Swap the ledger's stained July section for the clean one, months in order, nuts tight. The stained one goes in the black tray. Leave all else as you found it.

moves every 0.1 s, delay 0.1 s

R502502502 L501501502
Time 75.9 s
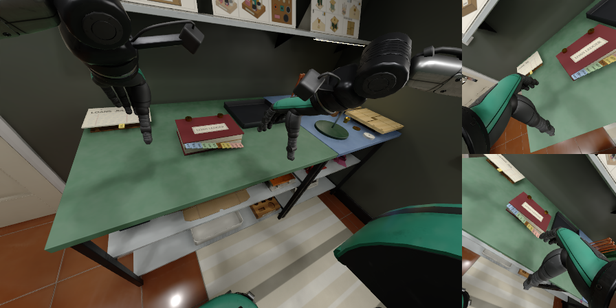C541 R536552329500600501454499589096t515488623i521606624m504606625r487607622l472604602e624505267 L461548325499600500546501411096t515512623i521394624m504394625r487393622l472396602e410520254 E472530

R502499502e501502503 L501498502
R502492501e504501505 L501491501e491505490
R502484500e504492504 L501483501500500501500e494505490
R503478499501500500500e504485504 L501477501e496501489
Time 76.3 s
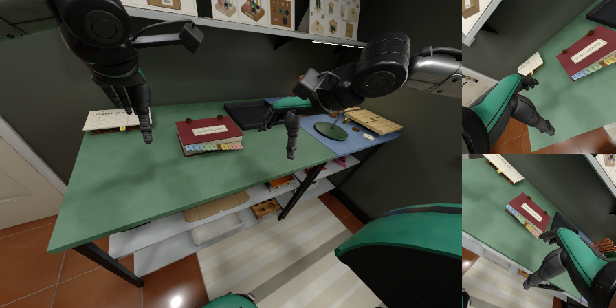C541 R536551330500600502454499589096t515488623i521606624m504606625r487607622l472604602e624509269 L460547325499600500546501411096t515512623i521394624m504394625r487393622l472396602e410523255 E472530

R502474499e503483506 L501473501501500500500e497495488
R501479501e502483507 L501478502e495492486
R501485502e501486508 L500484504e494492486
R501485502e502487507 L500485504499500500500e494492486
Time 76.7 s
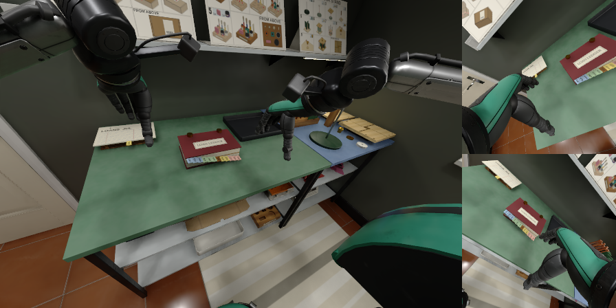C538 R533552335500600503454498589096t515488623i521606624m504606625r487607622l472604602e623513276 L458547330498600502546502411096t515512623i521394624m504394625r487393622l472396602e411532260 E472530

R502484502e501487507 L501483504e494491486
R502485501e501487507 L501484503e494491486
R502485501e501488508 L501484503e494493486
R502484502499500500500e500489509 L500483503e495494486
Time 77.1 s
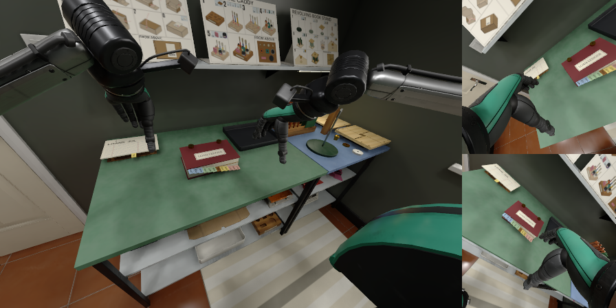C536 R531554339500600503454498589096t515488623i521606624m504606625r487607622l472604602e622517282 L456550334498600501546502411096t515512623i521394624m504394625r487393622l472396602e412537262 E472530

R501485502e500490510 L500485504e496496487
R501490502e500490509 L500490504499500499500e496499486
R502497502499500500500e499495507 L500497504e495506488
L500502504e492510490
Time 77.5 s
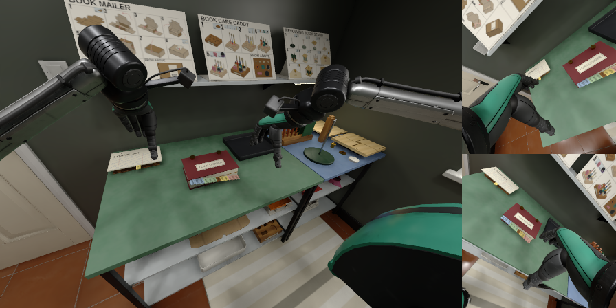C534 R529558343500600502454498589096t515488623i521606624m504606625r487607622l472604602e620522288 L453554338499600501547501412096t515512623i521394624m504394625r487393622l472396602e414545265 E472530

hold
hold
hold
hold
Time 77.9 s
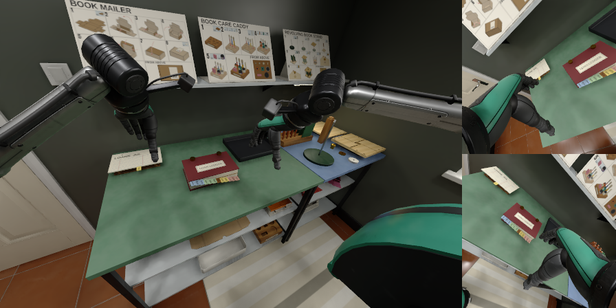C534 R529559343500600502454499589096t515488623i521606624m504606625r487607622l472604602e620521289 L453555338499600501547501412096t515512623i521394624m504394625r487393622l472396602e416547265 E472530

E512502
E539507
E570514
E592518
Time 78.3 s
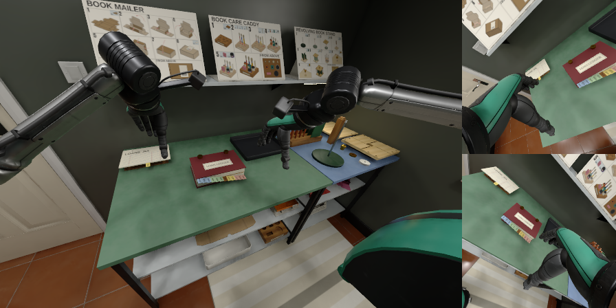C535 R538558341501600502461499592096t515488623i521606624m504606625r487607622l472604602e625521279 L463554342499600501539501408096t515512623i521394624m504394625r487393622l472396602e419546273 E477531

E593518
E572514
hold
hold
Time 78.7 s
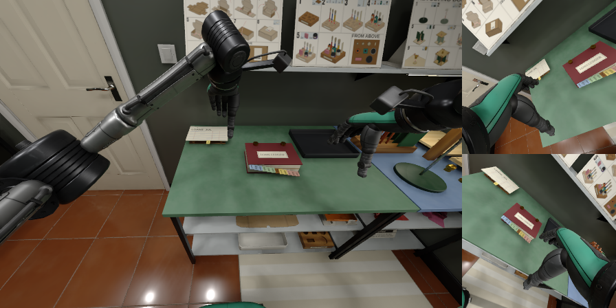C540 R576556322501600501496499600096t515488623i521606624m504606625r487607622l472604602e635519233 L505553350499600501504501400096t515512623i521394624m504394625r487393622l472396602e440545300 E498535

hold
hold
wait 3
B502498500
B507491499
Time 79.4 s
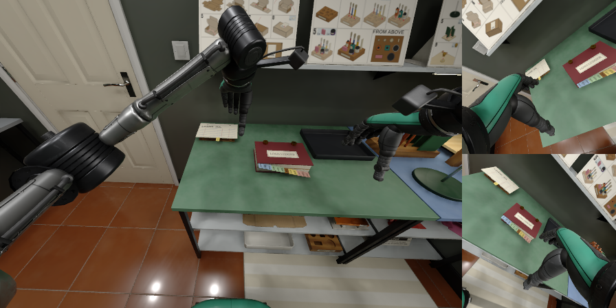C541 R579556319501600501500499600096t515488623i521606624m504606625r487607622l472604602e635519228 L510552350499600501500501400096t515512623i521394624m504394625r487393622l472396602e443544302 E500536

B514482497
B521473496
B528465495
B533458494
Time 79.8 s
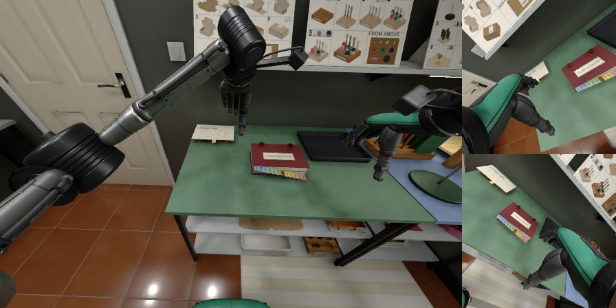C540 R580556319502600502500498600096t515488623i521606624m504606625r487607622l472604602e636519229 L510552350500600502500502400096t515512623i521394624m504394625r487393622l472396602e444544303 E500535

B537453495
B540448498
R506501484500499500500 B540448495
R508500479 B537451491
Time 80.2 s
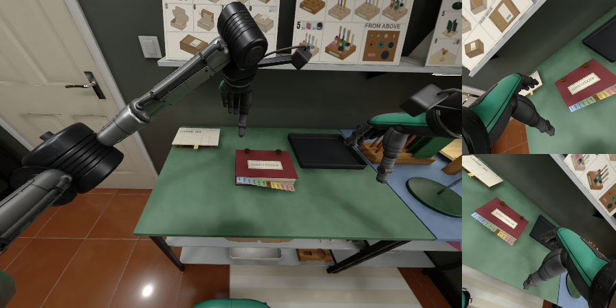C542 R579557315501600500501500600096t515488623i521606624m504606625r487607622l472604602e635515215 L510554345500600499500499400096t515512623i521394624m504394625r487393622l472396602e443544293 E500536

R505502484500498499500 B534455492
B531461493
B527468495
R501504495 B521476496
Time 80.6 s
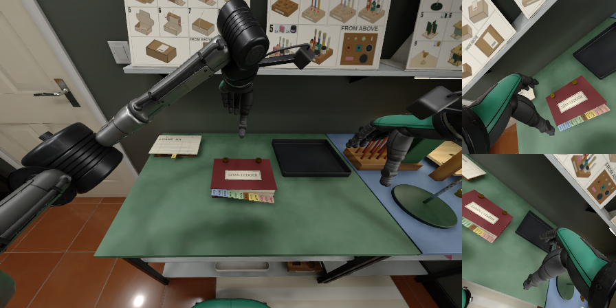C542 R579556314501600501501499600096t515488623i521606624m504606625r487607622l472604602e632514216 L510552344499600501500501400096t515512623i521394624m504394625r487393622l472396602e441544296 E500535

B514484497
R503502488
hold
hold
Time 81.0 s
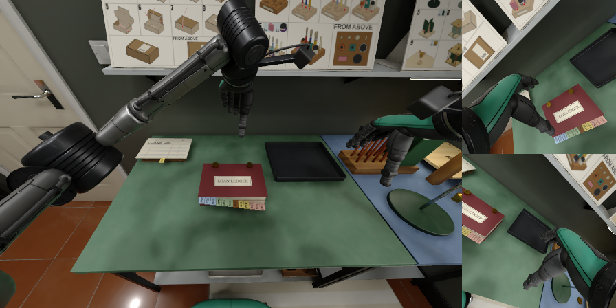C542 R579557313500600500501500600096t515488623i521606624m504606625r487607622l472604602e632513215 L510553344499600501500501400096t515512623i521394624m504394625r487393622l472396602e441544295 E500536

L499500499500500500500
R505505496499498499500
hold
hold
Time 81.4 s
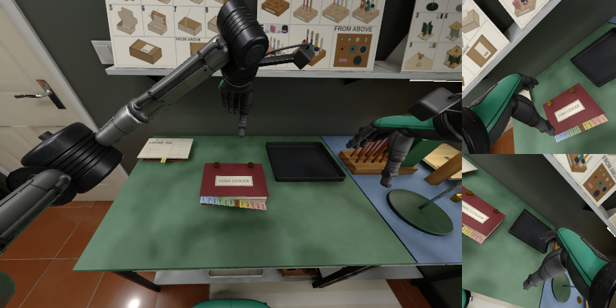C542 R579556313501600501500499600096t515488623i521606624m504606625r487607622l472604602e633513216 L510552344499600501500501400096t515512623i521394624m504394625r487393622l472396602e442544296 E500536

hold
hold
hold
Re509525527 L502500499
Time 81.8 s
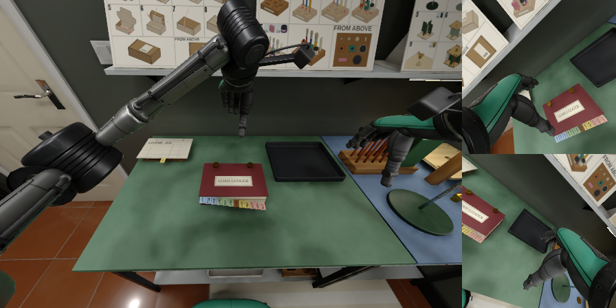C542 R579556313501600500500500600096t515488623i521606624m504606625r487607622l472604602e633513216 L510552344499600501500501400096t515512623i521394624m504394625r487393622l472396602e442544296 E500536

Lr500501500
Li501500500m501500500r500518501l500506503
Li502500500r501548490l503533506
L501501499m502500500r502563461l507560489
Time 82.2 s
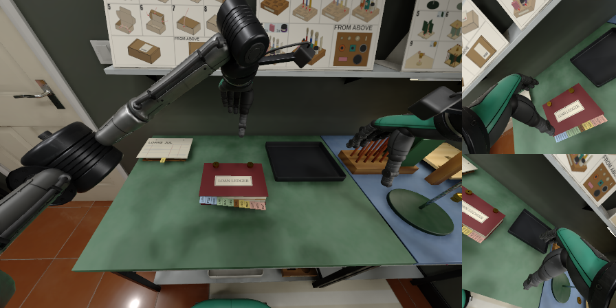C542 R579556313501600501500499600096t515488623i521606624m504606625r487607622l472604602e633514215 L510552344499600501500501400096t515512623i521394624m504394625r488397622l472397603e442544296 E500536

Li502500500r502546449l507558461
Lr502520458l503532454
Lr501503482l501507467
Ll501499490
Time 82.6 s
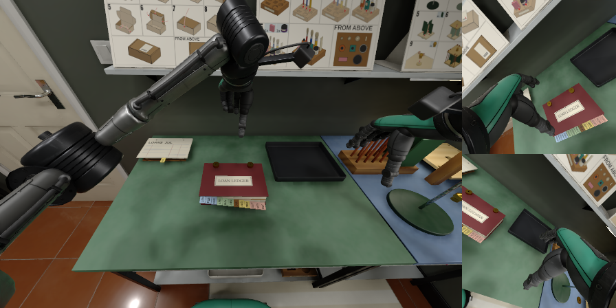C542 R579556313501600500500500600096t515488623i521606624m504606625r487607622l472604602e633514216 L510552344499600501500501400096t515512623i524395624m506394625r490459575l478462573e442544296 E500536

Lr500500495l500500496
Rr500499500 Ll500500498
Ri501500500m501500500r500482501l500495503 Lr500499497l500500498
Ri502500500r501452490l503467506 Lr500500499
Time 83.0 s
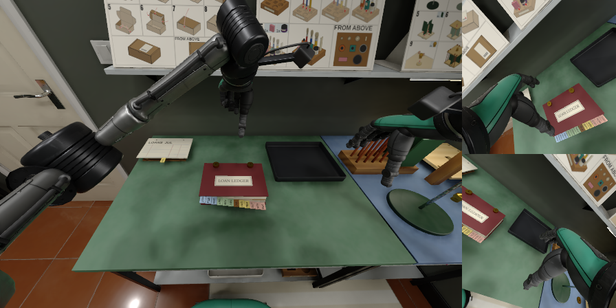C542 R579556313501600500500500600096t515488623i521606624m504606625r487607622l472604602e633514216 L510552344499600501500501400096t515512623i524395624m506394625r490460567l478461560e442544296 E500536

Rm502500500r502437461l507440489
Ri502500500r502454449l507441461
Rr502480458l502468454
Rr501497482l501493467
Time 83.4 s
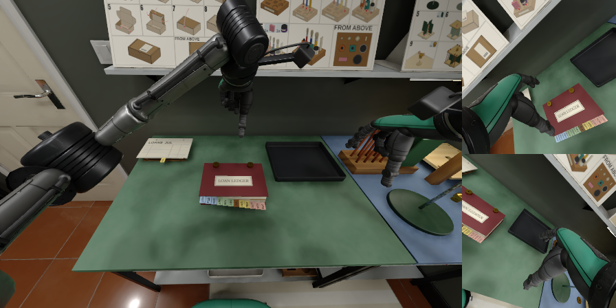C542 R579556313501600500500500600096t515488623i523606624m506606625r489543589l478546594e633514216 L510552344499600501500501400096t515512623i524395624m506394625r490460566l479461560e442544296 E500536

Rl501501490
R505505496500499500500t500502501i500495501m500498500r500500495l501500496 L502502499500501501500t500498501i500505501m500502500
R507511507500501504500t500507501i500489501m500492500 L501510504496508503500t500493501i500511501m500508500
R510518522499505509500t500511501i500486501m500488500 L501520509491516505500t500489501i500514501m500512500
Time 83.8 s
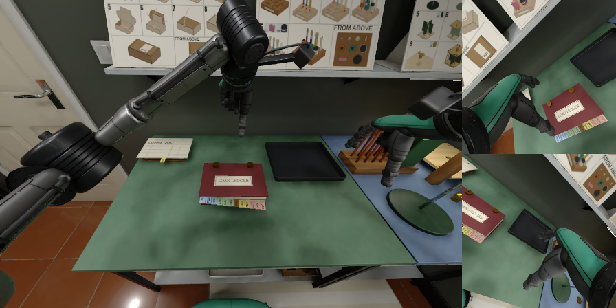C542 R580556314501600501500499600096t515488623i524604625m506606625r490540570l479539562e633514216 L510552344499600501500501400096t515512623i524396625m506394625r490460566l479461560e442544296 E500536

R510526536498508512500t500512501i500488500m500488500 L499529513488522507500t500488501i500512500m500512500
R507533545497510514500t500513500i500489500m500488500e503593572 L497532515488526507500t500487500i500511500m500512500
R496537545496510513500t500512500i500489500m500488500e488606577 L493532514488529504500t500488500i500511500m500512500
R479537543496508510500t500512500i500489500m500488500e470600580 L489531512490530501500t500488500i500511500m500512500
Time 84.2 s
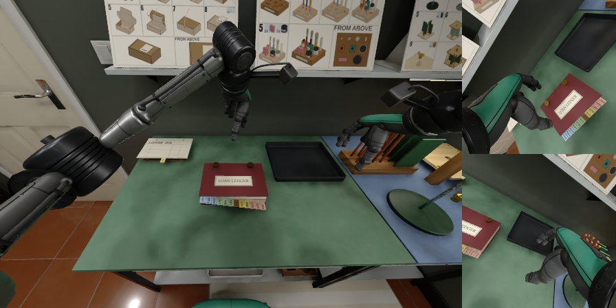C542 R581564330484599499512503599074t515501625i524588626m506592625r490540566l479539560e636530231 L508563349488598487471484406073t515499625i524412626m506408625r490460566l479461560e441546295 E500536

R465534539496506506500t500513500i500490500m500488500 L485530511492530499500t500487500i500510500m500512500
R458530536497504502500t500510500i500495500m500493500 L482529512494530496500t500490500i500505500m500507500
R454528533497503499500t500503500i500496500m500495500 L480530514497530493500t500497500i500504500m500505500
R452527530498503496500t500502500m500496500 L480530516500529491500t500498500m500504500
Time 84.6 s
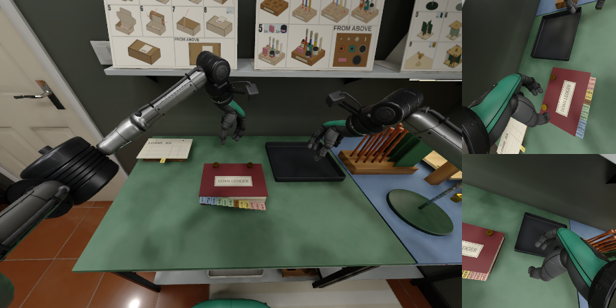C542 R568579347473596494521512597046t515516624i524576626m506578625r490540566l479539560e625560255 L502576354481596482433474430045t515484624i524424626m506422625r490460566l479461560e437551294 E500536

R449523527500502493500t500502499i500497499m500497499l500500499 L477530519504528489500t500498499i500503499m500503499
R446519525501501491500t501517497i499491498m500492498r500501498l500500498 L475530522507526487500t501483497i499509498m500508498r500500498l500499498
R442514522503501489500t500501500i500499500m500499500r500501500l500500499 L477534520509521488500t500499500i500501500m500501500r500500499l501500500
R441511520506500487500i500502501m500501501r500500501 L482539515508515490500i500498501m500499501r500500501
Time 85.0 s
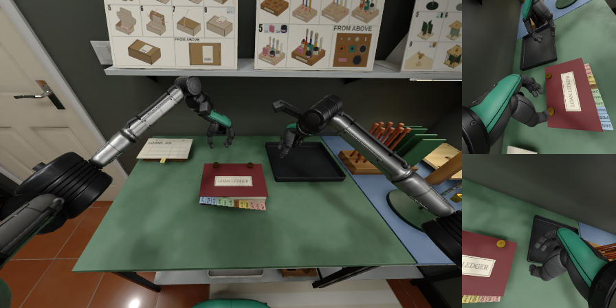C542 R547589360480598492525513596036t515521624i524572625m506573624r490540566l479539559e606568274 L492589363491599491408489463036t516479624i524428625m506427624r490460566l479461560e433558291 E500536

R449515516507500487500r500500501l500500501e441494536 L490538508505509494500r500500501l500500501
R461522512507500489500 L497532502
R478528506505500493500t500499500i500501500 L502520498t500501500i500499500
R493529501
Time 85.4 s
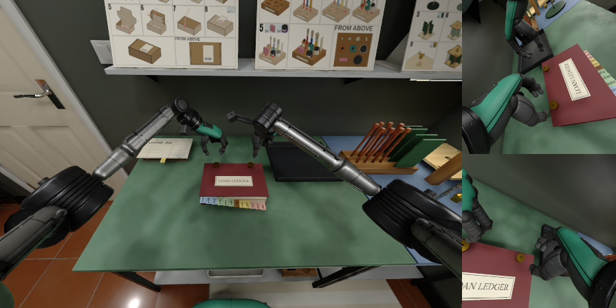C542 R527597367497600499527502596039t515519624i524574626m506574625r490540566l478539559e588568285 L487604368501600500403501476039t515481624i524426626m506426625r490460566l479461560e433564288 E500536

R500520498
R502508498
hold
hold
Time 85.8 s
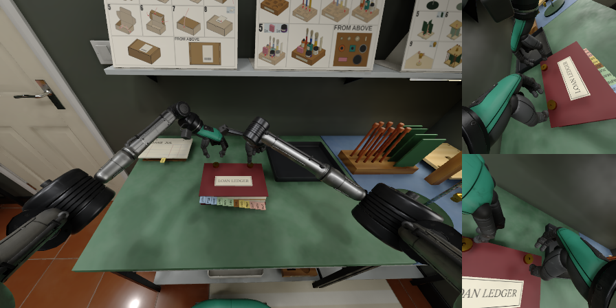C542 R524605368500600500527500596040t515519624i524574626m506574625r490541566l478539560e585570285 L487606368500600500403500476040t515481624i524426626m506426625r490460566l478461560e433565288 E500536

hold
hold
R503501498 L502500497
R504501498
R503501498
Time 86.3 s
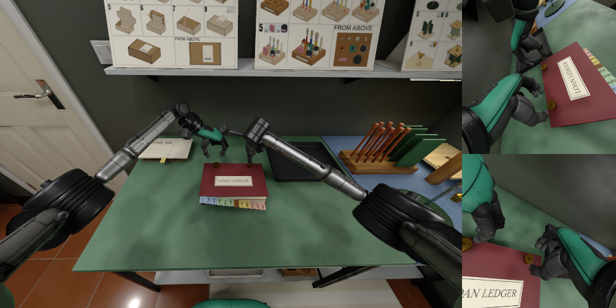C542 R524605368500600501527499596040t515519624i524574626m506574625r490541566l478539560e585570284 L487605368500600500403500476040t515481624i524426626m506426625r490460566l478461560e433565288 E500536

hold
hold
R501510499 L501511498
R501519500 L502521498
R501523500 L502525497
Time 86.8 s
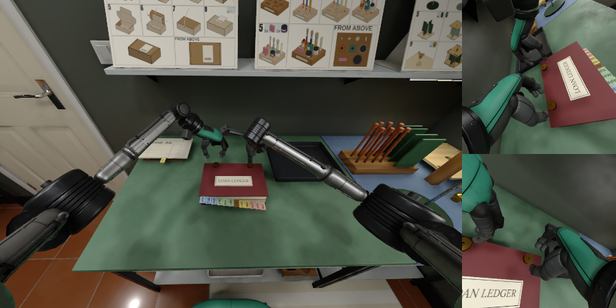C542 R525607368500600501527499596040t515519624i524574626m506574625r490541566l478539560e586571284 L487607368500600500403500476040t515481624i524426626m506426625r490460566l478461560e433565287 E500536

R501520500 L502523498
R502516499 L501520498
R502513499 L501515497
R502512499 L501512497
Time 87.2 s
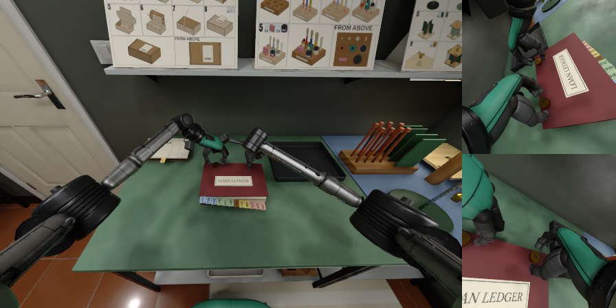C542 R525615369500600500527500596040t515519624i524574626m506574625r490541566l478539560e584574283 L488617368500600500403500476040t515481624i524426626m506426625r490460566l478461560e435568286 E500536

R501511498 L501511498
R501507498 L501507498
hold
hold
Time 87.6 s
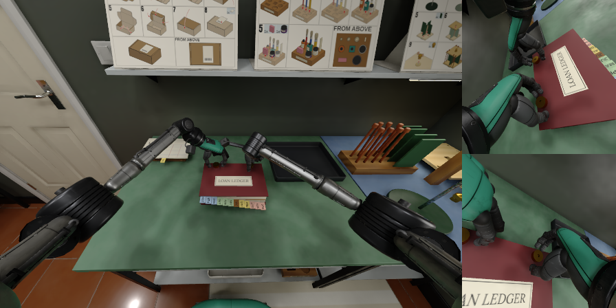C542 R525618369500600501527499596039t515520624i524574626m506574625r490541566l478539560e584575283 L488620368500600500403501476040t515481624i523426625m506426625r490460566l478461560e436569287 E500536

R501502499t500502501i500497500m500497500 L500502498t500497500i500502500m500502500
R502498499t501507499i500495499m500496499 L500498498t500492499i500504499m500503499
R502498499t502522495i499488498m500489497r500500497l501501498 Lt502477495i499511498m500511497r500500497l501500498
Rt504536487i498481495m500482494 L500498498t503465488i498518495m500517494
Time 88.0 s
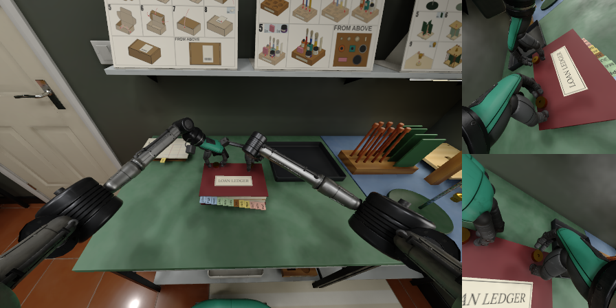C542 R525617369500600500527500596035t515522624i524572625m506572625r490541566l478539560e584575282 L488620368500600500403500476036t515479624i523428625m506427625r490460566l478461560e435569286 E500536

Rt504534486i498482494m500483493r500500497l501501497 Lt504467487i498518495m500517494r500500497l501500497
Rt504531486i498485495m499485494r500500497l501500498 Lt503469487i498517495m500514495r500500497l501500497
Rt502525491i499488497m499487496r500500497l500500498 Lt502477491i499514496m500511496r500500497
Rr500500497l500500498 Lt502480493i499512497m499509497r500500497l500500498
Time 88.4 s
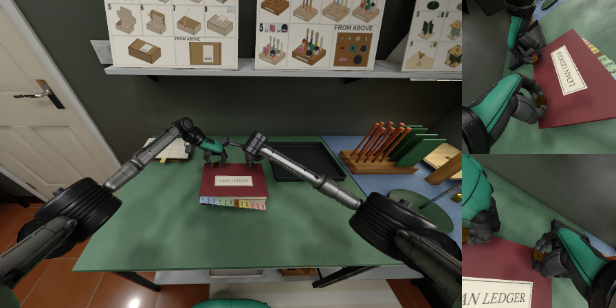C542 R525617368500600500527500596018t516532623i523564624m506566623r490541563l479540557e584575282 L488620368500600500403500476019t516469623i523434624m506435623r490460563l479461557e435569286 E500536

Rt503528488i498487496m500486495r500500497l500500498 Lt502477492m499509497r500500497l500500498
Rt504532485i498485495m500484493l500501498 Lt502474489i498514496m499511496l500500498
Rr500501497l500501498 Lt503470487i498516495m500512495r500499497l500499498
R502500499t504535484i498482494m500481492l500501498 Lt503468485i498517494m500513494l500499498
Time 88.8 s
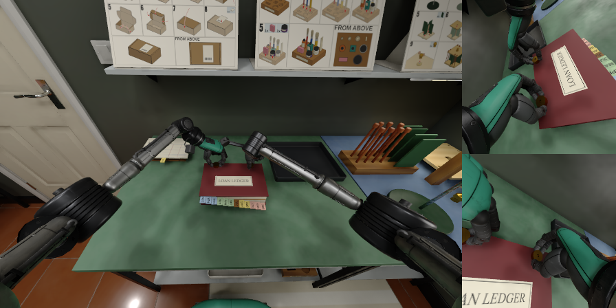C542 R525617369500600501527499596018t516531623i523563625m505565624r490540559l479540554e584575282 L488619368500600500403500476019t516469623i523435625m505436624r490460559l479461554e435569286 E500536

R502500499500497500500t504536483l500501498 L502499498500497501500t504464483i498520493m500517493
R502500499500481500500t504537482i497482493r499501498l500501498e500492505 L502499498500481501500t504463482i497521492r499499499l500499499e484503493
R502501499500464501500 L502499498500464501500l500499499
R502501499500456501500t502534484i497485494m499483493 L501499498501456500500t505462482i496520493
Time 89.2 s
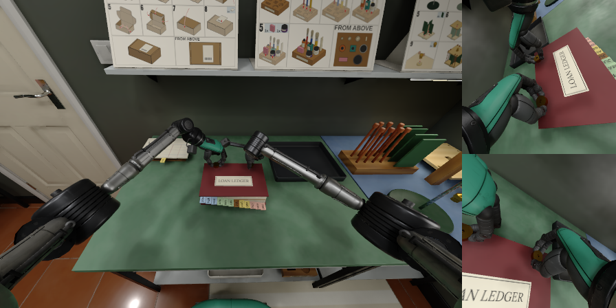C542 R525617369500600500516500599017t517531623i524562625m506564624r490541557l478542552e587574282 L488619368500600500406500466017t515469623i525436625m505438623r490459557l479459552e433570284 E500536

R502501499500455501500t499537481i497482493m500483492r500501499 L501499500501454500500t509462482r500499499l500499499
R501502499499455500500 L500500500500454500500t513462482
R500502498500457500500t491535482i497479492m501486493 L500499500500457500500
R499501497500472501500 L500499500501472500500t519463482i497516493m499517492r500499499
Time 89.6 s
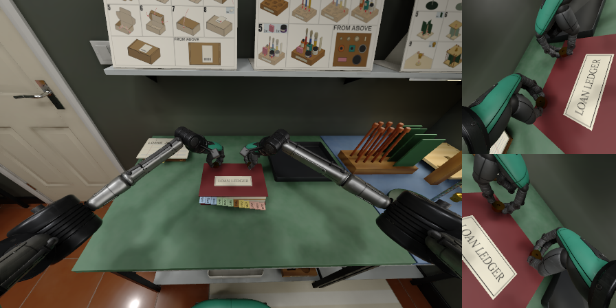C542 R525617369500600500454500589014t528533623i524564625m506560624r490542556l478542551e595570280 L488619368500600500446500416014t505468622i524439624m506437624r490458556l478458551e426575279 E500536

R499501497500489501500t487535482m499487493 Lt520466484i496518493m500514494
Lt522469485i496516493m500512494
Rt492536482i496482493 Lt523471487i496515494m500511495
Lt523473488i496515494m499510495
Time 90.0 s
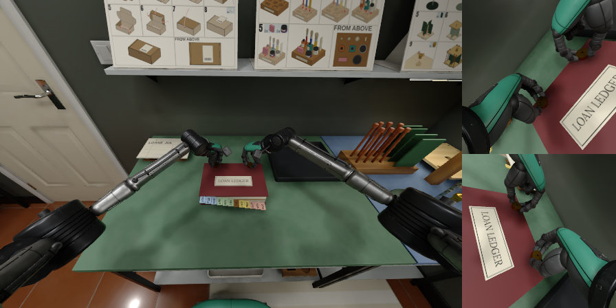C542 R525617369499600501434499575016t520531623i524562625m505563624r490543556l478542551e595569281 L488619368501600501467501405012t504466622i525438625m506439624r490457556l478458551e427577278 E500536

Rm501483492 Lt524474489i496514494
Lt513487497i497508498m500505498
Lt499500500i500501500m501500500
Lt497500499i500501500m501497501
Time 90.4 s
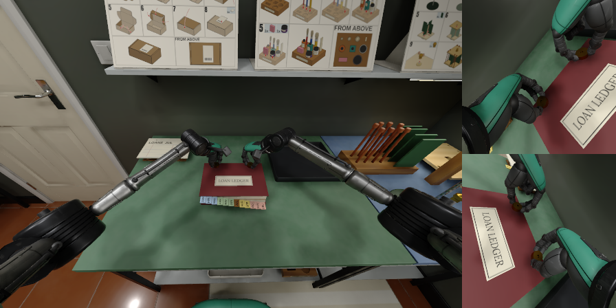C542 R525617369499600501433499575017t517531623i523562625m507564625r490543556l478542551e595569281 L487619368500600501467501406013t507467622i525436625m506441623r490457556l478458551e427577278 E500536

Ri498485494m498483492 Lt497501499i501500499m500495501
Lt499501499i500499499m500496500
Lt501502500i500498500m500497500
Lt505510501i500491500m500490501r500501504l500502503
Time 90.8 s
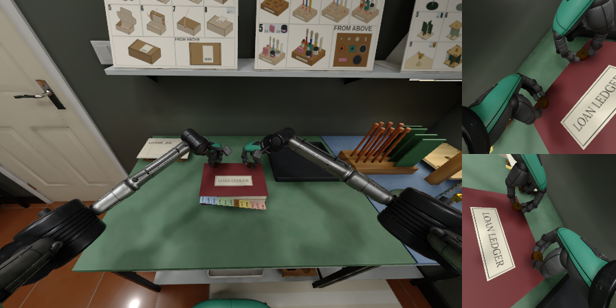C542 R524617369499600501433499575017t515531623i523561625m506564625r490543556l478542551e595569281 L488619368501600501468501405017t504469622i525435625m506437624r490457556l478458551e427577278 E500536

Rt501538482m500481491 Lt510513502i499491500m500489501l500501503
Lt511512502i499494500r500502507l501502506
Lt506504502m500497501r500501504l500500504
hold
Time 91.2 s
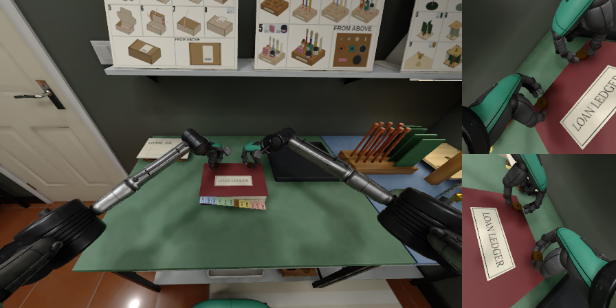C542 R524617369499600501433498575017t515531623i524561625m507564625r490543556l478542551e595569281 L488619368501600501468501405039t512481624i524427625m506427625r490459560l478459554e427577278 E500536

Lt500498500r500500502l500500502
L501501498499510501500r500500502
L501501498499527501500r500500502
L501501499500540500500r500500502l501500501
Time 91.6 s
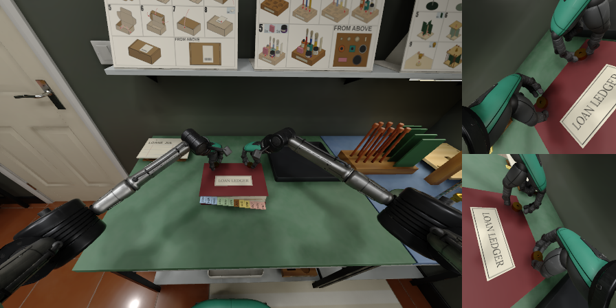C542 R524617369499600501433499575017t514531624i524561625m508564625r490543556l478542551e595569281 L488619368500600500463500407038t515480624i524427625m506426625r490459564l478460558e427576278 E500536

L501500499500544499500
Rt502537482m497482491 L501500499500545499500
L502499499500545499500r500500501l500501501
L503499499500535499500t500496500i500504500m500505500
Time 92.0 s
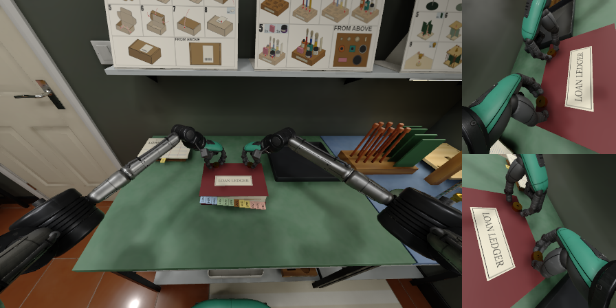C542 R524617369499600501433499575017t514531624i524561624m506564625r490543556l478542551e595569281 L488619368500600500412500453038t515480624i524427625m506426625r490459565l479460559e430570284 E500536

Rt504538482m500481491 L502500498500518500500
L501501498t500496500i500504500m500505500
Lt500496500i500504500m500506499
Li500504500m500505500
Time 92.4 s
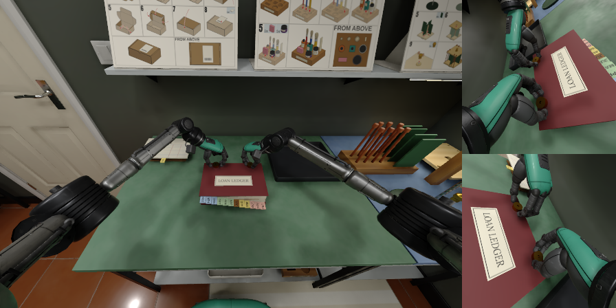C542 R524617369499600501433499574017t514531624i524561624m506564625r490543556l478542551e595569281 L488619368500600500403500475030t515477624i524431625m506431625r490460566l478461560e434568286 E500536

Lt500496500i500504500m500505500
Lt500496500i500504500m500504500
Lt500496500i500504500m500501500
L500500499500495500500t500501500i500504500
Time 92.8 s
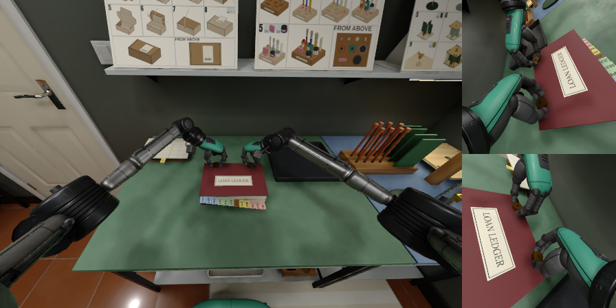C542 R524617369499600501433499574017t514531624i524561624m506564625r490543556l478542551e595569281 L488619368500600500403500475023t515474624i524435625m506436626r490460566l478461560e434568286 E500536

L500500499500485500500i499504500
Rt504538481 L501501499500478500500t501490498i499504499m500506498
L500501499500476501500t503471490i497512495m499515494r500500497l501500498
L500501499500476501500t506457479i496520491m499522489
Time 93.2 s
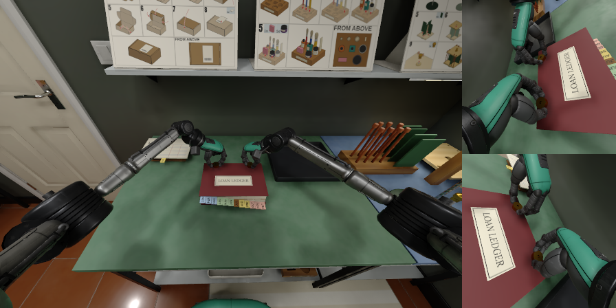C542 R524617369499600501433499574017t514531624i524561624m506564625r490543556l478542551e595569281 L488619368501600500410500457022t515473624i524438626m506435626r490460566l478461560e430570284 E500536

L500500500501476500500t507455476i496522490m499524487r500500497l501500497
L500500500501476500500t509457477m498524487r500500497l501500497
L500500500500476501500t512457477r500500497
L499500501500476501500r500500497l500500498
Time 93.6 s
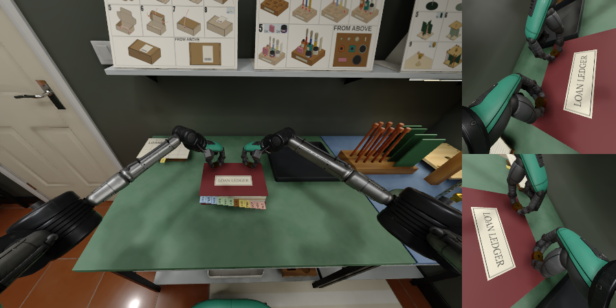C542 R524617369499600501433498574017t514531623i524561624m506565625r490543556l478542551e595569281 L488619367501600500429501429015t508469623i524440624m504436625r490460563l479461557e425573280 E500536

L499500501500476501500t517458478m499525487r500500497l500500498
Rt505538481m499480490 L499500500500476501500
L499500500500475501500t519458477r500499497l500499498
L499500499500480501500e500500500
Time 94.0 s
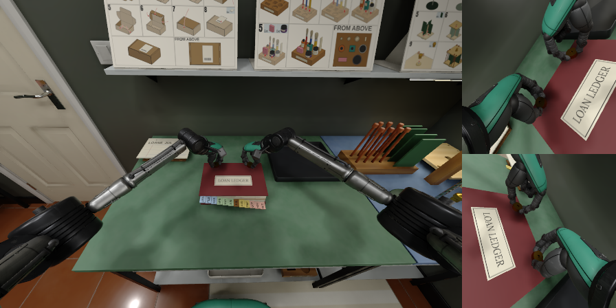C542 R524617369499600501433498574017t514531623i524561624m506565625r490543556l478542551e595569281 L488619368501600500457501410015t505468622i524440624m507436625r490460559l479461554e426576278 E500536

Lt523458477m498525486l500499498
hold
Lt524458476r499499499l500499499
Lt523458476i495522490m501523488
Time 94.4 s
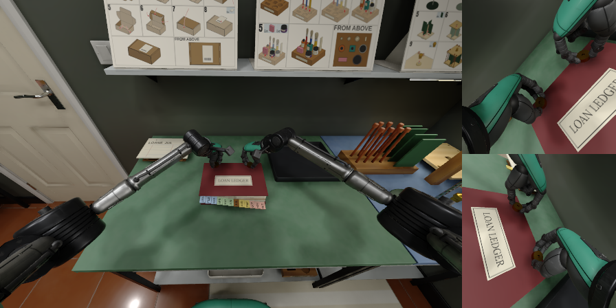C542 R524617369499600501433499574017t515531623i524561624m506564625r490543556l478542551e595569281 L488619368500600501473501404014t505468622i525440624m504438625r490459557l479460552e427576278 E500536

Lt512477492i497513495m502510495
Lt497501500i500502500m501498501r501501500l500501500
Lt496501500i501503499m500497501
L503500499500499500500t496502499i499501499m499496500
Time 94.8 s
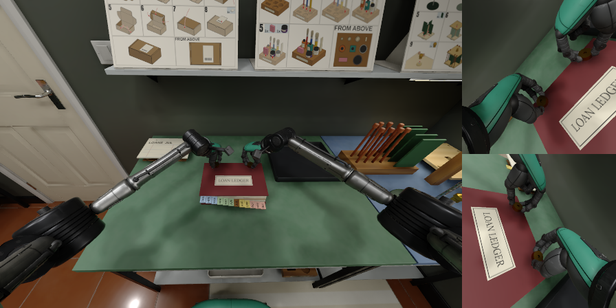C542 R524617369499600501433499574017t515531623i524561624m505564624r490543556l478542551e595569281 L488619368500600501473501404015t509468623i525436625m504440624r490458557l478459551e427576279 E500536

Lt498502499i499500499m499497500
Lt500503500m499497500
Lt504510501i500492500m501490501r499500503l501500502
Lt507510501i500488500m502490500r499501504l501501505
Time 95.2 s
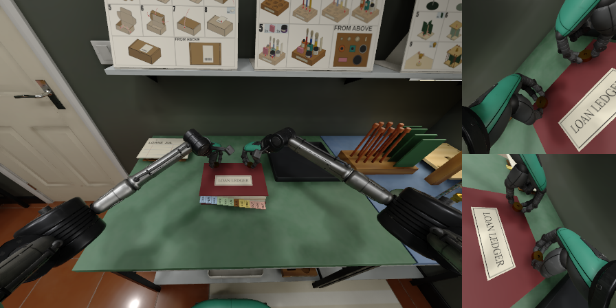C542 R524617369499600501433499574017t515531623i524561624m505564624r490543556l478542551e595569281 L488619368501600501474501403020t505471622i525435625m503436625r491459557l478460551e427576279 E500536

Rt506538481 Lt507507501i499491500m503493500r499500507
Lt505502501i499497500m502498500r500500505
Lt503500501r500500504l500500502
Ll500500502
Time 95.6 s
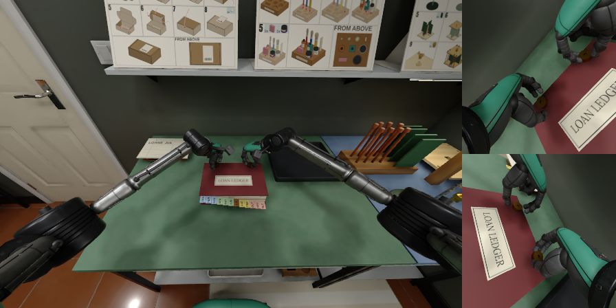C542 R524617369499600501433499574017t515531623i524561624m505564624r490543556l478542551e595569281 L488619368500600501474501403039t513480624i524425625m506427625r490460563l479461556e427576279 E500536

L501501498500511501500r500500502
L501501498499529501500t501500500l500500502
L501500499499542500500
L501500499500547499500
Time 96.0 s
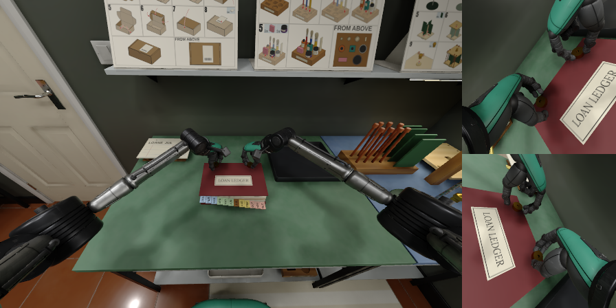C542 R524617369499600501433499574017t516531623i524561625m505564624r490543556l478542551e595569281 L488619368499600500449499414038t514480624i524426625m506427625r490460566l479461559e425573280 E500536

L502500499500548499500
L502500499500548499500
L503499498500537499500t500495500i500504500m500505500
L503499498500519499500
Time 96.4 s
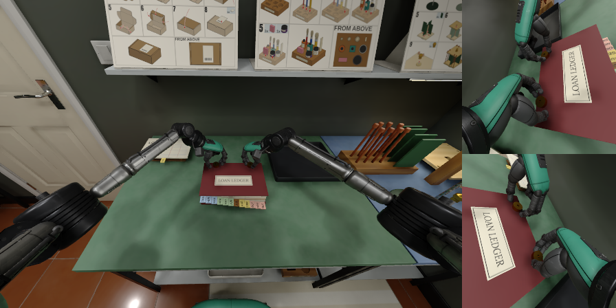C542 R524617369499600501433499574017t516531623i524561625m505564624r490543556l478542551e595569281 L488619368499600500409499459038t515480624i524426625m506427625r490460566l478461559e430569284 E500536

Lt500495500m500505500
L500500498t500496500i500504500m500505500
Lt500496500m500505500
Lt500496500i500503500m500505500
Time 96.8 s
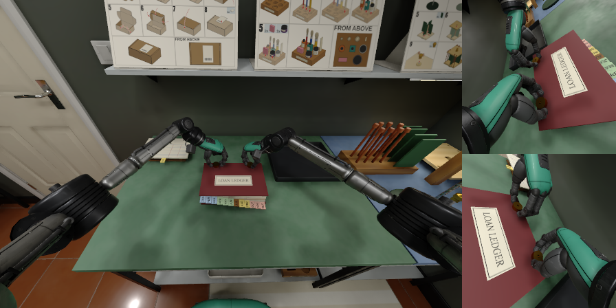C542 R524617369499600501433499574017t516531623i524561625m505564624r490543556l478542551e595569281 L488619368500600500403500475028t515475624i524431625m506433625r490460566l478461559e434567287 E500536

Lt500500499i500504500m500505500
Lt500501500m501500500
L501500498501495500500i500503501
L501500498501485501500i500504500m500499499
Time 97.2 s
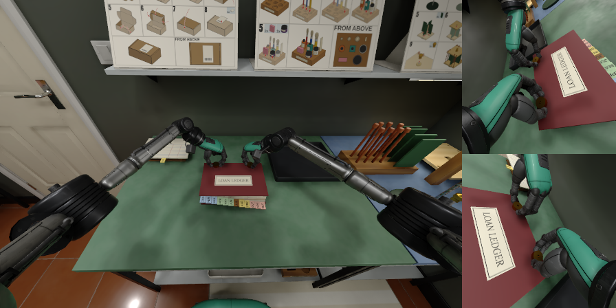C542 R524617369499600501433499574017t516531623i524561625m505564624r490543556l478542551e595569281 L488619368500600500403500475023t515474624i524435625m506436626r490460566l478461559e434567286 E500536

L501500498500478501500i500504500
L500501499500476500500
L500501499500477500500t502481495i498508497m500509497r500500499l501500499
L501501499500477500500t504465486i497517494m499517493r500500497l501500498
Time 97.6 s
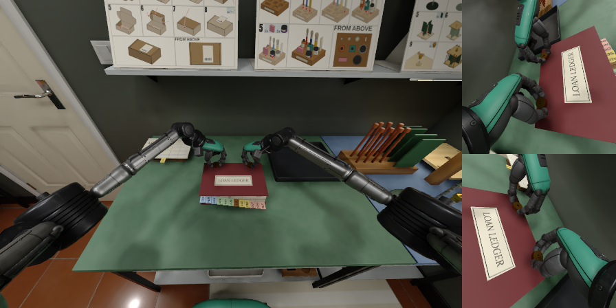C542 R524617369499600501433499574016t516531623i524562625m505564624r490543556l478542551e595569281 L488619368500600500414501449023t515474625i524438626m506435625r490460566l478461559e428570283 E500536

L500501499500476501500t506455476i496523490m499523489l501500497
L500500499500476501500r500500497
L500500500500476500500t508459479i494520491m498523489r500500497l501500497
L502500498500476500500m494525488r500500497
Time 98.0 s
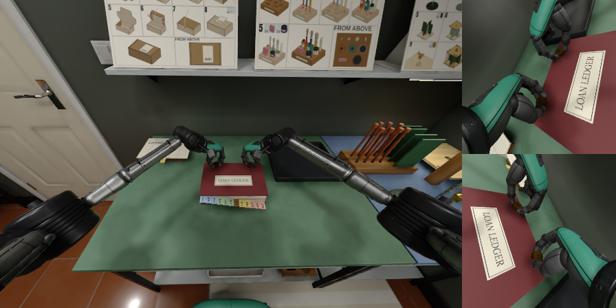C542 R524617369499600501433499574016t516531623i524562625m505564624r490543556l478542551e595569281 L488619368500600501436500423015t513469623i530443624m511435625r490460563l479461556e425573280 E500536

L501500498500476500500t510457477m493526487r500500497l500500498e499502499
L500500500500476501500t514457476i492519491r500500497l500500498
L498500501500481501500t518458477l500499498
hold
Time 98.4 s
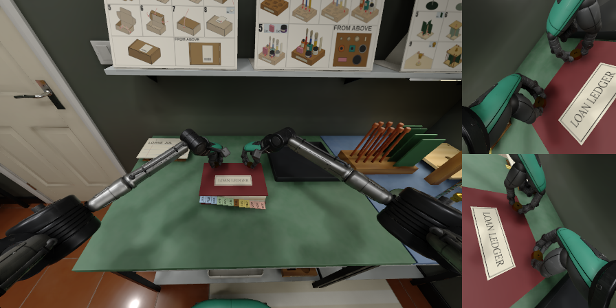C542 R524617369499600501433499574016t516532623i524562625m505565625r490543556l478542551e595569281 L489619367501600501466501406014t506468623i525442625m506435625r490460560l479461554e426575279 E500536

L497500501499497501500t515457476i499524489m501524487r500499498l500499499
Lt508457476i500528487m501522488l500499499
Lt498459478i502529487m501518490
Rt502520493i498492498m500489496 Lt496480492i501516495m501508496
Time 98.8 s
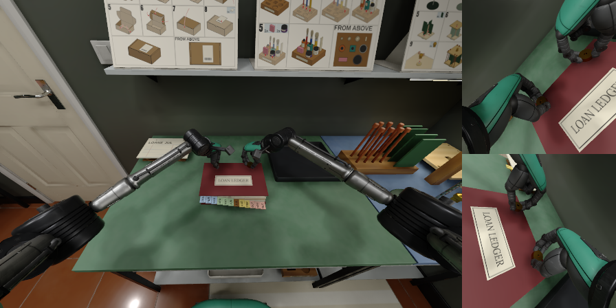C542 R524617369499600501433499574016t516532623i524562625m505564624r490543556l478542551e595569281 L488619368500600500474500403012t529466623i518436626m503442624r491459557l479460552e427575279 E500536

R502502500t500501500i500500501m500499500 L503500497t495501501i496502500m498499501r500501501l500501501
Rt500499500i500501500m500501500 Lt496503501i495499500m501496501
R502502500t500499500i500501500m500502500 L501500497500501500500t496503500i497499499m501497500
R502502500500511500500t500499499i500502499m500502499 L501501498499512500500t497503500i498499499m501497499
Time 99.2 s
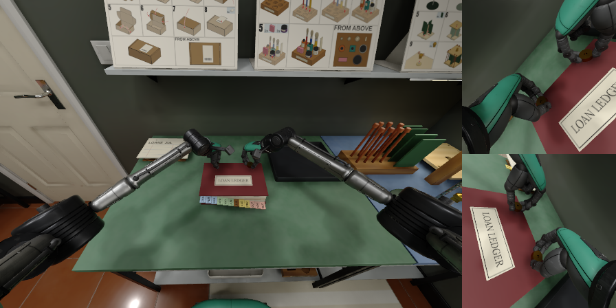C542 R524617369499600501433499574020t517529624i524563626m506565625r490543556l478542551e595569281 L488619368500600501474501403015t528468623i518435626m503440625r491460558l479460552e427575279 E500536

R502502499500528500500t499499500i500503500m500503500 L501501498499530500500t498503500i499498500m500498500
R501501498500540500500t499492500i500509500m500508501r500500503l500499503 L501501498500543500500t495510501i501492500m501490501r500500502l501500502
R500500499500544500500t499492500i500510500m500506501r500499503e473504511 L501500498500547500500t492511501i504490500m501488501r499499505l500500503
R500499499501545500500t499503500i500501500m501496500r500498510l501497508 L502500498500548500500t490498501i507501500m504498501r499499508l500501507
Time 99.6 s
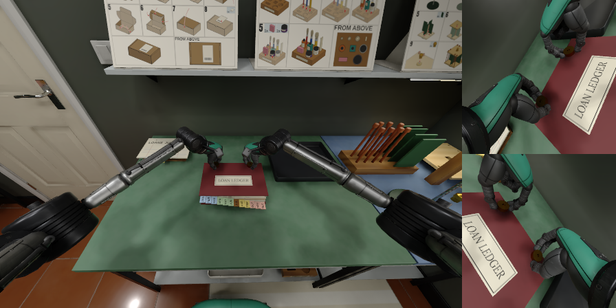C542 R525617369500600500463500593027t516527624i524567625m506569625r490543556l478542551e594570280 L488619368500600500440500420024t525472624i517430626m503435625r491460558l479460553e424572280 E500536

R501499499501546500500i500501500m501488500l501498507 L503499499500548499500t493494500i506500499m503499500
R501501498501536500500t499509500i500501500m501491500 L503499498500537499500t496491500i503501499m502500500
R501501498500517500500t500507499i499495500m500498499r500500501l500500501 L502499497500519499500t500491498i500505499m500505499r501500500l501500500
R501502498499492500500t501515496i499490498m499496497r500500497l501500498 L501500497500497500500t501484495i499510498m499510497r500500497l501499497
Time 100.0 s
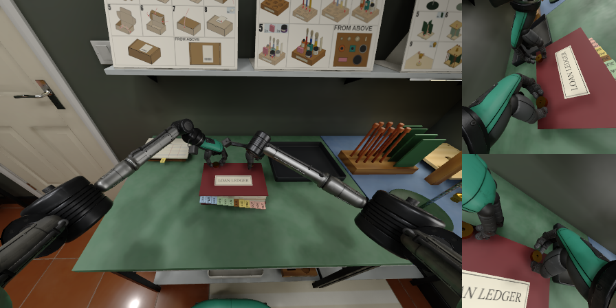C542 R525617370499600501523499597026t515527624i524572625m507565626r490540565l479539559e586573282 L488619368500600500404500471029t515473624i523428625m507430625r490459566l478461560e432567286 E500536

R501502498499466500500t503520494i499487498m499493496e507491503 L501500498500478500500t502479493i499513498m499513496
R501502498500451500500t502518494r500500497l501501497 L502500498501469501500m500508497r500500497
R502502499500447500500t501518494i499493498m500490496r500500497 L502500499501466501500m500509497r500500497l501500498
R502502500500448501500t498517495l501500497e500484510 L502500499500467500500t503481494m500510497l501500498
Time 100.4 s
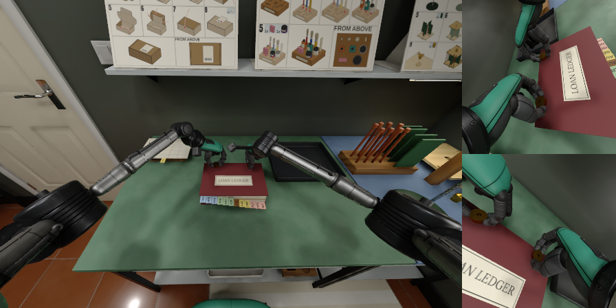C542 R525617369500600500486500599018t518532623i524565625m506565624r490540563l479539557e592571281 L488619368500600500413500451019t514469624i523435624m506434625r490460563l479460557e428569283 E500536

R502502500500451501500t497516495i499492498r500500497l500500498 L501500500500469500500t504481494r500500497l500500498
R502502500500454501500i499493498l500500498 L501500500500471500500r500500497l500500498
R502502499499455501500t496517494m500491497r500501497l500500498 L501500499500471500500
R502502499499454500500 L501500500500470501500r500499497l500499498
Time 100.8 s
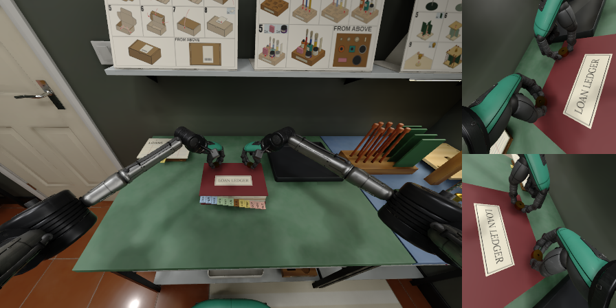C542 R525617370501600501424500565018t519531624i523564624m506564624r490540560l479540554e594566283 L488619368501600500443500418019t515469624i523435625m506434625r490460560l479460554e424572280 E500536

R502502499500463501500t495517494r500501498l500501498 L501500500500477501500
R501502498500481501500 L501500500500489500500
L501500500500497500500r500499498l500499499
Rr499501499l500501499
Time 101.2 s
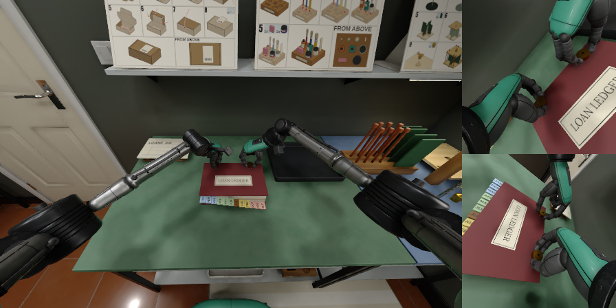C542 R525617370500600501402500521018t517531624i523564624m506565624r490541557l478540552e585564288 L488619368501600500472501404019t516469624i523435625m506435625r490459557l478459552e426574279 E500536

hold
Rt498509497i500497499m500495498 Lt500490497i500503499m500504498
Rt501500500i500501500m500499500r501499501l500499501 Lt500501500i500501500m500501500r500501501
R501502499t500499500m500501500 Li500499500m500499500
Rt500499500i500502500m500502500 Lt500501500i500498500m500498500r500500501
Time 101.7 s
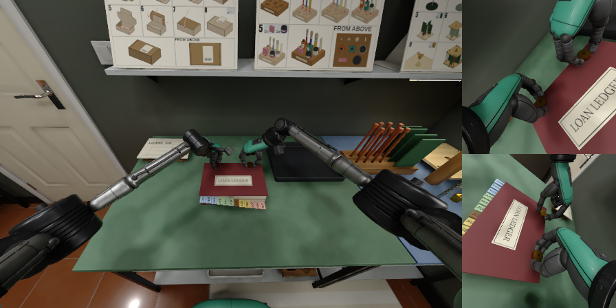C542 R525617370500600501402500521020t517530624i524565624m505565625r490542557l478541552e585564288 L488619368500600500472501404021t516471624i523434625m507434625r490459557l478459552e426574279 E500536

R501502499500511500500t499499500i500502500m500503500 L501501499500507501500t500501500i500497500m500497500
R501501499501529500500t499498500i500503500m500503500 L501501499500519501500t500502500i500497500m500497500
R501501498501542501500t498493500i500507500m500505500r500499502l501500502 L501501498500527500500t499507500i500495500m500495500r500501502l500501501
R499501497501546501500t498492500i500508501m501505500r500498503l501498503e504515490 L501500498500530500500t498508499l501503503
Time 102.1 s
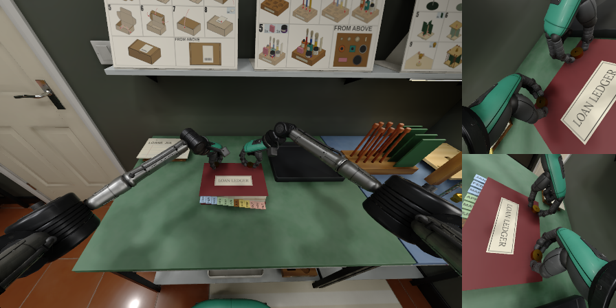C542 R525617370501600501416500554027t517527624i524569624m506569625r491541558l478540553e592566284 L488619368500600500451500413029t517474624i523431625m507430625r491459557l478459552e424573280 E500536

R499500498501548501500t499494500i500508501r499499506l501499505e487526491 L501500498499530500500t498506500i500497501r500501506l501502505
R500500499501550501500t499497500i500506501 L501501499499531500500t499502500r500500504
R501500499500551501500t499502501i500501501m500499501r499501505l500500504 L502500498500532499500t500497500i500500501m500502500r499500506l500500505
R501500499500552501500t499508500i500492500m500493500l500500503 L502500498500533499500t500491500i500507500m500508500
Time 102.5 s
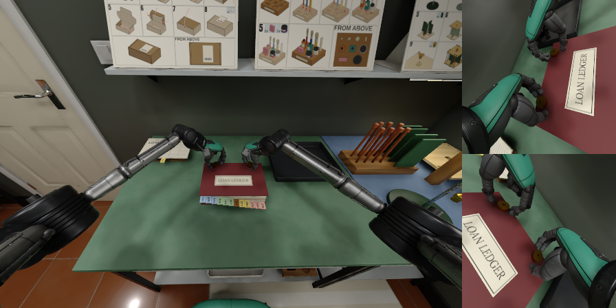C542 R525617370500600501464499593039t515521624i524577625m506573625r490540563l479539557e593574279 L488619368500600500421500439037t515480624i523427626m507428625r491460562l479461556e425570282 E500536

R501500499501551500500t500512500i500488500m500489500 L501500498500532500500t500488500i500512500m500512500
R501500499501535499500i500487500m500489500r500500501 L501500498500521500500t500497500i500504499m500502500
R501501498500512499500t501498500i500494500m500496500 L501500497500506500500t500494499i500504499m500501499r500500499l500500499
R502501498499483500500i500494500m500501500 L501501498500484501500t501486496i499504498m499504498r500500497l501500498
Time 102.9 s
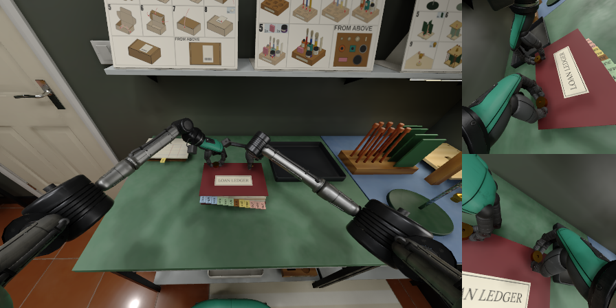C542 R524617370499600501521499598022t514527625i524564626m507564626r490540566l478539560e583578280 L488619368500600500404500471023t515473625i524435625m507435625r490460566l479461559e432567286 E500536

R502502498499460500500t501508498i499498499m500496498r500500499l500500499 L501501499500466501500t502480493i499509497m499508496e475504487
R502502498499449500500t501518496i499494498m499492497r500500497l501500497 L501500498501457501500t502484495i499507498m499507498r500500497l501499497
R502502498499446500500t502524493i498490496m499489496 L501500498501456500500t502483494i499508498m500507497r500500497
R502502498499447500500t501521494i499489496r500500497l501501497 L501500499500457500500t502484495l501499498
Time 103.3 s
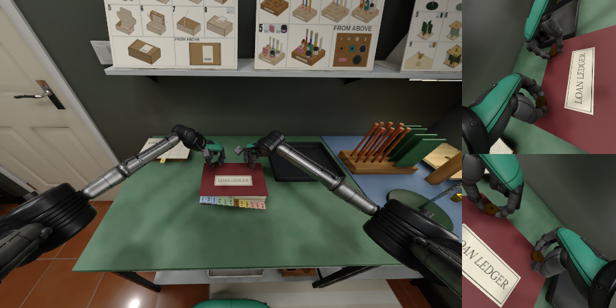C542 R524617370500600500465500594020t516529624i524564626m506564625r490540564l479539558e590576279 L488619368499600500429500429019t515470623i524436625m506435625r490460562l479461556e424569282 E500536

R502502498499450501500i498487496m500489496r500500497l501501497e484482519 L501500499500458500500t502482494i498510497m500510496r500500497l500500498
R502502498499451501500 L501500500500459500500l500500498
R503502498499451501500t500520493i498488496r500500497l500500498 L500500500500459500500
R502502498500461501500t499510497i499494498m500495498r500500499 L500500499500468501500t501491498i499505499m500505499
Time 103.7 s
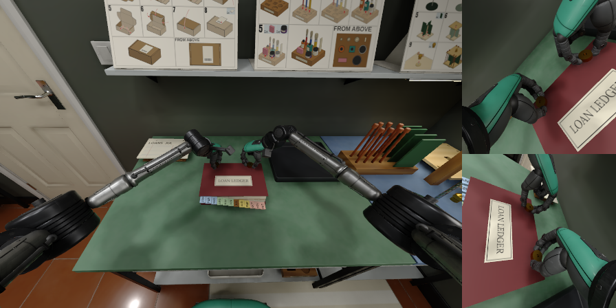C542 R525617370500600501411500546019t517530624i524564626m506563625r490540561l479540555e590570283 L488619368501600500482500402019t515470624i523436625m506435624r490460559l479460554e425572280 E500536

R502502497500480501500t499500500i500499500m499500500r500500501l500500501 L500500499500484501500t499500500i501500500m500499500r500500501l500500501
Rt499499500i500501500m500501500 Lt499501500i500499500
Rt499498500i500501500m500502500 L500501499t500501500i500498500m500498500
R501502498500512500500t500498500i500502500m500502500r500500501 L501501499500510500500t500501500i500498500m500498500
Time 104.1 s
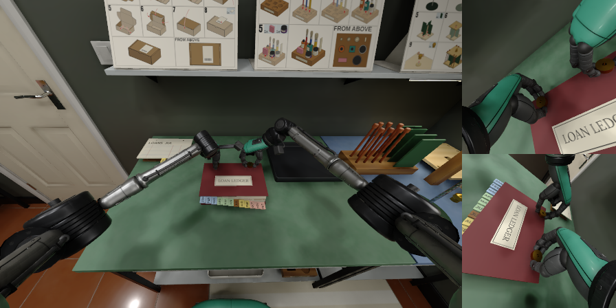C542 R525617370500600501402499521022t517528624i524566626m505564625r490540561l479540555e583567287 L488619368500600500504500400023t515472624i524435625m506434625r490460560l478460554e430574281 E500536

R500502498500531500500t500497500i500502500m500503500 L501501499500527500500t500502500i500497500m500497500
R500502497500545500500t499493500i500508500m500508500r500500502l500500502e507521486 L501501499500539500500t499506500i500494500m500495500r500500502l501500502
R499501497500552501500t499494500i499509500m501507500e492531483 L501500499500544500500m500495500r500499503l501501503
R500501499501554501500t499496500i499509500r500500502l500499502 L502500499500545500500r500500504l501501504
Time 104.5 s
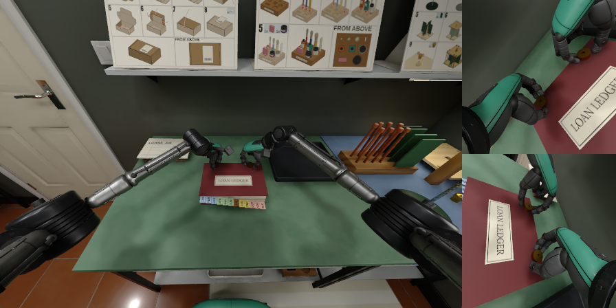C542 R524617369500600500423500564031t516523624i524568625m505570625r490540563l478540557e589572282 L488619368500600500464499407031t515476624i524430625m506430625r490460561l478460555e425572280 E500536

R501500500501554500500i499507500r500500502l500500502 L502499499500545499500t500502500i500498500r500499503
R500500500501554500500t499507500i500494500m500494500r500500503l501500502 L502499499500545499500t500494500i500505500m500505500r500500503l500500502
R500500499501554500500t499512500i501489500m500489500 L502499499500545499500t500488500i500511500m500511500r500500502
R500499499501544500500i501488500m500488500 L502499498500537498500i500511500m500511500
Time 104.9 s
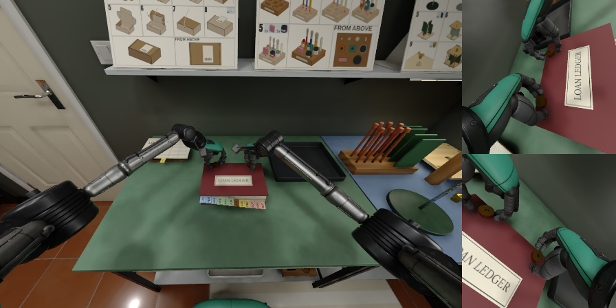C542 R525617370499600500491500600033t515524625i523573625m506570625r490540565l479539559e586581276 L488619368499600500415499448031t515476624i524430625m506430625r490459565l479461559e425568283 E500536

R501499499501524500500t500505500i500495500m500495500 L502500497500519499500t501496499i499502499m500501499
R501500498500497499500t501499499i500495500m500500499 L501500498501497500500t501489497i499503498m500503498r500500498l500499498
R501502498500470499500t502509498i499497499m500495498r500500499 L501500498500475501500t502481493i498507497m500506496r500500497l501500497
R501502498499453500500t503517495i499494498m500491496r500500497l500500498 L501500498500461501500t502480493m500508497
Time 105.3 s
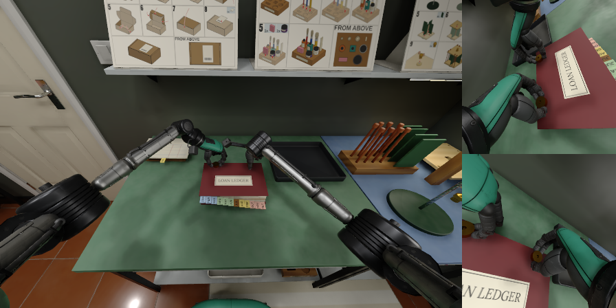C542 R525617370500600500510500599022t514527625i524564626m506566626r490540566l479539559e580583277 L488619368500600500408500462021t515471624i524435625m506435624r490460565l478461558e430566286 E500536

R502502498499448500500t502524492i498492497m499487495 L501500498501456500500t503481494i499510498r500500497l501499498
R503502498500447501500r500500497l500500497 L502500499501456500500m499508497r500500497l501499498
R502501499500448501500r500500497 L502500499500456500500m499509497l500500498
R503502500499448501500t499521493i499491497r500500497l501501498 L501500499500456500500i498510497r500500497l500500498
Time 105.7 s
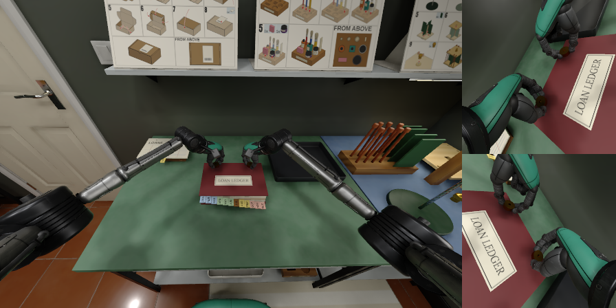C542 R524617369501600501439500579018t517531624i523563625m505564625r490540563l479540557e589579277 L488619368500600500448500415019t514469624i524435625m506436624r490460561l479460555e423569281 E500536

R503502499499447501500r500500497l501501498 L501500499500456500500e511506502
R502501499499454501500 L501500500500462500500m500508497r500499497l500499498
R502501499500474501500t496521493r500500497l500500498 L501500500500479501500
L501500499500493501500
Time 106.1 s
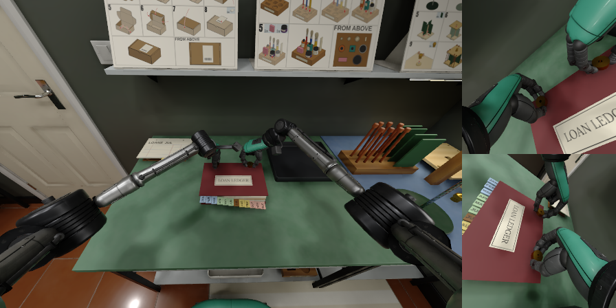C542 R524617370500600500403500523018t518530624i524563625m505563625r490540560l479540555e582571285 L488619368501600501502501400019t515470624i524435625m506436624r490459558l479460553e428573281 E500536

Rr500501497l500500498 Lm500507498r499499498l500499498
hold
Rt497513497i499495499m501493498r500500499 Lt501489497i499506499m500504499r500499499l500500499
Rt500502500i500499500m500499500r500499501l500500501 Lt500498500i500501500m500501500r501500501l500501501
Rt500499500i500501500m500501500 L501500500500501500500t500501500i500499500m500499500
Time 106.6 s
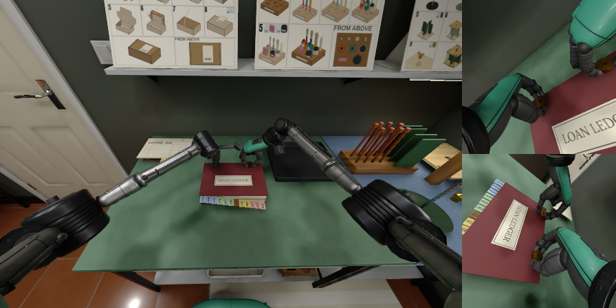C542 R525617370500600501402499521018t517530624i524563625m505564625r491541557l479540552e581570287 L488619368500600501504501400019t515470624i524435625m506436625r490458556l478459551e429573282 E500536

Rt500499500i500501500m499501500 Lt500501500i500499500r500501501
R501502498500509500500t499498499i500502499m500502499 L501501499499507500500t500501499i500498499m500498499
R501502499500529500500t499498500i500502500m500502500 L502501499499523500500t500502500i500497500m500497500
R501501498500545500500t499493500i500508500m500507500r500500502l500500502 L502501498500537500500t500507500i500494500m500493500r500500502l501500502
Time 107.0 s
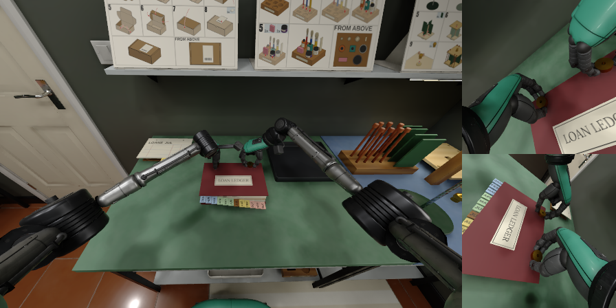C542 R525617370500600501403500526023t518528625i524565625m505566625r491540558l478540553e582571286 L488619368500600500500500400023t515472624i524433625m506435625r490459558l478460552e429573282 E500536

R500500497501550501500t499492500i500509500m500508500r500500503l500500503 L501500498500542500500t500508500m500493500l501502503
R500501498501551501500t499494500i499510500m501508500l500500503 L501500498500543500500t500506500m500495500r500501506l501501505
R500500499501552501500t499498500i500502500m501502500r500500502 L501500499500543499500t500502500
R500500499501552501500t499507500i500496501m501495500r499501505l501499504 L501500499500544499500t500494500i499505500m500503501r500501506l500500505
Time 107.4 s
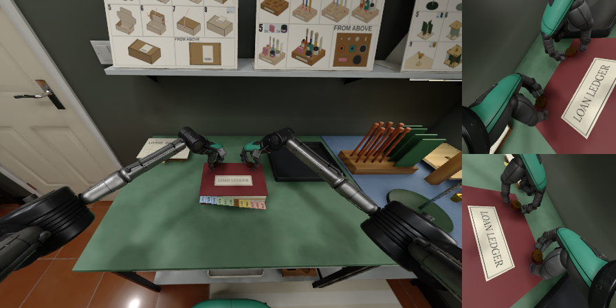C542 R525617370500600500442500581038t516520625i524574625m506573625r491539561l478540556e590577278 L488619368499600500445499416037t515480624i524428625m506428625r491459560l479461555e423569281 E500536

R500500499501553500500t499513500i500489500m500488500 L501499499500544499500t500488500i499510500m500509501l500500503
R501500499500547500500i500488500m500488500 L502499498500539499500t500488500i500512500m500511500
R501499499500527500500t500505500i500494500m500495500r500500501 L502500498500523499500t501498500i500502500m500501500
R501500499500503500500t501499499i500495500m500500499 L502500498500502500500t501491497i499503498m500502498r499499498l500500498
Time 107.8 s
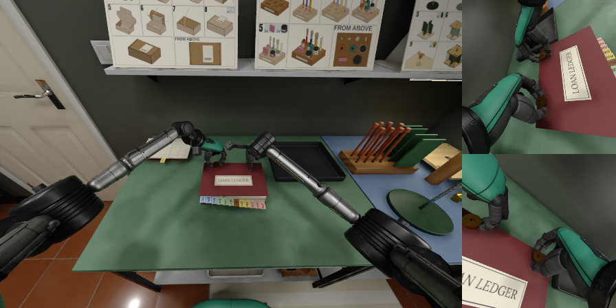C542 R525617370499600501512499599023t514528625i524566625m506565626r490540566l479539560e581582277 L488619368500600500407500463022t515472625i524435626m506434626r491460566l479461560e429566286 E500536

R501501498499478499500t502508498i500499499m500496498 L501501498500477501500t501482494i499505497m500504497r500500497
R502502498499460500500t502517495i499495498m500492497r500501498l500500498 L501501498500460501500t502479493i499509497m500508496l501500497e478512484
R502501498499451500500t502523493i499492497m499489496r500500497 L502500498501452501500i499509497m500508497r500500497l501499497e489525480
R502501499500449501500t501524492i498490497m499488496l501500497 L501500499501448500500r500500497e501528482
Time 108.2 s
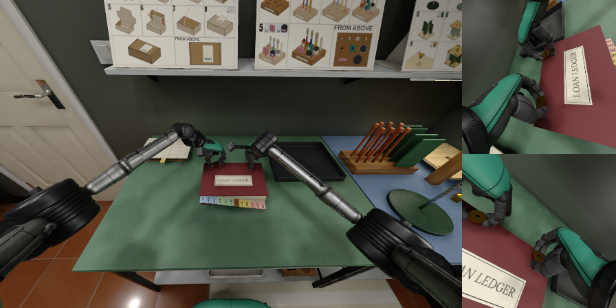C542 R524617370500600500488500599021t515528625i524564625m506565625r490540566l479539560e585581277 L488619368500600500419500441019t514470623i524436624m506435624r490460564l479461558e425568283 E500536

R502502499500448501500r500500497 L501500499500447500500i498509497m499509497r500500497l500500498
R503502499499449501500r500500497l501500497 L501500499500449501500r500500497l500500498
R503502499499449500500 L500501500500449501500
R503502499499450500500t500519494i499492498m500492497r500500498 L500501500500450501500t502486496i499508498m500507498l500500498
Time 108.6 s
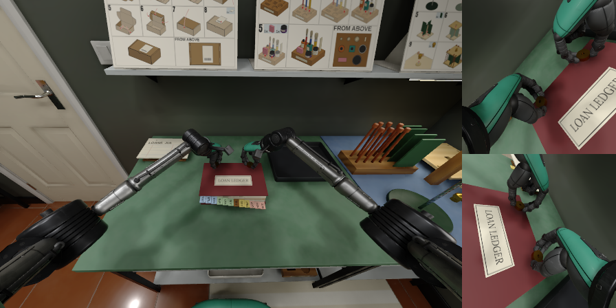C542 R524617370500600500424500564019t516529624i523563625m506564625r490540562l479540556e589575280 L488619368501600500481500402019t515470623i524436625m506435624r490460560l479460555e429578278 E500536

R502501498500466501500t499507498i500497499m500497499r500500501l500500501 L500500499500466501500t500494498i500503499m500502499r500500501l501500500
Rt499499500i500499500m500501500 Lt499500500i500499500m500499500l500500501
Rt499498500i500501500m500502500 Lt499501500m500498500
R501502498499502500500t499498500i500501500m500502500 L500500499500503501500t499501500i500498500m500498500
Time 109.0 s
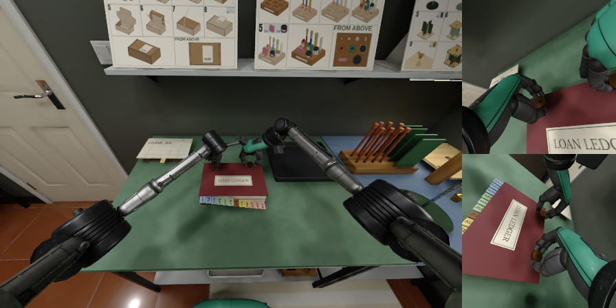C542 R524617370499600501402499521021t517528625i524565625m506564625r490540561l479540556e581570286 L488619368501600500529500404021t515471624i524436625m506435624r491460560l479460554e439580280 E500536

R501502498499520500500t499498500i500502500m500503500 L500501499500520501500t499501500i500498500m500497500
R501501498500540500500t499495500i500505500m500505500r500500501l500500501 L501501499500540500500t499505500i500495500m500495500r500500501l500500501
R501501497501549500500t499494500i500509500m500507500r500500502l500500502 L501500498500550500500t500506500i500494500r500500502l501501502
R500501498501550501500i500510500 L502499498500551499500t500506500r500499504l500501504
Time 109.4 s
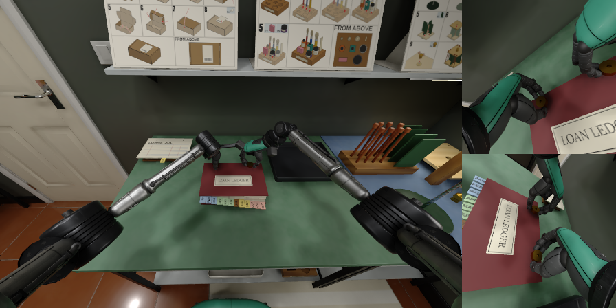C542 R525617370500600500412500548027t516525625i524567625m506567625r490540562l479540556e586573282 L488619368500600500501500400027t515474624i524433625m506431624r491460561l478460555e433579278 E500536

R499501499501550501500i500507500m501503500r500500502l500500502 L502500499500551499500i500497501m500498501
R500500499501551501500t500504500i500501500m501499500r500500503 L502500500500551499500t500499501i500499501m500500501r499500504l500500503
R500500499501551501500t500510500i500492500m501493500r500500502 L501500499500551499500t500492501i500506501m500506501
R501500499501551500500t500512500i500489500m500488500 L502499498500550498500t500488500i500512500m500512500
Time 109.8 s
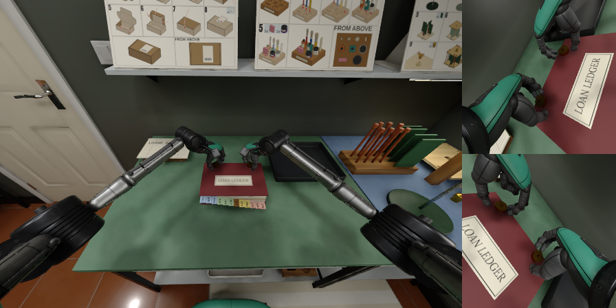C542 R525617370500600500468500595038t515521625i524576625m506572625r490540565l478539559e589579277 L488619368499600499433499426036t515479624i524427625m506428625r490459565l478461559e427574280 E500536

R501500499500538500500t500506500i500488500 L503499498501537498500t501495499i499504499m500503499r500499500
R501500498500517500500t500500499i500495500m500495500 L503499498501517499500t501490497i499506498m500505498r500499498l500500498
R501501498499491499500i500495500m500501499e492492509 L501500498500491500500t501483494i499506497m500507496r500500497l501500497
R501501497499468499500t502509498i500499499m500496498 L501500498500468500500t501485496i499506499m500506498r500500497
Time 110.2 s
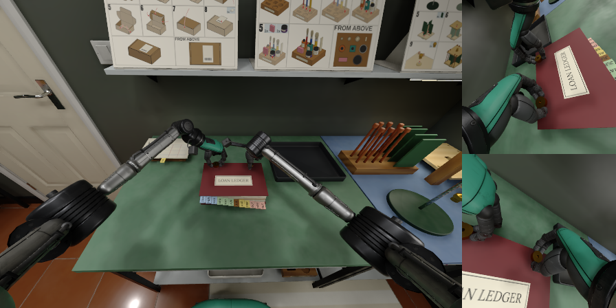C542 R525617370499600501519499598022t513527625i524564626m506564626r490540566l478540559e581582278 L488619368500600501405500468022t516472624i523435625m506434625r490459566l479461559e433570285 E500536

R501501497499454500500t502517496i499495498m500492497r500501498l501500498 L501500498500455501500r500500497l501499497e481515483
R502502498499450501500t502524493i498492497m499487495r500500497 L501500499500450501500i499505499m500506498r500500497
R502502499499449501500i498491497m499486495l501500497 L501500499500449500500t502484495i499508498m500509497r500500497l501500498e500515488
R502502499499450501500t500521493r500500497 L501500499500449500500t502482494i499509497r500500497l500500498
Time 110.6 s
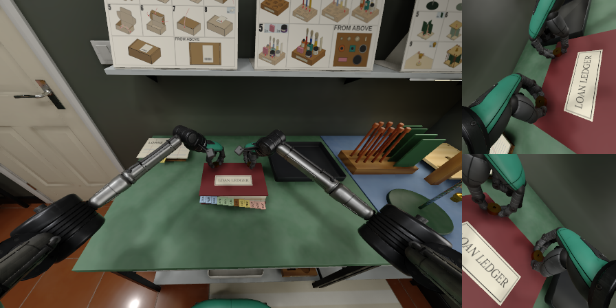C542 R524617370500600500462500593019t516530624i524563625m506565626r490540564l479540558e589578278 L488619368500600500438500422020t515470624i523436625m506435625r490460562l479460555e427575279 E500536

R503502499500450501500r500500497l500500498 L500500499500450500500m499510496l500500498
R503502499500449501500t498522493r500500497l500500498 L500501499500450501500t502481494i498510497m499511496r500499497l500500498
R503502498499455500500t497522493r500500497l500500498 L500500499500456501500l500499498
R502501498499474501500 L500500499501474501500t501485496i498508498m500509497r500499498
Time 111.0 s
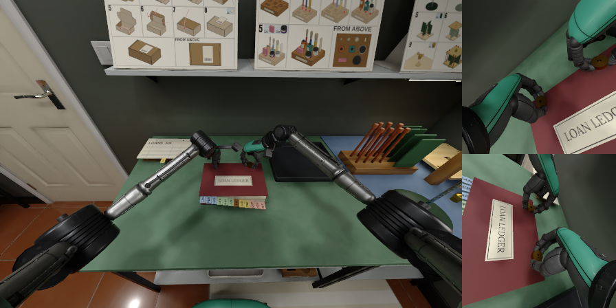C542 R524617370500600501410500543018t518530624i523563625m506563625r491540561l479540555e586572284 L488619368501600500506500400019t516469624i524436625m506435625r490460559l479460553e435581278 E500536

R502501498500491501500t496521492m500488495r500501497l500501498 Lt500486496r500499498
L500500499t500483495i499509498l500499499
Rt495521492l500501498 Lt500481494i499510497m500510496r500499499
Rt497514496i500494499m500492497l500500499 Lt500487496i499507498m500507497
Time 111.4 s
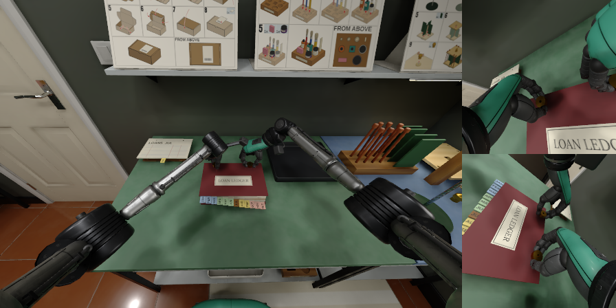C542 R524617370500600501402499521018t517530624i523563625m506564626r491541558l479540553e581569287 L488619368500600501529501404019t517470624i523436625m506435625r490458557l478459551e440582279 E500536

Rt499503500i500499500m500498500r500500501l500500501 Lt500497499i499501499m500502499
R501502498t501499500i500501500m500501500 Lt500501500i499499500m500499500r500501501l500501501
R501502498t501499500i499502500 Lt500502500i500498500m500499500
R501502498500507500500t500499500i499502500m500502500 L500501500499507500500t500502500i500498500m500498500
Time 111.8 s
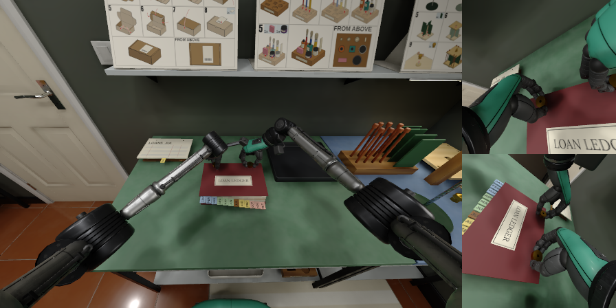C542 R524617370499600501402499521020t517529625i524564625m506565626r491541558l478541553e581569287 L488619368500600501529501404021t517471624i524435625m507434625r490458556l478459551e440581279 E500536

R501502499500525500500t500498500i500503500m500502500 L500501500499525500500t500502500i500497500m500497500
R501501498500541500500t499493500i500507500m500508500r500500502l500499501 L501500499500542500500t499507500i500494500m500494500r500500502l501500502
R501501497500548501500t498492500i500510500m500509500l500499504 L501500498500549500500t498507500r500500504e464489497
R500501498501550501500t498494499i500507500m500509499 L502500498500550500500r500501503l501501505
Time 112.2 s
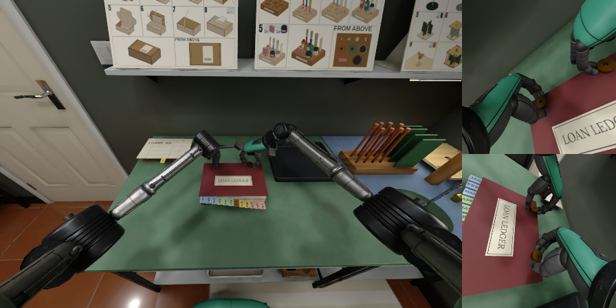C542 R525617370501600500414500551027t518526625i523568625m506568626r491541559l478541553e588573282 L488619368500600500497500400028t517474624i524431625m507431625r490459558l478460552e434581277 E500536

R500501499501550501500t498498499i500502500m500506499r500500502l501499504 L501500499500550499500t499502500l500501503
R500500499501550501500t499505500i500498500m500499500r499500506l501499503 L501500499500551499500t499496500i500502500m500502500r500501506l500501505
R500500499500551501500t499511500i500492500m500490500 L501499500500551499500t499490500i500508500m500508500
R500499499500550500500t500512500i500489500 L502499499500550498500t500493500i500507500m500506500
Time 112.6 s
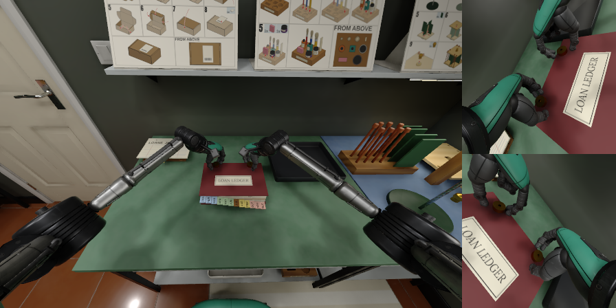C542 R525617370500600501470499596039t515521624i523574625m506576625r491540562l479539558e590578278 L488619368499600499431499428036t515479624i524428625m507428625r490460562l478461557e427575280 E500536

R501500499500534500500t500504500i500489500m500488500r500500501 L503498498500533498500t500494499i500503499m500503499r500499500
R501500499500511500500i500501500m500501500 L502499498501511499500t501489497i499505498m499505498r500500497l500500498
R502501498500483499500t501507498i500502499m500500499r500500498l500501499 L501500498501484500500t502481494i499507498m499508497l501500497
R502502498499461499500t502516495i499498498m500498497r500500497l500500498e511489505 L501500498500462501500t501484495m500507498r500500497
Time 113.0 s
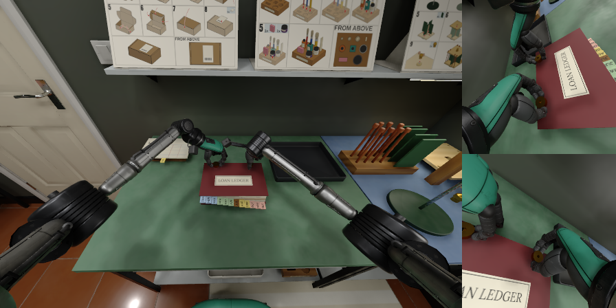C542 R524617370499600501517499598022t515527625i523564625m506565626r490540566l479539559e582580278 L488619368500600500406500467022t515472624i523435624m506434624r490460565l478461559e433570284 E500536

R503502498499450500500m500495498l501500497 L501500499500452501500t501483495i499507499m500508498r500500497l501499497
R504501499499447501500t500514495i499495499m500494498r500500497l501500497 L501500499500450500500t502483495i499508498m500509497r500500497
R503501500500448501500t499515495i500495499m500493498r500500497 L501500499500450500500t502482494i499509497m499510496r500500497l500500498
R503501501500449501500t499516494i500494498l501500498 L501501499500451500500i499510497m499511496r500500497l500500498
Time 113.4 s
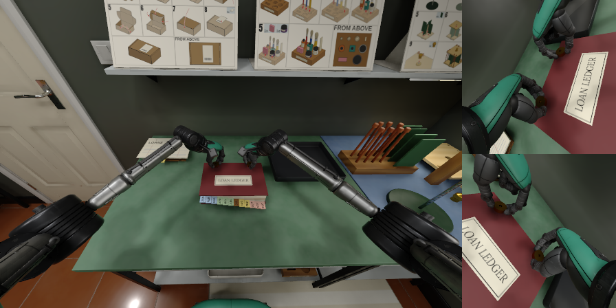C542 R524617369500600500454500589020t517531623i523565624m506567624r490540563l479539557e591576278 L488619368500600500443500418019t515469624i523435625m506434625r491460561l479460555e426575279 E500536

R503501500500450500500t498518494i499493498m500492497r500500497l500500498 L501501499500452500500l500500498
R503501500500450500500t498516495m500493498 L501501500500453501500t501483495i498508498m500510497
R502501500499464501500t499507498i499497499m500497499r500500499 L501501500500466501500t500493498i499504499m500504499
R501501499499484502500t500499500i501500500m499500500r500500502l500500501 L500501499500485501500t499500500i500499500m500499500r500500501l500500501
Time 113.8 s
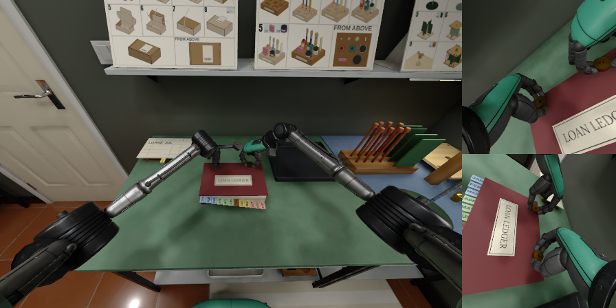C542 R525617369501600501406501535019t518531623i523565624m507566624r490540560l479539554e585570285 L488619368501600500509500400019t516469624i524436625m505435625r491460558l479460553e435580279 E500536

R501501499500496501500i500501500m500501500r500500502 L500501499t500501500m500498500
R501501499500500500500t499498500i500502500m500502500 L500501499500501501500t500501500i500498500m500498500
R500501499500515500500t499498500i500502500m500503500 L500501499500515501500t500502500i500498500m500498500
R500501499501535500500t499496500i500504500m500504500 L501501499500533500500t500503500i500496500m500496500
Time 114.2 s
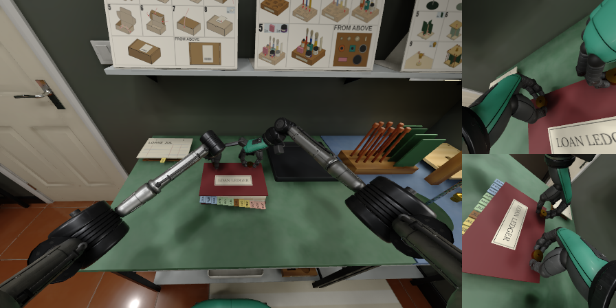C542 R525617370500600500402500521023t519529624i524566624m506567624r490540561l479539555e582568287 L488619368500600500522500403023t516472624i524434625m506433625r491460559l479460554e438580279 E500536

R500501497501546501500t498497500i500503500m500502500 L501500499500545500500t500507500i500494500m500495500r500500503l500501502
R500500497501549501500t499498500m500501500e499516489 L501499499500548500500t499508500l501502503
R500500498501551501500t499499500l501500501 L501499499500549499500t500505500m501498500r500500503
R500500499501552501500t499497501i500501501m500501501r500500502l500500502 L502500499500550499500r500500502l500500502
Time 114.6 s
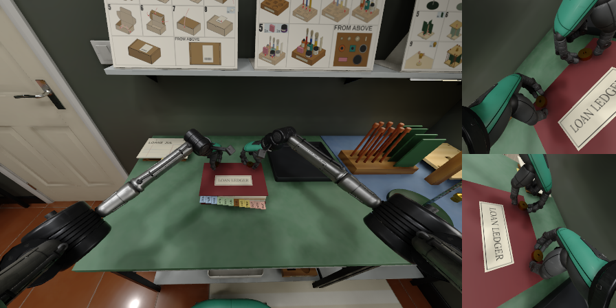C542 R525617370501600501431500573030t518525624i524570624m506570624r490540561l479539555e591575279 L488619368499600500466499406034t515478624i524428625m506428625r491460561l479461555e428578278 E500536

R500500500501552501500t497504501i500497501m500496501r500500505l500500504 L501500499500550499500t500492500i500505500m501505500r499499504l500499503
R501500499500553501500t498509501i500491501m500491501l500500504 L502498499500550498500t500487500i500511500m500511500
R501500499500542500500t499504499i500499500m500499500 L502498499500539498500i500511500m500511500
R501500498500521499500t501510497i499496499m500496498r500501499l500500499 L503498499501520498500t500498500i499500500m500501500
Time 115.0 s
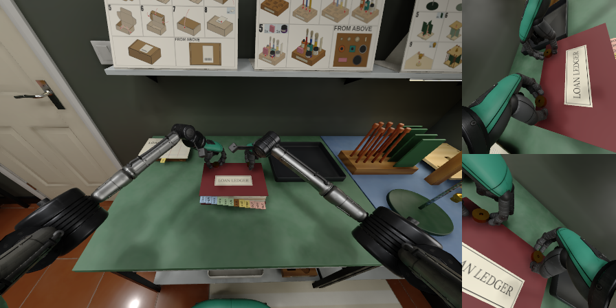C542 R524617370499600501501499600025t515527625i524567625m506567625r490540565l478539559e584581277 L487620368499600500412499452027t515474624i524432625m507432625r490460565l479461559e430571283 E500536

R501501498499494499500t503518494i499495498m500494497r500500497l501500497 L502499498500494500500t500494498i499500499m500501498r500500498l500500499
R502501498499468500500t503522493i499491497m499491496 L501500498500470501500t501486495i498502498m500504497r500500497l500500497
R502501498499453500500r500500497l501501497 L500501498500455501500t502483494i499506498m499507497l501500497
R502502499499448500500t501520494i499492498m500491497r500500497 L501500498500450500500t503483494i499507498m499507497r500500497
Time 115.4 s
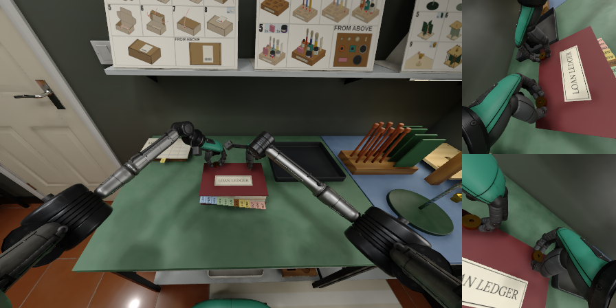C542 R524617369500600501498499600020t516530624i523564625m506566624r490540564l479539557e584581277 L488619368500600500414500450021t514471624i523434625m507435625r490460564l479461558e429572282 E500536

R502502499499448501500l500500498 L502500499501450500500t503485495i499508498m499508497r500500497l501499498
R502502499499449501500r500500497l500500498 L502500499501451500500t503483495i499511498m500510497l500500498
R502502499499449501500t500520493l500500498 L502500500501451500500r500500497l500500498
R502502499499448501500 L501500500500450501500i499511497l500500498
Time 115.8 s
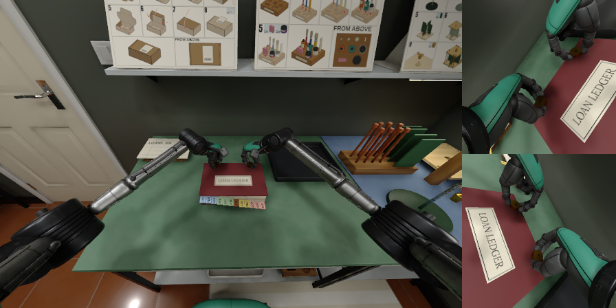C542 R524617370501600500430500571019t516530624i524564625m506565624r490540561l479540554e590575279 L488619368500600500468500405019t515469623i524434625m506435624r490460561l479460555e427577278 E500536

R502502498500457501500t498520493r500501497l500501498 L501500499500459501500
R501502498500476501500 L501500499500478501500t503482494r500499497l500499498
L501500499500493501500
hold
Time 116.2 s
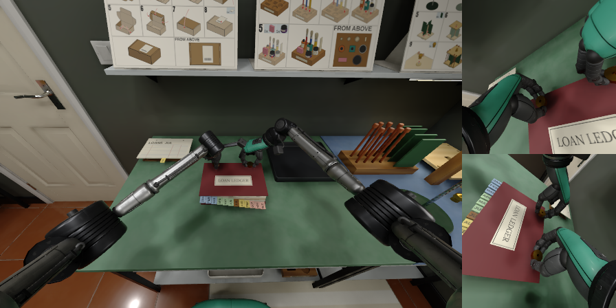C542 R525617370500600501402499522019t517531624i524564625m506565624r491541557l479541552e581569286 L488619368500600500522500402019t515470624i524435625m506436625r490460559l479460553e437580279 E500536

Rt497519493r499501499l500501499 Lr500499499l500499499
Rt498511497i499496499m500496499 Lt502490497i499505498m500504498
Rt500501500i500499500m500499500r500500501l500500501 Lt500499500i500501500m500501500r500500501l500500501
Rt500499500i500501500m500501500r501499501l500499501 Lt500501500i500499500m500499500r500501501l500501501
Rt500499500i500502500m500502500 Lt500502500i500499500m500499500
R501502498500510500500t500499500i500503500m500503500 L501501499500509500500t500502500i500498500m500498500e485496499
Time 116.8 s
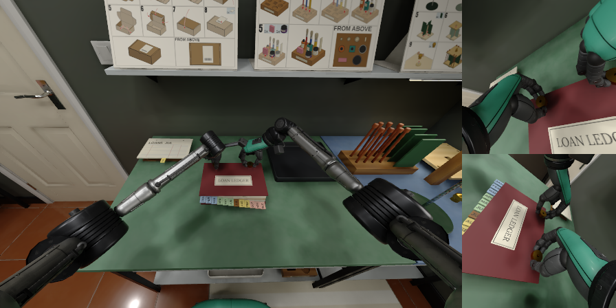C542 R525617370499600501402499521021t517529624i524565625m506565624r490541557l478541552e581569287 L488619368500600500522500403021t515471624i525434625m506435625r490459558l478459552e437580280 E500536

R501502498500530500500t500498500i500503500m500503500 L501501499500528500500t500502500i500497500m500497500
R500501498500545500500t499493500i500506500m500505500r500499502l500500502 L501500499500543500500t500506500i500494500m500493500r500500502l501500502
R499500497501550501500t498492500i500507501r500498503l500500503e502516488 L501499498500548500500t500506500l501501504
R499500498501551501500m500503501r499500505l500499503 L501499499500549500500i499497500r500499504l501501503
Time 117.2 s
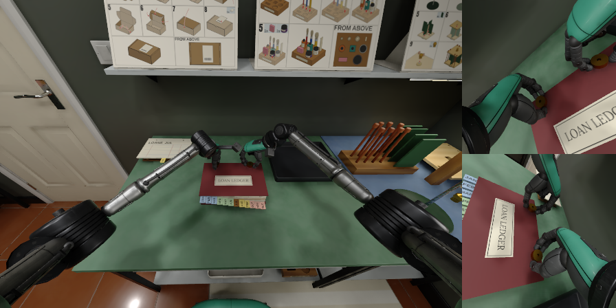C542 R525617370501600500417500555028t517526624i524568625m506569624r491540558l478541552e588573282 L488619368500600500487500401028t515474624i525431625m506432625r490459558l478460553e430578278 E500536

R500500499501552501500t499498500i500502500r499500504l501498503 L501501499500550499500r500500504l500500502
R501500499501553501500t500506500i500495500m500497501r499501506l501499505 L501501500500550499500t500495500i499503500m500504500r500501506l500500504
R501500499501553500500t500513500i500489500m500491500 L501500499500551499500t500489500i500509500m500510500
R501500499500547500500i500488500m500489500 L502499498500545499500t500489500i500511500m500512500
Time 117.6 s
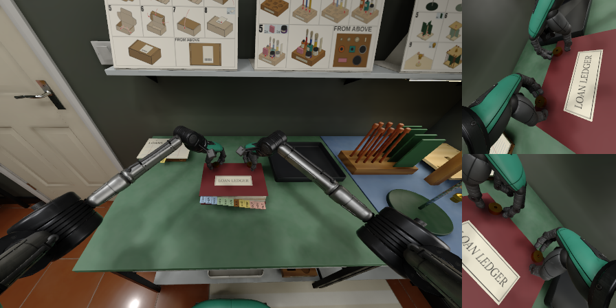C542 R524617370499600501478499597036t515521624i524573625m506572625r490540563l479539557e587580277 L488620368499600500425499434035t515478624i524428625m506428625r490460563l478460557e427572281 E500536

R501500499500528500500t500505499i499497499m500497499r500501500 L502499498500526498500t501498500i500501500m500501500
R502501498500503499500t501511496i499497498m500495497r500500497l500500498 L502499498500502499500t501492497i499501499m500501498r500499498l500500499
R502502498499475499500t503519493i498495497m500492495 L501500498500476501500t501483494i499503498m500504497r500500497l501500497
R502501498499456500500t503520493i499492497m500490496r500500497l501500497 L501501498500458501500t501479494i499507498m500508497
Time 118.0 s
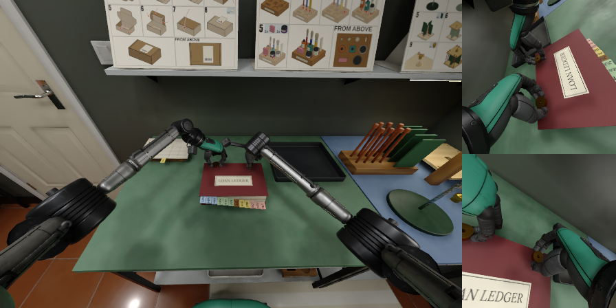C542 R524617370500600501518499598021t515529624i524564625m506566625r490541565l479539559e580583277 L488619368501600500406501467023t516473624i524434625m506434625r490460566l479461559e432569285 E500536

R503501499499448500500i499493498r500500497l501501497 L502500498500451501500t502481494i499508498m499509497r500500497
R502501499499447500500t500518494r500500497 L502500499500450500500i499508498m499510497r500500497l500500498
R502501499499448501500r500500497l500500498 L501500500501451500500t503482494i499509498m499511496l500500498
R502501499499448501500r500500497l500500498 L501500500501451501500r500500497l500500498
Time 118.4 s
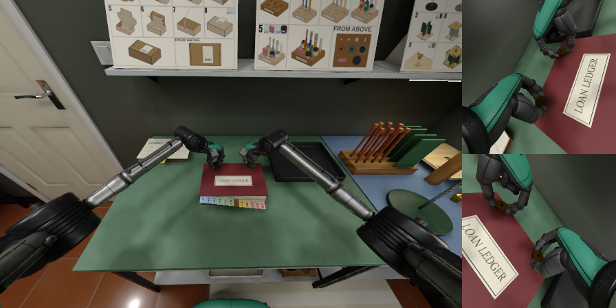C542 R524617370501600500450500587018t517531624i523563624m506565624r490540562l479540555e588579277 L488619368500600499445500416019t515470624i523436624m506435625r491460562l479460556e425574279 E500536

R502502499500447501500 L501501499500451501500t502481494r500500497l500499498
R503502499500451501500t499513496i499495499m500494498 L501500499500455501500t501487496i499506498m500507497r500500498l500500499
R502501499499470501500t499504499i500499500m500498500r500500501l500500501 L500500500500472501500t500496499i500502499m500502499r500500501l500500501
Rt499499500i500501500m500501500 Lt500501500i500499500m500499500
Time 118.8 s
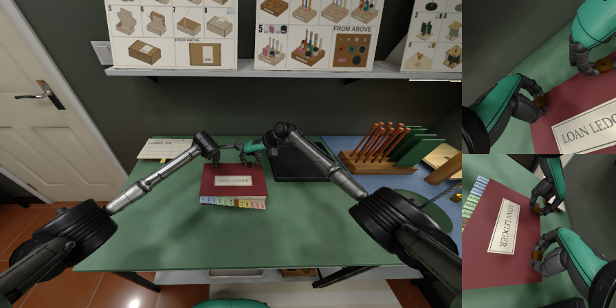C542 R524617370500600501405500530018t518531624i524563624m506564624r490540559l479540553e582571285 L488619368501600500512500401019t516470624i524436625m506435625r491460559l479460554e434578280 E500536

Rt499499500i500501500m500502500 L500500499t500501500i500498500
R501501498500505501500t498498500i500502500m500502500 L500501499500505501500t500501500i500497500m500498500r500500501
R501501498501523501500t499498500i500502500m500503500 L501501499500522500500t500501500i500497500m500497500e477495497
R501501498501541500500t498494500i500506500m500506500r500500501l501500501 L501501499500539500500t500506500i500495500m500494500r500500501l500500501
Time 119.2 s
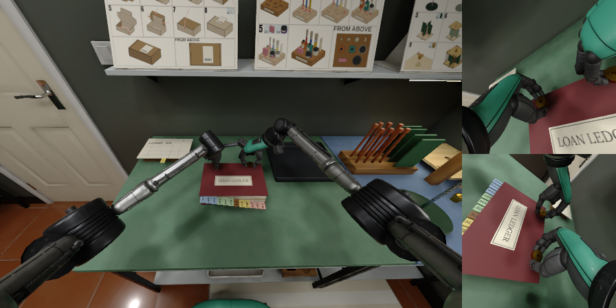C542 R525617370500600500403500524022t519528624i524565625m506566624r490540560l478540555e581570286 L488619368500600500518500402024t516473624i524434625m506434625r491460561l479460555e436578280 E500536

R500501498500549500500t498493500i500507500r500500502l501499502 L501500498500547500500t499507500r500500502l500500502
R499500498500550501500t498494500i500507500l500499504 L502499498500548500500i500496501l501501503
R499500498501551501500i500503501m500502501r500500502 L501500499500549499500t499502500r500500502
R501500499501553501500t499503501i500499501m500499501r500500504l500500503 L501500499500550499500t500497500i500501500m500501500r499499504l500500503
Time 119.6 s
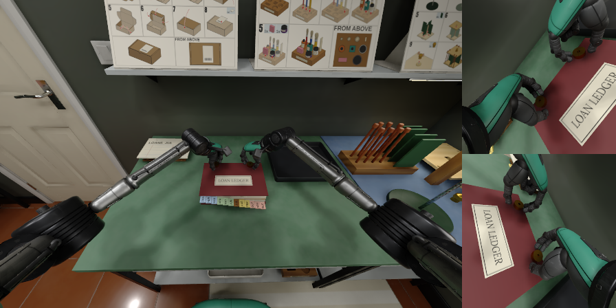C542 R525617370500600500438500578035t516522624i524572625m506572624r490540562l479539556e590576279 L488619368499600500457499410035t515479624i524429625m506428625r491460563l479461557e426575279 E500536

R501500499501554501500t499509501i500492501m500493501 L501499499500550499500t500490500i500508500m500507501l500500502
R501500499501551500500t499512500i500487500m500488500 L502499499500548499500t500488500i500512500m500511501
R501501498500534500500t500504499i500497499m500498499 L503499498500532498500t500497500i500503500m500502500
R501501498500511500500t501509497i499496498m500497498r500500498l500500499 L502499498500510499500t500494499i499502499m500502499r500500499l500500499
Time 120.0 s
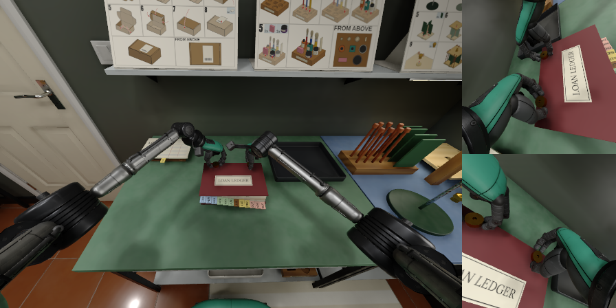C542 R525617370499600501509499600025t515527625i524567626m506566626r490540566l479539559e582582277 L488619368499600500408499460023t515472624i524434626m506433626r490460566l479461560e430569284 E500536

R501502498499483499500t502517495i499495498m499495497r500500497l500500497e498491508 L501500498500483500500t501485495i499504498m500503497r500500497l500500497
R501502498499460499500t502518494i499493498m499492497l501500497 L501501498500462501500t502479493i499508497m500508496l501500497
R503501499499450500500t501518494i499493498r500500497 L501500498501453501500r500500497
R503502499499449500500t501518494m500492497r500500497l501501498 L502500499501452501500t502481494i498510497m500510497r500500497l501499497
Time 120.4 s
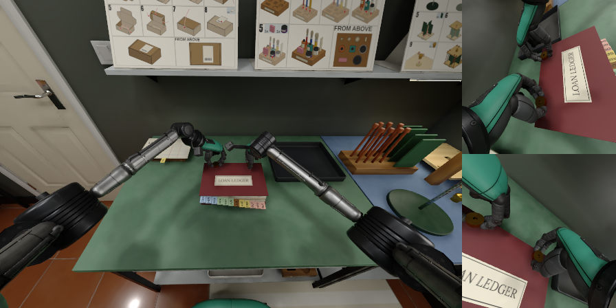C542 R524617370500600501492499600019t515530624i523564625m506565624r490540563l479539557e585580277 L488619368500600499416500445019t515470624i524436625m506434625r490460564l479461558e427570282 E500536

R503502500499449500500i499493498l501500498 L502500499500452500500
R503502500499449501500r500500497l500500498 L501500499500452500500r500500497
R503502500499449501500l500500498 L501500500500452500500t503482494r500500497l500500498
R503502500500449501500t499518494r500501497l500500498 L501501500500452501500
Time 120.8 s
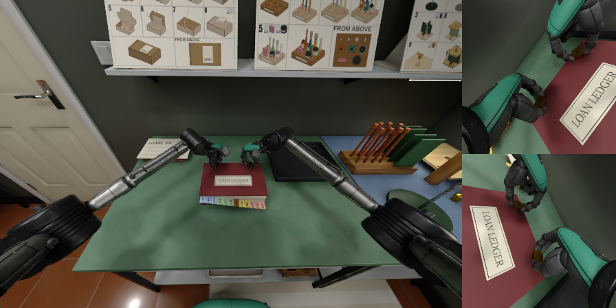C542 R524617370501600500427501568019t517530624i523563624m506564624r490540560l479539555e589575280 L488619368501600500471500404019t515469624i523436625m506434625r490460561l479460555e426575279 E500536

R502501499500461501500 L500500500500464501500
R502501499500481501500l500501498 L500500499500483501500i499510497m499510496r500499498l500499498
hold
Rt497518494r499501499
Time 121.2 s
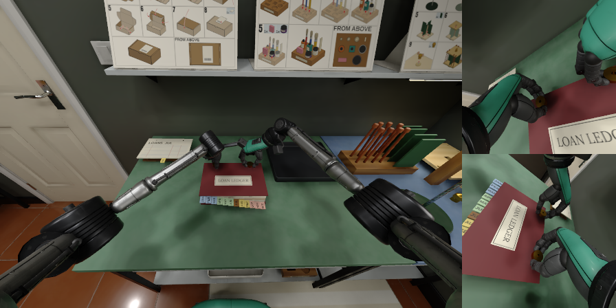C542 R524617370500600501402500521019t517530624i524564624m506564624r491541558l479540553e581569287 L488619368500600500521500402019t517469624i523436625m506435625r490460559l479460553e435578281 E500536

Rt497517495m500494498 Lt500482494m500509496r500499499
Rt498508498i499497499m500497499 L501500499500501500500t500491498i499505499m500504499
Rt501500500i500501500m500499500r501499501 Lt500501500i499500500m500500501r500500501
R501502499t500499500m500501500 L500501499i500499500m500499500r500501501
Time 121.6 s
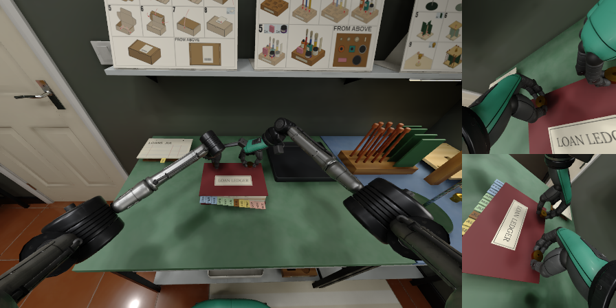C542 R524617370500600501402500521019t517530624i524564625m506565624r490541557l479541552e581569287 L488619368500600500521500402019t517469624i524436625m506435625r490458557l478459552e435578281 E500536

Rt500499500i500502500m500502500 L500501499500501500500t500502500i500498500m500498500
R501502499500514501500t499498500i500502500m500503500 L501501499500513500500t500502500i500498500e483495499
R500501498500534501500t499497500i500503500m500504500 L501501499499532500500t500503500i500497500m500497500
R500500497500546501500t498494500i500505501m500505501r499500503l500498502e509518486 L501500499499544500500t499507500i500494500m500495500r500500502l500502502
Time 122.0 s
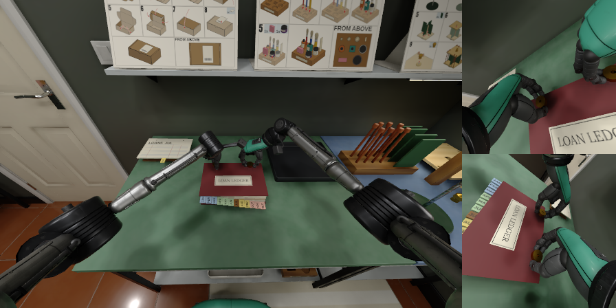C542 R525617370500600501404500528024t518527624i524566625m506567624r491540558l479541552e583570286 L488619368500600500514500401024t517472624i524433625m506433625r490459558l478459552e433577280 E500536

R500500497501550501500t498493500i500506501r499500504l500499505 L501499498500548500500t498507500i500495500r500502503l500502505
R500500499501552501500t498496500m500503501r499499504l500499505e489515494 L501500498501549500500t498505500r500500506
R500500499501552501500r500500502 L502500499500549499500t499502500r500500504
R500500499500551500500t499506500i500494500m500496500r500500505l500500504 L502500499500549499500t499494500i500505500m500505500r500499505l501500504
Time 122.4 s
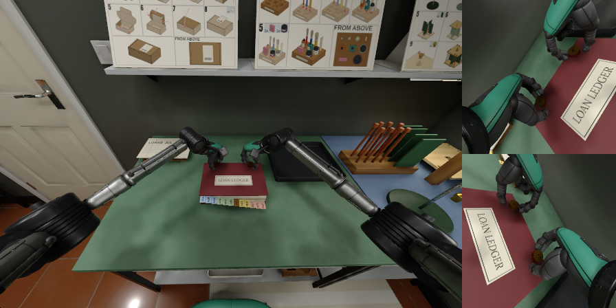C542 R525617370500600501446499584036t516521624i524572626m506571625r490540561l478539556e589578277 L488619367499600500449499414036t516479624i524428625m506428625r490461561l478461556e425573280 E500536

R500500499500551500500t500512500i500488500m500490500 L502499499500549498500t500488500i500510500m500511500
R501500499501546500500t500503500i500498500m500499500r500500503 L502499499500543498500t500493500i500507500m500506500
R501500498500527500500i500498500m500499500 L503499498500525498500t501493499m500503499r499500500l500499500
R501501498499503499500t501502499i500497499m500499499 L502499497501502500500t501488496i499504498m500504497r500500497l500500498
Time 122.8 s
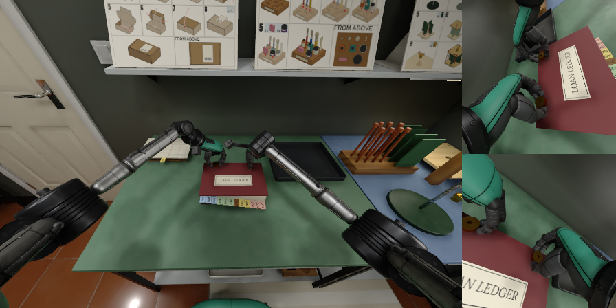C542 R524617370499600501515499599023t514527625i524564626m506566625r490540566l478539559e580583277 L488619368500600500406500465022t515472625i524435626m506435626r490460566l479461559e431568285 E500536

R502502498499476499500t501512497i499491498m500493498r500500498l501500499 L500499498501477501500t501484495i499505498m500506497
R502502498499457499500t502519495i499488497m500490497r500500497l501500497 L501500499500460501500r500500497l501500497
R503502498499450500500t502522494i498489497m500489497 L501500499500453500500t500490497i499504499m500505498r500500497e483513484
R503502498500448501500t501520494r500500497 L501500499500452500500t501487496i499506498m500507497r500500497l501499497
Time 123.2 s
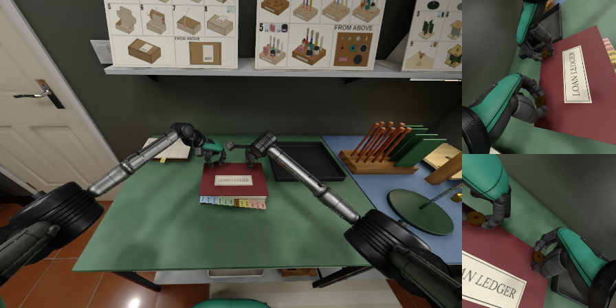C542 R524617370500600500490500599020t516528624i524562625m506565625r490540564l479539558e584582277 L488619368500600500417500444019t516470624i524436625m506434625r490460563l479461557e426570282 E500536

R504502499500448501500m500490496r500500497l501500498 L501500499500451500500t501485495m500508497r500500497
R504503499499449500500l501501498 L501500499500451501500t501484495i498507498m500509497r500500497l500500498
R504503500499449500500t499520494r500500497l501501498 L501500500500451501500t501482495i498509498m500511497l500500498
R504502499499450501500t498517495i499492497m500492497l500500498 L500500500500453501500t501485496i498508498m500509497r500500498
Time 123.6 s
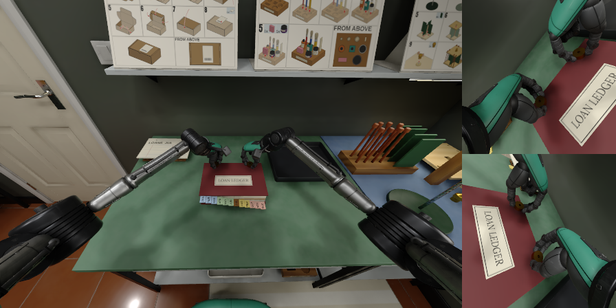C542 R524617370501600501424500565019t518529624i524561625m506564625r490540561l479540555e588576280 L488619368500600500474500403019t516469623i524435625m506434625r490460560l479460554e427575279 E500536

R503502499500465501500t499507498i499497499m500497499r500500499l500499500 L500500500501468500500t500494498i500504499m500504499r500499500l500499500
R502502499500485501500t499500500i499500500m500501500r500500501l500499501 L500500499501487501500t500500499i501500500m500499500r500500501l500500501
R502502498t499499500i499501500 L500500499500498501500t500501500i500498500m500498500
R502502498500501500500t499498500i500501500m500502500 L500500499499502501500t500501500i500498500m500498500
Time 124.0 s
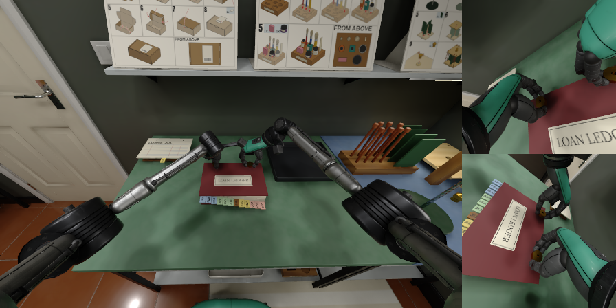C542 R524617370500600501402499522021t519528624i524563625m506564625r490540560l479539554e580570286 L488619368500600501520501402021t516470624i524435625m506434625r491459559l479460553e435578280 E500536

R502502499500517500500t499498500i500501500m500503500r500500501 L501501499499517500500t499502500i499497500m500498500
R501502499500537500500t499495500i500504500m500505501l500500501 L501501499500535500500t499505500i500496500m500495500r500500501l501500501
R500501497500548501500t498494500i499509500m500506501r500500502l500500502 L501500499500545500500t499507500i500495500r500500503l500500502
R500500497501551501500i499510499e498518488 L502499498500549500500t499506500i500496500r500500504
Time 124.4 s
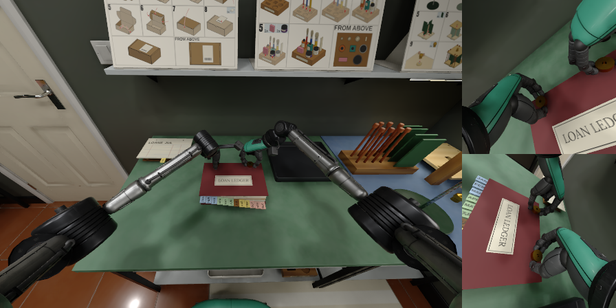C542 R525617370501600500411500546026t518525624i524565626m506568625r491540561l479539555e585573283 L488619368500600500496500400027t516473624i524432625m506431625r491460560l479460554e431577279 E500536

R500500498501551501500t498498500r500500502l500500502 L501500499500549499500r499500504
R500500499501552501500i500501500r500500502l500500502 L501500499500549499500l500500502
R500500500501552500500t499507500i501493501m500494500r499501503l500500503 L501499500500549498500t500494500i500505500m500506500r500500503l500501504
R500500499500553500500t499512500i501490501m500488500l500500502 L502499499500550498500t500488500i500511500m500511500r500500502
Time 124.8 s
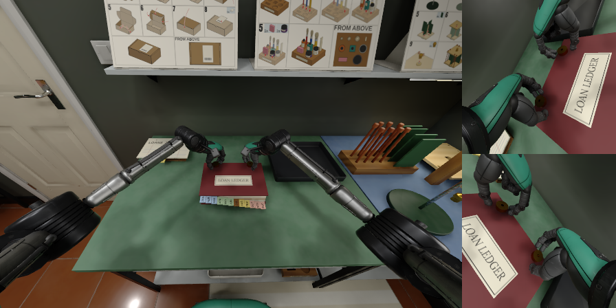C542 R525617370499600500466499594037t516521624i523575625m506572626r491540564l479539558e587581276 L488619368498600499432498427036t515479624i524428625m506427625r490460564l478460556e425572281 E500536

R501500498500542500500i500488500 L503499498501539498500i500511500m500511500
R501500498500521500500t500504499i499497499m500498499 L503499498501520499500t500498500i499501500m500502500
R501501498500494499500t502510497i499497498m500495497r500500498l501500498 L501500497500494500500t501492498i499501499m500502498r500499498l501499498
R501502498499468499500t503518494i499495498m499491495r500500497 L500500498500469501500t501483494i498505497m499505496r500500497
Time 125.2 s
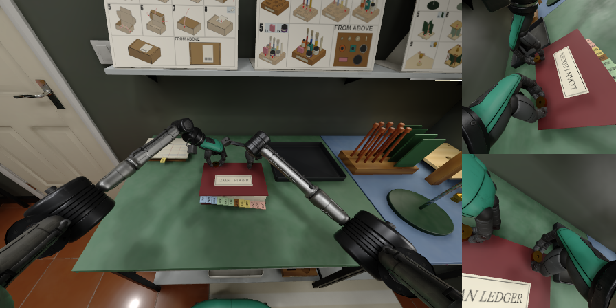C542 R525617370499600501522499598022t514528625i524564626m506565627r490541566l478539560e578584277 L488619368500600500404500471021t515472625i524436626m506436626r490460566l478461560e433568286 E500536

R502501498499452500500t503520493i499493497m499490495l501500497 L501500498500455501500t502480493i499508497m499508496l501499497
R502501499500448500500t501519494i499492498m500489496r500500497l501500497 L502500498500451500500t503481494i499510497m499510496r500500497l501500497
R502501499500448501500r500500497 L502500499501451500500r500500497
R502501499499449501500t499518494l501500498 L501500499501452500500r500500497l500500498
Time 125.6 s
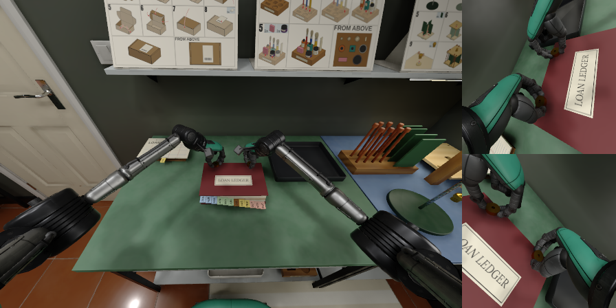C542 R524617370501600500464500593018t517531624i523563624m505564625r490540563l479539557e586581276 L488619368500600499434499425019t514469623i524435625m506435625r490460563l479460556e425572280 E500536

R502502499499448501500t498519494r500501497l500500498 L501500499500452500500i498511497r500500497l500500498
R503502499499447501500 L501500499500450501500
R502501499499454501500r500501497l500500498 L501500499500457501500m500509497r500499497l500499498
R502501498500474501500 L501500500500476501500
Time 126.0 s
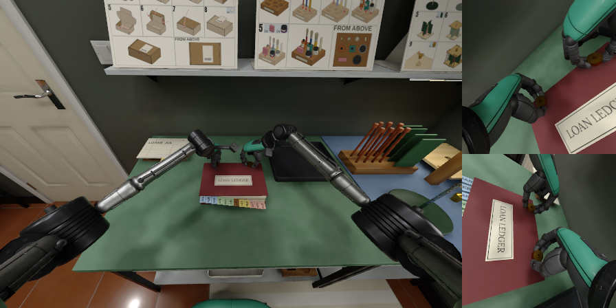C542 R524617370501600500410500543018t518530624i523563624m506564625r490541559l479539554e584574283 L488619368501600500499500400019t515469624i524435625m505436624r490460560l479460554e431577280 E500536

Rt497519494r500501498l500501498 L501500500500492501500
Lr500499498l500499498
hold
Rt498511497i499496499m500494498 Lt501489497i499506499m500505499r500499499l500500499
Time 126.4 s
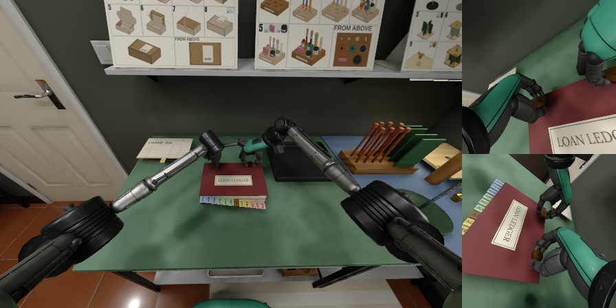C542 R525617370500600501402500521018t517531624i523563625m507564625r490542557l478540552e580570286 L488619368501600500521500402019t515470624i524435625m506437625r490459557l479459552e435578281 E500536

Rt500502500i500499500m500499500 Lt500498500i500501500m500501500r500500501l500501501
Rt500499500i500501500m500501500l500499501 Lt500501500i500499500m500499500r500501501
Rt500499500i500502500m500501500 L501501499500501501500t500501500i500499500m500498500r500501501
R501502499500508500500t500498500i500502500m500502500 L501501499500508500500t500501500i500498500
R500502499500527500500t500498500i500502500m500503500 L501501499500526500500t500502500i500497500m500497500e475493496
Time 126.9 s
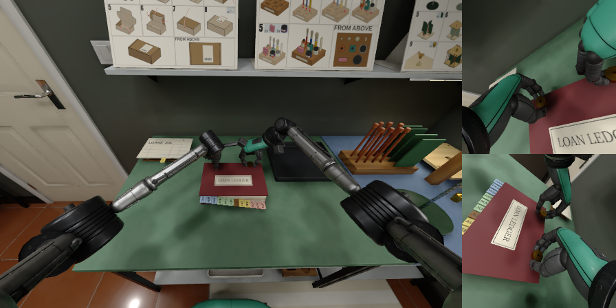C542 R525617370500600501403500522022t518528624i524565625m507566625r490542557l478539553e580570286 L488619368500600500519500402023t515472624i524434625m506435625r490459558l478460552e435577281 E500536

R500501498500543501500t499493500i500507500m500507500r500499502l501500502 L501501498500541500500t500507500i500493500m500494500r500500502l501500502
R500500497501550501500t498492500i500508500m500507500r500497503l501500503 L501499498500548500500i500495500m500494500r500500504l501501504
R500500498501551501500t498494500i500506500m500506500r500499506 L501500498500549500500r500501504l500501503
R500500499501551501500t498498500i500502500m500502500 L501500499500548499500r500500506l501502503
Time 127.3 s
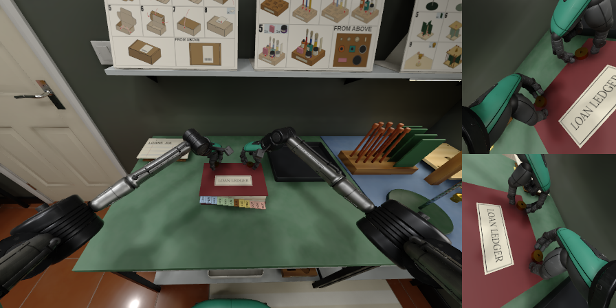C542 R524617370500600500434500575036t517521624i524572625m507573625r490540559l479539555e588577279 L488619368499600500461499408035t515478624i524428625m506429625r491459560l479460555e426575279 E500536

R500500499501551501500t499507500i500496500m500494500r500501506l500500504 L501500500500548499500t500494500i500505500m501505500r499500505l500501504
R500500499500551500500t499513500i500490500m500488500r500500504 L502500499500549499500t500488500i500510500m501511500
R501499499500543500500i500489501m500488500 L502499498500541499500t500497500i499501500m500501500
R501500499500524500500t500505500i500491500m500494500 L502499498500523499500t501492498i499504499m500503499r500500499l500499500
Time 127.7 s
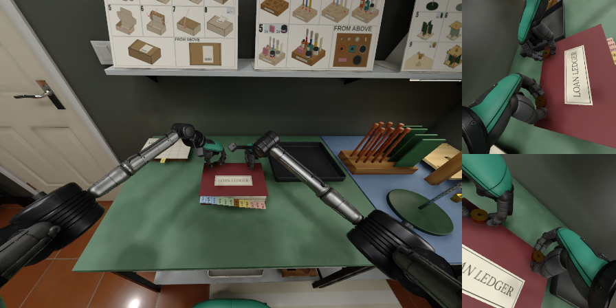C542 R524617370499600500501500600025t515527625i524567625m507566626r490540566l478539559e584582276 L488619368499600500411499454023t515472624i524434625m507434626r490460566l478462559e427570283 E500536

R501501499500500500500t501499499m500500499 L502499498500500500500t501485495i499506498m499506497r500500497l501499498
R502502498499475499500t502509498i499499499m499495498r500500499 L501500498500474500500t502478493i499511497m500511496l501499497
R502502497499459499500t502518495i499496498m499492497r500500497l501500498 L502500498500457500500r500500497e481515483
R502502498500453500500t501523493i499493497m499489496 L501500498501451501500r500500497l501500498
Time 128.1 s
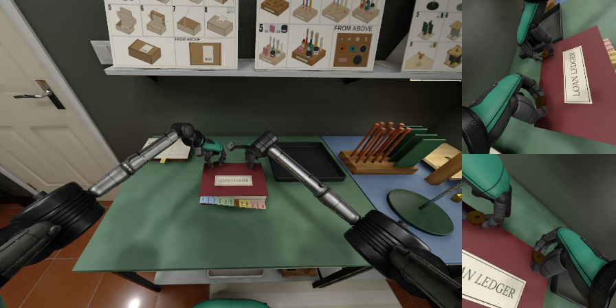C542 R524617370500600500489500599021t516528625i524563625m506564625r490540566l478539559e583582276 L488619368500600500418500443019t515470623i524436625m506435625r490460563l479460557e428569283 E500536

R503502499499451501500t500523492i499491497m500488495r500500497l501501497 L501500499501450501500l501500498
R503502499499450501500r500500497 L501500499500450501500r500500497l500500498
R503502499499450501500r500500497l501500498 L501501500500449500500l500500498
R503502500499449501500t499521493r500500497l500500498 L501501500500448500500
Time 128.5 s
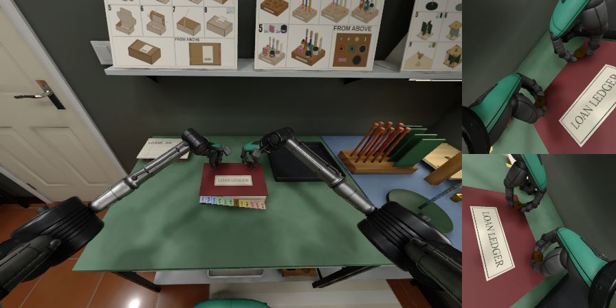C542 R524617370500600500421500561019t516529624i524562625m507564625r490540561l479540556e587576280 L488619368500600500486500401019t515470624i524436625m507435625r490460560l479460554e429577279 E500536

R503501499500453501500t499515495i499494498m499492497 L500500499500453501500t502487497i499506499m499507498r500500498l500500499
R502501499500471501500t499505499i500498500m500498500r500500501l500500501 L500500500500471501500t500496499i500502499m500502499r500500501l500500501
Rt499500500i500501500m500501500 Lt499501500i500499500m500499500
Rt499499500i500501500m500502500 L500501499t499501500m500498500
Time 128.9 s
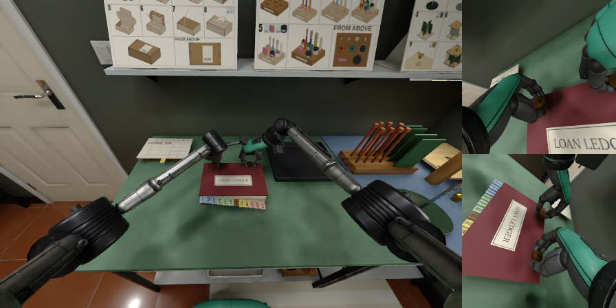C542 R524617370499600501402499521020t518528625i524563625m506564625r490540561l479540555e580570286 L488619368500600500530500405021t515471624i524436625m507435625r490460559l478460554e438578281 E500536

R501502498500505500500t499499500i500502500m500502500 L500501499500506500500t500501500i500498500m500498500
R501502499500523500500t499498500i500502500m500502500 L501501499500524500500t500502500i500498500m500497500
R501501499500541500500t499494500i500506500m500506500r500500501l500500501 L501501499500542501500t500506500i500494500m500495500r500500501l501500501
R500500497501549501500t498493499i499507500m500507500r500500502l500500502 L501500498500550500500t500507499r500500502l500500502
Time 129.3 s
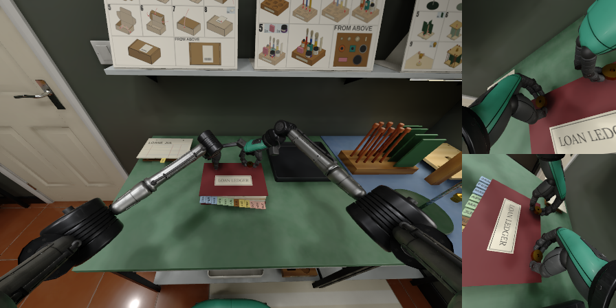C542 R525617370500600500410500543025t517526625i524566625m506567625r490540562l479540556e583572284 L488619368500600500508500400026t515473624i524433625m507432625r490460561l478460555e435578280 E500536

R500500497501550501500t498495500m500506500 L502499498500552499500t500505500m500497500l500500503
R500500498501550501500t499498500r500500502l500500502 L502499499500552499500r500500502
R500500499501549501500t499505500i500497500m500496500r500500503l500499502 L501499500500551499500t500497501i499501501m500502501r500500504l501500503
R500500500501549500500t500511500i500491500m500490500 L502499499500550499500t500491500i499507500m500508500
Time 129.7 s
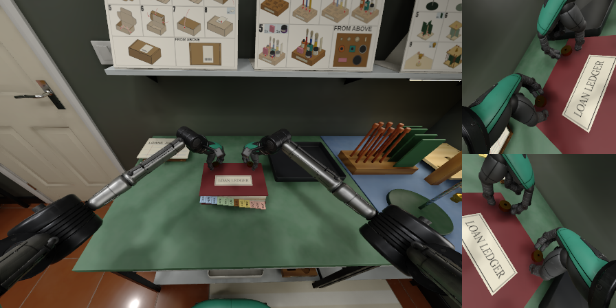C542 R524617370500600501461499592037t515520625i523572625m506573625r491540564l479540558e589578277 L488619368499600499438499422036t515479624i524428625m507428625r490460563l478460557e426574279 E500536

R501500499500547500500t500512500i500489500m500488500e461502513 L503499499501547498500t500488500i500511500m500512500
R501500499500531500500t500505499i500498500m500498499r499500500 L503499498501531498500t500497500i500502500m500502500
R502500499500510500500t501511497i499497499m499496498r500500498l500501498 L502499498500510499500t501493498i500502499m499502498r500500498l500500499
R502501498499484500500t503520493i499495497m499493495r500500497l501500497 L501499498500484500500t501485495i499504498m499505497r500500497l500500497
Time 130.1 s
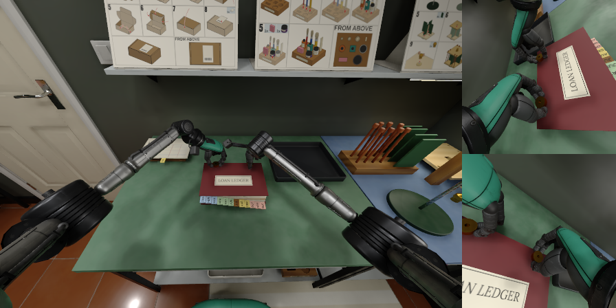C542 R524617370499600501513499599023t514527625i524565625m507566626r490540566l479539559e582581277 L488619368500600500406500465023t515473625i524435625m507434626r490460566l479461559e431569284 E500536

R502501498499464500500t504521493i499492497m499491496r500500497l501501497 L501500498500463501500t501480493i499508497m499508496
R502501498500454500500t503521493i499492497m500490496r500500497l501501497 L501500498500453501500m500508497r500500497e485516483
R502501499500451500500t500519494i499492498r500500497 L501500499501451500500t502482494i499508498m500510496r500500497l501499498
R502501499499450500500r500500497l500500498 L501500499501449500500l501499498
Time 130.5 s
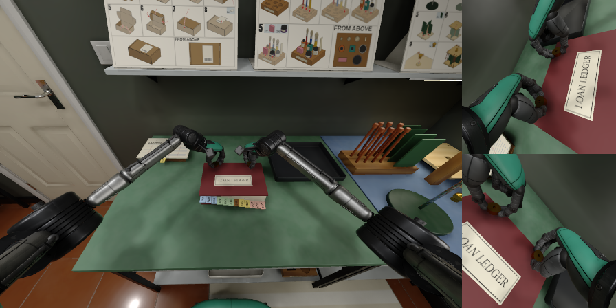C542 R524617370500600501462499593018t517531624i523563624m505565624r490540562l479540556e588579277 L488619368500600500437500422019t515469623i524436624m506434624r490460562l479460556e426573280 E500536

R502501499499450500500t498519494m500491497r500500497l500500498 L501500499500448500500r500500497l501499498
R502502499499449501500l500500498 L501500500500448500500l500500498
R502502499499449501500i499493498r500501497l500501498 L500500500500449501500r500499497l500500498
R502501498500464501500 L500500499500463501500
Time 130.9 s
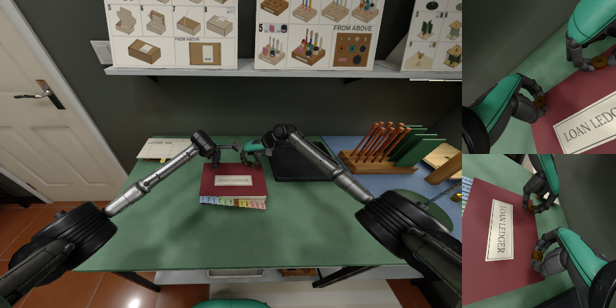C542 R524617370500600500410500543018t518530624i524563624m506565624r490540559l479540553e587573282 L488619368501600500507500400019t516469623i524436624m506435624r490460559l479460554e432579278 E500536

R501501498500484501500 L500500499500483501500l500499498
Rt497519493r499501499l500501499
Lm499510497r499499499
Rt496517494i499493498m500492497 Lt500484495i498507498m499509497
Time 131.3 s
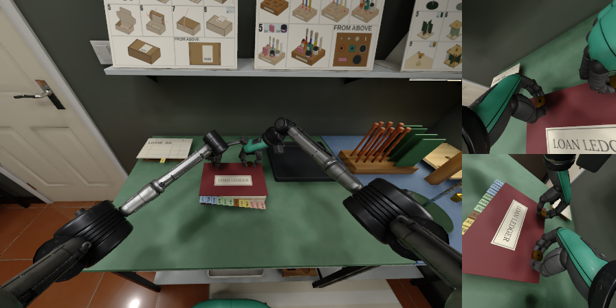C542 R524617370500600501402499521018t517531624i524563624m506565624r490541557l478541552e581569287 L488619368500600500531500405019t517469623i524436625m506435624r490459557l478459552e440580280 E500536

Rt498508498i499497499m500497499 Lt500493498i499503499m500504499r500500499
Rt500499500i500501500m500501500r501499500l500499501 L500500499500501500500t500501500i500499500m501500500r501501501
Lm501499500
R501501498500501500500t500499500i500502500m500502500 L500501499500502500500t500501500i500498500m500498500
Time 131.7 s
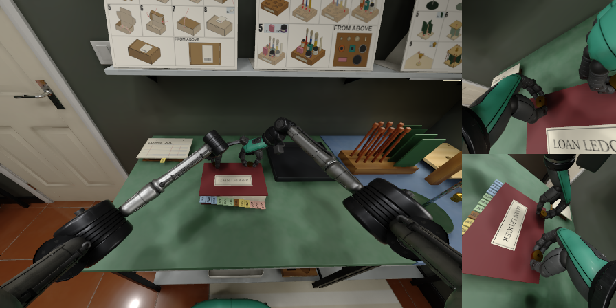C542 R524617370500600501402499521021t518529624i524564625m505566624r490541557l478541552e581569287 L488619368500600501531500405021t517471624i524435625m507434625r491459557l478459551e440580280 E500536

R501502499500516500500t500498500i500502500m500502500 L500501499499517500500t499502500i500498500m500497500
R501502499500536500500t500497500i500504500m500504500 L501501499499536500500t499503500i500496500m500496500
R500501497500547501500t498493500i500508501m500505501r500499502l500500502e507519485 L501500499500548500500t498507500i500495500m500495500r500500502l500502504
R499499497501551501500i500508501r499501505l500500503 L501500498500552500500t498507500r499499505l500501503
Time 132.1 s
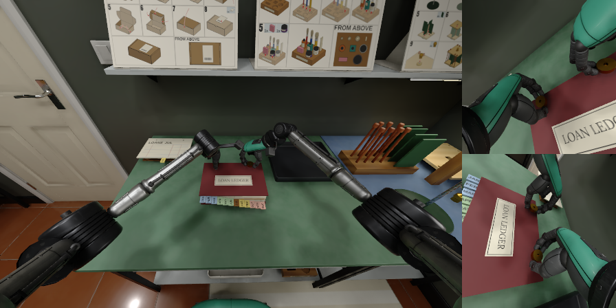C542 R525617370501600500415500553027t518526624i524567625m505569624r491540557l478541552e586572283 L488619368500600499497499400028t517474624i524431625m507431625r491460558l478459552e434580278 E500536

R500499498501551501500t498496500i500504500r499500505l501499503 L501499498501552499500t499505500l500501503
R501500499501550501500m501502500r500500504l500500502 L502499499501551499500i500498500r499500503l500501505e485480508
R501501499501550500500t499506500i500495500m501495500r500500505l501499505 L502500499500551499500t500495500i500503500m500504500r500501504
R500500499500550500500t499512500i500490500m501490500r500500504 L501499500500550499500t500489500i500509500m500510500e512479519
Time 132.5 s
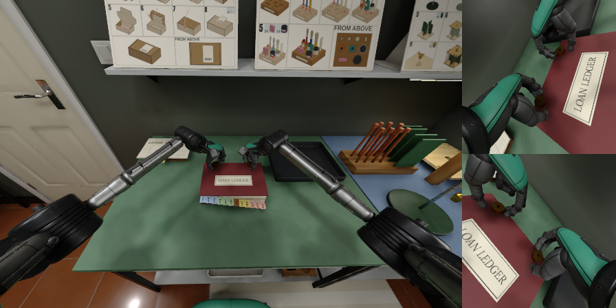C542 R524617370499600501473499596036t516521624i524573625m506572625r490540563l478540556e588580277 L488619368498600500430499429036t515479624i524428625m507428625r490459563l478461557e426574279 E500536

R500500499500545500500i500489500m500489500l501499503 L502499499500545498500t500489500i500510500m500511500l501500502
R501500499500527499500t500502500i499499500m500499500 L502498499500527498500t499500500i500499500m499500500
R502501498500505499500t502508497i499499499m499497497r500500498l500500498 L502499498500505499500t500497499i499498500m499501499r500500499l501500499
R502502498499477500500t503517494i499496498m499493496r500500497 L501499498500480501500t500488496i499501499m499503497r500500497l500500497
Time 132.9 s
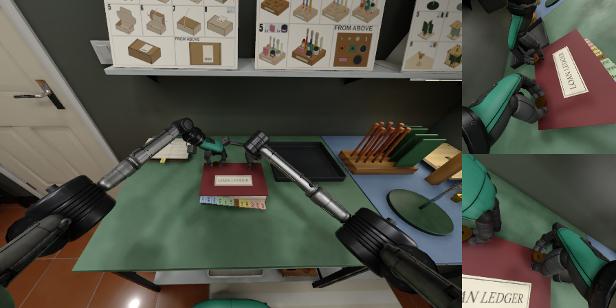C542 R524617370500600501523499597023t514527625i524565625m507566626r490540566l479539560e578583278 L488619368500600500404500472024t516473624i524434625m506434625r490460566l479461560e433568286 E500536

R502502498499456500500t503520493i499492498m499491496l501500497 L500500498500461501500t501481494i499508498m500508497l501500497
R502501498500448500500t501518494m500491497r500500497 L501500498501453500500r500500497l501500497
R502501499500446500500t500518494i499493498m500490497r500500497l501501498 L502500499501452500500t502483495i499508498m500511496r500500497l501499497
R502502500499446500500l500500498 L502500499500452500500
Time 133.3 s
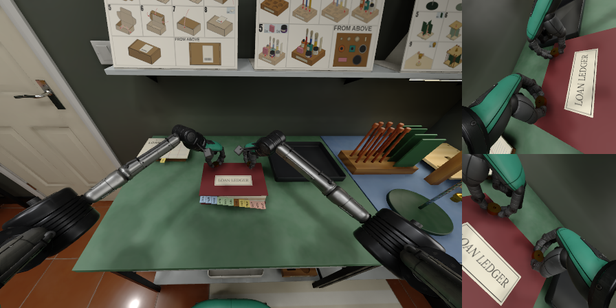C542 R524617370501600501453500588018t517531623i523563625m506565624r490540562l479539556e588579277 L488619368500600500440500420019t515470623i524435624m506434625r490460562l479461556e424572280 E500536

R503502500499447501500t499518494r500500497l500500498 L501500499500453500500r500500497l500500498
R503502499499448501500l500500498 L501500499500454500500t502483495r500499497l500500498
R503502499499451501500t498515496i499495499m500494498 L501500499500456501500t502486496i499506498m500509497r500500498e518505504
R502501499500467501500t499506498i500498499m500497499r500500501l501500500 L501500499500471501500t500495499i500503500m500503499r500500501l500499500
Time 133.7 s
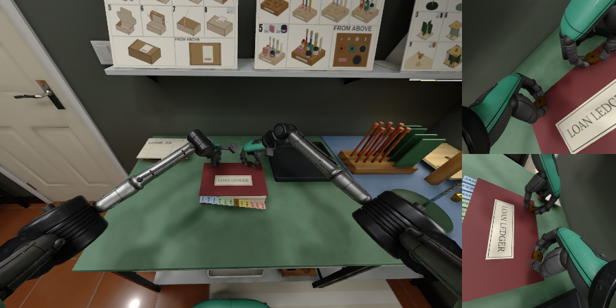C542 R524617370501600500409500540018t518530624i523563624m506564625r490540560l479540554e586574282 L488619368501600500495500400019t516469623i524435625m506435625r490460559l479460553e428576280 E500536

Rt500499500i499500500m500501500l500500501 Lt499501500i500499500m500499500l500500501
R501502498t499499500i500501500 L500500499500498500500t499501500
R501502498500502500500t499498500i500501500m500502500l500500501 L500501499500502500500t499502500i500498500m500498500
R501502498500519500500t499498500i500502500m500503500 L501501499500517500500t500502500i500498500m500498500
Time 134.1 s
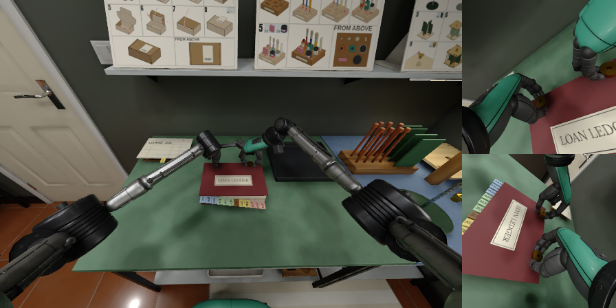C542 R524617370500600501402500522021t519528624i523565625m506565625r490540561l479540555e581570287 L488619368500600500512500401023t515471624i524434625m506433625r491460560l479460554e433576281 E500536

R501501498500539500500t498495500i500505500m500506500r500500501 L501501499499535501500t500505500i500495500m500495500r500500501l501500501
R500500498500549501500t497494500i500508500m500506500r500500502l500500502e507517486 L501500498500544501500t500506500r500500502l501501502
R499499498501551502500i500508500r500501503e493520488 L501499499500546500500t500506500i500496500l501501503
R500500498501552501500i500504501m501503501r500501503 L501500499500547499500m500498500r500500502
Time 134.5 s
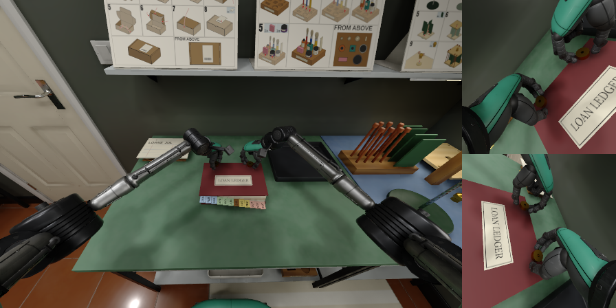C542 R524617370500600500429500570033t517523624i523571625m506571625r490540562l479540556e588576280 L488619367499600500463499407033t515477624i524429625m506428625r491460561l479461555e426574280 E500536

R500500499501553500500t499501501m501500501r500500504l500499503 L501500499500548499500t500499500m500501500r499500504l500500504
R501500499501554500500t499507501i500494501m501494501 L502499499500549499500t500493500i500506500m500506500
R501500499501554500500t499512500i500488500m500488500 L502499499500548498500t500489500i500511500m500511500
R501500499500539500500t499506500i500488500m500492500 L502499498500534498500t500490500i500511500m500510500
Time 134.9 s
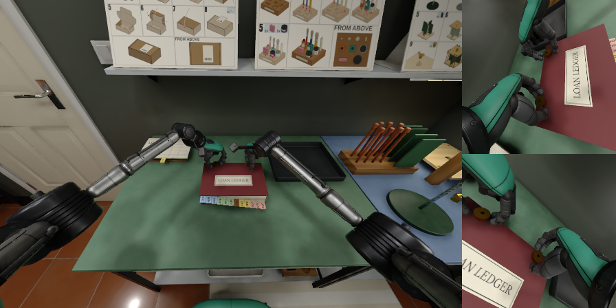C542 R525617370499600501499499600030t515525625i523571626m507569626r491540566l478539559e583583276 L488619368499600500412499453029t515475624i524431625m506431625r490460565l479461559e427569283 E500536

R500500498500517500500t500501499i500493499m500494499 Lt500498500i499500500m500501500
R501501498499488500500t502504499i500499500m500497499 L501500498500490501500t501491497i499501499m500502498r500499498l500499498
R501502498499463499500t503514496i500497498m499494497r500501498l501501499 L501501498500467501500t501482494i499504498m500505496r500500497l500500497
R501502497499450500500t503521494i499493497m499491496r500500497l501501497 L501500498500455501500t502480493i499507497m500508496l501500497
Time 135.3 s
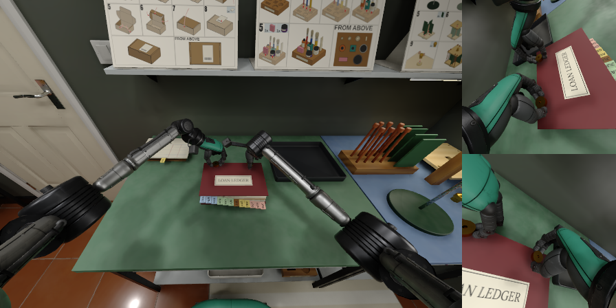C542 R524617370500600501507499600022t515527625i524564626m507564626r490540566l478539559e578584276 L488619368500600500409500459021t515471624i523435625m506435625r490460565l479461559e430567285 E500536

R502502498499446500500t502524492i499490496m499489495 L502500498501452500500t503481494i499509497m499509497r500500497l501500497
R502502499499447501500t501522493i498490497r500500497 L502500498501452500500r500500497
R502502498500448501500r500500497l500500498 L502500499501453500500l500500498
R502502498500447501500l500500498 L502500499500453500500r500499497l500500498
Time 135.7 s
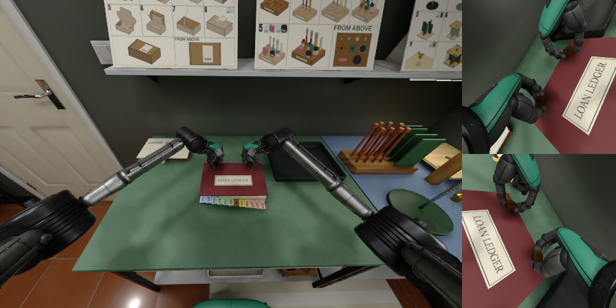C542 R524617370500600500435500576019t516529624i524563625m505563625r491540563l479540556e587580277 L488619368500600500456500410019t514469623i524435625m506436625r490460561l479461555e423571280 E500536

R502502498499446500500r499500497l500500498 L502500499500452501500e518506504
R502502498499460500500m501491497r499500497l500501498 L501500499500463501500i498510498r500499497l501499498
R501501497500481501500 L501500500501482501500
R501501497t498522493r500501497l500501498
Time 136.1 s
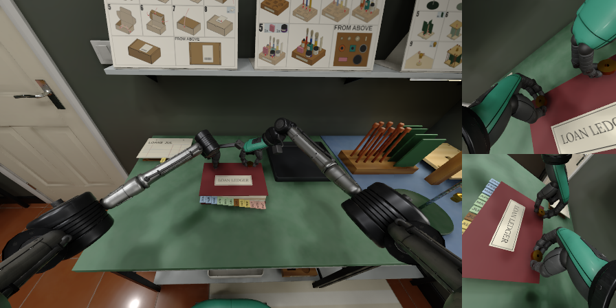C542 R524617370499600501403499523019t517529624i523564625m506562625r490540559l479540554e580571286 L488619367501600500511500401019t515469623i524435625m505436625r490459558l479460553e431575281 E500536

R501502497499499500500 L501500499r500499498l500499498
hold
Rt498521493r500501499l500501498
Rt498520493 Lr500499499
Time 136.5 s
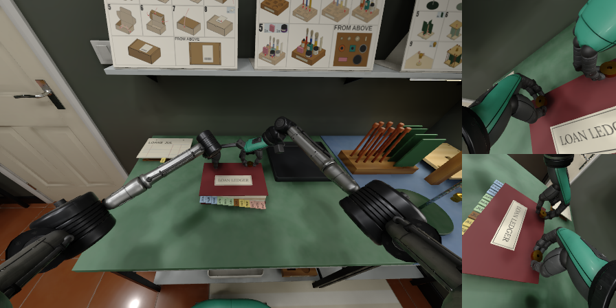C542 R524616370499600501402499521019t516529624i523564625m507563625r490541557l478541552e579570286 L488619368500600501513501401019t515469624i523435625m505436625r490458556l479459551e432575281 E500536

Rt499510498i500495499m500496499l500500499 Lt501492498i499505499m500504499r500499500
Rt501500500i500501500m500499500r500499500l500499501 Lt500501500i500499500m500499500r500500501
R501502498500501500500t501499500m500501500 Lr500501501
Rt501499500i499502500m500502500 L501500499500501500500t500501500i500498500m500498500
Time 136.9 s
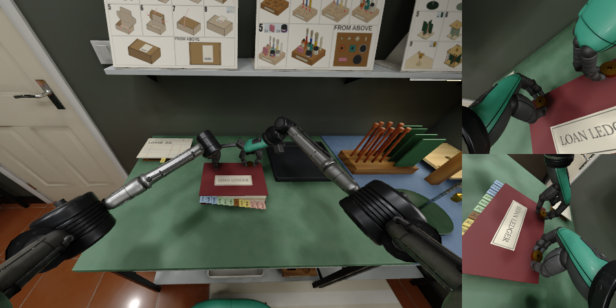C542 R524616370499600501402499521022t515527625i524564625m507564626r490541557l478541551e579570287 L488619368500600501513501401021t515471624i523434625m505435625r490458556l479459551e432575281 E500536

R502502498500514500500t500499500i500502500m500503500 L501500499499513500500t500501500i500498500m500498500
R501501498500535500500t500497500i500504500m500503500 L501501499499531500500t500503500i500497500m500497500
R500500497501548500500t500493500i500507500m500508500r500500503l501499502 L502500499500543500500t500507500i500495500m500494500r500500503l500500503
R499500497501552501500t500495500i500506500m500508500r500499504l501499505e496520486 L501500498500546500500t500507500r500501504l500501503
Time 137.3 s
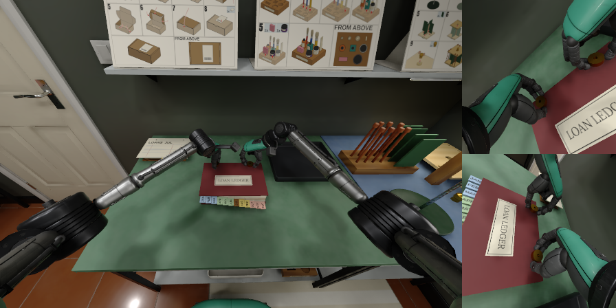C542 R525617370500600500414500552027t516525625i523568625m507567626r490541557l478541552e584574282 L488619368500600499483499401026t515473624i524431625m505433625r490459557l479459551e428574280 E500536

R500500499501552501500r500500507l501499505 L501500498500547500500m501496500l500502506
R500500499501553501500m500501500 L501500499500547499500m501498500r500501505l500501504
R501500499501553500500t499507500i500495500m500494500r500500505l500500504 L501500499500548499500t500495500i500505500m501504500r500500506l500501505
R501500499500554500500t499512500i500490500m500488500r500500503 L502500499500549499500t500489501i500511500m500510501
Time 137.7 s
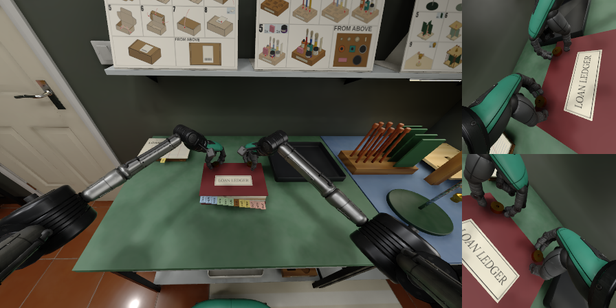C542 R525617370500600501475499597037t516521625i523573625m507574626r490540564l479539557e585583275 L488619368499600500425499434036t515479624i524428625m506428625r491460562l478461557e424570281 E500536

R501499499500547500500i500488500m500488500 L503500498500542498500t500489501i500511500m500511501
R500499499500527500500t500506499i500498500m499497499r500501500l501500500 L502499497500523498500t500498500i500502500m500501500
R501500499500500500500t503513496i499497498m499496497r500500497l501500498 L501500497500499500500t500493498i499502499m500501498r500500498l501500499
R501501498499473499500t505521492i499494497m499492495 L501501498500474501500t501484494i499505497m500504496r500500497l501500497
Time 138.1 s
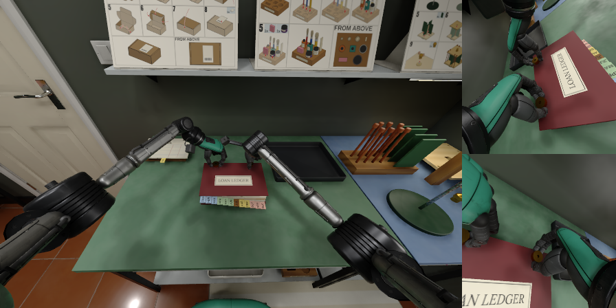C542 R524617370499600501526499597022t513528625i524565626m506565626r490540566l479539559e574585276 L488619368501600500403501475023t515474625i524436626m506435626r490460566l478461559e432566287 E500536

R501501498499455499500t505522492i499492497r500500497l501500497 L501501498500458501500t502479493i499509497m499508496e475514483
R501501499500448500500t503521493i499490498m500491497r500500497 L501500498501452501500r500500497e484521480
R501501499500447501500t501518494i499491498r500500497l500500498 L501500499501451501500t503481494i499510497m499511496r499500497l501499498
R501501499499448501500t501520494r500500497l500500498 L501500499500450500500l501499498
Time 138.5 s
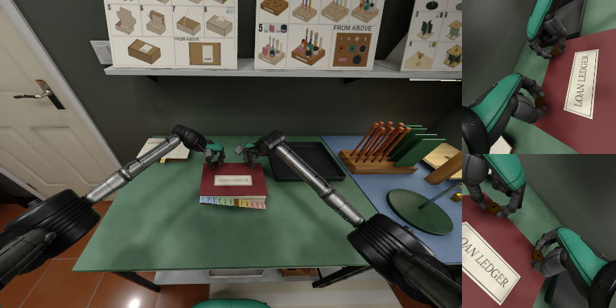C542 R524617370501600501462500593019t516530624i524564625m506564625r490540562l479540556e584584275 L488619368500600500434500425019t514470624i524437625m506435624r491460563l479461556e425572281 E500536

R501502499499448501500t500520493i498491497r500500497l500500498 L500500500500450500500r500500497l500499498
R502502499499447501500l500501498 L500500499500450500500l500500498
R502502498499449500500t500517495i499493498m500494498r500500498l500500498 L500500499500452501500t502485496i498508498m500508498
R501501498500467500500t499506498i500497499m500498499r500501500l501500500 L500500499500469501500t500494499i499503499m500503499r499500500l501500500
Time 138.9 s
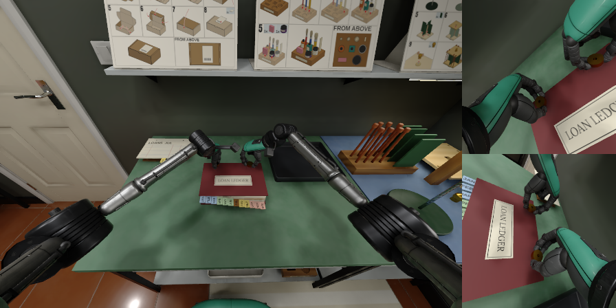C542 R524617370500600501409500540019t517530624i524564625m506564625r491540559l479540554e584576281 L488619368501600500501500400019t515470624i524437625m506435625r490460560l479460554e430578279 E500536

R501501497500487500500t499499500i501500500m500501500r500500501l500500501 L500500499500488501500t499500500i500500499m500499500r499500501l500500501
Rt499499500i500501500m500502500l500500502 Lt499501500i500499500
R501502497499503500500t499498500i500502500m500502500 L499500499500503500500t500501500i500498500m500498500r500500501
R500502498499520500500t499498500i499502500m500503500 L500501499500519500500t500502499i500498500m500498499
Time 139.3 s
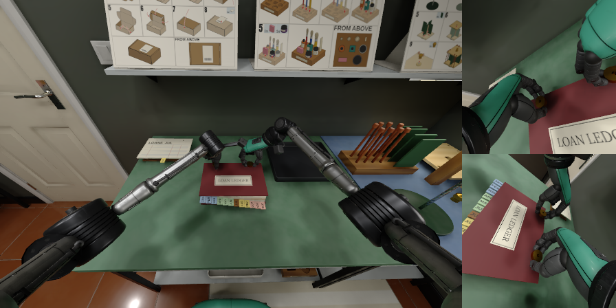C542 R524617370500600501402499522022t517528624i525565625m506565625r491540560l479540555e579571286 L488619368500600500519500402022t515472624i524435625m506434625r490460560l478460554e436579280 E500536

R501502498500540500500t499495500i500505500m500506500r500500501 L501501498499537501500t500505500i500495500m500495500r500500501l501500501
R500501497501550500500t499493500i500506500m500506500r500500502l500500502 L501500498500547501500t500507499i500493500m500495500r500500502l501501502
R500500497501552501500t499494500i500505500 L501499499500550499500t500506500r500499503l501501504
R500499498501552501500t499497500r500500502l500500503 L501500499500551499500t500503500m500498500r500499503
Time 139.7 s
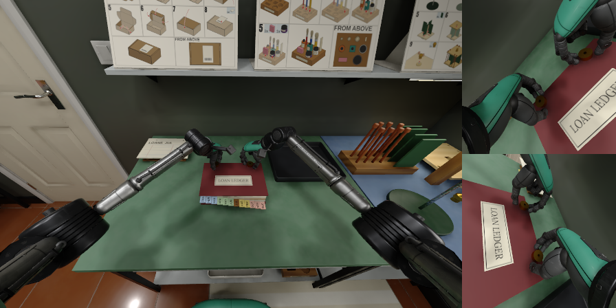C542 R524617370501600500430500571034t516522624i524571625m506571625r491540561l478540556e586578279 L488619368499600500467499406033t515478624i524429625m506429625r490460562l479461556e429577279 E500536

R500500499501553501500t499502500i499500500m501501500r499500504l501499503 L501499499500550499500t500499501m500500501r500500504l500500503
R500500500501554500500t499508500i499494500m501495500 L502499499500550499500t500493501i500506501m500506501
R501500499500555500500t500513500i500489500m501489500 L502499499500551498500t500488500i500511500m500511500
R501500499500541500500i500489500 L503499498501539498500t500489500i499512500m500508500
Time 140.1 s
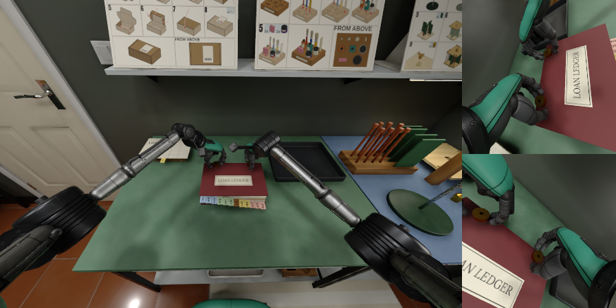C542 R524617370499600501500499600030t515525624i523569625m506570625r490540565l479539559e583584275 L487619368499600499412498452030t515476625i524430626m506431626r490460566l479461559e428571282 E500536

R501501498500519500500t500504499i500499500m500499500 L503499497501518498500t500495500i499506500m500501500
R502501498500491499500t502510496i499500499m499499498r500501498l500501498 L502500498500492500500t500496499i499501500m500502499
R502502498499466499500t503518494i499497498m499495497r500500497l500500497 L501500499499468501500t501487496i499503498m500506497r500500497l500500498
R502502498499452500500t503520493i499494497m499492496l501500497 L501501498500455501500l501500497
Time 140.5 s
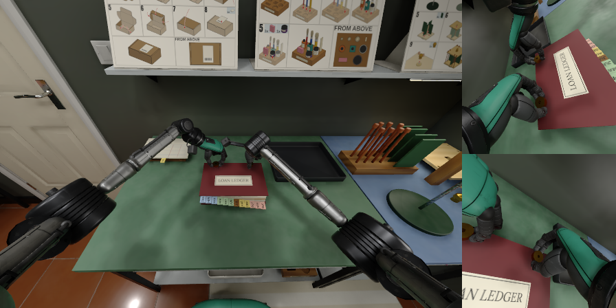C542 R524617370500600501513499599021t515530624i523564625m506566625r490540564l479539558e577585276 L488619368500600500407500463021t514472625i524437626m506435626r490460566l479461559e432569285 E500536

R503502499499448500500t501519494i499492498m500491497r500500497l501500497 L501501498501451501500t502486496i499505498m500507497r500500497e483517482
R503502499500447500500t499518494m500491497r500500497 L501500499500450500500t502484495i499507498m500509497r500500497l501499497
R503502500500447501500l500500498 L501500499500450500500t502483494i499509497m500511496r500500497
R503502500499447501500t498518494r500501497l500500498 L501500499500450500500t502481493i499510497m499512495l500500498
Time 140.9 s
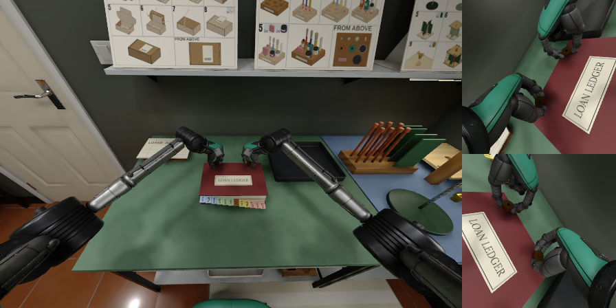C542 R524617369501600501441500581018t517531624i523563624m506565624r490540561l479539555e587581276 L488619368500600500454500411019t515470624i524436625m506435625r490460562l479460556e426575279 E500536

R503502500499447501500l500501498 L500501499500450500500r500500497l500500498
R503502499499453501500 L500500500500456501500l500500498
R502502499500472501500t497519494m500493498r500501498l500501498 L500500500500475501500t501482494r500499497l500499498
L500500499500492501500t500486496i498508498m500510497l500499498
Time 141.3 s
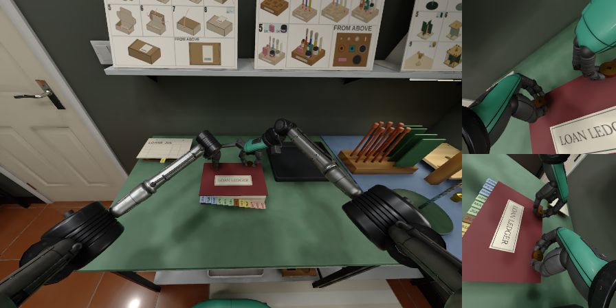C542 R524617370500600500403500524018t518531624i523563625m506565624r490541558l479540553e581572285 L488619368501600500517500401018t516469624i524436625m506435625r490460559l479460553e435580279 E500536

Lt500487496i498506498m500508497r500499498
R501502499t496518494r500501499l500501499 Lt500485496i498508498m500509497r500499498
Rt497512496i499495498m500495498 Lt500490497i499506498m500507497r500499499
Rt499503500i500499500m500499500r499500500l500500501 Lt500498500i500502500m500502500r500500501
Rt500499500i500501500m500501500r500499501l500499501 Lt500501500i500499500m500499500l500500501
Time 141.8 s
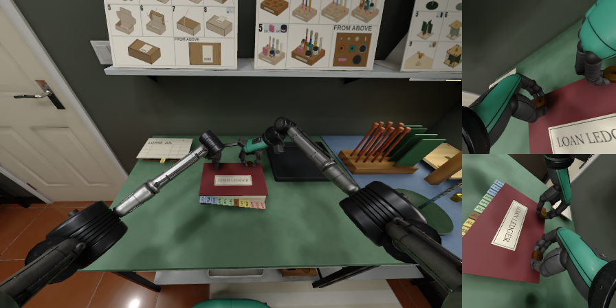C542 R524617370500600501402500521018t518531624i523563624m506565624r490542556l478542551e579571286 L488619368500600501520501402019t516470624i524436625m506435626r490459557l478459552e437580279 E500536

Rt500499500i500502500m500502500 Lt500501500m500498500
R501502499500506500500t500499500i500502500m500502500 L500501499499506500500t500501500i500498500
R500501499500524500500t500498500i500503500m500503500 L501501499499522500500t499502500i500498500m500497500
R500501498500540501500t499493499i500506500m500506500r500500502l501500501 L501501499500536500500t499507500i500493500m500494500r500500502l500500501
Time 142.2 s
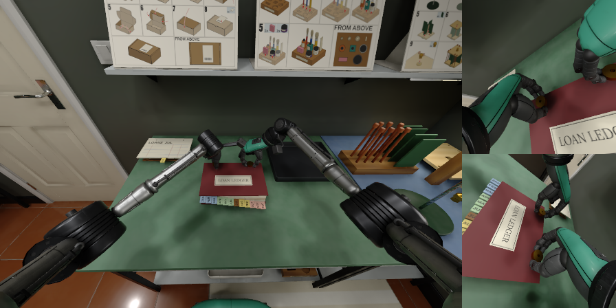C542 R525617370500600500404500529023t518528624i524566625m506567624r490541557l478540552e580571286 L488619368500600500513500401024t517472624i524434626m506433626r490459558l478459553e436580279 E500536

R500500497501547501500t498492500i500507501m500505501l501498503 L501500498500543500500t499508500r500500503l500500503
R500500498501548501500t497504500i500497501m500497501r500499508l501499507 L501500498500544500500t499500500i500506500m500506500r500501508l501502507
R500500499501548501500i500490501m500489501 L501500499500544499500t499498500i500507500
R501500499501542501500t499504500i500496500m500497500 L502499500500539499500t500497500i500506500
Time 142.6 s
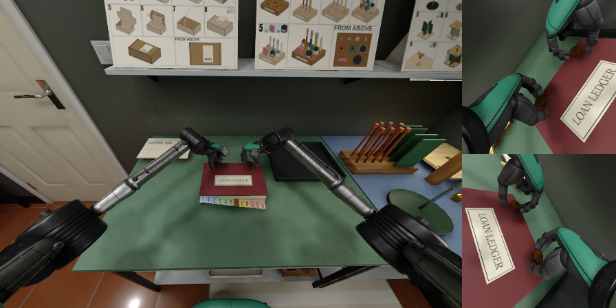C542 R524617370500600500444500583030t516525624i524569626m506570625r490540562l479539557e588579278 L488619368499600500454499411031t515477625i524432626m506431626r491460563l479460557e428577278 E500536

R501500499500525500500t501512497i499494498m500495498r500501500l501500500 L502499499501522499500t500491498i499502499m500502498r499500500l500500501
R501501498500502500500t502521493i499493496m500492495r500500497l500500497 L502499498501502499500t501483495i498506497m500505496r500500497l500500498
R502501498499477500500t503526491i498489496m499489495l501500497 L501501498500478500500t502477493i498509497m500507496l501500497
R502501499499460500500i499491497r500500497 L501500498500461500500t502481494i499508497r500500497
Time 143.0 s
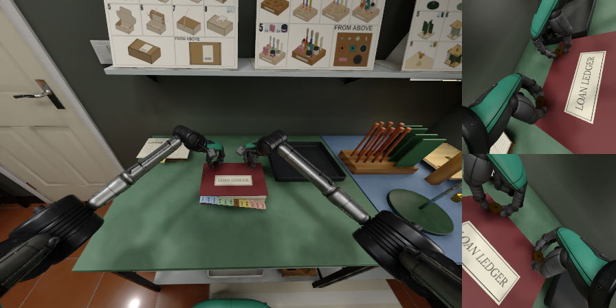C542 R524617369500600501464499593019t515530624i523563624m506565624r490540564l479539557e586581276 L488619368500600500437500423021t515471623i523435625m506435624r490460564l479461558e426575279 E500536

R502501499500453500500t501523492m499489496r500500497l501501498 L501500499500454500500t502485496r500500497l501499497
R502501499500452500500l500500498 L501500500500453500500t502483495i499509497m499509496r500500497
R502501499499452500500i499490497r500500497l500500498 L501500500500453500500t502481494i498510497m499511496r500500497l500500498
R502501499499457501500t499515496i499494499m500494498r500500499l500500499 L501500499501458500500t501487496i499507498m499507497r500500499l500500499
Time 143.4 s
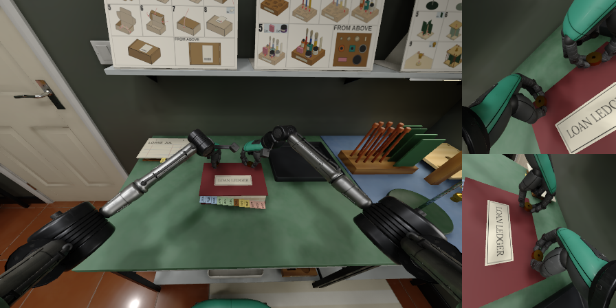C542 R524617370501600501413500550018t517531624i524563624m505564624r491540560l479540555e586576281 L488619368500600500498500400019t515470623i524436625m506435624r490460561l479460555e431579278 E500536

R501501498500475501500t499504499i500499500m500499500r500500501l500500501 L500500499501476501500t500497499i500501500m500501500r500500501l500500501
R501501498t499499500i500501500m500501500 L500501499500492501500t500501500i500499500m501499500
Rt499499500i500501500m500502500 Lt500501500i500498500m501498500
R501501498500506501500t499498500i500502500m500502500 L501501499500507500500t500501500i500498500m500497500
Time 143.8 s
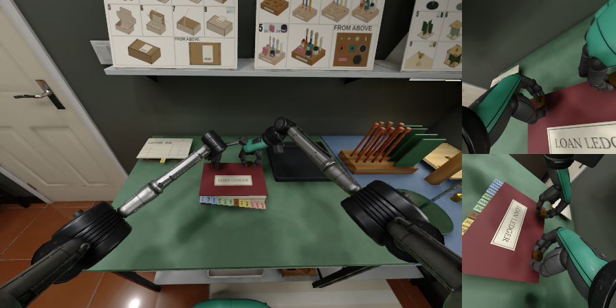C542 R524617370500600501402500522021t518529624i524564625m505565625r491540561l479540555e580570286 L488618368500600501528500404022t515472624i524434625m506434625r491460561l479460556e439581279 E500536

R501501499500523500500t499498500i500502500m500503500 L501501500500524500500t499502500i500498500m500497500e475494497
R501501499500540500500t499493500i500507500m500506500r500500501l500500501 L501500499499539501500t499506500i500495500m500495500r500500501l500500501
R500500498501547501500t498493500i500507500m501505500r500500502l500500502 L501499499500546500500t500507500r500500502l500500502
R500500497501548501500t498504500i500501500m501497501r499500505l500499504 L502500498500548499500t500497501i500503501m500504501r499500504l500501504
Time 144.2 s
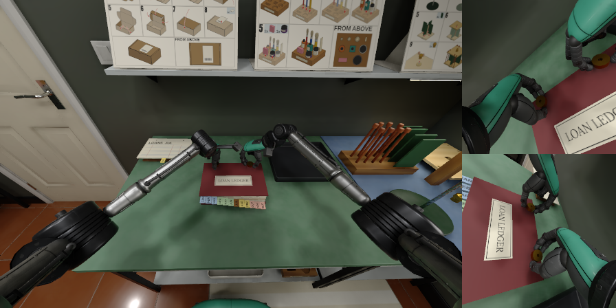C542 R525617370501600500419500558030t517525624i524569625m505570624r491540562l479540556e586574282 L488619368499600499489499401030t515475624i524431625m507430625r491460562l479460556e433579278 E500536

R500500498500548501500t498505500i500501500m501490501 L502500499500548499500t500492501i500510501m500511501
R500500499501542501500t499511500i500501500 L502499500501542499500t500494500i500506500m500505500
R500500499501525501500t500507499i499496500m500498499r500501500 L501499499501524499500t501492498i499503498m499503498r500499500l500500499
Rt502516495i499490498m500496496r500500497l501501498 L501499498t502484495i498505497m499505496r500499498l501500498
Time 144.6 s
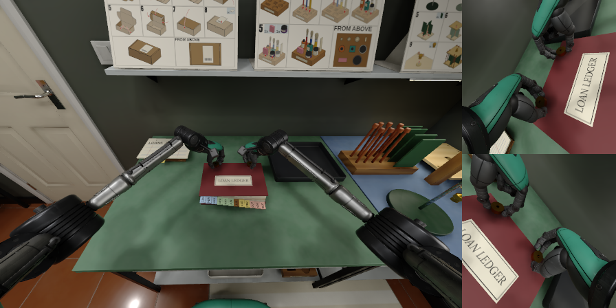C542 R524617370500600501468499595026t514528625i524571625m506565626r490540566l478539560e588580276 L488619368499600500433500426022t515472625i524435626m507434626r490460566l479461560e427575279 E500536

R502500498t504525491i498486497m499491494 L501498498t502477492i498509497m499509496r500500497l501500497
R501498499500493500500r500500497l501501497 L502497499500494500500t501485495i499507498m500507497r500500497
R501498500499476500500t503523492i499490498m499488496r500500497l501500497 L501498499500477500500i499508498m500508498r500500497l501500497
R501499499499460500500 L501500498500461500500t501484495i499509497m500509497r500500497
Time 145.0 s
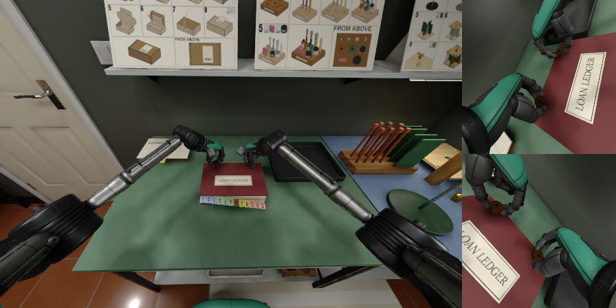C542 R524617369500600501463499593019t515531624i523564624m506566624r490540563l479540557e588580276 L488618368500600500437500422019t516469623i524435625m506434624r490460563l479461557e426574279 E500536

R502499499500453500500m500489496r500500497l500500498 L502500498500454500500t501481494i498510497m500510497l501499498
R502499499500451500500r500501497l500500498 L502501499500453500500t501479493i498511497m500511496r500499497l500500498
R502500499499452501500 L502501499500453500500i498511497l500500498e521505505
R501499498499458501500t499522492r500501497l500501498 L501501499500458501500r500499497l500500498
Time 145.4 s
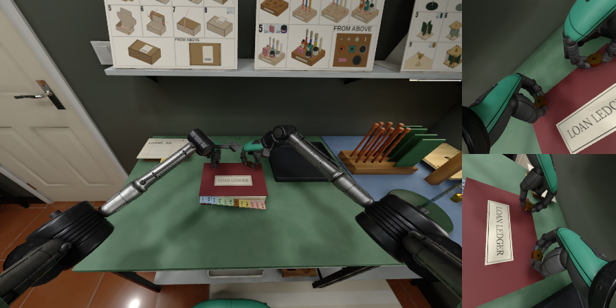C542 R525617370501600501413500549018t518531624i524564625m506565625r490540559l479540554e587575281 L488618368501600500498500400019t515469623i524435625m506435625r490460559l479461554e431578278 E500536

R501499497500475501500 L501500499500475501500l500499498
R501499497500491501500
Rt498521492m500490496r500501499l500501498 Lt501478492r500499499l500499499
Rt497515495i499494498m500493497
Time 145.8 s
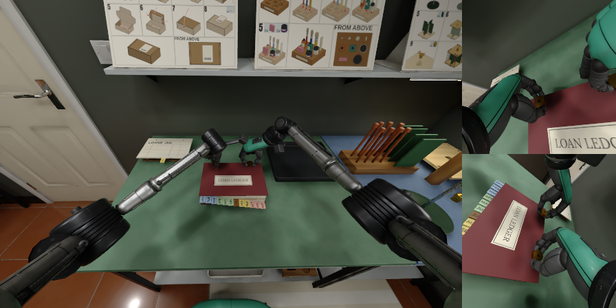C542 R524616370499600501402499520018t518531624i524564625m506565625r490541557l478541552e581569286 L488618368501600500528500404019t515469624i524436625m506435625r490459557l479460552e438579280 E500536

Rt498511497i499496499m500495498l500500499
R500501498t500503500i500499500m500498500l500499501 L501499499r499499499l500499499
R501502498t501500500i500501500m500500499r500499501 L501498499
Rt501499500m500501500
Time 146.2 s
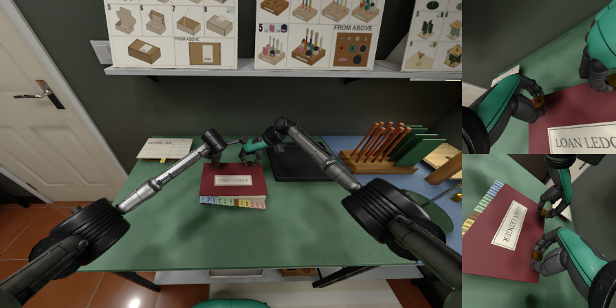C542 R524616370499600501402499521020t517530625i524564625m506565625r490542557l478541552e580569287 L488617368500600500528500404018t515469624i524436625m506435625r490458556l478459551e438579280 E500536

R501503498500507500500t500499500i500502500m500502500 L501500499500507500500
R501503498500527500500t500498499i500503500m500503500 L501500499500526501500
R500502497500544500500t499492499i500507500m500507500r500500502l501500502e508520485 L501500498500544501500
R500500497501551500500i500507500m500505500l501498503 L501500498500551500500
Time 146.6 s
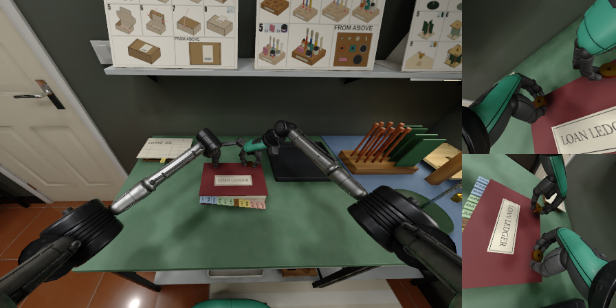C542 R525617370500600500411500545025t517528624i524567625m506568625r490541558l478540552e584572284 L488617368499600500503500400018t514469623i524436625m506435625r489458556l478459551e435579279 E500536

R500499498501552501500t498494500i500506500r500501504l501499505e492517490 L501499499500552499500
R500499499501552501500i500502500m501501500r500500504 L501499499500551499500
R501500499501552500500t499502500i500499500m501499500r500499506l500500505 L501499499500551499500e494481510
R501500500501551500500t499508500i500493500m501493500l500500503 L502500499500550499500
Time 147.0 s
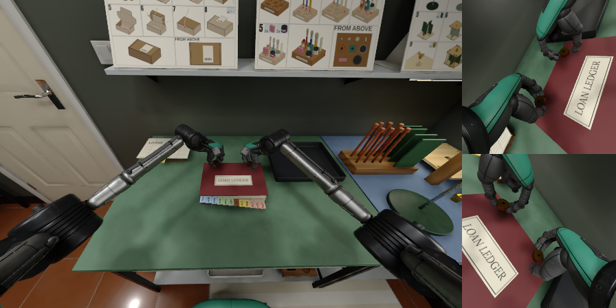C542 R524617370500600500466500594037t516521624i524573625m506573625r490541562l479539557e587581276 L488617368499600500434499425018t514469623i524436625m506435625r489458556l478459551e426574279 E500536

R501500499501550500500t500511500i500489500m500489500 L502499499500550498500
R501500499500538500500t500510500i500489500m500489500 L502499498500537498500
R501501498500518499500t500502500i499499500m500499500 L502498498500517499500
R502500498t501510497i499498499m499496497r500501498l500501498
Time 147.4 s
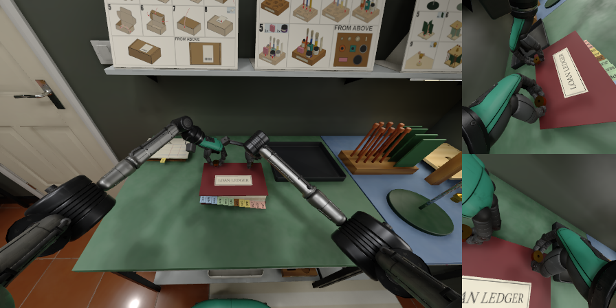C542 R524617370499600501526499597021t515528624i524563625m507565626r490540566l479539560e576584276 L488617368500600500403500475018t514469624i524436625m506435625r489458556l478459551e433568286 E500536

R502499497t503520493i498495497m499491495r500500497l501500497
R502499498499486500500t502515495i499495498m499492496l501501497 L501501498500486501500
R502500499499465500500i499494498r500500497l501501497 L501501498500465501500e479516483
R502499498500451501500t500517494i499493498m500491496r500500497l501500498 L501501497500451501500e485530475
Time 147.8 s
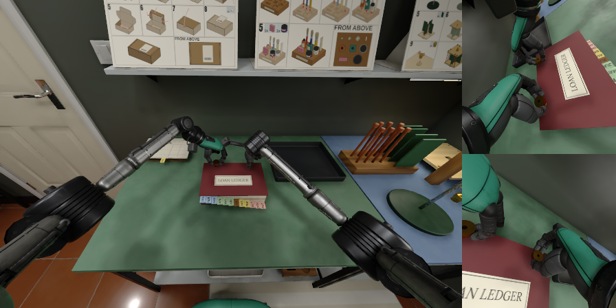C542 R524617369500600500513500599019t517531623i523564624m506565625r491540563l479540557e577584276 L488617368500600500407500462018t514469623i524436625m506435625r489458556l478459551e432568285 E500536

R502500498500446501500t500520493i499491497m500490496l500500498 L500501497501446500500e497533475
R502500499500445501500t499519493r500500497l500500498 L500501499501445500500
R502500499500446501500t499521493i499489497m500488496l500500498 L500501499500446501500
R502501499499447501500r499501497l500501498 L501501499500446501500
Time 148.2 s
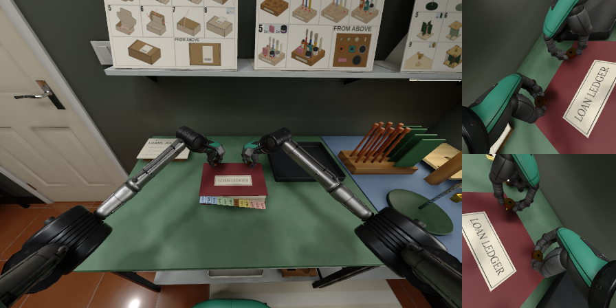C542 R524617370501600500439500579018t517531623i523564624m506565624r491540560l479540554e587580277 L487617368501600500461500408018t514469623i524436625m506435625r489458556l478459551e430580277 E500536

R502501499499447501500 L502501499500447501500
R502501498500454501500 L502501498500455501500e525501507
R502500498500474501500i499491497r500501499l500501498 L502501499500475501500
L501500499500492501500
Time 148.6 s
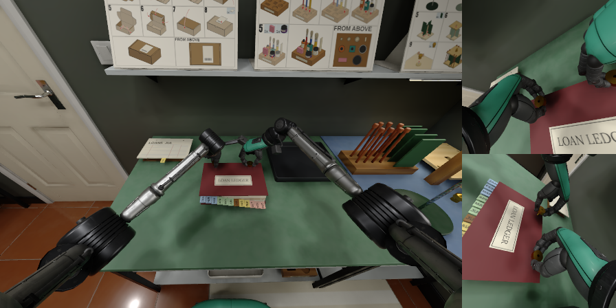C542 R524616370500600501403500523018t516531624i523563624m506565625r490541558l478541552e581571285 L488617368501600500528500404018t514469623i524436625m506435625r489458556l478459551e441583277 E500536

L501500499500499501500
Rt499522492r500501499
Rt498515496i499495499m500491497
R501498498t498514496r500501499
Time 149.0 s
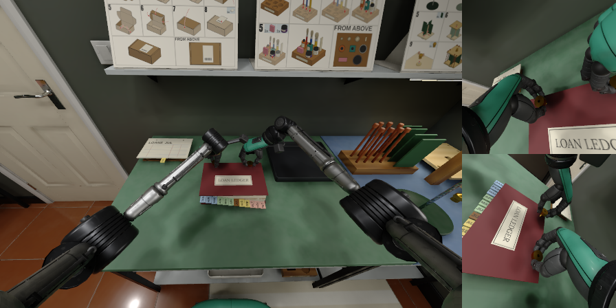C542 R525616370500600500402500521018t516531624i524563624m506565625r490542556l478542551e580570287 L488617368500600500531500405018t514469623i524436625m506435625r489458556l478459551e443583278 E500536

R501497498t499515495r499501499
Rt500515495
hold
hold
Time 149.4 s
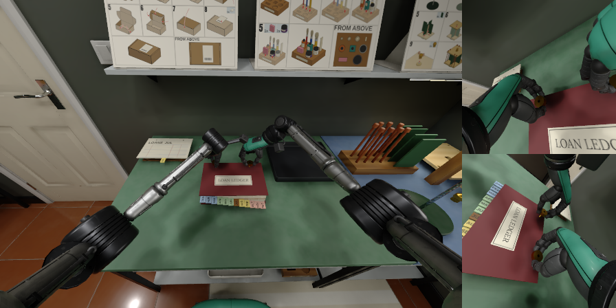C542 R524615370500600500402500521019t515531624i524563625m507566626r490543556l478542551e580570287 L488617368500600500530500405018t514469623i524436625m506435625r489458556l478459551e443583278 E500536

R501493498 L501493498
R501487499m499490496 L499487498
R503486503500504500500 L492486498500503500500
R505489510500510500500 L481490498500507501500
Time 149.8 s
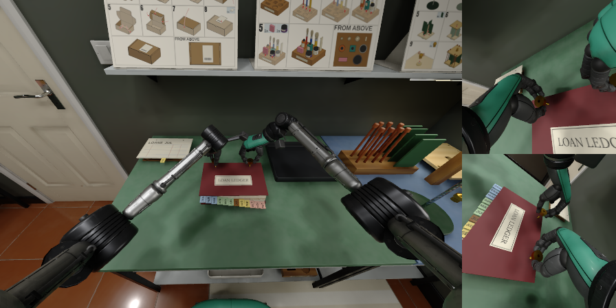C542 R524612370500600500402500521019t514531624i524563625m507566626r489543556l478542551e580569287 L487613368500600500530500405018t514469623i524436625m506435625r489458556l478459551e442582278 E500536

R509495522500519501500 L469496497500511500500
R512502530501525501500 L461501496500514500500e456498486
R512509530501525500500 L459505496500515500500e456496483
R509515524501521500500t501518494i499493498m500488495 L463509497500513500500e463496483
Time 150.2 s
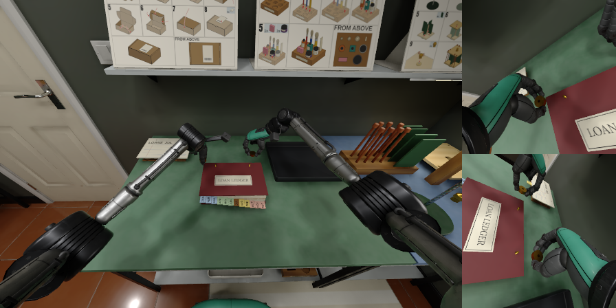C542 R528610381499600500412499548019t514531624i524563625m506566625r489543556l478542551e578566289 L473612367500600500513500401018t514469623i524436625m506435625r489458556l478459551e430582274 E500536

R506523513501514500500t502520492i498492497m499487494 L474519497500509500500
R504531503t502522492i498491497 L486528498500505500500
R503533498500502500500 L496534499
R502528495500500500500 L500535499
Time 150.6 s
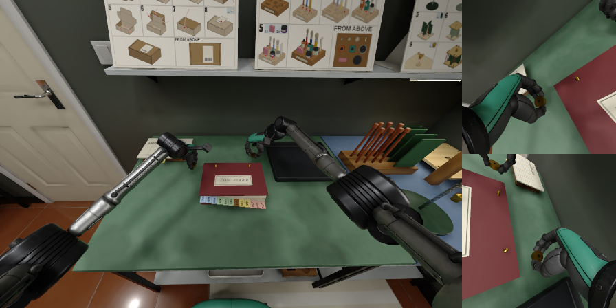C542 R530621388499600500422499562018t515531623i523563625m506565625r489543556l478542551e572564291 L463621366501600500502500400018t514469623i524436625m506435625r489458556l478459551e420583268 E500536

R501516492500499500500 L501525498
Rt501520493i499493498m500488495 L501510498
R501498492500500500500t501517494i499494498m500489496 L502501498
Rt500514496i500495499m501491497
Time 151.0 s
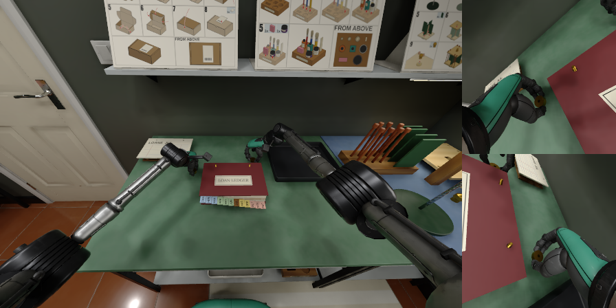C542 R530628388499600499421500562018t515531624i523563625m505565625r489543556l478542551e566562292 L463630366501600500502500400018t514469623i524436625m506435625r489458556l478459551e422585266 E500536

hold
Lt504479492m500511495r500499500
hold
R503498494501502500500 L501501498
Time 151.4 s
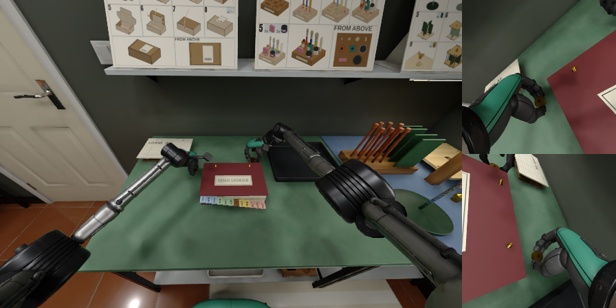C542 R530628388499600499421500562019t514530624i524563625m507565625r489543556l478542551e565562292 L463630366501600500502500400018t514469623i524436625m506435625r490457556l478459551e421585266 E500536

R506499495502507500500 L501503498
R507501492502510500500 L501505499
R507502490501510500500 L502506499500501501500
R510501492501513500500 L502507498
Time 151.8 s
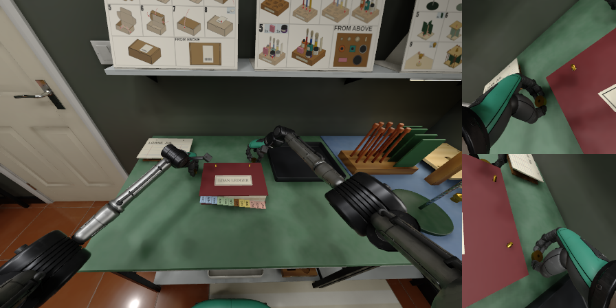C542 R532628387500600501428499569019t514530624i524563625m507565625r489543556l478542551e572568289 L463631366500600500502500400018t515469623i524436625m506435625r490457556l478459551e422586266 E500536

R513501493501518500500e510506495 L501509498
R514503493501519501500t502516495i499495498m499490496e508504496 L501508498t501479493
R513504494501517501500t502519494i499494498m499489495e502502498
R510507496500512500500t502516495i499495498m499490496e494501502
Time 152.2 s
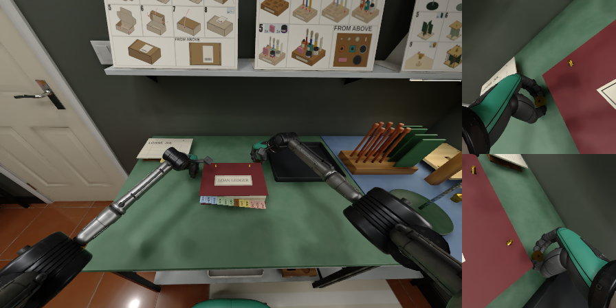C542 R537629385500600502447499585019t515530624i524563625m507565625r489543556l478542551e582573284 L463634366500600500501500400018t515469623i524436625m506435625r490457556l478459551e422586266 E500536

R505511497500506500500t501515495e486500505
R502510498
R501504498m500491496
hold
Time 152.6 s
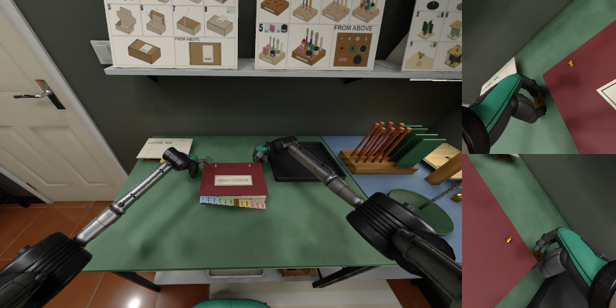C542 R539632385501600502454499589019t515530624i524563624m506565625r489543556l478542551e583575282 L463634366500600500501500400018t515469624i524436625m506435625r490457556l478459551e422586265 E500536

hold
R501501498 L501501499
R501504499499500501500 L501504499
R501507499498500501500 L501506499
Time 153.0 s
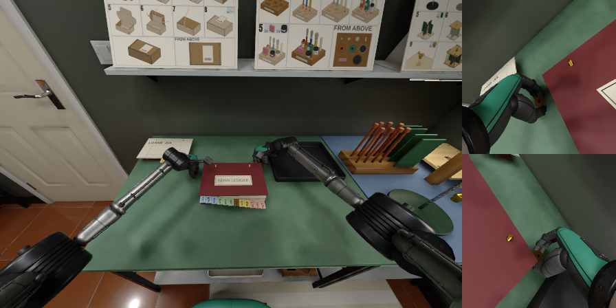C542 R539632385501600502454499589019t515530624i524563624m507565625r489543556l478542551e583575282 L463634366500600500501500400018t515469624i524436625m506435625r490457556l478459551e422586266 E500536

L501505498
hold
Rt501518494m499490496
Rt501515495i499496499m499491497
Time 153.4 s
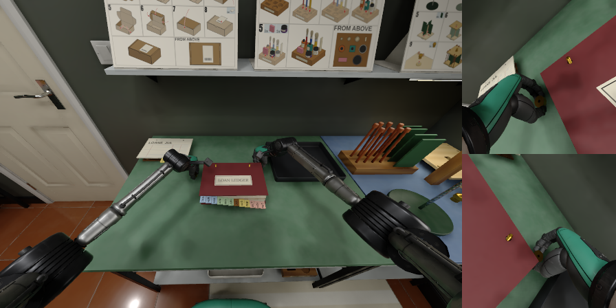C542 R539634385500600500454500589019t515530624i524563624m507565625r489543556l478542551e582575283 L463636366500600500501500400018t515469624i524436625m506435625r490457556l478459551e423587265 E500536

Rt500511497i499497499m500493498 L501501499t501483494i499508497m500508497
Rt500504499i500499500m500498499 Lt500494498i500503499m500503499
R502502498t500499500i501500500m501500500 Lt500501500i500499500m500499500
Rt500499500i500501500m500501500 Lt500501500i500499500m500499500
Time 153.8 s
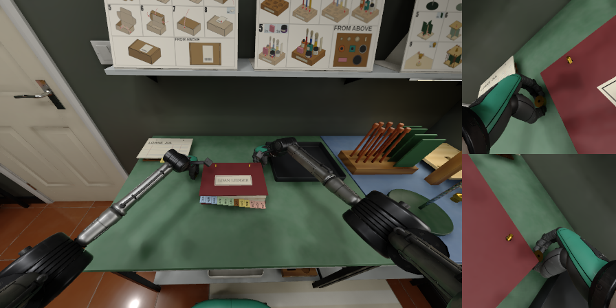C542 R539634385500600500454500589020t515529624i524563625m506565625r489543556l478542551e582575283 L463636366500600500501500400020t514470624i524435625m506434625r490457556l478459551e423587265 E500536

Rt500498500i500502500m500502500 Lt500502500i499498500m500498500
Rt500498500i500503500m500503500 Lt500502500i500497500m500498500
Rt500494500i500506500m500506500r500499501l500499501 Lt500507500i500494500m500494500r500501501l500501501
Rt500492500i500509500m500507500r500499502 Lt501508500i500493500m500494500r500500503l501502503
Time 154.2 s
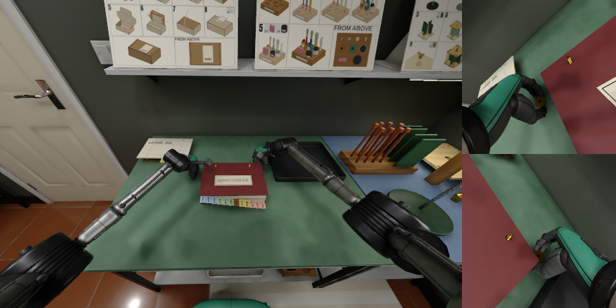C542 R539634385500600500454500589024t515527624i524565624m506568625r489543556l478542551e582575283 L463636366500600500501500400025t514473624i524432625m506432625r490457556l478459551e423587265 E500536

Rt500491501i500510501r500500505l500499504 Lt501506500i500496500m500496500r500501504l501502505
Rt500495501i500509501m500504501r500499504l501497505 Lr501503505
Rt500499501r500499507l501498506 Lr500502506
Ri500505501m500500501l501500503 Lr500500503l500499503
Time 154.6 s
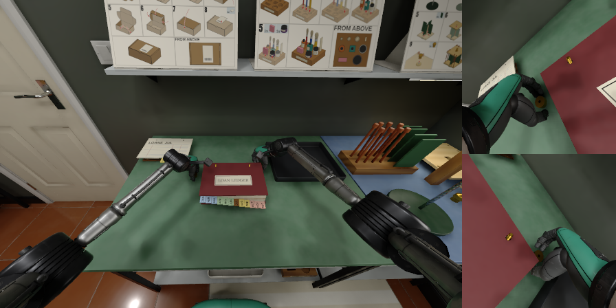C542 R539634385500600500454500589041t515518625i524575625m506574625r490541560l478539555e582575283 L463636366500600500501500400037t515479624i524427625m506427625r490459561l479461555e423587265 E500536

Rt500502500m500499500r500499505l500501503 Li500499500r500499503l500500504
Ri500501501r500500502l501500502 Lr500500502
R501501498l500500502 L501500499
R501496498i500499500 L501495499
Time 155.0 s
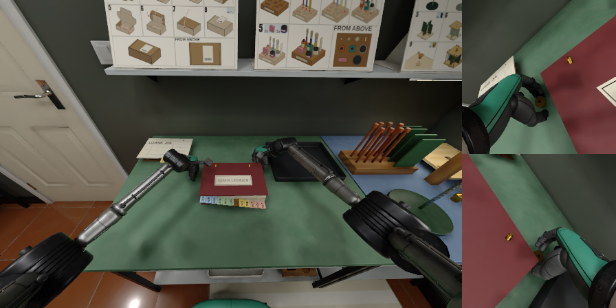C542 R539634385500600500454500589040t515520625i524577626m506574625r490540566l479539559e582575283 L463636366500600500501500400037t515479624i524426625m506427625r490459565l478461559e423587266 E500536

R501490498 L502488499
R501483499i500497499 L502483498r500500501
R501479499 L502479498
R502472498i500498500 L501472499
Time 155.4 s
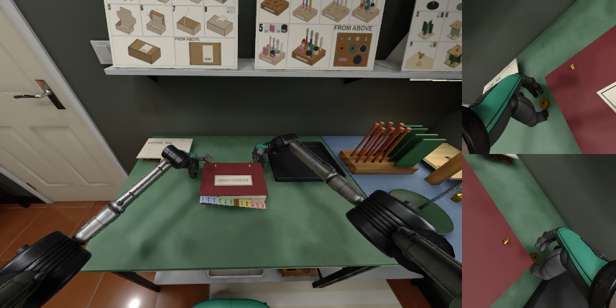C542 R539627385500600500454500589039t515520625i524575625m506574625r490540566l478539559e584574283 L463629366500600501501501400038t515479624i524426625m506427625r490459566l478461560e421585266 E500536

R502466498 L502465499
R501467499 L502467498e492487509
R501474499 L501474498499500501500
R501486498 L501485499
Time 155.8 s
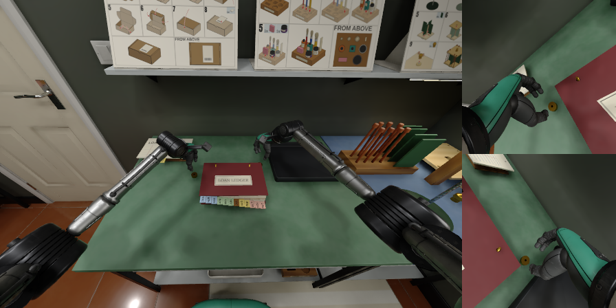C542 R539615385500600500454500589038t515520625i524574626m506574625r490540566l478539559e587571284 L463617366500600500501500400038t515479624i524426625m506427625r490459566l478461560e420583268 E500536

hold
R501500499
hold
R501500498
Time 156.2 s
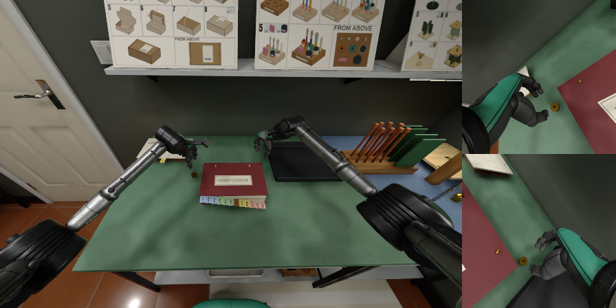C542 R539612385500600500454500589038t515520625i524574626m506574625r490540566l478539559e587570284 L463614366499600500501500400038t515479624i524426625m506427625r490459566l478461560e420581270 E500536

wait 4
Rt500499500i500501500
Rt500492501i500509502m500505501r500500504l501499501 L502501499
Rt500481501i499520502m499516502r500501525l502497513
Rt500473499i498528499m498526501r497526551l499509538
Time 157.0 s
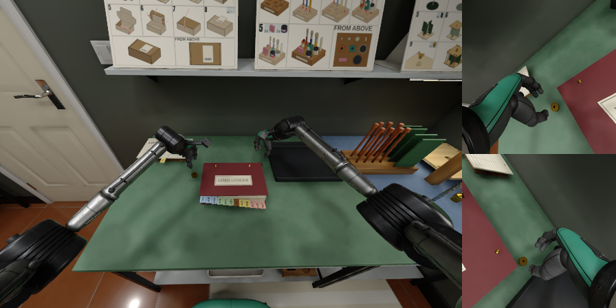C542 R539612385500600500454500589046t515517625i524579627m506576626r490540568l479539560e587570284 L463615366499600500501500400038t515479624i524426625m506427625r490459566l478461560e420581270 E500536

Rt500475497i497521497m498526499r494557551l494540547
Ri498513496m498518498r496564531l491566529
Rr501538508
Rr503517498l498530494
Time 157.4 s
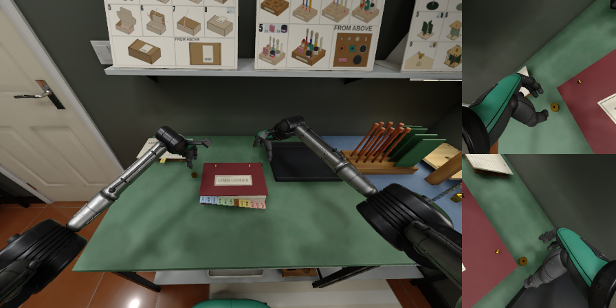C542 R539612385500600500454500589096t515490623i521602625m504604626r485596624l472586609e587570284 L463615366499600500501500400038t515479624i524426625m506427625r490459566l478461560e420581270 E500536

Rr502507498l501509496
Rl501504498
Lt501500501
Lt518497501i500488501m500494502r500501501
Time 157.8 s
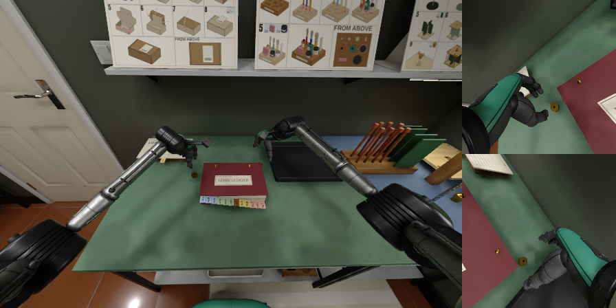C542 R539612385500600500454500589096t515488623i521602625m504606625r488606621l472604602e587570284 L463615366499600500501500400038t515479624i524426625m506427625r490459566l478461560e420581270 E500536

Lt541473492i502467496m500472503r499499520l501502506
Lt551451476i502444483m500450498r496469550l496489533
Lt536436460i502448477m499437483r491417544l487453544
Lt505438455i501466480m498452480r493398511l480421522
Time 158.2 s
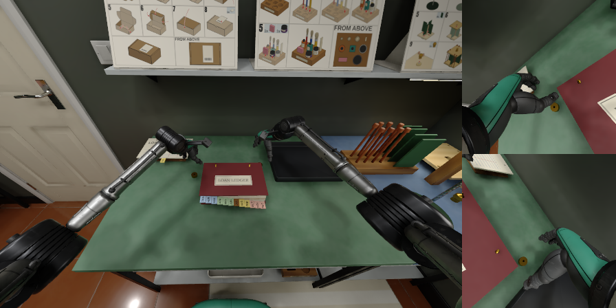C542 R539612385500600500454500589096t515488623i521602625m504606625r488606621l472605602e587570284 L463615366499600500501500400046t563449612i526384618m506390628r488450603l479460579e420581270 E500536

Lt488458468i500486489m498474484r496422483l483430499
Lt487480485r500472484l490460483
Lt493495497i499508505m500503501r500493493l499487490
Lt501502502i498531512m500522510r501510507l501499499
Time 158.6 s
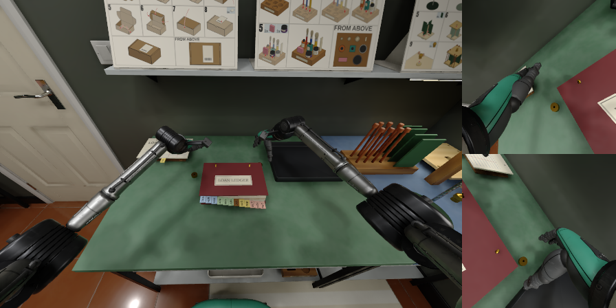C542 R539612385500600500454500589096t515488623i521602625m504606625r488606621l472605602e587570284 L463615366499600500501500400025t560397573i526361602m504353609r482359602l458383591e420581270 E500536

Lt504505505i497549507m501545510r503533513l505517509
Lt505507505i498547497m501550502r504553508l507538509
Lt503505504i499527493m500538494r503548500l507541502
Lt502503502r502531491l505532493
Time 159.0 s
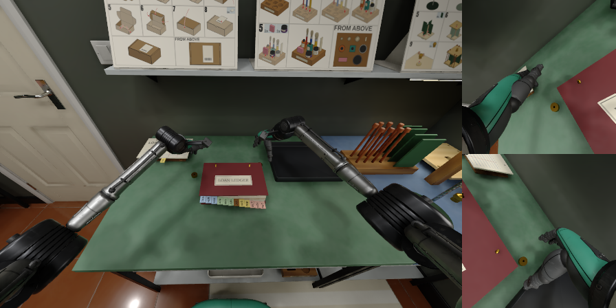C542 R539612385500600500454500589096t515488623i521602625m504606625r488606621l472605602e587570284 L463615366499600500501500400000t563402578i523413609m505403618r486401614l465408599e420581270 E500536

Li500504497m500508496
Lm500504497l501507496
hold
Lm500501499
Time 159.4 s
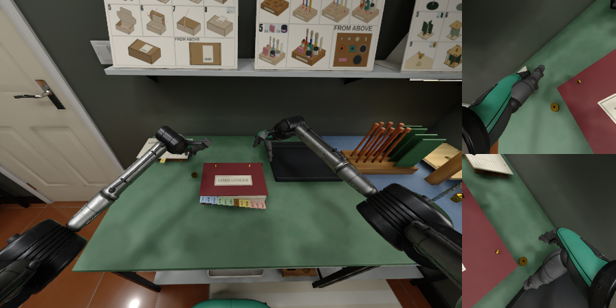C542 R539612385500600500454500589096t515488623i521602625m504606625r488606621l472605602e587570284 L463615366499600500501500400000t564404580i523420605m505416611r487421605l468431591e420581270 E500536

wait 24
R493491493502491494500t500510502i500498500m500496500r500495500l500497502
R485482487503483487500t500515502i500493500m500491500r500490500l500493504
R479475483505477483500t500517501i500491500m500488500r500487500l500491505
R477474480505474481500t500512500m500488500r500487500l500491504
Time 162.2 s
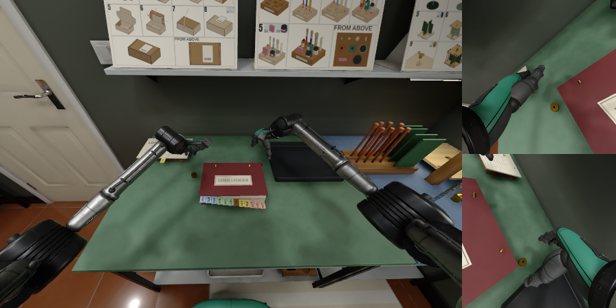C542 R536609383509600503443503582089t515496624i521598627m504602625r488602621l472602604e587569285 L463615366499600500501500400000t564404580i523420604m505416611r487421605l468431591e420581270 E500536

R477476477506473480500t500511500i500492499m500488500r500487500l500490504e485482515
R477480475506473480500t500507500i500490500m500488500r500488500l500491502 L501500498
R478485473506474480500t500507500i500489500m500489500r500495500l501491501 L501494498
R477489471506474480500t500505500i500501500m500501500r500498500l501496500 L501488499
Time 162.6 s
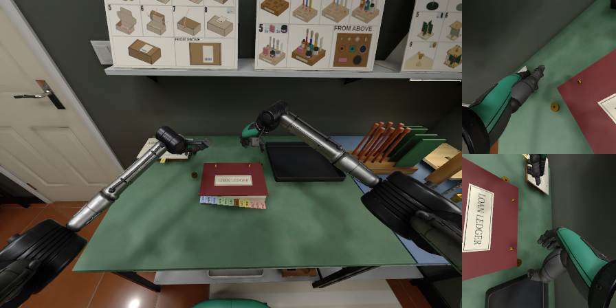C542 R527598375534592521419517556061t515511625i521587626m504587625r488585621l472589609e588564287 L463615366499600500501500400000t564404580i523420604m505416611r487421605l468431591e420581270 E500536

R479493470506474479500t501514499i500499500m500500499r500499500l500498500 L502485499
R481497469505474479500t500501500i500497500m500497500r500496500l500497500 L504486499500501500500
R484500467505474479500t500505499i500493499 L507488500499502500500
R486502466505474479500t500494500i500500499m500499500r500498500l500498500 L511491501497503500500
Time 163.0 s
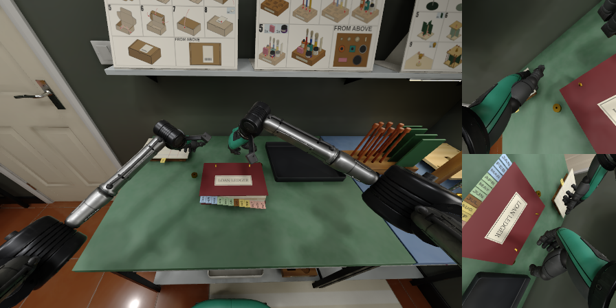C542 R518594363548575545412541525048t515521624i521583626m504583625r488582621l473584609e588561288 L463609366500600500501500400000t564404580i523420604m505416611r487421605l468431591e420580271 E500536

R488502465505474479500t500498500i500499500m501500500 L517495502496505500500
R490503464505474480500t500495500m500499500 L523499503495507500500
R493503463505474479500m500498500 L526501503494509500500
R495503462505474479500t500498500 L526502504494509499500
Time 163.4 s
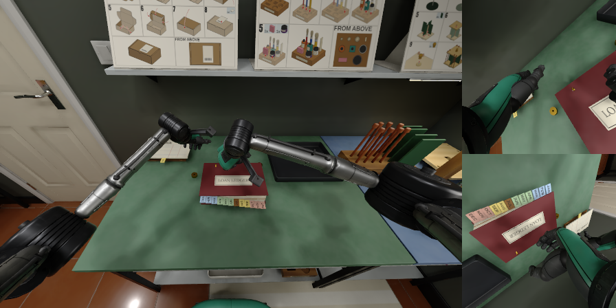C542 R511594349546555570425566497049t515516624i521580625m504581625r488580621l473582609e588559289 L470606367500600494494494400000t564404580i523420604m505416611r487421605l468431591e424578276 E500536

R497503461504474479500 L526502504495508499500
R500504460504474479500e487489509 L526502504495508500500
R503510459504474479500 L526502503495508500500
R505517459504474479500 L526502503495508499500
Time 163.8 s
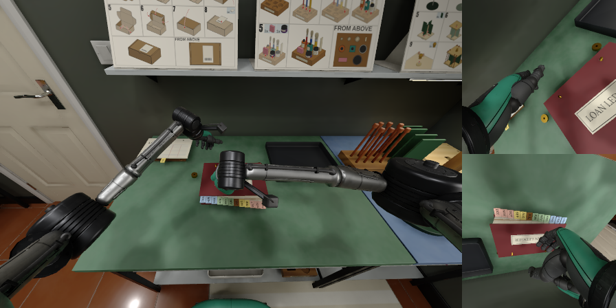C542 R509594334529536589455587479050t515514624i521579626m504579625r488580621l473582609e590555290 L480607369499599486481486403000t564404580i523420604m505416611r487421605l468431591e433575282 E500536

R507526459504475479500 L526503503495507499500
R508533462504477481500 L526504502496505500500
R505539475502484487500 L530507501497504500500
R500541489501493493500 L535509502498504500500
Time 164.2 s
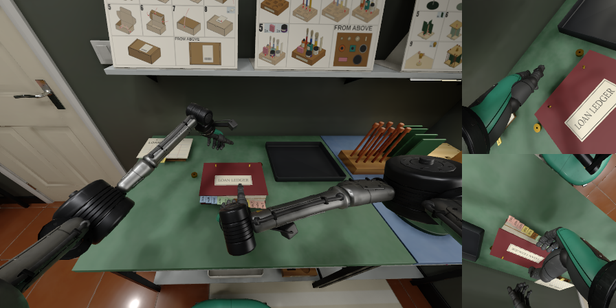C542 R510604317503525597493597475050t515514624i521579626m504579625r488580621l473582609e591555290 L491608371498598479471479407000t564404580i523420604m505416611r487421605l468431591e442571287 E500536

R493536501500498496500 L539512501
R487527508500499496500 L539513500
R484521511500500496500 L535512499
R484517510500500496500 L530510499e515489504
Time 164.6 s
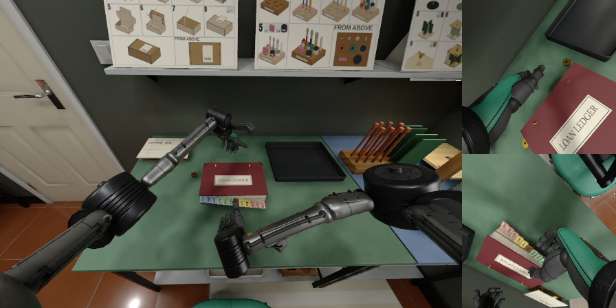C542 R507618317499524597504597476050t515514624i521579626m504579625r488580621l473582609e584561290 L506612372497597476468477408000t564404580i523420604m505416611r487421605l468431591e455568289 E500536

R491510505 L518506498
L506501499
hold
hold
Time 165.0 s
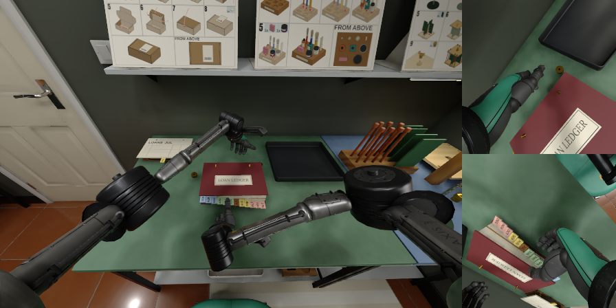C542 R502623319500524597507597476050t515514624i521579626m504579625r488580621l473582609e578563291 L514615372497597477468477408000t564404580i523420604m505416611r487421605l468431591e461565290 E500536

hold
R500503507500500498500 L501508497
R500505514500500497500 L501516496
R500504516500500498500 L500520496
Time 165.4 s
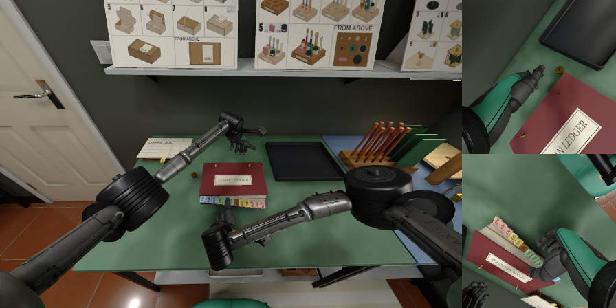C542 R502623321500524597508597476050t515514624i521579626m504579625r488580621l473582609e577563291 L514616372497597477468477408000t564404580i523420604m505416611r487421605l468431591e461565290 E500536

R501502514500500499500 L500518496
R501501513 L501518496
R501500512 L501518495
R501496509500499498500 L501514493
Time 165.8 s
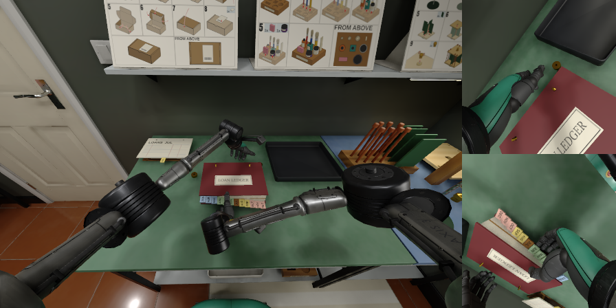C542 R501624327501524597510596476050t515514624i521579626m504579625r488580621l473582609e576562291 L514624371497597477468477408000t564404580i523420604m505416611r487421605l468431591e461568288 E500536

R501491505500499497500 L500509491
R501487502500500496500 L500505491
R500484501501501496500 L501502492
R501482501501500496500i501493499 L501501492
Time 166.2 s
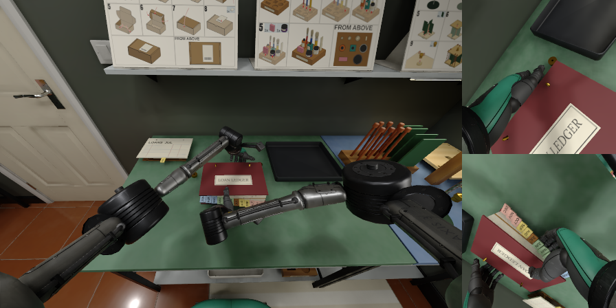C542 R501621330501525597514596475053t515514624i520585626m504579625r488580621l473582609e575560292 L514628368497597477468478408000t564404580i523420604m505416611r487421605l468431591e459572286 E500536

R501483502501500496500i501491499 L501500493
R501483504501500497500i501490499 L501500493
R501484504501500497500i501490500 L501500493
R502489502i501489500
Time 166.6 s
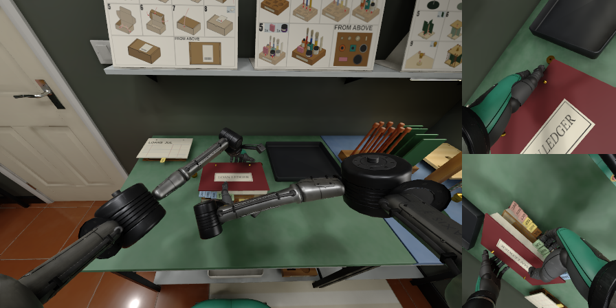C542 R501614331502525597519595475052t515514624i521584625m504579625r488580621l473582609e574557293 L514628366497597477468478408000t564404580i523417605m505416611r487421605l468431591e458573285 E500536

Ri500488500 Li500505500
Ri500487500
Li500507500
Ri500488499
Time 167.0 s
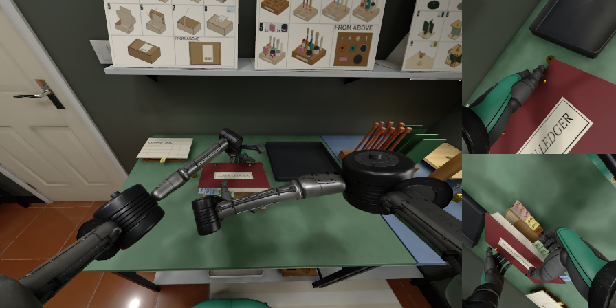C542 R501611331503525597520595475052t515514624i521582625m504579625r488580621l473582609e574556294 L514628365497597477468478408000t564404580i523416605m505416611r487421605l468431591e457574285 E500536

Ri500487499 Li500508499
R502498503 Li500508499
R503498505 Li500509498
R505501508
R506504511i500488498 Li500510498
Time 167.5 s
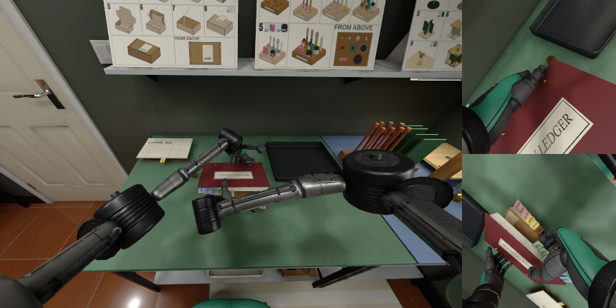C542 R501611331503525597520595475050t515514624i521580626m504579625r488580621l473582609e574555294 L514628365497597477468478408000t564404580i523416606m505416611r487421605l468431591e457574285 E500536

R506504513
R506503514 Li500511498
R508501513501500502500
R510500511501500505500i501492499 Li500511497
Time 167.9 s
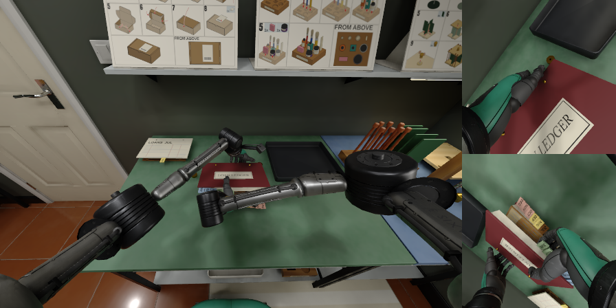C542 R502613336503525597520595475049t515514624i521577625m504579625r488580621l473582609e575555293 L514628365497597477468478408000t564404580i523417605m505416611r487421605l468431591e457574285 E500536

R510500511503500508500e501497500
R508501512505500510500 Li500511497
R506501513507499510500i500492500
R504502511507499508500 Li499511497
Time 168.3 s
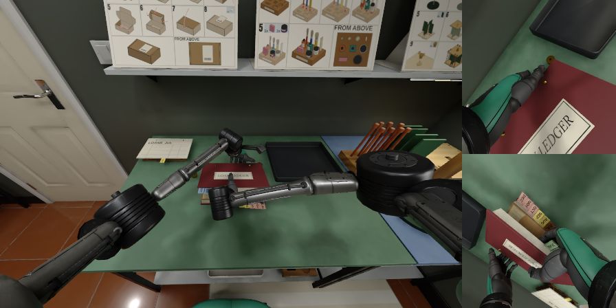C542 R505614341501523597510597477050t515514624i522578625m504579625r488580621l473582609e581555292 L514628365497597477468477408000t564404580i523418605m505416611r487421605l468431591e457574285 E500536

R503501508505499505500 L501501495
R502499504503500502500
Li500510496
R502498501
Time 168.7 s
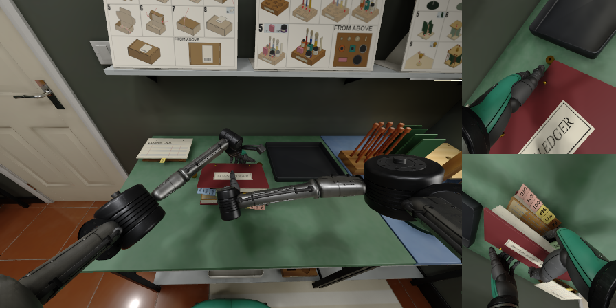C542 R505615344498517598502598483050t515514624i522579626m504580625r488580621l473582609e584556291 L514628365497597477468477408000t564404580i522420605m505416611r487421605l468431591e457574285 E500536

Rt500503500i499495499m500500501r500497500l500497500
R502499501t500508500i499498500m500500501r500492500l500491500 L501500495500501500500
R502500501t500512500i500499500m500499500r500492500l500488500 L501500494500502500500
Rt500511500i500499500m500499499r500501500l500488500
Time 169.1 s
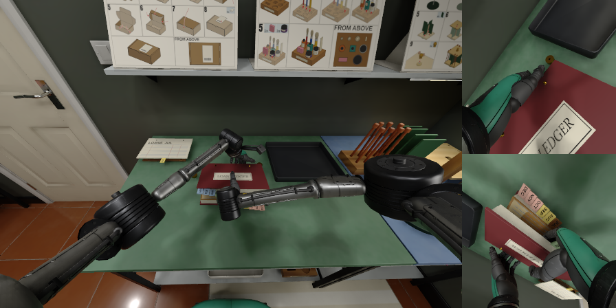C542 R505615344498517598502598483047t515519624i521580625m504581626r487579622l472577609e584556291 L514628365497597477468477408000t564404580i523420605m505416611r487421605l468431591e457574285 E500536

R502499500t500510500r500502500l500502500 Li500509497
Rt500509500
Rt501506498i500493499m500496499r500498500l501501500
Rt502520492i500483498m500491499 Li500508498
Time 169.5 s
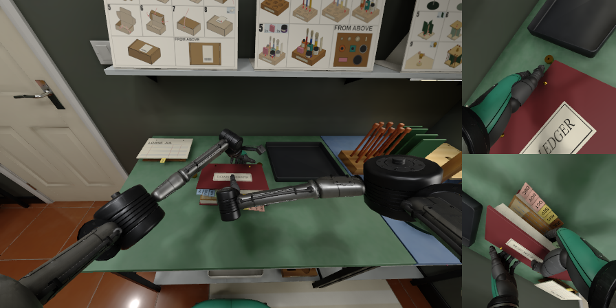C542 R505615344498517599502599483035t515531624i521582625m504581625r487580622l472578609e583556291 L514628365496597477467477408000t564404580i523421604m505416611r487421605l468431591e457574285 E500536

Rt504532483i499474495m500486497r500494499l501497500
Rt504532482i499473494m501486497r500493499l501497500 Li500507498
Rt504532482i499471493m501484496r501493499l500497500
Rm501484496r501493499l500497500 Li500506498
Rm500484496l500497500
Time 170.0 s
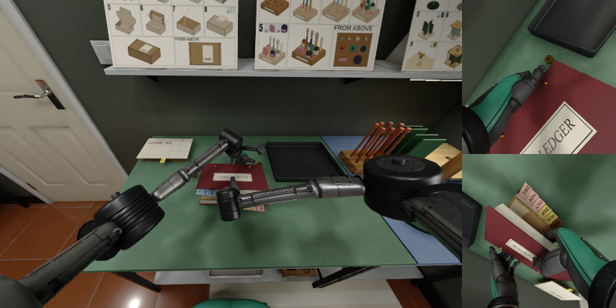C542 R505616344498517598502598483026t516537622i520578625m504578625r488578621l472576609e584556291 L514628365497597477467477408000t564404580i523421605m505416611r487421605l468431591e457574285 E500536

Rt505532482l500497500
Li500505498
Rl501497500
R502498500502500501500l501496500
R501498500504500500500 L501498497i500505499
R501498500505500499500l500497500 L501496497
R501497499506500499500t504533481 L501495497i500505499
R501497500506500499500r500494499l500497500 L501494497
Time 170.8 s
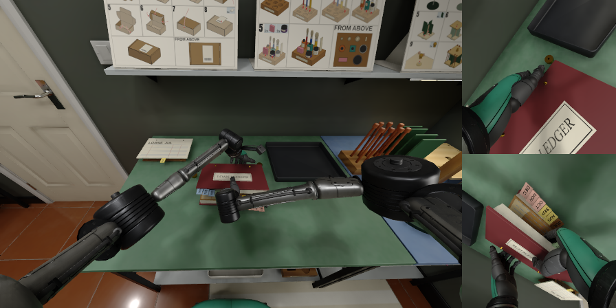C542 R505616344499515599504599485026t517537622i520578625m503578625r488577621l472575609e583557291 L514628365496597477467477408000t564404580i523420605m505416611r487421605l468431591e457574285 E500536

R501497500 L501494497i500505498
R501495500504500500500i500471492m501485496 L502494497
R502494500 L502494497
R502492500504500501500t503533481 L502493497
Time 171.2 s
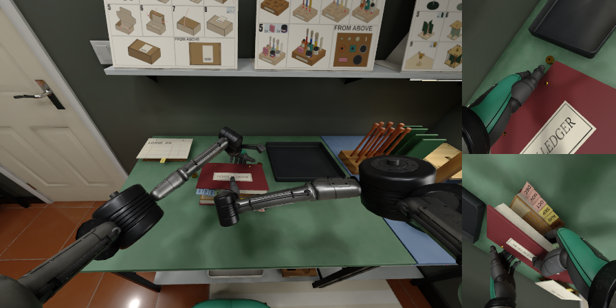C542 R505615344499512599505599488026t517537622i520578625m503578625r487576621l472574609e582557291 L514626364496597477467477408000t564404580i523420605m505416611r487421605l468431591e457574285 E500536

R502491500 L502493497i499504498
R501491501 L502492497
R501491501 L502492498
R501490500 L501492498
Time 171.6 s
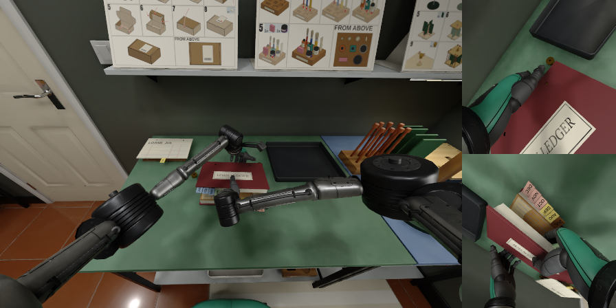C542 R505613343498511599505599489026t517537622i520578625m503577625r487576621l472574609e582556291 L514624364496597477467477409000t564404580i522420605m505416611r487421605l468431591e456573285 E500536

R502490501 L501492498i501503498
R502491501t502533481l501498500 L501493498
R502492501 L501494498
R501494501
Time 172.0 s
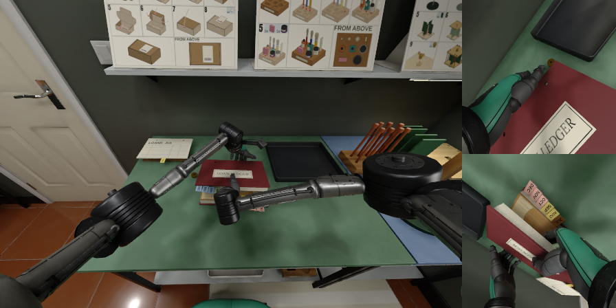C542 R505610344498510599505599490026t517537622i520578625m503577625r487576621l472573609e583555292 L514622364497597477467477409000t564404580i523421604m505416611r487421605l468431591e456573286 E500536

Rl500498500 L502497498
Li500502499
hold
Li500502500
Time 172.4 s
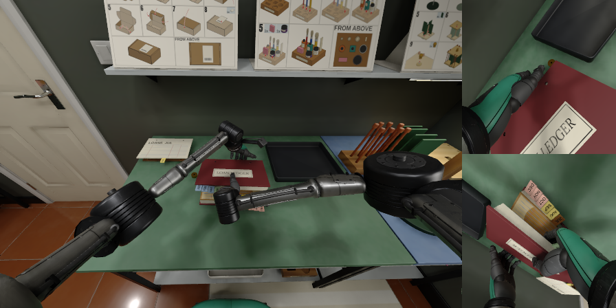C542 R505610344499510599505599490026t516537622i520578625m503577625r487576621l472573609e583555292 L514621365497597477467477409000t564404580i523420604m505416611r487421605l468431591e456572286 E500536

hold
hold
Rm501485496
Rt502533481 Li500501500
hold
hold
hold
Rt501533482 L501500498
hold
hold
Li500501499
hold
Ri500472493 Li500500499
hold
hold
hold
Li501501500
hold
hold
Li500501500
hold
hold
hold
hold
hold
Rt501533482
hold
hold
Li499500500
hold
hold
hold
Rt500533482
Li501501500
Rr501495500
hold
hold
Rr500494499
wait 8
Li500500499
hold
Rr501494499
hold
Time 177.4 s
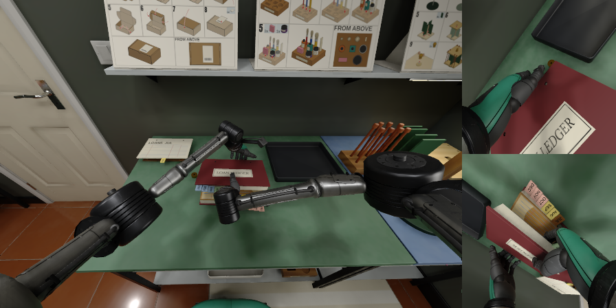C542 R505610344499510599505599490026t516536622i521578625m504577625r487576622l472574609e583555292 L514620364497597477467477409000t564404580i523419605m505416611r487421605l468431591e456572286 E500536

R501497501503500500500 L501500501i500501500
R501497500504500499500 L501501505
R501497500505500499500 L500498508
R501498500505500499500 L498494507
R501498500505500499500t500533482 L494482505i500499500
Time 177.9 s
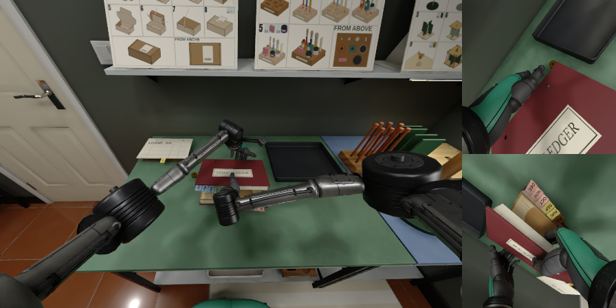C542 R505609344498508600506600492026t516536622i521578625m504577625r487576622l472573609e582555292 L514620367497597477467477409000t564404580i523420604m505416611r487421605l468431591e458571287 E500536

R501498500505500499500i500472493 L488470503
L477463500
L464463496
R501494501503500500500 L456466492e455497499
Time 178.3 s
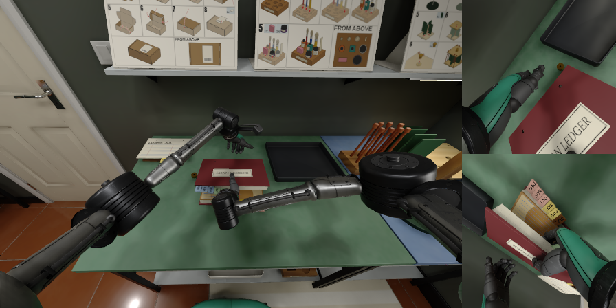C542 R505610343498505600508600496026t516536622i521578625m504577625r487576622l472573609e581556292 L508609369497597477467478408000t564404580i523419604m505416611r487421605l468431591e453568289 E500536

R501490501 L452467490
R502487501503500500500 L451468488500499500500
R502487500t501534481i500473493 L450471486501497500500
R502485499 L450478482502493501500
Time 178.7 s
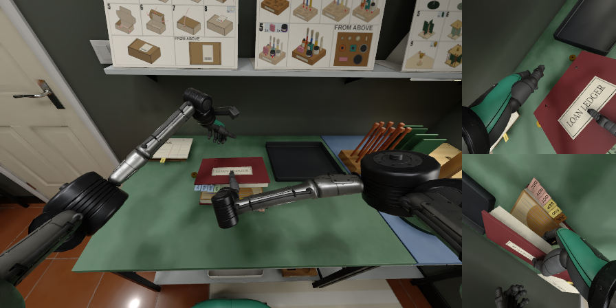C542 R505607343498504600508600496026t515535623i521577625m504577625r488576622l472574609e582554292 L488595366497598478467478408000t564404580i523419604m505416611r487421605l468431591e437567287 E500536

R502483499503500500500 L450486477504488502500
R502477499504500501500t502534481i499474493 L449493472506483502500
R502472498504500501500r500495499 L449500468507479502500
R508471499 L449504465508477503500
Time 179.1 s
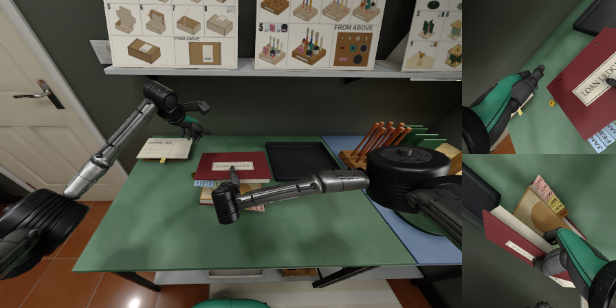C542 R505600344498502600507600498026t515535623i522577625m504577625r488576622l472574609e584552293 L466588358500599484483485403000t564404580i523419604m505416611r487421605l468431591e419570277 E500536

R518472501503500500500 L450505465508476503500
R530475503503500500500 L457504469507478502500
R540476504504500500500e521482494 L467503475506483502500e469494463
R546477506 L480502484504489502500
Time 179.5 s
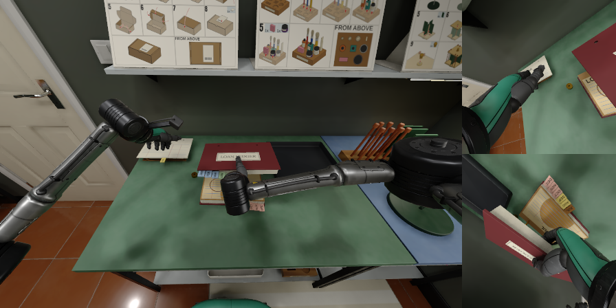C542 R512588344498500600507600501026t515535623i521577625m504577625r487576621l472574609e592546291 L445589345501600497517496401000t564404580i523419604m505416611r487421605l468431591e403573260 E500536

R546478507503501500500 L492501492
R546478509503501500500
R546477511504500501500
R546476514504500501500t503534481
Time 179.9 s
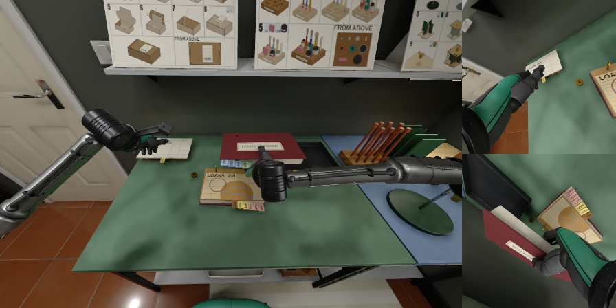C542 R530579348498497600507600503026t515535623i521577625m504577625r487576621l472574609e609539282 L439590341500600500526500404000t564404580i523419604m505416611r487421605l468431591e397572254 E500536

R546476516
R546475518504501501500
R546476519
R546476520504501501500
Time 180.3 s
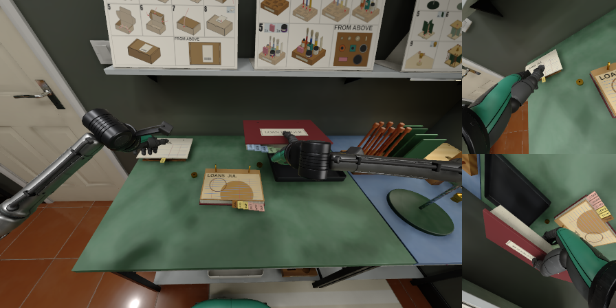C542 R549569355498493600505600507026t515535623i521577625m504577625r487576621l472573609e623535267 L439590341500600500526500404000t564404580i523419604m505416611r487421605l468431591e398572254 E500536

R546476520
R546475519504500501500
R545475518504500501500
R541478516e498491503
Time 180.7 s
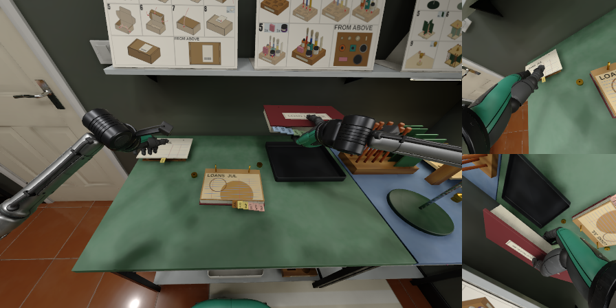C542 R568559364499490599504599510026t516535623i521577625m504577625r487576621l472573609e629533256 L439590341500600500526500404000t564404580i523419604m505416611r487421605l468431591e398572254 E500536

R533482513503501500500
R521488508
hold
R502497498
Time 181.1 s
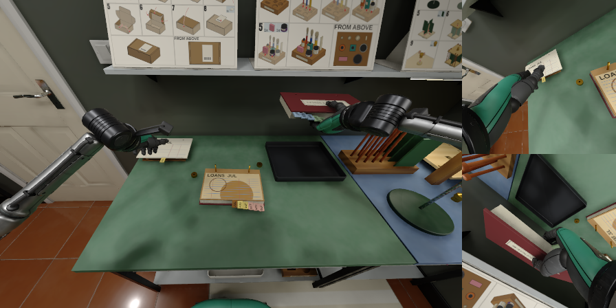C542 R582551371500487599503599513026t516535623i522577625m504577625r487576621l472573609e631531251 L439590341499600500526500404000t564404580i523419604m505416611r487421605l468431591e397572254 E500536

hold
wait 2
Rr500495500
hold
Rm500486497
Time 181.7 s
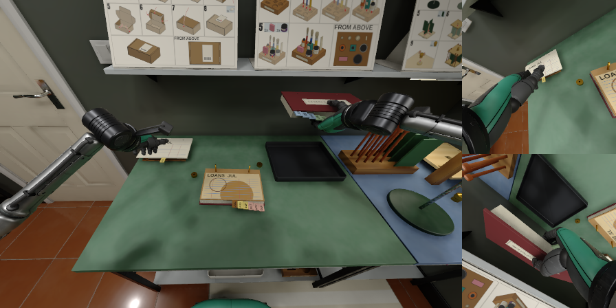C542 R582551371500487599503599513026t516535623i522577625m504577625r487576622l472573609e631531251 L439590341499600500526500404000t564404580i523419604m505416611r487421605l468431591e398572254 E500536

Rt503535480r500494499
hold
hold
Ri499473493m501486496
hold
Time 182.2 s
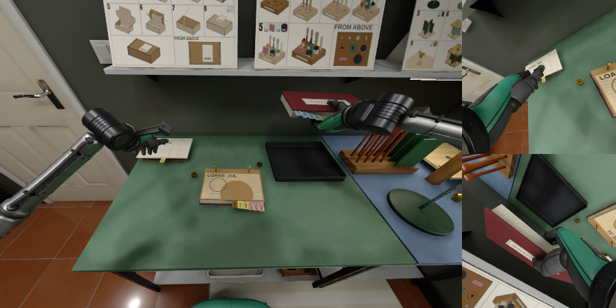C542 R582551371500487599503599513026t516536623i521577625m504577625r487576622l472573609e631531251 L439590341499600500526500404000t564404580i523419604m505416611r487421605l468431591e398572254 E500536

hold
hold
Rr501495499
hold
hold
hold
hold
hold
hold
hold
hold
hold
hold
hold
hold
hold
hold
hold
hold
hold
hold
hold
hold
hold
hold
hold
hold
hold
Rt502535480
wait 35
Rm501487497
hold
hold
Rl501498500
hold
hold
hold
hold
hold
hold
hold
Lt505506504i500499505m500499501
Lt512530520i500492515m500495505r500508498l500502500
Lt501561537i500482519m501488510r501524489l503513496
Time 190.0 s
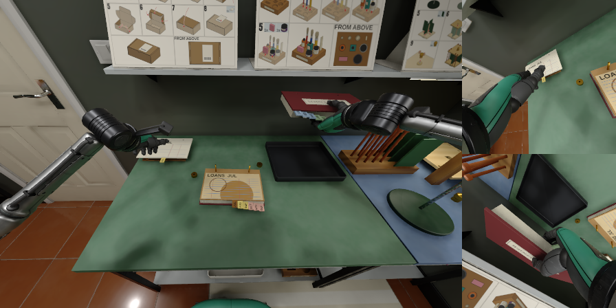C542 R582551371500487599503599513026t516536623i521577625m504577625r488576622l472573609e631531251 L439590341499600500526500404000t567407582i523418607m505415612r487421605l468431591e398572254 E500536

Lt468586541i500479514m501482512r502533474l507524484
Lt445580527m502483509r503529465l509526473
Lt452553509r502516471l509516476
Rl500499500 Lt474527498i500498500r501505487l506506484
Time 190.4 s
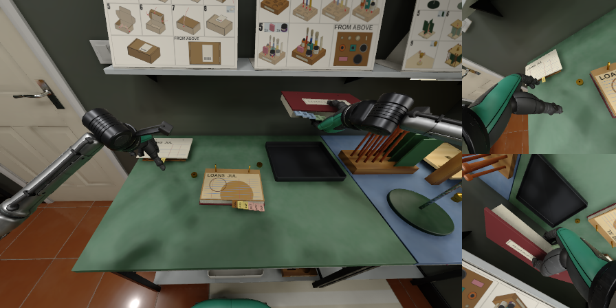C542 R582551371500487599503599513026t516536623i521577625m504577625r488576622l472573609e631531251 L439590341499600500526500404084t536495626i523395625m506395625r489457576l476458571e398572254 E500536

Lt488511497r500502495l502501494
Lt493504499l501501496
Rm500486497
L505501498499503502500t498492501i500504501m500505500
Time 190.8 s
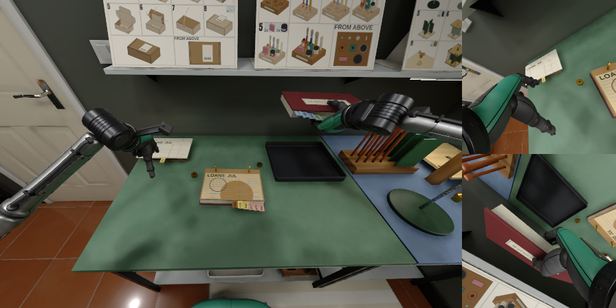C542 R582551371500487599503599513026t516536623i521577625m504577625r488576622l472573609e631531251 L439590341499600500526500404096t516512623i523396625m507393625r490460567l479461560e397572254 E500536

L512502496498512508500t499487501i501510500m500510500
L520503494497520513500t499486501i501511500m500512500
L525504493496526516500m500512500
L527504492496528518500i500507499m500512500
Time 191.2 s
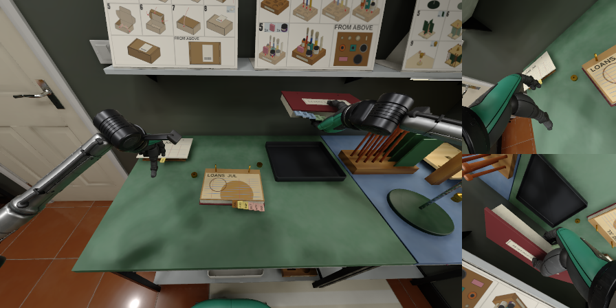C542 R582551371500487599503599513026t516536623i521577625m504577625r488576622l472573609e632531251 L444591340486599498506499400079t515500624i524407626m507404625r490460566l479461559e399571257 E500536

L525503491496529518500i500511500m500512500
L522502490496529518500t500499498i500513500m500512500
L519500489496530518500t500493499i500512500m500512500
L516499489496530518500t500489500i500512500m500512500
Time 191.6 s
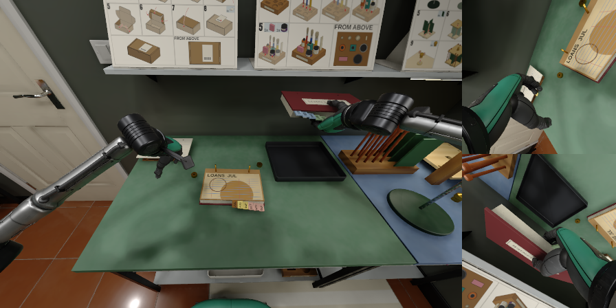C542 R582551371500487599503599513026t516536623i521577625m504577625r488576622l472573609e631531251 L453592337460591504465489407062t515496625i524419625m507419625r490460566l479461559e402570262 E500536

L515499488496529518500t500489500i500512500m500512500
L515499488496529518500t500489500i500511500m500511500
Rr500495500 L514500488497530518500t500489500i500505500m500505500
L513501488497530518500t500489500i500504500m500504500
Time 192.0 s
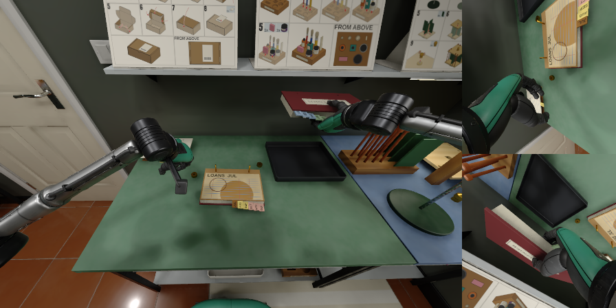C542 R582551371500487599503599513026t516536623i521577625m504577625r488576622l472573609e631531251 L458590334442578522434470431034t515483624i524433625m507433625r490460566l479461559e403568266 E500536

L512502488497529518500i500501500m500501500
Rr500494499 L512503488496529518500t501492498i499507499m499507498r500500499
L512502488496529519500t500499500i500501500m500501500r500499500
L511502488497529519500t500496499i500502499m500502499
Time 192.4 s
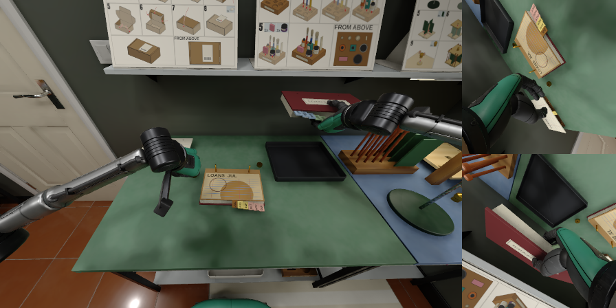C542 R582551371500487599503599513026t516536623i521577625m504577625r487576622l472573609e631531251 L462591330437563546422448466019t515472624i524438625m506437625r490460566l479461559e403565268 E500536

L511502488497530518500t501483495i499507497m500507497r500499498l500499498
L510502488497530518500t500498500i500498500m500499500r500501500l500500501
L510502487497530518500t501493499i499502500m500502500r500500499l500500499
L510503487496529518500t499509503i501494502m500494502r500500501l500500501
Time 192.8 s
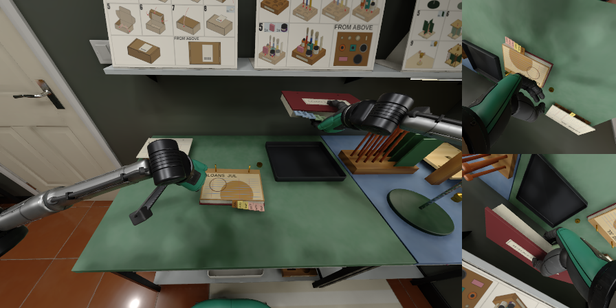C542 R582551371500487599503599513026t516536623i521577625m504577625r487576622l472573609e631531251 L467591327448549570432427501009t516464622i523440624m506440623r490460565l478461559e403563270 E500536

L510504486496529517500e486486492
L510508486496530517500m500497501r500500501
Rl500498500 L509516485496530517500
Rr501494499 L508524484496530517500
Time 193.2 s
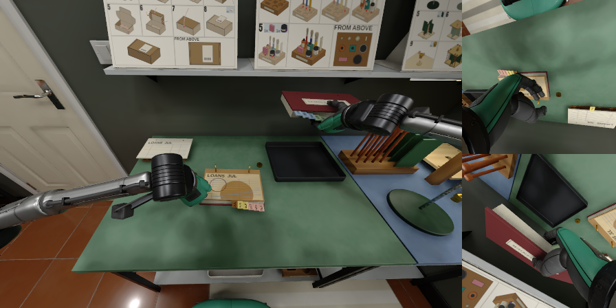C542 R582551371500487599503599513026t516536623i521577625m504577625r487576622l472573609e631531251 L471593322471543586460413530019t515470624i524436625m506436625r490460566l478461559e402560270 E500536

L509530484496529517500
L513534485497526515500
Rl500499499 L521537488498518510500
L530538490498510505500
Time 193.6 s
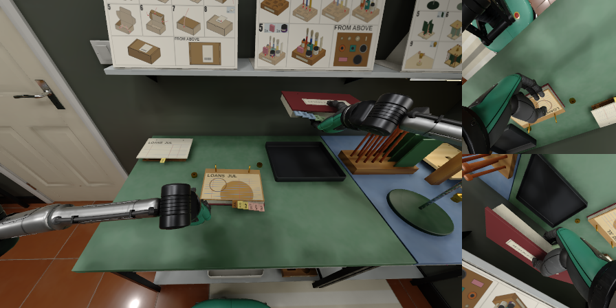C542 R582551371500487599503599513026t516536623i521577625m504577625r487576622l472573610e632531251 L477606317497543590496410543020t515471624i524436625m506436625r490460566l478461559e402562269 E500536

L536539491499504502500
Rl500499500 L540538493
L543534498
Rm501486496 L543528502
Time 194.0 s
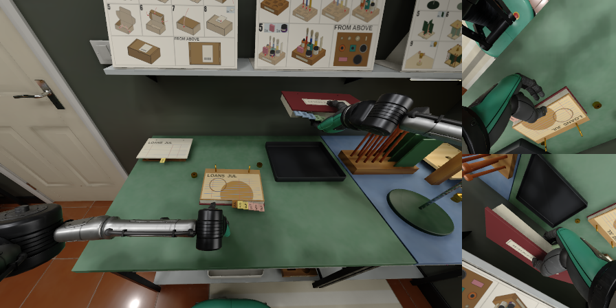C542 R582551371500487599503599513026t516536623i521577625m504577625r487576622l472573609e631531251 L492622314501544590501410544020t515471624i524436625m506436625r490460566l478461559e415572274 E500536

L537520504
L528512505
L514506502
L504502499
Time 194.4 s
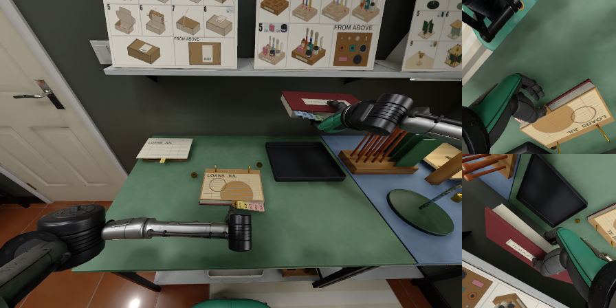C542 R582551371500487599503599513026t516536623i521577625m504577625r487576622l472573609e631531251 L506629317501543590501410543020t515471624i524436625m506436625r490460566l478461559e430579277 E500536

hold
hold
L501500499
R502499498l501499500
hold
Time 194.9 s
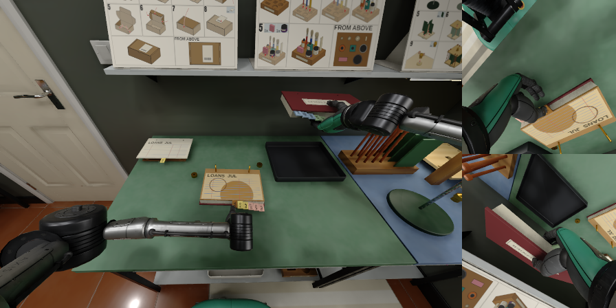C542 R582551371500487599503599513026t516536623i521577625m504577625r487576622l472573609e631531251 L506630317501544590501410544020t515471624i524436625m506436625r490460566l478461559e431579278 E500536

hold
Rl500498500
hold
hold
Rl500499500
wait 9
Rl501499500
hold
Rr500494499
Rl500498500
hold
hold
Rl500499500
hold
hold
hold
hold
hold
hold
L501501500
L501501508
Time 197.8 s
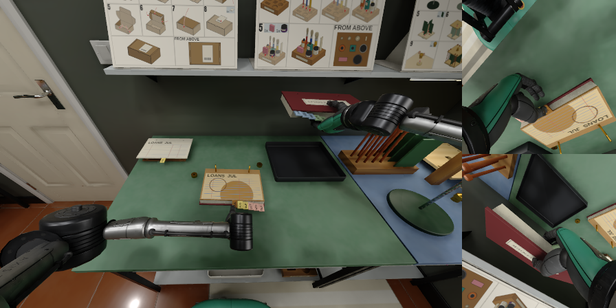C542 R582551371500487599503599513026t516536623i521577625m504577625r487576622l472573609e631531251 L506629317501544590501410544020t515471624i524436625m506436625r490460566l478461559e431579278 E500536

L502501516
L502501520
L502500518
Rl501499500 L502494511502500500500
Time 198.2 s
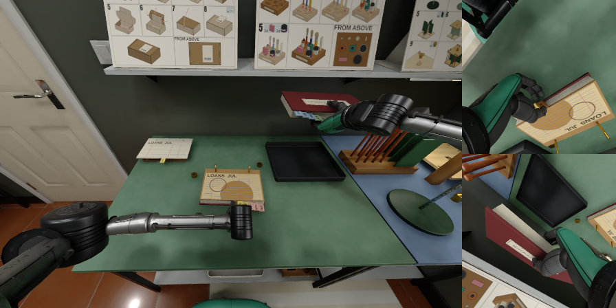C542 R582551371500487599503599513026t516536623i521577625m504577625r487576622l472573609e631531251 L506630323501544590501410544020t515471624i524436625m506436625r490460566l478461559e432578279 E500536

L501487504504500500500
L501483501505500500500
Rl500498500 L501484502505500500500
L501490507507500500500
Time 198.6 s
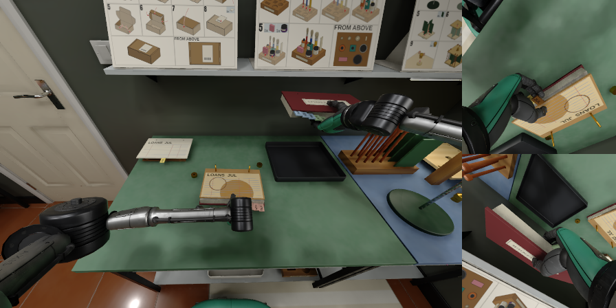C542 R582551371500487599503599513026t516536623i521577625m504577625r487576622l472573609e631531251 L507625327501540592501408540020t515471624i524436625m506435625r490460566l478461559e432576280 E500536

L501496513509500500500
Rl500499500 L502499515510500500500
L502500513511500500500
L501501506513500500500
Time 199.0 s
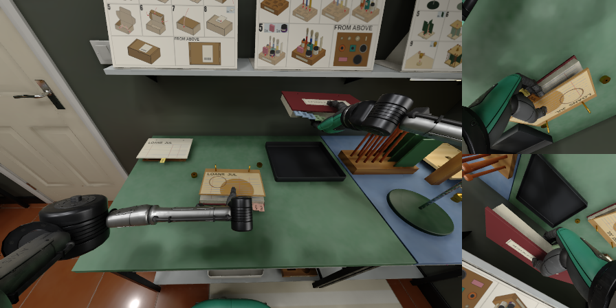C542 R582551371500487599503599513026t516536623i521577625m504577625r487576622l472573609e631531251 L507622332501529596501404529020t515471624i524435625m506435625r490460566l478461559e432575281 E500536

L500501499515500500500
Rm500486496 L501501497510500500500
L501501497i499501500
hold
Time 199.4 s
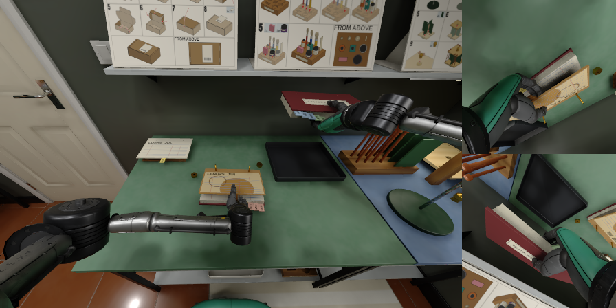C542 R582551371500487599503599513026t516536623i521577625m504577625r487576622l472573609e631531251 L507621334501511599501401511020t515471624i524435625m506435625r490460566l478461559e432577280 E500536

hold
Li500501500m500501500
Lt500499500
Lt500495500m500505500
Lm500505500
Lt500495500m500501500
Lt500495500
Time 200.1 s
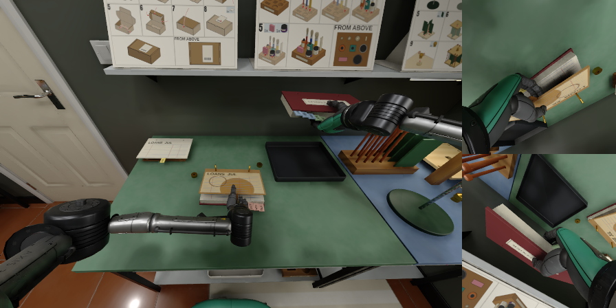C542 R582551371500487599503599513026t516536623i521577625m503577625r487575622l472573609e631531251 L507621334501511599501401511015t515468624i523436626m506438626r490460566l478461559e432577280 E500536

Lt500496500i500499500
Lt500496500
Lt500496500m500500499
Lt500496500
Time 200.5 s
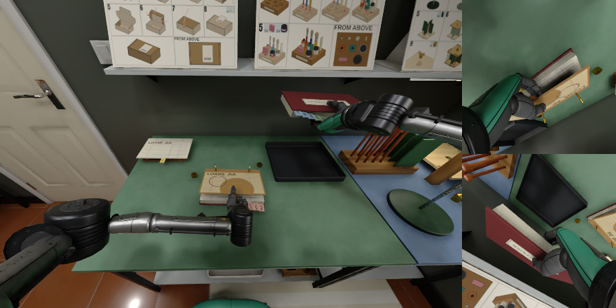C542 R582551371500487599503599513026t516536623i521577625m503577625r487575622l472573609e631531251 L507621334501511599501401511012t515463624i523436626m506436626r490460566l478461559e432577280 E500536

Lt500496500
Lt500497498i500503499m500503499
Lt502487494i499508498m500508497r500500498l501500498
Lt503476487i498514495m499514494r500500497
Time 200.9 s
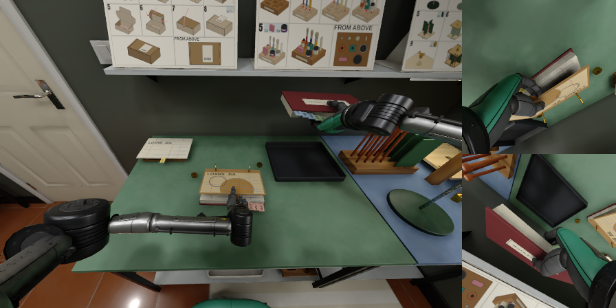C542 R582551371500487599503599513026t516536623i521577625m503577625r487575622l472573609e631531251 L507621334501511599501401511007t515458624i523435625m506436625r490460566l478461559e432577280 E500536

Rt501535480 Lt504471484i498516494m499516493l501499497
Lt504473485m499515493r500500497
Lt504474485r500500497l501500498
L501500498501500500500l500500498
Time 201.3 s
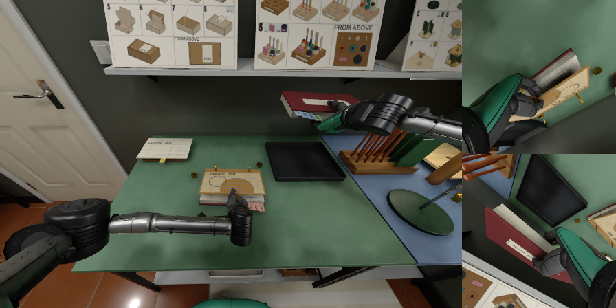C542 R582551371500487599503599513026t516536623i521577625m503577625r487575622l472573609e631531251 L507621334501511599501401511000t516453622i523439624m507439624r490460563l479460556e432577280 E500536

Lr500500497l500500498
Rr501493499 Ll500500498
hold
Lr500499497l500499498
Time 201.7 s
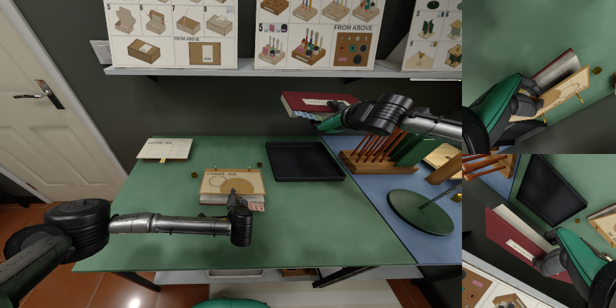C542 R582551371500487599503599513026t516536623i521577625m503577625r487575622l472573609e631531251 L507621334501511599501401511000t516453622i524439624m507439624r490460560l479460554e432577280 E500536

L501500498504500500500
L501499496512500500500
L501496495516501500500r500499499l500499499
L501492496514501500500
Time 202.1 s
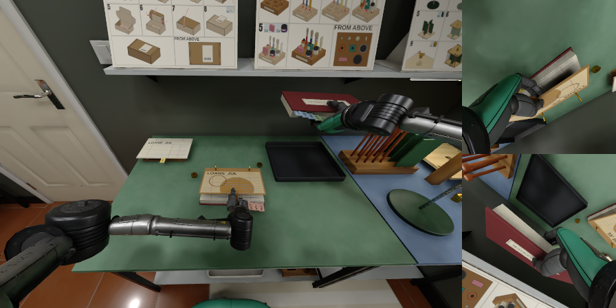C542 R582551371500487599503599513026t516536623i521577625m503576625r487575622l472573609e631531251 L507621334501504600501400504000t516453622i524439624m507439624r490459557l478459552e433578279 E500536

L500489497509500500500
L501486498r499499499l500500499
L501483498
L501482498
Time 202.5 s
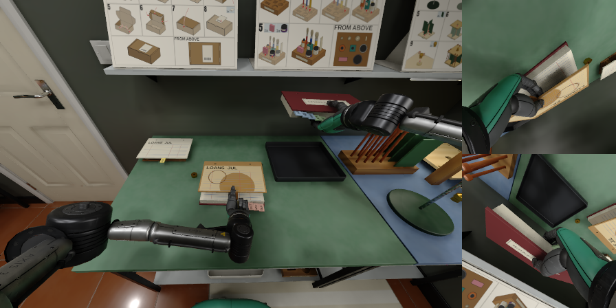C542 R582551371500487599503599513026t516536623i521577625m503576625r487575622l472573609e631531251 L507616333502490599500400490000t516453622i524439624m507439624r490458557l478458551e432578279 E500536

L501481499499500500500
L501477499497500500500
L501479499496500500500
L502489499
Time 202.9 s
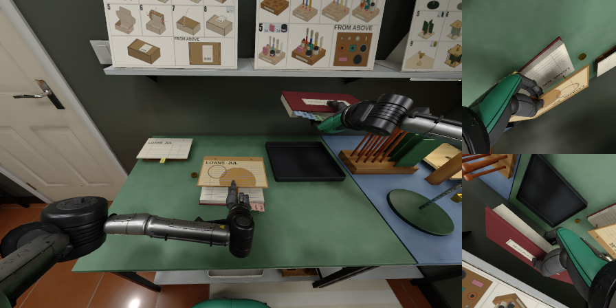C542 R582551371500487599503599513026t516536623i521577625m503576625r487575622l472573609e631531251 L507607333502493600500400493000t516453622i524439624m507439624r490458556l478458551e431575281 E500536

hold
L501500498
hold
Lt503475486r500499500
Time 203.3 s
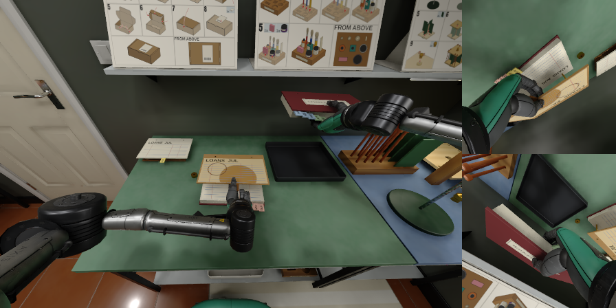C542 R582551371500487599503599513026t516536623i521577625m503576625r487575622l472573609e631531251 L507604333502495600500400495000t516453622i524439624m507439624r490458556l478458551e431574281 E500536

hold
hold
hold
hold
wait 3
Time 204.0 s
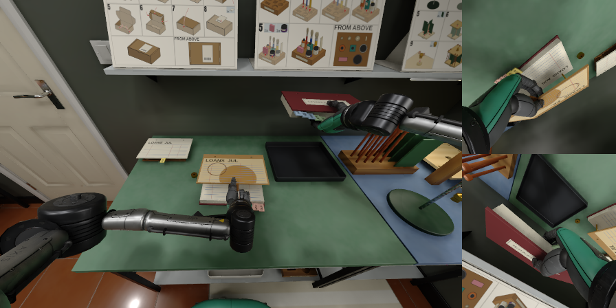C542 R582551371500487599503599513026t516536623i521577625m504577625r487575622l472573609e631531251 L507604333502495600500400495000t516453622i524439624m507439624r490457556l478458551e431574281 E500536

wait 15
Rm501486496
hold
hold
Rr500493498
hold
hold
Rr501494499
Lt502476486
hold
hold
hold
hold
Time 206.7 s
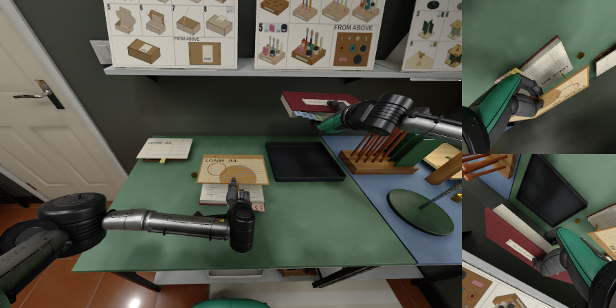C542 R582551371500487599503599513026t516536623i521577625m504577625r487575622l472573609e631531251 L507604333502495600500400495000t516453622i524439624m507440624r490457556l478458551e431574281 E500536

hold
hold
hold
hold
hold
hold
hold
Rt502535480
hold
hold
hold
hold
hold
hold
hold
hold
hold
hold
Rr500494499
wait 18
Lt502476487i497515494
hold
hold
hold
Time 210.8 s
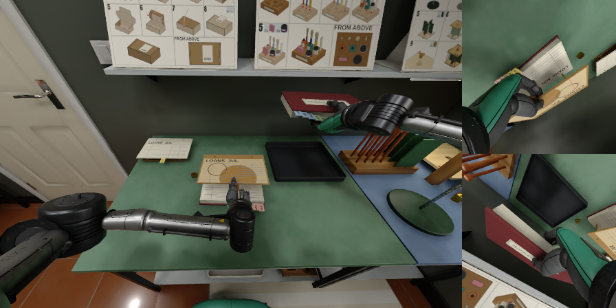C542 R582551371500487599503599513026t516536623i521577625m504576625r487575622l472573609e631531251 L507604333502495600500400495000t515454622i522439624m507440624r490457556l478458551e431574281 E500536

hold
hold
R501488497
R501478495
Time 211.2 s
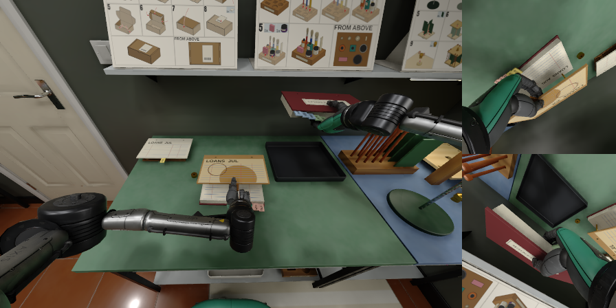C542 R582551371500488599503599512026t516536623i521577625m504577625r487575622l472573609e631531251 L507604333502495600500400495000t515454622i522439624m507440624r490457556l478458551e431574281 E500536

R502472494r501494499
R502474494i500474493
R502474495
R501479495
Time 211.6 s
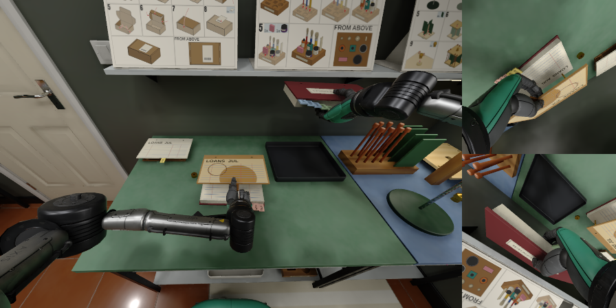C542 R582540369500488599503599512026t516536623i521577625m504577625r487576622l472573609e632529249 L507604333502495600500400495000t515454622i522439624m507440624r490457556l478458551e431574281 E500536

R502486496
Rl500499500
hold
R501498498502500501500
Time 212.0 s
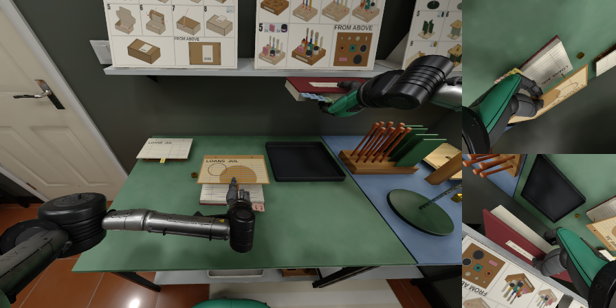C542 R582537368500488599503599512026t515535623i522577625m504577625r488576622l472573609e632529249 L507604333502495600500400495000t515454622i522439624m507440624r490457556l478458551e431574281 E500536

R501498498
hold
Rt502536479
B501497499
B502490495
Rr500494499l500498500 B503480491
B505470487
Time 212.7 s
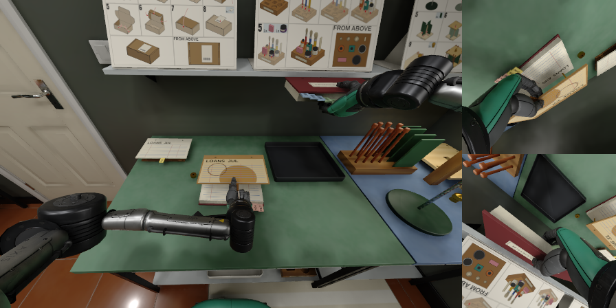C542 R582536368500488599503599512026t515535623i522577625m504577625r488576622l472574609e633529249 L507604333502495600500400495000t515454622i522439624m507440624r490457556l478458551e432574281 E500536

B506458481
B509447473
B510443474
Rt503535479 Lt501476487 B510443476
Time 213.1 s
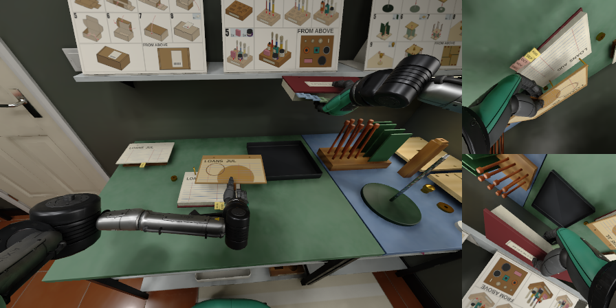C541 R578536371500486599502599514026t515536622i521577625m504577625r487576622l472573609e625529258 L502604336502494600501400494000t515454622i522439624m507440624r490457556l478458551e422575286 E500535

B509441475
B508439473
B508436471
Rt503535480 B508435471
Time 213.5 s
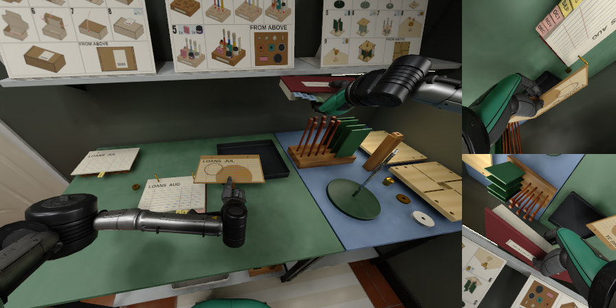C541 R577537371500488599503599512026t516536622i521577625m504577625r487576622l472573609e625528256 L502605336502495600500400495000t515454622i522439624m507440624r490457556l478458551e423574283 E500536

B509435471
Ri499473493 B509438473
B509442474
Rl500499500 B508448477
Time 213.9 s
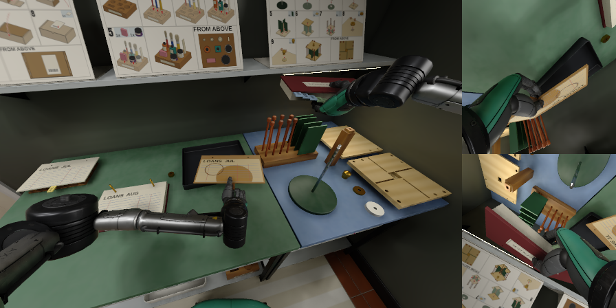C541 R577538371500488599502599512026t516536622i521577625m504577625r487576622l472573609e624528256 L502605336502495600501400495000t515454622i522439624m507440624r490457556l478458551e422574283 E500536

B507454479
B506462483
Rt502535480 B505470487
B503480491
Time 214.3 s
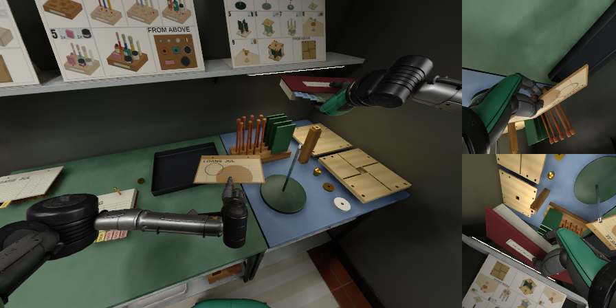C541 R577538371500487599502599513026t516536622i521577625m504577625r487576622l472573609e624529257 L501605336502495600501400495000t515454622i522439624m507440624r490457556l478458551e421574283 E500536

B502489495
hold
hold
hold
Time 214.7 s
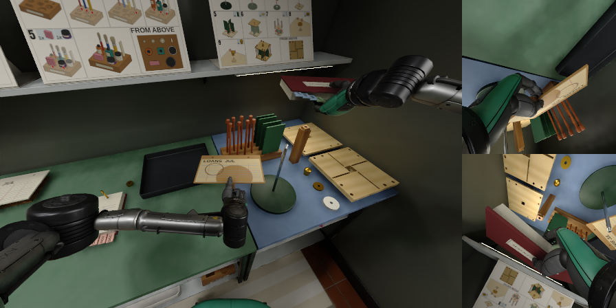C541 R577537371500487599502599513026t516536622i521577625m504577625r487576622l472573609e624529257 L502605336502495600501400495000t515454622i522439624m507440624r490457556l478458551e422574283 E500536

Rl501499500
hold
hold
Rl500498500
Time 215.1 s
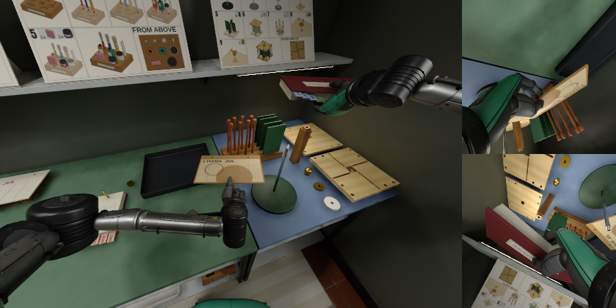C541 R577537371500487599503599513026t516536622i521577625m504577625r487576622l472573609e625529257 L502605336502495600500400495000t515454622i522439624m507440624r490457556l478458551e422574283 E500536

hold
hold
hold
R500500498500500500500l500499500
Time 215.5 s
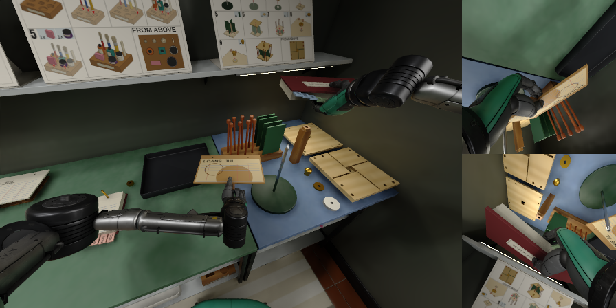C541 R577537371500487599503599513026t516536622i521577625m504577625r487576622l472573609e625529257 L502605336502495600500400495000t515454622i522439624m507440624r490457556l478458551e422574283 E500536

hold
R499499499
hold
hold
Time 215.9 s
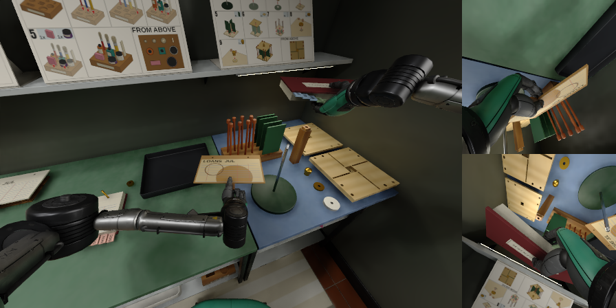C541 R577538371500489599502599511026t516536622i521577625m504577625r487576622l472573609e624529257 L502605336502495600500400495000t515454622i522439624m507440624r490457556l478458551e422574283 E500536

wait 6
Lt501477487i499515494m499515492
hold
Rl501499500
hold
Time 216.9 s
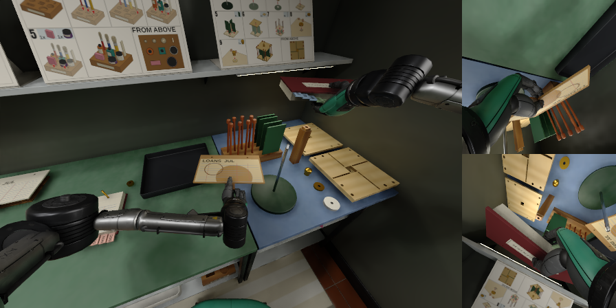C541 R577538371500489599502599511026t516536622i521577625m504577625r487576622l472573609e625529257 L502605336502495600500400495000t515454622i523440624m508440624r490457556l478458551e422574283 E500536

Lt502476487i498512495
Rl500498500
hold
Rr501494499
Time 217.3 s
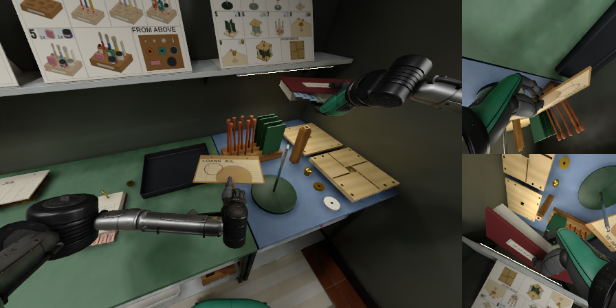C541 R577538371500489599503599511026t516536622i521577625m504577625r487576622l472573609e625529257 L502605336502495600500400495000t515454622i523440624m508440624r490457556l478458551e422574283 E500536

hold
Rl500499500
Rt501535480
Rr500494499
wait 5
L484500503499497500500
L467499507498495500500
L454499510497493499500
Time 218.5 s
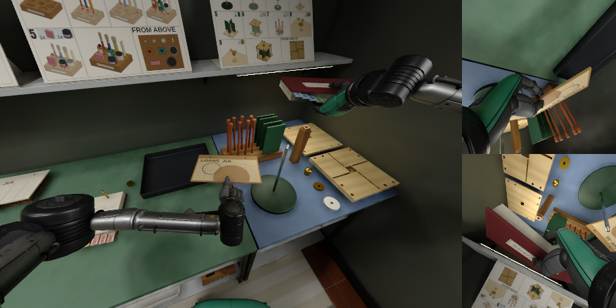C541 R577538371500489599502599511026t516536622i521577625m504577625r487576622l472573609e624529257 L497605337499496600501400497000t515454622i523440624m508440624r490457556l478458551e420574283 E500536

Rl501499500 L449499512497492499500
L447499513497491499500
L448499513497491500500
Rl500498500 L450500515496491500500t503475486m497515492
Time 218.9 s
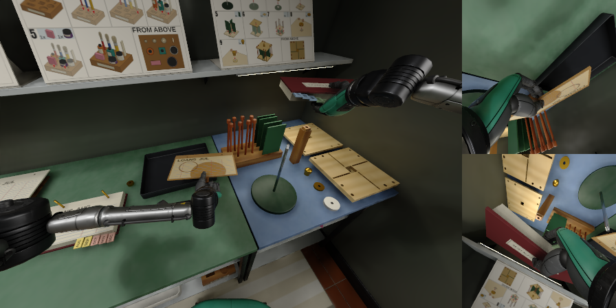C541 R577538371500488599503599512026t516536622i521577625m504577625r487576622l472573609e625529257 L475605343487502599499400502000t515454622i523440624m508440624r490457556l478458551e407569277 E500536

L452501517497492499500
L457503521497493499500
L463505525497494500500t503475487m500513494
L469507530498495500500
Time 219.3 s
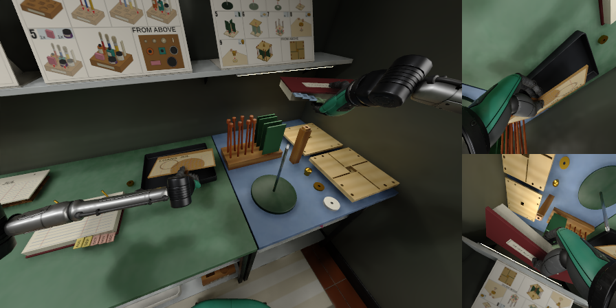C541 R577538371500488599503599512026t516536622i521577625m504577625r487576622l472573609e625529257 L456606351476508597498400507000t515454622i523440624m505441623r490457556l478458551e397564272 E500536

L473509532498495500500
L476510535499496499500
L479510536499496499500e507495510
L482509533499497500500
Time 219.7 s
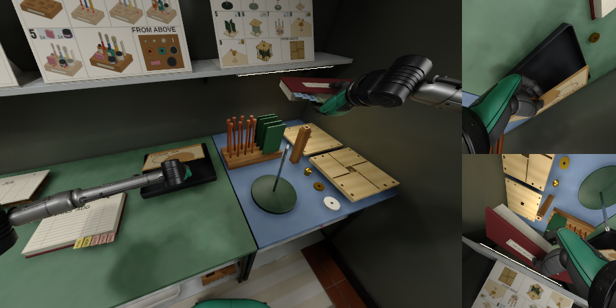C541 R577538371500489599502599511026t516536622i521577625m504577625r487576622l472573609e625529257 L444610366470510595497401510000t515454622i523440624m506440624r490457556l478458551e397563272 E500536

L485507527499498500500
L491505514
hold
L500500498500500500500
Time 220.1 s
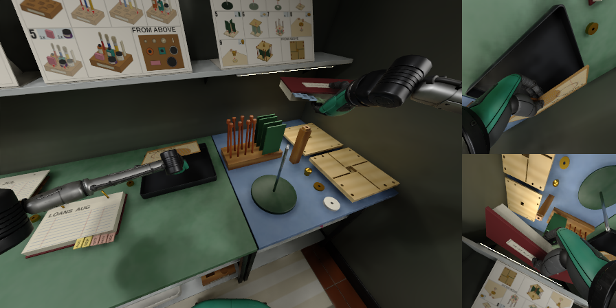C541 R577538371500489599503599511026t516536622i521577625m504577625r487576622l472573609e625528257 L438613375467512594496401511000t515454622i523440624m506440624r490457556l478458551e400562276 E500536

hold
hold
hold
hold
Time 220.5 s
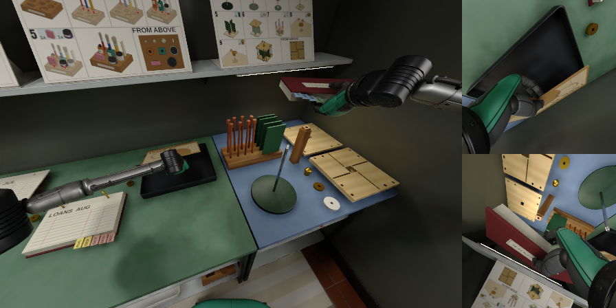C541 R577538371500489599503599511026t516536622i521577625m504577625r487576622l472573609e625529257 L438613375467512594496401512000t515454622i523440624m506440624r490457556l478458551e400562276 E500536

L500500499
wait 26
Lt502475486i498513495
hold
hold
hold
hold
hold
hold
hold
hold
hold
hold
hold
hold
hold
hold
hold
hold
hold
hold
hold
L499508501496500499500
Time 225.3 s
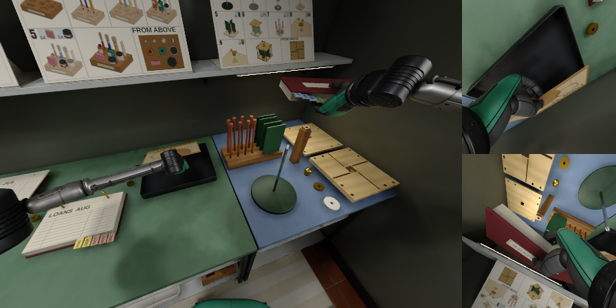C541 R577538371500489599503599511026t516536622i521577625m504577625r487576622l472573609e625529257 L438613375467512594496401512000t515454622i523440624m506440624r490457556l478458551e400562276 E500536

L498515503492500497500
L498517504491500496500
L498516504491500497500t501481490i499510496m500510495
L499513503491500497500t500493497i500504499m500504499
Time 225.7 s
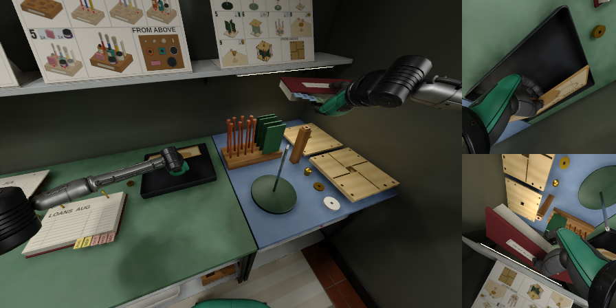C541 R577538371500489599503599511026t516536622i521577625m504577625r487576622l472573609e625529257 L438619377467524592492403522000t515454622i523440624m506440624r490457556l478458551e402563278 E500536

L499509501493500497500t500501500i500499500m500499500
L500505500496501498500t500501500i500498500
L499502499497501499500t500502500i500498500m500498500
L500498497492500497500t500502500i500498500m500498500
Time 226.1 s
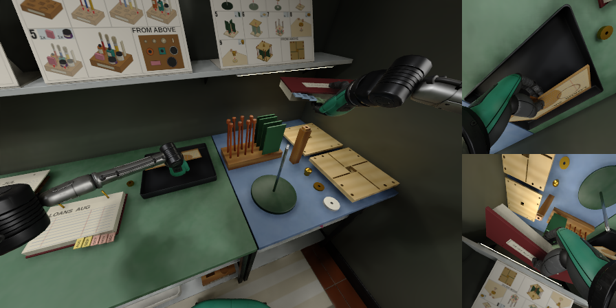C541 R577538371500489599503599511026t516536622i521577625m504577625r487576622l472573609e624529257 L438623378469533589490406531003t515456622i523438624m506438624r490457556l478458551e405563280 E500536

L500495495485499495500t500504500i500497500m500497500
L502495494481500493500t500503500m500497499
L503497492479500493500i499498500
L503499491479500493500m499499499
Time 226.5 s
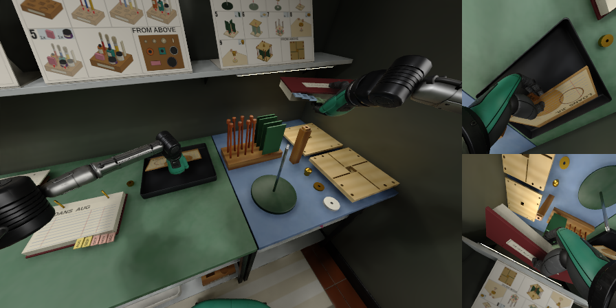C541 R577538371500489599503599511026t516536622i521577625m504577625r487576622l472573609e625529257 L439622375473558577481418554010t515460622i523434624m506434624r490457556l478458551e407560283 E500536

L503502490479500493500t500506501i500496500m499497500r500501502l500501501
L501508493480500493500t500513502i501494501m500493501r500502503l501501504
L500513497481500493500t500514502i501495501m500492501r500502507l500501503
L500517500482500493500i500499501m501493501r500500505l501501506
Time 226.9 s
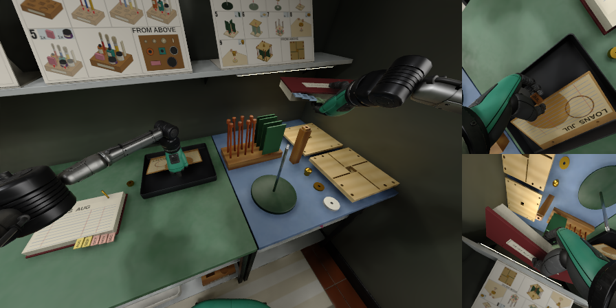C541 R577538371500489599503599511026t516536622i521577625m504577625r487576622l472573609e625529257 L439625372479578559475437574023t515467624i523430625m505428625r490458558l478459553e413559287 E500536

Rt502534480 L500518501483500494500t500507500i500499500m501495500r500501503l500501503
L500515498486499495500t500506500i500498500m501495500r500500502l500500503
L501512494489499496500i500498500r500500502l500500502
Rl500499500 L501508491492500498500r500500502
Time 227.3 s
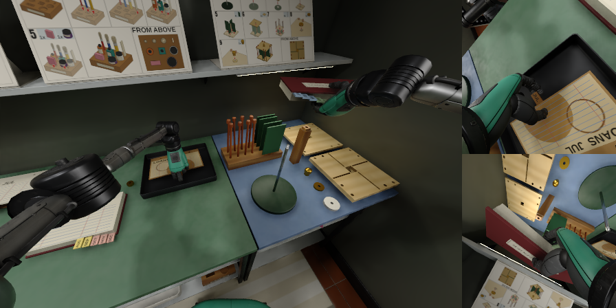C541 R577538371500489599502599511026t516536622i521577625m504577625r487576622l472573609e624528257 L440632370487591539470459586037t515477624i524427625m506421625r490459563l478460557e432558294 E500536

L501503490494500499500i500501500r500500502
L500492494i500501500m500503500l501500501
L499481497501499500500t500497500i500503500m500502500r500501501l501501501
L498475497503500501500t500496500i500505500m500508500r500501501
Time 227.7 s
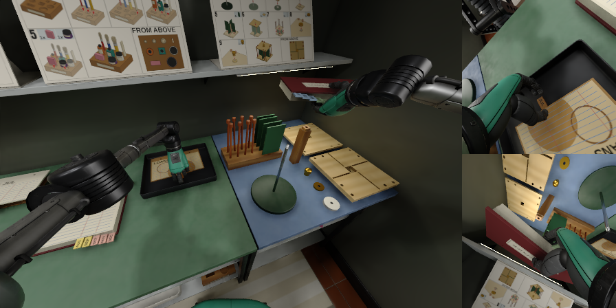C541 R577538371500489599502599511026t516536622i521577625m504577625r487576622l472573609e624529257 L441631367488594533469465589039t515478624i524428625m507421625r490459565l478460559e438557296 E500536

L499473495505500502500t500496500i500505500m500512500
L501470494510500504500t500496500i500505500m500512500e456493487
L502468492515500505500t500496500i500504500m500505500
L503465490518500506500t500499500i500501500m500501500
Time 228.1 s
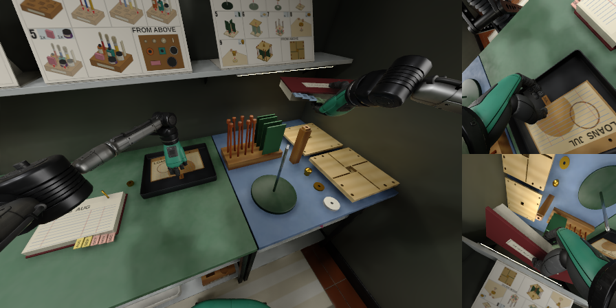C541 R577538371500489599502599511026t516536622i521577625m504577625r487576622l472573609e624528257 L441618366484589543471454584025t515474624i524433626m507433625r490460566l479461559e420557291 E500536

L503462489521500507500t501491498i499505499m500504499r500500499l500500499
L504463490521500507500t500498500i500501500m500503500r500499500l500499500
L504468491518501506500t501490497i500506498m500505498r500500499l500500499
Rt501534480 L503479494512501504500t502481494i499510497m499509497r500500497l500499498
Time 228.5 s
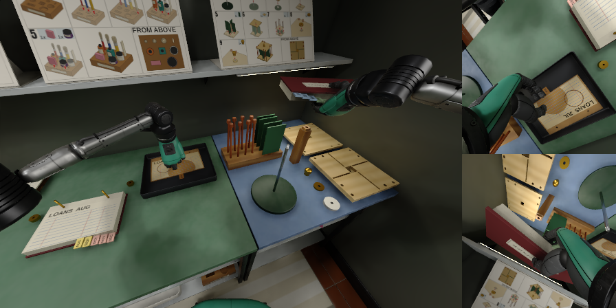C541 R577538371500488599503599512026t516536622i521577625m504577625r487576622l472573609e625529257 L443602363476570567477429566016t515468624i523437625m507436625r490460566l479461559e404553283 E500536

L501491497t500503501i500499501m500499501r500500501l500500501
L500499499501500500500m500497502r500500501
Li501493502l500500502
hold
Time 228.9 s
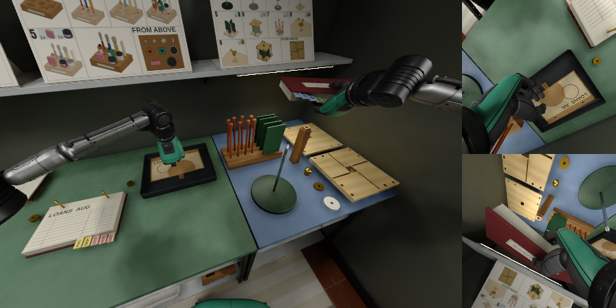C541 R577538371500489599503599511026t516536622i521577625m504577625r487576622l472573609e625529257 L443598362475564572479424561015t516467624i523438626m506437625r490460566l478461560e400552280 E500536

Ll501500500
hold
L498500499
hold
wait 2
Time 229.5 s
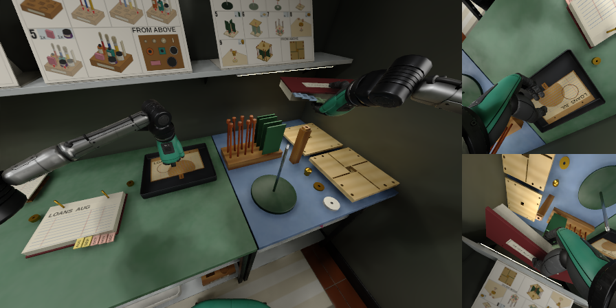C541 R577538371500489599503599511026t516536622i521577625m504577625r487576622l472573609e625529257 L443598362475565572479424561019t515471625i524436625m506436625r490460566l479461560e400552280 E500536

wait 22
B499503501
B498508503
B497515506
B496522509
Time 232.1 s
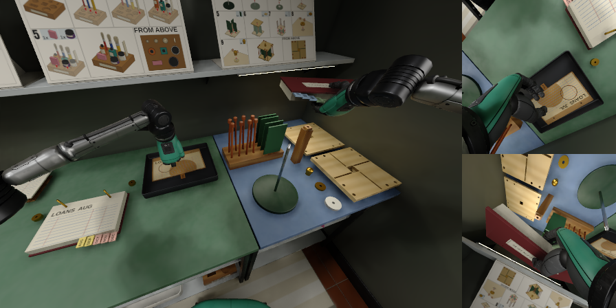C541 R577538371500489599502599511026t516536622i521577625m504577625r487576622l472573609e624528257 L442598362474565572479424561019t515471625i524436625m506436625r490460566l479461560e400552281 E500536

B494529511
B493534513
Rt502534481 B492539515
B490544517
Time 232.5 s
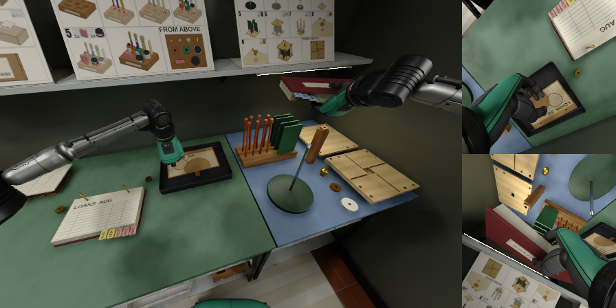C541 R577538371500489599502599511026t516536622i521577625m504577625r487576622l472573609e627528256 L443598362475565572479424561019t515471625i524436625m506436625r490460566l479461560e402552281 E500536

B489548519
B489551521
B488553522
B487555522
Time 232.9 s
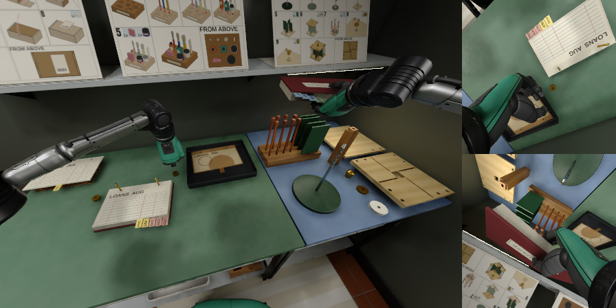C541 R577538371500488599502599512026t516536622i521577625m504577625r487576622l472573609e628529256 L443598362475565572479424561019t515471625i524436625m506436625r490460566l479461560e403552282 E500536

B487557522
Rl501499500 B488557522
B488556522
Rl501498500 B487555522
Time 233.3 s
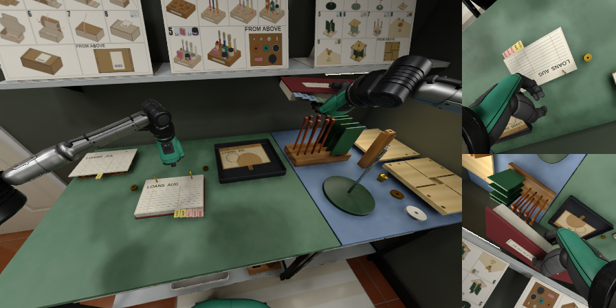C541 R577538371500488599503599512026t516536622i521577625m504577625r487576622l472573609e628529257 L443598362475565572479424561019t515471625i524436625m506436625r490460566l479461560e404552282 E500536

Rl500498500 B488553521
B489550520
B490547519
B490543517
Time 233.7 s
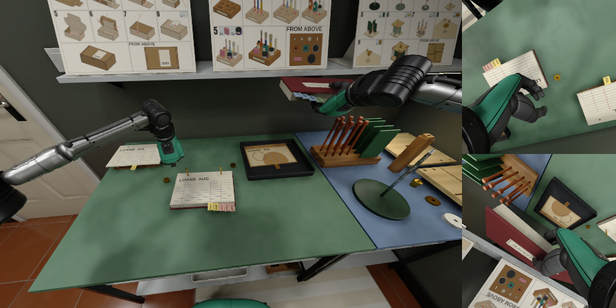C541 R577538371500488599503599512026t516536622i521577625m504577625r487576622l472573609e628529257 L443598362475565572479424561019t515471625i524436625m506436625r490460566l479461560e403552282 E500536

B492538515
B493532512
Rt501534481l500499500 B495526509
B496519508
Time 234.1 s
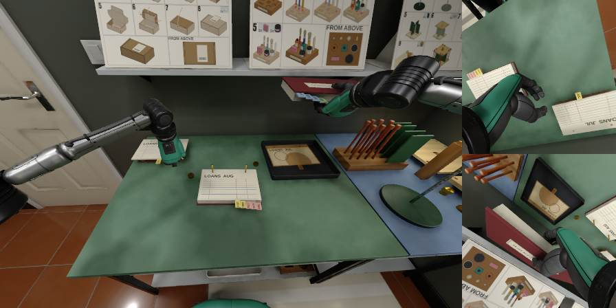C542 R580537369499489599504599511026t516536622i521577625m504577625r487576622l472573609e636528251 L447599360476566571477425562019t515471625i524436625m506436625r490460566l479461560e411551277 E500536

Rr501494499 B497512505
B498505502
L500501499
hold
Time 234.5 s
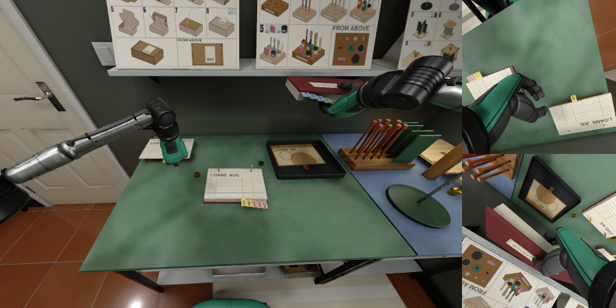C542 R582537368500488599502599512026t516536622i521577625m504577625r488576622l472573609e631529250 L448596360475564572479423561019t515471625i524436625m506436625r490460566l479461560e405551279 E500535

hold
hold
hold
hold
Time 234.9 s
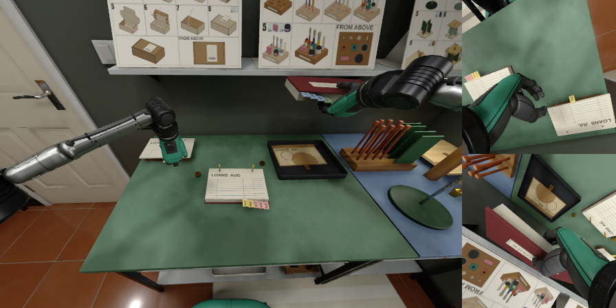C542 R582537368500488599503599512026t516536622i521577625m504577625r488576622l472573609e632529249 L448597360475565572479424561019t515471625i524436625m506436625r490460566l479461560e406550278 E500536

hold
hold
R500500497500500500500 L500500498
hold
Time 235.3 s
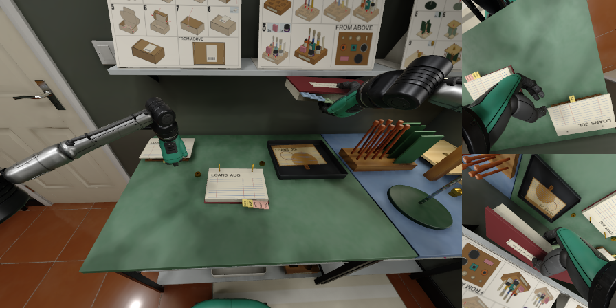C542 R582537368500489599503599511026t516536622i521577625m504577625r488576622l472573609e632529249 L448597360475565572479424561019t515471625i524436625m506436625r490460566l479461560e406550278 E500536

L501499497
hold
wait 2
R502498498
hold
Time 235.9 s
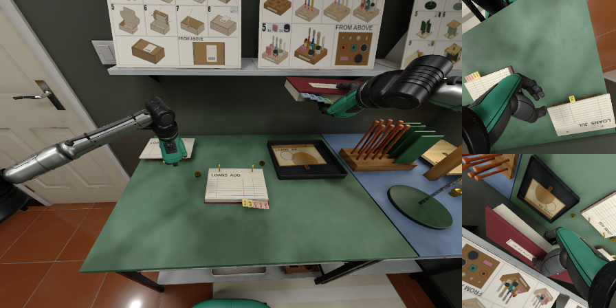C542 R582537368500490599503599510026t516536622i521577625m504577625r488576622l472573609e632529249 L447597359475565572479424561019t515471625i524436625m506436625r490460566l479461560e406550278 E500536

hold
hold
hold
hold
hold
hold
hold
Rr500494499
hold
hold
Rl501499500
hold
Rl501498500
Rl500498500
Rl500499500
hold
Rl500499500
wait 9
L492509501503503501500
L482518505506507501500
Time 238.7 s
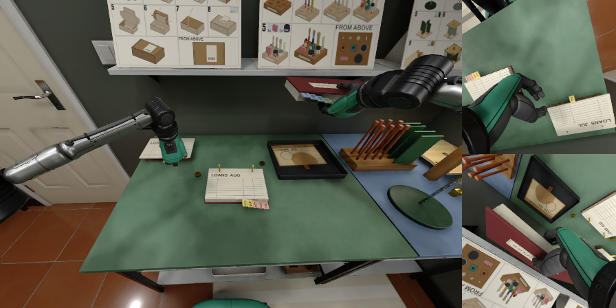C542 R582537368500490599503599510026t516536622i521577625m504577625r487576622l472573609e632529249 L447597360475564573479423561019t515471625i524436625m506436625r490460566l479461560e406550278 E500536

L474526508508510501500
L469530509509512502500
L467533510509512502500
L468532511509512502500
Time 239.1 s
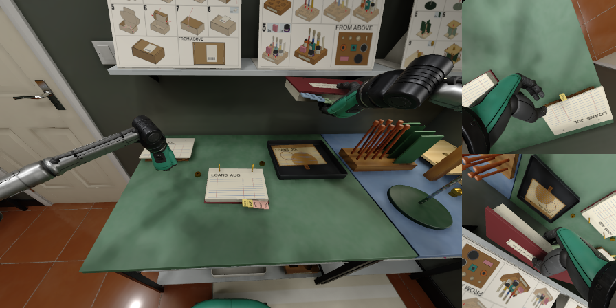C542 R582537368500490599503599510026t516536622i521577625m504577625r487576622l472573609e632529249 L436609365485555582490416554019t515471625i524436625m506436625r490460566l479461560e400553271 E500536

L472530510508511501500
L478528510507509501500
L486526510505505501500
L494523511503503500500
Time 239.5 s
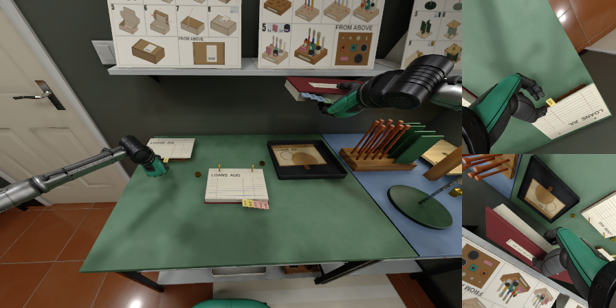C542 R582537368500490599503599510026t516536622i521577625m504577625r487576622l472573609e632529249 L424622371497545589499411545019t515471625i524436625m506436625r490460566l479461560e396557265 E500536

L499521510
L501517509500500500500
L502510504
L502503499
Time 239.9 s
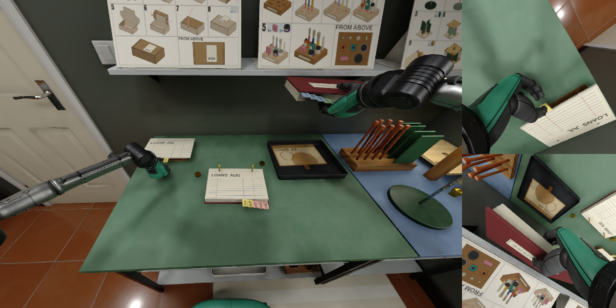C542 R582537368500490599503599510026t516536622i521577625m504577625r487576622l472573609e632529249 L423629376498544590499410544019t515471625i524436625m506436625r490460566l479461560e400560267 E500536

hold
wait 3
L502499497
hold
L502499497
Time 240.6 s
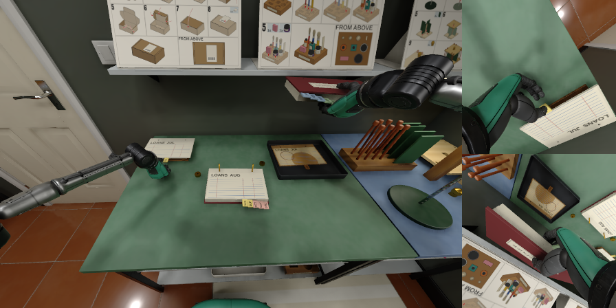C542 R582537368500490599503599510026t516536622i521577625m504577625r487576622l472573609e632529249 L424630376498544590499410544019t515471625i524436625m506436625r490460566l479461560e400560268 E500536

L502499497
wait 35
Rr501494499
hold
Rl500498500 L501499498
L500500505
L500501513
Rl500499500 L500501517
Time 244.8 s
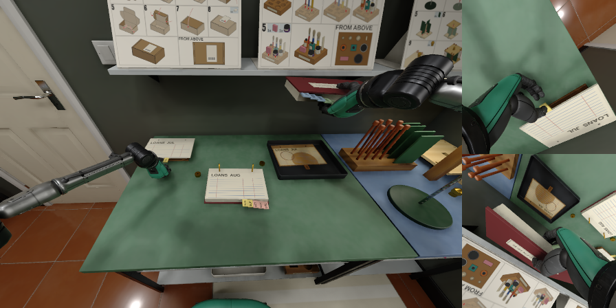C542 R582537368500489599503599511026t516536622i521577625m504577625r488576622l472573610e632529249 L424630377498544590499410544019t515471625i524436625m506436625r490460566l479461560e401561269 E500536

L501500518501501500500
L501499517
L501498516502500500500
L501496512506499500500
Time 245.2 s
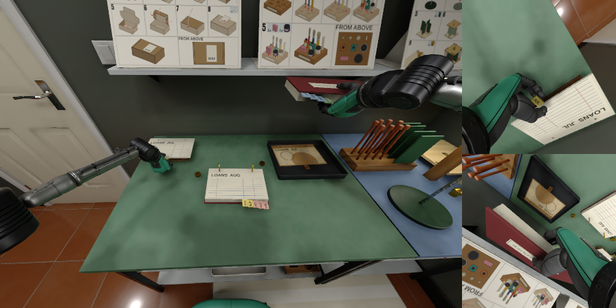C542 R582537368500490599503599510026t516536622i521577625m504577625r488576622l472573610e632529249 L423630386498543590499410543019t515471625i524436625m506436625r490460566l479461560e407562274 E500536

L501494506511500501500
L500492500515500501500
L501490498518500501500
L501491497519500501500
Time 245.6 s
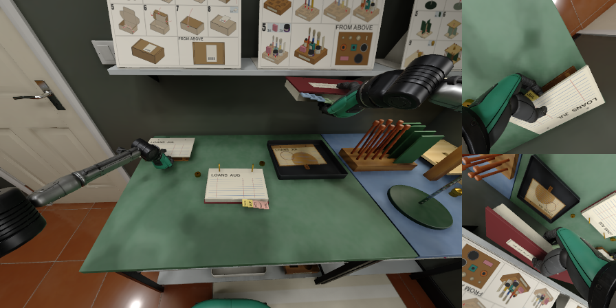C542 R582537368500490599503599510026t516536622i521577625m504577625r488576622l472573610e632529249 L423628391498530595499405530020t515471625i524436625m506436625r490460566l479461560e408563274 E500536

L502492497517500500500
Rr500494499 L502495497510500500500
hold
hold
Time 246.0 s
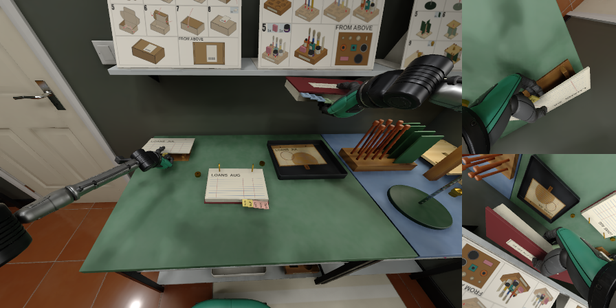C542 R582537368500490599503599510026t516536622i521577625m504577625r488576622l472573610e632529249 L423624391497508600500400508020t515471625i524436625m506436625r490460566l479461560e404566269 E500536

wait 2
Lt500496500i500504500m500504500
Lt500494500i500505500m500505500
Li500506500m500506500
Lt500495500i500506500m500506500
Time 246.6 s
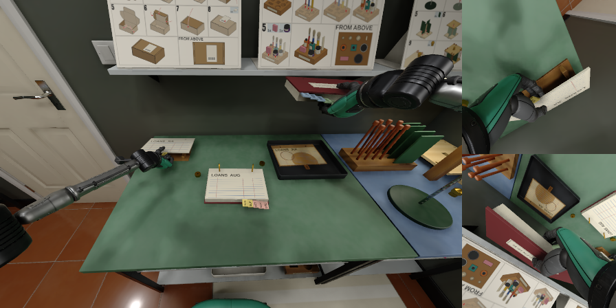C542 R582537368500490599503599510026t516536622i521577625m504577625r487576622l472573610e632529249 L423624391498508600500400508015t515468625i524438626m506438626r490460566l479461560e404566269 E500536

Lt500495500i500506500m500506500
Lt500495500i500507500m500506500
Lt500495500i500507499m500507499
Lt500498499i499503499m500502499
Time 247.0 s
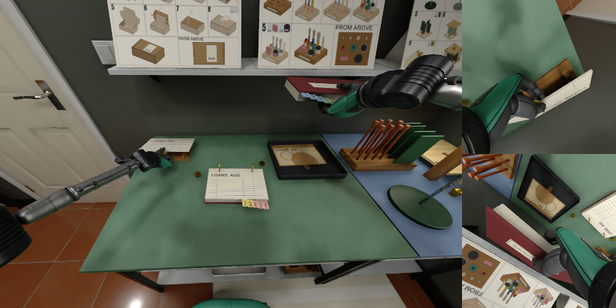C542 R582537368500490599503599510026t516536622i521577625m504577625r487576622l472573610e632529249 L423624391498508600500400508003t515462625i524444626m506444626r490460566l479461560e404566269 E500536

Lt501484493i498508496m499508495r500500499l500500499
Lt503470486i496513494m499513492r500500497l500500497
Lt505464481i496518492m498517490
Lr500500497
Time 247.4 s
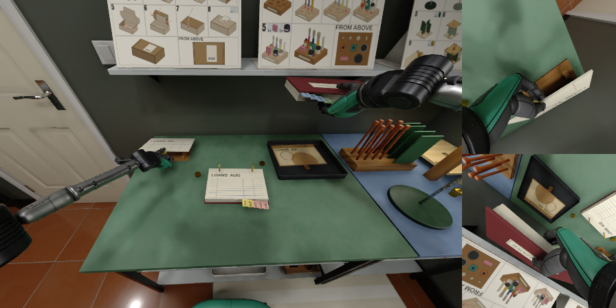C542 R582537368500490599503599510026t516536622i521577625m504577625r487576622l472573610e632529249 L423624391498508600500400508000t515461624i524446625m507446625r490460565l479461559e404566269 E500536

Li498518492r500500497l501499498
Lt505465481i502517492l501499498
Li502518491r500500497l501499498
Li500518491r500500497l500500498
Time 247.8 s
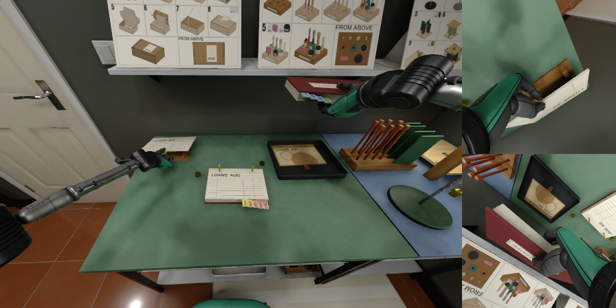C542 R582537368500490599503599510026t516536622i521577625m504577625r487576622l472573610e632529249 L423624391498508600500400508000t515461624i519447625m507447625r490460561l479460556e404566269 E500536

L502498496501500500500i496515493l500500498
L502493496504500500500t503465481r500499497l500500498
L502487496508500500500
Rl500499499 L501482495508500500500l500499498
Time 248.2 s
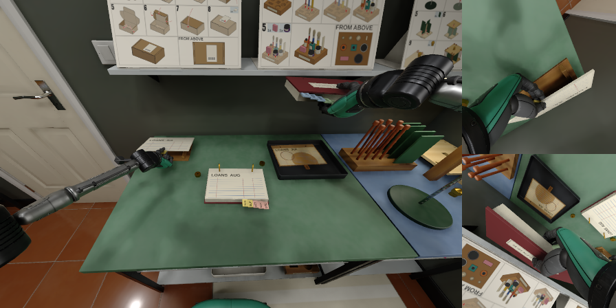C542 R582537368500490599503599510026t516536622i521577625m504577625r487576622l472573610e632529249 L423623391497506600500400506000t517461624i524447625m508447625r490460558l479460553e404566268 E500536

L502478494506500501500
L502473494t502465481r500499499
L502468493502501500500
L501469494
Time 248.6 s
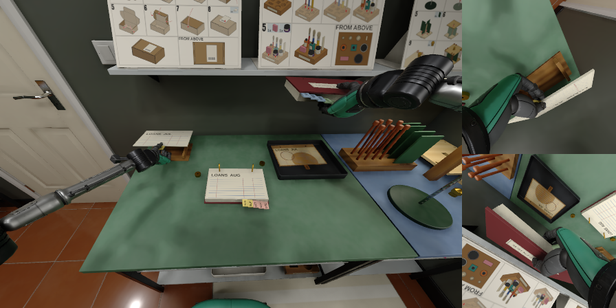C542 R582537368500490599503599510026t516536622i521577625m504577625r487576622l472573609e632529249 L423613390497498600500400498000t517461624i524447625m508447625r490459557l478459551e401565265 E500536

L502476494r499498499
L502486495
hold
L502499498
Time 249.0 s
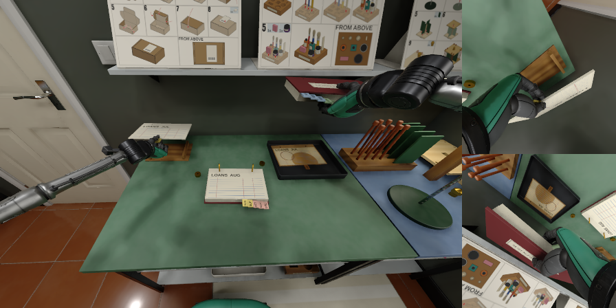C542 R582537368500489599503599511026t516536622i521577625m504577625r487576622l472573609e632529249 L423603389498497600500400497000t516461624i524447625m508447625r490457556l478459551e397561263 E500536

hold
hold
hold
hold
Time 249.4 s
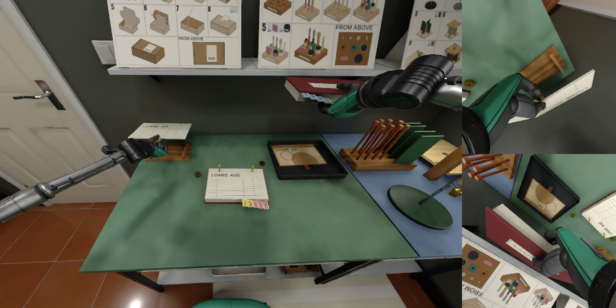C542 R582537368500490599503599510026t516536622i521577625m504577625r487576622l472573609e632529249 L423603389498497600500400497000t516461624i524447625m508447625r490457556l478459551e397561263 E500536

hold
hold
hold
hold
Rl501499500
hold
hold
Rl500498500
hold
hold
Rl500499500
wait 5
Li496514493m497517490
hold
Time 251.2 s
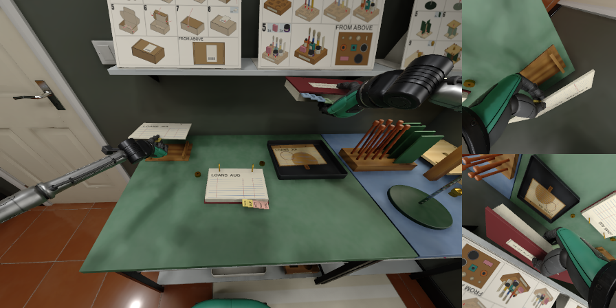C542 R582537368500490599503599510026t516536622i521577625m504577625r487576622l472573609e632529249 L423603389498497600500400497000t516461624i524447625m508447625r490457556l478459551e397561263 E500536

hold
Li498517492m499516491
hold
hold
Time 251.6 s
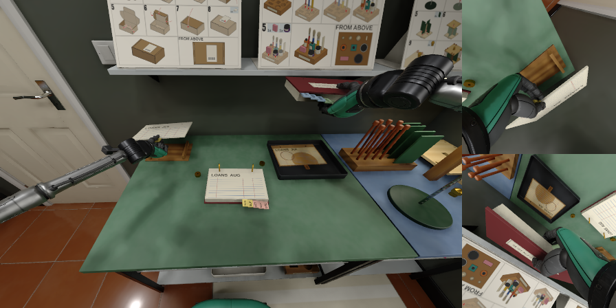C542 R582537368500490599503599510026t516536622i521577625m504577625r487576622l472573609e632529249 L423603389498497600500400497000t516460624i523446625m505447625r490457556l478459551e397561263 E500536

Lt503465481i493510496m500516491
hold
hold
Li495516493
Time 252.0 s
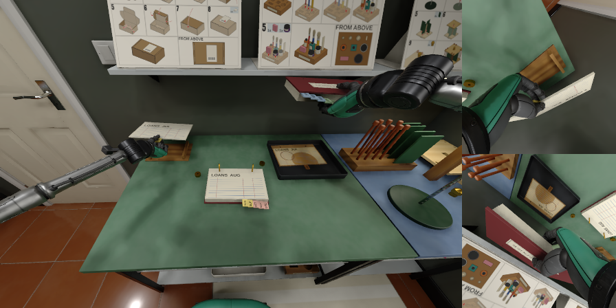C542 R582537368500490599503599510026t516536622i521577625m504577625r487576622l472573609e632529249 L423603389498497600500400497000t514460624i525446626m506446625r490457556l478459551e397561263 E500536

hold
hold
hold
hold
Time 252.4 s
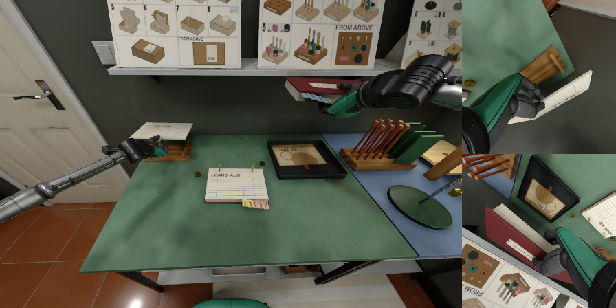C542 R582537368500490599503599510026t516536622i521577625m504577625r487576622l472573609e632529249 L423603389498497600500400497000t514460624i524446626m506446625r490457556l478459551e397561263 E500536

hold
hold
Lt505466482
hold
hold
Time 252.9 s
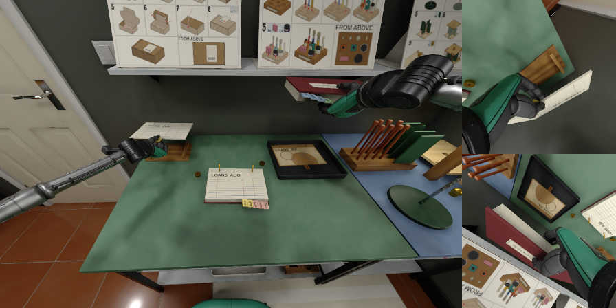C542 R582537368500490599503599510026t516536622i521577625m504577625r487576622l472573609e632529249 L423603389498497600500400497000t515460624i524446626m506446625r490457556l478459551e397561263 E500536

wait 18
Rm501485495
hold
Lt505466481i495517492
Rm501485496
Li497518492
Li502521490
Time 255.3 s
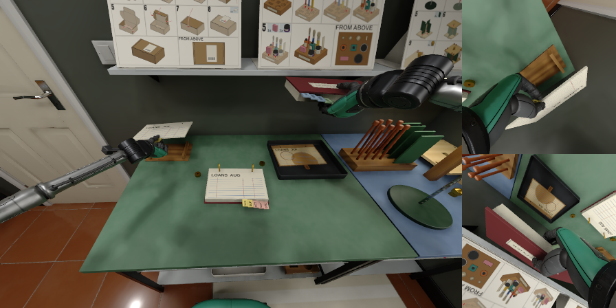C542 R582537368500490599503599510026t516536622i521577625m504577625r487576622l472573609e632529249 L423603389498497600500400497000t516460624i517446625m506447625r490457556l478459551e397561263 E500536

Rl499499500
Lt502467482i498519491
hold
hold
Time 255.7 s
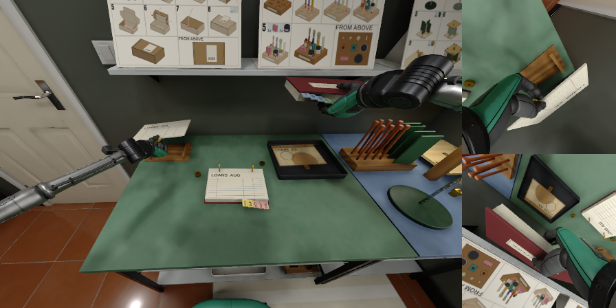C542 R582537368500490599503599510026t516536622i521577625m504577625r487576622l471573609e632529249 L423603389498497600500400497000t517460624i522446626m507448625r490457556l478459551e397561263 E500536

Rl501500500
Lt501467482i499520491
hold
Rl500497500
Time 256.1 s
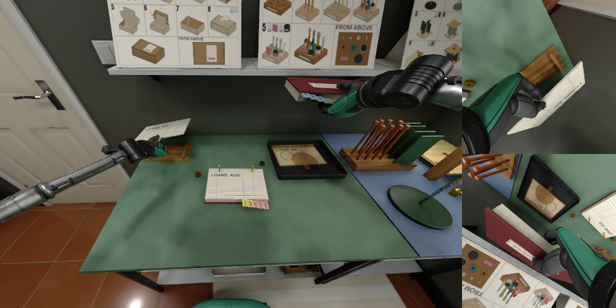C542 R582537368500490599503599510026t516536622i521577625m504577625r487576622l472574609e632529249 L423603389498497600500400497000t517460624i521445626m507448625r490457556l478459551e397561263 E500536

Lt500466482i496516493
hold
Rl500499500
Rm500485496l500500501 Li499521490
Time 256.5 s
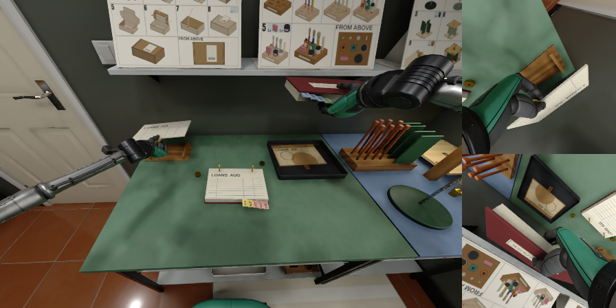C542 R582537368500490599503599510026t516536622i521577625m504577625r487576622l472573609e632529249 L423603389498497600500400497000t516460624i520445626m507447625r490457556l478459551e397561263 E500536

hold
Rl500499500
Lt500466481i497516492
Li497514494
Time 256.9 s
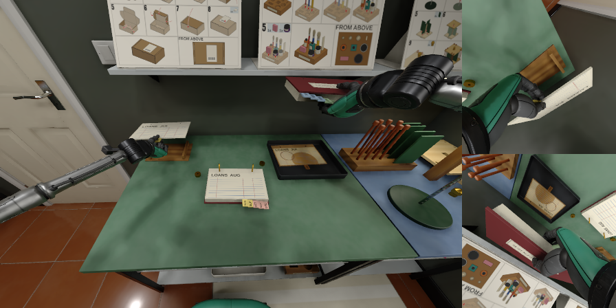C542 R582537368500490599503599510026t516536622i521577625m504577625r487576622l472573610e632529249 L423603389498497600500400497000t516461624i524447625m507447625r490457556l478459551e397561263 E500536

hold
Li497516493
Li496513494
hold
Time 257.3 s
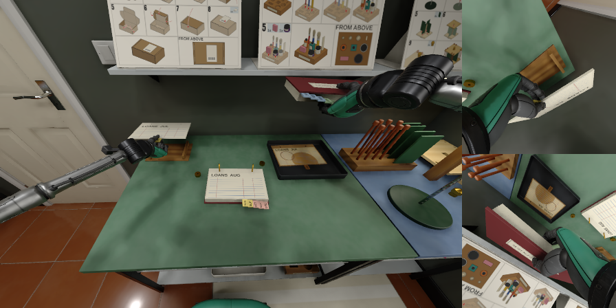C542 R582537368500490599503599510026t516536622i521577625m504577625r487576622l472573609e632529249 L423603389498497600500400497000t516460624i525447626m507447626r490457556l478459551e397561263 E500536

Lt501466482i497516493
Li496514494
hold
Lt501467482i497517492
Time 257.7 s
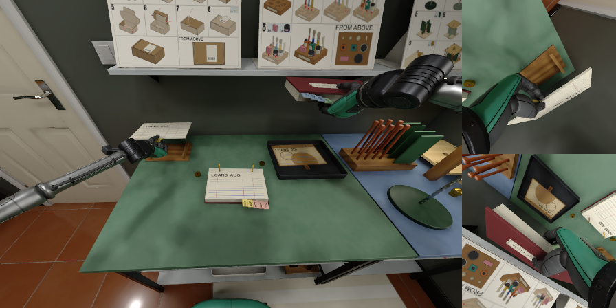C542 R582537368500490599503599510026t516536622i521577625m504577625r487576622l472573609e632529249 L423603389498497600500400497000t515460624i523446626m507447625r490457556l478459551e397561263 E500536

hold
L504500495
L515499489i498519491
L527499481
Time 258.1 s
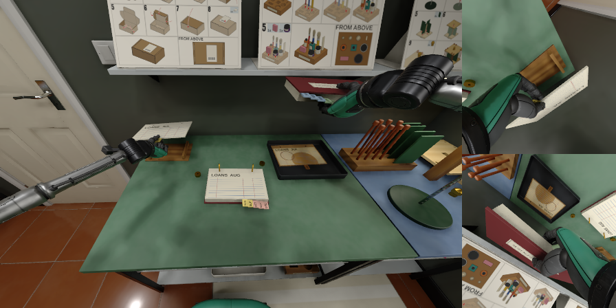C542 R582537368500490599503599510026t516536622i521577625m504577625r487576622l472573609e632529249 L423603389498497600500400497000t515460624i520446626m506447625r490457556l478459551e397561263 E500536

L538499474500499501500i498518492
L544499471t501466482i496510496
L547498470500500500500i496507497m498517490
L546498470500500500500e504505502
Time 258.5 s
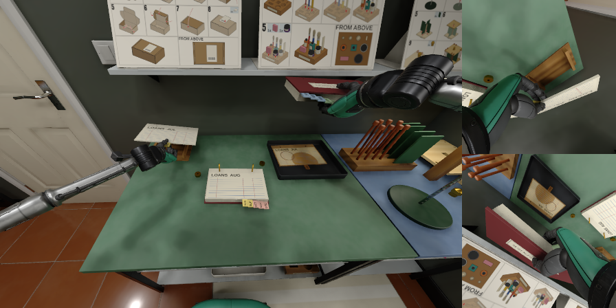C542 R582537368500490599503599510026t516536622i521577625m504577625r487576622l472573609e632529249 L437603380497497600501400497000t515461624i526448625m507446626r490457556l478459551e398564262 E500536

L546499470i496512495
L546499470500500500500
L546499470m499516491
L545499470500499501500
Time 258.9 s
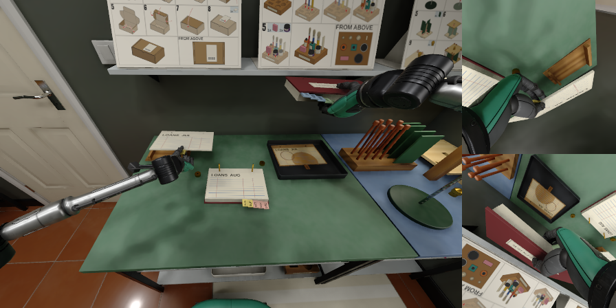C542 R582537368500490599503599510026t516536622i521577625m504577625r487576622l472573609e632528249 L457602368497498600500400498000t515460624i525447626m506446625r490457556l478459551e402568264 E500536

L545499470500499501500
L546499470499500500500
L546499471
L546500471
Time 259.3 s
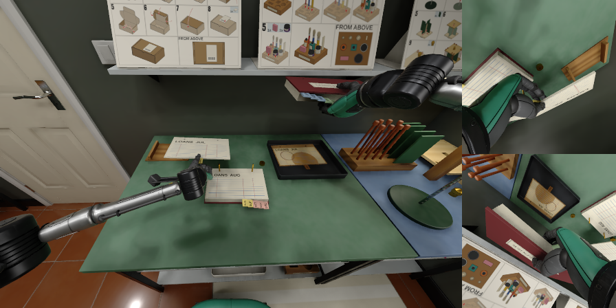C542 R582537368500490599503599510026t516536622i521577625m504577625r487576622l472573609e632528249 L476601355497500600501400500000t515460624i525447626m507446625r490457556l478459551e411574268 E500536

L546500470500499500500t503466482i496513494m498517490
L545499470
L545499471
L544501471500500501500m500515492
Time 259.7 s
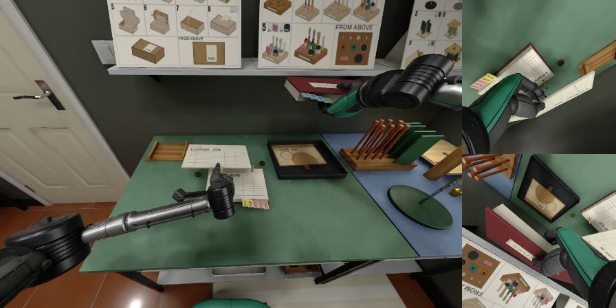C542 R582537368500490599503599510026t516536622i521577625m504577625r487576622l472573609e632528249 L495601344496500600501400501000t515460624i525447625m505446625r490457556l478459551e425581273 E500536

L536505476
L525510483500500500500
L512517491m497517490
L504521496
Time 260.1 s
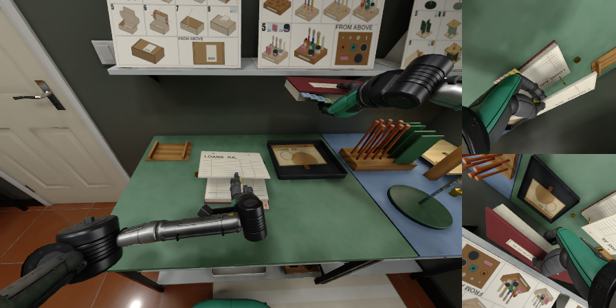C542 R582537368500490599503599510026t516536622i521577625m504577625r487576622l472573609e632528249 L510603334496501600501400501000t515460624i526447625m509446625r490457556l478459551e438585274 E500536

L501515498
hold
hold
hold
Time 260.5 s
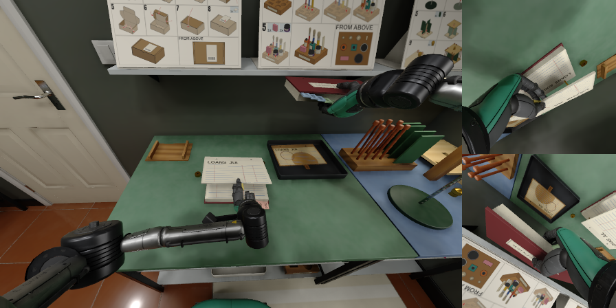C542 R582537368500490599503599510026t516536622i521577625m504577625r487576622l472573609e632528249 L511609333496501600501400501000t515460624i526447625m507446625r490457556l478459551e439587273 E500536

L500500499500500500500
hold
hold
Rl501499500 Lt504466481i495513494m498517491
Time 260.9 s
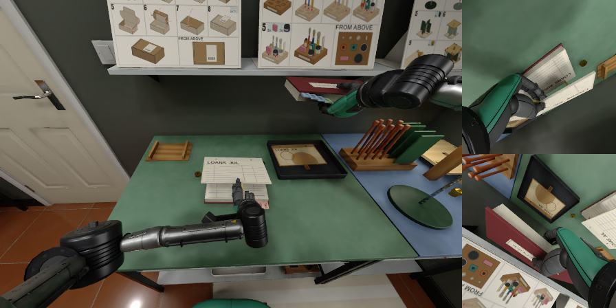C542 R582537368500490599503599510026t516536622i521577625m504577625r487576622l472573609e632528249 L511609334496501600501400501000t515460624i526447625m507446625r490457556l478459551e438587273 E500536

hold
hold
Rl500498500 L501500498
hold
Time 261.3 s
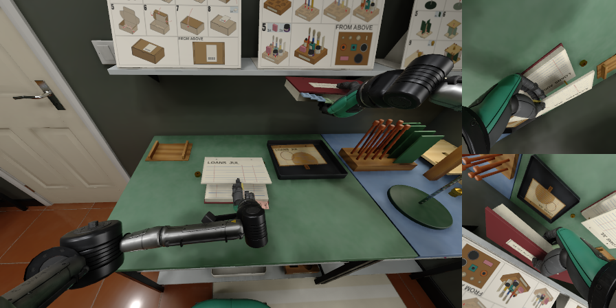C542 R582537368500490599503599510026t516536622i521577625m504577625r487576622l472573609e632528249 L511609334496501600501400501000t515460624i526447625m506446625r490457556l478459551e438587273 E500536

hold
Lt504466482i495515494m499516491
Rl500499500
hold
hold
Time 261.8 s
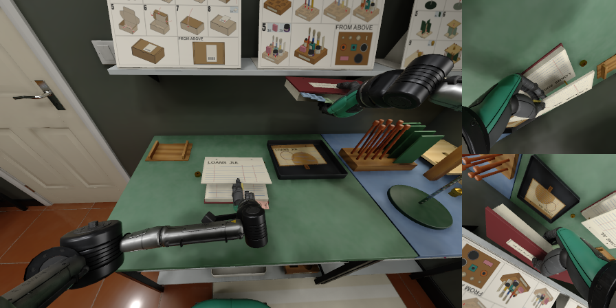C542 R582537368500490599503599510026t516536622i521577625m504577625r487576622l472573609e632528249 L511609334496501600501400501000t515460624i526447626m505446625r490457556l478459551e438587273 E500536

hold
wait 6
Li494515493m500515492
hold
hold
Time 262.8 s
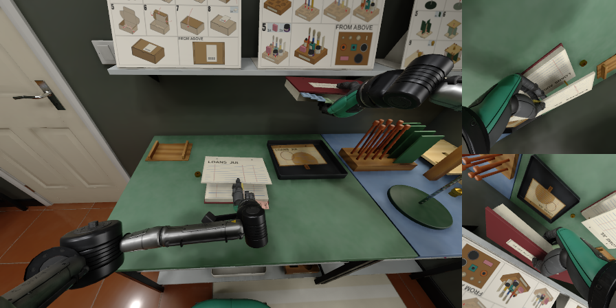C542 R582537368500490599503599510026t516536622i521577625m504577625r487576622l472573609e632528249 L511609334496501600501400501000t515460624i526447626m505446625r490457556l478459551e438587273 E500536

hold
Lt506465481i494516492m502514493
hold
Li496518491
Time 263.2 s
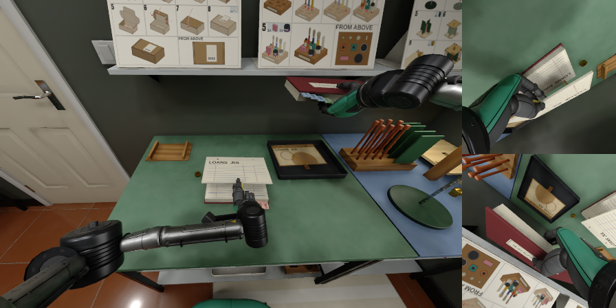C542 R582537368500490599503599510026t516536622i521577625m504577625r487576622l472573609e632528249 L511609334496501600501400501000t514460624i523446626m502447625r490457556l478459551e438587273 E500536

Lt505467482i502524489m504510495
hold
Lt500467482i494520491m503511494
Lt499467482i495519491m500514492
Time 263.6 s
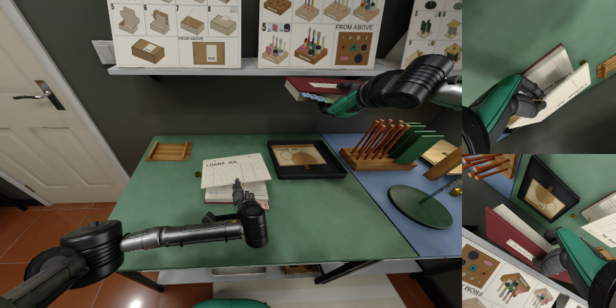C542 R582537368500490599503599510026t516536622i521577625m504577625r487576622l472573609e632528249 L511609334496501600501400501000t518460624i524446626m505447626r490457556l478459551e438587273 E500536

hold
Li493517492
Li496520490
Lm503512493
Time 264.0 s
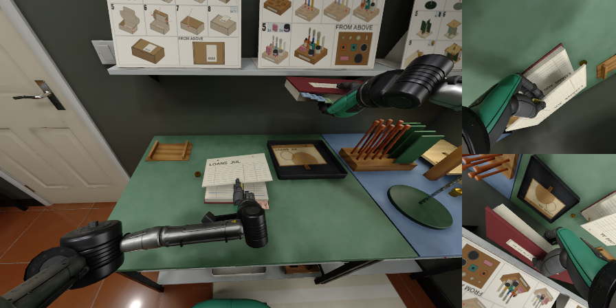C542 R582537368500490599503599510026t516536622i521577625m504577625r487576622l472573609e632528249 L511609334496501600501400501000t517459624i522445626m502448625r490457556l478459551e438587273 E500536

hold
hold
hold
Rt501534481
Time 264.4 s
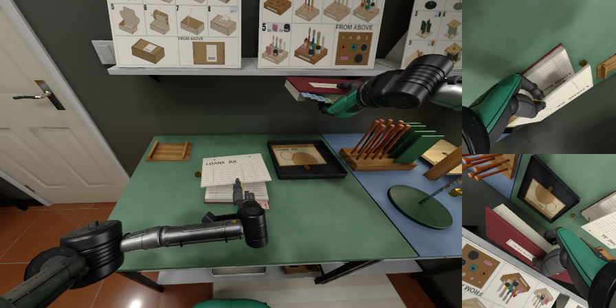C542 R582537368500490599503599510026t516536622i521577625m504577625r487576622l472573609e632528249 L511609334496501600501400501000t517460624i523446626m509447625r490457556l478459551e438587273 E500536

hold
hold
L502503498501502498500t499467482i496518491m496514492
L503506497501504495500
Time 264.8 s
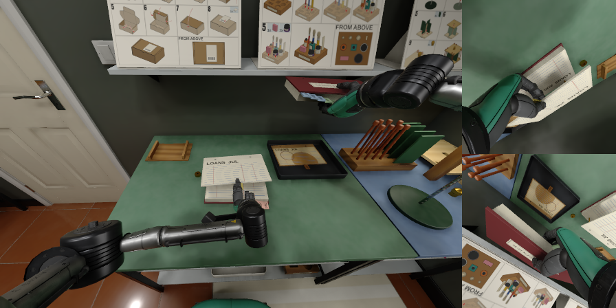C542 R582537368500490599503599510026t516536622i521577625m504577625r487576622l472573609e632528249 L511609334496501600501400501000t517460624i523446626m509447625r490457556l478459551e438587273 E500536

L503507497500504496500
L502506497500502498500
Li495517492
hold
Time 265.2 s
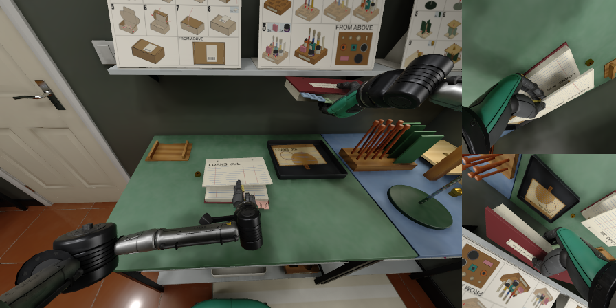C542 R582537368500490599503599510026t516536622i521577625m504577625r487576622l472573609e632528249 L512611333501501600496400502000t516460624i524447625m506446625r490457556l478459551e436587271 E500536

hold
Li494513494
hold
L500502499
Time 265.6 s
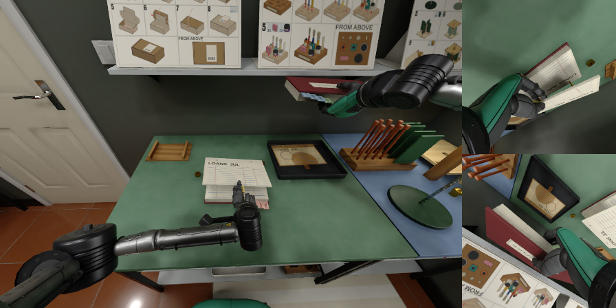C542 R582537368500490599503599510026t516536622i521577625m504577625r487576622l472573609e632528249 L512611333501502600496400502000t514460624i527449625m506446625r490457556l478459551e436587271 E500536

Lt503466482i494514493m499516492
hold
Li495516492
Li498520490m502513493
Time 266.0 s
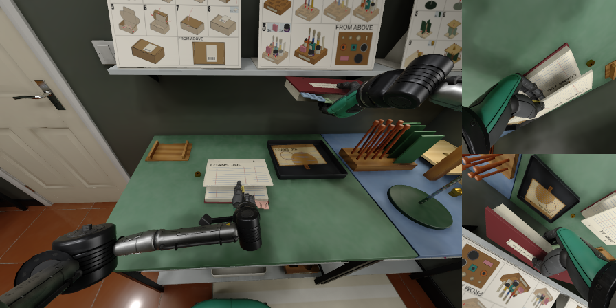C542 R582537368500490599503599510026t516536622i521577625m504577625r487576622l472573609e632528249 L512612333501502600496400502000t514460624i521446625m503447625r490457556l478459551e436587271 E500536

hold
hold
Li496518492
hold
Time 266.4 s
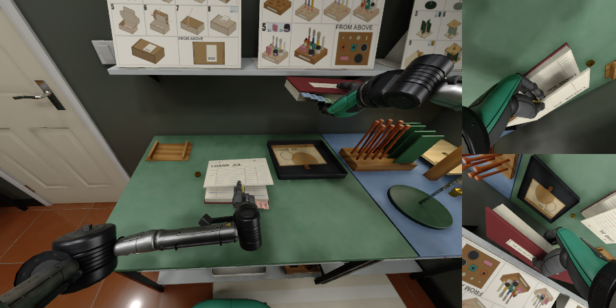C542 R582537368500490599503599510026t516536622i521577625m504577625r487576622l472573609e632528249 L512612333501502600496400502000t514460624i523447625m502447625r490457556l478459551e436587271 E500536

hold
hold
hold
hold
hold
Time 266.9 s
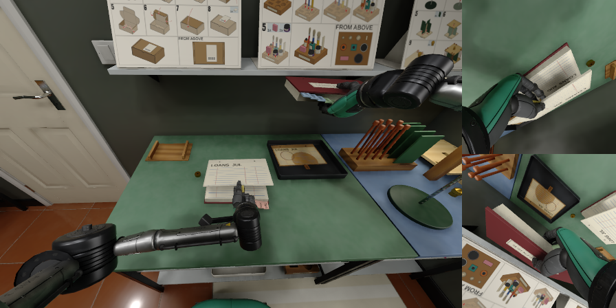C542 R582537368500490599503599510026t516536622i521577625m504577625r487576622l472573609e632528249 L512612333501502600496400502000t514461624i524447625m502447625r490457556l478459551e436587271 E500536

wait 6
Lt503466482i495518491m503514493
hold
hold
hold
Lt503465481i497520490
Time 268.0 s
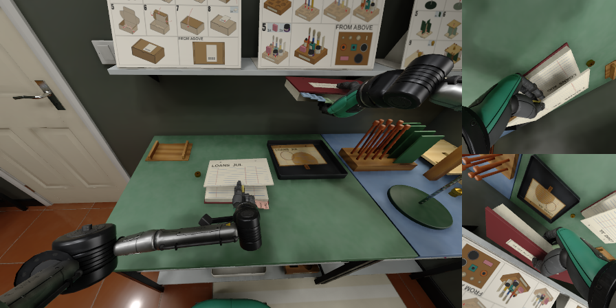C542 R582537368500490599503599510026t516536622i521577625m504577625r487576622l472573609e632528249 L512612333501502600496400502000t513461624i522447625m502447625r490457556l478459551e436587271 E500536

hold
hold
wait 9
Lt502466481m503515492
hold
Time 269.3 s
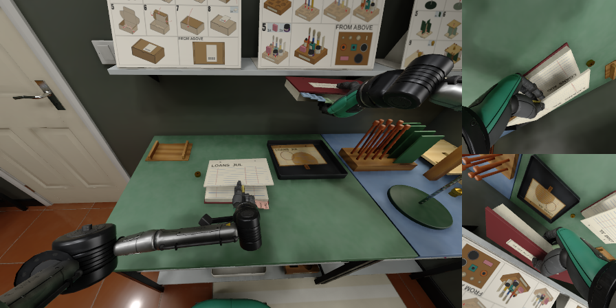C542 R582537368500490599503599510026t516536622i521577625m504577625r487576622l472573609e632528249 L512612333501502600496400502000t513460624i522447625m502447625r490457556l478459551e436587271 E500536

hold
Lm501514493
hold
Lm500512494
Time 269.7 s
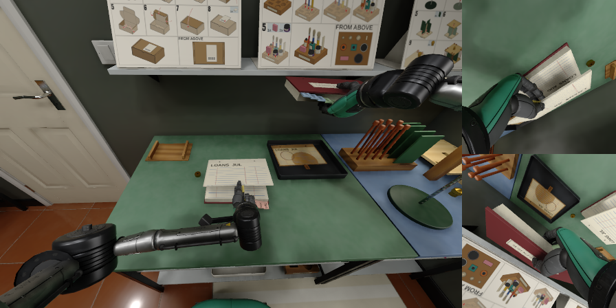C542 R582537368500490599503599510026t516536622i521577625m504577625r487576622l472573609e632528249 L512612333501502600496400502000t513460624i522447625m505447625r490457556l478459551e436587271 E500536

Li497518491m497510495
Lt504465482i497516492m496512495
Lt506466482m497514493
Lm497516492
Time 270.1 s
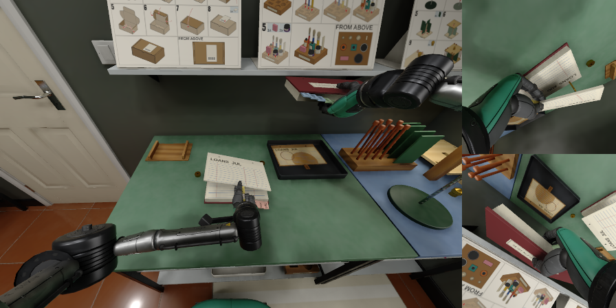C542 R582537368500490599503599510026t516536622i521577625m504577625r487576622l472573609e632528249 L512612333501501600496400502000t511460623i523449625m508444626r490457556l478459551e436587271 E500536

Rt500534481 Lm499518490
hold
Lt510466482m502519490
Rt501534481 Lt510466482m500518491
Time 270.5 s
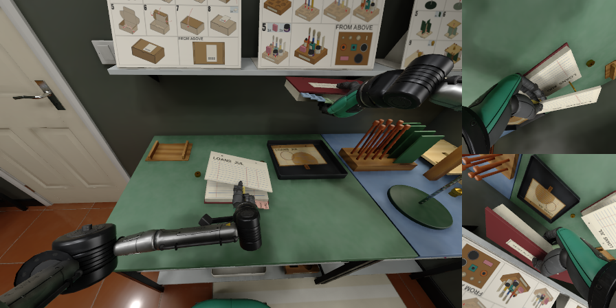C542 R582537368500490599503599510026t515536622i521577625m504577625r487576622l472573609e632528249 L512612333501502600496400502000t509460623i525451624m504445626r490457556l478459551e436587271 E500536

hold
Lt510466482m497516492
hold
Lt511466482m496517491
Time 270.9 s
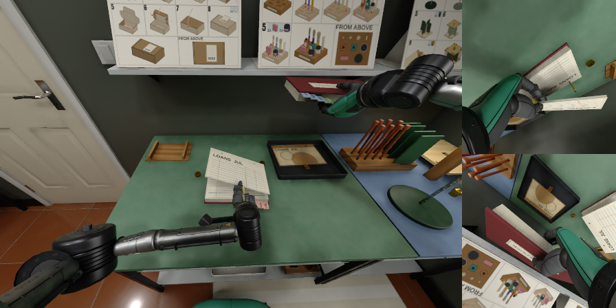C542 R582537368500490599503599510026t515536622i521577625m504577625r487576622l472573609e632528249 L512612333501501600496400501000t510459623i525451624m509445626r490457556l478459551e436587271 E500536

hold
Lt513466481m497518490
hold
hold
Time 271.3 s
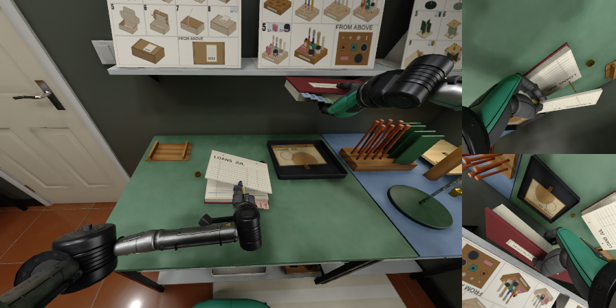C542 R582537368500490599503599510026t515536622i521577625m504577625r487576622l472573609e632528249 L512612333501501600496400502000t509460623i525451624m504445626r490457556l478459551e436587271 E500536

Lt514465482i494516492m500518490
hold
Lt514465481i494516491
hold
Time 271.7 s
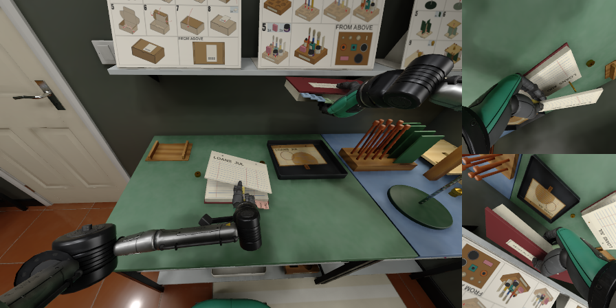C542 R582537368500490599503599510026t515536622i521577625m504577625r487576622l472573609e632528249 L512612333501502600496400502000t511460623i524450625m508445626r490457556l478459551e436587271 E500536

hold
Lt515465480
hold
hold
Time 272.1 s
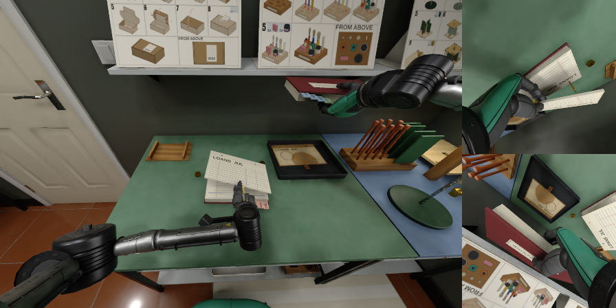C542 R582537368500490599503599510026t515536622i521577625m504577625r487576622l472573609e632528249 L512612333501502600496400502000t511460624i524450624m508445626r490457556l478459551e436587271 E500536

Rm501486496
hold
Lt515465480m496519489
hold
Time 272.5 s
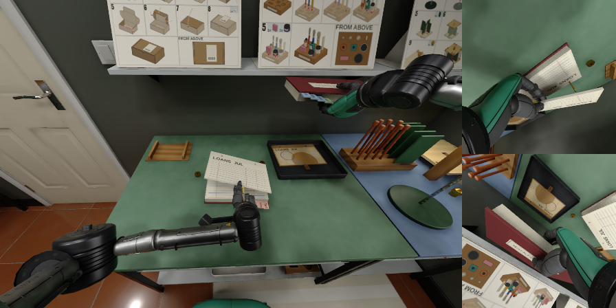C542 R582537368500490599503599510026t515536622i521577625m504577625r487576622l472573609e632528249 L512612333501502600496400502000t512460624i524450624m508445626r490457556l478459551e436587271 E500536

hold
Lt516465480i494518491
hold
hold
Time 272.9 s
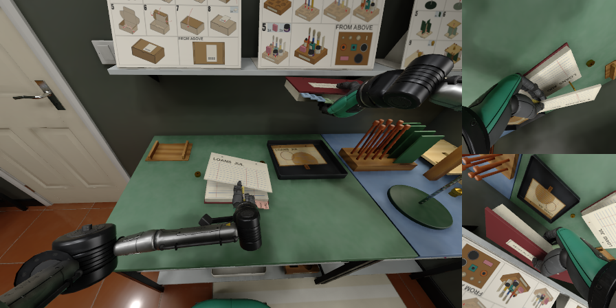C542 R582537368500490599503599510026t515536622i521577625m504577625r487576622l472573609e632528249 L512612333501502600496400502000t512460624i524449625m507445626r490457556l478459551e436587271 E500536

hold
Lt516464480i495519490
hold
hold
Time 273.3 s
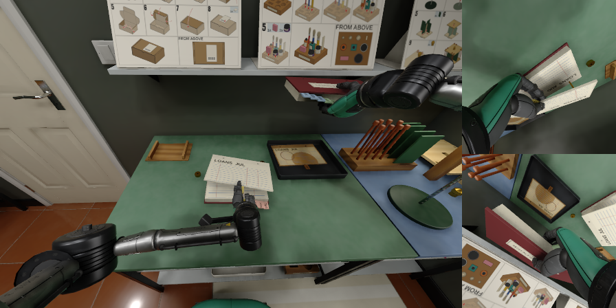C542 R582537368500490599503599510026t515536622i521577625m504577625r487576622l472573609e632528249 L512612333501502600496400502000t514460624i523448625m507446625r490457556l478459551e436587271 E500536

hold
Lt514464479m498516491
hold
Rt502534481 Li497520490m498513492
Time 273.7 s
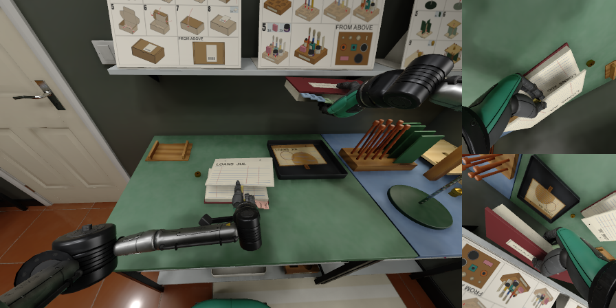C542 R582537368500490599503599510026t515536622i521577625m504577625r487576622l472573609e632528249 L512612333501501600496400501000t519461624i522447626m506449624r490457556l478459551e436587271 E500536

Lt509464479m500512493
Rr501493498 Lt506465480m499511494
Lt503466481i496522488m498510494
Lt502467482i496524488m502506497
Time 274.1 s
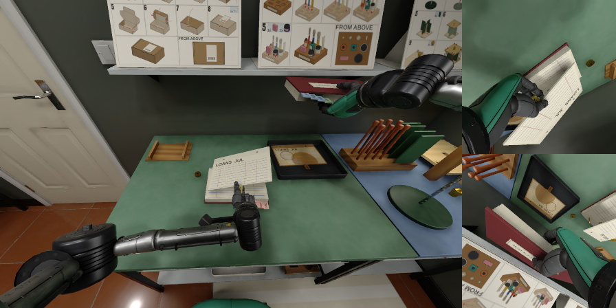C542 R582537368500490599503599510026t516536622i521577625m504577625r487576622l472573609e632528249 L512612333501501600496400501000t524458623i523445626m503452623r490457556l478459551e436587271 E500536

Rr501494499 Lt500468482
hold
hold
Rr500494499 Lt498468483m500507496
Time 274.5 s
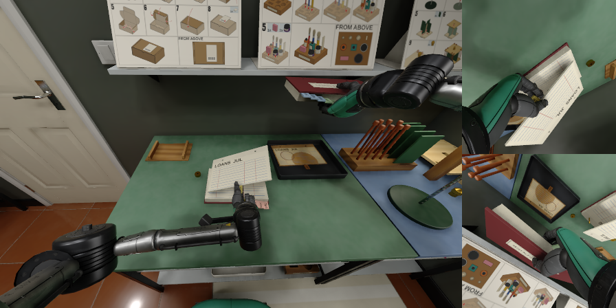C542 R582537368500490599503599510026t516536622i521577625m504577625r488576621l472573609e632528249 L512612333501501600496400501000t524458623i523444626m506451624r490457556l478459551e436587271 E500536

hold
Lt497468483
Rl501498500
Lt495468482m498506496
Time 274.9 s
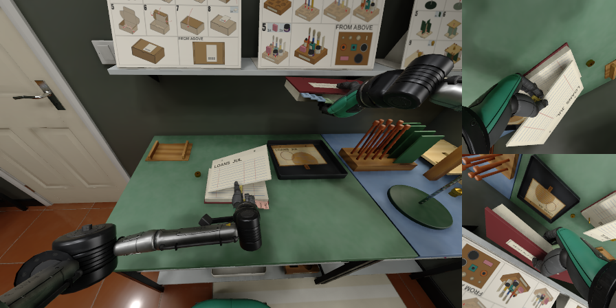C542 R582537368500490599503599510026t516536622i521577625m504577625r487576621l472573609e632528249 L512612333501501600496400501000t524458623i523445626m507451624r490457556l478459551e436587271 E500536

hold
Rl500498500
Lt494469483m500508496
hold
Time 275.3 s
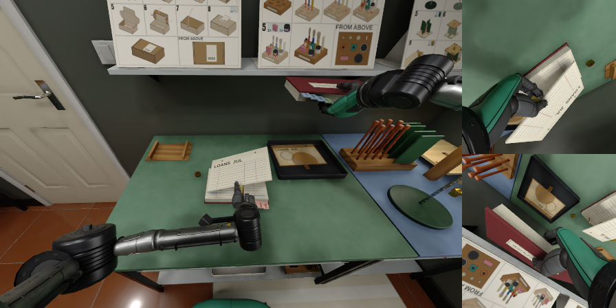C542 R582537368500490599503599510026t516536622i521577625m504577625r487576621l472573609e632528249 L512612333501501600496400501000t523458623i523444626m506450624r490457556l478459551e436587271 E500536

Rl500499500
Lt493469482i496524488m498507496
hold
Lt492469482
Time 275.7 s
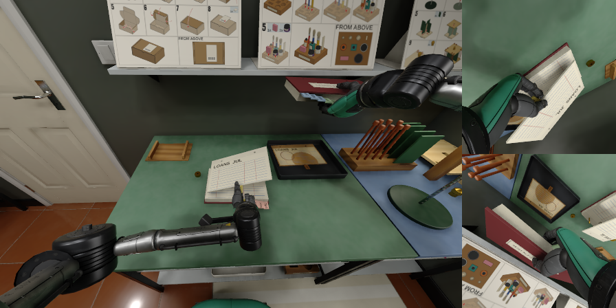C542 R582537368500490599503599510026t516536622i521577625m504577625r487576621l472573609e632528249 L512612333501501600496400501000t522458623i523444626m506450624r490457556l478459551e436587271 E500536

hold
Lt493468482i496523489m500510495
hold
hold
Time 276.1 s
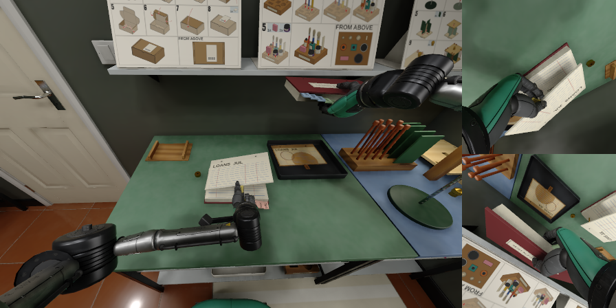C542 R582537368500490599503599510026t516536622i521577625m504577625r487576621l472573609e632528249 L512612333501502600496400502000t519459624i523445626m504449625r490457556l478459551e436587271 E500536

hold
Lt493468482i496521490m502512494
hold
Lt492467482m500511494
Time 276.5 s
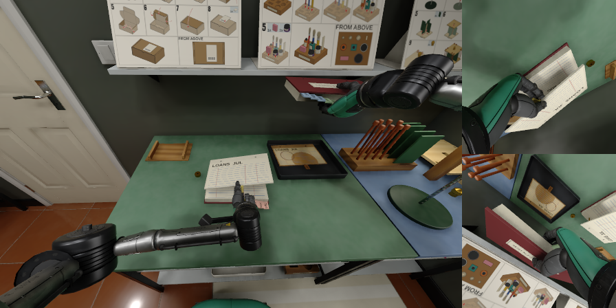C542 R582537368500490599503599510026t516536622i521577625m504577625r487576621l472573609e632528249 L512612333501502600496400502000t519460624i523446626m508448625r490457556l478459551e436587271 E500536

Lm497508496
hold
Lm499511494
Li497517491m498513493
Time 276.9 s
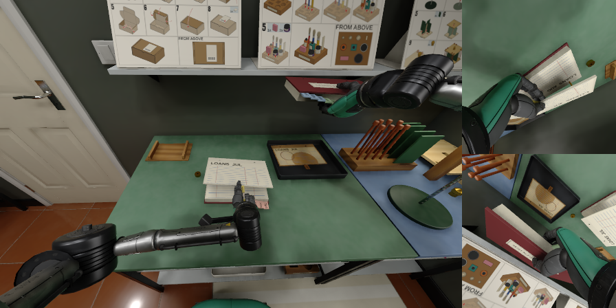C542 R582537368500490599503599510026t516536622i521577625m504577625r487576621l472573609e632528249 L512612333501502600496400502000t512460624i522448625m508445626r490457556l478459551e436587271 E500536

Lt501467483m497515492
Lt507470485i498512494m497518491
Lt514474488m497521489
Lt516474488i498507497m499524487
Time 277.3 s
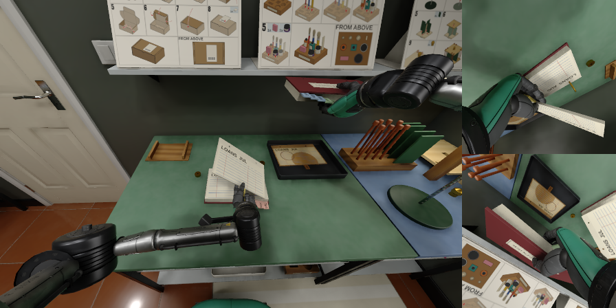C542 R582537368500490599503599510026t516536622i521577625m504577625r487576621l472573609e632528249 L512612333501501600495400501000t499454620i522456622m503442627r490457556l478459551e436587271 E500536

Lt518474488m502525486
Lt518474487m498524486
Lt519473487i497508496
hold
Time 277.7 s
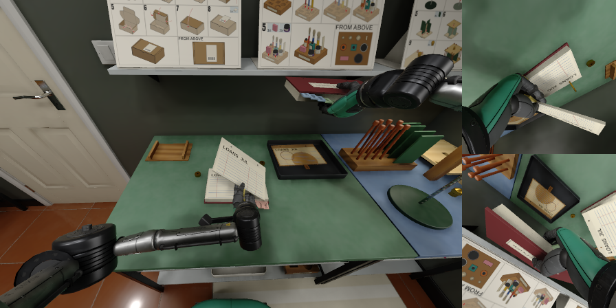C542 R582537368500490599503599510026t516536622i521577625m504577625r487576621l472573609e632528249 L512612333501501600495400502000t501454620i522455623m507443627r490457556l478459551e436587271 E500536

Lt520472486i498509495
Rt502534481 Lt522472486i500511494
hold
Lt524471485i500510495m496523485
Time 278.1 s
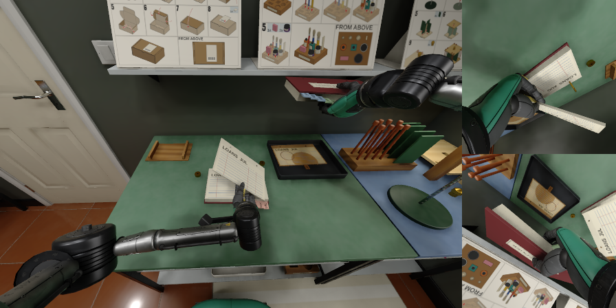C542 R582537368500490599503599510026t516536622i521577625m504577625r487576621l472573609e632528249 L512612333501501600495400502000t501455621i519454623m508444627r490457556l478459551e436587271 E500536

hold
Lt526470484m497524485
hold
Lt527470483m497524484
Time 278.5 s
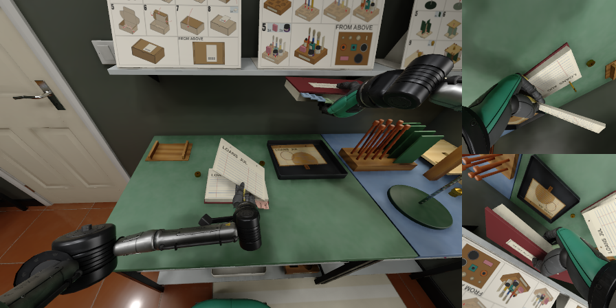C542 R582537368500490599503599510026t516536622i521577625m504577625r487576621l472573609e632528249 L512612333501502600495400502000t501455621i519454623m507444627r490457556l478459551e435587271 E500536

hold
hold
Lt528469483i501509495m498525483
hold
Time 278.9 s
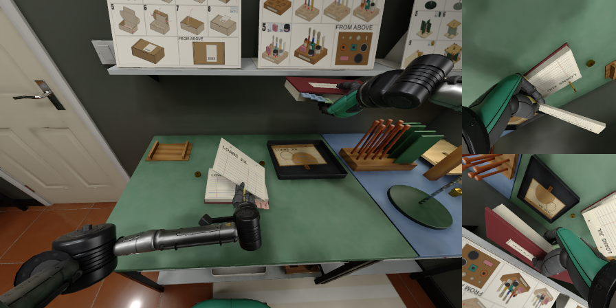C542 R582537368500490599503599510026t516536622i521577625m504577625r487576621l472573609e632528249 L512612333501502600495400502000t501456621i519454623m507444627r490457556l478459551e436587271 E500536

hold
hold
hold
hold
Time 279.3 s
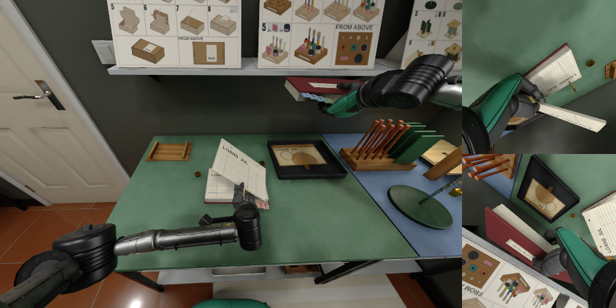C542 R582537368500490599503599510026t516536622i521577625m504577625r487576621l472573609e632528249 L512612333501502600496400502000t503456621i522454623m507444627r490457556l478459551e436587271 E500536

hold
L501498489
L501497479
L501497475
L501498477
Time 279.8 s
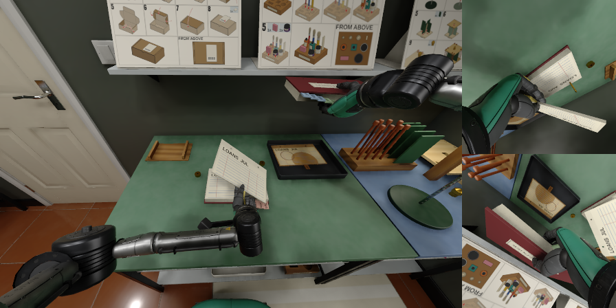C542 R582537368500490599503599510026t516536622i521577625m504577625r487576621l472573609e632528249 L512611329501502600496400502000t503456621i522454623m507444627r490457556l478459551e435588270 E500536

L501501482500500500500
L501506487499500501500
L501510493498499501500
L501513497497499502500
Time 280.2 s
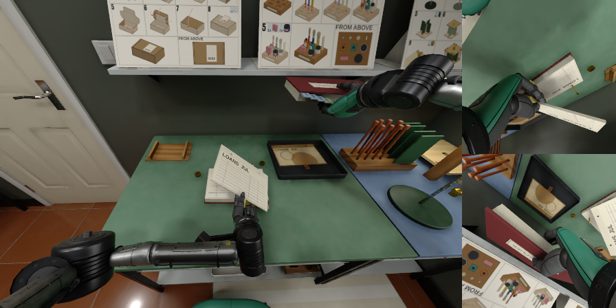C542 R582537368500490599503599510026t516536622i521577625m504577625r487576621l472573609e632528249 L512611322501503600496400503000t503456621i522454623m507444627r490457556l478459551e435590268 E500536

L501515499497500502500
L501516499497500502500t518475488i498507496m498521487
L501516499496500502500t507491498i499504499m499508497
L501514499497500502500t499500500i500502499m500499500
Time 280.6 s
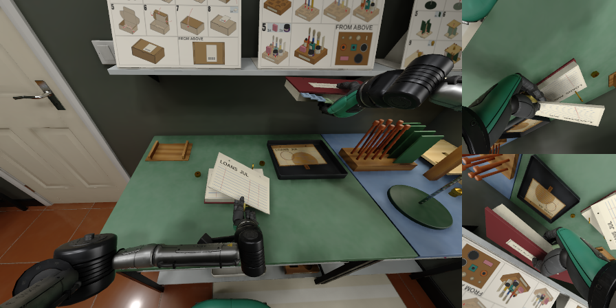C542 R582537368500490599503599510026t516536622i521577625m504577625r487576621l472573609e632528249 L512617322500507600499400507000t504456621i522451624m507444627r490457556l478459551e436591267 E500536

L501509499498500501500t499501500i500502499
Lt500500499i499502498m500498499
Lt501500499i499501498m500497500
Lt503504500i500497499m500494500r500501501l500501501
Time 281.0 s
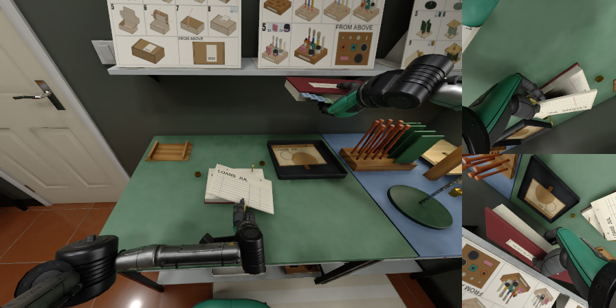C542 R582537368500490599503599510026t516536622i521577625m504577625r487576621l472573609e632528249 L512621322500511599500401511000t502460622i523448625m507443627r490457556l478459551e437591267 E500536

Lt509510501i500490499m500492499r500501502l501502503
Lt513511502i500488500m500495499r500502506l501502505
Lt511508502i500488501r500501504l500501503
Lt505503501i500491501r500501506l500500502
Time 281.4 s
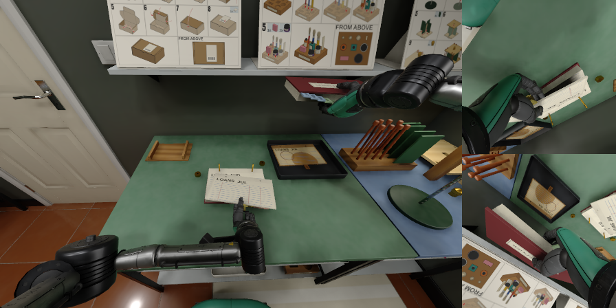C542 R582537368500490599503599510026t516536622i521577625m504577625r487576621l472573609e632528249 L512621322500511599500401511016t510468623i523439624m506435626r490458558l479460554e437591267 E500536

Rr500495499 Lt501499501i500497501r500501505l500500502
Li500502500m500501499
Lt500499500i500504500m500502499r500500502
Lr500500501l501500502
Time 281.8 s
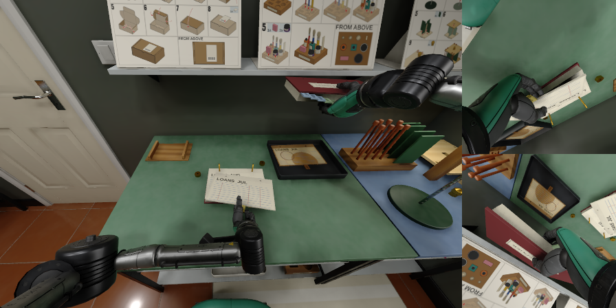C542 R582537368500490599503599510026t516536622i521577625m504577625r487576621l472573609e632528249 L512621322500511599500401511023t515471625i523432625m507434626r490460565l478461557e437591267 E500536

hold
Lm499502499
Lm499502499l500500501
Ll500500501
Lm500502499
hold
Lm500502499
hold
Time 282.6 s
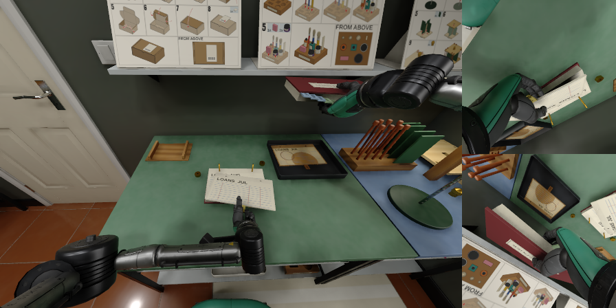C542 R582537368500490599503599510026t516536622i521577625m504577625r487576621l472573609e632528249 L512621322500511599500401511020t515470624i523435625m506436625r490460566l478461559e437591267 E500536

Rt503534481
hold
hold
Rt502534481 Lm501502500
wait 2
Lm500501500
hold
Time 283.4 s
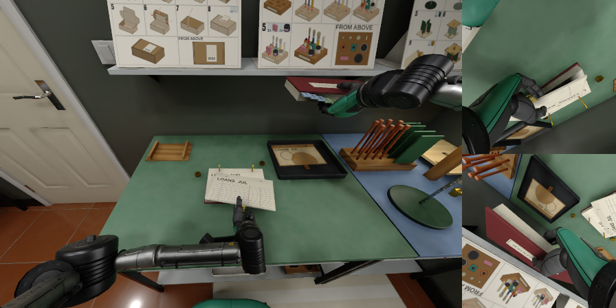C542 R582537368500490599503599510026t516536622i521577625m504577625r487576621l472573609e632528249 L512621322500511599500401511020t515470624i523435625m507436625r490460566l478461559e437591267 E500536

hold
hold
hold
Lm499500500
hold
hold
Rr501495499
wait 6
Lm501501499
hold
hold
hold
hold
hold
Lm499501500
hold
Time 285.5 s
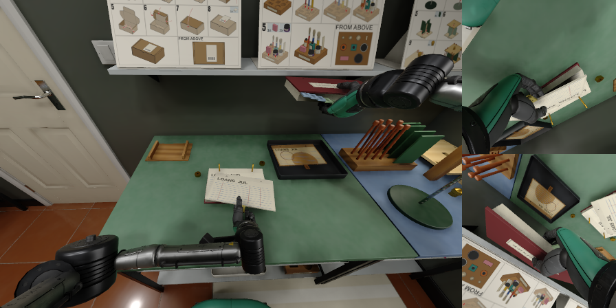C542 R582537368500490599503599510026t516536622i521577625m504577625r488576621l472573609e632528249 L512621322500511599500401511020t515470624i523435625m506435625r490460566l478461559e437591267 E500536

hold
L501500502
L502500506
L503500508
L503501508
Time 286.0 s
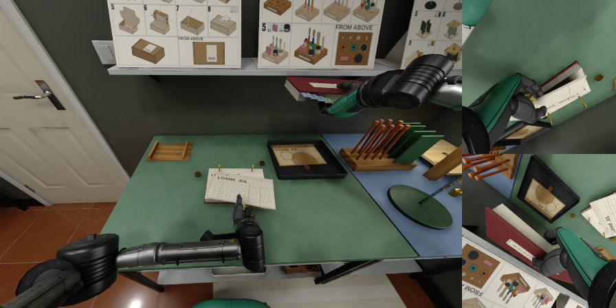C542 R582537368500490599503599510026t516536622i521577625m504577625r488576621l472573609e632528249 L512621324500511599500401511020t515470624i523435625m506436625r490460566l478461559e437591268 E500536

L503501508
Rr500495500 L503500508
L503500508
L503500508
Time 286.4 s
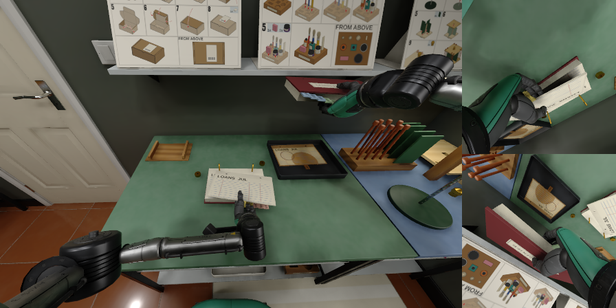C542 R582537368500490599503599510026t516536622i521577625m504577625r487576622l472573609e632528249 L513621328500511599500401511020t515470624i523435625m506436625r490460566l478461559e438590269 E500536

Rr500494499
Lm501501500r500500501
hold
Rr501494499
hold
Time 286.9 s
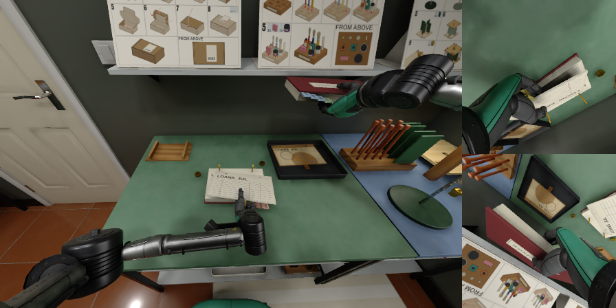C542 R582537368500490599503599510026t516536622i521577625m504577625r488576622l472573609e632528249 L513621330500511599500401511020t515470624i523435625m507435625r490460567l478461560e439589270 E500536

hold
Rt501534480
Lm499502500
Rt501534480
Rt501534481
Lr500500499
Lm500501499
hold
Rl501498500
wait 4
L501500497500504500500
L502500495500508500500
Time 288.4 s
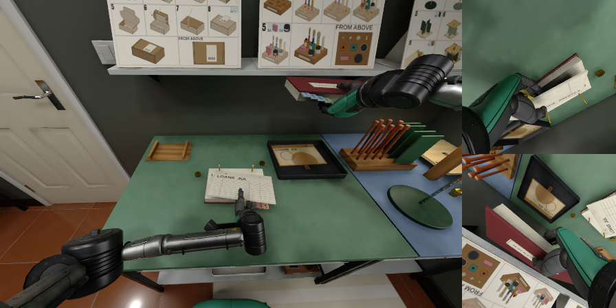C542 R582537368500490599503599510026t516536622i521577625m504577625r488576622l472573609e632528249 L513621330500511599500401511020t515470624i523435625m506436625r490460566l479461560e439589270 E500536

Rl500498500 L502500494500509500500
Rr500494499 L502500494500508500500
L502500495500505500500
Rl500499500
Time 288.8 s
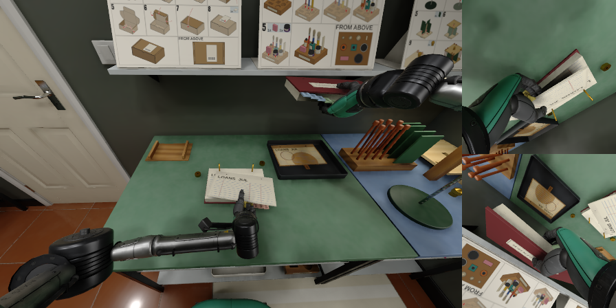C542 R582537368500490599503599510026t516536622i521577625m504577625r487576622l472573609e632528249 L514621328513511599501401511020t515470624i523435625m506436625r490460566l479461560e434588269 E500536

hold
hold
hold
Lm500501500
hold
hold
L501501498
Lm500501500
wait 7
Lm500500499
hold
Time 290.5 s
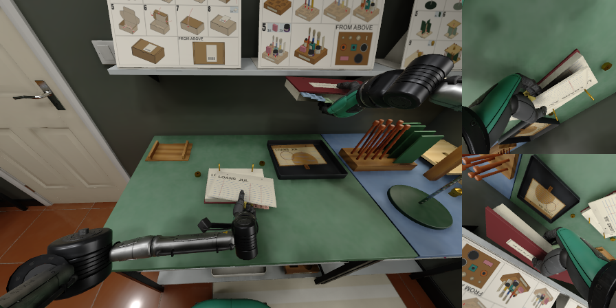C542 R582537368500490599503599510026t516536622i521577625m504577625r487576622l472573609e632528249 L514621328513511599502401511020t515470624i523435625m506435625r490460566l479461560e434588269 E500536

hold
hold
hold
Lm500501499
Lm500502500
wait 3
Lt500496500i500503500m499500500
Lm500499500
Lt500496500i500503500
Lt500496500i500498500
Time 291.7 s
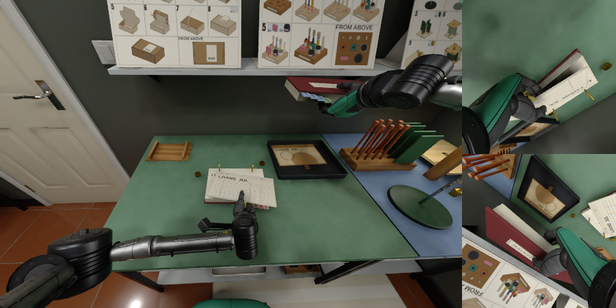C542 R582537368500490599503599510026t516536622i521577625m504577625r487576622l472573609e632528249 L514621328513511599501401511017t515468624i523436625m506435625r490460566l479461560e434588269 E500536

hold
Lt500497500
Lt500496500
hold
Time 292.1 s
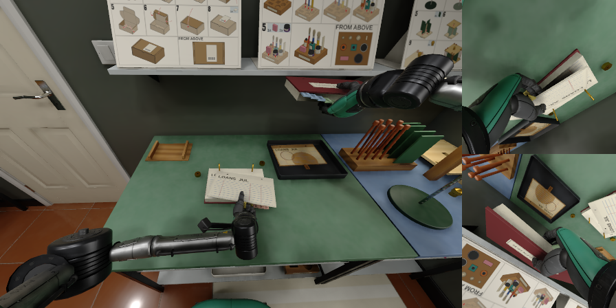C542 R582537368500490599503599510026t516536622i521577625m504577625r487576622l472573609e632528249 L514621328513511599501401511014t515464624i523434625m506434625r490460566l479461560e434588269 E500536

Lt500497500
Lt500497500
Lt500497500
Lt500497500
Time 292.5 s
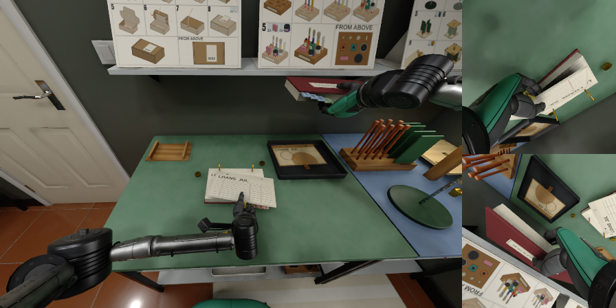C542 R582537368500490599503599510026t516536622i521577625m504577625r487576622l472573609e632528249 L514621328513511599501401511011t515461624i523434625m506434625r490460566l479461560e434588269 E500536

Rm500486497 Lt500499499i500501500m500502499
Lt501490496i499506499m500507498r500500498l500500498
Lt503478489i499512496m499512495r500500497l501500497
Rr501494499 Lt504470483i498516494m499516493r500500497
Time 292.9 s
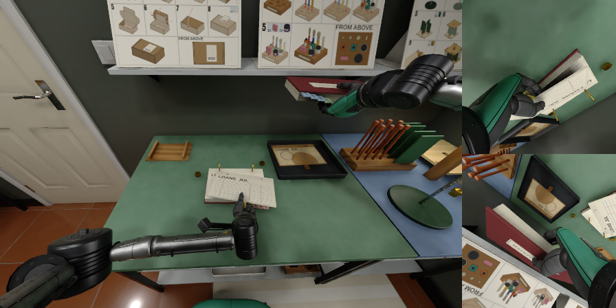C542 R582537368500490599503599510026t516536622i521577625m503577625r487576622l472573609e632528249 L514621328513511599501401511006t515457623i523435625m506436625r490460565l478461559e434588269 E500536

Rm501486496 Lt504474485r500500497l501499497
Li498514495m499515493r500500497
Ll501500498
Lr500500497l500500498
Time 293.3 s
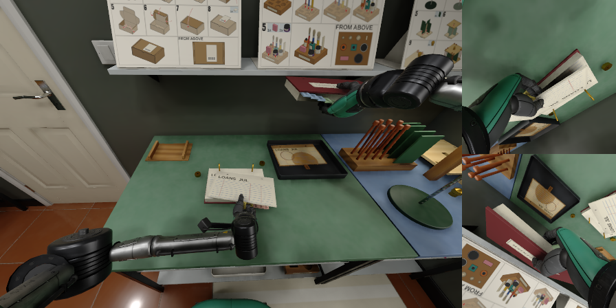C542 R582537368500490599503599510026t516536622i521577625m503577625r488576622l472573609e632528249 L514621328513512598502401511000t516452621i523438624m506438624r490460562l479460555e434588269 E500536

Lm500514494l500500498
hold
Lr500499498l500499498
hold
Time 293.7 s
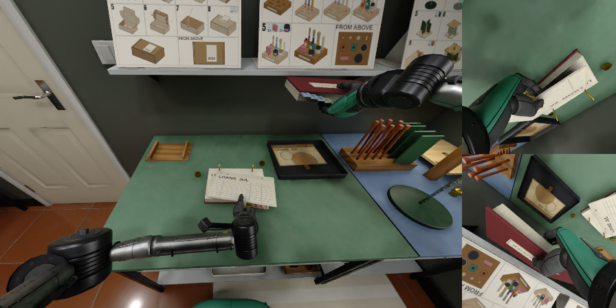C542 R582537368500490599503599510026t516536622i521577625m504577625r488576622l472573609e632528249 L514621328513512598502401511000t516452621i523438624m506439624r490460559l479460553e434588269 E500536

hold
L501494497501499500500t503475486r500499499l500499499
L501486494502497500500
L501479494503495500500
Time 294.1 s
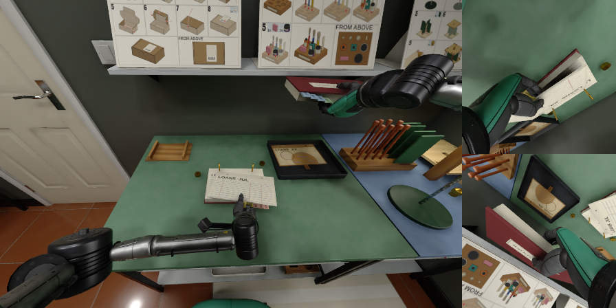C542 R582537368500490599503599510026t516536622i521577625m504577625r488576622l472573609e632528249 L514619327512511599501401511000t516452622i523438624m506439624r490459557l478459551e434588269 E500536

L500476495503494500500r499499499
L498475498503494500500
L497476503503494500500
L497484510503495500500
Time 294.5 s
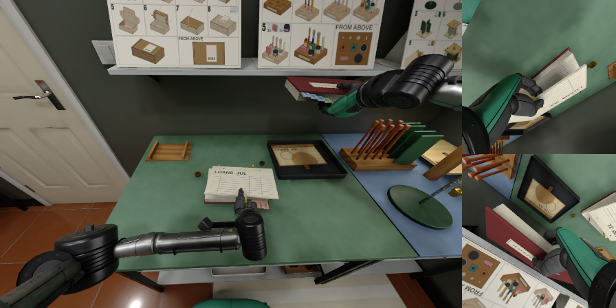C542 R582537368500490599503599510026t516536622i521577625m504577625r488576622l472573609e632528249 L513609327504507600501400507000t516452622i523438624m506439624r490458556l478458551e436588271 E500536

L497495518502496500500
Rr500494499 L496501522502496501500
L497504522502497500500
L499504514502498500500
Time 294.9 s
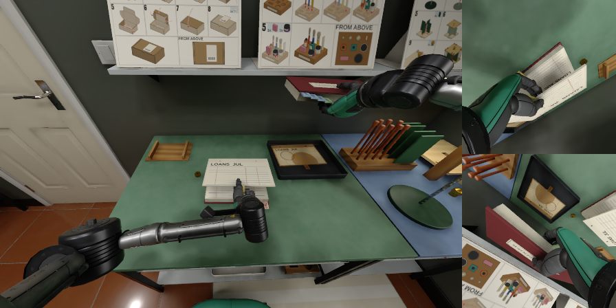C542 R582537368500490599503599510026t516536622i521577625m504577625r487576622l472573609e632528249 L511606335498505600501400505000t516452622i523438624m506439624r490458556l478458551e438586274 E500536

hold
L501500499
L501500498
hold
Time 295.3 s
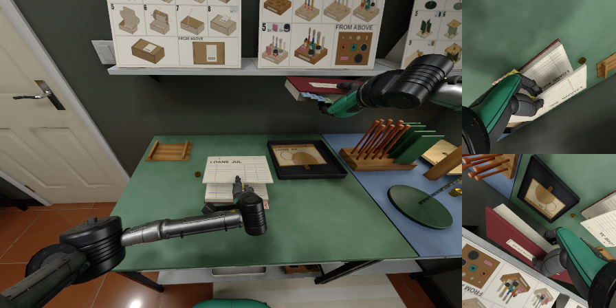C542 R582537368500490599503599510026t516536622i521577625m504577625r487576622l472573609e632528249 L511607338496504600501400504000t516452622i523438624m506439624r490458556l478458551e439585274 E500536

hold
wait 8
Lt502476486m499514493r500499499
hold
hold
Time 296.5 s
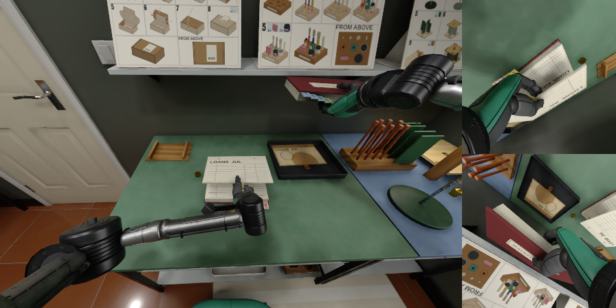C542 R582537368500490599503599510026t516536622i521577625m504577625r487576622l472573609e632528249 L511607338496504600501400504000t516452622i523438624m506439624r490458556l478458551e439585274 E500536

hold
hold
hold
hold
hold
Rl500499500
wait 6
L501501498
Rt500534481 L501505497499500502500
L501509496499500503500
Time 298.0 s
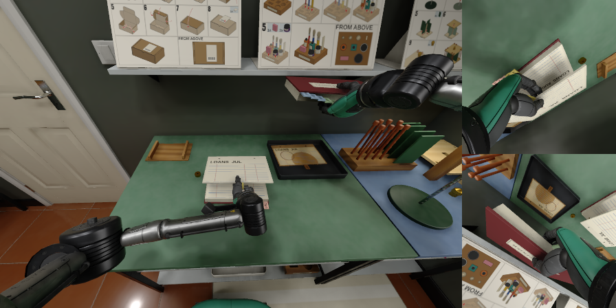C542 R582537368500490599503599510026t516536622i521577625m504577625r487576622l472573609e632528249 L511607338496504600501400504000t516452622i523438624m506439624r490457556l478458551e439585274 E500536

L501510497499499502500
L501509498
L501506498500500501500
hold
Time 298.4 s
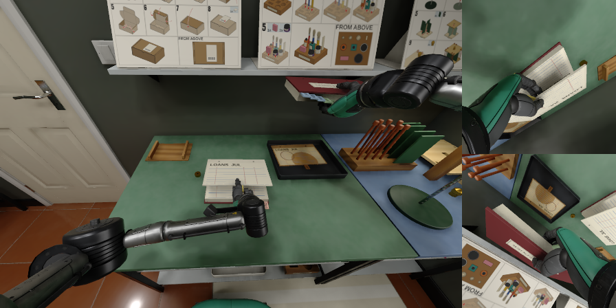C542 R582537368500490599503599510026t515536622i521577625m504577625r487576622l472573609e632528249 L511611337495505600503400506000t516452622i523438624m506439624r490457556l478458551e440586274 E500536

L501500498
hold
Rt501534481
hold
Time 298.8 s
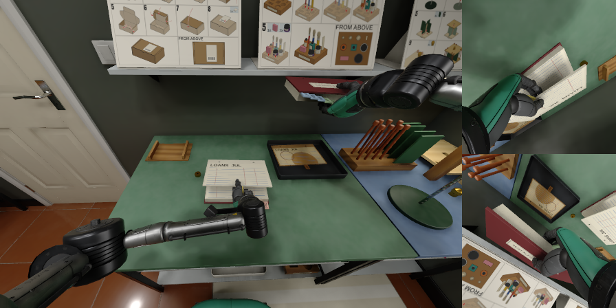C542 R582537368500490599503599510026t515536622i521577625m504577625r487576622l472573609e632528249 L511611337496505600504400506000t516452622i523438624m506439624r490457556l478458551e440586274 E500536

hold
hold
L501503499
L501506499
L501507498
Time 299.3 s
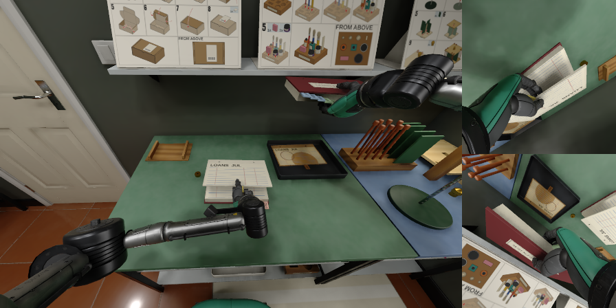C542 R582537368500490599503599510026t515536622i521577625m504577625r487576622l472573609e632528249 L511611337496505600504400506000t516452622i523438624m506439624r490457556l478458551e440586274 E500536

L501507498
L501508498
L501507498
L501504499500500499500t502477487
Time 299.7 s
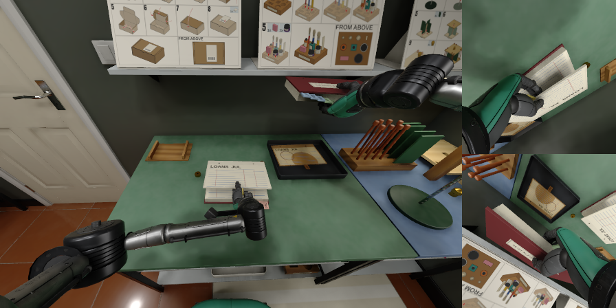C542 R582537368500490599503599510026t515536622i521577625m504577625r487576622l472573609e632528249 L511615337496505600504400506000t516452622i523438624m506439624r490457556l478458551e440587273 E500536

L501502499
hold
hold
hold
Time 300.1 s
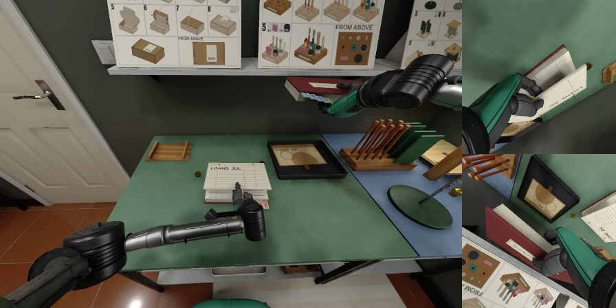C542 R582537368500490599503599510026t515536622i521577625m504577625r487576622l472573609e632528249 L511616337496506600503400506000t516452622i523438624m506439624r490457556l478458551e440587273 E500536

hold
hold
hold
hold
hold
Rl500498500
hold
hold
Rl500499499
hold
hold
Rl500499500
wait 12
L501505499498500501500
L500509499495500501500t501483491i499511496m499511495
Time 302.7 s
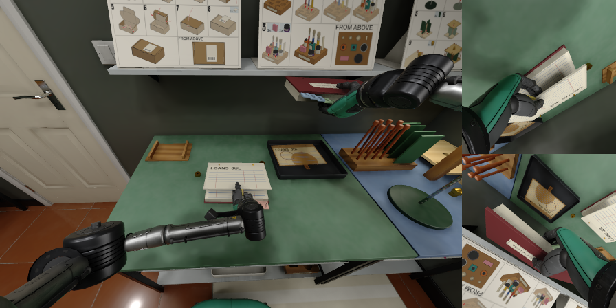C542 R582537368500490599503599510026t515536622i521577625m504577625r487576622l472573609e632528249 L511616337496506600503400506000t516452622i523438624m506439624r490457556l478458551e440587273 E500536

L500511500494500500500t500494498i500504499m500504499
L500511501495500500500t500501500i500499500m500499500
L501508501t500502500i500499500m500499500
L501503500498500500500t500502500i500498500m500498500
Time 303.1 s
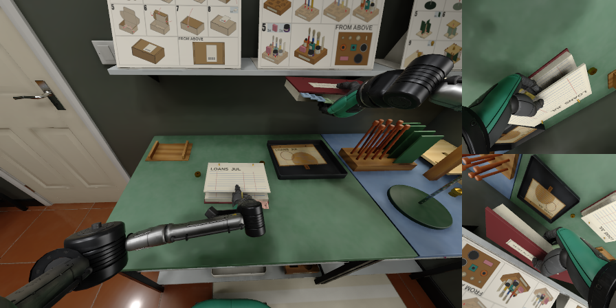C542 R582537368500489599503599511026t515536622i521577625m504577625r487576622l472573609e632529249 L511620337496514599504401514000t516453622i523437625m506438625r490457556l478458551e440587273 E500536

L501500498494502498500t500502500i500498500m500498500
L501499494489503496500t500503500i500497500m500497500
L501500488489503496500
L501501483491501498500m500498499
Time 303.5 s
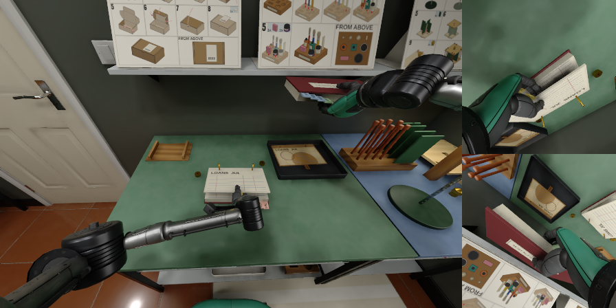C542 R582537368500490599503599510026t515536622i521577625m504577625r487576622l472573609e632528249 L511621337498523597501403523006t515456622i523434625m506435625r490457556l478458551e439587272 E500536

L502501481492500500500
L502502481492500500500m500500499
L501507486493500500500
L501512491494500501500i500502500m500502500
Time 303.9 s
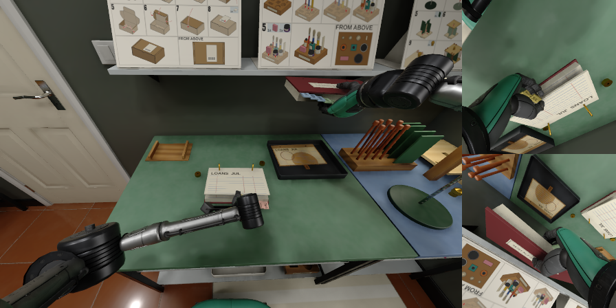C542 R582537368500490599503599510026t515536622i521577625m504577625r487576622l472573609e632528249 L511622330500535594500406535010t515457622i523433625m506432624r490457556l478458551e438588272 E500536

Rl501499500 L501515495495500501500i500503500
L501517496496500500500i500505500m500503500
L501513490497500500500i500505499
Rl500498500 L501507482498500500500
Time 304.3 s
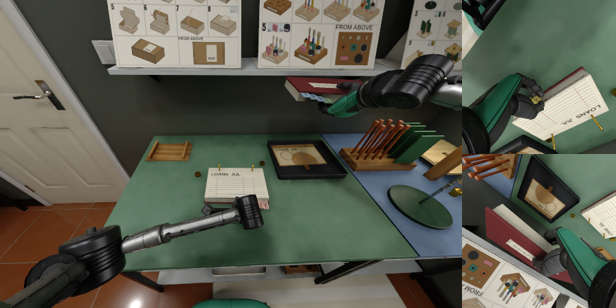C542 R582537368500490599503599510026t515536622i521577625m504577625r487576622l472573609e632528249 L511628328500542591500409542008t515457622i523436625m506433624r490457556l478458551e439589270 E500536

Rt502534481 L500502478t500503501i500501500r500501501l500501501
L500500478t500510502i500499501m500500501r500501502l500500503
Rl500499500 L501500485t500511502i500498501r500502506l500501503
L501501493t500510502i500498501m500501501r500501504l501502506
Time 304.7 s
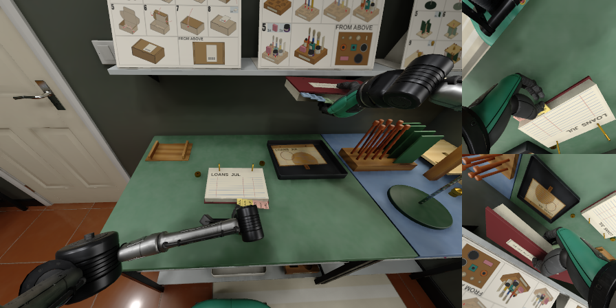C542 R582537368500489599503599511026t516536622i521577625m504577625r487576622l472573609e632529249 L511629320500544590500410544008t515460623i523438624m506435624r490458557l478459552e438591268 E500536

Lr500503504
Lr500502503l500500503
Li500499500r500501503l500500502
Rm501486496 Lt500501500
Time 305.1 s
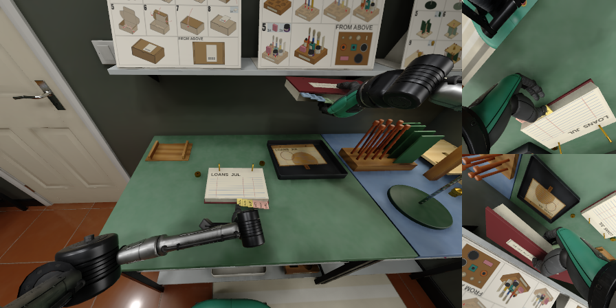C542 R582537368500490599503599510026t516536622i521577625m504577625r487576622l472573609e632528249 L511629318500544590500410544018t515470624i523436625m506436625r490461562l478461557e437591267 E500536

Lr500500502
Lr500499502l501500501
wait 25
Rl501499500
hold
hold
Rl500498500
hold
hold
Rr501493498l500499500
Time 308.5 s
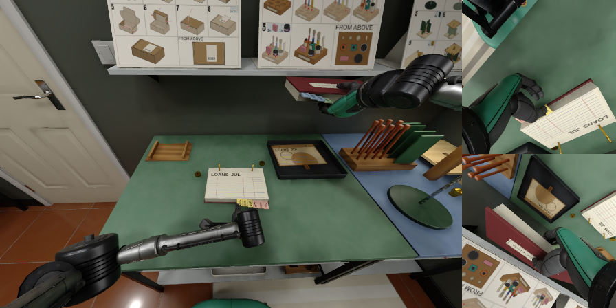C542 R582537368500490599503599510026t516536622i521577625m504577625r487575622l472573609e632528249 L511629318500544590500410544020t515471624i523436625m506436625r490460566l479460559e437591267 E500536

hold
hold
Rr500494499
hold
hold
hold
Rr501494499
hold
hold
hold
hold
hold
hold
hold
hold
hold
hold
hold
hold
hold
hold
hold
hold
hold
Rr500494499
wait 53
R488505494501500500500 L486495494
R473513490499499500500 L470490491
R461519487498499499500 L458486492
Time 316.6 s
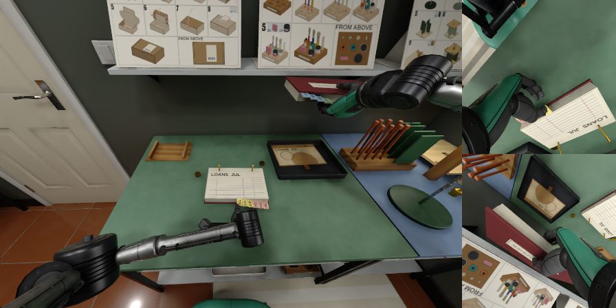C542 R580538367500490599503599510026t516536622i521577625m504577625r487576622l472573609e631529250 L508628318500544590500410544020t515471624i523436625m506436625r490460566l479460559e435591267 E500536

R457520486498499499500 L452484497
R456521485497499500500 L451482504501500500500
R457522485497499500500e473493545 L452482509
R458522485498499500500 L452482512501500501500
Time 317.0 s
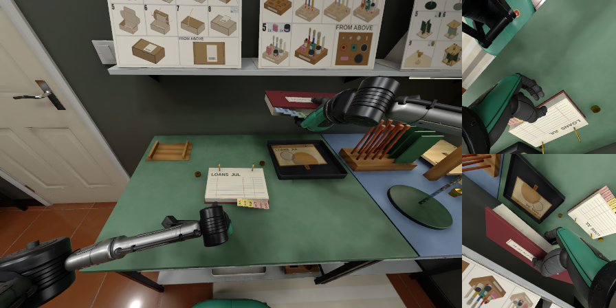C542 R562547362499495600503600505026t516536622i521577625m504577625r487576622l472573609e628528259 L489622317500544590500410544020t515471624i523436625m506436625r490460566l479460559e417585263 E500536

R458521485498499499500 L452482513
R457521485497499499500 L451482512502500501500
R457521485497499500500 L451482512
R458522485497499500500 L452482512
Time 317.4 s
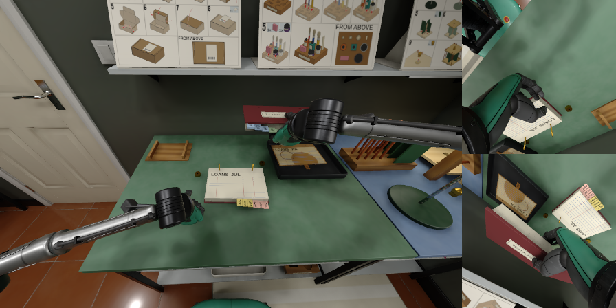C542 R543557357498501600505600499026t516536622i521577625m504577625r487576622l472573609e619528272 L467614323500543591500409543020t515471624i523436625m506436625r490460566l479460559e399572255 E500536

R458522486498499500500m500485496r501494499e452501541 L454482512501500500500
R458522486498499499500 L461485510
R460521486498499499500 L470489507
R466524487498499500500 L484494503
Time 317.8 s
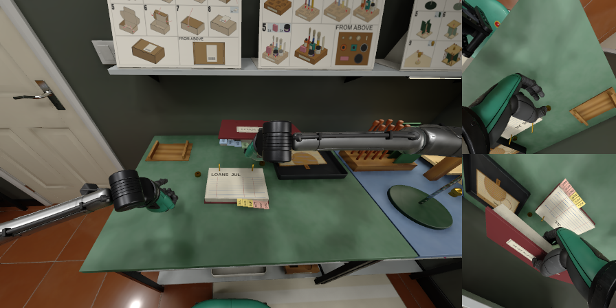C542 R524568352497506600505600494026t516536622i521577625m503577625r487576622l472573609e605530285 L447606328500541591500409541020t515471624i523436625m506436625r490460566l479460559e387557246 E500536

R475525490498500500500 L496498500
R485525493
R491523495
R496524496501499500500
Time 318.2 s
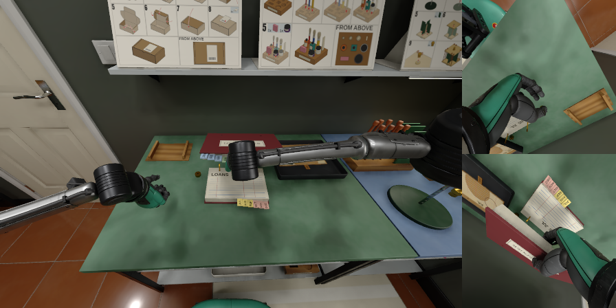C542 R512579348497510599506599490026t516536622i521577625m503577625r488576622l472573609e593535291 L443605330500541591500409541020t515471624i523436625m506436625r490460566l479460559e385554243 E500536

R499525497
R501528497
R502527498
R502526498
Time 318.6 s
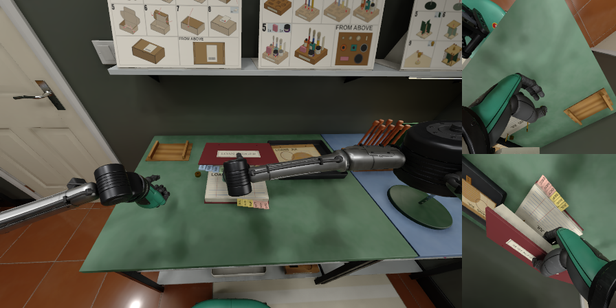C542 R510591347496510599506599490026t516536622i521577625m503577625r488576622l472573609e590540292 L443605330500541591500409541020t515471624i523436625m506436625r490460566l479460559e385554244 E500536

R501523498
R502514498
hold
R502498498
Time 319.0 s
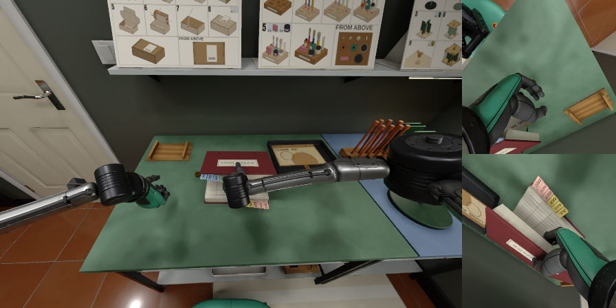C542 R510601347496511599506599490026t516536622i521577625m503577625r488576622l472573609e588545292 L443605330500541591500409541020t515471624i523436625m506436625r490460566l479460559e385554244 E500536

hold
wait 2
L503501498
hold
hold
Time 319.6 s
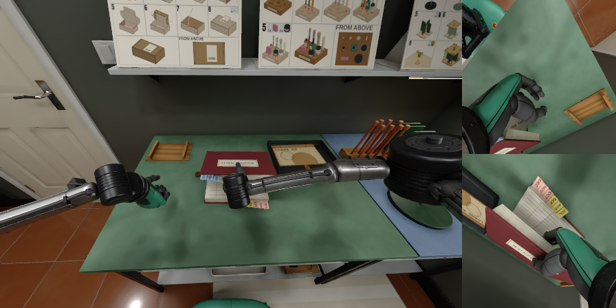C542 R510600347496511599506599490026t516536622i521577625m503577625r488576622l472573609e588545292 L443605330500541591500409541020t515471624i523436625m506436625r490460566l479460559e385554244 E500536

hold
hold
hold
Rm501485496
hold
Rr500494499
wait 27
Rm501485495
hold
hold
hold
Rm501485496
hold
hold
hold
hold
hold
hold
hold
R502499498
R502502495501499501500
R501506492
R501508493
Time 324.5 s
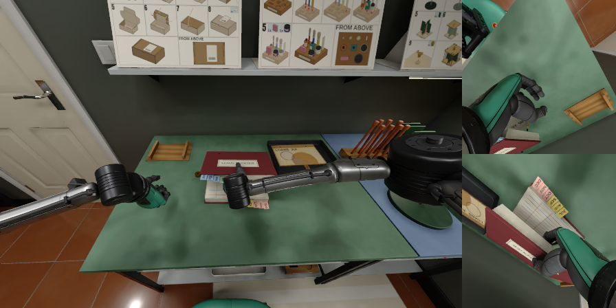C542 R510601347496511599506599490026t516536622i521577625m504577625r487576622l472573609e589545292 L443605330500541591500409541020t515471624i523436625m506436625r490460566l479460559e385554244 E500536

R501506496502500501500t501534481
R502503498
R502500498
hold
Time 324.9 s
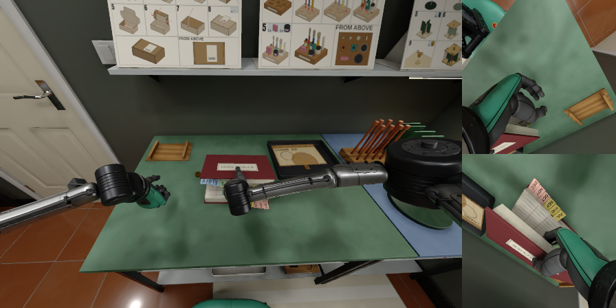C542 R510604346495510599505599490026t516536622i521577625m504577625r487576622l472573609e589547292 L443605330500541591500409541020t515471624i523436625m506436625r490460566l479460559e385554244 E500536

hold
hold
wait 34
R501501498e483498506
R501503498501500500500
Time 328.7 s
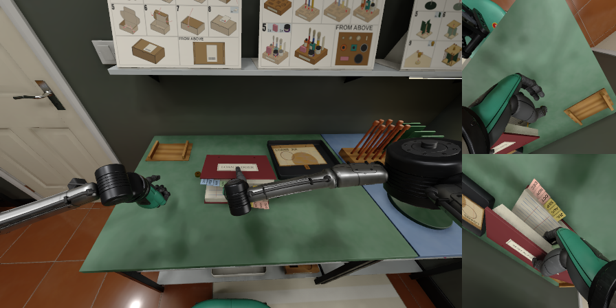C542 R510604346495510599505599490026t516536622i521577625m504577625r487576622l472573609e589547292 L443605330500541591500409541020t515471624i523436625m506436625r490460566l479460559e385554244 E500536

R501505498
R502506498
R502507498
R502508498
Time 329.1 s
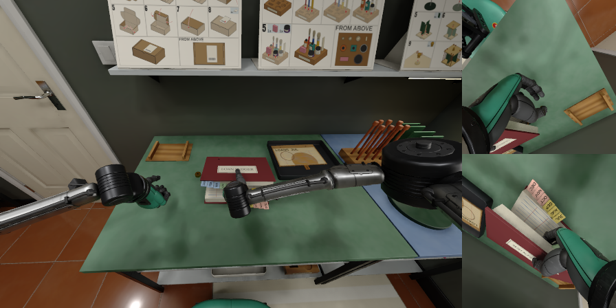C542 R510607346496510599505599490026t516536622i521577625m504577625r487576622l472573609e588548292 L443605330500541591500409541020t515471624i523436625m506436625r490460566l479460559e385554244 E500536

R501509498
R501508498
R502504498
hold
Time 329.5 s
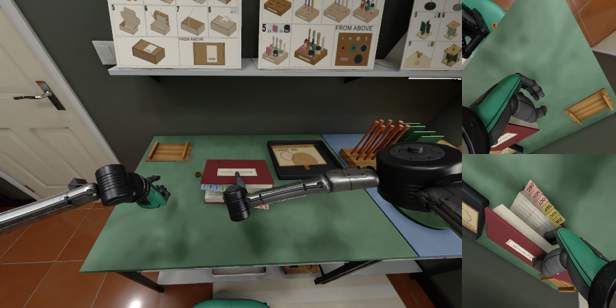C542 R509611346496510599505599490026t516536622i521577625m504577625r487576622l472573609e587550292 L443605330500541591500409541020t515471624i523436625m506436625r490460566l479460559e385554244 E500536

hold
hold
hold
hold
hold
hold
hold
hold
Rt502534480
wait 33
Rr501494499
R501499498
R501502498
R502505498t501529486i500478496m500488497r500496499
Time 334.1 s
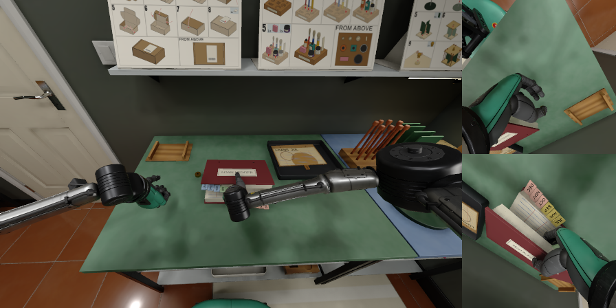C542 R509611346496510599505599490026t516536622i521577625m504577625r488576622l472573609e587550292 L443605330500541591500409541020t515471624i523436625m506436625r490460566l479460559e385554244 E500536

R502507498t500512496i500492499m500495499r500498500l500499500
R502507499t500499500i500501500m500501500r500501500l500501500
R502504499t500499500i500501500r500501500l500501500
Rt500498500i500501500m500501500r500502500l500502500
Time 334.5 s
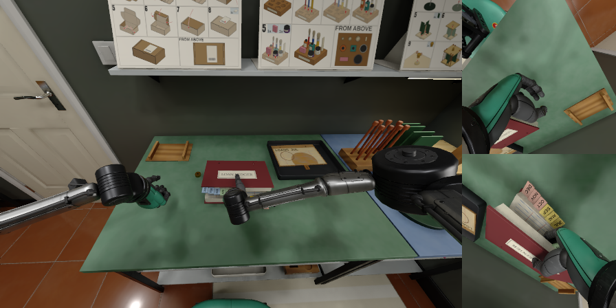C542 R510614346496510599505599490029t516535623i521579625m504579625r487577622l472575609e586552292 L443605330500541591500409541020t515471624i523436625m506436625r490460566l479460559e385554244 E500536

Rt500497500i500501500m500501500r500501500l500502500
Rt500493501i500502500m500503500r500504500l500505500
Rt499484502i500505500m500505500r500506500l500507500
Rt499484502m501505500r500505499l501506500
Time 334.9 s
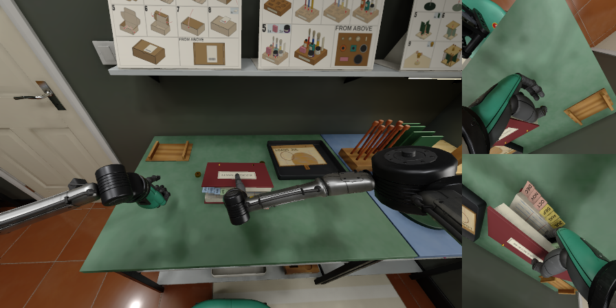C542 R510614346495510599505599491039t516530623i521585625m504584626r487583622l472579609e586552292 L443605330500541591500409541020t515471624i523436625m506436625r490460566l479460559e385554244 E500536

Rt499487501i500502500m501503499r501503499l501504500
hold
Rt500497500i500498500l501500500
R502502499r500499500l500499500
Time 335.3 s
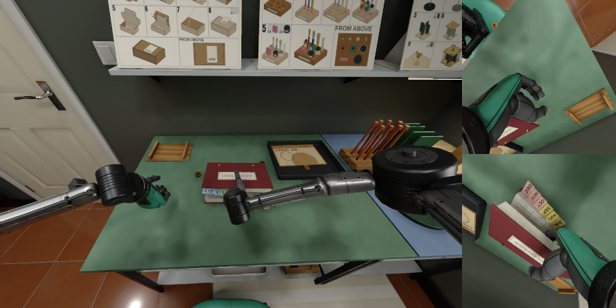C542 R510614346496510599505599491058t515515624i521589625m504588625r488587621l473585609e586552292 L443605330500541591500409541020t515471624i523436625m506436625r490460566l479460559e385554244 E500536

Ri500497500m500500499r500498501l500498500
Ri500497500m500499499l500498500
Ri500497500r500498500l500498500
Ri500496500r499498500
Rr499498500l500498501
Rr500498500
Ri500496500r500497500l499498501
hold
Rm500500499
Ri500496500l500498500
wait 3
Rl500499499
Ri500496501
hold
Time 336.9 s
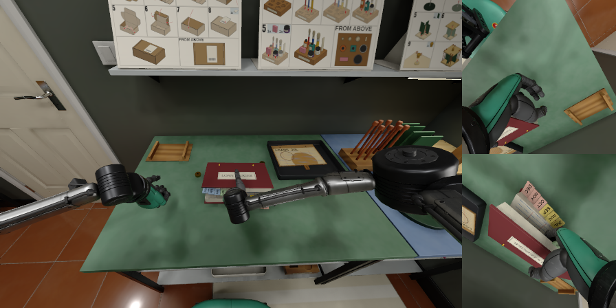C542 R510614346496511599505599490057t515515625i521587625m504586625r487585622l472582609e586552292 L443605330500541591500409541020t515471624i523436625m506436625r490460566l479460559e385554244 E500536

Rl500499500
Ri501496500l500498500
hold
Rr501498500l501498501
Ri500496500l500499501
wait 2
Rm500502499
Rr500499500
hold
Rl501500500
Rr499499500
hold
Ri499496500l500499500
hold
Rl499499500
Rm500502500
hold
Rr500499499
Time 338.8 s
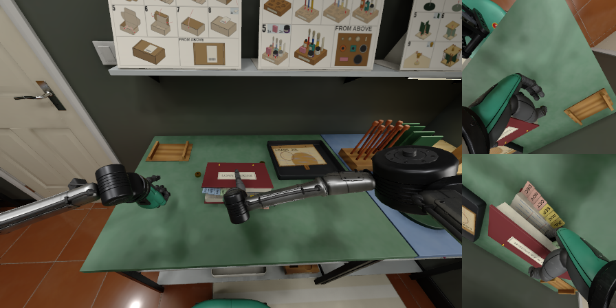C542 R510614346496511599505599490057t515515625i521587626m504586626r487585622l472582609e586552292 L443605330500541591500409541020t515471624i523436625m506436625r490460566l479460559e385554244 E500536

Ri500496499m501502499
hold
Rr501498500
hold
Ri501496500
hold
Ri500496501
Rm500502499r500498501
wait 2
Ri500495500
Rl500500501
Rm500503499
Rr500499500
Rl500499500
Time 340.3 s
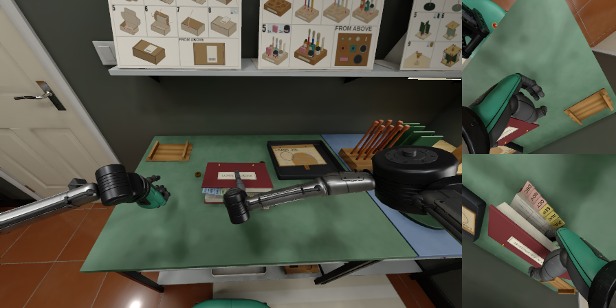C542 R509614346496510599505599490057t515515625i521587625m504586625r488585622l472582610e586552292 L443605330500541591500409541020t515471624i523436625m506436625r490460566l479460559e385554244 E500536

hold
Rl500501499
Rm499503499r500499499l500500499
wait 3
R498499495496502499500
R495497490490504498500m500503499
R492496487490504497500l500499501
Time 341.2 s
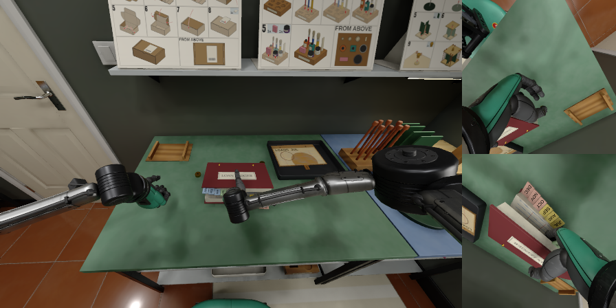C542 R509614345498516599505599484058t515515625i521587625m504588625r488585621l472583609e584551293 L443605330500541591500409541020t515471624i523436625m506436625r490460566l479460559e385554244 E500536

R492494486493503496500m500499500r499498500 L502501498
R493494483496502496500m500496501r499498501
R493493481498501497500m500494501r500499501
R495494481500500498500m500494501r501500500
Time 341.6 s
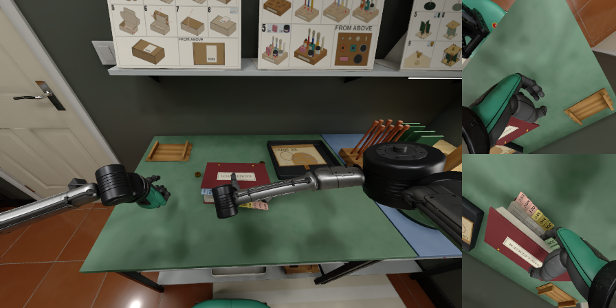C542 R506613338502525597511596475057t515515625i521587625m504587625r487584622l473582610e580551294 L443605330500541591500409541020t515471624i523436625m506436625r490460566l479460559e385554244 E500536

R498496483m500494500r501500500
R500503486m500494500
R501511491m501494499
R501516494500500501500r500498500
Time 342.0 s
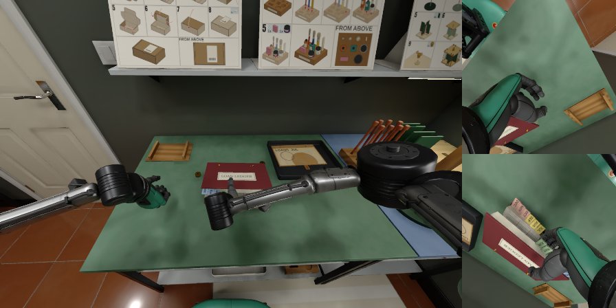C542 R505612333502525597512596475055t515515625i521587625m503582626r488584622l473582610e579551294 L443605330500541591500409541020t515471624i523436625m506436625r490460566l479460559e385554244 E500536

R501518495m501496499r500496500
R502520495r500496500
R502519495500500501500i499495500
R502514489
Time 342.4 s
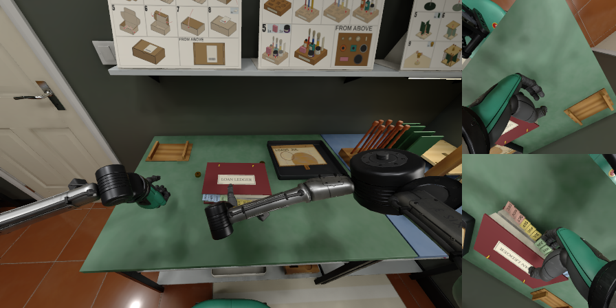C542 R504621331502525597511596475053t515515625i521586625m504580625r488581622l473582610e577556293 L443605330500541591500409541020t515471624i523436625m506436625r490460566l479460559e385554244 E500536

R502508483500500502500m500499500
R503504479499500503500i500501500m500501501
R506499478499500503500e493501502
R512487480499500502500i501500500
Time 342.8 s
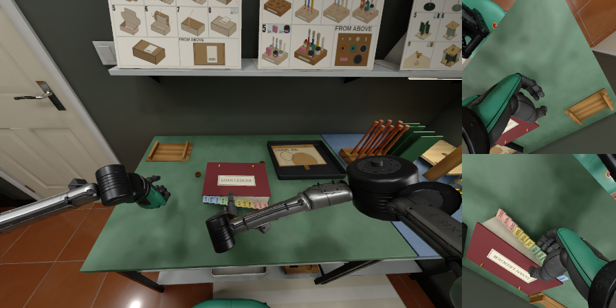C542 R505624324502526597507596474051t515515625i520583625m504579625r488580622l473582610e579558293 L443605330500541591500409541020t515471624i523436625m506436625r490460566l479460559e385554244 E500536

R518475484499500503500i501498500
R523465487499501504500i500497500
R526462488499501503500i500497500
R523465490499500503500
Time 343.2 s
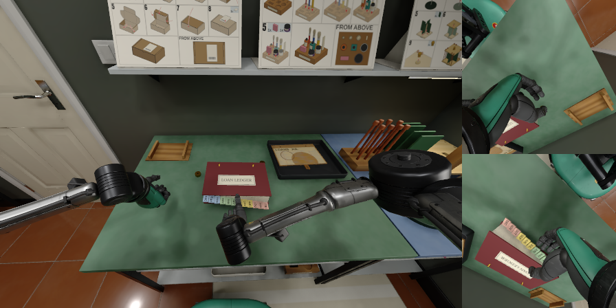C542 R511614318501527596503596473050t515515625i521581625m504579626r488580622l473582610e587553291 L443605330500541591500409541020t515471624i523436625m506436625r490460566l479460559e385554244 E500536

R519473492499500502500
R512485496
hold
hold
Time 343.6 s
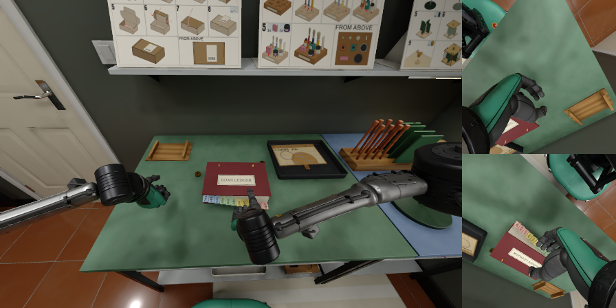C542 R518602315499529596500596471049t515515625i521580625m504579626r488580622l473582610e597546288 L443605330500541591500409541020t515471624i523436625m506436625r490460566l479460559e385554244 E500536

hold
R502501499
hold
Rt500499500i500501500m500501500
Rt500493501i500508501m500505500r500494498l500499500
Rt500484501i501516501m500513501r500477488l502483497
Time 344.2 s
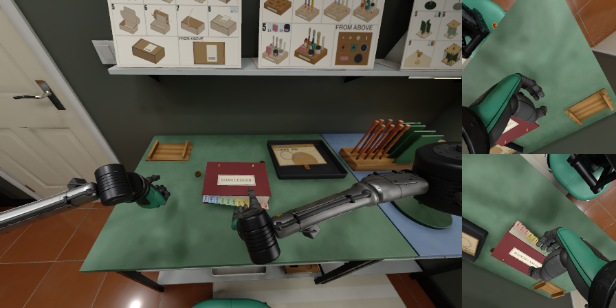C542 R518602315500529596501596471050t515515625i521580625m504579626r488580622l473582610e597546288 L443605330500541591500409541020t515471624i523436625m506436625r490460566l479460559e385554244 E500536

Rt500477499i502522499m501521500r502461464l505465484
Rt500480498m502522500r502468454l506460463
Ri502511498m502515499r502484458l504476456
Rl501492467
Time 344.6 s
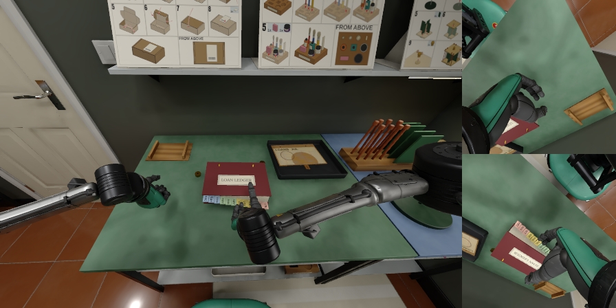C542 R518602315500529596501596471092t515493624i523601625m505599626r489543590l477547594e597546288 L443605330500541591500409541020t515471624i523436625m506436625r490460566l479460559e385554244 E500536

Rl500500485
Rl501500495
Rr500500499l501500498
R503501506500505504500t500509501i500495501m500495499 L505498503500495497500t500495500i500505500m500505500
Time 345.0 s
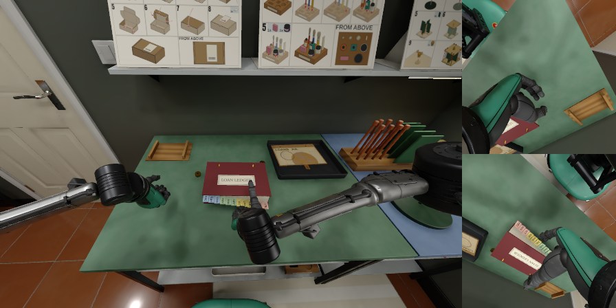C542 R518602315500529596501596471096t515488623i524606624m506606626r490540567l478539561e597546288 L443605330500541591500409541020t515471624i523436625m506436625r490460566l479460559e385554244 E500536

R503500519498513510500t500515501i500489501m500489499l500500499 L510494510500487492500
R503498531497519515500t500515501i500488501m500488500 L514489516500479487500t500495500i500505500m500505500
R504496539497523518500t500512500i500488500m500487500 L517486521500474483500t500495500i500505500m500505500
R504493541497526519500t500512500i500489500m500487501 L518485521500472481500t500495500i500505500m500505500
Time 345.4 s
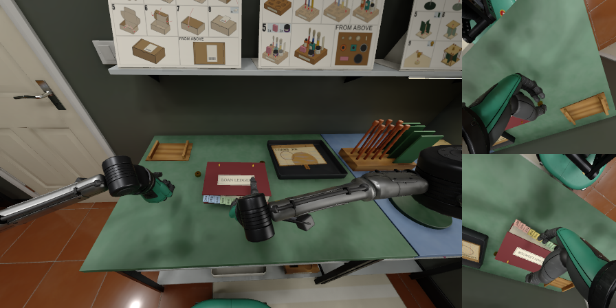C542 R519601322512532594484594470080t515501624i524596626m506597625r490540566l479539560e599548288 L445602334489542590483410540011t515466624i523440625m506440625r490460566l479460559e388558249 E500536

R503489539497527520500t500514500i500489500m500488500 L518485520500472481500i500505500m500505500
R503487537497526520500t500508500i500489500m500488500e481500510 L518485518500473481500t500495500i500505500m500505500
R504489536497526520500t500504500i500489500m500489500e480500510 L519486517500473481500t500495500i500505500m500505500
R505491535497526520500t500502500i500495500m500495500 L520488517500472481500t500497499i500502499m500502499
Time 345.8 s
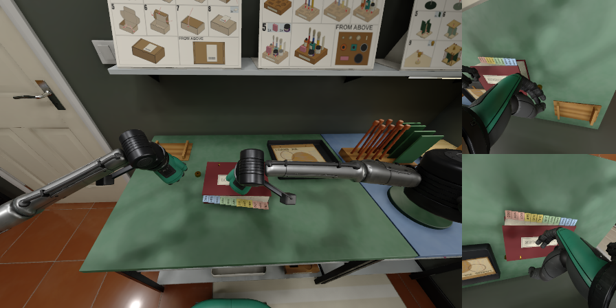C542 R520597339536544582447582479052t515515624i524582626m506582625r490540566l479539560e599549287 L451595343466549580445420525000t515461625i524446626m506446625r490460566l479460559e397565260 E500536

R507495533497526520500t500502500i500495500m500496500 L522492516499472480500t501485494i498508497m499507496r500500498l500500499
R508498532497526520500t500503500i500498500 L524495516498473480500t503473487i496514494m499513493r500500497l500500497
R509499531497526520500t501504499i500496499m500496499r500500499 L525497516498473480500t504471486i496515494m499514493l501500497
R511499530497526520500t501516497i499491498m500491498r500500497l500500498 L527498515498473480500t503481492i498511496m500509496r500500497
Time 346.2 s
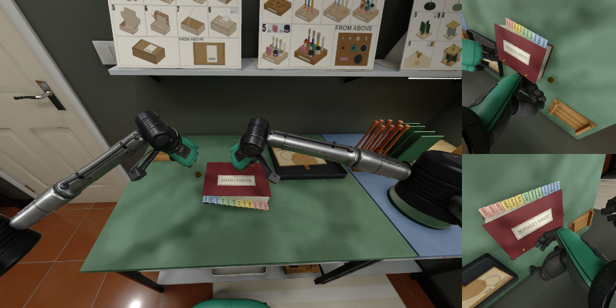C542 R523595353549561562421562502042t515517624i524575626m506575625r490540566l479539560e596551288 L459592350452563562419441498000t515456623i523449625m505450624r490460564l479460558e407570269 E500536

R512500529496526520500t500501500i500501500m500501500r500499500l501500500 L530500514498473481500t502492497i500507498m502503499r500500497l501499498
R513500528496525520500i500502501m500503501r500500501 L532499514498473481500t500501500i502503499m501499501l500500498
R515500527496525520500l500500501 L533499514497473480500t499501500m501499501r500500497l500500498
R517500527496526520500 L535499514497473480500t499500499i500501499m500499500r500499498l500500498
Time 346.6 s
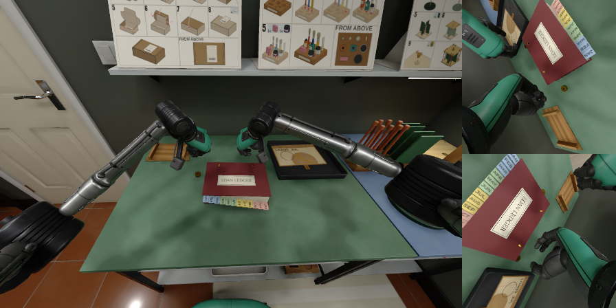C542 R527595367546581535413535535037t515522624i524574625m506574625r490540566l479539560e594555288 L473592356453581536414468460000t515456623i524449626m506451625r490460561l479460555e424575277 E500536

R518502525496526520500e482500508 L536500514496473480500l500499499
R519506524496526520500 L537503514496473480500r500498500
R522511523496526520500 L537508513496474480500i500502500l500500501
R522520521496525520500 L538517513496474481500r500499501
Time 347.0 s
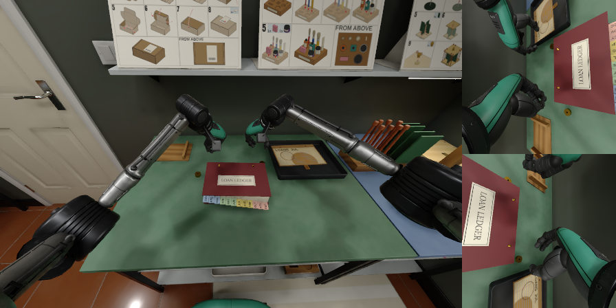C542 R533596377532594515423516562039t515520624i524574626m506574625r490540566l478539560e593556288 L486592362467593516427486433000t515456623i524448625m505450625r490459559l478459554e435577281 E500536

R523527519495525519500 L540528513496474481500e516504501
R521535516496522517500 L536534511497477483500i499502499e505500501
R515541511497516513500 L528536509498481486500e503502498
R509542504499510507500 L519535505499487490500
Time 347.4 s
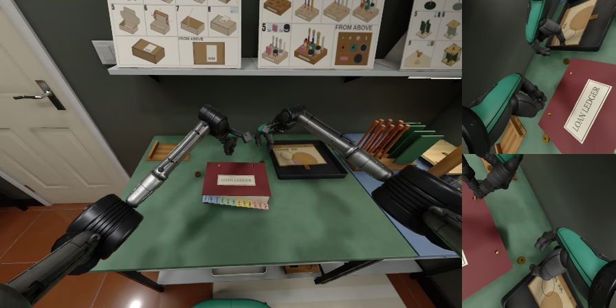C542 R541607385507600500448503585039t515520624i524574626m506574625r490540566l478539560e591561287 L503602367490600502454497411000t515457623i525449626m505450625r490458560l478460555e445578282 E500536

R504537499 L510535501499494495500
R502526497 L503529499
L501519499
L500511499501500500500
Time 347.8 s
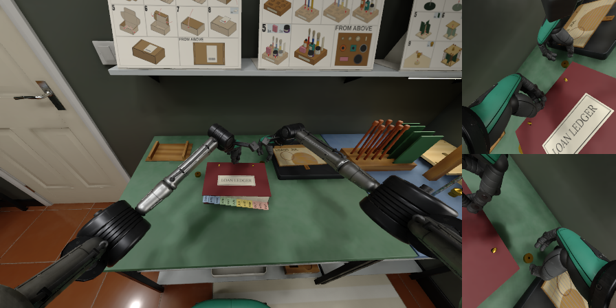C542 R543622387500600498456501590039t515520624i524574626m506574625r490540566l478539560e588566286 L509616368500600499465499406000t515457623i524449626m505450625r490458560l478460555e449581280 E500536

R501500498 L501507498i499502499
L500507498t500499499
L500509498
L500510498
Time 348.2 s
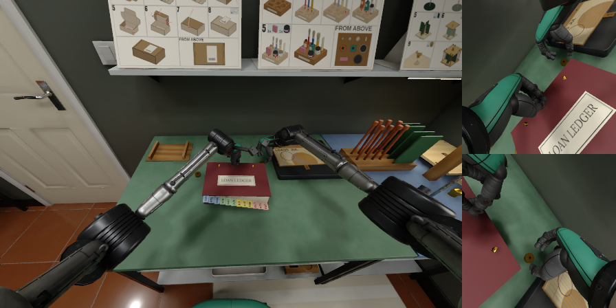C542 R543622387500600499455501589039t515520624i524574626m506574625r490540566l478539560e587567286 L509619369501600500465501406000t515457623i524449625m505450625r490458560l478460555e449583279 E500536

hold
hold
Li500501500
L500503497t499501500i500498501m500497501r500501501l501500501
L500490497t499511501i502489502m500488502r500501503l500500502
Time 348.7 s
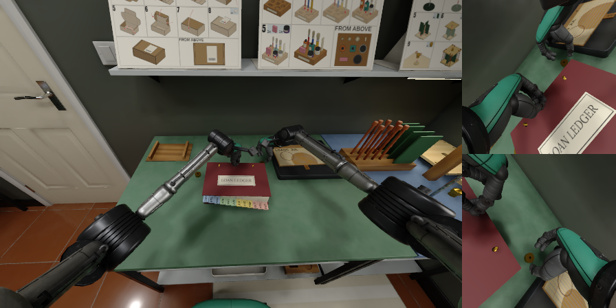C542 R543622387501600499455501589039t515520624i524574626m506574625r490540566l478539560e587567286 L509619369501600501465501406000t515458623i524450625m505451624r490458560l478460555e449583279 E500536

L497480498499499501500t499522501i502481501m500481501r500501505
L490476499500498501500t500523501i500480501m500477501r500501505
R501500497 L477483498500495501500i499484499m500484500r500501503l500500502
L462492497500491500500t500507500
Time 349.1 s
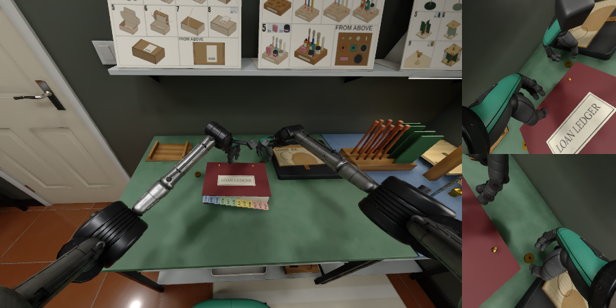C542 R543622387501600499455501589039t515520624i524574626m506574625r490540566l478539560e587567286 L505611368500600500468500405033t515478624i525431627m506430626r490460565l478460557e447581280 E500536

L452500497500488500500
L449502497500487500500l501501502
L449502497499487501500m501500499
L450502497499488501500t500499500e468499489
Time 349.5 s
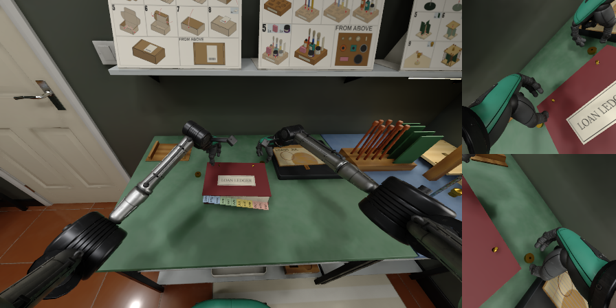C542 R543622387501600499455501589039t515520624i524574626m506574625r490540566l478539560e588567286 L485611367501600500485500401042t515482624i524425626m506425626r490460566l479460559e437584275 E500536

L458509498500489501500t500499501i499501500m501501500
L470519498500492500500m500501500
L484526498500496500500
L494529499
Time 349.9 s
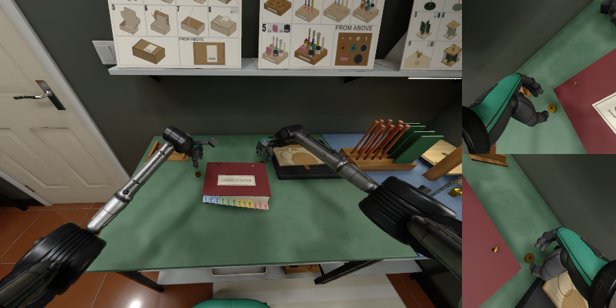C542 R543622387501600499455501589039t515520624i524574626m506574625r490540566l478539560e588567286 L468616367501600500499500400040t515481625i523426625m506426625r490460566l479461560e428585270 E500536

L500523499
L502512498
L502503499500500501500
hold
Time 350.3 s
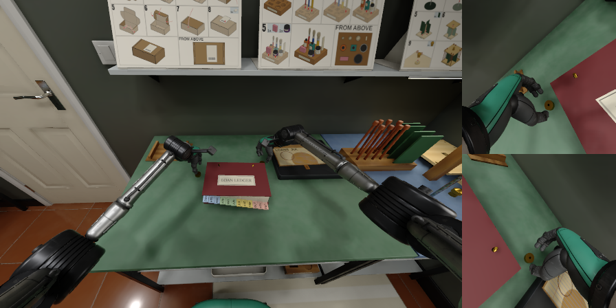C542 R543622387501600499455501589039t515520624i524574626m506574625r490540566l478539560e588567286 L467623367500600500499500400040t515481625i523426625m506426625r490460566l479461560e427587267 E500536

hold
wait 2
R500501497 L501500499
hold
hold
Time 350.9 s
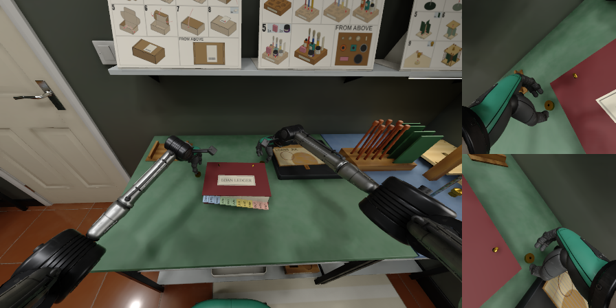C542 R543622387501600499455501589039t515520624i524574626m506574625r490540566l478539560e588567286 L467623367500600500499500400040t515481625i523426625m506426625r490460566l479461560e427587268 E500536

hold
L501486499t500494500i500505500m500505500
L502471499
R501500498 L509467499500502500500t500494500i500505500m500505500
L518474499500504500500t500495500i500505500m500505500
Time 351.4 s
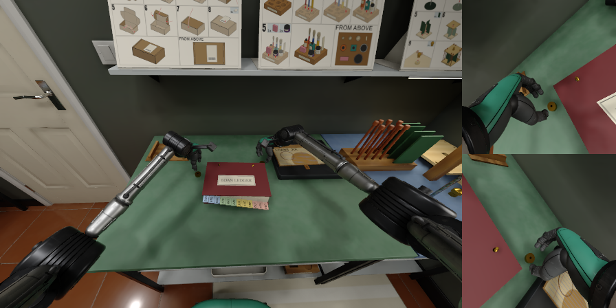C542 R543623387501600499455501589039t515520624i524574626m506574625r490540566l478539560e588567286 L467617367500600500499500400033t515477625i523430626m506429625r490460566l479461560e427586269 E500536

L532485501500507500500t500495500i500505500m500505500
L542495502499510500500t500494500i500505500m500505500
L549501502500512500500t500494500i500506500m500505500
L550502502500512500500t500495500i500505500m500505500
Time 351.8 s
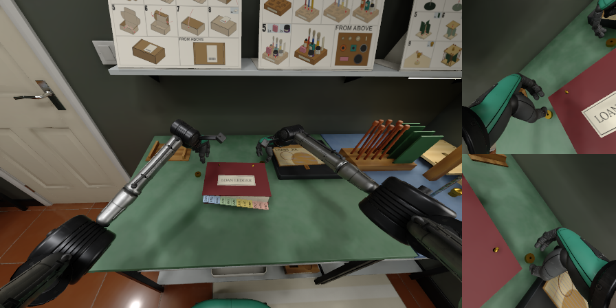C542 R543622387501600499455501589039t515520624i524574626m506574625r490540566l478539560e588567286 L479610368500600500490500401021t515471625i523435626m506435625r490460566l479461560e433584274 E500536

L550503502500511500500t500494500i500506500m500505500
L548502502500511500500t500494500i500506500m500505500
L542506501500510500500t500494500i500506500m500505500
L534510501500508500500t500494500i500506500m500505500
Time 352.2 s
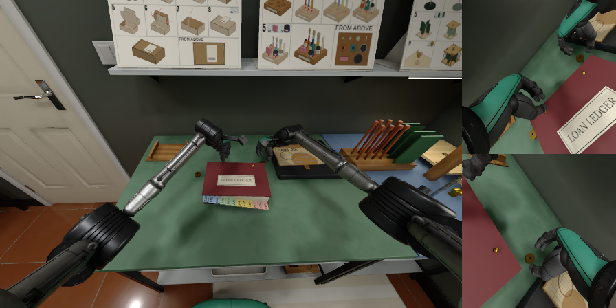C542 R543622387501600499455501589039t515520624i524574626m506574625r490540566l478539560e588567286 L502611370499600499471499404006t515464625i523443626m506442625r490460566l479461560e447581280 E500536

L520517500501505500500t500494500i500506500m500505500
L508522499m500505500
L502518499t500494498i500503499m500502499r500499500
L501510499t501485494i498508496m499506496r500499498l500500498
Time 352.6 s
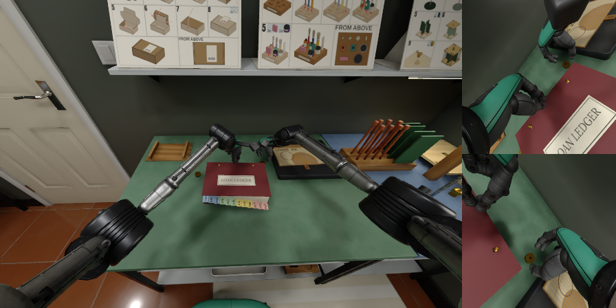C542 R543622387501600499455501589039t515520624i524574626m506574625r490540566l478539560e588567286 L509617370499600500465500406000t515459625i524448626m506447626r490460566l479461560e450581280 E500536

L501506499t501484494m499506497r500500497l500500497
L500508498t502481492i497510496m499509496l501500497
L500510498499500500500t504470484i496516493m499514492r500500497l501500497
L499511497t505466481i495518492m499516491r500500497
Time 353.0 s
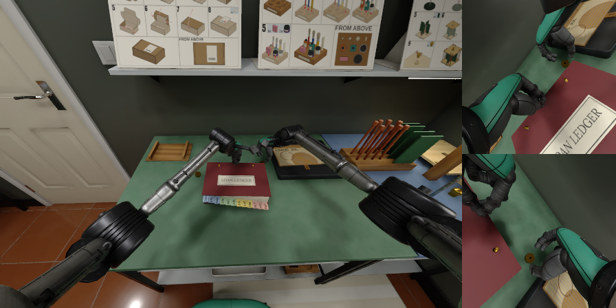C542 R543622387501600499455501589039t515520624i524574626m506574625r490540566l478539560e588567286 L509619371500600501465501406000t514455624i523449625m505449625r491460563l479461557e451582280 E500536

L499512498m499515491l500500498
Lt505470484i498516492m498513492r499500497l500500498
Lt504476488i497512494m499510494l500500498
Ll500499498
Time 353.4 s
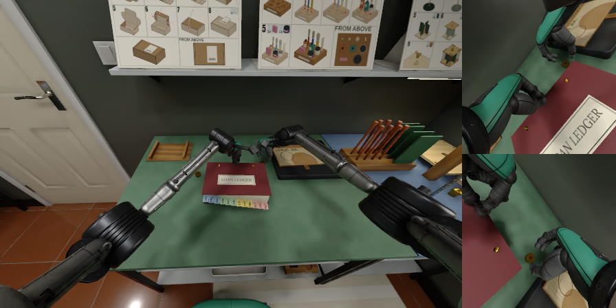C542 R543622387501600499455501589039t515520624i524574626m506574625r490540566l478539560e588567286 L510619371501600501465501406000t514453623i523451625m506449624r491460560l479461554e451582280 E500536

Lt504475487m498512493r500499499
Lt502477488i495510495m497510494l500499499
Lt502478489i495509496m497510495r500498499
Lt502476488i495510495m497511494
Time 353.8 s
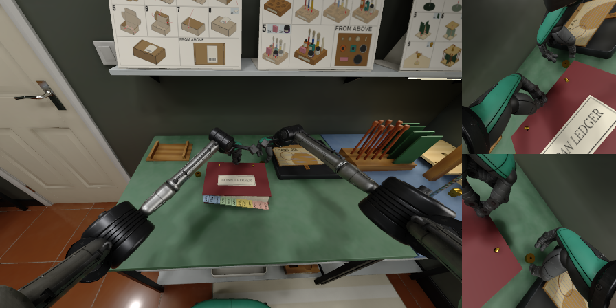C542 R543622387501600499455501589039t515520624i524574626m506574625r490540566l478539560e588567286 L509619371501600501465501406000t516453623i525452624m508449624r490460558l479460553e451582280 E500536

L499511497t504472484i495513493m498513492l500499500
L499509498t503474486i495512494m498512493r500499499e492498501
L500508498t504472484i494513494m498514492e492497502
L500506499t504476485i494512494m501512493l500500499
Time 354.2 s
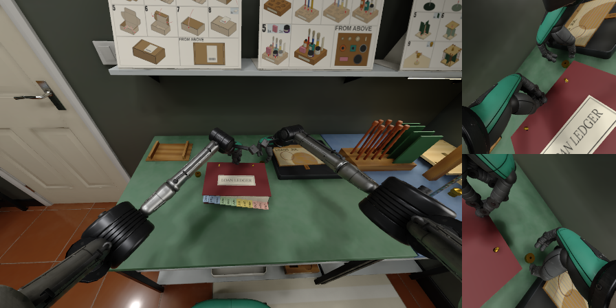C542 R543622387501600499455501589039t515520624i524574626m506574625r490540566l478539560e588567286 L510619371501600501465501406000t515447621i525454624m504451623r490458558l478459552e451581280 E500536

L498506500t505484490i495512494m501505497r500499499
L498506501l500500499
L498506502
Lm500504498
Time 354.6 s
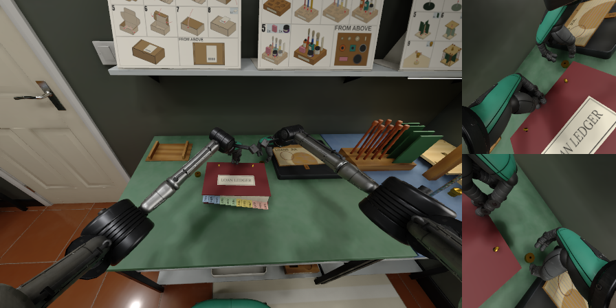C542 R543622387501600499455501589039t515520624i524574626m506574625r490540566l478539560e588567286 L509620372500600500465500406000t514439617i523455623m505459619r490457556l478459551e451580281 E500536

hold
Lt504487492i497510495m500503499r499499498l500499499
Lt502495498i499506496m500499500l500499498
Lt500502502i500502497m499494502r500499498
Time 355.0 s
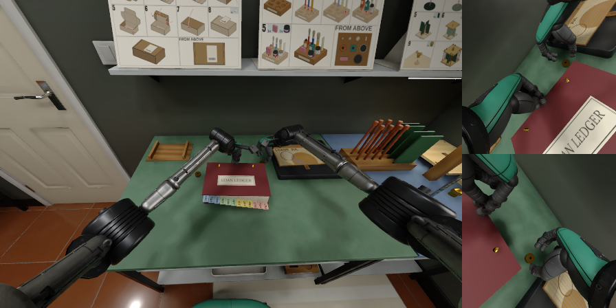C542 R543622387501600499455501589039t515520624i524574626m506574625r490540566l478539560e588567286 L509620372500600500465500406000t515439617i522455623m505459619r490457556l478458551e451580281 E500536

Lt499510506i502498499m499490504r500499498l500499498
L501501498t498515507i501495500m499489504
L501493498t498522508i503490502m499486505r500501501l500501501
L500484499t498527508i503481503m500476505r500502504l501503505
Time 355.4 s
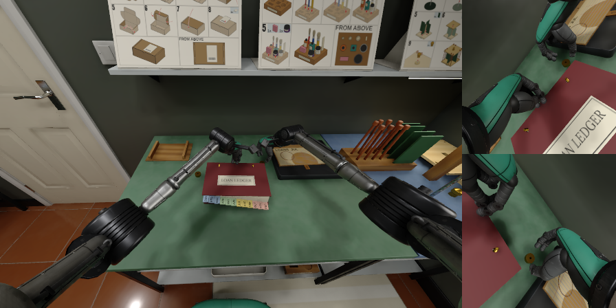C542 R543622387501600499455501589039t515520624i524574626m506574625r490540566l478539560e588567286 L509620372500600500465500406000t515440619i524453622m504455620r490456554l477457549e451580281 E500536

L498477499500499500500t497537507i503475502m499475504r500503508l501503507
L492477498500498500500i502477501m499477502l501502508
L479485496500495500500t499523501i500487500m501488501l501501506
L465495495500491500500t500511499i498495500r500500502
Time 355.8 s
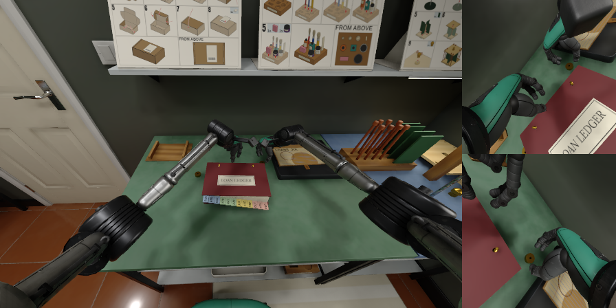C542 R543622387501600499455501589039t515520624i524574626m506574625r490540566l478539560e588567286 L507612372500600500466500406026t513471627i527430624m504429624r490459561l478460555e449579282 E500536

L457501494500489501500i498498501r500500502
L454502493500489501500t501502499m501500500r500500502l500500501
L454502493500489501500t501500499i499500501r500500502
L455502494499489500500m501501500r500500502
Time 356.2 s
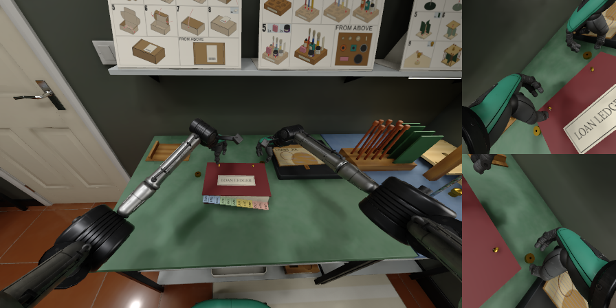C542 R543622387501600499455501589039t515520624i524574626m506574625r490540566l478539560e588567286 L490611370500600500480500402042t513482626i526425624m505424625r490459563l478461559e439582277 E500536

L457504494499490500500r500500502
L461507494500491501500i499501500
L473514495500493501500t501500499
L485521497l501500500e488501492
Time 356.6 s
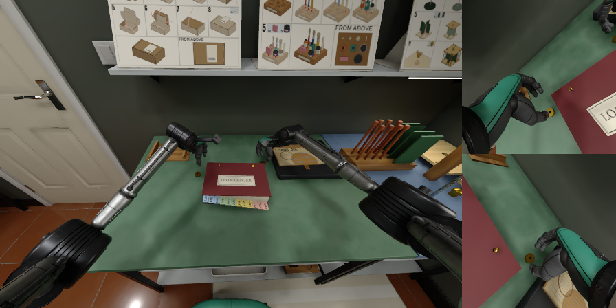C542 R543622387501600499455501589039t515520624i524574626m506574625r490540566l478539560e588567286 L471612368500600500496500400041t514481625i525425625m506425625r490459566l478461559e429585271 E500536

L495526498e493501494
L500525499500499501500i500500501e497502496
L501517499
L502506499500500500500
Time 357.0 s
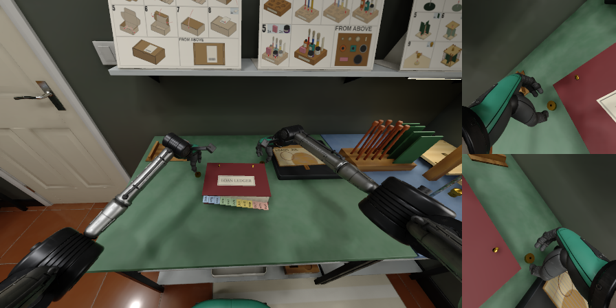C542 R543623387501600499455501589039t515520624i524574626m506574625r490540566l478539560e588567286 L467622367500600500499500400040t515481624i524426625m506425625r490459566l479461559e427587268 E500536

hold
hold
R501511500 L501512499
R501520501 L501523500
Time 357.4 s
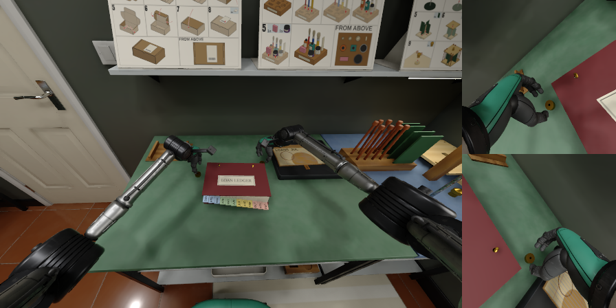C542 R543623387501600499455501589039t515520624i524574626m506574625r490540566l478539560e588567286 L467624367500600500499500400040t515481624i524426626m506425625r490459566l479461559e427587268 E500536

R501521500 L501524500
R501516499t500503500i500496500m500497500 L501518500t500498500i500504499m500502500
R501514497t500509500i500491500m500491500 L501515499t500492500i500510499m500508500
R501512497t500512500i500487500m500488500 L501514498t500488500i500513500m500511500
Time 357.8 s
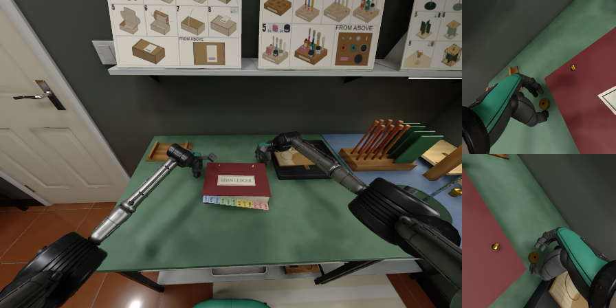C542 R543631388500600499455501589037t515521624i524572626m506573626r490540566l478539560e583568286 L467633368500600499499499400038t515480624i524428625m506426625r490459566l479461559e428589266 E500536

R501507497t500511500i500494500m500489500 Lt500489500m500511500
R501503497t500504500i500494500m500494500 L501503499t501498500i499500500m500501500
Rt501505498i499497498m500498498r500500499 L501501499t501491497i499503498m500503498r500500498l500500499
Rt502514495i499492497m500493496r500500497l501500498 Lt502481493i498507496m500507496r500500497l500500497
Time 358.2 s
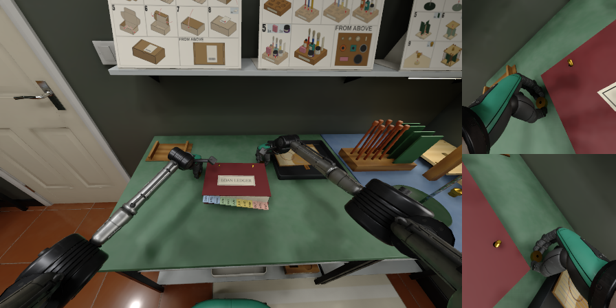C542 R543633388500600499455501590021t515528625i524563626m506565627r490540566l478539560e582569287 L467635368500600500499500400022t515473625i524436626m506434625r490459566l479461559e429589266 E500536

Rt503524491i498489495m499489494 Lt502477491i498512496m500511495
Rt503525491i498488496r500500497l501500497 Lt502479493r500500497
Ri498488496m499488495r500500497 Li498512497m500512496r500500497l501499498
Rr500500497l501500497 Lt501480493l501499498
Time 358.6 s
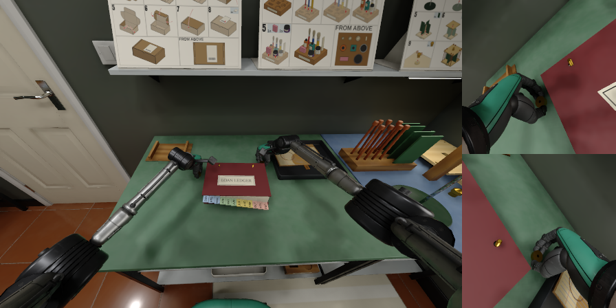C542 R543633388501600499455501590018t515530624i523562625m506564625r490540563l479539557e582569286 L467636368500600500499500400019t516469623i524437625m506435624r490459562l479461556e429589266 E500536

Rt502523492r500500497 Lr500500497l501499498
Rr500500497l500500498 Lt501478493m499511496l500500498
Rl500500498
Rr500501497l500500498 Lr500499497l500500498
R501499498 L501499498
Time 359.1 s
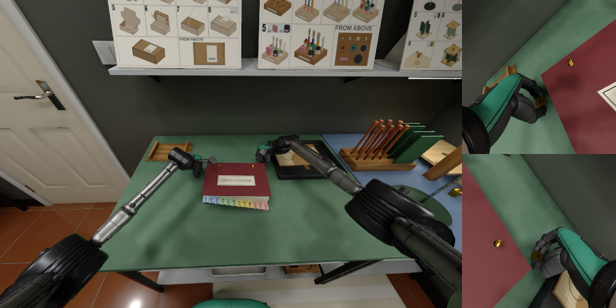C542 R543633388501600499455501590018t516530624i524562625m506564625r490540559l479539554e582569286 L467636368500600500499500400018t515470624i523437625m506435625r490459559l479460554e429589266 E500536

R501494498t501523492l500501498 L501494499
R500487498 L501487499r499499499l500499499
R501480498r499501499 L501477499
R502474498 L502469498
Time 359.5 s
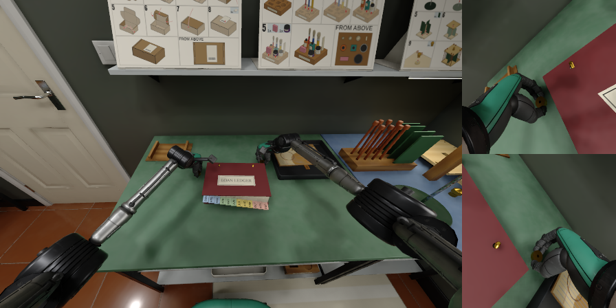C542 R543631388501600499455501589018t515530624i524562625m506564625r490541557l479540552e583569286 L467633368500600500499500400018t515470624i523437625m506435625r490458557l479459552e428589266 E500536

R502466499r500501499l500501499 L502462498
R501461499e497481510 L503459498
R499463496500497501500 L508463499500498500500
R498469493500493501500r499502499 L515473499500495500500
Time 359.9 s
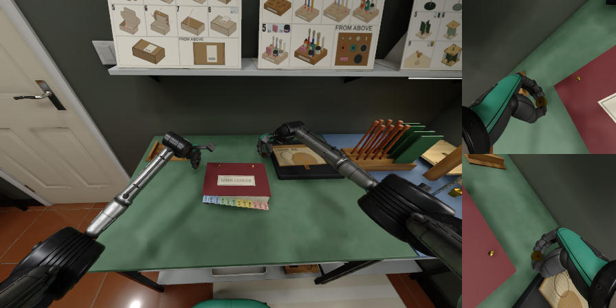C542 R542617388501600499455501589018t515530624i524562625m506564625r490542556l478541551e588565287 L467618368500600500499500400018t515470624i523437625m506435625r490458557l478459552e427586269 E500536

R493481487499485501500 L524486499500492500500
R488492481499476501500 L531497500500490500500
R484500476500471501500 L535503500500488501500t500479492r500499499
R483504475500469501500 L537505500500487501500
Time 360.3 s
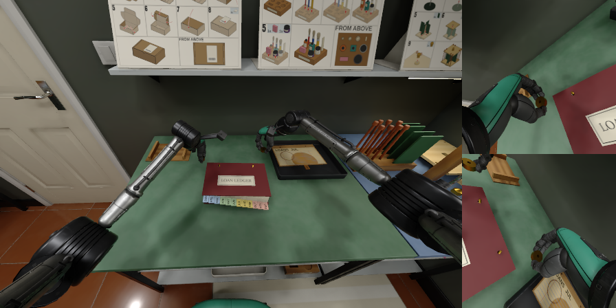C542 R539608384500600499437501578018t515530624i524562625m506564625r490543555l478541551e591562286 L476610368500600500510500401018t515470624i523437625m506435625r490458557l478459552e434585274 E500536

R483504474500468501500 L535504499500488500500
R483505474499469501500 L529504499500490500500
R485504478499473501500 L518503499
R489503483500479501500
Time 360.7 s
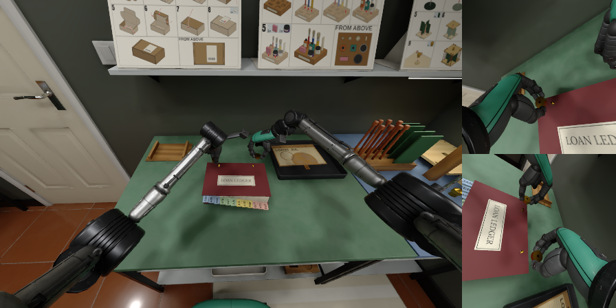C542 R531609374500600500409500541018t515530624i524562625m506564625r489543555l478541551e589564286 L489612368500600500527500404018t513470624i523437625m505435625r490457556l478459551e447584277 E500536

R494501489500488501500 L501501499500500500500
hold
hold
hold
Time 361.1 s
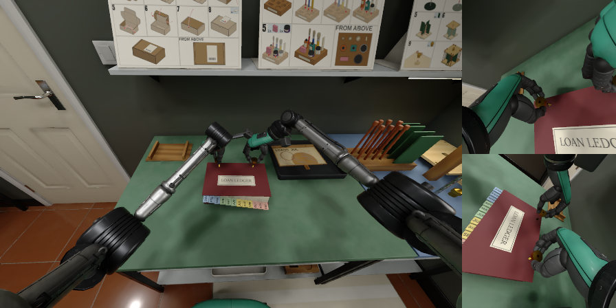C542 R528610369500600500402500522018t515530624i524562625m506564625r489543555l478541551e587565287 L491612368500600500529500404018t513470623i523437625m505435625r490457556l478459551e449584278 E500536

R500504498 L502503499
R500507498 L503506499e493498501
R500508497t501524492 L504508499e493498501
R500507497 L503506499t503479493i499510497m500512495
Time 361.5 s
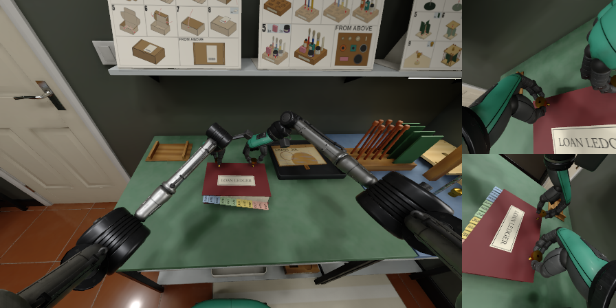C542 R528611369500600499403500522018t515530624i524562625m506564625r489543555l478541551e586565287 L492613368500600500528500404018t513470623i523437625m505435625r490457556l478459551e449584278 E500536

L503504498
hold
hold
hold
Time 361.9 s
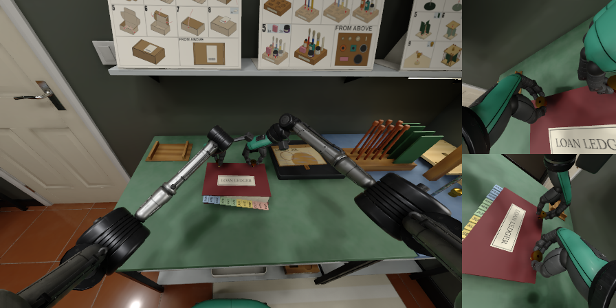C542 R528613369500600500403500522018t514530624i524562625m506564625r489543555l478541551e586566287 L492615368500600500528500404018t514470624i524437625m506435625r490457556l478459551e449584278 E500536

R502503498 L501502499
R502505497 L502504499
R501506497 L502506499
R501506498 L502506498
R501506498 L501506498
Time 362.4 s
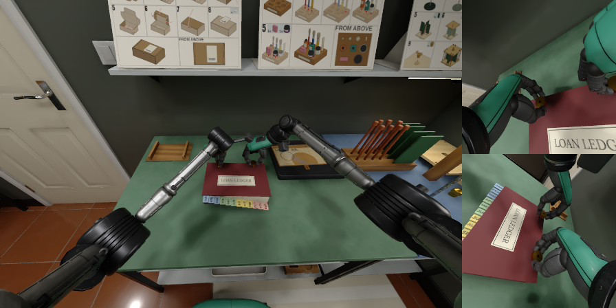C542 R528614369500600499403500522018t514530624i524562625m506564625r489543555l478541551e585566287 L492616368500600500528500404018t514470624i524437625m506435625r490457556l478459551e449584277 E500536

R501505497 L501507498
R501504497 L501507498
R501502498
hold
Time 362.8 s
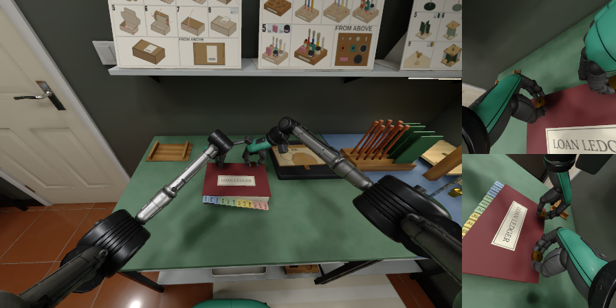C542 R528616369500600500403500523018t514530624i524562625m506564625r489543555l478541551e585567287 L492618368500600500528500404018t514469624i524437625m506435625r490457556l478459551e449585277 E500536

hold
R501502499500521500500t501523492i498490497m500489496e503501499 L501501499499520500500t503481493
R501502500500541500500t501522492 L500501499499541500500
R500502499501550500500t501521492i498491497m500490496e506520486 L500500499500551500500t503482494i498509497m500511496
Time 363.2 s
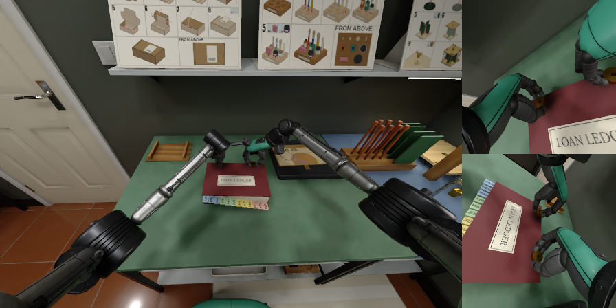C542 R528616369500600499413501549018t514530624i523562625m506564625r489543555l478541551e591568283 L492618368500600499500499400018t515469624i524437625m505435625r490457556l478459551e443585276 E500536

R500502500501552500500t502521493e488530486 L500501499500553500500m500510496
R501501500501555500500 L501501499500554499500t501483495i498509497
R502501500501556500500t503521493 L501500499500555499500
R502500500501555500500 L501500499500555499500
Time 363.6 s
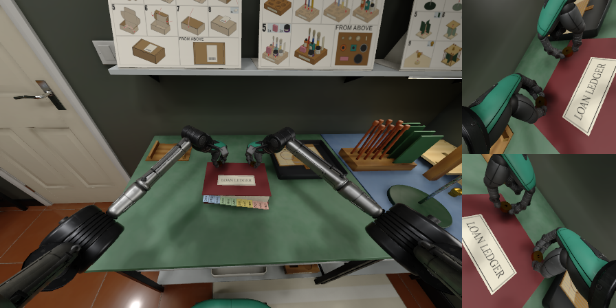C542 R528616369500600499463501593018t513530624i523562625m506565625r489543555l478541551e592577277 L492618368499600500437499422018t516470624i524437625m505435624r490457556l478459551e435581278 E500536

R502500500501554500500 L501500499499554499500
R502500499501541499500 L502500499500541498500
R502499499501520499500 L502499498500520498500
L502499498t498481493i499507497m500507497
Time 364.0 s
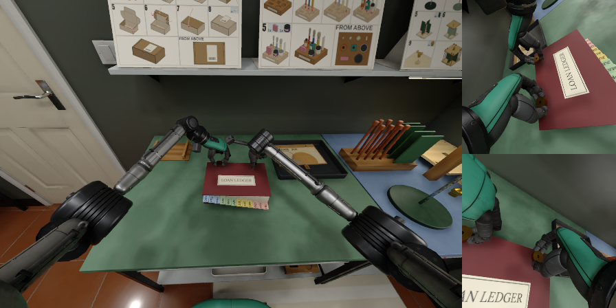C542 R528616369499600500527501596018t513530624i523562625m506565625r489543555l478541551e581581278 L492618368500600500403500476018t517471624i524438625m505437624r490457556l478459551e440572286 E500536

hold
Rt504519494i499492498m500490496 Lt498482494i499507498
R502500498t502509497i500496499m500495498 Lt499491498i499503499m500503499
R503500498t499500500i500500499m499500500 L501500499t501500500i500500501m500501500
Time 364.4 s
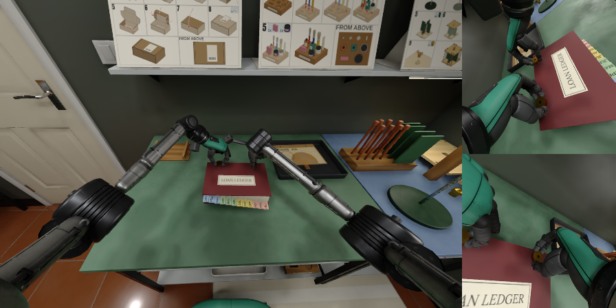C542 R528616369500600500529500596019t513530624i523562625m506565625r489543555l478541551e580581278 L492618368500600499403500478019t516471624i524438625m505436624r490457556l478459551e441571286 E500536

R503500498500499500500t499499500i500501500m500501500 Lt501501500i500499500m500499500
Rt499498500i499501500m500502500 L501500499501499500500t500501500i500498500m500498500
R503501498500486500500t499498500i499502500m500502500 L501500499500485501500t500502500i500498500m500497500
R502502498499465501500t500497500i499503500m500503500 L500501498500464501500t499503500i500497500m500496500
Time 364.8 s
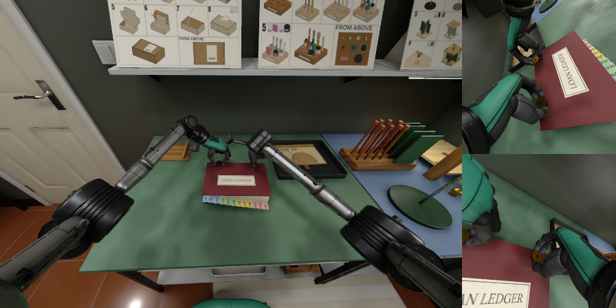C542 R528616369500600500526500597023t513527624i524564625m506567625r489543555l478541551e581581278 L492618369500600500403500475023t517474624i524436625m505435624r490457556l478459551e441571286 E500536

R502503498499451501500t501494500i500509500m500506500r500499502l500499501 L500501498500450501500t499506500i500492500m500494500r500502503l500501503
R502502498500446501500r500498506l501498505 L501500498501446501500t499505500i499491500m501495501r500502506
R503501499500446501500i501505500r500498505l500499504 L501499499501446500500t499503500i500494500r500501504
R503501499500447502500t501499500r500498507l500500505 L502501498500447500500t499501500m501498501r500500503l501502503
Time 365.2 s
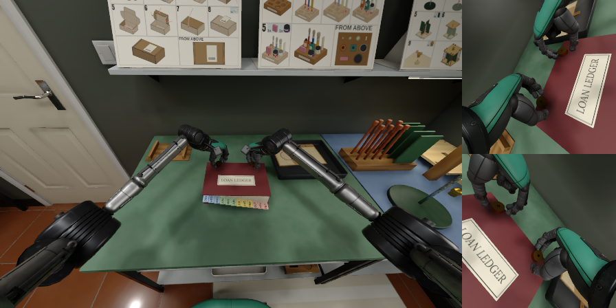C542 R528616369501600499457501590036t514522624i523572625m506572625r490542559l478540553e590579276 L491618369500600500443500418035t516479624i524427625m506429625r490459560l478460554e434579279 E500536

R502501499500448502500t501507500i500494500m500493500r500499506l501499505 L502501499500448500500t499493500i500507500m500505500r500501506l501501505
R502500499500448502500t501512500i500488500m500488500 L502501499500448501500t499488500i500511500m500511500l501501505
R501500499499457502500t501509500i500491500m500491500 L501501498500458501500i500511500m500511500
R501500498500478501500t501504499i500498499m500499499 L501501498500478501500t500497499i500499499m500500499r500500501
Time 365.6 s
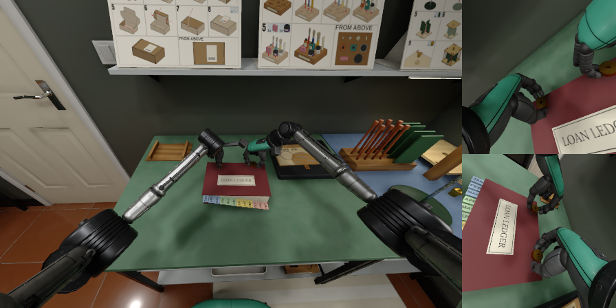C542 R528616370500600500407500536023t515529624i524566626m506566626r490540566l479539559e588572282 L492618369501600500515500401023t514473625i524434625m506435626r490460566l479461559e442584277 E500536

R501501497500503500500t501509497i499497498m500498497r500500497l500501498 L501502499499504501500t502491497i499499499m500501498r500499498l500500498
R502501498500529500500t501517494i498494497m500494496l501500497 L501502499499531501500t503483494i499503498m499504496r500500497l501500497
R501500498501545500500t501517495i498492498m500492497 L501501499500548501500t503481494i499506498m499507497r500500497
R500500498501551500500t502517495i498490498m500490497r500500497l501501498 L500500499500554500500t501481494i499508498m500508497r500500497l501499497
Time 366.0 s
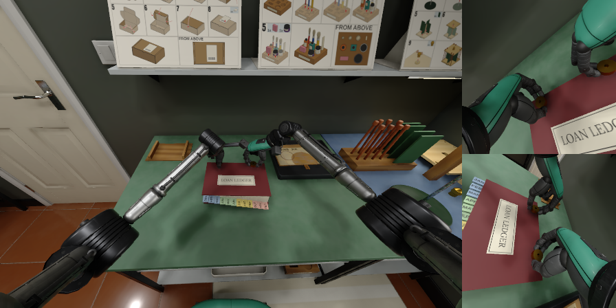C542 R528617369500600499414501551020t515531623i524566625m506566625r490540564l479539557e587572283 L492619368500600499496499400020t516471623i523435624m506435624r490460564l479461557e442584277 E500536

R500499499501552500500l501501498 L501499500500555499500r500500497
R500499500501552500500i499490497r500500497l500500498 L501499500500555499500m500509497r500500497l500500498
R501499500501551500500r500500497l500500498 L501499500500555499500r500500497l500500498
R501499499501550500500l500500498 L501499500500554498500t499482494l500500498
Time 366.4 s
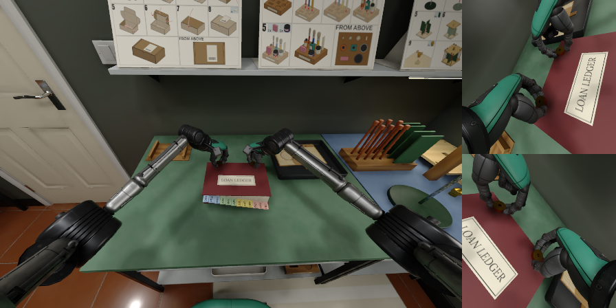C542 R528617369500600499472501596019t514531624i524565625m506565625r490540561l479540555e592577277 L491619368498600499426498432019t516470623i523436624m506436624r490460561l479460555e434579279 E500536

R501498500501542500500r500501497l500501498 L502499499500545498500r500499497l500499498
R501498500501524499500 L502499498500526498500
hold
Rt504518494i498492498r500501498l500501499 Lt498482494m500507497r500499498l500499499
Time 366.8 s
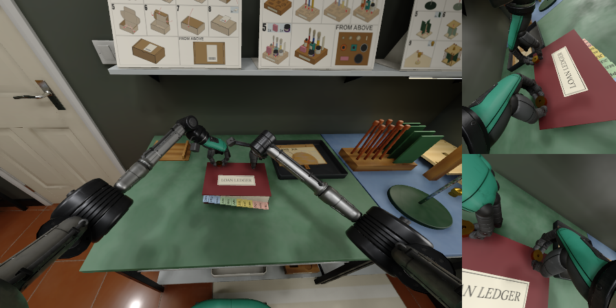C542 R528617369499600500520500598019t514530624i524564625m506565625r490541558l478540552e583581277 L491619368500600499403500477019t516470624i523436624m506436624r490459558l478460552e441570286 E500536

hold
Rt502511497i499495499m500495498r500501499 Lt499489497i500504499m500505499r500499499
Rt500502500i500499500m500499500r500500501l500499501 L502499499501500500500t500498500i500501500m500501500r500500501l500501501
Rt499499500i500501500m500501500r500499501 Lt501501500i500499500m500499500r500501501
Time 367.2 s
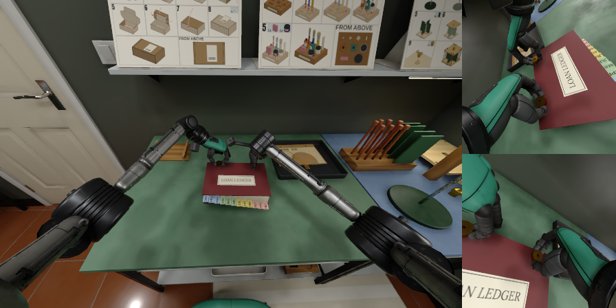C542 R528617369500600500520500598020t515530624i524565625m506565625r490542556l478541551e583581278 L491619368500600499403500478020t516470624i524436624m506436624r490458557l478459552e441570287 E500536

Rt499499500m500502500 L502499498t500501500i500498500
R502500498500491501500t500499499i500502499m500503499 L502499498500491500500t500501500i500497500m500498500
R502502498499472501500t500499500i500503500m500503500 L501500499500470500500t500501500i500497500m500497500
R502503498499456500500t500494500i500506500m500506500r500500502l501500502 L500501498500453501500t500505499i500495500m500494500r500500502l501500502
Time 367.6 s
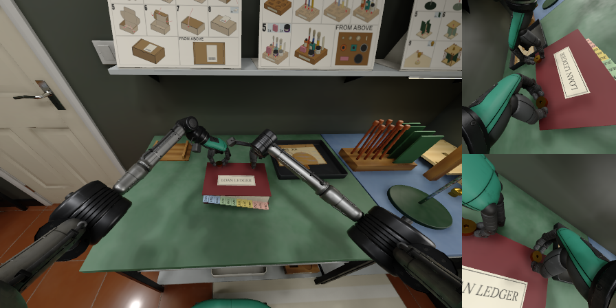C542 R528616369499600500510500600025t514527624i524566625m506567625r490541558l478540553e584581277 L492618369500600500406500467025t516474624i524433624m506434624r490459558l478460553e440571286 E500536

R503502498500450500500t501493500r500498503l501498503 L501500497500448501500t499506500i500496501r500502503l501502503
R503502498500450501500t501494500i500504500r500500506l501499505 L502500498500447500500t499505500i500496501m500496501r500500506l501501505
R503502499499450502500t501498500r500500504 L502501499500446500500m500498501r500500504
R503502499499449501500t500505500i500497500m500496500r500501505l500500504 L501502499500445501500t499496500i500503500m500503501r500499505l500500504
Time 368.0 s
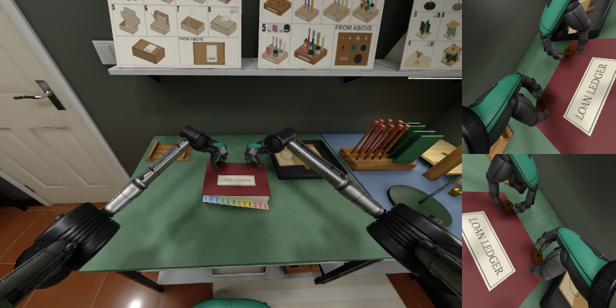C542 R528616369501600500442501581037t515521624i524572625m506573625r490540562l479539556e592577277 L491618369500600499455500411035t516479624i524428625m506428625r490460562l479461556e433580278 E500536

R502501499499448501500t500512500i500491500m500490500 L501501499500445501500t499490500i500509500m500509500
R501500498500454502500t500512500i500489500m500488500 L502501498501451501500t500488500i500511500m500511500
R500500497500473502500t500503500i499499500m500499500 L502501498500472501500t500496499i500502499m500502499
R501501497500497500500t501507498i499497499m500498498r500500498l501501499 L502501498500497501500t502491497i499502498m500501498r500500498l500499498
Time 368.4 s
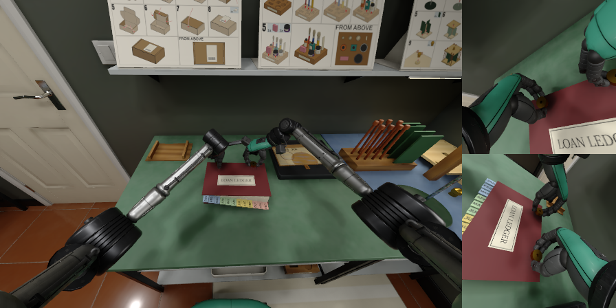C542 R528616370499600500404499527021t515529625i525566626m506564626r490540566l478539559e585570285 L492618368501600501525500403022t513473625i524436626m506436626r490460566l479461559e444584277 E500536

R502501497500524500500t502516495i498494498m500495497r500500497l501500497 L501502499499525501500t504483495i499505498m500504497r500500497l501500497
R501501498501543500500t502519493i499491497m500492496 L501501499499544501500t504480494i499507498m500507497l501499497e464493498
R500501498501550500500t503519494i499489497m500490497r500500497l501500497e505515487 L501500499500552500500i499508498m500507498r500500497l501499497
R499500498501551500500r500500497l501501497 L502500499500553499500t501481494i499509497m500507498r500500497
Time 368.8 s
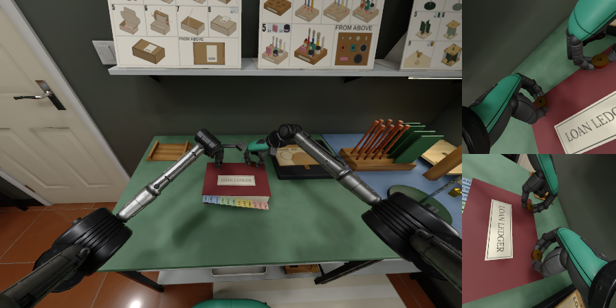C542 R529617370500600499421501562019t514531623i524566625m506565624r490540563l479539557e590573281 L491619368499600499485499401019t515470623i524435625m506437624r491460563l479461557e439583277 E500536

R500500499501551500500 L502500499500553499500l500500498
R500499499501551500500t505518494r500500497l500500498 L502500499500553499500r500500497l500500498
R500499499501552500500t505519494l500500498 L502500499500553499500l500500498
R500499499501551500500t504516495i498492498m499492497 L502500498499551499500t501484495i499508498m500506498
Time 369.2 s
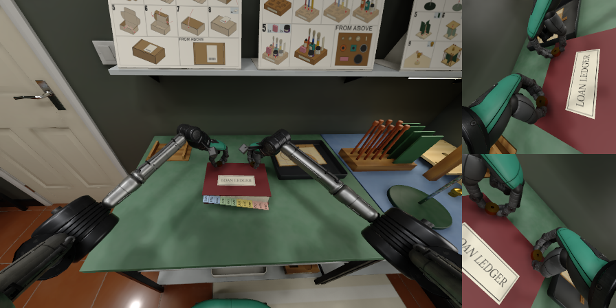C542 R529617369500600499484501599019t514531624i524565625m507564625r491540560l479540554e590579276 L491619369499600500420499440019t515471624i524436624m506437624r491460560l479460554e433577280 E500536

R500498499501535500500t501507498i499497499m500497499r500501500l500501500 L502499497500535499500t500493498i499503499m500502499r499500500l501500500
Rt499500500i500501500m500501500r500500501l500500501 L502499497500515499500t499500500i500499500m500499500r500500502l500500501
Rt500499500 Lt500501500m500498500
R501499499501499500500t500499500i500502500m500502500 L502499497500499501500t500501500i500498500m500498500l500500501
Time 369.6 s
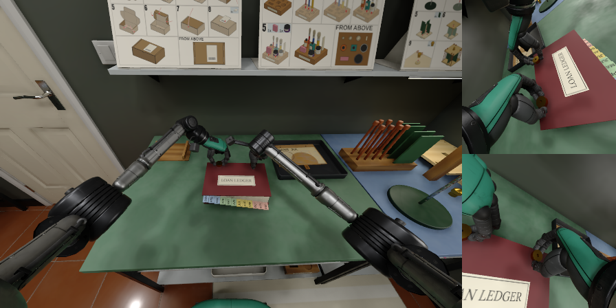C542 R528617369499600499524501597021t513529624i524566625m507565625r491540559l479540554e582582277 L491619369500600500403500477021t515473624i524435625m506437624r490460560l479460554e440570287 E500536

R502500499500483500500t500498500i500502500m500502500r500500501 L501500498500482501500t500501500i500497500m500497500
R502502499499463500500t501496500i500505500m500504500l501500501 L500501498500461501500t500503499i500495500m500495500
R502502499500452500500t501492500i500505500m500506500r500500502l500500502 L500501497500450501500t500505500i500495501m500493501r500500502l500500502
R502501498500449501500t502494500l500500504 L501501497500448501500i500496501r499500503l500501503
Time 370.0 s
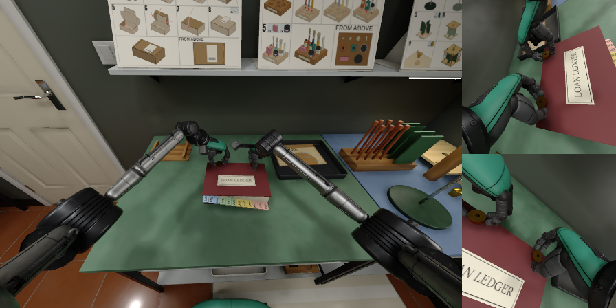C542 R528617369500600499480501598030t514525624i524570625m507570625r491540561l479540555e589580276 L491618369500600499423499436030t515476624i524430625m506431624r491460561l479460555e433576281 E500536

R503501498500449501500r499500502 L502501498500448500500i500497501m500496501r499499503l500502503
R503501499500449502500r499500502l500500503 L502501499500448500500r500500502l500501503
R503501500499449502500t500507500i500495500m500494500r499500504l500500502 L501501499500447501500t501494500i500506500m500505500r500500503l500500503
R502501499499447501500t500512500i500489500m500488500 L501502499500445501500t501488500i500512500m500512500
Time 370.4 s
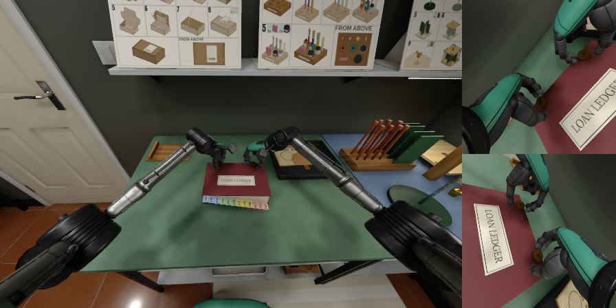C542 R528617369500600499424501565036t515521624i524572625m507573625r490540563l479540558e591576278 L491618369501600499479500402036t514479624i524428626m506428625r490460564l478462558e434580278 E500536

R501500498500458501500t500509500i500491500m500491500 L502502498500456501500
R501499498500479502500t501505499i499498499m500498499 L502501498500478501500t500496499i500503499m500502499l501500500
R501500498500506501500t501511496i498497498m499497497r500501498l501500498 L501501498500506502500t502489497i499503498m500501498r500500497l501500498
R501501498501531500500t501519494i498493497m499493496r500500497 L501501498500532501500t504481494i498506497m499505497
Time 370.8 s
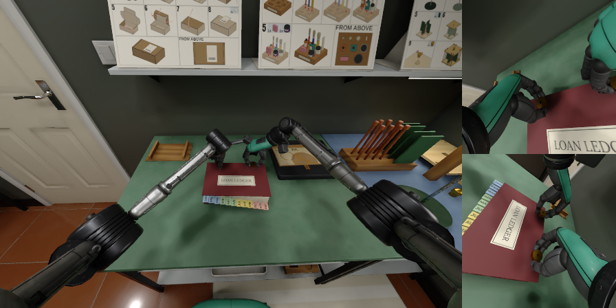C542 R528617370499600499403500525022t515528624i524566625m507566625r490540566l478540559e583569286 L492618368501600500526500404022t514473624i524436626m506436625r490460566l479461560e445582278 E500536

R501500497501546499500t501519494i499492498l501500497 L501501499499547500500t503481494i498508497m499506497l501500497
R500499498501551500500i499490498m500492497r500500497 L501500499500553500500t502481494i499511497m500508497r500500497l501500497
R500500499501551501500m500491497r500500497l501500498 L501500499500554500500m500508497
R500499499501551500500t503518494l500500498 L501500499500553499500i499512497r500500497l500500497
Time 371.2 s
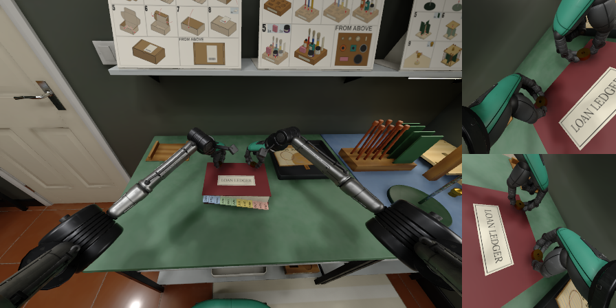C542 R529617369500600499438501579019t514531624i524565625m506565624r490540562l479540556e592575278 L491619368499600500460499408019t515470624i524435625m506437624r490460562l479461556e435581278 E500536

R500499499501551500500m500491497r500500497l500500498 L502500499500553499500r500500497
R500498500501552500500l500500498 L502500499500553499500t502481494l500500498
R501498500501547499500 L502499498499548499500r500499497l500499498
R501498500501529499500t504519494r500501498l500501498 L502499498500530498500
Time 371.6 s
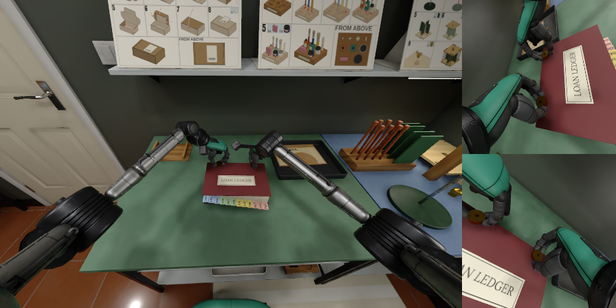C542 R528617369499600499508501600019t514530624i524565625m506565625r490540559l479540554e587581276 L491619369499600500408499461019t515471624i524436625m506437624r490460559l479461554e435573283 E500536

L502499497500511499500
Lm500506498r500499499l500499499
Rr500501498l500501498
Rt503514496i499494498m500494498r500501499l500501499 Lt501486496i499508497m500504498
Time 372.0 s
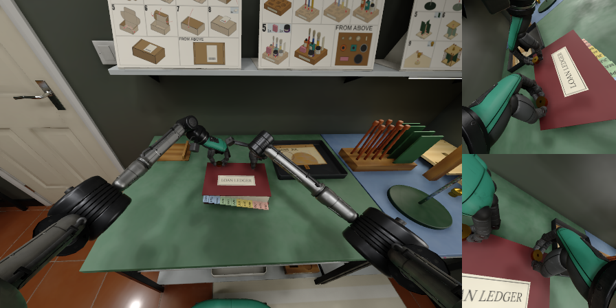C542 R528617369499600500525500597020t514530624i524564625m506564625r490541558l478541552e582582277 L491619369500600500402500478019t515471624i524436625m506438624r490459557l478460552e440569287 E500536

Rt501504499i500498499m500498499r500500501l501500500 Lt500496499i500502499m500501499
Rt500499500i500501500m500501500r500499501l500499501 Lt500501500i500499500m500499500r500501500l500501501
Rt500499500i500502500m500501500 Lt500501500i500498500m500499500
R501499499500495500500t500499500i500502500m500502500 L501500498500494500500t500501500i500498500m500498500
R502501498499477500500t500499500i500503500m500503500e504492506 L500501498500476501500t500501500i500497500m500497500
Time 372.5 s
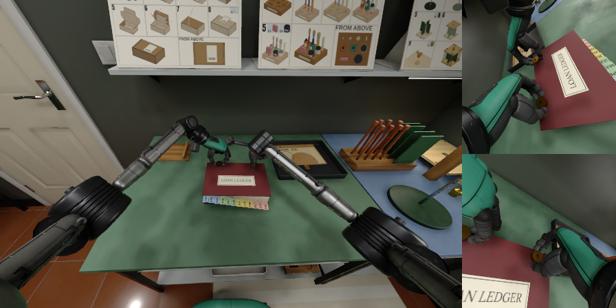C542 R528616369500600500524500597023t514527624i524565625m507565625r490540558l478541552e582581278 L492618369500600500403500478022t515473624i524435625m506436624r491459557l478460552e440569287 E500536

R502502498499458500500t501494500i500506500m500507500r500500502l501500502 L500501498500457501500t501505499i500493500m500493500r500500502l501500501
R503502498499450501500r500500504l501498503 L501501497500449501500t501507500m500493501l501501504e482524478
R503502498499449501500i500504500r500499504l501499505 L501500498501447500500t500505500r500500505l501501503
R503502499500449501500r500500506 L501500499500447500500m500497501
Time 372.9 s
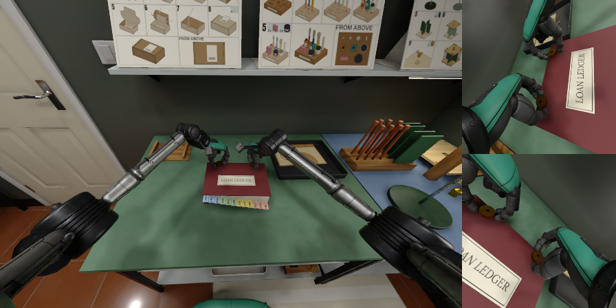C542 R528616369500600499474501597033t514523624i524571625m507571625r490540559l478540554e590578277 L491618369499600499427499432033t515478624i524429625m506430624r491460559l479460554e433577280 E500536

R503501499500449502500t501503500i500499500m500498500r500500505l500500504 L501501499500447501500t500498500i500501500m500501500r499500506l500500504
R503501499500449502500t501509500i500493500m500493500 L502501499500447501500t500492500i500507500m500507500
R502501498499449501500t501512500i500489500m500488500 L502502499500448501500t500488500i500512500m500512500
R501500498500463501500t500502500i500497500m500498500 L501501498500463501500t500491500i500508500m500507500
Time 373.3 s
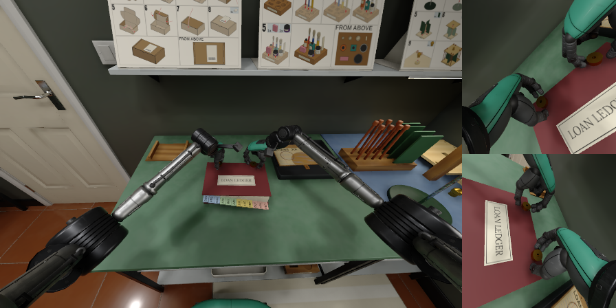C542 R529617369500600500415501553032t515524624i524570625m507571625r490540565l478539559e590573281 L491618369501600500495500400033t515478624i524429625m506430625r490460565l479461558e439583277 E500536

Rt500505499i499499500m500498499r500500499 L501501498500484501500t500495499i499502499m500501499
R501500498500512500500t500512496i499497498m499497497r500500497l501501498 L501501499500511501500t502488496i499503498m500502497r500500497l500499498
R501500498500536500500t501520493i499492497m499492496 L501501499499536501500t503481493i498507497m500506496l501500497
R500501498501549500500t502518494r500500497l501501497e507519484 L501501499499550500500l501499497
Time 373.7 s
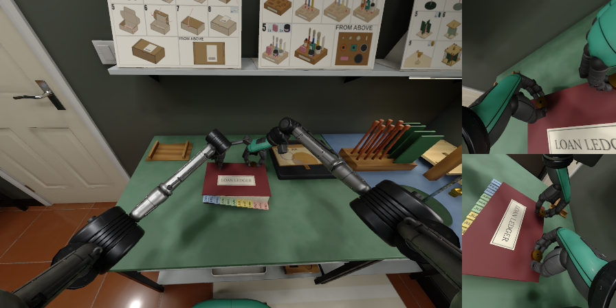C542 R528616369500600499405500531022t515529624i523566625m507566625r490540565l478539559e585570285 L492618368500600500520500402021t514472624i524435625m506436624r490460565l478461559e444583277 E500536

R500500498501552500500t502518494i499491498m500490497r500500497 L501500499500553500500t502482495i499510498m500508498r500500497l501499498
R500499499501552501500l500500498 L501500499500553499500i499510497l501499498
R500499500501552500500r500500497l500500498 L502500499500554499500r500500497l500500498
R500499500501552500500t503518494l500500498 L502500498500554499500r500499497l500500498
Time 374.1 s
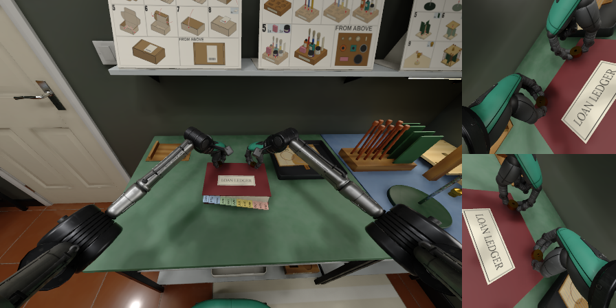C542 R529617369500600499450501587019t514531624i524565625m506566625r490540561l479540556e592578276 L491619369499600499449499414019t515470624i524435625m506437624r490459561l479460556e434580278 E500536

R501498500501553500500r500501497l500501498 L501500498500553499500
R501498500501545499500t502512497i499495499m500494498r500500499l500500499 L502500498500545499500t501489497i499506499m500504499r500500499
R501498499501525499500t500502500i500499500m500499500r500500501l500500501 L502499497500525499500t500498500i500501500m500501500r500501501l500500501
R502498499t500499500i500501500m500501500 Lt500501500i500499500m500499500
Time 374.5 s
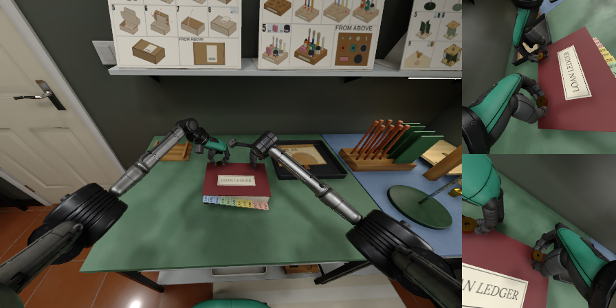C542 R528617369499600500520501598020t515530624i524564625m507565625r490540558l479541553e582582277 L491619369499600500404499471019t515471624i524435625m506437624r490459559l478460554e439571286 E500536

Ri500502500m500502500 Lt500501500i500498500m500498500
R502500499499492500500t500499500i500503500m500503500 L501500498500491500500t500501500i500498500m500497500r500500501
R501501498499472500500t500499499i500503500m500503500 L500501498500472501500t500502500i500497500m500497500
R502502498499455500500t500494500i500506500m500505500r500500502l500500501 L500501498500455501500t500506500i500494500m500493500r500500502l501500501
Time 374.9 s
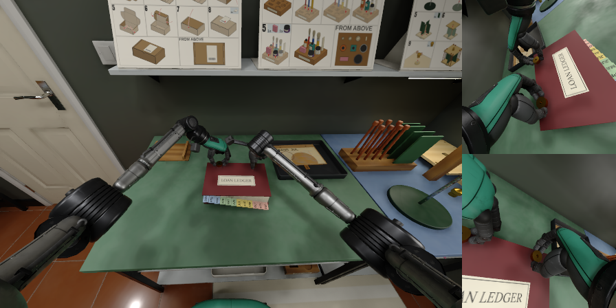C542 R528616370499600500523500597024t514527624i524566625m507567625r491540560l478540555e581582277 L492618369500600500404500473024t515474624i524434625m506435625r490460560l478460555e439571286 E500536

R503502498500449501500t500493500r500500503l500500502 L501500498500448501500r500500503l500500502
R503502498500448501500i500504500r500500504l500500503 L502500498500447500500t500504500m500495500r500499503
R503501499500448501500t501498500l500500502 L502501499501447500500r500499503l500500502
R503501499499448501500t501504500i500498500m500497500r500500503l501499503 L501501499501447501500t500495500i500502500m500502501r500500503l501501503
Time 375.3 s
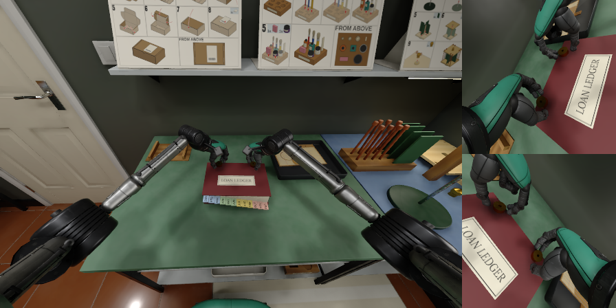C542 R528617369501600500446501584036t514520624i524572625m507572625r491540563l478540557e591577277 L491618369500600499453500412036t515479624i524428625m506428625r490459563l478460557e433580278 E500536

R502501499499448502500t501511500i500492500m500492500 L501501499500447501500t500490500i500508500m500508501
R502501498499450502500t500512500i500489500m500489500 L502501499500450501500t500488500i500511500m500511500
R501500498500467502500t500502500i499500500m500499500 L502501499500467501500t500498499i500501500m500501499
R501500497500489501500t500505498i499499499m499497498r499501499l500500499 L502501499500489501500t501493498i499501499m500501498r500500499l500500499
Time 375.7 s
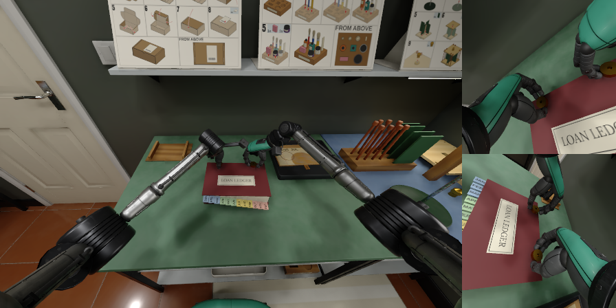C542 R528617370500600499406500534023t515529624i524566625m507567626r491540566l479539559e585571284 L491618369501600500517500401023t514472625i524434625m506435626r490460566l479461559e443583278 E500536

R501501497500517500500t501514495i499496498m499495497r500500497l500500497 L501501498499517501500t504484495i499503498m500503497r500500497l500500497
R501501498501540499500t502519494i499492498m499491497 L501501498499540501500t504479493i499508497m500508497l501500497
R500500498501550500500m500491497r500500497e508518485 L501500499500551500500t503481494i499507498r500500497
R500500498501552500500t502517495i499491498m500489496r500500497l501501498e495518489 L501500500500553500500t501482494i499509498m500507498r500500497l501499498
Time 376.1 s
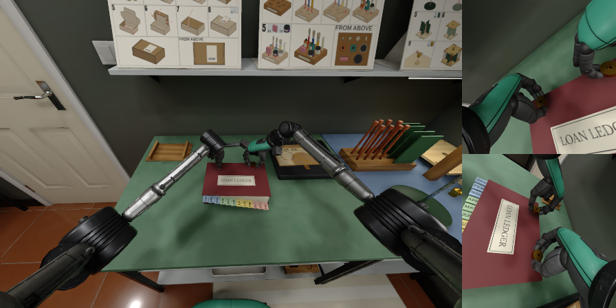C542 R528617369500600499413501549020t515531623i524566625m506566625r490540563l479539557e588573281 L491619368500600499500499400020t515470624i523434624m506435624r490460564l479461557e440583277 E500536

R500499499501552500500l501501498 L501499500500554499500l500500498
R500499499501552500500t502518494i499491498r500500497l501501498 L502499499500553499500r500500497l500500498
R501499499501552500500r500500497l500500498 L502499499500553499500r500500497l500500498
R501498500501553500500 L502499499499553499500
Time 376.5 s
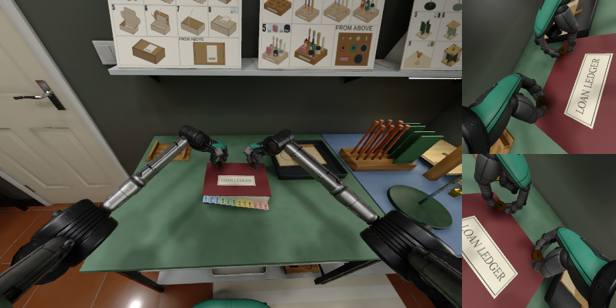C542 R528617369500600499471501596019t515531624i524564625m506566625r490540561l479540555e589581275 L491619368499600500430499429019t515470624i524435625m506436624r490460561l479461554e433577280 E500536

R501498500501542500500r500501497l500500498 L502499498499541498500t500482494r500499497l500499498
R501498499501521499500 L502499497500521499500
hold
R502498499t503519494r499501499l500501499 L502499497500501500500
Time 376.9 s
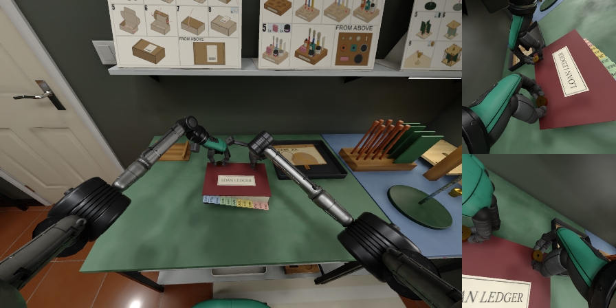C542 R528617369499600500527500596019t515530624i524564625m506565625r491541557l479540552e579584276 L491619369500600500403500477019t515470624i524435625m507436624r490459557l479460552e440570287 E500536

Lr499499499l500499499
hold
Rt501510497i499496499m500495498 Lt500491498i499504499m500503499r500499500
Rt499500500i500501500m500501500r501500500l500499500 Lt499500500i500501500m500501500r501501501l500501501
Rt500499500 L502499497500499501500t500501500i500499500m500499500
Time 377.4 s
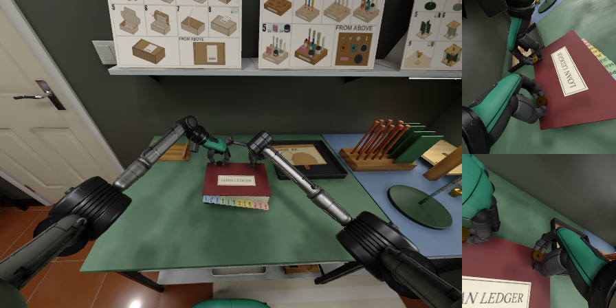C542 R528617369500600500527500596020t515530624i524564625m506565625r490541556l478541552e579584276 L491619369500600500402500478019t514470624i524435625m507436624r490458556l478459551e440569287 E500536

Rt500499500i500502500m500502500 Lt500501500i500498500m500498500
R502501498499487501500t500499499i500502500m500502500 L501500498500488501500t500501500i500497500m500497500
R502502498499466501500t500499499i500503500m500503500 L501501498500467501500t500501499i500496500m500497500
R503503498499451500500t500493500i500506500m500505500r499499504l501499502 L500501498500452501500t501506499i500495500m500495500r500501502l501500502
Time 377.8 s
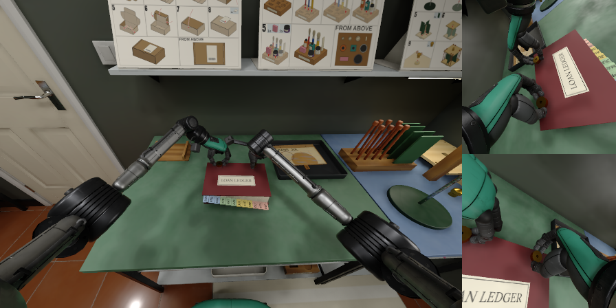C542 R528616369500600500520500598024t515527624i524566625m506567625r491541557l478540552e580584276 L492618369500600500404500471025t514473624i524433625m507434624r491459557l478460552e439571286 E500536

R503503498500446501500t500492500l501499505 L501500497500447500500t501507500m500495501r499499504l500500503
R503502498500446501500t500494500i500504500 L502500498500447500500t501505501m500496501r499500505l500501503
R503502498499447501500t500498500r500500505 L502501498500448500500r500501504l501502503
R502502499499447501500t500507500i500495500m500495500r500500506l500500504 L501501499500449500500t500494500i500504500m500505500r500501505l501501505
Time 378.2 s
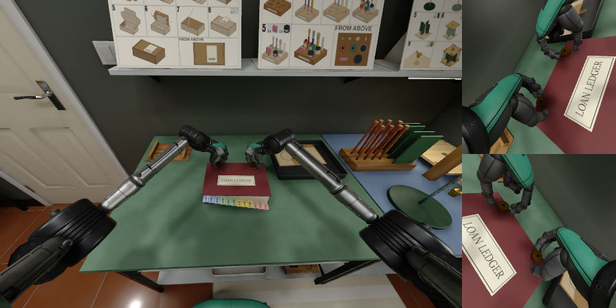C542 R528616370501600500448501586037t515520624i524572625m506572625r490540560l479539555e590579276 L491618369500600499448499415036t515479624i524428625m507429625r490459561l478460555e432579279 E500536

R502502499499447502500t500512500i500489500m500489500r500500505 L501502499500448501500t500488500i500510500m500511500r500500504
R501501498500456502500i500489500m500489500 L501502499500457501500t500488500i500511500
R501500497500477502500t501500500i499500500m500500499 L502502498500477501500t500497500i499500500m500501500
R502501497500503500500t501504499i499500499m500500499r500500498l500500499 L501501498500502501500t502492497i499500499m499501498r500500498l500500499
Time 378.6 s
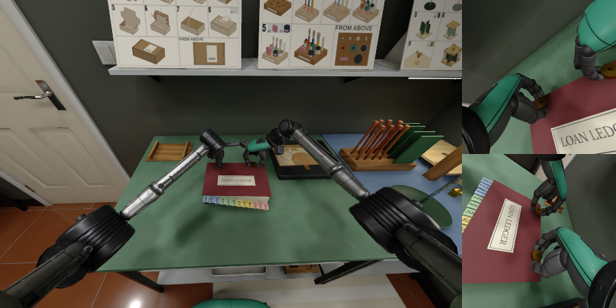C542 R528617370500600500404500529022t515528624i524565626m506565626r490540566l479539559e583571285 L491618369501600500516500401022t514473625i524436625m507436626r490460566l479461559e442582278 E500536

R501501497500529500500t502513496i498496498m500496497r500500497l500500497 L501502498499528501500t503483494i499503498m499505496r500500497l500500497
R501500497501546500500t502517495i499492498m500492497l501500497 L501501498499545501500t503482494i500506498m499507497l501500497e465491499
R500500498501552500500i499492497r500500497e501519485 L501500499500551500500t501482494i499508498m500507497r500500497
R500500499501553500500t503517495i499488497m499489496r500500497l501501498 L502500499500552499500r500500497l501499497
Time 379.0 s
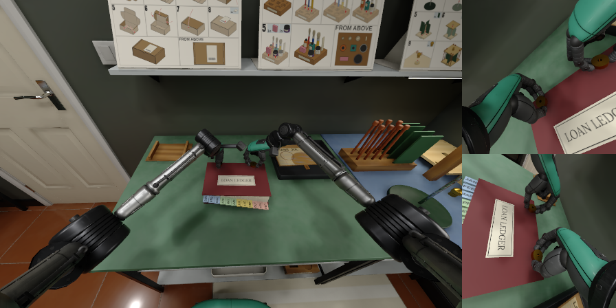C542 R529617369500600499418501558020t514531623i523566625m506566625r490540564l479539557e588575280 L491619368499600499486499401020t516470623i523434625m506436624r490460564l479461557e436581278 E500536

R500499499501554500500l501501498 L502499499500552499500t501482495i499509498m500509497
R500499499501555500500r500500497l500500498 L502499499500553499500r500500497
R500498499501556500500i498490497m500491497l500500498 L502499499500554499500r500500497l500500498
R501498499501549500500t502512496i499494498m500495498e456499516 L502499498500547499500t500488496i499505498m500505498r500500499
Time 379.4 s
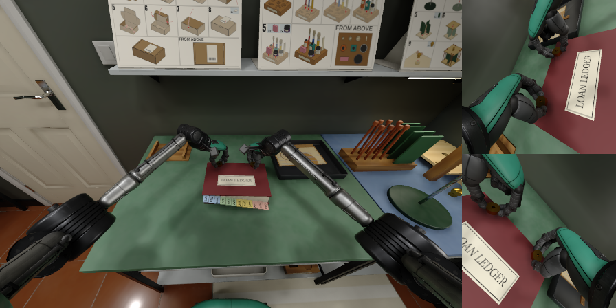C542 R529617369500600499483501599019t514530623i524565625m506564624r490540561l479540555e586583275 L491619369499600500421499438019t516470624i524435625m505436624r490460561l479460554e432575282 E500536

R501498499501529499500t501503500i500499500m500499500r500500501l500500501 L502499497500527499500t500497499i499501500m500501500r500500501l500500501
Rt500499500i500501500m500501500 L502499497500509499500t499500500i500499500m500499500
Rt500499500i500502500m500502500 L502499497t500501500i500498500m500498500
R501499499500493500500t500499500i500503500m500503500 L502500497500493501500t500501500i500498500m500497500
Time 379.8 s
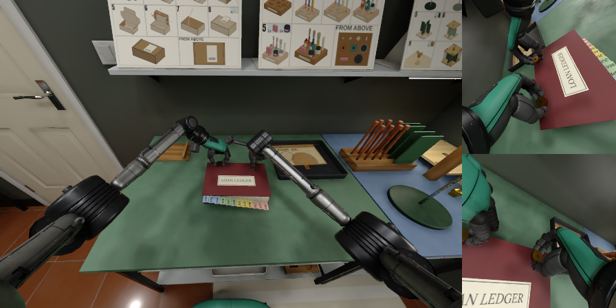C542 R528617369499600499529501596021t514529624i524565625m506564625r490540560l479540554e578584276 L491619369500600500403500477021t516472624i523434625m505436625r490460560l479460554e439569287 E500536

R501501499500473500500t500499500i500503500m500503500 L501501498500474501500t500501499i500497500m500497500
R502503498500454501500t501494500i500505500m500506500r500500501l501500501 L500501498500456501500t500505499i500495500m500494500r500500502l500500501
R503502498500447501500t501493500r500500502l500500502 L500500498500449501500t500506500l500500502
R503501498500447501500i500503500l500499504 L501500498500449500500m501496501r500499503l500500503
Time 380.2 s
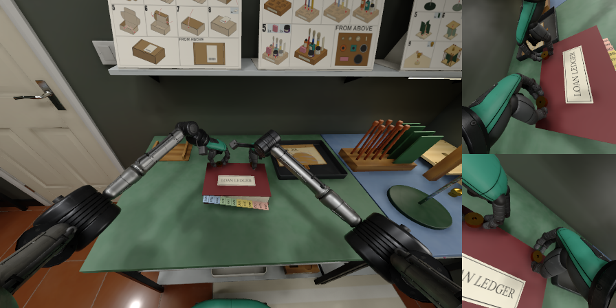C542 R528617369500600499493501600027t514526624i524569625m506568625r490540561l479540555e585583275 L491619369500600500416499446027t516474624i524431625m505432624r490460561l479460555e433573282 E500536

R503502499499448501500m501502500r500500502 L502501498500449500500i500498501m501498501r500500502l500500502
R503502499499448501500t500504500i499497500m501498500r500500504l500500503 L502501499500449501500t500497501i500501501m501501501r500500503l500501503
R502501499499446502500t500510500i499492500m500492500r500500503 L502501499500448501500t500491500i500507500m500508500
R502501498499449502500t500512500i500489500m500489500 L501501499500451501500t500488500i500512500m500511500
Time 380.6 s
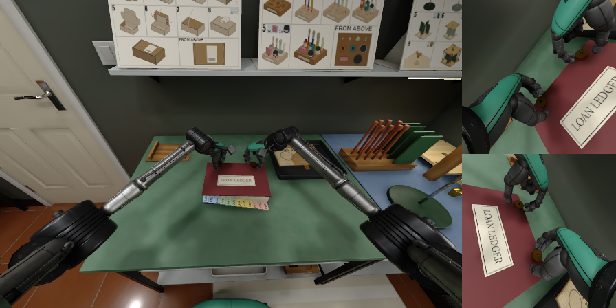C542 R528617370501600499425501567036t515521624i524572625m506572625r490540564l478539559e589577279 L491619369500600499476499403036t515479624i524428626m506428625r491460564l479460558e433579279 E500536

R501500498500467502500t501501500i500499500m499500500 L501502498500469501500t500494499i500504499m500503499
R501500497501491501500t501506498i499497499m500499499r500500499l501500499 L501501498500491501500t501489497i499504499m500504498r500500498l500499498
R501500497501520500500t501514495i498494497m500496497r500500497l501500497 L501501498500519501500t502481493i499506497m499506496r500500497l501500497
R501500498500542500500t502520494i499490497m500492497 L501501499500540501500t502480494m499508497l501499497
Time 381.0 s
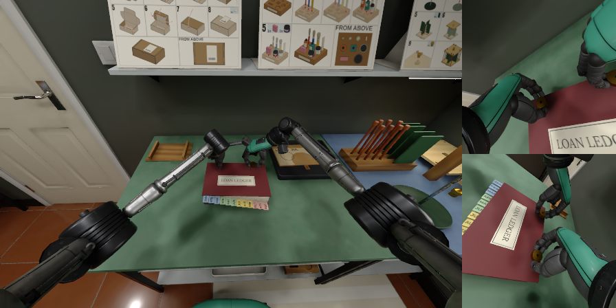C542 R528617369500600500403500525024t515528624i524566625m506567625r490540566l479539560e582571285 L492619368501600500520500402022t515472624i524435625m506435625r490460565l478461559e442581279 E500536

R500500498500551500500t502515496i499491498m500494498r500500497 L501500499500549500500t502481494i499509497m500509497r500500497l501499497
R500500499501552500500t504516495i499490497m500493497r500500497l500500498 L501500499500551500500t501482494r500500497
R500499499501552500500l500500498 L501500499500552499500l500500498
R500499499501553500500t504518494i499489497m500491497r500500497l501500498 L501500499499552499500r499500497l500500498
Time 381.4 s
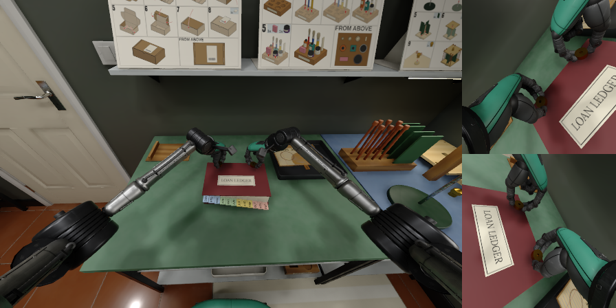C542 R529617369500600499440501580019t514531623i524565625m506565624r490540562l479539557e590578277 L491619368499600500458499409019t516470624i524436624m506436624r491460561l479460555e432578279 E500536

R500499499501554500500r500500497l501501498 L501500499499552499500l500500498
R500498500501554499500 L502499499500552499500
R500498500501539499500r500501497l500500498 L502499498500537498500t500482494r500499498l500499498
R501498499501518499500t504519494l500500498 L502499497500517499500
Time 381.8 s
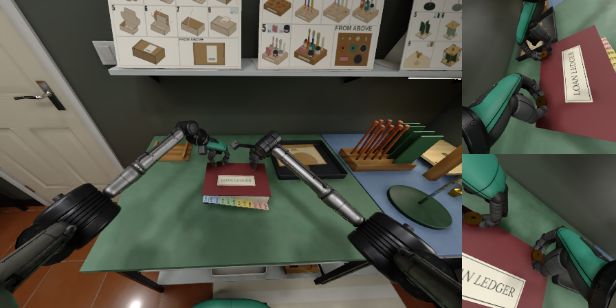C542 R528617369499600499513501599019t514530624i525564625m507564624r491540559l479540554e582583276 L491619369499600500407499464019t517470624i524436624m506436624r490460559l479460553e436571285 E500536

R501498499
Lt499481494r500499499l500499499
Rt505518495i498491498m499493498r499501499l500501499 Lt499483495i499507498m499507497
Rt502508498i499496499m500497499 Lt500492498i499503499m500503499
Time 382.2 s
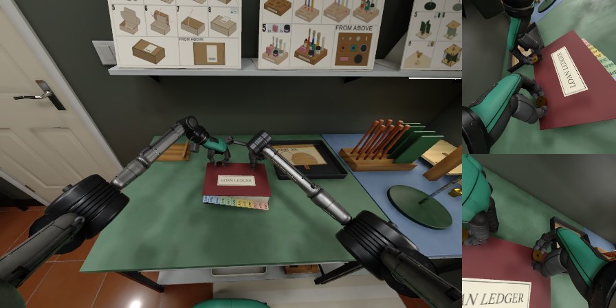C542 R528617369499600499529501596019t514530624i524564625m507564624r491541557l479540552e579584277 L491619369500600500402500478019t516471624i524436624m506436624r490459557l478459552e439568287 E500536

Rt499500500i500501500m500501500r500500501l500500501 Lt501500500i500499500m501500500r500501501l500501501
Rt500499500r501499501l500499501 Lt501501500m501499500
R501499499500499500500t500499500i500502500m500502500e489492510 L501500498500499500500t501501500i500498500m500498500
R501501498500484500500t500499500i500503500m500502500 L501500498500485500500t500501500i500497500m500497500
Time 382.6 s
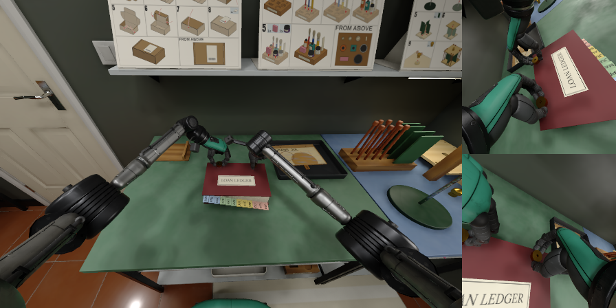C542 R528617369500600500529500596022t513528624i524565625m507565625r491541557l479540552e578583277 L491619369500600500402500478022t516473624i524435624m507435625r490459557l478459552e439568287 E500536

R502502498500465501500t500497500i500504500m500504500 L500500498500467501500t500503499i500496500m500496500
R503502498499453501500t501493500i500506500m500507500r499499502l501499502 L500501498500456501500t500505499i500495500m500494500r500500502l501501502
R503502498499449501500t501494500r499501505l501498503 L501500498501453500500t499505500i500495500r500499505l501501504
R503502498500448501500m500503501r499500505l500499505 L501500498500453500500i500496501l500501503
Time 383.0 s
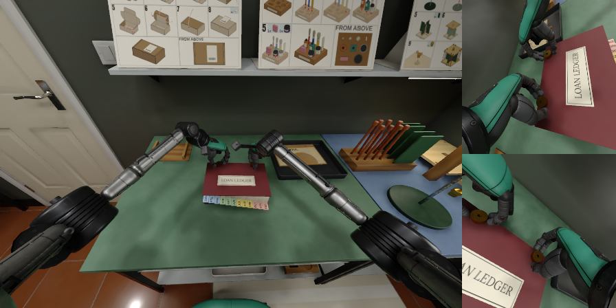C542 R528616369500600499486501599030t514525624i524569625m507570625r491540558l479540553e587581276 L491619369499600500419499442029t516476624i524431624m507431625r490460558l478459553e432573282 E500536

R503502499500448501500t501502500i499498500r500500507l500500506 L501501499500453500500t499500501i500499501m500500501r500500506l500501506
R503502499499449501500t501509500i499492500m500493500 L501502499500452501500t500493501i500506501m500506501
R502501499499449502500t501512500i499488500m500488500r500500503 L502502499500453501500t500488500i500512500m500511500r500501503
R502500498500464502500t500504499i500498499m500497499l500501500 L501500499500466501500t500496499i500502499m500502499l501500501
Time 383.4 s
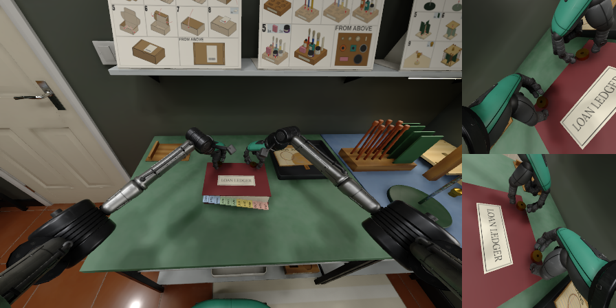C542 R528617370501600499422501562032t515524624i524570626m507572625r490540565l479539559e589575280 L491619369500600500475500403033t515478624i524429626m507429626r490459565l478461559e433579279 E500536

Rt501509497i500496498m499496498r500501498l500500498 L501501498t501489497i499505498m499505498r500500498l501500498
R501501498500512500500t501518494i499493497m499495497r500500497l501500497 L501501498500511501500t503482494i499506497m499506497r500500497
R501501498500535500500t501520494i499491498m499492497l501500497 L502501499499533500500t503478494i499509498m499509497l501500497
R501500498501548500500r500500497 L501500499499544500500r500500497l501500497e473487501
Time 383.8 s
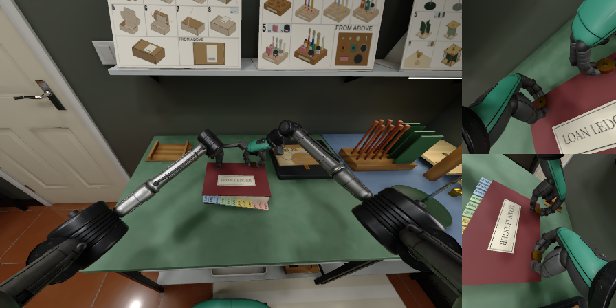C542 R528617369500600499409500542021t516529623i524565625m506566624r490540564l479539558e586573282 L491619368500600500497500400020t514471624i523435624m506436624r490460564l479461558e436580279 E500536

R500500499501551500500i498491497m500491497r500500497l501500497 L502500499500547500500t502481494i499509498r500500497
R500500500501551500500t502518494 L502500499500548499500l500500498
R501499500501552501500t503519494r500500497l500500498 L502500499500548499500t501482494i499510497r500500497l500500498
R501499500501552500500i499491498r500500497l500500498 L502500499500547499500
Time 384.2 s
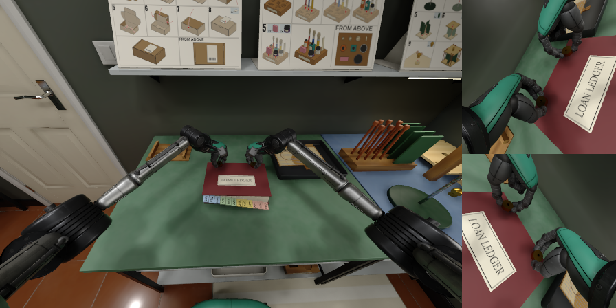C542 R528617369500600499459501591019t514530624i523564625m506565624r491540561l480539555e591579276 L491619369499600500436499423019t515470624i524435625m506437624r491460561l479461555e430575281 E500536

R502499500501551500500t503517494i499492498m500492497 L502500498499547499500t501484495i499509498m500506498l500500498
R502498500500537500500t501508498i500496499m500496499r499500500 L503500497500534499500t500492498i499504499m500503499l501500500
R502499499500517499500t499500500i499500500m500501500r500500502l500500501 L503500497500515500500t500501500i500499500m500499500r500500501l500500501
Rt500499500i500502500 Li500498500m500498500
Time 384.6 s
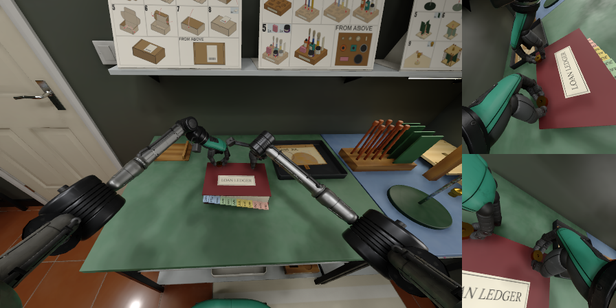C542 R528617369499600500525500597020t515529624i524563625m506565625r491540559l479539553e581582277 L491619369500600500403500475019t515471624i524436625m506437624r491460559l479461553e438568287 E500536

R502499498500499500500t500499500i500503500m500502500 Lt500501500i500497500m500497500
R502501498499484500500t500499500i500503500m500503500 L501500497500486501500t500501500i500497500m500497500
R502502498499464500500t500497500i500504500m500504500 L501501498500467501500t500502499i500496500m500496500
R502502498499453501500t500494500i500505500m500505500r500500502l500500502e516488504 L500501497500456501500t500505499i500495500m500494500r500500502l500500502
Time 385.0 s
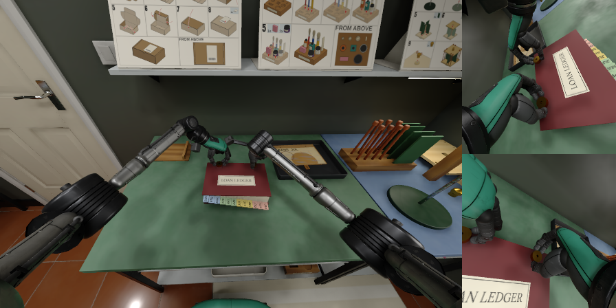C542 R528616369500600500520500598025t514527624i524566625m506567625r491540560l479539554e581582277 L492619369500600500405500470025t515474624i524433625m506435624r491460560l479461555e437569287 E500536

R503502498499449501500t501494500i500505500l500500504 L501500497500453500500t500506500m500494501r499499503
R503502499499448501500 L501500498501452500500r499499503
R503502499500448501500t501502500i500500501m500500501r499500504l500500504 L502501499500452500500t500500501i500500501m501499501r500500505l500500504
R502501499500449502500t500509500i500494500m500494500 L501501499500453500500t500493500i500506500m501506500
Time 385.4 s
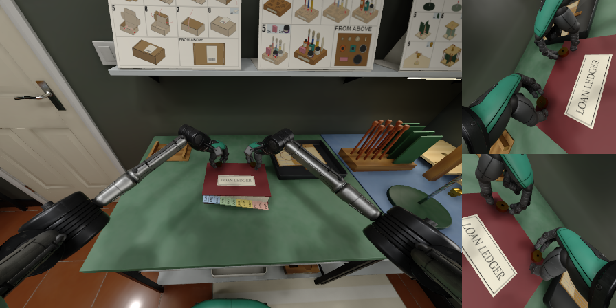C542 R528617369501600499450501587036t515521624i524572625m506572625r491540562l479539557e591578277 L491619369500600500444500417036t515479624i524428625m506428625r490460562l478461556e429575280 E500536

R502501499499449502500t500512500i500489500m500489500 L501502498500453501500t500487500i500511500m500512500
R501500498499463502500t500503499i500498499m500498499 L502501498500466501500t500496500i500502500m500501500
Rt501508498i499496499m500497499r500501498l501500498 Lt501491498i499504499m500503499r500499498l501500498
R501501498501512500500t501516495i499494498m500495497r500500497 L501501498499511501500t503484495i499506498m500504497r500500497
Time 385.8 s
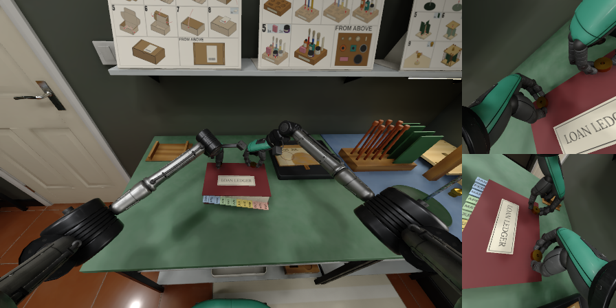C542 R528617370500600499407500537022t515528625i524565626m506566625r490540566l478539560e586571284 L491618369500600500502500400022t514473625i524435626m506436625r491460566l478461560e436579280 E500536

R501501498501536500500t501515496l501500497 L501501499499533501500t503479493i499509497m500509496l501500497
R501500498501548500500t501512497i499495499r500500497l501500497 L501500499500544500500t502482494r500500497l501500497
R500500499500551500500t502513496i499494498m500494498r500500497 L501500499500547499500t501481494i498510497m500508497r500500497
R500500499501551500500t502515495i499493498m500492497l501500498 L501500499500548499500l500500498
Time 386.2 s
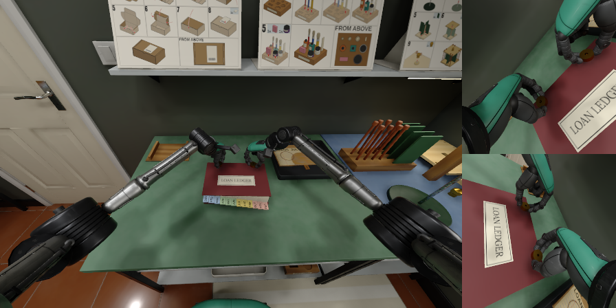C542 R528617369500600499429501570020t515531624i524565625m506566625r490540563l479539557e591575279 L491619369499600499466499406019t515470623i524435625m506435624r491460563l479461557e431577280 E500536

R501499499501552500500t503517494i499492498r500500497l500500498 L502500499500548499500r499500497l500500498
R501499499501552500500i499493498m499492497l500500498 L502500499500548499500l500500498
R501499500501551500500t503518494i499490497m499490496r500501497l500500498 L502500499500547499500
R501498500501537499500l500501498 L502499498500534499500t500481494r500499497l500499498
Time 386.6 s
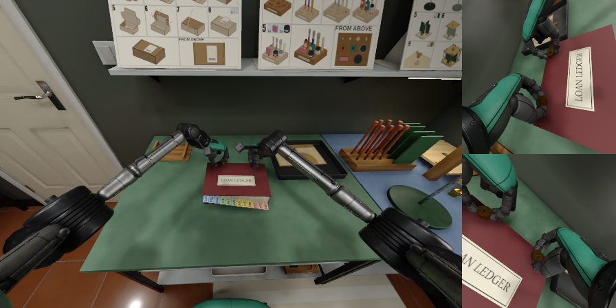C542 R528617369499600499496501600020t515531623i524565625m506566624r490540559l479539554e588580276 L491619369499600500414499450019t516470624i523435625m506436624r490460560l479461554e432571284 E500536

R501498500500517499500m500490497l500501498 L502499497500515499500
L502499497500504500500
Rt503519494i498492498r500501499l500501499 Lm499507498r500499499l500499499
hold
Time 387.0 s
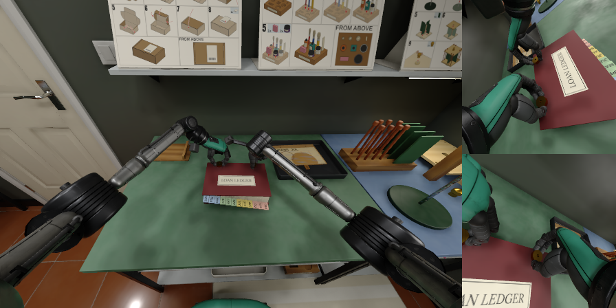C542 R528617369499600500529501596019t515530624i524563625m506565625r490541557l478540552e581581278 L491619369500600500402500478019t515470624i523435625m506436624r490459557l479460552e438567288 E500536

Rt503518495i498493498m500492497 Lt500483495i499508498m500506498
Rt501508498i500497499m500496499 Lt500492498i500504499m501503499
Rt500500499i501500500m500501500r500499501l500499500 Lt500501500i500499500m501499500r500501500l500501501
Rt500499500i501501500 L502500498500499501500m500499500
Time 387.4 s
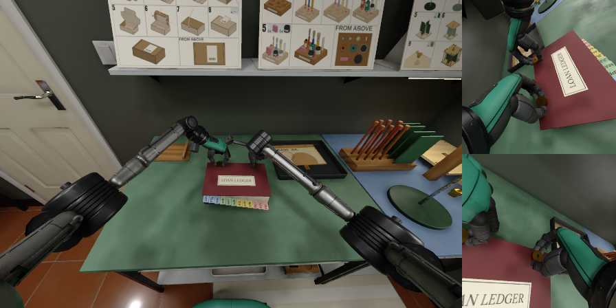C542 R528617369500600499529501596020t515530624i524564625m506565625r490541557l478541552e580581278 L491619369500600500402500478020t515471624i524435625m506436624r490459557l478459552e438567288 E500536

R502500498500499500500t500499500i500502500m500502500 L502500497500498501500t500501500i499498500m500498500
R502501498500485500500t500499500i500503500m500503500 L501500498500485501500t500501500i500497500m500497500
R502503498500465501500t500497500i500504500m500504500 L500501498500466501500t500502500i500496500m500496500
R503503498499453501500t500494500i500506500m500505500r500500502l500500503e517489503 L500501498500454501500t500506500i500495500m500494500r500500503l501501502
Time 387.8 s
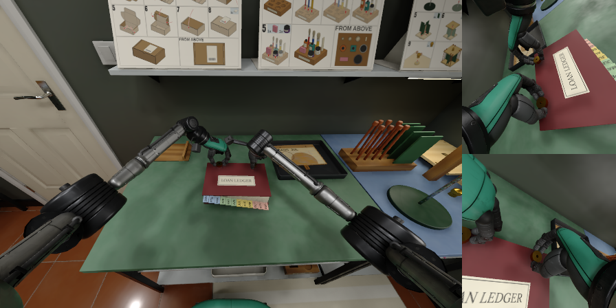C542 R528616370500600500521500598024t515527624i524566625m506567625r490540558l478540552e582581278 L492619369500600500405500469025t515474624i523433625m506434624r490460557l478460552e436569287 E500536

R503502498499450501500t500493500m500504500r500501505l501499503 L501500498500450500500r500501504l501502503
R503501498500450501500t500496500i499504500r500500505l500501504 L501500498500450500500t500504500i500497500r500500507l501501505
R503502499500450501500t500502500i499500500m500499500r500500507l501499506 L501501498501450500500t500498500i500500501m500500501r500500507l500500506
R503502499500450501500t500509500i500494500m500493500 L502501498500450501500t500491500i501506501m500506501
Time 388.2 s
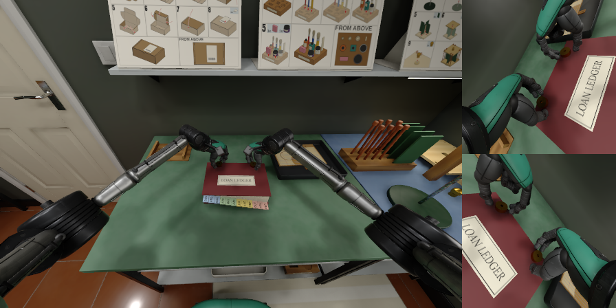C542 R528617369501600499452501588036t515521624i524571625m506572625r490541562l478540555e592577277 L491618369500600499447499415035t515479624i523428625m506428625r490460561l479462555e429574281 E500536

R503501499499450502500t500512500i500489500m500488500 L502501499500451501500t500488500i500511500m500511500e520505503
R502500498500464502500t500505500i500495500m500495500 L502501499500465501500t500497499i500502499m500502499
Rt501505499i499499500m500499499r500500499l500500499 L501501499500485501500t501491497i499503498m500502498r500500498l501500498
R501501498500512500500t501512496i499497498m500497497r500500497l500500498 L501501499500511501500t503483495i499504498m500504498r500500497
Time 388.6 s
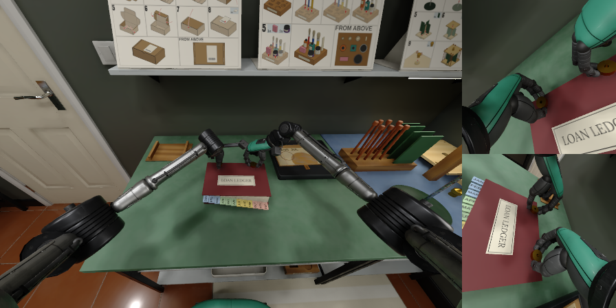C542 R528617370500600500408500540022t515529625i524566626m506565626r490540566l479539560e587571283 L491618369500600500509500400022t514473625i524436625m506435625r490460566l478461560e436577281 E500536

R501501498500535500500t502519493i499492497m499492496l501500497 L501500499500534500500t503479494i499508498m500508497l501500497
R501500498500547500500r500500497 L500500499499546500500m500506498r500500497l501500497
R500499498501550500500t503517495i499490498m499490497r500500497l501501497 L500500500499550500500t501480494i499508498m499507498r500500497
R499499499501550500500m500490497 L501500500500551499500r500500497l501500497
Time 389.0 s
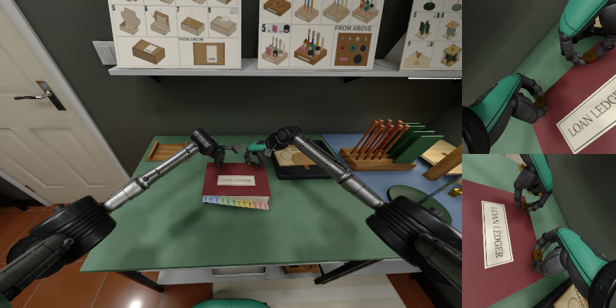C542 R529617370500600499430501572019t513532623i524566625m506565624r491540563l479539557e592574279 L491619369499600499471499404019t516470624i523436624m506435624r490460563l479461557e431576280 E500536

R500499499501551500500t504517495r499500497l500500498 L501500499500551499500t500481494r500500497
R500499500501551500500i498490497r499500497l500500498 L501500499500550499500r500500497l500500498
R500498500501550500500t504516495i498491497m500492497r500500498 L501500499500550498500t500483494i499507498l500500498
R500498500501536499500t501508498i499496499m500497499r501500500 L502499499500536498500t500492498i500503499m500503499r499500500l500500499
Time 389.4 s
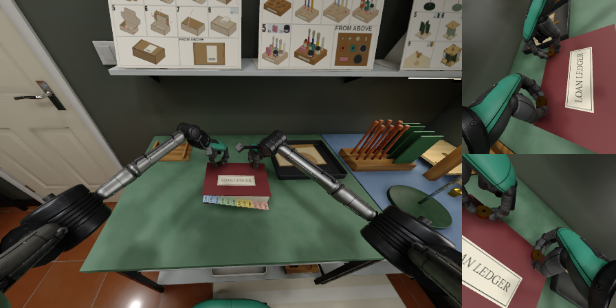C542 R528617369499600499497501600019t514531624i524565625m506564625r490540560l479539554e588579277 L491619369498600500415498448019t516470624i523436625m505436624r491460560l480461554e431570284 E500536

R501498500501516499500t499500500i500501500m500501500r501500502l500500501 L502499498500516499500t500501500i500499500m500499500r500500502l500500501
Rt500499500i501502500m500502500 L502499498r500500502
Ri500503500m500502500 Lt499501500i500498500m500498500
R501500499500485500500t501499499i500503500m500503500 L501500498500486500500t499501500i500498500m500497500
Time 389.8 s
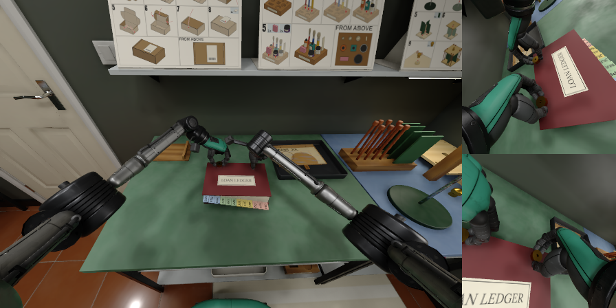C542 R528617369499600500529501596022t513529624i524566625m506565625r491540561l479540554e582580279 L491619369499600500403499477022t517472624i523435625m506435624r491461560l479461554e437567288 E500536

R501502499500465500500t501498499i500504500m500504500 L501501499500466500500t499503500i500496500m500496500
R502502498499454501500t502493500i500505500m500506500r499500502l500500502 L500501498500454501500t499506500i500495501m500495501r500500502l500500502
R503501498499452501500t502492500r499500503l500500503 L501499498500452501500i500495501m500495501r500499504l500500503
R503501498500451501500t501494501r499501503 L502500498501452500500m501497501l500500503
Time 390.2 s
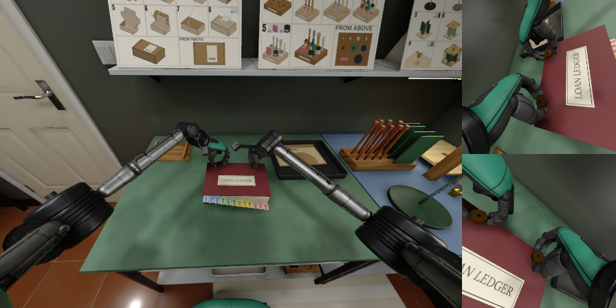C542 R528617369500600499487501599029t514526623i524571625m506570625r491540562l479540555e589579277 L491619369499600499420499440029t516475624i523431625m506431624r491461561l479461555e430571283 E500536

R503502499500450501500t501500500m501500500r500500503l500499503 L502501499501451500500t500498500i500501500m501500500r499499504l500500503
R503502499500450502500t500508500i500494500m500494500 L501501499500450500500t500492500i500507500m501507500l500500503e509507499
R503501499499450502500t500513500i500489500m500488500 L501501499500450500500t500488500i500511500m500512500
R502500499500463502500i500489500 L501501499500463501500t500494499i500503499m500503499r500500499l501500500
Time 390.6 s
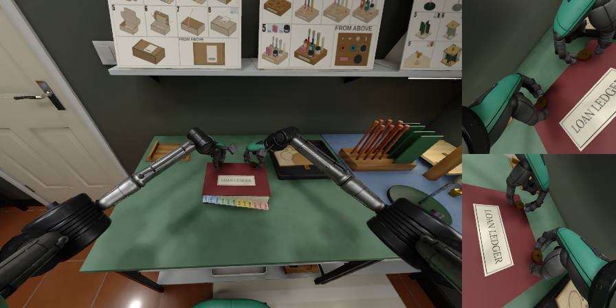C542 R528617369501600499425501566034t515522624i524572625m506571625r490540565l478539559e592574280 L491619369500600500479500402031t515476624i523430626m507430625r490460566l479461559e431575281 E500536

R500499498500483501500t500502500i499500500m500499500 L502501498500483501500t501488497i500505498m499504498r500500497l501500498
R501501498500509500500t501508497i499499499m500499498r500501498l501501499 L501501498499508501500t504480493i499507497m499505496
R501501498500533500500t502516494i498496498m500495496r500500497l501501497 L501501499499532501500t504479493r500500497l501500497
R501501498501546500500t502519493i499492497m500492496 L502501499499546500500i499509498m500507498r500500497
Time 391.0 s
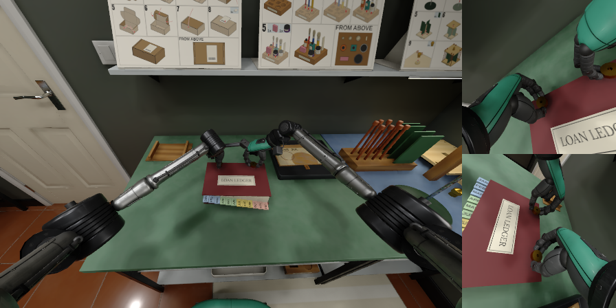C542 R528617369500600499410500544023t515528624i524566625m506566625r490540565l479539559e588571283 L491619368500600500505500400019t514471624i524436625m506437624r490460564l479461558e435576281 E500536

R500500498501549500500t502519494i499490497m500489496r500500497 L502501499500550499500t502481494i499510497l501500497
R500499499501550500500r500500497l500500498 L502500499500550499500r500500497
R500499500501549500500i499491498l500500498 L502500499500549499500l500500498
R501498500501549500500t503518494m499489496r500500497l500500498 L502500498499548499500m500506498r500499497l500500498
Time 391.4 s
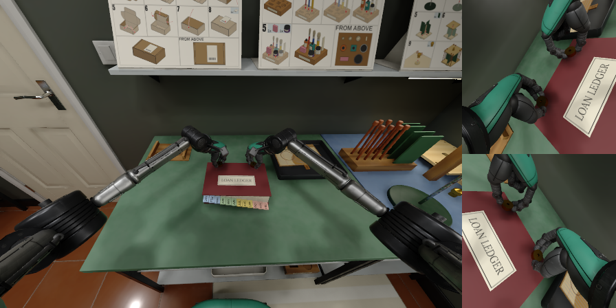C542 R529617369500600499459501591019t514530623i524564624m507566625r490540562l479540556e593576277 L491619369499600500440499420018t514470624i524436625m506437624r490460561l479461555e428573281 E500536

R501498499501550500500t504519494i499493498l500501498e458503516 L502500498500549500500
R501498499501540499500 L503500497500539499500
R502498499501520499500m499490496r500501498l500501498 L503500496500520499500r500499498l500499499
hold
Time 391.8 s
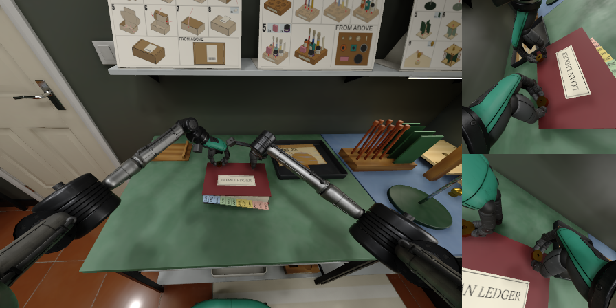C542 R528617369499600499527501596019t514530624i524564625m506565625r490540559l479540553e583579279 L491619369500600500403500476018t514470624i524436625m506438624r490459558l479461553e437566288 E500536

R502498499
Rr499501498l500501499 Lt502481494m500505498r499499499l500499499
Rt501510497i499496499m500495498r500500499 Lt501490498i499505499m500503499r500500499
Rt500501500i500501500m501500500r500500501l500500501 L502500496t501500500i500500501m500501500r500500501l500500501
Rt500499500m500501500l500499501 Lt500501500i500499500m500499500r500501501l500501501
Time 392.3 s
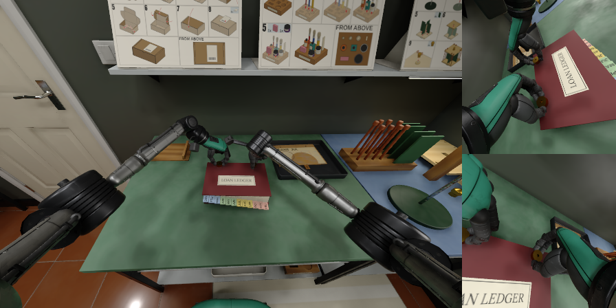C542 R528617369500600499529501596020t515530624i524564625m506565625r490541557l478542551e583579279 L491619369500600500403500478018t514471624i524436625m506438624r490458557l478459552e437566288 E500536

Rt500499500i500502500m500502500r500500501 Lt500501500i500498500m500498500
R502500498500488500500t500499500i500502500m499503500 L501501497500489501500t500501500i500497500m500497500
R502502498500468500500t500499500i500503500m500503500 L500501498500470501500t501502500i500497500m500497500
R503503498499454501500t500494500i500506500m500506500r500500502l500500502 L500501498500457501500t502506500i500494500m500493501r500500502l501500502
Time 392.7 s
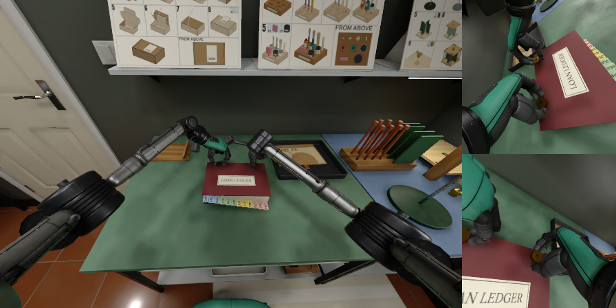C542 R528616369500600500522500598025t515527624i524566625m506567625r490541558l478541552e584579279 L492619369500600500404500472024t513474624i524434625m506436624r490459558l478460553e436567287 E500536

R503503498499449501500t500493500l500500503 L501500498500453501500m500493501r500502503l501502503
R503502498500449501500t500495500r500499506l501499503 L502499498501453500500t501504500i500496500r500501506l501501505
R502502499500450502500l500500502 L502500499501453500500
R502501499499451502500t500507500i500496500m500495500r500499506l501499505 L501501499500454500500t500493500i500504500m500505500r500499505l500499504e505506498
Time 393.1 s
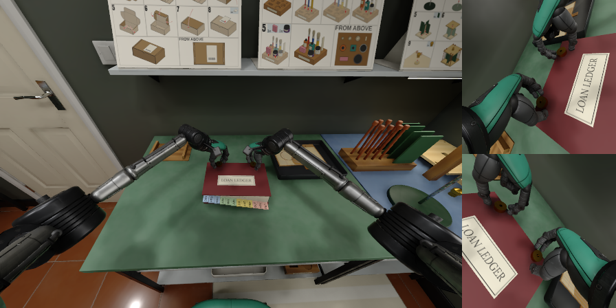C542 R528617369501600500446501584037t515521624i524572625m506573625r491540562l478540555e593574278 L491618369500600500448500415036t515479624i524428625m506428625r490460562l479462556e428573281 E500536

R502501499499451501500t500513500i500490500m500489500 L501501499500454500500t500488500i500510500m500511500
R501501498500458502500i500489500m500488500 L501501498500461501500i500511500m500511500r500500502
R501501497500477502500t501504499i499499500m500499499r499500500 L501502498500478501500t501497499i500501500m500501499
R502501497500501500500t501509497i499499499m500498498r500500498l500500498 L501502499499500501500t502491497i499500499m500500498r500500498l501500498
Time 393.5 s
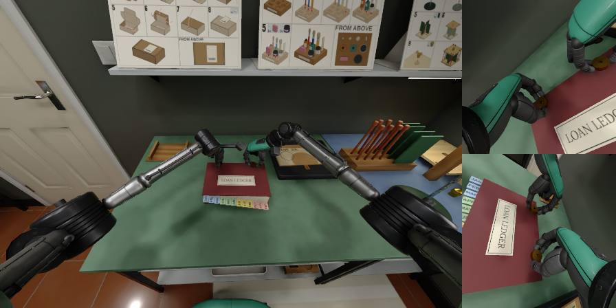C542 R528617370500600500408500539021t515529625i524565625m506565626r491540566l479539560e588570284 L491618369501600501500501400021t514472625i524435625m506436625r490460566l478461559e433575282 E500536

R502501498500526499500t502517494i498496498m500494496r500500497 L501502498499524501500t504482494i498504498m500503497r500500497
R501501498501542500500t502518494i499492498m500491497r500500497l501500497 L501501498499539500500t503481494i499507497m500506497l501500497
R500500498501548500500t502518494i499490497m500489496r500500497l501500497 L501500499500545500500t502481494i499509497m500508497r500500497l501500497
R500500499501549500500r500500497 L502500499500547500500i499510497r500500497
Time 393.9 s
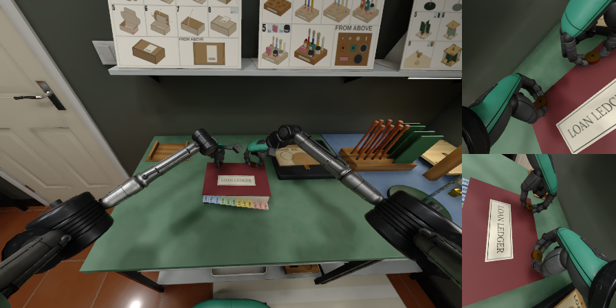C542 R529617369500600499422501563020t515531623i524566625m506566625r490540564l479539558e592573280 L491619368499600499476499403020t515470623i523434625m506436624r490460564l479461557e430574281 E500536

R500500499501550500500r500500497l500500498 L502500499500547499500t501483495l500500498
R501499499501551500500r500500497l500500498 L502500499500547499500r500500497l500500498
R501499500501552500500i498492498r500500497l500500498e461505515 L502500498500548499500l500500498
R501498500501548500500t502513497i499494499m499493498r500500498 L502500497500544499500t501487497i499506499m500505499
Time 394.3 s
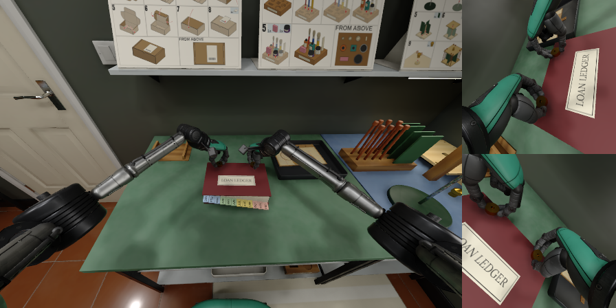C542 R528617369500600499484501599019t515531623i524565625m506566625r490539561l479539555e591577277 L491619369499600500420499440019t515470624i524435624m506436624r490460560l479461554e429570284 E500536

R501498500501529500500t500504499i500498499m500498499r500500501l500500501 L503499497500527499500t500496499i500502499m500502499r500500501l500500501
Rt500500499i500501500m500501500 Lt500501500i500499500m500499500
Rt501500500i500502500m501502500 L502500497t500501500i500498500m500498500
R502499499500495499500t501499500i500503500m500502500 L501500497500495501500t500501500i500497500m500497500r500500501
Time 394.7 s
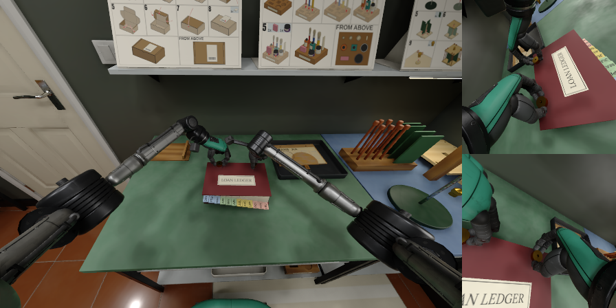C542 R528617369499600500528500596021t513529624i524564624m506566625r491539560l479540555e584578279 L491619369500600500403500478021t515472624i524435624m506436624r490460560l479461554e437566288 E500536

R502501498499477500500t501499500i500503500m500503500 L501501498500478501500t500501500i500497500m500497500
R502502498499459500500t501495500i500506500m500505500r500500501l500500501 L500501498500461501500t501505499i500495500m500495500r500500501l500500501
R503502498499450501500t501493500r500500502l500500502 L500501498500453501500t501506500m500495501r500500502l500500502
R503501498500448501500l500500503 L501500498500452500500i500497501m500496501l501501502e481505489
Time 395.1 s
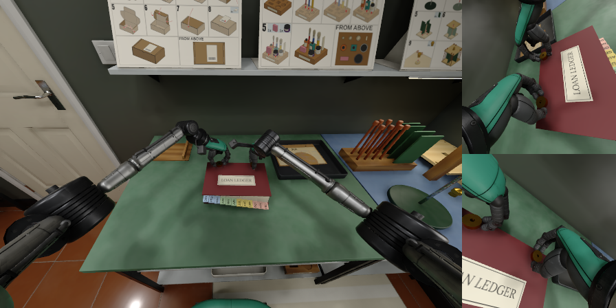C542 R528617369500600499488501599030t515525624i524570625m506571625r491539561l479540555e592576278 L491619369499600500418499443030t515475624i524430625m506431624r491460561l479461555e428570283 E500536

R503501499500449501500t500497500r500500502l501499503 L502500498500453500500m500497501r500500502l501501502
R503502499500451501500t500504500i499499500m500497500r499501504l500500503 L502500498500454500500t500497501i500501501m500502501r499500504l500500503
R502501499499451502500t500510500i499493500m500492500 L502501499500455500500t500491500i500507500m500508500
R502500499499453502500t500512500i500490500m500488500l500500501 L501501499500457501500t500488500i500512500m500511500
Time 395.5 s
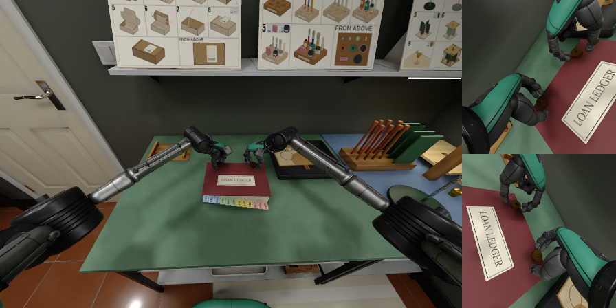C542 R528617369501600500430501572035t515522624i524572625m507572625r490539564l479539559e594572279 L491619369500600499465500406036t515479624i524428625m506428625r490460564l479462558e427572282 E500536

R501500498500469502500t500506500i500490500m500495500 L501501498500471501500t500494499i499504499m500503499r500499500
R501500498500490501500t500499500i500501500m500499500 L502501499500490501500t501489497i499504498m500502498r500499498l501500498
R501501498500516499500t500507498i499499499m500498498r500500499l500500499 L502501499500515501500t503481493i498505497m500505496r500500497
R501501498501537499500t501515495i499496498m499493497r500500497l501500497 L501501499500535500500t503481494i499507498m500506497r500500497l501499497
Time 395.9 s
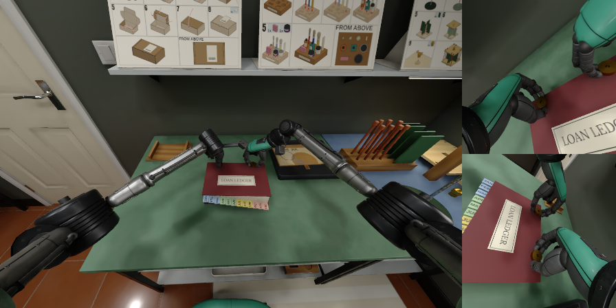C542 R528617369499600499406499535022t515528625i524565626m507565626r490540566l479539560e587569284 L491619368500600500505500400022t514473624i523435625m506435625r490460566l478461559e434574282 E500536

R500501497501548500500t502519494i499492498m499492497e504514489 L501500499500545500500m500506498r500500497
R500500498501551501500t504519493i499491497m499490496r500500497l501501497 L501500499500547500500t501483495r500500497l501499498
R500500499501552501500t504518494r500500497l501501497 L501500499500548499500t501481495i499509498m500508498r500500497l500500498
R500499499501552500500i498490497m500489496 L502500499500548499500l500500498
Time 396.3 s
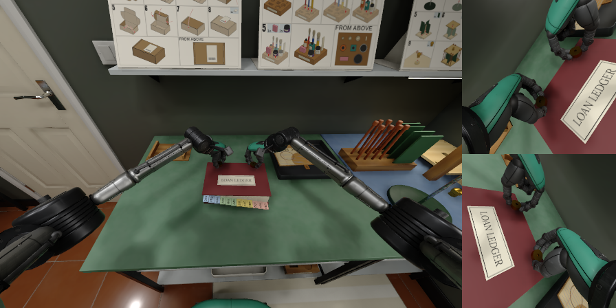C542 R529617369500600499444501583019t513531623i524566625m506565625r490540563l479539557e594575278 L491619368499600500450499414020t516471624i523435625m506436624r490460562l479460556e427571282 E500536

R500499500501552499500r500500497l500500498 L502500499500548499500t501481494r500499497l500500498
R500498500501551499500t504519494r500501497l500500498 L502500498500547499500
R501498500501535500500 L502500497500533499500r500499497l500499498
R501498499501515500500i499491498m500491497r500501497l500501498 L503500497500514499500
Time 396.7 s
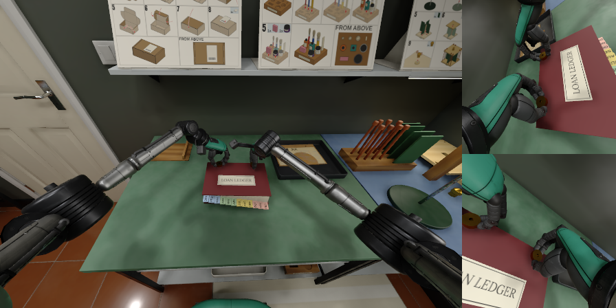C542 R529617369500600499516501599019t515530624i523565625m506564625r490540560l479540554e585579278 L491619369499600500406499466019t516471624i523436625m507436624r490459559l479460553e433566287 E500536

R501498499
Lt500480494r500499499l500499499
Rt503517495i499492498m499492497r500501499l500501499 Lt500483494i499507498m499506497
Rt501507498i500497499m500497499l500500499 L502500497t500493498i500503499m500503499
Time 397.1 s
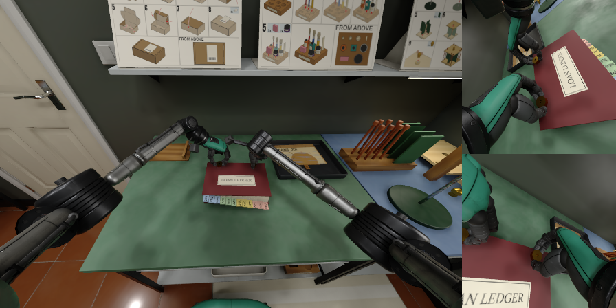C542 R529617369500600499529501596019t515530624i523565625m506564625r490541557l478541552e582580279 L491619369500600500402501478019t516471624i523436625m507436624r490459557l478459552e436565288 E500536

Rt500499500i500501500m500501500r500500501l500500501 Lt501500500i500499500m500499500r500501500l500501501
Rt500499500l500499501 Lt500501500
R501499499500498500500t500499500i500502500m500502500 L501500498499498501500t500501500i500498500m500498500
R501501498500482500500t500499500i500503500m500503500 L500500498499483501500t500501500i500497500m500497500
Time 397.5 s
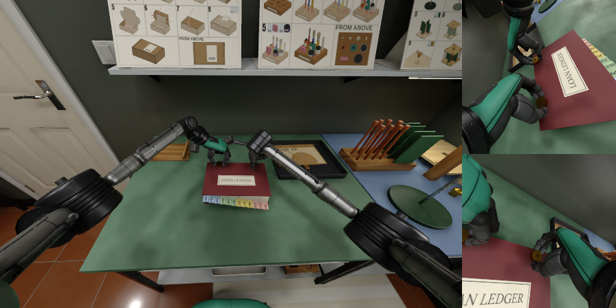C542 R528617369500600500529501596023t514528624i524566625m506565626r490541558l478541552e582580279 L491619369501600500403501478023t515474625i524436625m506436625r490459557l478459552e436565288 E500536

R502502498500463501500t501496500i500505500m500505500 L500501498500465501500t500504500i500495500m500495500r500500501
R503502498499453501500t501493500i500506500m500508499r500499504l500500502 L500501498500455501500t500506500i500494501m500494501r500500504l500500502
R503501498500450501500i500504500m500506499l501500503 L501500498500454501500t500505500m500495501r500501504l501500503e478504489
R503502499500450501500m500503500l501499503 L502500498500454500500t500502500i500497501r500501506l501501503
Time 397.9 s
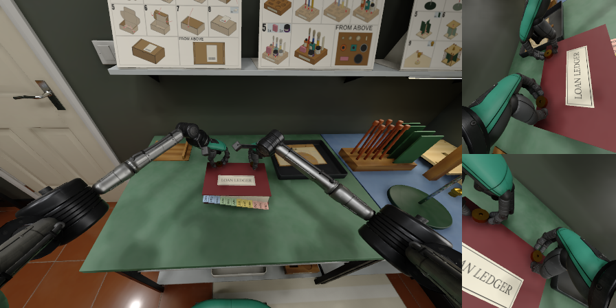C542 R528617369500600499484501599031t515524624i524571625m506570625r490541559l478541553e590578277 L491619369500600499420499440031t515477624i524431625m506431625r490459558l478459553e428568284 E500536

R503503499500451501500t500502500r500500505l501499506 L502500498501454500500t500497500i500501500m500501500l501502506
R503501499499451501500t500508500i500494500m500494500 L501501499500454500500t500491500i500507500m500507500r500500505
R502501499499451501500t500512500i500489500m500488500 L501501499500454501500t500488500m500511500
R501501498500461502500i500489500m500488500l500500501 L501501498500464501500t500495500i500507500m500505500
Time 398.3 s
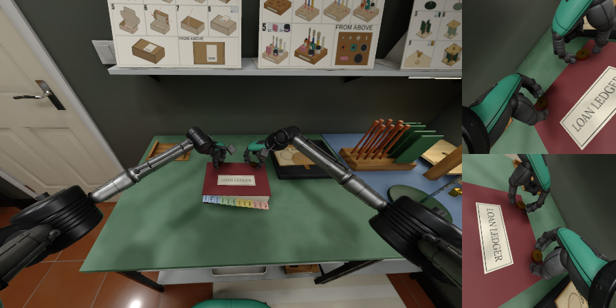C542 R529617369501600499423501563034t515523624i524572625m506572625r490540565l479539559e592573280 L491619369500600500475500403031t515476625i524430626m506430625r490460564l479461559e428571282 E500536

R501500498500481502500t500504499i500499499m500498499 L502501499500482501500t500501500i500506500m500506500
R502501498500506500500t501512496i499498498m500498497r500500498l500500498 L502501499500505501500t502494498i500504499m500501499l500500499
R501501498500530499500t501520493i498494497m500494496r500500497 L502501498499528500500t503484496i499506498m500505498r500500497l501499498
R501500498501544500500t501520493i499492498l501500497 L501501498499541500500t503482495m500504497l501500497
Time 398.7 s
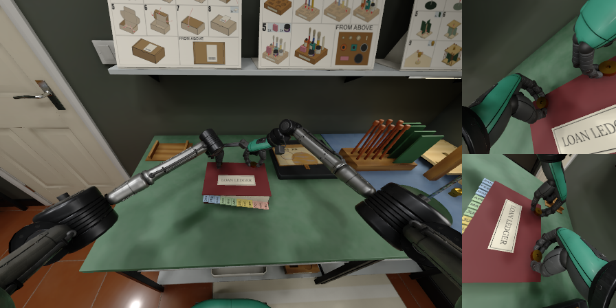C542 R528617369500600499408500538022t516529624i524566625m506566625r490540565l479539560e588570283 L491619369500600500502500400021t514474625i524437626m506438626r490460566l479461560e433573283 E500536

R500500498501549501500i499491498m499491497r500500497 L501501498500545500500i499508497m500506497r500500497l501499497e479487498
R500500499501550500500r500500497l501501497 L502501498500546499500t502483495i499510497m499508497r500500497
R501499500501550500500t503518494m499490497 L502500498500546499500t502481494i498512496r500500497l500500497
R501499500501550500500r500500497l500500498 L502500498500547499500t502479493i498512496m499510496r500500497l500500498
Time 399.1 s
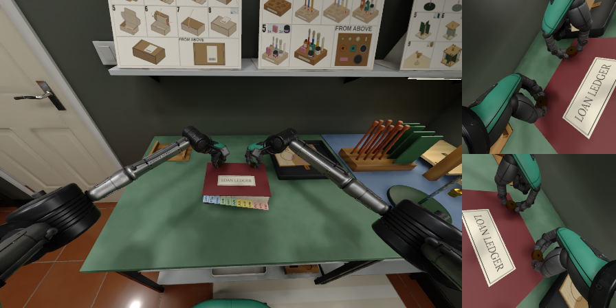C542 R528617369500600499452501588019t514531624i524564625m506566625r490540562l479540556e594575278 L491619369499600500443499418019t515470624i524436626m506437625r490460563l479460556e426569283 E500536

R502499500501551500500t503519494l500500498 L502500498500548500500r500500497l500500498
R502498500501546500500t502513497i499495499m500494498e456501518 L502500497500542499500t501486496i499508498m500506498r500500499
R502498500500527499500t500503499i500499499m500499499r500500501l500500501 L502499497500525499500t500497500i500502500m500501500r500500501l500500501
Rt499500500i500501500m500501500 Lt500501500i500499500m500499500
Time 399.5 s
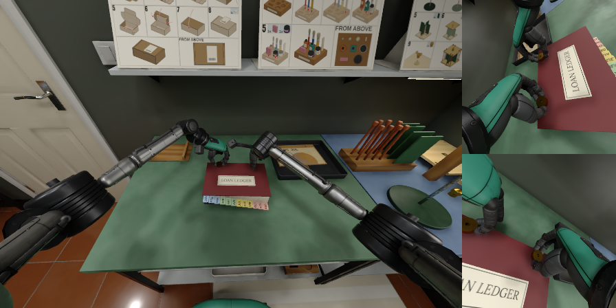C542 R528617369499600500521500598020t515530624i524564625m506565625r490540559l479540554e585579279 L491619369500600500405500470018t515470624i524436625m506438625r491460559l479460554e434565288 E500536

Rt500500499i500502500m500502500 Lt500501500i500498500m500498500
R502500498500494500500t500500499i500503500m500503500 L501500497500494501500t500501500i500497500m500497500
R502501498499475500500t500499499i500503500m500503500 L501501498500476501500t500501500i500497500m500497500
R503502498499457500500t500494500i500506500m500505500r500500502l500500501 L500501498500460501500t501506500i500493500m500493500r500500502l500500501
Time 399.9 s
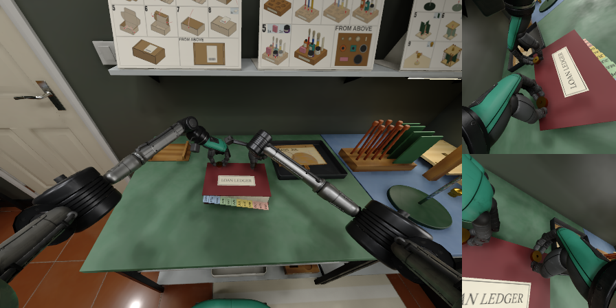C542 R528617370500600500525500597024t514527624i524566625m506567625r490540560l479540555e584578279 L491619369500600500403500475023t514473625i524434626m506436625r491460561l479460555e435565288 E500536

R503502498500450501500t501493501i500505501l500500502 L501500497500454501500t501508499m500493500l500500502
R502502498500450502500i500504501m500504501 L502500498500453500500t501506499l501501502e486513487
R502502499499451501500t501498500m500502500r500500502l500500502 L502500499500453500500t500502500m501497500r500500502l501501502
R503502499499451501500t500504500i500498500m500498500r500500504l500499503 L501501499500454500500t500495500i500504499m501503500r499499503l500500503
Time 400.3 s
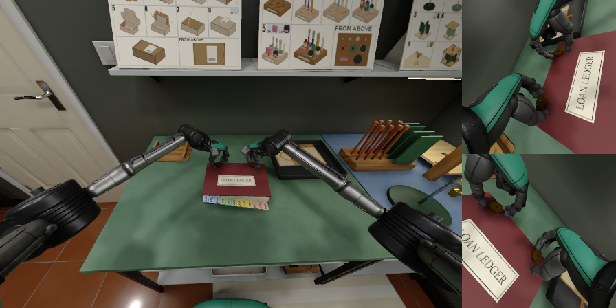C542 R528617369500600500460500592036t515521624i524572625m506572625r491540562l478540557e593575278 L491619369500600500436499423037t515480624i524427626m506429625r491460563l479461557e426569283 E500536

R502501499499450501500t500510500i500492500m500491500 L501501499500454501500t500489500i500510499m501509500
R502501498499452502500t500512500i500488500m500488500 L501501498500456501500t500488500i500512500m500511500
R501500497500469502500t500504499i500497499m500498499 L501501498500471501500t500496500i499502500m500501500
R501500497500490501500t501509497i499495498m500497498r500501498l501501498 L501501499500490501500t501491497i499502499m499501498r500500498l501500498
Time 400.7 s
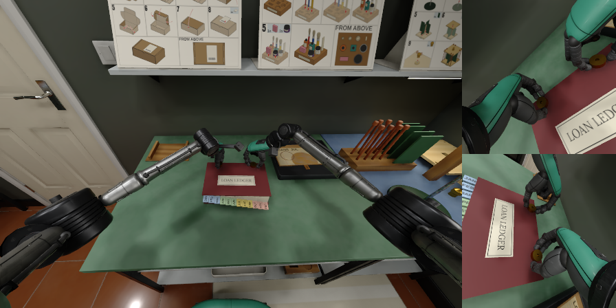C542 R528617370500600499410501543023t515528624i524566626m506566626r491540566l478539560e589570283 L491619369500600500497500400023t515473624i524435625m507435625r490460566l478461560e432573282 E500536

R501501498500516500500t501517494i498493497m500494496r500500497 L501502498500515501500t503483494i498505497m499504496r500500497
R501500498500537500500t501516495m500492497l501501497 L501501498500535500500t503481494i499507498m499507497l501500497
R500500498501548500500t501512497i499494499m500493498r500500497e503514489 L501500499499545500500t502481494i499509497m500507498r500500497l501500497
R500500499501551500500t502513496i499493498m500492497r500500497l500500498 L501500499499548500500t501483495i499510497r500500497
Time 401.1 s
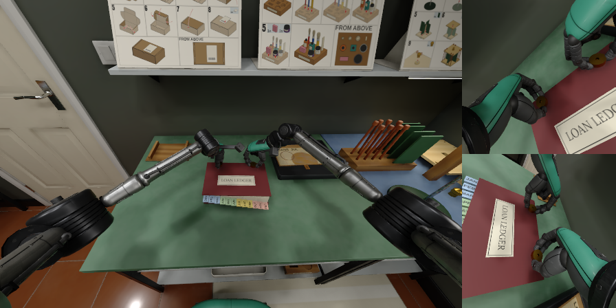C542 R528617369500600499418501557020t515531623i524565625m506566625r491540564l479540558e591571281 L491619369500600500483500401020t515470623i523435625m506436623r490460563l479461558e430573282 E500536

R501499499501551500500t503515496i499492498m500491497l500500498 L501500499500548499500t501483495l500500498
R501499499501551500500t503518494i499491497m500490496r499500497l500500498 L502500499500547499500m500507498r500500497l500500498
R501499499501551500500l500501498 L502500499500548499500l500500498
R501498500501551499500r500500497l500501498 L502500498500548499500
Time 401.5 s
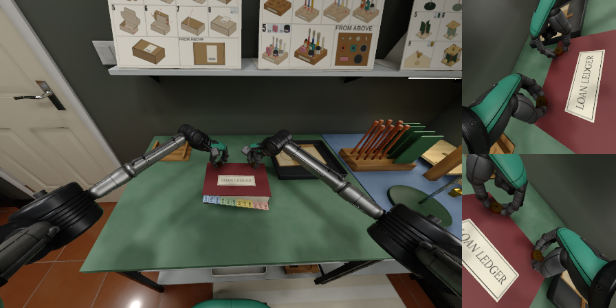C542 R528617369499600499487501599019t515531624i524564625m506566625r490540560l479540555e589579277 L491619369499600499419498442019t515470623i524435625m506437624r490460560l479460554e430568285 E500536

R501498500501537499500i498492498r500501497l500501498 L502499497500535498500t500482495r500499498l500499498
R501498499501517499500
Rm499491497l500501498
R502498499500500500500 L502499497500500500500t501482494r500499498l500499499
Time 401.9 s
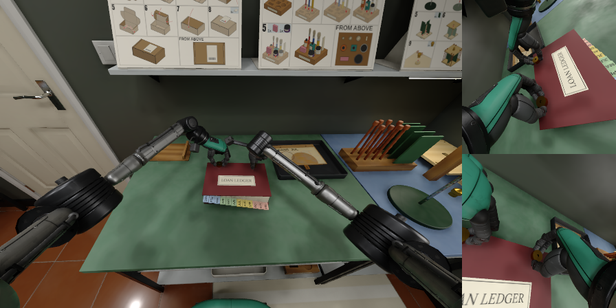C542 R528617369500600500529500596019t515530624i524564625m506565625r490541557l478541552e582580278 L491619369500600500403500478019t515470624i524435624m506437624r490459558l478460552e436565288 E500536

Rr500501499
Rt503516495i499493498m500492497 Lt501484495i498508498r500499499
Rt501507498i499497499m500497499 Lt500493498i499504499m500503499
Rt499500500i500501500m500501500r500499501 Lt500501500i500499500m500499500r500501501l500501501
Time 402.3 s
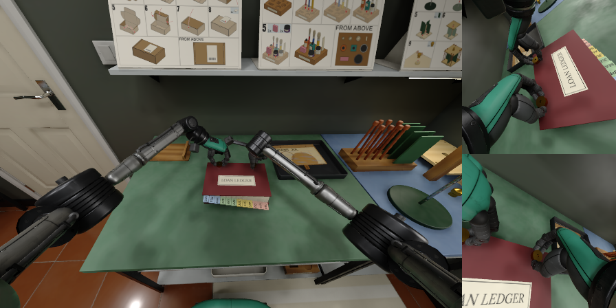C542 R528617369500600500529500596020t515530624i524564625m506565625r490542556l478542551e582580279 L491619369500600500402500478019t514471624i524435625m506437624r490458556l478459551e437565288 E500536

Rt500499500 Lt500501500
R502499499500499500500t500499500i500502500m500502500 L501500497500499501500t500501500i500498500m500498500
R502501498500484500500t500499499i500503500m500503500 L501501498500485501500t500501500i500497500m500497500
R502502498499465501500t500498499i500504500m500505500 L500501499500465501500t500503500i500496500m500496500
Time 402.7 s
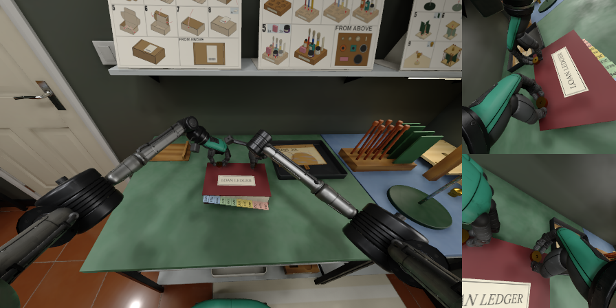C542 R528617370500600500526500597024t515527624i524566625m506567625r490541557l478542551e582580279 L492619369500600500403500475024t514473624i524434625m506435624r490459557l478460552e437565288 E500536

R502503497499454501500t500494500i500506500m500505500r500500503l500500503 L500501498500454501500t501506500i500495500m500494500r500500503l501500502
R502502497500451501500t500493500r500499504l501498505 L501500498501453501500m500495501r500501504e481514485
R503502498500450501500t500495501r500500507l501497504 L502500498501452500500i500497501m501496501r500500507l501501505
R503502499499449501500t500500501m501500500r500500505l500498504 L501500499500451500500t501499500m501499501r500500505
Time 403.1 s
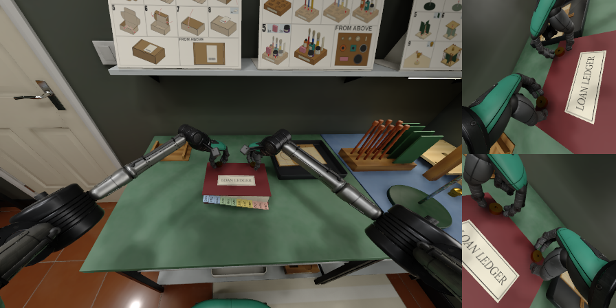C542 R528616369500600500461500592035t515521624i524572625m506572625r490540560l478541555e591577277 L491619369499600500438500422035t514479624i524429625m506429625r490460560l478460554e427570283 E500536

R502502499499449501500t500507500i500494500m501494500r500500505l500499504 L501500499500450500500t500492500i500505500m501506500r500500505l500501505
R501502499499449502500t500513500i500489500m500488500 L501501498500450500500t500488500i500511500m500512500
R501501498500462502500i500489500m500489500 L501501498500463501500t500497500i500502500m500502500r500500501
R501500497500482502500t501505499i499499499m500499499 L502502499500483501500t501492498i499503499m500502498r500499498l501500499
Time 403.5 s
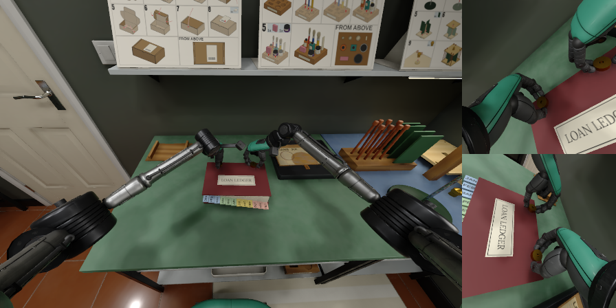C542 R528617370500600499410500543022t515528624i524566626m506565626r490540566l478539559e589572282 L491619369501600500503500400023t514473625i524434625m507435626r490460566l478461559e432575281 E500536

R502501497500509500500t501511496i499498498m500499497r500500498l500500498 L502502499499508501500t503485495i499504498m499504497r500500497l501500497
R502501498500533500500t502518493i498494497m500494496r500500497l501500497 L501501498499532501500t503480494i499508498m499507497r500500497
R501500498501546500500i499492498 L500500499500545500500r500500497l501500497
R500500498501549500500t503517495i499489498m500490497r500500497l501501497 L500500500500548500500t501482495i499508498m500508498r500500497
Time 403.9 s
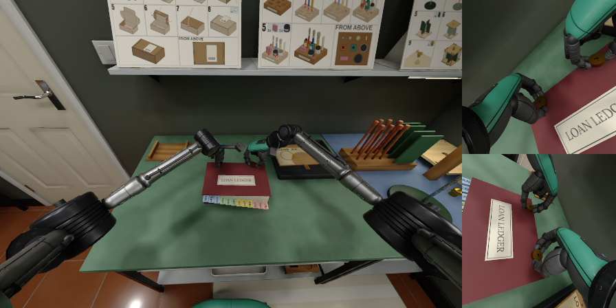C542 R529617369500600499421501562020t514532623i524567625m506566624r490540564l479539557e590572281 L491619368499600499482499402020t516470623i523435625m506435624r490460563l479461557e432575281 E500536

R500499499501549500500r500500497 L501500500500548500500t500482494i499509497r500500497l501500498
R500499499501549500500i498490497l500500498 L501500500500548499500m500509497r500500497l500500498
R500499499501550500500r500500497l500500498 L501500499500549499500i499509498l500500498
R500499500501551500500e458503516 L501499499500550499500i499508498m500508497r500499497l500500498
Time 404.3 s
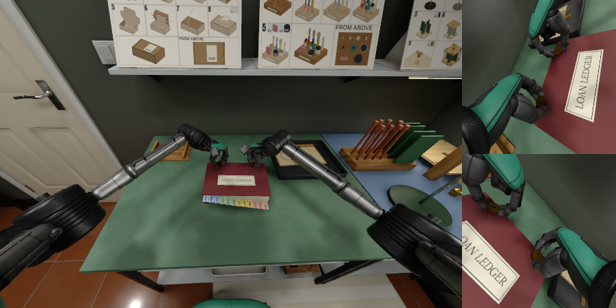C542 R528617369499600499482501598019t513531624i524565625m507565625r491540561l479540554e592577277 L491619369499600500423499436019t516470624i524436624m506436624r491460560l479461554e428571283 E500536

R501498500501542499500t502510497i499495499m499495498r500500499 L501499498499541498500t500490497i499505499m500505498r500500499l500500499
R501498499500522499500t500501500i501500500m500499500r500500501l500500501 L502499497500522498500t500499500i500501500m500501500r500500501l500500501
Rt500499500i501501500m500501500r500500502 L502499497t500501500i500499500m500499500
Rt501499500i500502500m501502500 Lt500501500i500498500m500498500
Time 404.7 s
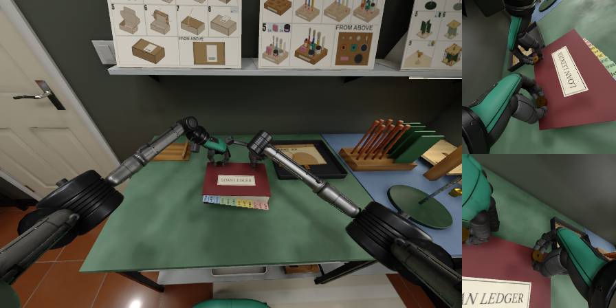C542 R528617369499600499529501596021t513529624i524566625m506565625r491540560l479540554e583579279 L491619369500600500403500477021t516472624i524435625m506436624r491460559l479461554e437566288 E500536

R502499499500490500500t501499499i500503500m500503499 L501500498500490500500t500501500i500497500m500497500
R502501499500470500500t501498500m500503500 L501500499500471501500t500502500i500497500m500497500
R502503498500456500500t501493500i500505500m500506500r500500502l500500502 L500500498500457501500t500505500i500495500m500495500r500500502l500500502
R502502497500451501500t501492500l500500503 L501500497500453501500m500495500r499499503
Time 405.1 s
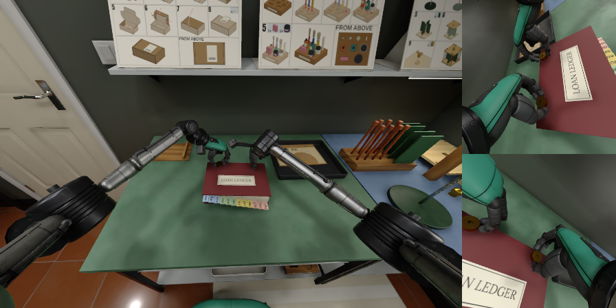C542 R528617369500600500501500600027t514527624i524569625m507568625r491540561l479540554e587578278 L491619369499600500412499452026t516474624i524432625m506432625r491460560l479461554e433568286 E500536

R502502498499451501500t501494500 L501500498500452500500t499504500i500496500r499500504
R503501499499451501500t501498500r500500502 L502501499500452500500t499502500r499499503l500500502
R503501499500451501500t501505500i499497500m499496500r499501503l500499503 L502501499500452500500t499495501i500503501m500503501r500500504l500500503
R503501499500450502500t500511500i499491500m499490500 L502502498500452500500t500489500i500509500m501509500e514506502
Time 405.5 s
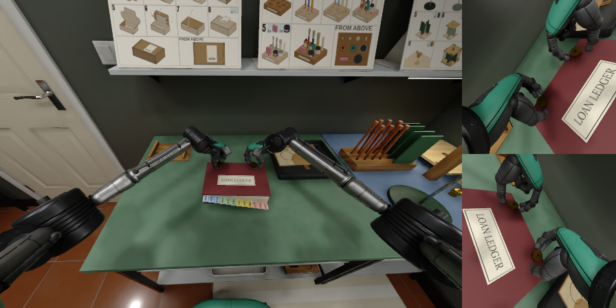C542 R528617369501600499435501576037t515520624i524572625m507573625r491540564l479540557e594574278 L491619369500600500464500407035t515478624i524428625m506428625r490459564l478461557e427572281 E500536

R502501498499456502500t500511500i500489500m500489500 L501501499500457501500t500489500i500511500m501511500
R500500498500474502500t500501500i500499500m500499500 L501500499500475501500t500495499i500503499m500502499
R501501498500497500500t501504499i499499499m500499499r500500499l501500499 L501501499500497501500t502489497i499503499m499502499r500500498l501500499
R501501498500523499500t501513496i499496498m500497497r500500497l501500497 L501501498500522501500t504480493i498506497m499505497r500500497l501500497
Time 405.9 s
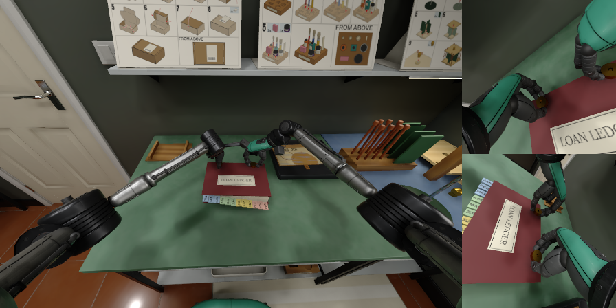C542 R528617369499600500407499535024t515527624i524566625m506566625r490541566l478539560e587570284 L491619368500600500510500401022t513472625i524435625m506435625r490460566l478461559e435574282 E500536

R501501498500541500500t502519494i499492498m500492497 L501500498499539500500t504478492i499508497m500508497
R500500498501548501500i499492498r500500497 L501500499499546500500t503479493i499510497r500500497
R500500499501549500500t503518495i499491498m499490497r500500497l501501497 L502500500500548499500t502481494i499512497r500500497l501499498
R500500499501549500500t504518495 L502499499500548499500t501482494m500508497l501499498
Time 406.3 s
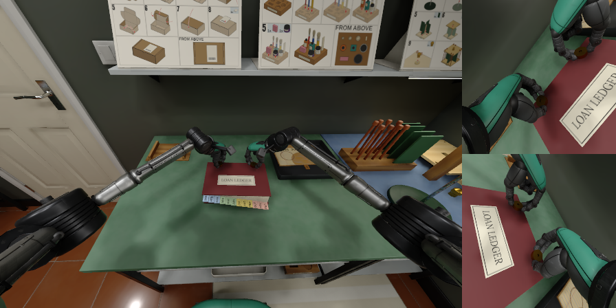C542 R529617369500600499441501581020t514530623i524565625m506565625r490540563l479539557e594573279 L491619369499600499456499410018t516469624i524434625m506436624r490460563l479461556e428572282 E500536

R500499499501549500500r500500497 L502499498500548499500r500500497l500499498
R501499499501550500500r500501497l500500498 L502500498500548499500
R501499499501548499500e455502517 L502499497500547499500t501481494r500499497l500500498
R501498500501532499500i498491497r500501497l500500498 L503499496500532499500
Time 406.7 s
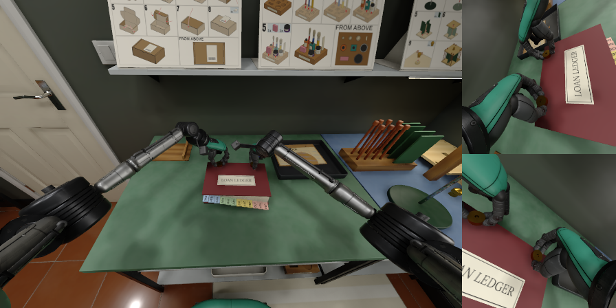C542 R528617369499600499509501600020t514530624i524564625m506565625r490541559l479540554e589577278 L491619369500600500409499459018t516469624i524434625m506437624r490460560l479460554e430568285 E500536

R501498500501513499500 Lr500499497l500499498
L502499496500503500500
Rt505520494i499493498r500501499l500501499
R502499499 Lt502480493i499510497m499506497r499499499l500499499
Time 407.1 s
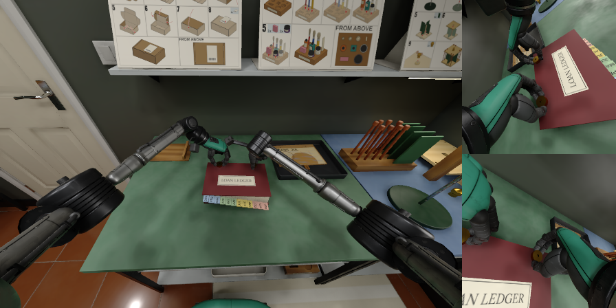C542 R528617369499600500529500596020t514529624i523564625m506564625r490541557l479540552e584578280 L491619369501600500402501478018t515470624i524435625m506437624r490459557l478459552e437565288 E500536

Rt504516495i499494498m500493497 L502499496500500501500t501484495i499508498m500505498
Rt501506498i500498499m500497499 Lt500494498i499503499m500502499r500499500
Rt500499500i500501500m500501500r500499500l500499501 Lt500501500i500499500m501500500r501501500l500501501
Rt500499500 Lt500501500i500499500m500499500
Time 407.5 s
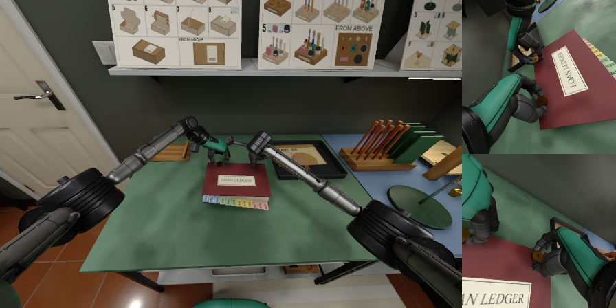C542 R528617369500600500529500596021t514528624i523564625m506565625r490542557l478541552e584578280 L491619369500600500402500478020t515471624i524435625m506437624r490458556l478458551e437565288 E500536

R502499498500498500500t500499500i500502500m500502500 L501499496500497501500t500501500i500498500m500498500
R502500498499481500500t500499500i500503500m500503500 L500500497500480501500t500501500i500497500m500497500
R502502498499461500500t500495500i500505500m500506500r500500501 L500501497500461501500t501505500i500495500m500494500r500500501e472516483
R502503498500451501500t501494500i500506500m500506500r500499504l500500503 L501501497500451501500t501507500i500495500m500493501r500502503l501501504e480527478
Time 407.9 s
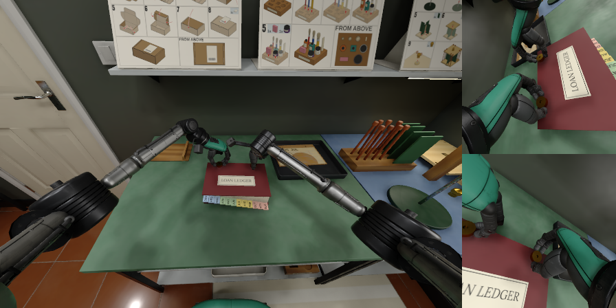C542 R528617369500600499510501600026t513526624i524567625m506567625r490541557l478540552e586578279 L491619369500600499409499459025t514473624i524432625m506434624r491459556l478459552e434566287 E500536

R502502498500449501500t502501500i500501500m501499500r500499508l501499507 L501500498501449501500t501500500i500501500m500499501r499501509l501502508e495530479
R503502498499449501500t501506500i500493500m501492500r500500508 L500501499501449501500t500494500i500508500m500507501
R503501499499450501500t501510500i500490500m501489500 L501500500501450501500t500494500i500511500m500510500
R503501499500462502500t501505499i500499500m500499499e484487518 L501501499500461500500t499495500i500505500m500505500
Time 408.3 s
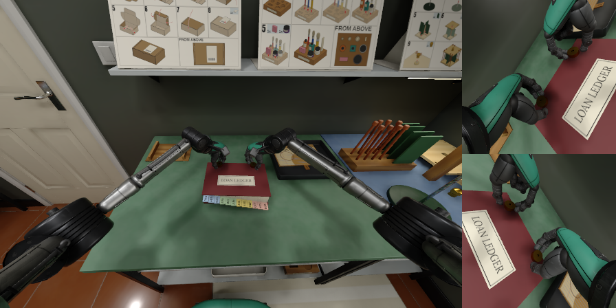C542 R528617369501600499440501580025t515526624i524567625m507566625r490540565l479539559e594573279 L491619369500600500460500408025t515474624i524434625m506434625r490460565l479461559e430577279 E500536

R502501498500481502500t502516495i499496498m499495497r500500498l500501499 L501501499500481501500t500499500i500501500m500501500
R501501497500506501500t503530488i498488495m499489494l501500497e486505505 L501502498500507501500t502483495i499506498m499507497r500500499l500500499
R499500497500532500500t504537482i498481493m499483492r500500497e481522495 L501501498500533501500t504471489i498512496m499513494r500500497l501500497
R499499498501548500500t504535484r500500497l501500497e476525494 L500501498500548500500t504468487i497515495m499515493
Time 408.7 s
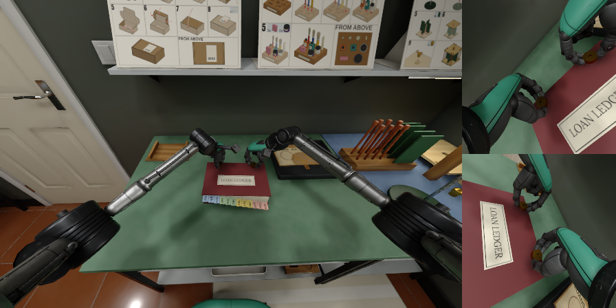C542 R529617369500600499430501571019t514532623i524566625m506565624r490540564l479539558e593571280 L491619369500600500472500404020t515471624i524436625m506436625r490460565l478461559e433579279 E500536

R499499499501553500500t506535483i497480493m499482492 L501500499500552500500t503466485i497517493m500516492r500500497
R500499500501553500500t508535483r500500497l500500498 L501500498500552499500t503462482i497521492m500518491r500500497l501500497
R501498500501552500500r499500497l500500498 L502500498499552499500t502463482
R501498500501544499500t510536482l500500498 L503499497499545499500i497522491r500500497
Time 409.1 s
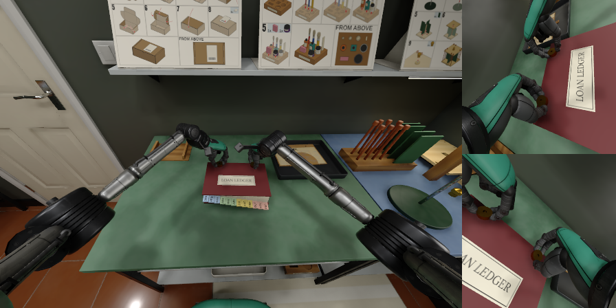C542 R528617369499600499498501600017t511532623i524564624m505564624r491540561l479539555e588581276 L491619369499600500414499448017t517469624i525435625m507438624r490460561l479461556e431573282 E500536

R501498499501526499500r500501497l500501498 L503499495500526499500r500499497l500500498
hold
Lr500499498l500499498
Rr499501498l500501499
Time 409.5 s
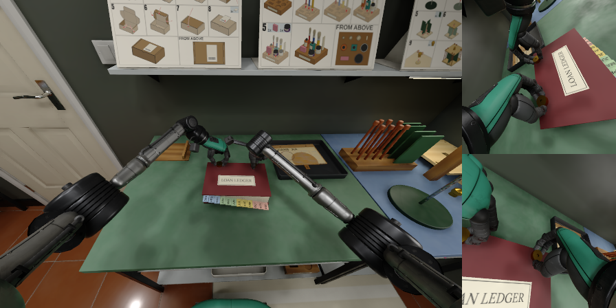C542 R528617369500600499529501596017t512532623i524564624m504563624r490541558l479540553e580582277 L491619369500600500403500478017t515469624i526436625m507438624r490460558l479461554e439568287 E500536

Rt506523491i498489496m501490496r500501499 Lt502477492i497513496m499511496
Rt501504499i500498499m500498499r500500501l500500501 Lt500496499i499502499m500502499l500501501
Rt500499500i500501500m500501500l500499501 Lt500501500i500499500m500499500r500500501l500501501
Rt500499500i500501500m499501500r500499501 Lt500501500i500498500m500499500
R502499499501494501500t500499500i500502500m500502500 L502500496500494500500t501501500i500498500m500498500
R501500499500479501500t500499500i500503500m500502500 L501500497500479501500t501501500i500497500m500498500
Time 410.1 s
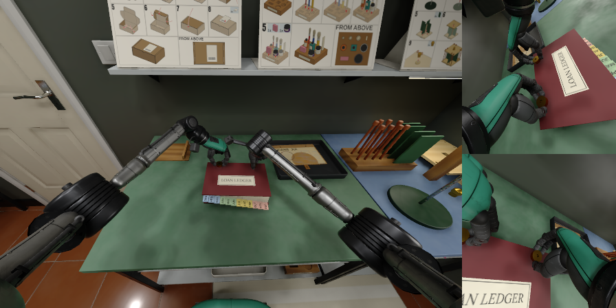C542 R528617369500600499529501596022t512529624i524566625m504565624r490541558l478540553e580582277 L491619369500600500403500478022t515472624i525434625m507436625r490459558l478461553e439568287 E500536

R502501498500468500500t501492499i500508500m500508500r500500502l501500502 L501500498500467501500t501507500i500493500m500492500r500500502l501500502
R503502498500463500500t502491500i500506501m501507501l501499504 L501500498500463500500t501508500i499494500m500490500l501501502
R503502498500462501500t503499501i500497501m502497501r500499508l501499506 L501500498500462500500t500496500i498505500m499499500r500500507l500500506
R502502499499462501500t502499501i500490501m502490501 L501501498500462500500t500494500i499509500m499500500
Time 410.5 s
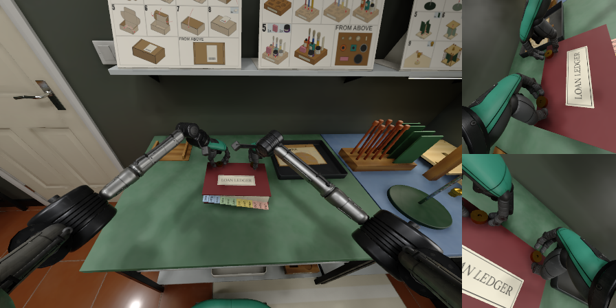C542 R528617369500600500489500599034t513523623i524572625m504571625r490541560l479540555e587581276 L491619369500600500419500441033t515477624i525428625m507429625r490460560l479461555e431573283 E500536

R502501499500468501500i500488500m501489500l500500503 L502500499500468500500t500489500i499511500m499500500
R502501499500483501500t502515497i499494498m500495498r499501500 L501500499500482500500t501488497i499505498m500506498r500500501l500499500
R502502498500501501500t503531490i498489495m499490494r500500497l500500498e489495509 L501501498500500501500t503474491i498510496m500514496r500500498l501500497
R501501497500520501500t505543481i497483492m499484490r500500497 L501501498500520501500t506461481i497517493m500521492r500500497
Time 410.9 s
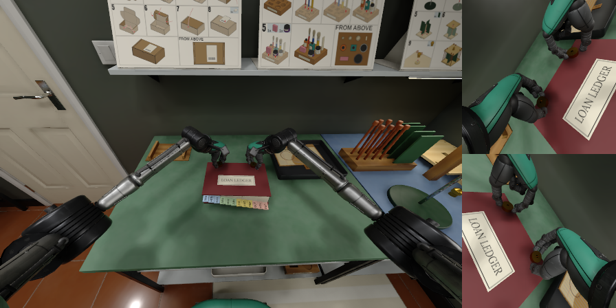C542 R528616370500600500448500586024t515524624i524563626m506563626r490540566l479539559e591578276 L491619369500600500451500413024t514472625i524436626m506429625r490460565l478461560e430576280 E500536

R501500498500532500500t505538483m499483491r500500497 L501500499500533500500i497519493m499515494l501499497
R501500499500537500500i497481493m500482491r500500497l501501497 L502500499500538499500t504468485m499512495r500500497l501499497
R501499499500539500500t508536483r500500497 L503499498500539499500t501475490i498516495m500509497r500500497
R501499499501539500500m499481491r500500497 L503500498500538500500l500500498
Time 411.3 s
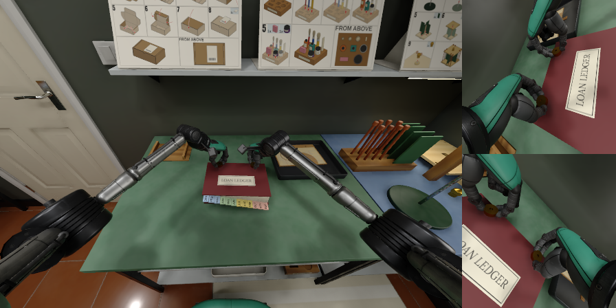C542 R529617369500600499485501599018t512530623i524563624m506564624r490540562l479539557e589580276 L491619369500600500421499438017t517468623i523434625m505437623r490460562l479460556e431573282 E500536

R501499499501533500500t510537483r500500497l500500498 L503499497500532500500t501472489i498518494r500500497l500500498
R501499498500519500500 L503499496500518500500t501468486i498519493m500511495l500500498
Rr500501497l500500498 L502500496500507500500t502465483i497521492m499513494r499499497l500499498
L502499496t503463482i497521492m499514494l500499498
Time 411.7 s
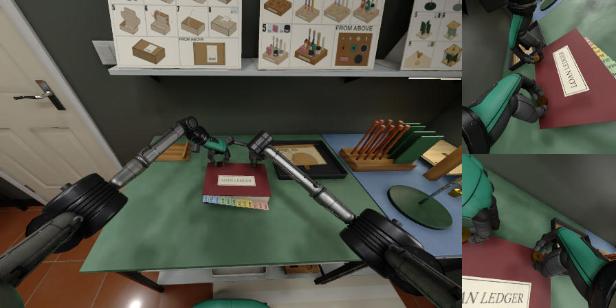C542 R528617369499600500528501596018t512530623i523563625m504563624r490540559l479540554e580582277 L491619369500600500403500477018t516469624i523435625m506437624r491460559l479460553e439568287 E500536

hold
Rt505524492i499488496m501489496 Lt502476491i499513496m501508497
Rt501504499i500498499m500498499r500500501 L502499497500499500500t501496499i501502500m501501500r500500501l500501501
Rt500499500i500501500m500501500r500499501l500500501 Lt500501500i501499500m501499500
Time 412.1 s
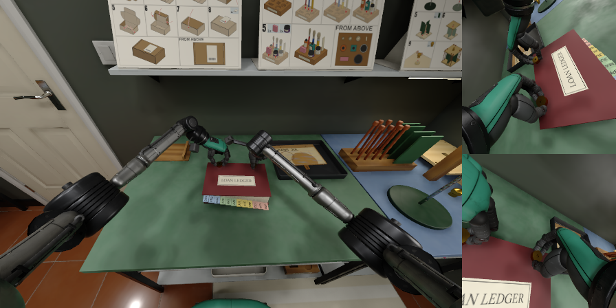C542 R528617369499600499529501596018t513530624i523563625m504563625r490541557l479540552e580582277 L491619369500600500402500478018t516469624i523435625m505438624r490459557l478459551e439567288 E500536

Rt500499500i499501500m500501500 Lt500501500i500498500m500498500
R502500498500493500500t500499500i499502500m500502500 L502500497500493501500t500501500i500498500m500497500
R502501498500476500500t500498500i500502500m500502500e505493505 L501501498500476501500t500501500i500497500m500497500
R502502498500462500500t501492500i500508500m500508500r500500502l500500502 L500501498500462501500t500507499i500493500m500492500r500500502l501500502
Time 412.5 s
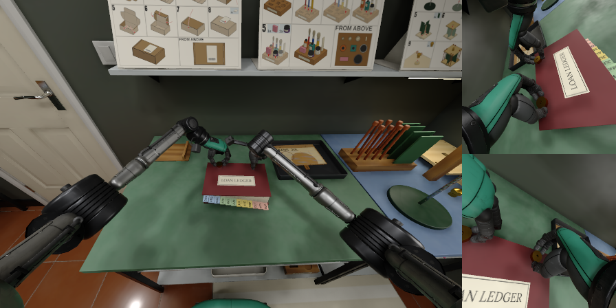C542 R528617369500600499521501598023t513527624i523566625m504565625r491540558l478540553e580582277 L492619369500600500405500470024t515473624i523433625m506435624r490459558l478460552e438568287 E500536

R503502498500457501500i501508500m501508500l500499504 L500500497500457501500t500508500i500495500m500494501r500502503l501501504
R503501499500457501500t502495500i501506500m502505500r499501505 L501500498501456501500t500506500r500501506l500501503
R503501499500457501500i501501500r500500504l501499504 L501501499500456501500t500502500m501498501
R502502499499456501500t501506500i500495500m501495500r500500506l501500503 L501501499500456500500t500494500i501504500m501503500r500499505l500500504
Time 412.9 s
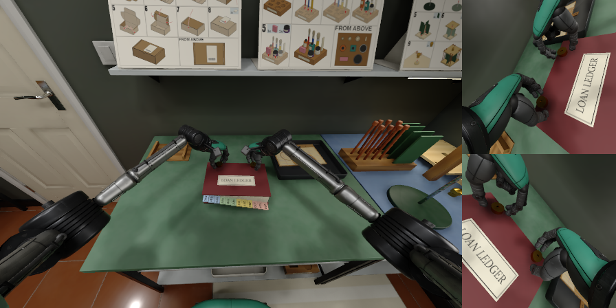C542 R528617369501600500460500592038t514520624i524574625m505573625r490540562l478539557e590579276 L491619369500600500441500420037t515480624i523427625m506428625r490460562l478461556e429574281 E500536

R502502499499456501500t501512500i500489500m501490500r500500504 L501501499500456500500t500488500i501510500m501509500
R502501499500463502500i500488500m501489500 L501501498500463501500t500488500i500512500m500511500
R502500498500480502500t501506499i500497499m500497499r500501500 L502500498500479501500t500494499i499503499m500503499
R502500498500501501500t502519494i499493497m499492496r500500498l500500498 L502501498500500501500t502482494i498507497m499506497r500500497l501500498
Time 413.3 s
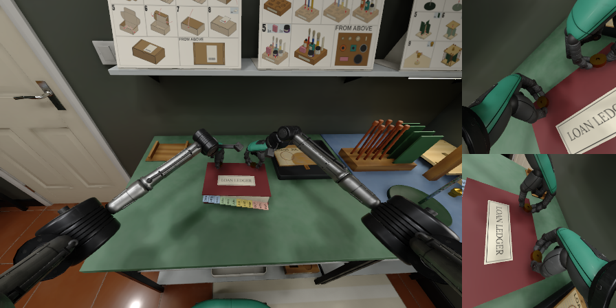C542 R528617370500600500417500556021t516528625i524564626m507565626r490540566l479539559e590574280 L491619369500600500493500400022t514473625i524435626m507436625r490459566l478461559e434578280 E500536

R501501498500523500500t503533485i497487494m499485492r500500497 L501502498500523500500t505467486i498514494m499512493
R501500498500537500500t502530487m499485493r500500497l501500497 L501500499500538500500t506463482i498518493m499515492l501499497
R501500499501543500500t503526490i498489497m500485494r500500497 L501500499500544500500t504463483i497520493m499517493r500500497l501499497
R501499500501544500500t504527489i498488496m500484493r500500497l501501497 L502500499500544500500t502464483r500500497
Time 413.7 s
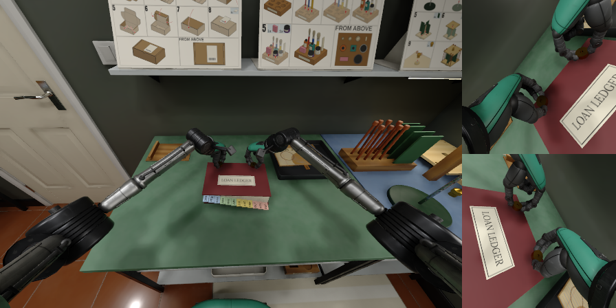C542 R529617369500600499442501581018t514531623i523563624m506566625r490540563l479539557e592576278 L491619369499600500458499409018t517469623i524435625m506437624r490460563l479460557e431577280 E500536

R501499500501544500500t505531487i498486496m500482493r500500497 L502500499500544499500m500517493l500500498
R501499500501544500500t506535484i498484495m499480491r500500497l500500498 L502500499499544499500i498521492r500500497l500500498
R502499499501545500500t507536482i498484494m498479490r500500497l500500498 L502500498499544500500
R502498499500538500500l500500498e461498517 L502500497500538500500t500464482r500499497l500499498
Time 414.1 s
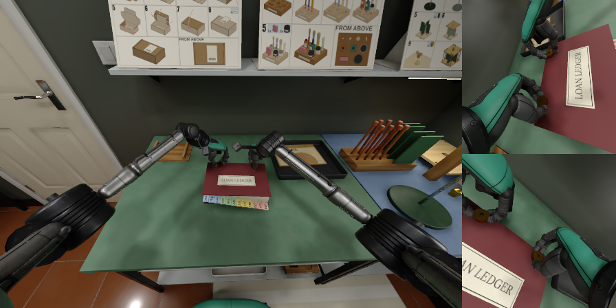C542 R528617369499600500511500599018t513531623i524562625m507566625r491540559l479540554e585581276 L491619369499600499409499460018t518470624i523435625m505438624r490460560l479460554e435569286 E500536

R502498499500521500500r499501498l500501498 L502499496501522499500
hold
Lt499464482r500499498l500499498
Rt509536482r500501499l500501499
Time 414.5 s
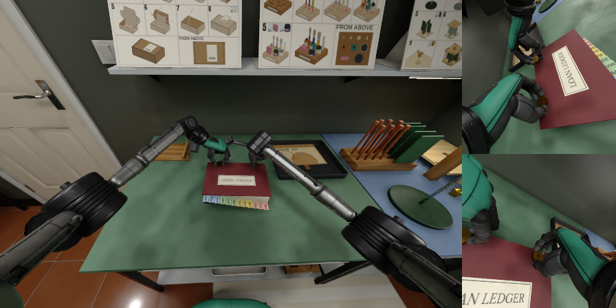C542 R528617369499600500529500596016t512532623i525562624m504564625r490541558l479540552e581581278 L491619369501600500403501478018t517469624i524435625m505437624r490459558l479459552e438567287 E500536

R503498499500500500500t505523492i498490497m501488495 Lt499477491i498512496m500510495r500500499l500500499
Rt501504499i500498499m500498499r500499500l500499500 Lt501496499i500502499m500502499r500500501l500501501
Rt500499500i500501500m500501500r500499501l500499501 Lt502501500i500499500m500499500r500501501
R502499499t500499500i500501500m499502500 L502500497500500501500t502501500i500498500m500499500
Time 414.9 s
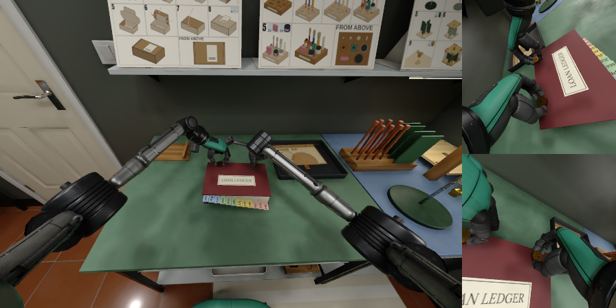C542 R528617369500600500529500596019t512530624i525563625m505565625r490541557l478541552e581581278 L491619369501600500403501478020t516471624i524435625m505436624r490459557l478459551e438567287 E500536

R502500499500493500500t500499499i499502500m500502500 L501500497500493501500t501501500i500498500m500498500
R502501498500476500500t500499499i500502500m500503500 L501500497500476501500t501501500i500497500m500498500
R502502498499462500500t501493500i500509500m500507500r500500502l501500502 L500500498500462501500t500507500i500493500m500492500r500500502l501500502
R502502498499457501500t502491500i499508500m501506500l501498503 L500500498500457501500t499507500i500494500m501492500r500500504l501501504
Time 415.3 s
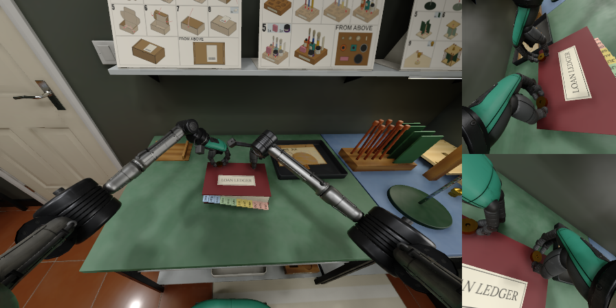C542 R528617369500600500506500600024t513527623i525565625m504568625r490540558l478540552e584581277 L492619369500600500410500456025t517473624i524432625m505434625r490459558l478459552e435569286 E500536

R502502498500456501500t502492501i499506501r500501505l501499505 L501500498500456500500i500496500m501494500r500501503l500501503
R502502498500456501500t502497501m502501501r500500504 L502501499500456500500t499502500r500500502l501502503
R502502499499456502500t501506501i500497501m501496501r500500506l500500504 L501501499500456500500t499494501i500504501m501504501r500500505l500501505
R502501499499456502500t501513500i500490500m501490500 L502501498500456500500t499488501i500509501m500510501
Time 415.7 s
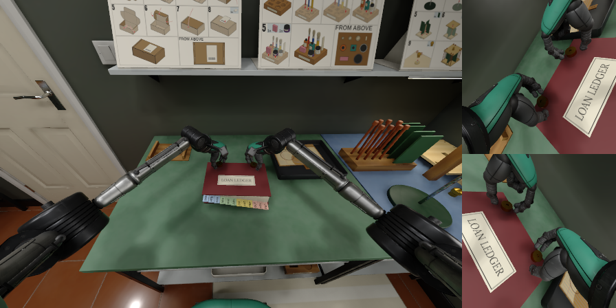C542 R528617369501600500445501584039t515519624i524573626m506573626r490540563l479539557e592577277 L491619369500600500454500411037t516479624i524427625m506427625r491460561l479461556e429574281 E500536

R502501498500463502500t500513500i500488500m500488500l500500502 L501501499500463501500t499488500i500511500m500511500
R501501498500480501500t500509498i499494499m500495498r500501500l501500500 L501501499500480501500t500496499i499503499m500502499l500499500e505499502
R501501498500501501500t502521493i498490497m500491496r500500497l500501498 L501500499500500501500t502484495i499507497m500506497r499500499l500499498
R501501498500523500500t503535484i497484493m499485491l501500497 L501500499500522501500t505469487i498514495m499512494r499500497l501500497
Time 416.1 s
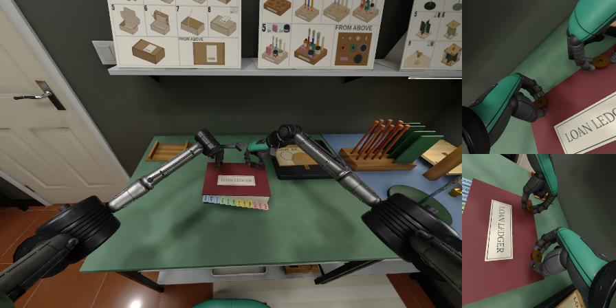C542 R528617369500600499416500555021t516528625i524564626m506565626r490540566l479539559e590573281 L491619369500600500493500400022t514472625i524435625m506435625r491459566l478461559e434577280 E500536

R501500498501537500500t504539481i497481492m499482491r500500497 L502500499500538500500t506459480i497520493m499518492l501500497
R501500499501543500500t504533485i497483494m499482492r500500497l501501498 L502500499500544499500t505462481m499515493r500500497
R501499500501544500500t506527490i498488496m500484494r500500497l501500498 L502500498500544499500t503462481i497522492m500515493r500500497l501499498
R501499500501544500500t507529488i498487495m500483493r500500497l500500498 L503500498500544500500l501499498
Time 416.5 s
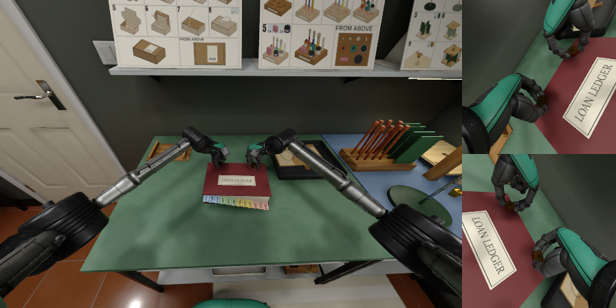C542 R529617369500600499456501590017t512531624i523562625m505565625r490540562l479540556e593577277 L491619369500600500444500417017t518468624i523434625m505438624r490460562l479461556e429574281 E500536

R502499500501544500500t508533486i498485495m500481492r500500497l500500498 L503500498499544500500t501463482r500500497l500500498
R502499500500545500500t509537482i497483493m499479490l500500498e461502516 L503500497499545500500l500500498
R503498500500538500500t509538481r500501497l500501498 L503499496500538499500r500499497l500500498
R503498499501521500500l500501498 L503499495500522499500
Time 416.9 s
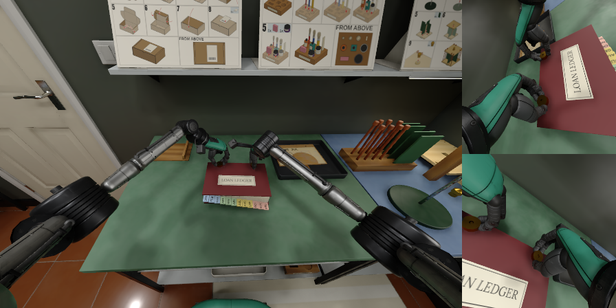C542 R528617369499600499518501598017t512531624i524561625m506565625r490540559l479540553e586580277 L491619369500600500406500466017t517468624i524435625m506438624r490460559l479460554e434568286 E500536

Lr500499498l500499498
R503498498500502500500
Rr499501499l500501499 Lt500463482r500499498
Rt508536482i498484494
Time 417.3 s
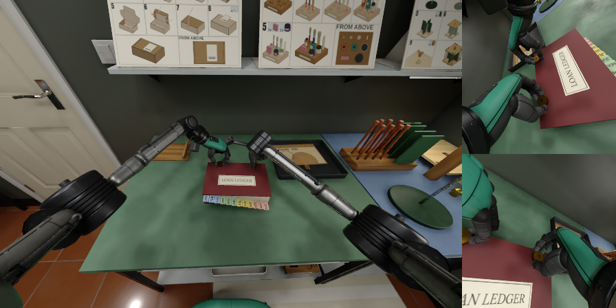C542 R528617369499600500529501596017t513531624i523561625m505565625r491541557l479541552e582580278 L491619369501600500403501477017t518468624i524434625m506439624r490459557l478459552e438566288 E500536

Rt505523492i499490497m500487495 Lt499476491i498514496m500509496r500499500
R503498499500499500500t501504499i500498499m500498499r501499500l500499500 Lt500496499i500502499m500502499r500500501
Rt500499500i499501500m500501500r501499501l500499501 Lt500501500i500499500m500499500r500501501
Rt500499500i499502500m500502500 L502500495500500501500t500501500i500498500m500498500
R502499498500493500500t500500499i499502500m500502500 L501500496500493501500t500501500i500498500m500498500
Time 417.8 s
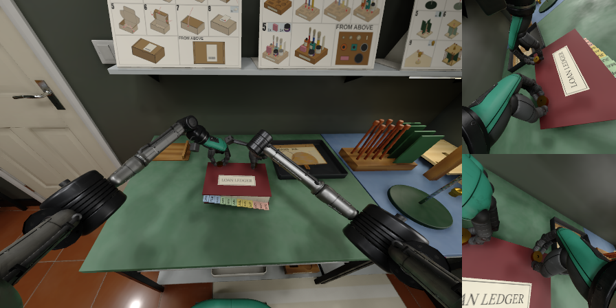C542 R528617369499600500528500596021t513528624i524562625m505566625r491541557l478541552e582580278 L492619369501600500403501478021t518471624i524433625m506437624r490459557l478459551e438566288 E500536

R502501498500477500500t500499499i500503500m500503500 L500500497500476501500t500501499i500497500m500497500
R502502498499463501500t500493500i500508500m500507500r500500502l501500502 L500500497500462501500t500508499i500493500m500492500r500500502l500501501
R503502498499457501500t501491500i500509500m501506500r500498503l501499504 L501500498500457501500t499509500i500494500m500489501l500501503
R502502498500456501500i500506500m501504500r499499505l500499503 L501500498500457501500t498507500i500498500m500493501r500501506
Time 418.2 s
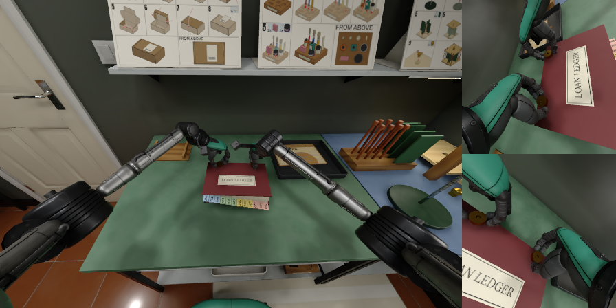C542 R528616369500600499491501600030t514524624i524568625m505571625r491541558l478541553e588579277 L491619369500600500418500442030t517475624i524428625m506432624r490459558l478460552e431570284 E500536

R502502499500456501500t501498500 L501501498500456500500t498502501m500498501r500501504l501501506
R502501499500456501500t501507501i500496501m501495500r499501506l500499505 L501501498500456500500t498494500i500505500m500505500r500501506l501501506
R502501498500456501500t501513501i500490501m500489500 L501501499500456500500t499488500i500510500m500511500r500500504
R502501498500463502500t500512500i500489500m500488500 L502501499500463501500t500488500i500512500m500512500
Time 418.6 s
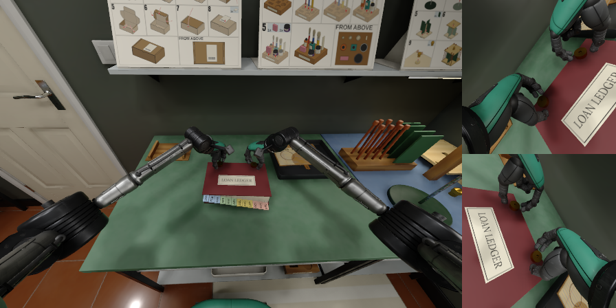C542 R529617369501600500433501574033t515522625i524570626m506571626r490540564l478539558e593575278 L491619369500600500469500405033t515477624i524429625m506429625r490460564l479461558e429574281 E500536

R501501499500479502500t500509498i500495499m500495499r500501500l501500500 L502501499500479501500t501492499i499504499m500503499
R501501499500500501500t501521493i499491497m500491496r500500497l501501498 L502501499500500501500t503480493i498508497m500506496r500499498l500500498e494496500
R501501498500523500500t503535484i498484493m499486492 L502501498499523500500t506465484i497514494m499512493r500500497e483491499
R500500498500538500500t504539481i497481492m499483491r500500497l501500497 L501500499499538500500t507462481i498518493m499515492l501500497
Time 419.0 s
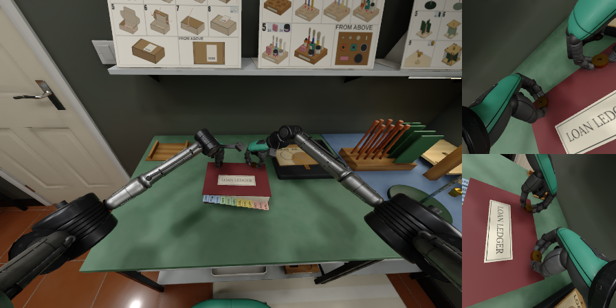C542 R529617369500600500420500560020t515529624i524564625m506564625r490540565l479539558e591573280 L492619369500600500487500401019t513470624i523435625m506437624r490460565l479461559e432576281 E500536

R500500499500543500500t507540480i497480492m499480490r500500497l500500498 L502500499500544500500t506463482i498521492m499516493r500500497l501499497
R500499500501544500500t511539481r500500497l500500498 L503499499500544499500t502469486i498520493m500512495r500500497
R501498500501545500500t515539481i497483494r500500497l500500498 L504499498500544499500t498472488i497520493m501510496l501500498
R502498500501545500500t519538482i496487495r500500497l501501498 L504499497500545499500t495468486i497523492m501509496r500500497l500500498
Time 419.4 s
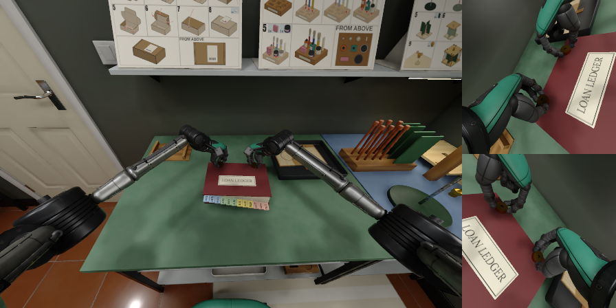C542 R529617369500600499470501595015t503532623i525558624m509565625r490540561l479540556e593577276 L491619369499600500432499427015t522468623i524433625m505442623r490460561l479460555e428571282 E500536

R503497500501545500500t523536484i496491497m496481492l501501498e461502516 L504499495499545499500t494465483i497525491m500508496l500500498
R504497500501539499500t522532486i498496498m496482492r500501497l500501498 L504499494499539499500t490466483i498527490r500500497l500500498
R505497500501523499500t523529489i499498499m496483493l500500498 L504499494500523500500t487468484i496529489r499499498l500499498
Rt524526490i499500499m499484493r500501498l500500498 Lt485470484i497530488m501505497
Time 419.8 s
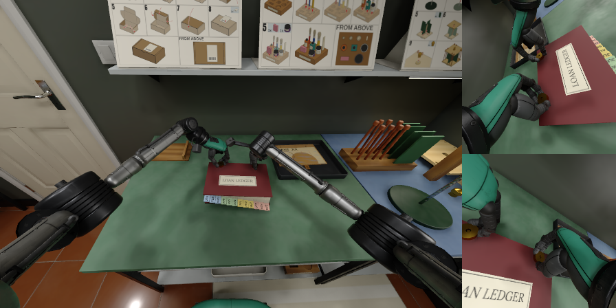C542 R528617368499600499525501597014t507532623i523555623m506567626r490541558l479541553e584580278 L491619370500600500403500475010t529463622i523430626m504446622r491460558l479460553e436566287 E500536

Rt510522491i499501500m499480491l500501498 Lt483470484i497530488m501504498r499499499
R502499498t493509496i499493498m500488495r500501499 L500498495
Rt492508497i499489497m500489496 Lt482470484i501531488r500499499l500499499
Rt494508497r500501499 Lt482470484i498529489m501503498
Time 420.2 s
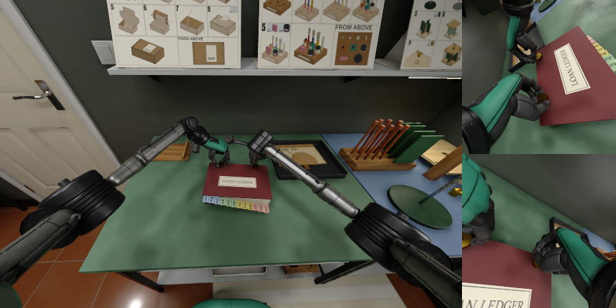C542 R529617369499600500529501596000t523550618i523558624m505556623r490542557l478541551e582579279 L492619369500600500403500477011t528464622i523430626m505445622r490459557l479459552e437566288 E500536

Rt495506498m500493497r499501499 Lt481472485i499526490
Rt495502500i499492498m500494498 Lt485475487i501529489m502501499r500499499
Rt494498502i500495499m500497500 L499498495t499481491i497528490m500508496
Rt493495503i500497500m500500501r500501500 L495497496t511486495i498517495r500499499
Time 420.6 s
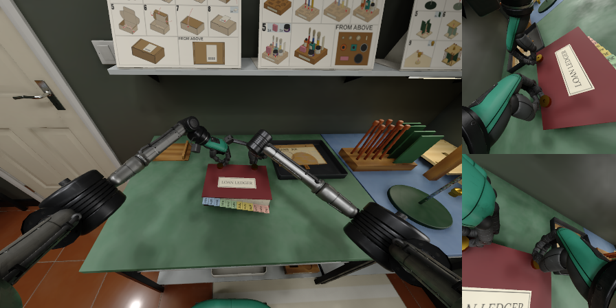C542 R528617369499600500529500596000t523548619i523557625m506554623r490542556l478542551e582579279 L493619369500600500402500478000t506449615i523439624m506441623r490458556l478458551e437566288 E500536

Rt492493503 Lt511490497m499512495
Rt492493503i500498500m500501501r500500501l500500501 Lt505518508i499499501m501498502r500500502l500501502
Rt492490503i500501500m500504501r500499502l501499502 Lt505519508r500502507l501502506
Rt490485504i500503500m500506501r500498507l501498506 Li499501500r500502507
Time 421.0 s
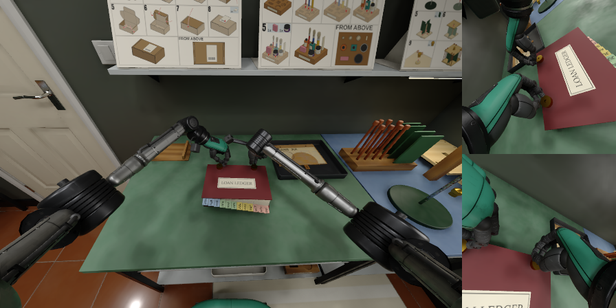C542 R528616370499600500529500596000t524546621i524558626m506555624r490543556l478542551e582579279 L492618369500600500402500478000t510451618i524438626m506440625r490458557l478459552e437566288 E500536

Rt488483504m500505501 L498501496t505514505i499504499l500501504
Rt487481504 Lt506511503l500500502
Rt486480504r500500502l500500502 Lt505507502i499507499r500500502l500500502
R501499497500500500500t486480504r500500502l500500502 L501499497500500500500t502502500i499508498r500500502
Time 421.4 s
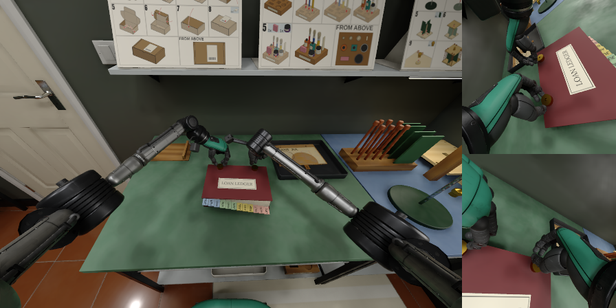C542 R528616370499600500529500596004t520541622i524560625m506560625r490541563l479540557e582579279 L492618368500600500402500478016t516469625i524435627m507440625r490459563l478460557e437566288 E500536

Rt487481503r500500502 Lt499498500i499510498r500500502
Rt490486501r500500502l500500502 Lt498496499i499509497r500500502l501500501
Rt494490500
Rt495492500r500499501
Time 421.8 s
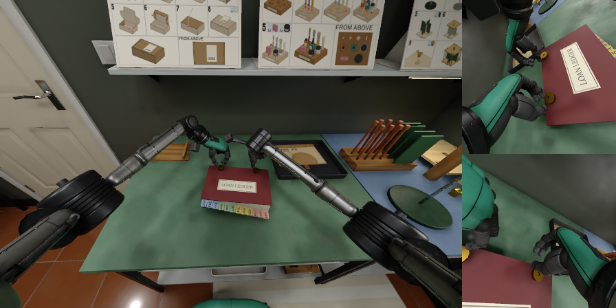C542 R528616370499600501529500596016t511529625i524560625m506560625r490541565l478539559e582579279 L492618368501600500402501478013t515468625i524439626m507440625r490459565l479461559e437566288 E500536

Rt496493500 Li499506498
R503499496t497494501 L499498496
R503495496t498494501i500501500m500502500 L499494496t500501500i499505498m500499500
R502491497t498488500i500507500m500507500 L499490497t500506500i499499499m500494500
R502488497500499500500t499482499i500512500m500513500 L500488497500499501500t500512500i500489499m500488500
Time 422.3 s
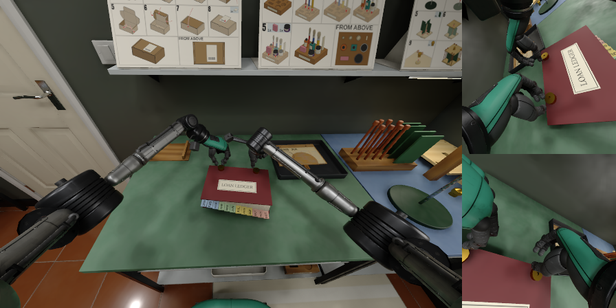C542 R528614370499600501529500596019t511527625i524561625m506561625r490540566l478540559e582579279 L492616368501600500402501478011t515467624i523442625m507439625r490459566l479461559e436566288 E500536

R502491496500492500500t503490499i500512500m500512500 L501490496500492501500t500513500i500484501m500487500
R503496495500484500500t505499499i500508500 L501495495500483500500t500509500i501487501
R504500492499474500500t504505500 L501499494500473500500
R504501490499465500500t502505500 L502500494500465501500
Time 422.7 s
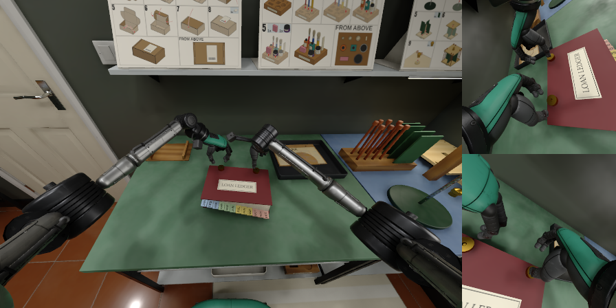C542 R528611369500600500513500599043t514515624i524574625m506574625r490540566l478540559e585578279 L492613368501600500408501462038t515480624i523427625m507426625r490459566l479461559e432566286 E500536

R505502488500460501500 L503500493500460501500i500499500
R506502488500459501500 L503500492500458500500
R505501489499459501500 L503499492500458500500
R505501489499460501500 L502500493500460500500
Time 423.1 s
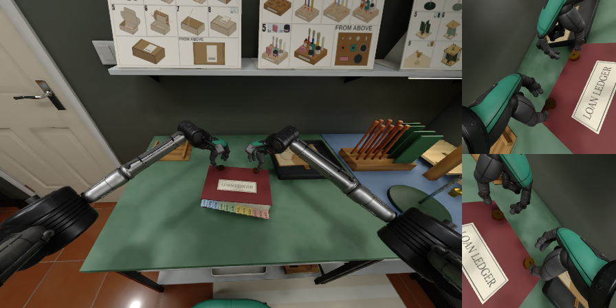C542 R529611364500600500456500590040t515519624i524574625m506574625r490540566l478540559e596577275 L492613365500600500444500417040t515481624i524426625m507425625r490459566l479461559e425570281 E500536

R504501491500466501500 L503500494500466500500
R504501493500475501500 L502500495500474501500
R502501495500485501500 L502501496500484501500
R502501497500493500500
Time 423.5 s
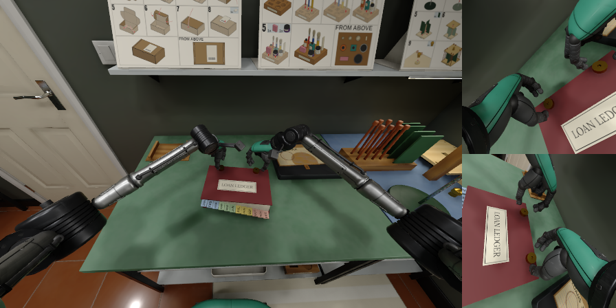C542 R530611361500600500422500562040t515519624i524574625m506574625r490540566l478540559e599574275 L493612363500600501486501401040t515481624i524426625m507425625r490459566l479461559e428574280 E500536

hold
hold
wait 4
L502502500
L503503501
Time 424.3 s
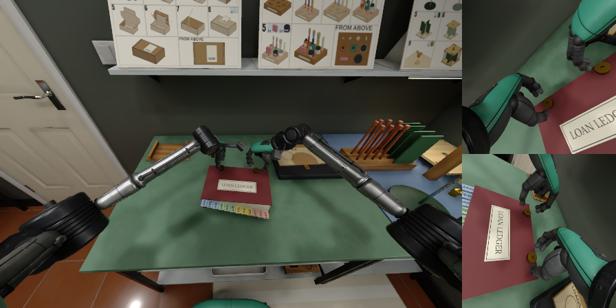C542 R531611361500600500419500559040t515519624i524574625m506574625r490540566l478540559e599573275 L493612363500600501488501401040t515481624i524426625m507425625r490459566l479461559e429574281 E500536

hold
hold
hold
R500505499 L503506498
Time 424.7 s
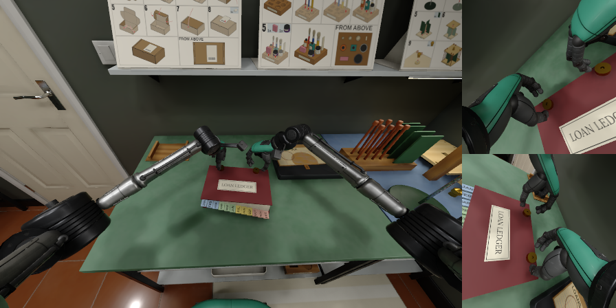C542 R531611361500600500419500559040t515519624i524574625m506574625r490540566l478540559e599573275 L493613364500600501488501401040t515481624i524426625m507425625r490459566l479461559e429574281 E500536

R499510500 L504511499
R499512500 L504512499
R501511499t500503500i500497500m500497500 L502511499t500497500i500502500m500503500
R502510498t501510498i500495499m500496499r500500499l501500499 L502510499t500495499i500501500
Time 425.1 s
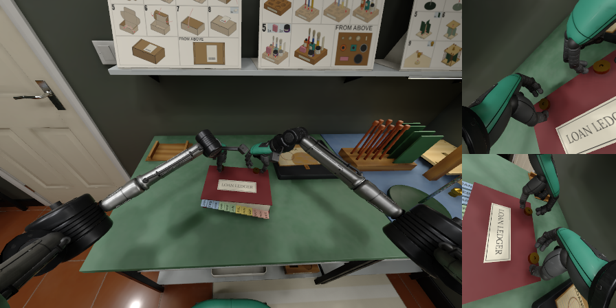C542 R530614361500600500420500559040t515519624i524574625m506574625r490540566l478540559e598574275 L494617364500600501488500401040t515481624i524426625m507425625r490459566l479461559e430575280 E500536

R502509498t500502500i500498500m500498500r500500501l501500500 L501509499t501483497i499507499m499508498r500500498l500500498
Rt501510498i500495499m500495499r500500499l501500499 L501506499t500498500i500501500m500501500r500501500l500501500
Rt500497501i500501501m500500501r500500501l500500501 Lt501487497i499506499m500507498r500500498l500500499
R501501499i500501500 Lt500505501i501498501m500497501r500500501l500500501
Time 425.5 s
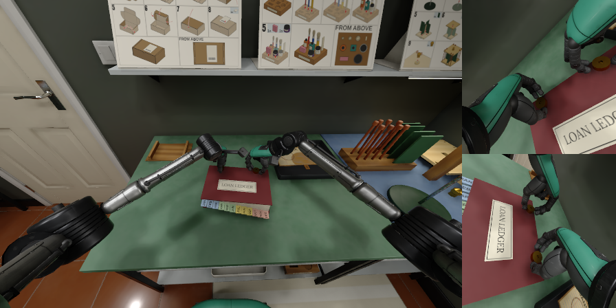C542 R530617361500600500420500559028t515526624i524569625m506569625r490540566l479540559e598575275 L494619364500600501488500401029t515474624i523430625m506431625r490460565l479461559e431576280 E500536

Lt500505501
Rt500499500i500495500m500495500 L501501500t500504501i501502501m500502501
Ri500489500 Li500509500m500507500
Rm500494500 Lt500495500i499502500m500501500
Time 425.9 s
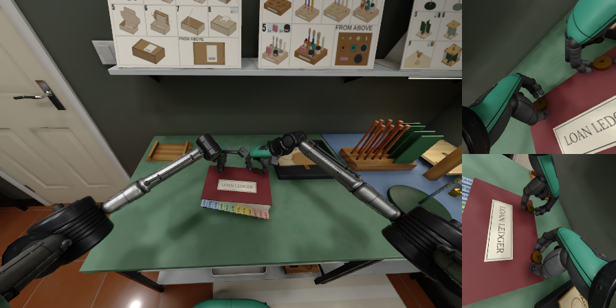C542 R530617361500600500420500559031t515523624i524569625m506568626r490540566l479540560e598575275 L494620364500600501488501401031t515478624i524431626m506431625r490460566l479461559e431576280 E500536

Ri500494500m500495500 Lt501481496i499506498m500505498r500500498l500500499
Ri500499500m500499500 Lt503468490i498511496m499511495r500500497l500500497
Rt500510498i499495498m500496498r500500498l500500499 Lt504460483i498518494m499517493l501500497
Rt502523494i498489496m499490495r500500497l500500497 Lr500500497
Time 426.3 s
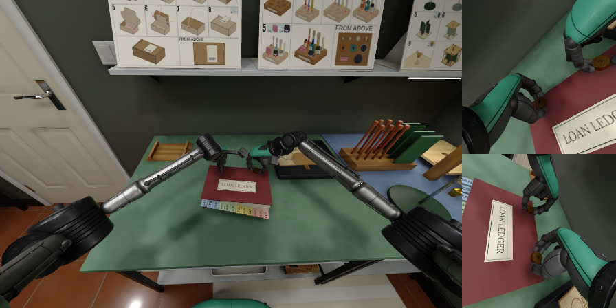C542 R530617361500600500420500559025t515523624i524562626m506564626r490540566l479540560e598575275 L494620363500600500488500401019t515471624i523437624m506437624r490460564l478461558e431577280 E500536

Rt503535487i497483493m499484492l501500497 Lt504463483i498516494m500515493r500500497l501499498
Rt504535485i497482492m499483491r500500497 Ll501500498
Rt504535485i497480492m500482492r500500497l501501498 Lr500500497l500500498
Rl501500498 Ll500500498
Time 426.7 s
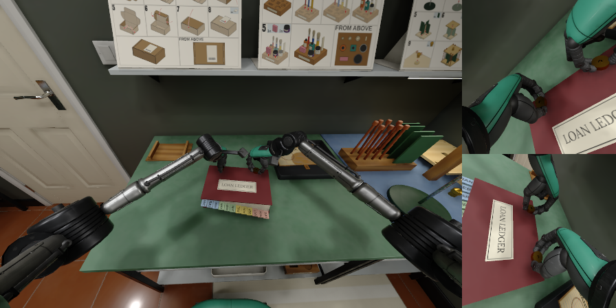C542 R530617361500600500419500559018t515529623i524560625m505563624r490540563l479540557e598575275 L494620363500600500488500401018t516471624i524438624m507437624r490460561l479460555e431577280 E500536

Rr500500497l500500498
Rt504531487i495483493m499483492r500500497l500500498 Lr500499497l500499498
Rt504535484i495482492m498481491l500500498
Rt504535485i495482493r500501497l500501498
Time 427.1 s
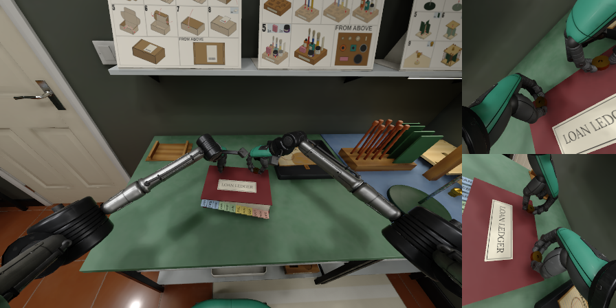C542 R530617361500600500420500559018t515528624i525560625m507563625r490540560l479540554e598575275 L494620363500600500488500401018t516471624i524438624m507437624r490459558l479460553e431577280 E500536

Rt504528489i496485494m498485493l500501498 Lr499499499l500499499
Rt503524492i496488496m500488495r500501498l500501498
Rt503525491i497487495m500487495r500501499
Rt505532487i497482493m500484493l500501499 Lt504459479i497517493m498517492r500498499
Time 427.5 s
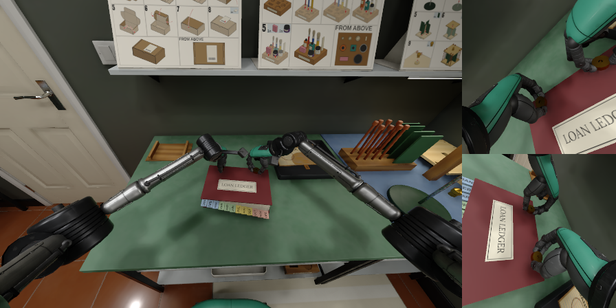C542 R530617361500600500419500559018t515528624i524560625m506563625r490541557l478541552e598575275 L494620364500600500488500401018t516470624i524438624m507437624r490458556l478459551e431577280 E500536

Rt506540480i496478490m499479489r499502499 L501500500t505457477i497519492m498519491e492495500
R502501499t506541480 L500500499t505456476
Rt507545476i496474488m501476487 Li497520492
R504501501500501500500i500473488m505478489 L500500499500501500500m501520490
L500500500500508501500
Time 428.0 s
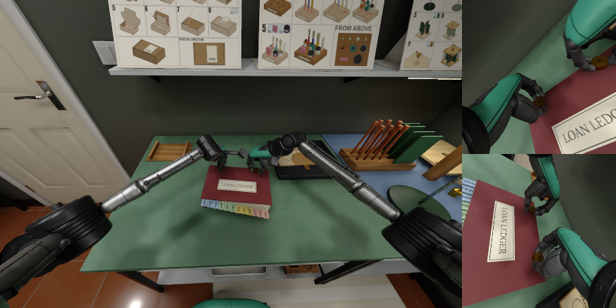C542 R530617361500600500419500559017t512529624i519560625m500561624r490543556l478542551e598576275 L494620364500600501488501401017t516469624i524438624m504437624r490457556l478459551e430576280 E500536

Rm500476488 L500500500500515501500
L501500499500519500500
L501500499500520500500
L502500499499521500500
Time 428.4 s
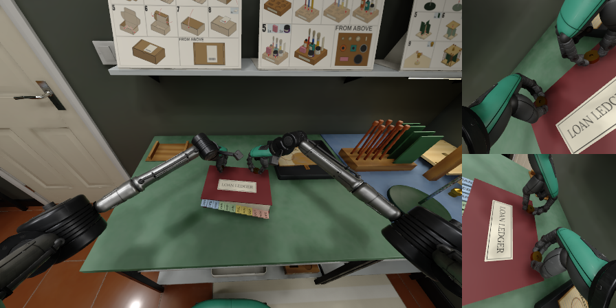C542 R530617362500600500420500559017t515528624i524559626m506562625r490543556l478542551e598575275 L494620364499600501470500404017t520470624i524437625m507437624r490457556l478459551e428575280 E500536

L503500498499521500500t498457476i497522490m498517491
L503500498500520500500
L503500497500520500500t494457477m498515492
L503500497500521500500t492458477m499514493
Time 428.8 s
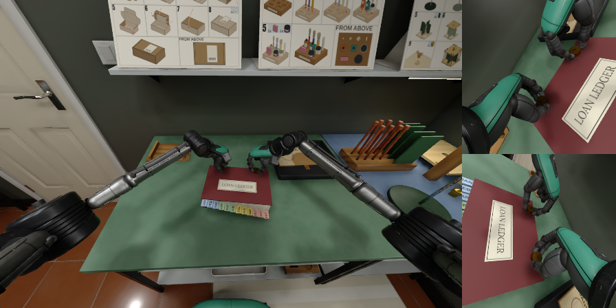C542 R530617361500600500420500559017t515528624i524559626m506561625r490543556l478542551e598575274 L494620364499600500444500417015t526469623i525436625m506440623r490457556l478459551e425572280 E500536

L503499498500520500500
L503499498500513500500t489461478m501516492
hold
Lt486462478
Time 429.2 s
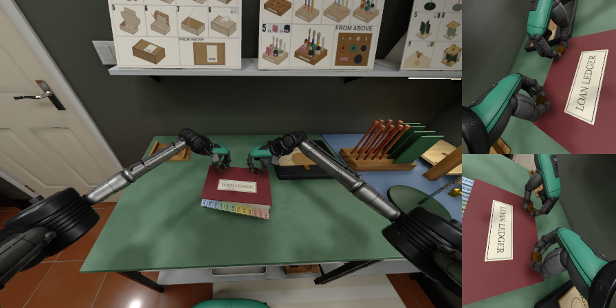C542 R530617361500600500420500559017t515528624i524559626m506561625r490543556l478542551e598575275 L494620364499600501426500433012t528466623i526438624m505440623r490457556l478459551e425571281 E500536

hold
R501501499500502500500
R501501499500508500500 L503499497500499500500
R501501499500515500500e492499506 L503499497500496500500
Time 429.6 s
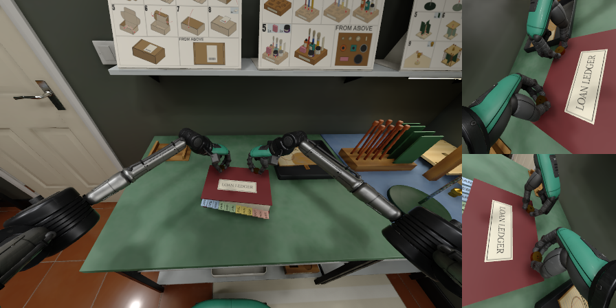C542 R530617361500600500421500561017t515528624i524559625m506561625r490543556l478542551e598575274 L494620364499600501426500433012t528466623i526438624m505440623r490457556l478459551e425571281 E500536

R502501499501519500500 L503499497499494500500
R502501499501520500500 L503499497499494500500
R502501499500520501500 L503500498500494500500
R502501500500520501500t513546476i495477489m498475486 L502500498500494501500t486461478i494521491
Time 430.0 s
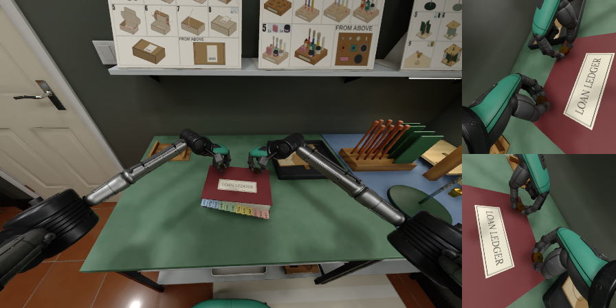C542 R530617361500600500440500580016t508528623i524557625m506562626r490543556l478542551e600576273 L494620364500600501432500426012t526466623i527438624m505439623r490457556l478459551e425572281 E500536

R503501500500520500500 L502499498500494501500
R503500500500520499500t518546476i495479490 L502500498500494500500
R502500500500520500500 L502500499500494500500
R502500500500519500500t521545475m496473484 L501500499500495501500
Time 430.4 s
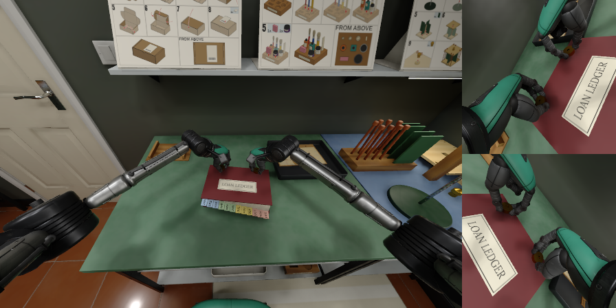C542 R530617361500600500465500594014t505529623i525554624m509564626r490543556l478542551e598578272 L494620363500600501440501420014t524466623i526438624m505438624r490457556l478459551e425572280 E500536

R504500500500512500500 L501500499500497501500
Rt514545475i495484491m496471484
Rt514544475i496486492 Lt489462478m500521490
L500500498499501500500
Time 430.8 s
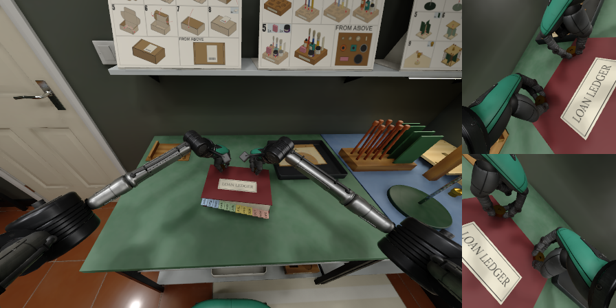C542 R529617361499600500478500597011t513530623i524549623m507564626r490543556l478542551e596580271 L494620364500600501444501417014t522466623i526437624m506436624r490457556l478459551e425573280 E500536

Rt505538479i496487494m497468483 Lm499519491
Rt498530482i495482492m498477488 Lt489461478i494521491m497518491
Rt497525485i495477490m499489495 Li494519492m497519491
Ri495476488 Lm499522489
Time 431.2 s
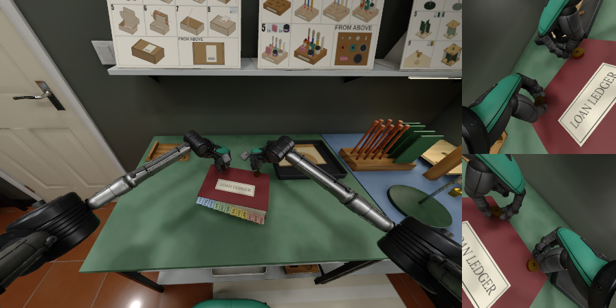C542 R530617362499600500479499598000t522550618i523555625m505542618r490543556l478542551e596580272 L495620363500600500443500418015t519467623i526439624m506435625r490457556l478459551e425573280 E500536

Ri494475487
R501498497
R501493497 Lt493462479i496519491m502524487
R501493497i493475487m499493494
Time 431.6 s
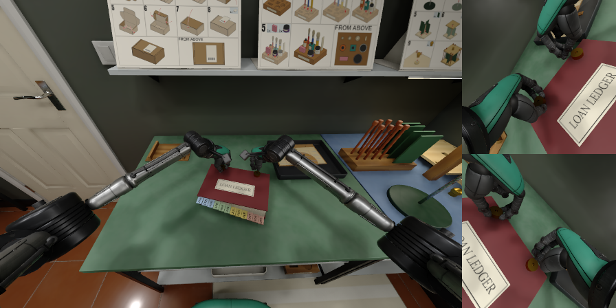C542 R530616362500600500479500598000t520551618i525555626m505540618r490543556l478542551e596580272 L495620363500600500443500418014t517466623i524439624m503435624r490457556l478459551e425573280 E500536

R501498498500500500500t500523487i493475489m500498500r500501498l500501499 Li496517492m503525486
R501501499t499515491i494479492m500502503l500501498 Li496514494m505526486
Rt498508495i496483494m501505505r500501498
R501500498t498501499i497489497m501507506r500501498l500501498 L501500498500500500500
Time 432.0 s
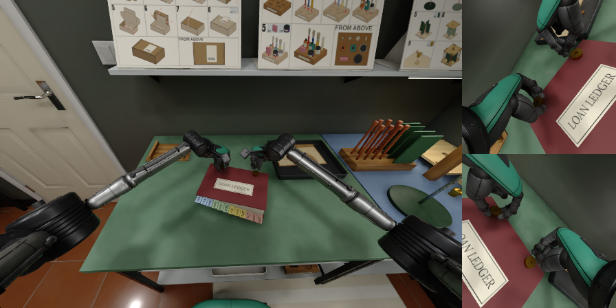C542 R530614361500600500479500598000t517551618i526552626m505538617r490543554l478543549e596579272 L495620363500600501444501417013t515467623i524441623m503434624r490457556l478459551e425573280 E500536

Rt498494502i497496499m501510506r500501498
Rt497489504i498499500m501511507r500501500l500499500
Rt497490503r500499503l501498503
Rr500499505l501497504
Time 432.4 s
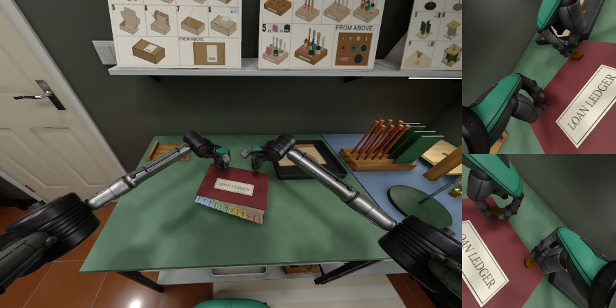C542 R530614361500600500479500598000t517545620i525552626m505542620r490544554l477543549e596579272 L495620363501600501444501417013t515466623i524442623m503434625r490457556l478459551e425573280 E500536

R501499498t497493501i499500500m500508504 Lt497476490i498509496m502518492
R501497498t497486502i502510502m500516505r500499504l501499503 Lt499496499i500502499m501503499
R501496497t497477502i502517502m500522504r500499504l501498504 Lt500501500i500499500m500499500
R501498495t498476502i501521501m500522502r500498507l501499506 Lt500501500i500498500m500499500
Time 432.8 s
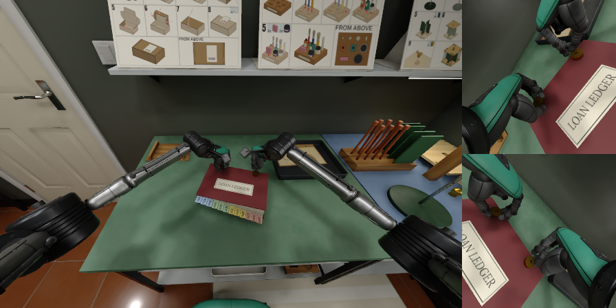C542 R530613361500600500479500598002t515537621i525555627m505553625r490542559l478540553e596579272 L495620363500600501444501417016t515468623i524441623m502433625r490457556l478459551e425573280 E500536

R501500493i499518499m500518500l500500504 Lt499501499i499498500m500499500
R501501493i499513498r500499504l500500503 Lt499502500i500498500m500499500
R500502493t500498501i499505498r500500502l500500502 Lt499510500i500491501m501493500r500502502l500501502
R500502493i499501499m501502500 L500501500t500513501i500487502m502490500r500501504l501503503
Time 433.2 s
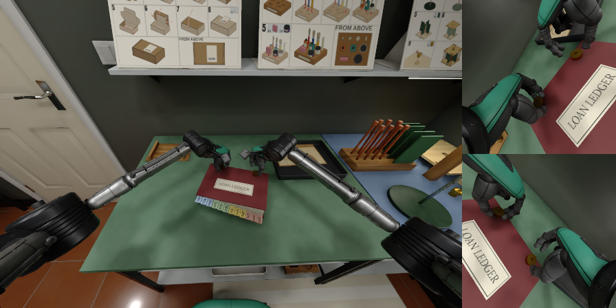C542 R530613359500600500479500598042t514518623i525576627m505574625r490540565l478540558e597579271 L495620363500600501443501418021t515470623i524438624m502431625r490457556l478459551e425573280 E500536

R501502493t501501501 Lt500509501i499486502m503491500r500502507l500502505
L500500500i500495501m503498500l500501503
L500500500m502503500r500500504l500500502
Rt500501501i500499499 L500500501t500499500m501505500r500500502l501500502
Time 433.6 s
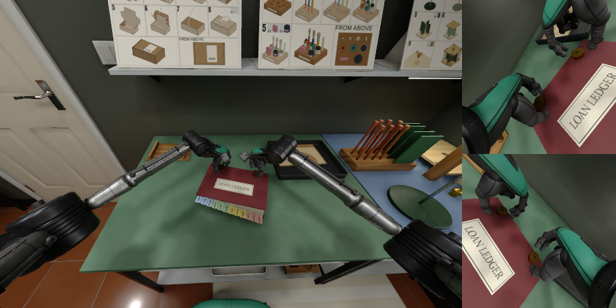C542 R529613357500600500479500598042t515518624i524575626m506575625r490540566l478539559e598580270 L494620364500600501443501418042t515481624i524425626m506422625r490459563l478461556e425573280 E500536

L500501500r500500502
hold
Lr500500502l500500502
Lr500501501
Lr500501501
hold
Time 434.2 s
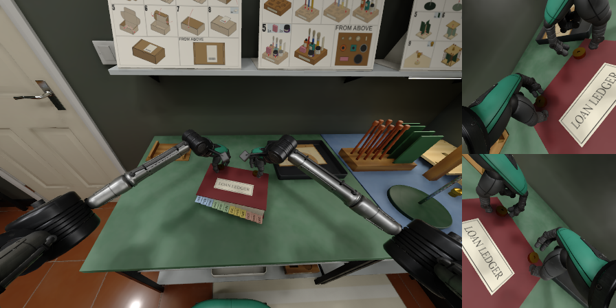C542 R530613357500600500479500598040t515519625i524574625m506575625r490540566l478539559e598580270 L494620364500600501443501418038t515480624i524426626m506426625r490460566l479461559e425573280 E500536

hold
hold
Lt501500500
R502501499
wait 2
R502505499t500502500m500499500 L502500499i500501500m500501500
R502510499t501508499i499497500m500496499r500500499l501500499 Lt500498500i500503500m500503500
R502512499t500505500i500495500m500495500r500499500l501500500 L502499499t500492500i500509500m500508500
R502510500t500509500i500490500m500491500 Lt500489500i500513500m500512500
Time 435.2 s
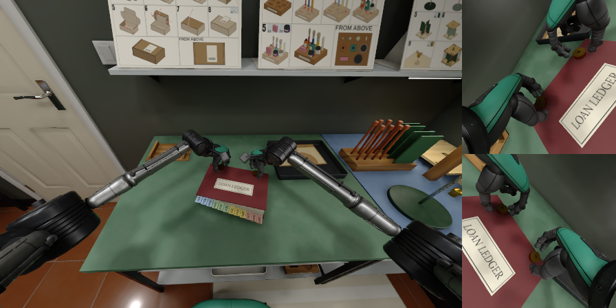C542 R530615357500600500479500598035t515523624i524573625m506572625r490540566l479539559e598580270 L494620364500600500443501418035t515479624i524428626m506428625r490460566l479461559e425573280 E500536

R502506499t500509500i500489500m500489500l500500501 L502499499t500489500i500506500
R501503499t500507498i499497499m500497499r500500499l500499500 Lt500497500i499506500m500505500
Rt501515495i499495498m500495497r500500497l500500498 Lt500495499i499504499m500502499
Rt503525490i498491496m499491495 Lt501484495i498510497m500507497r500500498l500500498
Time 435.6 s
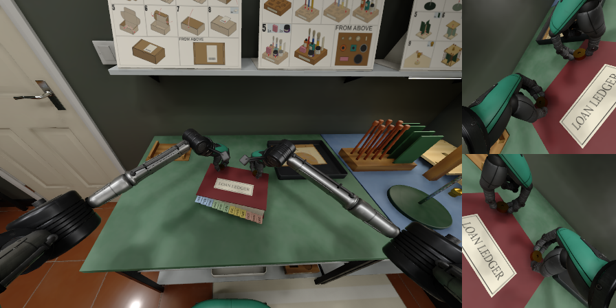C542 R530617358500600500479500598022t515528624i523565625m506565625r490540566l479539559e598581270 L494619365500600501443501418021t515473625i524436626m506436626r490460566l479461559e426572280 E500536

R502501499t503526491i499490497r500500497l501500497 Lt503474490i498514495m500511494r500500497l501500497
Ri499489497m499489496r500500497l501501497 Lt503472489i498515495m499512494
Rm500489496r500500497 Lt504471489i498517494m499514494r500500497l501499497
Rr500500497l500500498 Lr500500497
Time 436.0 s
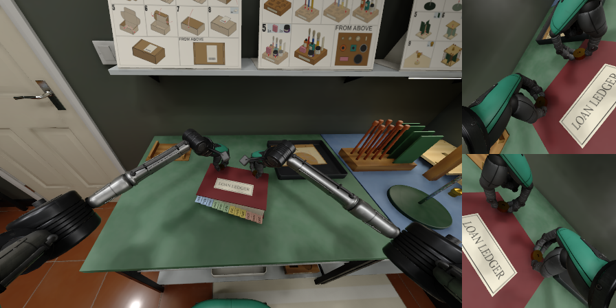C542 R530618357500600500479500598019t515530624i524564624m505565624r490540562l479540556e598581269 L494619365500600501443501418018t515471624i525437626m506437625r490460563l479461556e426573280 E500536

Rr500500497l500500498 L501500499l501499498
Rt502525491l500500498 Lr500500497l500500498
hold
Rr500501498l500501498 Lr500499497l500500498
R501501501
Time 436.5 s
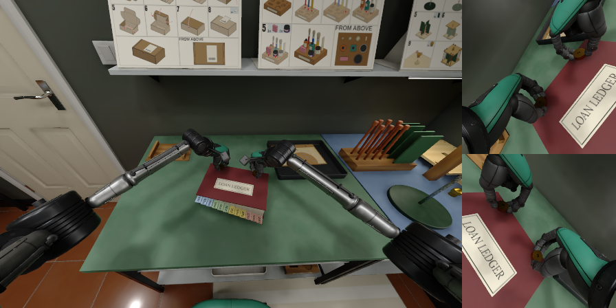C542 R530617357500600500479500598019t515530624i524563625m506564624r491539559l479540553e598581269 L494619365500600501443501418018t515471624i526438626m505438625r490460559l479460553e425573280 E500536

R501501503501499500500 L501500500500499500500t504479493i496512496m500510496r500499498l500499498
R502500507501497500500m500490496r499501499l500501499 L500500501500497500500t504480493i496511496m500509496r499499498
R502501510500496500500 L500500503500496500500
R502501513500495500500 L499500503500495500500t504477492i497513495m500511495r499499499l500499499
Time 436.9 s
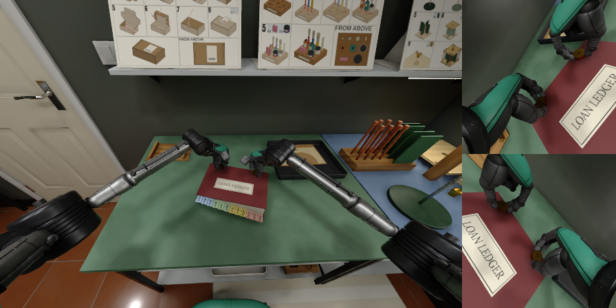C542 R530617359500600500476500597019t515530624i524563625m506564624r490541557l478541551e597581270 L494619365501600501446501416018t515471624i524437626m505437625r490459557l478459551e426573280 E500536

R501501515500494500500t502526490r500502499 L499500504500494501500t504474491i497515495m500512495r500498499
R501501516500493500500 L499500504500493501500t504471489i497517494m500513494
R502501517501493501500 L500500504500493500500
R502501516501494501500 L500500503500493500500t504472489
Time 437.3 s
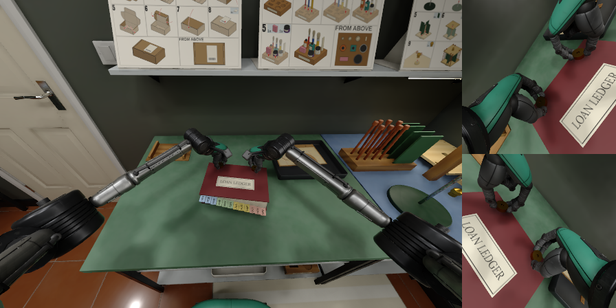C542 R529617365501600500467500594019t515530624i524563625m506564624r490542556l478542551e595579274 L493619368500600501453501412018t515470624i524437626m506437625r490457556l478458550e427573281 E500536

R501501513501495500500 L500500502500494500500
R501501510500496500500 L500500501500496500500
R501501508500497500500 L500500501500497501500
R501501505501498500500 L500500500500498501500
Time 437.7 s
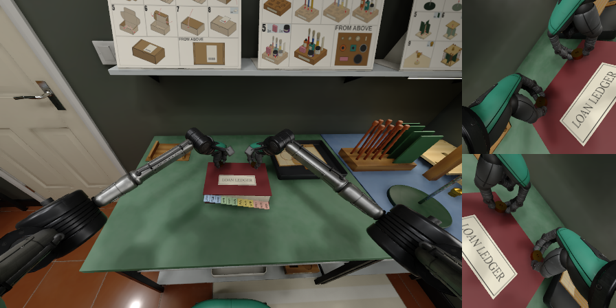C542 R529617371500600500460500592019t515530624i524563625m506564624r490543556l478542551e592577277 L492619369501600501460501408018t515470624i524437626m506437625r490457556l478458550e428573281 E500536

hold
R502501501
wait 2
R502500501t501514496i499495498m500495498 Lt502486496i498509497m500507497
Rt500501500i500499500m500499500 L501499498t500501500i500501500m500501500
Rt500499500i500501500m500501500 Li500499500m500499500
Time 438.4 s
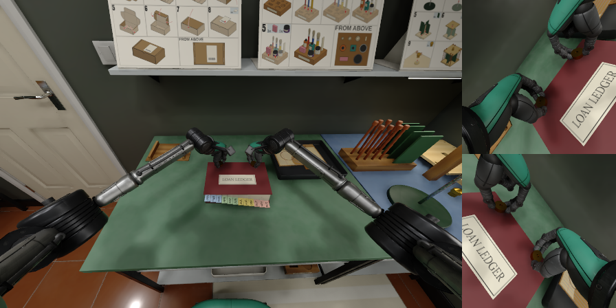C542 R529617371500600500459500591019t515530624i524563624m506564624r490543556l478542551e591577278 L492619369500600501461501408018t515470624i524437626m506437625r490457556l478458550e428573281 E500536

Rt500499500i500502500m500502500 Lt500502500i500499500m500499500
Rt500500499i500503500m500503500 Lt500502500i500498500m500498500
R502499499t500499499i500503500m500503500 L501499499t500502500i500498500m500498500
R501493499t499492500i500509501m500509501r500500503l500499503 L501493499t500507500i499491499m500492499r500502504l500501503
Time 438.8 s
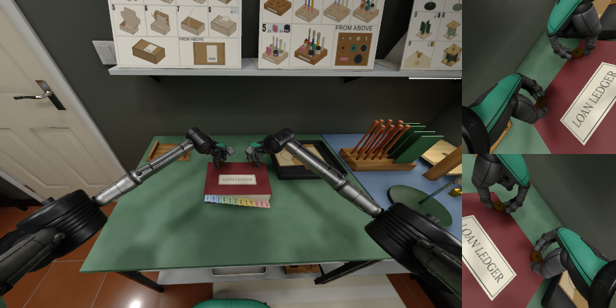C542 R529617372500600501459500591024t515526624i524565624m507566624r490543556l478542551e591577277 L492619369500600501461501408023t515473624i525434626m506435626r490457556l478458550e428573281 E500536

R501486499t499490500r500499504 L501487498t500509500i499490499m500490499
R502483498t500493501i499507501r500498507l501498506 L500484497t500507500i499493499r500502507l501502506
R505483495t500498500 L498483495m501496500l500501503
R512480490m500501500r500500504l500500503 L492478489r500500503
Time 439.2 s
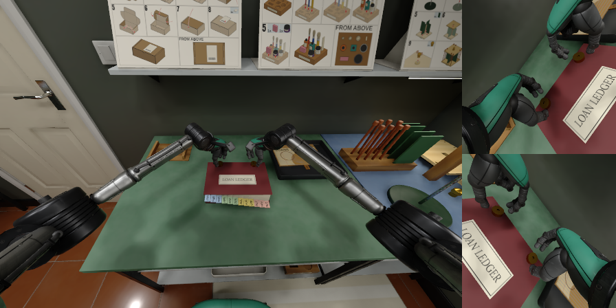C542 R529612372500600501459499591041t514517624i524573625m507574625r490541560l478540554e592575278 L492614369500600501461501408040t515481624i524425625m506425625r490459560l478460554e428571282 E500536

R520475484i500501500r500500502l500500502 L485474483r500500502l500500502
R525471479499500501500r500500502l500500502e514489499 L479471477r500500502
R527469476l501499502 L476469475r500500502
R529467476r500500502 L475468474r500500502l501500502e464486484
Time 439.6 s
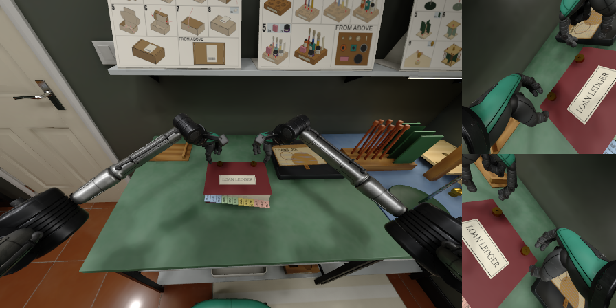C542 R536601366500600501459499591042t515518624i524575626m507575625r490541564l478540558e600573275 L486603363500600501462501408042t515482624i524425625m507424625r490459564l478460557e419569279 E500536

R529469477 L476468475
R525474480 L480473478
R520480484 L485478483
R512490490 L492488489
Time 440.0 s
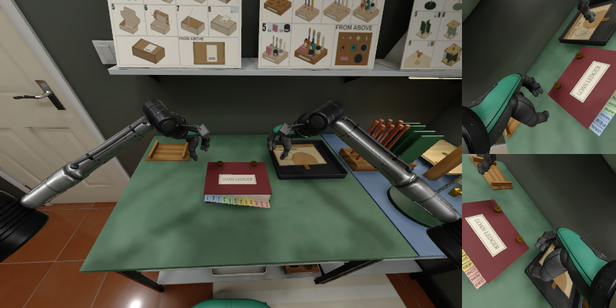C542 R547588357500600501459499591042t515518624i524575626m507575625r490541566l479539560e611568269 L475590353501600501462501408042t515482624i524425625m507424625r490459566l479461559e407564273 E500536

R506497496
hold
hold
hold
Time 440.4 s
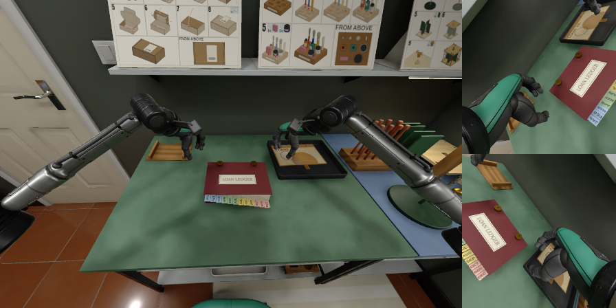C542 R549584354500600500459500591042t515518624i524575626m507575625r490541566l479539560e614566267 L472587351501600501461501408042t515482624i524425625m507424625r490459566l479460559e405562272 E500536

hold
hold
hold
R502502499
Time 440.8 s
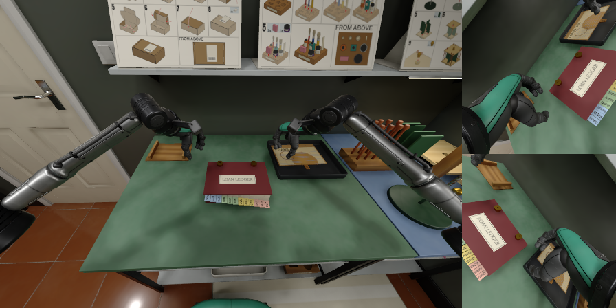C542 R549584354500600500459500591042t515518624i524575626m507575625r490541566l479539560e614566267 L472587351500600501461501408042t515482624i524425625m507424625r490459566l479460559e405562272 E500536

hold
hold
hold
hold
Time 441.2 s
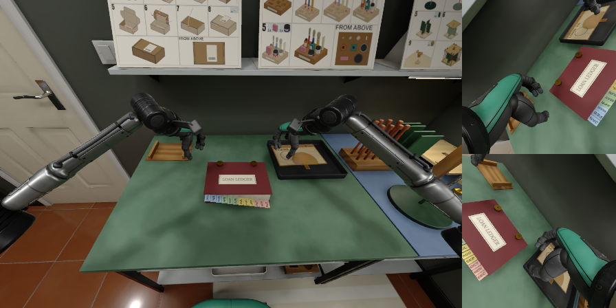C542 R549585355500600500459500591042t515518624i524575626m507575625r490541566l479539560e613566267 L472587351500600501461501408042t515482624i524425625m507424625r490459566l479460559e405562272 E500536

hold
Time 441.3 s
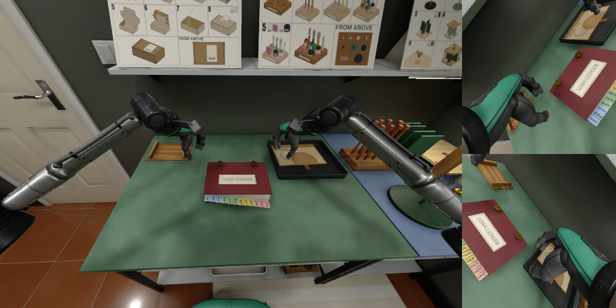C542 R549585355500600500459500591042t515518624i524575626m507575625r490541566l479539560e613566267 L472587351501600501461501408042t515482624i524425625m507424625r490459566l479460559e405562272 E500536

L502500499
done
